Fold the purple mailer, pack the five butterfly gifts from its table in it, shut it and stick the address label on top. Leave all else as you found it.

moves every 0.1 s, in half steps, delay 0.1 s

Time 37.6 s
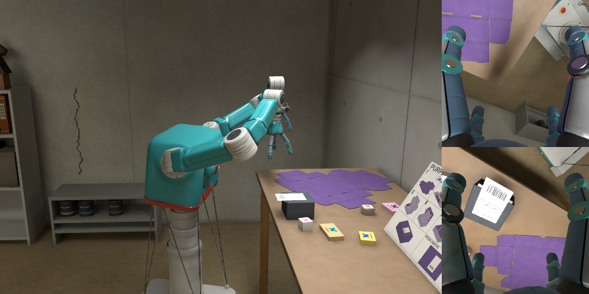C514 R549604654500600499524501597126t500427623i572500623m500572623r428500623e513582600 L562596744500600500477500403126t500573623i573500623m500427623r427500623e549577806

R498498501 L498498501
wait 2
Re499496498 L498498501e499496503
Re498492496 Le498492505
R498498501e497492495 Le499488507
Re497492495 Le499488507
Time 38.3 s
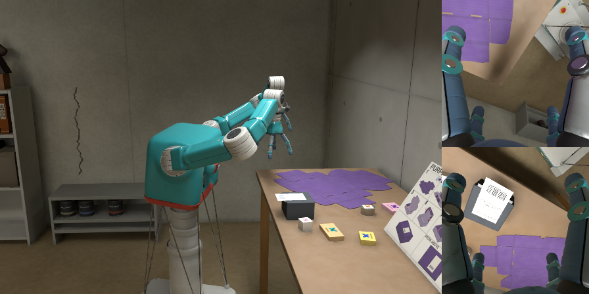C514 R549604654500600499524501597126t500427623i572500623m500572623r428500623e513580599 L562596744500600500477500403126t500573623i573500623m500427623r427500623e549575807

Re497488495 Le497486508
Re495486494 L498500501e497484508
Re495484494 Le497482508
Re495484494 Le498480510
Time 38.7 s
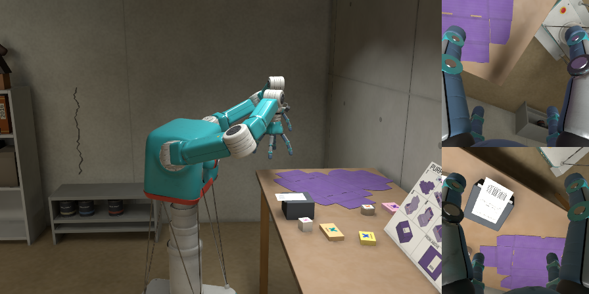C514 R549604654500600499524501597126t500427623i572500623m500572623r428500623e512578598 L562597744500600500477500403126t500573623i573500623m500427623r427500623e549573808

Re495482494 Le498478510
Re495482494 Le498478510
Re495480494 Le498476510
Re495480494 Le498474510
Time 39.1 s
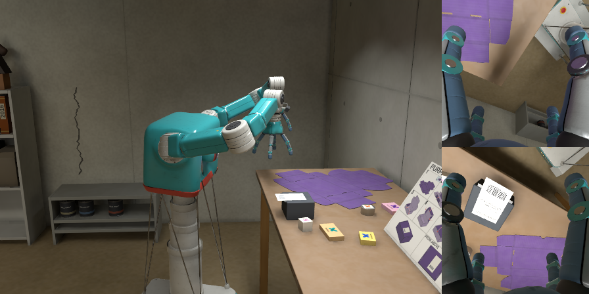C514 R549604654500600499524501597126t500427623i572500623m500572623r428500623e511573597 L562597744500600500477500403126t500573623i573500623m500427623r427500623e548567810

Re495478494 Le497474508
R500498500e496480495 Le497476508
R500498500e496482495 Le499478507
Re496480495 Le499478507
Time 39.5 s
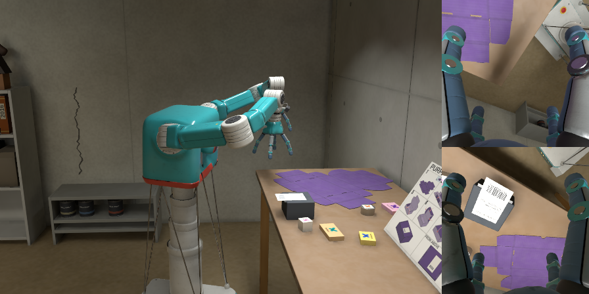C514 R549604654500600499524501597126t500427623i572500623m500572623r428500623e510568596 L562597744500600500477500403126t500573623i573500623m500427623r427500623e547561812

Re496480495 Le499476507
Re496480495 L496496500e498476505
R498496501e497482497 Le499480507
Re497482497 Le500480504
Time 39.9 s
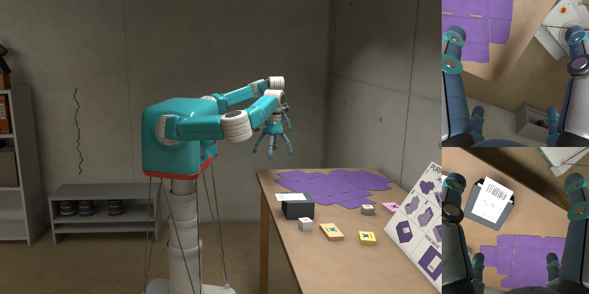C514 R549604654500600499523501597126t500427623i572500623m500572623r428500623e510564595 L562597744500600500477500403126t500573623i573500623m500427623r427500623e547556813

Re497480497 Le500478504
R498498501500502500500e497480497 Le500478504
Re497480497 Le500476504
R498496501e497484499 Le499478503
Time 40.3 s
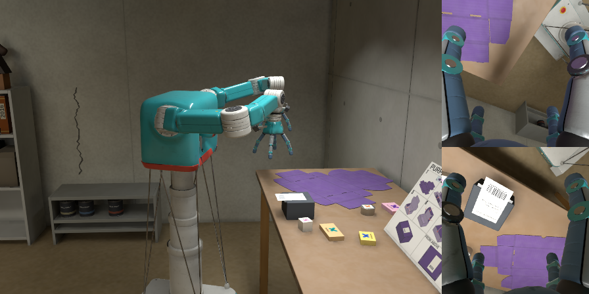C514 R549604654500600499524501597126t500427623i572500623m500572623r428500623e509559595 L562597744500600500477500403126t500573623i573500623m500427623r427500623e547551814

Re497486499 Le499484503
Re497490499 L498496501e500492504
Le501494502
hold
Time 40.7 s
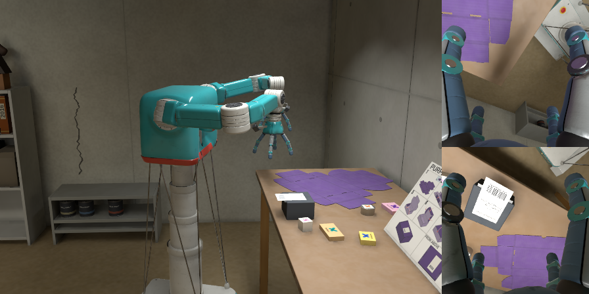C514 R549604654500600499524501597126t500427623i572500623m500572623r428500623e509557594 L562596744500600500477500403126t500573623i573500623m500427623r427500623e547549814

Re499496498 Le500494500
hold
hold
hold
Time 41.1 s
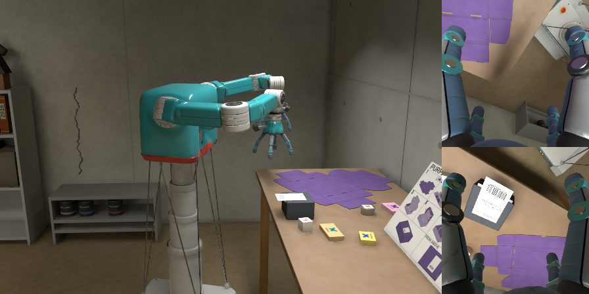C514 R549604654500600499524501597126t500427623i572500623m500572623r428500623e509556594 L562597744500600500477500403126t500573623i573500623m500427623r427500623e547548814

hold
hold
B500500495
B500500488
L497496499 B499500477
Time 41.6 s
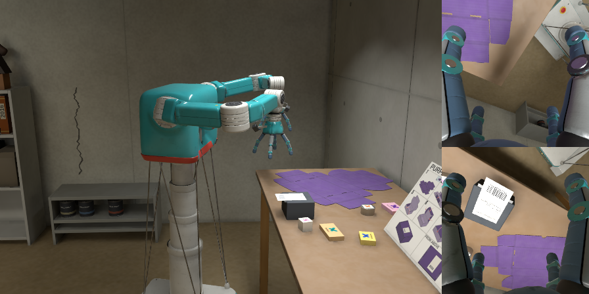C514 R548604653500600499525501597126t500427623i572500623m500572623r428500623e507556594 L563597743500600500476500403126t500573623i573500623m500427623r427500623e548548813

R497496499 B499499467
B499498459
R499498498 B499497453
L501498497 B499496445
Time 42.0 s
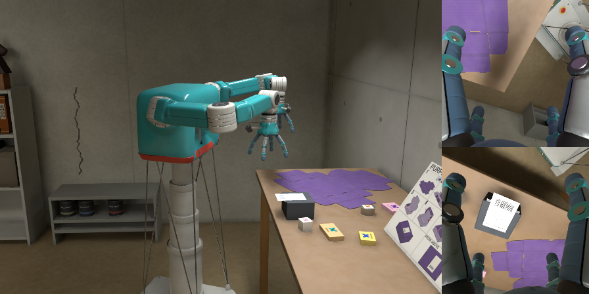C514 R541604644500600499536501593126t500427623i572500623m500572623r428500623e493556590 L565596731500600500465500406126t500573623i573500623m500427623r427500623e559548803

B499494438
R497496499 B499492432
L500498500 B499489428
B499487425
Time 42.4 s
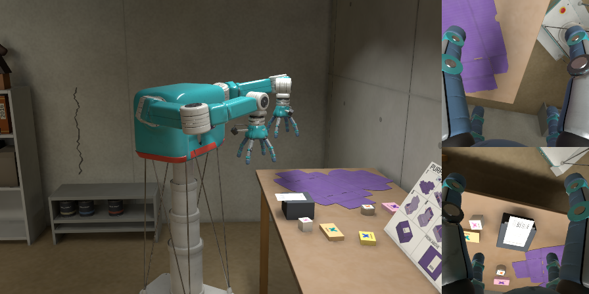C514 R526603630500600499553501585126t500427623i572500623m500572623r428500623e469556586 L567596711500600500447500415126t500573623i573500623m500427623r427500623e575548782

B500485421
B501482418
R499498498 B501480420
B501477425
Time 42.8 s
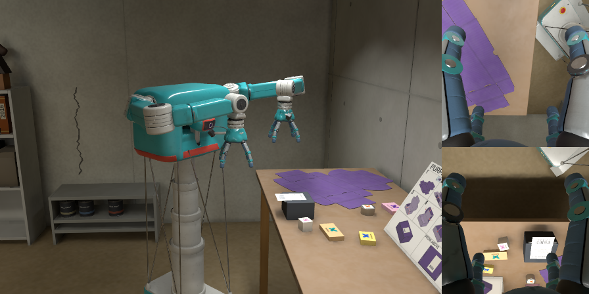C514 R505604616499600500573501569126t500427623i572500623m500572623r428500623e439556588 L565596684500600500428500430126t500573623i573500623m500427623r427500623e590548752

B501474427
B500471432
B500468438
L499498503 B499466437
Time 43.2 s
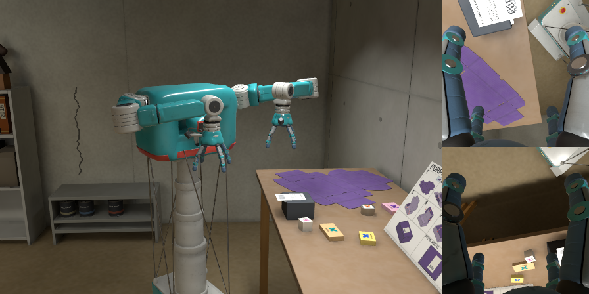C514 R484603609499600500586501550126t500427623i572500623m500572623r428500623e413556596 L557596661500600500414500449126t500573623i573500623m500427623r427500623e597548721

B499463444
B499461450
B499459458
B499456470
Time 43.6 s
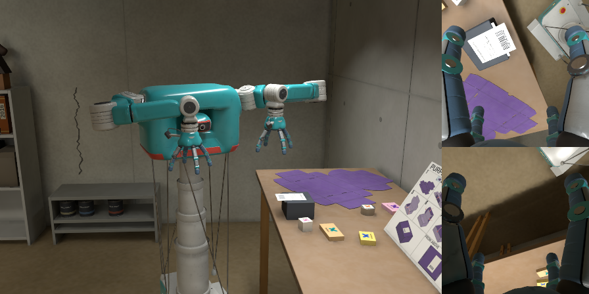C514 R466603605499600500594501534126t500427623i572500623m500572623r428500623e394556605 L548596643500600500406500465126t500573623i573500623m500427623r427500623e598548695

B498454479
L502496504 B498453487
B497452489
hold
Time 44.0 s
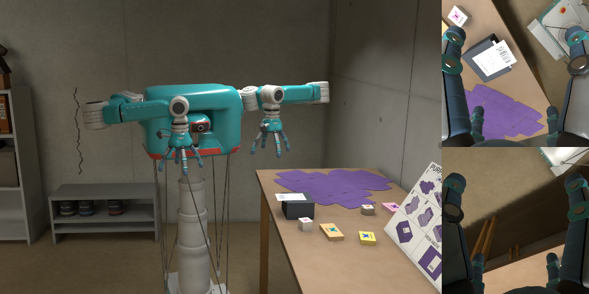C514 R460603604499600500596501528126t500427623i572500623m500572623r428500623e389556609 L545596638500600500404500471126t500573623i573500623m500427623r427500623e598548686

R501498502 B491451504
B481451508
B468454492
B459456490
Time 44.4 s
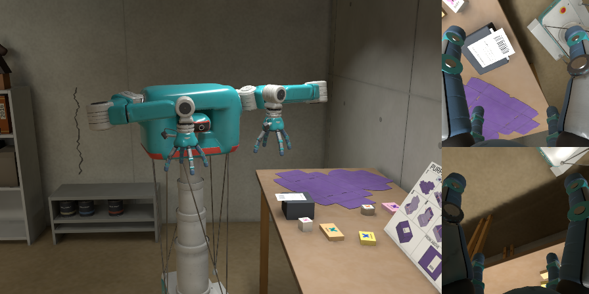C514 R465604610499600500594501535126t500427623i572500623m500572623r428500623e393556610 L547597649500600500406500465126t500573623i573500623m500427623r427500623e596548701

R495496504 B451457497
B443459502
B436460506
B431463507
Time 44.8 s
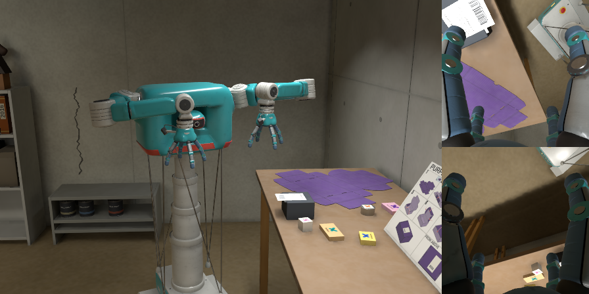C514 R463604631499600500591501541126t500427623i572500623m500572623r428500623e391556626 L542596676500600500409500458126t500573623i573500623m500427623r427500623e588548731

R497496503 L497496503 B428465508
B427467509
B429470509
R500498500 B432472508
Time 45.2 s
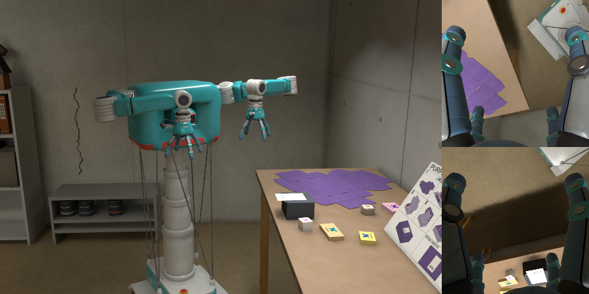C514 R459603656499600500588501548126t500427623i572500623m500572623r428500623e388556642 L534596706500600500413500451126t500573623i573500623m500427623r427500623e578548760

B437474506
B444476503
B452478499
B461479495
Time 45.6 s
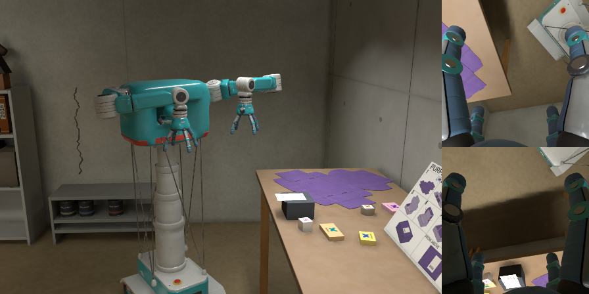C514 R454603680499600499584501555126t500427623i572500623m500572623r428500623e384556663 L524596737500600500417500444126t500573623i573500623m500427623r427500623e561548798

B472480490
B484481485
B493481484
B499481494
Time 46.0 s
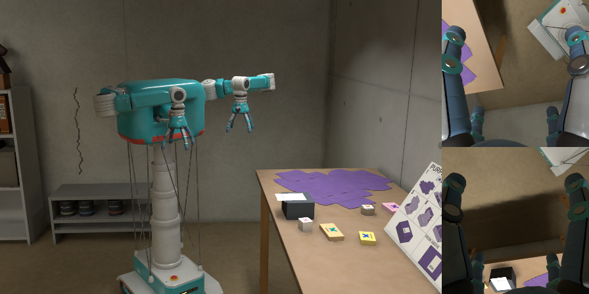C514 R450603686499600499583501555126t500427623i572500623m500572623r428500623e381556668 L521596743500600500417500444126t500573623i573500623m500427623r427500623e557548805

B504480512
B507480531
R500496504 L500496504 B510480551
R502496504 L501496506 B512482564
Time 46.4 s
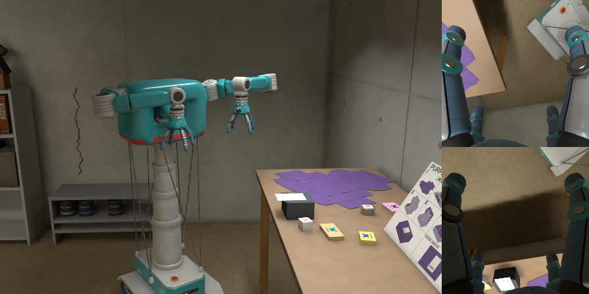C514 R453603683499600500583501556126t500427623i572500623m500572623r428500623e384556665 L523596741500600500418500443126t500573623i573500623m500427623r427500623e559548803

B515483576
R503498501500498500500 L501500502 B518486585
B520488592
L501498502 B522491598
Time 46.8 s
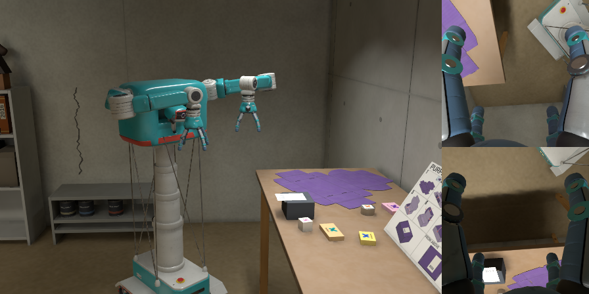C514 R474603683500600500572501570126t500427623i572500623m500572623r428500623e409556654 L533596751500600500428500430126t500573623i573500623m500427623r427500623e559548819

R501498502 B524494601
B526497604
B528500604
B529504601
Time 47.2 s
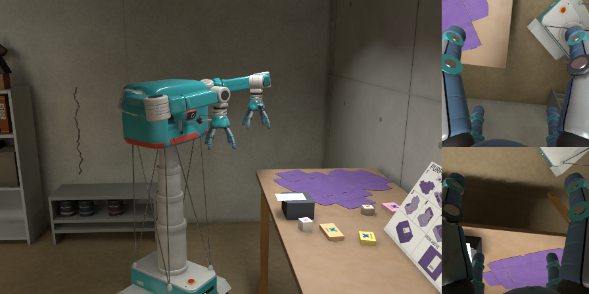C514 R504603690500600499552501585126t500427623i572500623m500572623r428500623e447556645 L544596771500600500448500415126t500573623i573500623m500427623r427500623e552548842

L501498502 B530507596
B530510584
B531514569
L501498497 B529516554
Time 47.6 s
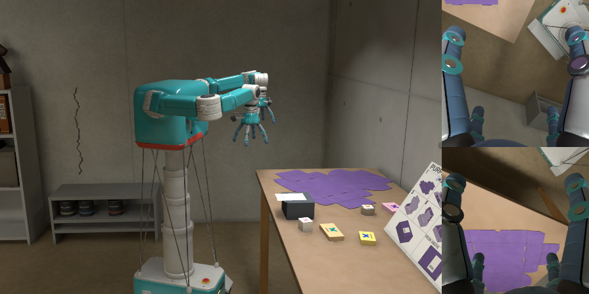C514 R533603706500600499527501596126t500427623i572500623m500572623r428500623e486556647 L550596795500600500473500404126t500573623i573500623m500427623r427500623e539548863

B527518550
B524520545
B521522540
B518524533
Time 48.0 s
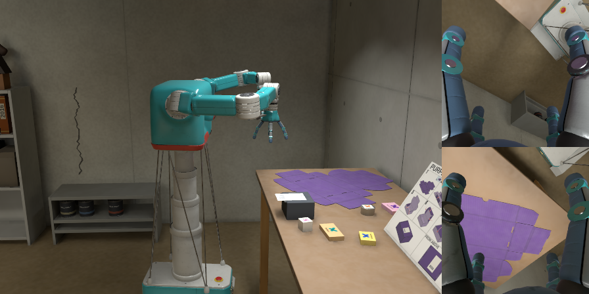C514 R559603724500600499504501600126t500427623i572500623m500572623r428500623e531556658 L555596814500600500496500400126t500573623i573500623m500427623r427500623e526548880

B514526526
B511528519
R497498499 B509530510
B506531502
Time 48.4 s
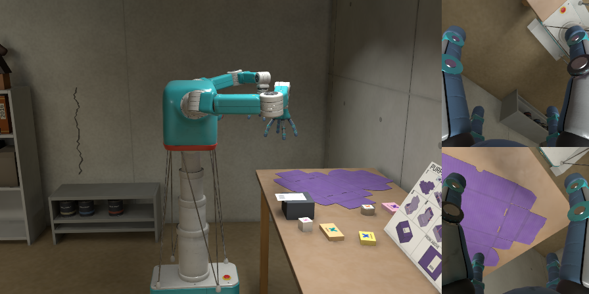C514 R570604736500600499492501600126t500427623i572500623m500572623r428500623e550556667 L555596825500600500508500400126t500573623i573500623m500427623r427500623e518548887

B503532494
L497496497
hold
R497496499500502500500
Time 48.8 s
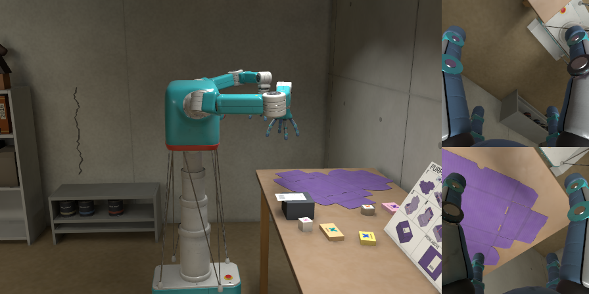C514 R570604733500600499494501600126t500427623i572500623m500572623r428500623e549556665 L557596823500600500506500400126t500573623i573500623m500427623r427500623e522548886

hold
L498498501
hold
hold
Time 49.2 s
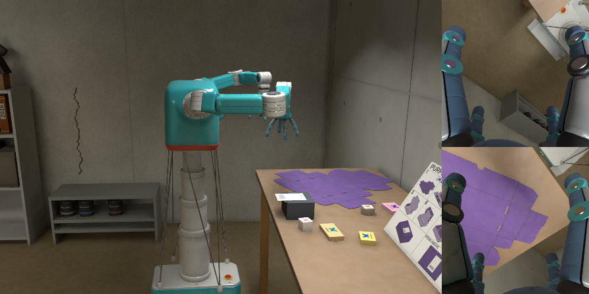C514 R570604735500600499494501600126t500427623i572500623m500572623r428500623e550556666 L556596824500600500507500400126t500573623i573500623m500427623r427500623e520548887

hold
hold
L500498500
B500500500
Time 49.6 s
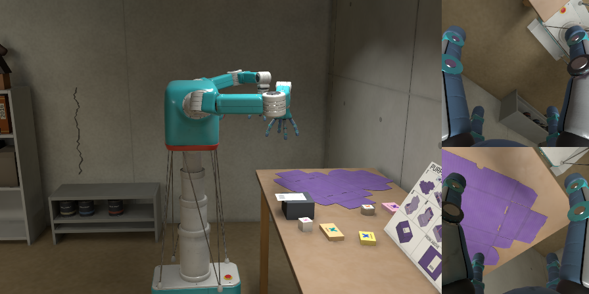C514 R570603735500600499493501600126t500427623i572500623m500572623r428500623e550556666 L556596824500600500508500400126t500573623i573500623m500427623r427500623e520548887

R496498502
R494498505503496503500
R493500508509494505500
R491502513515490509500e497504488 L501498497
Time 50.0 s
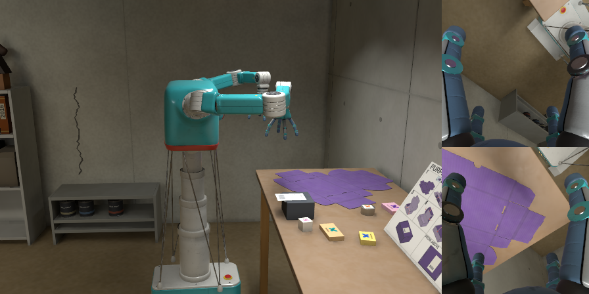C514 R569604736498600502491498600126t500427623i572500623m500572623r428500623e550557666 L555596825500600500508500400126t500573623i573500623m500427623r427500623e519548887

R487502519520486510500e496502491 Le500498500
R485500525524484513500e497506493
R484498532530482513500e496508491
R486498535536480512500e495514485
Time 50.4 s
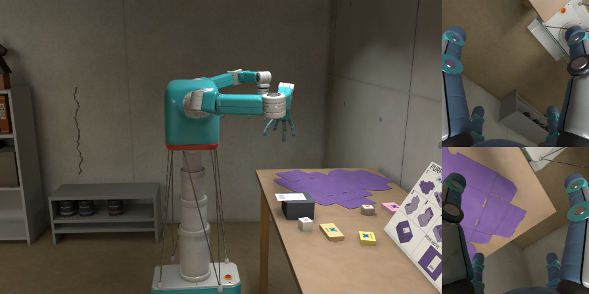C514 R566605742488597519480479596126t500427623i572500623m500572623r428500623e549558664 L556596824500600500508500400126t500573623i573500623m500427623r427500623e520547887

R488490541543480511500e492514484
R492482545549480510500e493516485
R498472547555482505500e492510482 L497494499
R504470547558488502500e491518480 L494500501
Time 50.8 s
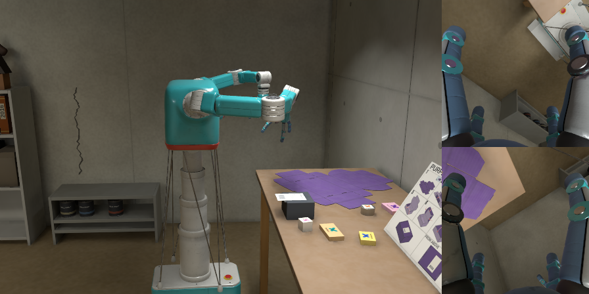C514 R564602752476584549470446579126t500427623i572500623m500572623r428500623e548561660 L555597824500600500508500400126t500573623i573500623m500427623r427500623e520547886

R519458546562494496500e488520479
R534452540566502489500e487520477
R550446527566510485500e486516474
R568444515563520480500e486518475
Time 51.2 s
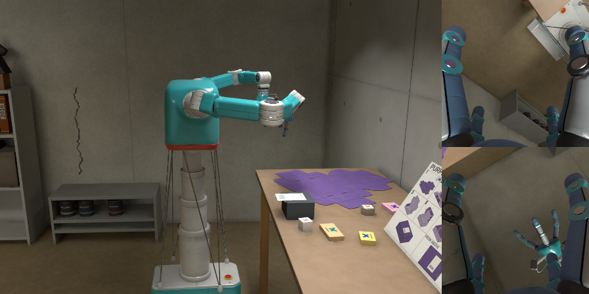C514 R572591762481554582466418546126t500427623i572500623m500572623r428500623e545565655 L555596824500600500508500400126t500573623i573500623m500427623r427500623e520547887

R589442501560530472500e484520474
R603450481552540469500e481522473
R619460458542552467500e482520475
R628474434531562468500e482518475
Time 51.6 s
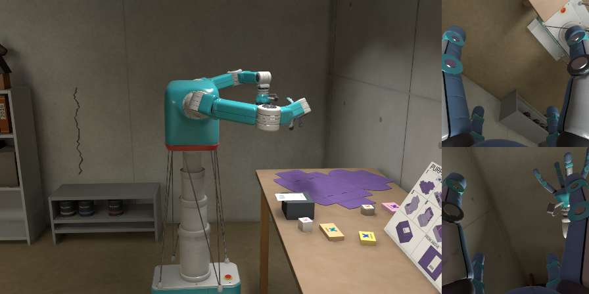C514 R595580758515519597456413524126t500427623i572500623m500572623r428500623e542568650 L555596824500600500508500400126t500573623i573500623m500427623r427500623e520547887

R632492408517570470500e478520472
R631514382503576474500e476520472
R619528368490576478500
R599524371480570485500e485508483
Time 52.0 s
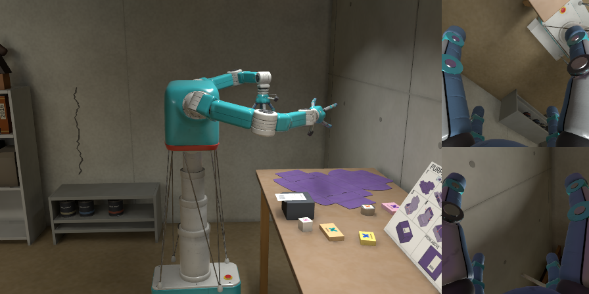C514 R622582738560507580456420540126t500427623i572500623m500572623r428500623e538571646 L555596824500600500508500400126t500573623i573500623m500427623r427500623e520547887

R574508384475558489500e489498485
R557506390470548496500e492494488 L498498501
R543516392464542503500e492490488
R532526393460538510500e490492487
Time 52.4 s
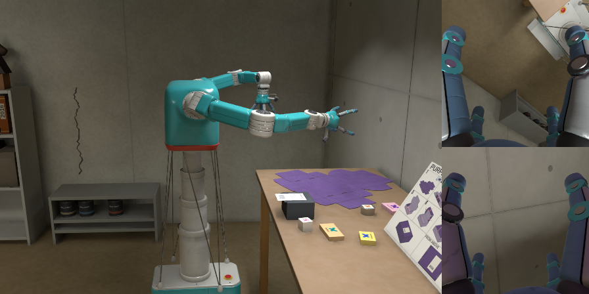C514 R639587708589518543477437574126t500427623i572500623m500572623r428500623e535571641 L555596824500600500508500400126t500573623i573500623m500427623r427500623e520547887

R517530399461532516500e490492487
R506538407462526522500e490496489
R495542414462520528500e494494492
R485542425464514532500e494490492
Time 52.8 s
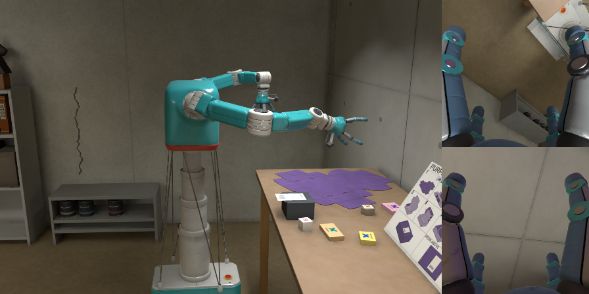C514 R642596687590541516502460591126t500427623i572500623m500572623r428500623e533569639 L555596824500600500508500400126t500573623i573500623m500427623r427500623e520547887

R477540436467506533500e494492492
R472538445471500533500e495496494
R467534452476496533500e495496494
R464530461479494532500e495494494
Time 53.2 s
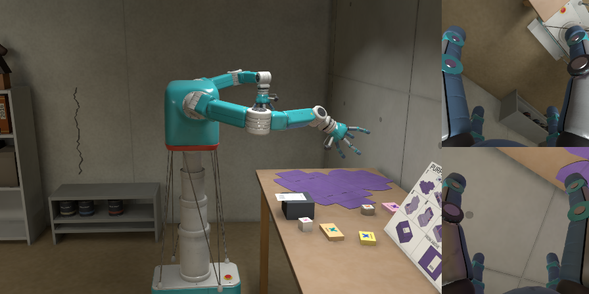C514 R636605674577564503511483598126t500427623i572500623m500572623r428500623e531568637 L556596824500600500508500400126t500573623i573500623m500427623r427500623e520547887

R464528470481490531500e492494493
R463522477485488529500e496496495
R465518481489488525500
R469514486492488521500
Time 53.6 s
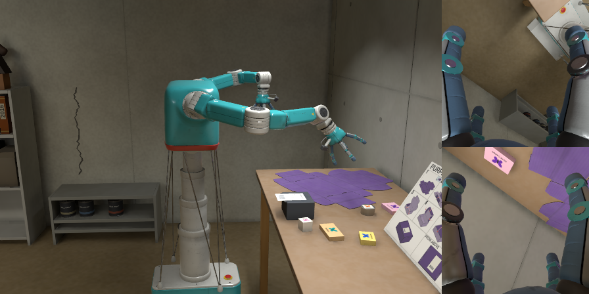C514 R628611668561579501505495600126t500427623i572500623m500572623r428500623e530567635 L556596824500600500508500400126t500573623i573500623m500427623r427500623e520547887

R473512488493490519500
R477506493494492516500
R482504495496492511500
R488500497499494507500
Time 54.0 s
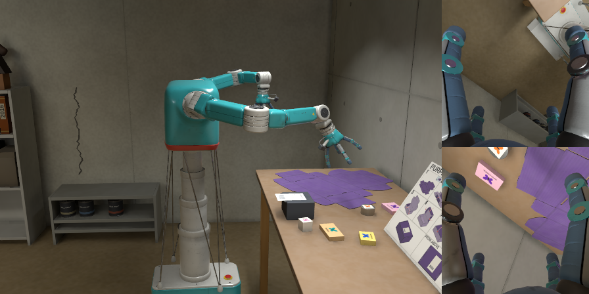C514 R623614666552585501499500600126t500427623i572500623m500572623r428500623e530566635 L556596824500600500508500400126t500573623i573500623m500427623r427500623e520547887

hold
hold
R498498501
hold
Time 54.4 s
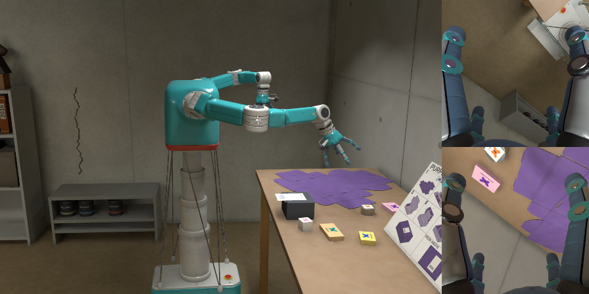C514 R622614666550587502497500600126t500427623i572500623m500572623r428500623e529565635 L556596824500600500508500400126t500573623i573500623m500427623r427500623e520547887

hold
hold
hold
R497494499
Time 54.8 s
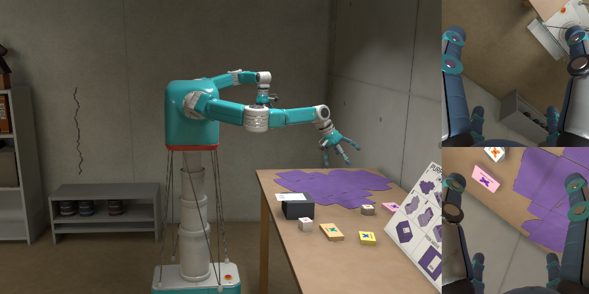C514 R622614666550587502497500600126t500427623i572500623m500572623r428500623e529565635 L556596824500600500508500400126t500573623i573500623m500427623r427500623e520547887

R496494500
hold
hold
hold
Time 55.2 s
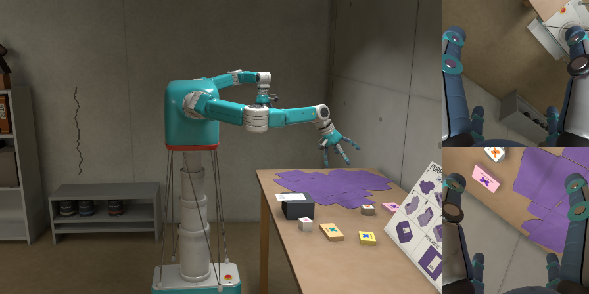C514 R622614666550586502497500600126t500427623i572500623m500572623r428500623e529565634 L555596824500600500508500400126t500573623i573500623m500427623r427500623e520547887

R496540500499500494500 L535518495491482491500
R493584499500500485500 L571538487483462482500
R499602498500500480500 L585546485480456481500
R511596499500500480500 L588544486479456479500
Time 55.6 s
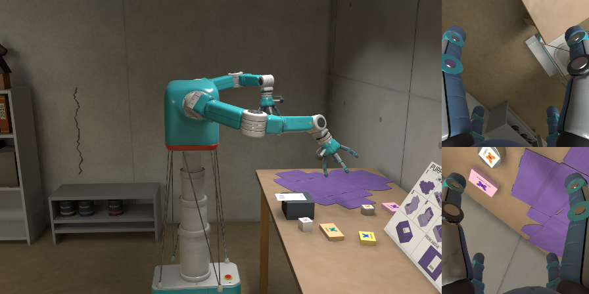C514 R621628666558582501497500600126t500427623i572500623m500572623r428500623e526573633 L568603822511599492528489405126t500573623i573500623m500427623r427500623e521553886

R533586500500500487500 L586544487481456478500
R549572501500500491500 L585544485481454478500
R538540500499500494500 L587546484478454477500
R513512499 L587546484478454477500
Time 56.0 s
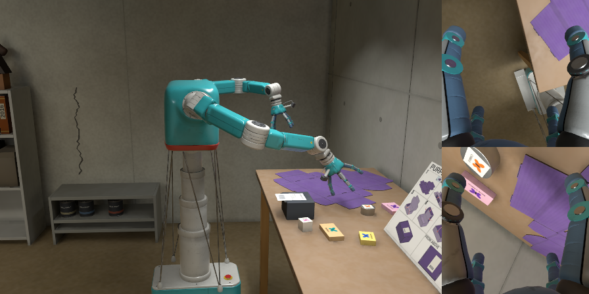C514 R630644667564577502496500600126t500427623i572500623m500572623r428500623e530583640 L588613819530594484554469422126t500573623i573500623m500427623r427500623e525562882

L585544485481454478500
L585544483481456478500
L586546482480456476500
L587546484480454476500
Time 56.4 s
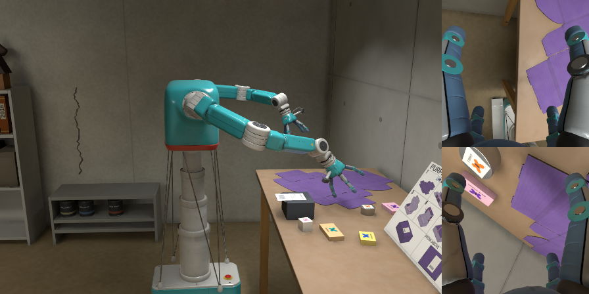C514 R630644666564577502497501600126t500427623i572500623m500572623r428500623e530583640 L608624816550585485570450449126t500573623i573500623m500427623r427500623e530572875

L585544485480454476500
L586544482478456477500
L589546483479456479500
L586544487482456480500
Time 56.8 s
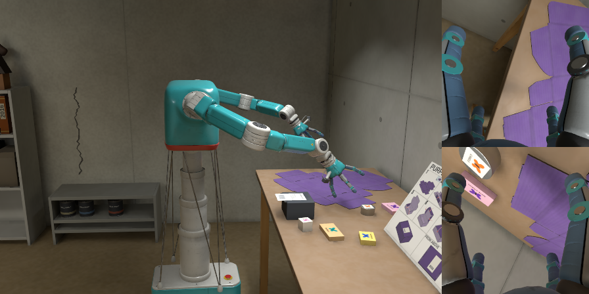C514 R629644666564577502497501600126t500427623i572500623m500572623r428500623e530583640 L625633813565575491572435477126t500573623i573500623m500427623r427500623e533581865

L575538490486468484500
L564532495492480488500
L555524499496488491500
R498496501 L534514497497492495500
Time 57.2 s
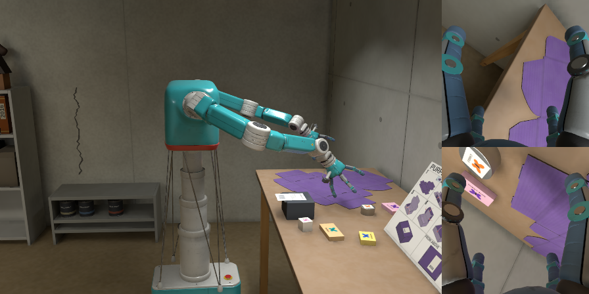C514 R630644666564577502497501600126t500427623i572500623m500572623r428500623e530583640 L642642812574568500568426499126t500573623i573500623m500427623r427500623e538588840

hold
hold
hold
hold
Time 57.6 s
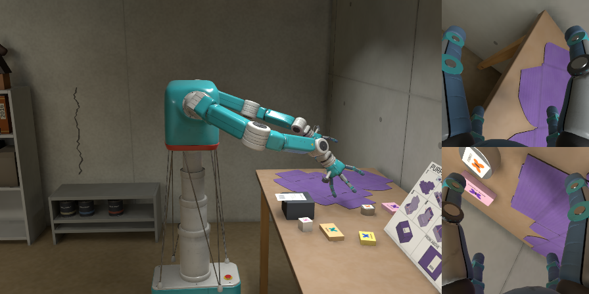C514 R629644666564577502497501600126t500427623i572500623m500572623r428500623e530583640 L644642812574567501567426500126t500573623i573500623m500427623r427500623e539588837

hold
L498494501
L497492499
hold
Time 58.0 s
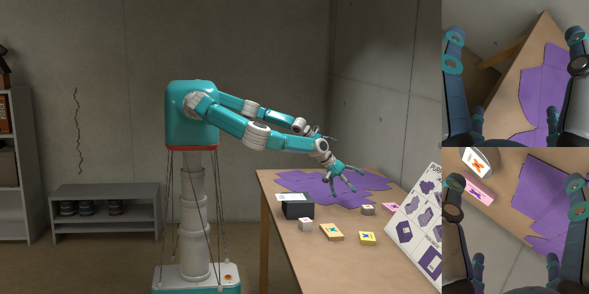C514 R630644666564577502497501600126t500427623i572500623m500572623r428500623e530583640 L644642812574567501567426500126t500573623i573500623m500427623r427500623e539588837

hold
hold
R498512501
R499526503
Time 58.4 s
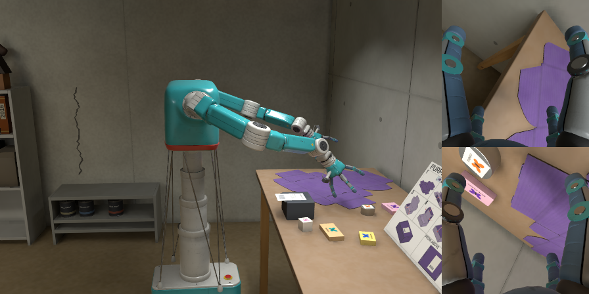C514 R630645666564577502497501600126t500427623i572500623m500572623r428500623e530583640 L644642812574567501567426500126t500573623i573500623m500427623r427500623e539588837

R497534503
R498532501
R498524501
R498514501
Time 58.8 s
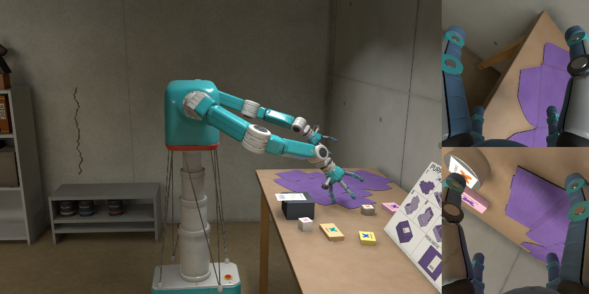C514 R630652667564577502497501600126t500427623i572500623m500572623r428500623e531587643 L644642812574567501567426500126t500573623i573500623m500427623r427500623e539588837

R498510501
R497510499
hold
hold
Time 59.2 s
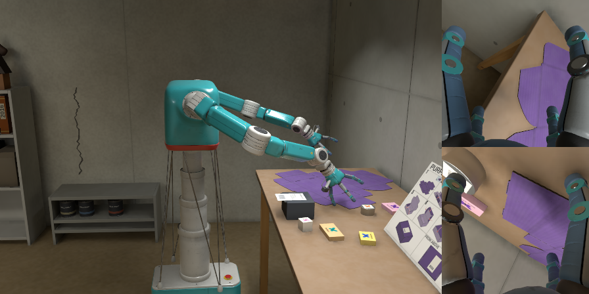C514 R629654667564577502497501600126t500427623i572500623m500572623r428500623e531588643 L644642812574567501567426500126t500573623i573500623m500427623r427500623e539588837

hold
R497504512500500504500
R492508526501500511500i502500499
R474508539500500515500
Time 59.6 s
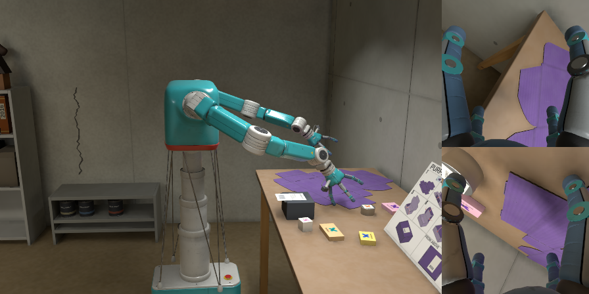C514 R629654669561580502497501600126t500427623i569500624m500572623r428500623e532588645 L644642812574567501567426500126t500573623i573500623m500427623r427500623e539588837

R457510544499500518500i505500498
R447510547500500520500i506500498
R444510546500500520500i507500498 L498496501
R445510548500500520500i508500497
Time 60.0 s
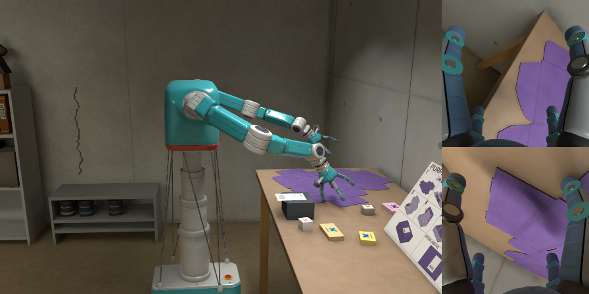C514 R619656679549587501496501600126t500427623i570500624m500572623r428500623e532588644 L644642812574567501567426500126t500573623i573500623m500427623r427500623e539588837

R448510549501500517500
R450508554i507500497
R454504557
R455504560
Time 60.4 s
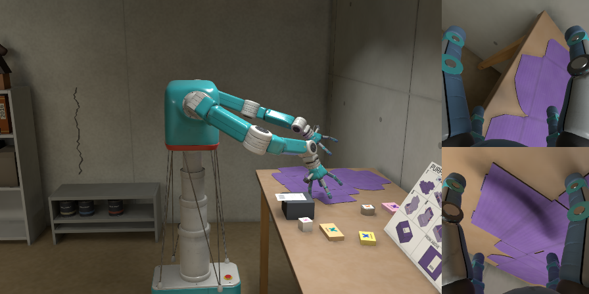C514 R610657688542591501496501600126t500427623i573500623m500572623r428500623e532588645 L644642812574567501567426500126t500573623i573500623m500427623r427500623e539588837

R455504560501502502500
R455504560
R457502560
R466502546
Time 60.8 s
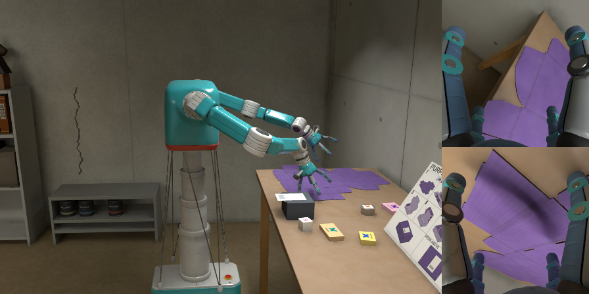C514 R600657701541591501497501600126t500427623i575500622m500572623r428500623e532591647 L644642812574567501567426500126t500573623i573500623m500427623r427500623e539588837

R481496526501500497500i502500499
R503468505500500496500i501500499
R526436490500500491500i499500500
R559438488501502482500i497500501
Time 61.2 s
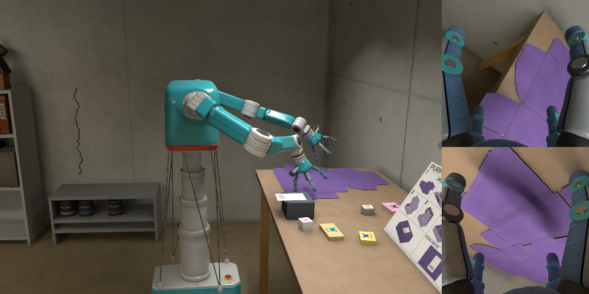C514 R601651704544590501497501600126t500427623i576500622m500572623r428500623e533589647 L644642812574567501567426500126t500573623i573500623m500427623r427500623e539588837

R582464491502502475500
R596478493501502473500
R596482493500502471500i498500501
R596482493501502469500
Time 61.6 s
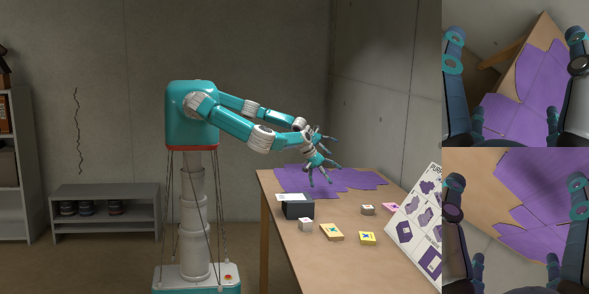C514 R621646702560580501498501600126t500427623i574500623m500572623r428500623e537589652 L644642812574567501567426500126t500573623i573500623m500427623r427500623e539588837

R594482494500502471500
R594486494501502478500
R588490495501502482500
R551494496
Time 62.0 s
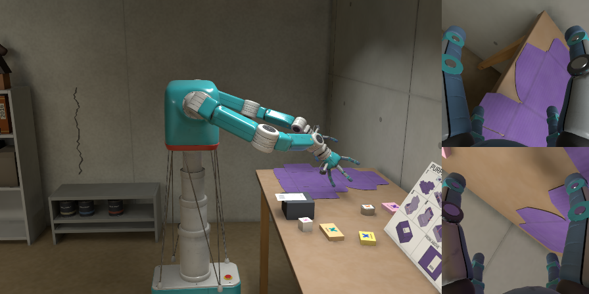C514 R642643701573568500499500600126t500427623i572500623m500572623r428500623e542590663 L644642812574567501567426500126t500573623i573500623m500427623r427500623e539588837

R515496500500500496500
hold
hold
R501510506500498500500 L489510510500498500500
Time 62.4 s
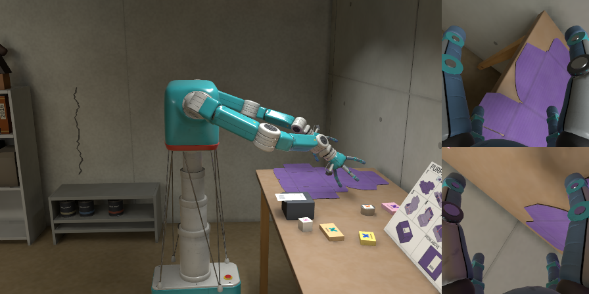C514 R644643701574567500499500600126t500427623i572500623m500572623r428500623e543590665 L644642812574567501567426500126t500573623i573500623m500427623r427500623e539588837

R502524510500496500500 L482524519500496500500
R502532510500496500500 L483534521500496500500
R501530506500496500500 L488532512500496500500
R498522501 L493526503
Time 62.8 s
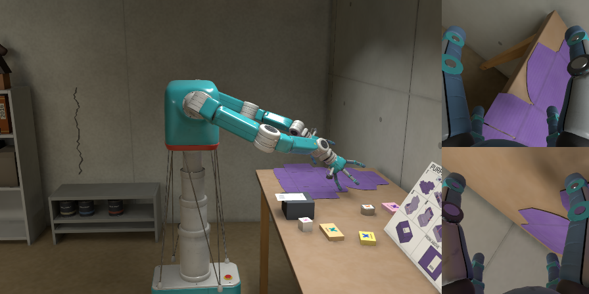C514 R645649703574567503496500600126t500427623i572500623m500572623r428500623e543593669 L641648816574567503567426503126t500573623i573500623m500427623r427500623e537592840

R497516499 L496518500
R497512499 L498512501
R497510499 L498510501
R499510498
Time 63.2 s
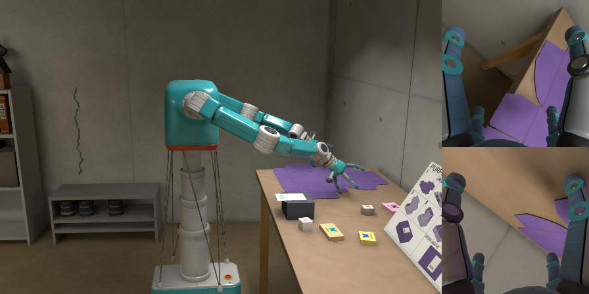C514 R645652703574567503496500600126t500427623i571500624m500572623r428500623e543594670 L640652816574567503567426503126t500573623i573500623m500427623r427500623e536593837

Ri503500499 L500500500
hold
hold
Ri505500498 L500498500
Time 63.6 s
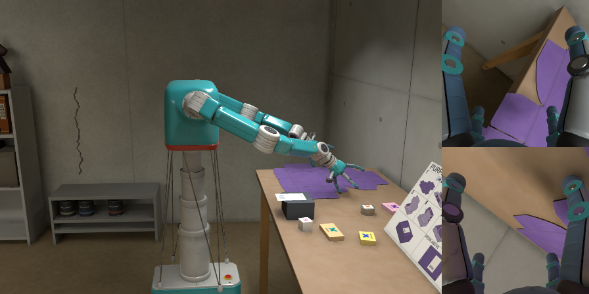C514 R645652703573568503496500600126t500427623i570500624m500572623r428500623e543594671 L640653816574567503567426503126t500573623i573500623m500427623r427500623e536593837

hold
Ri506500498
L502500499
Ri507500498
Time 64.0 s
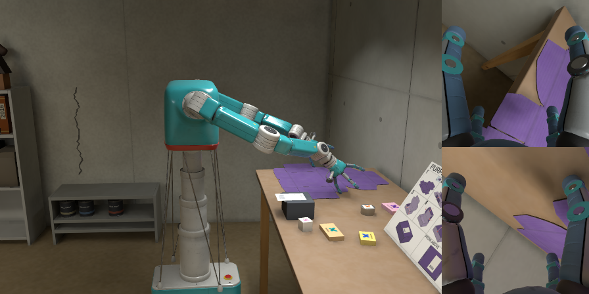C514 R645652703573568503496500600126t500427623i570500624m500572623r428500623e543593671 L640653816574567503567426503126t500573623i573500623m500427623r427500623e536593836

Ri507500497
hold
Ri508500496
R495508498500500500500 L497500499499500503500
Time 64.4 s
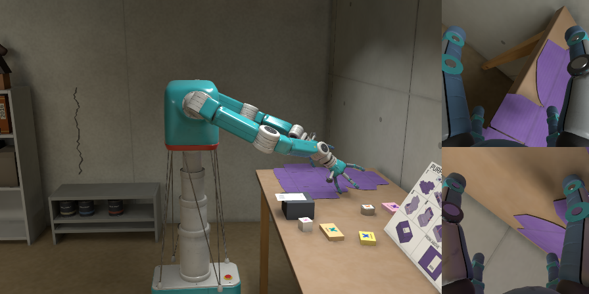C514 R645652703573568503496500600126t500427623i571500624m500572623r428500623e543593671 L641653816574567503567426503126t500573623i573500623m500427623r427500623e536593836

R487504500499500503500i508500496 L491504500501500506500
R468504502499500507500i510500496 L473504504500500509500
R441504505501500511500i511500495e483500455 L444504508499500512500
R424504511500502513500e478500448 L425502515500500513500
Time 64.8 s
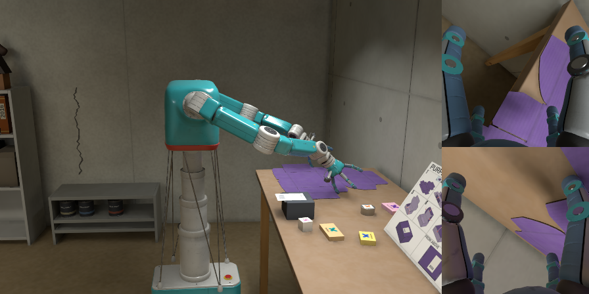C514 R638652703569572503495500600126t500427623i571500624m500572623r428500623e542593665 L635654816570572503571430503126t500573623i573500623m500428623r427500623e535595844

R418506514500502515500i510500495 L423502514500502515500
R420508513500500515500 L424502513499502516500e478502567
R420508513500500515500 L424504513499500516500e478498561
R418508514499500516500 L425504515500500515500e477498555
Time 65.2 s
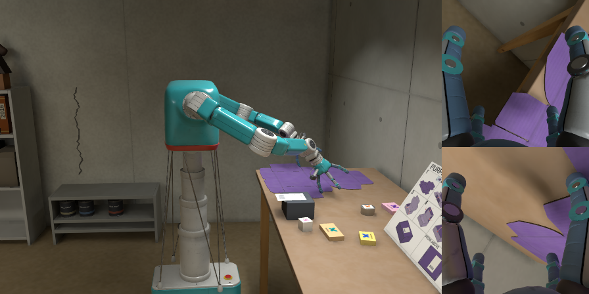C514 R622654706561579502496500600126t500427623i574500623m500572623r428500623e538594657 L618656819561579502579439503126t500573623i573500623m500428623r427500623e529596860

R418508514499500516500 L424504513500500513500
R420508513500500515500i506500497 L424504513499500516500
R420508513500500515500 L424504513499502516500
R420508513500500513500i504500498 L427504514500502515500
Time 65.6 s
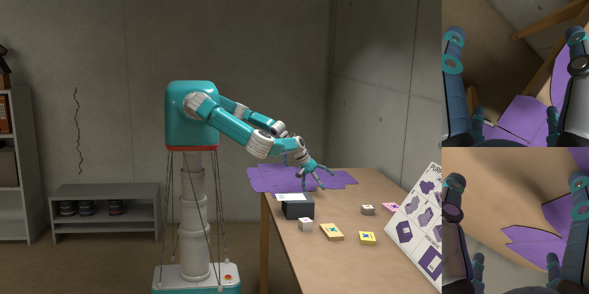C514 R605655709552585502496500600126t500427623i576500622m500572623r428500623e534594652 L602657822552585502585448503126t500573623i573500623m500428623r427500623e523596870

R418508514498500514500 L425504515500500515500
R430508510500502513500i502500499 L437502512499500512500
R452506505500502509500i502500500 L457500507499500507500
R472502502500500504500i501500500 L477500502500500504500
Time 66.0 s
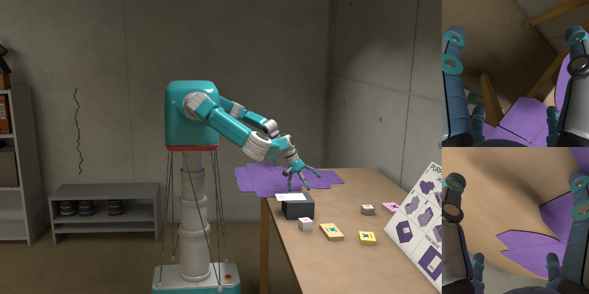C514 R591657711545589501497500600126t500427623i576500622m500572623r428500623e531595649 L588659824545589501589455503126t500573623i573500623m500428623r427500623e518596877

R487502501 L492498502
Ri501500500
Ri501500500
Ri501500500
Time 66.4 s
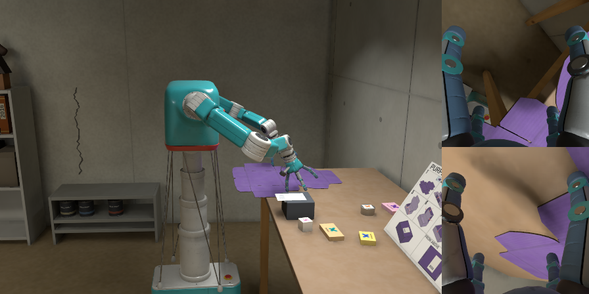C514 R590657711544590501497500600126t500427623i575500623m500572623r428500623e531595649 L587659825544590501590456503126t500573623i573500623m500428623r427500623e518596878

R494478501502500499500t500509500i490500500m500492500r508500500 L495484489499496503500t500492500i491500500m500508500r509500500
R489438505506498499500t500512500i486500500m500488500r512500500 L487458473497486508500t500492502i495500502m500504502r505500502
R470424512516496497500t500511500m500489500r511500500 L476452454493476514500t500488503i482500504m500518504r518500504
R438446522533494496500t500509499i490500499m500491499r509500499 L462474436491466519500t500479503i467500503m500533503r533500503
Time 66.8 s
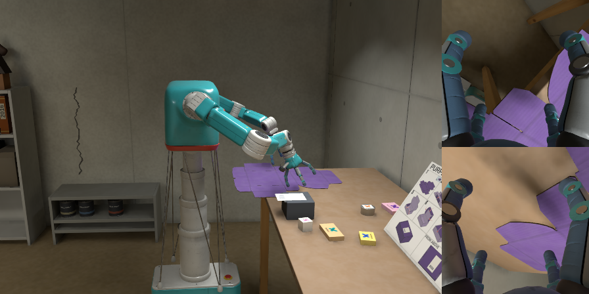C514 R587647713544590507495494600110t500438623i562500624m500562624r438500624e530592645 L585653819539592503591461513118t500565625i566500625m500434625r434500625e521595875

R411476532545492497500t500503501i493500501m500493501r508500501e438506443 L450494424490460522500t500500498i499500498m500500498r501500498e529518443
R403490534547490496500t500497500i498500500m500498500r502500500e428514445 L448500421491458524500t500505497i507500496m500492496r493500496
R404496536548488495500t500498500i499500500m500499500r501500500 L450502424491458524500t500508497i515500496m500486496r485500496
R402498536548488495500t500501499 L450502424489458525500t500496500i493500499m500506499r507500499
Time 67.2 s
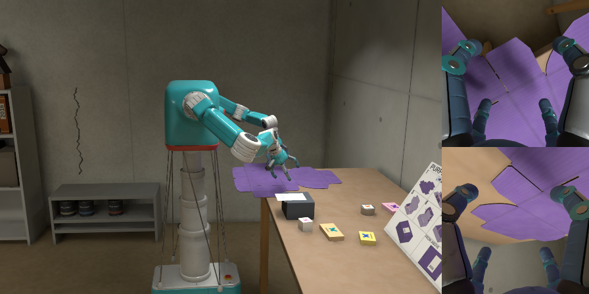C514 R567645721544580540488461591105t500439624i557500624m500557624r443500624e516594633 L574653803521598505588478543110t500563624i560500624m500439624r440500624e526599862

R402498536548490495500t500504500 L447502423489458525500t500499500i501500499m500499499r499500499
R404498536547490496500t500511501i484500500m500484500r516500500 L448504425490460522500i502500499r498500499
R402500536547490496500t500501500i499500500m500499500r501500500 L456518432491464519500t500503499
R402500536548490495500t500500499i502500500m500502500r498500500 L465542448493474514500
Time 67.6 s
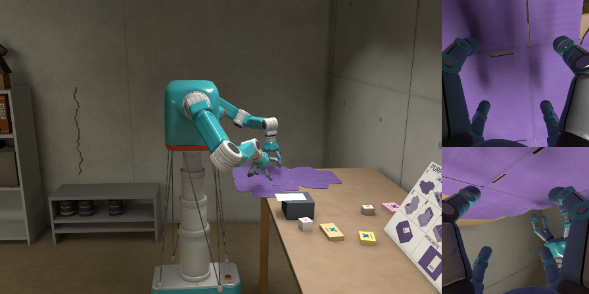C514 R546644730542560568481432571089t500447624i549500624m500549624r451500624e496602627 L563655786504600502573496568108t500561624i560500623m500439624r440500623e527606849

R404500536548490495500t500497499 L476548467497486508500
R405502537547490496500r495500499 L489534485499494503500
R405502537547490496500 L498518496
R405502537548490495500 L500514500
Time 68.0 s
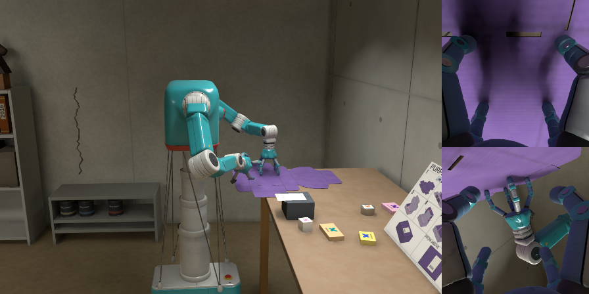C514 R525644738537531588475412541099t500444623i556500624m500556624r444500623e476609628 L560663782500600500568500573110t500562623i562500623m500438623r439500623e525610845

R405508537539492498500 L499512503
R413520536 L499512503
R436544528504498500500 L499512503500500500500i500500501
R467578515
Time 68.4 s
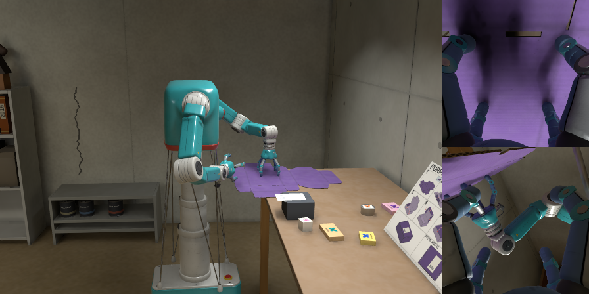C514 R506649746534514593473407524099t500444623i556500623m500556624r443500623e463615633 L560663782500600500568500573110t500562623i562500622m500438623r439500623e525610844

R500574504
R522536501 Li499500501r499500501
R532506503 Li499500501
R536496501
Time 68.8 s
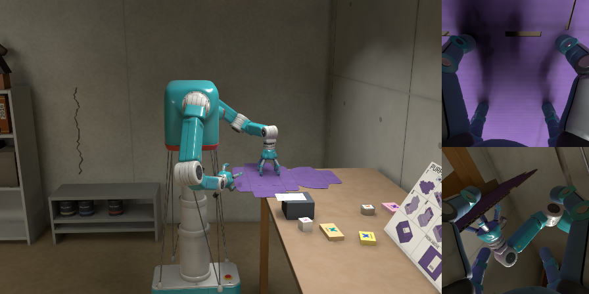C514 R509659747534514593473407524099t500444623i556500623m500556624r443500623e467619636 L560663782500600500568500573111t500562623i562500623m500438623r439500623e525610844

R527486501
R509470500
R500456500499502503500 Li498500501r498500500
R505452502497502508500
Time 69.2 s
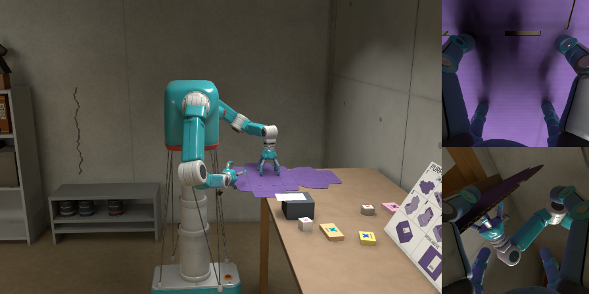C514 R512654747534515593474407525100t500443623i556500623m500556624r443500623e468618635 L560663782500600500568500573110t500562623i563500623m500438623r439500624e525610844

R516454506493504514500 Lr497500500
R526456508492506521500 Li498500501
R530458508490508527500
R537462509490508527500t500504501 Lr497500499
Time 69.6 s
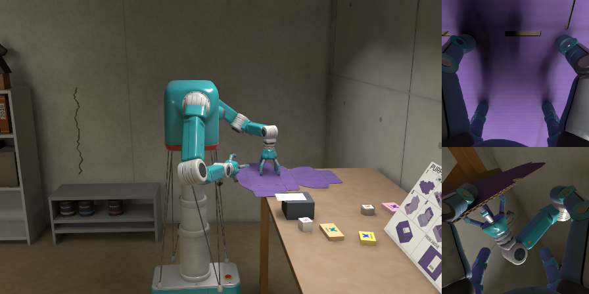C514 R515647747535524591487405530103t500440622i556500623m500557624r443500623e469617634 L561663782500600500568500573110t500562623i562500623m500438623r439500624e525610844

R540466510490510527500t500506501
R544470508490510527500
R544474508491508524500t500509501 Li498500501
R548478509491508524500t500510502 Li498500501m500501500
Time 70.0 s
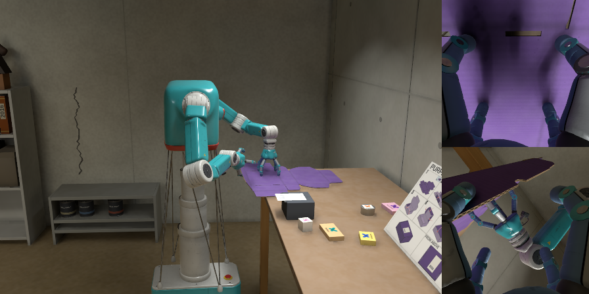C514 R525641749535540585511408538105t500438622i556500623m500557624r443500623e477620637 L561663782500600500568501574111t500562623i562500623m500438623r437500623e525610844

R548484509491508524500t500511502e553516524 Lr499500500
R550488508491508524500t500512502e556512525
R552496507491508524500t500511501e557506524 Li498500501r501500500
R552500507491508524500t500510500e560502525
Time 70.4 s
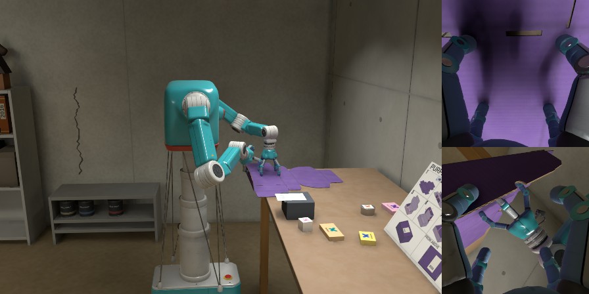C514 R534639750531552580531415543098t500445624i556500623m500557624r443500623e488622642 L561663782499600501568500574111t500563623i561500623m500438623r436500623e525610844

R540502506493506519500t500507500
R521500503496504511500t500505500 Lr503500501
Lt500498500
Rt500503500 Li499500501
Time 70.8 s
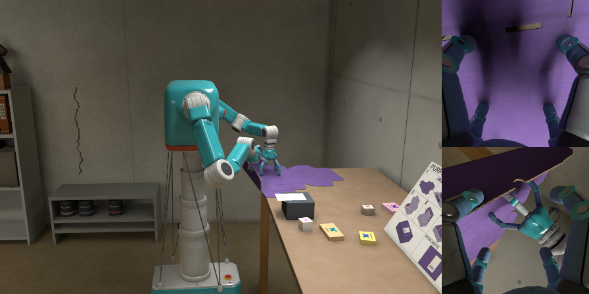C514 R539640750528558577540420545096t500447623i556500623m500557624r443500623e495622645 L561663782499600501568500573110t500562623i561500623m500439623r436500623e525610844

Rt500502500 Lt500498501r504500501
R514504502499502503500
R530510504495504513500t500501500 Lm500499500
R544516504493506519500t500501500 Lr504500501
R546522503494506516500t500499500 Lr504500501
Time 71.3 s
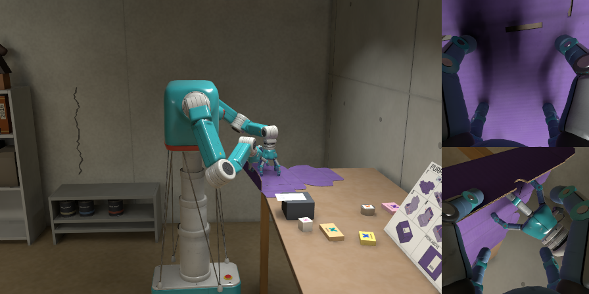C514 R542641751525561575546424546096t500447623i556500623m500557624r443500623e500622647 L561663782500600501568500573110t500562623i561500623m500439623r437500623e525610844

R536520501495504509500
R520512500t500498500 Lr505500501
R495500498501498493500t500497500 Li500500501
R467486495504496485500t500496500
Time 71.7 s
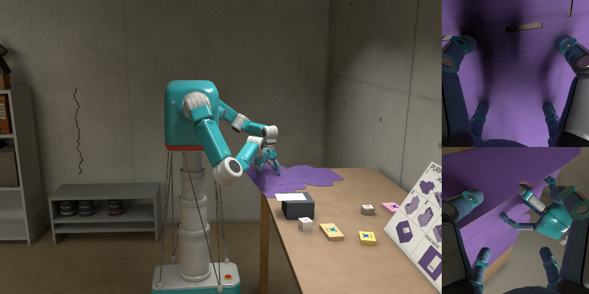C514 R548644751523564573551428547096t500447623i556500623m500557624r443500623e502621648 L561663782500600501568500573110t500562623i561500623m500438623r437500623e525610844

R446480494508492474500
R438482494511490466500t500497500 Lt500498500
R436488494513488461500
R433498493513488461500
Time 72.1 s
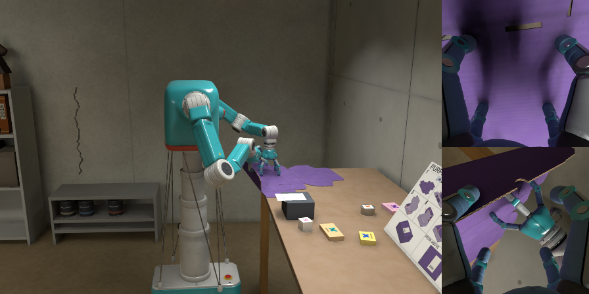C514 R538640750529556578536418545101t500442623i556500623m500557624r443500623e492622644 L561663782500600501568500573110t500562624i562500623m500438623r438500623e525610844

R452484487512492473500t500501500
R485450478507498492500t500502500 Lr505500501
R516440468506506517500
R533462461509514542500 Lt500500499r505500502
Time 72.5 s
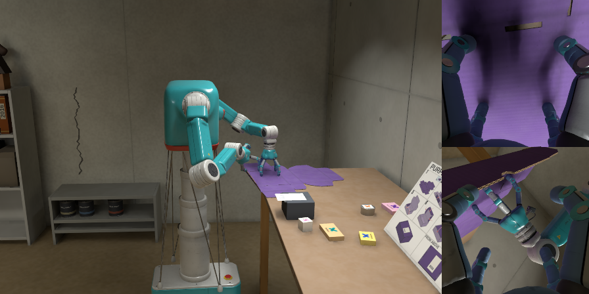C514 R529633746534543584520410538101t500442623i556500623m500557624r443500623e483617635 L561663782500600501568500573109t500561623i562500624m500438623r438500623e525610844

R539484456513520556500 Li499500500
R541494455514522559500
R541498455514522559500 Lt500501500
R543500454512522560500e519462478
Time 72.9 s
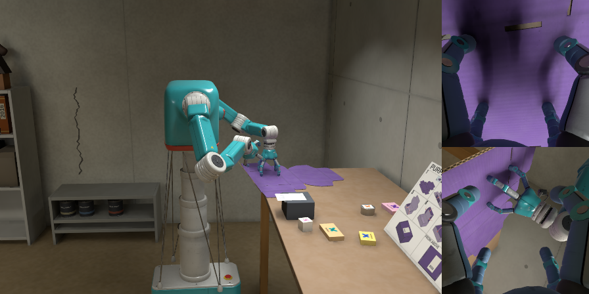C514 R537630737528549583559424525100t500443623i556500623m500557624r443500623e488608629 L561663782500600500568500573109t500561622i562500623m500438623r438500624e525610844

R543500454512522560500 L494502505
R541498455514522559500 L491482504500500496500
R539498456514522559500 L481468502499500489500r504500500
R541498455512522560500 L465468501501500478500r499500499
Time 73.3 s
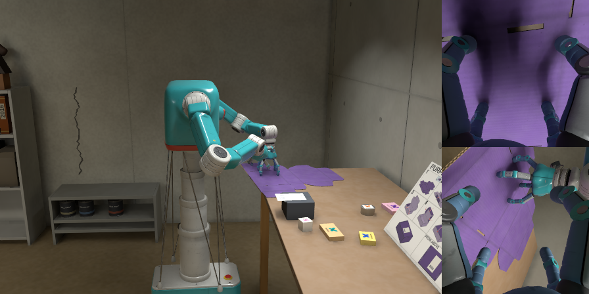C514 R546631727519552583590457507100t500443623i556500623m500557624r443500623e492601625 L560661782502600500568498573110t500562623i561500623m500438623r442500625e524610846

R542502457512522560500 L452480500501500473500i501500500r497500499
R543504460514522559500 L446486498500500471500r496500499
R548506467513522558500 L451496499501500473500e491504519
R554510473513522558500 L458508500501500478500e503492516
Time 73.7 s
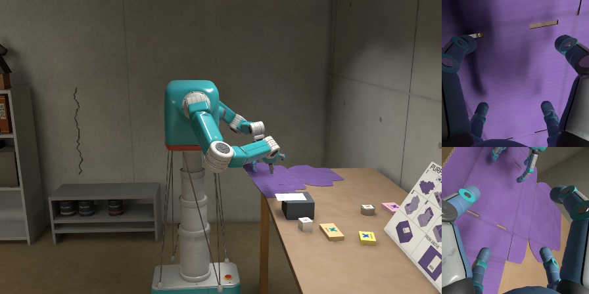C514 R554631719511551585599496490100t500443623i556500623m500557624r443500623e495599625 L551657782519598501567486573110t500562623i561500623m500438623r440500624e521612850

R555514481512522560500 L473514499500500485500e507490510
R556516487512522560500 L487512500e506490504
R557516494513522558500 L496510500e504492500
R557518500513522558500 L498510501
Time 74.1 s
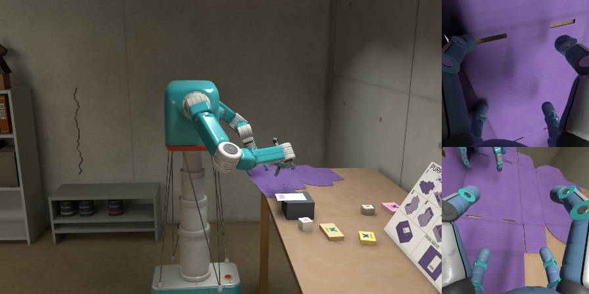C514 R568635714502546589585545474100t500443623i556500623m500557624r443500623e505602632 L545660782531595501565478573110t500562623i561500623m500438623r439500623e522610853

R556520503512524560500 L498508501
R556520503512524560500
R554522503514522559500
R554524506513522558500
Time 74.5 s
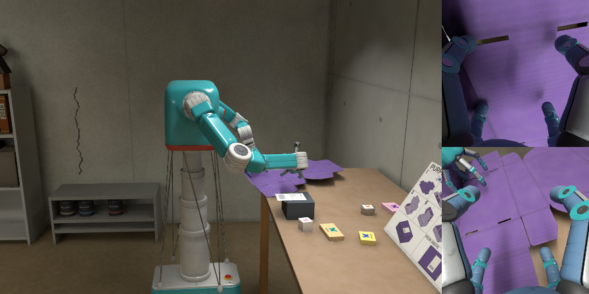C514 R581639715499538593551580468100t500443623i556500623m500557624r443500623e516605641 L545661782531595501565478573110t500562623i561500623m500438623r439500623e522610853

R549536515510520550500 Li502500499
R542550529507514534500
R527546529504508518500
R512522516
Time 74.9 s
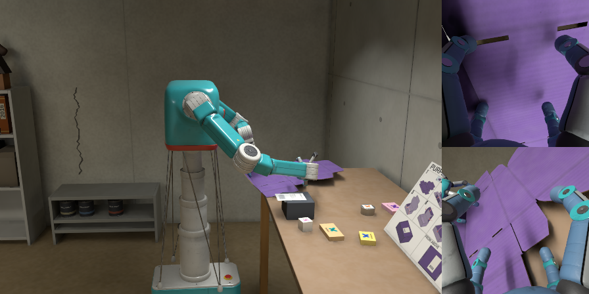C514 R590648719500531595519593470100t500443623i556500623m500557624r443500623e524609653 L545661782531595501565478573110t500562623i561500623m500438623r439500623e522610853

hold
Li502500500
R497498499 Li502500500
L500500500
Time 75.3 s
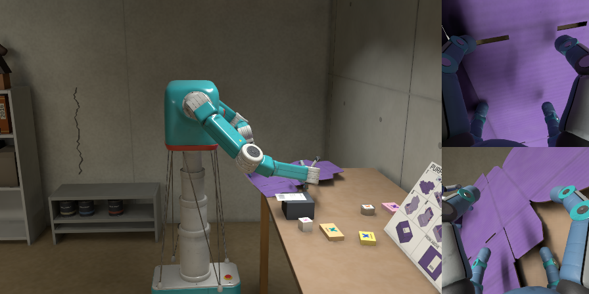C514 R591650720500531595517594469100t500443623i556500623m500557624r443500623e524609654 L545661782531595501565478573110t500562623i561500623m500438623r439500623e522610853

R497498499498498501500 L500498500
R492496502489490501500 L505486502501500502500i502500500
R486494504478484499500 L515476504500500504500
R482496504471484498500 L528482509500502513500
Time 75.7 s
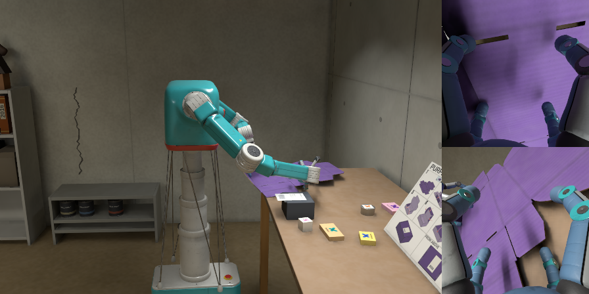C514 R591650720497534594518593467100t500443623i556500623m500557624r443500623e525608654 L546660782530595501565479573110t500562623i562500623m500438623r439500623e523609853

R481502502470486496500 L535496510499502522500i499500500
R480508505468492497500 L540502510500500524500
R478514506470498496500 L542504509498500525500
R479514503481500498500 L540504510498500525500
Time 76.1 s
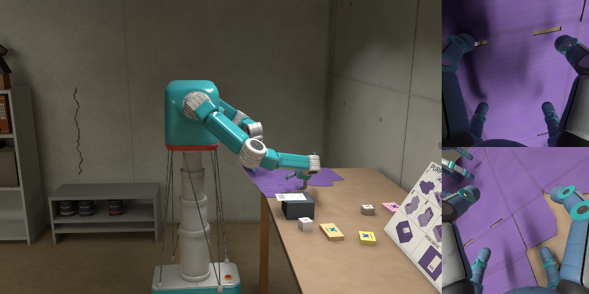C514 R586652721490557581524581446100t500443623i556500623m500557624r443500623e527601649 L554659784514599501568490573110t500562623i563500623m500438623r439500623e526605852

R482510499493500499500 L536504507500500524500
R476504496498504501500 L522502505500500515500
R465500496500508500500e473496466
R459496497500512500500
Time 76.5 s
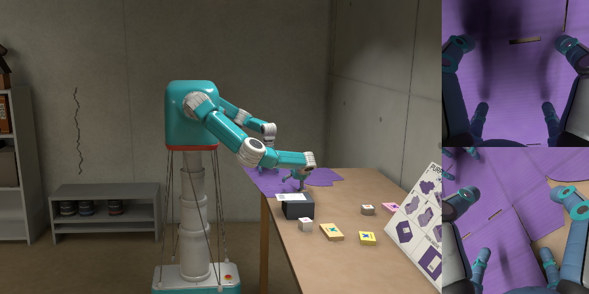C514 R581655720492562578523577441100t500443623i556500623m500556624r443500623e523601644 L560660786499600500568500573110t500562623i562500623m500438623r439500623e528603850

R457496498500512500500
R460496499500512500500
R461492496500510500500m500501499
R461462487
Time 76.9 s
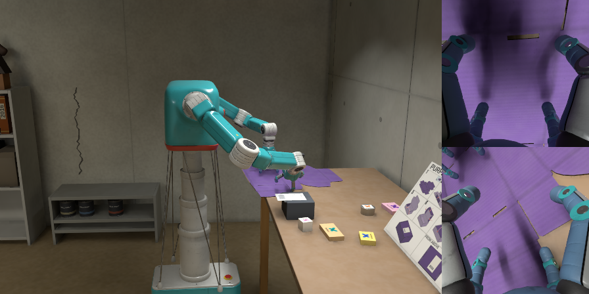C514 R573654720499562578518577439100t500443623i556500623m500556624r443500623e516599636 L560660786500600500568500573110t500562623i562500623m500438623r439500623e528603850

R460432476502502499500
R445440462506506499500
R421468448512510497500
R409484441515510495500
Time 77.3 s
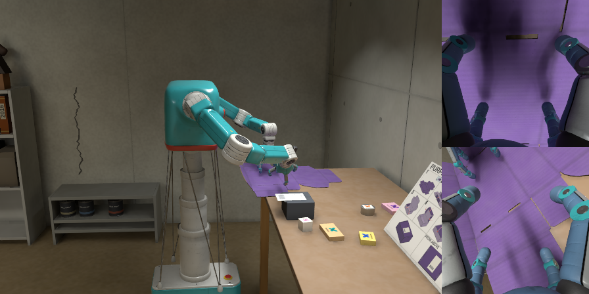C514 R563644713503560580516579440100t500443623i556500623m500557623r443500623e504591624 L560660786500600500568500573110t500562623i562500623m500438623r439500623e528603850

R408490443515510495500 L497496499
R404494454514512496500
R399498467513512494500e394468472
R396502484515512493500e398478483
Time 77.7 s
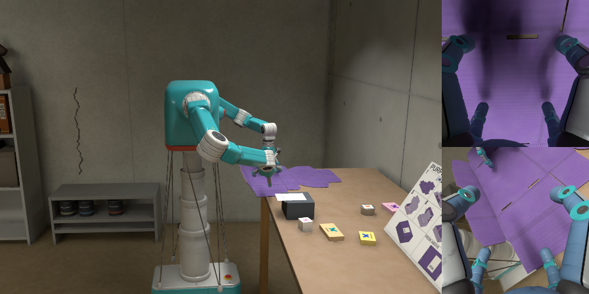C514 R542642702513551585514584448101t500443623i556500623m500557623r443500623e480584616 L560660786500600500568500573110t500562623i562500623m500438623r439500623e528603850

R395506502515512495500
R397510521514510496500
R403510538514510496500
R423510562515512495500
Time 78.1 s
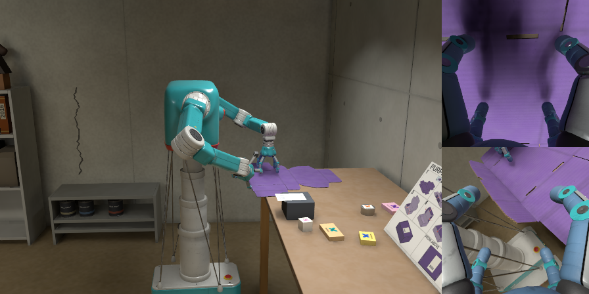C514 R520643705522541589513589456101t500443623i556500623m500557623r443500623e459585616 L560660786500600500568500573110t500562623i562500623m500438623r439500623e528603850

R448510583515512495500
R474508596514512496500
R490504602514512496500
R496504605512510497500
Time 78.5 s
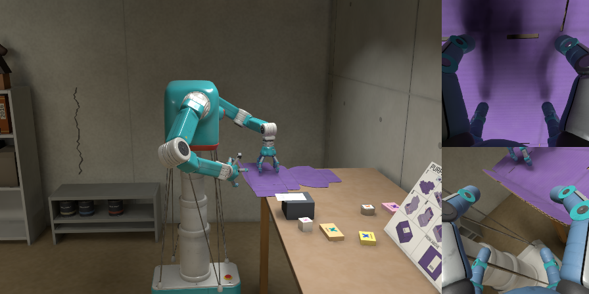C514 R511644723532529590513593465101t500443623i556500623m500557623r443500623e456600623 L560660786500600500568500573110t500562623i562500623m500438623r439500623e528603850

R499504606508506498500
R501502607504502500500e633560535
R499504598e618554549
R494504562e572534537
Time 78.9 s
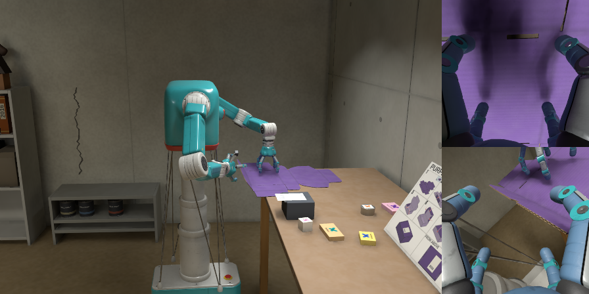C514 R511645746536524590513595470101t500443623i556500623m500557623r443500623e480614632 L560660786500600500568500573110t500562623i562500623m500438623r439500623e528603850

Re528510513
hold
hold
hold
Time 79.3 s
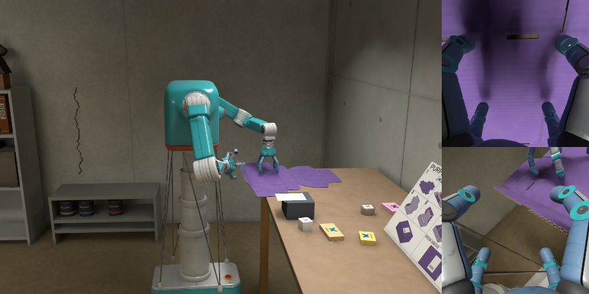C514 R510646751536524590513594470101t500443623i556500623m500557623r443500623e483615633 L560660786500600500568500573110t500562623i562500623m500438623r439500623e528603850

hold
L498506496500496500500
L498518496500494500500
L498524496
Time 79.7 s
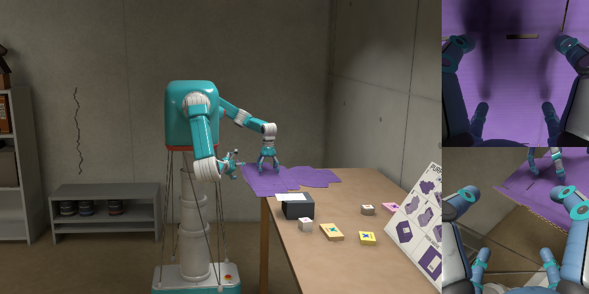C514 R510646751535524590513594470101t500443623i556500623m500557623r443500623e483615633 L560661785500600500567500574110t500562623i562500623m500438623r439500623e528604849

L499522498
L498516501
Li498500501m500501500
Li497500501r498500500
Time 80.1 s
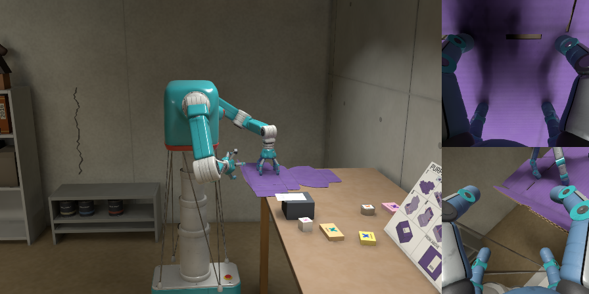C514 R510646751535524590513594470101t500443623i556500623m500557623r443500623e483615633 L560663785500600500566500575111t500562623i564500622m500438623r439500623e528605849

hold
R504498500 Lt500500501i496500502
R521492497498500505500
R538486496496500511500 Lr497500500
R547482496495500513500 Li495500502
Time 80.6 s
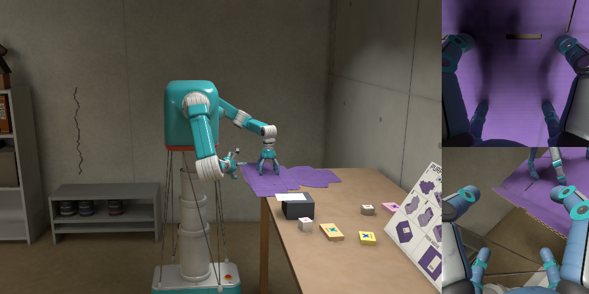C514 R514645750535527590509594468101t500443623i556500623m500557623r443500623e490612633 L560663785501600500566499575111t500562623i564500623m500438623r439500623e528605849

R547480498494500516500 Lm500502501
R546478503492504521500
R544476508492506526500e595452515 Li494500502
R544480508490508527500m500499501e599444523 Lr496500500
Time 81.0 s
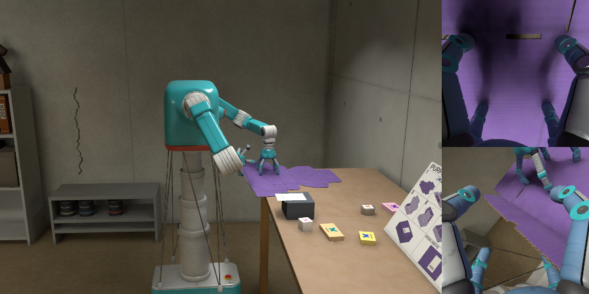C514 R524641751532537587494593463102t500443623i556500623m500558622r443500623e509603634 L560663785500600500566499575110t500562623i563500623m500438623r439500623e528605849

R546484509488508527500e597438528
R547488511488508527500m500497501e604422538 Li493500502
R549492510490508527500m500496501e614396555
R552498511490508527500m500495501e608384567
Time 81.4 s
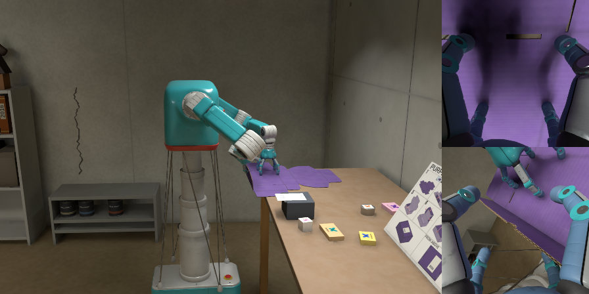C514 R533639752528551581473586456104t500443623i556500623m500560623r443500623e531586642 L560663785500600500566499575110t500562624i563500623m500438623r439500623e528605849

R552502511489508525500m500494501e592384574 Lm500502501r495500500
R551510510489508525500m500493501e571396577 Li492500502
R550514508491508524500m500492501e550416570
R547520507492506517500m500491501e528456546 Lt500500499i492500501m500502500
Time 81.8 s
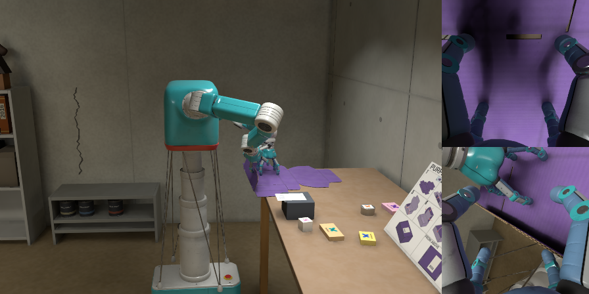C514 R543642753523562575454575452104t500443623i556500623m500561623r443500623e546564658 L560663785500600500566500575110t500562624i563500623m500438624r439500624e528605849

R545522506495504509500m500490501e513490527 Lt500499500i495500501r498500500
R528516503m500490501e506502513 L498518501500500500500t500495501i492500502m500507501r506500501
R509504500e502502504 Lt500493501i490500502m500509501r509500501
R485490500503496492500m500493501 Lt500495501i491500502m500507501r508500501
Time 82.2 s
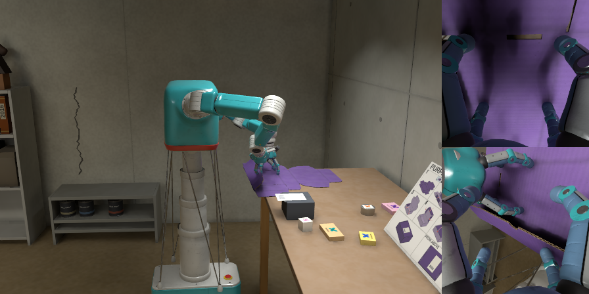C514 R548645753521565573449571451099t500443623i556500623m500556623r443500623e548562661 L560663785500600500566500575109t500561623i563500623m500439623r439500624e528605849

R464476499506494484500 Li492500501m500506501r507500501
R447476496509492476500 Lt500497500i493500501m500504501r505500501
R442482494512490468500m500498500 Lt500498500i495500501m500503501r504500501
R441490492514488465500m500499500 Lt500499500i496500501m500502500r503500500
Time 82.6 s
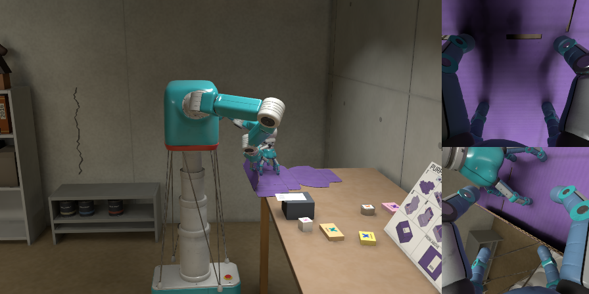C514 R539640753527557578464581453095t500443623i556500623m500551624r443500623e546567657 L560663785500600500566500575108t500561623i563500623m500439623r439500623e528605849

R443496491514488465500m500501500 Lr502500500
R440504490514490465500m500503500e471570476 L496516502m500501500
R443510491514490467500m500504500 Li497500501r501500501
R463506495509492481500m500505500 Lt500500501
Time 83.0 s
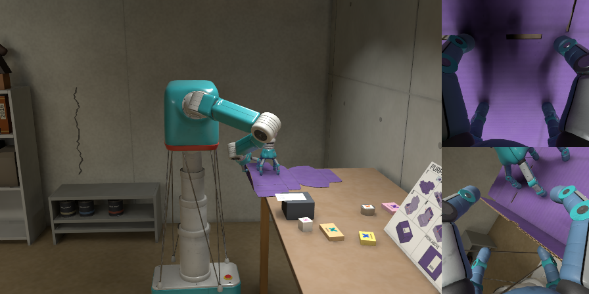C514 R526640751532540586490591461096t500443623i556500623m500553624r443500623e540581651 L560663785500600500566500575108t500561623i563500623m500439623r439500623e528605849

Lr501500500
Lm500500501
hold
hold
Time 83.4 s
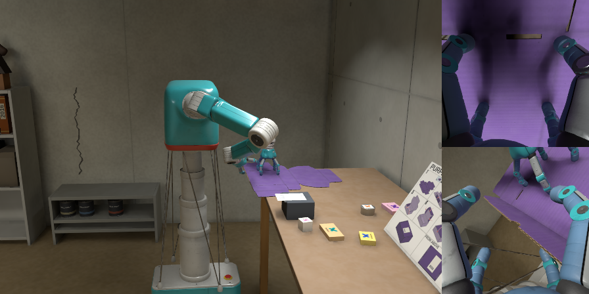C514 R524641751532538587493592462100t500443623i556500623m500556624r443500623e539583651 L560663785501600501566499575108t500561624i563500623m500439623r440500623e528605849

Lt500500499
R503498501
R504500500
hold
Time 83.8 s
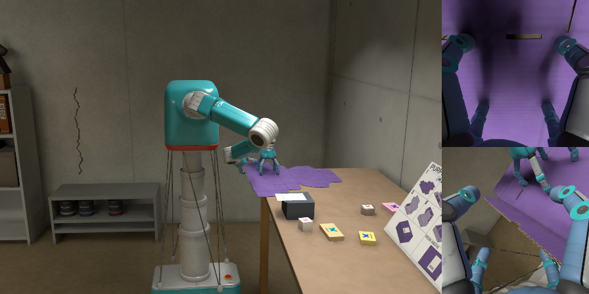C514 R525641751532538587493592462100t500443623i556500623m500556624r443500623e539583651 L560663785500600500566500575108t500561623i563500623m500439623r440500623e528605849

Li498500501
R500498500m500501499 Lt500500501
hold
Re488512488
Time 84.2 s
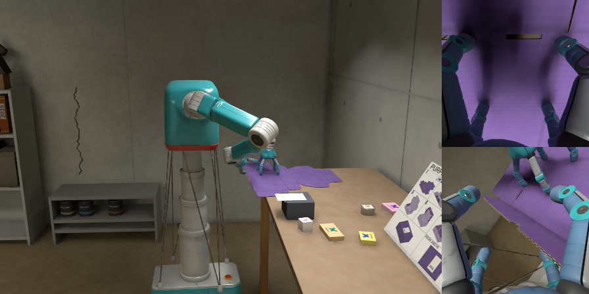C514 R525641751532538587493592462100t500443623i556500623m500557623r443500623e539583651 L560663785500600500566500575108t500561623i563500623m500439623r440500623e528605849

Re465528468
R501498497e447540456
R501498497e444540455
Re443540462
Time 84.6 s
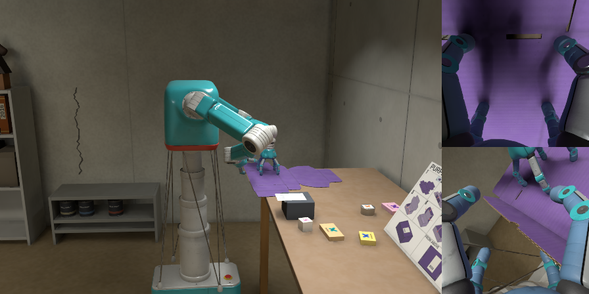C514 R525641751532538587493592462101t500443623i556500623m500557623r443500623e532587645 L560663785500600500566500575108t500561623i563500623m500439623r440500623e528605849

R502498499e444538469
Re445538472
R501500497e444538480
R501498497500502500500e448534482
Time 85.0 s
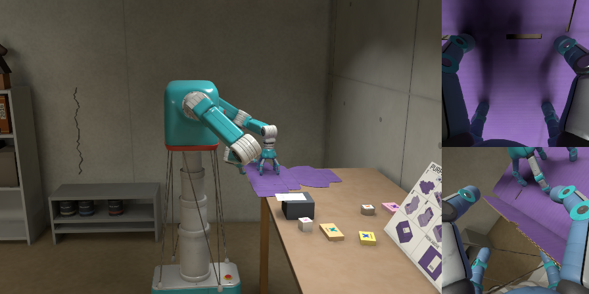C514 R525641751532538587493592462101t500443623i556500623m500557623r443500623e518597636 L560663785500600500566500575108t500561623i563500623m500439623r440500623e528605849

R502498499e450532488
Re464524493
hold
hold
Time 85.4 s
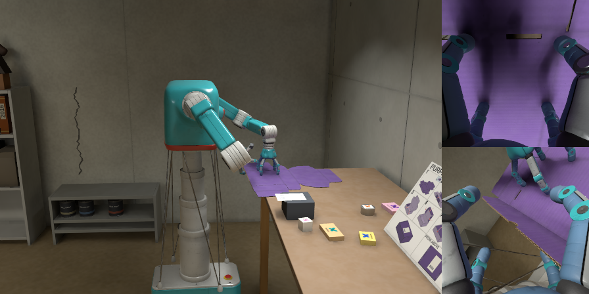C514 R525641751532538587493592462101t500443623i556500623m500557623r443500623e511602634 L560663785500600500566500575108t500561623i563500623m500439623r440500623e528605849

R509464487499498498500e524460491 L494496501499500498500
R522436472e545414479 L487478501499500494500
R545446455501492497500m500499501e531394468 L473468499501500482500
R561472441503486497500e498408461 L456472496501498473500t500501499m500499499r498500500
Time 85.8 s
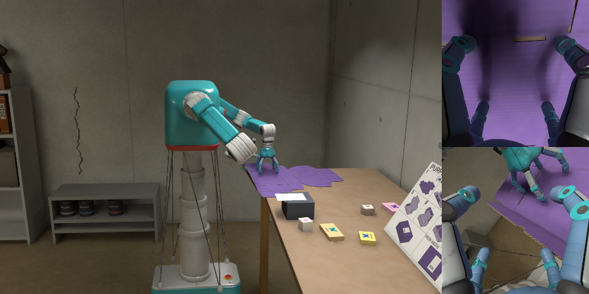C514 R530632745530537588495592462101t500443623i556500623m500558623r443500623e517587630 L558660785506600501566496575108t500561624i561500624m500439624r440500623e527604851

R568490433503484497500 L446482494502498471500i500500499
R570496432503484497500 L449488495503498472500r499500500
R573500429502484495500 L454500495502498475500
R570502428500484496500 L463512497500500480500i501500500
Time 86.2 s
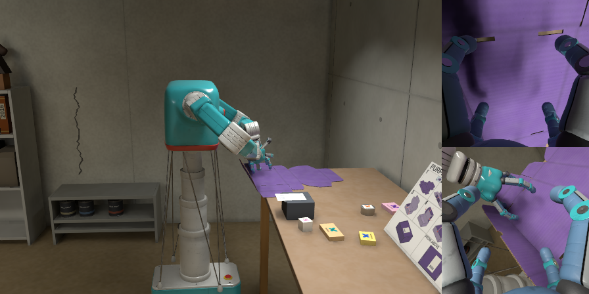C514 R546631731521536591502593463100t500443623i557500623m500557623r443500623e505583622 L547658784526596502562481576110t500562623i561500623m500438623r438500623e524608854

R574500435502484495500 L479514497499500489500
R580502443505484496500 L493512499
R586510458503486497500 L500508500
R589518474502486495500 L500508500
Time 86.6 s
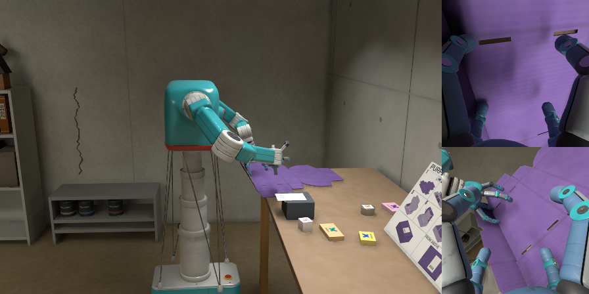C514 R560632719512534593508593465100t500443623i557500623m500557623r443500623e503588623 L545660783531595502561478576110t500562623i562500623m500438623r439500623e522610854

R591524491502484495500 L500506500
R593530501503484497500
R594534507501486497500 Li499500500
R586540515500486496500
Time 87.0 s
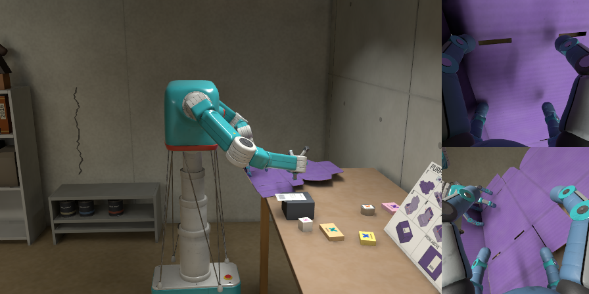C514 R583639718500531595515594469100t500443623i557500623m500557623r443500623e520599639 L545661783531595502561478576110t500562623i562500623m500438623r439500623e522610854

R568552528500490496500
R547560535499496498500
R524540524
Li499500501
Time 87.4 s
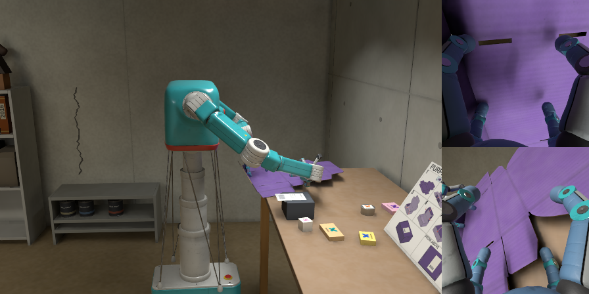C514 R594650724495531595519594470100t500443623i557500623m500557623r443500623e531604658 L545661783531595502561478576110t500562623i562500623m500438623r439500623e522610854

hold
R497498497500500500500
hold
R500498500
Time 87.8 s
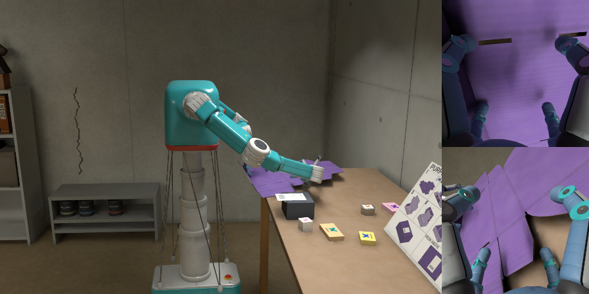C514 R594650724495531595519594470100t500443623i557500623m500557623r443500623e531604658 L545661783531595502561478576110t500562623i562500623m500438623r439500623e522610854

R500498500 Li498500500
hold
hold
hold
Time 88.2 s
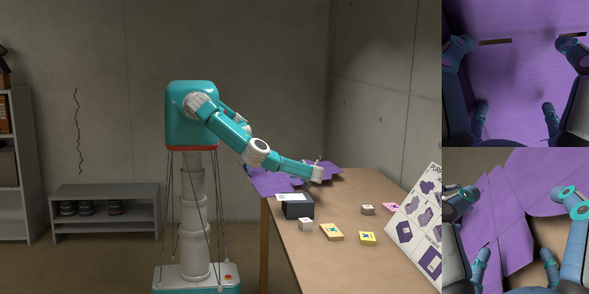C514 R594650724496531595519594470100t500443623i557500623m500557623r443500623e531604658 L545661783531595502561478576110t500562623i562500623m500438623r439500623e522610854

R497496499 Li498500501
hold
R497498499
hold
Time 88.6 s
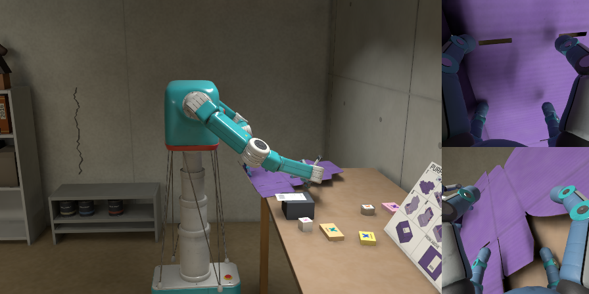C514 R594650724496531595519594470100t500443623i557500623m500557623r443500623e531604658 L545661783531595502561478576110t500562623i562500623m500438623r439500623e522610854

hold
hold
R503498512503498501500 L498500501
R508498523507496501500 L498502501
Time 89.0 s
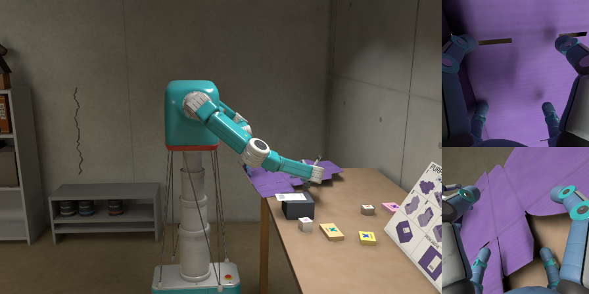C514 R594650725495530595519594471100t500443623i557500623m500557623r443500623e532605659 L545661783531595502561478576110t500562623i562500623m500438623r439500623e522610854

R511500528509496500500
R509500529509496500500 Li498500500
R503500536
R499498545502500499500
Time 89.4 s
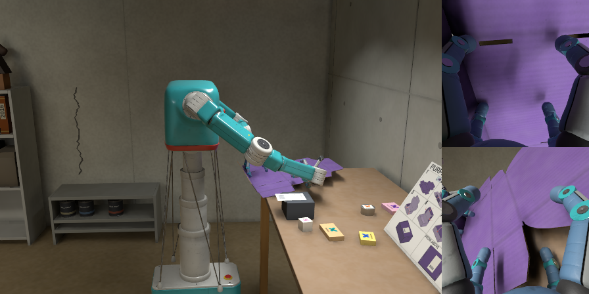C514 R596650731492525597519595477100t500443623i557500623m500557623r443500623e535606668 L545662783531595502561478576110t500562623i561500623m500438623r439500623e522610854

R494498549
R492500550
R494500549
R495500546 L502498499500500500500
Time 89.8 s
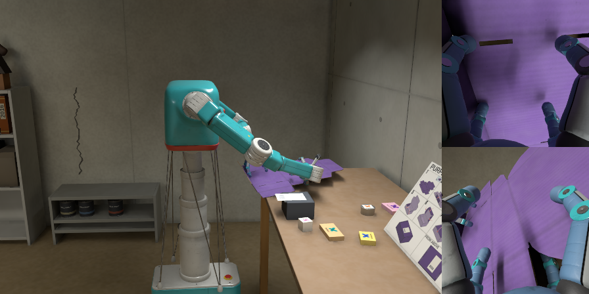C514 R595651741493525597519595477100t500443623i557500623m500557623r443500623e535607671 L545662783531595502561478576110t500562623i561500623m500438623r439500623e522610854

R496498528 L505500497498498510500
L511502495498496521500
L511504495498496525500i498500501
R497496499501498497500 L509504496497498526500
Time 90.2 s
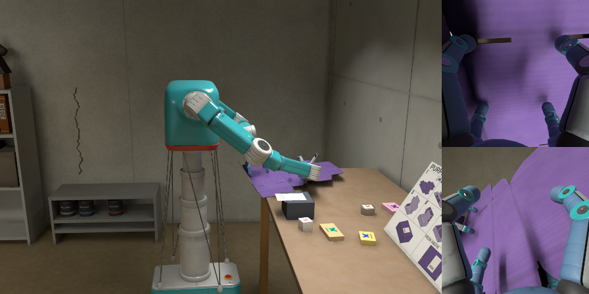C514 R594651746493525597519595477100t500443623i557500623m500557623r443500623e535608673 L546662783520598502562485577110t500562623i562500623m500438623r439500623e522610853

R487482495507494481500 L505502497497498526500
R474470492514488463500 L504502498497500526500i499500500
R468470488515482456500m500499500 L502506499497500526500i501500499
R471474489515480456500 L501514502498500525500t500500501
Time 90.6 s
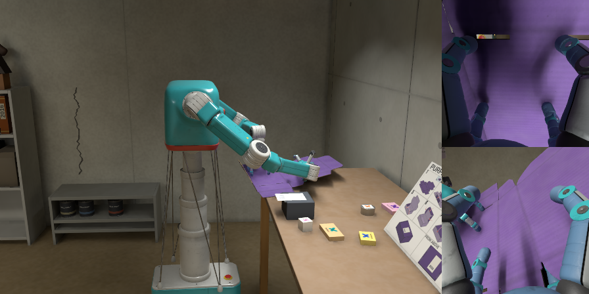C514 R590648745490520598537592485103t500443623i557500623m500559623r443500623e533609670 L547662782502600499563500578111t500562622i560500624m500438623r439500623e524609851

R473478490512480455500m500496500 L499516503499500518500r498500501
R473482488511480453500t500499500i501500499r499500500 Li501500500
R470486487511482453500i501500500m500493501
R470490487511482453500t500497500i504500500m500495501r497500500
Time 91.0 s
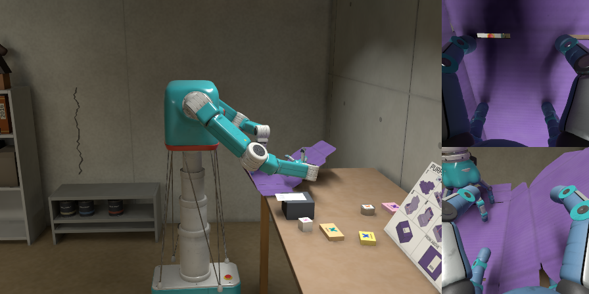C514 R583644742480514597569572504106t500443623i557500623m500563622r443500623e530612667 L548662782495600498562505578111t500562623i562500623m500438623r440500623e524608850

R470492487510482451500t500497500m500494501r497500500 Lr497500500
R470494487510484451500t500496500i504500500m500495502r496500500
R471498489509486452500t500497500i503500500m500495502r496500500
R471502489510486451500t500497500i503500500m500496502r496500500 Lt500499500r496500500
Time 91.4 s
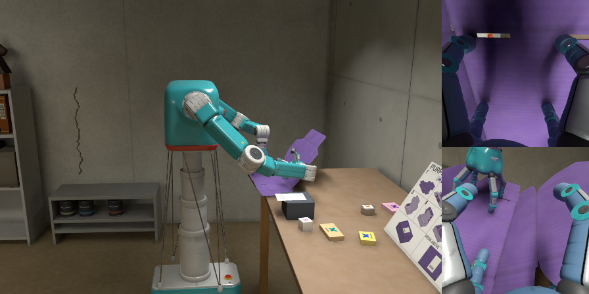C514 R576644739473514595588543518112t500439623i561500623m500564622r439500623e526614664 L548662782495600498562505578111t500562623i562500623m500438623r440500623e524608850

R473506488510484451500t500497500i503500500m500497502r496500500
R473508490510484451500t500497500i503500500m500497502e491502491
R475510489510484451500t500496500i504500500m500498502r497500500
R475510489510484451500m500498502r497500500 Lt500498501r495500500
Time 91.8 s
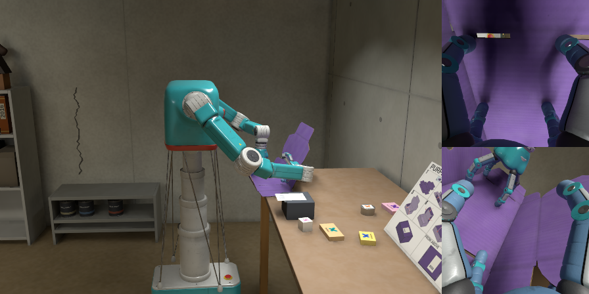C514 R571646736468516593595508532118t500435623i565500623m500566623r435500623e524615662 L548663782495600498562505578111t500562623i562500623m500438623r440500623e524608850

R477512493513486452500t500495500i505500500m500501502r495500500
R479512498514488454500t500497500i503500500r497500500 Lr494500500
R478504504511492466500t500495500i505500500m500503501r495500500
R477494506506498480500m500502501 Lr495500500
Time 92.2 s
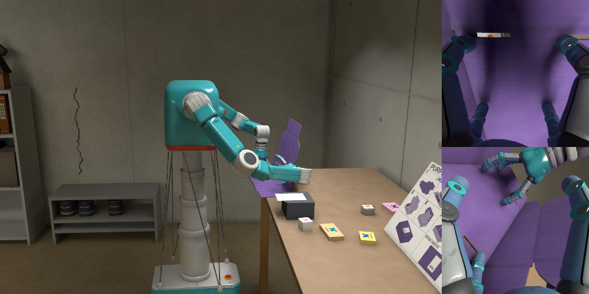C514 R566648735465517592589475538126t500430623i570500623m500571624r430500623e520618661 L548663782494600499562504578111t500562623i562500623m500438623r438500624e524608850

R483500506502500490500
R493514503i501500500m500500501
R499522503m500499500
R499524503 Lt500497501r496500499
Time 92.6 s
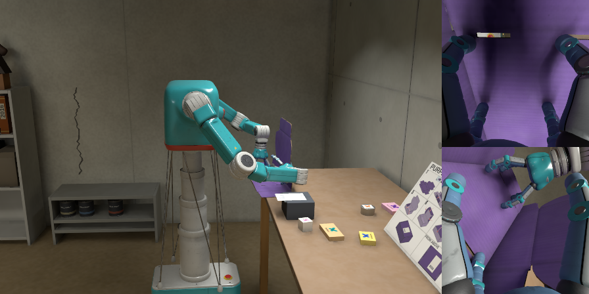C514 R564649736466517592587470538126t500427623i573500623m500575623r433500625e518619661 L548663782495600499563504578111t500562623i562500623m500438623r437500624e524608850

R496520502m500497500r494500498
Rm500498499r489500496
Rr486500495 Lr498500499
Rm500499497r483500494 L497514503499500507500
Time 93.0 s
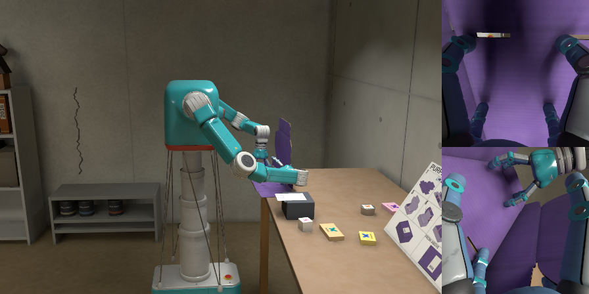C514 R565651736466518592587469538126t500428623i573500623m500571625r438500626e519619661 L548663782495600499562504578111t500562623i562500623m500438623r436500623e525608850

Rm500501497r481500493 Lr499500499
Rr479500492 Lr500500499
Rr477500491
Rr475500490 Lt500496501i498500500m500503500r502500500
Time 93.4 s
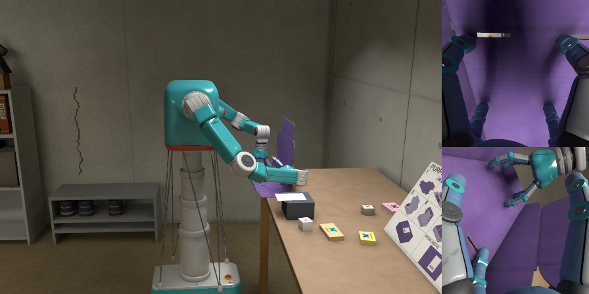C514 R565650736466518592587469538126t500428623i573500623m500573621r438500627e519619661 L548663782494600500562504578111t500562623i562500623m500438623r436500622e525608849

Rr474500488 L497492503t500494500i495500500m500506500r507500501
Rm500500501r472500486 L497460503t500495500r508500501
Rr470500484 L499432503i495500500m500506500r507500501
R495512503m500499502r468500482 L499424503t500499500i494500500m500506500r506500500
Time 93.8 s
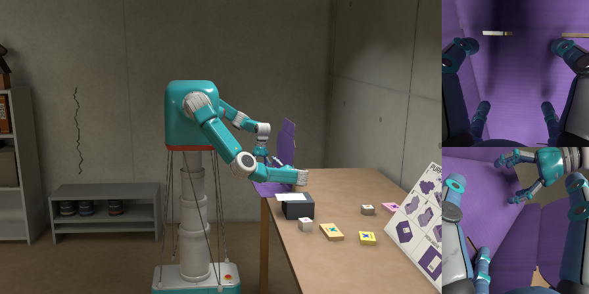C514 R565650736466517592587469538126t500428623i573500623m500574621r438500628e518619661 L547655782492600499562506578100t500557623i557500623m500444623r442500623e526606850

Rr467500480 L499428512495500498500t500499500m500506500r506500500
Rm500498502r466500479 L498432523489502494500t500498500i494500500m500506500r505500500
Rr464500477 L498446543482502491500t500497500i494500500m500506500r506500500
Rr465500477 L499466560479502488500t500496500i495500500m500506500r505500500
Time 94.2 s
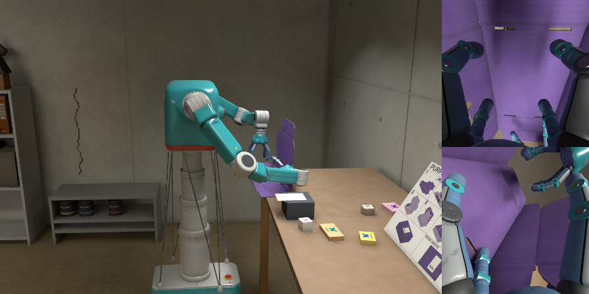C514 R565650736466517592587469538126t500428623i573500623m500574623r437500628e519619661 L547641787496600491563509577092t500555623i551500623m500450623r448500623e526601859

Rm500497502r467500478 L498482572479502488500t500496500i495500500m500506500r505500500
Rr468500479 L498490576479504488500t500496500i495500500m500506500r505500500
Rr470500480 L498496576477504489500t500496500i495500500m500505500r505500500
Rr472500481 L498498576477502489500t500496500i495500500m500505500r505500500
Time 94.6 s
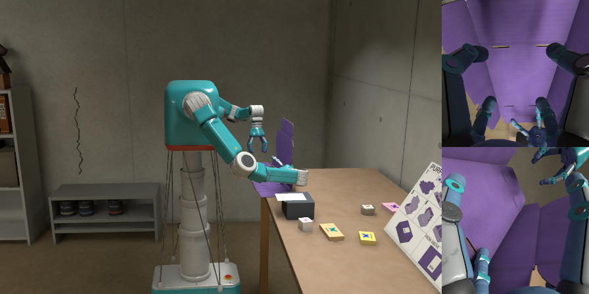C514 R565650736466517592587469538126t500427623i573500623m500573624r436500628e519619661 L547639803505597475566515573081t500551623i545500623m500457623r454500623e512600880

R496514502496500502500r473500482 L500498575478502486500t500496500i495500500m500505500r505500500
Rr475500482 L504498575478502486500t500495500i495500500m500505500r505500500e414474575
Rm500498500 L516506568477502489500t500495500i495500500m500505500r505500500
R497512499r473500486 L532514560477502489500t500495500i495500500m500504500r505500500
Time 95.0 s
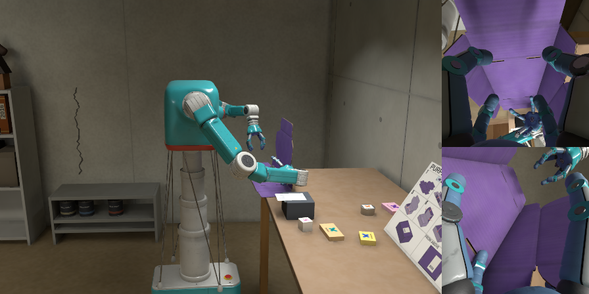C514 R564650736465517592587469538126t500427623i573500623m500573624r436500622e519619662 L547639817513591461569520570072t500546623i541500623m500461623r458500623e498597892

Rm500498500r472500487 L547522549478502486500t500495500i495500500m500504500r505500500
Rr471500487 L557526538478502486500t500495500i495500500m500504500r505500500
Rr470500487 L562528529479502488500t500495500i495500500m500504500r505500500
Rr469500486 L564530523479502488500t500495500i495500500m500504500r505500500
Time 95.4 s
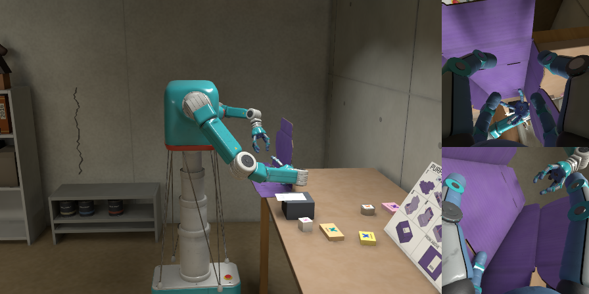C514 R564650736465517592587469538126t500427623i573500623m500571624r435500622e519619662 L560644827521580444573525564060t500539623i535500623m500466623r464500623e488598896

Rm500500499r467500485 L564530519478502486500t500495500i495500500m500504500r505500500
Rr466500483 L563532517478502486500t500495500i495500500m500504500r505500500
Rm500501500 L563532504484502490500t500495500i495500500m500504500r505500500
L561532485490502493500t500495500i495500500m500504500r505500500
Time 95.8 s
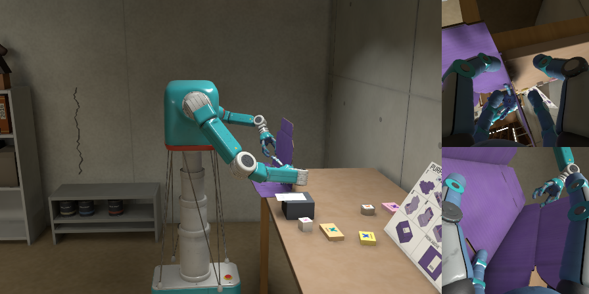C514 R564650736465517592587469539126t500427623i573500623m500572623r434500626e519619661 L573651830527569433576528559050t500534623i529500623m500470623r470500623e492606890

Rr466500479 L557528467t500495500i495500500m500504500r505500500
Rr465500478 L551528457499500498500t500495500i495500500m500504500r505500500
Rr464500477 L545522449t500495500i495500500m500504500r505500500
Rr462500475 L539520440t500495500i495500500m500504500r505500500
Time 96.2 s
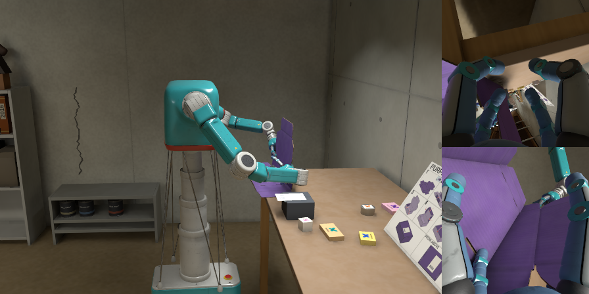C514 R564650736465517592587469539126t500427623i573500623m500573623r435500627e519619661 L585657821528567431577528557040t500528623i524500623m500475623r475500623e502610880

Rr461500474 L529512434t500495500i495500500m500504500r505500500
Rr460500472 L519506432t500495500i495500500m500504500r505500500
Rr459500471 L493500466502498499500t500495500i495500500m500504500r505500500
Rr460500472 L458496513504498498500t500495500i495500500m500504500r505500500
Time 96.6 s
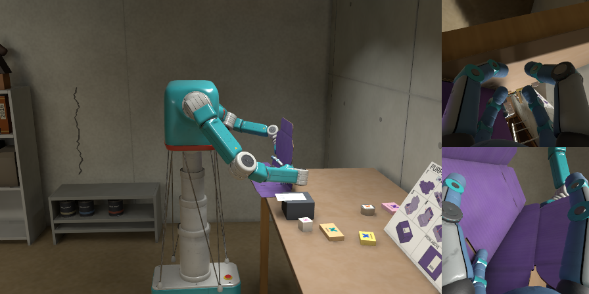C514 R564650736465517592587469539126t500427623i573500623m500573623r434500626e519619661 L589659809528567431577527558031t500523623i519500623m500478623r480500623e508612873

Rm500498501 L435494537510496493500t500495500i495500500m500504500r505500500
L428492529519494489500t500495500i495500500m500504500r505500500
L424492507524492489500t500495500i495500500m500504500r505500500e441494545
L424492489526490490500t500495500i495500500m500504501r505500500
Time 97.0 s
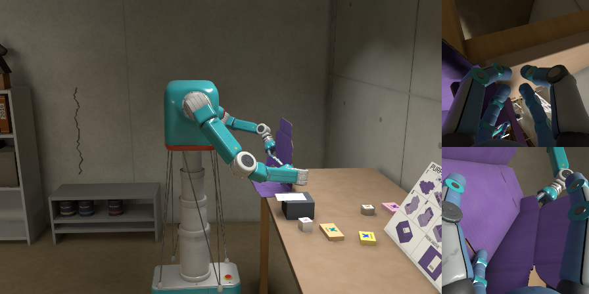C514 R564649736465517592587469539126t500427623i573500623m500572623r433500626e519619661 L573658814536573442576514564019t500516623i513500623m500484623r486500623e494610885

L428492469527490492500t500495500i495500500m500504501r505500500
L439492453526490495500t500495500i494500500m500504500r506500500
L454492440528488498500t500495500i494500500m500505500r506500500
Rr462500473 L468492431529484502500t500495500i494500500m500505500r506500500
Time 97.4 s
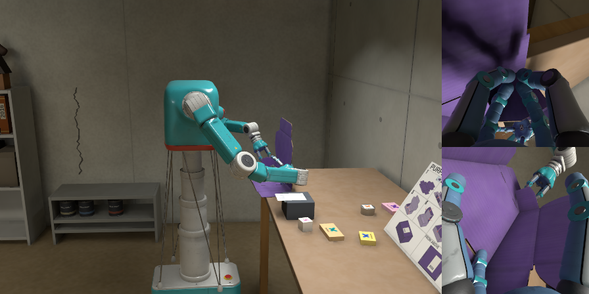C514 R564649736465517592587469539126t500427623i573500623m500572624r433500626e519619661 L559657805543582461570497571007t500510623i508500624m500489623r491500624e490616881

Rm500501500 L485494425529484506500t500495500i495500499m500505500r506500499
Rm500501500 L501496422531486510500t500494500m500505500r505500499
Rr462500473 L509498443523490507500t500494499m500507499
Rm500499500r463500474 Lt500494497i491500496m500508496r509500496
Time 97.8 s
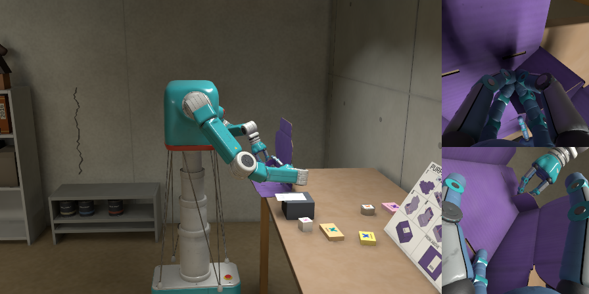C514 R564649736465517592587469539126t500427623i573500623m500574623r434500626e519619661 L558657792542589481564486576004t500508625i507500625m500491625r493500625e500622866

L501500497t500493496m500509495
Rm500498500r463500475
Rr464500475 Lm500508496
Rr465500476 Li491500495r509500495
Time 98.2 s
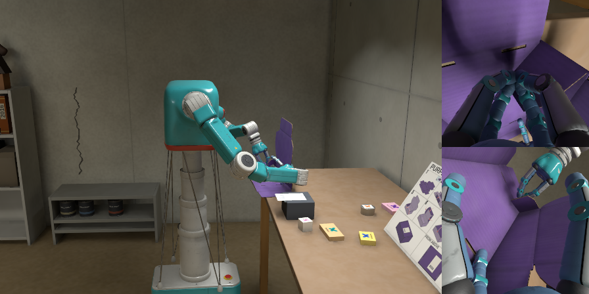C514 R564650736465517592587469539126t500427623i573500623m500573623r434500626e519619661 L558657790542589483563485576002t500507625i506500625m500492624r494500625e503623862

hold
L510500489504498505500i492500495r508500495
Rm500499501r464500477 L532502465514494511500t500494497e556484445
Rr463500477 L544500453517494514500e579468433
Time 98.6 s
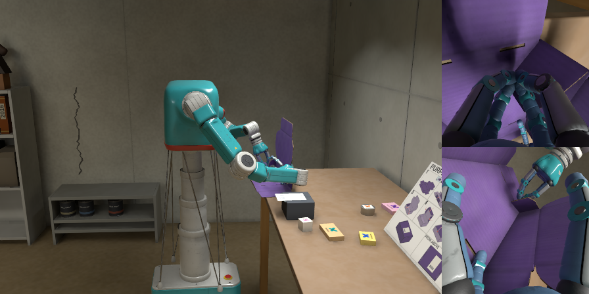C514 R564650736465517592587469538126t500427623i573500623m500573623r433500624e519619661 L561657787538592488562484577002t500507625i506500624m500492624r494500624e508621856

Rr462500476 L540500466513496509500i492500496r508500496e562466454
Rr461500475 L526500486507498506500
Rr461500473 Lt500495496
Rr460500472 L497480497497500503500r508500496
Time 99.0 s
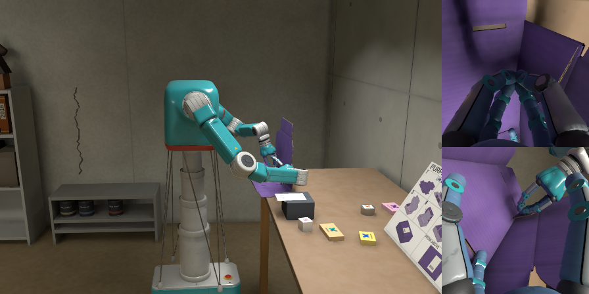C514 R564649736465517592587469538126t500427623i573500623m500573623r433500625e519619661 L567657783534594495561482577002t500508624i506500624m500492624r494500624e517616850

Rr460500471 L479442497493500508500m500507496r507500496e521474517
Rr459500470 L462420509491500513500e524462533
L446424527491502515500i493500496e515458552
L436446547490502516500e493472567
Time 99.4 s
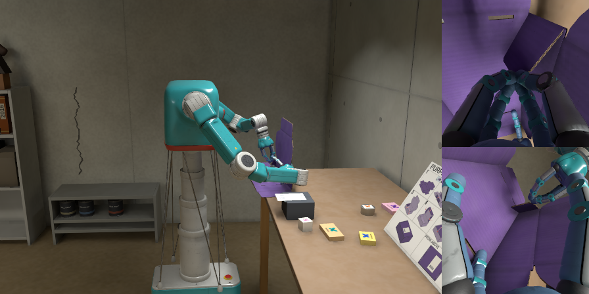C514 R564649736465517592587469539126t500427623i573500623m500573623r433500626e519619661 L561645784528596490562490578003t500508624i506500624m500492624r494500624e520612853

L434476566490500516500e464492579
L430496572490500516500
L421506563491502513500
L413512545491502515500
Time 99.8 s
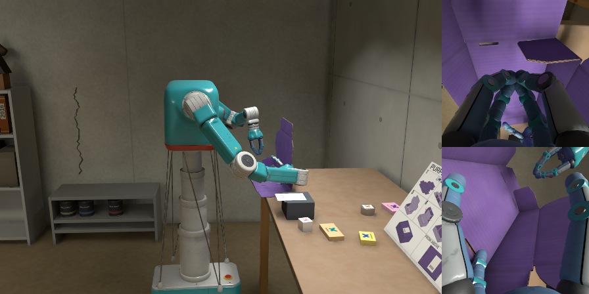C514 R564649736465517592587469539126t500427623i573500623m500573623r433500625e519619661 L543641798517597481563504577003t500508624i506500624m500492624r494500624e510610873

L406518526490502516500
L404520511490500516500t500495497
L399522505490500516500
L407530503491502513500
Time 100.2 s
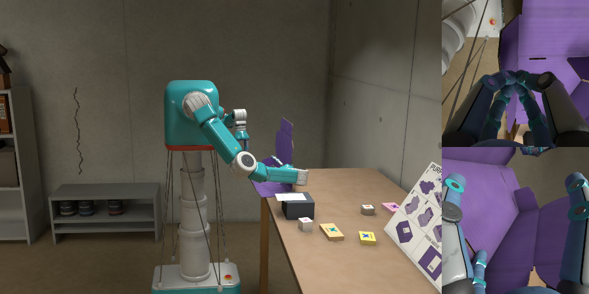C514 R564649736465517592587469539126t500427623i573500623m500573623r433500625e519619661 L521646802506596474562517576003t500508623i506500624m500492624r494500624e495614881

L422546503491502513500
L448566502490500516500
L486586502490500516500e454508510
L517572512492502512500m500506496r506500496e485498509
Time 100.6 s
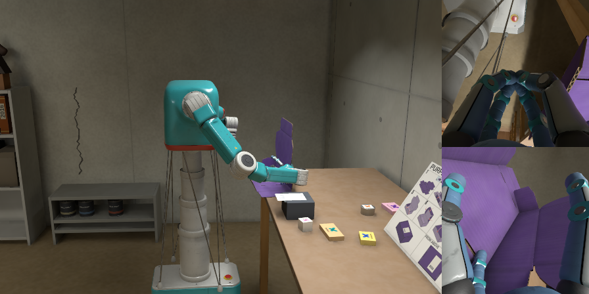C514 R564649736465517592587469538126t500427623i573500623m500573623r433500625e519619661 L510660802495594466560530574003t500508623i506500624m500492624r494500624e481617884

L543524531
L558486539502500504500i494500496
L564472534503500503500t500496498
L569472521503500503500
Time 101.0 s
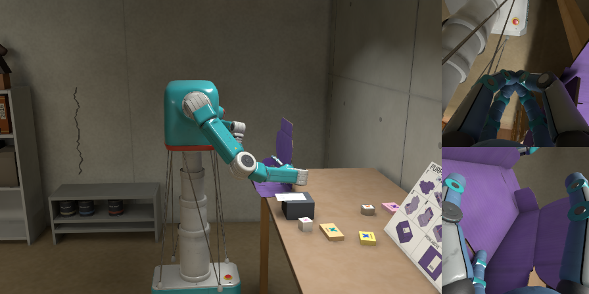C514 R564649736465517592587469538126t500427623i573500623m500572623r433500625e519619661 L518662808492594466560532574003t500508623i506500624m500492623r494500624e484614887

L575476509505500502500i494500497r506500497
L576480493506502504500
L572484471504502505500
L564490453503500503500
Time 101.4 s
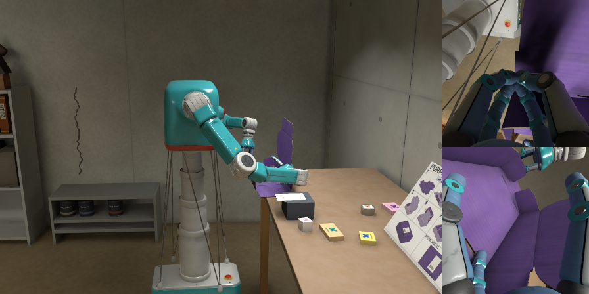C514 R564649736465516592587469538126t500427623i573500623m500573623r433500625e519619661 L536657808489595469560531574003t500508623i506500624m500492623r494500624e499611882

L553494443505500502500t500496497
L539494436508502503500
L520492429508502503500
L499492426507500501500t500496498
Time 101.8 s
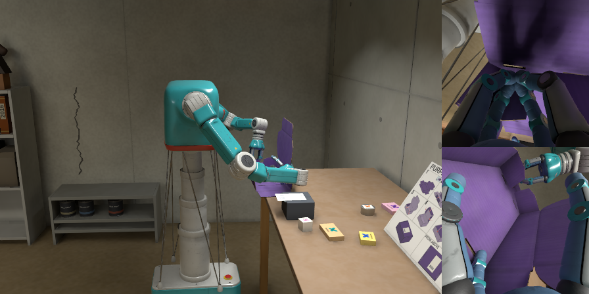C514 R564649736465516592587469538126t500427623i573500623m500573623r433500625e519619661 L544655794487596474560529575003t500508623i506500624m500492623r494500624e512612868

L477496427507500501500
L464500437
L459504455503500501500
L466506474503500501500
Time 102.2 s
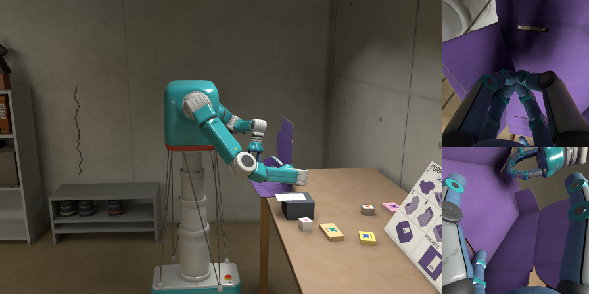C514 R564649736465516592587469538126t500427623i573500623m500573623r433500625e519619661 L538656781486596478559526576003t500508623i506500624m500492623r494500624e516615858

hold
hold
hold
hold
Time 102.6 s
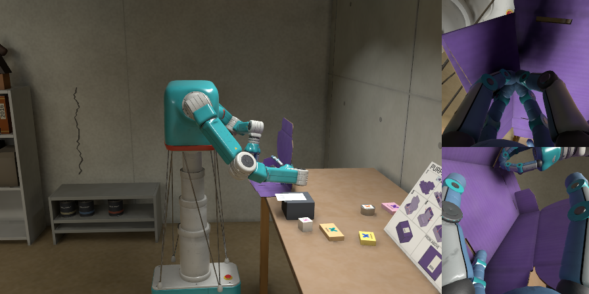C514 R564649736465516592587469538126t500427623i573500623m500573623r433500625e519619661 L536656780486597478559526576003t500508623i506500624m500492623r494500624e515616857

L516456501
L532416507499502498500t500497498i495500497m500505497r505500497
L533408529490508487500t500511502i510500502m500491502r490500502
L523426555476514476500t500537504i538500504m500464504r462500504
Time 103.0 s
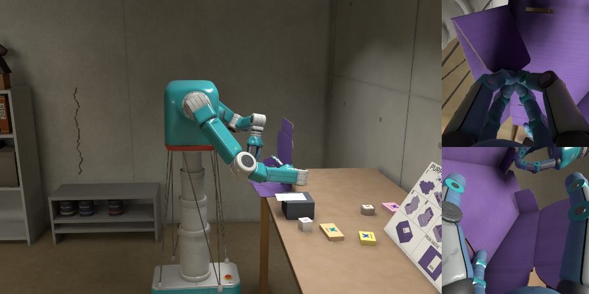C514 R564649736465516592587469538126t500427623i573500623m500573623r433500625e519619661 L540645781487597477561526575004t500509623i506500623m500492623r494500624e519612857

L511456585466518465500t500552501i554500501m500447500r446500501
L500484604460522457500t500541499i545500500m500454499r455500500
L489498611458524456500t500526495i532500495m500470495r468500495
Rm500499500 L489502609458524456500t500510497i515500496m500487497r485500496
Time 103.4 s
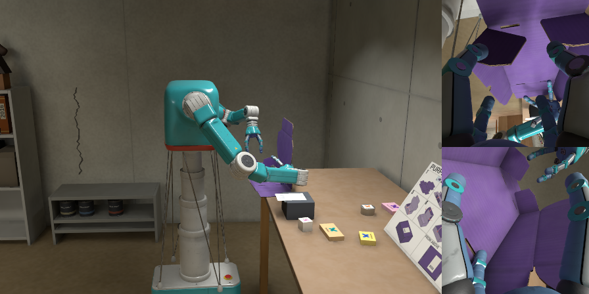C514 R564649736465516592587469538126t500427623i573500623m500573623r433500625e519619661 L541637802510586450580523555103t500559625i556500626m500443625r444500626e496607887

Rm500499500 L490504602463522458500
Rm500499500 L491504595466520460500t500501500i502500499r498500499
Rm500501500 L483510583465518463500
Rm500500501 L466520569465518463500t500499500e376512498
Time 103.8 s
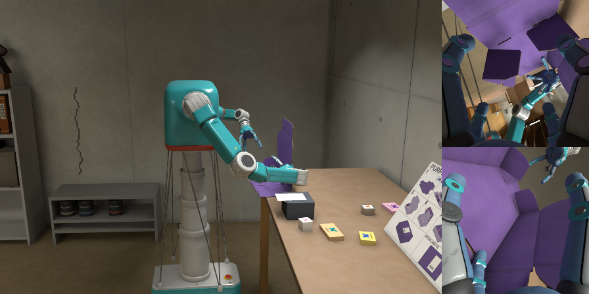C514 R564649736465516592587469538126t500427623i573500623m500572623r433500625e519619661 L539637820522567429591511539112t500563623i563500624m500438624r437500624e472601899

Rm500500501 L450530558467518462500e378540470
L432540543465520459500i499500500m500501500r501500500e384554450
L417550530462522456500e397560435
Rm500498500 L411554521459524455500e420562427
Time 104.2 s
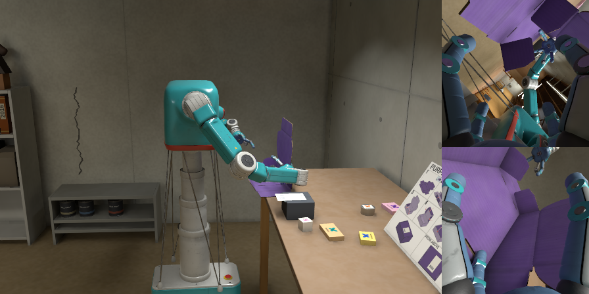C514 R564649736465516592587469538126t500427623i573500623m500574623r432500625e519619661 L524646832525535410597490523110t500562623i562500624m500438624r438500624e441610891

L412556519460524457500
Rm500498500 L429568513471518465500
L454582506484510479500
L490592492
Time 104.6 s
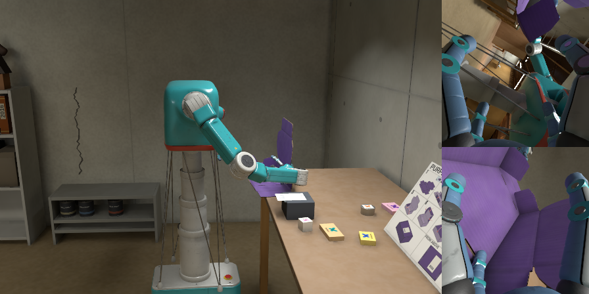C514 R564649736465516592587468538126t500427623i573500623m500572623r432500625e519619661 L508660834519508402594470516110t500562623i562500624m500439624r438500624e435620879

L523594478499502498500
L553572462500502500500
L567542449
L549494462501500493500
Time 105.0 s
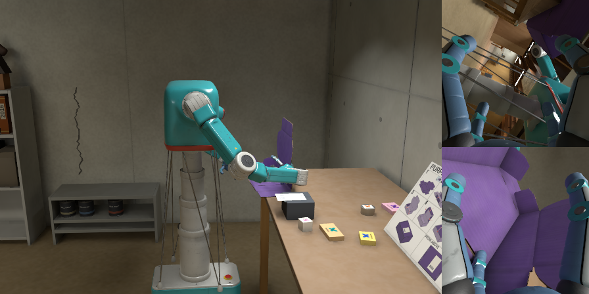C514 R564649736465516592587469538126t500427623i573500623m500573623r432500625e519619661 L517676827518506402594469515110t500562623i562500624m500439624r438500624e449629871

L521448484501498482500t500503500i504500500m500496500r496500500
L505428487502494475500
L503428474503492472500t500504500
L506438466505492469500t500507500i504500500m500496500r496500500
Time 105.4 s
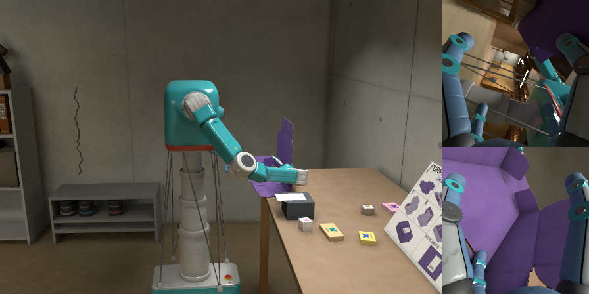C514 R564649736465516592587469538126t500427623i573500623m500573623r432500625e519619661 L520663822522504403587454518116t500564623i565500623m500435624r435500624e443628871

L509448463510492465500e470504479
L514464465512494459500t500506500
L518478467514496458500t500504499m500499500
Rm500499501 L521486470516496458500t500502499
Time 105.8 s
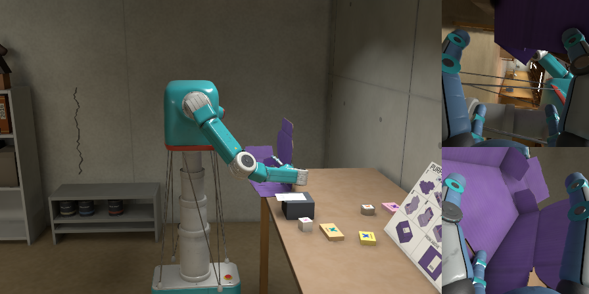C514 R564649736465516592587469538126t500427623i573500623m500573623r432500625e519619661 L523655815528505404569429516126t500571623i568500623m500432623r431500623e439629867

L521488470516496458500
L524488471516496458500t500500499
L525490473518496458500t500499500
L526490475520496458500t500498500
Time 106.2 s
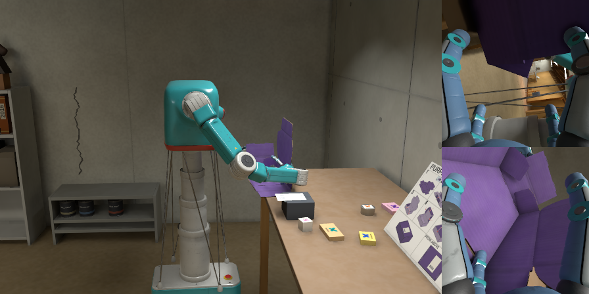C514 R564649736465516592587469538126t500427623i573500623m500573623r432500625e519619661 L528653809533508406542410507126t500571622i568500623m500431623r431500624e440632862

L525492477518496458500
L526492479518498458500
L526494479519496460500t500501501i503500500m500497500r497500500
L520496477515486466500
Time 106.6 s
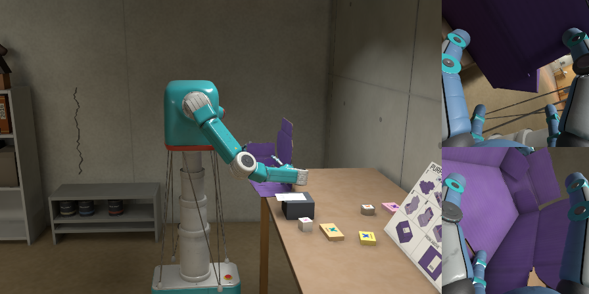C514 R564649736465516592587469538126t500427623i573500623m500573623r432500625e519619661 L532652805537510408516401496125t500570622i569500623m500431623r431500624e441634859

L515500475510478473500t500497501i497500500m500503500r503500500
L519496478506482480500t500495501i494500501m500506501r506500501
L529490482503492483500t500487503i483500504m500517504r517500504
L534486484506498489500t500480503i472500504m500528504r528500504
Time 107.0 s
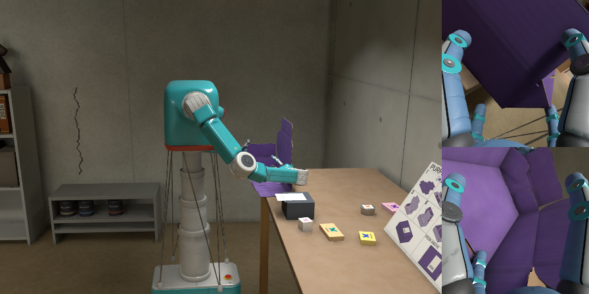C514 R564649736465516592587468538126t500427623i573500623m500573623r432500625e519619661 L538651800549507413496401490118t500566624i565500625m500435624r434500624e440636850

L533486485512502492500t500471502i458500500m500542500r543500501e530508499
L525486486522504499500t500480501i470500499m500530499r532500500
L516488488529506506500t500490499i488500498m500514498r517500498
L513488481534508511500t500489495i496500494m500513493r518500493
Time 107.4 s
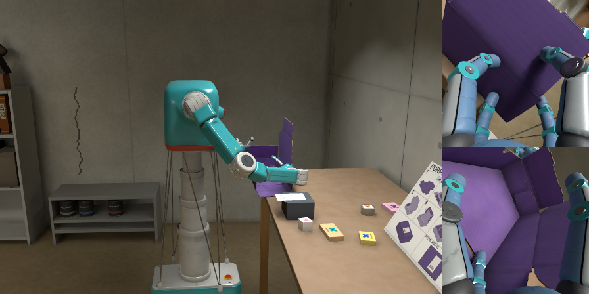C514 R565649736466517592587468538126t500427623i573500623m500573623r432500625e519619661 L542649798547520414494403475068t500543626i529500626m500462627r455500627e446636855

Rm500498500 L513488481534508511500t500495496i504500496m500505495r512500494
L512490483533504514500t500500498i509500498m500499497r506500497
L510494484532502516500t500511500i520500501m500486500r494500499
L509498485530500521500t500519501i525500502m500478501r485500500e547502501
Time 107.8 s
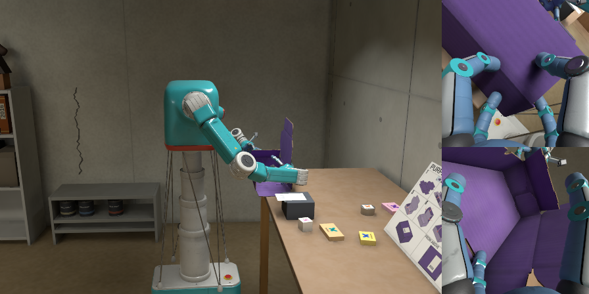C514 R565649736466517592587468538126t500427623i573500623m500573623r431500625e519619661 L544648796540545420502412452065t500541623i536500622m500463623r458500623e455635862

L508502488529498524500t500505501i507500501m500495501r499500500e549504493
L505504491528496527500t500504500i508500500m500494500r495500500
L501504493529494529500t500503499i507500499m500495499r496500499
Rm500498501r461500471 L501510493529494530500t500507499i509500499m500491499r492500499
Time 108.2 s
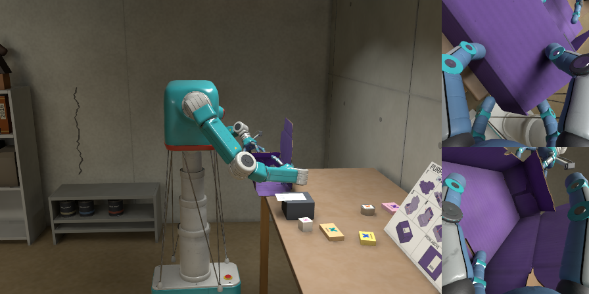C514 R565649736466517592587468538126t500427623i573500623m500573623r431500625e519619661 L545648795534563431515423438086t500551624i551500623m500452624r452500624e462635861

L501510493528494531500t500504500i505500500m500495500r496500500
L500508496526494532500t500504500i503500500m500497500r497500500
L499506498524492528500i501500500
L500504500517494518500t500501500i498500500
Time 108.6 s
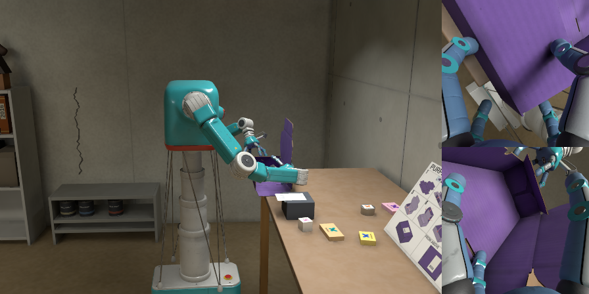C514 R565649736466517592587468538126t500427623i573500623m500573623r432500625e519619661 L544650794521583448535444425100t500558623i559500623m500445623r446500623e478634858

Rm500497502 Lt500499500i497500501
Lt500498500i496500501
Lt500497500
L502500499501500502500t500496500i498500500
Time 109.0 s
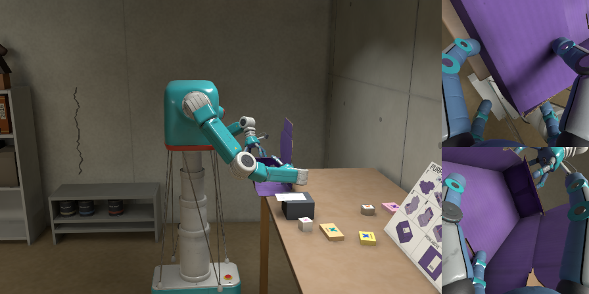C514 R565649736466517592587468538126t500427623i573500623m500573623r432500625e519619661 L544650794519585450537447424100t500559623i556500623m500445623r445500623e480634858

Lt500495501
hold
L503502503508500507500t500495501i496500500m500505500r505500500
L507504506519500518500t500491500i490500500m500510500r510500500
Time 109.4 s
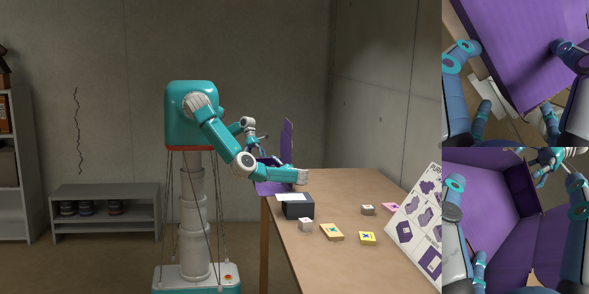C514 R565649736466517592587468538126t500427623i573500623m500573624r431500625e519619661 L544650795517586452538450423098t500557623i555500623m500446623r446500623e481634858

L511504506527500525500i491500500e573476501
L511504506528500527500t500493500i494500500m500506500e581466509
Rm500497500 L508504507529496524500e578460510
L505504506531494523500i499500500m500499500r504500500e575456509
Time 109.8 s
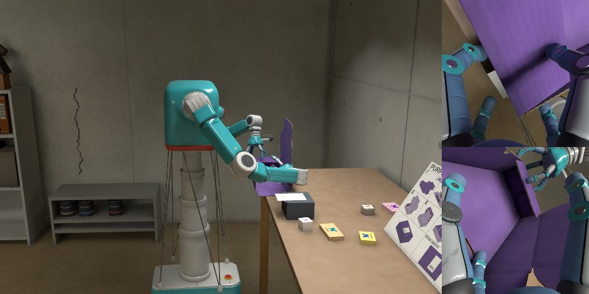C514 R565649736466517592587468538126t500427623i573500623m500572624r431500625e519619661 L545651796501595470546473415084t500551623i547500623m500454623r451500623e497628859

Rm500498500 L504504509532492522500t500498500i501500500r502500500e573452506
L505506511532492522500t500498500i502500500m500498500e569452501
L502506514529494520500t500499500i503500500m500498500r501500500e559454499
Rm500499501 L500506515525496517500t500497500m500498500r501500500e548460500
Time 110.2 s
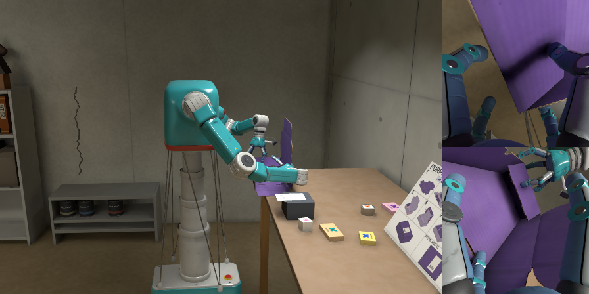C514 R565649736466517592587468538126t500427623i573500623m500572623r431500625e519619661 L545652798487599491552499415087t500553623i548500623m500453623r451500623e511618859

L500506515519506509500t500501500i506500500m500493500r495500500e537460509
Rm500499501 L500506513507522497500i506500500m500493500r494500500e530456526
L500506513500532491500t500500501r494500500e523454536
L502508510498534490500t500498501e513468529
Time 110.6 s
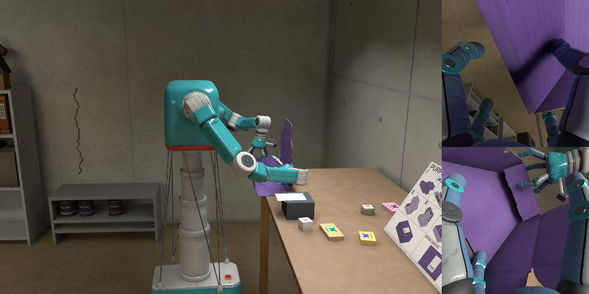C514 R565649736466517592587468538126t500427623i573500623m500572623r431500625e519619661 L545653801487599501540506409098t500558622i554500623m500447623r446500623e518608863

Rm500499500 L508506507495536489500t500496501r499500500
L513506505493536490500t500495501
L518508505493536490500t500495501
L522508505492534488500t500495501i499500500r501500500
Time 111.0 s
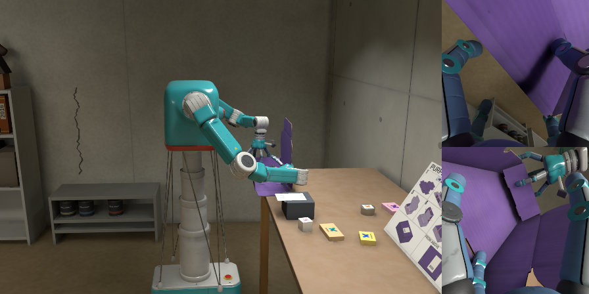C514 R565649736466517592587468538126t500427623i573500623m500572623r431500625e519619661 L548655802495600499516499401098t500557623i554500623m500446623r445500623e519605867

L523506502496526491500t500497500i491500500m500509500r509500500
Rm500500501 L522504499500514496500t500499500i488500500m500511500r512500500
L521504497503504497500i488500500m500511500r512500500
L518504496505502497500i488500500m500512500r512500500
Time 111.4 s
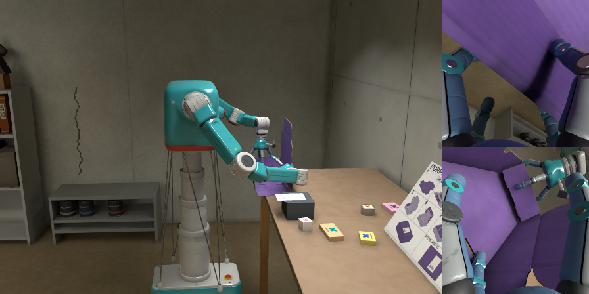C514 R565649736466517592587468538126t500427623i573500623m500573623r431500625e519619661 L553656802499600498503498400089t500557623i545500623m500454623r454500623e520604867

Rm500499500 L516506497505502496500i488500500m500512500r512500500
L515506495503500492500i488500500m500512500r512500500
L515508493501498488500i488500500m500512500r512500500
L516508492500500487500i487500500m500513500r512500500
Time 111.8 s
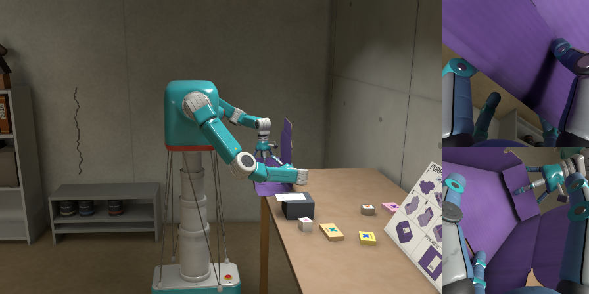C514 R565649736466517592587468538126t500427623i573500623m500573623r431500625e519619661 L556657801505600500502500400077t500557623i532500623m500467623r467500623e521604865

L515508493501500488500i487500500m500513500r512500500
L513506494501498488500i487500500m500513500r513500500
L511506495501498488500i488500499m500513499r513500499
L512508492499500489500i493500499m500506499r512500499
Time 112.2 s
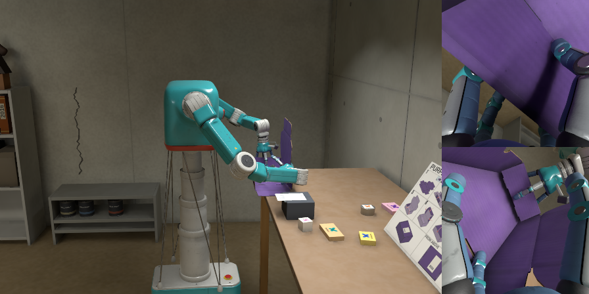C514 R565649736466517592587468538126t500427623i573500623m500573623r431500625e519619661 L558658800514599500502500400063t500557623i519500624m500481624r478500624e521604865

L512508492499500489500i494500499m500506499r507500499
L509506491499498489500t500494500i499500499m500501499r503500499
L508506490502498490500t500487500i492500496m500509496r509500495
L509508487502498490500
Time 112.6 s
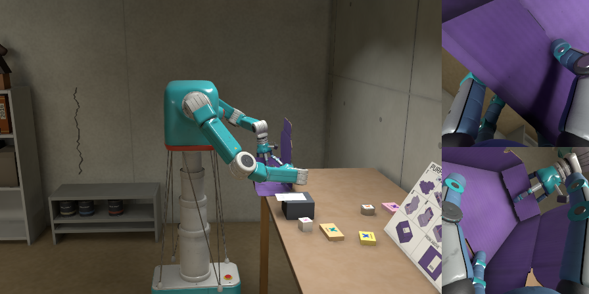C514 R565649736466517592587468538126t500427623i573500623m500573623r431500625e519619661 L560659800520598500501499400057t500556623i513500622m500486623r483500624e520605866

L508506488500498491500t500489500
Li496500499m500504499r507500498
L503504488501498497500t500494500
L503504488501498497500t500494500m500503500
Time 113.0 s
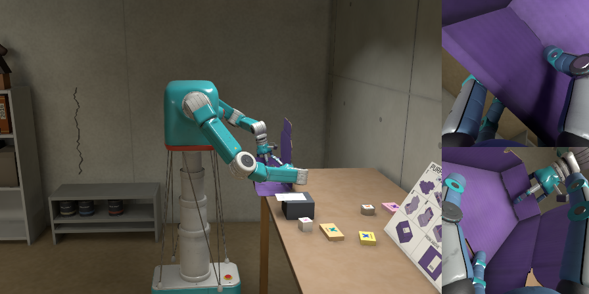C514 R565649736466517592587468538126t500427623i573500623m500573623r431500625e519619661 L561660800525597500501500400042t500548623i508500620m500492620r488500621e519605866

L503504488500498496500i496500499m500503499r506500498
L503502488500498496500t500494500m500504499r506500498
Li495500498r506500498
L503500488r506500498
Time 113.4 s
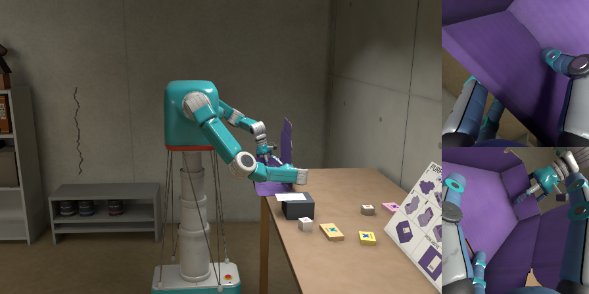C514 R565649736466517592587468538126t500427623i573500623m500573623r431500625e519619661 L561660800527596500501500400038t500545623i508500621m500493621r489500621e519606866

L503498488t500495499i495500498m500504498
L503496488i494500498m500505498r506500498
L503494488
L503492488t500494499i493500497m500506497r508500497
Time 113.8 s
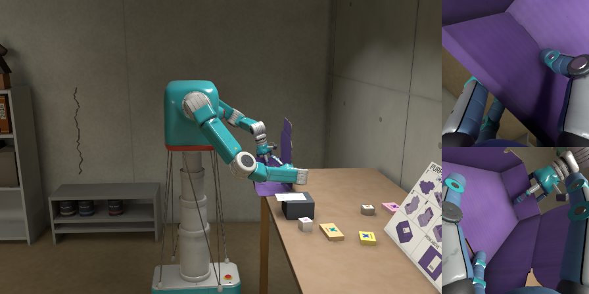C514 R565649736466517592587468538126t500427623i573500623m500573623r431500625e519619661 L561660800527596500501500400037t500544623i508500621m500494621r490500621e519606866

L503492488t500493499i492500496m500507496r510500496
L503492488t500492499i490500495m500509495r511500495
Lt500492499i489500495m500510495r512500495
Lt500491499i487500494m500512494r513500494
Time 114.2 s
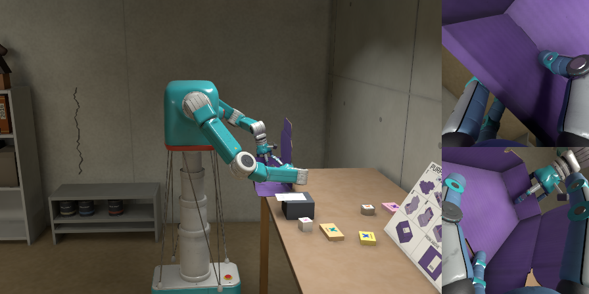C514 R565649736466517592587468538126t500427623i573500623m500573623r431500625e519619661 L561660800528596500501500400033t500540623i507500621m500494621r491500621e519605866

Lt500490499i485500493m500514493r515500493
Lt500490498i483500491m500516491r516500491
Lt500489497i481500489m500518489r518500490
Lt500489497i480500488m500520488r520500489
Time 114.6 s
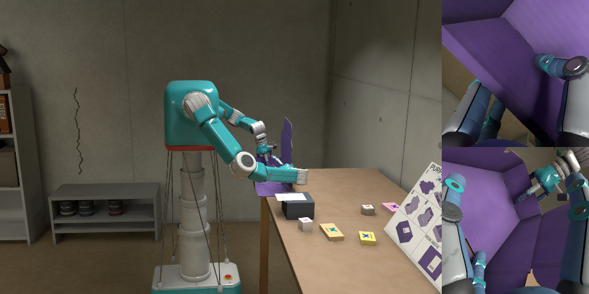C514 R565649736466517592587468538126t500427623i573500623m500573623r431500625e519619661 L561659800528596500501500400028t500536622i506500622m500495622r493500622e519605866

L504496489t500489498i485500491m500514491r514500492
L502498490t500490500i502500498m500498498r499500499
L503500492t500491500i517500500m500483500r484500501
L503502492t500491500i521500501m500479501r480500501
L503502492t500489499i524500501r478500501
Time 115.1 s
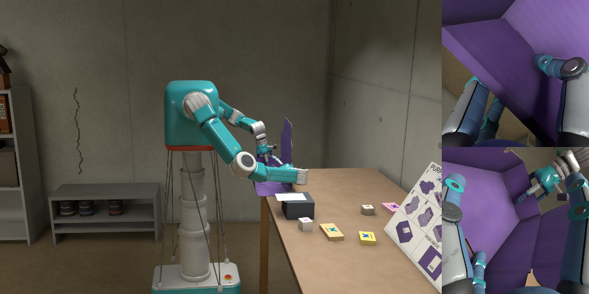C514 R565649736466517592587468538126t500427623i573500623m500573623r431500625e519619661 L561660800528596500501499400039t500536624i514500621m500484622r487500621e519606866

L501502493t500487498i521500501m500489501r479500501
Rm500501500 Lt500485497i516500500r481500501
Lt500491498i502500501m500504499r495500502
Rr462500472 Lt500486495i484500496m500516494r512500497
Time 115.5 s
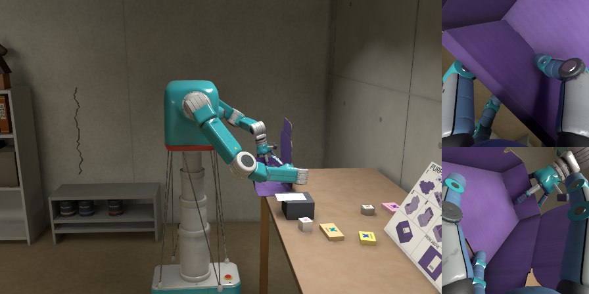C514 R565649736466517592587468538126t500427623i573500623m500574623r431500625e519619661 L562660800528596499501499400048t500535625i529500622m500474623r475500621e519606866

Rm500499500 Lt500477491i471500489m500527487r526500490
Lt500470487i463500480m500532480r534500481
Rm500498500 Li471500483m500522486r530500482
Lt500472488i483500490m500511494r520500487
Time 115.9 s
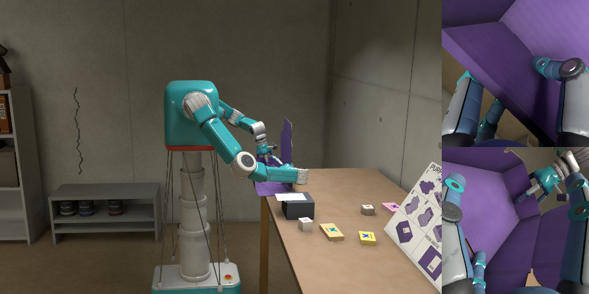C514 R565649736466517592587468538126t500427623i573500623m500573623r431500625e519619661 L561660800528596499501499400012t500526622i508500615m500501610r491500616e519606866

Li482500489m500506498r519500488
Rm500499501 L501498493t500487494i479500487m500507498r522500486
Li478500485r522500485
Lt500486494i478499484m500508497r523499484
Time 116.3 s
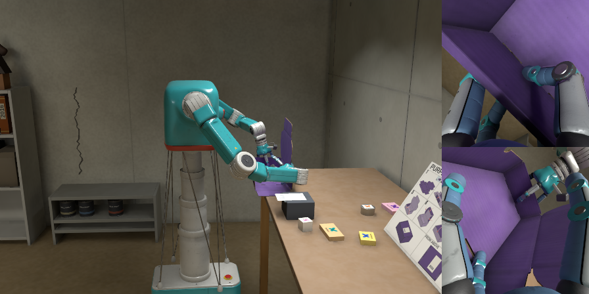C514 R565649736466517592587468538126t500427623i573500623m500573623r431500625e519619661 L561660800528596500501499400004t500519620i508500617m500501611r492500618e519606866

Lt500485493i477499483m500509496r524499482
Li477499482r524499481
Li476499482m500510495r525499481
Rm500498501 Lt500484493i475498481r525498481
Li475498480r525498480
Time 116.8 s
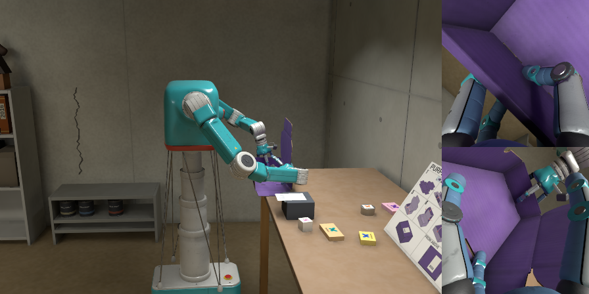C514 R565649736466517592587468538126t500427623i573500623m500573623r431500625e519619661 L561660800528596500501499400004t500519621i508500618m500502612r492500618e519606866

Li475498480m500510494r526498480
Lt500483492i474498479m500511494r527498479
Li474498478m500511493r527498478
Li473497478r527497477
Li474497478m500511493r525497480
L502498495501498493500t500488495i478497484m500506498r520497486
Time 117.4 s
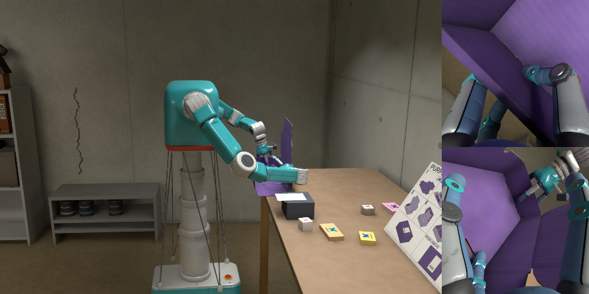C514 R565649736466517592587468538126t500427623i573500623m500573623r431500625e519619661 L561660800528596500501499400004t500519622i508500618m500502612r492500619e519606866

L500496496502498479500t500492497i482496488m500502501r517496490
L499492498503498472500t500496499i485496490m500499503r513496492
Rm500498500 L500490500502498471500t500498499i489497493m500496504r511496494
L500490500502498471500t500499499i493497497m500493505r508497496
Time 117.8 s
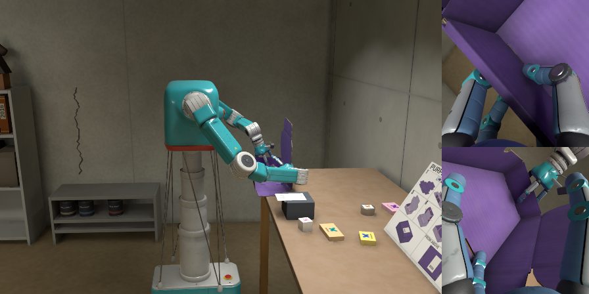C514 R565649736466517592587468538126t500427623i573500623m500573623r431500625e519619661 L561659800544590500501500400006t500521623i508500619m500502614r492500620e516607869

L498488501502498471500t500499499i499500500m500491506r504497498e498492510
L496496502501498478500i500500501m500490507r503498499e513476509
L501506502t500496499i500500501m500489507r501500500e515478504
L501512502t500497499i500500501r500500501e511488499
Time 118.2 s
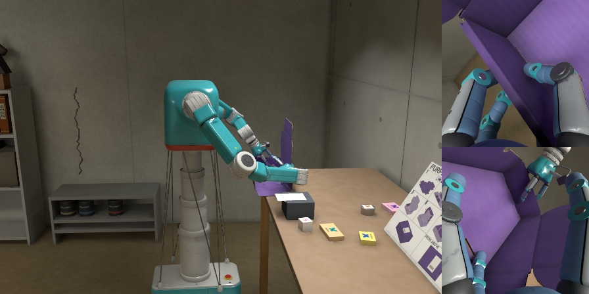C514 R565649736466517592587468538126t500427623i573500623m500573623r431500625e519619661 L561658800558581501502500400013t500522623i511500621m500496618r490500621e518604870

L501514502i501500501m500493504e510490498
Rm500498501 L501518502r499500501e510492498
L501520502t500499500i502500501r498500501e509494496
L499526503m500498501e506498495
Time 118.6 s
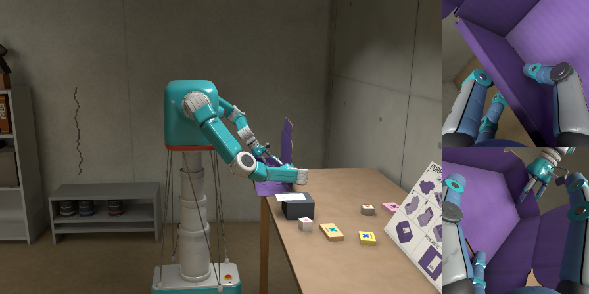C514 R565649736466517592587468538126t500427623i573500623m500573623r431500625e519619661 L561659800557582500502499400018t500521623i511500622m500490622r491500622e520602870

L502530504r497500501e506500493
Rm500499501 Li501500500e502504495
L502526504503500497500m500499500
Rm500500501 L502526504i501500500
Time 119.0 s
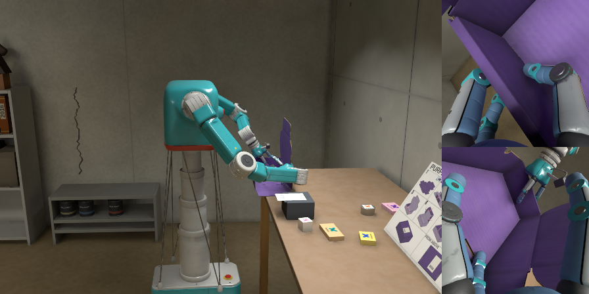C514 R564649736466517592586467538126t500427623i573500623m500572624r431500625e519619661 L561660800555583500502499400020t500521623i512500622m500488623r491500621e522598869

Lm500499500
hold
L502518504t500501500i503500501m500497501r493500502
L502510504t500505500i510500501m500489501r485500502
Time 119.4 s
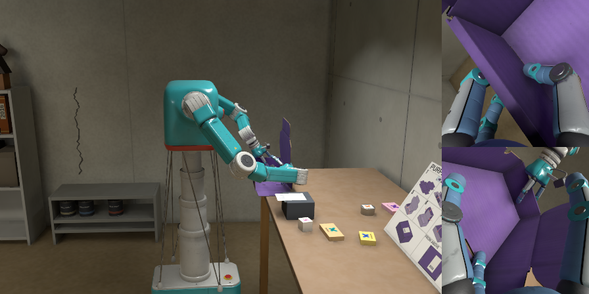C514 R564649736466517592586467538126t500427623i573500623m500572624r431500625e519619661 L561660800555584500502499400021t500522623i513500623m500487623r491500621e522598870

Rm500500499 L503500501t500509500i517500501m500483501r479500502
L503492501t500509500i517500500m500483500r480500501
L502492499i512500500r483500500
Rm500501499 Lr487500500
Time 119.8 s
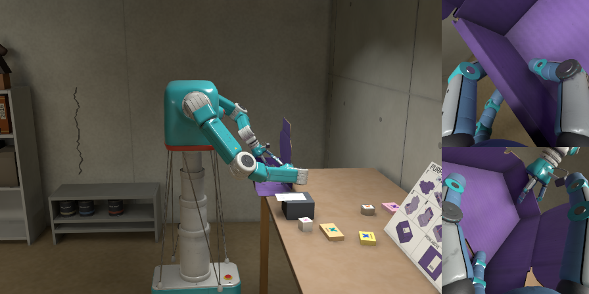C514 R565649736466517592587468538126t500427623i573500623m500572623r431500625e519619661 L561659801557582501502500400046t500531623i529500623m500471623r471500623e522598869

L499496498r490500499
Rm500501500
L502480499501500506500
Rr463500472 L502456499499500518500r499500500
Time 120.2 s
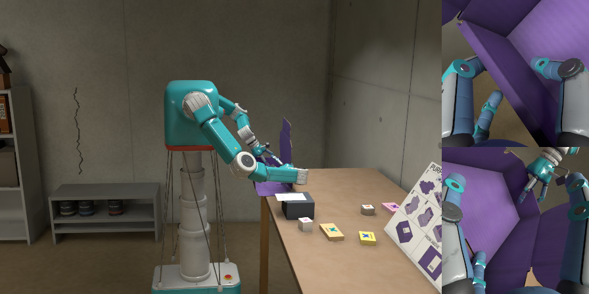C514 R565649736466517592587468538126t500427623i573500623m500573623r431500625e519619661 L561658800557582501502500400050t500532623i532500623m500468623r463500622e522598869

L504440498500500524500r501500501
L503438497501500526500t500498500i498500500m500502500r498500501
Rm500499500r463500472 L498448496500498529500t500495500i495500500m500505500r508500501
Rr463500472 L491462495499498531500t500495500r512500500
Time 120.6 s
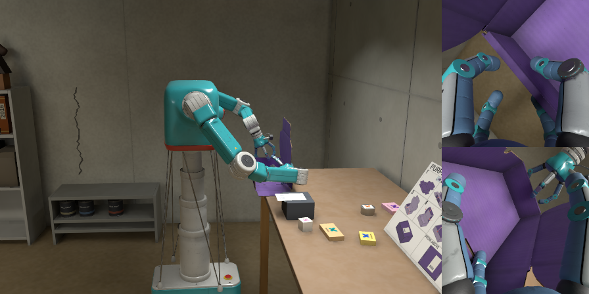C514 R565649736466517592587468538126t500427623i573500623m500573623r431500625e519619661 L561646800542591501502500400049t500531623i531500623m500469623r462500623e526590870

Rr464500473 L487472495500500533500t500495500i495500500m500505500
L486474493500500533500t500498499i497500499m500503499r502500499
Rr465500474 L489484494501500530500t500491497i487500496m500512496r509500497
L492496493499500527500t500485494i479500491m500521491r517500493
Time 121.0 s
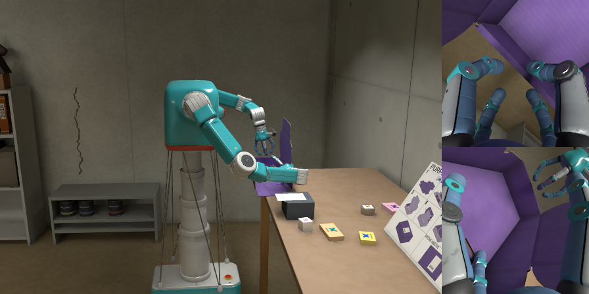C514 R565649736466517592587468538126t500427623i573500623m500572623r431500626e519619661 L557640799517599500502500400036t500525622i524500622m500475622r472500623e530584868

Rr465500475 L493504490500500524500t500500501i500500501m500500501r504500501
Rr466500476 L495506489499500522500m500494503r498500502
Rr467500476 L497510493499500516500r494500504
Rr467500477 L498514496
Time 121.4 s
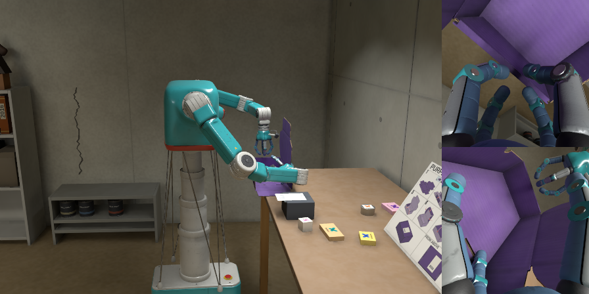C514 R565649736466517592587468538126t500427623i573500623m500572623r432500626e519619661 L555642796501600499502499400032t500523623i522500623m500478622r477500623e532585865

Rr468500477 L500516500501500502500t500501500
Rr468500478 L500518500
Rr469500479 L500518500
Rr470500479 L501518502
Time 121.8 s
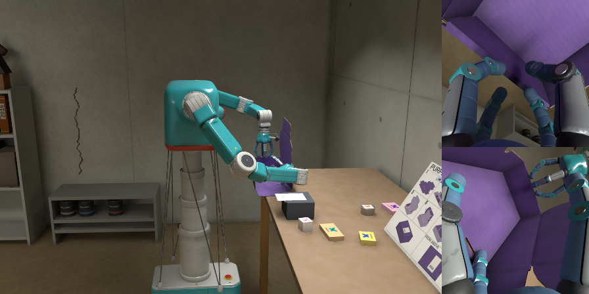C514 R565649736466518592586467538126t500427623i573500623m500572623r432500626e519619661 L555645796500600500502500400035t500524623i524500623m500476623r476500623e531586864

Rr471500480 L501520502
Rr473500481
Rr474500481 Lr500500501
Rr475500482
Rr476500483 Lt500502500i503500501m500497500r498500501
Rr478500483 L486500502500494500500t500511500i513500501m500489500r488500501
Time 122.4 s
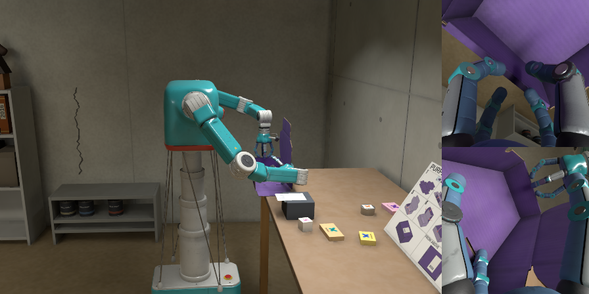C514 R565650736466518592586467538126t500427623i573500623m500572623r434500626e519619661 L555645796500600500502500400035t500524623i524500622m500476623r475500622e532587864

Rr477500486 L465476501500484500500t500519500i525500501m500481500r477500501
Rr475500487 L463464495500466500500t500525500i536500499m500475500r466500500
Rr473500488 L475466489500446500500t500527500i531500499m500472500r471500500
Rr472500488 L486478484501436502500t500520500i519500499m500477500
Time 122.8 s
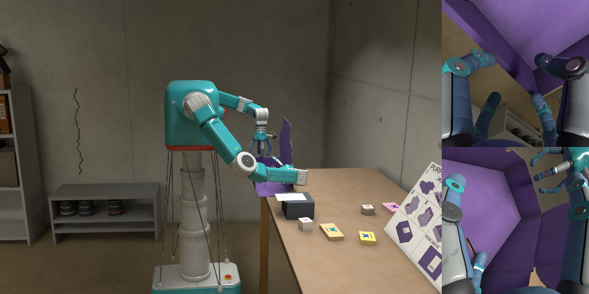C514 R565650737466517592586467538126t500428623i573500623m500572623r434500621e519619662 L549640796501600500520500402075t500545623i550500624m500457624r452500624e531587865

Rr471500488 L492484482501434502500t500512500i507500500
Rr470500487 L494486478500434500500
L498490477500434500500
Rr469500484 L500492476500434500500
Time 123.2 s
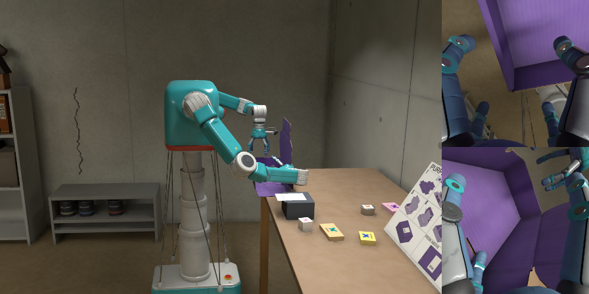C514 R565650736466517592587468538126t500428623i573500623m500572623r433500624e519619661 L548637792500600500560500420109t500561624i562500623m500439624r439500623e532588862

Rr468500482 L502494475500434500500
L502496475500434500500
Rr467500480 L504496476500434500500e509498476
Rr466500479 L507498477500434500500e512490479
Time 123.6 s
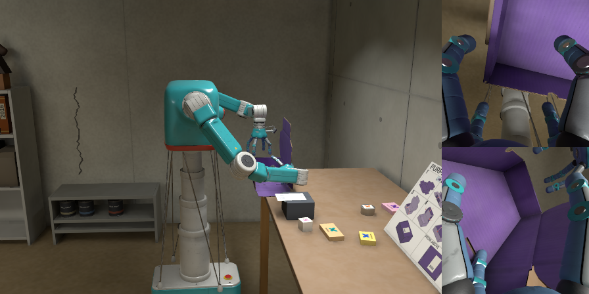C514 R565649736466518592587468538126t500428623i573500623m500572623r433500626e519619661 L548636786500600500593500464110t500561624i562500623m500438624r438500623e533591855

Rr466500478 L509500476498434501500
Rr465500477 L510506478499434503500
Rr464500476 L514508483501434502500
Rr463500475 L517510485500434500500e499512483
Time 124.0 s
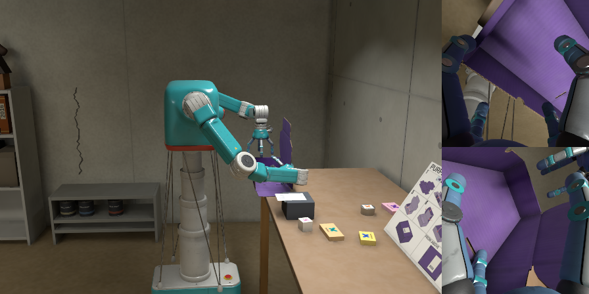C514 R565649736466517592587468538126t500428623i573500623m500572623r433500626e519619661 L550637781500600500599500512110t500561624i562500623m500438624r438500623e534593850

Rr463500474 L517512490500434500500e504496489
Rr462500473 L520516495500434500500e503498492
Rr461500472 L519516498500436500500
L524536500500452500500
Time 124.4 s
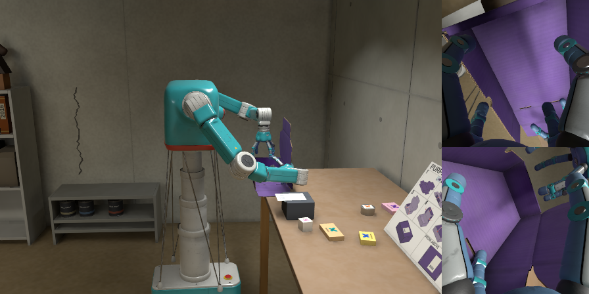C514 R565649736466517592587468538126t500428623i573500623m500572623r432500625e519619661 L554640780500600500581500558110t500561624i562500623m500438624r438500623e534594848

L533560500500474500500
L529582500500488500500
L513594499
L502576499
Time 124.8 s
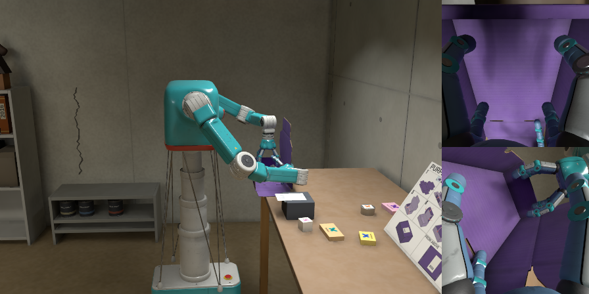C514 R565649736466517592587468538126t500428623i573500623m500572623r432500625e519619661 L559652780500600500569500572110t500561624i562500623m500438624r438500623e532599846

L500542500
R496506500 L502522499
R496488500t500502500i498500500m500498500r470500480 L500516500
R500486487t500505500i495500500m500499500r495500496 L501516502
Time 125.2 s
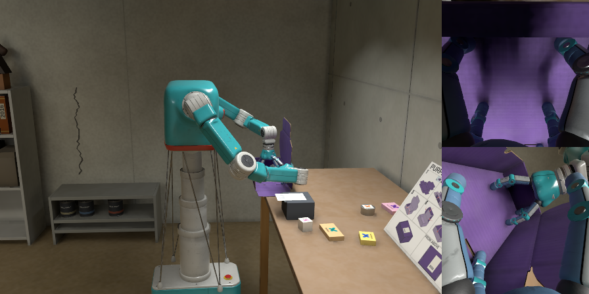C514 R564648737465517592587468539126t500428623i573500623m500572623r426500623e518619660 L559663779500600500569500572110t500562623i563500623m500438623r438500623e530603844

R508496470t500505500i495500500r507500501
R511502462t500505500i495500500r513500504
R511500462t500504500i496500500r510500503e503486483 Li498500501m500501500
R509498463i496500500r508500501
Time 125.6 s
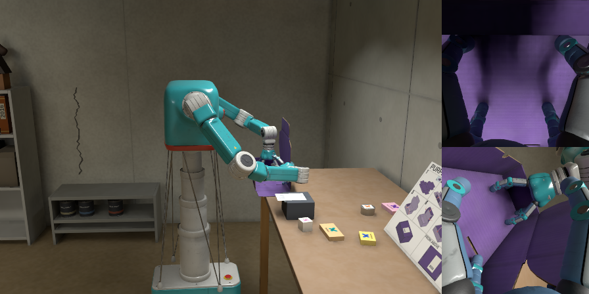C514 R565647731465518592587470538124t500434623i567500623m500571623r429500622e518617657 L560663779500600500569500572111t500562623i563500623m500438623r439500623e530603844

R508498465497502499500t500502500i496500500
R510496465495504494500i496500500r505500500 Li497500501
R508496465490504489500t500502500i496500500r505500500
R508496465488506488500t500502500i496500500r505500500 Lt500500499i496500501
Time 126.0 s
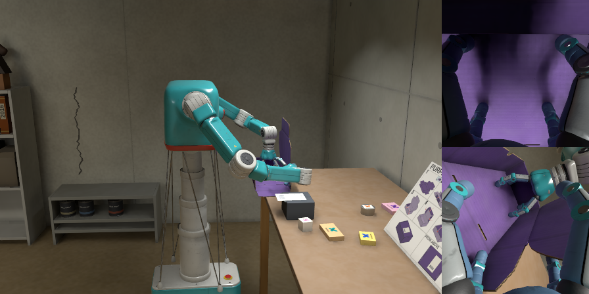C514 R567646723468521592587468538121t500436623i562500623m500571623r436500623e517615652 L560663779500600500569499572111t500562623i563500623m500438623r439500623e530603844

R508496465489506485500t500502500i496500500r505500500
R508496465489506485500t500502500i496500500r505500500 Lm500502500
R509496467487508486500t500502500i496500500r505500500 Li495500501r498500500
R511498466487508486500t500502500i496500500r505500500 Lt500500501i494500502
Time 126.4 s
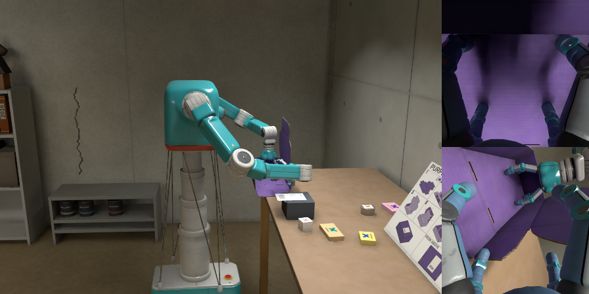C514 R569646716475532591585463537119t500439623i557500623m500571623r442500623e514612646 L560663779500600500569500572111t500562622i564500622m500438623r439500623e530603844

R514500467489506485500t500502500i496500500r505500500
R517500470489506485500t500502500i496500500r505500500 Lm500501501
R518502472489506485500t500502500i496500500r505500500 Li493500502r497500500
R521506475487506486500t500497500i496500500r505500500
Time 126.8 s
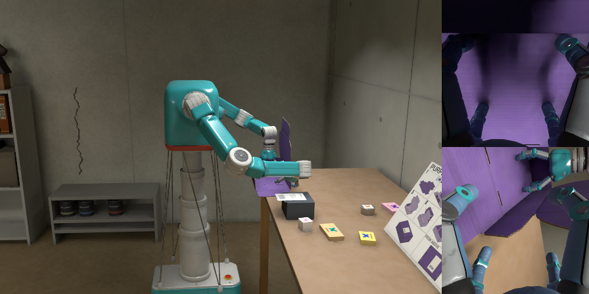C514 R572647709484543589582456536116t500442623i553500623m500571623r447500623e512609642 L560663779500600500569500572110t500562623i564500623m500438623r439500623e530603844

R525508477487508486500i496500500r505500500 Li492500502
R528508480489508485500i495500500r505500500
R528510485489506485500i495500500r505500500 Li491500502
R532512492487506486500i495500500r505500500e508490498
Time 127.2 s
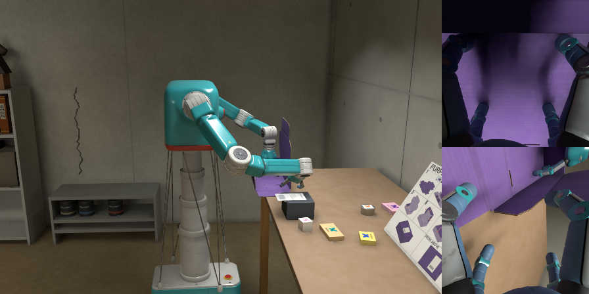C514 R578649704493552585579451536119t500439623i549500623m500571623r453500623e513608641 L560663779500600500569500572110t500562623i564500623m500439623r437500623e530603844

R531512496487508486500i495500500r505500500 Lt500499500
R529512502489508485500i495500500r505500500 Li490500502
R528514509489506485500i495500500r505500500
R529514515487506486500i495500500r505500500 Lr500500501
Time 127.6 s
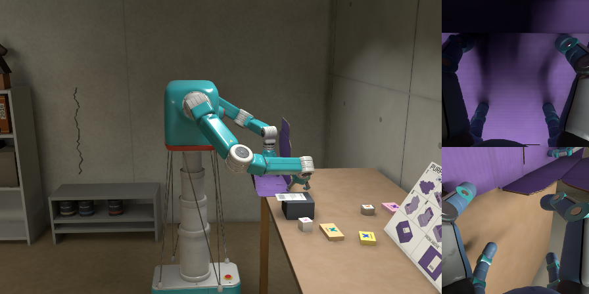C514 R585652703504559581575445537119t500438623i543500623m500571623r458500623e515607641 L560663779500600500569500572110t500562623i564500623m500439623r437500623e530603844

R526512519487508486500i495500500r505500500 Li489500503
R522512523489508485500i495500500r505500500
R521512526489506485500i495500500r505500500 Li488500502r501500500
R520510528490504489500i495500500r505500500 Li488500502
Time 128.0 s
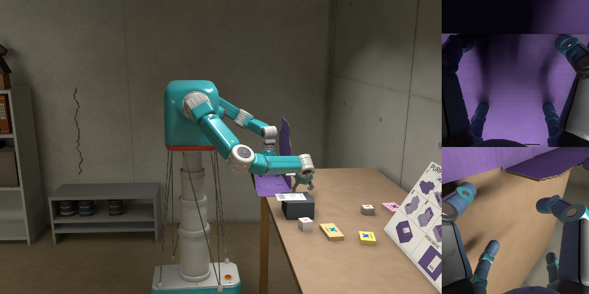C514 R590655708514565575571440538119t500438623i538500623m500571623r463500623e516608643 L560663779500600500569500572110t500562623i564500623m500439623r437500623e530603844

R518510529493504494500i495500500r505500500 Lt500499501
R514510520497502497500i494500500r505500500 Li487500502
R506510508i494500500r505500500
Ri494500500r505500500 Lr502500500
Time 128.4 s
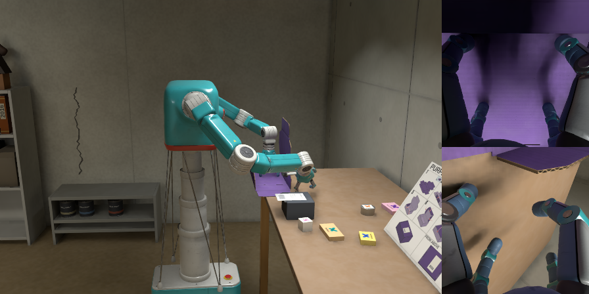C514 R594656712518568571569439540117t500440623i532500623m500571623r468500623e519608646 L560663779500600500569500572110t500562623i563500623m500439623r437500623e530603844

Ri494500500r505500500
Ri494500500r505500500 Li487500502
R501510502i494500500r505500500
R506512513i494500500r505500500
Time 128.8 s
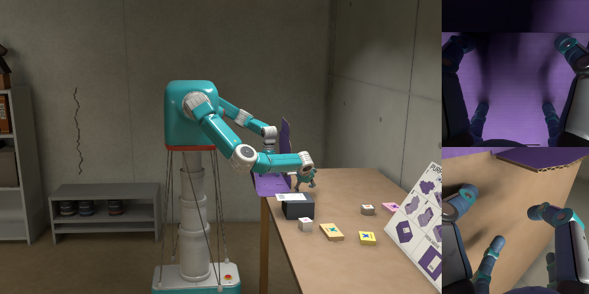C514 R593656712518568571569440540117t500441624i526500623m500571623r474500623e519608646 L560663779500600501569500572110t500562623i562500623m500439623r438500623e530603844

R512516525i494500500r505500500
R513520534i494500500r505500500
R511522537i494500500r505500500 Lm500500501
R507522539i494500500r505500500 Lm500500501
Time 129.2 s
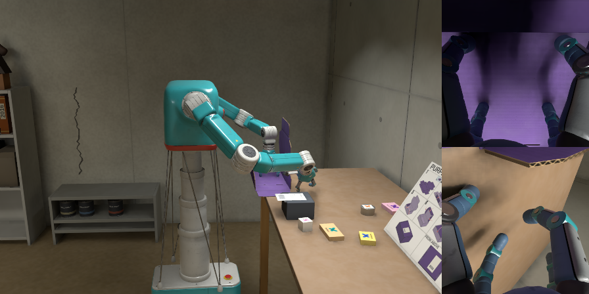C514 R596657717518568571569440540114t500443624i519500624m500571623r479500623e522608650 L560663779500600501569500572110t500562624i562500623m500439623r438500623e530603844

R505522540i494500500r505500500 Lt500500499m500500501
R501522541i494500499r505500500 Lm500500499
R497520541i494500499r505500500 Lm500500499r500500501
R476518515503502497500i494500499r506500499 Lr500500501
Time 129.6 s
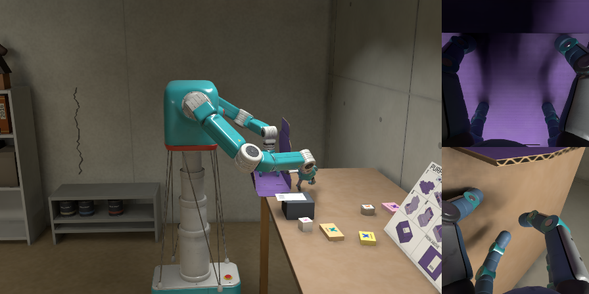C514 R597657724518569570569440541111t500447624i513500623m500571623r484500623e525609654 L560663779499600500569500572110t500562623i561500623m500439623r438500623e530603844

R450516481500504496500i495500500r506500500 L499516503r500500501
R430512464495506494500i495500500r505500500e438500434
R422508461487508491500i495500500r505500500e437490430 Lt500500501
R417508479477510489500i495500500r506500500e440490442
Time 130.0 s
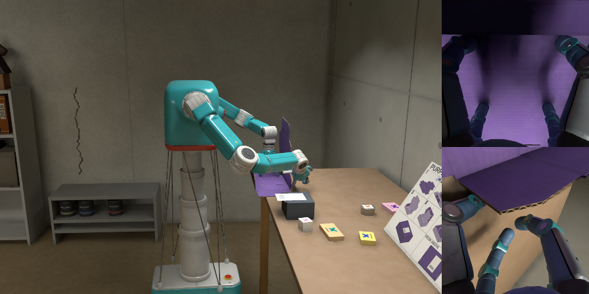C514 R587658721523570568568438540106t500452624i507500623m500571623r490500624e514609643 L559663779500600501569500572110t500562623i561500623m500439623r438500623e530603844

R415508497473510488500r506500500 Li489500502r501500500
R416508519471508489500t500495499i497500498m500496501r503500498
R424508540470508492500t500508498i486500490m500481504r514500490 Lt500501500
R436508558469506495500t500518496i474500479m500464504r526500479
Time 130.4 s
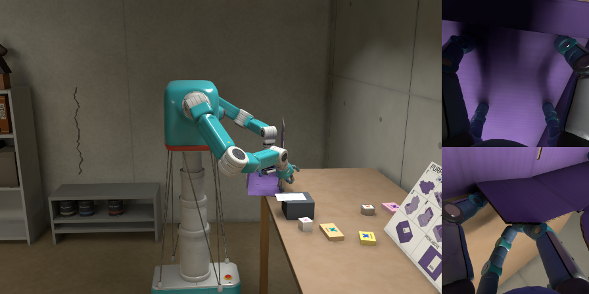C514 R573657720534578553564440547105t500452624i504500624m500571623r494500624e508608638 L559663779500600501570499571109t500561623i562500623m500439623r438500623e530603844

R457506568467506495500t500525494i468500471m500454499r533500471
R477498579464502499500t500523493m500461493r535500471 Lm500500501r501500501
R489496586461500502500t500519493i469500473m500470488 Li487500502
R506500590461498507500t500515495i462500474m500480488r542500472
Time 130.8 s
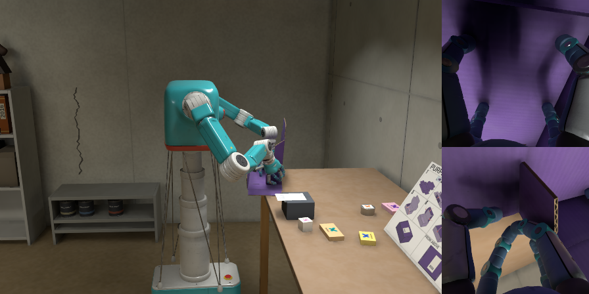C514 R564658734540587530564451559037t500478618i502500622m500529624r495500623e516618655 L560663780500600501569499572111t500562623i562500623m500438623r441500623e530603845

R522506587462496513500m500484490r542500471 Lr496500500
R530508570469494514500t500506499i460500470m500491495r542500468 Lr493500500
R524506548479494512500t500503500i467500464m500497499r535500463 Lr492500500
R511502528t500502500i466500463m500501501r536500462 Lm500499500r493500500
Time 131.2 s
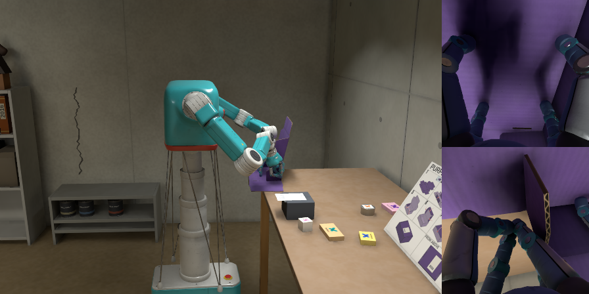C514 R570658746535593513566466567009t500490614i502500626m500512615r496500627e528616673 L560663780500600500569500572110t500562623i562500623m500439623r441500623e530603845

R499500516t500502500i460500464m500501501r543500463 Lr495500500
R483468510495496509500i470500467m500500501r533500465 Lm500496500
R464428508500494515500i465500469r540500466 Lt500499500m500495499r497500499
R447408491506492517500t500502499i470500467m500499499r535500464
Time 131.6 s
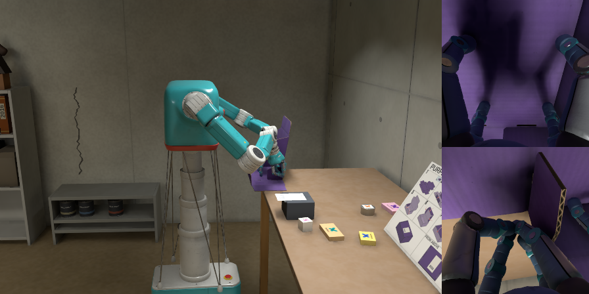C514 R570655747531595511567470568007t500491614i501500624m500512616r495500626e530615673 L560663780500600499569500572109t500562623i561500623m500440623r437500623e530603845

R436422461506492517500t500498502i478500475m500506502r527500473 Lr500500499
R436458433506494517500t500492505i486500485m500516506r518500483 Lm500501500r501500500
R435484417507496519500t500485507i496500493m500525507r507500492 Li489500503r502500501
R428498421508496518500t500486506i498500497m500523506r504500496 Lr503500501
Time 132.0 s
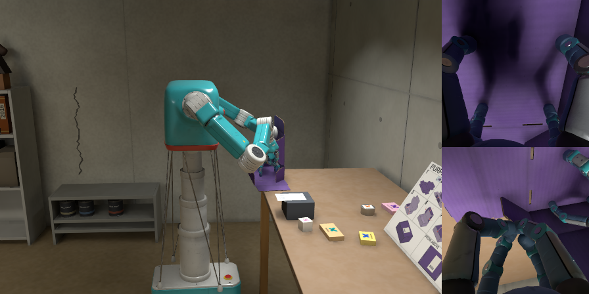C514 R556641738518597519567474569018t500488617i503500621m500520619r495500622e524614660 L560663780500600501569499572112t500563623i561500623m500437623r435500622e530603844

R416502433508496516500t500500499i486500488m500501500r516500487 Lt500498500i490500503
R406504453508496516500t500496502i509500502m500508501r492500502 Lt500499500m500502501r503500501
R398506470508496518500t500500502i508500502m500496500r494500502 Lr504500501
R402520479508496518500t500498503i509500503m500497501r494500503
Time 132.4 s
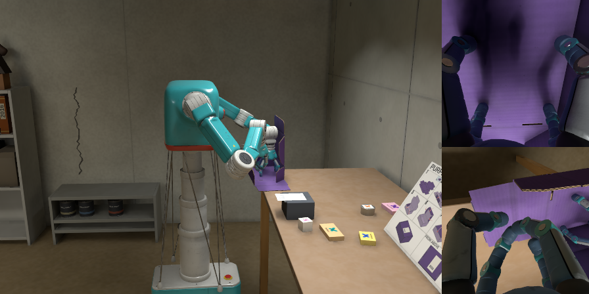C514 R537642725505597525568478570039t500480621i505500620m500533622r494500621e510616647 L560663780500600501569499572110t500561623i561500623m500438623r436500623e530603844

R415538482508496516500t500502501m500496500 Li490500502
R450566488508496518500t500504500m500496500r500500501 Lr505500502
R494588492510496517500t500504500i501500501m500495500r502500500 Lt500501500
R532564483505496511500t500504500i504500500r499500499 Lm500502501
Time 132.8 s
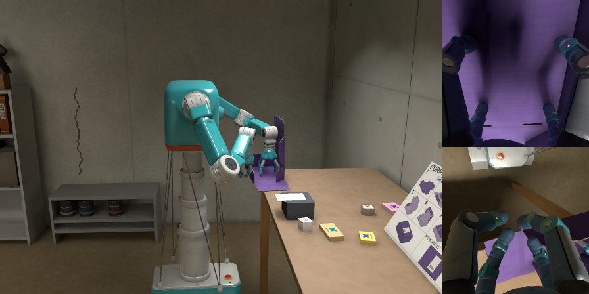C514 R522651722493595531569482570036t500480623i512500622m500530623r489500624e499618641 L560663780500600501570499572110t500561623i561500624m500438623r436500623e530603844

R557522471500498504500t500504500i504500500m500496500 Lr506500501
R573498477497500503500t500504500i503500500m500495500
R575494492495500503500t500504500i503500500
R574492512495500503500t500504500m500496500r498500500 Li491500501m500502500r506500501
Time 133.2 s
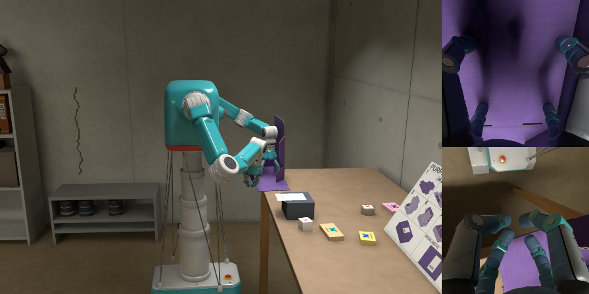C514 R535659718486594531569486571025t500486623i516500623m500524623r489500623e504615642 L560663780500600501570500572111t500562623i561500624m500438623r437500623e530603844

R569494530495498503500t500504500m500495500 Lr507500501
R559494547495498503500t500504500i502500500
R547496558493500503500t500504500m500495500
R531496567492500502500t500504500m500495500r499500500 Lt500499500i491500502r507500502
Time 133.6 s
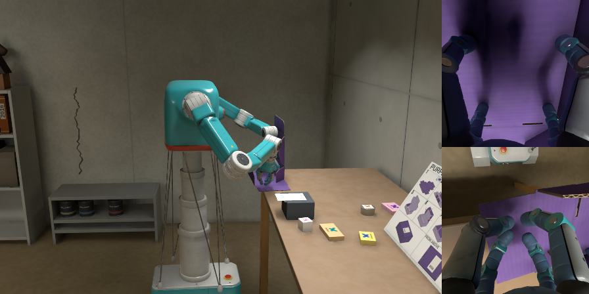C514 R549658725484595527568491572016t500490623i518500622m500520623r487500623e518615654 L560663780500600501570500572111t500562623i561500623m500438623r437500623e530603844

R517498574492500502500t500504500m500495500 Lm500503501r507500502
R496498577494500501500t500504500i501500500m500495500 Lr508500502
R476498573494500501500t500504500m500495500e514516564
R466500555495500503500i501500501m500495500
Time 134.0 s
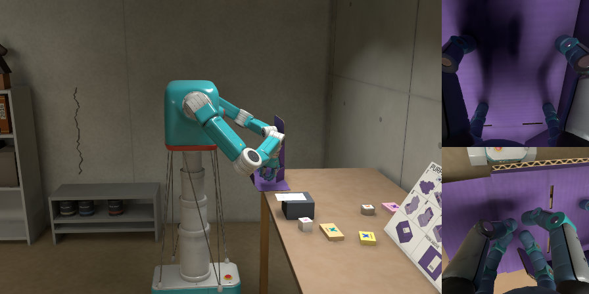C514 R550658741483596521568496573006t500495623i519500623m500514623r486500623e525617669 L560663780500600500570500572110t500562623i562500623m500438623r437500623e530603844

R464500536496500502500m500495500
R475500518m500495499
Rm500494500
Rm500495500 Lr508500502
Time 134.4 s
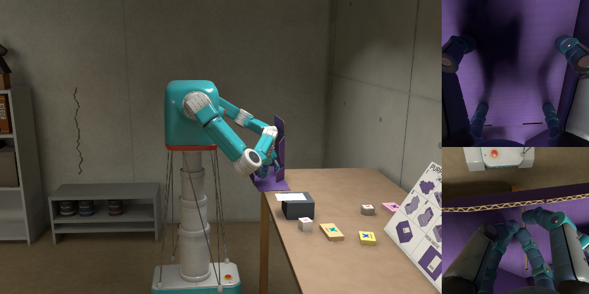C514 R544658748483597519568498573000t500497623i520500623m500509623r486500623e524619673 L560663780500600500570500572110t500562623i562500623m500438623r438500623e530603844

R500498500m500495500
Rt500506497i490500496m500491495r508500497 Li491500503
Rt500512492i482500491m500483488r516500491 Lr509500502
Rt500501500i495500500m500496499r504500501 Lr509500501
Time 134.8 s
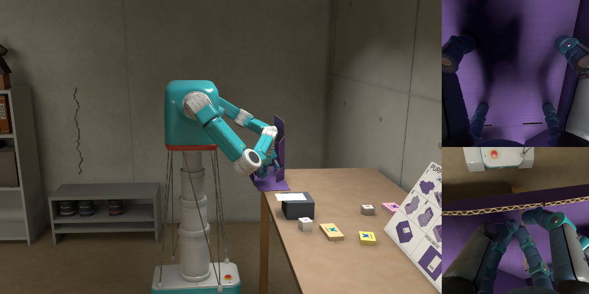C514 R544658748483597519568498573000t500496623i518500623m500507624r487500623e524619673 L560663780500600500570500572110t500561623i562500623m500438623r438500623e530603844

Ri500500503r502500502
Ri502500504m500497500
Ri498500501r505500500 Li490500502
Ri495500500r507500499
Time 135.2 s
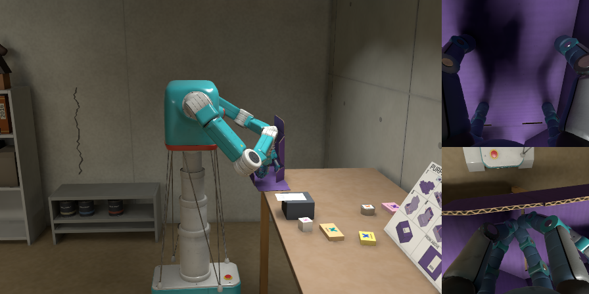C514 R544658748483597519568498573000t500495624i513500623m500506625r490500624e524619673 L560663779500600501570500572109t500561623i562500624m500439623r439500623e530603844

Ri494500500r507500499
Ri494500500
Ri493500499 Lm500501500
R502488499t500504498i495500497m500494497r508500496 L487500501
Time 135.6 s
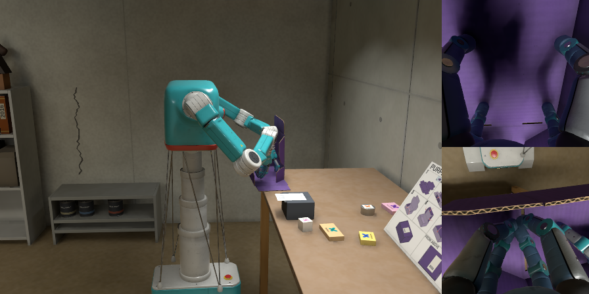C514 R544658748483597519568498573000t500495624i510500625m500507625r491500626e524619673 L560663779500600501570500572109t500561623i562500623m500439623r439500623e530603844

R504462500t500506497i493500496m500491496r510500495 L476462500
R508438498m500492496 L471422500499496498500i493500501m500499500r505500501
R506430493i493500496m500491496r510500495e540456486 L477400502499496498500i504500499r496500500
R504432480e546440466 L482406517500494500500i507500498r493500499
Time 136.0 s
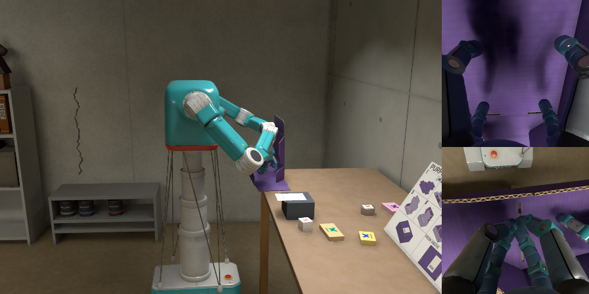C514 R546649748483597519568498573000t500495624i509500624m500506625r492500625e529614672 L556653779500600500569500573109t500561623i553500625m500439623r446500624e532599847

R503444463t500505497m500492496e528448456 L485432549500494500500i508500498
R499456450 L487460581500494500500
R495468441r509500495 L488482598
R506480438505500496500m500492495r510500495e480478432 L490496602500496500500
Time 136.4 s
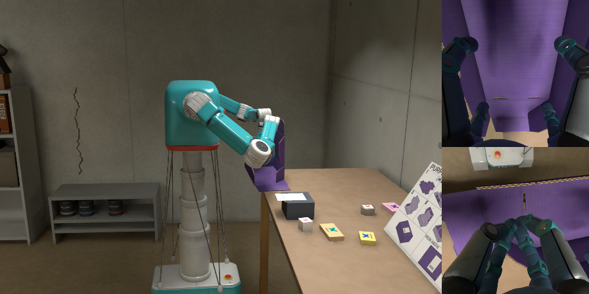C514 R546639739483597519569498573000t500495624i509500624m500506625r492500625e532606661 L553640792501600500565500576109t500561623i560500623m500439623r439500623e528595862

R539492440520506486500r509500495e463480420 L492502601500494500500r499500500
R566498443532510479500 L491518590
R574500446537512474500 L493548565501498502500t500501500
R576502445537514474500 L496578539
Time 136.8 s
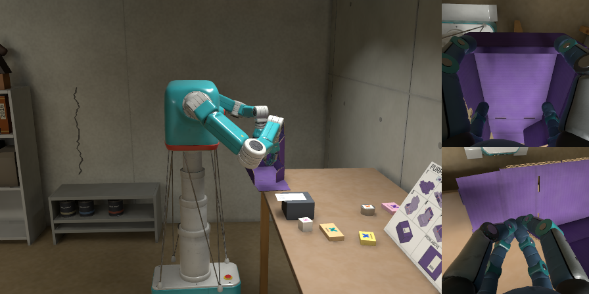C514 R556637727494593536571478567000t500495624i509500624m500506624r492500625e522604645 L551643812501600500563500577109t500561623i561500623m500439623r438500623e518595878

R574502446537514476500t500504497 L499594516
R577502447539512475500 L498584496
R577502447538512473500 L501544478
R562502454529512478500r508500496 L503510463
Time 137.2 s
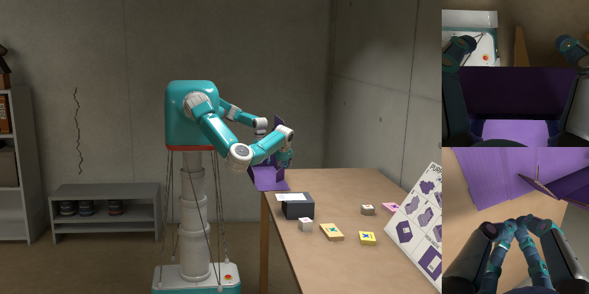C514 R573638717514578561570449550000t500495624i509500624m500506624r492500625e510607637 L551661815499600500563500578110t500562623i561500623m500439623r438500623e515602876

R532500474516508488500 L503496459499502498500
L503496459499504498500
L505498458500506500500
L504498456
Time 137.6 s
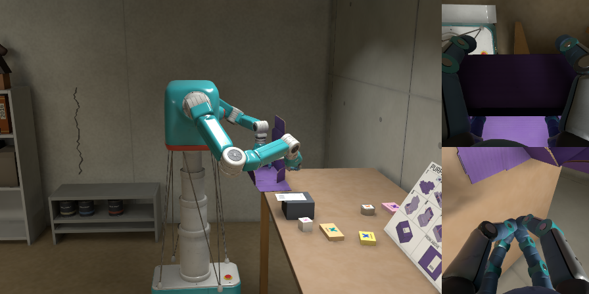C514 R580638712523570568568438541000t500495623i509500624m500506624r492500625e507608637 L552662806500600500565500576110t500562623i561500623m500439623r438500623e519604869

Ri494500497 L504496456500504500500
L502498457500506500500t500499500
Rt500504497 L502498457500506500500
L503498459
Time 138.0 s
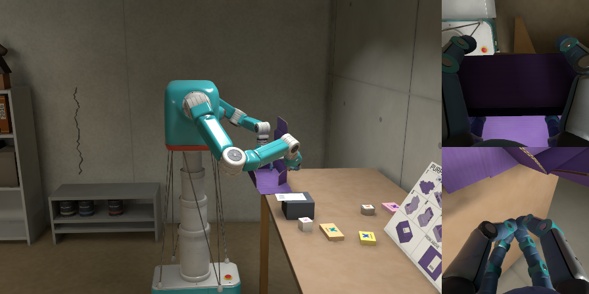C514 R580638712523570568568439541000t500495623i509500624m500506624r492500625e507608637 L553662797500600500567500574110t500562623i561500623m500439623r438500623e523605861

L501498469500502500500
Rm500493496 L500500480
L499508494
Rr507500496 L500514500
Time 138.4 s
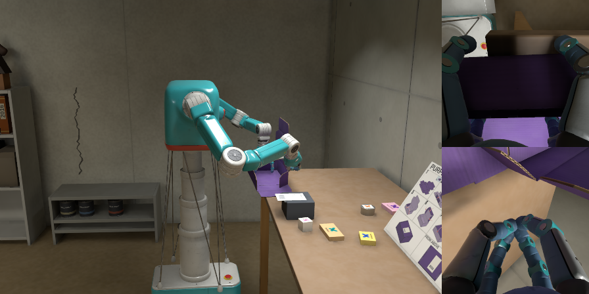C514 R580638712522570568568439541000t500495623i509500624m500505624r492500625e507608637 L554662791500600500568500573110t500561623i561500623m500439623r438500623e524605857

L498516501
L498514501
L496514502
L496514502
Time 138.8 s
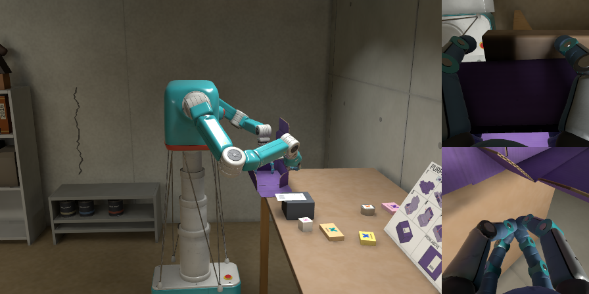C514 R580638712523570568568438541000t500495623i509500624m500506624r491500624e507608637 L554663791500600498569501573110t500561623i561500623m500438623r439500623e523606857

hold
L496514502504500500500
hold
hold
R506534513497498499500t500504498 Lt500500501
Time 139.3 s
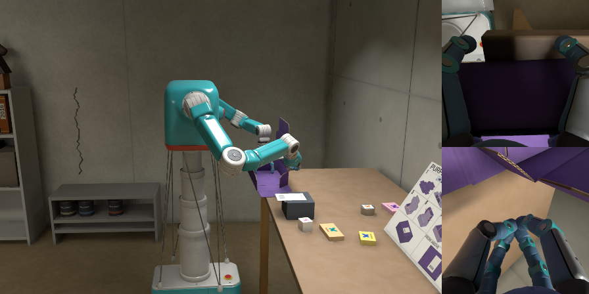C514 R580638712523570568568439541000t500495623i509500624m500506624r491500624e507608637 L554664791501600498569501573110t500561623i561500623m500438623r439500623e523606857

R511570524497498497500
R509584529497498497500 Lm500501501
R499578527494498496500
R469544519483504492500
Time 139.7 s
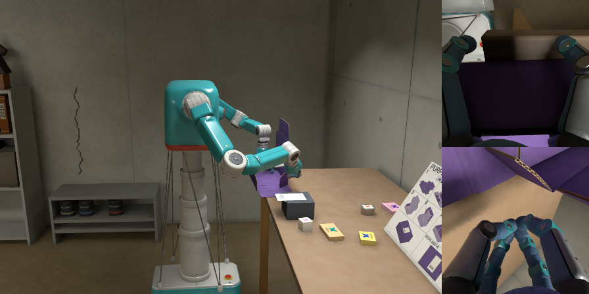C514 R581653717522571567566438543000t500495623i509500624m500506624r491500624e508615644 L554664791501600498569501573110t500561624i561500623m500438623r439500623e523606857

R439508515474508486500
R428492525471508485500 Lt500501499
R435492541468508488500 Lr499500500
R449494557467506491500
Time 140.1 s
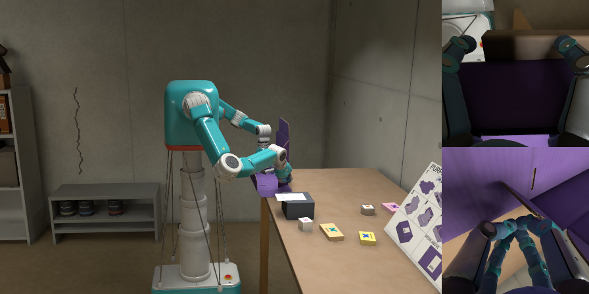C514 R569656722533579552562441552000t500495623i509500624m500506624r491500624e502617643 L554664791501600498569501573111t500562623i561500623m500438623r439500623e523606857

R462496566466504494500t500503497 Lr499500501
R481498573463500497500
R496500577463498502500r507500496 Lt500499500
R517502574466498507500 Lm500501501
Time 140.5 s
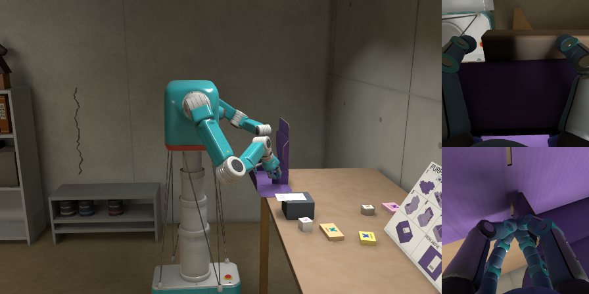C514 R562655734537587532560451563000t500494622i509500624m500505624r492500624e508622654 L554664791501600497569501573111t500563623i561500623m500438623r439500623e523606858

R532506565469498510500t500504498m500494496
R533508547479498507500r506500497
R526506528489500505500i495500497 Lr498500500
R516502510 Lm500502502
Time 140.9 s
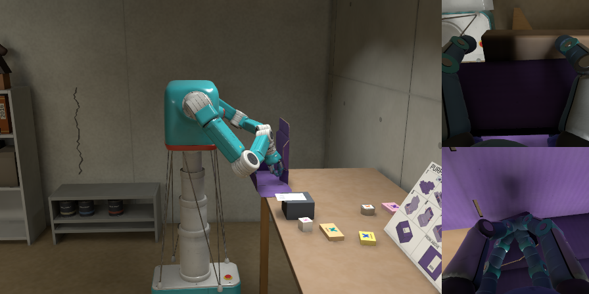C514 R568657748533594511561470573000t500494622i509500624m500505623r491500624e524620676 L554664791501600497569501573110t500562623i561500623m500438623r439500624e523606858

R503492503501500502500 Lt500500501
R481458498505498506500
R465422490507496515500m500494497 Lm500502501
R452418467508496518500 L496514502r498500499
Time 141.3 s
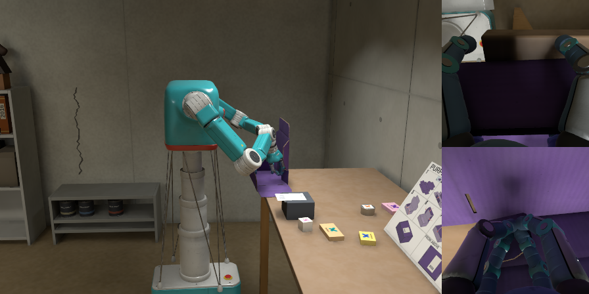C514 R566651748529595513562471573000t500495622i509500623m500506623r491500624e526619676 L554664791500600497569502573110t500562624i561500623m500438624r439500624e523606858

R445436444508496518500e490492445
R443468425508496516500e485476410
R441490415508496516500e472470392 Lt500499500
R428500421508496518500e450484402
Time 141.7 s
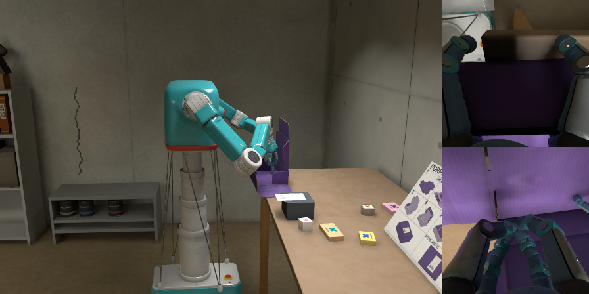C514 R555641735517597519564475573000t500495622i509500623m500506623r491500624e522614659 L554664791500600498569502573111t500562624i561500623m500438623r437500623e523606857

R414502434508496518500 Lt500499499
R406502453508496518500 Lm500502500
R402506468508496518500
R409524474508496518500 Lr500500501
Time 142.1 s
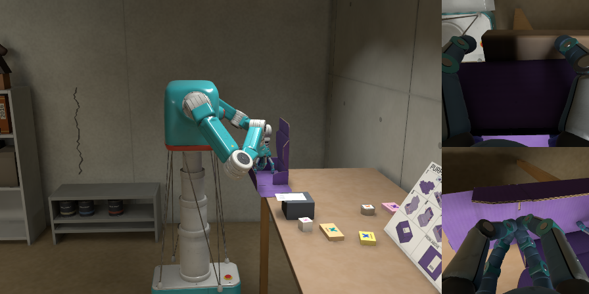C514 R535641723503597526565479573000t500495622i509500623m500506623r491500624e508615644 L554664791500600498569502573110t500561623i561500623m500438623r437500623e523606857

R426546477508496516500 Lr501500501
R464574488508496516500 Lm500503501
R506588493508496516500 Lt500500501
R542558485503498512500
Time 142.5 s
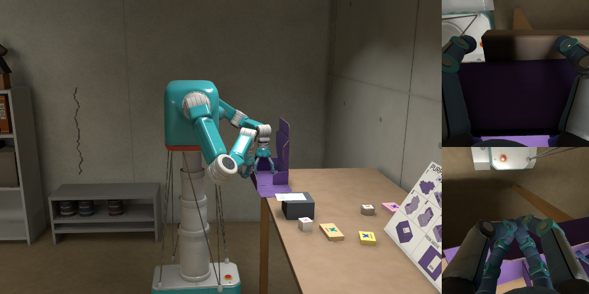C514 R523654719490594531565483574000t500495622i509500623m500506623r491500624e496617639 L554664791501600498568501573110t500561623i561500623m500438622r437500623e523606857

R563518475i494500497 Lt500501501m500503502r502500501
R574498483496500502500
R577496500495498503500 Lt500501500
R572494522495498503500
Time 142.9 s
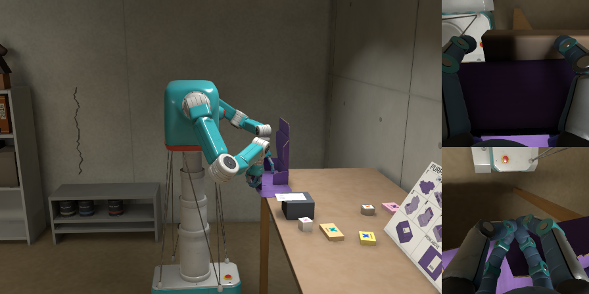C514 R536659716485594530565486575000t500495622i509500623m500506623r491500624e504615642 L554664791500600498569501573111t500562624i561500623m500438623r437500623e523606857

R563496537495500503500
R553498553493500503500t500503498 Lr503500501
R542498562493500503500 Lr503500500
R526496571492500502500
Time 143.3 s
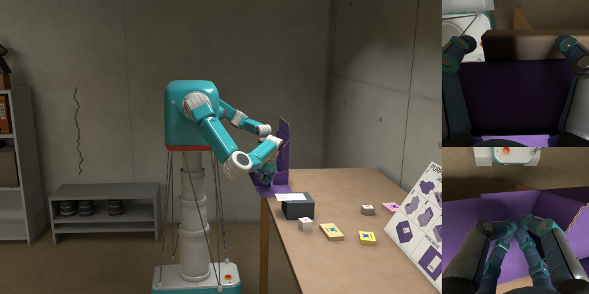C514 R549659724483595526565491576000t500494622i509500623m500506623r491500624e518616654 L554664791500600497569502573111t500562623i561500623m500438623r437500623e523606857

R508498575494500501500
R489498576494500501500 Lm500504501
R472498568492500502500e512516560 Lr503500501
R462500551
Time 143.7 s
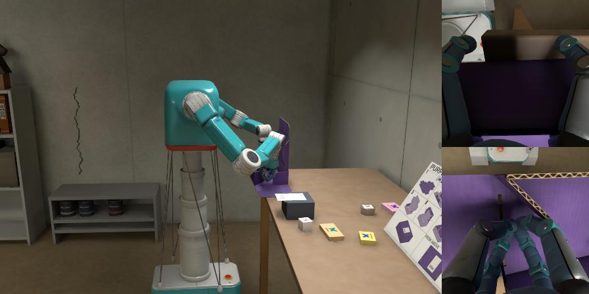C514 R549659740482596520565496576000t500494622i509500623m500506623r491500624e524618668 L554664791500600498569502573111t500562623i561500623m500438623r437500623e523606857

R462500533497500499500 Lt500499499r504500501
R475498514
R491498504
hold
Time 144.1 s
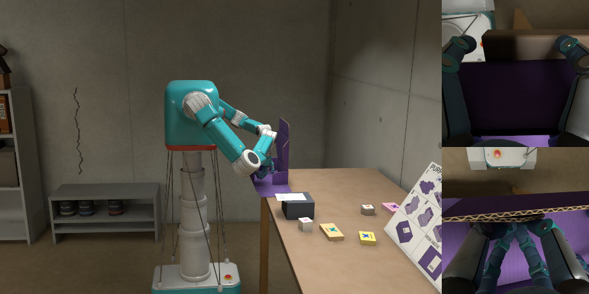C514 R544659746482597518565497576000t500494622i508500623m500506623r491500624e523620671 L554664791500600497569502572110t500561623i561500623m500438623r437500623e523606857

hold
R514456502 Lt500500501r505500502
R529416500502500504500t500502499i496500498m500495497r505500497e552452498 Lm500504502
R534408484504512514500t500488503i509500502m500510502r490500502e554436475
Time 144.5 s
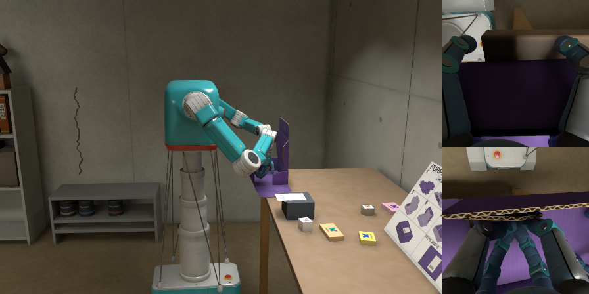C514 R545653746482597519565497576000t500494622i509500623m500506623r491500624e528615672 L554664791500600497569502572110t500561623i561500623m500438623r437500623e523606857

R528426461510526526500t500461505i535500504m500538504r463500504e529448453
R517452437516536534500t500447501i551500500m500553501r446500500
R507476420517542543500t500453497i545500499m500545499r455500499 Lr505500501
R498492410519544546500t500473495i530500496m500532495r470500495 Lr506500501
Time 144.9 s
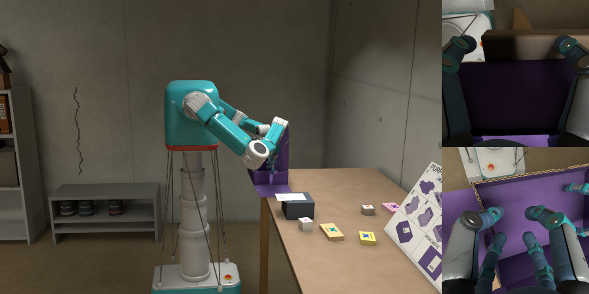C514 R550639737468589531579507561073t500454627i542500627m500541628r456500628e528610659 L554664791500600497569502572110t500561623i561500623m500438623r438500623e523606858

R497498409519546546500
R496500411519546546500m500508498r495500498 Lt500501500
R496500411519546546500t500500501i502500499m500503499
R494500410519546546500t500501501
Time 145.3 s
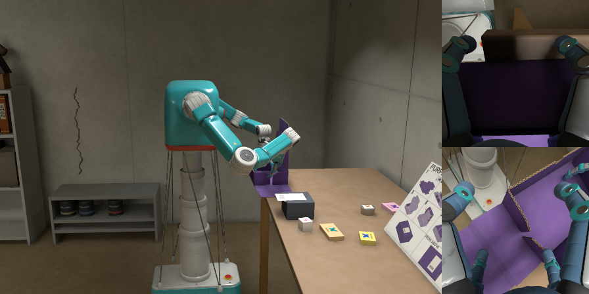C514 R549638718455569557589530534112t500437623i562500624m500562623r437500624e513612645 L554664791500600497569502572110t500562623i561500623m500438623r438500623e523606857

R488504413519546546500 Lm500505501
R474512420518544544500t500501500m500499500
R461520430518544544500r501500500
R446530446518544544500 Lr507500501
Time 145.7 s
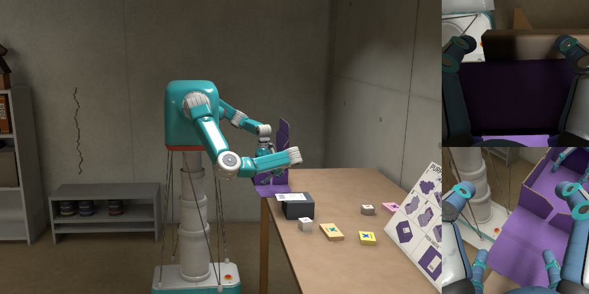C514 R545640701459545580582557509111t500438623i562500623m500562623r437500624e495614636 L554664791500600497569502572111t500562623i561500623m500438623r438500623e523606857

R433538460518544544500i499500500r501500499
R428540467519546546500 Lm500505501
R427540470521546545500e377520511 Lt500499500
R426542473521546545500e379516520 Lr507500501
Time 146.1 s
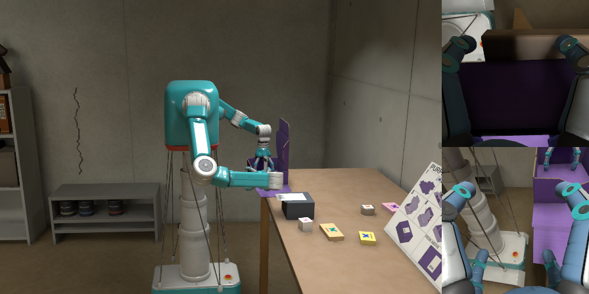C514 R531647693479522595558581494111t500438623i562500623m500562623r438500623e470617634 L554664791500600497569502572111t500562623i561500623m500438623r438500623e523606857

R428546474518544544500
R444562480512530530500
R465582490507516515500
R494594507503506507500 Lr507500501
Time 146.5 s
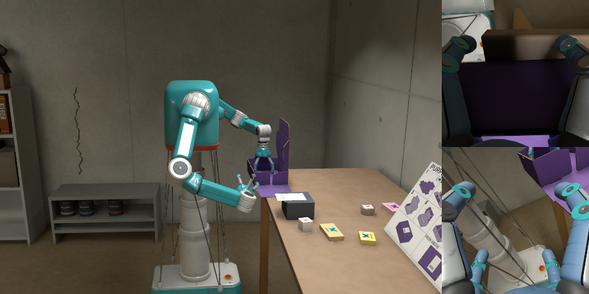C514 R518659688502508600532594492111t500438623i561500623m500562623r438500623e454620640 L554664791500600497569502572110t500562623i561500623m500438623r438500623e523606857

R523590525
R548570546
R556538560499500498500 Lm500505502r507500501
R540486543500500491500
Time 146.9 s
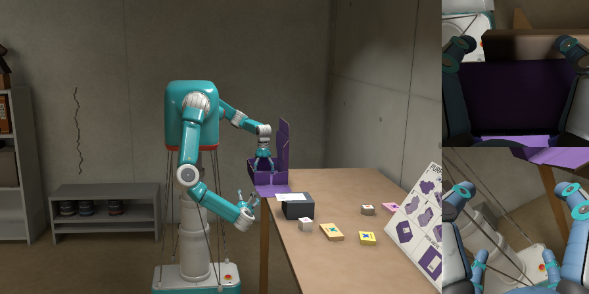C514 R524676695503507600531595493111t500438623i561500623m500562623r438500623e466629649 L554664791500600497569502572110t500562623i561500623m500438623r438500623e523606857

R516442517502502481500
R504426514502504475500
R503428525500506471500
R506434532498508468500 Lr506500502
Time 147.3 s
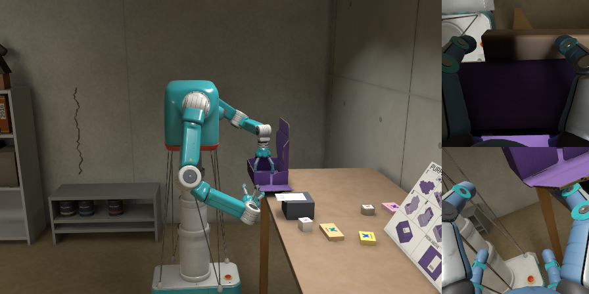C514 R528667700505505600542591494110t500438623i561500623m500562623r438500623e462628648 L554664791500600498569502572110t500562623i561500623m500438623r439500623e523606857

R509444538497508464500i501500500
R512462536493506461500
R516476534491504458500
R516484534490504454500
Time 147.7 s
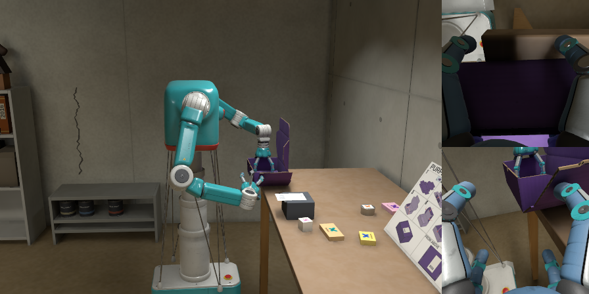C514 R530655709512506599566574488111t500438623i561500623m500562623r438500623e455629651 L554664791500600497569502572110t500562623i561500623m500438623r439500623e523606857

R516486534490504454500
R517486532488504455500
R520488528486504456500e504504509
R519490527486502456500e507504506 Lm500506501r505500501
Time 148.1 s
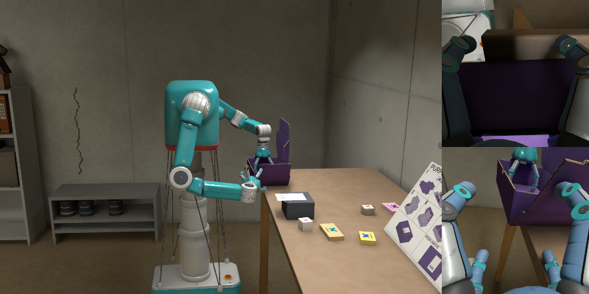C514 R534653716518508598587546481111t500438623i561500623m500562623r438500623e455631655 L554664791500600497569502572110t500562623i561500623m500438623r439500623e523606858

R519492527486502456500e506508513
R519492527486504456500i501500499
R522492528485502458500
R520490535481500465500
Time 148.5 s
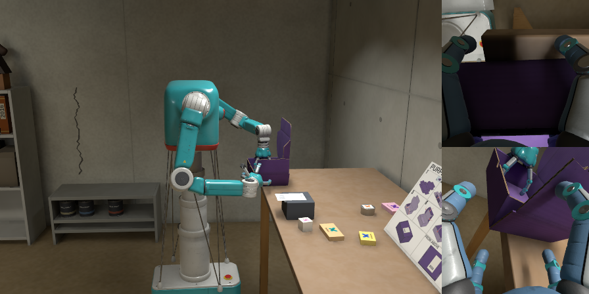C514 R538651721523510597596513476111t500438623i562500623m500562623r438500623e456633658 L554664791501600497569502572110t500562623i561500623m500438623r439500623e523606858

R520488539478500471500
R520488539474502477500i500500501
R520490535473502484500 Lm500506502
R518494525469502495500 Lr504500501
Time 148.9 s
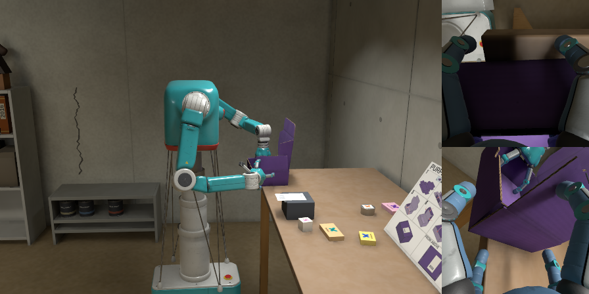C514 R542650728526519595596490476111t500438623i563500622m500562623r438500623e458634659 L554664791501600497569502572110t500562623i561500623m500438623r439500623e523606858

R516498521465502505500i498500501
R513498518464502512500e541496483
R508500512466504516500i496500502
R505502506476504511500i495500502
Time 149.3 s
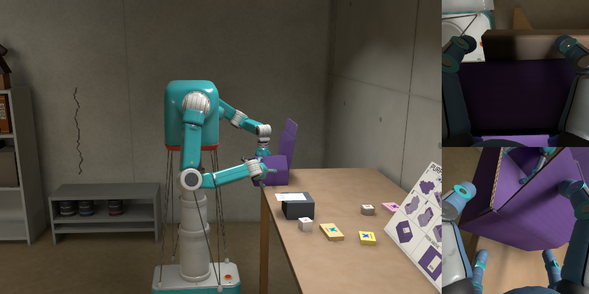C514 R545649732527543587596484478110t500438623i565500622m500562623r438500623e466633655 L554664791500600497569502573110t500562623i561500623m500438623r439500623e523606858

Ri494500502
Ri493500502
Ri492500502 Lr503500501
R501504502495502504500i491500502
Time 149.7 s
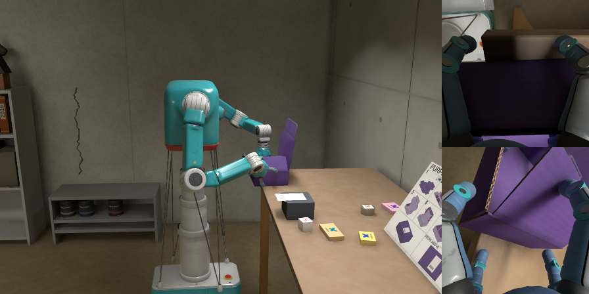C514 R546649732527548583596485478111t500438623i566500622m500562623r438500623e468633655 L554664791500600497569502573110t500562623i561500623m500438623r439500623e523606858

R502504504483502510500i490500502
R503506505470504516500
R504508505466504516500i489500502
R505510502465500514500 Lt500500501
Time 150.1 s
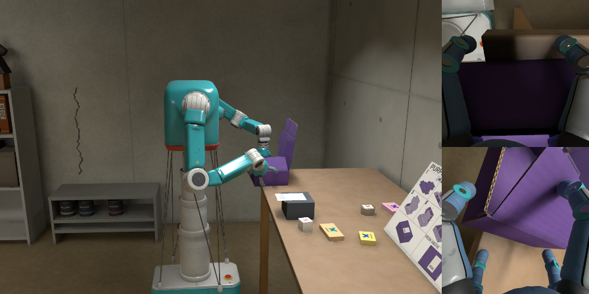C514 R546650732525558577597487478111t500438623i564500623m500562623r438500623e472633655 L554664791500600497569502573110t500562623i561500623m500438623r439500623e523606858

R506510499464494512500
R507512497464490512500t500499500i494500501m500501500r499500500 Lr502500501
R506514493466486511500
R507512490467482511500i496500501 Lt500501499
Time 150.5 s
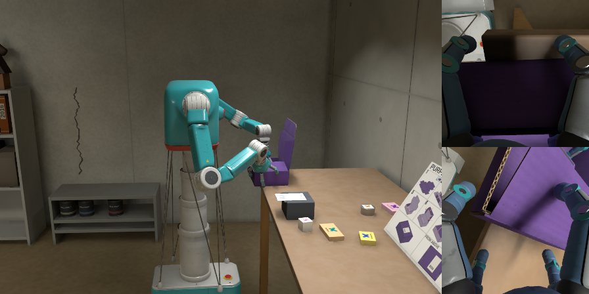C514 R547653732516580558599491486111t500438623i560500624m500562623r438500623e488631656 L554664791500600498569501573110t500562624i561500623m500438623r439500623e523606857

R507508490467480511500
R507508490467480511500i497500501
R507504486469480510500
R510502484469482510500t500505500i498500500m500496500r505500500
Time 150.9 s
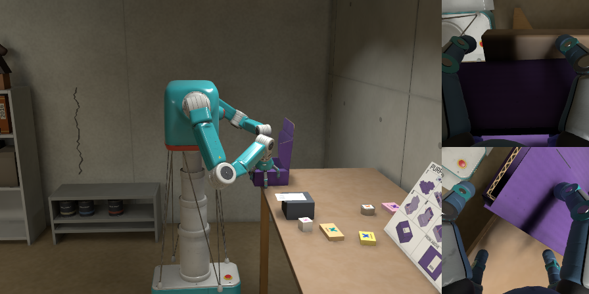C514 R548655729503592539600496502112t500437623i562500623m500563623r437500623e502627657 L554664791501600497569502573111t500563623i561500623m500438623r439500623e523606858

R523502492466490507500i499500500m500495500r506500500 Lt500499500
R534502502465500501500t500509500i498500501m500491500r509500500
R529502506471502498500t500510500m500488500r513500500e561472522 Lr501500501
R514506507475502498500m500488500r513500500e555468510
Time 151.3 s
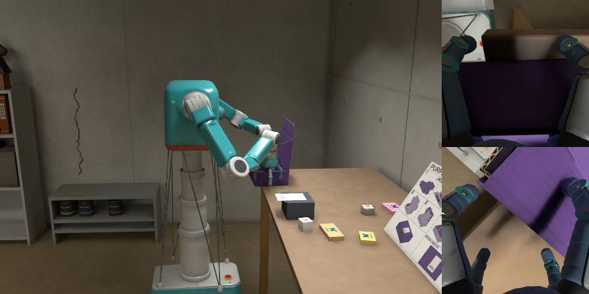C514 R553655727498598519600500508103t500442623i568500622m500558623r443500623e512623661 L554664791501600497569502573110t500562623i561500623m500438623r439500623e523606858

R507510506477502498500i496500502m500488500r513500500e545468508
R505510506479502498500t500503500m500488500r512500500e539474513
R508508507487500495500t500503500i497500501m500488500r512500500e525484511 Lr501500500
R511508506496500491500t500505500i497500501m500488500r512500500
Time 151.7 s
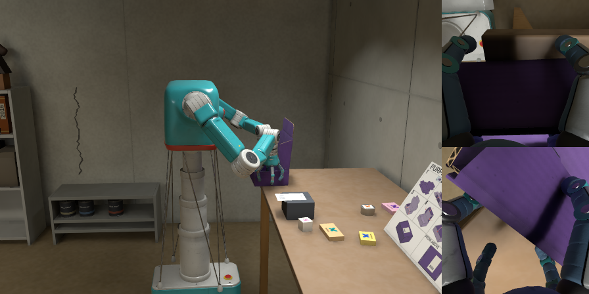C514 R555657728501600501600499507079t500451623i569500622m500543623r459500623e524616664 L554664791501600497569502573110t500562623i561500623m500438623r439500624e523606858

R514508507499500489500t500506500m500488500r512500500
R514508507501500488500t500506500i497500501m500489500r507500500
R511506506501500488500t500506500m500495500r505500500
R511506504499502489500t500511500m500495500r504500500 Lt500499501
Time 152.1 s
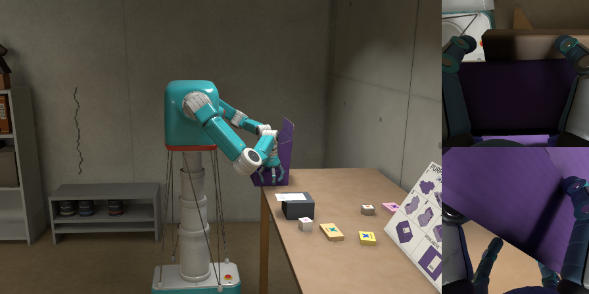C514 R558659729509600501599491508059t500457623i569500622m500530623r470500623e523617664 L554664791500600497569502573110t500562623i561500623m500438623r439500623e523606858

R511506504499502487500t500512500r503500500 Lm500505501r500500501
R511506504500500487500t500512500m500498500
R507506501499500489500t500503499i488500503m500493498r507500498
R507506501500500491500t500500498i486500503m500492497r508500497
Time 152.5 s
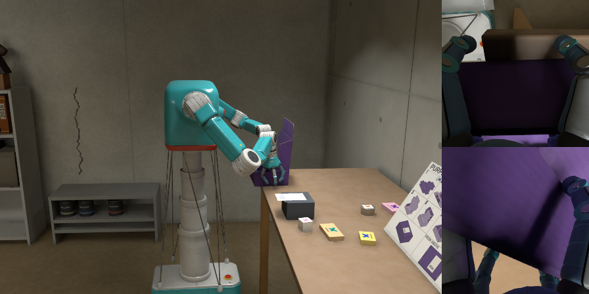C514 R560660730518598501598482508043t500470623i569500622m500527623r473500623e523617663 L554664791501600497569502573110t500561624i561500623m500438623r439500623e523606857

R508504503500500491500t500503498i482500502m500488497r512500497
R505502502500502491500r508500498 Lr499500500
R503502503498502492500
R503502503499500494500t500503500i491500501r503500500 Lt500500499
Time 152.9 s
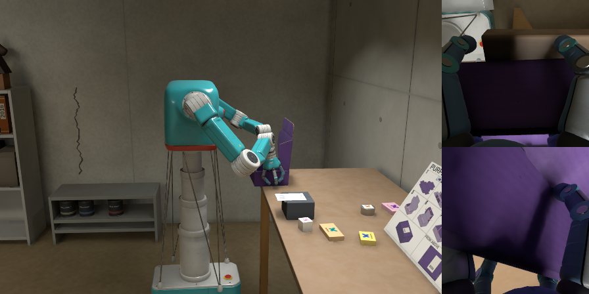C514 R562661730524597502597476507031t500472622i558500624m500516620r484500620e522618663 L554664791501600497569501573110t500561624i561500623m500438623r439500624e523606858

R503500503500500496500t500503500m500497500r503500500
R501500502500502496500i492500500
Rt500503500m500497500
Ri492500500r502500500 Lr499500499
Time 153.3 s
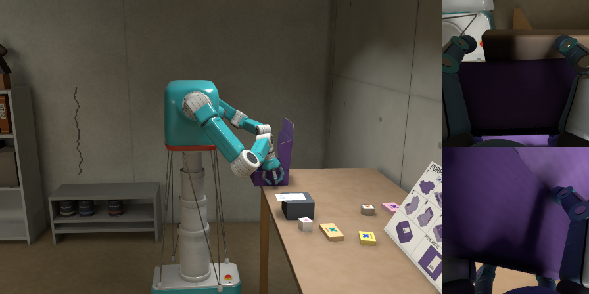C514 R562661731527596502596473507026t500474622i554500624m500514620r487500620e521618663 L554664791501600497569502573110t500561623i561500623m500438623r439500623e523606858

hold
Rt500503500i492500500m500497499r503500500
Lt500500501r499500500
hold
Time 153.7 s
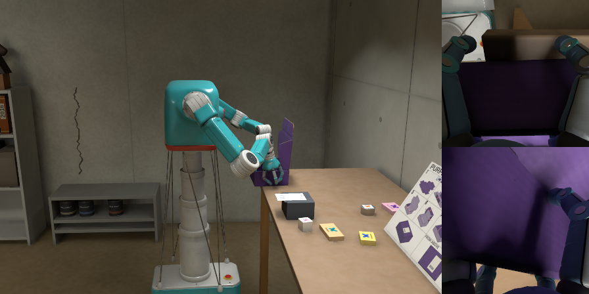C514 R562661731527596502596473507022t500476622i552500624m500512620r489500620e521618663 L554664791500600497568502573110t500561623i561500623m500438623r438500622e523606857

Rt500503499i492500499m500497499r502500499
hold
Lt500501500m500505502r499500501
Rt500503500i493500500m500498500r502500500
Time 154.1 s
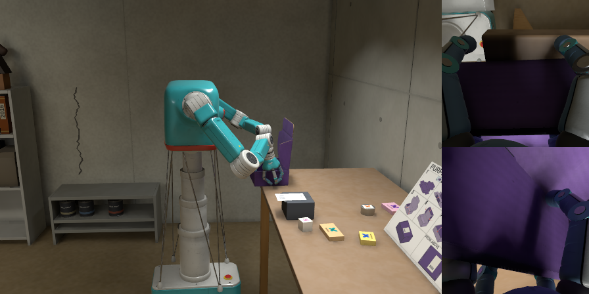C514 R562661731527596502596473507018t500478621i550500623m500509619r491500619e521618663 L554664791500600498568501573110t500561623i561500623m500438623r439500623e523606857

hold
hold
Rt500503499i493500500m500497500r502500500
hold
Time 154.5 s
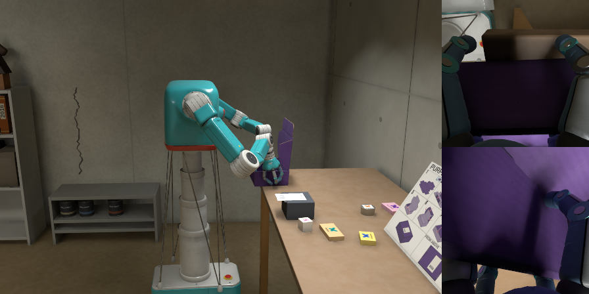C514 R562661731527596502596473507016t500479622i549500623m500509620r492500620e521618663 L554664791500600497569502573110t500562623i561500623m500438623r439500623e523606858

hold
Rt500503500i493500500m500497499r503500499
Lt500499499r498500500
hold
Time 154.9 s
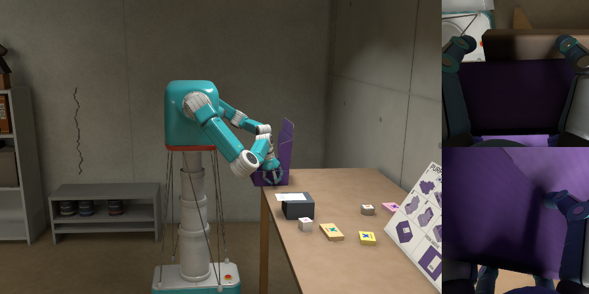C514 R562661731527596502596473507014t500481621i548500623m500508620r492500620e521618663 L554664791500600497569502573111t500562623i561500623m500438623r439500623e523606858

hold
Rt500503499i492500499m500496499r504500499
hold
Lt500500501m500505501
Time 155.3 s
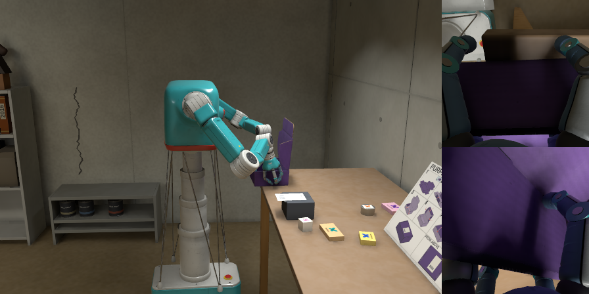C514 R562661731527596502596473507011t500483621i546500623m500507621r493500621e521618663 L554664791500600497568502573110t500561622i561500623m500438623r439500623e523606858

Rt500498500i491500500m500502500r497500500
R502498504t500492502i487500500m500513502r486500502
Rt500488502i485500500m500521502r479500502
R500496504t500488502i485500500m500521502r481500502 Lr498500499
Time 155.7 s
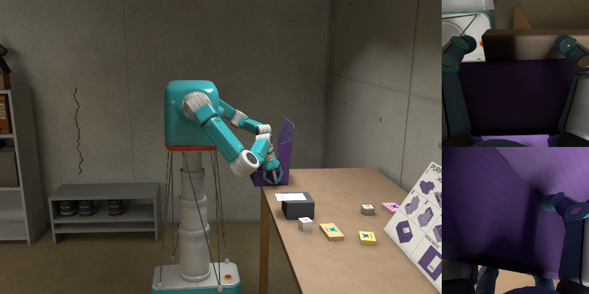C514 R562661731527596502596473507018t500480622i542500624m500512622r487500622e521618663 L554664791501600497568502573110t500562623i561500623m500438623r439500623e523606858

R499496507t500490501i486500499m500519501r487500501
Rt500492501i484500498m500514500
Rt500493501i483500497m500511500 Lr498500500
Rt500501501i493500498m500500501r504500500
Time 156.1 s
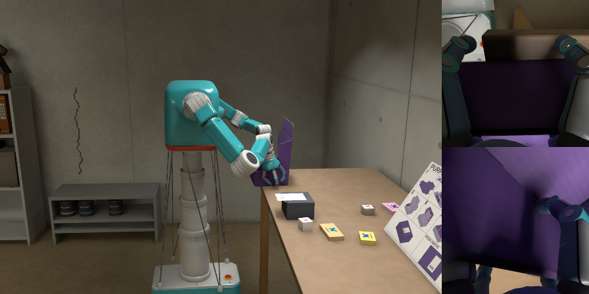C514 R562661731527596502596473508045t500472623i538500625m500531623r471500623e521618663 L554664791500600498569502573110t500562623i561500623m500438623r438500623e523606857

Rt500503500i496500498
Rt500504500i497500498m500496500r505500500 Lm500504502
Rt500505500i498500499m500494500r505500500
Rt500505500i499500499m500494499r505500500
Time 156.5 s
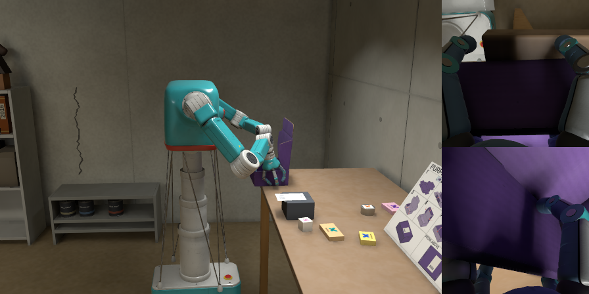C514 R562661731527596502596473508044t500474623i539500624m500531624r475500623e521618663 L554664791500600498569502573110t500562623i561500623m500438623r438500623e523606857

Rt500505500i499500500m500494500r505500500
R501496506t500506500i499500500m500494500r505500500
Rt500506499i499500500r505500500
Rt500507499i499500500m500494500r505500500 Lm500504501r500500501
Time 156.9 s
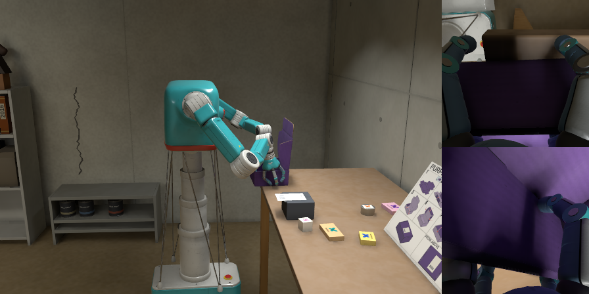C514 R562661731527596502596473508035t500477624i541500624m500526624r481500623e521618663 L554664791500600498569502573110t500562623i561500623m500438623r437500623e523606857

Rt500507499i499500500m500494500r505500500
Ri499500500m500494500r505500500 Lt500501500
Rt500507500i499500500m500493500r505500500
Rt500507499m500493499r506500499
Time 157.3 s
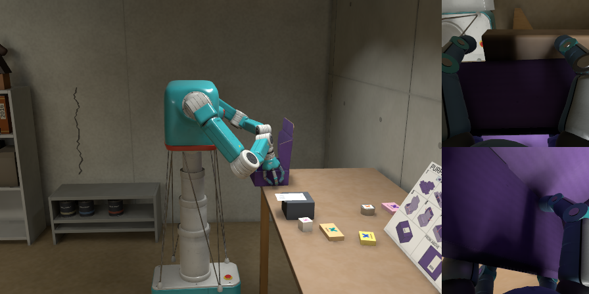C514 R562661731527596502596473508026t500481624i543500624m500521624r486500623e521618663 L554664791500600497568502573110t500562623i561500623m500438623r437500623e523606858

Rt500507499i499500500m500493499r505500500 Lr501500500
Rt500508499i500500499m500493499 Lt500500499
Rm500494499
Rm500494500
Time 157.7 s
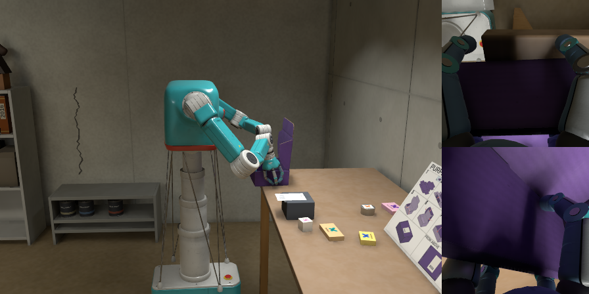C514 R562661731527596502596473508014t500487624i544500623m500514624r491500623e521618663 L554664791500600497568502573111t500562623i561500623m500438623r438500623e523606858

Rt500509494i485500498m500488493r513500492 Lt500499500
Rt500517488i471500493m500477484r524500483
Rt500523482i460500486m500471474r531500473
Rt500519486i466500487m500474478r527500476
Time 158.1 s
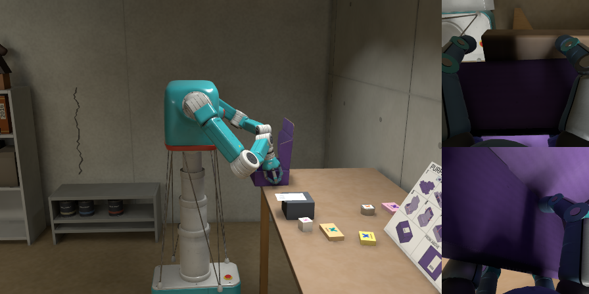C514 R562661731527596502596473508001t500493621i538500622m500507620r496500620e521618663 L554664791500600497568502573110t500562623i561500623m500438623r438500623e523606858

Rt500519487r527500477 Lr502500500
hold
Lt500500501
hold
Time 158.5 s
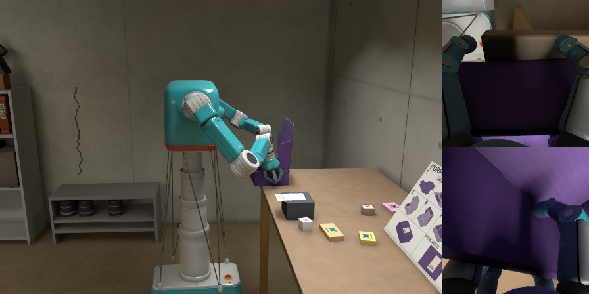C514 R562661731527596503596473508000t500493621i532500622m500507620r498500620e521618663 L554664791500600497568502573110t500561623i561500623m500438623r438500623e523606858

Rt500520486m500474479r527500477 Lr502500501
hold
hold
Rt500521486i482500491m500473479r528500477
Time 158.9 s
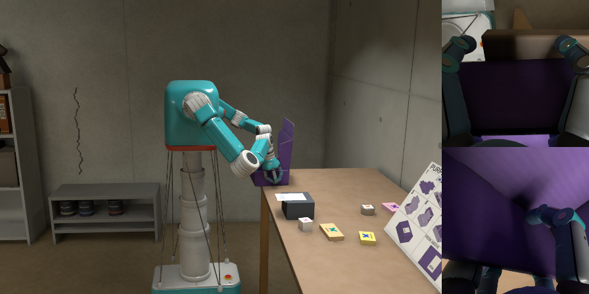C514 R562661731527596503596473508000t500493621i522500619m500507620r498500620e521618663 L554664791500600498568502573110t500562623i561500623m500438623r438500623e523606857

Ri484500492 Lr503500501
Rt500521485m500472478r528500476
Rt500522484r528500475
Rt500522485r528500476
hold
Rt500521486i486500493m500473479r526500478
Rm500473480
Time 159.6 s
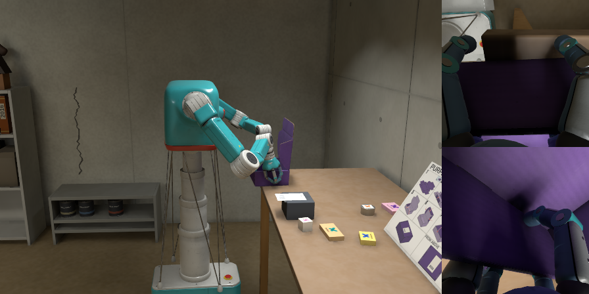C514 R562661731527596503596473508001t500493622i521500619m500507621r500500621e521618663 L554664791500600498568502573110t500562624i561500623m500438623r438500623e523606857

Rt500520487i487500494m500474481r524500480
Rt500522485i486500492m500472479r526500478 Lt500500499
Rt500523484i483500491m500470477r527500476
Rt500524483m500469475r528500474 Lm500504502
Ri482500490r528500474
hold
Rr528500475 Lt500501500r503500501
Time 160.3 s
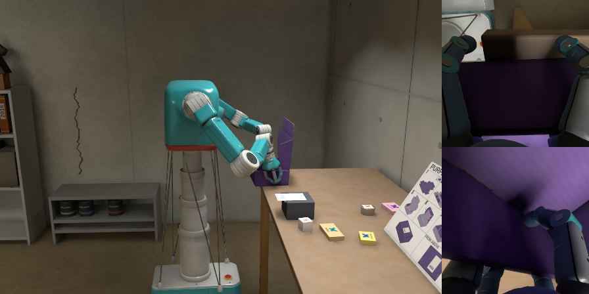C514 R562661731527596503596473508000t500493623i519500619m500507622r501500621e521618663 L554664791500600497568502573110t500562623i561500623m500438623r438500623e523606858

hold
Rr529500475 Lt500501501r504500501
Lt500500501
R500496504499502498500i483500491m500469475
R499494503499502487500t500517488i486500494m500477483r519500484 Lm500503501
R500490500500502476500t500502496i493500500m500495495r498500496 Lt500499500
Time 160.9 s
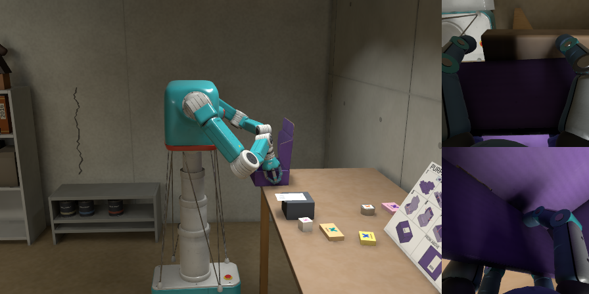C514 R562661731529596503595471508001t500493623i520500619m500507622r501500621e521618663 L554664791500600497568502573111t500563623i561500623m500438623r438500623e523606858

R499490498500502471500t500491500i497500504m500509501r483500502
R498490496500502471500t500489500i497500503m500511501r482500502
R497490495502502471500t500489501i496500502m500510501
R497492495502502471500t500492501i495500500m500506501 Lt500499500
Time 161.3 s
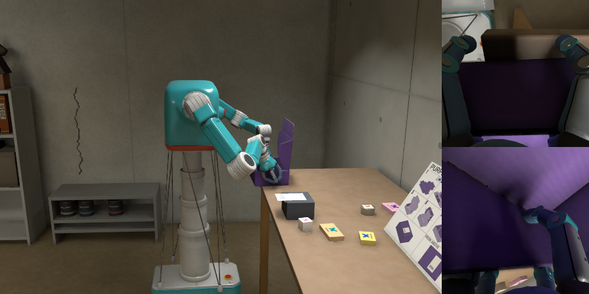C514 R562659731550587504586450507019t500483623i522500625m500516623r486500622e516620659 L554664791500600497569502573111t500562623i561500623m500438623r438500623e523606857

R498500496500502480500t500495501i493500499m500502501r496500501e490502492
R499508498i492500497 Lt500498500
R501512497i491500497m500499500
R501516497t500501500i490500496
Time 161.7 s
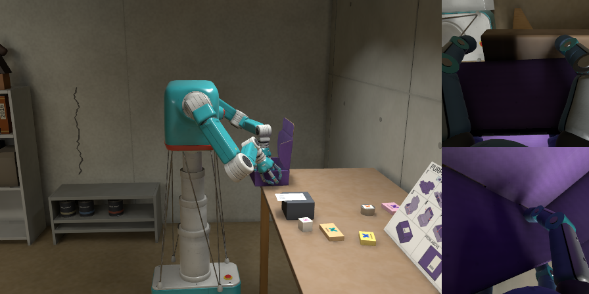C514 R562659731557582505582443506026t500479624i522500625m500518624r483500623e515620658 L554664791500600497569502573110t500561623i561500623m500438623r438500623e523606857

R500520496
R500524496t500502500i490500496
R502528495i490500496
R502532495t500501500i490500496 Lt500501500
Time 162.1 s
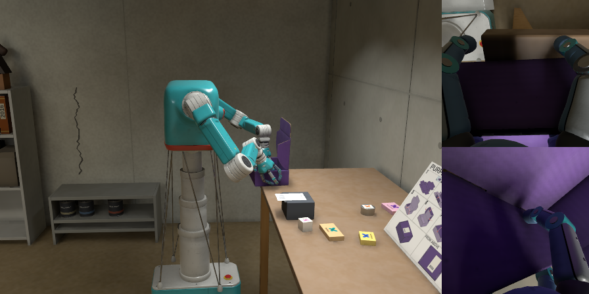C514 R562660731555583507583445505023t500481623i520500624m500518623r483500623e514620658 L554664791501600497568502573109t500561623i561500623m500438623r438500623e523606857

R501530493t500501500i490500496 Lr505500501
Ri489500496
hold
Ri489500495
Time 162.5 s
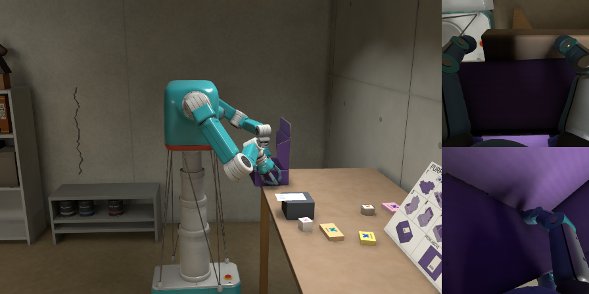C514 R562661731553585507585447505021t500484622i520500624m500518623r483500623e514620658 L554664791501600497568502573110t500562623i561500623m500439623r438500623e523606857

R504526494t500498501i488500495
R504530494
R504534494i488500495
R503534492
R503534492t500497502i487500495
Rt500496502
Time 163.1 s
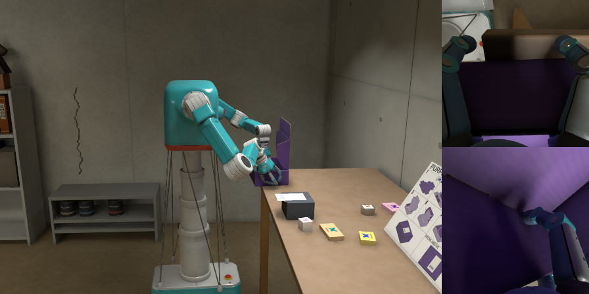C514 R561661731552585508585447505020t500484622i519500624m500518623r483500623e514620658 L554664791501600497568501573110t500562623i561500623m500439623r438500623e523606857

Ri487500494
Rt500491502i491500495m500504500r496500500 Lr506500501
R504522494t500481501i500500496m500512500r487500500 Lm500502500
R504510494t500476501i504500496m500514500r486500500
R502498495t500477500i506500497m500511500
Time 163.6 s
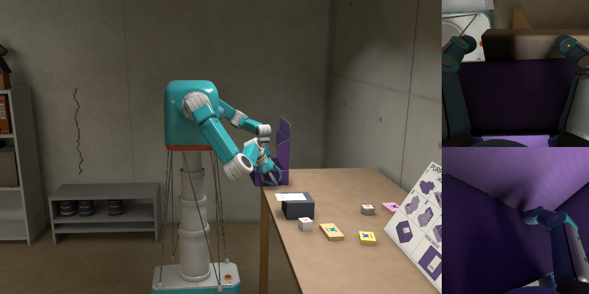C514 R562661731552585506585448505038t500474623i522500622m500526623r474500623e515620658 L554664791501600497569502573110t500562623i561500623m500438623r438500623e523606857

R501490497t500482499i506500498
R499492498t500486500i506500500 Lm500503501
Rt500493500i504500501m500499499r501500499 Lr506500502
Rt500507500i496500501m500491498r509500498 Lm500503502
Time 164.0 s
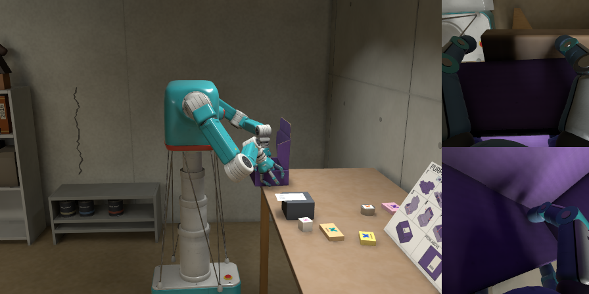C514 R562659731557582504582443506057t500460622i528500620m500531623r469500623e515620658 L554664791501600497569501573110t500562623i561500623m500438622r438500623e523606857

R498498501498500501500t500518497i484500496m500480493r520500493
R499476503498500510500t500526492i472500488m500471485r529500485
R502450504500500520500t500521493m500475487r525500487
R501436502500500524500t500510498i482500493m500489496r511500496e541474512
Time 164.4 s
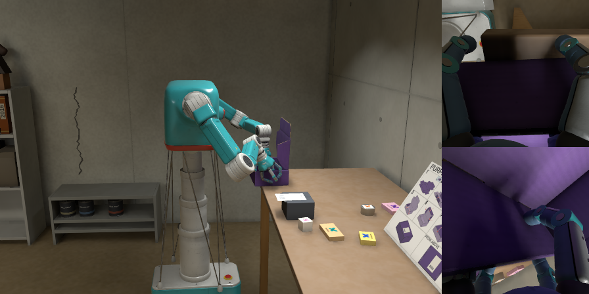C514 R562655731550586504586449507011t500483617i520500620m500507613r493500613e517619660 L554663790501600497569502572110t500562623i561500623m500438623r438500623e523606858

R503432501498500525500t500502501m500498502r502500502
R496440502498502529500t500499502i485500494m500500503r500500503
R488456503497502532500t500497502i489500496m500502503r497500503e537476518
R483466506498500534500t500494502i494500497m500506503r494500503e541466512 Lr507500501
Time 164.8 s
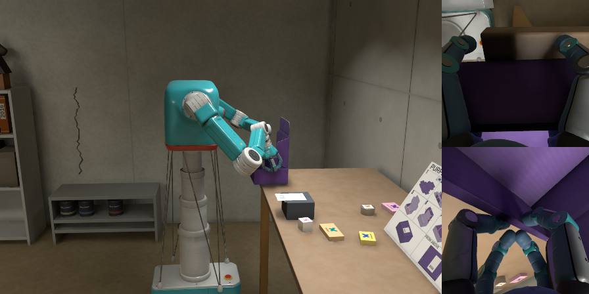C514 R560644731532595502594468507011t500484618i510500617m500508617r492500617e526614663 L554664791501600497569502572111t500562623i561500623m500438623r439500624e523606858

R483478506498500534500t500492505i514500506m500516507r484500507e539464508
R487490506498500529500r485500506e532468507 Lm500504501
R491500509498500525500e528472507
R492504510500500524500m500505501e525472506
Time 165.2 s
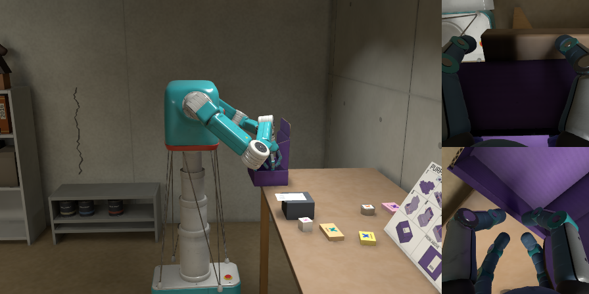C514 R557642732513599500599487508031t500476623i521500622m500521623r479500622e532608664 L554664791500600497569502572111t500562623i561500623m500438623r439500623e523606858

R492506510499500522500e521474508
R494510507500500513500e513482505
R499516503e506490499
R502518499 Lr505500501
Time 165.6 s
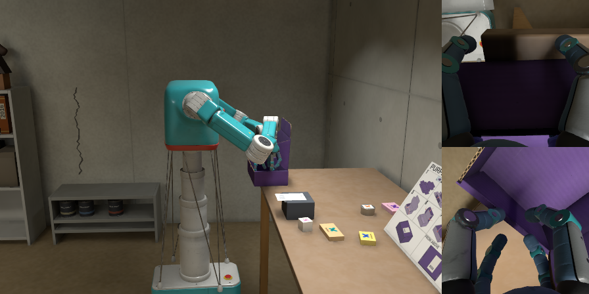C514 R556644734500600500600500507035t500475623i524500623m500524623r476500623e536602665 L554664791501600497569502572111t500562623i561500623m500438623r439500623e523606857

R502516499 Lt500499501
R500516500
R500522500
R502522499498500501500
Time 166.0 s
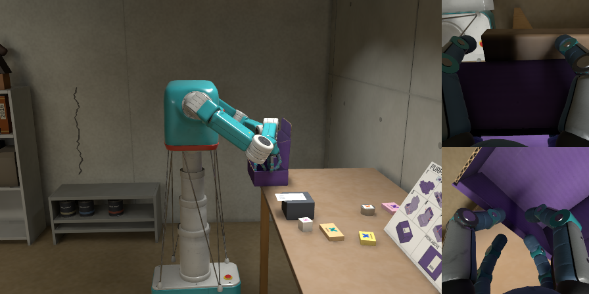C514 R556646734500600500600500508035t500476623i524500623m500524623r476500623e536603665 L554664791501600497569501573111t500562624i561500623m500438623r439500623e523606857

hold
Lt500499500m500505502
hold
R501514493m500501501
R502484475e503476472
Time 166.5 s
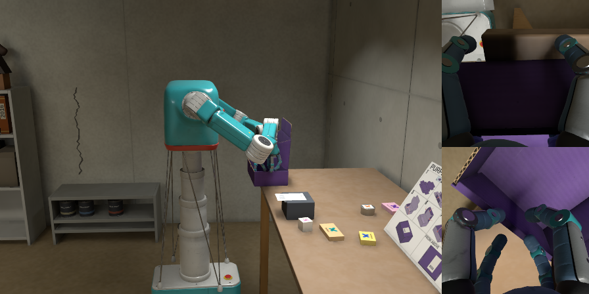C514 R556646734500600500600500508035t500476623i524500623m500524622r476500623e536603665 L554664791500600497569502573111t500562624i561500623m500438623r439500623e523606857

R502454448502500499500t500495501i506500500m500506501r495500500e505448445 Lm500505501
R506448422512502497500t500486500i514500500m500514500r486500500 Lt500499499
R508466404522504496500t500479500i522500500m500521500r478500500
R519478399541506494500t500474500i527500500m500526500r473500500
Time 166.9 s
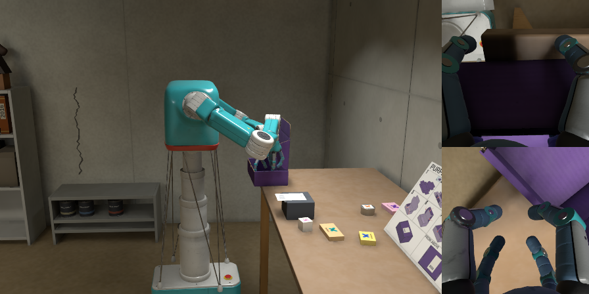C514 R557639722501600505600499506050t500468624i531500623m500531623r469500623e535595654 L554664791500600497569502572110t500561623i561500623m500438623r439500623e523606857

R535480409559508490500t500475500i526500500m500526500r473500500
R561478437567508489500
R583478466567510489500 Lr504500501
R596480489567510489500r496500499 Lt500501501
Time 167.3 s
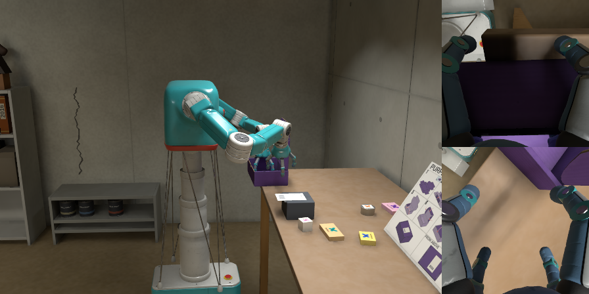C514 R569634706509585552600492497106t500440624i559500624m500559624r440500624e511593630 L554664791500600497569502573109t500561623i561500623m500438623r439500623e523606857

R597482499567510489500
R595484505567512489500
R595486509565512488500i501500500
R587486526549508491500
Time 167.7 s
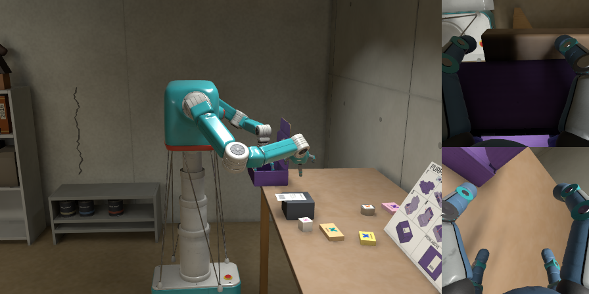C514 R588630708518553583598490485108t500439624i560500623m500560623r439500623e511603635 L554664791500600497569502573110t500562623i561500623m500438623r439500623e523606857

R572486546531504495500
R541490560516502497500
R509498562 Lm500506502
R477498537
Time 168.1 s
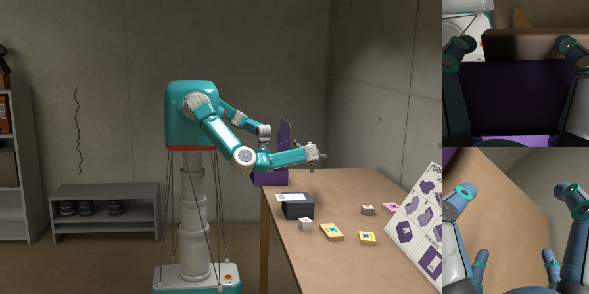C514 R600628720522534591598490481108t500439624i561500623m500560623r439500623e519611650 L554664791501600497569502573110t500562623i561500623m500438623r439500623e523606857

R459498508
R451500494
R453500493
R453502504e464502475 Lr503500501
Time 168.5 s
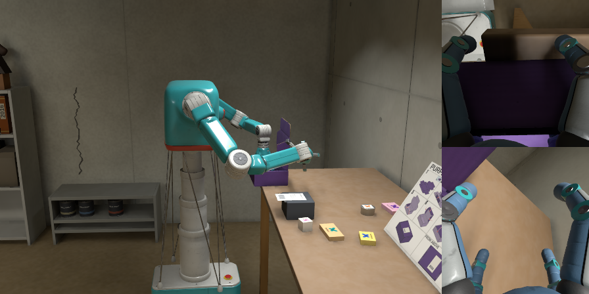C514 R590628721522534591597490480108t500439624i561500623m500560623r439500623e511614645 L554664791500600497569502573110t500562623i561500623m500438623r439500623e523606857

R457504511e468502479 Lt500500499
R460504523e476508491
R469502532
R485496540
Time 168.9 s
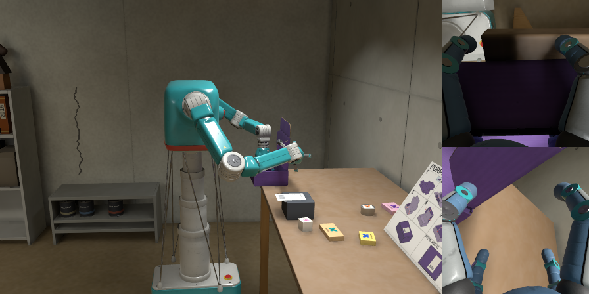C514 R582629725522534591597490480108t500439624i561500623m500560623r439500623e506615643 L554664791500600497569502573110t500562623i561500623m500438623r439500623e523606857

R500494544 Lm500506501
R509494549
R515496546499500498500
R515494537497496488500 Lt500500501
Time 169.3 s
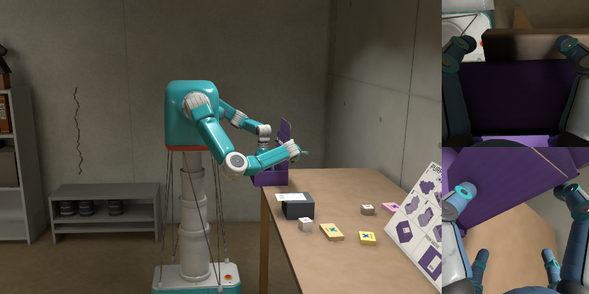C514 R583628735522535591597489481109t500438623i561500623m500560623r439500623e511616647 L554664791500600497569502573110t500562622i561500623m500438623r439500623e523606857

R513490529494492477500t500501500
R513490523490490469500t500502500
R512488521491488467500
R508488518491488467500t500503500
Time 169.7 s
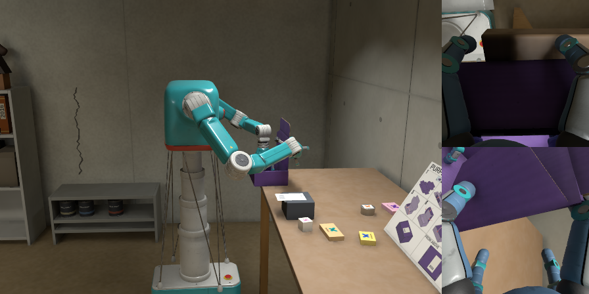C514 R585626740522535591594468490110t500437623i561500623m500560623r439500623e515616651 L554664791501600497569502573111t500562623i561500623m500438623r439500623e523606857

R507488519491490467500
R508492518491490467500t500504500
R509494515492490468500t500505500
R507496510495494480500 Lt500499500
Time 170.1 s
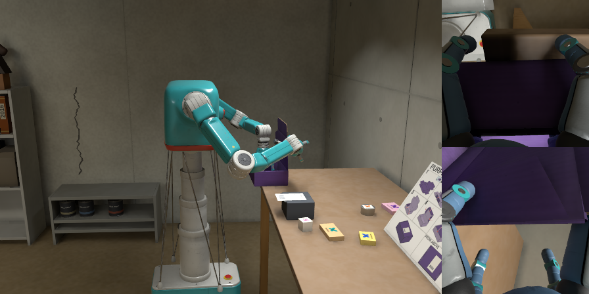C514 R587624744521534591585447500112t500435622i560500623m500560623r439500623e517616653 L554664791501600497569502573111t500562623i561500623m500438623r439500623e523606857

R503500503497500495500t500507501i500500499 Lm500507502r502500502
R498506492503508516500t500509502i501500499
R495512480510516535500t500510502 Lr502500501
R488512468513520547500t500508502
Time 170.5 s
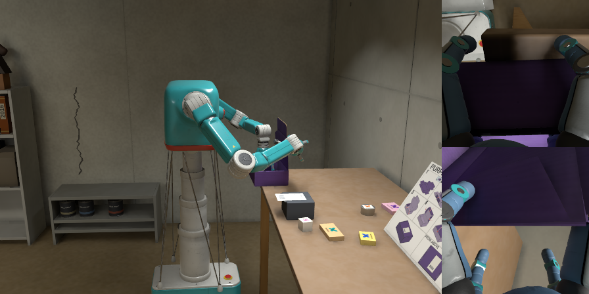C514 R586625743521535591588453498109t500438622i560500623m500560623r439500623e517615653 L554664791501600497568501573110t500561623i561500623m500438623r439500624e523606857

R483510459513520547500
R477510447512516541500i501500500
R474510435510512531500t500501501i502500500m500501500r499500500 L497506503
R468506422503506516500t500496500i501500500 L497470503
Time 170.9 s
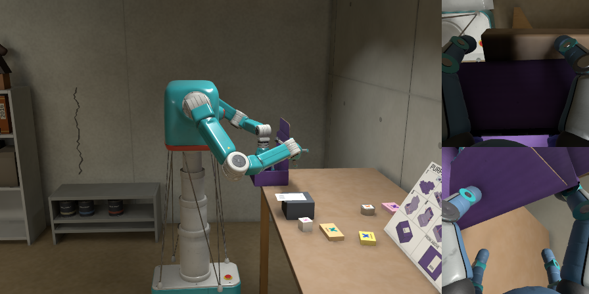C514 R582628733522535591597485482102t500445624i561500623m500560623r439500623e511616647 L554664791501600497568502573110t500561623i561500623m500438623r439500624e523606858

R460500419495498504500t500494499 L497428503t500501500
R436494443478482495500t500495499 L499398503m500499500r499500500
R415492473457470489500 L498394505499502498500t500499500i499500500m500497499r498500499
R403494490448464487500 L500398515487506491500t500499500m500496499r499500499
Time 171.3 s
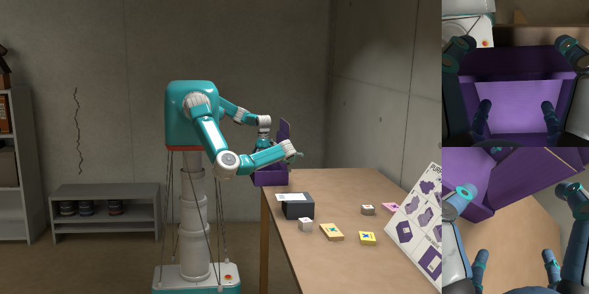C514 R569628718514549586598483493109t500439623i562500623m500561623r438500623e501608633 L554645791501600499569500573106t500562623i561500623m500442624r439500624e528599859

R401494495446462488500 L502406532474512481500m500497499
R399494500446460488500 L502426561463518473500
R405496513448462487500 L506448583456520467500
R429500546446462488500 L508466598455520466500
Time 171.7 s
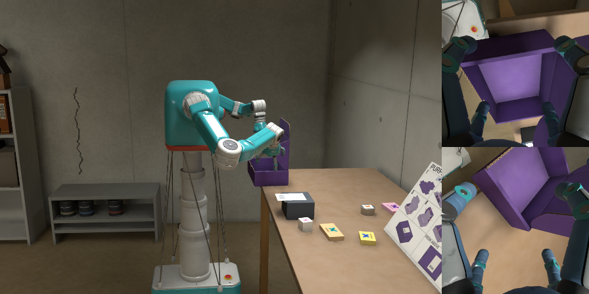C514 R548628717499578562593478529109t500439623i562500623m500561624r438500623e505595627 L555629802518595473577504563108t500561623i560500623m500440624r439500623e516594881

R457502579447462489500 L511478601455522466500
R486504599448462489500 L532486593455522466500
R501504603448462487500 L555490580455522466500
R508510602446462488500 L577496552455520466500
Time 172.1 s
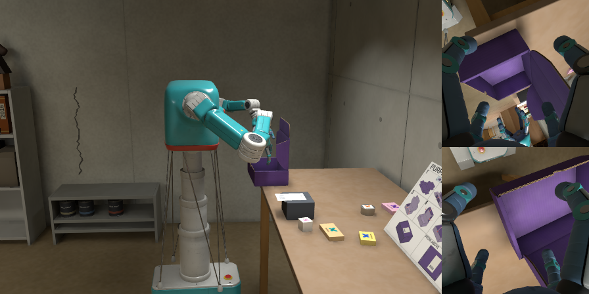C514 R543630735496596526578487561109t500439623i562500623m500561624r438500623e534595652 L561625821532574440587501549108t500561623i560500623m500440623r439500623e489591899

R513520600448464489500e598464673 L595502529455520464500
R527542578467478491500e555470624 L602508510455520464500
R541566551487490495500e518496567 L600508498458520467500
R541584527 L592504475474514477500
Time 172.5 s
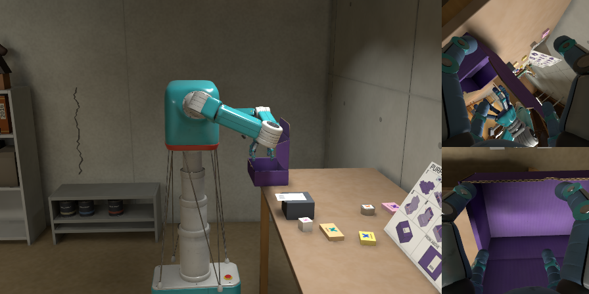C514 R549639751500600499565501576109t500439623i562500623m500561623r438500623e547590679 L583626825536540416593493536108t500561623i560500623m500440623r439500623e494606888

R533592514 L577502462488506488500
R520600506e476554509 L545502473
R508596503e473556508
R498566501 L497496499
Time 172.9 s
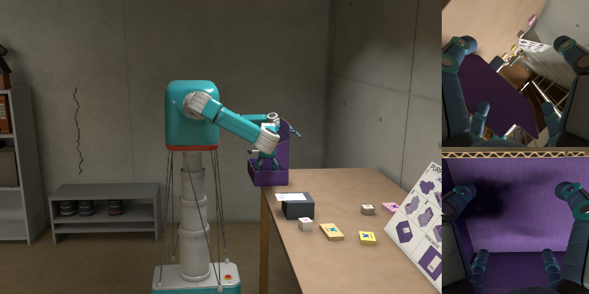C514 R554660753499600499565501576109t500439623i562500623m500561623r438500623e543600682 L594627819535534413594490534108t500561623i560500623m500440623r439500623e504609880

R497532499
R500516500500502500500
R499516498
R499516498
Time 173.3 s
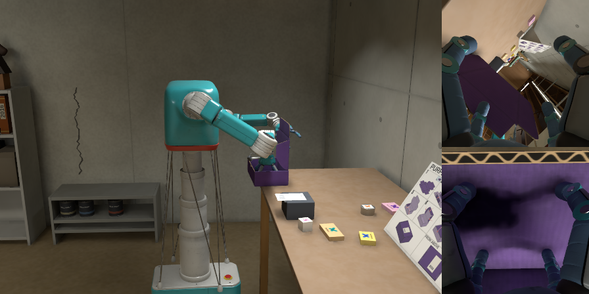C514 R554664753501600499565500576110t500438623i562500623m500561623r438500622e542602683 L593626819535534413593490534108t500561623i560500623m500440623r439500623e504609880

hold
Rm500501500
Ri500500501r501500501
L502498495
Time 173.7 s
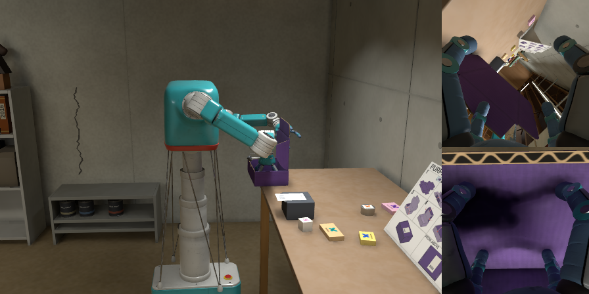C514 R554664753501600499565500576110t500438623i562500623m500561623r438500622e542602683 L593626819535534413593490534108t500561623i560500623m500440623r439500623e504609880

L503498472
Rt500501501 L500498452
Rr501500502 L482498462
Rm500501500 L464500488
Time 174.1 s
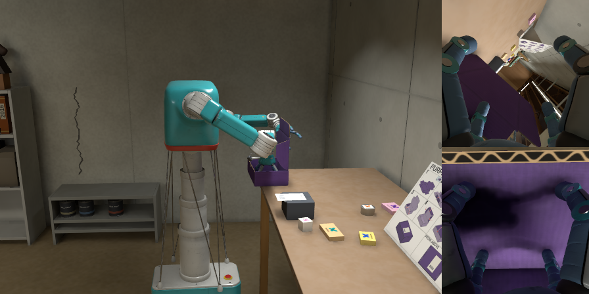C514 R554664753500600499565501576110t500438623i562500623m500562623r438500623e542602683 L592626812535534413594490534108t500561623i560500623m500440624r439500623e504610879

L453500502
L452500500
L455502492
Rt500502500m500499500 L457504483m500497499
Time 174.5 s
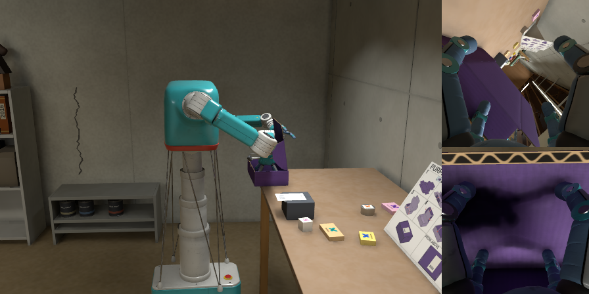C514 R554664753501600498565501576111t500438623i562500623m500562623r438500623e542602683 L582627812536534413593489534105t500561623i560500623m500443624r439500623e496611884

L464502470e476512500
L473500462m500494498
Rr502500501 L491496456m500493498
L506492451m500491498
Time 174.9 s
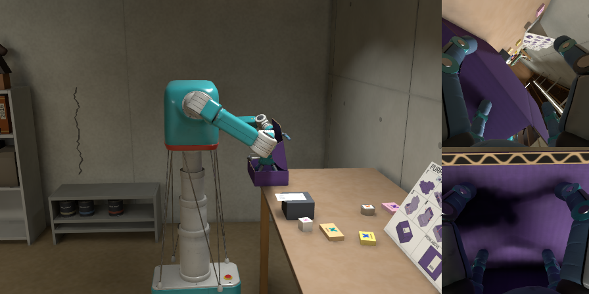C514 R554664754501600498565501576110t500438623i561500623m500562623r438500623e542602683 L576627805535534413594489534104t500561623i560500623m500444623r439500623e493613883

L516494449
L520494453499500498500m500492499
L522494461504504489500m500494499
Rt500501500 L521490470509508476500m500497500
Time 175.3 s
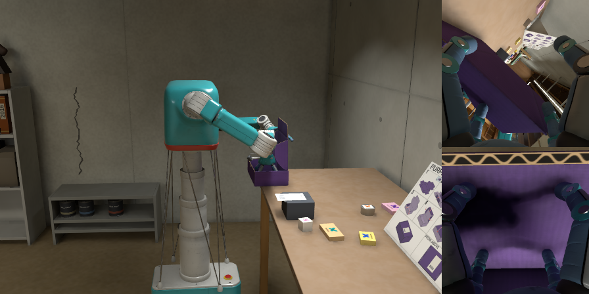C514 R554664754501600498565501576110t500438623i562500623m500561623r438500623e542602683 L580626796535534413594486532113t500561623i560500623m500435622r439500623e499613879

Ri500500499 L518488476513510470500m500500501
L515488480514510467500m500502501
L511490482512510468500m500505502
L512490483512510468500m500507502
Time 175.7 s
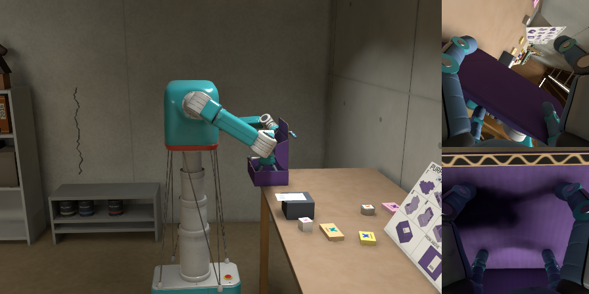C514 R554664754501600498565501576110t500438623i562500622m500562623r438500623e542602684 L583624791535534413590462521116t500561623i560500623m500431621r439500623e503613876

R498516496i500500501r503500501 L512492483514510467500m500509502
L513492485513510470500m500510502
L509496491509506481500m500510502
L504500498502500495500m500510502
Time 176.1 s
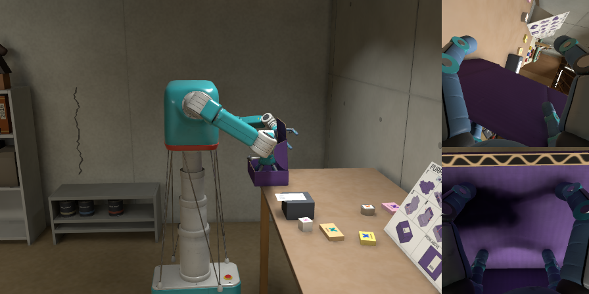C514 R554664754501600498565501576110t500438623i562500623m500562623r438500623e542602684 L585622788535534413582444511114t500561623i560500623m500434622r439500623e506613874

Rt500501501r503500501 L498506510492492517500m500511503
L491512519485484538500m500512503
L485512529482480546500m500510502
Rr504500501 L477510537482482546500m500508501
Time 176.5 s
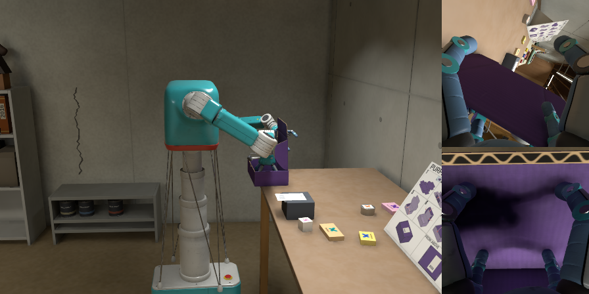C514 R554664754501600498565501576110t500438623i562500623m500562623r438500623e542602684 L583625792535534413591466524107t500561623i560500623m500441624r439500623e503613876

L473512550485484538500
R498514496 L471510562487488530500m500504500
R498502496 L478496572492494517500m500498500
R500488496502500499500 L490482578m500494499
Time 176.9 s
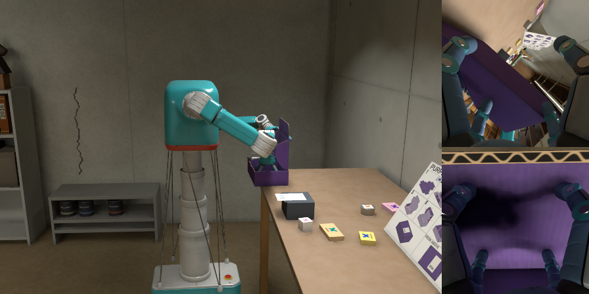C514 R554664753500600498565501576109t500439624i562500623m500562623r438500623e542602683 L577626805536534413593489534101t500561623i560500623m500446624r439500623e493612884

R511480490494500492500 L494476578m500493499
R523476487484500481500r501500500 L492476574
R527478487480500476500t500499499r498500499 L494484549
R530482484481500478500
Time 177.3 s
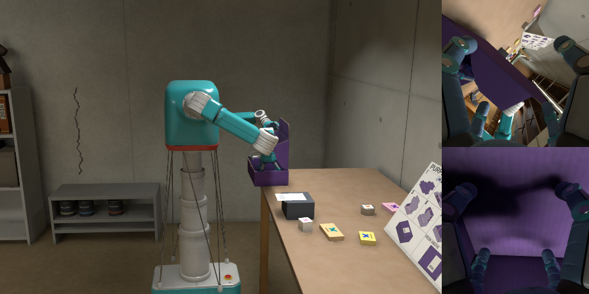C514 R558661751510599491565501576109t500439624i562500623m500561623r441500624e543599684 L576622819536534413593489534107t500561623i560500623m500440623r439500623e489608889

R540488468487500486500
R547496454495502494500
R551498448r499500500
R549498449
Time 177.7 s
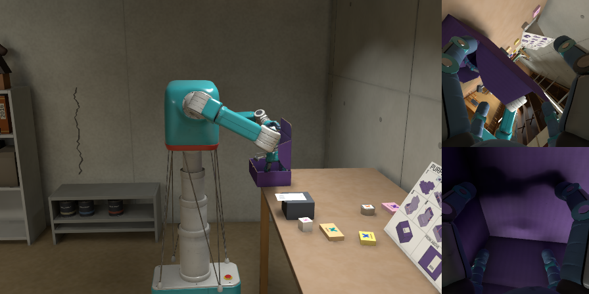C514 R569659742518597483566500575109t500438623i562500623m500561623r439500623e545595681 L576622820536534413593489534108t500561623i560500623m500440623r439500623e488608890

R551498448500502500500
R551498448
R551496448500502500500
R551496448
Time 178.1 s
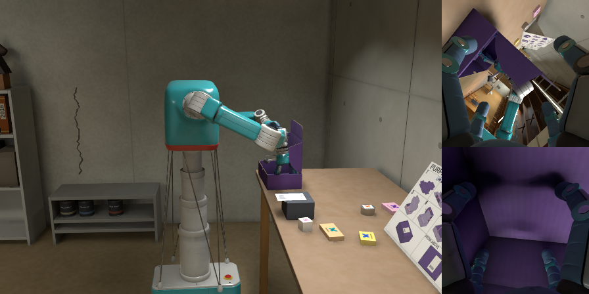C514 R580659731518597483567501574109t500438623i562500623m500561623r439500623e545592674 L576622819536534413593489534108t500561623i560500623m500440623r439500623e488608890

R551498448502502499500
R551498448
R551498448499502498500
R549496449499502498500
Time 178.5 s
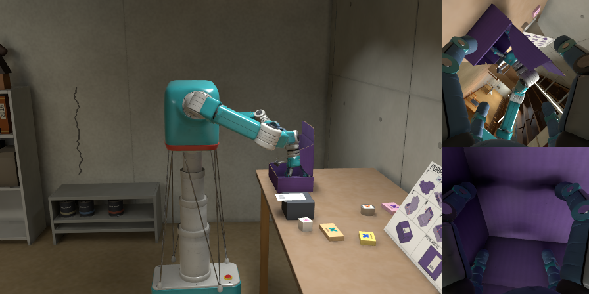C514 R591659720517597483568500573109t500438623i562500623m500561623r439500623e545590669 L576622819536534413593489534108t500561623i560500623m500440623r439500623e488608890

R543496454
R531494468
R499474498501500502500e506482495
R472452526503500503500
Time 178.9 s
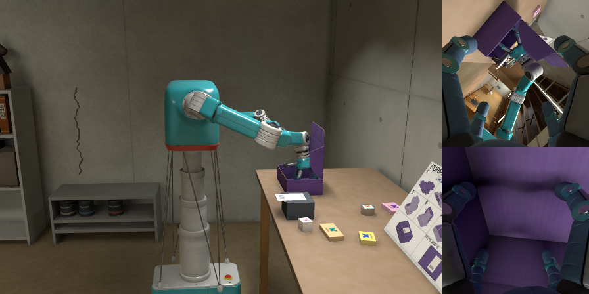C514 R597657714517597484568501573109t500438623i562500623m500561623r438500623e545587667 L576622819536534413593489534108t500561623i560500623m500440623r439500623e488608890

R469430528510500511500 L498496501
R481420516517500518500
R488416508521500521500
R491420509520500519500
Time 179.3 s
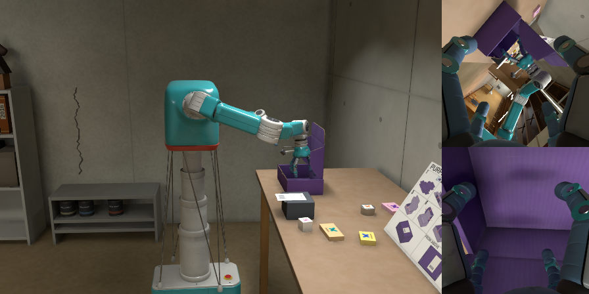C514 R592641718506600494568500573109t500438623i562500623m500561623r438500623e546581664 L576622819536534413593489534108t500561623i560500623m500440623r439500623e488608890

R494450505512500512500
R496480502
R500496500501500502500
hold
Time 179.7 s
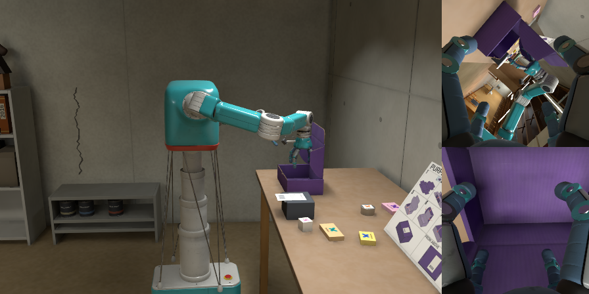C514 R592635719500600500569500573109t500438623i562500623m500561623r438500623e546578663 L576622820536534413593489534108t500561623i560500623m500440623r439500623e488608890

hold
hold
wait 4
R458492491500496500500 L475492507523492516500e495456533
R418486481500492500500 L453484513547486529500t500497500i498500500m500502500r503500500e501406559
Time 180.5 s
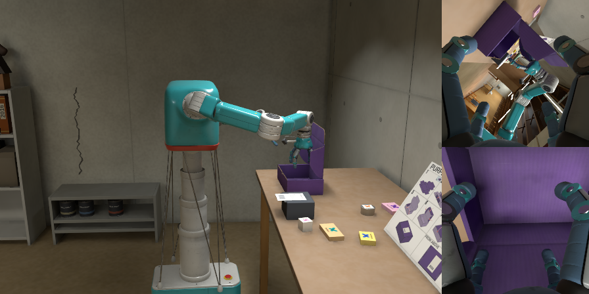C514 R589635719500600500568501574109t500438623i562500623m500561623r438500623e545578661 L574622820535541416593492535108t500561623i560500623m500440623r439500623e488605892

R405470467499490498500 L442480513555484534500t500495500i494500501m500506501r506500501e514388555
R417458459500490500500 L444484513554484537500t500498500i498500500m500502500r502500500
R432446454500490500500 L448486517554482537500t500496501i494500501m500506501r506500501
R443438447500490500500 L448486517556480536500t500502500i501500500m500499500r499500500
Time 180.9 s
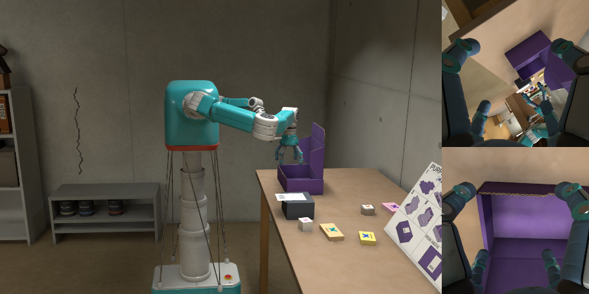C514 R571627711501600500562500578109t500438623i562500623m500561623r438500623e538574646 L562620824528578445589499545101t500557624i557500624m500443624r443500624e493583901

R445432444499490503500 L448486515556480536500t500497500i494500500m500505500r506500500
R450430444499490503500e457448445 L449484515554482537500t500502499i502500499m500498499r498500499
R454430444498488501500e454442448 L449486515554482537500
R452430445500488500500 L451488514551484534500
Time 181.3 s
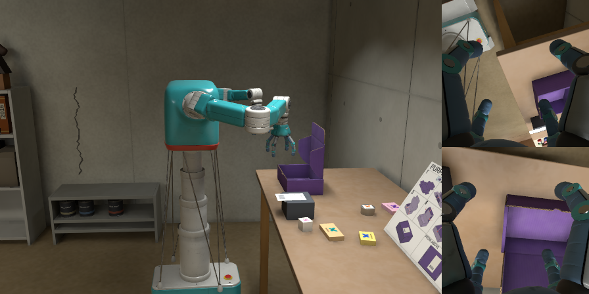C514 R561612698500600499556500583109t500438623i562500623m500561623r438500623e528563634 L551618829510598485581501558100t500557623i556500623m500444623r444500623e506574896

R452430445500490500500 L468492506532490522500
R452430443500490500500 L487494501513496509500
R451432446498490501500 Lm500499500r499500500
R451430446498490501500
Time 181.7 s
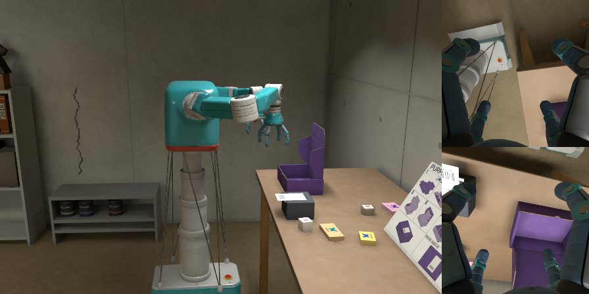C514 R550598686500600500549500587109t500438623i562500623m500561623r438500623e514551624 L547617830500600500578500562102t500558623i557500623m500443623r443500623e512573893

R452430445500490500500
R456436448500490500500
R471458467
R489484490
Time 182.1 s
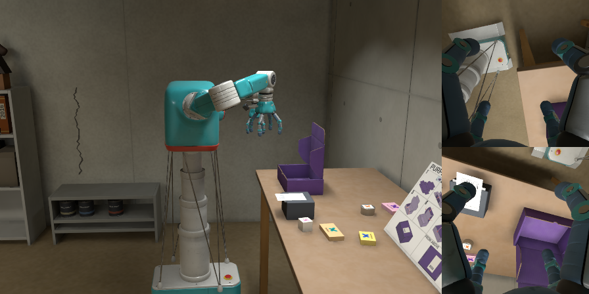C514 R542585676501600500544500590109t500438623i562500623m500561623r438500623e498541619 L547617830500600500579500562103t500558623i557500623m500442623r442500623e512573893

hold
hold
hold
B500500497
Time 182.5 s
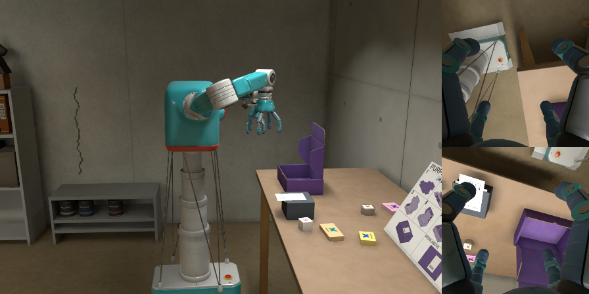C514 R542585676500600500544500590109t500438623i562500623m500561623r438500623e498541619 L547617830500600500579500562103t500558623i557500623m500442623r442500623e512573893

R500498500 B499500491
B498500482
B497500474
L497496497 B496499467
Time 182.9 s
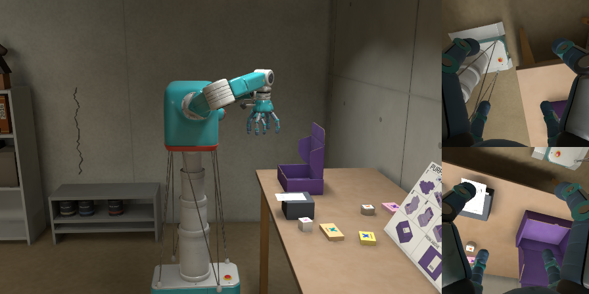C514 R538585673500600500548500588109t500438623i562500623m500561623r438500623e491541618 L549617827500600500581500559103t500558623i557500623m500442623r442500623e517573891

R497498499 L499496498500502500500 B495498461
B494497455
L500498500 B494496448
R497496499 B493495442
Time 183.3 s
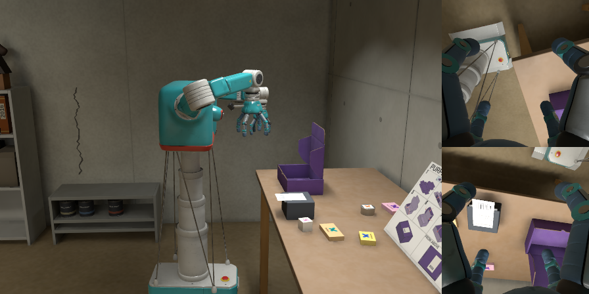C514 R524585666500600500558500582109t500438623i562500623m500561623r438500623e472541617 L554617817500600500588500548103t500558623i557500623m500442623r442500623e530573884

B492493436
R497498499 L499498498 B491492428
B491491422
B491489415
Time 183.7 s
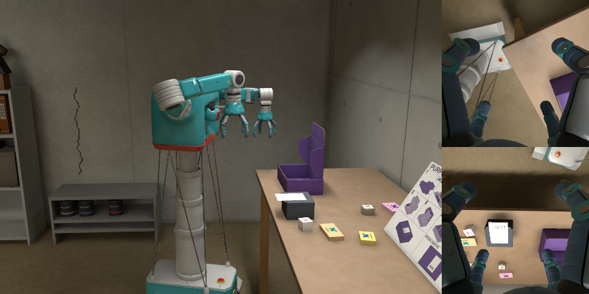C514 R503585658500600500571500571109t500438623i562500623m500561623r438500623e443540619 L558617802500600500595500532103t500558623i557500623m500442623r442500623e546573872

L502498499 B491487410
B491486405
R498498501 B492484400
R497498499 B492482396
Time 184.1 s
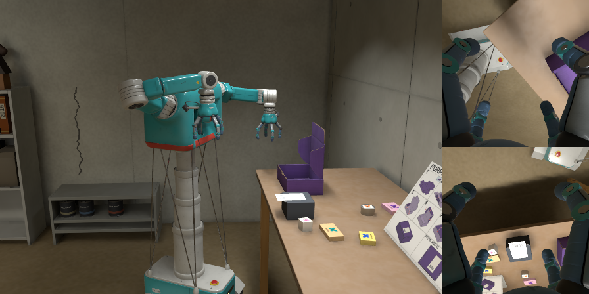C514 R476585653500600500584500554109t500438623i562500623m500561623r438500623e409540628 L561617782500600500599500511103t500558623i557500623m500442623r442500623e565573853

B493480395
L500498500 B493478396
B493477395
B493475398
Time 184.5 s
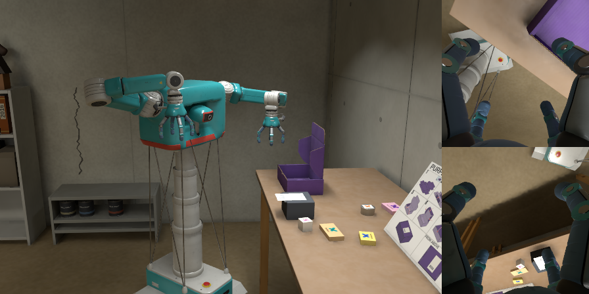C514 R445585654500600500595500530109t500438623i562500623m500561623r438500623e373540648 L560617757500600500599500485103t500558623i557500623m500442623r442500623e581573825

B493472401
L499498498 B492470405
B492468407
B492466406
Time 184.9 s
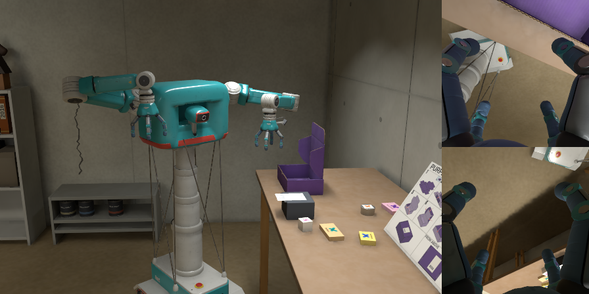C514 R418585662500600500600500507109t500438623i562500623m500561623r438500623e346540672 L553617734500600500593500462103t500558623i557500623m500442623r442500623e591573795

B492463412
B492461419
B492460422
B493457433
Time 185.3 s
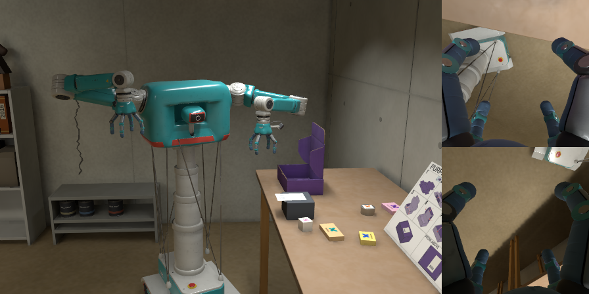C514 R395585674500600500599500486109t500438623i562500623m500561623r438500623e328540699 L543617715500600500582500443103t500558623i557500623m500442623r442500623e593573767

R501498497 B493455438
L500498500 B493454447
B493452457
L502498504 B493451459
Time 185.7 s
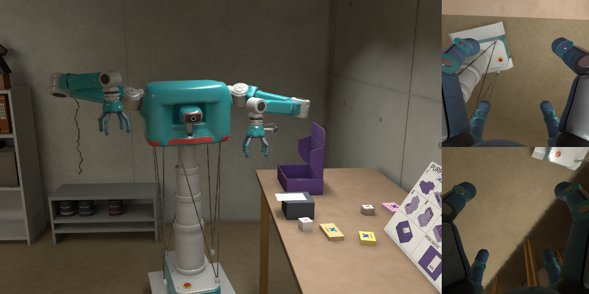C514 R382585684500600500596500471109t500438623i562500623m500561623r438500623e319540719 L535617703500600500573500432103t500558623i557500623m500442623r442500623e591573747

B494449466
B495448475
R502498499 B495447489
B495446501
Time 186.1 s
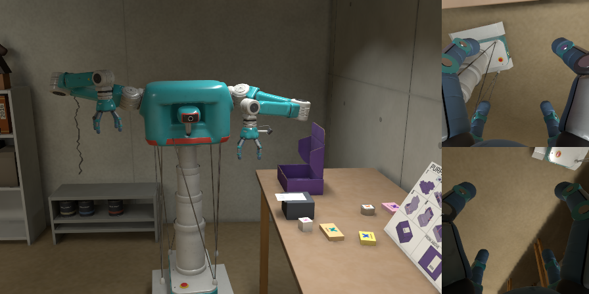C514 R375585689500600500593500463109t500438623i562500623m500561623r438500623e316540730 L529617696500600500567500426103t500558623i557500623m500442623r442500623e589573736

B497446501
L500496504 B504446498
B513446507
B521447513
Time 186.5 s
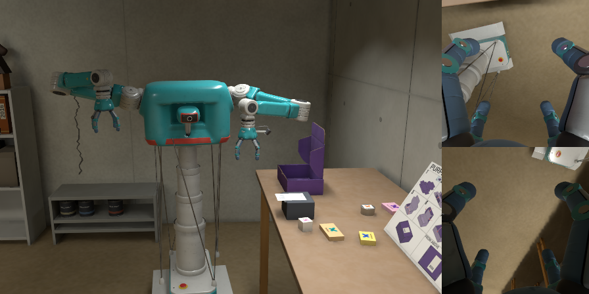C514 R372585689500600499591500460109t500438623i562500623m500561623r438500623e314540731 L526616690500600500564500423103t500558623i557500623m500442623r442500623e588573726

B528447513
B536448512
B544448511
B549449510
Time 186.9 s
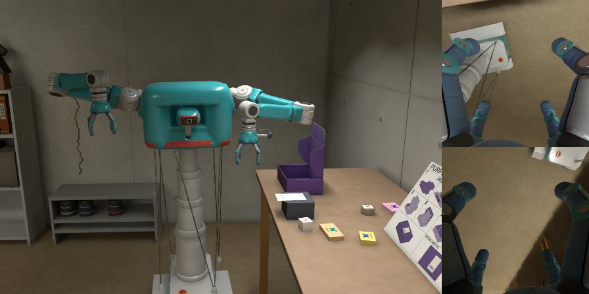C514 R372585676500600500591500458109t500438623i562500623m500561623r438500623e315541721 L526617674500600500563500422103t500558623i557500623m500442623r442500623e588573712

B555449509
B561450507
R500498500 B563450506
B567451506
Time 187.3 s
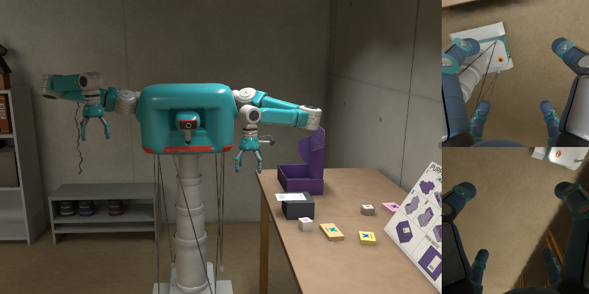C514 R371585649500600500589500454109t500438623i562500623m500561623r438500623e316541696 L525617640500600500559500419103t500558623i557500623m500442623r442500623e589573673

B568451506
B569452506
B568452506
B567453506
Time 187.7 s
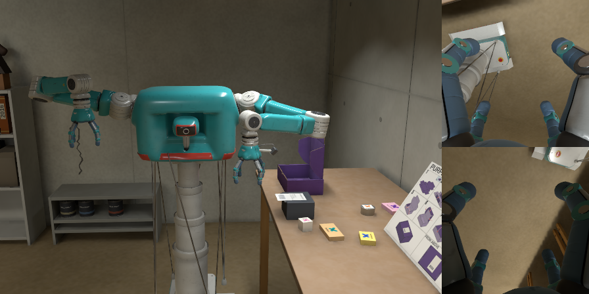C514 R369585623500600500586500450109t500438623i562500623m500561623r438500623e316541671 L522617607500600500555500417103t500558623i557500623m500442623r442500623e588573637

B563453507
B559453509
B555454510
B549454511
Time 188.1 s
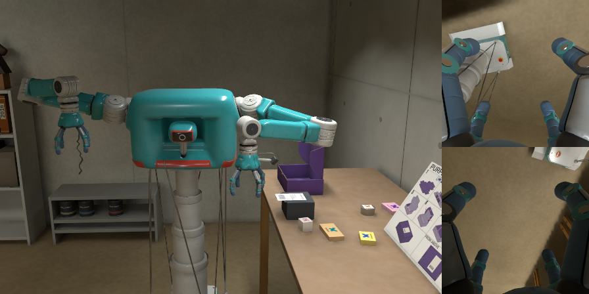C514 R367585603500600500585500447109t500438623i562500623m500561623r438500623e315540656 L519617581500600500552500415103t500558623i557500623m500442623r442500623e586573613

B543454513
B535454515
B528454516
B520454518
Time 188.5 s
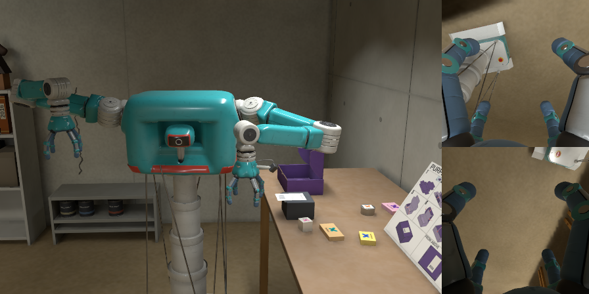C514 R364585588500600500583500444109t500438623i562500623m500561623r438500623e314540640 L516617562500600500550500413103t500558623i557500623m500442623r442500623e583573588

B511454520
hold
hold
hold
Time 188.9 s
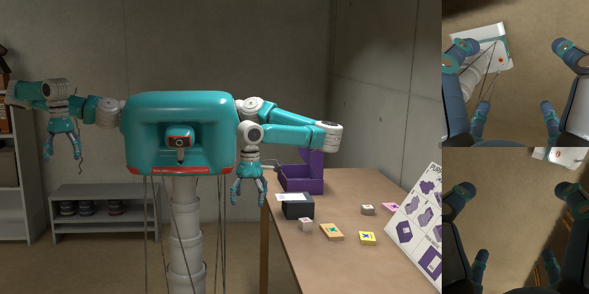C514 R367585582500600500586500448109t500438623i562500623m500561623r438500623e315540632 L520617564500600500554500416103t500558623i557500623m500442623r442500623e585573591

hold
hold
hold
hold
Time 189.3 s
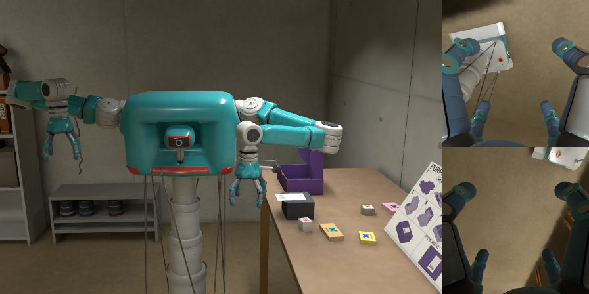C514 R366585583500600500585500447109t500438623i562500623m500561623r438500623e314540633 L519617562500600500553500415103t500558623i557500623m500442623r442500623e585573590

hold
L542506509 B500500500
L584514520
L602516530
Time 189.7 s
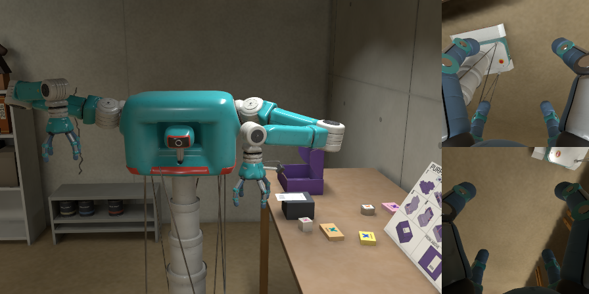C514 R365585584500600500584500446109t500438623i562500623m500561623r438500623e314541635 L526619564500600500552500415103t500558623i557500623m500442623r442500623e591571597

R503496503 L607516526500498500500
R502500495 L602518521
L601516524
R499496507 L600516526
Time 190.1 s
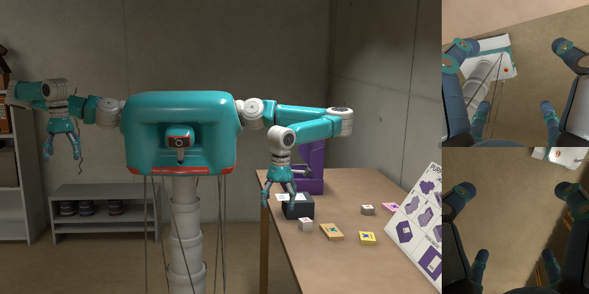C514 R366585583500600500585500447109t500438623i562500623m500561623r438500623e315541633 L550623570500600500553500415103t500558623i557500623m500442623r442500623e603561618

L599516523
R498498501 L599516518
L600518520
L599518525
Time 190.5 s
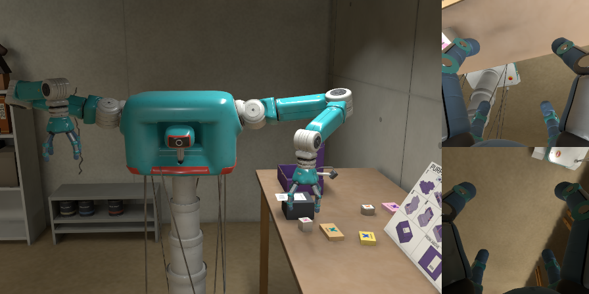C514 R366585583500600500585500447109t500438623i562500623m500561623r438500623e315541633 L571627574500600500553500415103t500558623i557500623m500442623r442500623e605548633

L599516525
L599516523
L598518521
L600518522500498500500
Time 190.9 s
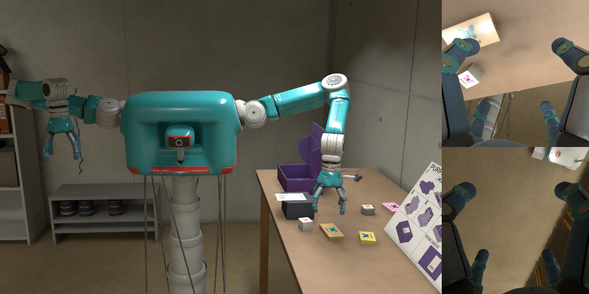C514 R366585583500600500585500447109t500438623i562500623m500561623r438500623e315541633 L593631579500600500553500415103t500558623i557500623m500442623r442500623e603538639

L601518524
L599518525
L599522523
L588536519
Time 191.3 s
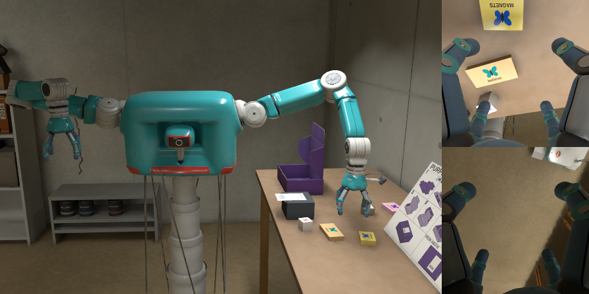C514 R366585583500600500585500447109t500438623i562500623m500561623r438500623e315541633 L615635584499600500554500416103t500558623i557500623m500442623r442500623e603538640

L574546517
L545530512
L515508504
hold
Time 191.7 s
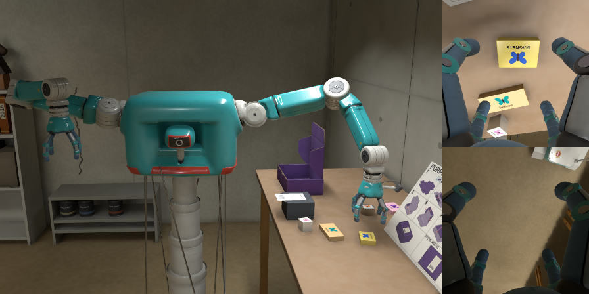C514 R366585583500600500585500447109t500438623i562500623m500561623r438500623e315541633 L625642587499600500554500416103t500558623i557500623m500442623r442500623e605543639

hold
hold
hold
hold
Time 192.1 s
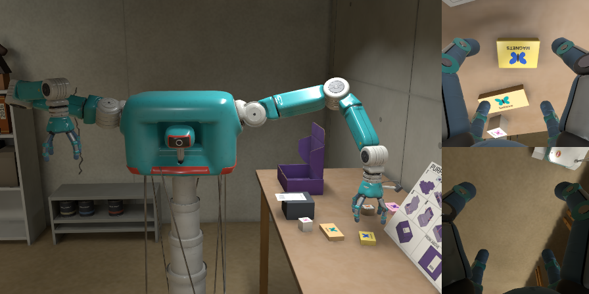C514 R366585583500600500585500447109t500438623i562500623m500561623r438500623e315541633 L625642586500600500554500416103t500558623i557500623m500442623r442500623e605543639

hold
L500498500
hold
hold
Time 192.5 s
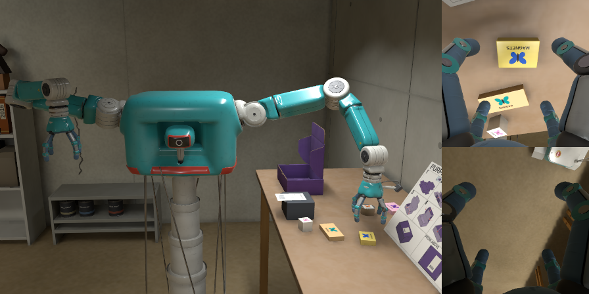C514 R366585583500600500585500447109t500438623i562500623m500561623r438500623e315541633 L625642586500600500554500416103t500558623i557500623m500442623r442500623e605543639

L499528498
L498560496
L499576498
L499570498
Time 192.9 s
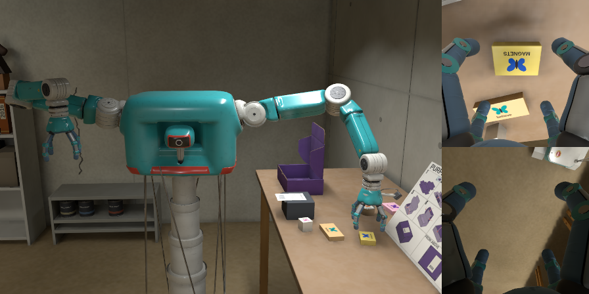C514 R366585583500600500585500447109t500438623i562500623m500561623r438500623e315541633 L625653586499600500554501416103t500558623i557500623m500442623r442500623e606552637

L497550499
L500530500e500522491
L500520500e500516491
L500518500e500516496
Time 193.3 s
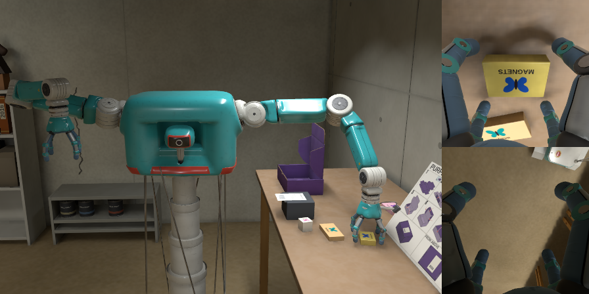C514 R366585583500600500585500447109t500438623i562500623m500561623r438500623e315541633 L625661585500600500554500416103t500558623i557500623m500442623r442500623e607559635

L501512502e499508494
Le500504500
L498498501
Lt500495500i494500500m500504500r505500500
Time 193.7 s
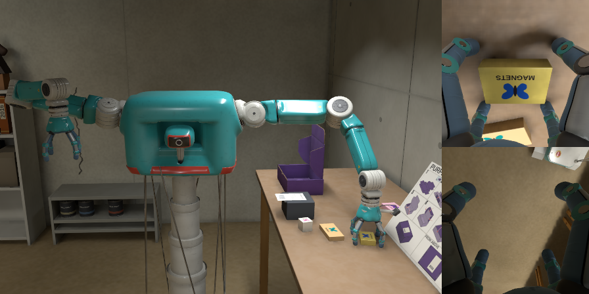C514 R366585583500600500585500447109t500438623i562500623m500561623r438500623e315541633 L625663585500600500554500416103t500558623i558500623m500442623r442500623e607560635

Lt500487500i487500500m500512500r512500500
Lm500512500r513500500
Lt500491500i487500500m500512500r512500500
Li494500500m500511500r506500500
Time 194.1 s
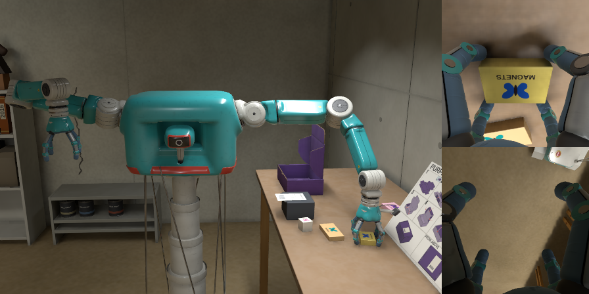C514 R366585583500600500585500447109t500438623i562500623m500561623r438500623e315541633 L625663585500600500554500416082t500547623i547500623m500452623r453500623e607560635

Lt500497500i495500500m500505500r505500500
Lt500495500i495500500m500505500r505500500
Lt500496500i500500501m500499500
Li494500500m500507499r506500500
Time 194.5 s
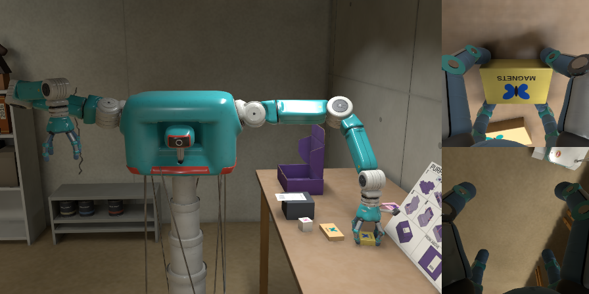C514 R366585583500600500585500447109t500438623i562500623m500561623r438500623e315541633 L624663586500600500554500416073t500544623i544500623m500457623r458500623e607560635

L500500500t500493499i487500498m500514497r512500498
Lt500489498i480500496m500521495r517500496
Lm500518496
L500498500t500489498i482500497m500517497r516500497
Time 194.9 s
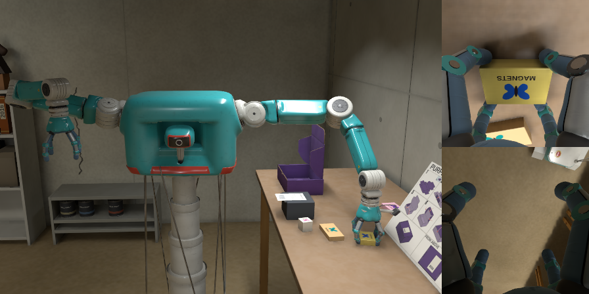C514 R366585583500600500585500447109t500438623i562500623m500561623r438500623e315541633 L625663586500600500554500416070t500543623i542500622m500460622r460500623e607560635

L500490500r515500497
L500476500
L501456502
L501444502
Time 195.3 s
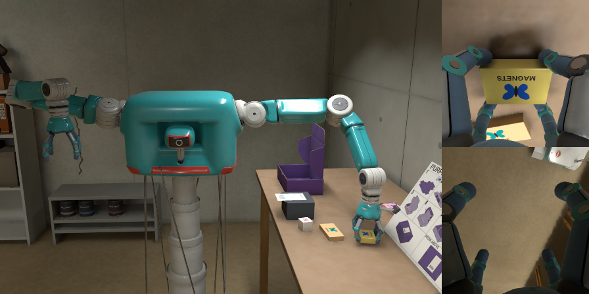C514 R366585583500600500585500447109t500438623i562500623m500561623r438500623e315541633 L624658585500600500554500416069t500543623i542500623m500460623r460500623e607556636

L500460500
hold
hold
hold
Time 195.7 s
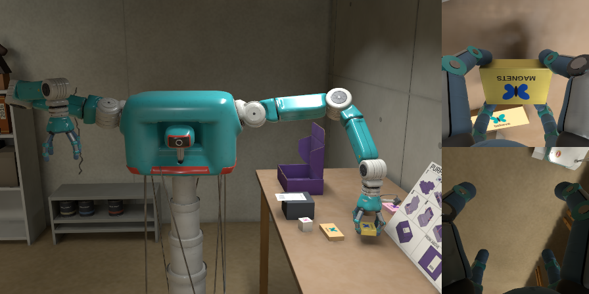C514 R366585583500600500585500447109t500438623i562500623m500561623r438500623e315541633 L624654585500600500554500416069t500543623i542500623m500460623r460500623e606553637

L492456502500506500500
L478418501500514500500
L452420500500528500500
L427444503500542500500
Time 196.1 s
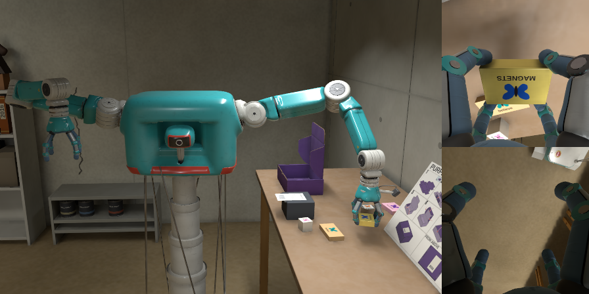C514 R366585583500600500585500447109t500438623i562500623m500561623r438500623e315541633 L621643585500600500547500412069t500543623i542500623m500460623r460500623e605546638

L413468503500550500500
L406482502498552501500
L403488501498550501500
L403490501500550500500
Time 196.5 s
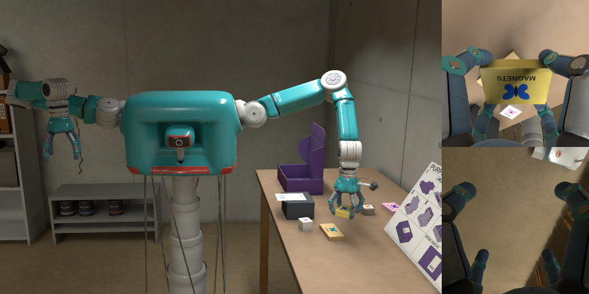C514 R366585583500600500585500447109t500438623i562500623m500561623r438500623e315541633 L599637585500600500507500400069t500543623i542500623m500460623r460500623e603536640

L403492501501550502500m501517497
L402494501501550502500m501517497
L403494501500550500500m501517497
L408492501498548501500m502517497
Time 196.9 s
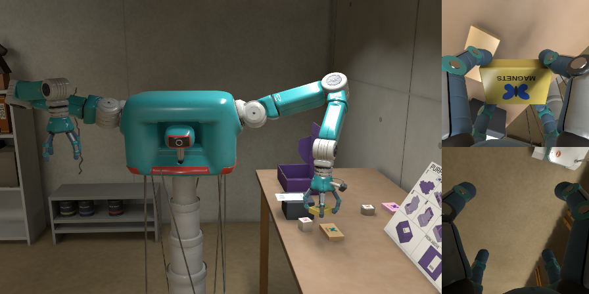C514 R366585583500600500585500447109t500438623i562500623m500561623r438500623e315541633 L578636585500600500470500405069t500543623i542500623m500460623r460500623e604541638

L445494501499530503500m502517497
L481496502m502517497
Lm502517497
Lm502517497
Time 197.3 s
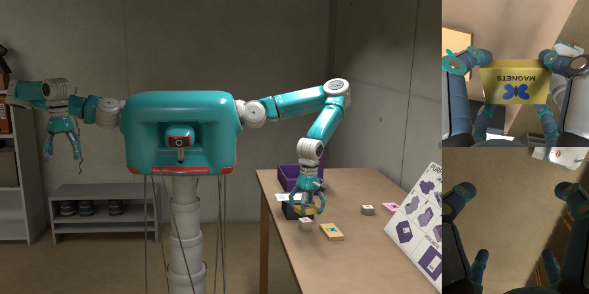C514 R366585583500600500585500447109t500438623i562500623m500561623r438500623e315541633 L571636585500600500457500410069t500543623i542500623m500460623r460500623e605544637

Lm502517497
Lm502517497
Lm502517497
L501500502m502517497
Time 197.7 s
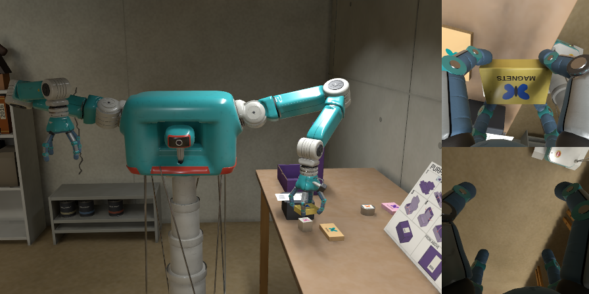C514 R366585583500600500585500447109t500438623i562500623m500561623r438500623e315541633 L571636585499600500458500409069t500543623i542500623m500460623r460500623e605544637

Lm502517497
Lm502517497
Li483499497m502517497
Li483499497m502517497
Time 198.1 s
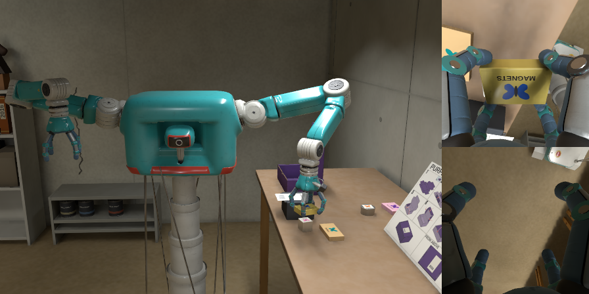C514 R366585583500600500585500447109t500438623i562500623m500561623r438500623e315541633 L571636586499600500458500409069t500543623i542500623m500460623r460500623e605544637

Li482499497m502517497 B500500503
L500496500499500498500m502517496r515499497 B499500511
Lm502517496r515499497 B498500524
L502498504500500500500m503517496r515499497 B498500538
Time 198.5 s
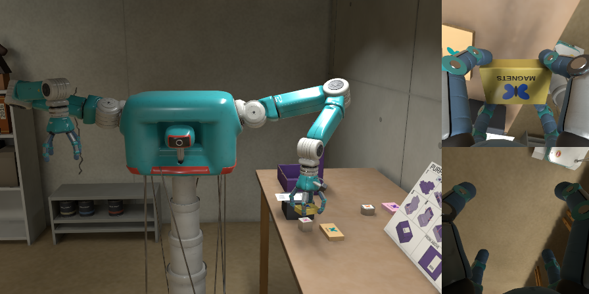C514 R367585582500600500586500448109t500438623i562500623m500561623r438500623e315541632 L572636587500600500459500409069t500543623i542500623m500460623r460500623e605544638

Lm503517496r515499497 B497501548
L501498502m503517496r515499497 B496502558
R502498499 Lm503517496r515499497 B495503566
Li482499496m503517496r515499497 B495504573
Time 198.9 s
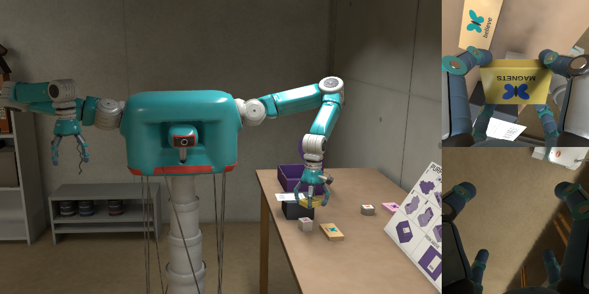C514 R379585570500600500593500463109t500438623i562500623m500561623r438500623e319541609 L580636609500600500475500403069t500543623i542500623m500460623r460500623e604543665

L501498502i482499496m503517496r515499497 B495506579
R502498499 Li482499496m503517496r515499497 B495507583
Li482499496m503517496r515499497 B495509584
Li482499497m503517497r515499498 B495510584
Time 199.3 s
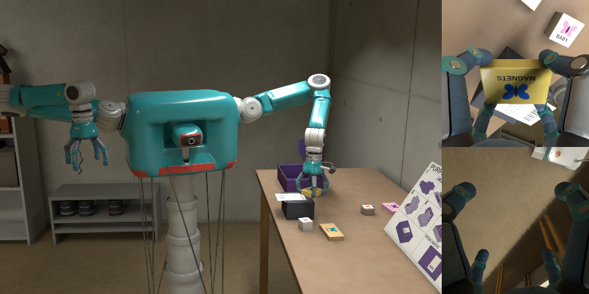C514 R398585556500600500599500484109t500438623i562500623m500561623r438500623e331541582 L586636638500600500496500400069t500543623i542500623m500460623r460500623e597543698

Li483499497m503517497r515499498 B496513580
Lm503517496r515499497 B496514575
Li482499496m503517496r515499497 B498516569
Li482499496m503517496r515499497 B500518560
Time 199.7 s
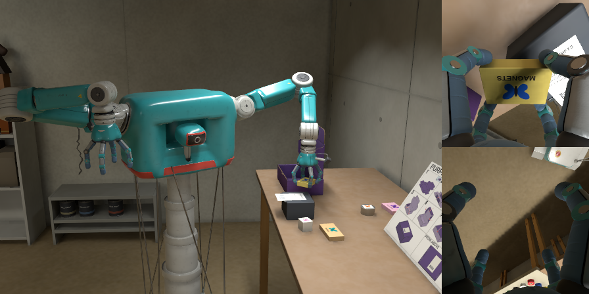C514 R416585548500600500600500503109t500438623i562500623m500561623r438500623e346541560 L585636665500600500515500401069t500543623i542500623m500460623r460500623e584543726

Li482499496m503517496r515499497 B501519547
Li482499496m503517496r515499497 B501520531
R496498502 L499496498i483499497m503517496r515499497 B501521517
Li483499497m503517496r515499497
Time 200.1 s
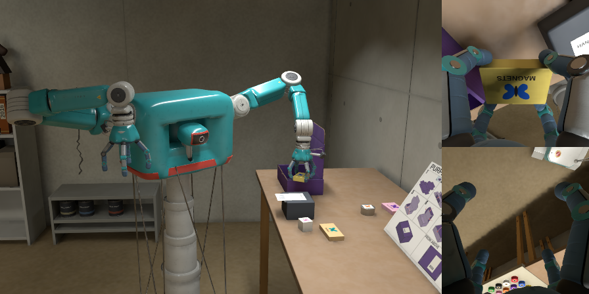C514 R427585544500600500599500513109t500438623i562500623m500561623r438500623e355541550 L583636677500600500525500403069t500543623i542500623m500460623r460500623e576543738

Li483499497m503517496r515499497
Li482499496m503517496r515499497
L500498500i482499496m503517496r515499497
Li482499496m503517496r515499497
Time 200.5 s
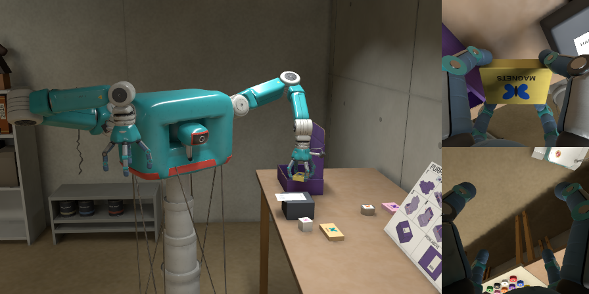C514 R427585544500600500599500514109t500438623i562500623m500561623r438500623e356541549 L583636677500600500525500403069t500543623i542500623m500460623r460500623e576544738

Li483499497m503517496r515499497
Li483499497m503517496r515499497
Li483499497m503517496r515499497
R498498501 Li482499496m503517496r514499497
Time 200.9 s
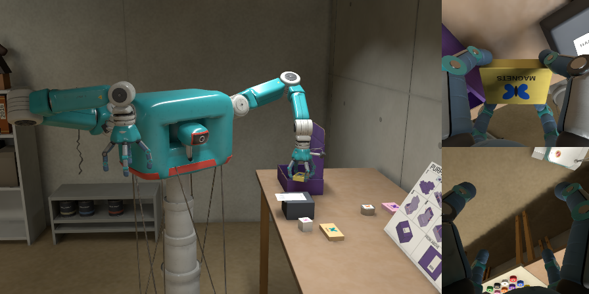C514 R427585544500600500599500514109t500438623i562500623m500561623r438500623e356541549 L583636677500600500525500403069t500543623i542500623m500460623r460500623e576544738

Li482499496m503517496r514499497
L493496523500508500500i482499496m503517496r514499497 B500500500
L482494561500522500500i483499496m503517496r514499497
L471492590500530500500i483499497m503517496r514499497
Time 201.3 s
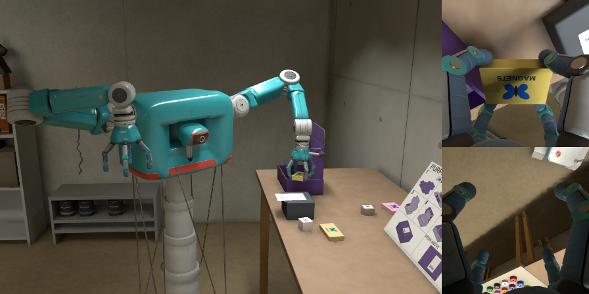C514 R427585545500600500599500514109t500438623i562500623m500561623r438500623e355541550 L581636683500600500518500402069t500543623i542500623m500460623r460500623e573537739

L470492598500534500500i483499497m504517496r514499497
R502498499 L472494597500534500500i483499497m504517496r514499497
L473494594498534501500i482499496m504517496r514499497
R498498501 L474492596500534500500i482499496m504517496r514499497
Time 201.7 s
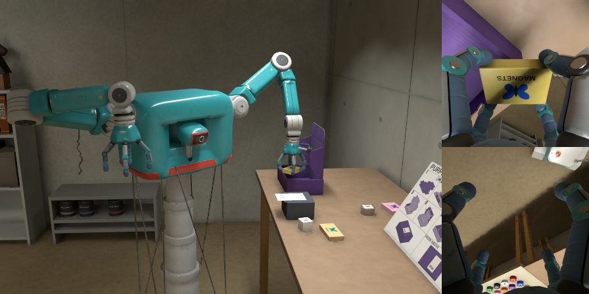C514 R427585544500600500599500514109t500438623i562500623m500561623r438500623e356541549 L575635704500600500493500400069t500543623i542500623m500460623r460500623e562518737

L475492598500534500500i482499496m504517496r514499497
L482494594500534500500i483499496m504517496r514499497
L495494590500532500500i483499497m504517496r514499497e473484513
L513494585502532499500i483499497m504517496r514499497e467500537
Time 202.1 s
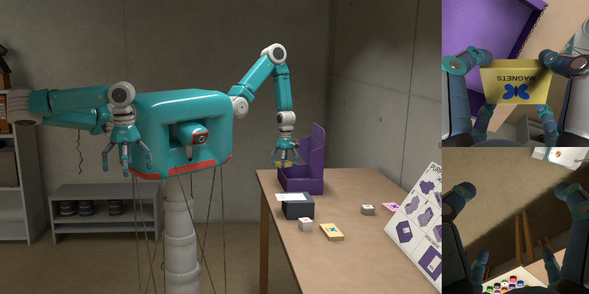C514 R427585544500600500599500514109t500438623i562500623m500561623r438500623e356541550 L571634722500600500471500404069t500543623i542500623m500460623r460500623e557511734

L539496579500534500500i483499497m504517496r514499497
L558502572501536502500i482499496m504517496r514499497
L570518556501536502500i482499496m504517496r514499497
L570538542500534500500i482499496m504517496r514499497
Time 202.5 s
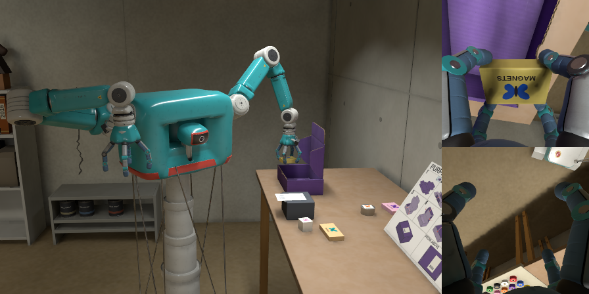C514 R427585544500600500599500514109t500438623i562500623m500561623r438500623e356541550 L580634738500600500449500414069t500543623i542500623m500460623r460500623e551514744

L552566527500532500500i483499496m504517496r514499497
L530586517502526499500i483499497m504517496r514499497
L512596508i483499497m504517496r514499497
L503586503t500490499i483499497m504517496r514499497
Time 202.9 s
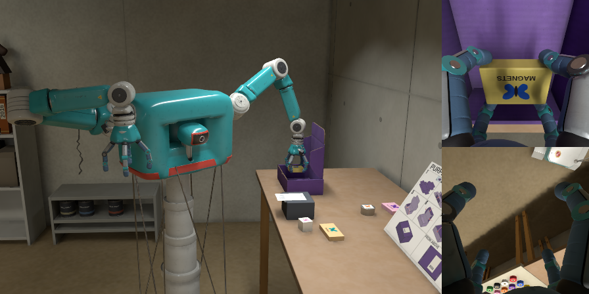C514 R427585544500600500599500514109t500438623i562500623m500561623r438500623e355540550 L590653744500600500432500426069t500543623i542500623m500460623r460500623e565532746

L499554503500500500500i482499496m504517496r514499497
L499526503i482499496m504517496r514499497
L498516501i483499496m504517496r514499497
L498512501i483499496m504517496r514499497
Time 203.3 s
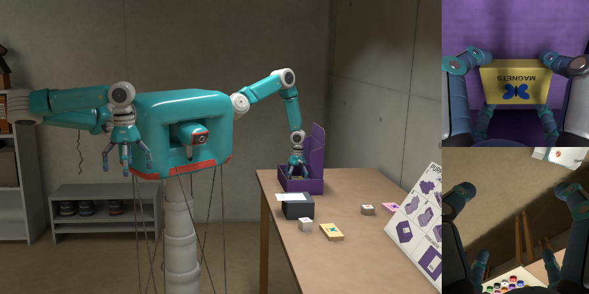C514 R427585544500600500599500514109t500438623i562500623m500561623r438500623e355540550 L590662744500600500432500426069t500543623i542500623m500460623r460500623e570539744

L500506500i483499496m504517496r514499497
Lt500493499i489499498m503511498r509499498
Lt500498500i497500500m501502500r502500500
R503496501 L498500501t500501500i501500500m500499500r499500500
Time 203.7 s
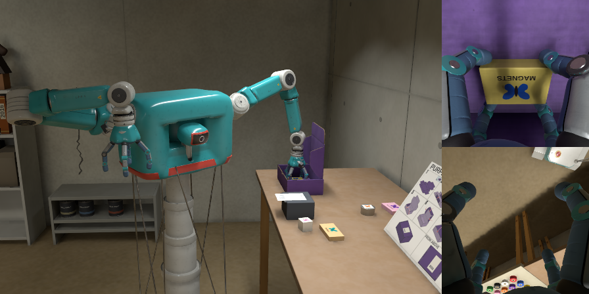C514 R427585544500600500599500514109t500438623i562500623m500561623r438500623e355540550 L590662744500600500432500426070t500543623i543500622m500460623r459500623e570540744

Lt500502500i502500500m500497501r498500500
Lt500503500i503500500m500496501r496500500
Lt500505500i505500500m500493501r493500500
Lt500508500i508500500m500489500r490500500
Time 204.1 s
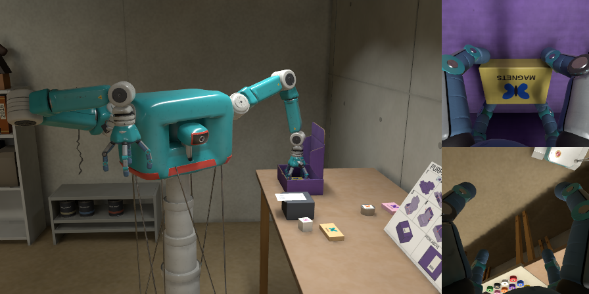C514 R427585544500600500599500514109t500438623i562500623m500561623r438500623e356541549 L590662744500600500432500426074t500546623i545500622m500458623r457500623e570540744

Lt500506500i508500501m500487500r493500500
Lt500502500i503500501m500487500r496500500
Lt500499500m500489500r499500500
hold
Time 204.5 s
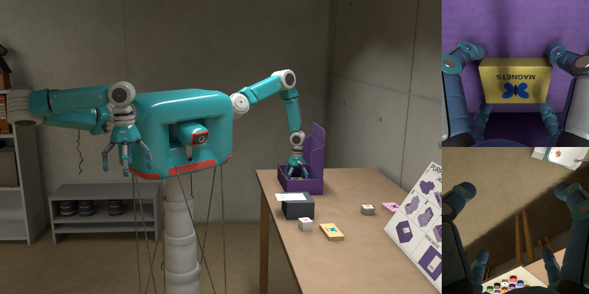C514 R427585544500600500599500514109t500438623i562500623m500561623r438500623e356541549 L590662744500600500432500426092t500551623i551500623m500446623r449500623e570540744

Lm500502500
Lm500505500
hold
hold
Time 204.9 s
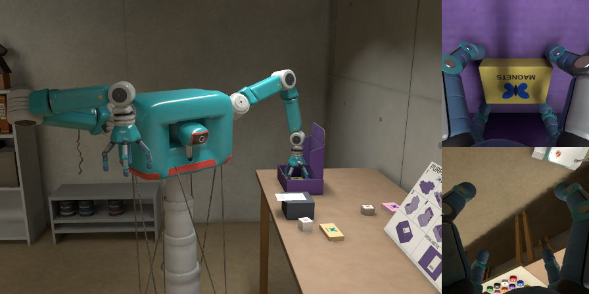C514 R427585544500600500599500514109t500438623i562500623m500561623r438500623e356541549 L590662744500600500432500426089t500551623i551500623m500448623r449500623e570540744

L500454500
L498408496m500502500
L491386486500500500500m500501500
L481396469e433426511
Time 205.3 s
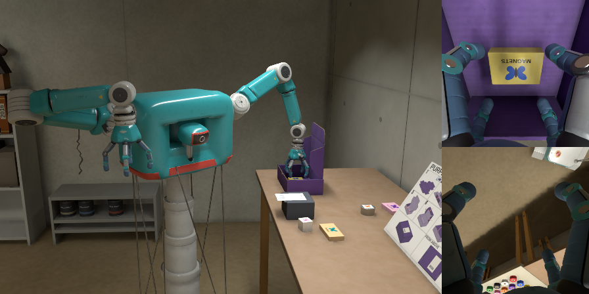C514 R427585544500600500599500514109t500438623i562500623m500561623r438500623e356541549 L590647742500600500432500426088t500551623i551500623m500449623r449500623e561527746

L471426443
L460454417
R500498500 L457476403
L463492396500498500500t500505500i504500500m500495500r495500500
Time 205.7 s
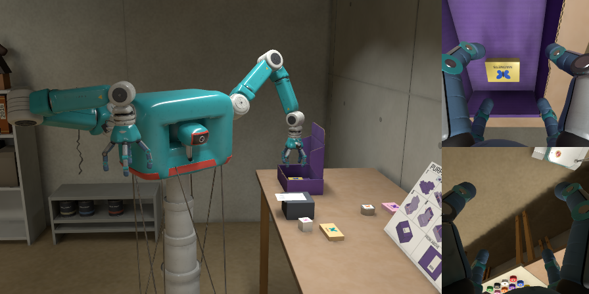C514 R427585544500600500599500514109t500438623i562500623m500561623r438500623e356541549 L582636726500600500432500427088t500551623i551500623m500449623r449500623e555517744

L474500391
L487498391498498501500i504500500
L497498389
L504498390
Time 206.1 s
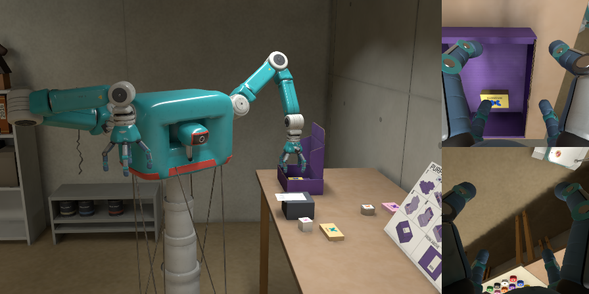C514 R427585544500600500599500514109t500438623i562500623m500561623r438500623e356541549 L579636702500600500433500426097t500555623i555500624m500445623r445500623e563524742

L511498389500498500500
L515498389
L516498387
L517500389
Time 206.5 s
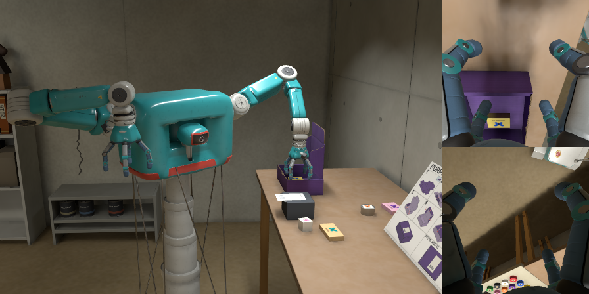C514 R427585544500600500599500514109t500438623i562500623m500561623r438500623e356541550 L582636678500600500434500425097t500555623i555500624m500445623r445500623e576542738

L518500390499498498500e555586437
L520500391
L520498391
L520500391
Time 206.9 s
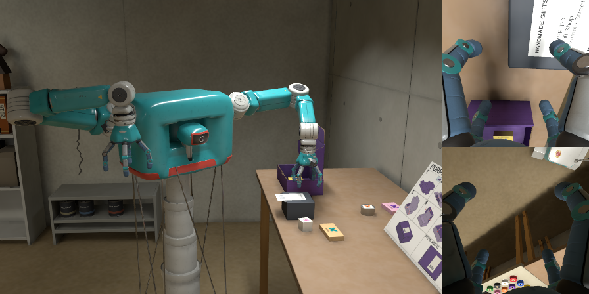C514 R427585544500600500599500514109t500438623i562500623m500561623r438500623e356541550 L586636654500600500434500425097t500555623i555500624m500445623r445500623e587560722

L520500391500498500500
L520500391
L520500391
L520500391
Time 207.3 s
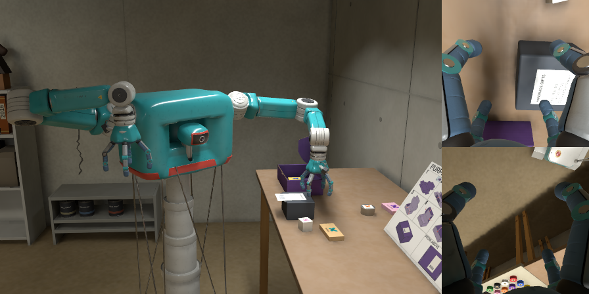C514 R427585544500600500599500514109t500438623i562500623m500561623r438500623e356541550 L591637630500600501435500424097t500555623i555500624m500445623r445500623e591571701

L520500391
L518504392
L517520399497498499500
L516532415
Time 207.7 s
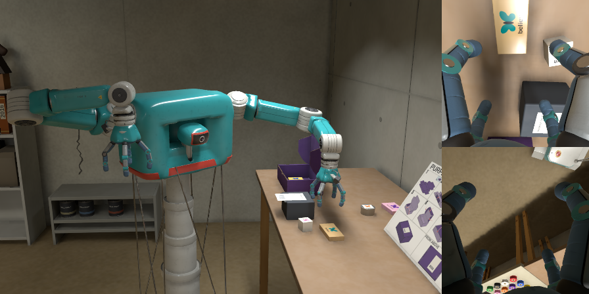C514 R427585544500600500599500514109t500438623i562500623m500561623r438500623e356541550 L595638609499600500435500424097t500556623i555500624m500445623r445500623e590576683

L509522452
L502506486499500498500
hold
hold
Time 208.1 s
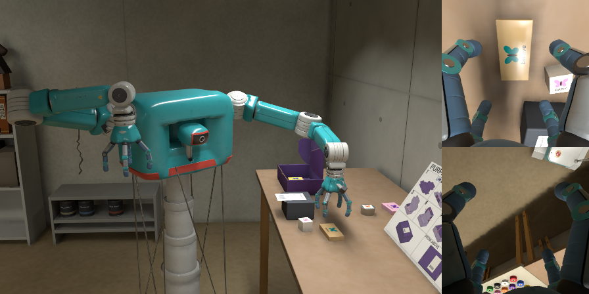C514 R427585544500600500599500514109t500438623i562500623m500561623r438500623e356541549 L597642600500600500436500423097t500555623i555500624m500445623r445500623e586579671

L501530502
L501560502
L502574504
L502568504
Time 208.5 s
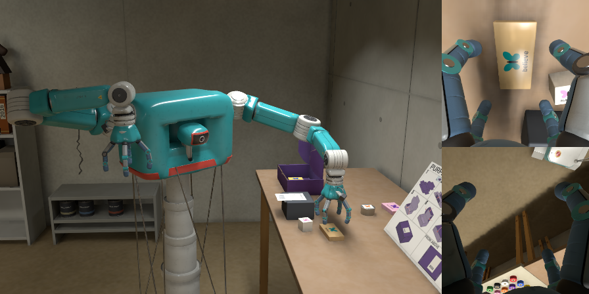C514 R427585544500600500599500514109t500438623i562500623m500561623r438500623e356541549 L598653601500600500436500423097t500555623i555500624m500445623r445500623e584584670

L499552503
L498530501
L498520501
L499518503
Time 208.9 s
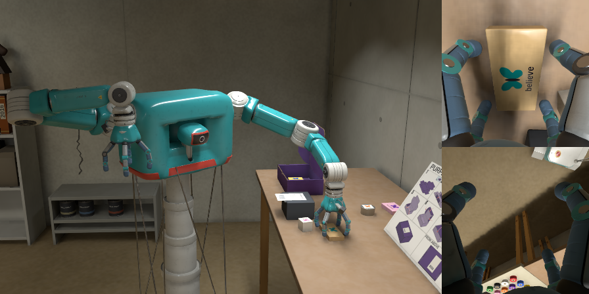C514 R427585544500600500599500514109t500438623i562500623m500561623r438500623e356541549 L598662601500600500436500423097t500555623i555500624m500445623r445500623e582588669

L501510502
L500502500
hold
Lt500494500i497500500m500505500r504500500
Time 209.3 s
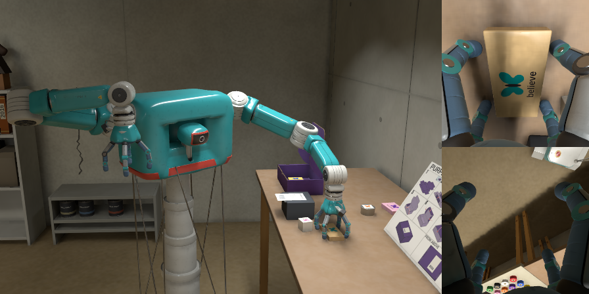C514 R427585544500600500599500514109t500438623i562500623m500561623r438500623e356541549 L598663601500600500436500423097t500555623i555500623m500445623r445500623e582589668

Lt500487500i489500500m500513500r512500500
hold
Li489500500m500506500r511500500
Lt500501500i500500499m500501500r505500500
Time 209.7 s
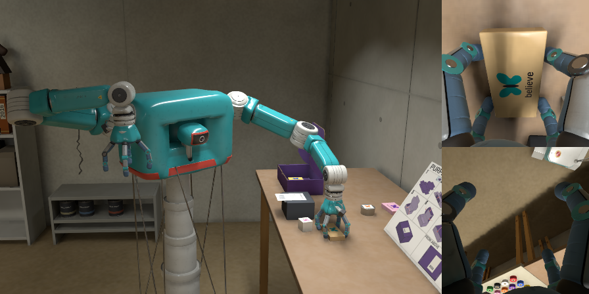C514 R427585544500600500599500514109t500438623i562500623m500561623r438500623e356541549 L598663601500600500436500423078t500545623i549500623m500454623r453500623e582589668

Lt500504500i494500500m500506500r506500500
Lt500499500i487500499m500514499r512500499
Lt500493499i481500498m500520497r519500497
Lm500518497
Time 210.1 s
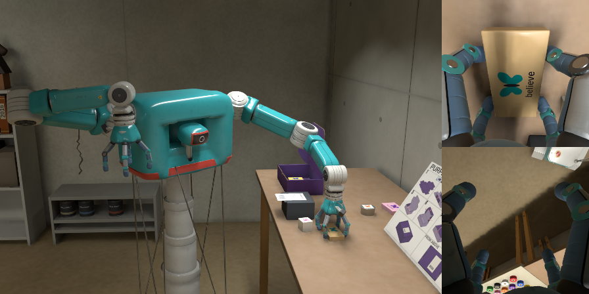C514 R427585544500600500599500514109t500438623i562500623m500561623r438500623e356541549 L598663601500600500436500423078t500547623i544500623m500456623r454500623e582589668

Lt500492499i487500498
L498498501r518500498
L498488501
L498476501
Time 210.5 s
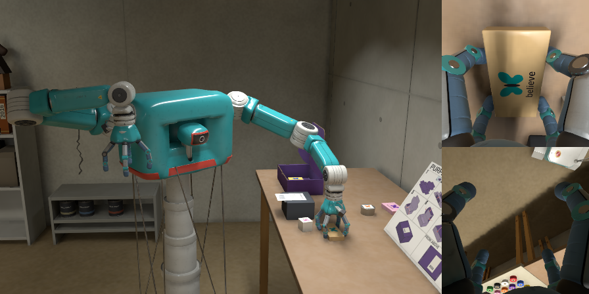C514 R427585544500600500599500514109t500438623i562500623m500561623r438500623e356541549 L598663601500600500436500423077t500546623i544500623m500456623r454500623e582589668

L500456500
L498444501
L500458500
hold
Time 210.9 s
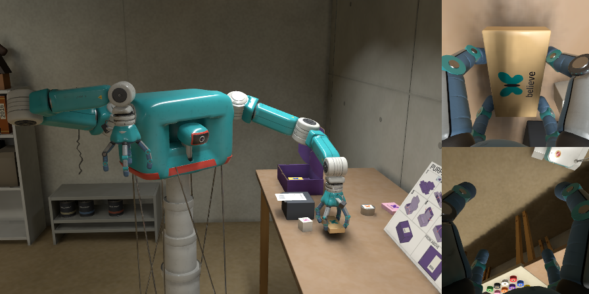C514 R427585544500600500599500514109t500438623i562500623m500561623r438500623e356541549 L598654601500600500436500423077t500546623i544500623m500456623r454500623e584584670

L501496502
Lm499516498
Lm499516498
Lm498516498
L496474506500502500500m498516497
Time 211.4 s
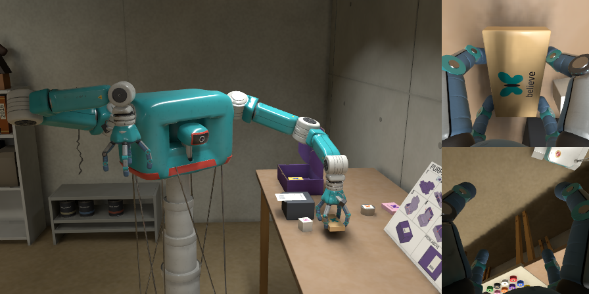C514 R427585544500600500599500514109t500438623i562500623m500561623r438500623e356541549 L598654601500600500436500423077t500546623i544500623m500456623r454500623e584584670

L494432516500506500500i487501498m498516497r518501497
L486414537500516500500i487501498m498516497r518501497
L476428566500526500500i487501498m498516497r518501497
L469454589500532500500i487501499m498516498r518501498
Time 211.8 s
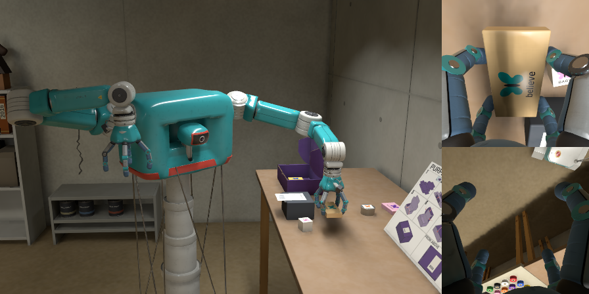C514 R427585544500600500599500514109t500438623i562500623m500561623r438500623e356541549 L595640609501600500427500431076t500546623i544500623m500457623r454500623e589577680

L465474600501536502500i487501499m498516498r518501498
L462486604501536502500i487501498m498516497r518501497
L462490604500536500500i487501498m497516497r518501497
L462490604500536500500i487501498m497516497r518501497
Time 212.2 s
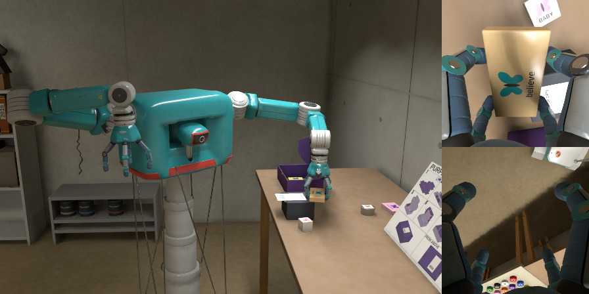C514 R427585544500600500599500514109t500438623i562500623m500561623r438500623e356541549 L587636630501600500412500453076t500546623i544500623m500457623r454500623e591570701

L463490605501534502500i487501498m497516497r518501497
L462490604501534502500i487501498m497516497r518501497
L463490601501536502500i487501498m497516497r518501497
L466492604501536502500i487501498m497516497r518501497
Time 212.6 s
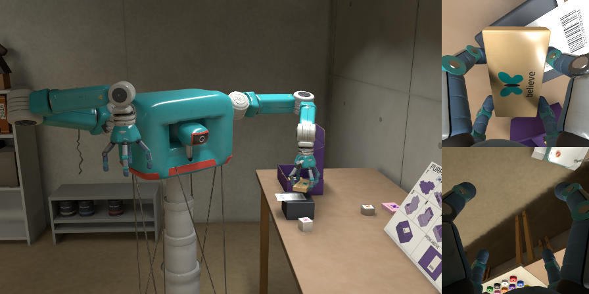C514 R427585544500600500599500514109t500438623i562500623m500561623r438500623e356541549 L579634652500600500402500478076t500546623i544500623m500457623r454500623e587560721

L470492606500534500500i487501498m497516497r518501497
L477492608500534500500i487501498m497516497r518501497
L486494608501536502500i488501498m497516497r518501497
L497496607501536502500i488501498m497516497r518501497
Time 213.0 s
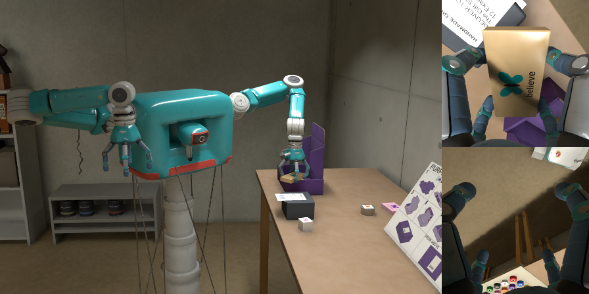C514 R427585544500600500599500514109t500438623i562500623m500561623r438500623e356541549 L574633673500600500400500501076t500546623i544500623m500457623r454500623e579547734

L504496608500534500500i488501498m496516497r518501497
L507496607500534500500i488501498m496516497r518501497
L513496609500536500500i488501498m496516497r518501497e439432515
L521498607500536500500i488502499m496516498r518502498e446446512
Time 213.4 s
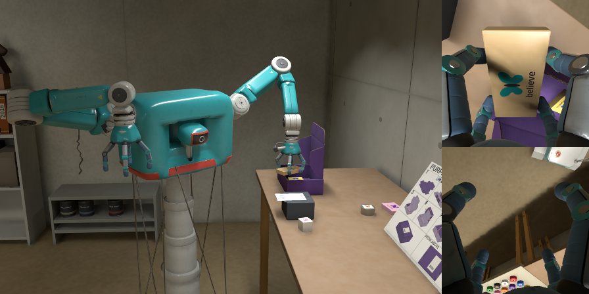C514 R427585544500600500599500514109t500438623i562500623m500561623r438500623e356541549 L575633699500600500405500530076t500546623i544500623m500457623r454500623e562523743

L528498604500536500500i488502499m496516498r518502498
L545504587502536499500i488502499m496516498r518502498
L569512558502536499500i488502498m496516497r518502497
L571538529500536500500i488502498m496516497r518502497
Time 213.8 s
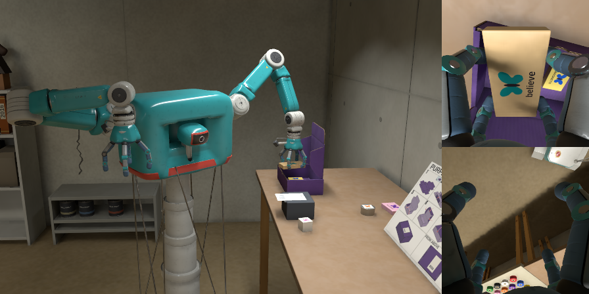C514 R427585544500600500599500514109t500438623i562500623m500561623r438500623e356541549 L585635717500600500416500554077t500546623i544500623m500456623r454500623e558520744

L549574510500532500500i488502498m496516497r518502497
L523598502500524500500i488502498m496516497r518502497
L507604501i489502498m496516497r518502497
L500584500i489502498m496516497r518502497
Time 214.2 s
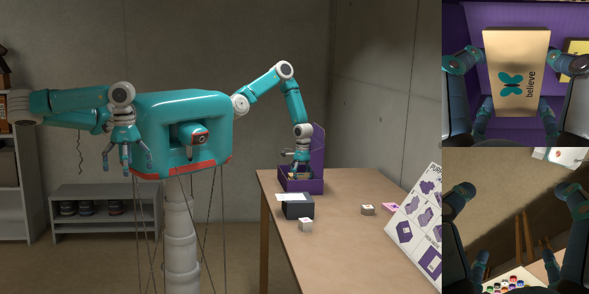C514 R427585544500600500599500514109t500438623i562500623m500561623r438500623e356541550 L592651719500600500426500568076t500546623i544500623m500457623r454500623e567531743

L499550498i489502499m496516497r518502497
L500522500i489502499m496516497r518502497
L500514500i489502499m496516497r518502497
L500512500i489502499m496516497r517502497
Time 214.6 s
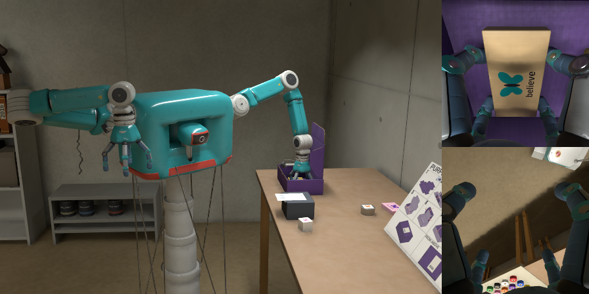C514 R427585544500600500599500514109t500438623i562500623m500561623r438500623e356541550 L592662719500600500426500568076t500546623i544500623m500457623r455500623e573543742

Li489502499m496516497r517502497
Lt500496500i494501500m498508500r509501500
L498502501t500501500i499500500m500500501r500500501
Lt500502500i502500500m500498500r498500500
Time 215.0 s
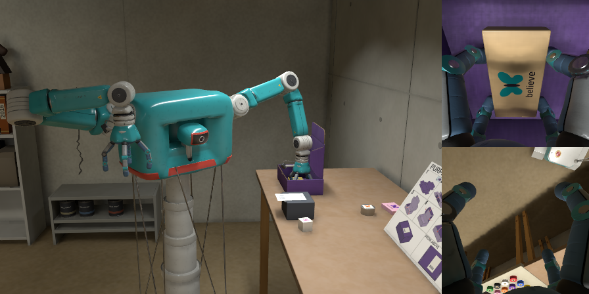C514 R427585544500600500599500514109t500438623i562500623m500561623r438500623e356541549 L592662719501600500426500568077t500547623i544500623m500456623r454500623e573543742

Lt500503500i503500500m500497500r497500500
Lt500504500i504500500m500496500r496500500
Lt500507500i509500500m500490500r492500500
Li510500500m500489500r491500501
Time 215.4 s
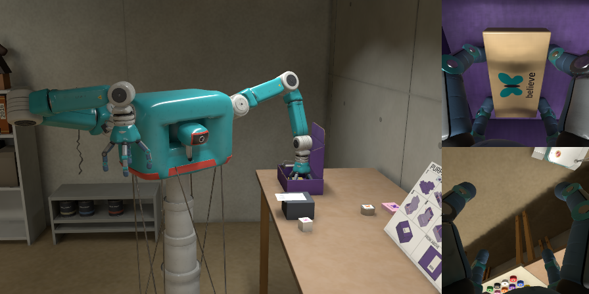C514 R427585544500600500599500514109t500438623i562500623m500561623r438500623e356541549 L592662719501600500426501568085t500551623i548500623m500453623r452500623e573543742

Lt500503500i510500500m500489500r491500501
Li506500500m500491500r492500500
Li501500500m500499500r491500500
Li498500500m500502500
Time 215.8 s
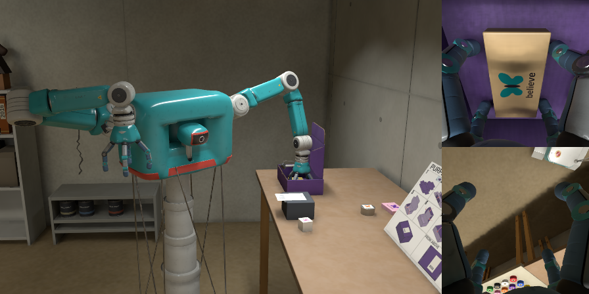C514 R427585544500600500599500514109t500438623i562500623m500561623r438500623e356541549 L592662719501600500426500568099t500555623i557500623m500442623r448500623e573543742

Li497500500m500504500r492500500
hold
hold
L498456501
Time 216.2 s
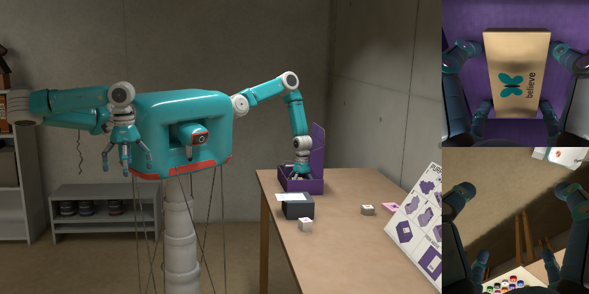C514 R427585544500600500599500514109t500438623i562500623m500561623r438500623e356541549 L592662719501600501426500568095t500554623i555500623m500445623r444500623e573543742

L498410501r496500499
L491388500498492501500r503500500
L477392498499484503500r505500500e440418512
L452416491501480502500r505500500
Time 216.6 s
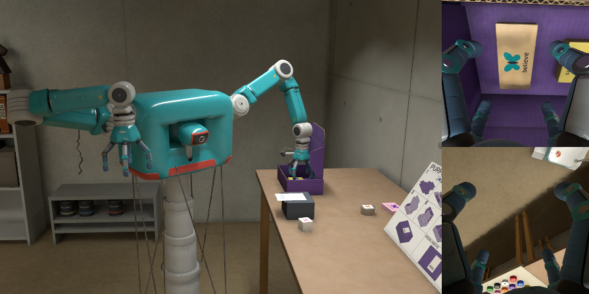C514 R427585544500600500599500514109t500438623i562500623m500561623r438500623e356541549 L590642719500600500422500563095t500554623i554500623m500446623r443500623e563526744

L430446477500476500500t500497500i496500500m500504500r504500500
L437472445500474500500t500489500i488500500m500512500r511500500
L462488412500474500500i488500500m500512500r512500500
L483498396501476502500t500491500i489500500m500511500r512500500
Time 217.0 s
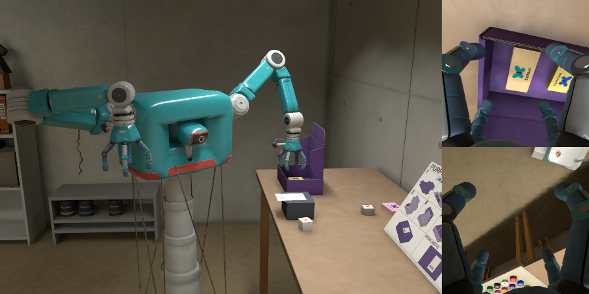C514 R427585544500600500599500514109t500438623i562500623m500561623r438500623e356541549 L578634707500600500412500548079t500546623i546500623m500454623r452500623e560521743

L493500389498474501500t500495500i495500500m500505500r505500500
L495498390498474501500t500496500i496500500m500504500r505500500
L495496390500474500500t500503500i496500500m500504500r506500500
L498498391500474500500t500499500i490500499m500510499r511500499
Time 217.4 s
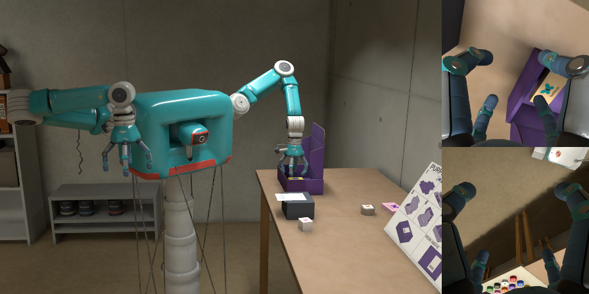C514 R427585544500600500599500514109t500438623i562500623m500561623r438500623e356541550 L577634686500600500406500533069t500541623i541500623m500459623r458500623e569532741

L498498391500474500500t500498500i498500500m500502500r502500500
L496498392500474500500t500492499i494500499m500506499r505500499
L495498390499474498500t500498500i504500501m500496501r496500501e551586419
L497498389499474498500i504500500m500496500r497500500
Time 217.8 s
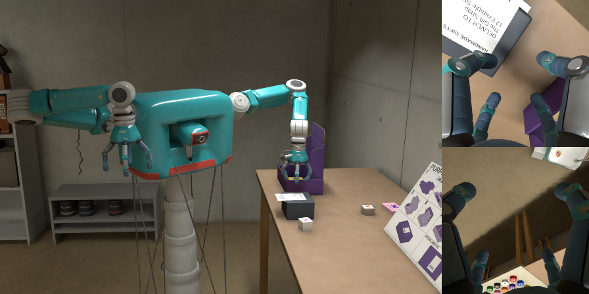C514 R427585544500600500599500514109t500438623i562500623m500561623r438500623e356541550 L576635659500600500401500511059t500538623i535500623m500465623r464500623e585556726

L498498391500474500500
L495498390500474500500r498500500
L496498392500474500500
L496498392500474500500
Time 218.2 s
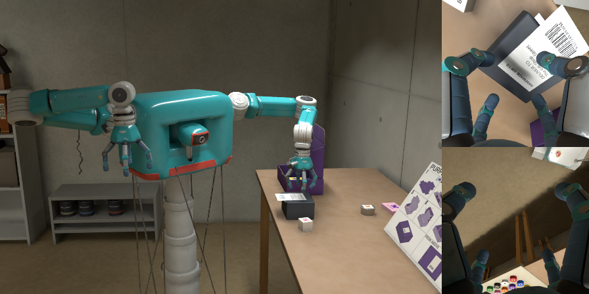C514 R427585544500600500599500514109t500438623i562500623m500561623r438500623e356541549 L576635635500600501400500491066t500540623i539500623m500461623r461500623e591570704

L495502394499476498500
L496518401497478499500
L495530414497480499500
L496522449
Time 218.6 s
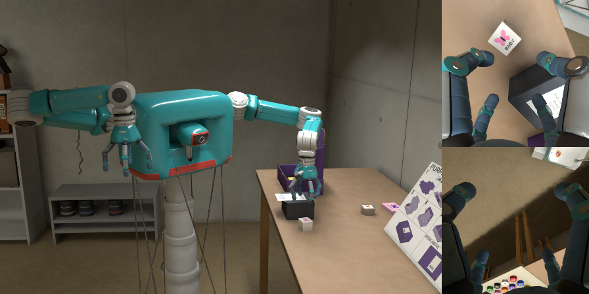C514 R427585544500600500599500514109t500438623i562500623m500561623r438500623e356541549 L575637616500600500403500476066t500540623i540500623m500461623r461500623e590576688

L499506483
hold
L500496504500500500500
hold
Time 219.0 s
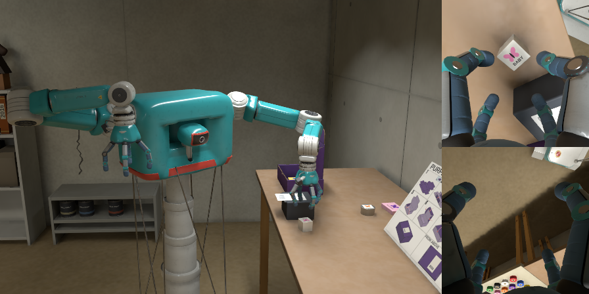C514 R427585544500600500599500514109t500438623i562500623m500561623r438500623e356541549 L575639611500600500404500473066t500540623i540500623m500461623r461500623e589579682

L500502500
L502530499
L502558499
L501572497
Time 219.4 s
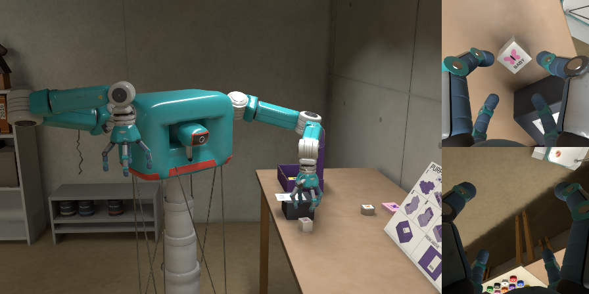C514 R427585544500600500599500514109t500438623i562500623m500561623r438500623e356541549 L576646611500600500404500473066t500540623i540500623m500460623r461500623e588582681

L503568497
L502550499
L498530501
L498522501
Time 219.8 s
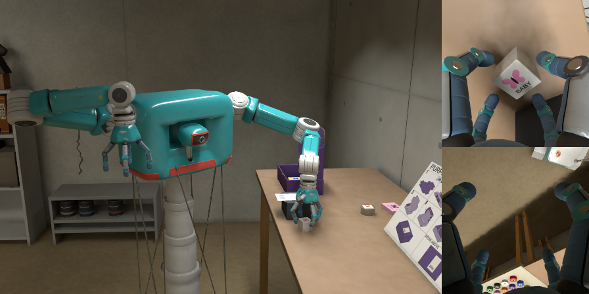C514 R427585544500600500599500514109t500438623i562500623m500561623r438500623e356541549 L576658610500600500404500473066t500540623i540500623m500460623r461500623e586588680

L498518501
L500510500
hold
L499498503
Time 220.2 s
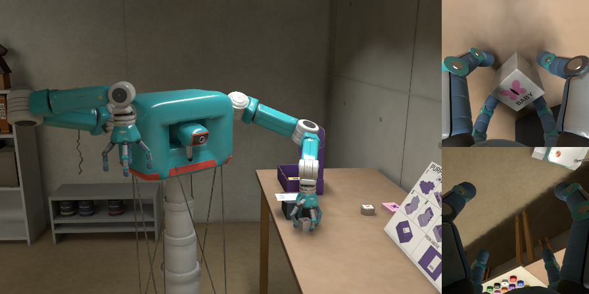C514 R427585544500600500599500514109t500438623i562500623m500561623r438500623e356541549 L576661610500600500404500473066t500540623i540500623m500460623r461500623e585589680

Lt500496500i496500500m500504500r504500500
Lt500488500i488500500m500512500r512500500
Lt500488500
Lt500487500i488500500m500512500r512500500
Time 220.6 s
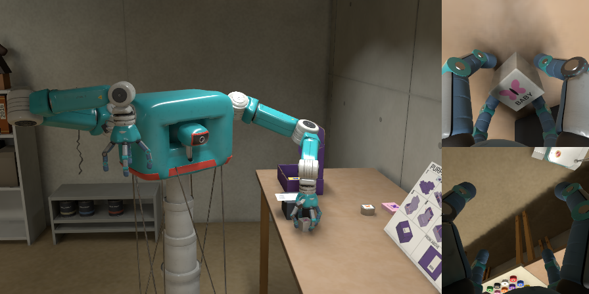C514 R427585544500600500599500514109t500438623i562500623m500561623r438500623e356541549 L576661611500600500404500473049t500531623i532500623m500468623r468500623e585589680

Lt500494500i491500500m500509500r509500500
Lt500495498i494500498m500506498r506500498
Lt500492497i489500496m500511496r511500496
Lt500488495i484500493m500516493r516500493
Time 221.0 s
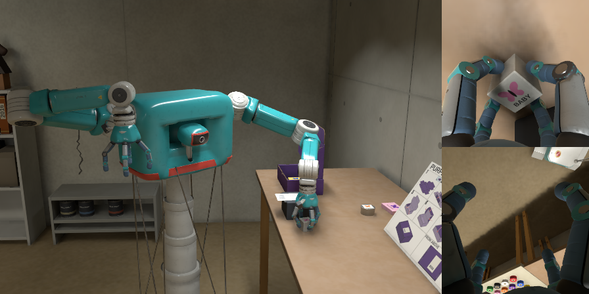C514 R427585544500600500599500514109t500438623i562500623m500561623r438500623e356541549 L576661611500600500404500473037t500525623i526500623m500474623r475500623e585589680

Lt500490496i487500495m500513495r513500495
Lt500493498i490500497m500510497r509500497
L500496500
L500488500
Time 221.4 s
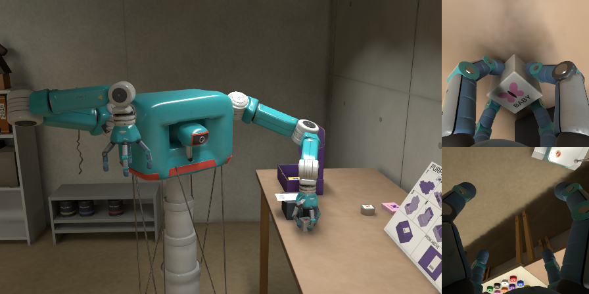C514 R427585544500600500599500514109t500438623i562500623m500561623r438500623e356541549 L576661611500600500404500473036t500524623i525500622m500475623r476500622e585589680

L498474501t500493497
L498456501
L500444500
L501460502
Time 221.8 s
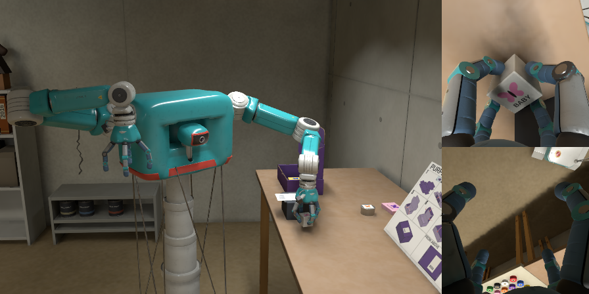C514 R427585544500600500599500514109t500438623i562500623m500561623r438500623e356541549 L576653610500600500404500473036t500524623i525500623m500475623r476500622e587585680

L498484501
hold
hold
L499458518
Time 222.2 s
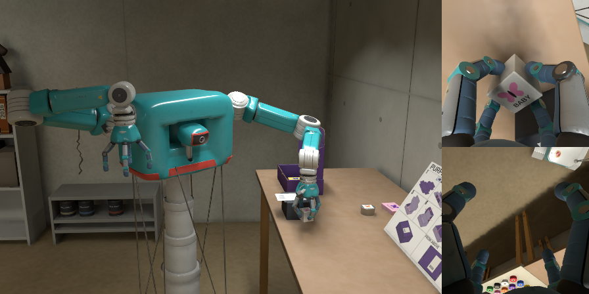C514 R427585544500600500599500514109t500438623i562500623m500561623r438500623e356541549 L576651610500600500404500473036t500524623i525500623m500475623r476500622e587585681

L498420538500496500500
L496424568500492500500t500492497i489500496m500511496r510500496
L493452594500488500500t500491497i487500495m500513495r512500496
L492474607500488500500t500490496i486500494m500515494r513500495
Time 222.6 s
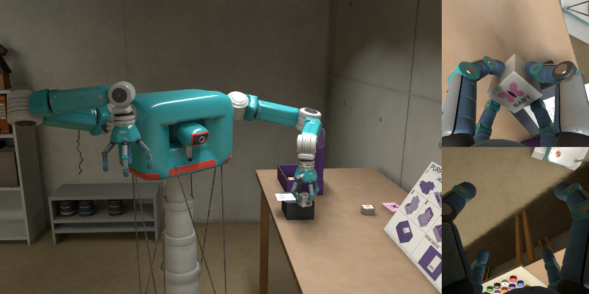C514 R427585544500600500599500514109t500438623i562500623m500561623r438500623e356541549 L575638624500600500405500468035t500524623i525500623m500475623r476500622e591576694

L492484612501488502500i485500494r514500494
L491488610501486502500t500491496i488500495m500513495r512500495
L491490610500486500500t500493497i490500496m500510496r509500496
L493490609500488500500r509500497
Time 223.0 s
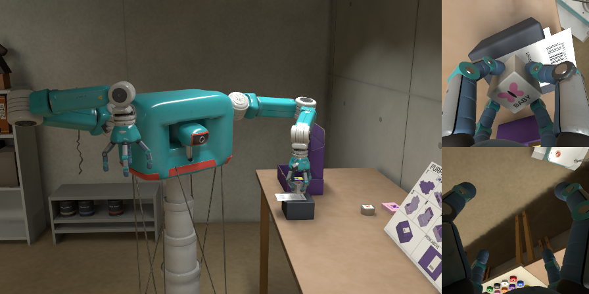C514 R427585544500600500599500514109t500438623i562500623m500561623r438500623e356541549 L573635648500600500409500459035t500524623i525500622m500475623r476500622e588566717

L496490610501488502500
L500490610501488502500
L505492610500486500500
L511494610500486500500
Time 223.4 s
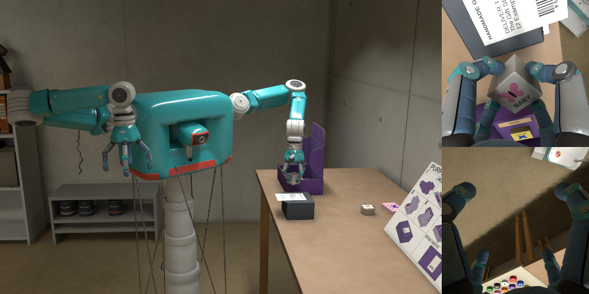C514 R427585544500600500599500514109t500438623i562500623m500561623r438500623e356541549 L573634672500600499413500450035t500524623i525500622m500475622r476500623e578546736

L517494609501488502500
L524496608503488501500
L527498606502486499500
L528498608500486500500e449438513
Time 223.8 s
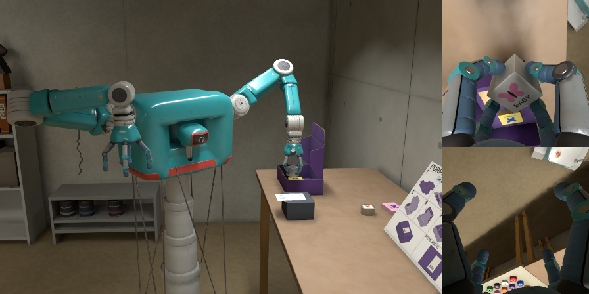C514 R427585544500600500599500514109t500438623i562500623m500561623r438500623e356541549 L578633695500600500418500442035t500524623i525500622m500475622r476500623e565526741

L530498607500488500500
L529498606500488500500
L527498606502488499500
L529500606502488499500
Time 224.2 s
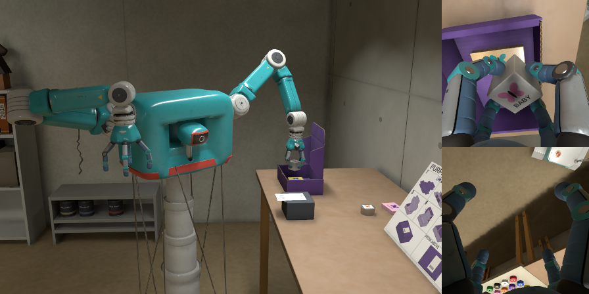C514 R427585544500600500599500514109t500438623i562500623m500561623r438500623e356541549 L584633718500600500424500435035t500524623i525500622m500475622r476500623e557517743

L529506606500488500500
L526522600500488500500
L523546588500488500500
L516574559
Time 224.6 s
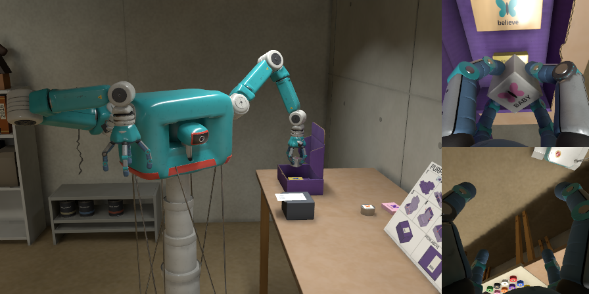C514 R427585544500600500599500514109t500438623i562500623m500561623r438500623e356540549 L589637738500600500430500428035t500524623i525500622m500475622r476500623e555519745

L507588530502496499500t500491497i488501495m500513495r512501495
L501566511t500490496i486501494m500515494r514501494
L500532504i485501494
L501516502t500491497i488501496m500513495r512501496
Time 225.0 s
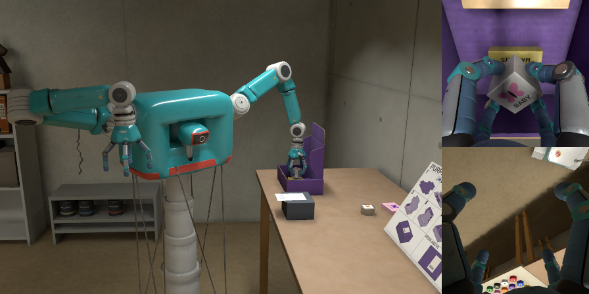C514 R427585544500600500599500514109t500438623i562500623m500561623r438500623e356540549 L590653744500600500432500426035t500524623i525500622m500475622r476500622e565532745

L498514501t500493498i490501497m500510497r509501497
Li490501497r509501497
L499502498498500501500t500495498i492500497m500508497r507500497
L499500498t500498499i497500499m500503499r503500499
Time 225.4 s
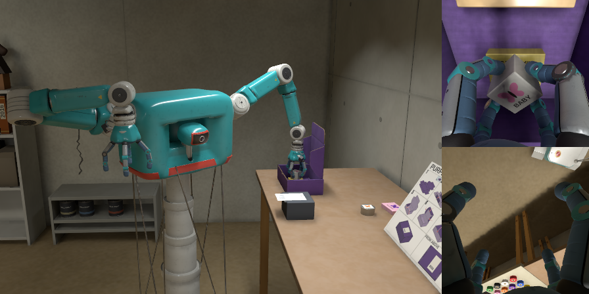C514 R427585544500600500599500514109t500438623i562500623m500561623r438500623e356540549 L590655744500600500432500426036t500524623i525500622m500475623r476500622e566533745

Lt500501500i501500500m500499500r499500500
L500500500t500502500i502500500m500498500r498500500
Lt500503500i503500500m500497500r497500500
Lt500504500i504500500m500496500r496500500
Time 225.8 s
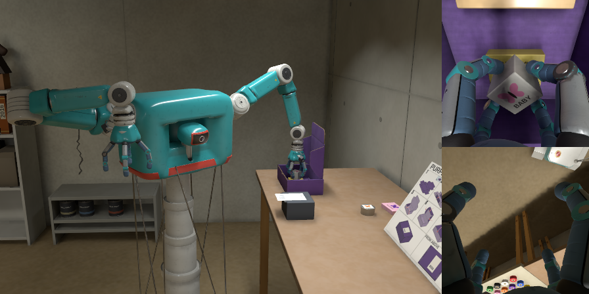C514 R427585544500600500599500514109t500438623i562500623m500561623r438500623e356541549 L590655744500600500432500426040t500526623i527500623m500473623r474500623e567534745

Lt500506500i505500500m500495500r495500500
hold
hold
Lr498500500
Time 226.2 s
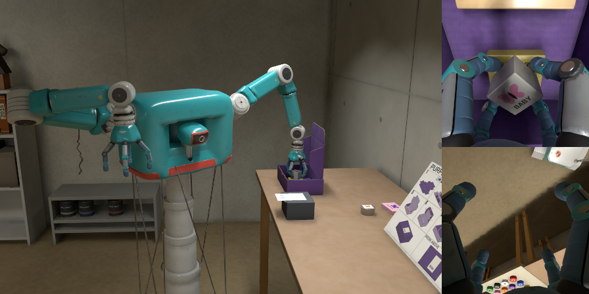C514 R427585544500600500599500514109t500438623i562500623m500561623r438500623e356541549 L590655744500600500432500426051t500532623i532500623m500468623r469500623e567534745

hold
hold
L500450500
L498406496
L484402474500498500500e438432509
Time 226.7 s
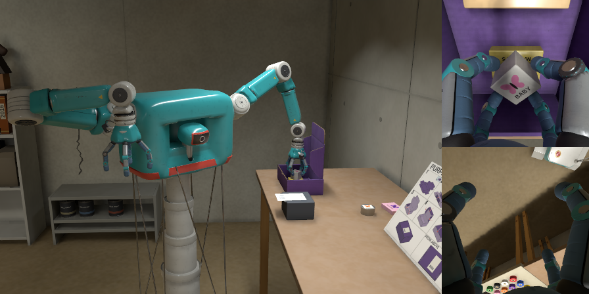C514 R427585544500600500599500514109t500438623i562500623m500561623r438500623e356541549 L590646744500600500432500426051t500532623i532500623m500468623r468500623e561526746

L469426448500496500500
L460460424500496500500
L453484407501494502500
L455496398
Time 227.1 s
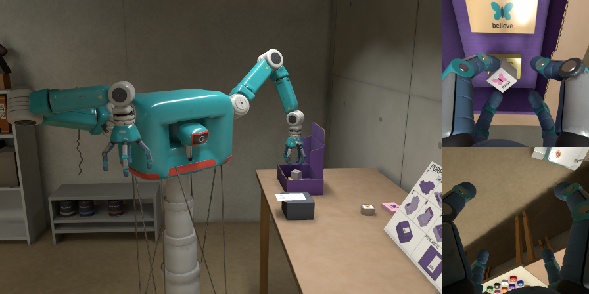C514 R427585544500600500599500514109t500438623i562500623m500561623r438500623e356541549 L582636728500600500435500424051t500532623i532500623m500468623r468500623e556517743

L467500394498494501500t500505500i505500500m500495500r495500500
L483500391498494501500t500513500i514500500m500487500r487500500
L500498390500494500500t500521500i521500500m500479500r479500500
L508498388500494500500t500525500i527500500m500474500r474500500
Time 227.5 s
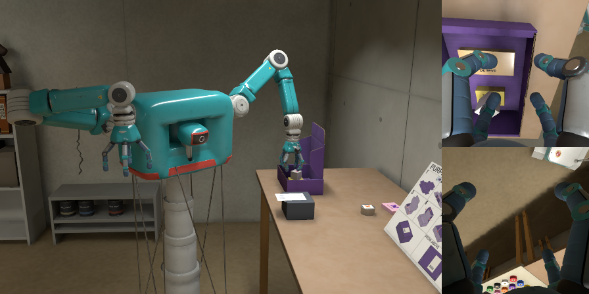C514 R427585544500600500599500514109t500438623i562500623m500561623r438500623e356541549 L578636704500600500437500422072t500543623i542500623m500458623r458500623e563522740

L511498389499494498500t500518500i522500500m500478500r478500500
L516498391499494498500t500513500i514500500
L526498400500494500500
L557498434498494501500
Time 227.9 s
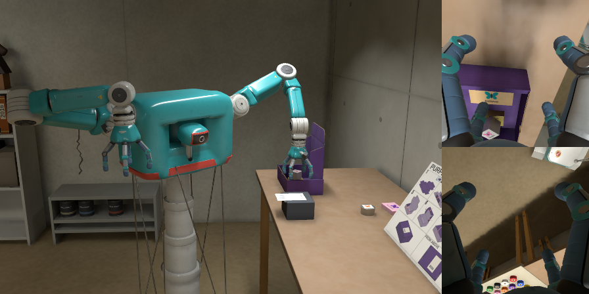C514 R427585544500600500599500514109t500438623i562500623m500561623r438500623e356541550 L582636681500600500441500419113t500563623i563500623m500437623r437500623e574540739

L589498472498494501500
L603498503500494500500
L607498521499496498500
L607498527499496498500
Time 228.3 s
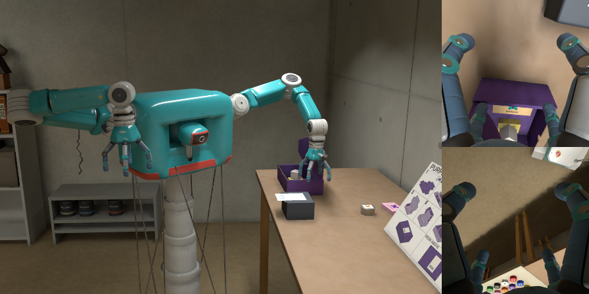C514 R427585544500600500599500514109t500438623i562500623m500561623r438500623e356541550 L603636680500600500444500417114t500564623i564500623m500436623r437500623e578546737

L607498527500494500500
L610498528500494500500
L606500535
L590500557501496497500
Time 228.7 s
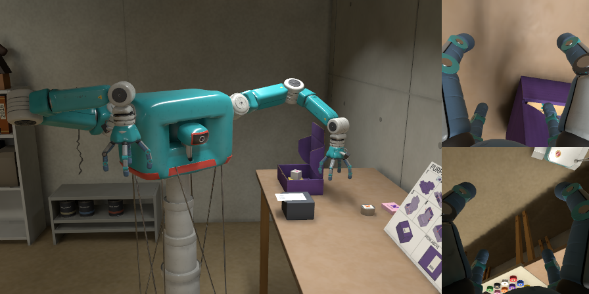C514 R427585544500600500599500514109t500438623i562500623m500561623r438500623e356541550 L624636685499600500447499415114t500564623i564500623m500436623r437500623e580551735

L572498579501494497500
L559498594499494498500
L549498601500494500500
L546498604502494499500
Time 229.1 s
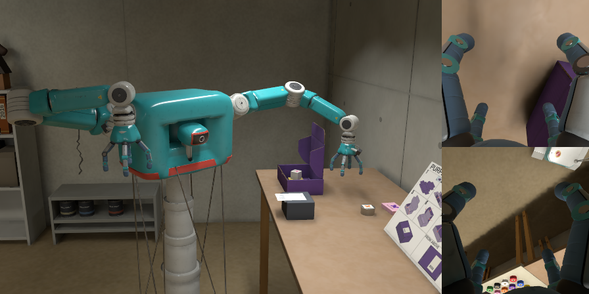C514 R427585544500600500599500514109t500438623i562500623m500561623r438500623e356541549 L640636705499600499451499413114t500564623i564500623m500436623r437500623e580555735

L543498597501494497500
L526498561
L507498521
hold
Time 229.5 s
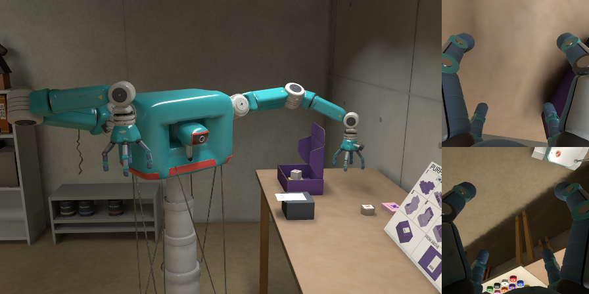C514 R427585544500600500599500514109t500438623i562500623m500561623r438500623e356541549 L646636719500600499453500412114t500564623i564500623m500436623r437500623e580557735

hold
hold
hold
B504500497
B515500490
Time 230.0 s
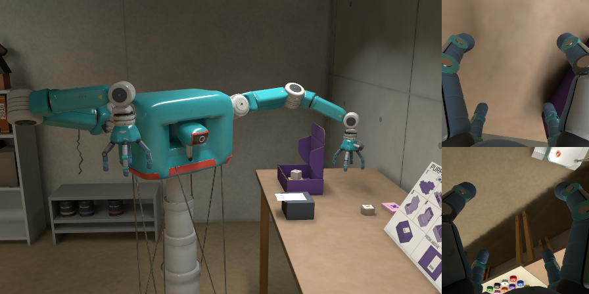C514 R427585544500600500599500514109t500438623i562500623m500561623r438500623e356541549 L646636718501600500453500412114t500564623i564500623m500436623r437500623e581557735

B529499478
B542499467
R503502492 L505500491 B550499462
B554499457
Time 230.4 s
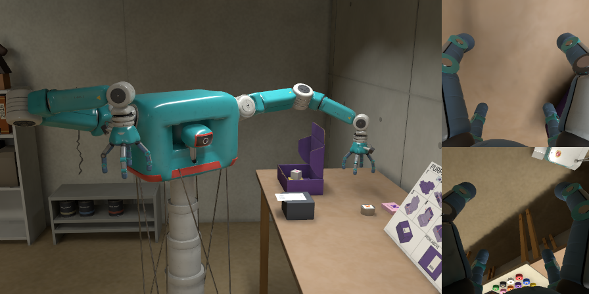C514 R429585534500600500600500508109t500438623i562500623m500561623r438500623e358541543 L658636695501600500448500414114t500564623i564500623m500436623r437500623e596557711

B552498460
B544497468
B531497479
B516496497
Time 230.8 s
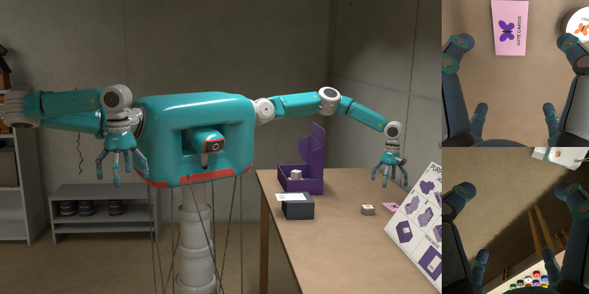C514 R427586522500600500600500495109t500438623i562500623m500561623r438500623e357540541 L674636652500600500438500422114t500564623i564500623m500436623r437500623e613557680

L497496512
hold
hold
L500498496
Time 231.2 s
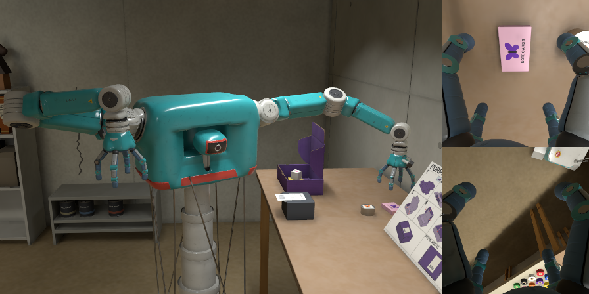C514 R428585521500600500600500496109t500438623i562500623m500561623r438500623e359540538 L675636653501600500438500421114t500564623i564500623m500436623r437500623e613557681

R502498499
hold
hold
hold
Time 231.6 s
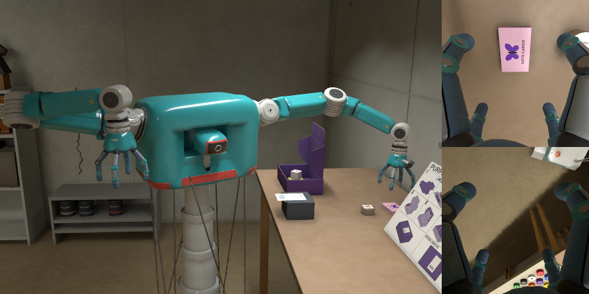C514 R429585520500600500600500496109t500438623i562500623m500561623r438500623e359541537 L675636653501600500439500421114t500564623i564500623m500436623r437500623e613557681

L499524503 B500500500
L499544507501498502500
L501534506
L502510504500500500500
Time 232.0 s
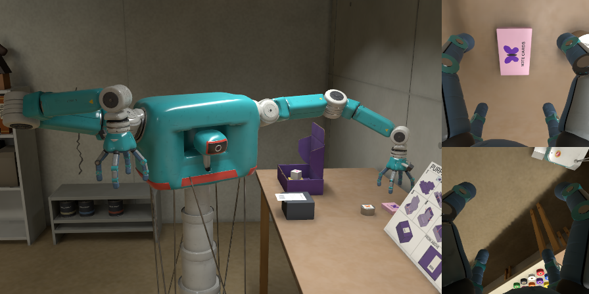C514 R429585519500600500600500496109t500438623i562500623m500561623r438500623e359541537 L675642653499600500439500421114t500564623i564500623m500436623r437500623e614561680

L499498503
hold
L500504500
L501530502
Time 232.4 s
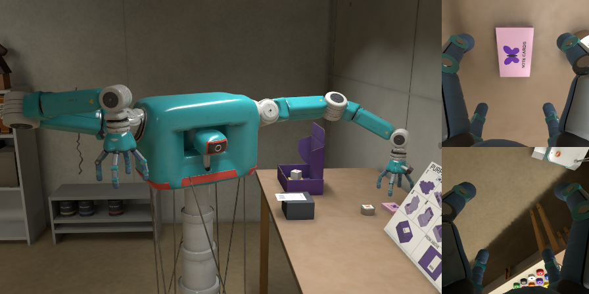C514 R429585520500600500600500496109t500438623i562500623m500561623r438500623e359541537 L675642654500600500439500421114t500564623i564500623m500436623r437500623e614561680

L501556502
L501570502
L500570500
L500552500
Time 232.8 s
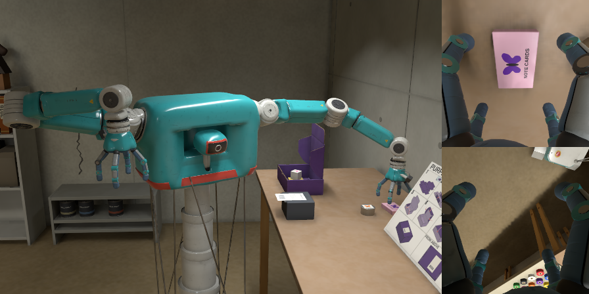C514 R429585520500600500600500496109t500438623i562500623m500561623r438500623e359541537 L675653654500600500439500421114t500564623i564500623m500436623r437500623e614569678

L500530500
L500520500
L498518501500502500500
L498512501
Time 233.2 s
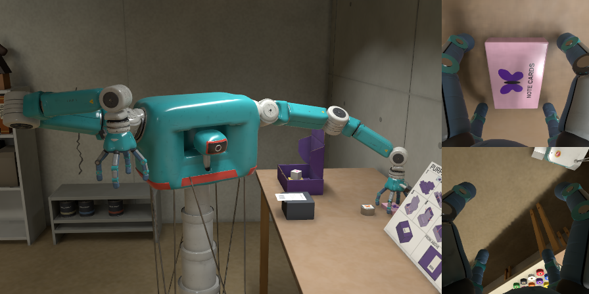C514 R429585520500600500600500496109t500438623i562500623m500561623r438500623e359541537 L675662654500600500439500421114t500564623i564500623m500436623r437500623e614576675

hold
hold
Lt500495500i496500500m500504500r504500500
Lt500487500i488500500m500512500r512500500
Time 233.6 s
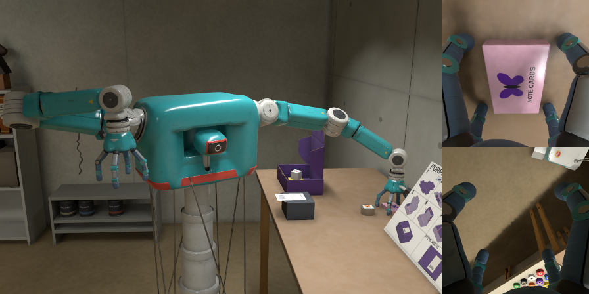C514 R429585520500600500600500496109t500438623i562500623m500561623r438500623e359541537 L675663654500600500438500421115t500564623i564500623m500436623r437500623e614577674

Lr512500500
L498502501i487500500m500513500r513500500
Lt500494500i487500500m500513500r511500500
Li494500500m500506500r506500500
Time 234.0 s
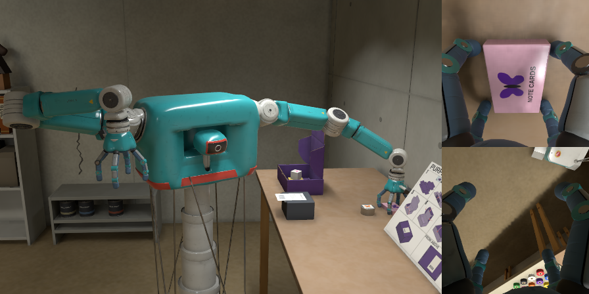C514 R429585520500600500600500496109t500438623i562500623m500561623r438500623e359541537 L675663654500600500438500421093t500553623i554500623m500447623r448500623e614577674

Lt500496500i494500501m500506501r506500501
Lt500494500i495500501m500501501r501500501
Lt500502500i492500500m500508500r507500500
Lt500498500i485500499m500515499r515500499
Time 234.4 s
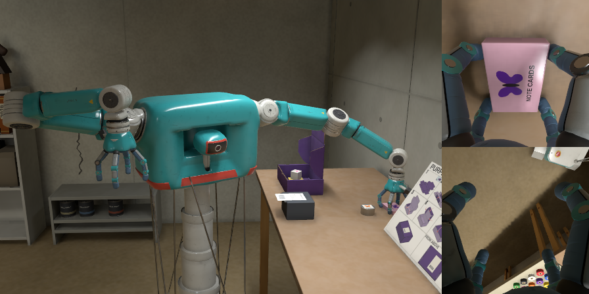C514 R429585520500600500600500496109t500438623i562500623m500561623r438500623e359541537 L675663654500600500438500421085t500548623i550500623m500450623r451500623e614577674

Lt500494500i479500497m500521497r521500497
Lt500491500i483500498m500518498r519500498
L497502499
L497494499i486500499
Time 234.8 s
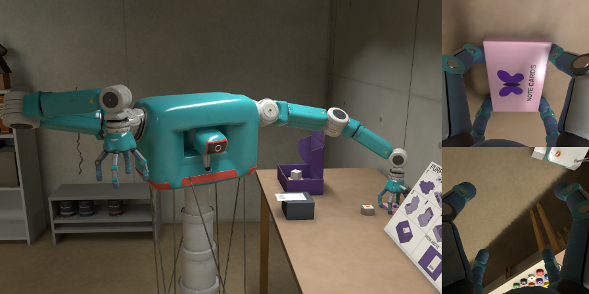C514 R429585520500600500600500496109t500438623i562500623m500561623r438500623e359541537 L675663654500600500438500421082t500549624i545500623m500453623r453500623e614577674

L497482499
L500458500m499517498
L501442502i486501498m499517498
L499458503
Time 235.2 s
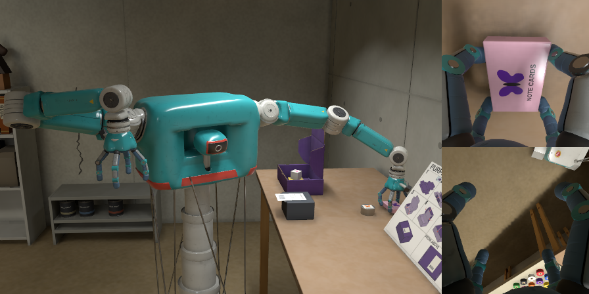C514 R429585520500600500600500496109t500438623i562500623m500561623r438500623e359541537 L675657654500600500438500421082t500549624i545500623m500453623r453500623e614571677

hold
hold
L500498500i486501498m499517498r518501497
Li486501498m499517498r518501497
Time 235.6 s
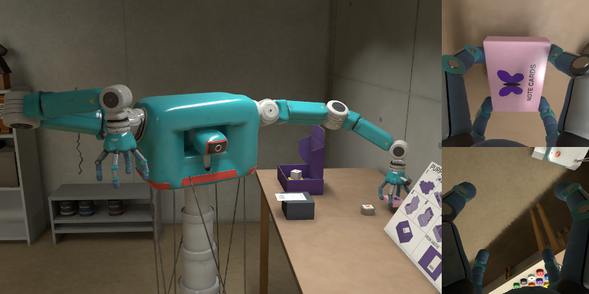C514 R429585520500600500600500496109t500438623i562500623m500561623r438500623e359541537 L675654654500600500438500421082t500549624i545500623m500453623r453500623e614570677

Li486501498m498517498r518501497
Li486502498m498517498r518502497
L500496500i486502498m498517498r518502497
Li486502498m498517498r518502497
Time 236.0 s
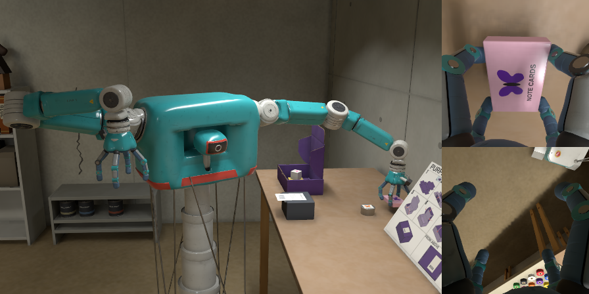C514 R429585520500600500600500496109t500438623i562500623m500561623r438500623e359541537 L675654654500600500438500421082t500549624i545500623m500453623r453500623e614570677

Li486502498m498517498r518502497
Li486502498m498517498r518502497
Li486502498m498517498r518502498
L500482500i486502498m497517498r518502498
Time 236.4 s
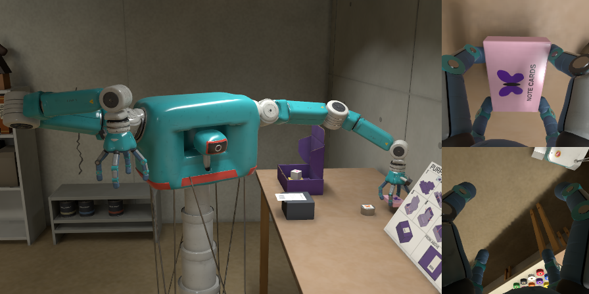C514 R429585520500600500600500496109t500438623i562500623m500561623r438500623e359541537 L675654654500600500438500421082t500549624i545500623m500453623r453500623e614570677

L500452500i486502498m497517498r518502498
L500430500i486503498m497517498r518503497
L498424501i486503498m497517498r518503497
L498440501i486503498m497516498r518503497
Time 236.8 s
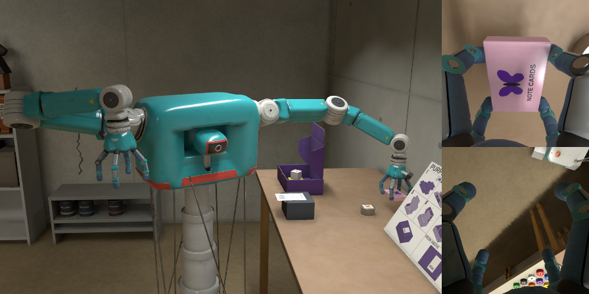C514 R429585520500600500600500496109t500438623i562500623m500561623r438500623e359541537 L675646654500600500438500421082t500549624i545500623m500453623r453500623e614564679

L500470500i486503498m497516498r518503497
L500492500i486503498m497516498r518503497
Li486503498m497516498r518503497
Li486503498m497516498r518503498
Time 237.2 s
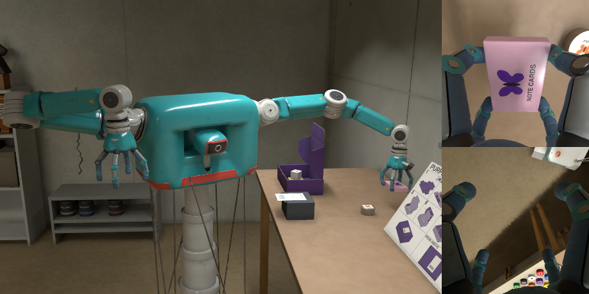C514 R429585520500600500600500496109t500438623i562500623m500561623r438500623e359541537 L675638654500600500438500421082t500549624i545500623m500453623r453500623e613559681

R498494501 L498494501i487503498m497516498r518503498
R498482501e501492497 L500482500i487503499m497516499r518503498e499486503
R500464500e500480496 L501464502i487503499m497516499r518503498e499472503
R500452500e501474493 L499452503i487503499m497516499r518503498e498462505
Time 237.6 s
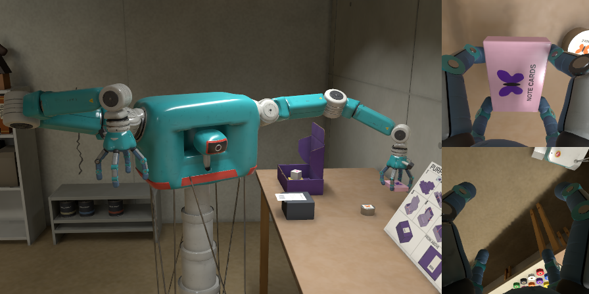C514 R429582520500600500600500496109t500438623i562500623m500561623r438500623e359538537 L675635653500600500438500421082t500549624i545500623m500453623r453500623e613556681

R499448503e501472493 L498448501t500491499i487503498m496516498r518503498e498458505
R499448503e502466495 L500448500i487503498m496516498r518503498e499456503
R498452501e501464497 L500452500i487503498m496516498r518503498e499460503
R500456500e501466497 L498456501i487503498m496516498r519503497e499462503
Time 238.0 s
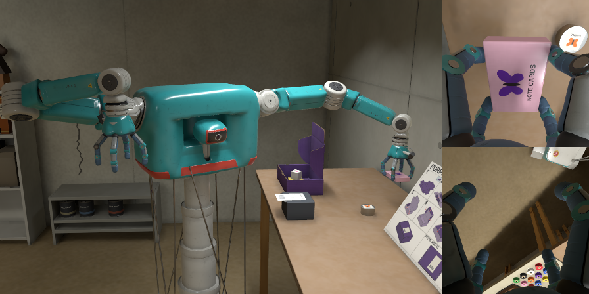C514 R429572520500600500600500496109t500438623i562500623m500561623r438500623e360531536 L675625654500600500438500421082t500549623i545500623m500453623r453500623e613546682

R500462500e500472496 L499460503i487503499m496516498r519503498e499466503
R500464500e500472496 L501464502i487504499m496516498r518503498e500468500
R498476501e499476498 L500476500i487504499m496516498r518504498e500476500
Re499494498 Li487504498m496515498r518504497
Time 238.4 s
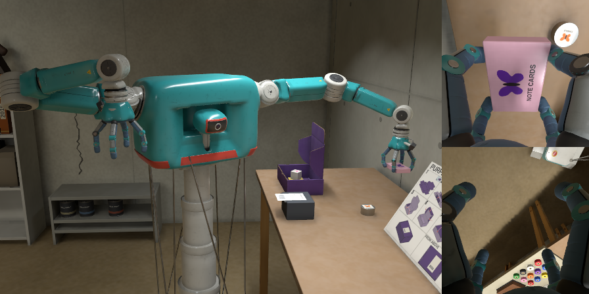C514 R429564520500600500600500496109t500438623i562500623m500561623r438500623e360525535 L675617654500600500438500421082t500549623i546500623m500453623r453500623e613540682

Li487504498m496515498r518504497
Li487504498m496515498r518504497
Li487504499m496515498r518504498
L499494503i487504499m496515498r518504498
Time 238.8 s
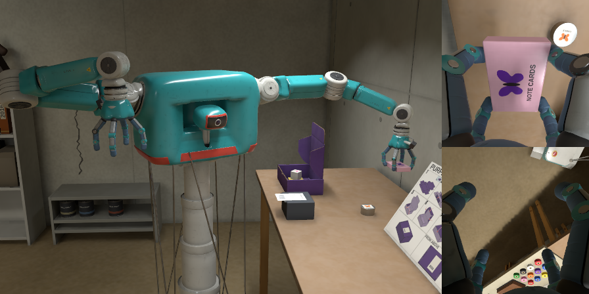C514 R429564520500600500600500496109t500438623i562500623m500561623r438500623e360526535 L675617654500600500438500421082t500549623i545500623m500453623r453500623e613540682

Li487504499m496515498r518504498 B500500502
Li487504499m496515499r518504498 B498500513
L500498500i487504498m496515498r518504497 B496500530
R500496504 L499498507i488504498m496515498r518504497 B494500548
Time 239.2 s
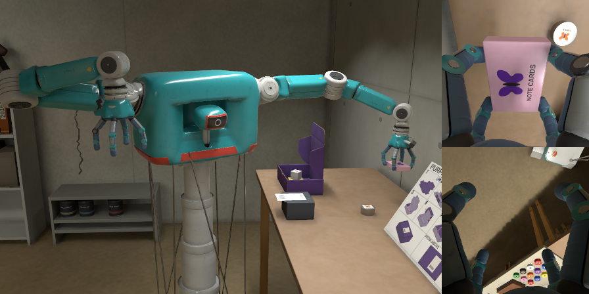C514 R431564519500600500600500498109t500438623i562500623m500561623r438500623e362526531 L674617658500600500440500420082t500549623i546500623m500453623r453500623e610540687

R502496504 Li488504498m496515498r519504497 B492501559
L499496503i488504499m495515498r518504498 B491503566
Li488504499m495515498r518504498 B491503570
L499496503500498500500i488504499m495515498r518504498 B492505569
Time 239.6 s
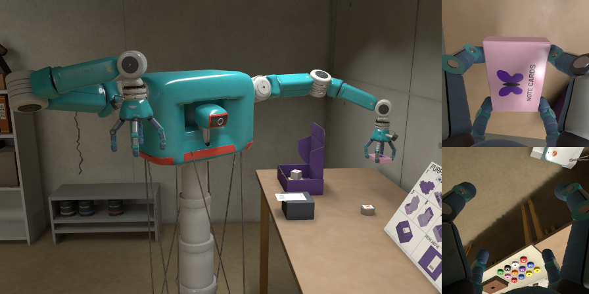C514 R446564516500600500599500514109t500438623i562500623m500561623r438500623e378526516 L664617693500600500454500411082t500549623i546500623m500453623r453500623e595539712

Lt499491500i488504499m495515499r518504498 B493506561
L501500497500500500500i488504499m495515499r518504498 B494508549
Li488504499m495515499r519504498 B496508535
L499496498i488504499m495515498r519504497
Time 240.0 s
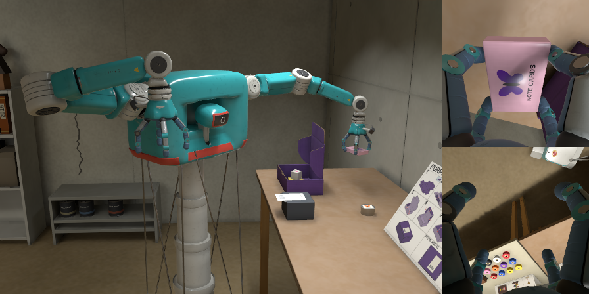C514 R460564515500600500596500528109t500438623i562500623m500561623r438500623e391526506 L650617721500600500467500406082t500549623i546500623m500453623r453500623e581539728

L501496497i488504499m495515498r519504497
R497498499 L503498497i488504498m495515498r518504497
Li488504499m495514498r518504498
Li488505499m495514498r518504498
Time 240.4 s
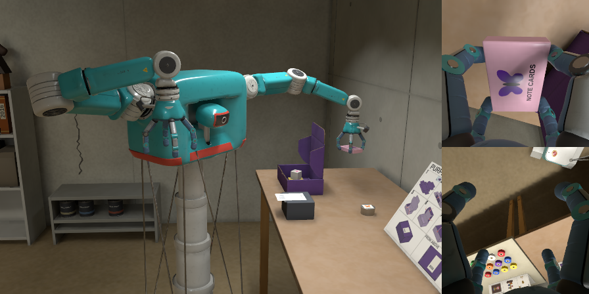C514 R462564514500600500595500530109t500438623i562500623m500561623r438500623e392526505 L649617724500600500469500405082t500549624i546500623m500453623r453500623e580540729

L498496501t499490499i488505499m495514498r518505498
Lt499490499i488505499m495514498r519505497
Lt499490499i488505499m495514498r519505497
Lt499491499i488505498m495514498r519505497
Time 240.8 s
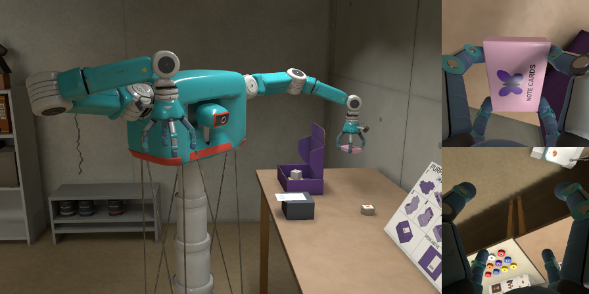C514 R462564515500600500595500530109t500438623i562500623m500561623r438500623e392526505 L649617724500600500469500405082t500548623i546500623m500453623r453500623e580540729

Li488505499m495514499r519505498
L491482500500506500500i488505499m495514499r518505498 B500500500
L473446499500524500500i489505499m495514499r518505498
L454416497500538500500i489505499m495514498r519505497
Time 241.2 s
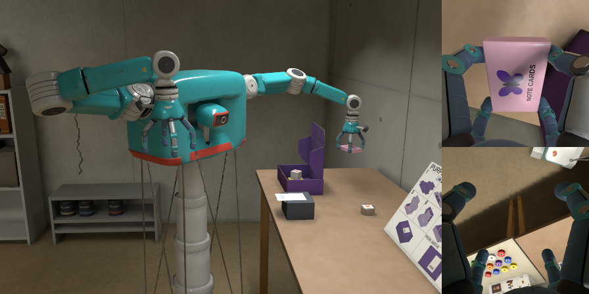C514 R462564515500600500595500530109t500438623i562500623m500561623r438500623e392526505 L647614724500600500466500406082t500548623i546500623m500453623r454500623e578534731

L443406496500544500500i489505499m495514498r519505497
L440408495498546501500i489505499m495514498r519505497
L436412494498544501500t499490500i489505499m495514499r518505498
L429420493498544501500t499490500i489505499m495514499r518505498
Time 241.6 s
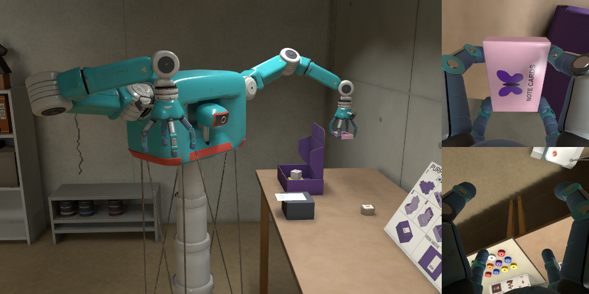C514 R462564515500600500595500530109t500438623i562500623m500561623r438500623e392526505 L637597723500600500440500420082t500548623i546500623m500453623r454500623e572514732

L416436495498544501500t499490500i489505499m494514499r518505498e438406480
L406454493500544500500t499490499i489505499m494514499r519505497
L399472492500544500500t499490499i489505499m494514499r519505497
L397486492499544503500t499490499i489505499m494514499r519505497e427456505
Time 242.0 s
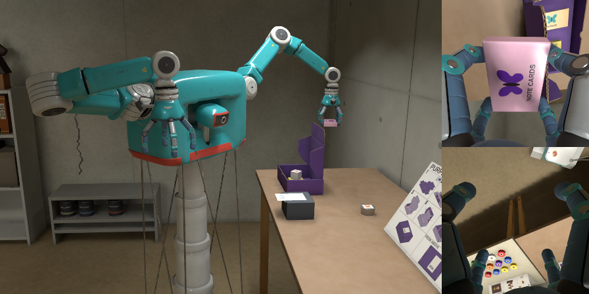C514 R462564515500600500595500530109t500438623i562500623m500561623r438500623e392526505 L617583721501600500415501447082t500548624i546500623m500453623r454500623e554488726

L397500492499544503500t499490499i489505499m494514499r519505497e425478524
L404522494500544500500t499490499i489505499m494514498r519505497e435498535
L413548494500544500500t499490499i489505499m494514498r519505497e461508529
L431570494498544501500t499490499i489505499m494514498r519505497
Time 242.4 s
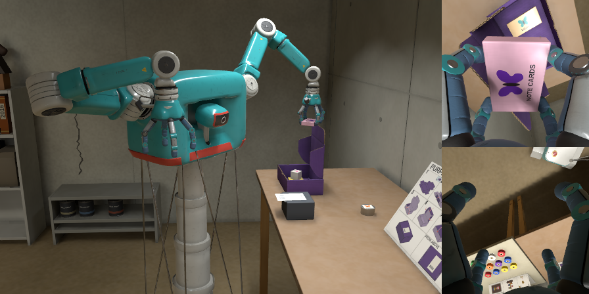C514 R462564515500600500595500530109t500438623i562500623m500561623r438500623e392526505 L595586719501600500402501478082t500548623i546500623m500453623r454500623e541486731

L450586497499544503500i489505499m494514499r518505498
L462596498501544502500i489505499m494514499r518505498
L470596501500544500500t499490499i489505499m494514499r518505497
L471598500500544500500t499490499i489505499m494514499r519505497
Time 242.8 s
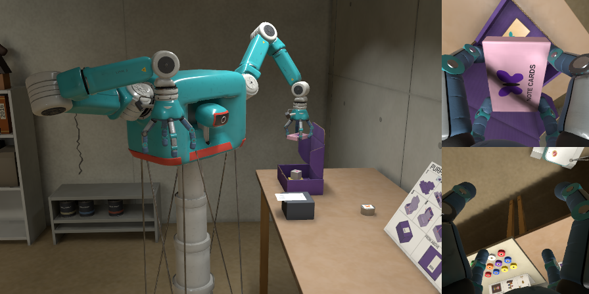C514 R462564515500600500595500530109t500438623i562500623m500561623r438500623e392526505 L585606719500600500401500511082t500548623i546500623m500453623r454500623e551493733

L476598500500544500500i489505499m494514499r519505497
L489594501499544498500i489505499m494514499r519505498
L518582501499544498500i489505499m494514499r519505498
L540576501500544500500i489505499m494514499r519505498
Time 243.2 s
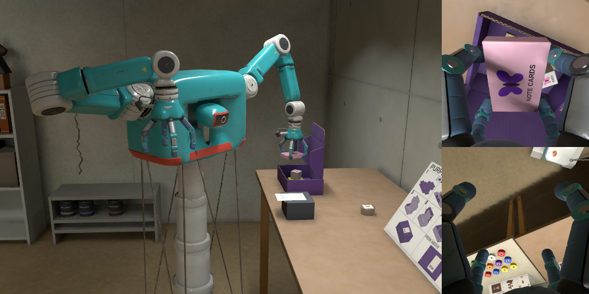C514 R462564515500600500595500530109t500438623i562500623m500561623r438500623e392526505 L582628719500600500410500544082t500548623i546500623m500453623r454500623e565508734

L548578500500542500500i489505499m494514499r519505497
L542584500500536500500i489505499m494514499r519505497
L525592502i489505499m494514499r519505497
L507586501502506499500i489505499m494514498r519505497
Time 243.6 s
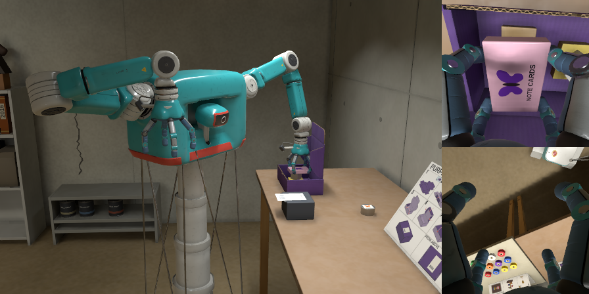C514 R462564515500600500595500530109t500438623i562500623m500561623r438500623e392526505 L591646718500600500426500567082t500548623i546500623m500453623r454500623e574527735

L500554500i489505499m494514498r519505497
L500524500499500498500i489505499m494514498r518505497
L500514500i489505499m494513499r518505498
L501512502i489505499m494513499r518505498
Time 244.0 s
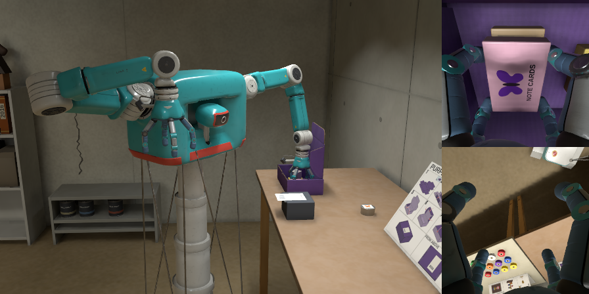C514 R462564515500600500595500530109t500438623i562500623m500561623r438500623e392526505 L591657718500600500427500568082t500548623i546500623m500453623r454500623e575535734

L501506502i489505499m494513499r518505497
Lt500494500i493503500m497508500r511503499
Lt500499500i499501500m499501500r502501500
Lt500502500i501500500m500499500r499500500
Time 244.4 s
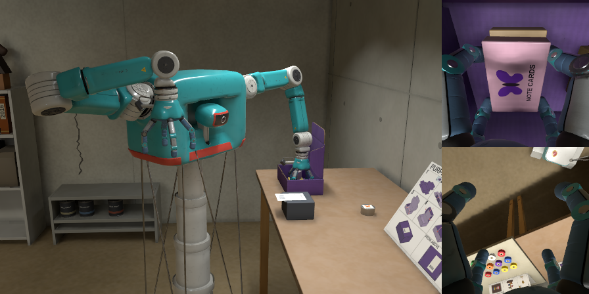C514 R462564514500600500595500530109t500438623i562500623m500561623r438500623e392526505 L591658719500600500427500568082t500548623i546500623m500453623r454500623e576536734

Lt500503500i502500500m500498500r497500500
Lt500504500i503500500m500497500r497500500
Lt500506500i507500500m500494500r493500500
Lt500506500i509500500m500492500r491500500
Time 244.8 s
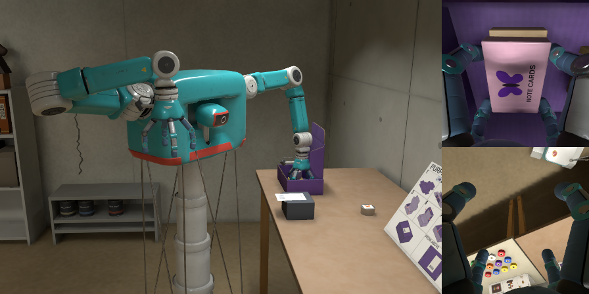C514 R462564515500600500595500530109t500438623i562500623m500561623r438500623e392526505 L592659719500600500427500568089t500552623i549500623m500450623r450500623e576536734

Lt500503500i507500500m500494500r494500500
Lt500501500i503500500m500497500
hold
hold
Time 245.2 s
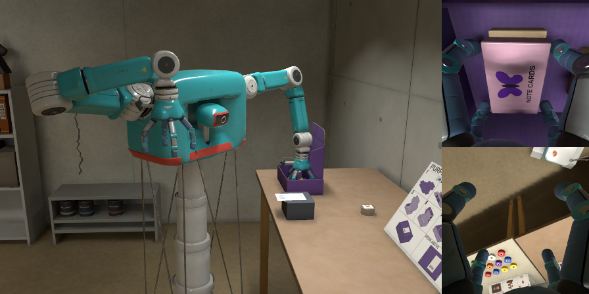C514 R462564515500600500595500530109t500438623i562500623m500561623r438500623e392526505 L591659719500600500427500568099t500556623i556500623m500444623r444500623e576536734

hold
hold
hold
R500532471500514500500 L500454500
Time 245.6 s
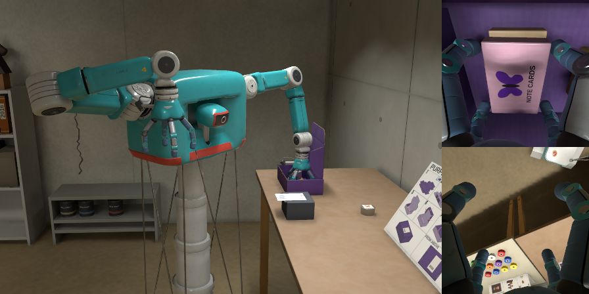C514 R462564515500600500595500530109t500438623i562500623m500561623r438500623e392526505 L591659719500600500427500568099t500556623i556500623m500444623r444500623e576536734

R502566442500526500500t500505500i496500500m500496500r505500500 L498410501
R500582429502532499500t500512500i488500500m500488500r512500500 L488396499
R501580431499532498500t500512500r512500500 L472406497
R502578433499532498500t500509500i490500500m500490500r505500500 L446432492
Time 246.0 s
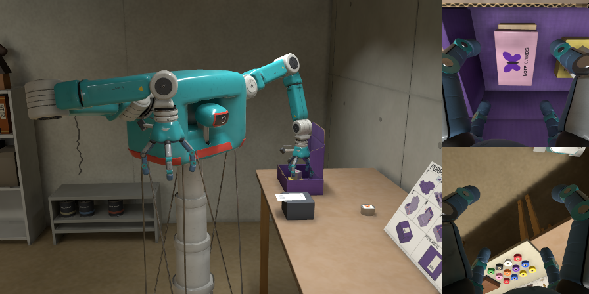C514 R463580501500600500600500509092t500448623i553500623m500553623r447500623e391531505 L589639718501600500426500568099t500556623i556500623m500444623r444500623e570518735

R502580433500532500500r505500500 L427454481
R501580431500532500500t500495501i496500500m500496500r505500500 L449454455
R501580431499532498500t500504500i483500498m500483498r520500498 L484440432
R501580431499532498500t500501500i499500500m500499500r502500500 L506432422
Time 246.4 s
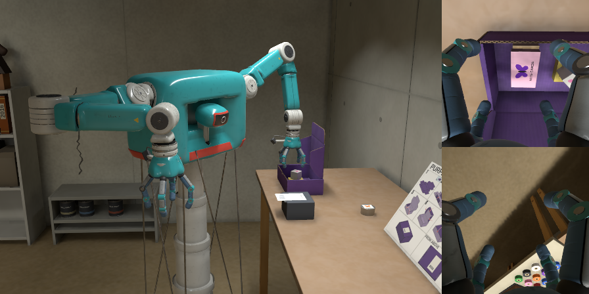C514 R463598486500600500599500485083t500449624i546500623m500545623r454500623e393540504 L579628709501600500426501568099t500556623i556500623m500444623r444500623e566508734

R501580431500532500500i497500500m500498500r502500500 L510432422e482478499
R502578433500532500500t500501500i507500501m500508501r492500501 L513432423e486488502
R502574437497530499500m500505500 L512432422
R500546462497518499500i504500500 L512432422
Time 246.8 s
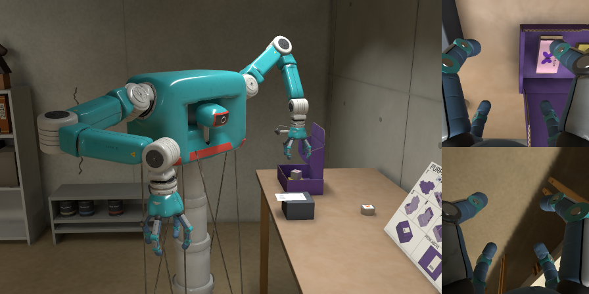C514 R464615472500600500593500462080t500452623i546500624m500546623r454500623e398551502 L582613692500600500426500568099t500556623i556500623m500444623r444500623e562504734

R499514487 L512432422
L513432423500500500500
R499496503500500500500 L511432424
L510432422
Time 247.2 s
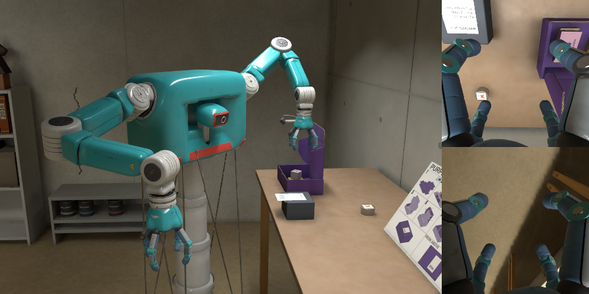C514 R463618470500600500592500460081t500453623i548500623m500548623r453500623e399553502 L584599675500600500426500567099t500556623i556500623m500444623r444500623e566507733

L508430421
L502428424
L497428427500498500500
L493428428
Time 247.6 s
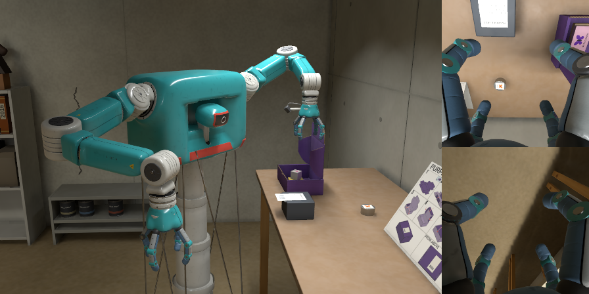C514 R463618470500600500592500460081t500453623i548500623m500548623r453500623e399553502 L585583658500600500426500567099t500556623i556500623m500444623r444500623e576516729

L492432431
L496458458
L498484486
R499496503
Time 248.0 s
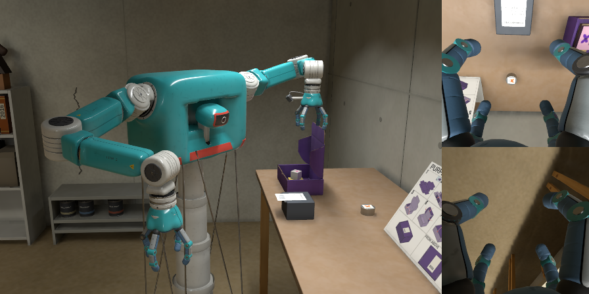C514 R463618470500600500592500460081t500453623i548500623m500548623r453500623e399553502 L584574648500600500426500567099t500556623i556500623m500444623r444500623e585523721

hold
hold
hold
L499500503
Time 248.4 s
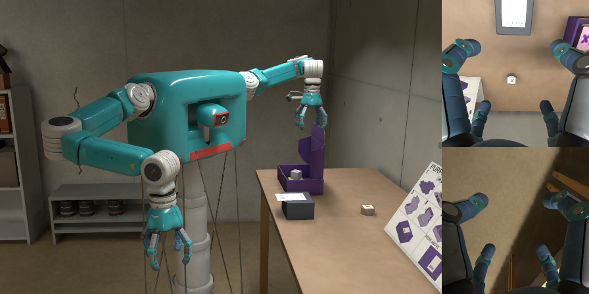C514 R463618470500600500592500460081t500453623i548500623m500548623r453500623e399553502 L584574648500600500426500567099t500556623i556500623m500444623r444500623e585523721

hold
hold
L500498500
hold
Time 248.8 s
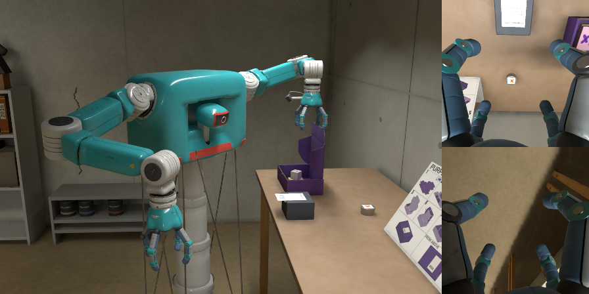C514 R463618470500600500592500460081t500453623i548500623m500548623r453500623e399553502 L584575649500600500426500567099t500556623i556500623m500444623r444500623e584523721

hold
B500500501
B500500505
B501500512
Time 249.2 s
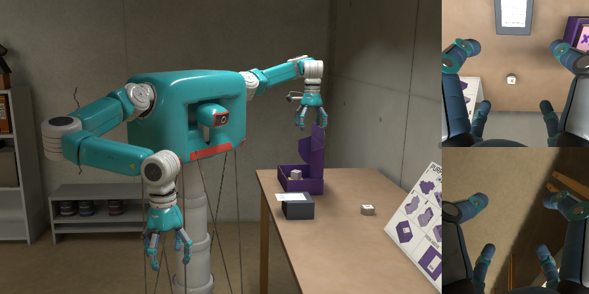C514 R464618470500600500592500460081t500453623i548500623m500548623r453500623e399553502 L584575649500600500425500567099t500556623i556500623m500444623r444500623e584523721

B501500520
R501496502 L497498503 B501501527
B502501532
L499498503 B502502536
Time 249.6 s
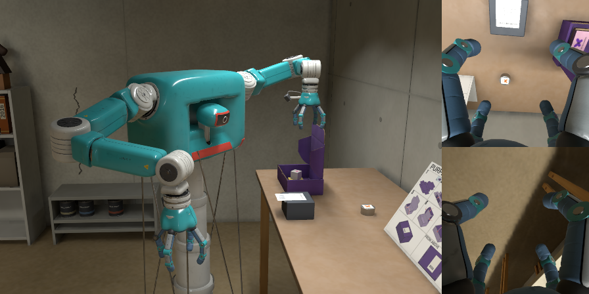C514 R475617470500600500594500467081t500453623i548500623m500548623r453500623e409553496 L582574656500600500421500561099t500556623i556500623m500444623r444500623e578523728

B502503541
B503504547
B503505551
R503498501 L501498502 B503507554
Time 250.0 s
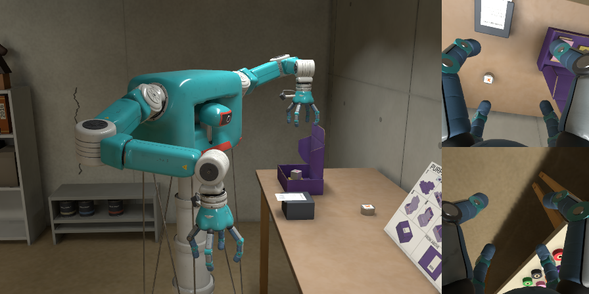C514 R498617470500600500598500480081t500453623i548500623m500548623r453500623e429553488 L578575670500600500413500550099t500556623i556500623m500444623r444500623e563523741

B503508559
B503510561
B503512563
B503513565
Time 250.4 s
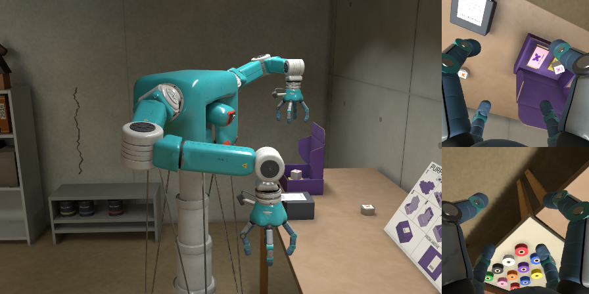C514 R532617477500600500600500501081t500453623i548500623m500548623r453500623e460553480 L569575689500600500405500531099t500556623i556500623m500444623r444500623e540523756

B503516566
B502518570
B502520573
L498498501 B502523574
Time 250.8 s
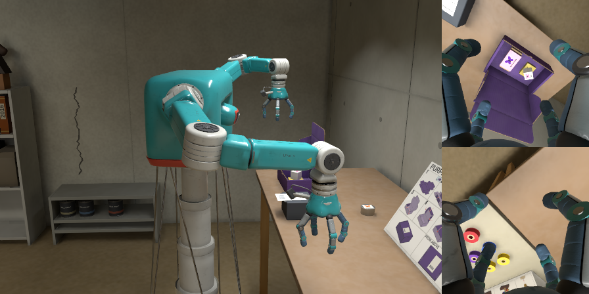C514 R567618493500600500597500524081t500453623i548500623m500548623r453500623e497553479 L555574708500600500400500508099t500556623i556500623m500444623r444500623e511523765

R501498502 B502525572
B502528568
B503530568
R498496501 B503533566
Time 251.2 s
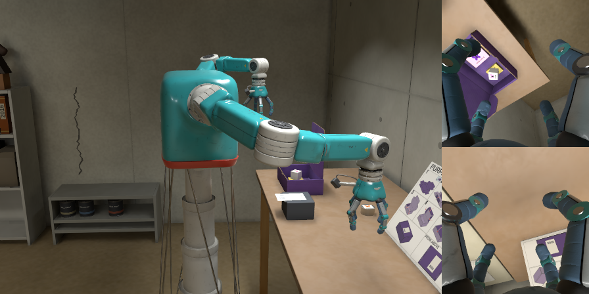C514 R602618520500600500588500548081t500453623i548500623m500548623r453500623e538553488 L534575724500600500402500482099t500556623i556500623m500444623r444500623e477523768

L501498502 B503535566
B504538569
B507541570
B509543564
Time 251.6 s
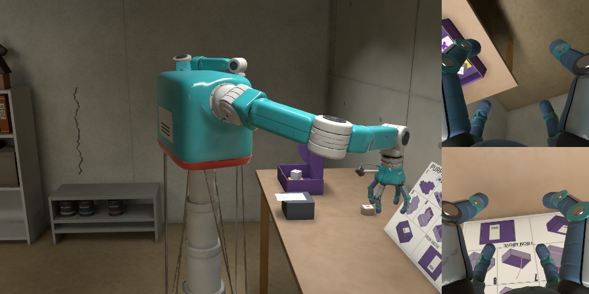C514 R626617552500600500573500568081t500453623i548500623m500548623r453500623e572553506 L510574734500600500409500459099t500556623i556500623m500444623r444500623e444523763

B510543562
B511545559
B511547552
B510549549
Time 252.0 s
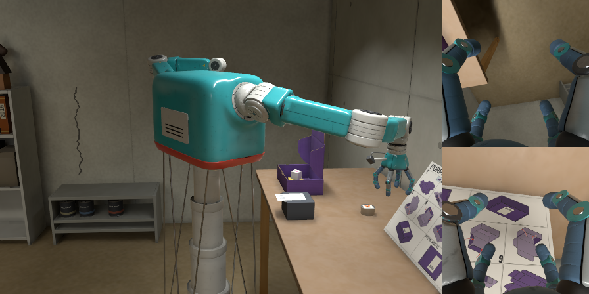C514 R643617588500600500556500583081t500453623i548500623m500548623r453500623e600553530 L489574739500600500421500439099t500556623i556500623m500444623r444500623e418523752

R498498501 B509550546
B508551540
B507553535
B507555530
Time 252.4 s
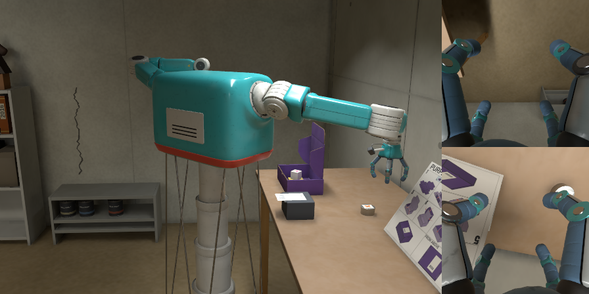C514 R650618619500600500540500592081t500453623i548500623m500548623r453500623e619553555 L472574739500600500433500426099t500556623i556500623m500444623r444500623e400523739

B506556526
R500498500 B505557520
B504558514
L500498500 B503559507
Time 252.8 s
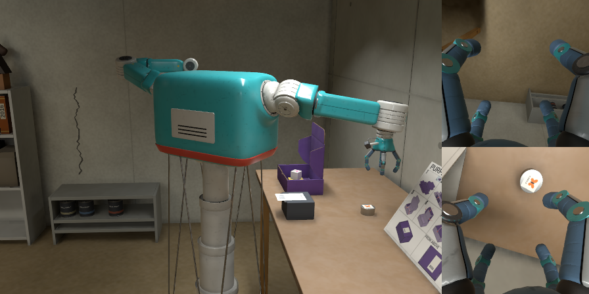C514 R653618641500600500528500596081t500453623i548500623m500548623r453500623e630553573 L461574738500600500443500418099t500556623i556500623m500444623r444500623e389523729

R499498498 B502560502
B501561498
B500561497
hold
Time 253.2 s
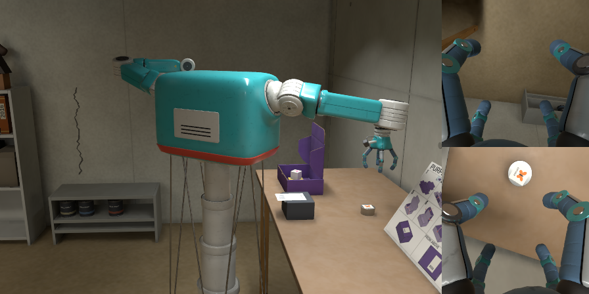C514 R653618645500600500526500597081t500453623i548500623m500548623r453500623e632553577 L459575739500600500445500417099t500556623i556500623m500444623r444500623e387523728

hold
hold
hold
hold
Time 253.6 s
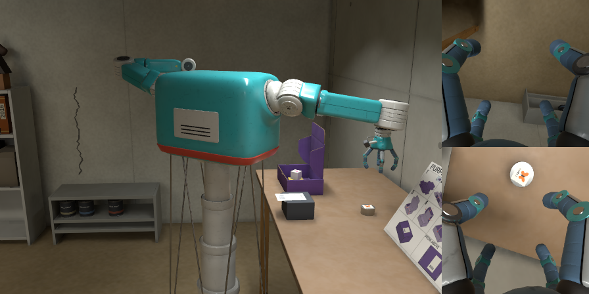C514 R653618644500600500527500596081t500453623i548500623m500548623r453500623e631553575 L460575739500600500444500417099t500556623i556500623m500444623r444500623e388523729

hold
hold
hold
hold
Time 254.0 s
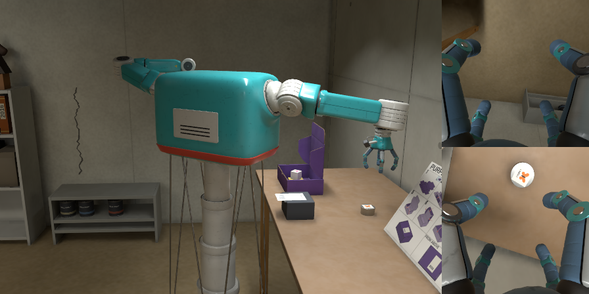C514 R653618644500600500527500596081t500453623i548500623m500548623r453500623e631553575 L460575739500600500444500417099t500556623i556500623m500444623r444500623e388523729

hold
R486528502500498500500 B500500500
R475558507
R468570508500496500500
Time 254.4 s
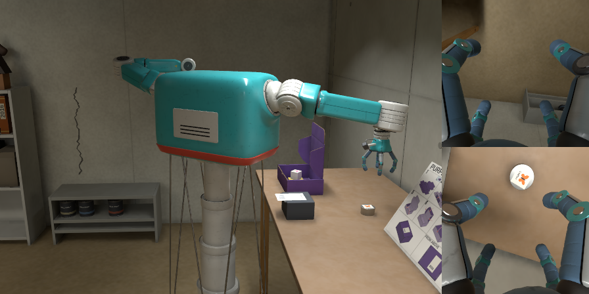C514 R651622643500600500527500596081t500453623i548500623m500548623r453500623e631554575 L461575739500600500443500418099t500556623i556500623m500444623r444500623e388523729

R474570510500496500500 L500498500
R476568505
R480566500500498500500
R489542501
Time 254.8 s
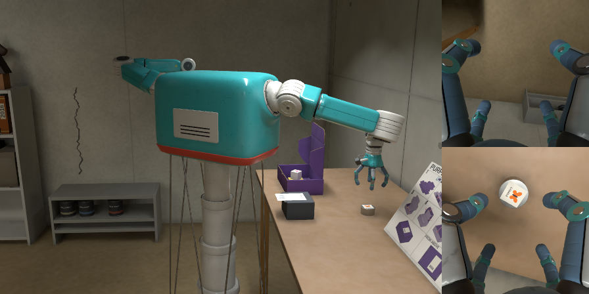C514 R645639646500600500524500597081t500453623i548500623m500548623r453500623e629565579 L460575739500600500444500417099t500556623i556500623m500444623r444500623e388523729

hold
hold
hold
hold
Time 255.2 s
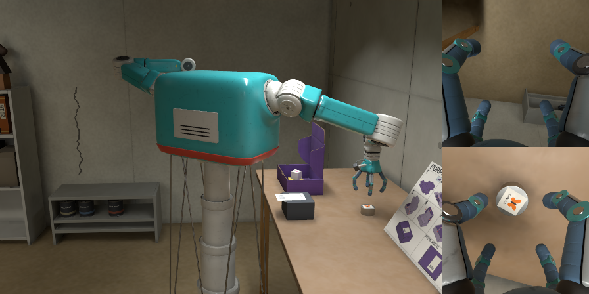C514 R645641646500600500523500597081t500453623i548500623m500548623r453500623e628566579 L460575739500600500444500417099t500556623i556500623m500444623r444500623e388523729

hold
R501530497
R503560497
R504574494
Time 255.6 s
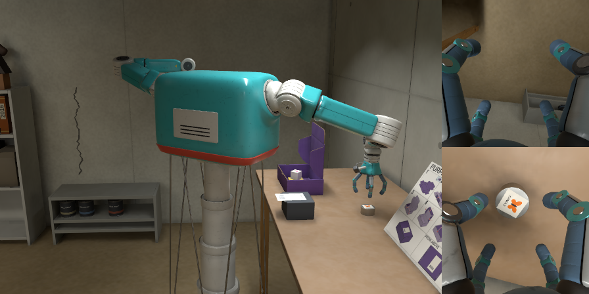C514 R645648646500600500523500597081t500453623i548500623m500548623r453500623e627569580 L460575739500600500444500417099t500556623i556500623m500444623r444500623e388523729

R505568496
R501552497
R499530498
R499522498
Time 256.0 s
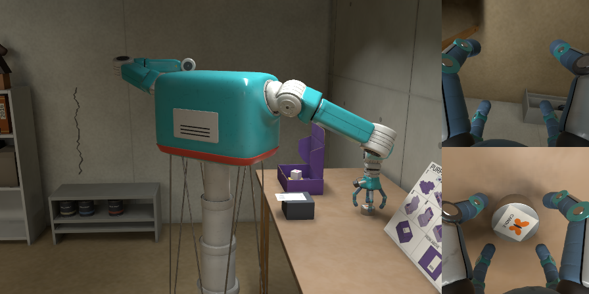C514 R646659645500600500523500597081t500453623i548500623m500548623r453500623e625575582 L460575739500600500444500417099t500556623i556500623m500444623r444500623e388523729

R499520498
R502510499
hold
hold
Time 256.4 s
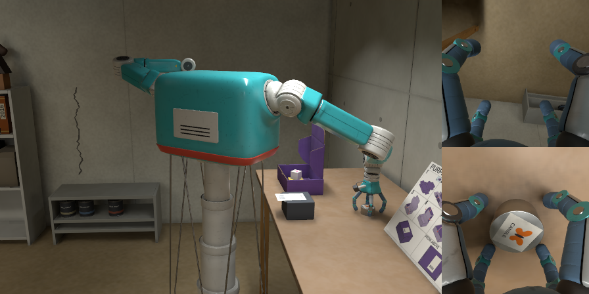C514 R646663645500600500523500597081t500453623i548500623m500548623r453500623e624577584 L460575739500600500444500417099t500556623i556500623m500444623r444500623e388523729

Rt500504500i496500500m500496500r504500500
Rt500512500i488500500m500488500r512500500
R499498498t500512500m500488500
Rt500512500i488500500m500488500r512500500
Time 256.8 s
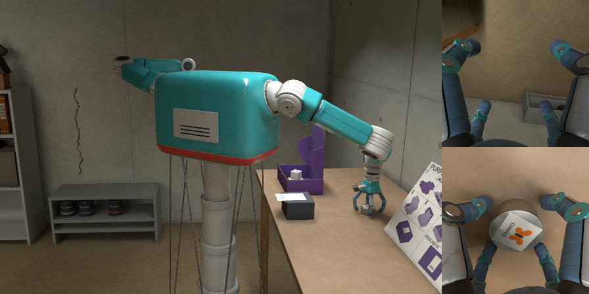C514 R646663645500600500523500597065t500462623i540500623m500540623r461500623e624577584 L460575739500600500444500417099t500556623i556500623m500444623r444500623e388523729

Rt500505500i492500500m500492500r508500500
Rt500505499i493500499m500494499r507500499
Rt500509497i487500496m500487496r513500496
Rt500513496i482500494m500483494r517500494
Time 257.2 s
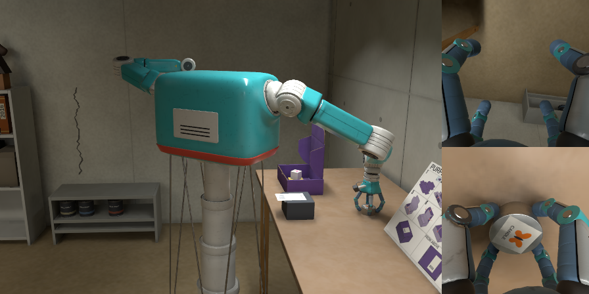C514 R646663645500600500523500597051t500468623i533500623m500533623r468500623e624577583 L460575739500600500444500417099t500556623i556500623m500444623r444500623e388523729

hold
hold
R498494501
R498486501
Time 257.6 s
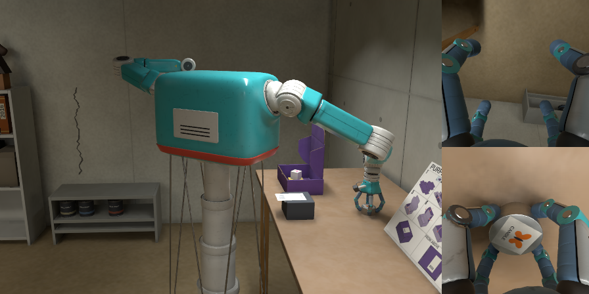C514 R646663645500600500523500597050t500469623i532500623m500532622r469500622e624577583 L460575739500600500444500417099t500556623i556500623m500444623r444500623e388523729

R500476500
R499458498
R499444498
R500458500
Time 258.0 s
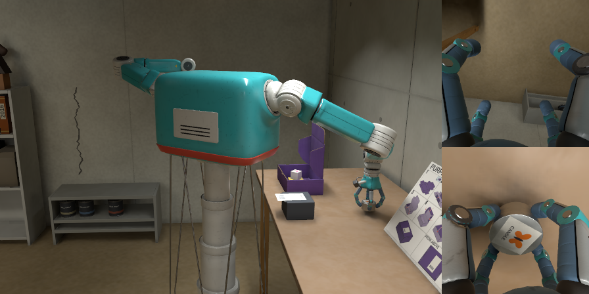C514 R646655645500600500523500597049t500469623i532500623m500532622r469500622e626573581 L460575739500600500444500417099t500556623i556500623m500444623r444500623e388523729

hold
hold
hold
hold
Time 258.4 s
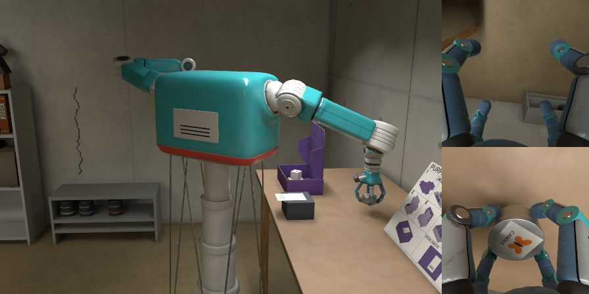C514 R646653645500600500523500597049t500469623i531500623m500532622r469500622e626572581 L460575739500600500444500417099t500556623i556500623m500444623r444500623e388523729

R493462503500508500500
R487430510500516500500
R482432517500530500500
R476454524501544502500
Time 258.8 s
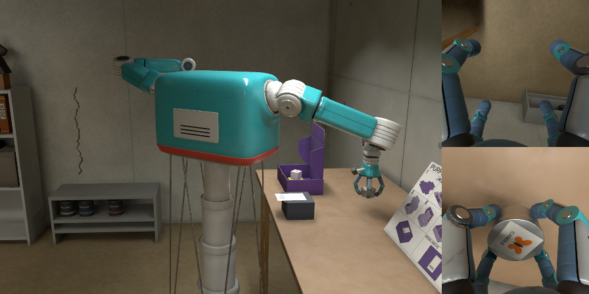C514 R643643647500600500535500594049t500469623i531500622m500532622r469500622e628568580 L460575739500600500444500417099t500556623i556500623m500444623r444500623e388523729

R470468529501552502500e503498516
R467478533499552503500
R465484534498552501500
R463488535500552500500
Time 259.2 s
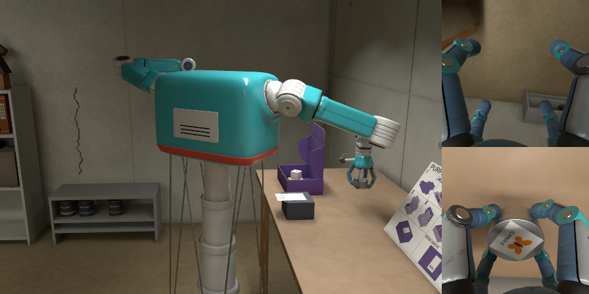C514 R637638654500600500568500573049t500469623i531500622m500532622r469500622e628569584 L460575739500600500444500417099t500556623i556500623m500444623r444500623e388523729

R462488537501552502500
R464490536501550502500
R464492536499550503500
R467494533499548503500
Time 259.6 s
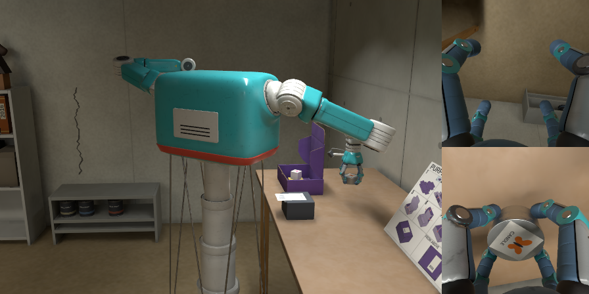C514 R630637662500600500588500547049t500469623i531500622m500532622r469500622e627573589 L460575739500600500444500417099t500556623i556500623m500444623r444500623e388523729

R479494521500532500500
R492496506
hold
hold
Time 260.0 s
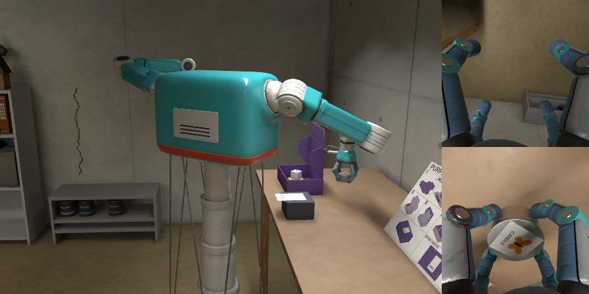C514 R626636665500600500596500529049t500469623i531500622m500532622r469500622e625576593 L460575739500600500444500417099t500556623i556500623m500444623r444500623e388523729

hold
hold
hold
R498496496
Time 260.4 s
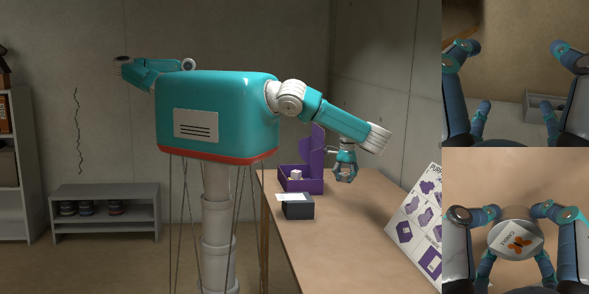C514 R626636665500600500595500530049t500469623i531500622m500532622r469500622e625576593 L460575739500600500444500417099t500556623i556500623m500444623r444500623e388523729

hold
hold
hold
B497500500
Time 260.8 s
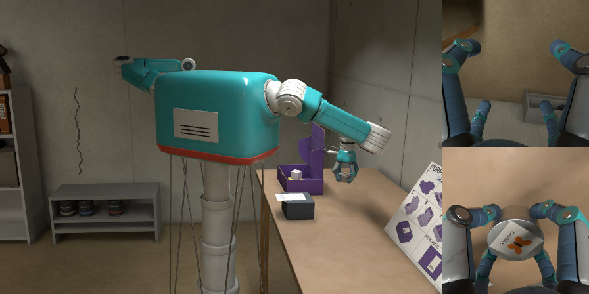C514 R626636665500600500595500530049t500469623i531500622m500532622r469500622e625576593 L460575739500600500444500417099t500556623i556500623m500444623r444500623e388523729

B489500501
Ri485501495m499485496r515501495 B479500504
B468500508
B457499512
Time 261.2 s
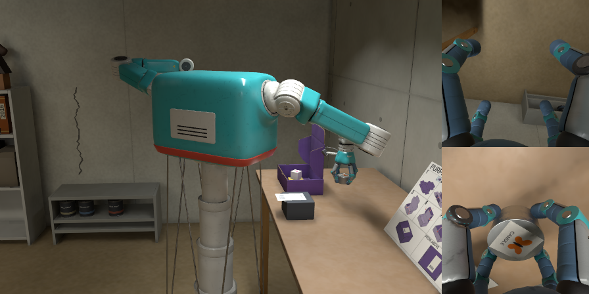C514 R621636658500600500596500529049t500469623i531500622m500532622r469500622e620576585 L455575732500600500444500417099t500556623i556500623m500444623r444500623e383523722

Ri485501495r515501495 B449499515
Ri485501495r515501495 B442499514
Ri485501495r515501495 B437499515
Ri485501495m499485495r515501495 B435499516
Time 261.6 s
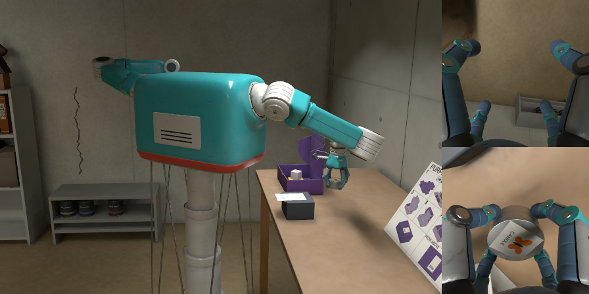C514 R607636641500600500595500532049t500469623i531500622m500532622r469500622e608576568 L439575711500600500446500416099t500556623i556500623m500444623r444500623e367523698

Ri485501495m499485495r515501495 B434499517
Ri485501495m499485495r515501495 B436499517
R500498500i485501495m499485495r515501495 B441499517
Ri485501495m499485495r515501495 B448499516
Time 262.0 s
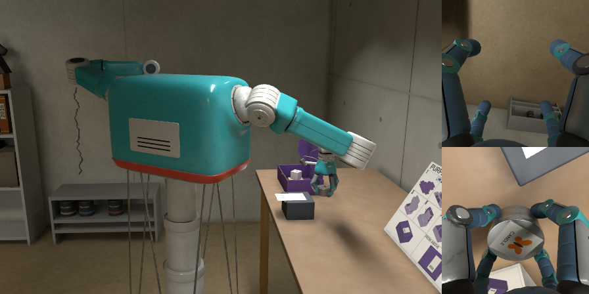C514 R591636621500600500594500535049t500469623i531500622m500532622r469500622e595576549 L421574686500600500449500414099t500556623i556500623m500444623r444500623e350523672

Ri485502495m499485495r515502495 B456500514
Ri485502495m499485495r515502495 B465500512
Ri485502495m499485495r515502495 B475500512
Ri485502495m499485495r515502495 B488500510
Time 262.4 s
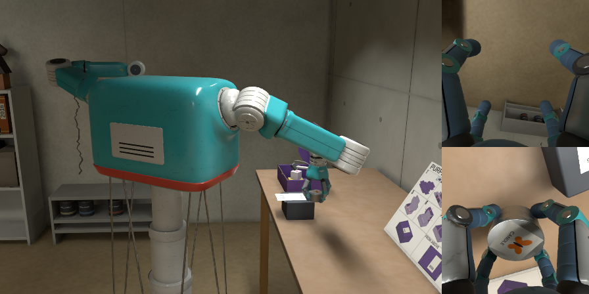C514 R582636610500600500593500537049t500469623i531500622m500532622r469500622e587576538 L411574671500600500450500413099t500556623i556500623m500444623r444500623e341523656

Ri485502495m499485495r515502495 B500500512
Ri485502495m499485495r515502495 B511500520
Ri485502495m499485495r515502495 B521500532
R500498504i485502495m499485495r515502495 B530500545
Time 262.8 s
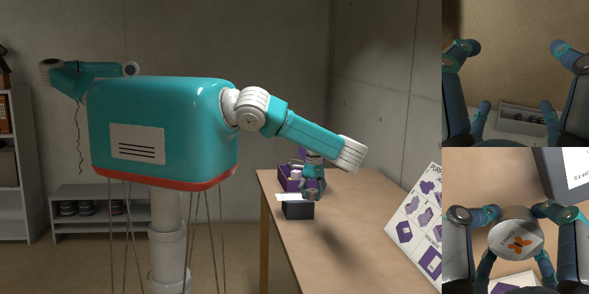C514 R581636622500600500591500542049t500469623i531500622m500532622r469500622e590576550 L406575672500600500456500410099t500556623i556500623m500444623r444500623e337523652

Ri485502495m499485495r515502495 B537502555
Ri485502495m499485495r515502495 L499500503 B543503563
Rt500511496i485502495m499485495r515502495 L496500502 B546504566
Ri485502495m499485495r515502495 B545505564
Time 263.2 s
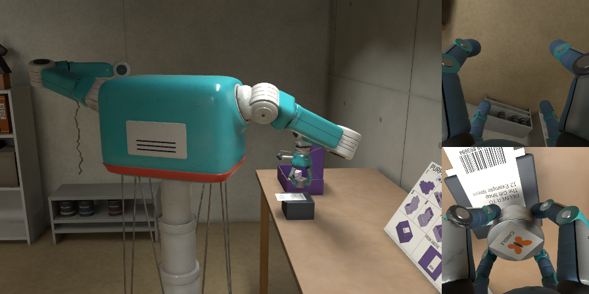C514 R576636656500600500582500557049t500469623i531500622m500532622r469500622e596576581 L395575676500600500471500404099t500556623i556500623m500444623r444500623e331523646

Ri485502496m499485496r515502496 B542507555
Ri485502496m499485496r515502496 B538508539
Ri485502496m499485496r515502496 L501498502 B531510525
Ri485502495m498485495r515502495 B521511513
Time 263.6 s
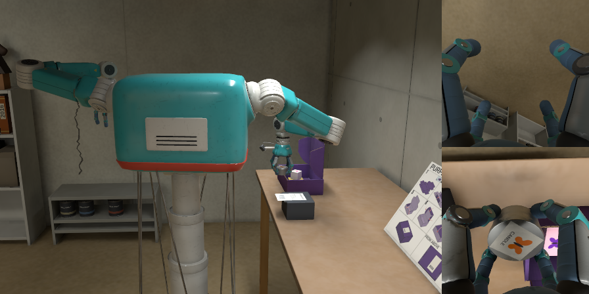C514 R561636699500600500567500574049t500469622i531500623m500532623r469500623e597576636 L381575679500600500494500400099t500556623i556500623m500444623r444500623e324522633

R503496492i485502495m498485495r515502495 L502496495 B511512497
Ri485502495m498485495r515502495
R501494493i485502495m498485495r515502495
Ri485502495m498485495r515502495
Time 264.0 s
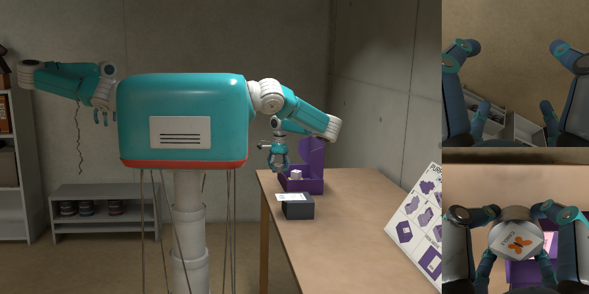C514 R562636701500600500568500574049t500469622i531500623m500532622r469500623e598576639 L381575682500600500493500400099t500556623i556500623m500444623r444500623e325523636

Ri485502495m498485495r515502495
Ri485502495m498485495r515502495
Ri485502495m498485495r515502495
Ri485502495m498485495r515502495
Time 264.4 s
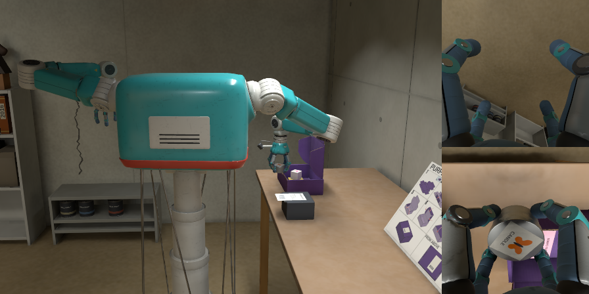C514 R562636701500600500568500573049t500469622i531500623m500532622r469500623e598576638 L382575682500600500493500400099t500556623i556500623m500444623r444500623e325523637

Ri485502495m498485495r515502495
Ri485502495m498484495r515502495
Ri485502495m498484495r515502495
R516494517i485502495m498484495r515502495 B500500500
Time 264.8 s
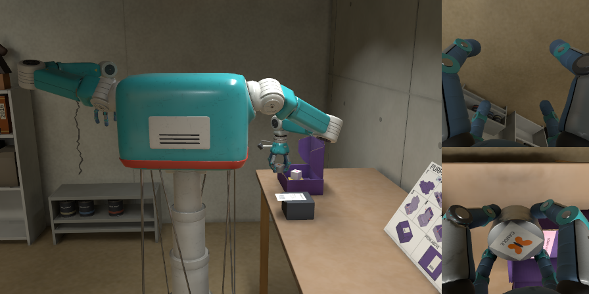C514 R562636701500600500568500573049t500469622i531500623m500532622r469500623e598576638 L382575682500600500493500400099t500556623i556500623m500444623r444500623e325523637

R544490548i485502495m498484495r515502495
R568486570i485502495m498484495r515502495
R583486570i485502495m498484495r515502495
R585496551i485502495m498484495r515502495
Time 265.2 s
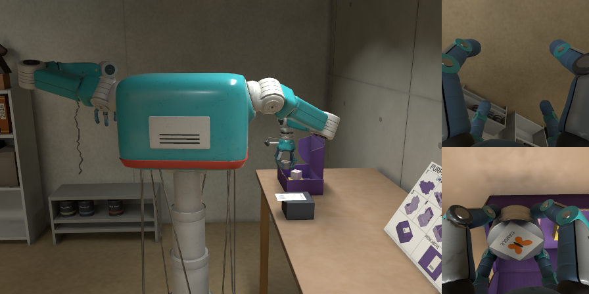C514 R576634714500600500568500573049t500469622i531500623m500532622r469500623e596573644 L382575682500600500493500400099t500556623i556500623m500444623r444500623e325523637

R588514528i485502495m498484495r515502495
R573542510502500499500i485503495m498484495r515503495
R545576501i485503495m498484495r515503495
R517578499i485503495m498484495r515503495
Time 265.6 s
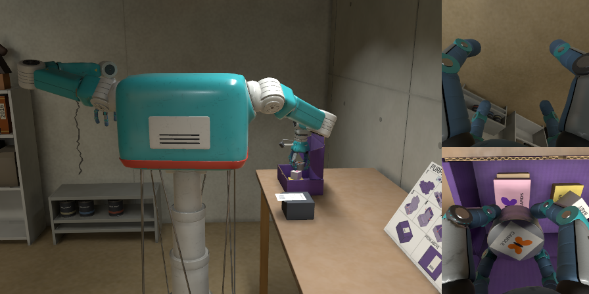C514 R590644718500600500568500574049t500469622i531500623m500532622r469500623e592574647 L382575682500600500493500400099t500556623i556500623m500444623r444500623e325523637

R504550498i485503495m498484495r515503495
R500522500i485503495m498484495r516503495
R499516498i485503495m498484495r516503495
R499510498i485503495m498484495r516503495
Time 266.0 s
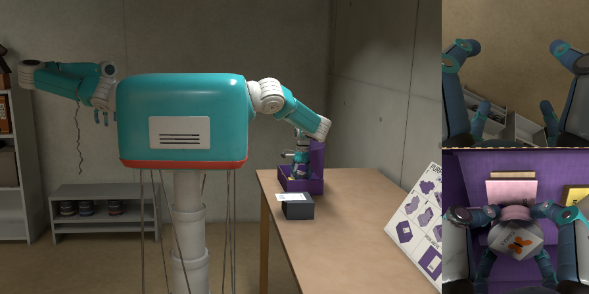C514 R591652718500600500568500574049t500469622i531500623m500532622r469500623e589578648 L382575682500600500493500400099t500556623i556500623m500444623r444500623e325523637

R499504498t500510497i485503495m498484495r516503495
Rt500505499i492501498m499492498r508501498
Rt500501500i499500500m500499500r501500500
Rt500499500i501500500m500502500r499500500
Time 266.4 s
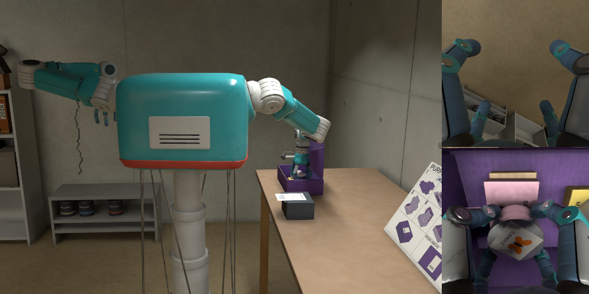C514 R591653718500600500568500574050t500469623i532500623m500532623r468500623e589578648 L382575682500600500493500400099t500556623i556500623m500444623r444500623e325523637

Rt500497500i503500500m500503500r497500500
Rt500496500i504500500m500503500r496500500
Rt500493500i507500500m500506500r493500500
hold
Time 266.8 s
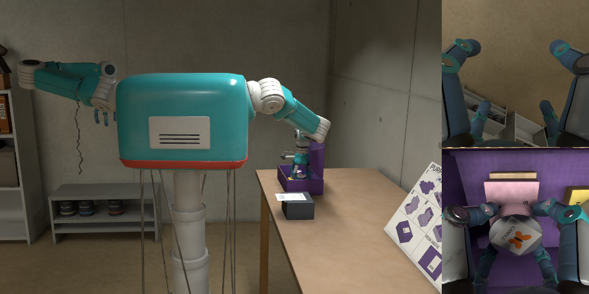C514 R591653718500600500568500574058t500464623i536500623m500536623r464500623e589578648 L382575682500600500493500400099t500556623i556500623m500444623r444500623e325523637

Ri504500500
Rt500498500
hold
hold
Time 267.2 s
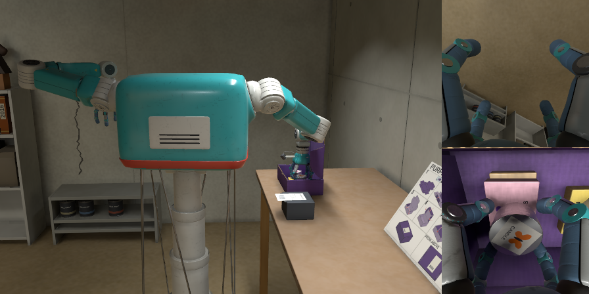C514 R591653718500600500568500574066t500460623i540500623m500539623r460500623e589578648 L382575682500600500493500400099t500556623i556500623m500444623r444500623e325523637

hold
Rt500491500i509500500m500509500r491500500
R499496498t500483500i517500500m500517500r483500500
R499494498t500477500i524500500m500524500r476500500
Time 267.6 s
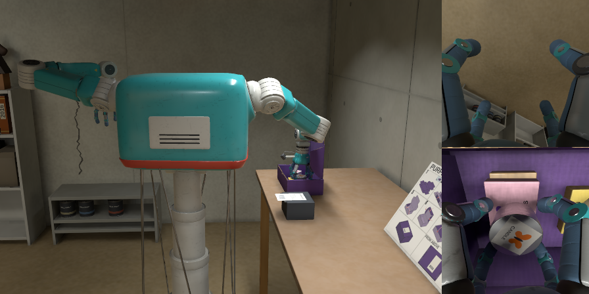C514 R591653718500600500568500574079t500453623i546500623m500546623r454500623e589578648 L382575682500600500493500400099t500556623i556500623m500444623r444500623e325523637

Rt500481500i521500500m500521500r479500500
R500494500t500488500
Rt500494500
R499494498
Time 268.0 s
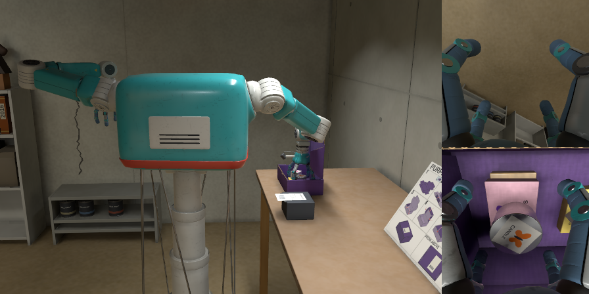C514 R591652718500600500568500574119t500434623i566500623m500566623r434500624e589578648 L382575682500600500493500400099t500556623i556500623m500444623r444500623e325523637

hold
R497496497
R494496496
R493496494
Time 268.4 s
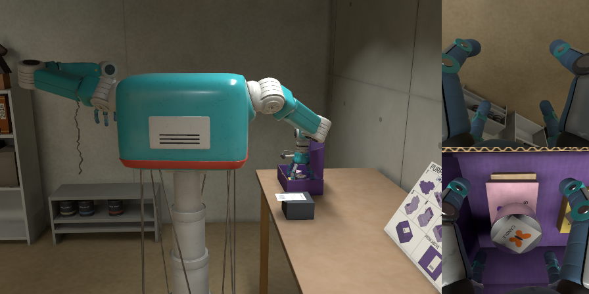C514 R590652717500600500568500574120t500433623i567500623m500566623r433500623e590578648 L382575682500600500493500400099t500556623i556500623m500444623r444500623e325523637

R493498494
R493498494
R494498496
R494496496
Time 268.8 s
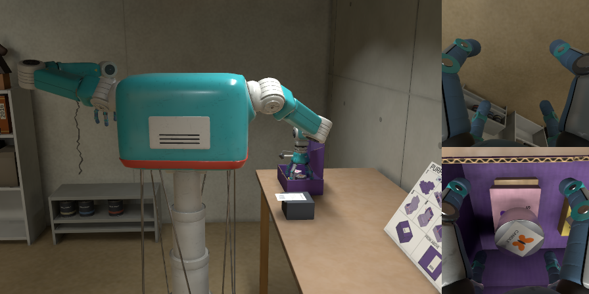C514 R589652717500600500568500574120t500433623i567500623m500566623r433500623e590578647 L382575682500600500493500400099t500556623i556500623m500444623r444500623e325523637

R493496494
R493496494
R493496494
R491496491
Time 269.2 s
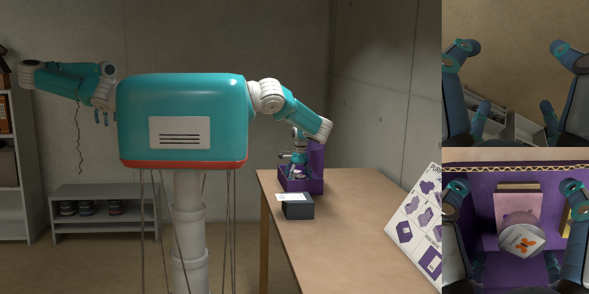C514 R587652716500600500568500574120t500433623i567500623m500566623r433500623e591578646 L382575682500600500493500400099t500556623i556500623m500444623r444500623e325523637

R486498484
R480498476
R477496469
R472496464e519498474
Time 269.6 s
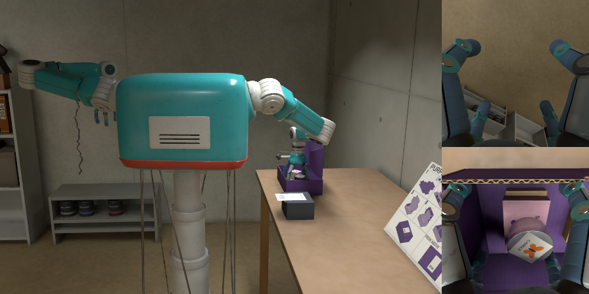C514 R583652711500600500568500574119t500434624i566500623m500566623r434500624e593579642 L382575682500600500493500400099t500556623i556500623m500444623r444500623e325523637

R471498465
R471498467500502500500
R471498467
R473498466t500499499
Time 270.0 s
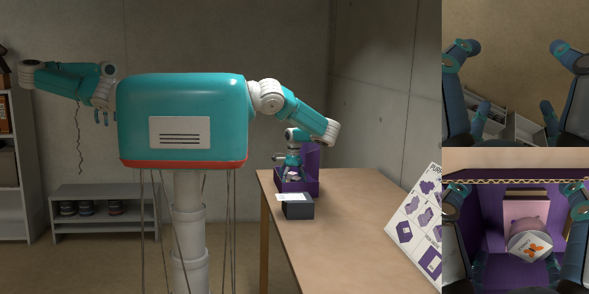C514 R577652704500600500568499573119t500434624i566500623m500566623r434500624e596579636 L382575682500600500493500400099t500556623i556500623m500444623r444500623e325523637

R473498466
R471498467
R471496467i501500499
R479496474
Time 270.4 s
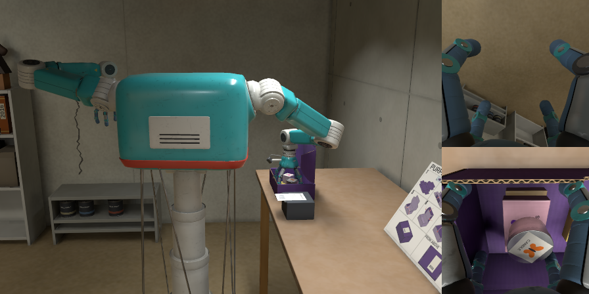C514 R571652697500600500568499573119t500434623i566500623m500566623r434500624e598580632 L382575682500600500493500400099t500556623i556500623m500444623r444500623e325523637

R488492484
R500472500
R509446514i501500500
R506426517
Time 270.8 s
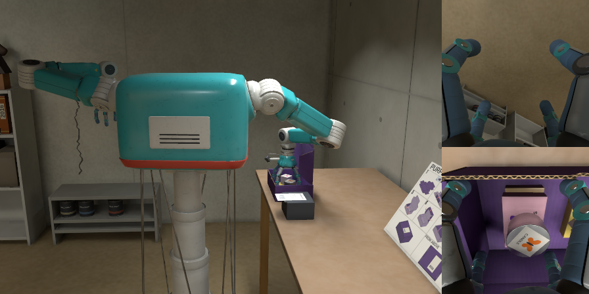C514 R571646697500600501568499573120t500433623i567500623m500566623r434500623e600578631 L382575682500600500493500400099t500556623i556500623m500444623r444500623e325523637

R500426509i500500501
R496452502t500500501
R499482498
Ri499500500
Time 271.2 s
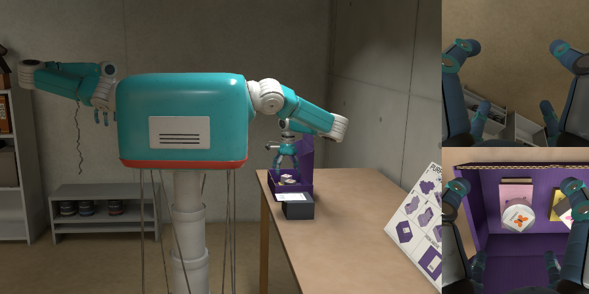C514 R570636698500600500568499573120t500433623i567500623m500566623r433500623e602574633 L382575682500600500493500400099t500556623i556500623m500444623r444500623e325523637

Rt500501500
hold
hold
R462480498
R425458495t500504500i496500500m500496500r503500500
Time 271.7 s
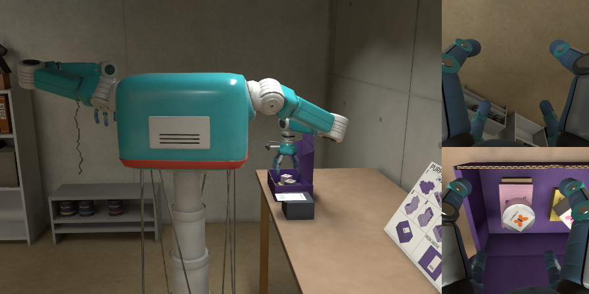C514 R568635698500600500569500573119t500434623i566500623m500566623r433500623e601574634 L382575682500600500493500400099t500556623i556500623m500444623r444500623e325523637

R422434488498500501500i495500500m500495500r504500500
R439418482t500504500r504500500
R452408476t500503500i496500500m500495500r504500500
R455404474i496500500m500495500r504500500e505464524
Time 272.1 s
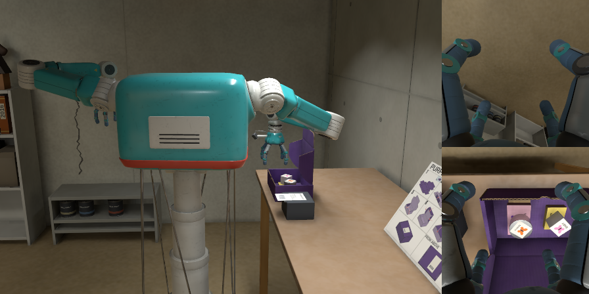C514 R553618694500600500569500573109t500438623i561500623m500561623r438500624e600571639 L382575682500600500493500400099t500556623i556500623m500444623r444500623e325523637

R454406473t500502500i496500500r504500500e507444530
R454404473t500502500i496500500m500495500r504500500e507430534
R457404474t500503500i496500500m500495500r504500500e505418535
R457404474498498501500t500503500i495500500m500495500r504500500e499418536
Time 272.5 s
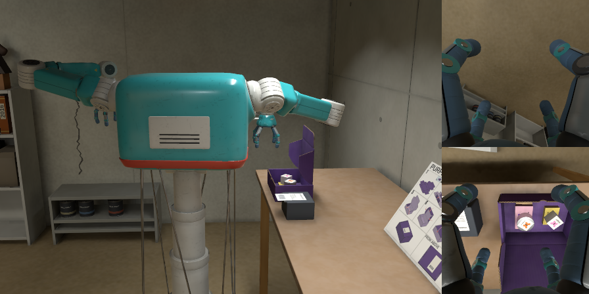C514 R544598689500600501569499573101t500441623i557500623m500556623r442500623e601557646 L382575682500600500493500400099t500556623i556500623m500444623r444500623e325523637

R457404474t500503500i495500500m500495500r504500500e496418530
R460410475t500503500i495500500m500495500r504500500e489412529
R475446483t500504500i495500500m500495500r504500500e492442517
R492480493t500504500i495500500m500495500r504500500
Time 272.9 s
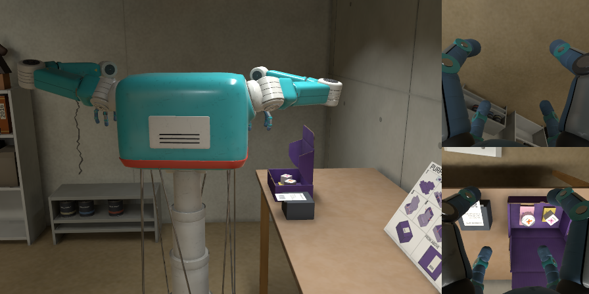C514 R536581685500600500569499573092t500445623i551500623m500550623r447500623e599541652 L381575682500600500493500400099t500556623i556500623m500444623r444500623e325523637

Rt500504500i495500500m500495500r504500500
Rt500504500i495500500m500495500r504500500
Rt500504500i495500500m500495500r504500500
Rt500504500i495500500m500495500r505500500
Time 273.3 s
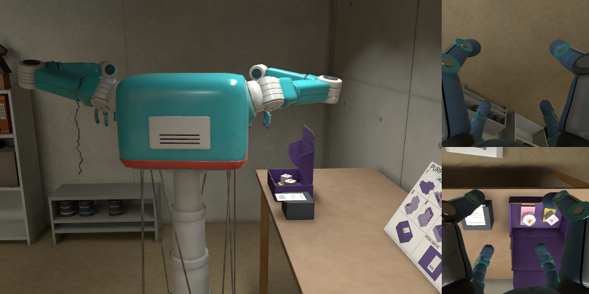C514 R536581685500600500569500573082t500450623i546500623m500545623r451500623e599540651 L382575682500600500493500400099t500556623i556500623m500444623r444500623e325523637

R497498499t500504500i495500500m500495500r505500500
Rt500503500i495500500m500495500r505500500
Rt500504500i495500500m500495500r505500500
Rt500504500i495500500m500495500r505500500
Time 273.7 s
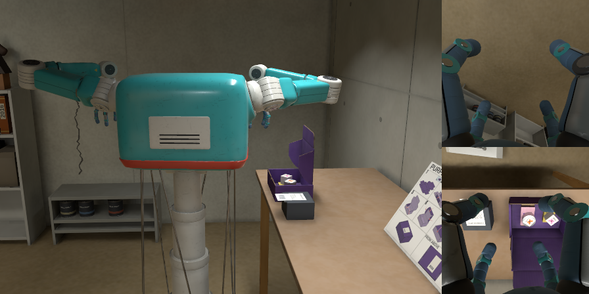C514 R536581685500600500569500573072t500454623i541500623m500540623r456500623e599541652 L382575682500600500493500400099t500556623i556500623m500444623r444500623e325523637

Rt500505500i495500500m500495500r505500500
Rt500505500i495500500m500495500r505500500
Rt500505500i495500500m500495500r505500500
Rt500505500i495500500m500495500r505500500 B503500499
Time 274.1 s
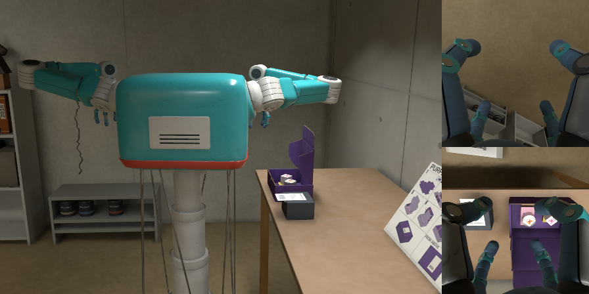C514 R536581685500600500568500573063t500459623i536500623m500535623r461500623e599541652 L382575682500600500493500400099t500556623i556500623m500444623r444500623e325523637

Rt500505500i495500500m500495500r505500500 B511500496
Rt500505500i495500500m500495500r506500500 B521500491
Rt500505500i495500500m500495500r506500500 B531499485
R501500506t500506500i495500500m500495500r506500500 B540499479
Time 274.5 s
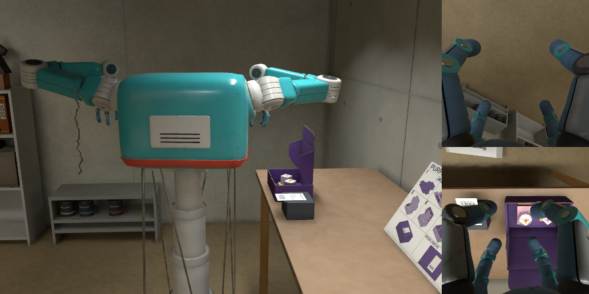C514 R538581691500600500570500572050t500465623i530500623m500529623r467500623e601541658 L384574691500600501491501400099t500556623i556500623m500444623r444500623e326523648

Rt500506500i495500500m500495500r506500500 B547499477
Rt500506500i495500500m500495500r506500500 L500498500 B554498475
Rt500506500i495500500m500495500r506500500 B561497475
Rt500506500i495500500m500495500r506500500 B565497476
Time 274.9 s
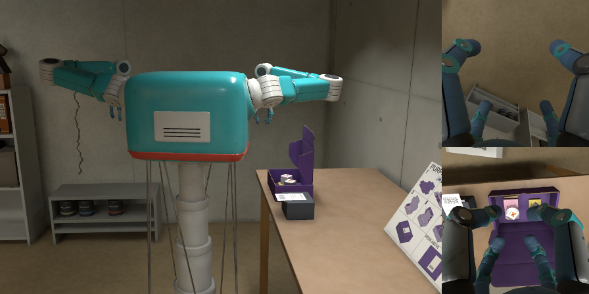C514 R547581709500600500575500566038t500472623i525500623m500523623r474500624e607541671 L393575720500600500484500401099t500556623i556500623m500444623r444500623e332523681

Rt500506500i495500500m500495500r506500500 B568497476
Rt500506500i495500500m500495500r506500500 B569496476
Rt500506500i494500500m500495500r506500500 B568496479
Rt500506500i494500500m500494500r506500500 B565495483
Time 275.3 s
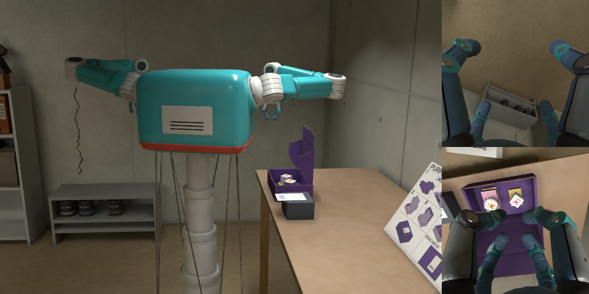C514 R559581731500600500581500559025t500480623i519500623m500518623r480500624e615541687 L407575757500600500475500403099t500556623i556500623m500444623r444500623e343523723

Rt500506500i494500500m500494500r506500500 B561495486
Rt500506500i494500500m500494500r506500500 B556495493
Rt500506500i494500500m500494500r506500500 B550495498
Rt500506500i494500500m500494500r506500500 B541494501
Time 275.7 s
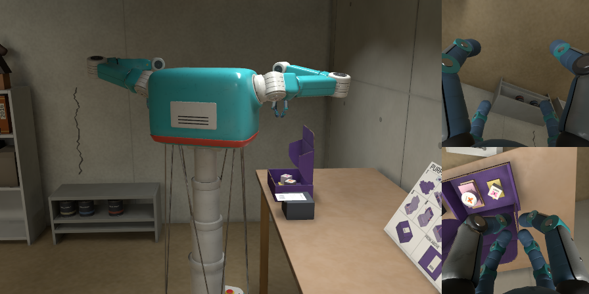C514 R571581748500600500585500552012t500487624i513500624m500512624r487500624e623541699 L422575786500600500467500406099t500556623i556500623m500444623r444500623e355523758

Rt500506499i494500499m500494499r507500499 B532494506
Rt500506499i494500499m500494499r507500499 B523494513
Rt500505499i494500499m500494499r507500499 B514493516
Rt500505500i494500499 B506493514
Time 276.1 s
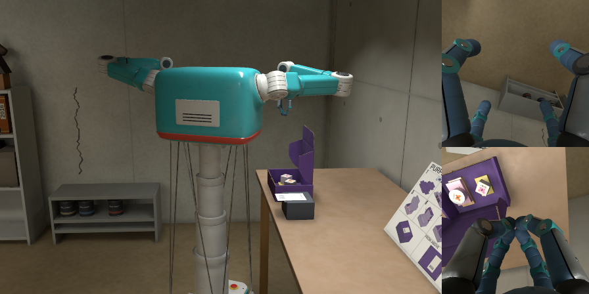C514 R575581756500600500586500551002t500492623i508500624m500508624r492500624e627540706 L426575796500600500466500406099t500556623i556500623m500444623r444500623e359523768

Rt500503500i497500499m500497499r503500499 B502494502
Rt500505498i492500496m500492496r509500496 B502495487
Rt500506496i491500495m500491495r510500495 B502495474
R503500503t500506497i491500496 B502494464
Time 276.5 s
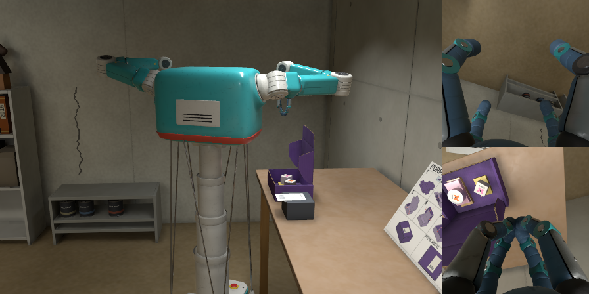C514 R576581754500600500587500550000t500493624i507500624m500507624r493500625e627541704 L428575797500600500464500407099t500556623i556500623m500444623r444500623e360523771

R502498499t500505497m500491496 L503498501 B502494456
B503493450
B503491445
B503490441
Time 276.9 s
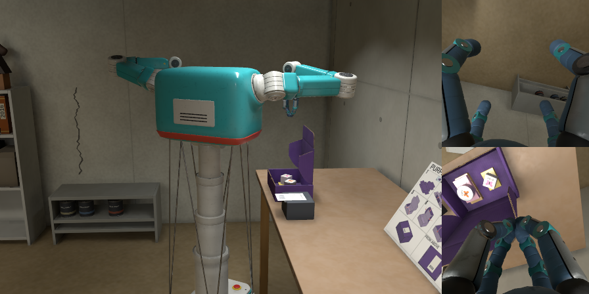C514 R583581741500600500593500537000t500493624i507500625m500506625r493500625e626540685 L442575805500600500451500413099t500556623i556500623m500444623r444500623e372523789

R502498499 B504489435
Rr509500496 B504487432
Rm500492496 B504485431
R499498498 L502498499 B504483427
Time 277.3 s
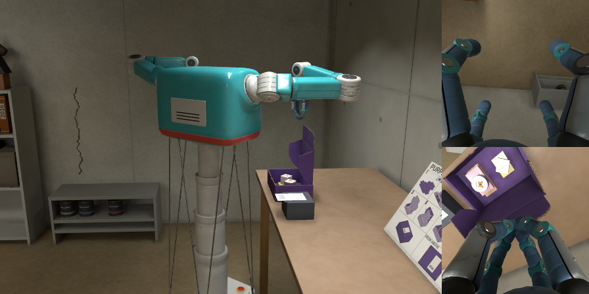C514 R590581721500600500599500516000t500493624i507500625m500507625r493500625e620540657 L466575814500600500433500425099t500556623i556500623m500444623r444500623e394523813

Rr508500495 B504481426
B504479428
Ri492500495 B503477425
Ri493500496 B503475428
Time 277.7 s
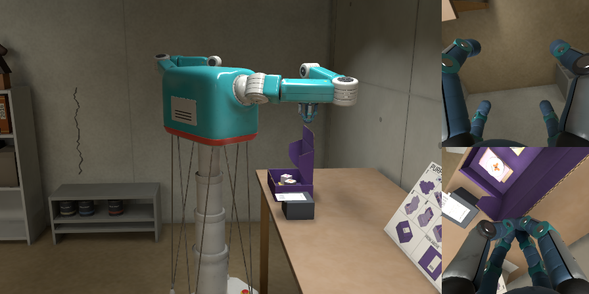C514 R593581697500600500600500491000t500493624i507500625m500507625r493500624e606540627 L496575818500600500417500444099t500556623i556500623m500444623r444500623e426523836

Rr508500496 B503472431
Rt500504497m500493495 B503470431
B502467440
Ri493500496m500493496 B502464447
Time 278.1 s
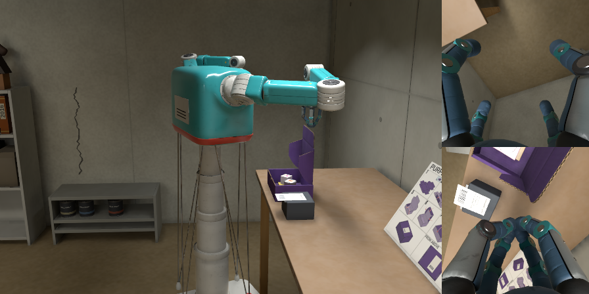C514 R591581675500600500594500467000t500493623i507500624m500507624r493500624e586540603 L526575815500600500406500466099t500556623i556500623m500444623r444500623e463523849

B501462450
R500498500 B501460456
Rr507500496 B500458463
Rm500493496 B499456469
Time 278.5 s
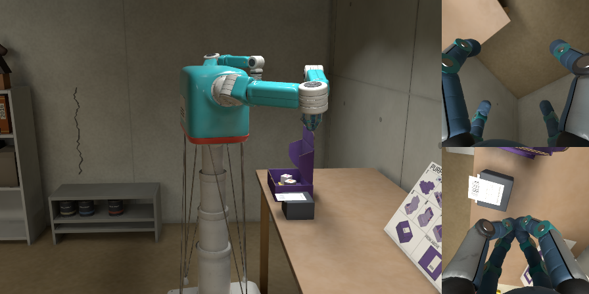C514 R586581658500600500586500450000t500493623i507500624m500507624r493500624e568540589 L549575808500600500401500484099t500556623i556500623m500444623r444500623e493523853

B498454477
L496498500 B497453482
R500498500 B497452486
Ri494500496 B496451486
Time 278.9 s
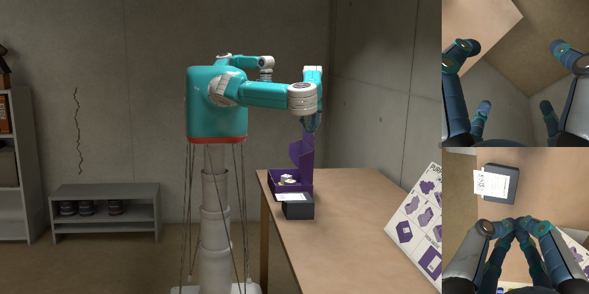C514 R584581651500600500582500443000t500493623i507500624m500507624r493500624e560540584 L558575804500600500400500492099t500556623i556500623m500444623r444500623e506523854

B496450494
hold
Rt500504498
Rm500494496
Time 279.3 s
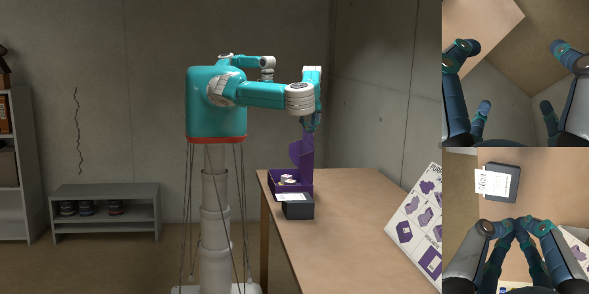C514 R584581651500600500582500443000t500493623i508500623m500507624r493500624e560540584 L558575803500600500400500492099t500556623i556500623m500444623r444500623e506523854

hold
Ri494500497r506500496
Rm500494497 L498498501
hold
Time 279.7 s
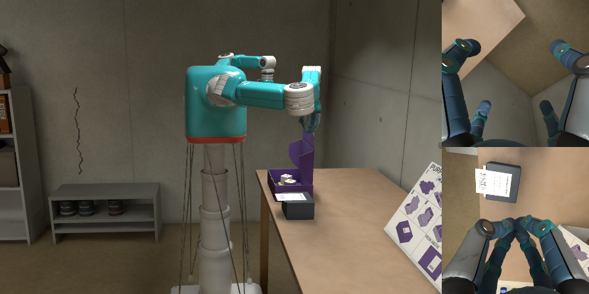C514 R583581651500600500582500442000t500493623i507500623m500507623r493500624e559540583 L559575803500600500400500493099t500556623i556500623m500444623r444500623e507523854

hold
hold
hold
R500502500 L500502500 B500500500
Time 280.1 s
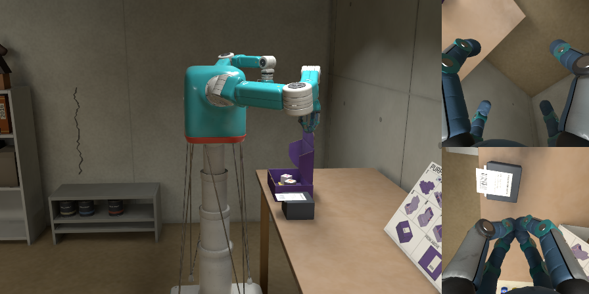C514 R583581650500600500582500442000t500493623i508500623m500507623r492500623e558540583 L559575803500600500400500493099t500556623i556500623m500444623r444500623e507523854

R498514501e500520500 L498514501e503526501
R500530500e500538500 L498530501e503550503
R496542500t500503498e500548500 L497542499e508562503
R495538498e499542498 L497538499e505552502
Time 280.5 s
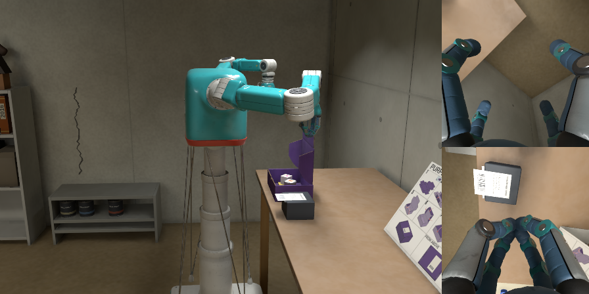C514 R583588650500600500582500442000t500493623i508500623m500507623r492500623e559547583 L559581803500600500400500493099t500556623i556500623m500444623r444500623e508532854

R497538499e500542500 L497538499e501548502
R500540500e503544501 L498540501e501550502
R500536500e503542501 L498536501e501550502
R498538501e503544501 L498538501e503552501
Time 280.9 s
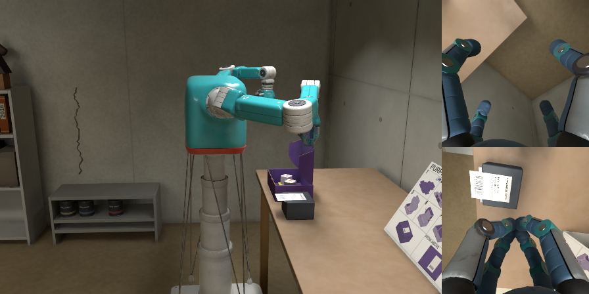C514 R583597650500600500582500442001t500493623i507500623m500507623r493500623e559556583 L559590803500600500400500493099t500556623i556500623m500444623r444500623e508542854

R497538499r506500497e502546499 L497540499e503554501
R497534499i495500497e503544501 L500534500e504556500
R500520500m500495497e503532501 L500520500e504546500
Le504526500
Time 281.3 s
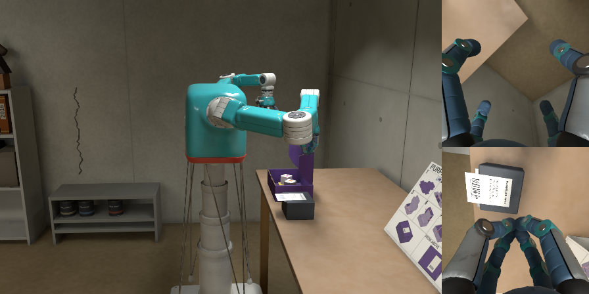C514 R583604650500600500582500442001t500493623i508500623m500507623r493500623e559565583 L559598803500600500400500494099t500556623i556500623m500444623r444500623e509554855

hold
hold
hold
hold
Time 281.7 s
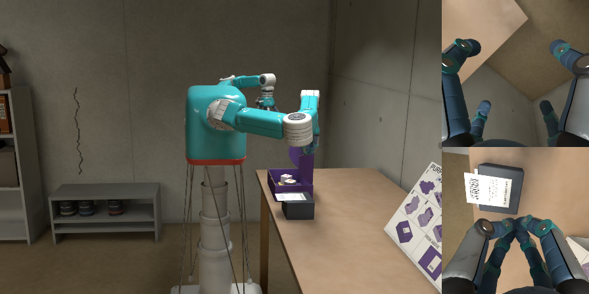C514 R583604650500600500582500442001t500493623i508500623m500507623r493500623e559565583 L559598803500600500400500493099t500556623i556500623m500444623r444500623e509554855

R504470531521502502500 L528524478497474508500
R510442564538504502500 L554550455497450517500
R517438580546506503500 L570562446497442521500e609568460
R519444584547506502500 L571562448497440521500e587552460
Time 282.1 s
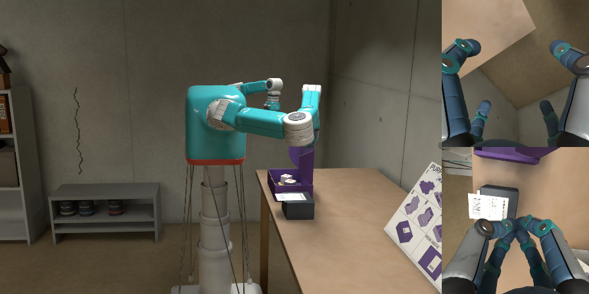C514 R585595662499597522580514441001t500493623i508500623m500507623r493500623e561565586 L569607795490599496407489465099t500556623i556500623m500444623r444500623e526567850

R514452584547504502500r505500497 L564560448498440519500e573550457
R514458588547504502500 L562560449498440519500t500501500
R516466592546506503500 L566560447496440520500
R517472594547506502500 L566562447496440520500
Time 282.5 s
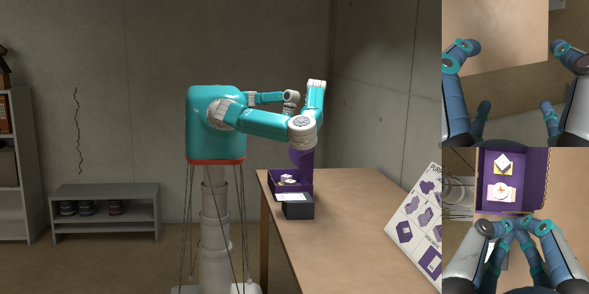C514 R589586683498584554577536447001t500493623i508500623m500507623r492500623e566571592 L583620784478597487434475429100t500556623i556500623m500444623r444500623e541577839

R517474594547506502500 L564560448495440518500
R517476594547506502500t500501500i501500500m500501500r499500500 L564560448497440517500
R518488591543506502500t500502500i499500500m500499500r501500500 L565560450498440519500
R516502583537504503500m500499500 L565560450496440520500
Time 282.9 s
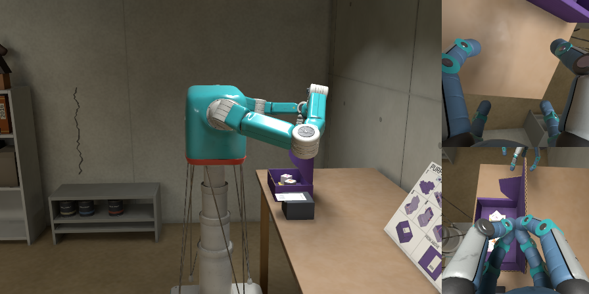C514 R593582704499561579574553459002t500493623i509500623m500508623r491500624e570582601 L597634773473592473476467409100t500557623i556500623m500444623r444500623e551587827

R508504551522502501500 L565560446496440520500
R501500517509502500500t500500499i500500499m500501499r500500499 L561556441496440520500
Rt500503497i496500496m500497496r504500496 L554548431497440517500
L545540422497440517500
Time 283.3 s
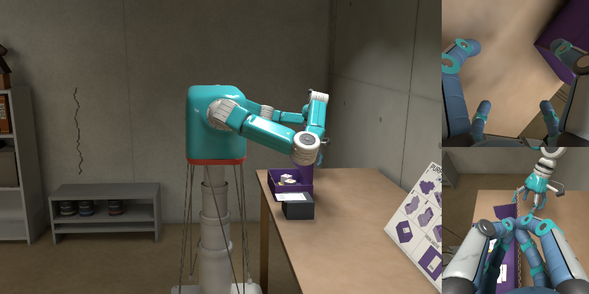C514 R594583711500553585573558464002t500493623i509500623m500508623r491500623e570587605 L611647760475587458523464410100t500557623i556500623m500444623r444500623e558593812

R496498500i496500497r504500497 L527526410496438520500
Rm500497499 L507516402496440520500
L496514396496448515500
L492520398497460512500
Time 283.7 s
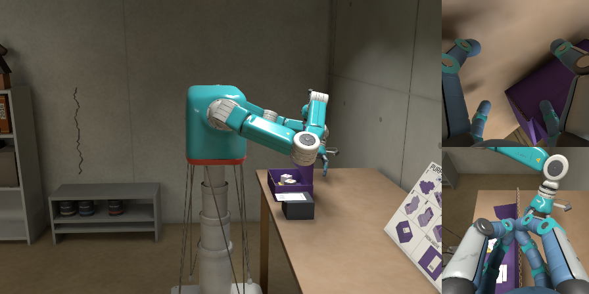C514 R594583711500553585573558464001t500493622i508500622m500508622r492500622e570587605 L615652739484583447563468430100t500557623i556500623m500444623r444500623e560599801

L491524399499476507500
L490524408
L492514440
hold
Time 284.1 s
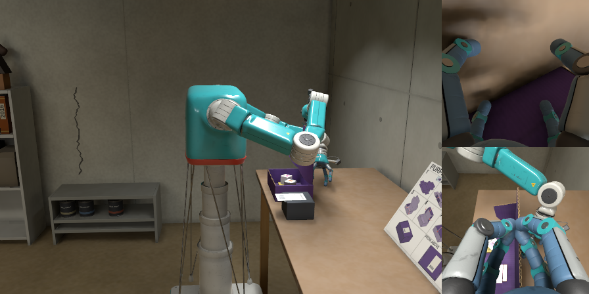C514 R594583710500553585573558464001t500493622i508500622m500507622r492500622e570587605 L614657721486582445572470437100t500557623i556500623m500444623r444500623e561602792

Li501500500
hold
R499498498 L496498500i502500500
R504498500 L489498501
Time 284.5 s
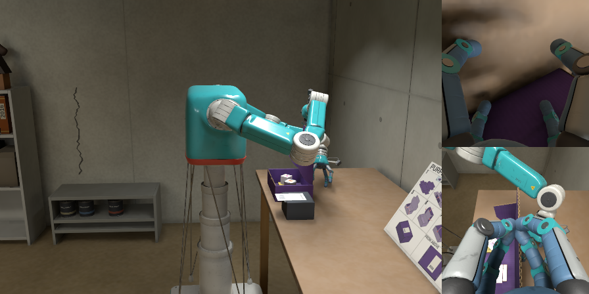C514 R594583710500553585573558464001t500493622i508500622m500507622r492500622e570587605 L613657720487582445571469437100t500557623i556500623m500444623r444500623e561602790

R509498500 L483498501i502500500
R506508499 L480498500
R502520499501500502500 L481498498
R498526501 L487498500
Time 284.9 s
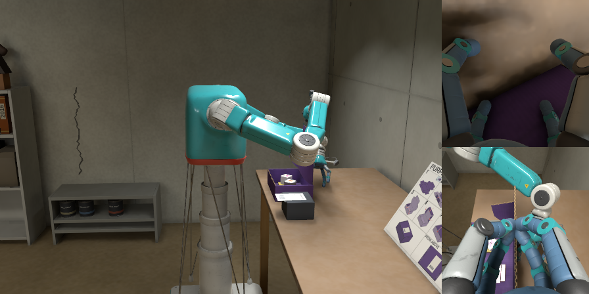C514 R595585710499553585573559464001t500493622i508500622m500507622r492500622e569588605 L610657720487582445571469437100t500557623i557500623m500444623r444500623e560603793

R496524500
R482516499500500496500
R467506500499502489500
R461502501499502489500
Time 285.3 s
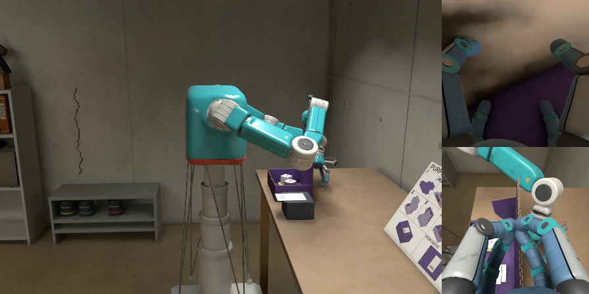C514 R592589710502553585574556464001t500493622i508500622m500507622r492500622e567591604 L609657720487582445571469437100t500557623i557500623m500444623r444500623e560603794

R461504501500500491500
R462506498498500492500 L499498498
R462506498498500492500 Le497508495
R462510500501500493500
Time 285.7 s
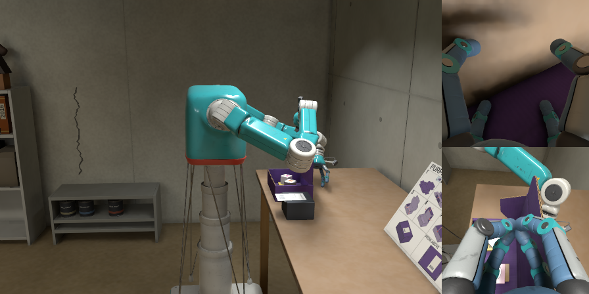C514 R584591710505553585578551463001t500493622i508500622m500507622r492500622e565593601 L610657720487582445571469437100t500557623i557500623m500444623r444500623e560604793

R465514501501500493500
R467516500499500494500
R467518500499498494500
R469520499499498494500
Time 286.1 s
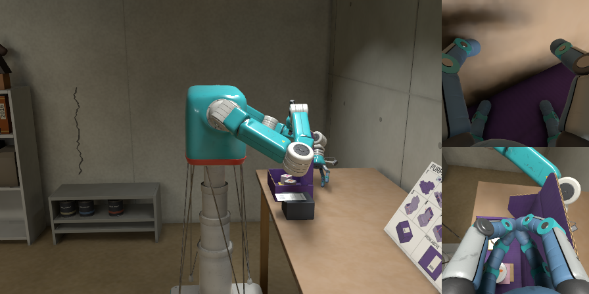C514 R577595710507552585580547464001t500493622i508500622m500507622r492500622e562596599 L609657720487582445571469437100t500557623i557500623m500444623r444500623e559604793

R471524500499500494500
R474526501
R476526500500502496500 Li502500501
R480528500497506499500
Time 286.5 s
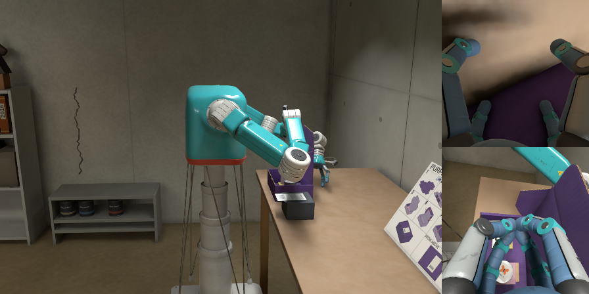C514 R571600710510552585582544463001t500493622i508500622m500507622r492500622e559601598 L610657720487582445571469437100t500557623i557500623m500444623r444500623e559604793

R483532501492512506500
R490532502490516511500
R495534503491520513500
R500534504491524513500 Li502500499
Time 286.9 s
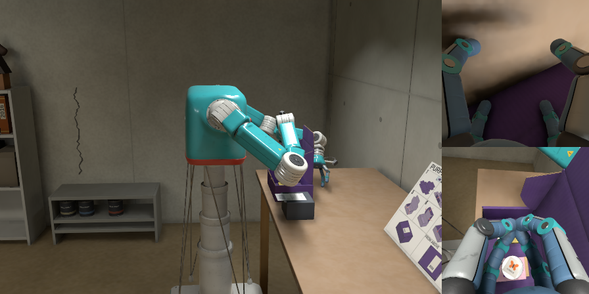C514 R569608710516558580574547452001t500493622i508500622m500507622r492500622e557606601 L610657720487582445571469437100t500557623i557500624m500444623r444500623e559604793

R504532505489526514500
R511528506488524512500
R512522503490520507500t500496501i504500501m500504501r496500501
R487496500498504501500
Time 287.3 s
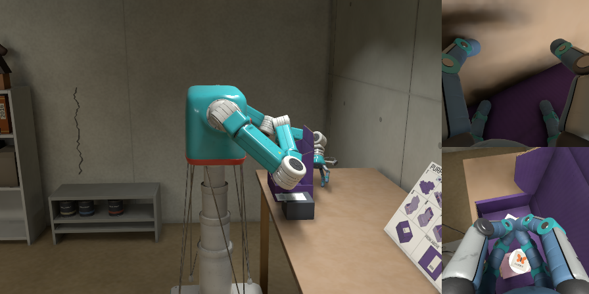C514 R572615711524565572561547436002t500493622i509500622m500508622r491500622e557610607 L610657720487582445571469437100t500557623i557500623m500444623r444500623e559604793

R461466496506486495500t500492501i508500501m500509501r492500501
R462442493512474488500t500492501i508500501m500509501r492500501
R478434495514468483500t500494500i505500500m500506500r494500500
R499432498512468483500t500490500i510500500m500510500r490500500
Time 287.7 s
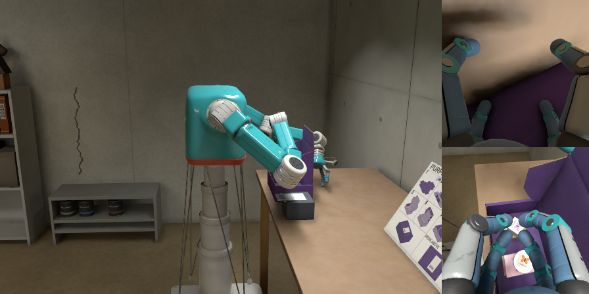C514 R565605710517558579573547450019t500484623i516500623m500516623r483500623e558606603 L609657720487582445571469437100t500557623i557500623m500444623r444500623e559604793

R516434501510472489500t500496500i504500500m500504500r496500500
R538444511501482506500t500489500i511500500m500511500r489500500e538444502
R555456519490494522500t500496500i504500500m500505500r496500500e550438527
R564462523484498527500t500489500i512500500m500512500r489500500
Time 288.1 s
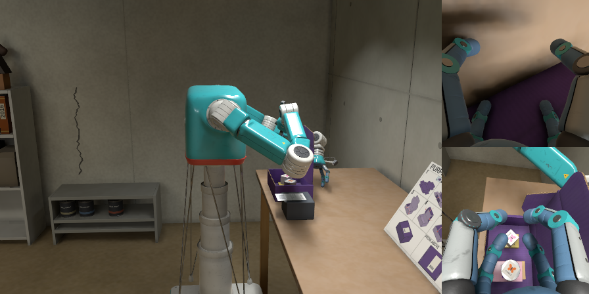C514 R573593712504558581577550461036t500475623i524500623m500524623r475500623e566594604 L609657720487582445571469437100t500557623i557500623m500444623r444500623e559604793

R564464523482500528500t500497500i504500500m500504500r496500500
R563466522483500530500t500490500i511500500m500511500r489500500
R565472521483500530500t500488500i513500500m500512500r487500500
R568492513483500530500
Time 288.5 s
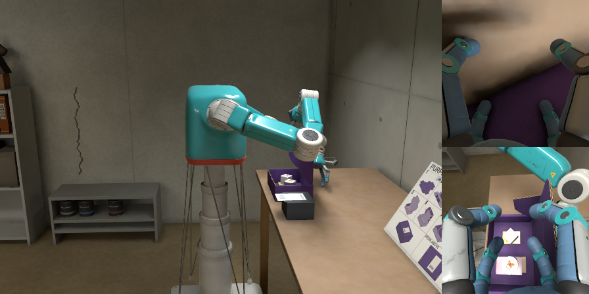C514 R587587717490568573565560454055t500466623i534500623m500534623r466500623e576583616 L610657720487582445571469437100t500557623i557500623m500444623r444500623e559604793

R564510506483500530500m500508500
R540512501489500518500m500505500
R513504500m500504500
R500500500500500500500
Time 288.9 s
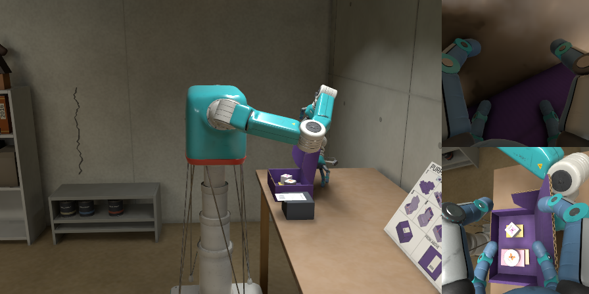C514 R595589718480572567557564448068t500459623i542500623m500541623r459500623e578580622 L610657720487582445572469437100t500557623i556500623m500444623r444500623e559604793

Rm500503500 Lr499500500
hold
R497492499t500504500i496500500m500497500r504500500
R490468498506502495500t500505500i495500500m500495500r505500500 Lr498500500
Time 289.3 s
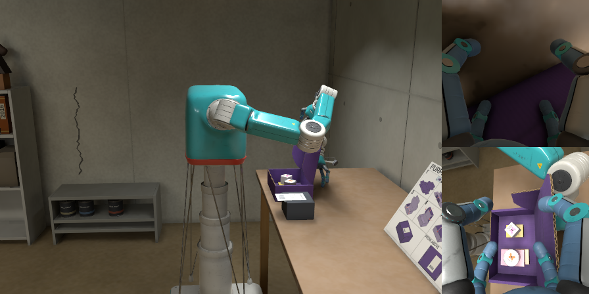C514 R595589718480572567557564448069t500459623i541500623m500542623r459500623e578580622 L610657720487582445572469437100t500557623i556500623m500444623r444500623e559604793

R485442496514502487500t500505500
R491442486522502481500t500505500i495500500m500495500r505500500
R502458477528504478500t500505500i495500500m500495500r505500500
R514478469528504478500t500505500i495500500m500495500r505500500
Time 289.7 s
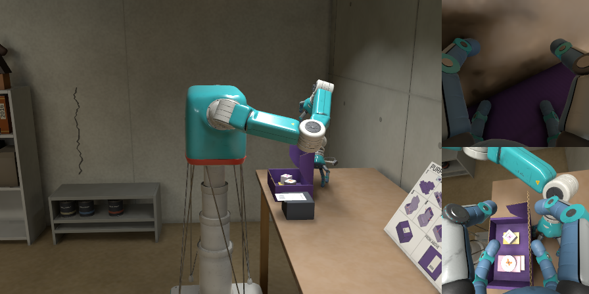C514 R594579716488565575563564455059t500465623i537500623m500537623r464500623e577579618 L609657720487582445571469437100t500557623i557500623m500444623r443500623e559604793

R521490468526504479500t500506500i495500500m500495500r505500500 Lr501500500
R515496480517502485500t500506500i495500500m500495500r505500500
Rt500506500i495500500m500495500r505500500
Rt500506500i495500500m500495500r505500500
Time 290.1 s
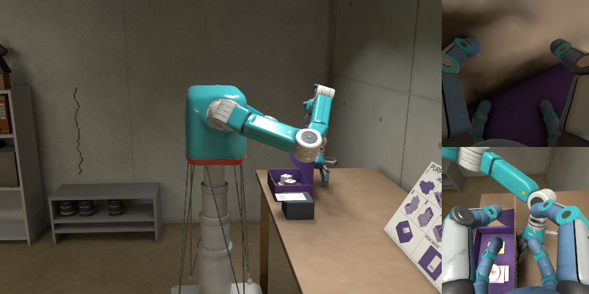C514 R598577711496553585570562464045t500473623i530500623m500531623r470500623e573586610 L609657720487582445571469437100t500557623i557500623m500444623r443500623e559604793

Rt500505500i495500500m500495500r505500500
R497498499t500505500i495500500m500495500r505500500
Rt500505500i495500500m500495500r505500500
Rt500505500i495500500m500495500r505500500
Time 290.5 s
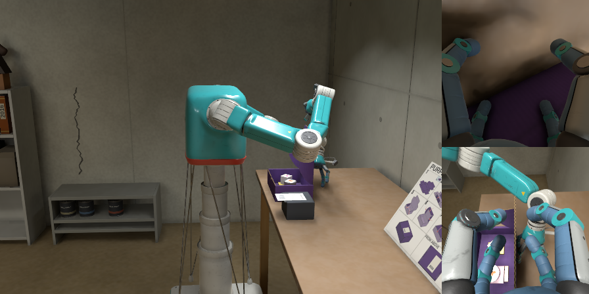C514 R598577711496553585570562464035t500478623i526500623m500526623r475500623e573586610 L609657720487582445571469437100t500557623i557500623m500444623r443500623e559604793

Rt500505500i495500500m500495500r505500500
Rt500505500i495500500m500495500r505500500
Rt500505500i495500500m500495500r505500500
Rt500505500i495500500m500495500r505500500
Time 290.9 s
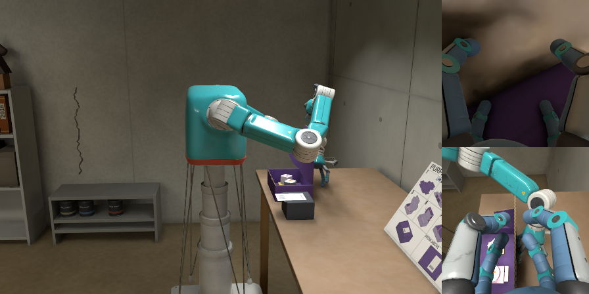C514 R598577711496553585569562464022t500485623i520500623m500520623r481500623e573586610 L610657720487582445571469437100t500557623i557500623m500444623r443500623e559604793

Rt500505500i495500500m500495500r505500500
Rt500506500i495500500m500495500r505500500
Rt500506500i495500500m500494500r506500500
Rt500506500i495500500m500494500r506500500
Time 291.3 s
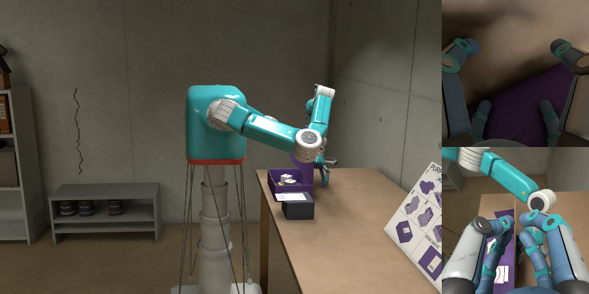C514 R598577711496553585569562464010t500491624i514500623m500515623r486500623e573586610 L610657720487582445571469437100t500557623i557500623m500444623r443500623e559604793

Rt500506500i495500500m500494500r506500500
Ri494500500m500494500r506500500
Ri494500499m500494499r506500499
R497500499t500502499i494500499m500494499r507500499
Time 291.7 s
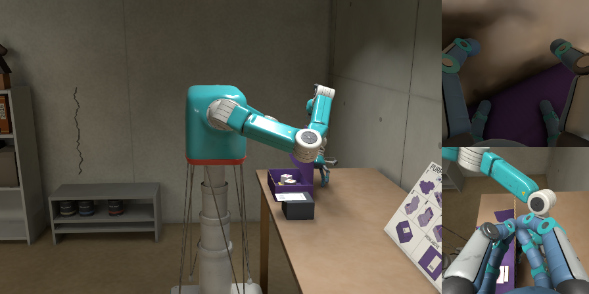C514 R598577711496553585569562464000t500495624i510500624m500508624r490500625e573586610 L610657720487582445571469437100t500557623i557500623m500444623r443500623e559604793

R493518499501502497500i493500499m500494500
R490536498500502496500t500505497i493500497m500494497r508500496
R493534499t500506497i492500496m500493496r509500495
R497524499m500494496
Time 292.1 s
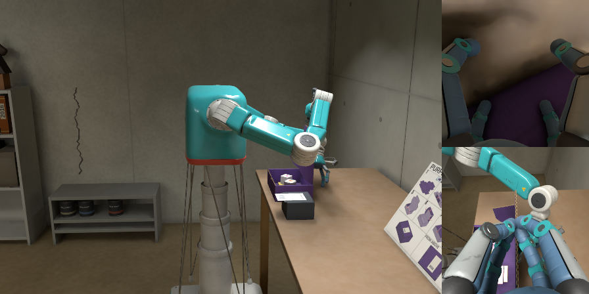C514 R597583711498553585570561464000t500495624i509500625m500507624r492500625e571589609 L609657720487582445571469437100t500557623i557500623m500444623r443500623e559604793

R498520501t500506497
R498520501
R497518499
R497516499t500505497i493500496
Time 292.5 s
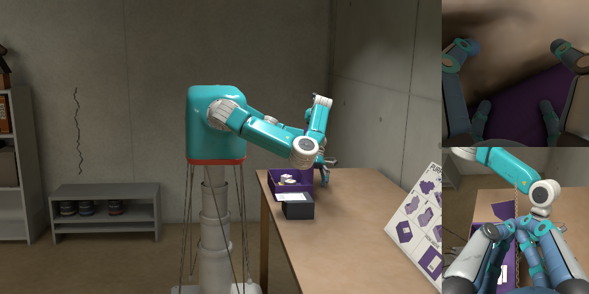C514 R597588711498553585570561464000t500495624i508500624m500507624r492500625e569592608 L610657720487582445571469437100t500557623i557500623m500444623r443500623e559604793

R498510501r508500496
R498502501
hold
Rr507500496
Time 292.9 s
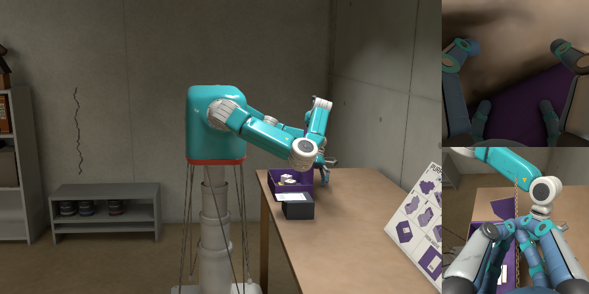C514 R597590711498553585570561464000t500495624i509500624m500507624r492500625e569593608 L610657720487582445571469437100t500557623i557500623m500444623r443500623e559604793

hold
hold
Ri494500496
R499496498t500504497
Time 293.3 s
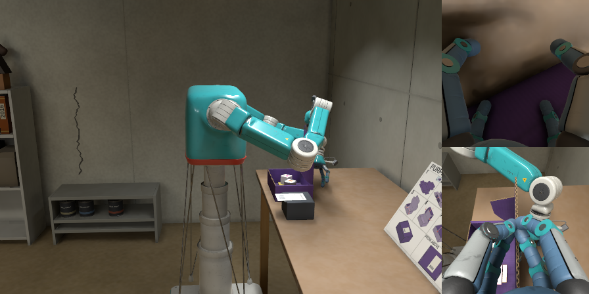C514 R597590711498553585570561464000t500495624i509500624m500507624r491500624e569593608 L610657720487582445571469437100t500557623i557500623m500444623r443500623e559604793

Rr507500496
Ri494500497
hold
hold
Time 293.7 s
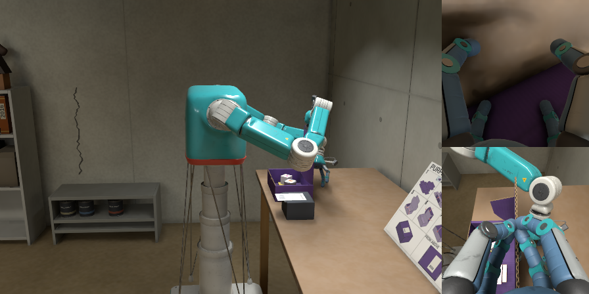C514 R597589711498553585570561464000t500495623i509500623m500506624r492500624e569593608 L610657720487582445571469437100t500557623i557500623m500444623r443500623e559604793

R485500500499502494500m500494497r506500497
R470504501501502488500
R464506499501500488500
R466506498500500491500
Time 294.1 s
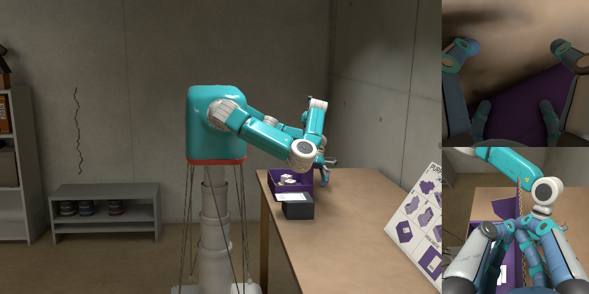C514 R592590711502552585574557464000t500495623i509500624m500506623r491500624e567594606 L609657720487582445571469437100t500557623i557500623m500444623r443500623e559604793

R467508500498500492500
R465510501497500495500
R465512501497500495500
R467514500499500494500t500504497i494500497
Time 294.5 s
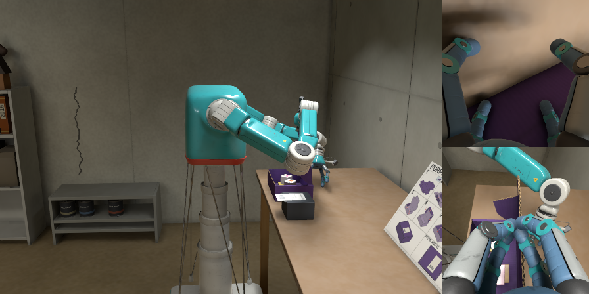C514 R585591711505553585577552463000t500495623i509500624m500504623r491500624e565596603 L609657720487582445571469437100t500557623i557500623m500444623r443500623e559604793

R470520501500500496500
R472524502498500496500m500497498
R472526502498500496500i494500497
R474526501498498496500t500505497m500501499
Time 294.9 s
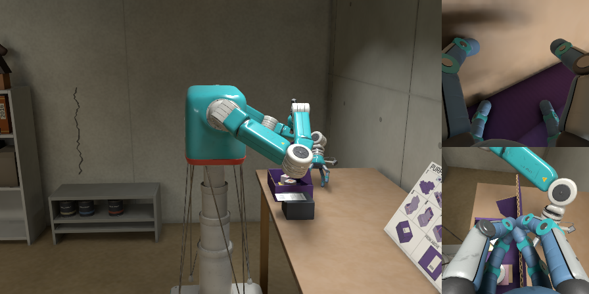C514 R579593711508552585580548463000t500492624i510500624m500500621r491500624e563598602 L609657720487582445571469437100t500557623i557500623m500444623r443500623e559604793

R486522502
Li501500500
R503514501m500504502
Rt500508497m500505502 Li500500501
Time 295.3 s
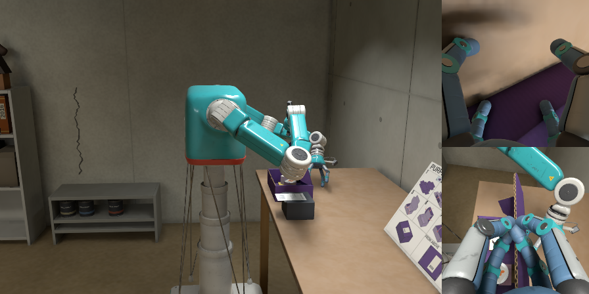C514 R576595711508552585581547464000t500491624i510500624m500498618r491500624e562599601 L609657720487582445571469437100t500557623i557500623m500444623r443500623e559604793

L501496506
Rt500507497r507500496 L509480538497502499500
L514460568496504495500
Rm500505502 L507438572490508487500i499500499
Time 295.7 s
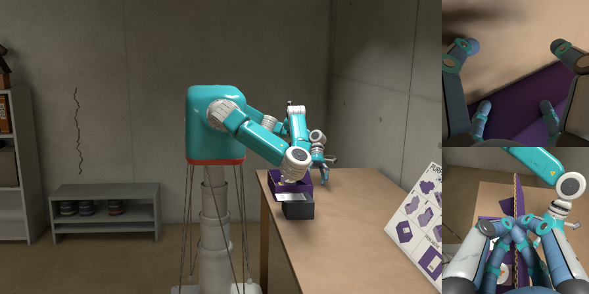C514 R576595711507552585581547464000t500491625i510500624m500498618r491500624e562599601 L611653728488582444570467437100t500557623i558500624m500444623r443500623e559602799

L493420556484514481500
Ri493500496 L484408536483516477500
Ri493500497m500506503 L476402520482514475500
Rr508500497 L472404511480514476500
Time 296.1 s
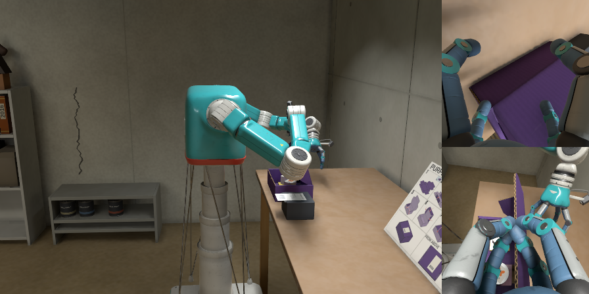C514 R576595711507552585581547464000t500491624i509500624m500499618r491500624e562599601 L608637736494577437558451435100t500557623i556500623m500444623r444500623e555600811

Rt500506497i493500497 L471402509481516478500
Rr508500496 L471402509483516477500
L473402508482514475500
L470404507480514476500e481494526
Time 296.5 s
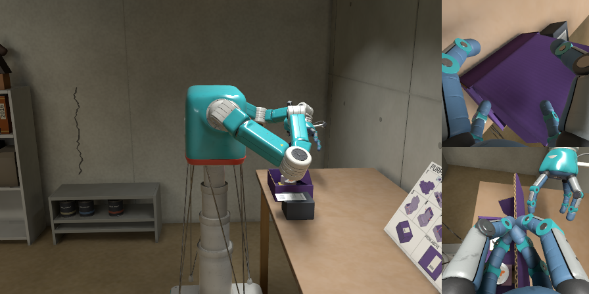C514 R576595711507552585581547464000t500491624i509500624m500499618r491500624e562599601 L602615738500569427540434437100t500557623i557500623m500444623r444500623e550596822

Rr509500496 L466406507481516478500
Rt500505497i492500496 L453416513481516478500
Rm500507503 L438430513483516477500
L423464509482514475500
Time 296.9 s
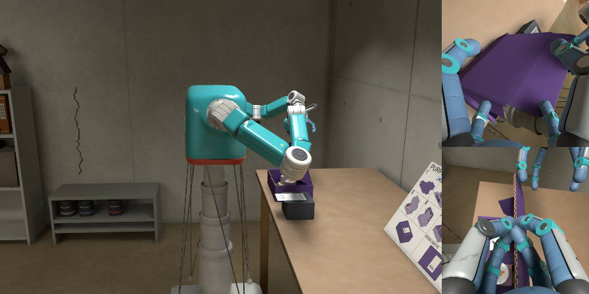C514 R576595711507552585581547464000t500491624i509500624m500499618r491500624e562599601 L593596740502558418520420444100t500557623i557500623m500444623r444500623e546595828

L415500497481514478500r497500500
L435520464485512483500
L466524436490508489500
L495514447
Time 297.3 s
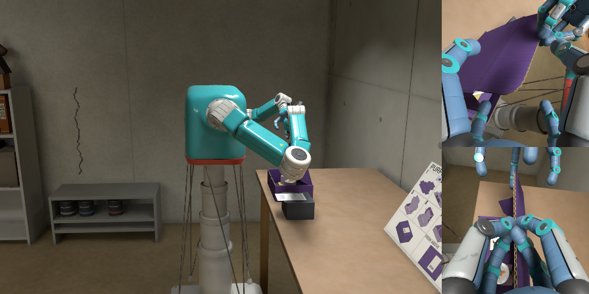C514 R576595711507552585580547464000t500491624i509500624m500499617r491500624e561599601 L577597733502547412501412453100t500557623i557500623m500444623r443500623e536603831

L511500482
L517494499
L518494501
L518494501
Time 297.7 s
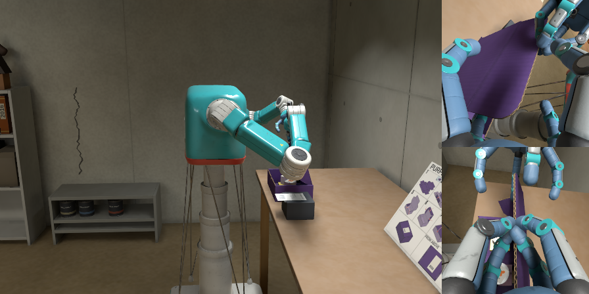C514 R576595711507552585581547464000t500491624i509500624m500499617r491500624e561599601 L580597730502547412501412453100t500557623i557500623m500444623r443500623e539603829

L518492501
L518492501
L518492501
Rm500506503 L511494499
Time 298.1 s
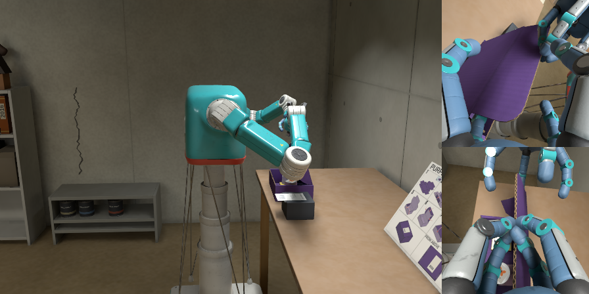C514 R577595711507552585580547464000t500491624i509500624m500500617r491500624e561599601 L584596731502547412501412453101t500557623i557500623m500442623r443500623e541602827

hold
hold
L501500502494500505500t500497500i497500500r503500500
L500502504487500510500t500496500i494500501m500507501r505500500
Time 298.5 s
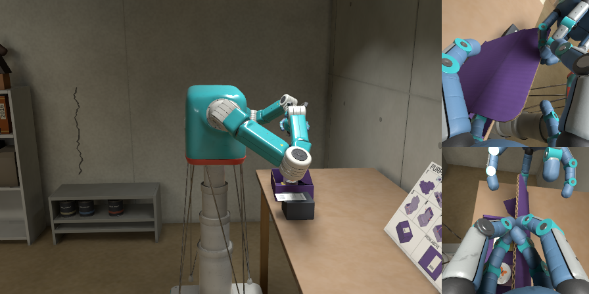C514 R577595711507552585580547464000t500492624i509500624m500500617r491500624e561600601 L584596731501545411503411455101t500557623i556500623m500442623r444500623e541603827

L498502505485500511500t500492500i488500500m500513501r511500500
L497502503485500511500t500491500i487500500m500514500r512500500
L500504504484498512500t500488499i484500499m500517499r515500499
L500504504484498512500t500494500i492500500m500509500r507500500
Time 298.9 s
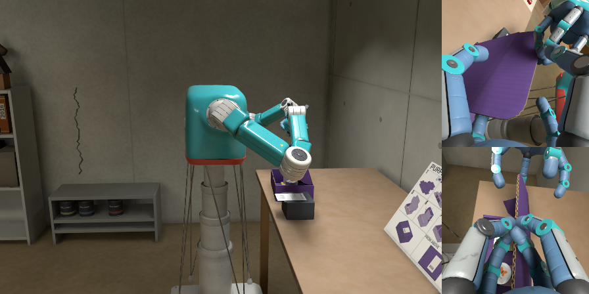C514 R577595711507552585580548464000t500492624i509500624m500500617r491500624e561600601 L584596732499534406511407466079t500547623i543500623m500454623r456500623e537608826

L497504503485500511500t500495500i492500500m500509500r507500500
L499502503485500511500t500501500i500500501m500502500r500500501
L500502504484498512500t500499500i504500500m500498500r498500500
L498504505484498514500t500497500i503500500m500499500r499500500
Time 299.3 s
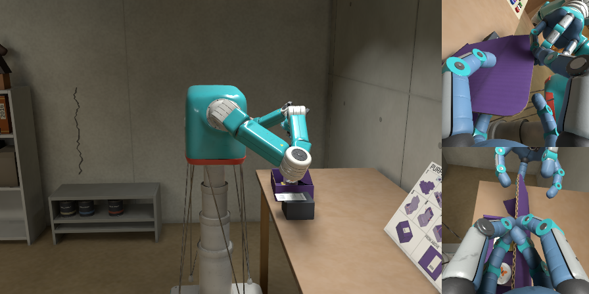C514 R577595711507552585580548464000t500492624i509500624m500500617r491500624e561600601 L584597733497523403519405477070t500543623i539500623m500460623r460500624e533613825

L497504503484498514500i501500500
L499504503485500511500t500496500i497500500m500504500r504500500
L500504504485500511500i495500499r505500499
L498504505484498512500t500494499i490500498m500510498r511500498
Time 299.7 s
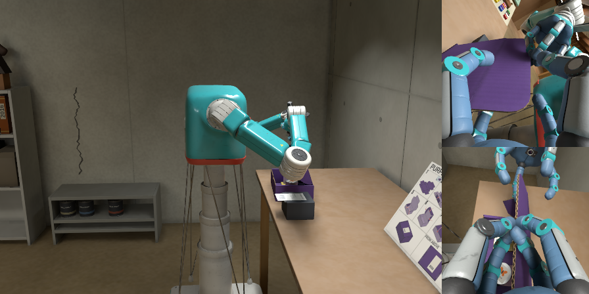C514 R576595711507552585580548464000t500492624i509500624m500500617r491500624e561600601 L584598734496511401529405488065t500539623i538500623m500461623r461500623e529617823

L497504503484498512500t500498500i499500500m500502500r501500500
L499502503485500511500t500495499i495500499m500506499r505500499
R500500500t500501498i496500497m500509504r505500496 L499502503491500509500t500498501i499500501m500502501r502500501
R497496499t500493500i502500499m500514506r498500498 L498504505t500496501i496500501m500504501r504500501
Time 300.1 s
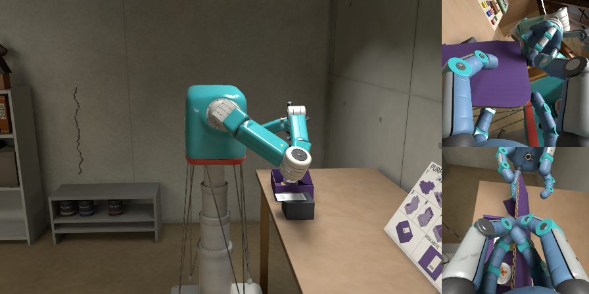C514 R576595711507552585580548464000t500492624i509500624m500500617r491500624e562599601 L584599734496501400536407498055t500535623i533500622m500467623r467500622e525621821

Rt500489500i506500500m500518506r494500499 L498502505498500501500t500496501i497500501m500504501r504500501
R497498499t500489500i505500499m500518506r494500499 L497502503t500495500i496500500m500505500r505500500
R497492499t500494500i504500500m500518506 L497502503t500494500i495500500m500506500r505500500
R495484498t500499500m500517507 L499502503t500494500i495500500m500506500r506500500
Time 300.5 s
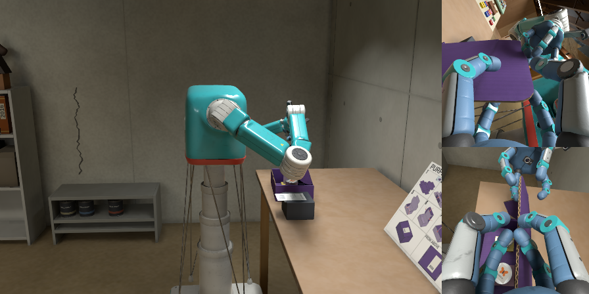C514 R576594711507552585580548464014t500481623i514500623m500509619r486500623e562599602 L583600735496500400537407499045t500530623i530500623m500471623r472500623e524622821

R491478500t500502500m500516507 L500502504t500494500i495500500m500505500r505500500
R489474501 L497502503t500494500i495500500m500506500r505500500
R489472501t500502500 L497502503t500495500i495500500m500505500r505500500
R489474501m500501501 L497500503t500498500i495500500
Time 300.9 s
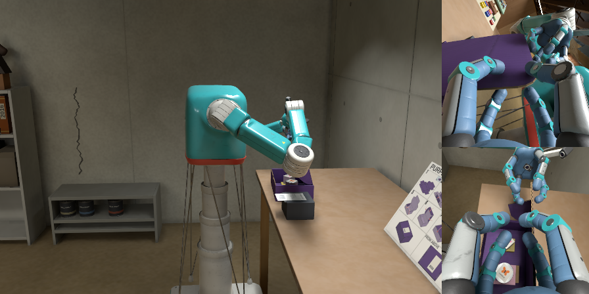C514 R574590711507552585580548464027t500482623i515500623m500523625r485500623e564597602 L583601736496500400537407499034t500524624i525500623m500477623r476500623e524622821

R493484499t500501500m500494498r501500500 L497500503t500496498i496500498m500504498r504500498
R496492500t500501500m500492497 Lt500493496i493500496m500508496r508500496
Rt500501500 Lt500497499i499500500m500501500r501500500
Rt500501500 Lt500497499i498500500m500502500r502500500
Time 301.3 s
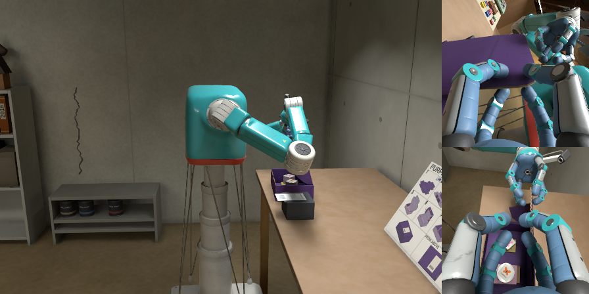C514 R573587711507552585580548464020t500484623i515500623m500517624r485500623e565595603 L583601737496500400537407499023t500519622i519500621m500483621r483500621e523622821

Rt500501500m500497499 Lt500496499i495500499m500505499r505500499
Rt500501500m500498500 Lt500496498i495500498m500505498r505500498
Lt500501501i502500501m500497501r497500501
L496496500t500503502i504500502m500494502
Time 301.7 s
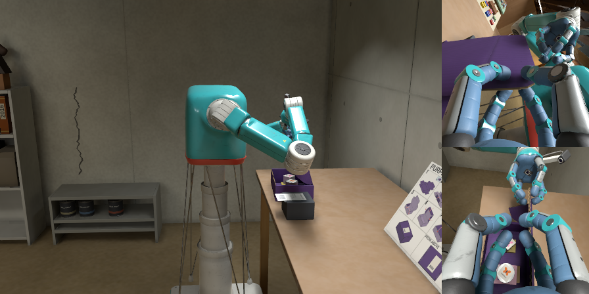C514 R573587711507552585580548464017t500485623i515500623m500515623r485500623e565595603 L583601737496500400537407499018t500517621i516500621m500486621r486500621e523622821

Lt500504502i505500503
Li502500501
Lt500501501
hold
L499498498500500491500
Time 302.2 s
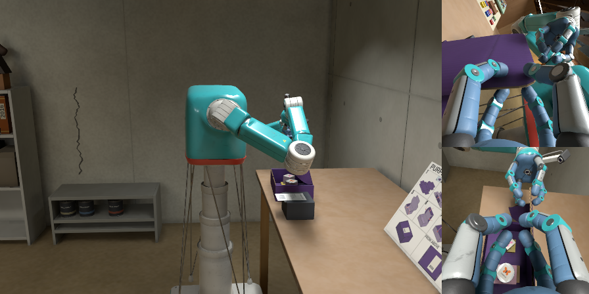C514 R573587711507552585580548464016t500485623i515500623m500515623r485500623e565595603 L583601737496500400537407499028t500522624i520500623m500480623r480500623e523622821

L502498499499500478500
L502498499497500470500t500499499
L502498499498500468500
L500498500501496469500t500498499
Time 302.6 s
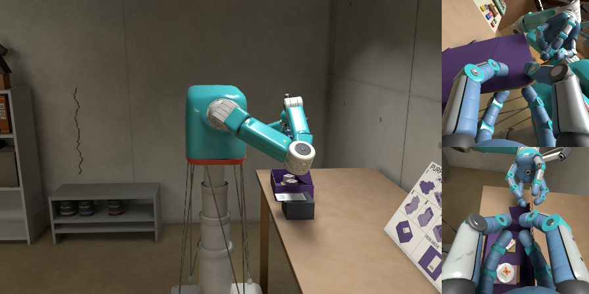C514 R573587711507552585580548464016t500485623i515500623m500515623r485500623e565595603 L583601737496499400521402500028t500522624i520500623m500480623r480500623e523623819

L494500501502490471500t500498499
L489502501502486471500
L487500501504486470500t500498499
L487500501506486471500t500498499
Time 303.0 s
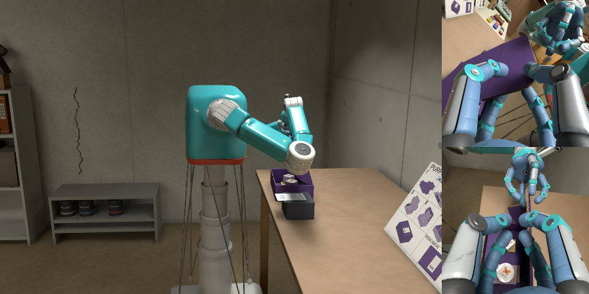C514 R573587711507552585580548464016t500485623i515500623m500515623r485500623e565595603 L583602737504501400499400499028t500521623i520500623m500480623r480500623e518625819

L488502503507484472500t500498499
L488502503507484472500
L490504502506486471500
L490504502509488472500t500497499
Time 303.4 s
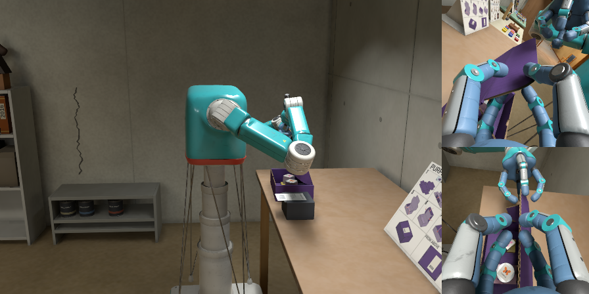C514 R573587711507552585580548464016t500485623i515500623m500515623r485500623e565595603 L581602737515505401478403492029t500521623i520500623m500479623r480500623e512627821

L491504500511490471500m500501500e478508499
L493502499511492475500e486508498
Lt500496499
Lm500502499
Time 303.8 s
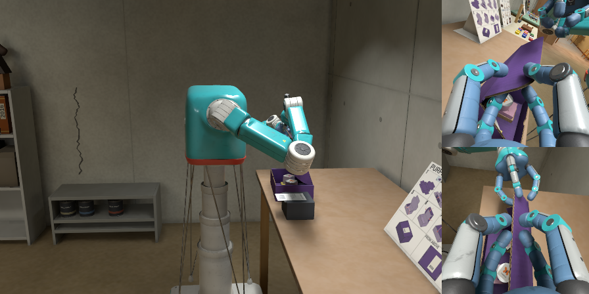C514 R573587711507552585580548464016t500485623i515500623m500515623r485500623e565595603 L579603737522507403463408485029t500521623i520500623m500478624r480500623e509628821

hold
Lm500503499
L497502499503498492500t500498499
L495504498505496482500
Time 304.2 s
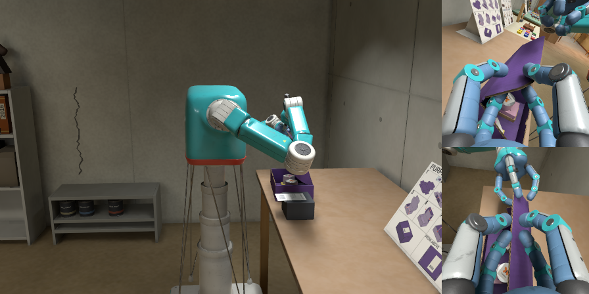C514 R573587711507552585580548464016t500485623i515500623m500515623r485500623e565595603 L579604737523508403461410483029t500521623i520500623m500479624r480500623e508628821

L493506499507494477500t500497499i497500499m500505498r503500499
L490506498508494474500t500493498i492500497m500510496r508500497
L490506498507494472500t500490496i487500494m500515493r513500494
L490506498507494472500t500488494i486500493m500517491r514500493
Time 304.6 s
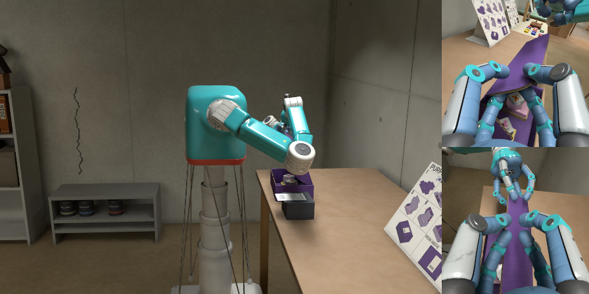C514 R573587711507552585580548464016t500485623i515500623m500515623r485500623e565595603 L577605737528508404446419477027t500520623i514500621m500480623r486500620e504630820

L490508498505492473500t500488495i489500495m500518491r510500495
L493508499505492473500m500516492
L493508499507490477500i496500499r502500500
L493510499507486481500
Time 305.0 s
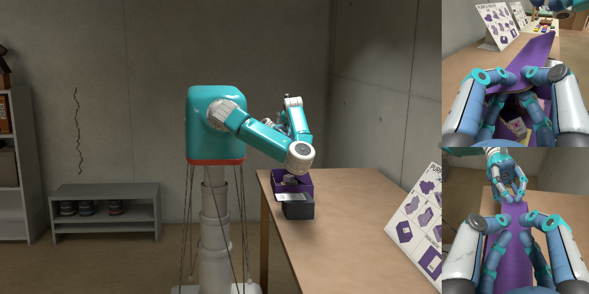C514 R573587711507552585580548464016t500485623i515500623m500515623r485500623e565595603 L576607737535507407435431470019t500516622i508500618m500484622r494500617e499632818

L494512496509482485500t500491496i495500498m500515493r503500499
L496512495511478490500
L497512495513478494500
L498512496515478493500
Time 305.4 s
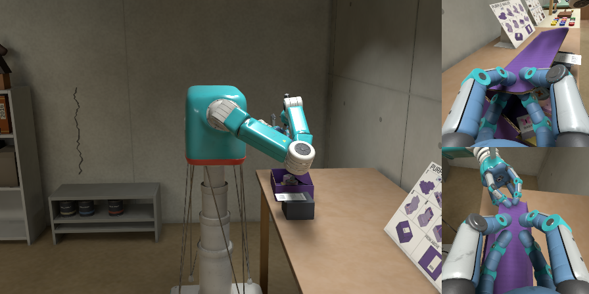C514 R573587711507552585580548464016t500485623i515500623m500515623r485500623e565595603 L575610736549510414435439456012t500514621i508500618m500489620r494500617e492633816

L499510498512482497500
L501506497506492499500
hold
hold
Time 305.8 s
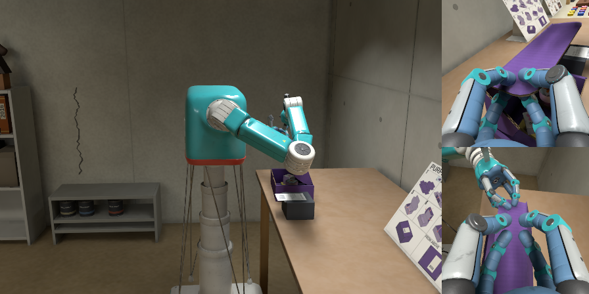C514 R573587711507552585580548464016t500485623i515500623m500515623r485500623e565595603 L575611736556513418437443448010t500514621i508500619m500490620r494500617e489635813

L502498499494508511500
L502492499489518523500
L504488500484522527500t500494498m500508496r503500499
L503486501484522527500t500496498i496500498m500505497r502500499
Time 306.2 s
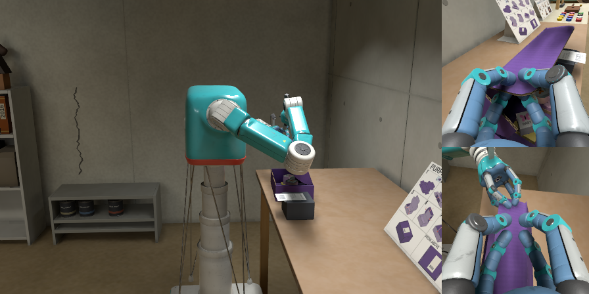C514 R573587711507552585580548464016t500485623i515500623m500515623r485500623e565595603 L575609736546513412440432459010t500514621i508500619m500490620r494500617e495633817

L502484499487518530500t500498499i499500499m500502499r501500499
L506482499491512533500t500500499i501500500m500500499r500500499
L511482499494504536500t500502499i502500500m500499500r498500500
L511482499497500537500t500500499i499500500m500501500r500500499
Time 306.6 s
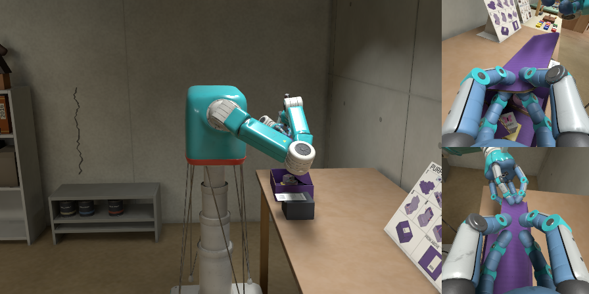C514 R573587711507552585580548464016t500485623i515500623m500515623r485500623e565595603 L577606736535516408456416469013t500515621i510500619m500489620r493500617e503630820

L511482499497500537500t500501499i501500500m500499500r499500500
L511482499497500537500t500504500i504500500m500496500r496500500
L513482499499498536500t500508502i511500503m500489502r489500504
L514482498500498538500t500509502i512500503m500487502r488500504e542486500
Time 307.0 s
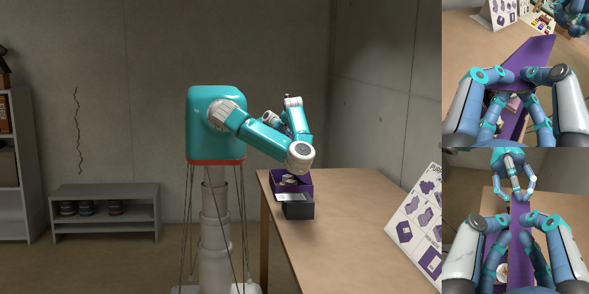C514 R573587711507552585580548464016t500485623i515500623m500515623r485500623e565595603 L579603736531522407477407471017t500518621i512500619m500487620r491500617e510628821

L514482498500500538500t500512502i512500503m500489502r486500504
L517482499500500538500t500507501i509500502m500492502r489500503
L517482499500498538500t500505500i507500501m500494501r490500502
L515482504501498535500t500503500i507500501m500494501r491500502
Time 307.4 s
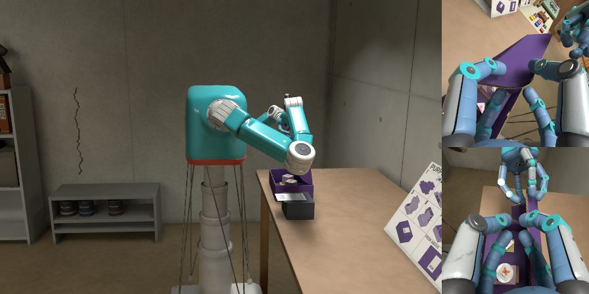C514 R573587711507552585580548464016t500485623i515500623m500515623r485500623e565595603 L583600736523530408508405471042t500529623i525500622m500474623r475500622e522623822

L508486527501500522500t500506500i510500500m500491500r489500501
L502490552t500503500i506500500m500494500r494500500
L499492564t500510500i512500500m500488500r488500500
Rt500504500i496500500m500496500r503500500 L502500561501500502500
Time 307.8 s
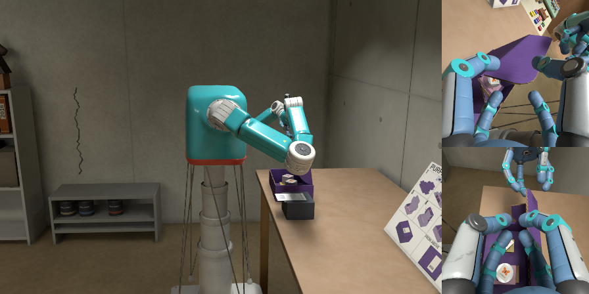C514 R573587711507552585580548464016t500485623i515500623m500515623r485500623e565595603 L584598745521533408517406471055t500534623i534500623m500466623r466500623e521619827

Rt500505500i495500500m500495500r504500500 L521530541509498509500
Rt500505500m500495500 L542562520517498518500i504500500
Rt500505500i495500500m500495500r504500500 L553578511522498523500e534490489
Rt500505500i495500500m500495500r504500500 L555580510522498523500t500504500i505500500m500496500r496500500
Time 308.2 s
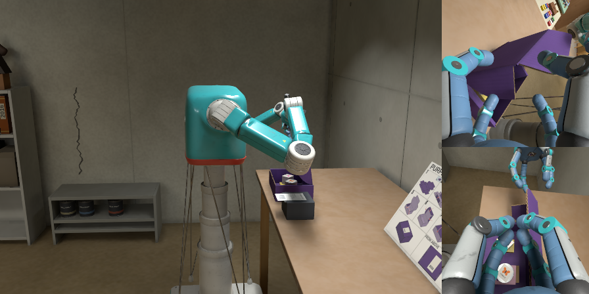C514 R573587711507552585580548464006t500490623i510500623m500510623r489500623e565595603 L592610752517544412529412461069t500541623i541500623m500459623r459500623e524616828

Rt500505500i495500500m500494500r504500500 L553578509522498523500t500512500i513500500m500488500r488500500
Rt500505500i494500500m500494500r505500501 L553578509522496523500t500515500i515500500m500485500r485500500
Rt500505499i494500499r505500500 L553580511522496523500
Rr506500500 L555580510522498523500t500506500
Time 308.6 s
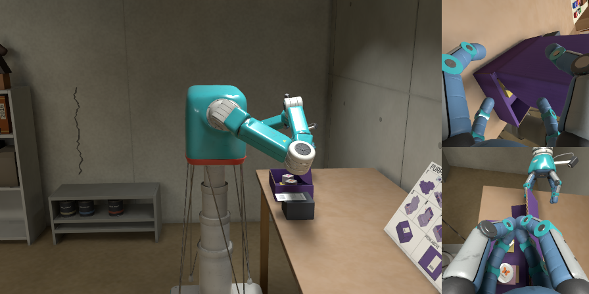C514 R573587711507552585580548464001t500493625i508500625m500507625r491500625e565595603 L604628754509560420544426450095t500555623i554500623m500446623r446500623e534613823

Rt500507496i490500495m500490495r508500495 L554580506524498524500
Ri491500495m500491495r507500495 L552578498523498522500
Rt500507497r507500496 L548568476522496523500
Rt500507497i490500495m500491495r508500496 L539556451522496523500
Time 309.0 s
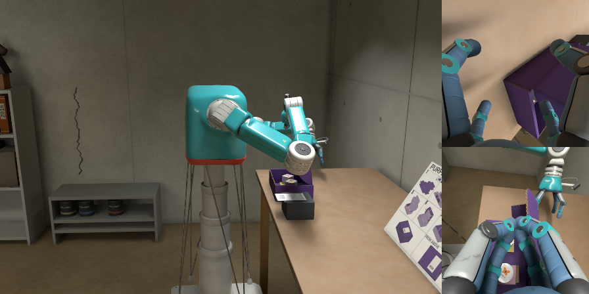C514 R573587711507552585580548464000t500494624i507500625m500506625r492500624e565595603 L615645754498572431557444440099t500556623i556500623m500444623r444500623e547609813

L520536425523496522500
Ri491500495r508500496 L502520409523498522500e547484416
Rt500506497i492500496m500492496r507500497 L491514400520498519500e538490414
L487518400514498516500e528492417
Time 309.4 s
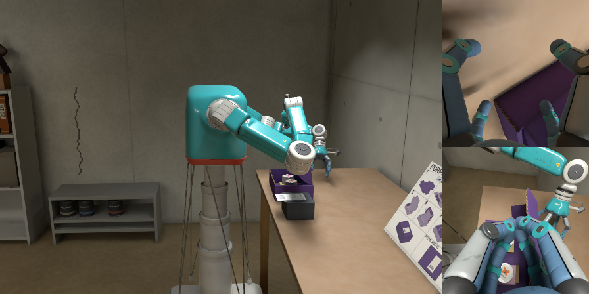C514 R573587711507552585580548464000t500494625i508500625m500506625r492500624e565595603 L617652735486581443566464434099t500556623i556500623m500444623r444500623e558605795

L486522403508498507500
Rr507500496 L486522412
Rt500505497 L490514445500500500500
L496502482
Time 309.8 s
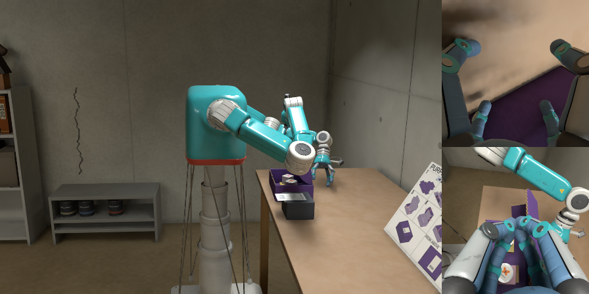C514 R573587711507552585580548464000t500494625i508500625m500506625r492500624e565595603 L615657719483582446568469433099t500556623i556500623m500444623r444500623e560605783

hold
Rt500506496m500492495
R501498497
R515496495499502494500 L492498502500498500500i501500500
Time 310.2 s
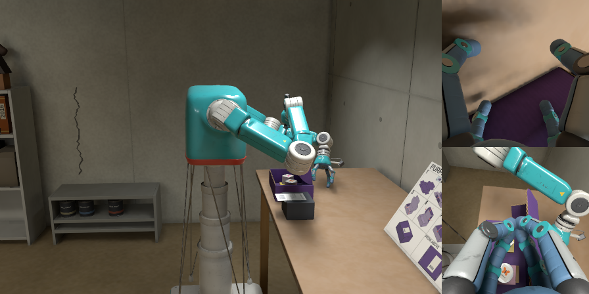C514 R573587711507552585580548464000t500494624i508500625m500506625r492500624e565595603 L615657718483582446568469433099t500556623i556500623m500444623r444500623e561605782

R528496494500504487500t500505497 L485498505
R522508496 L483496506500498500500
R510520498i493500496 L482496504500496500500
R504526500 L482498504
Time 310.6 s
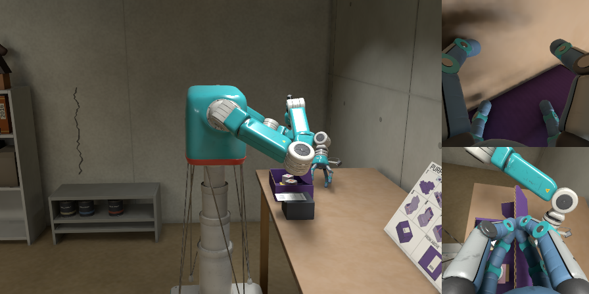C514 R578589710512552585582543463000t500494624i507500625m500506624r492500624e564596601 L612657719485582445569469435099t500556623i557500623m500444623r444500623e558608786

R502524499 L483498506500498500500
R491520500500500496500i493500496
R480514500498500492500r506500496
R474512501498502492500 Lm500499500
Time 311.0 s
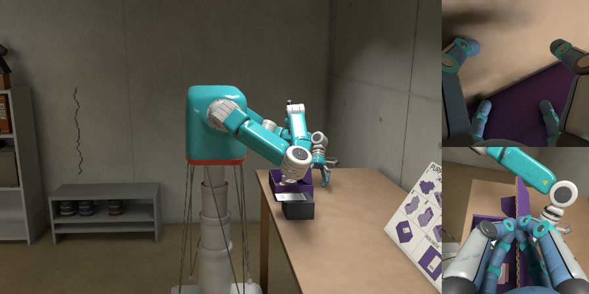C514 R577594710513551585583541463000t500494624i508500624m500506624r492500624e561599601 L610657720485582445570469435099t500556623i557500623m500444623r444500623e557609788

R474514501499502494500t500505497m500493496
R476514500501500493500r506500497
R476516500501500493500i493500496
R480518500500500496500 Lm500499500
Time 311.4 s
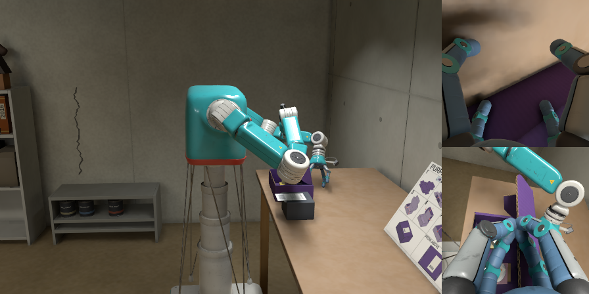C514 R573597710516550585585537462000t500494624i508500624m500506624r492500623e559602600 L610657720485582445570469435099t500556623i557500623m500444623r444500623e557609788

R485520500499500498500
R487524500i494500496
R489524501 Li500500501
R494514501t500504497r506500497
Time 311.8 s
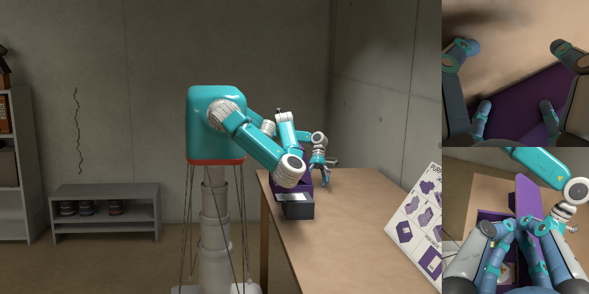C514 R569602710517550585585535462000t500494623i508500624m500505623r492500624e556606600 L610657720485582445570469435099t500556623i557500623m500444623r444500623e557609788

Rm500494498 Lm500498500
hold
Ri494500497r505500497
R500502500498500501500 Li501500500
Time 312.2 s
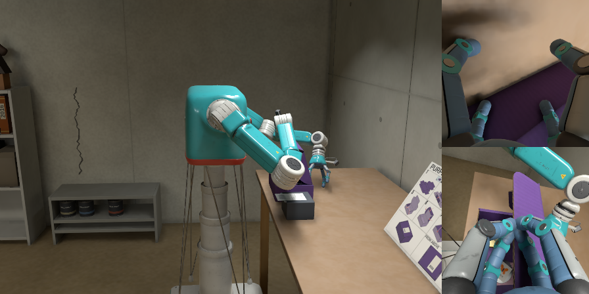C514 R569603710517550585586535462000t500493623i509500624m500504624r492500624e555607599 L610657720485582445570469435100t500556623i556500624m500443623r444500623e557609788

R501514502495506504500
R501524502493512510500 Li501500499
R499528503492514512500m500496498r505500497
R502528504491514515500i494500497
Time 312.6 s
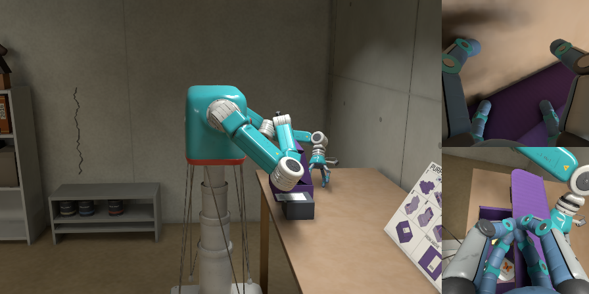C514 R568607710520554582581538455000t500493623i509500624m500503623r491500623e554610601 L610657720485582445570469435100t500556623i557500623m500443623r444500623e557609788

R506526504492518517500r505500497
R508526503493520519500
R509524505493520519500i494500497
R513524505493520519500m500498497 Lm500499499
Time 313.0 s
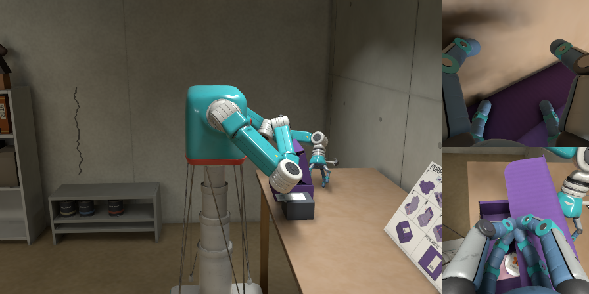C514 R570612710523561576569545443000t500493623i509500624m500504623r491500623e554613606 L610657720485582445570470435100t500556623i557500623m500443623r444500623e557609788

R518524505491520515500i495500497m500497497r505500497
R512520503491518509500
R489494501498504501500m500497498e507496506
R466472498505490496500m500498498e505490491 Li500500501
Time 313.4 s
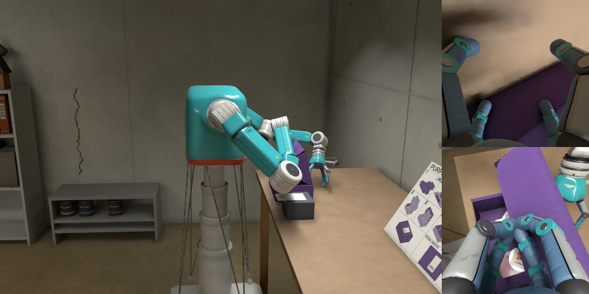C514 R571615711526565571560547435000t500494623i509500623m500504622r491500623e555614609 L610657720485582445570469435099t500556623i557500623m500444623r444500623e557609788

R467466495506486493500t500501499i499500499m500501499r501500499 Lm500498500
R479472498505488491500t500494500i506500500m500508500r495500500 Lm500498500
R487476500505488491500t500490500i510500501m500513501r491500501 Lm500498500
R486476502504488489500i510500500m500513501e480530518 Lm500498500
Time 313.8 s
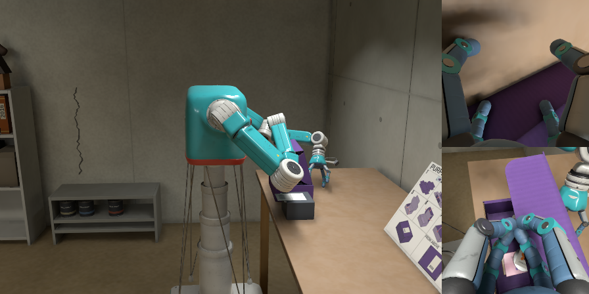C514 R566609711523561576569545443006t500489623i513500623m500509622r487500623e556612607 L610657720485582445570469435100t500556623i557500624m500443623r444500623e557609788

R487476501504488489500t500496500i505500500m500509501r496500500e428602582
R491474495506486489500t500492500i508500500m500514501r492500500e385636641 Li500500499
R498468490508484483500i506500500r494500500e382608669 L496498500
R500464491509480481500t500496500i503500500m500508501r497500500e414556652
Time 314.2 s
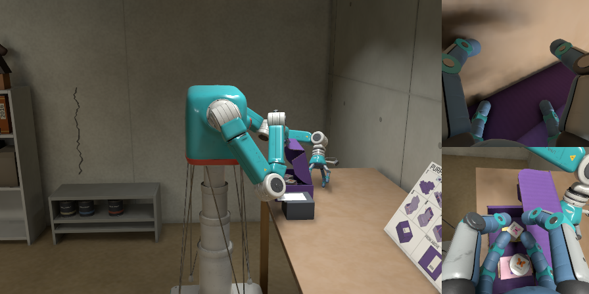C514 R564602710520555581579541454028t500480623i521500623m500522623r480500623e536634632 L610657720485583445570469435101t500556623i556500623m500442623r444500623e557609788

R513462500503484492500t500492500i507500500m500512500r493500500e491504590
R534460511495490509500t500497500i503500500m500504500r497500500e567464526
R551462516490496520500t500489501i510500500m500507500r489500500e604442492 Lm500499500
R559464517488498526500t500497500i503500500m500499500r496500500e606430482 Lm500501500
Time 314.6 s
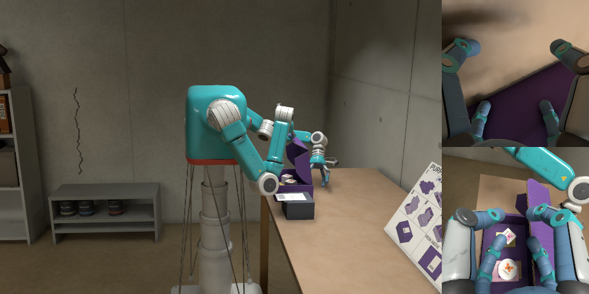C514 R571595712510557581581543460042t500474623i526500624m500530623r474500623e545629643 L610657720485582445570470435101t500556623i556500623m500442623r444500623e557609788

R558464520487500528500t500490500i510500500m500507500r489500500e596424480
R557462518487500530500t500497500i502500500m500501500r497500500e586420480
R559466517487500530500t500491500i509500500m500509500r491500500e575418481
R560472516487500530500t500491500i509500500m500509500r491500500e566418481
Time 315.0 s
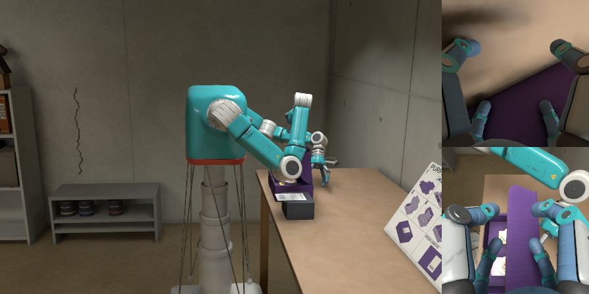C514 R583588716497566575570555454053t500467623i533500624m500533623r467500623e564611639 L610657720485582445570469435100t500556623i556500623m500443623r444500623e557609788

R562488511486500531500e552426483
R563506504483500534500e540436490
R547510501488500526500e522458496
R518504501496502511500e508484498
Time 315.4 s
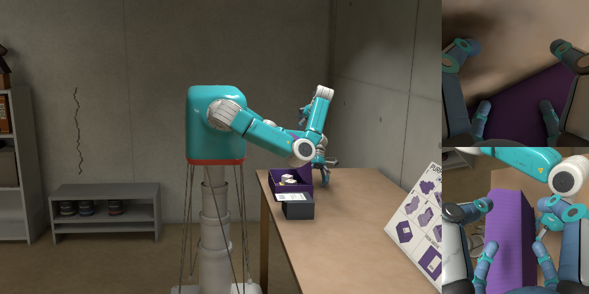C514 R596589717481572567557564448069t500459623i541500624m500541623r459500623e573598637 L610657720485582445570469435100t500556623i556500623m500443623r444500623e557609788

hold
hold
R490514498 L497498499500498500500
R481530498500498500500 L497498499
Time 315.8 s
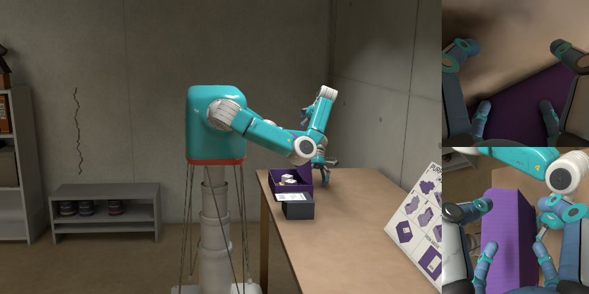C514 R596590717481572567556564447070t500459623i541500624m500542623r459500623e573598636 L610657719485582445570469436100t500556623i556500623m500443623r444500623e557609788

R475536498 L497496499500498500500
R473532499
R467530500500500496500
R458528500499500494500
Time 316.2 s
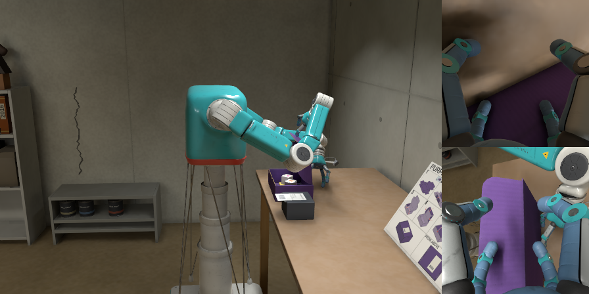C514 R590598717481572567557564448070t500459623i541500624m500542623r459500623e569605634 L610657719486582445571470436100t500556623i556500623m500443623r444500623e557609788

R452526500499500494500
R452526500499500494500
R453526499500500491500r499500500
R456526500500500487500
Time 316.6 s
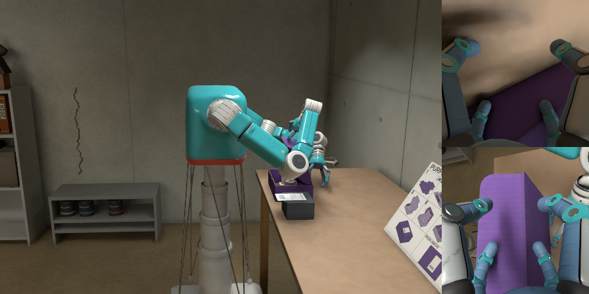C514 R581603717484573567560561448070t500459623i541500624m500542623r459500623e565610632 L610657719486582445571470436100t500556623i556500623m500443623r444500623e557609788

R461524501499500478500r498500500
R462526500499500470500
R465526501499500465500r497500500
R465526501499500465500
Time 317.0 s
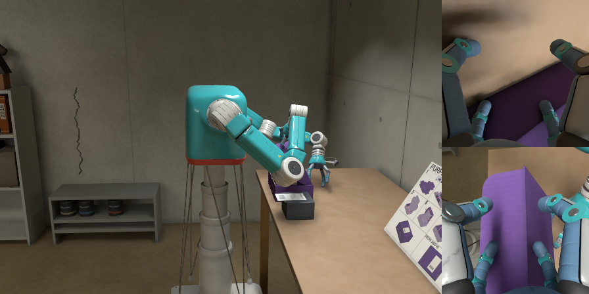C514 R573610716500574567571547448070t500459623i541500624m500542623r460500623e559617628 L610657719486582445571469436100t500556623i556500623m500443623r444500623e557609788

R467526500498500468500r496500500
R470530501500500471500r496500501
R476540500501500478500r495500501
R484546499500500487500r495500501 Lm500499500
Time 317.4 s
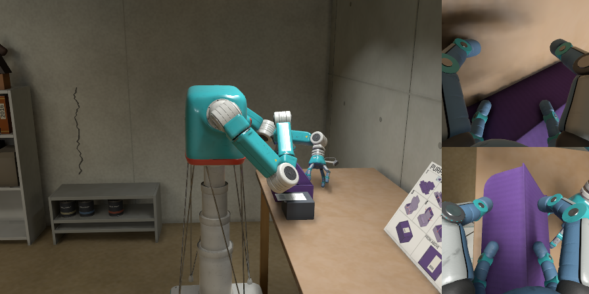C514 R566617717515572567580531448070t500459623i541500624m500542623r460500623e552622624 L610657719486582445571469436099t500556623i556500623m500444623r444500623e557609788

R500544500
R513538499r495500501
R514536498
R511536499499502498500
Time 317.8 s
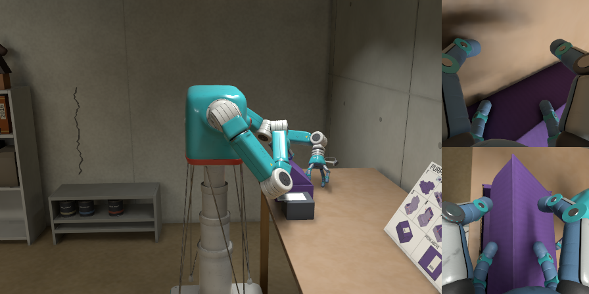C514 R567625716516572567580530449070t500459623i541500624m500542623r456500623e547625620 L610657719486582445571469436099t500556623i556500623m500444623r444500623e557609788

R502536499499502487500
R493534499499500478500r501500500
R493520499500500485500r502500500
Rr503500500
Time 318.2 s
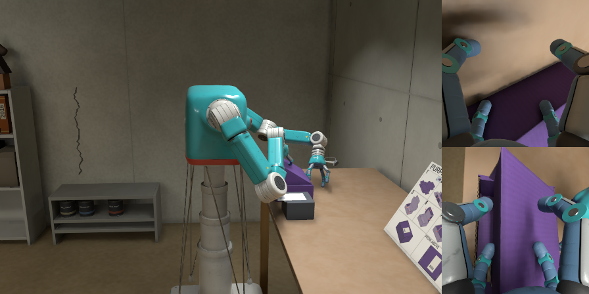C514 R565631717523570567583522448070t500459623i541500624m500542623r454500623e542628618 L610657719486582445570469436099t500556623i556500623m500444623r444500623e557609788

R504502498499500498500r504500500
Rr505500500 Lm500498499
R504504498
R499512498499500494500r506500500
R494520501498500486500r506500500
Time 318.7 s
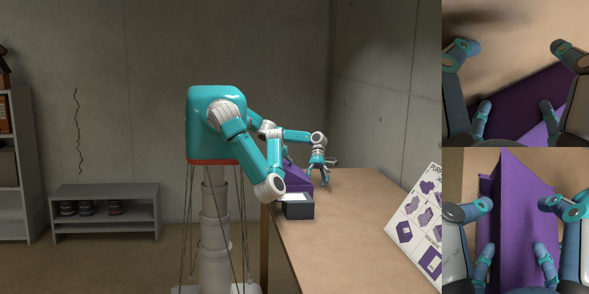C514 R565631717524570567583521448069t500459623i541500624m500541623r455500623e541629618 L610657719486582445570469436099t500556623i556500623m500444623r444500623e557609788

R487522501500500480500r507500499 Lm500497500
R483520501499500483500r507500499
R478514501495502503500r508500499
R477506502488504526500 L498498501
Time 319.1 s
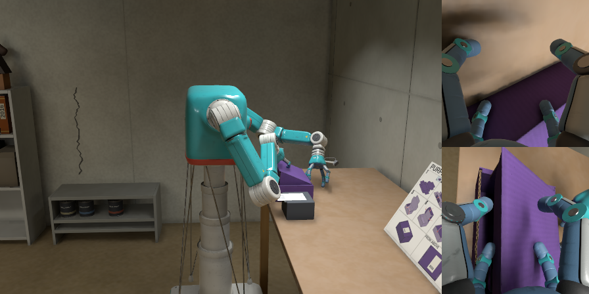C514 R563635717532567567585511449071t500459623i541500624m500543623r455500623e536631616 L610657719486582445571469436100t500556623i556500623m500443623r444500623e557609788

R480504505486506535500r509500499e526496537
R483506506486504535500m500495499
R486508504484502536500m500495499r502500500
R493508503484502536500m500495500r497500501
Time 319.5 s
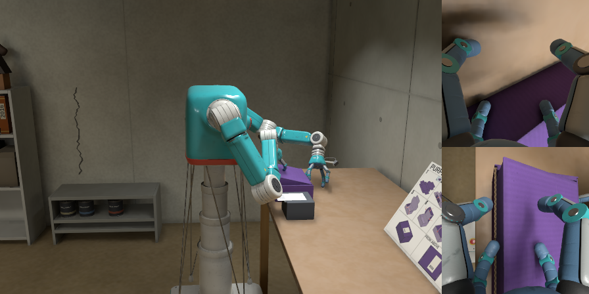C514 R558637717517580558579524444071t500459623i541500624m500543623r463500622e541630625 L610657719486582445571470436101t500556623i556500623m500442623r444500623e557609788

R496510506483502534500r495500501
R498512505485502534500 Lm500500501
R498512505487500524500 Lm500501500
R497514503489500514500
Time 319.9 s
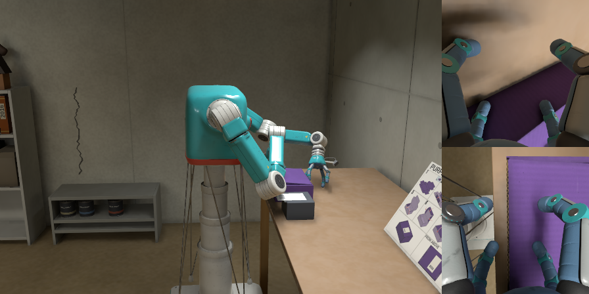C514 R557640718497588547571535439067t500459623i541500624m500539623r459500623e545629632 L610657719486582445571470436101t500556623i556500623m500442623r444500623e557609788

R497514503492500510500
R499514503492500510500m500501501
R498508501m500502501
hold
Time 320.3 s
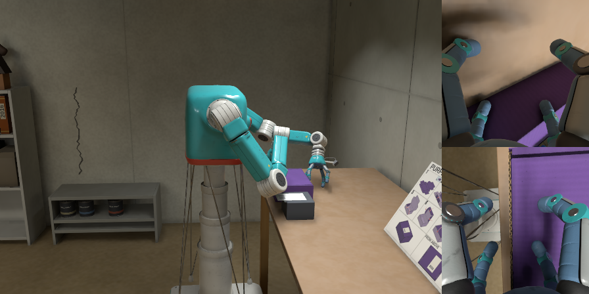C514 R557643718490591541568536436066t500459623i541500624m500538623r459500623e546628635 L609657719486582445571470436100t500556623i556500623m500443623r444500623e557609788

Rm500504501
Rm500505501
hold
Rm500506501
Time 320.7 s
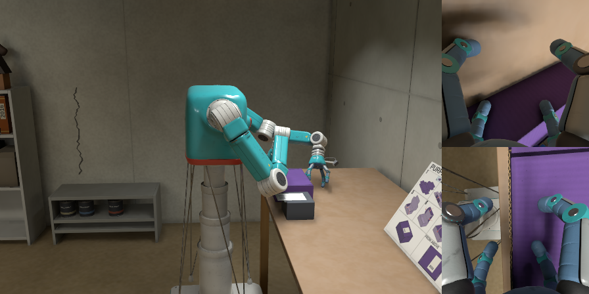C514 R557643718490591540568536436066t500459623i541500624m500538623r459500623e546628635 L610657719486582445571470436100t500556623i556500623m500443623r444500623e557609788

R498498501m500507501 L500492500
R498480501 L513468499
R499460498m500507501e528480503 L522446501
R500446500m500502500e544466500 L518460501
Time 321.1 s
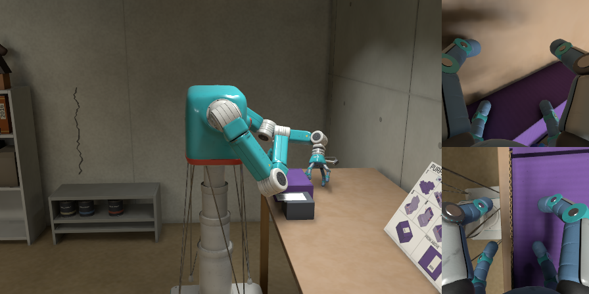C514 R557641718490591540568536436071t500459623i541500624m500543624r459500623e548627635 L611653719486582445571469436100t500556623i556500623m500443623r444500623e559606788

R498448501m500498499e546464499 L504484500
R498466501e529478500
R497486499e509492500
Rm500499500
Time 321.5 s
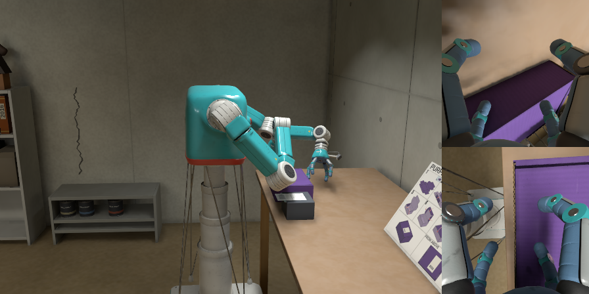C514 R557633718490591541568536436071t500459623i541500624m500543623r459500623e555622635 L613649719486582445571469436100t500556623i556500623m500443623r444500623e560605788

hold
R502498495499496498500 L498490501
R516496464493488490500e530466460 L493452510502500499500
R533494428485478483500e552434423 L486414522505502497500
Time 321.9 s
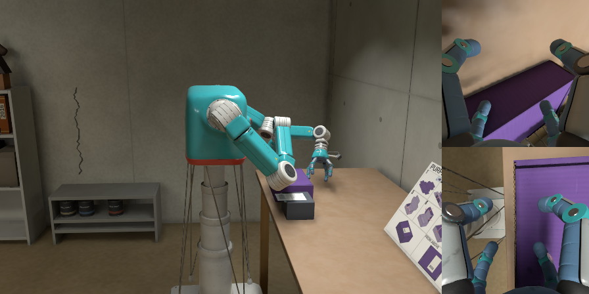C514 R557632717490591540570535437070t500459623i541500624m500542623r459500623e557619632 L613648720486582445571470436100t500556623i556500623m500443623r444500623e560604790

R541492408482472480500e547426412 L473406541511504495500
R541492408481472478500t500504500i496500500m500496500r504500500e527440421 L460418561514504496500
R540490411483472477500i495500499m500495500r505500500 L449430576515504495500e486486570
R540492411481472478500t500503500i497500500m500497500r503500500 L445440581515506495500e479488569
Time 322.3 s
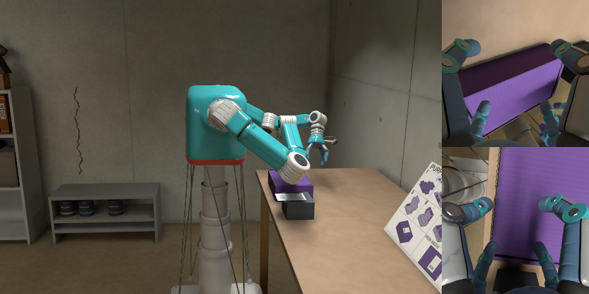C514 R567631697499597526585515449067t500460623i540500624m500541623r460500623e564605614 L606629730488587452568473432100t500556623i556500623m500443623r444500623e559600803

R541494408481472478500t500504499i494500499m500494499r506500499 L446444582515506495500
R541494408481472478500t500501500i501500500m500499500r500500499 L446446584515506495500e479462578
R541492408481472478500i501500500r499500500 L445446585518506496500e478444585
R541492408481472478500i502500500r498500500 L444446583518504496500e475430584
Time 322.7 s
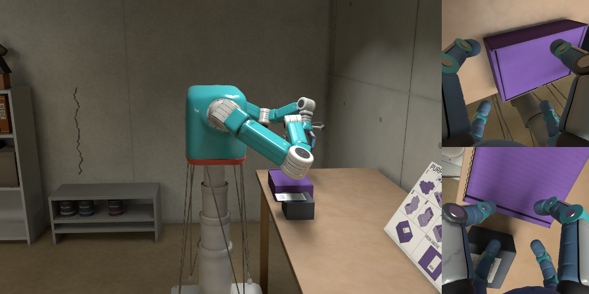C514 R577630677510599514595495468060t500463623i536500623m500537623r464500623e562596599 L594618749490593464564478427100t500556623i556500623m500443623r444500623e554592820

R541494408481472478500t500499500 L446446582515504495500e467430577
R540494406481472478500 L444446583515506495500e456426577
R541492408483472477500 L446444582515506495500e452430568
R539492414484472479500 L446446582516506497500e447422562
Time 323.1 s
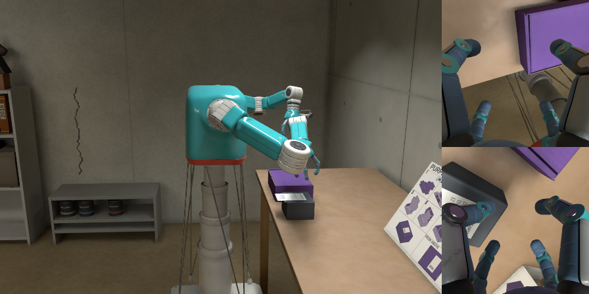C514 R587629657524597504597477491061t500462623i538500623m500537623r462500623e554586583 L583607767493597476561485422100t500556623i556500623m500443623r444500623e545577837

R524494447488484488500 L446446582518504496500e437422560
R507496481495494494500 L445446585517504494500e428428553
L446446584515506495500
R498498501 L446446582515506495500
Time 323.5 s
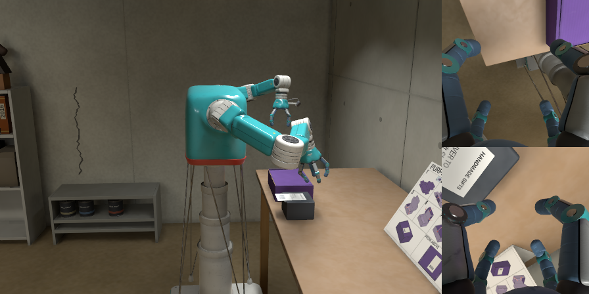C514 R591629647531595501595469503062t500462623i538500623m500537623r462500623e550583579 L571595785497599488558492419100t500556623i556500623m500443623r444500623e529561849

L445448581516504497500
L449450576516504497500
L469468547510502498500
L490488516
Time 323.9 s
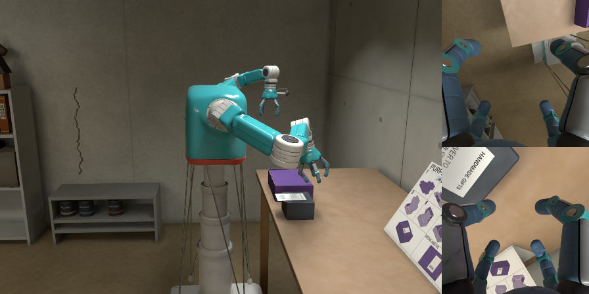C514 R591629647531595501595469503062t500462623i538500623m500537623r462500623e550583579 L560585802500600499555499417100t500556623i556500623m500443623r444500623e511549853

hold
hold
hold
hold
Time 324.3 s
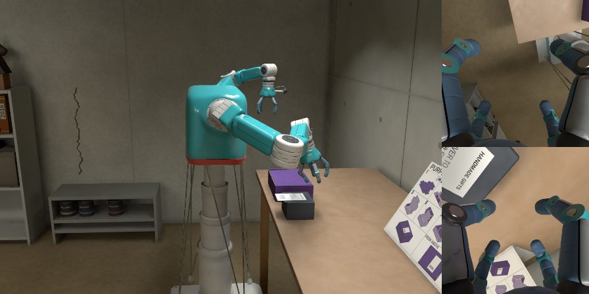C514 R591629647531595501595469503062t500462623i538500623m500537623r462500623e550583579 L560585803500600500555500417100t500556623i556500623m500443623r444500623e511549853

B496500500
B484500500
B470500500
L487494500 B457500499
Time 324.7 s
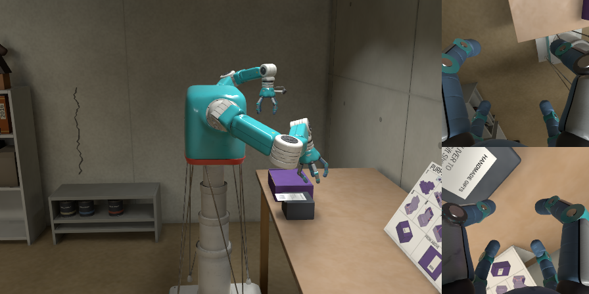C514 R588629647531595501595469503062t500462623i538500623m500537623r462500623e543583579 L556585802499600500556500417100t500556623i556500623m500443623r444500623e504549853

B450500498
B449500498
B454500498
B465500498
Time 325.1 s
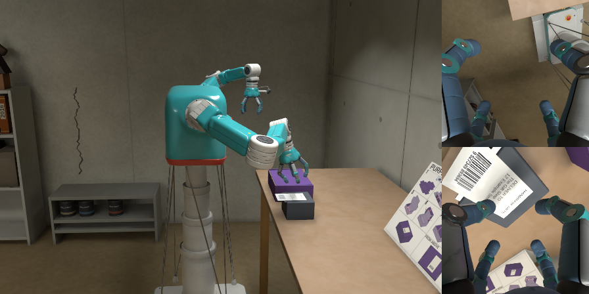C514 R565629646531595501595469503062t500462623i538500623m500537623r462500623e523583577 L533585801500600500556500417100t500556623i556500623m500443623r444500623e483549852

B480500498
hold
hold
hold
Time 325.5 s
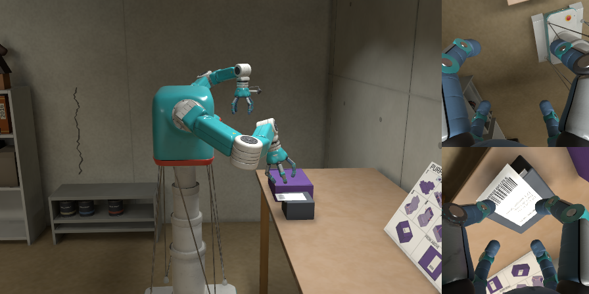C514 R559629645531595501595469503062t500462623i538500623m500537623r462500623e517583577 L527585800500600500555500417100t500556623i556500623m500443623r444500623e478548851

hold
hold
hold
hold
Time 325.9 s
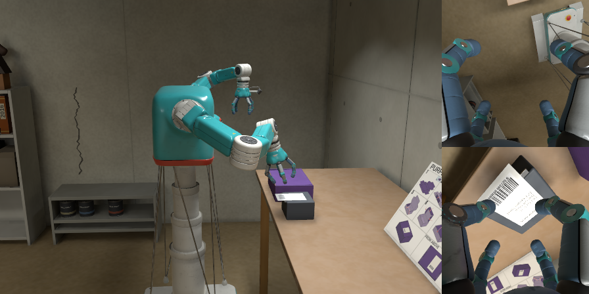C514 R558629645531595501595469502062t500462623i538500623m500537623r462500623e517583577 L526584800500600500555500417100t500556623i556500623m500443623r444500623e478549851

hold
hold
R498500501
R497518503
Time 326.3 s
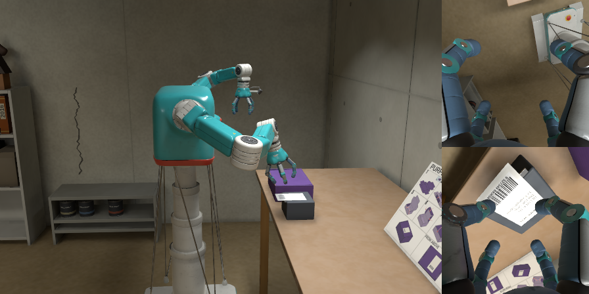C514 R558629645531595501595469502062t500462623i538500623m500537623r462500623e517583577 L527585800500600500555500417100t500556623i556500623m500443623r444500623e479549851

R494532505
R493524503
hold
hold
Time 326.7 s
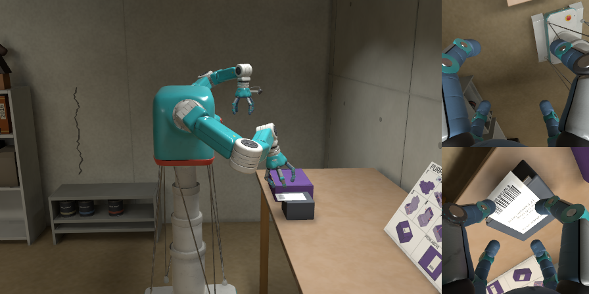C514 R557634646531595501595469502062t500462623i538500623m500537623r462500623e516586577 L527585800500600500555500417100t500556623i556500623m500443623r444500623e479549851

hold
Rt500498501i503500501m500502501r497500501
Rt500490503i514500501m500511503r485500502
Rt500479503i536500498m500521502r466500499
Rt500473501i549500490m500530500r453500491
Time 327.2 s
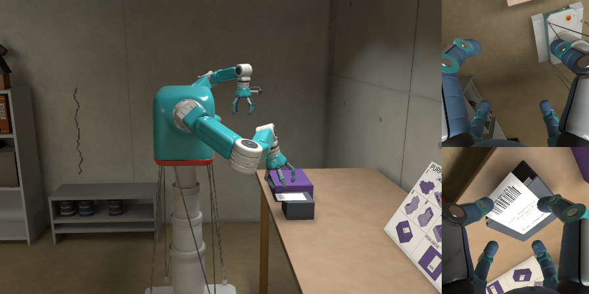C514 R557634646531595501595469503080t500453626i550500625m500546626r450500625e516586577 L527585800500600500555500417100t500556623i556500623m500443623r444500623e479549851

Rt500475498r460500489
Rt500485497i525500489m500517497r472500486
Rt500492498i513500491m500508498
Rt500496499i508500493r491500493
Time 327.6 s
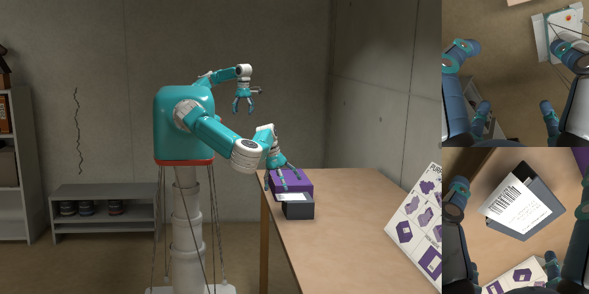C514 R557634646531595501595469503126t500429624i591500613m500570624r409500613e516586577 L527585800500600500555500417100t500556623i556500623m500443623r444500623e479549851

Rt500497499
R497498499t500510500m500492500
R494496496t500513500m500488500
R493496494
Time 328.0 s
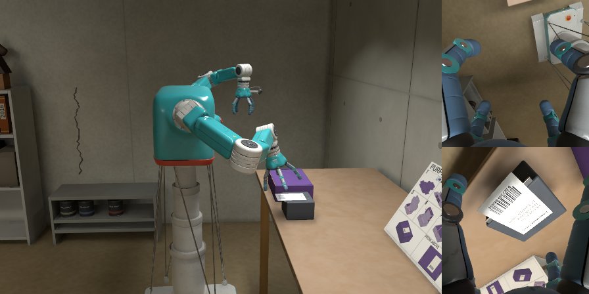C514 R557634646531595501595469503117t500435624i592500612m500565624r403500608e516586577 L527585800500600500555500417100t500556623i556500623m500443623r444500623e479549851

Rt500508499m500491499
Rt500506499m500490499
Rt500506500m500489500
Rt500506500m500488500
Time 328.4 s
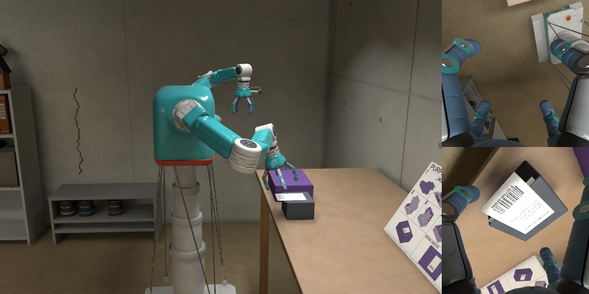C514 R557634645531595501595469503096t500444623i592500612m500554623r403500608e516585576 L527585800500600500555500417100t500556623i556500623m500443623r444500623e479549851

Rt500507500m500488500
Rt500507500m500488500
Rt500507500m500495500
Rt500507500m500495500
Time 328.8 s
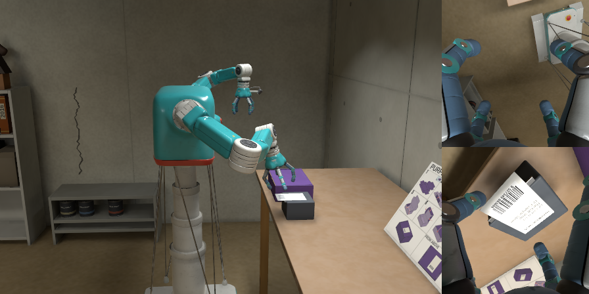C514 R557634645531595501595469503078t500451623i592500612m500542623r403500608e516585576 L527585800500600500555500417100t500556623i556500623m500443623r444500623e479549851

Rt500507500m500496500
hold
Rt500505499i503500497m500490498r501500501
Rt500503500i504500496m500499500r501500500
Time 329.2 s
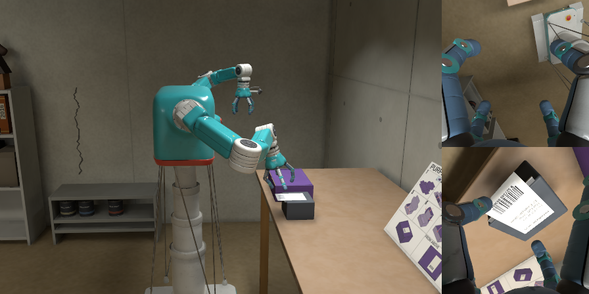C514 R557634645531595501595469503065t500459623i592500612m500537623r404500608e516585576 L527585800500600500555500417100t500556623i556500623m500443623r444500623e479549851

Rt500506500i504500497m500493499
R500512500t500502501m500504501r499500499
R500536500i502500498r498500498
R500550500t500499500i502500498r498500498
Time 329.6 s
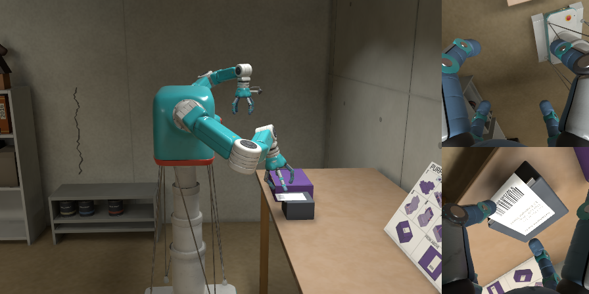C514 R557636645531595501595469503058t500463623i595500610m500534623r406500611e516586577 L527585800500600500555500417100t500556623i556500623m500443623r444500623e479549851

R502550499m500502500r497500497
R504540500
R509528500r497500497
R515516500
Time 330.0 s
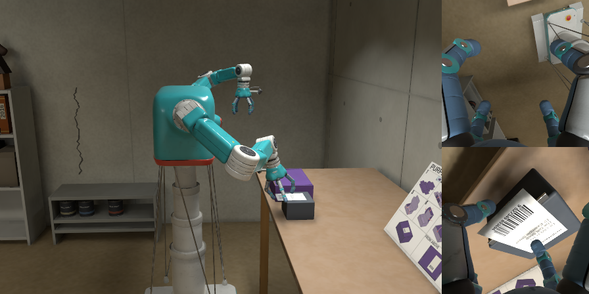C514 R558647645531595501595469503062t500462623i596500609m500537623r407500611e514592578 L527585800500600500555500417100t500556623i556500623m500443623r444500623e479549851

R518506501r497500497
R518498501
R516496501
R513494500t500505500m500495500r497500497
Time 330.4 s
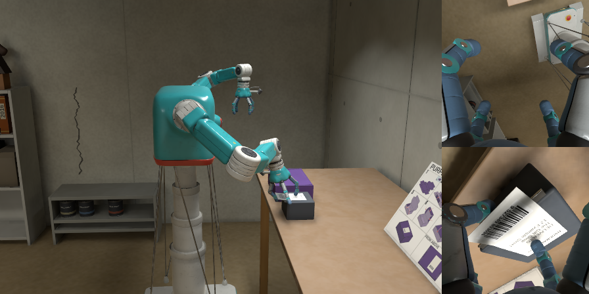C514 R562648645531595501595469503062t500462623i596500609m500537623r407500611e515593579 L527585800500600500555500417100t500556623i556500623m500443623r444500623e479549851

R506490499
R500488500t500505500m500495500
R496488500t500505500m500495500
R496490500t500505500m500495500
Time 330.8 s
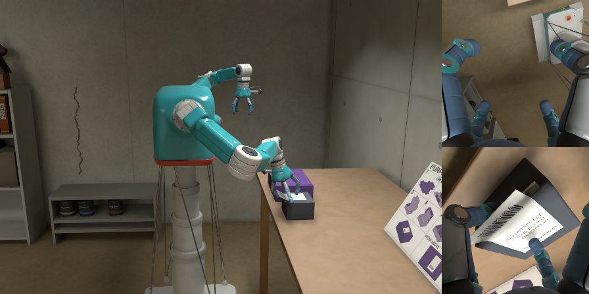C514 R563646645531595501595469503051t500468623i596500609m500532623r407500612e516592579 L527585800500600500555500417100t500556623i556500623m500443623r444500623e479549851

R495490498t500505500m500495500
R495490498t500505500m500495500
R496490500t500505500m500495500
R496490500t500505500m500495500
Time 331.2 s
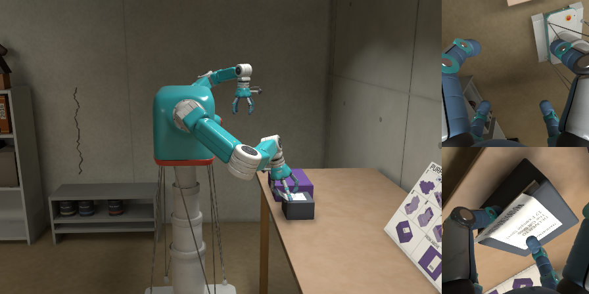C514 R562645645531595501595469503040t500474623i596500609m500527623r407500612e515591579 L527585800500600500555500417100t500556623i556500623m500443623r444500623e479549851

R496494500t500505500m500495500
R496496500t500505500m500495500
R494496501t500505500m500495500
R493496499t500505500m500495500
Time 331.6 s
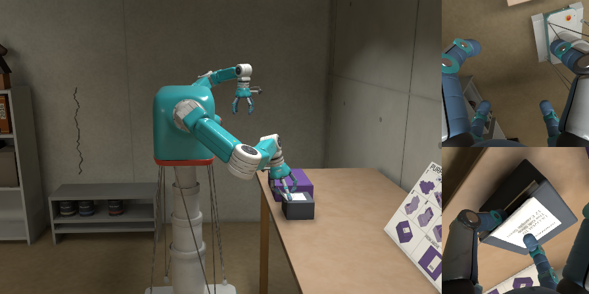C514 R561644645531595501595469503028t500480623i596500609m500521623r407500612e515591579 L527585800500600500555500417100t500556623i556500623m500443623r444500623e479549851

R493496499t500505500m500495500
R494496501t500505500m500495500
R494496501t500505500m500495500
R494498501t500505500m500495500
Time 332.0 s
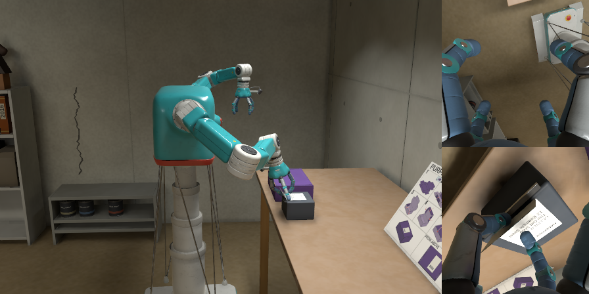C514 R560643645531595501595469503017t500485623i596500609m500516623r407500612e515591578 L527585800500600500555500417100t500556623i556500623m500443623r444500623e479549851

R493498499t500505500m500494500
R493496499t500505500m500494500
Rt500505500m500494500
R494496501t500505500m500494500
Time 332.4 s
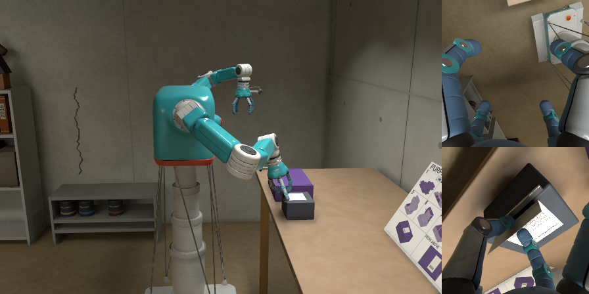C514 R559643645531595501595469503007t500491623i596500609m500511624r407500612e514591578 L527585800500600500555500417100t500556623i556500623m500443623r444500623e479549851

R494496501t500505500m500494500
R494496501t500503500m500496499
R496498500t500507496i499500501m500489494r497500498
Rt500515490i495500504m500478485r499500500
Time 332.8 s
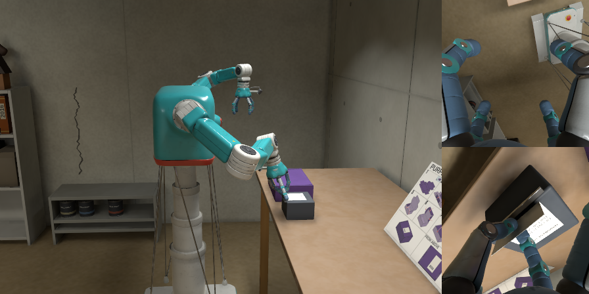C514 R558643645531595501595469503000t500495624i596500609m500506624r407500612e514591578 L527585800500600500555500417100t500556623i556500623m500443623r444500623e479549851

R497498499t500521484m500470475r502500502
R497490499i495500504m500471475r506500504
R500476500t500520485i495500504m500471475r507500505
R504466500i495500504
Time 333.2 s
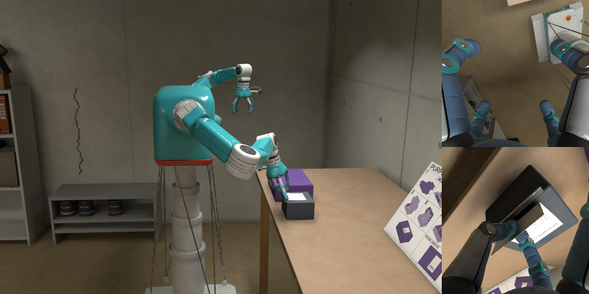C514 R558641645531595501595469503000t500497622i591500613m500504623r412500615e514590577 L527585800500600500555500417100t500556623i556500623m500443623r444500623e479549851

R506464499i494500504m500471476r506500504
R511462499i494500504r506500504
R512464501i494500504r506500503
R513464500i494500503r505500503
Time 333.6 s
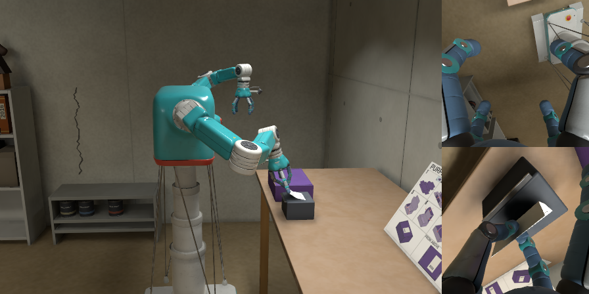C514 R560634645531595501595469503000t500497622i584500618m500504623r418500619e517586578 L527585800500600500555500417100t500556623i556500623m500443623r444500623e478549851

R513464500i494500503r504500502
R511458499r504500502e513472500
R511446499i495500502
R509436500
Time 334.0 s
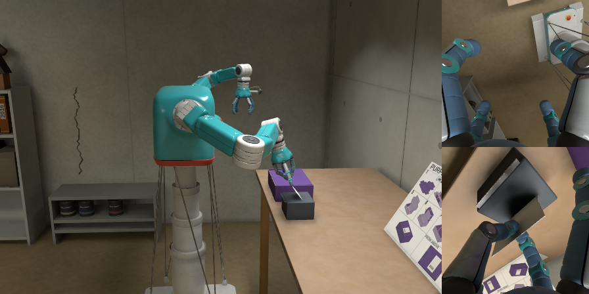C514 R563625645531595501595469503000t500497622i578500620m500504623r422500621e520581578 L527585800500600500555500417100t500556623i556500623m500443623r444500623e479549851

R504434500r502500501
R500448500
R498474501
hold
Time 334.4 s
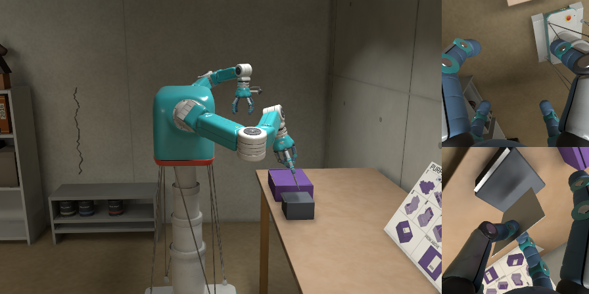C514 R564615645531595501595469503000t500497622i576500621m500504623r424500622e522576578 L527585800500600500555500417100t500556623i556500623m500443623r444500623e479549851

hold
hold
R509498544
R521496589
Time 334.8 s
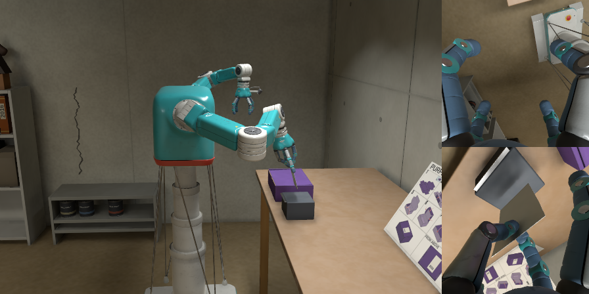C514 R565615649531595501595469502000t500497622i576500621m500504623r424500622e525577581 L527584800500600500555500417100t500556623i556500623m500443623r444500623e479549851

R526496609501500497500
R526496609500500496500
R525496605
R525494605501500497500
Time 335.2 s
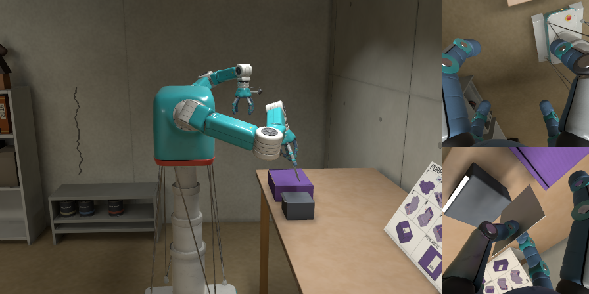C514 R571615672533594501594467503000t500497622i576500621m500504623r424500622e539580603 L527585800500600500555500417100t500556623i556500623m500443623r444500623e479549851

R525494605501502497500 L500498500
R525496605500502496500
R525498605
R524500604501500497500
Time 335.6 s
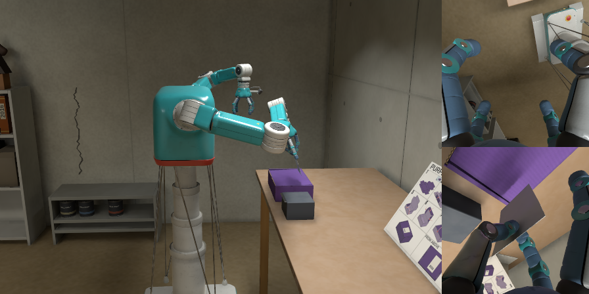C514 R577614695536593500593464501000t500497622i576500621m500504623r424500622e546580625 L527585800500600500555500417100t500556623i556500623m500443623r444500623e479549851

R521514598501500497500
R519528584
R511522548501500497500
R503506516
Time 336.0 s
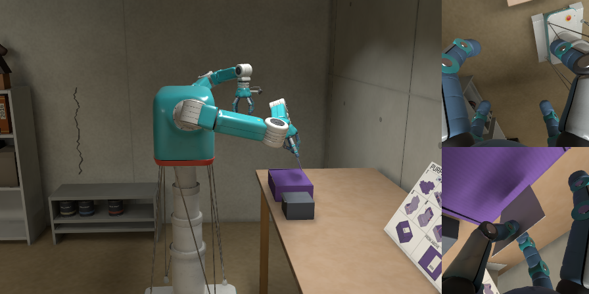C514 R581619712537593500593463501000t500497622i576500621m500504623r424500622e547580642 L527585800500600500555500417100t500556623i556500623m500443623r444500623e479549851

hold
hold
R497518499
R497538499
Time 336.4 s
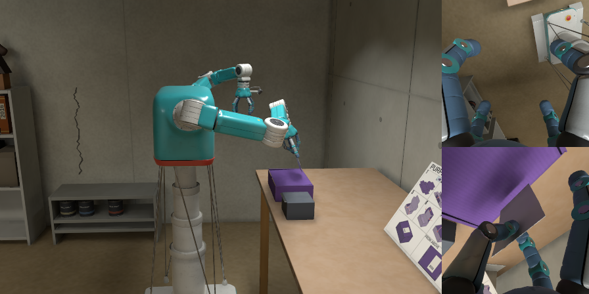C514 R581620713537593500593463501000t500497622i576500621m500504623r424500622e547581642 L527585800500600500555500417100t500556623i556500623m500443623r444500623e479549851

R488540499e495518494
R478532499
R471526500
R469526499r501500500
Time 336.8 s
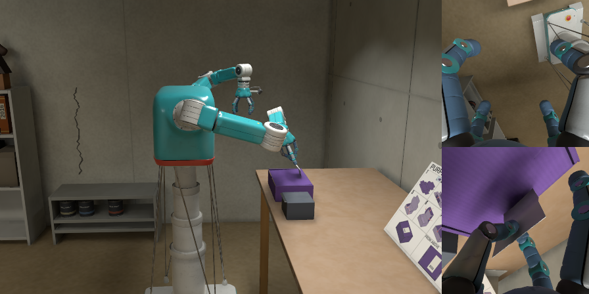C514 R577628712537593500593463501000t500497622i576500621m500504623r424500622e546585641 L527585800500600500555500417100t500556623i556500623m500443623r444500623e479549851

R471526498
R473526499
R478528499
R480532500
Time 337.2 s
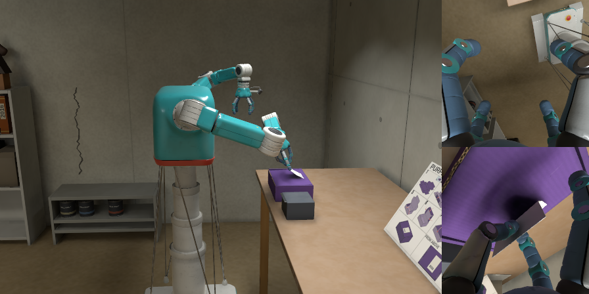C514 R572635712537593500593463501000t500497622i576500621m500504623r425500622e544590640 L527585800500600500555500417100t500556623i556500623m500443623r444500623e479549851

R485534500
R489532501501500502500t500515489m500477483
R498520501500500520500t500505497m500492495
R504506500500500538500t500499500m500501500
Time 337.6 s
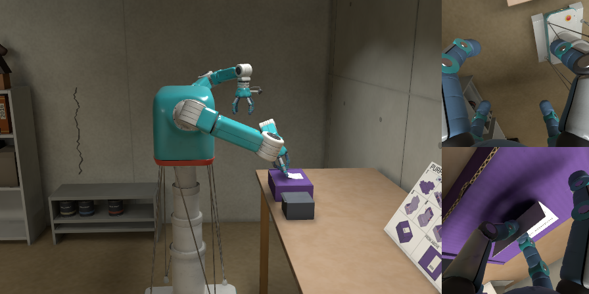C514 R569642712532595500595468501000t500496622i576500621m500504623r425500622e542593640 L527585800500600500555500417100t500556623i556500623m500443623r444500623e479549851

R509498500500500544500t500498500m500502500
R511498499501498546500t500500499m500500499
R509498500499498547500t500499500m500501500
R509500500500500544500t500493500i505500498m500506500r495500498
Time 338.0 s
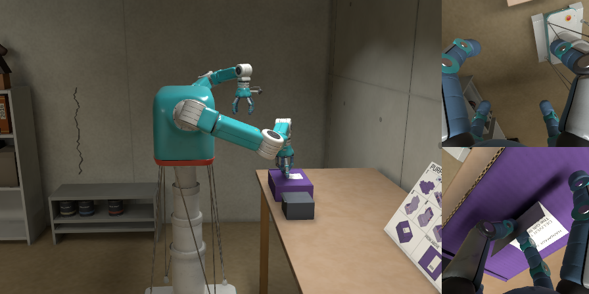C514 R571642712498600500600502502000t500495622i576500621m500506623r425500622e543591646 L527585800500600500555500417100t500556623i556500623m500443623r444500623e479549851

R505504502501500526500t500484500i513500493m500517500r489500494
R503510501500500509500t500481499i514500492m500516500r488500494
R500512500t500482499i513500492m500512500r489500493
R500510500i510500493m500504501r489500492
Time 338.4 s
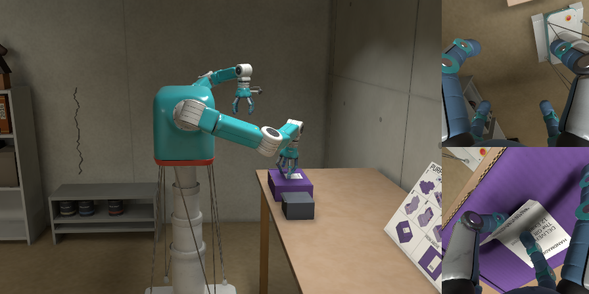C514 R572644712486599500599514501029t500478621i589500615m500520622r414500616e542591650 L527585800500600500555500417100t500556623i556500623m500443623r444500623e479549851

R494504501t500486500i507500494m500506501r491500493
R489498501t500487500m500508501
R485498500t500486499i502500498m500513500r496500497
R484498499t500489500i502500498m500516501r498500498
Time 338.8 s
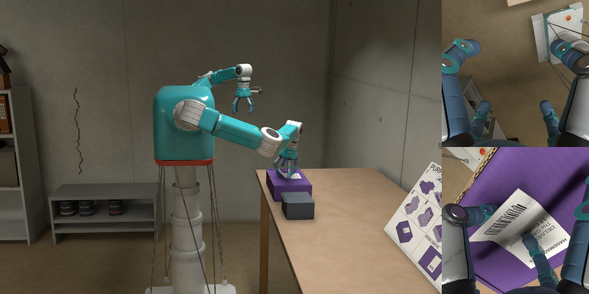C514 R570645713486599500599514501045t500464621i593500611m500522621r405500609e542592649 L527585800500600500555500417100t500556623i556500623m500443623r444500623e479549851

R484498499t500487499i502500498m500523501
R486498498t500492500m500521501
Rt500503501
R497498499500500500500t500508502i502500498
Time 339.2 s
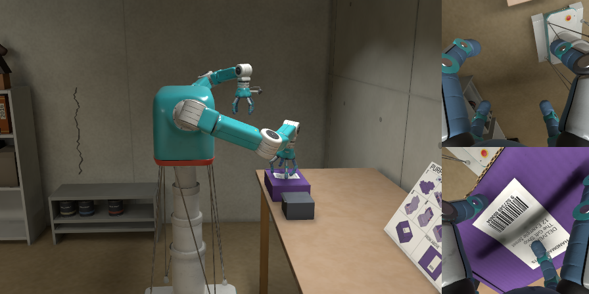C514 R568644712486599500599514501074t500454621i592500612m500541622r404500609e542593648 L527585800500600500555500417100t500556623i556500623m500443623r444500623e479549851

R502488499t500509502i504500496m500507501
R505480497501500497500m500504501
R515482500500500491500m500497501
R525490502500500485500m500492500e505484497
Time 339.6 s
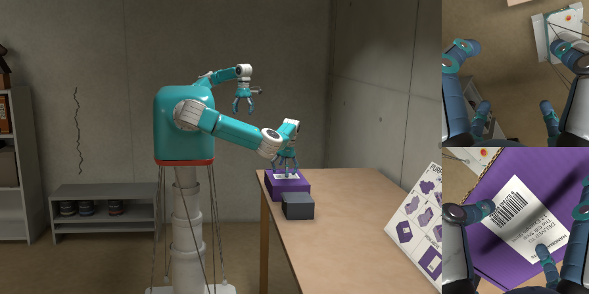C514 R570642712489599500599511501071t500462623i592500612m500546623r404500608e543591648 L527585800500600500555500417100t500556623i556500623m500443623r444500623e479549851

R529496502501500482500m500492500
R529498500501500484500m500494500
R517506499500500491500
R506514499
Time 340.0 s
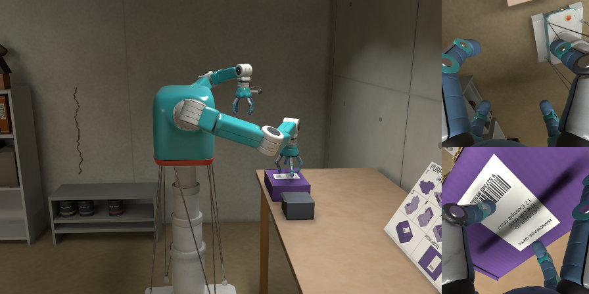C514 R576642712500600500600500502063t500462623i592500612m500539623r404500608e543590647 L527585800500600500555500417100t500556623i556500623m500443623r444500623e479549851

R498518501m500499500
R498516501
R497510499
R497504499
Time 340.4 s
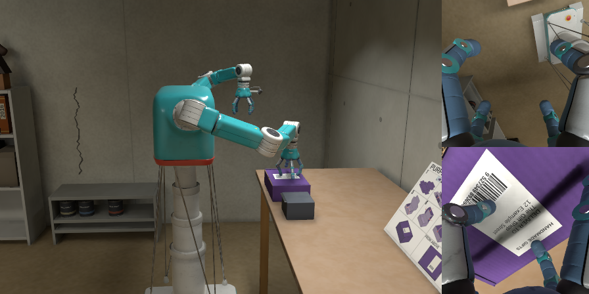C514 R576646712500600500600500502062t500462623i592500612m500538623r404500608e543591648 L527585800500600500555500417100t500556623i556500623m500443623r444500623e479549851

hold
hold
R497474499m500500501
R497442499t500495500m500505501
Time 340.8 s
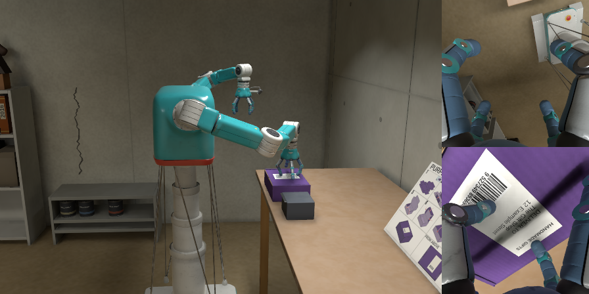C514 R576644712500600500600500502062t500462623i592500612m500538623r404500608e543591648 L527585800500600500555500417100t500556623i556500623m500443623r444500623e479549851

R496416500500500500500t500487500m500513501
R490410498t500481500m500518500
R481406498t500485500
R471410498e516450488
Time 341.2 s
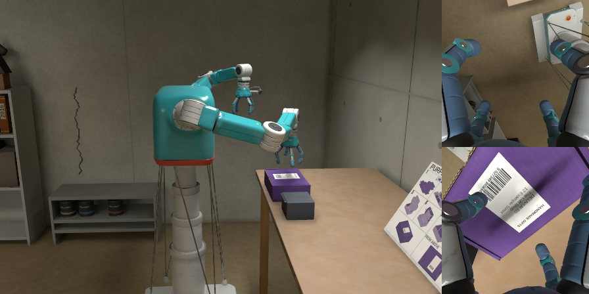C514 R574626712500600500600500501093t500446623i592500612m500553624r404500608e546583646 L527585800500600500555500417100t500556623i556500623m500443623r444500623e479549851

R458416500e519430478
R451424499e517424479
R466454498e509452485
R487484500
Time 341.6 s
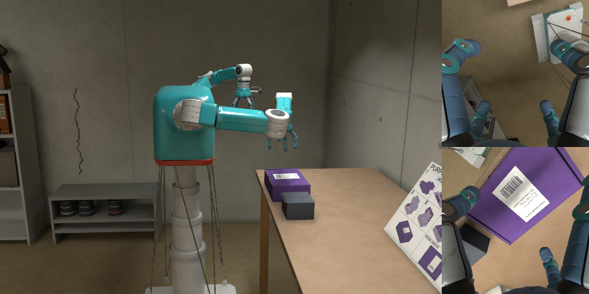C514 R566611712501600500600499501099t500443623i592500612m500556623r404500608e549570642 L527585800500600500555500417100t500556623i556500623m500443623r444500623e479549851

hold
R500496500
R500500500t500507500m500496500
R505522502t500514500m500488500
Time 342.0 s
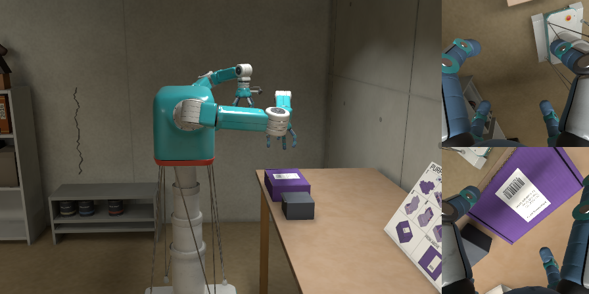C514 R566611712500600500600500501098t500444623i592500612m500556623r404500608e549569642 L527585800500600500555500417100t500556623i556500623m500443623r444500623e479549851

R511544504
R516554506500498500500t500499500m500498500
R516554506t500505499i503500498m500488499r502500502
R513556505t500498500i504500496m500496500r499500500
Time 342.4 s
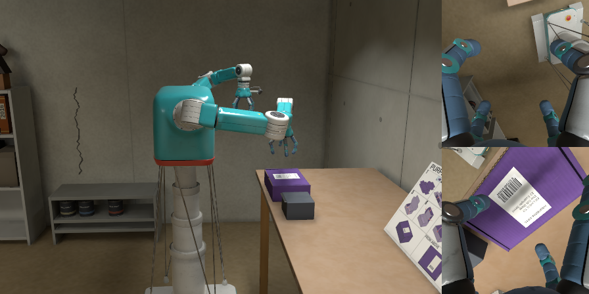C514 R569622713500600500600500502081t500453623i592500612m500547623r404500609e548575644 L527585800500600500555500417100t500556623i556500623m500443623r444500623e479549851

R512556503t500499500m500494500r500500501
R511554504t500511499i501500499m500482497r503500503
R509556505t500503500i502500498m500501500r501500500
R505556502i501500499
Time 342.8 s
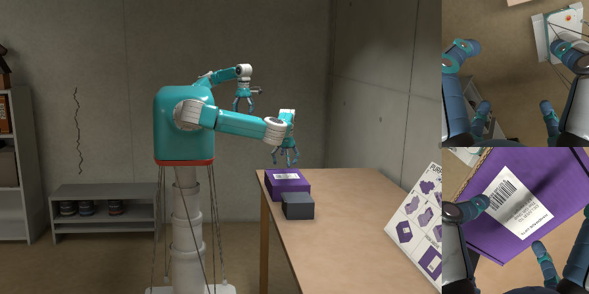C514 R571634714500600500600500502063t500458623i595500609m500535622r405500610e547580645 L527585800500600500555500417100t500556623i556500623m500443623r444500623e479549851

R503552501
R500538500502498499500
R498524501r498500498
R498516501r498500498
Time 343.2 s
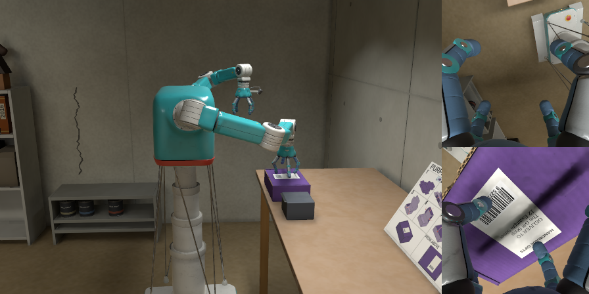C514 R572644714500600500600500503071t500457623i596500608m500542623r408500612e545586647 L527585800500600500555500417100t500556623i556500623m500443623r444500623e479549851

R497514499r496500496
R499506498
hold
hold
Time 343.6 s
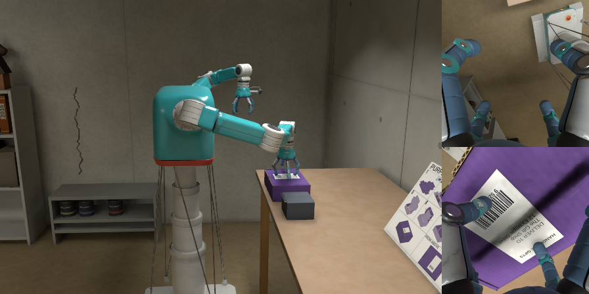C514 R572646714501600501600499503071t500457623i596500608m500542622r408500612e545587647 L527585800500600500555500417100t500556623i556500623m500443623r444500623e479549851

R497474499m500501501
R497442499t500496500m500506501e512468497
R496416500t500488500m500513501e515452495
R491408500t500486500m500514500e513454494
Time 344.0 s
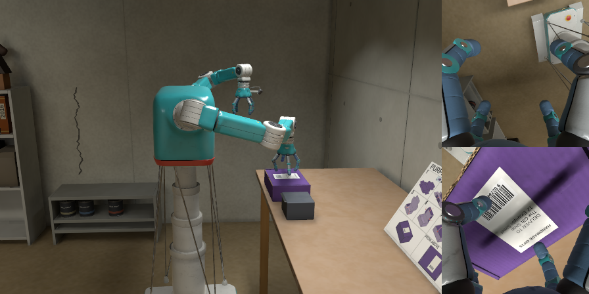C514 R572638714500600500600500503075t500456623i596500608m500545623r408500612e546584646 L527585800500600500555500417100t500556623i556500623m500443623r444500623e479549851

R481408498m500510500
R470412496m500505499
R456414496
R452424496
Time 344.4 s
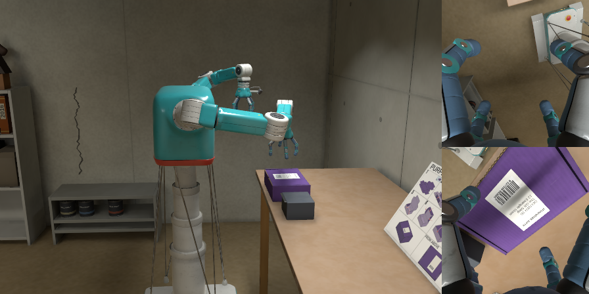C514 R566617713500600501600500503100t500443623i596500608m500556623r408500612e548573643 L527585800500600500555500417100t500556623i556500623m500443623r444500623e479549851

R468456497498500501500r498500498
R488482499
Rr496500496
hold
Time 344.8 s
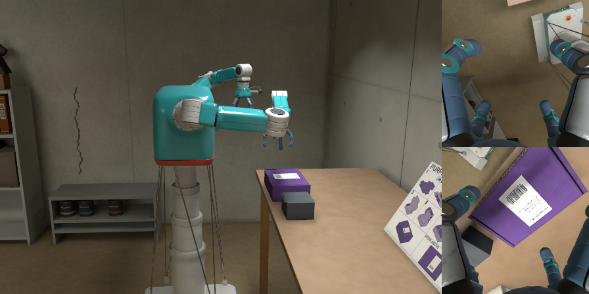C514 R562611713500600500600500503100t500443623i596500608m500557623r409500613e549570643 L527585800500600500555500417100t500556623i556500623m500443623r444500623e479549851

hold
hold
hold
hold
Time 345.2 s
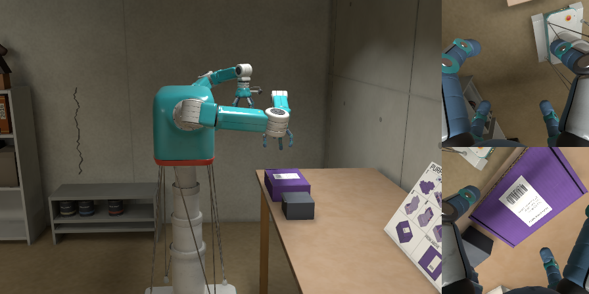C514 R562611713500600500600500503100t500443623i596500608m500557623r408500612e549570643 L527585800500600500555500417100t500556623i556500623m500443623r444500623e479549851

hold
hold
hold
hold
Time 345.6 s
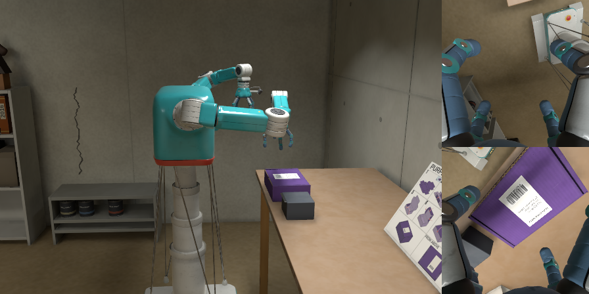C514 R562611713500600500600500503100t500443623i596500608m500557623r408500612e549570643 L527585800500600500555500417100t500556623i556500623m500443623r444500623e479549851

hold
hold
hold
hold
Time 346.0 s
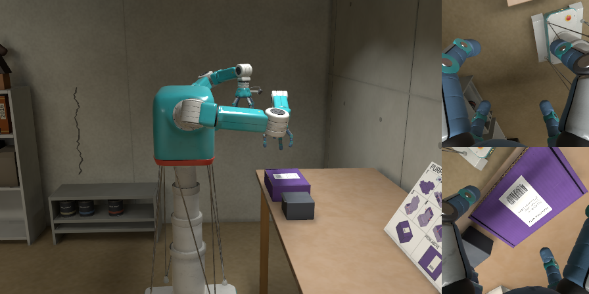C514 R562611713500600500600500503100t500443623i596500608m500557623r408500612e549570643 L527585800500600500555500417100t500556623i556500623m500443623r444500623e479549851

done
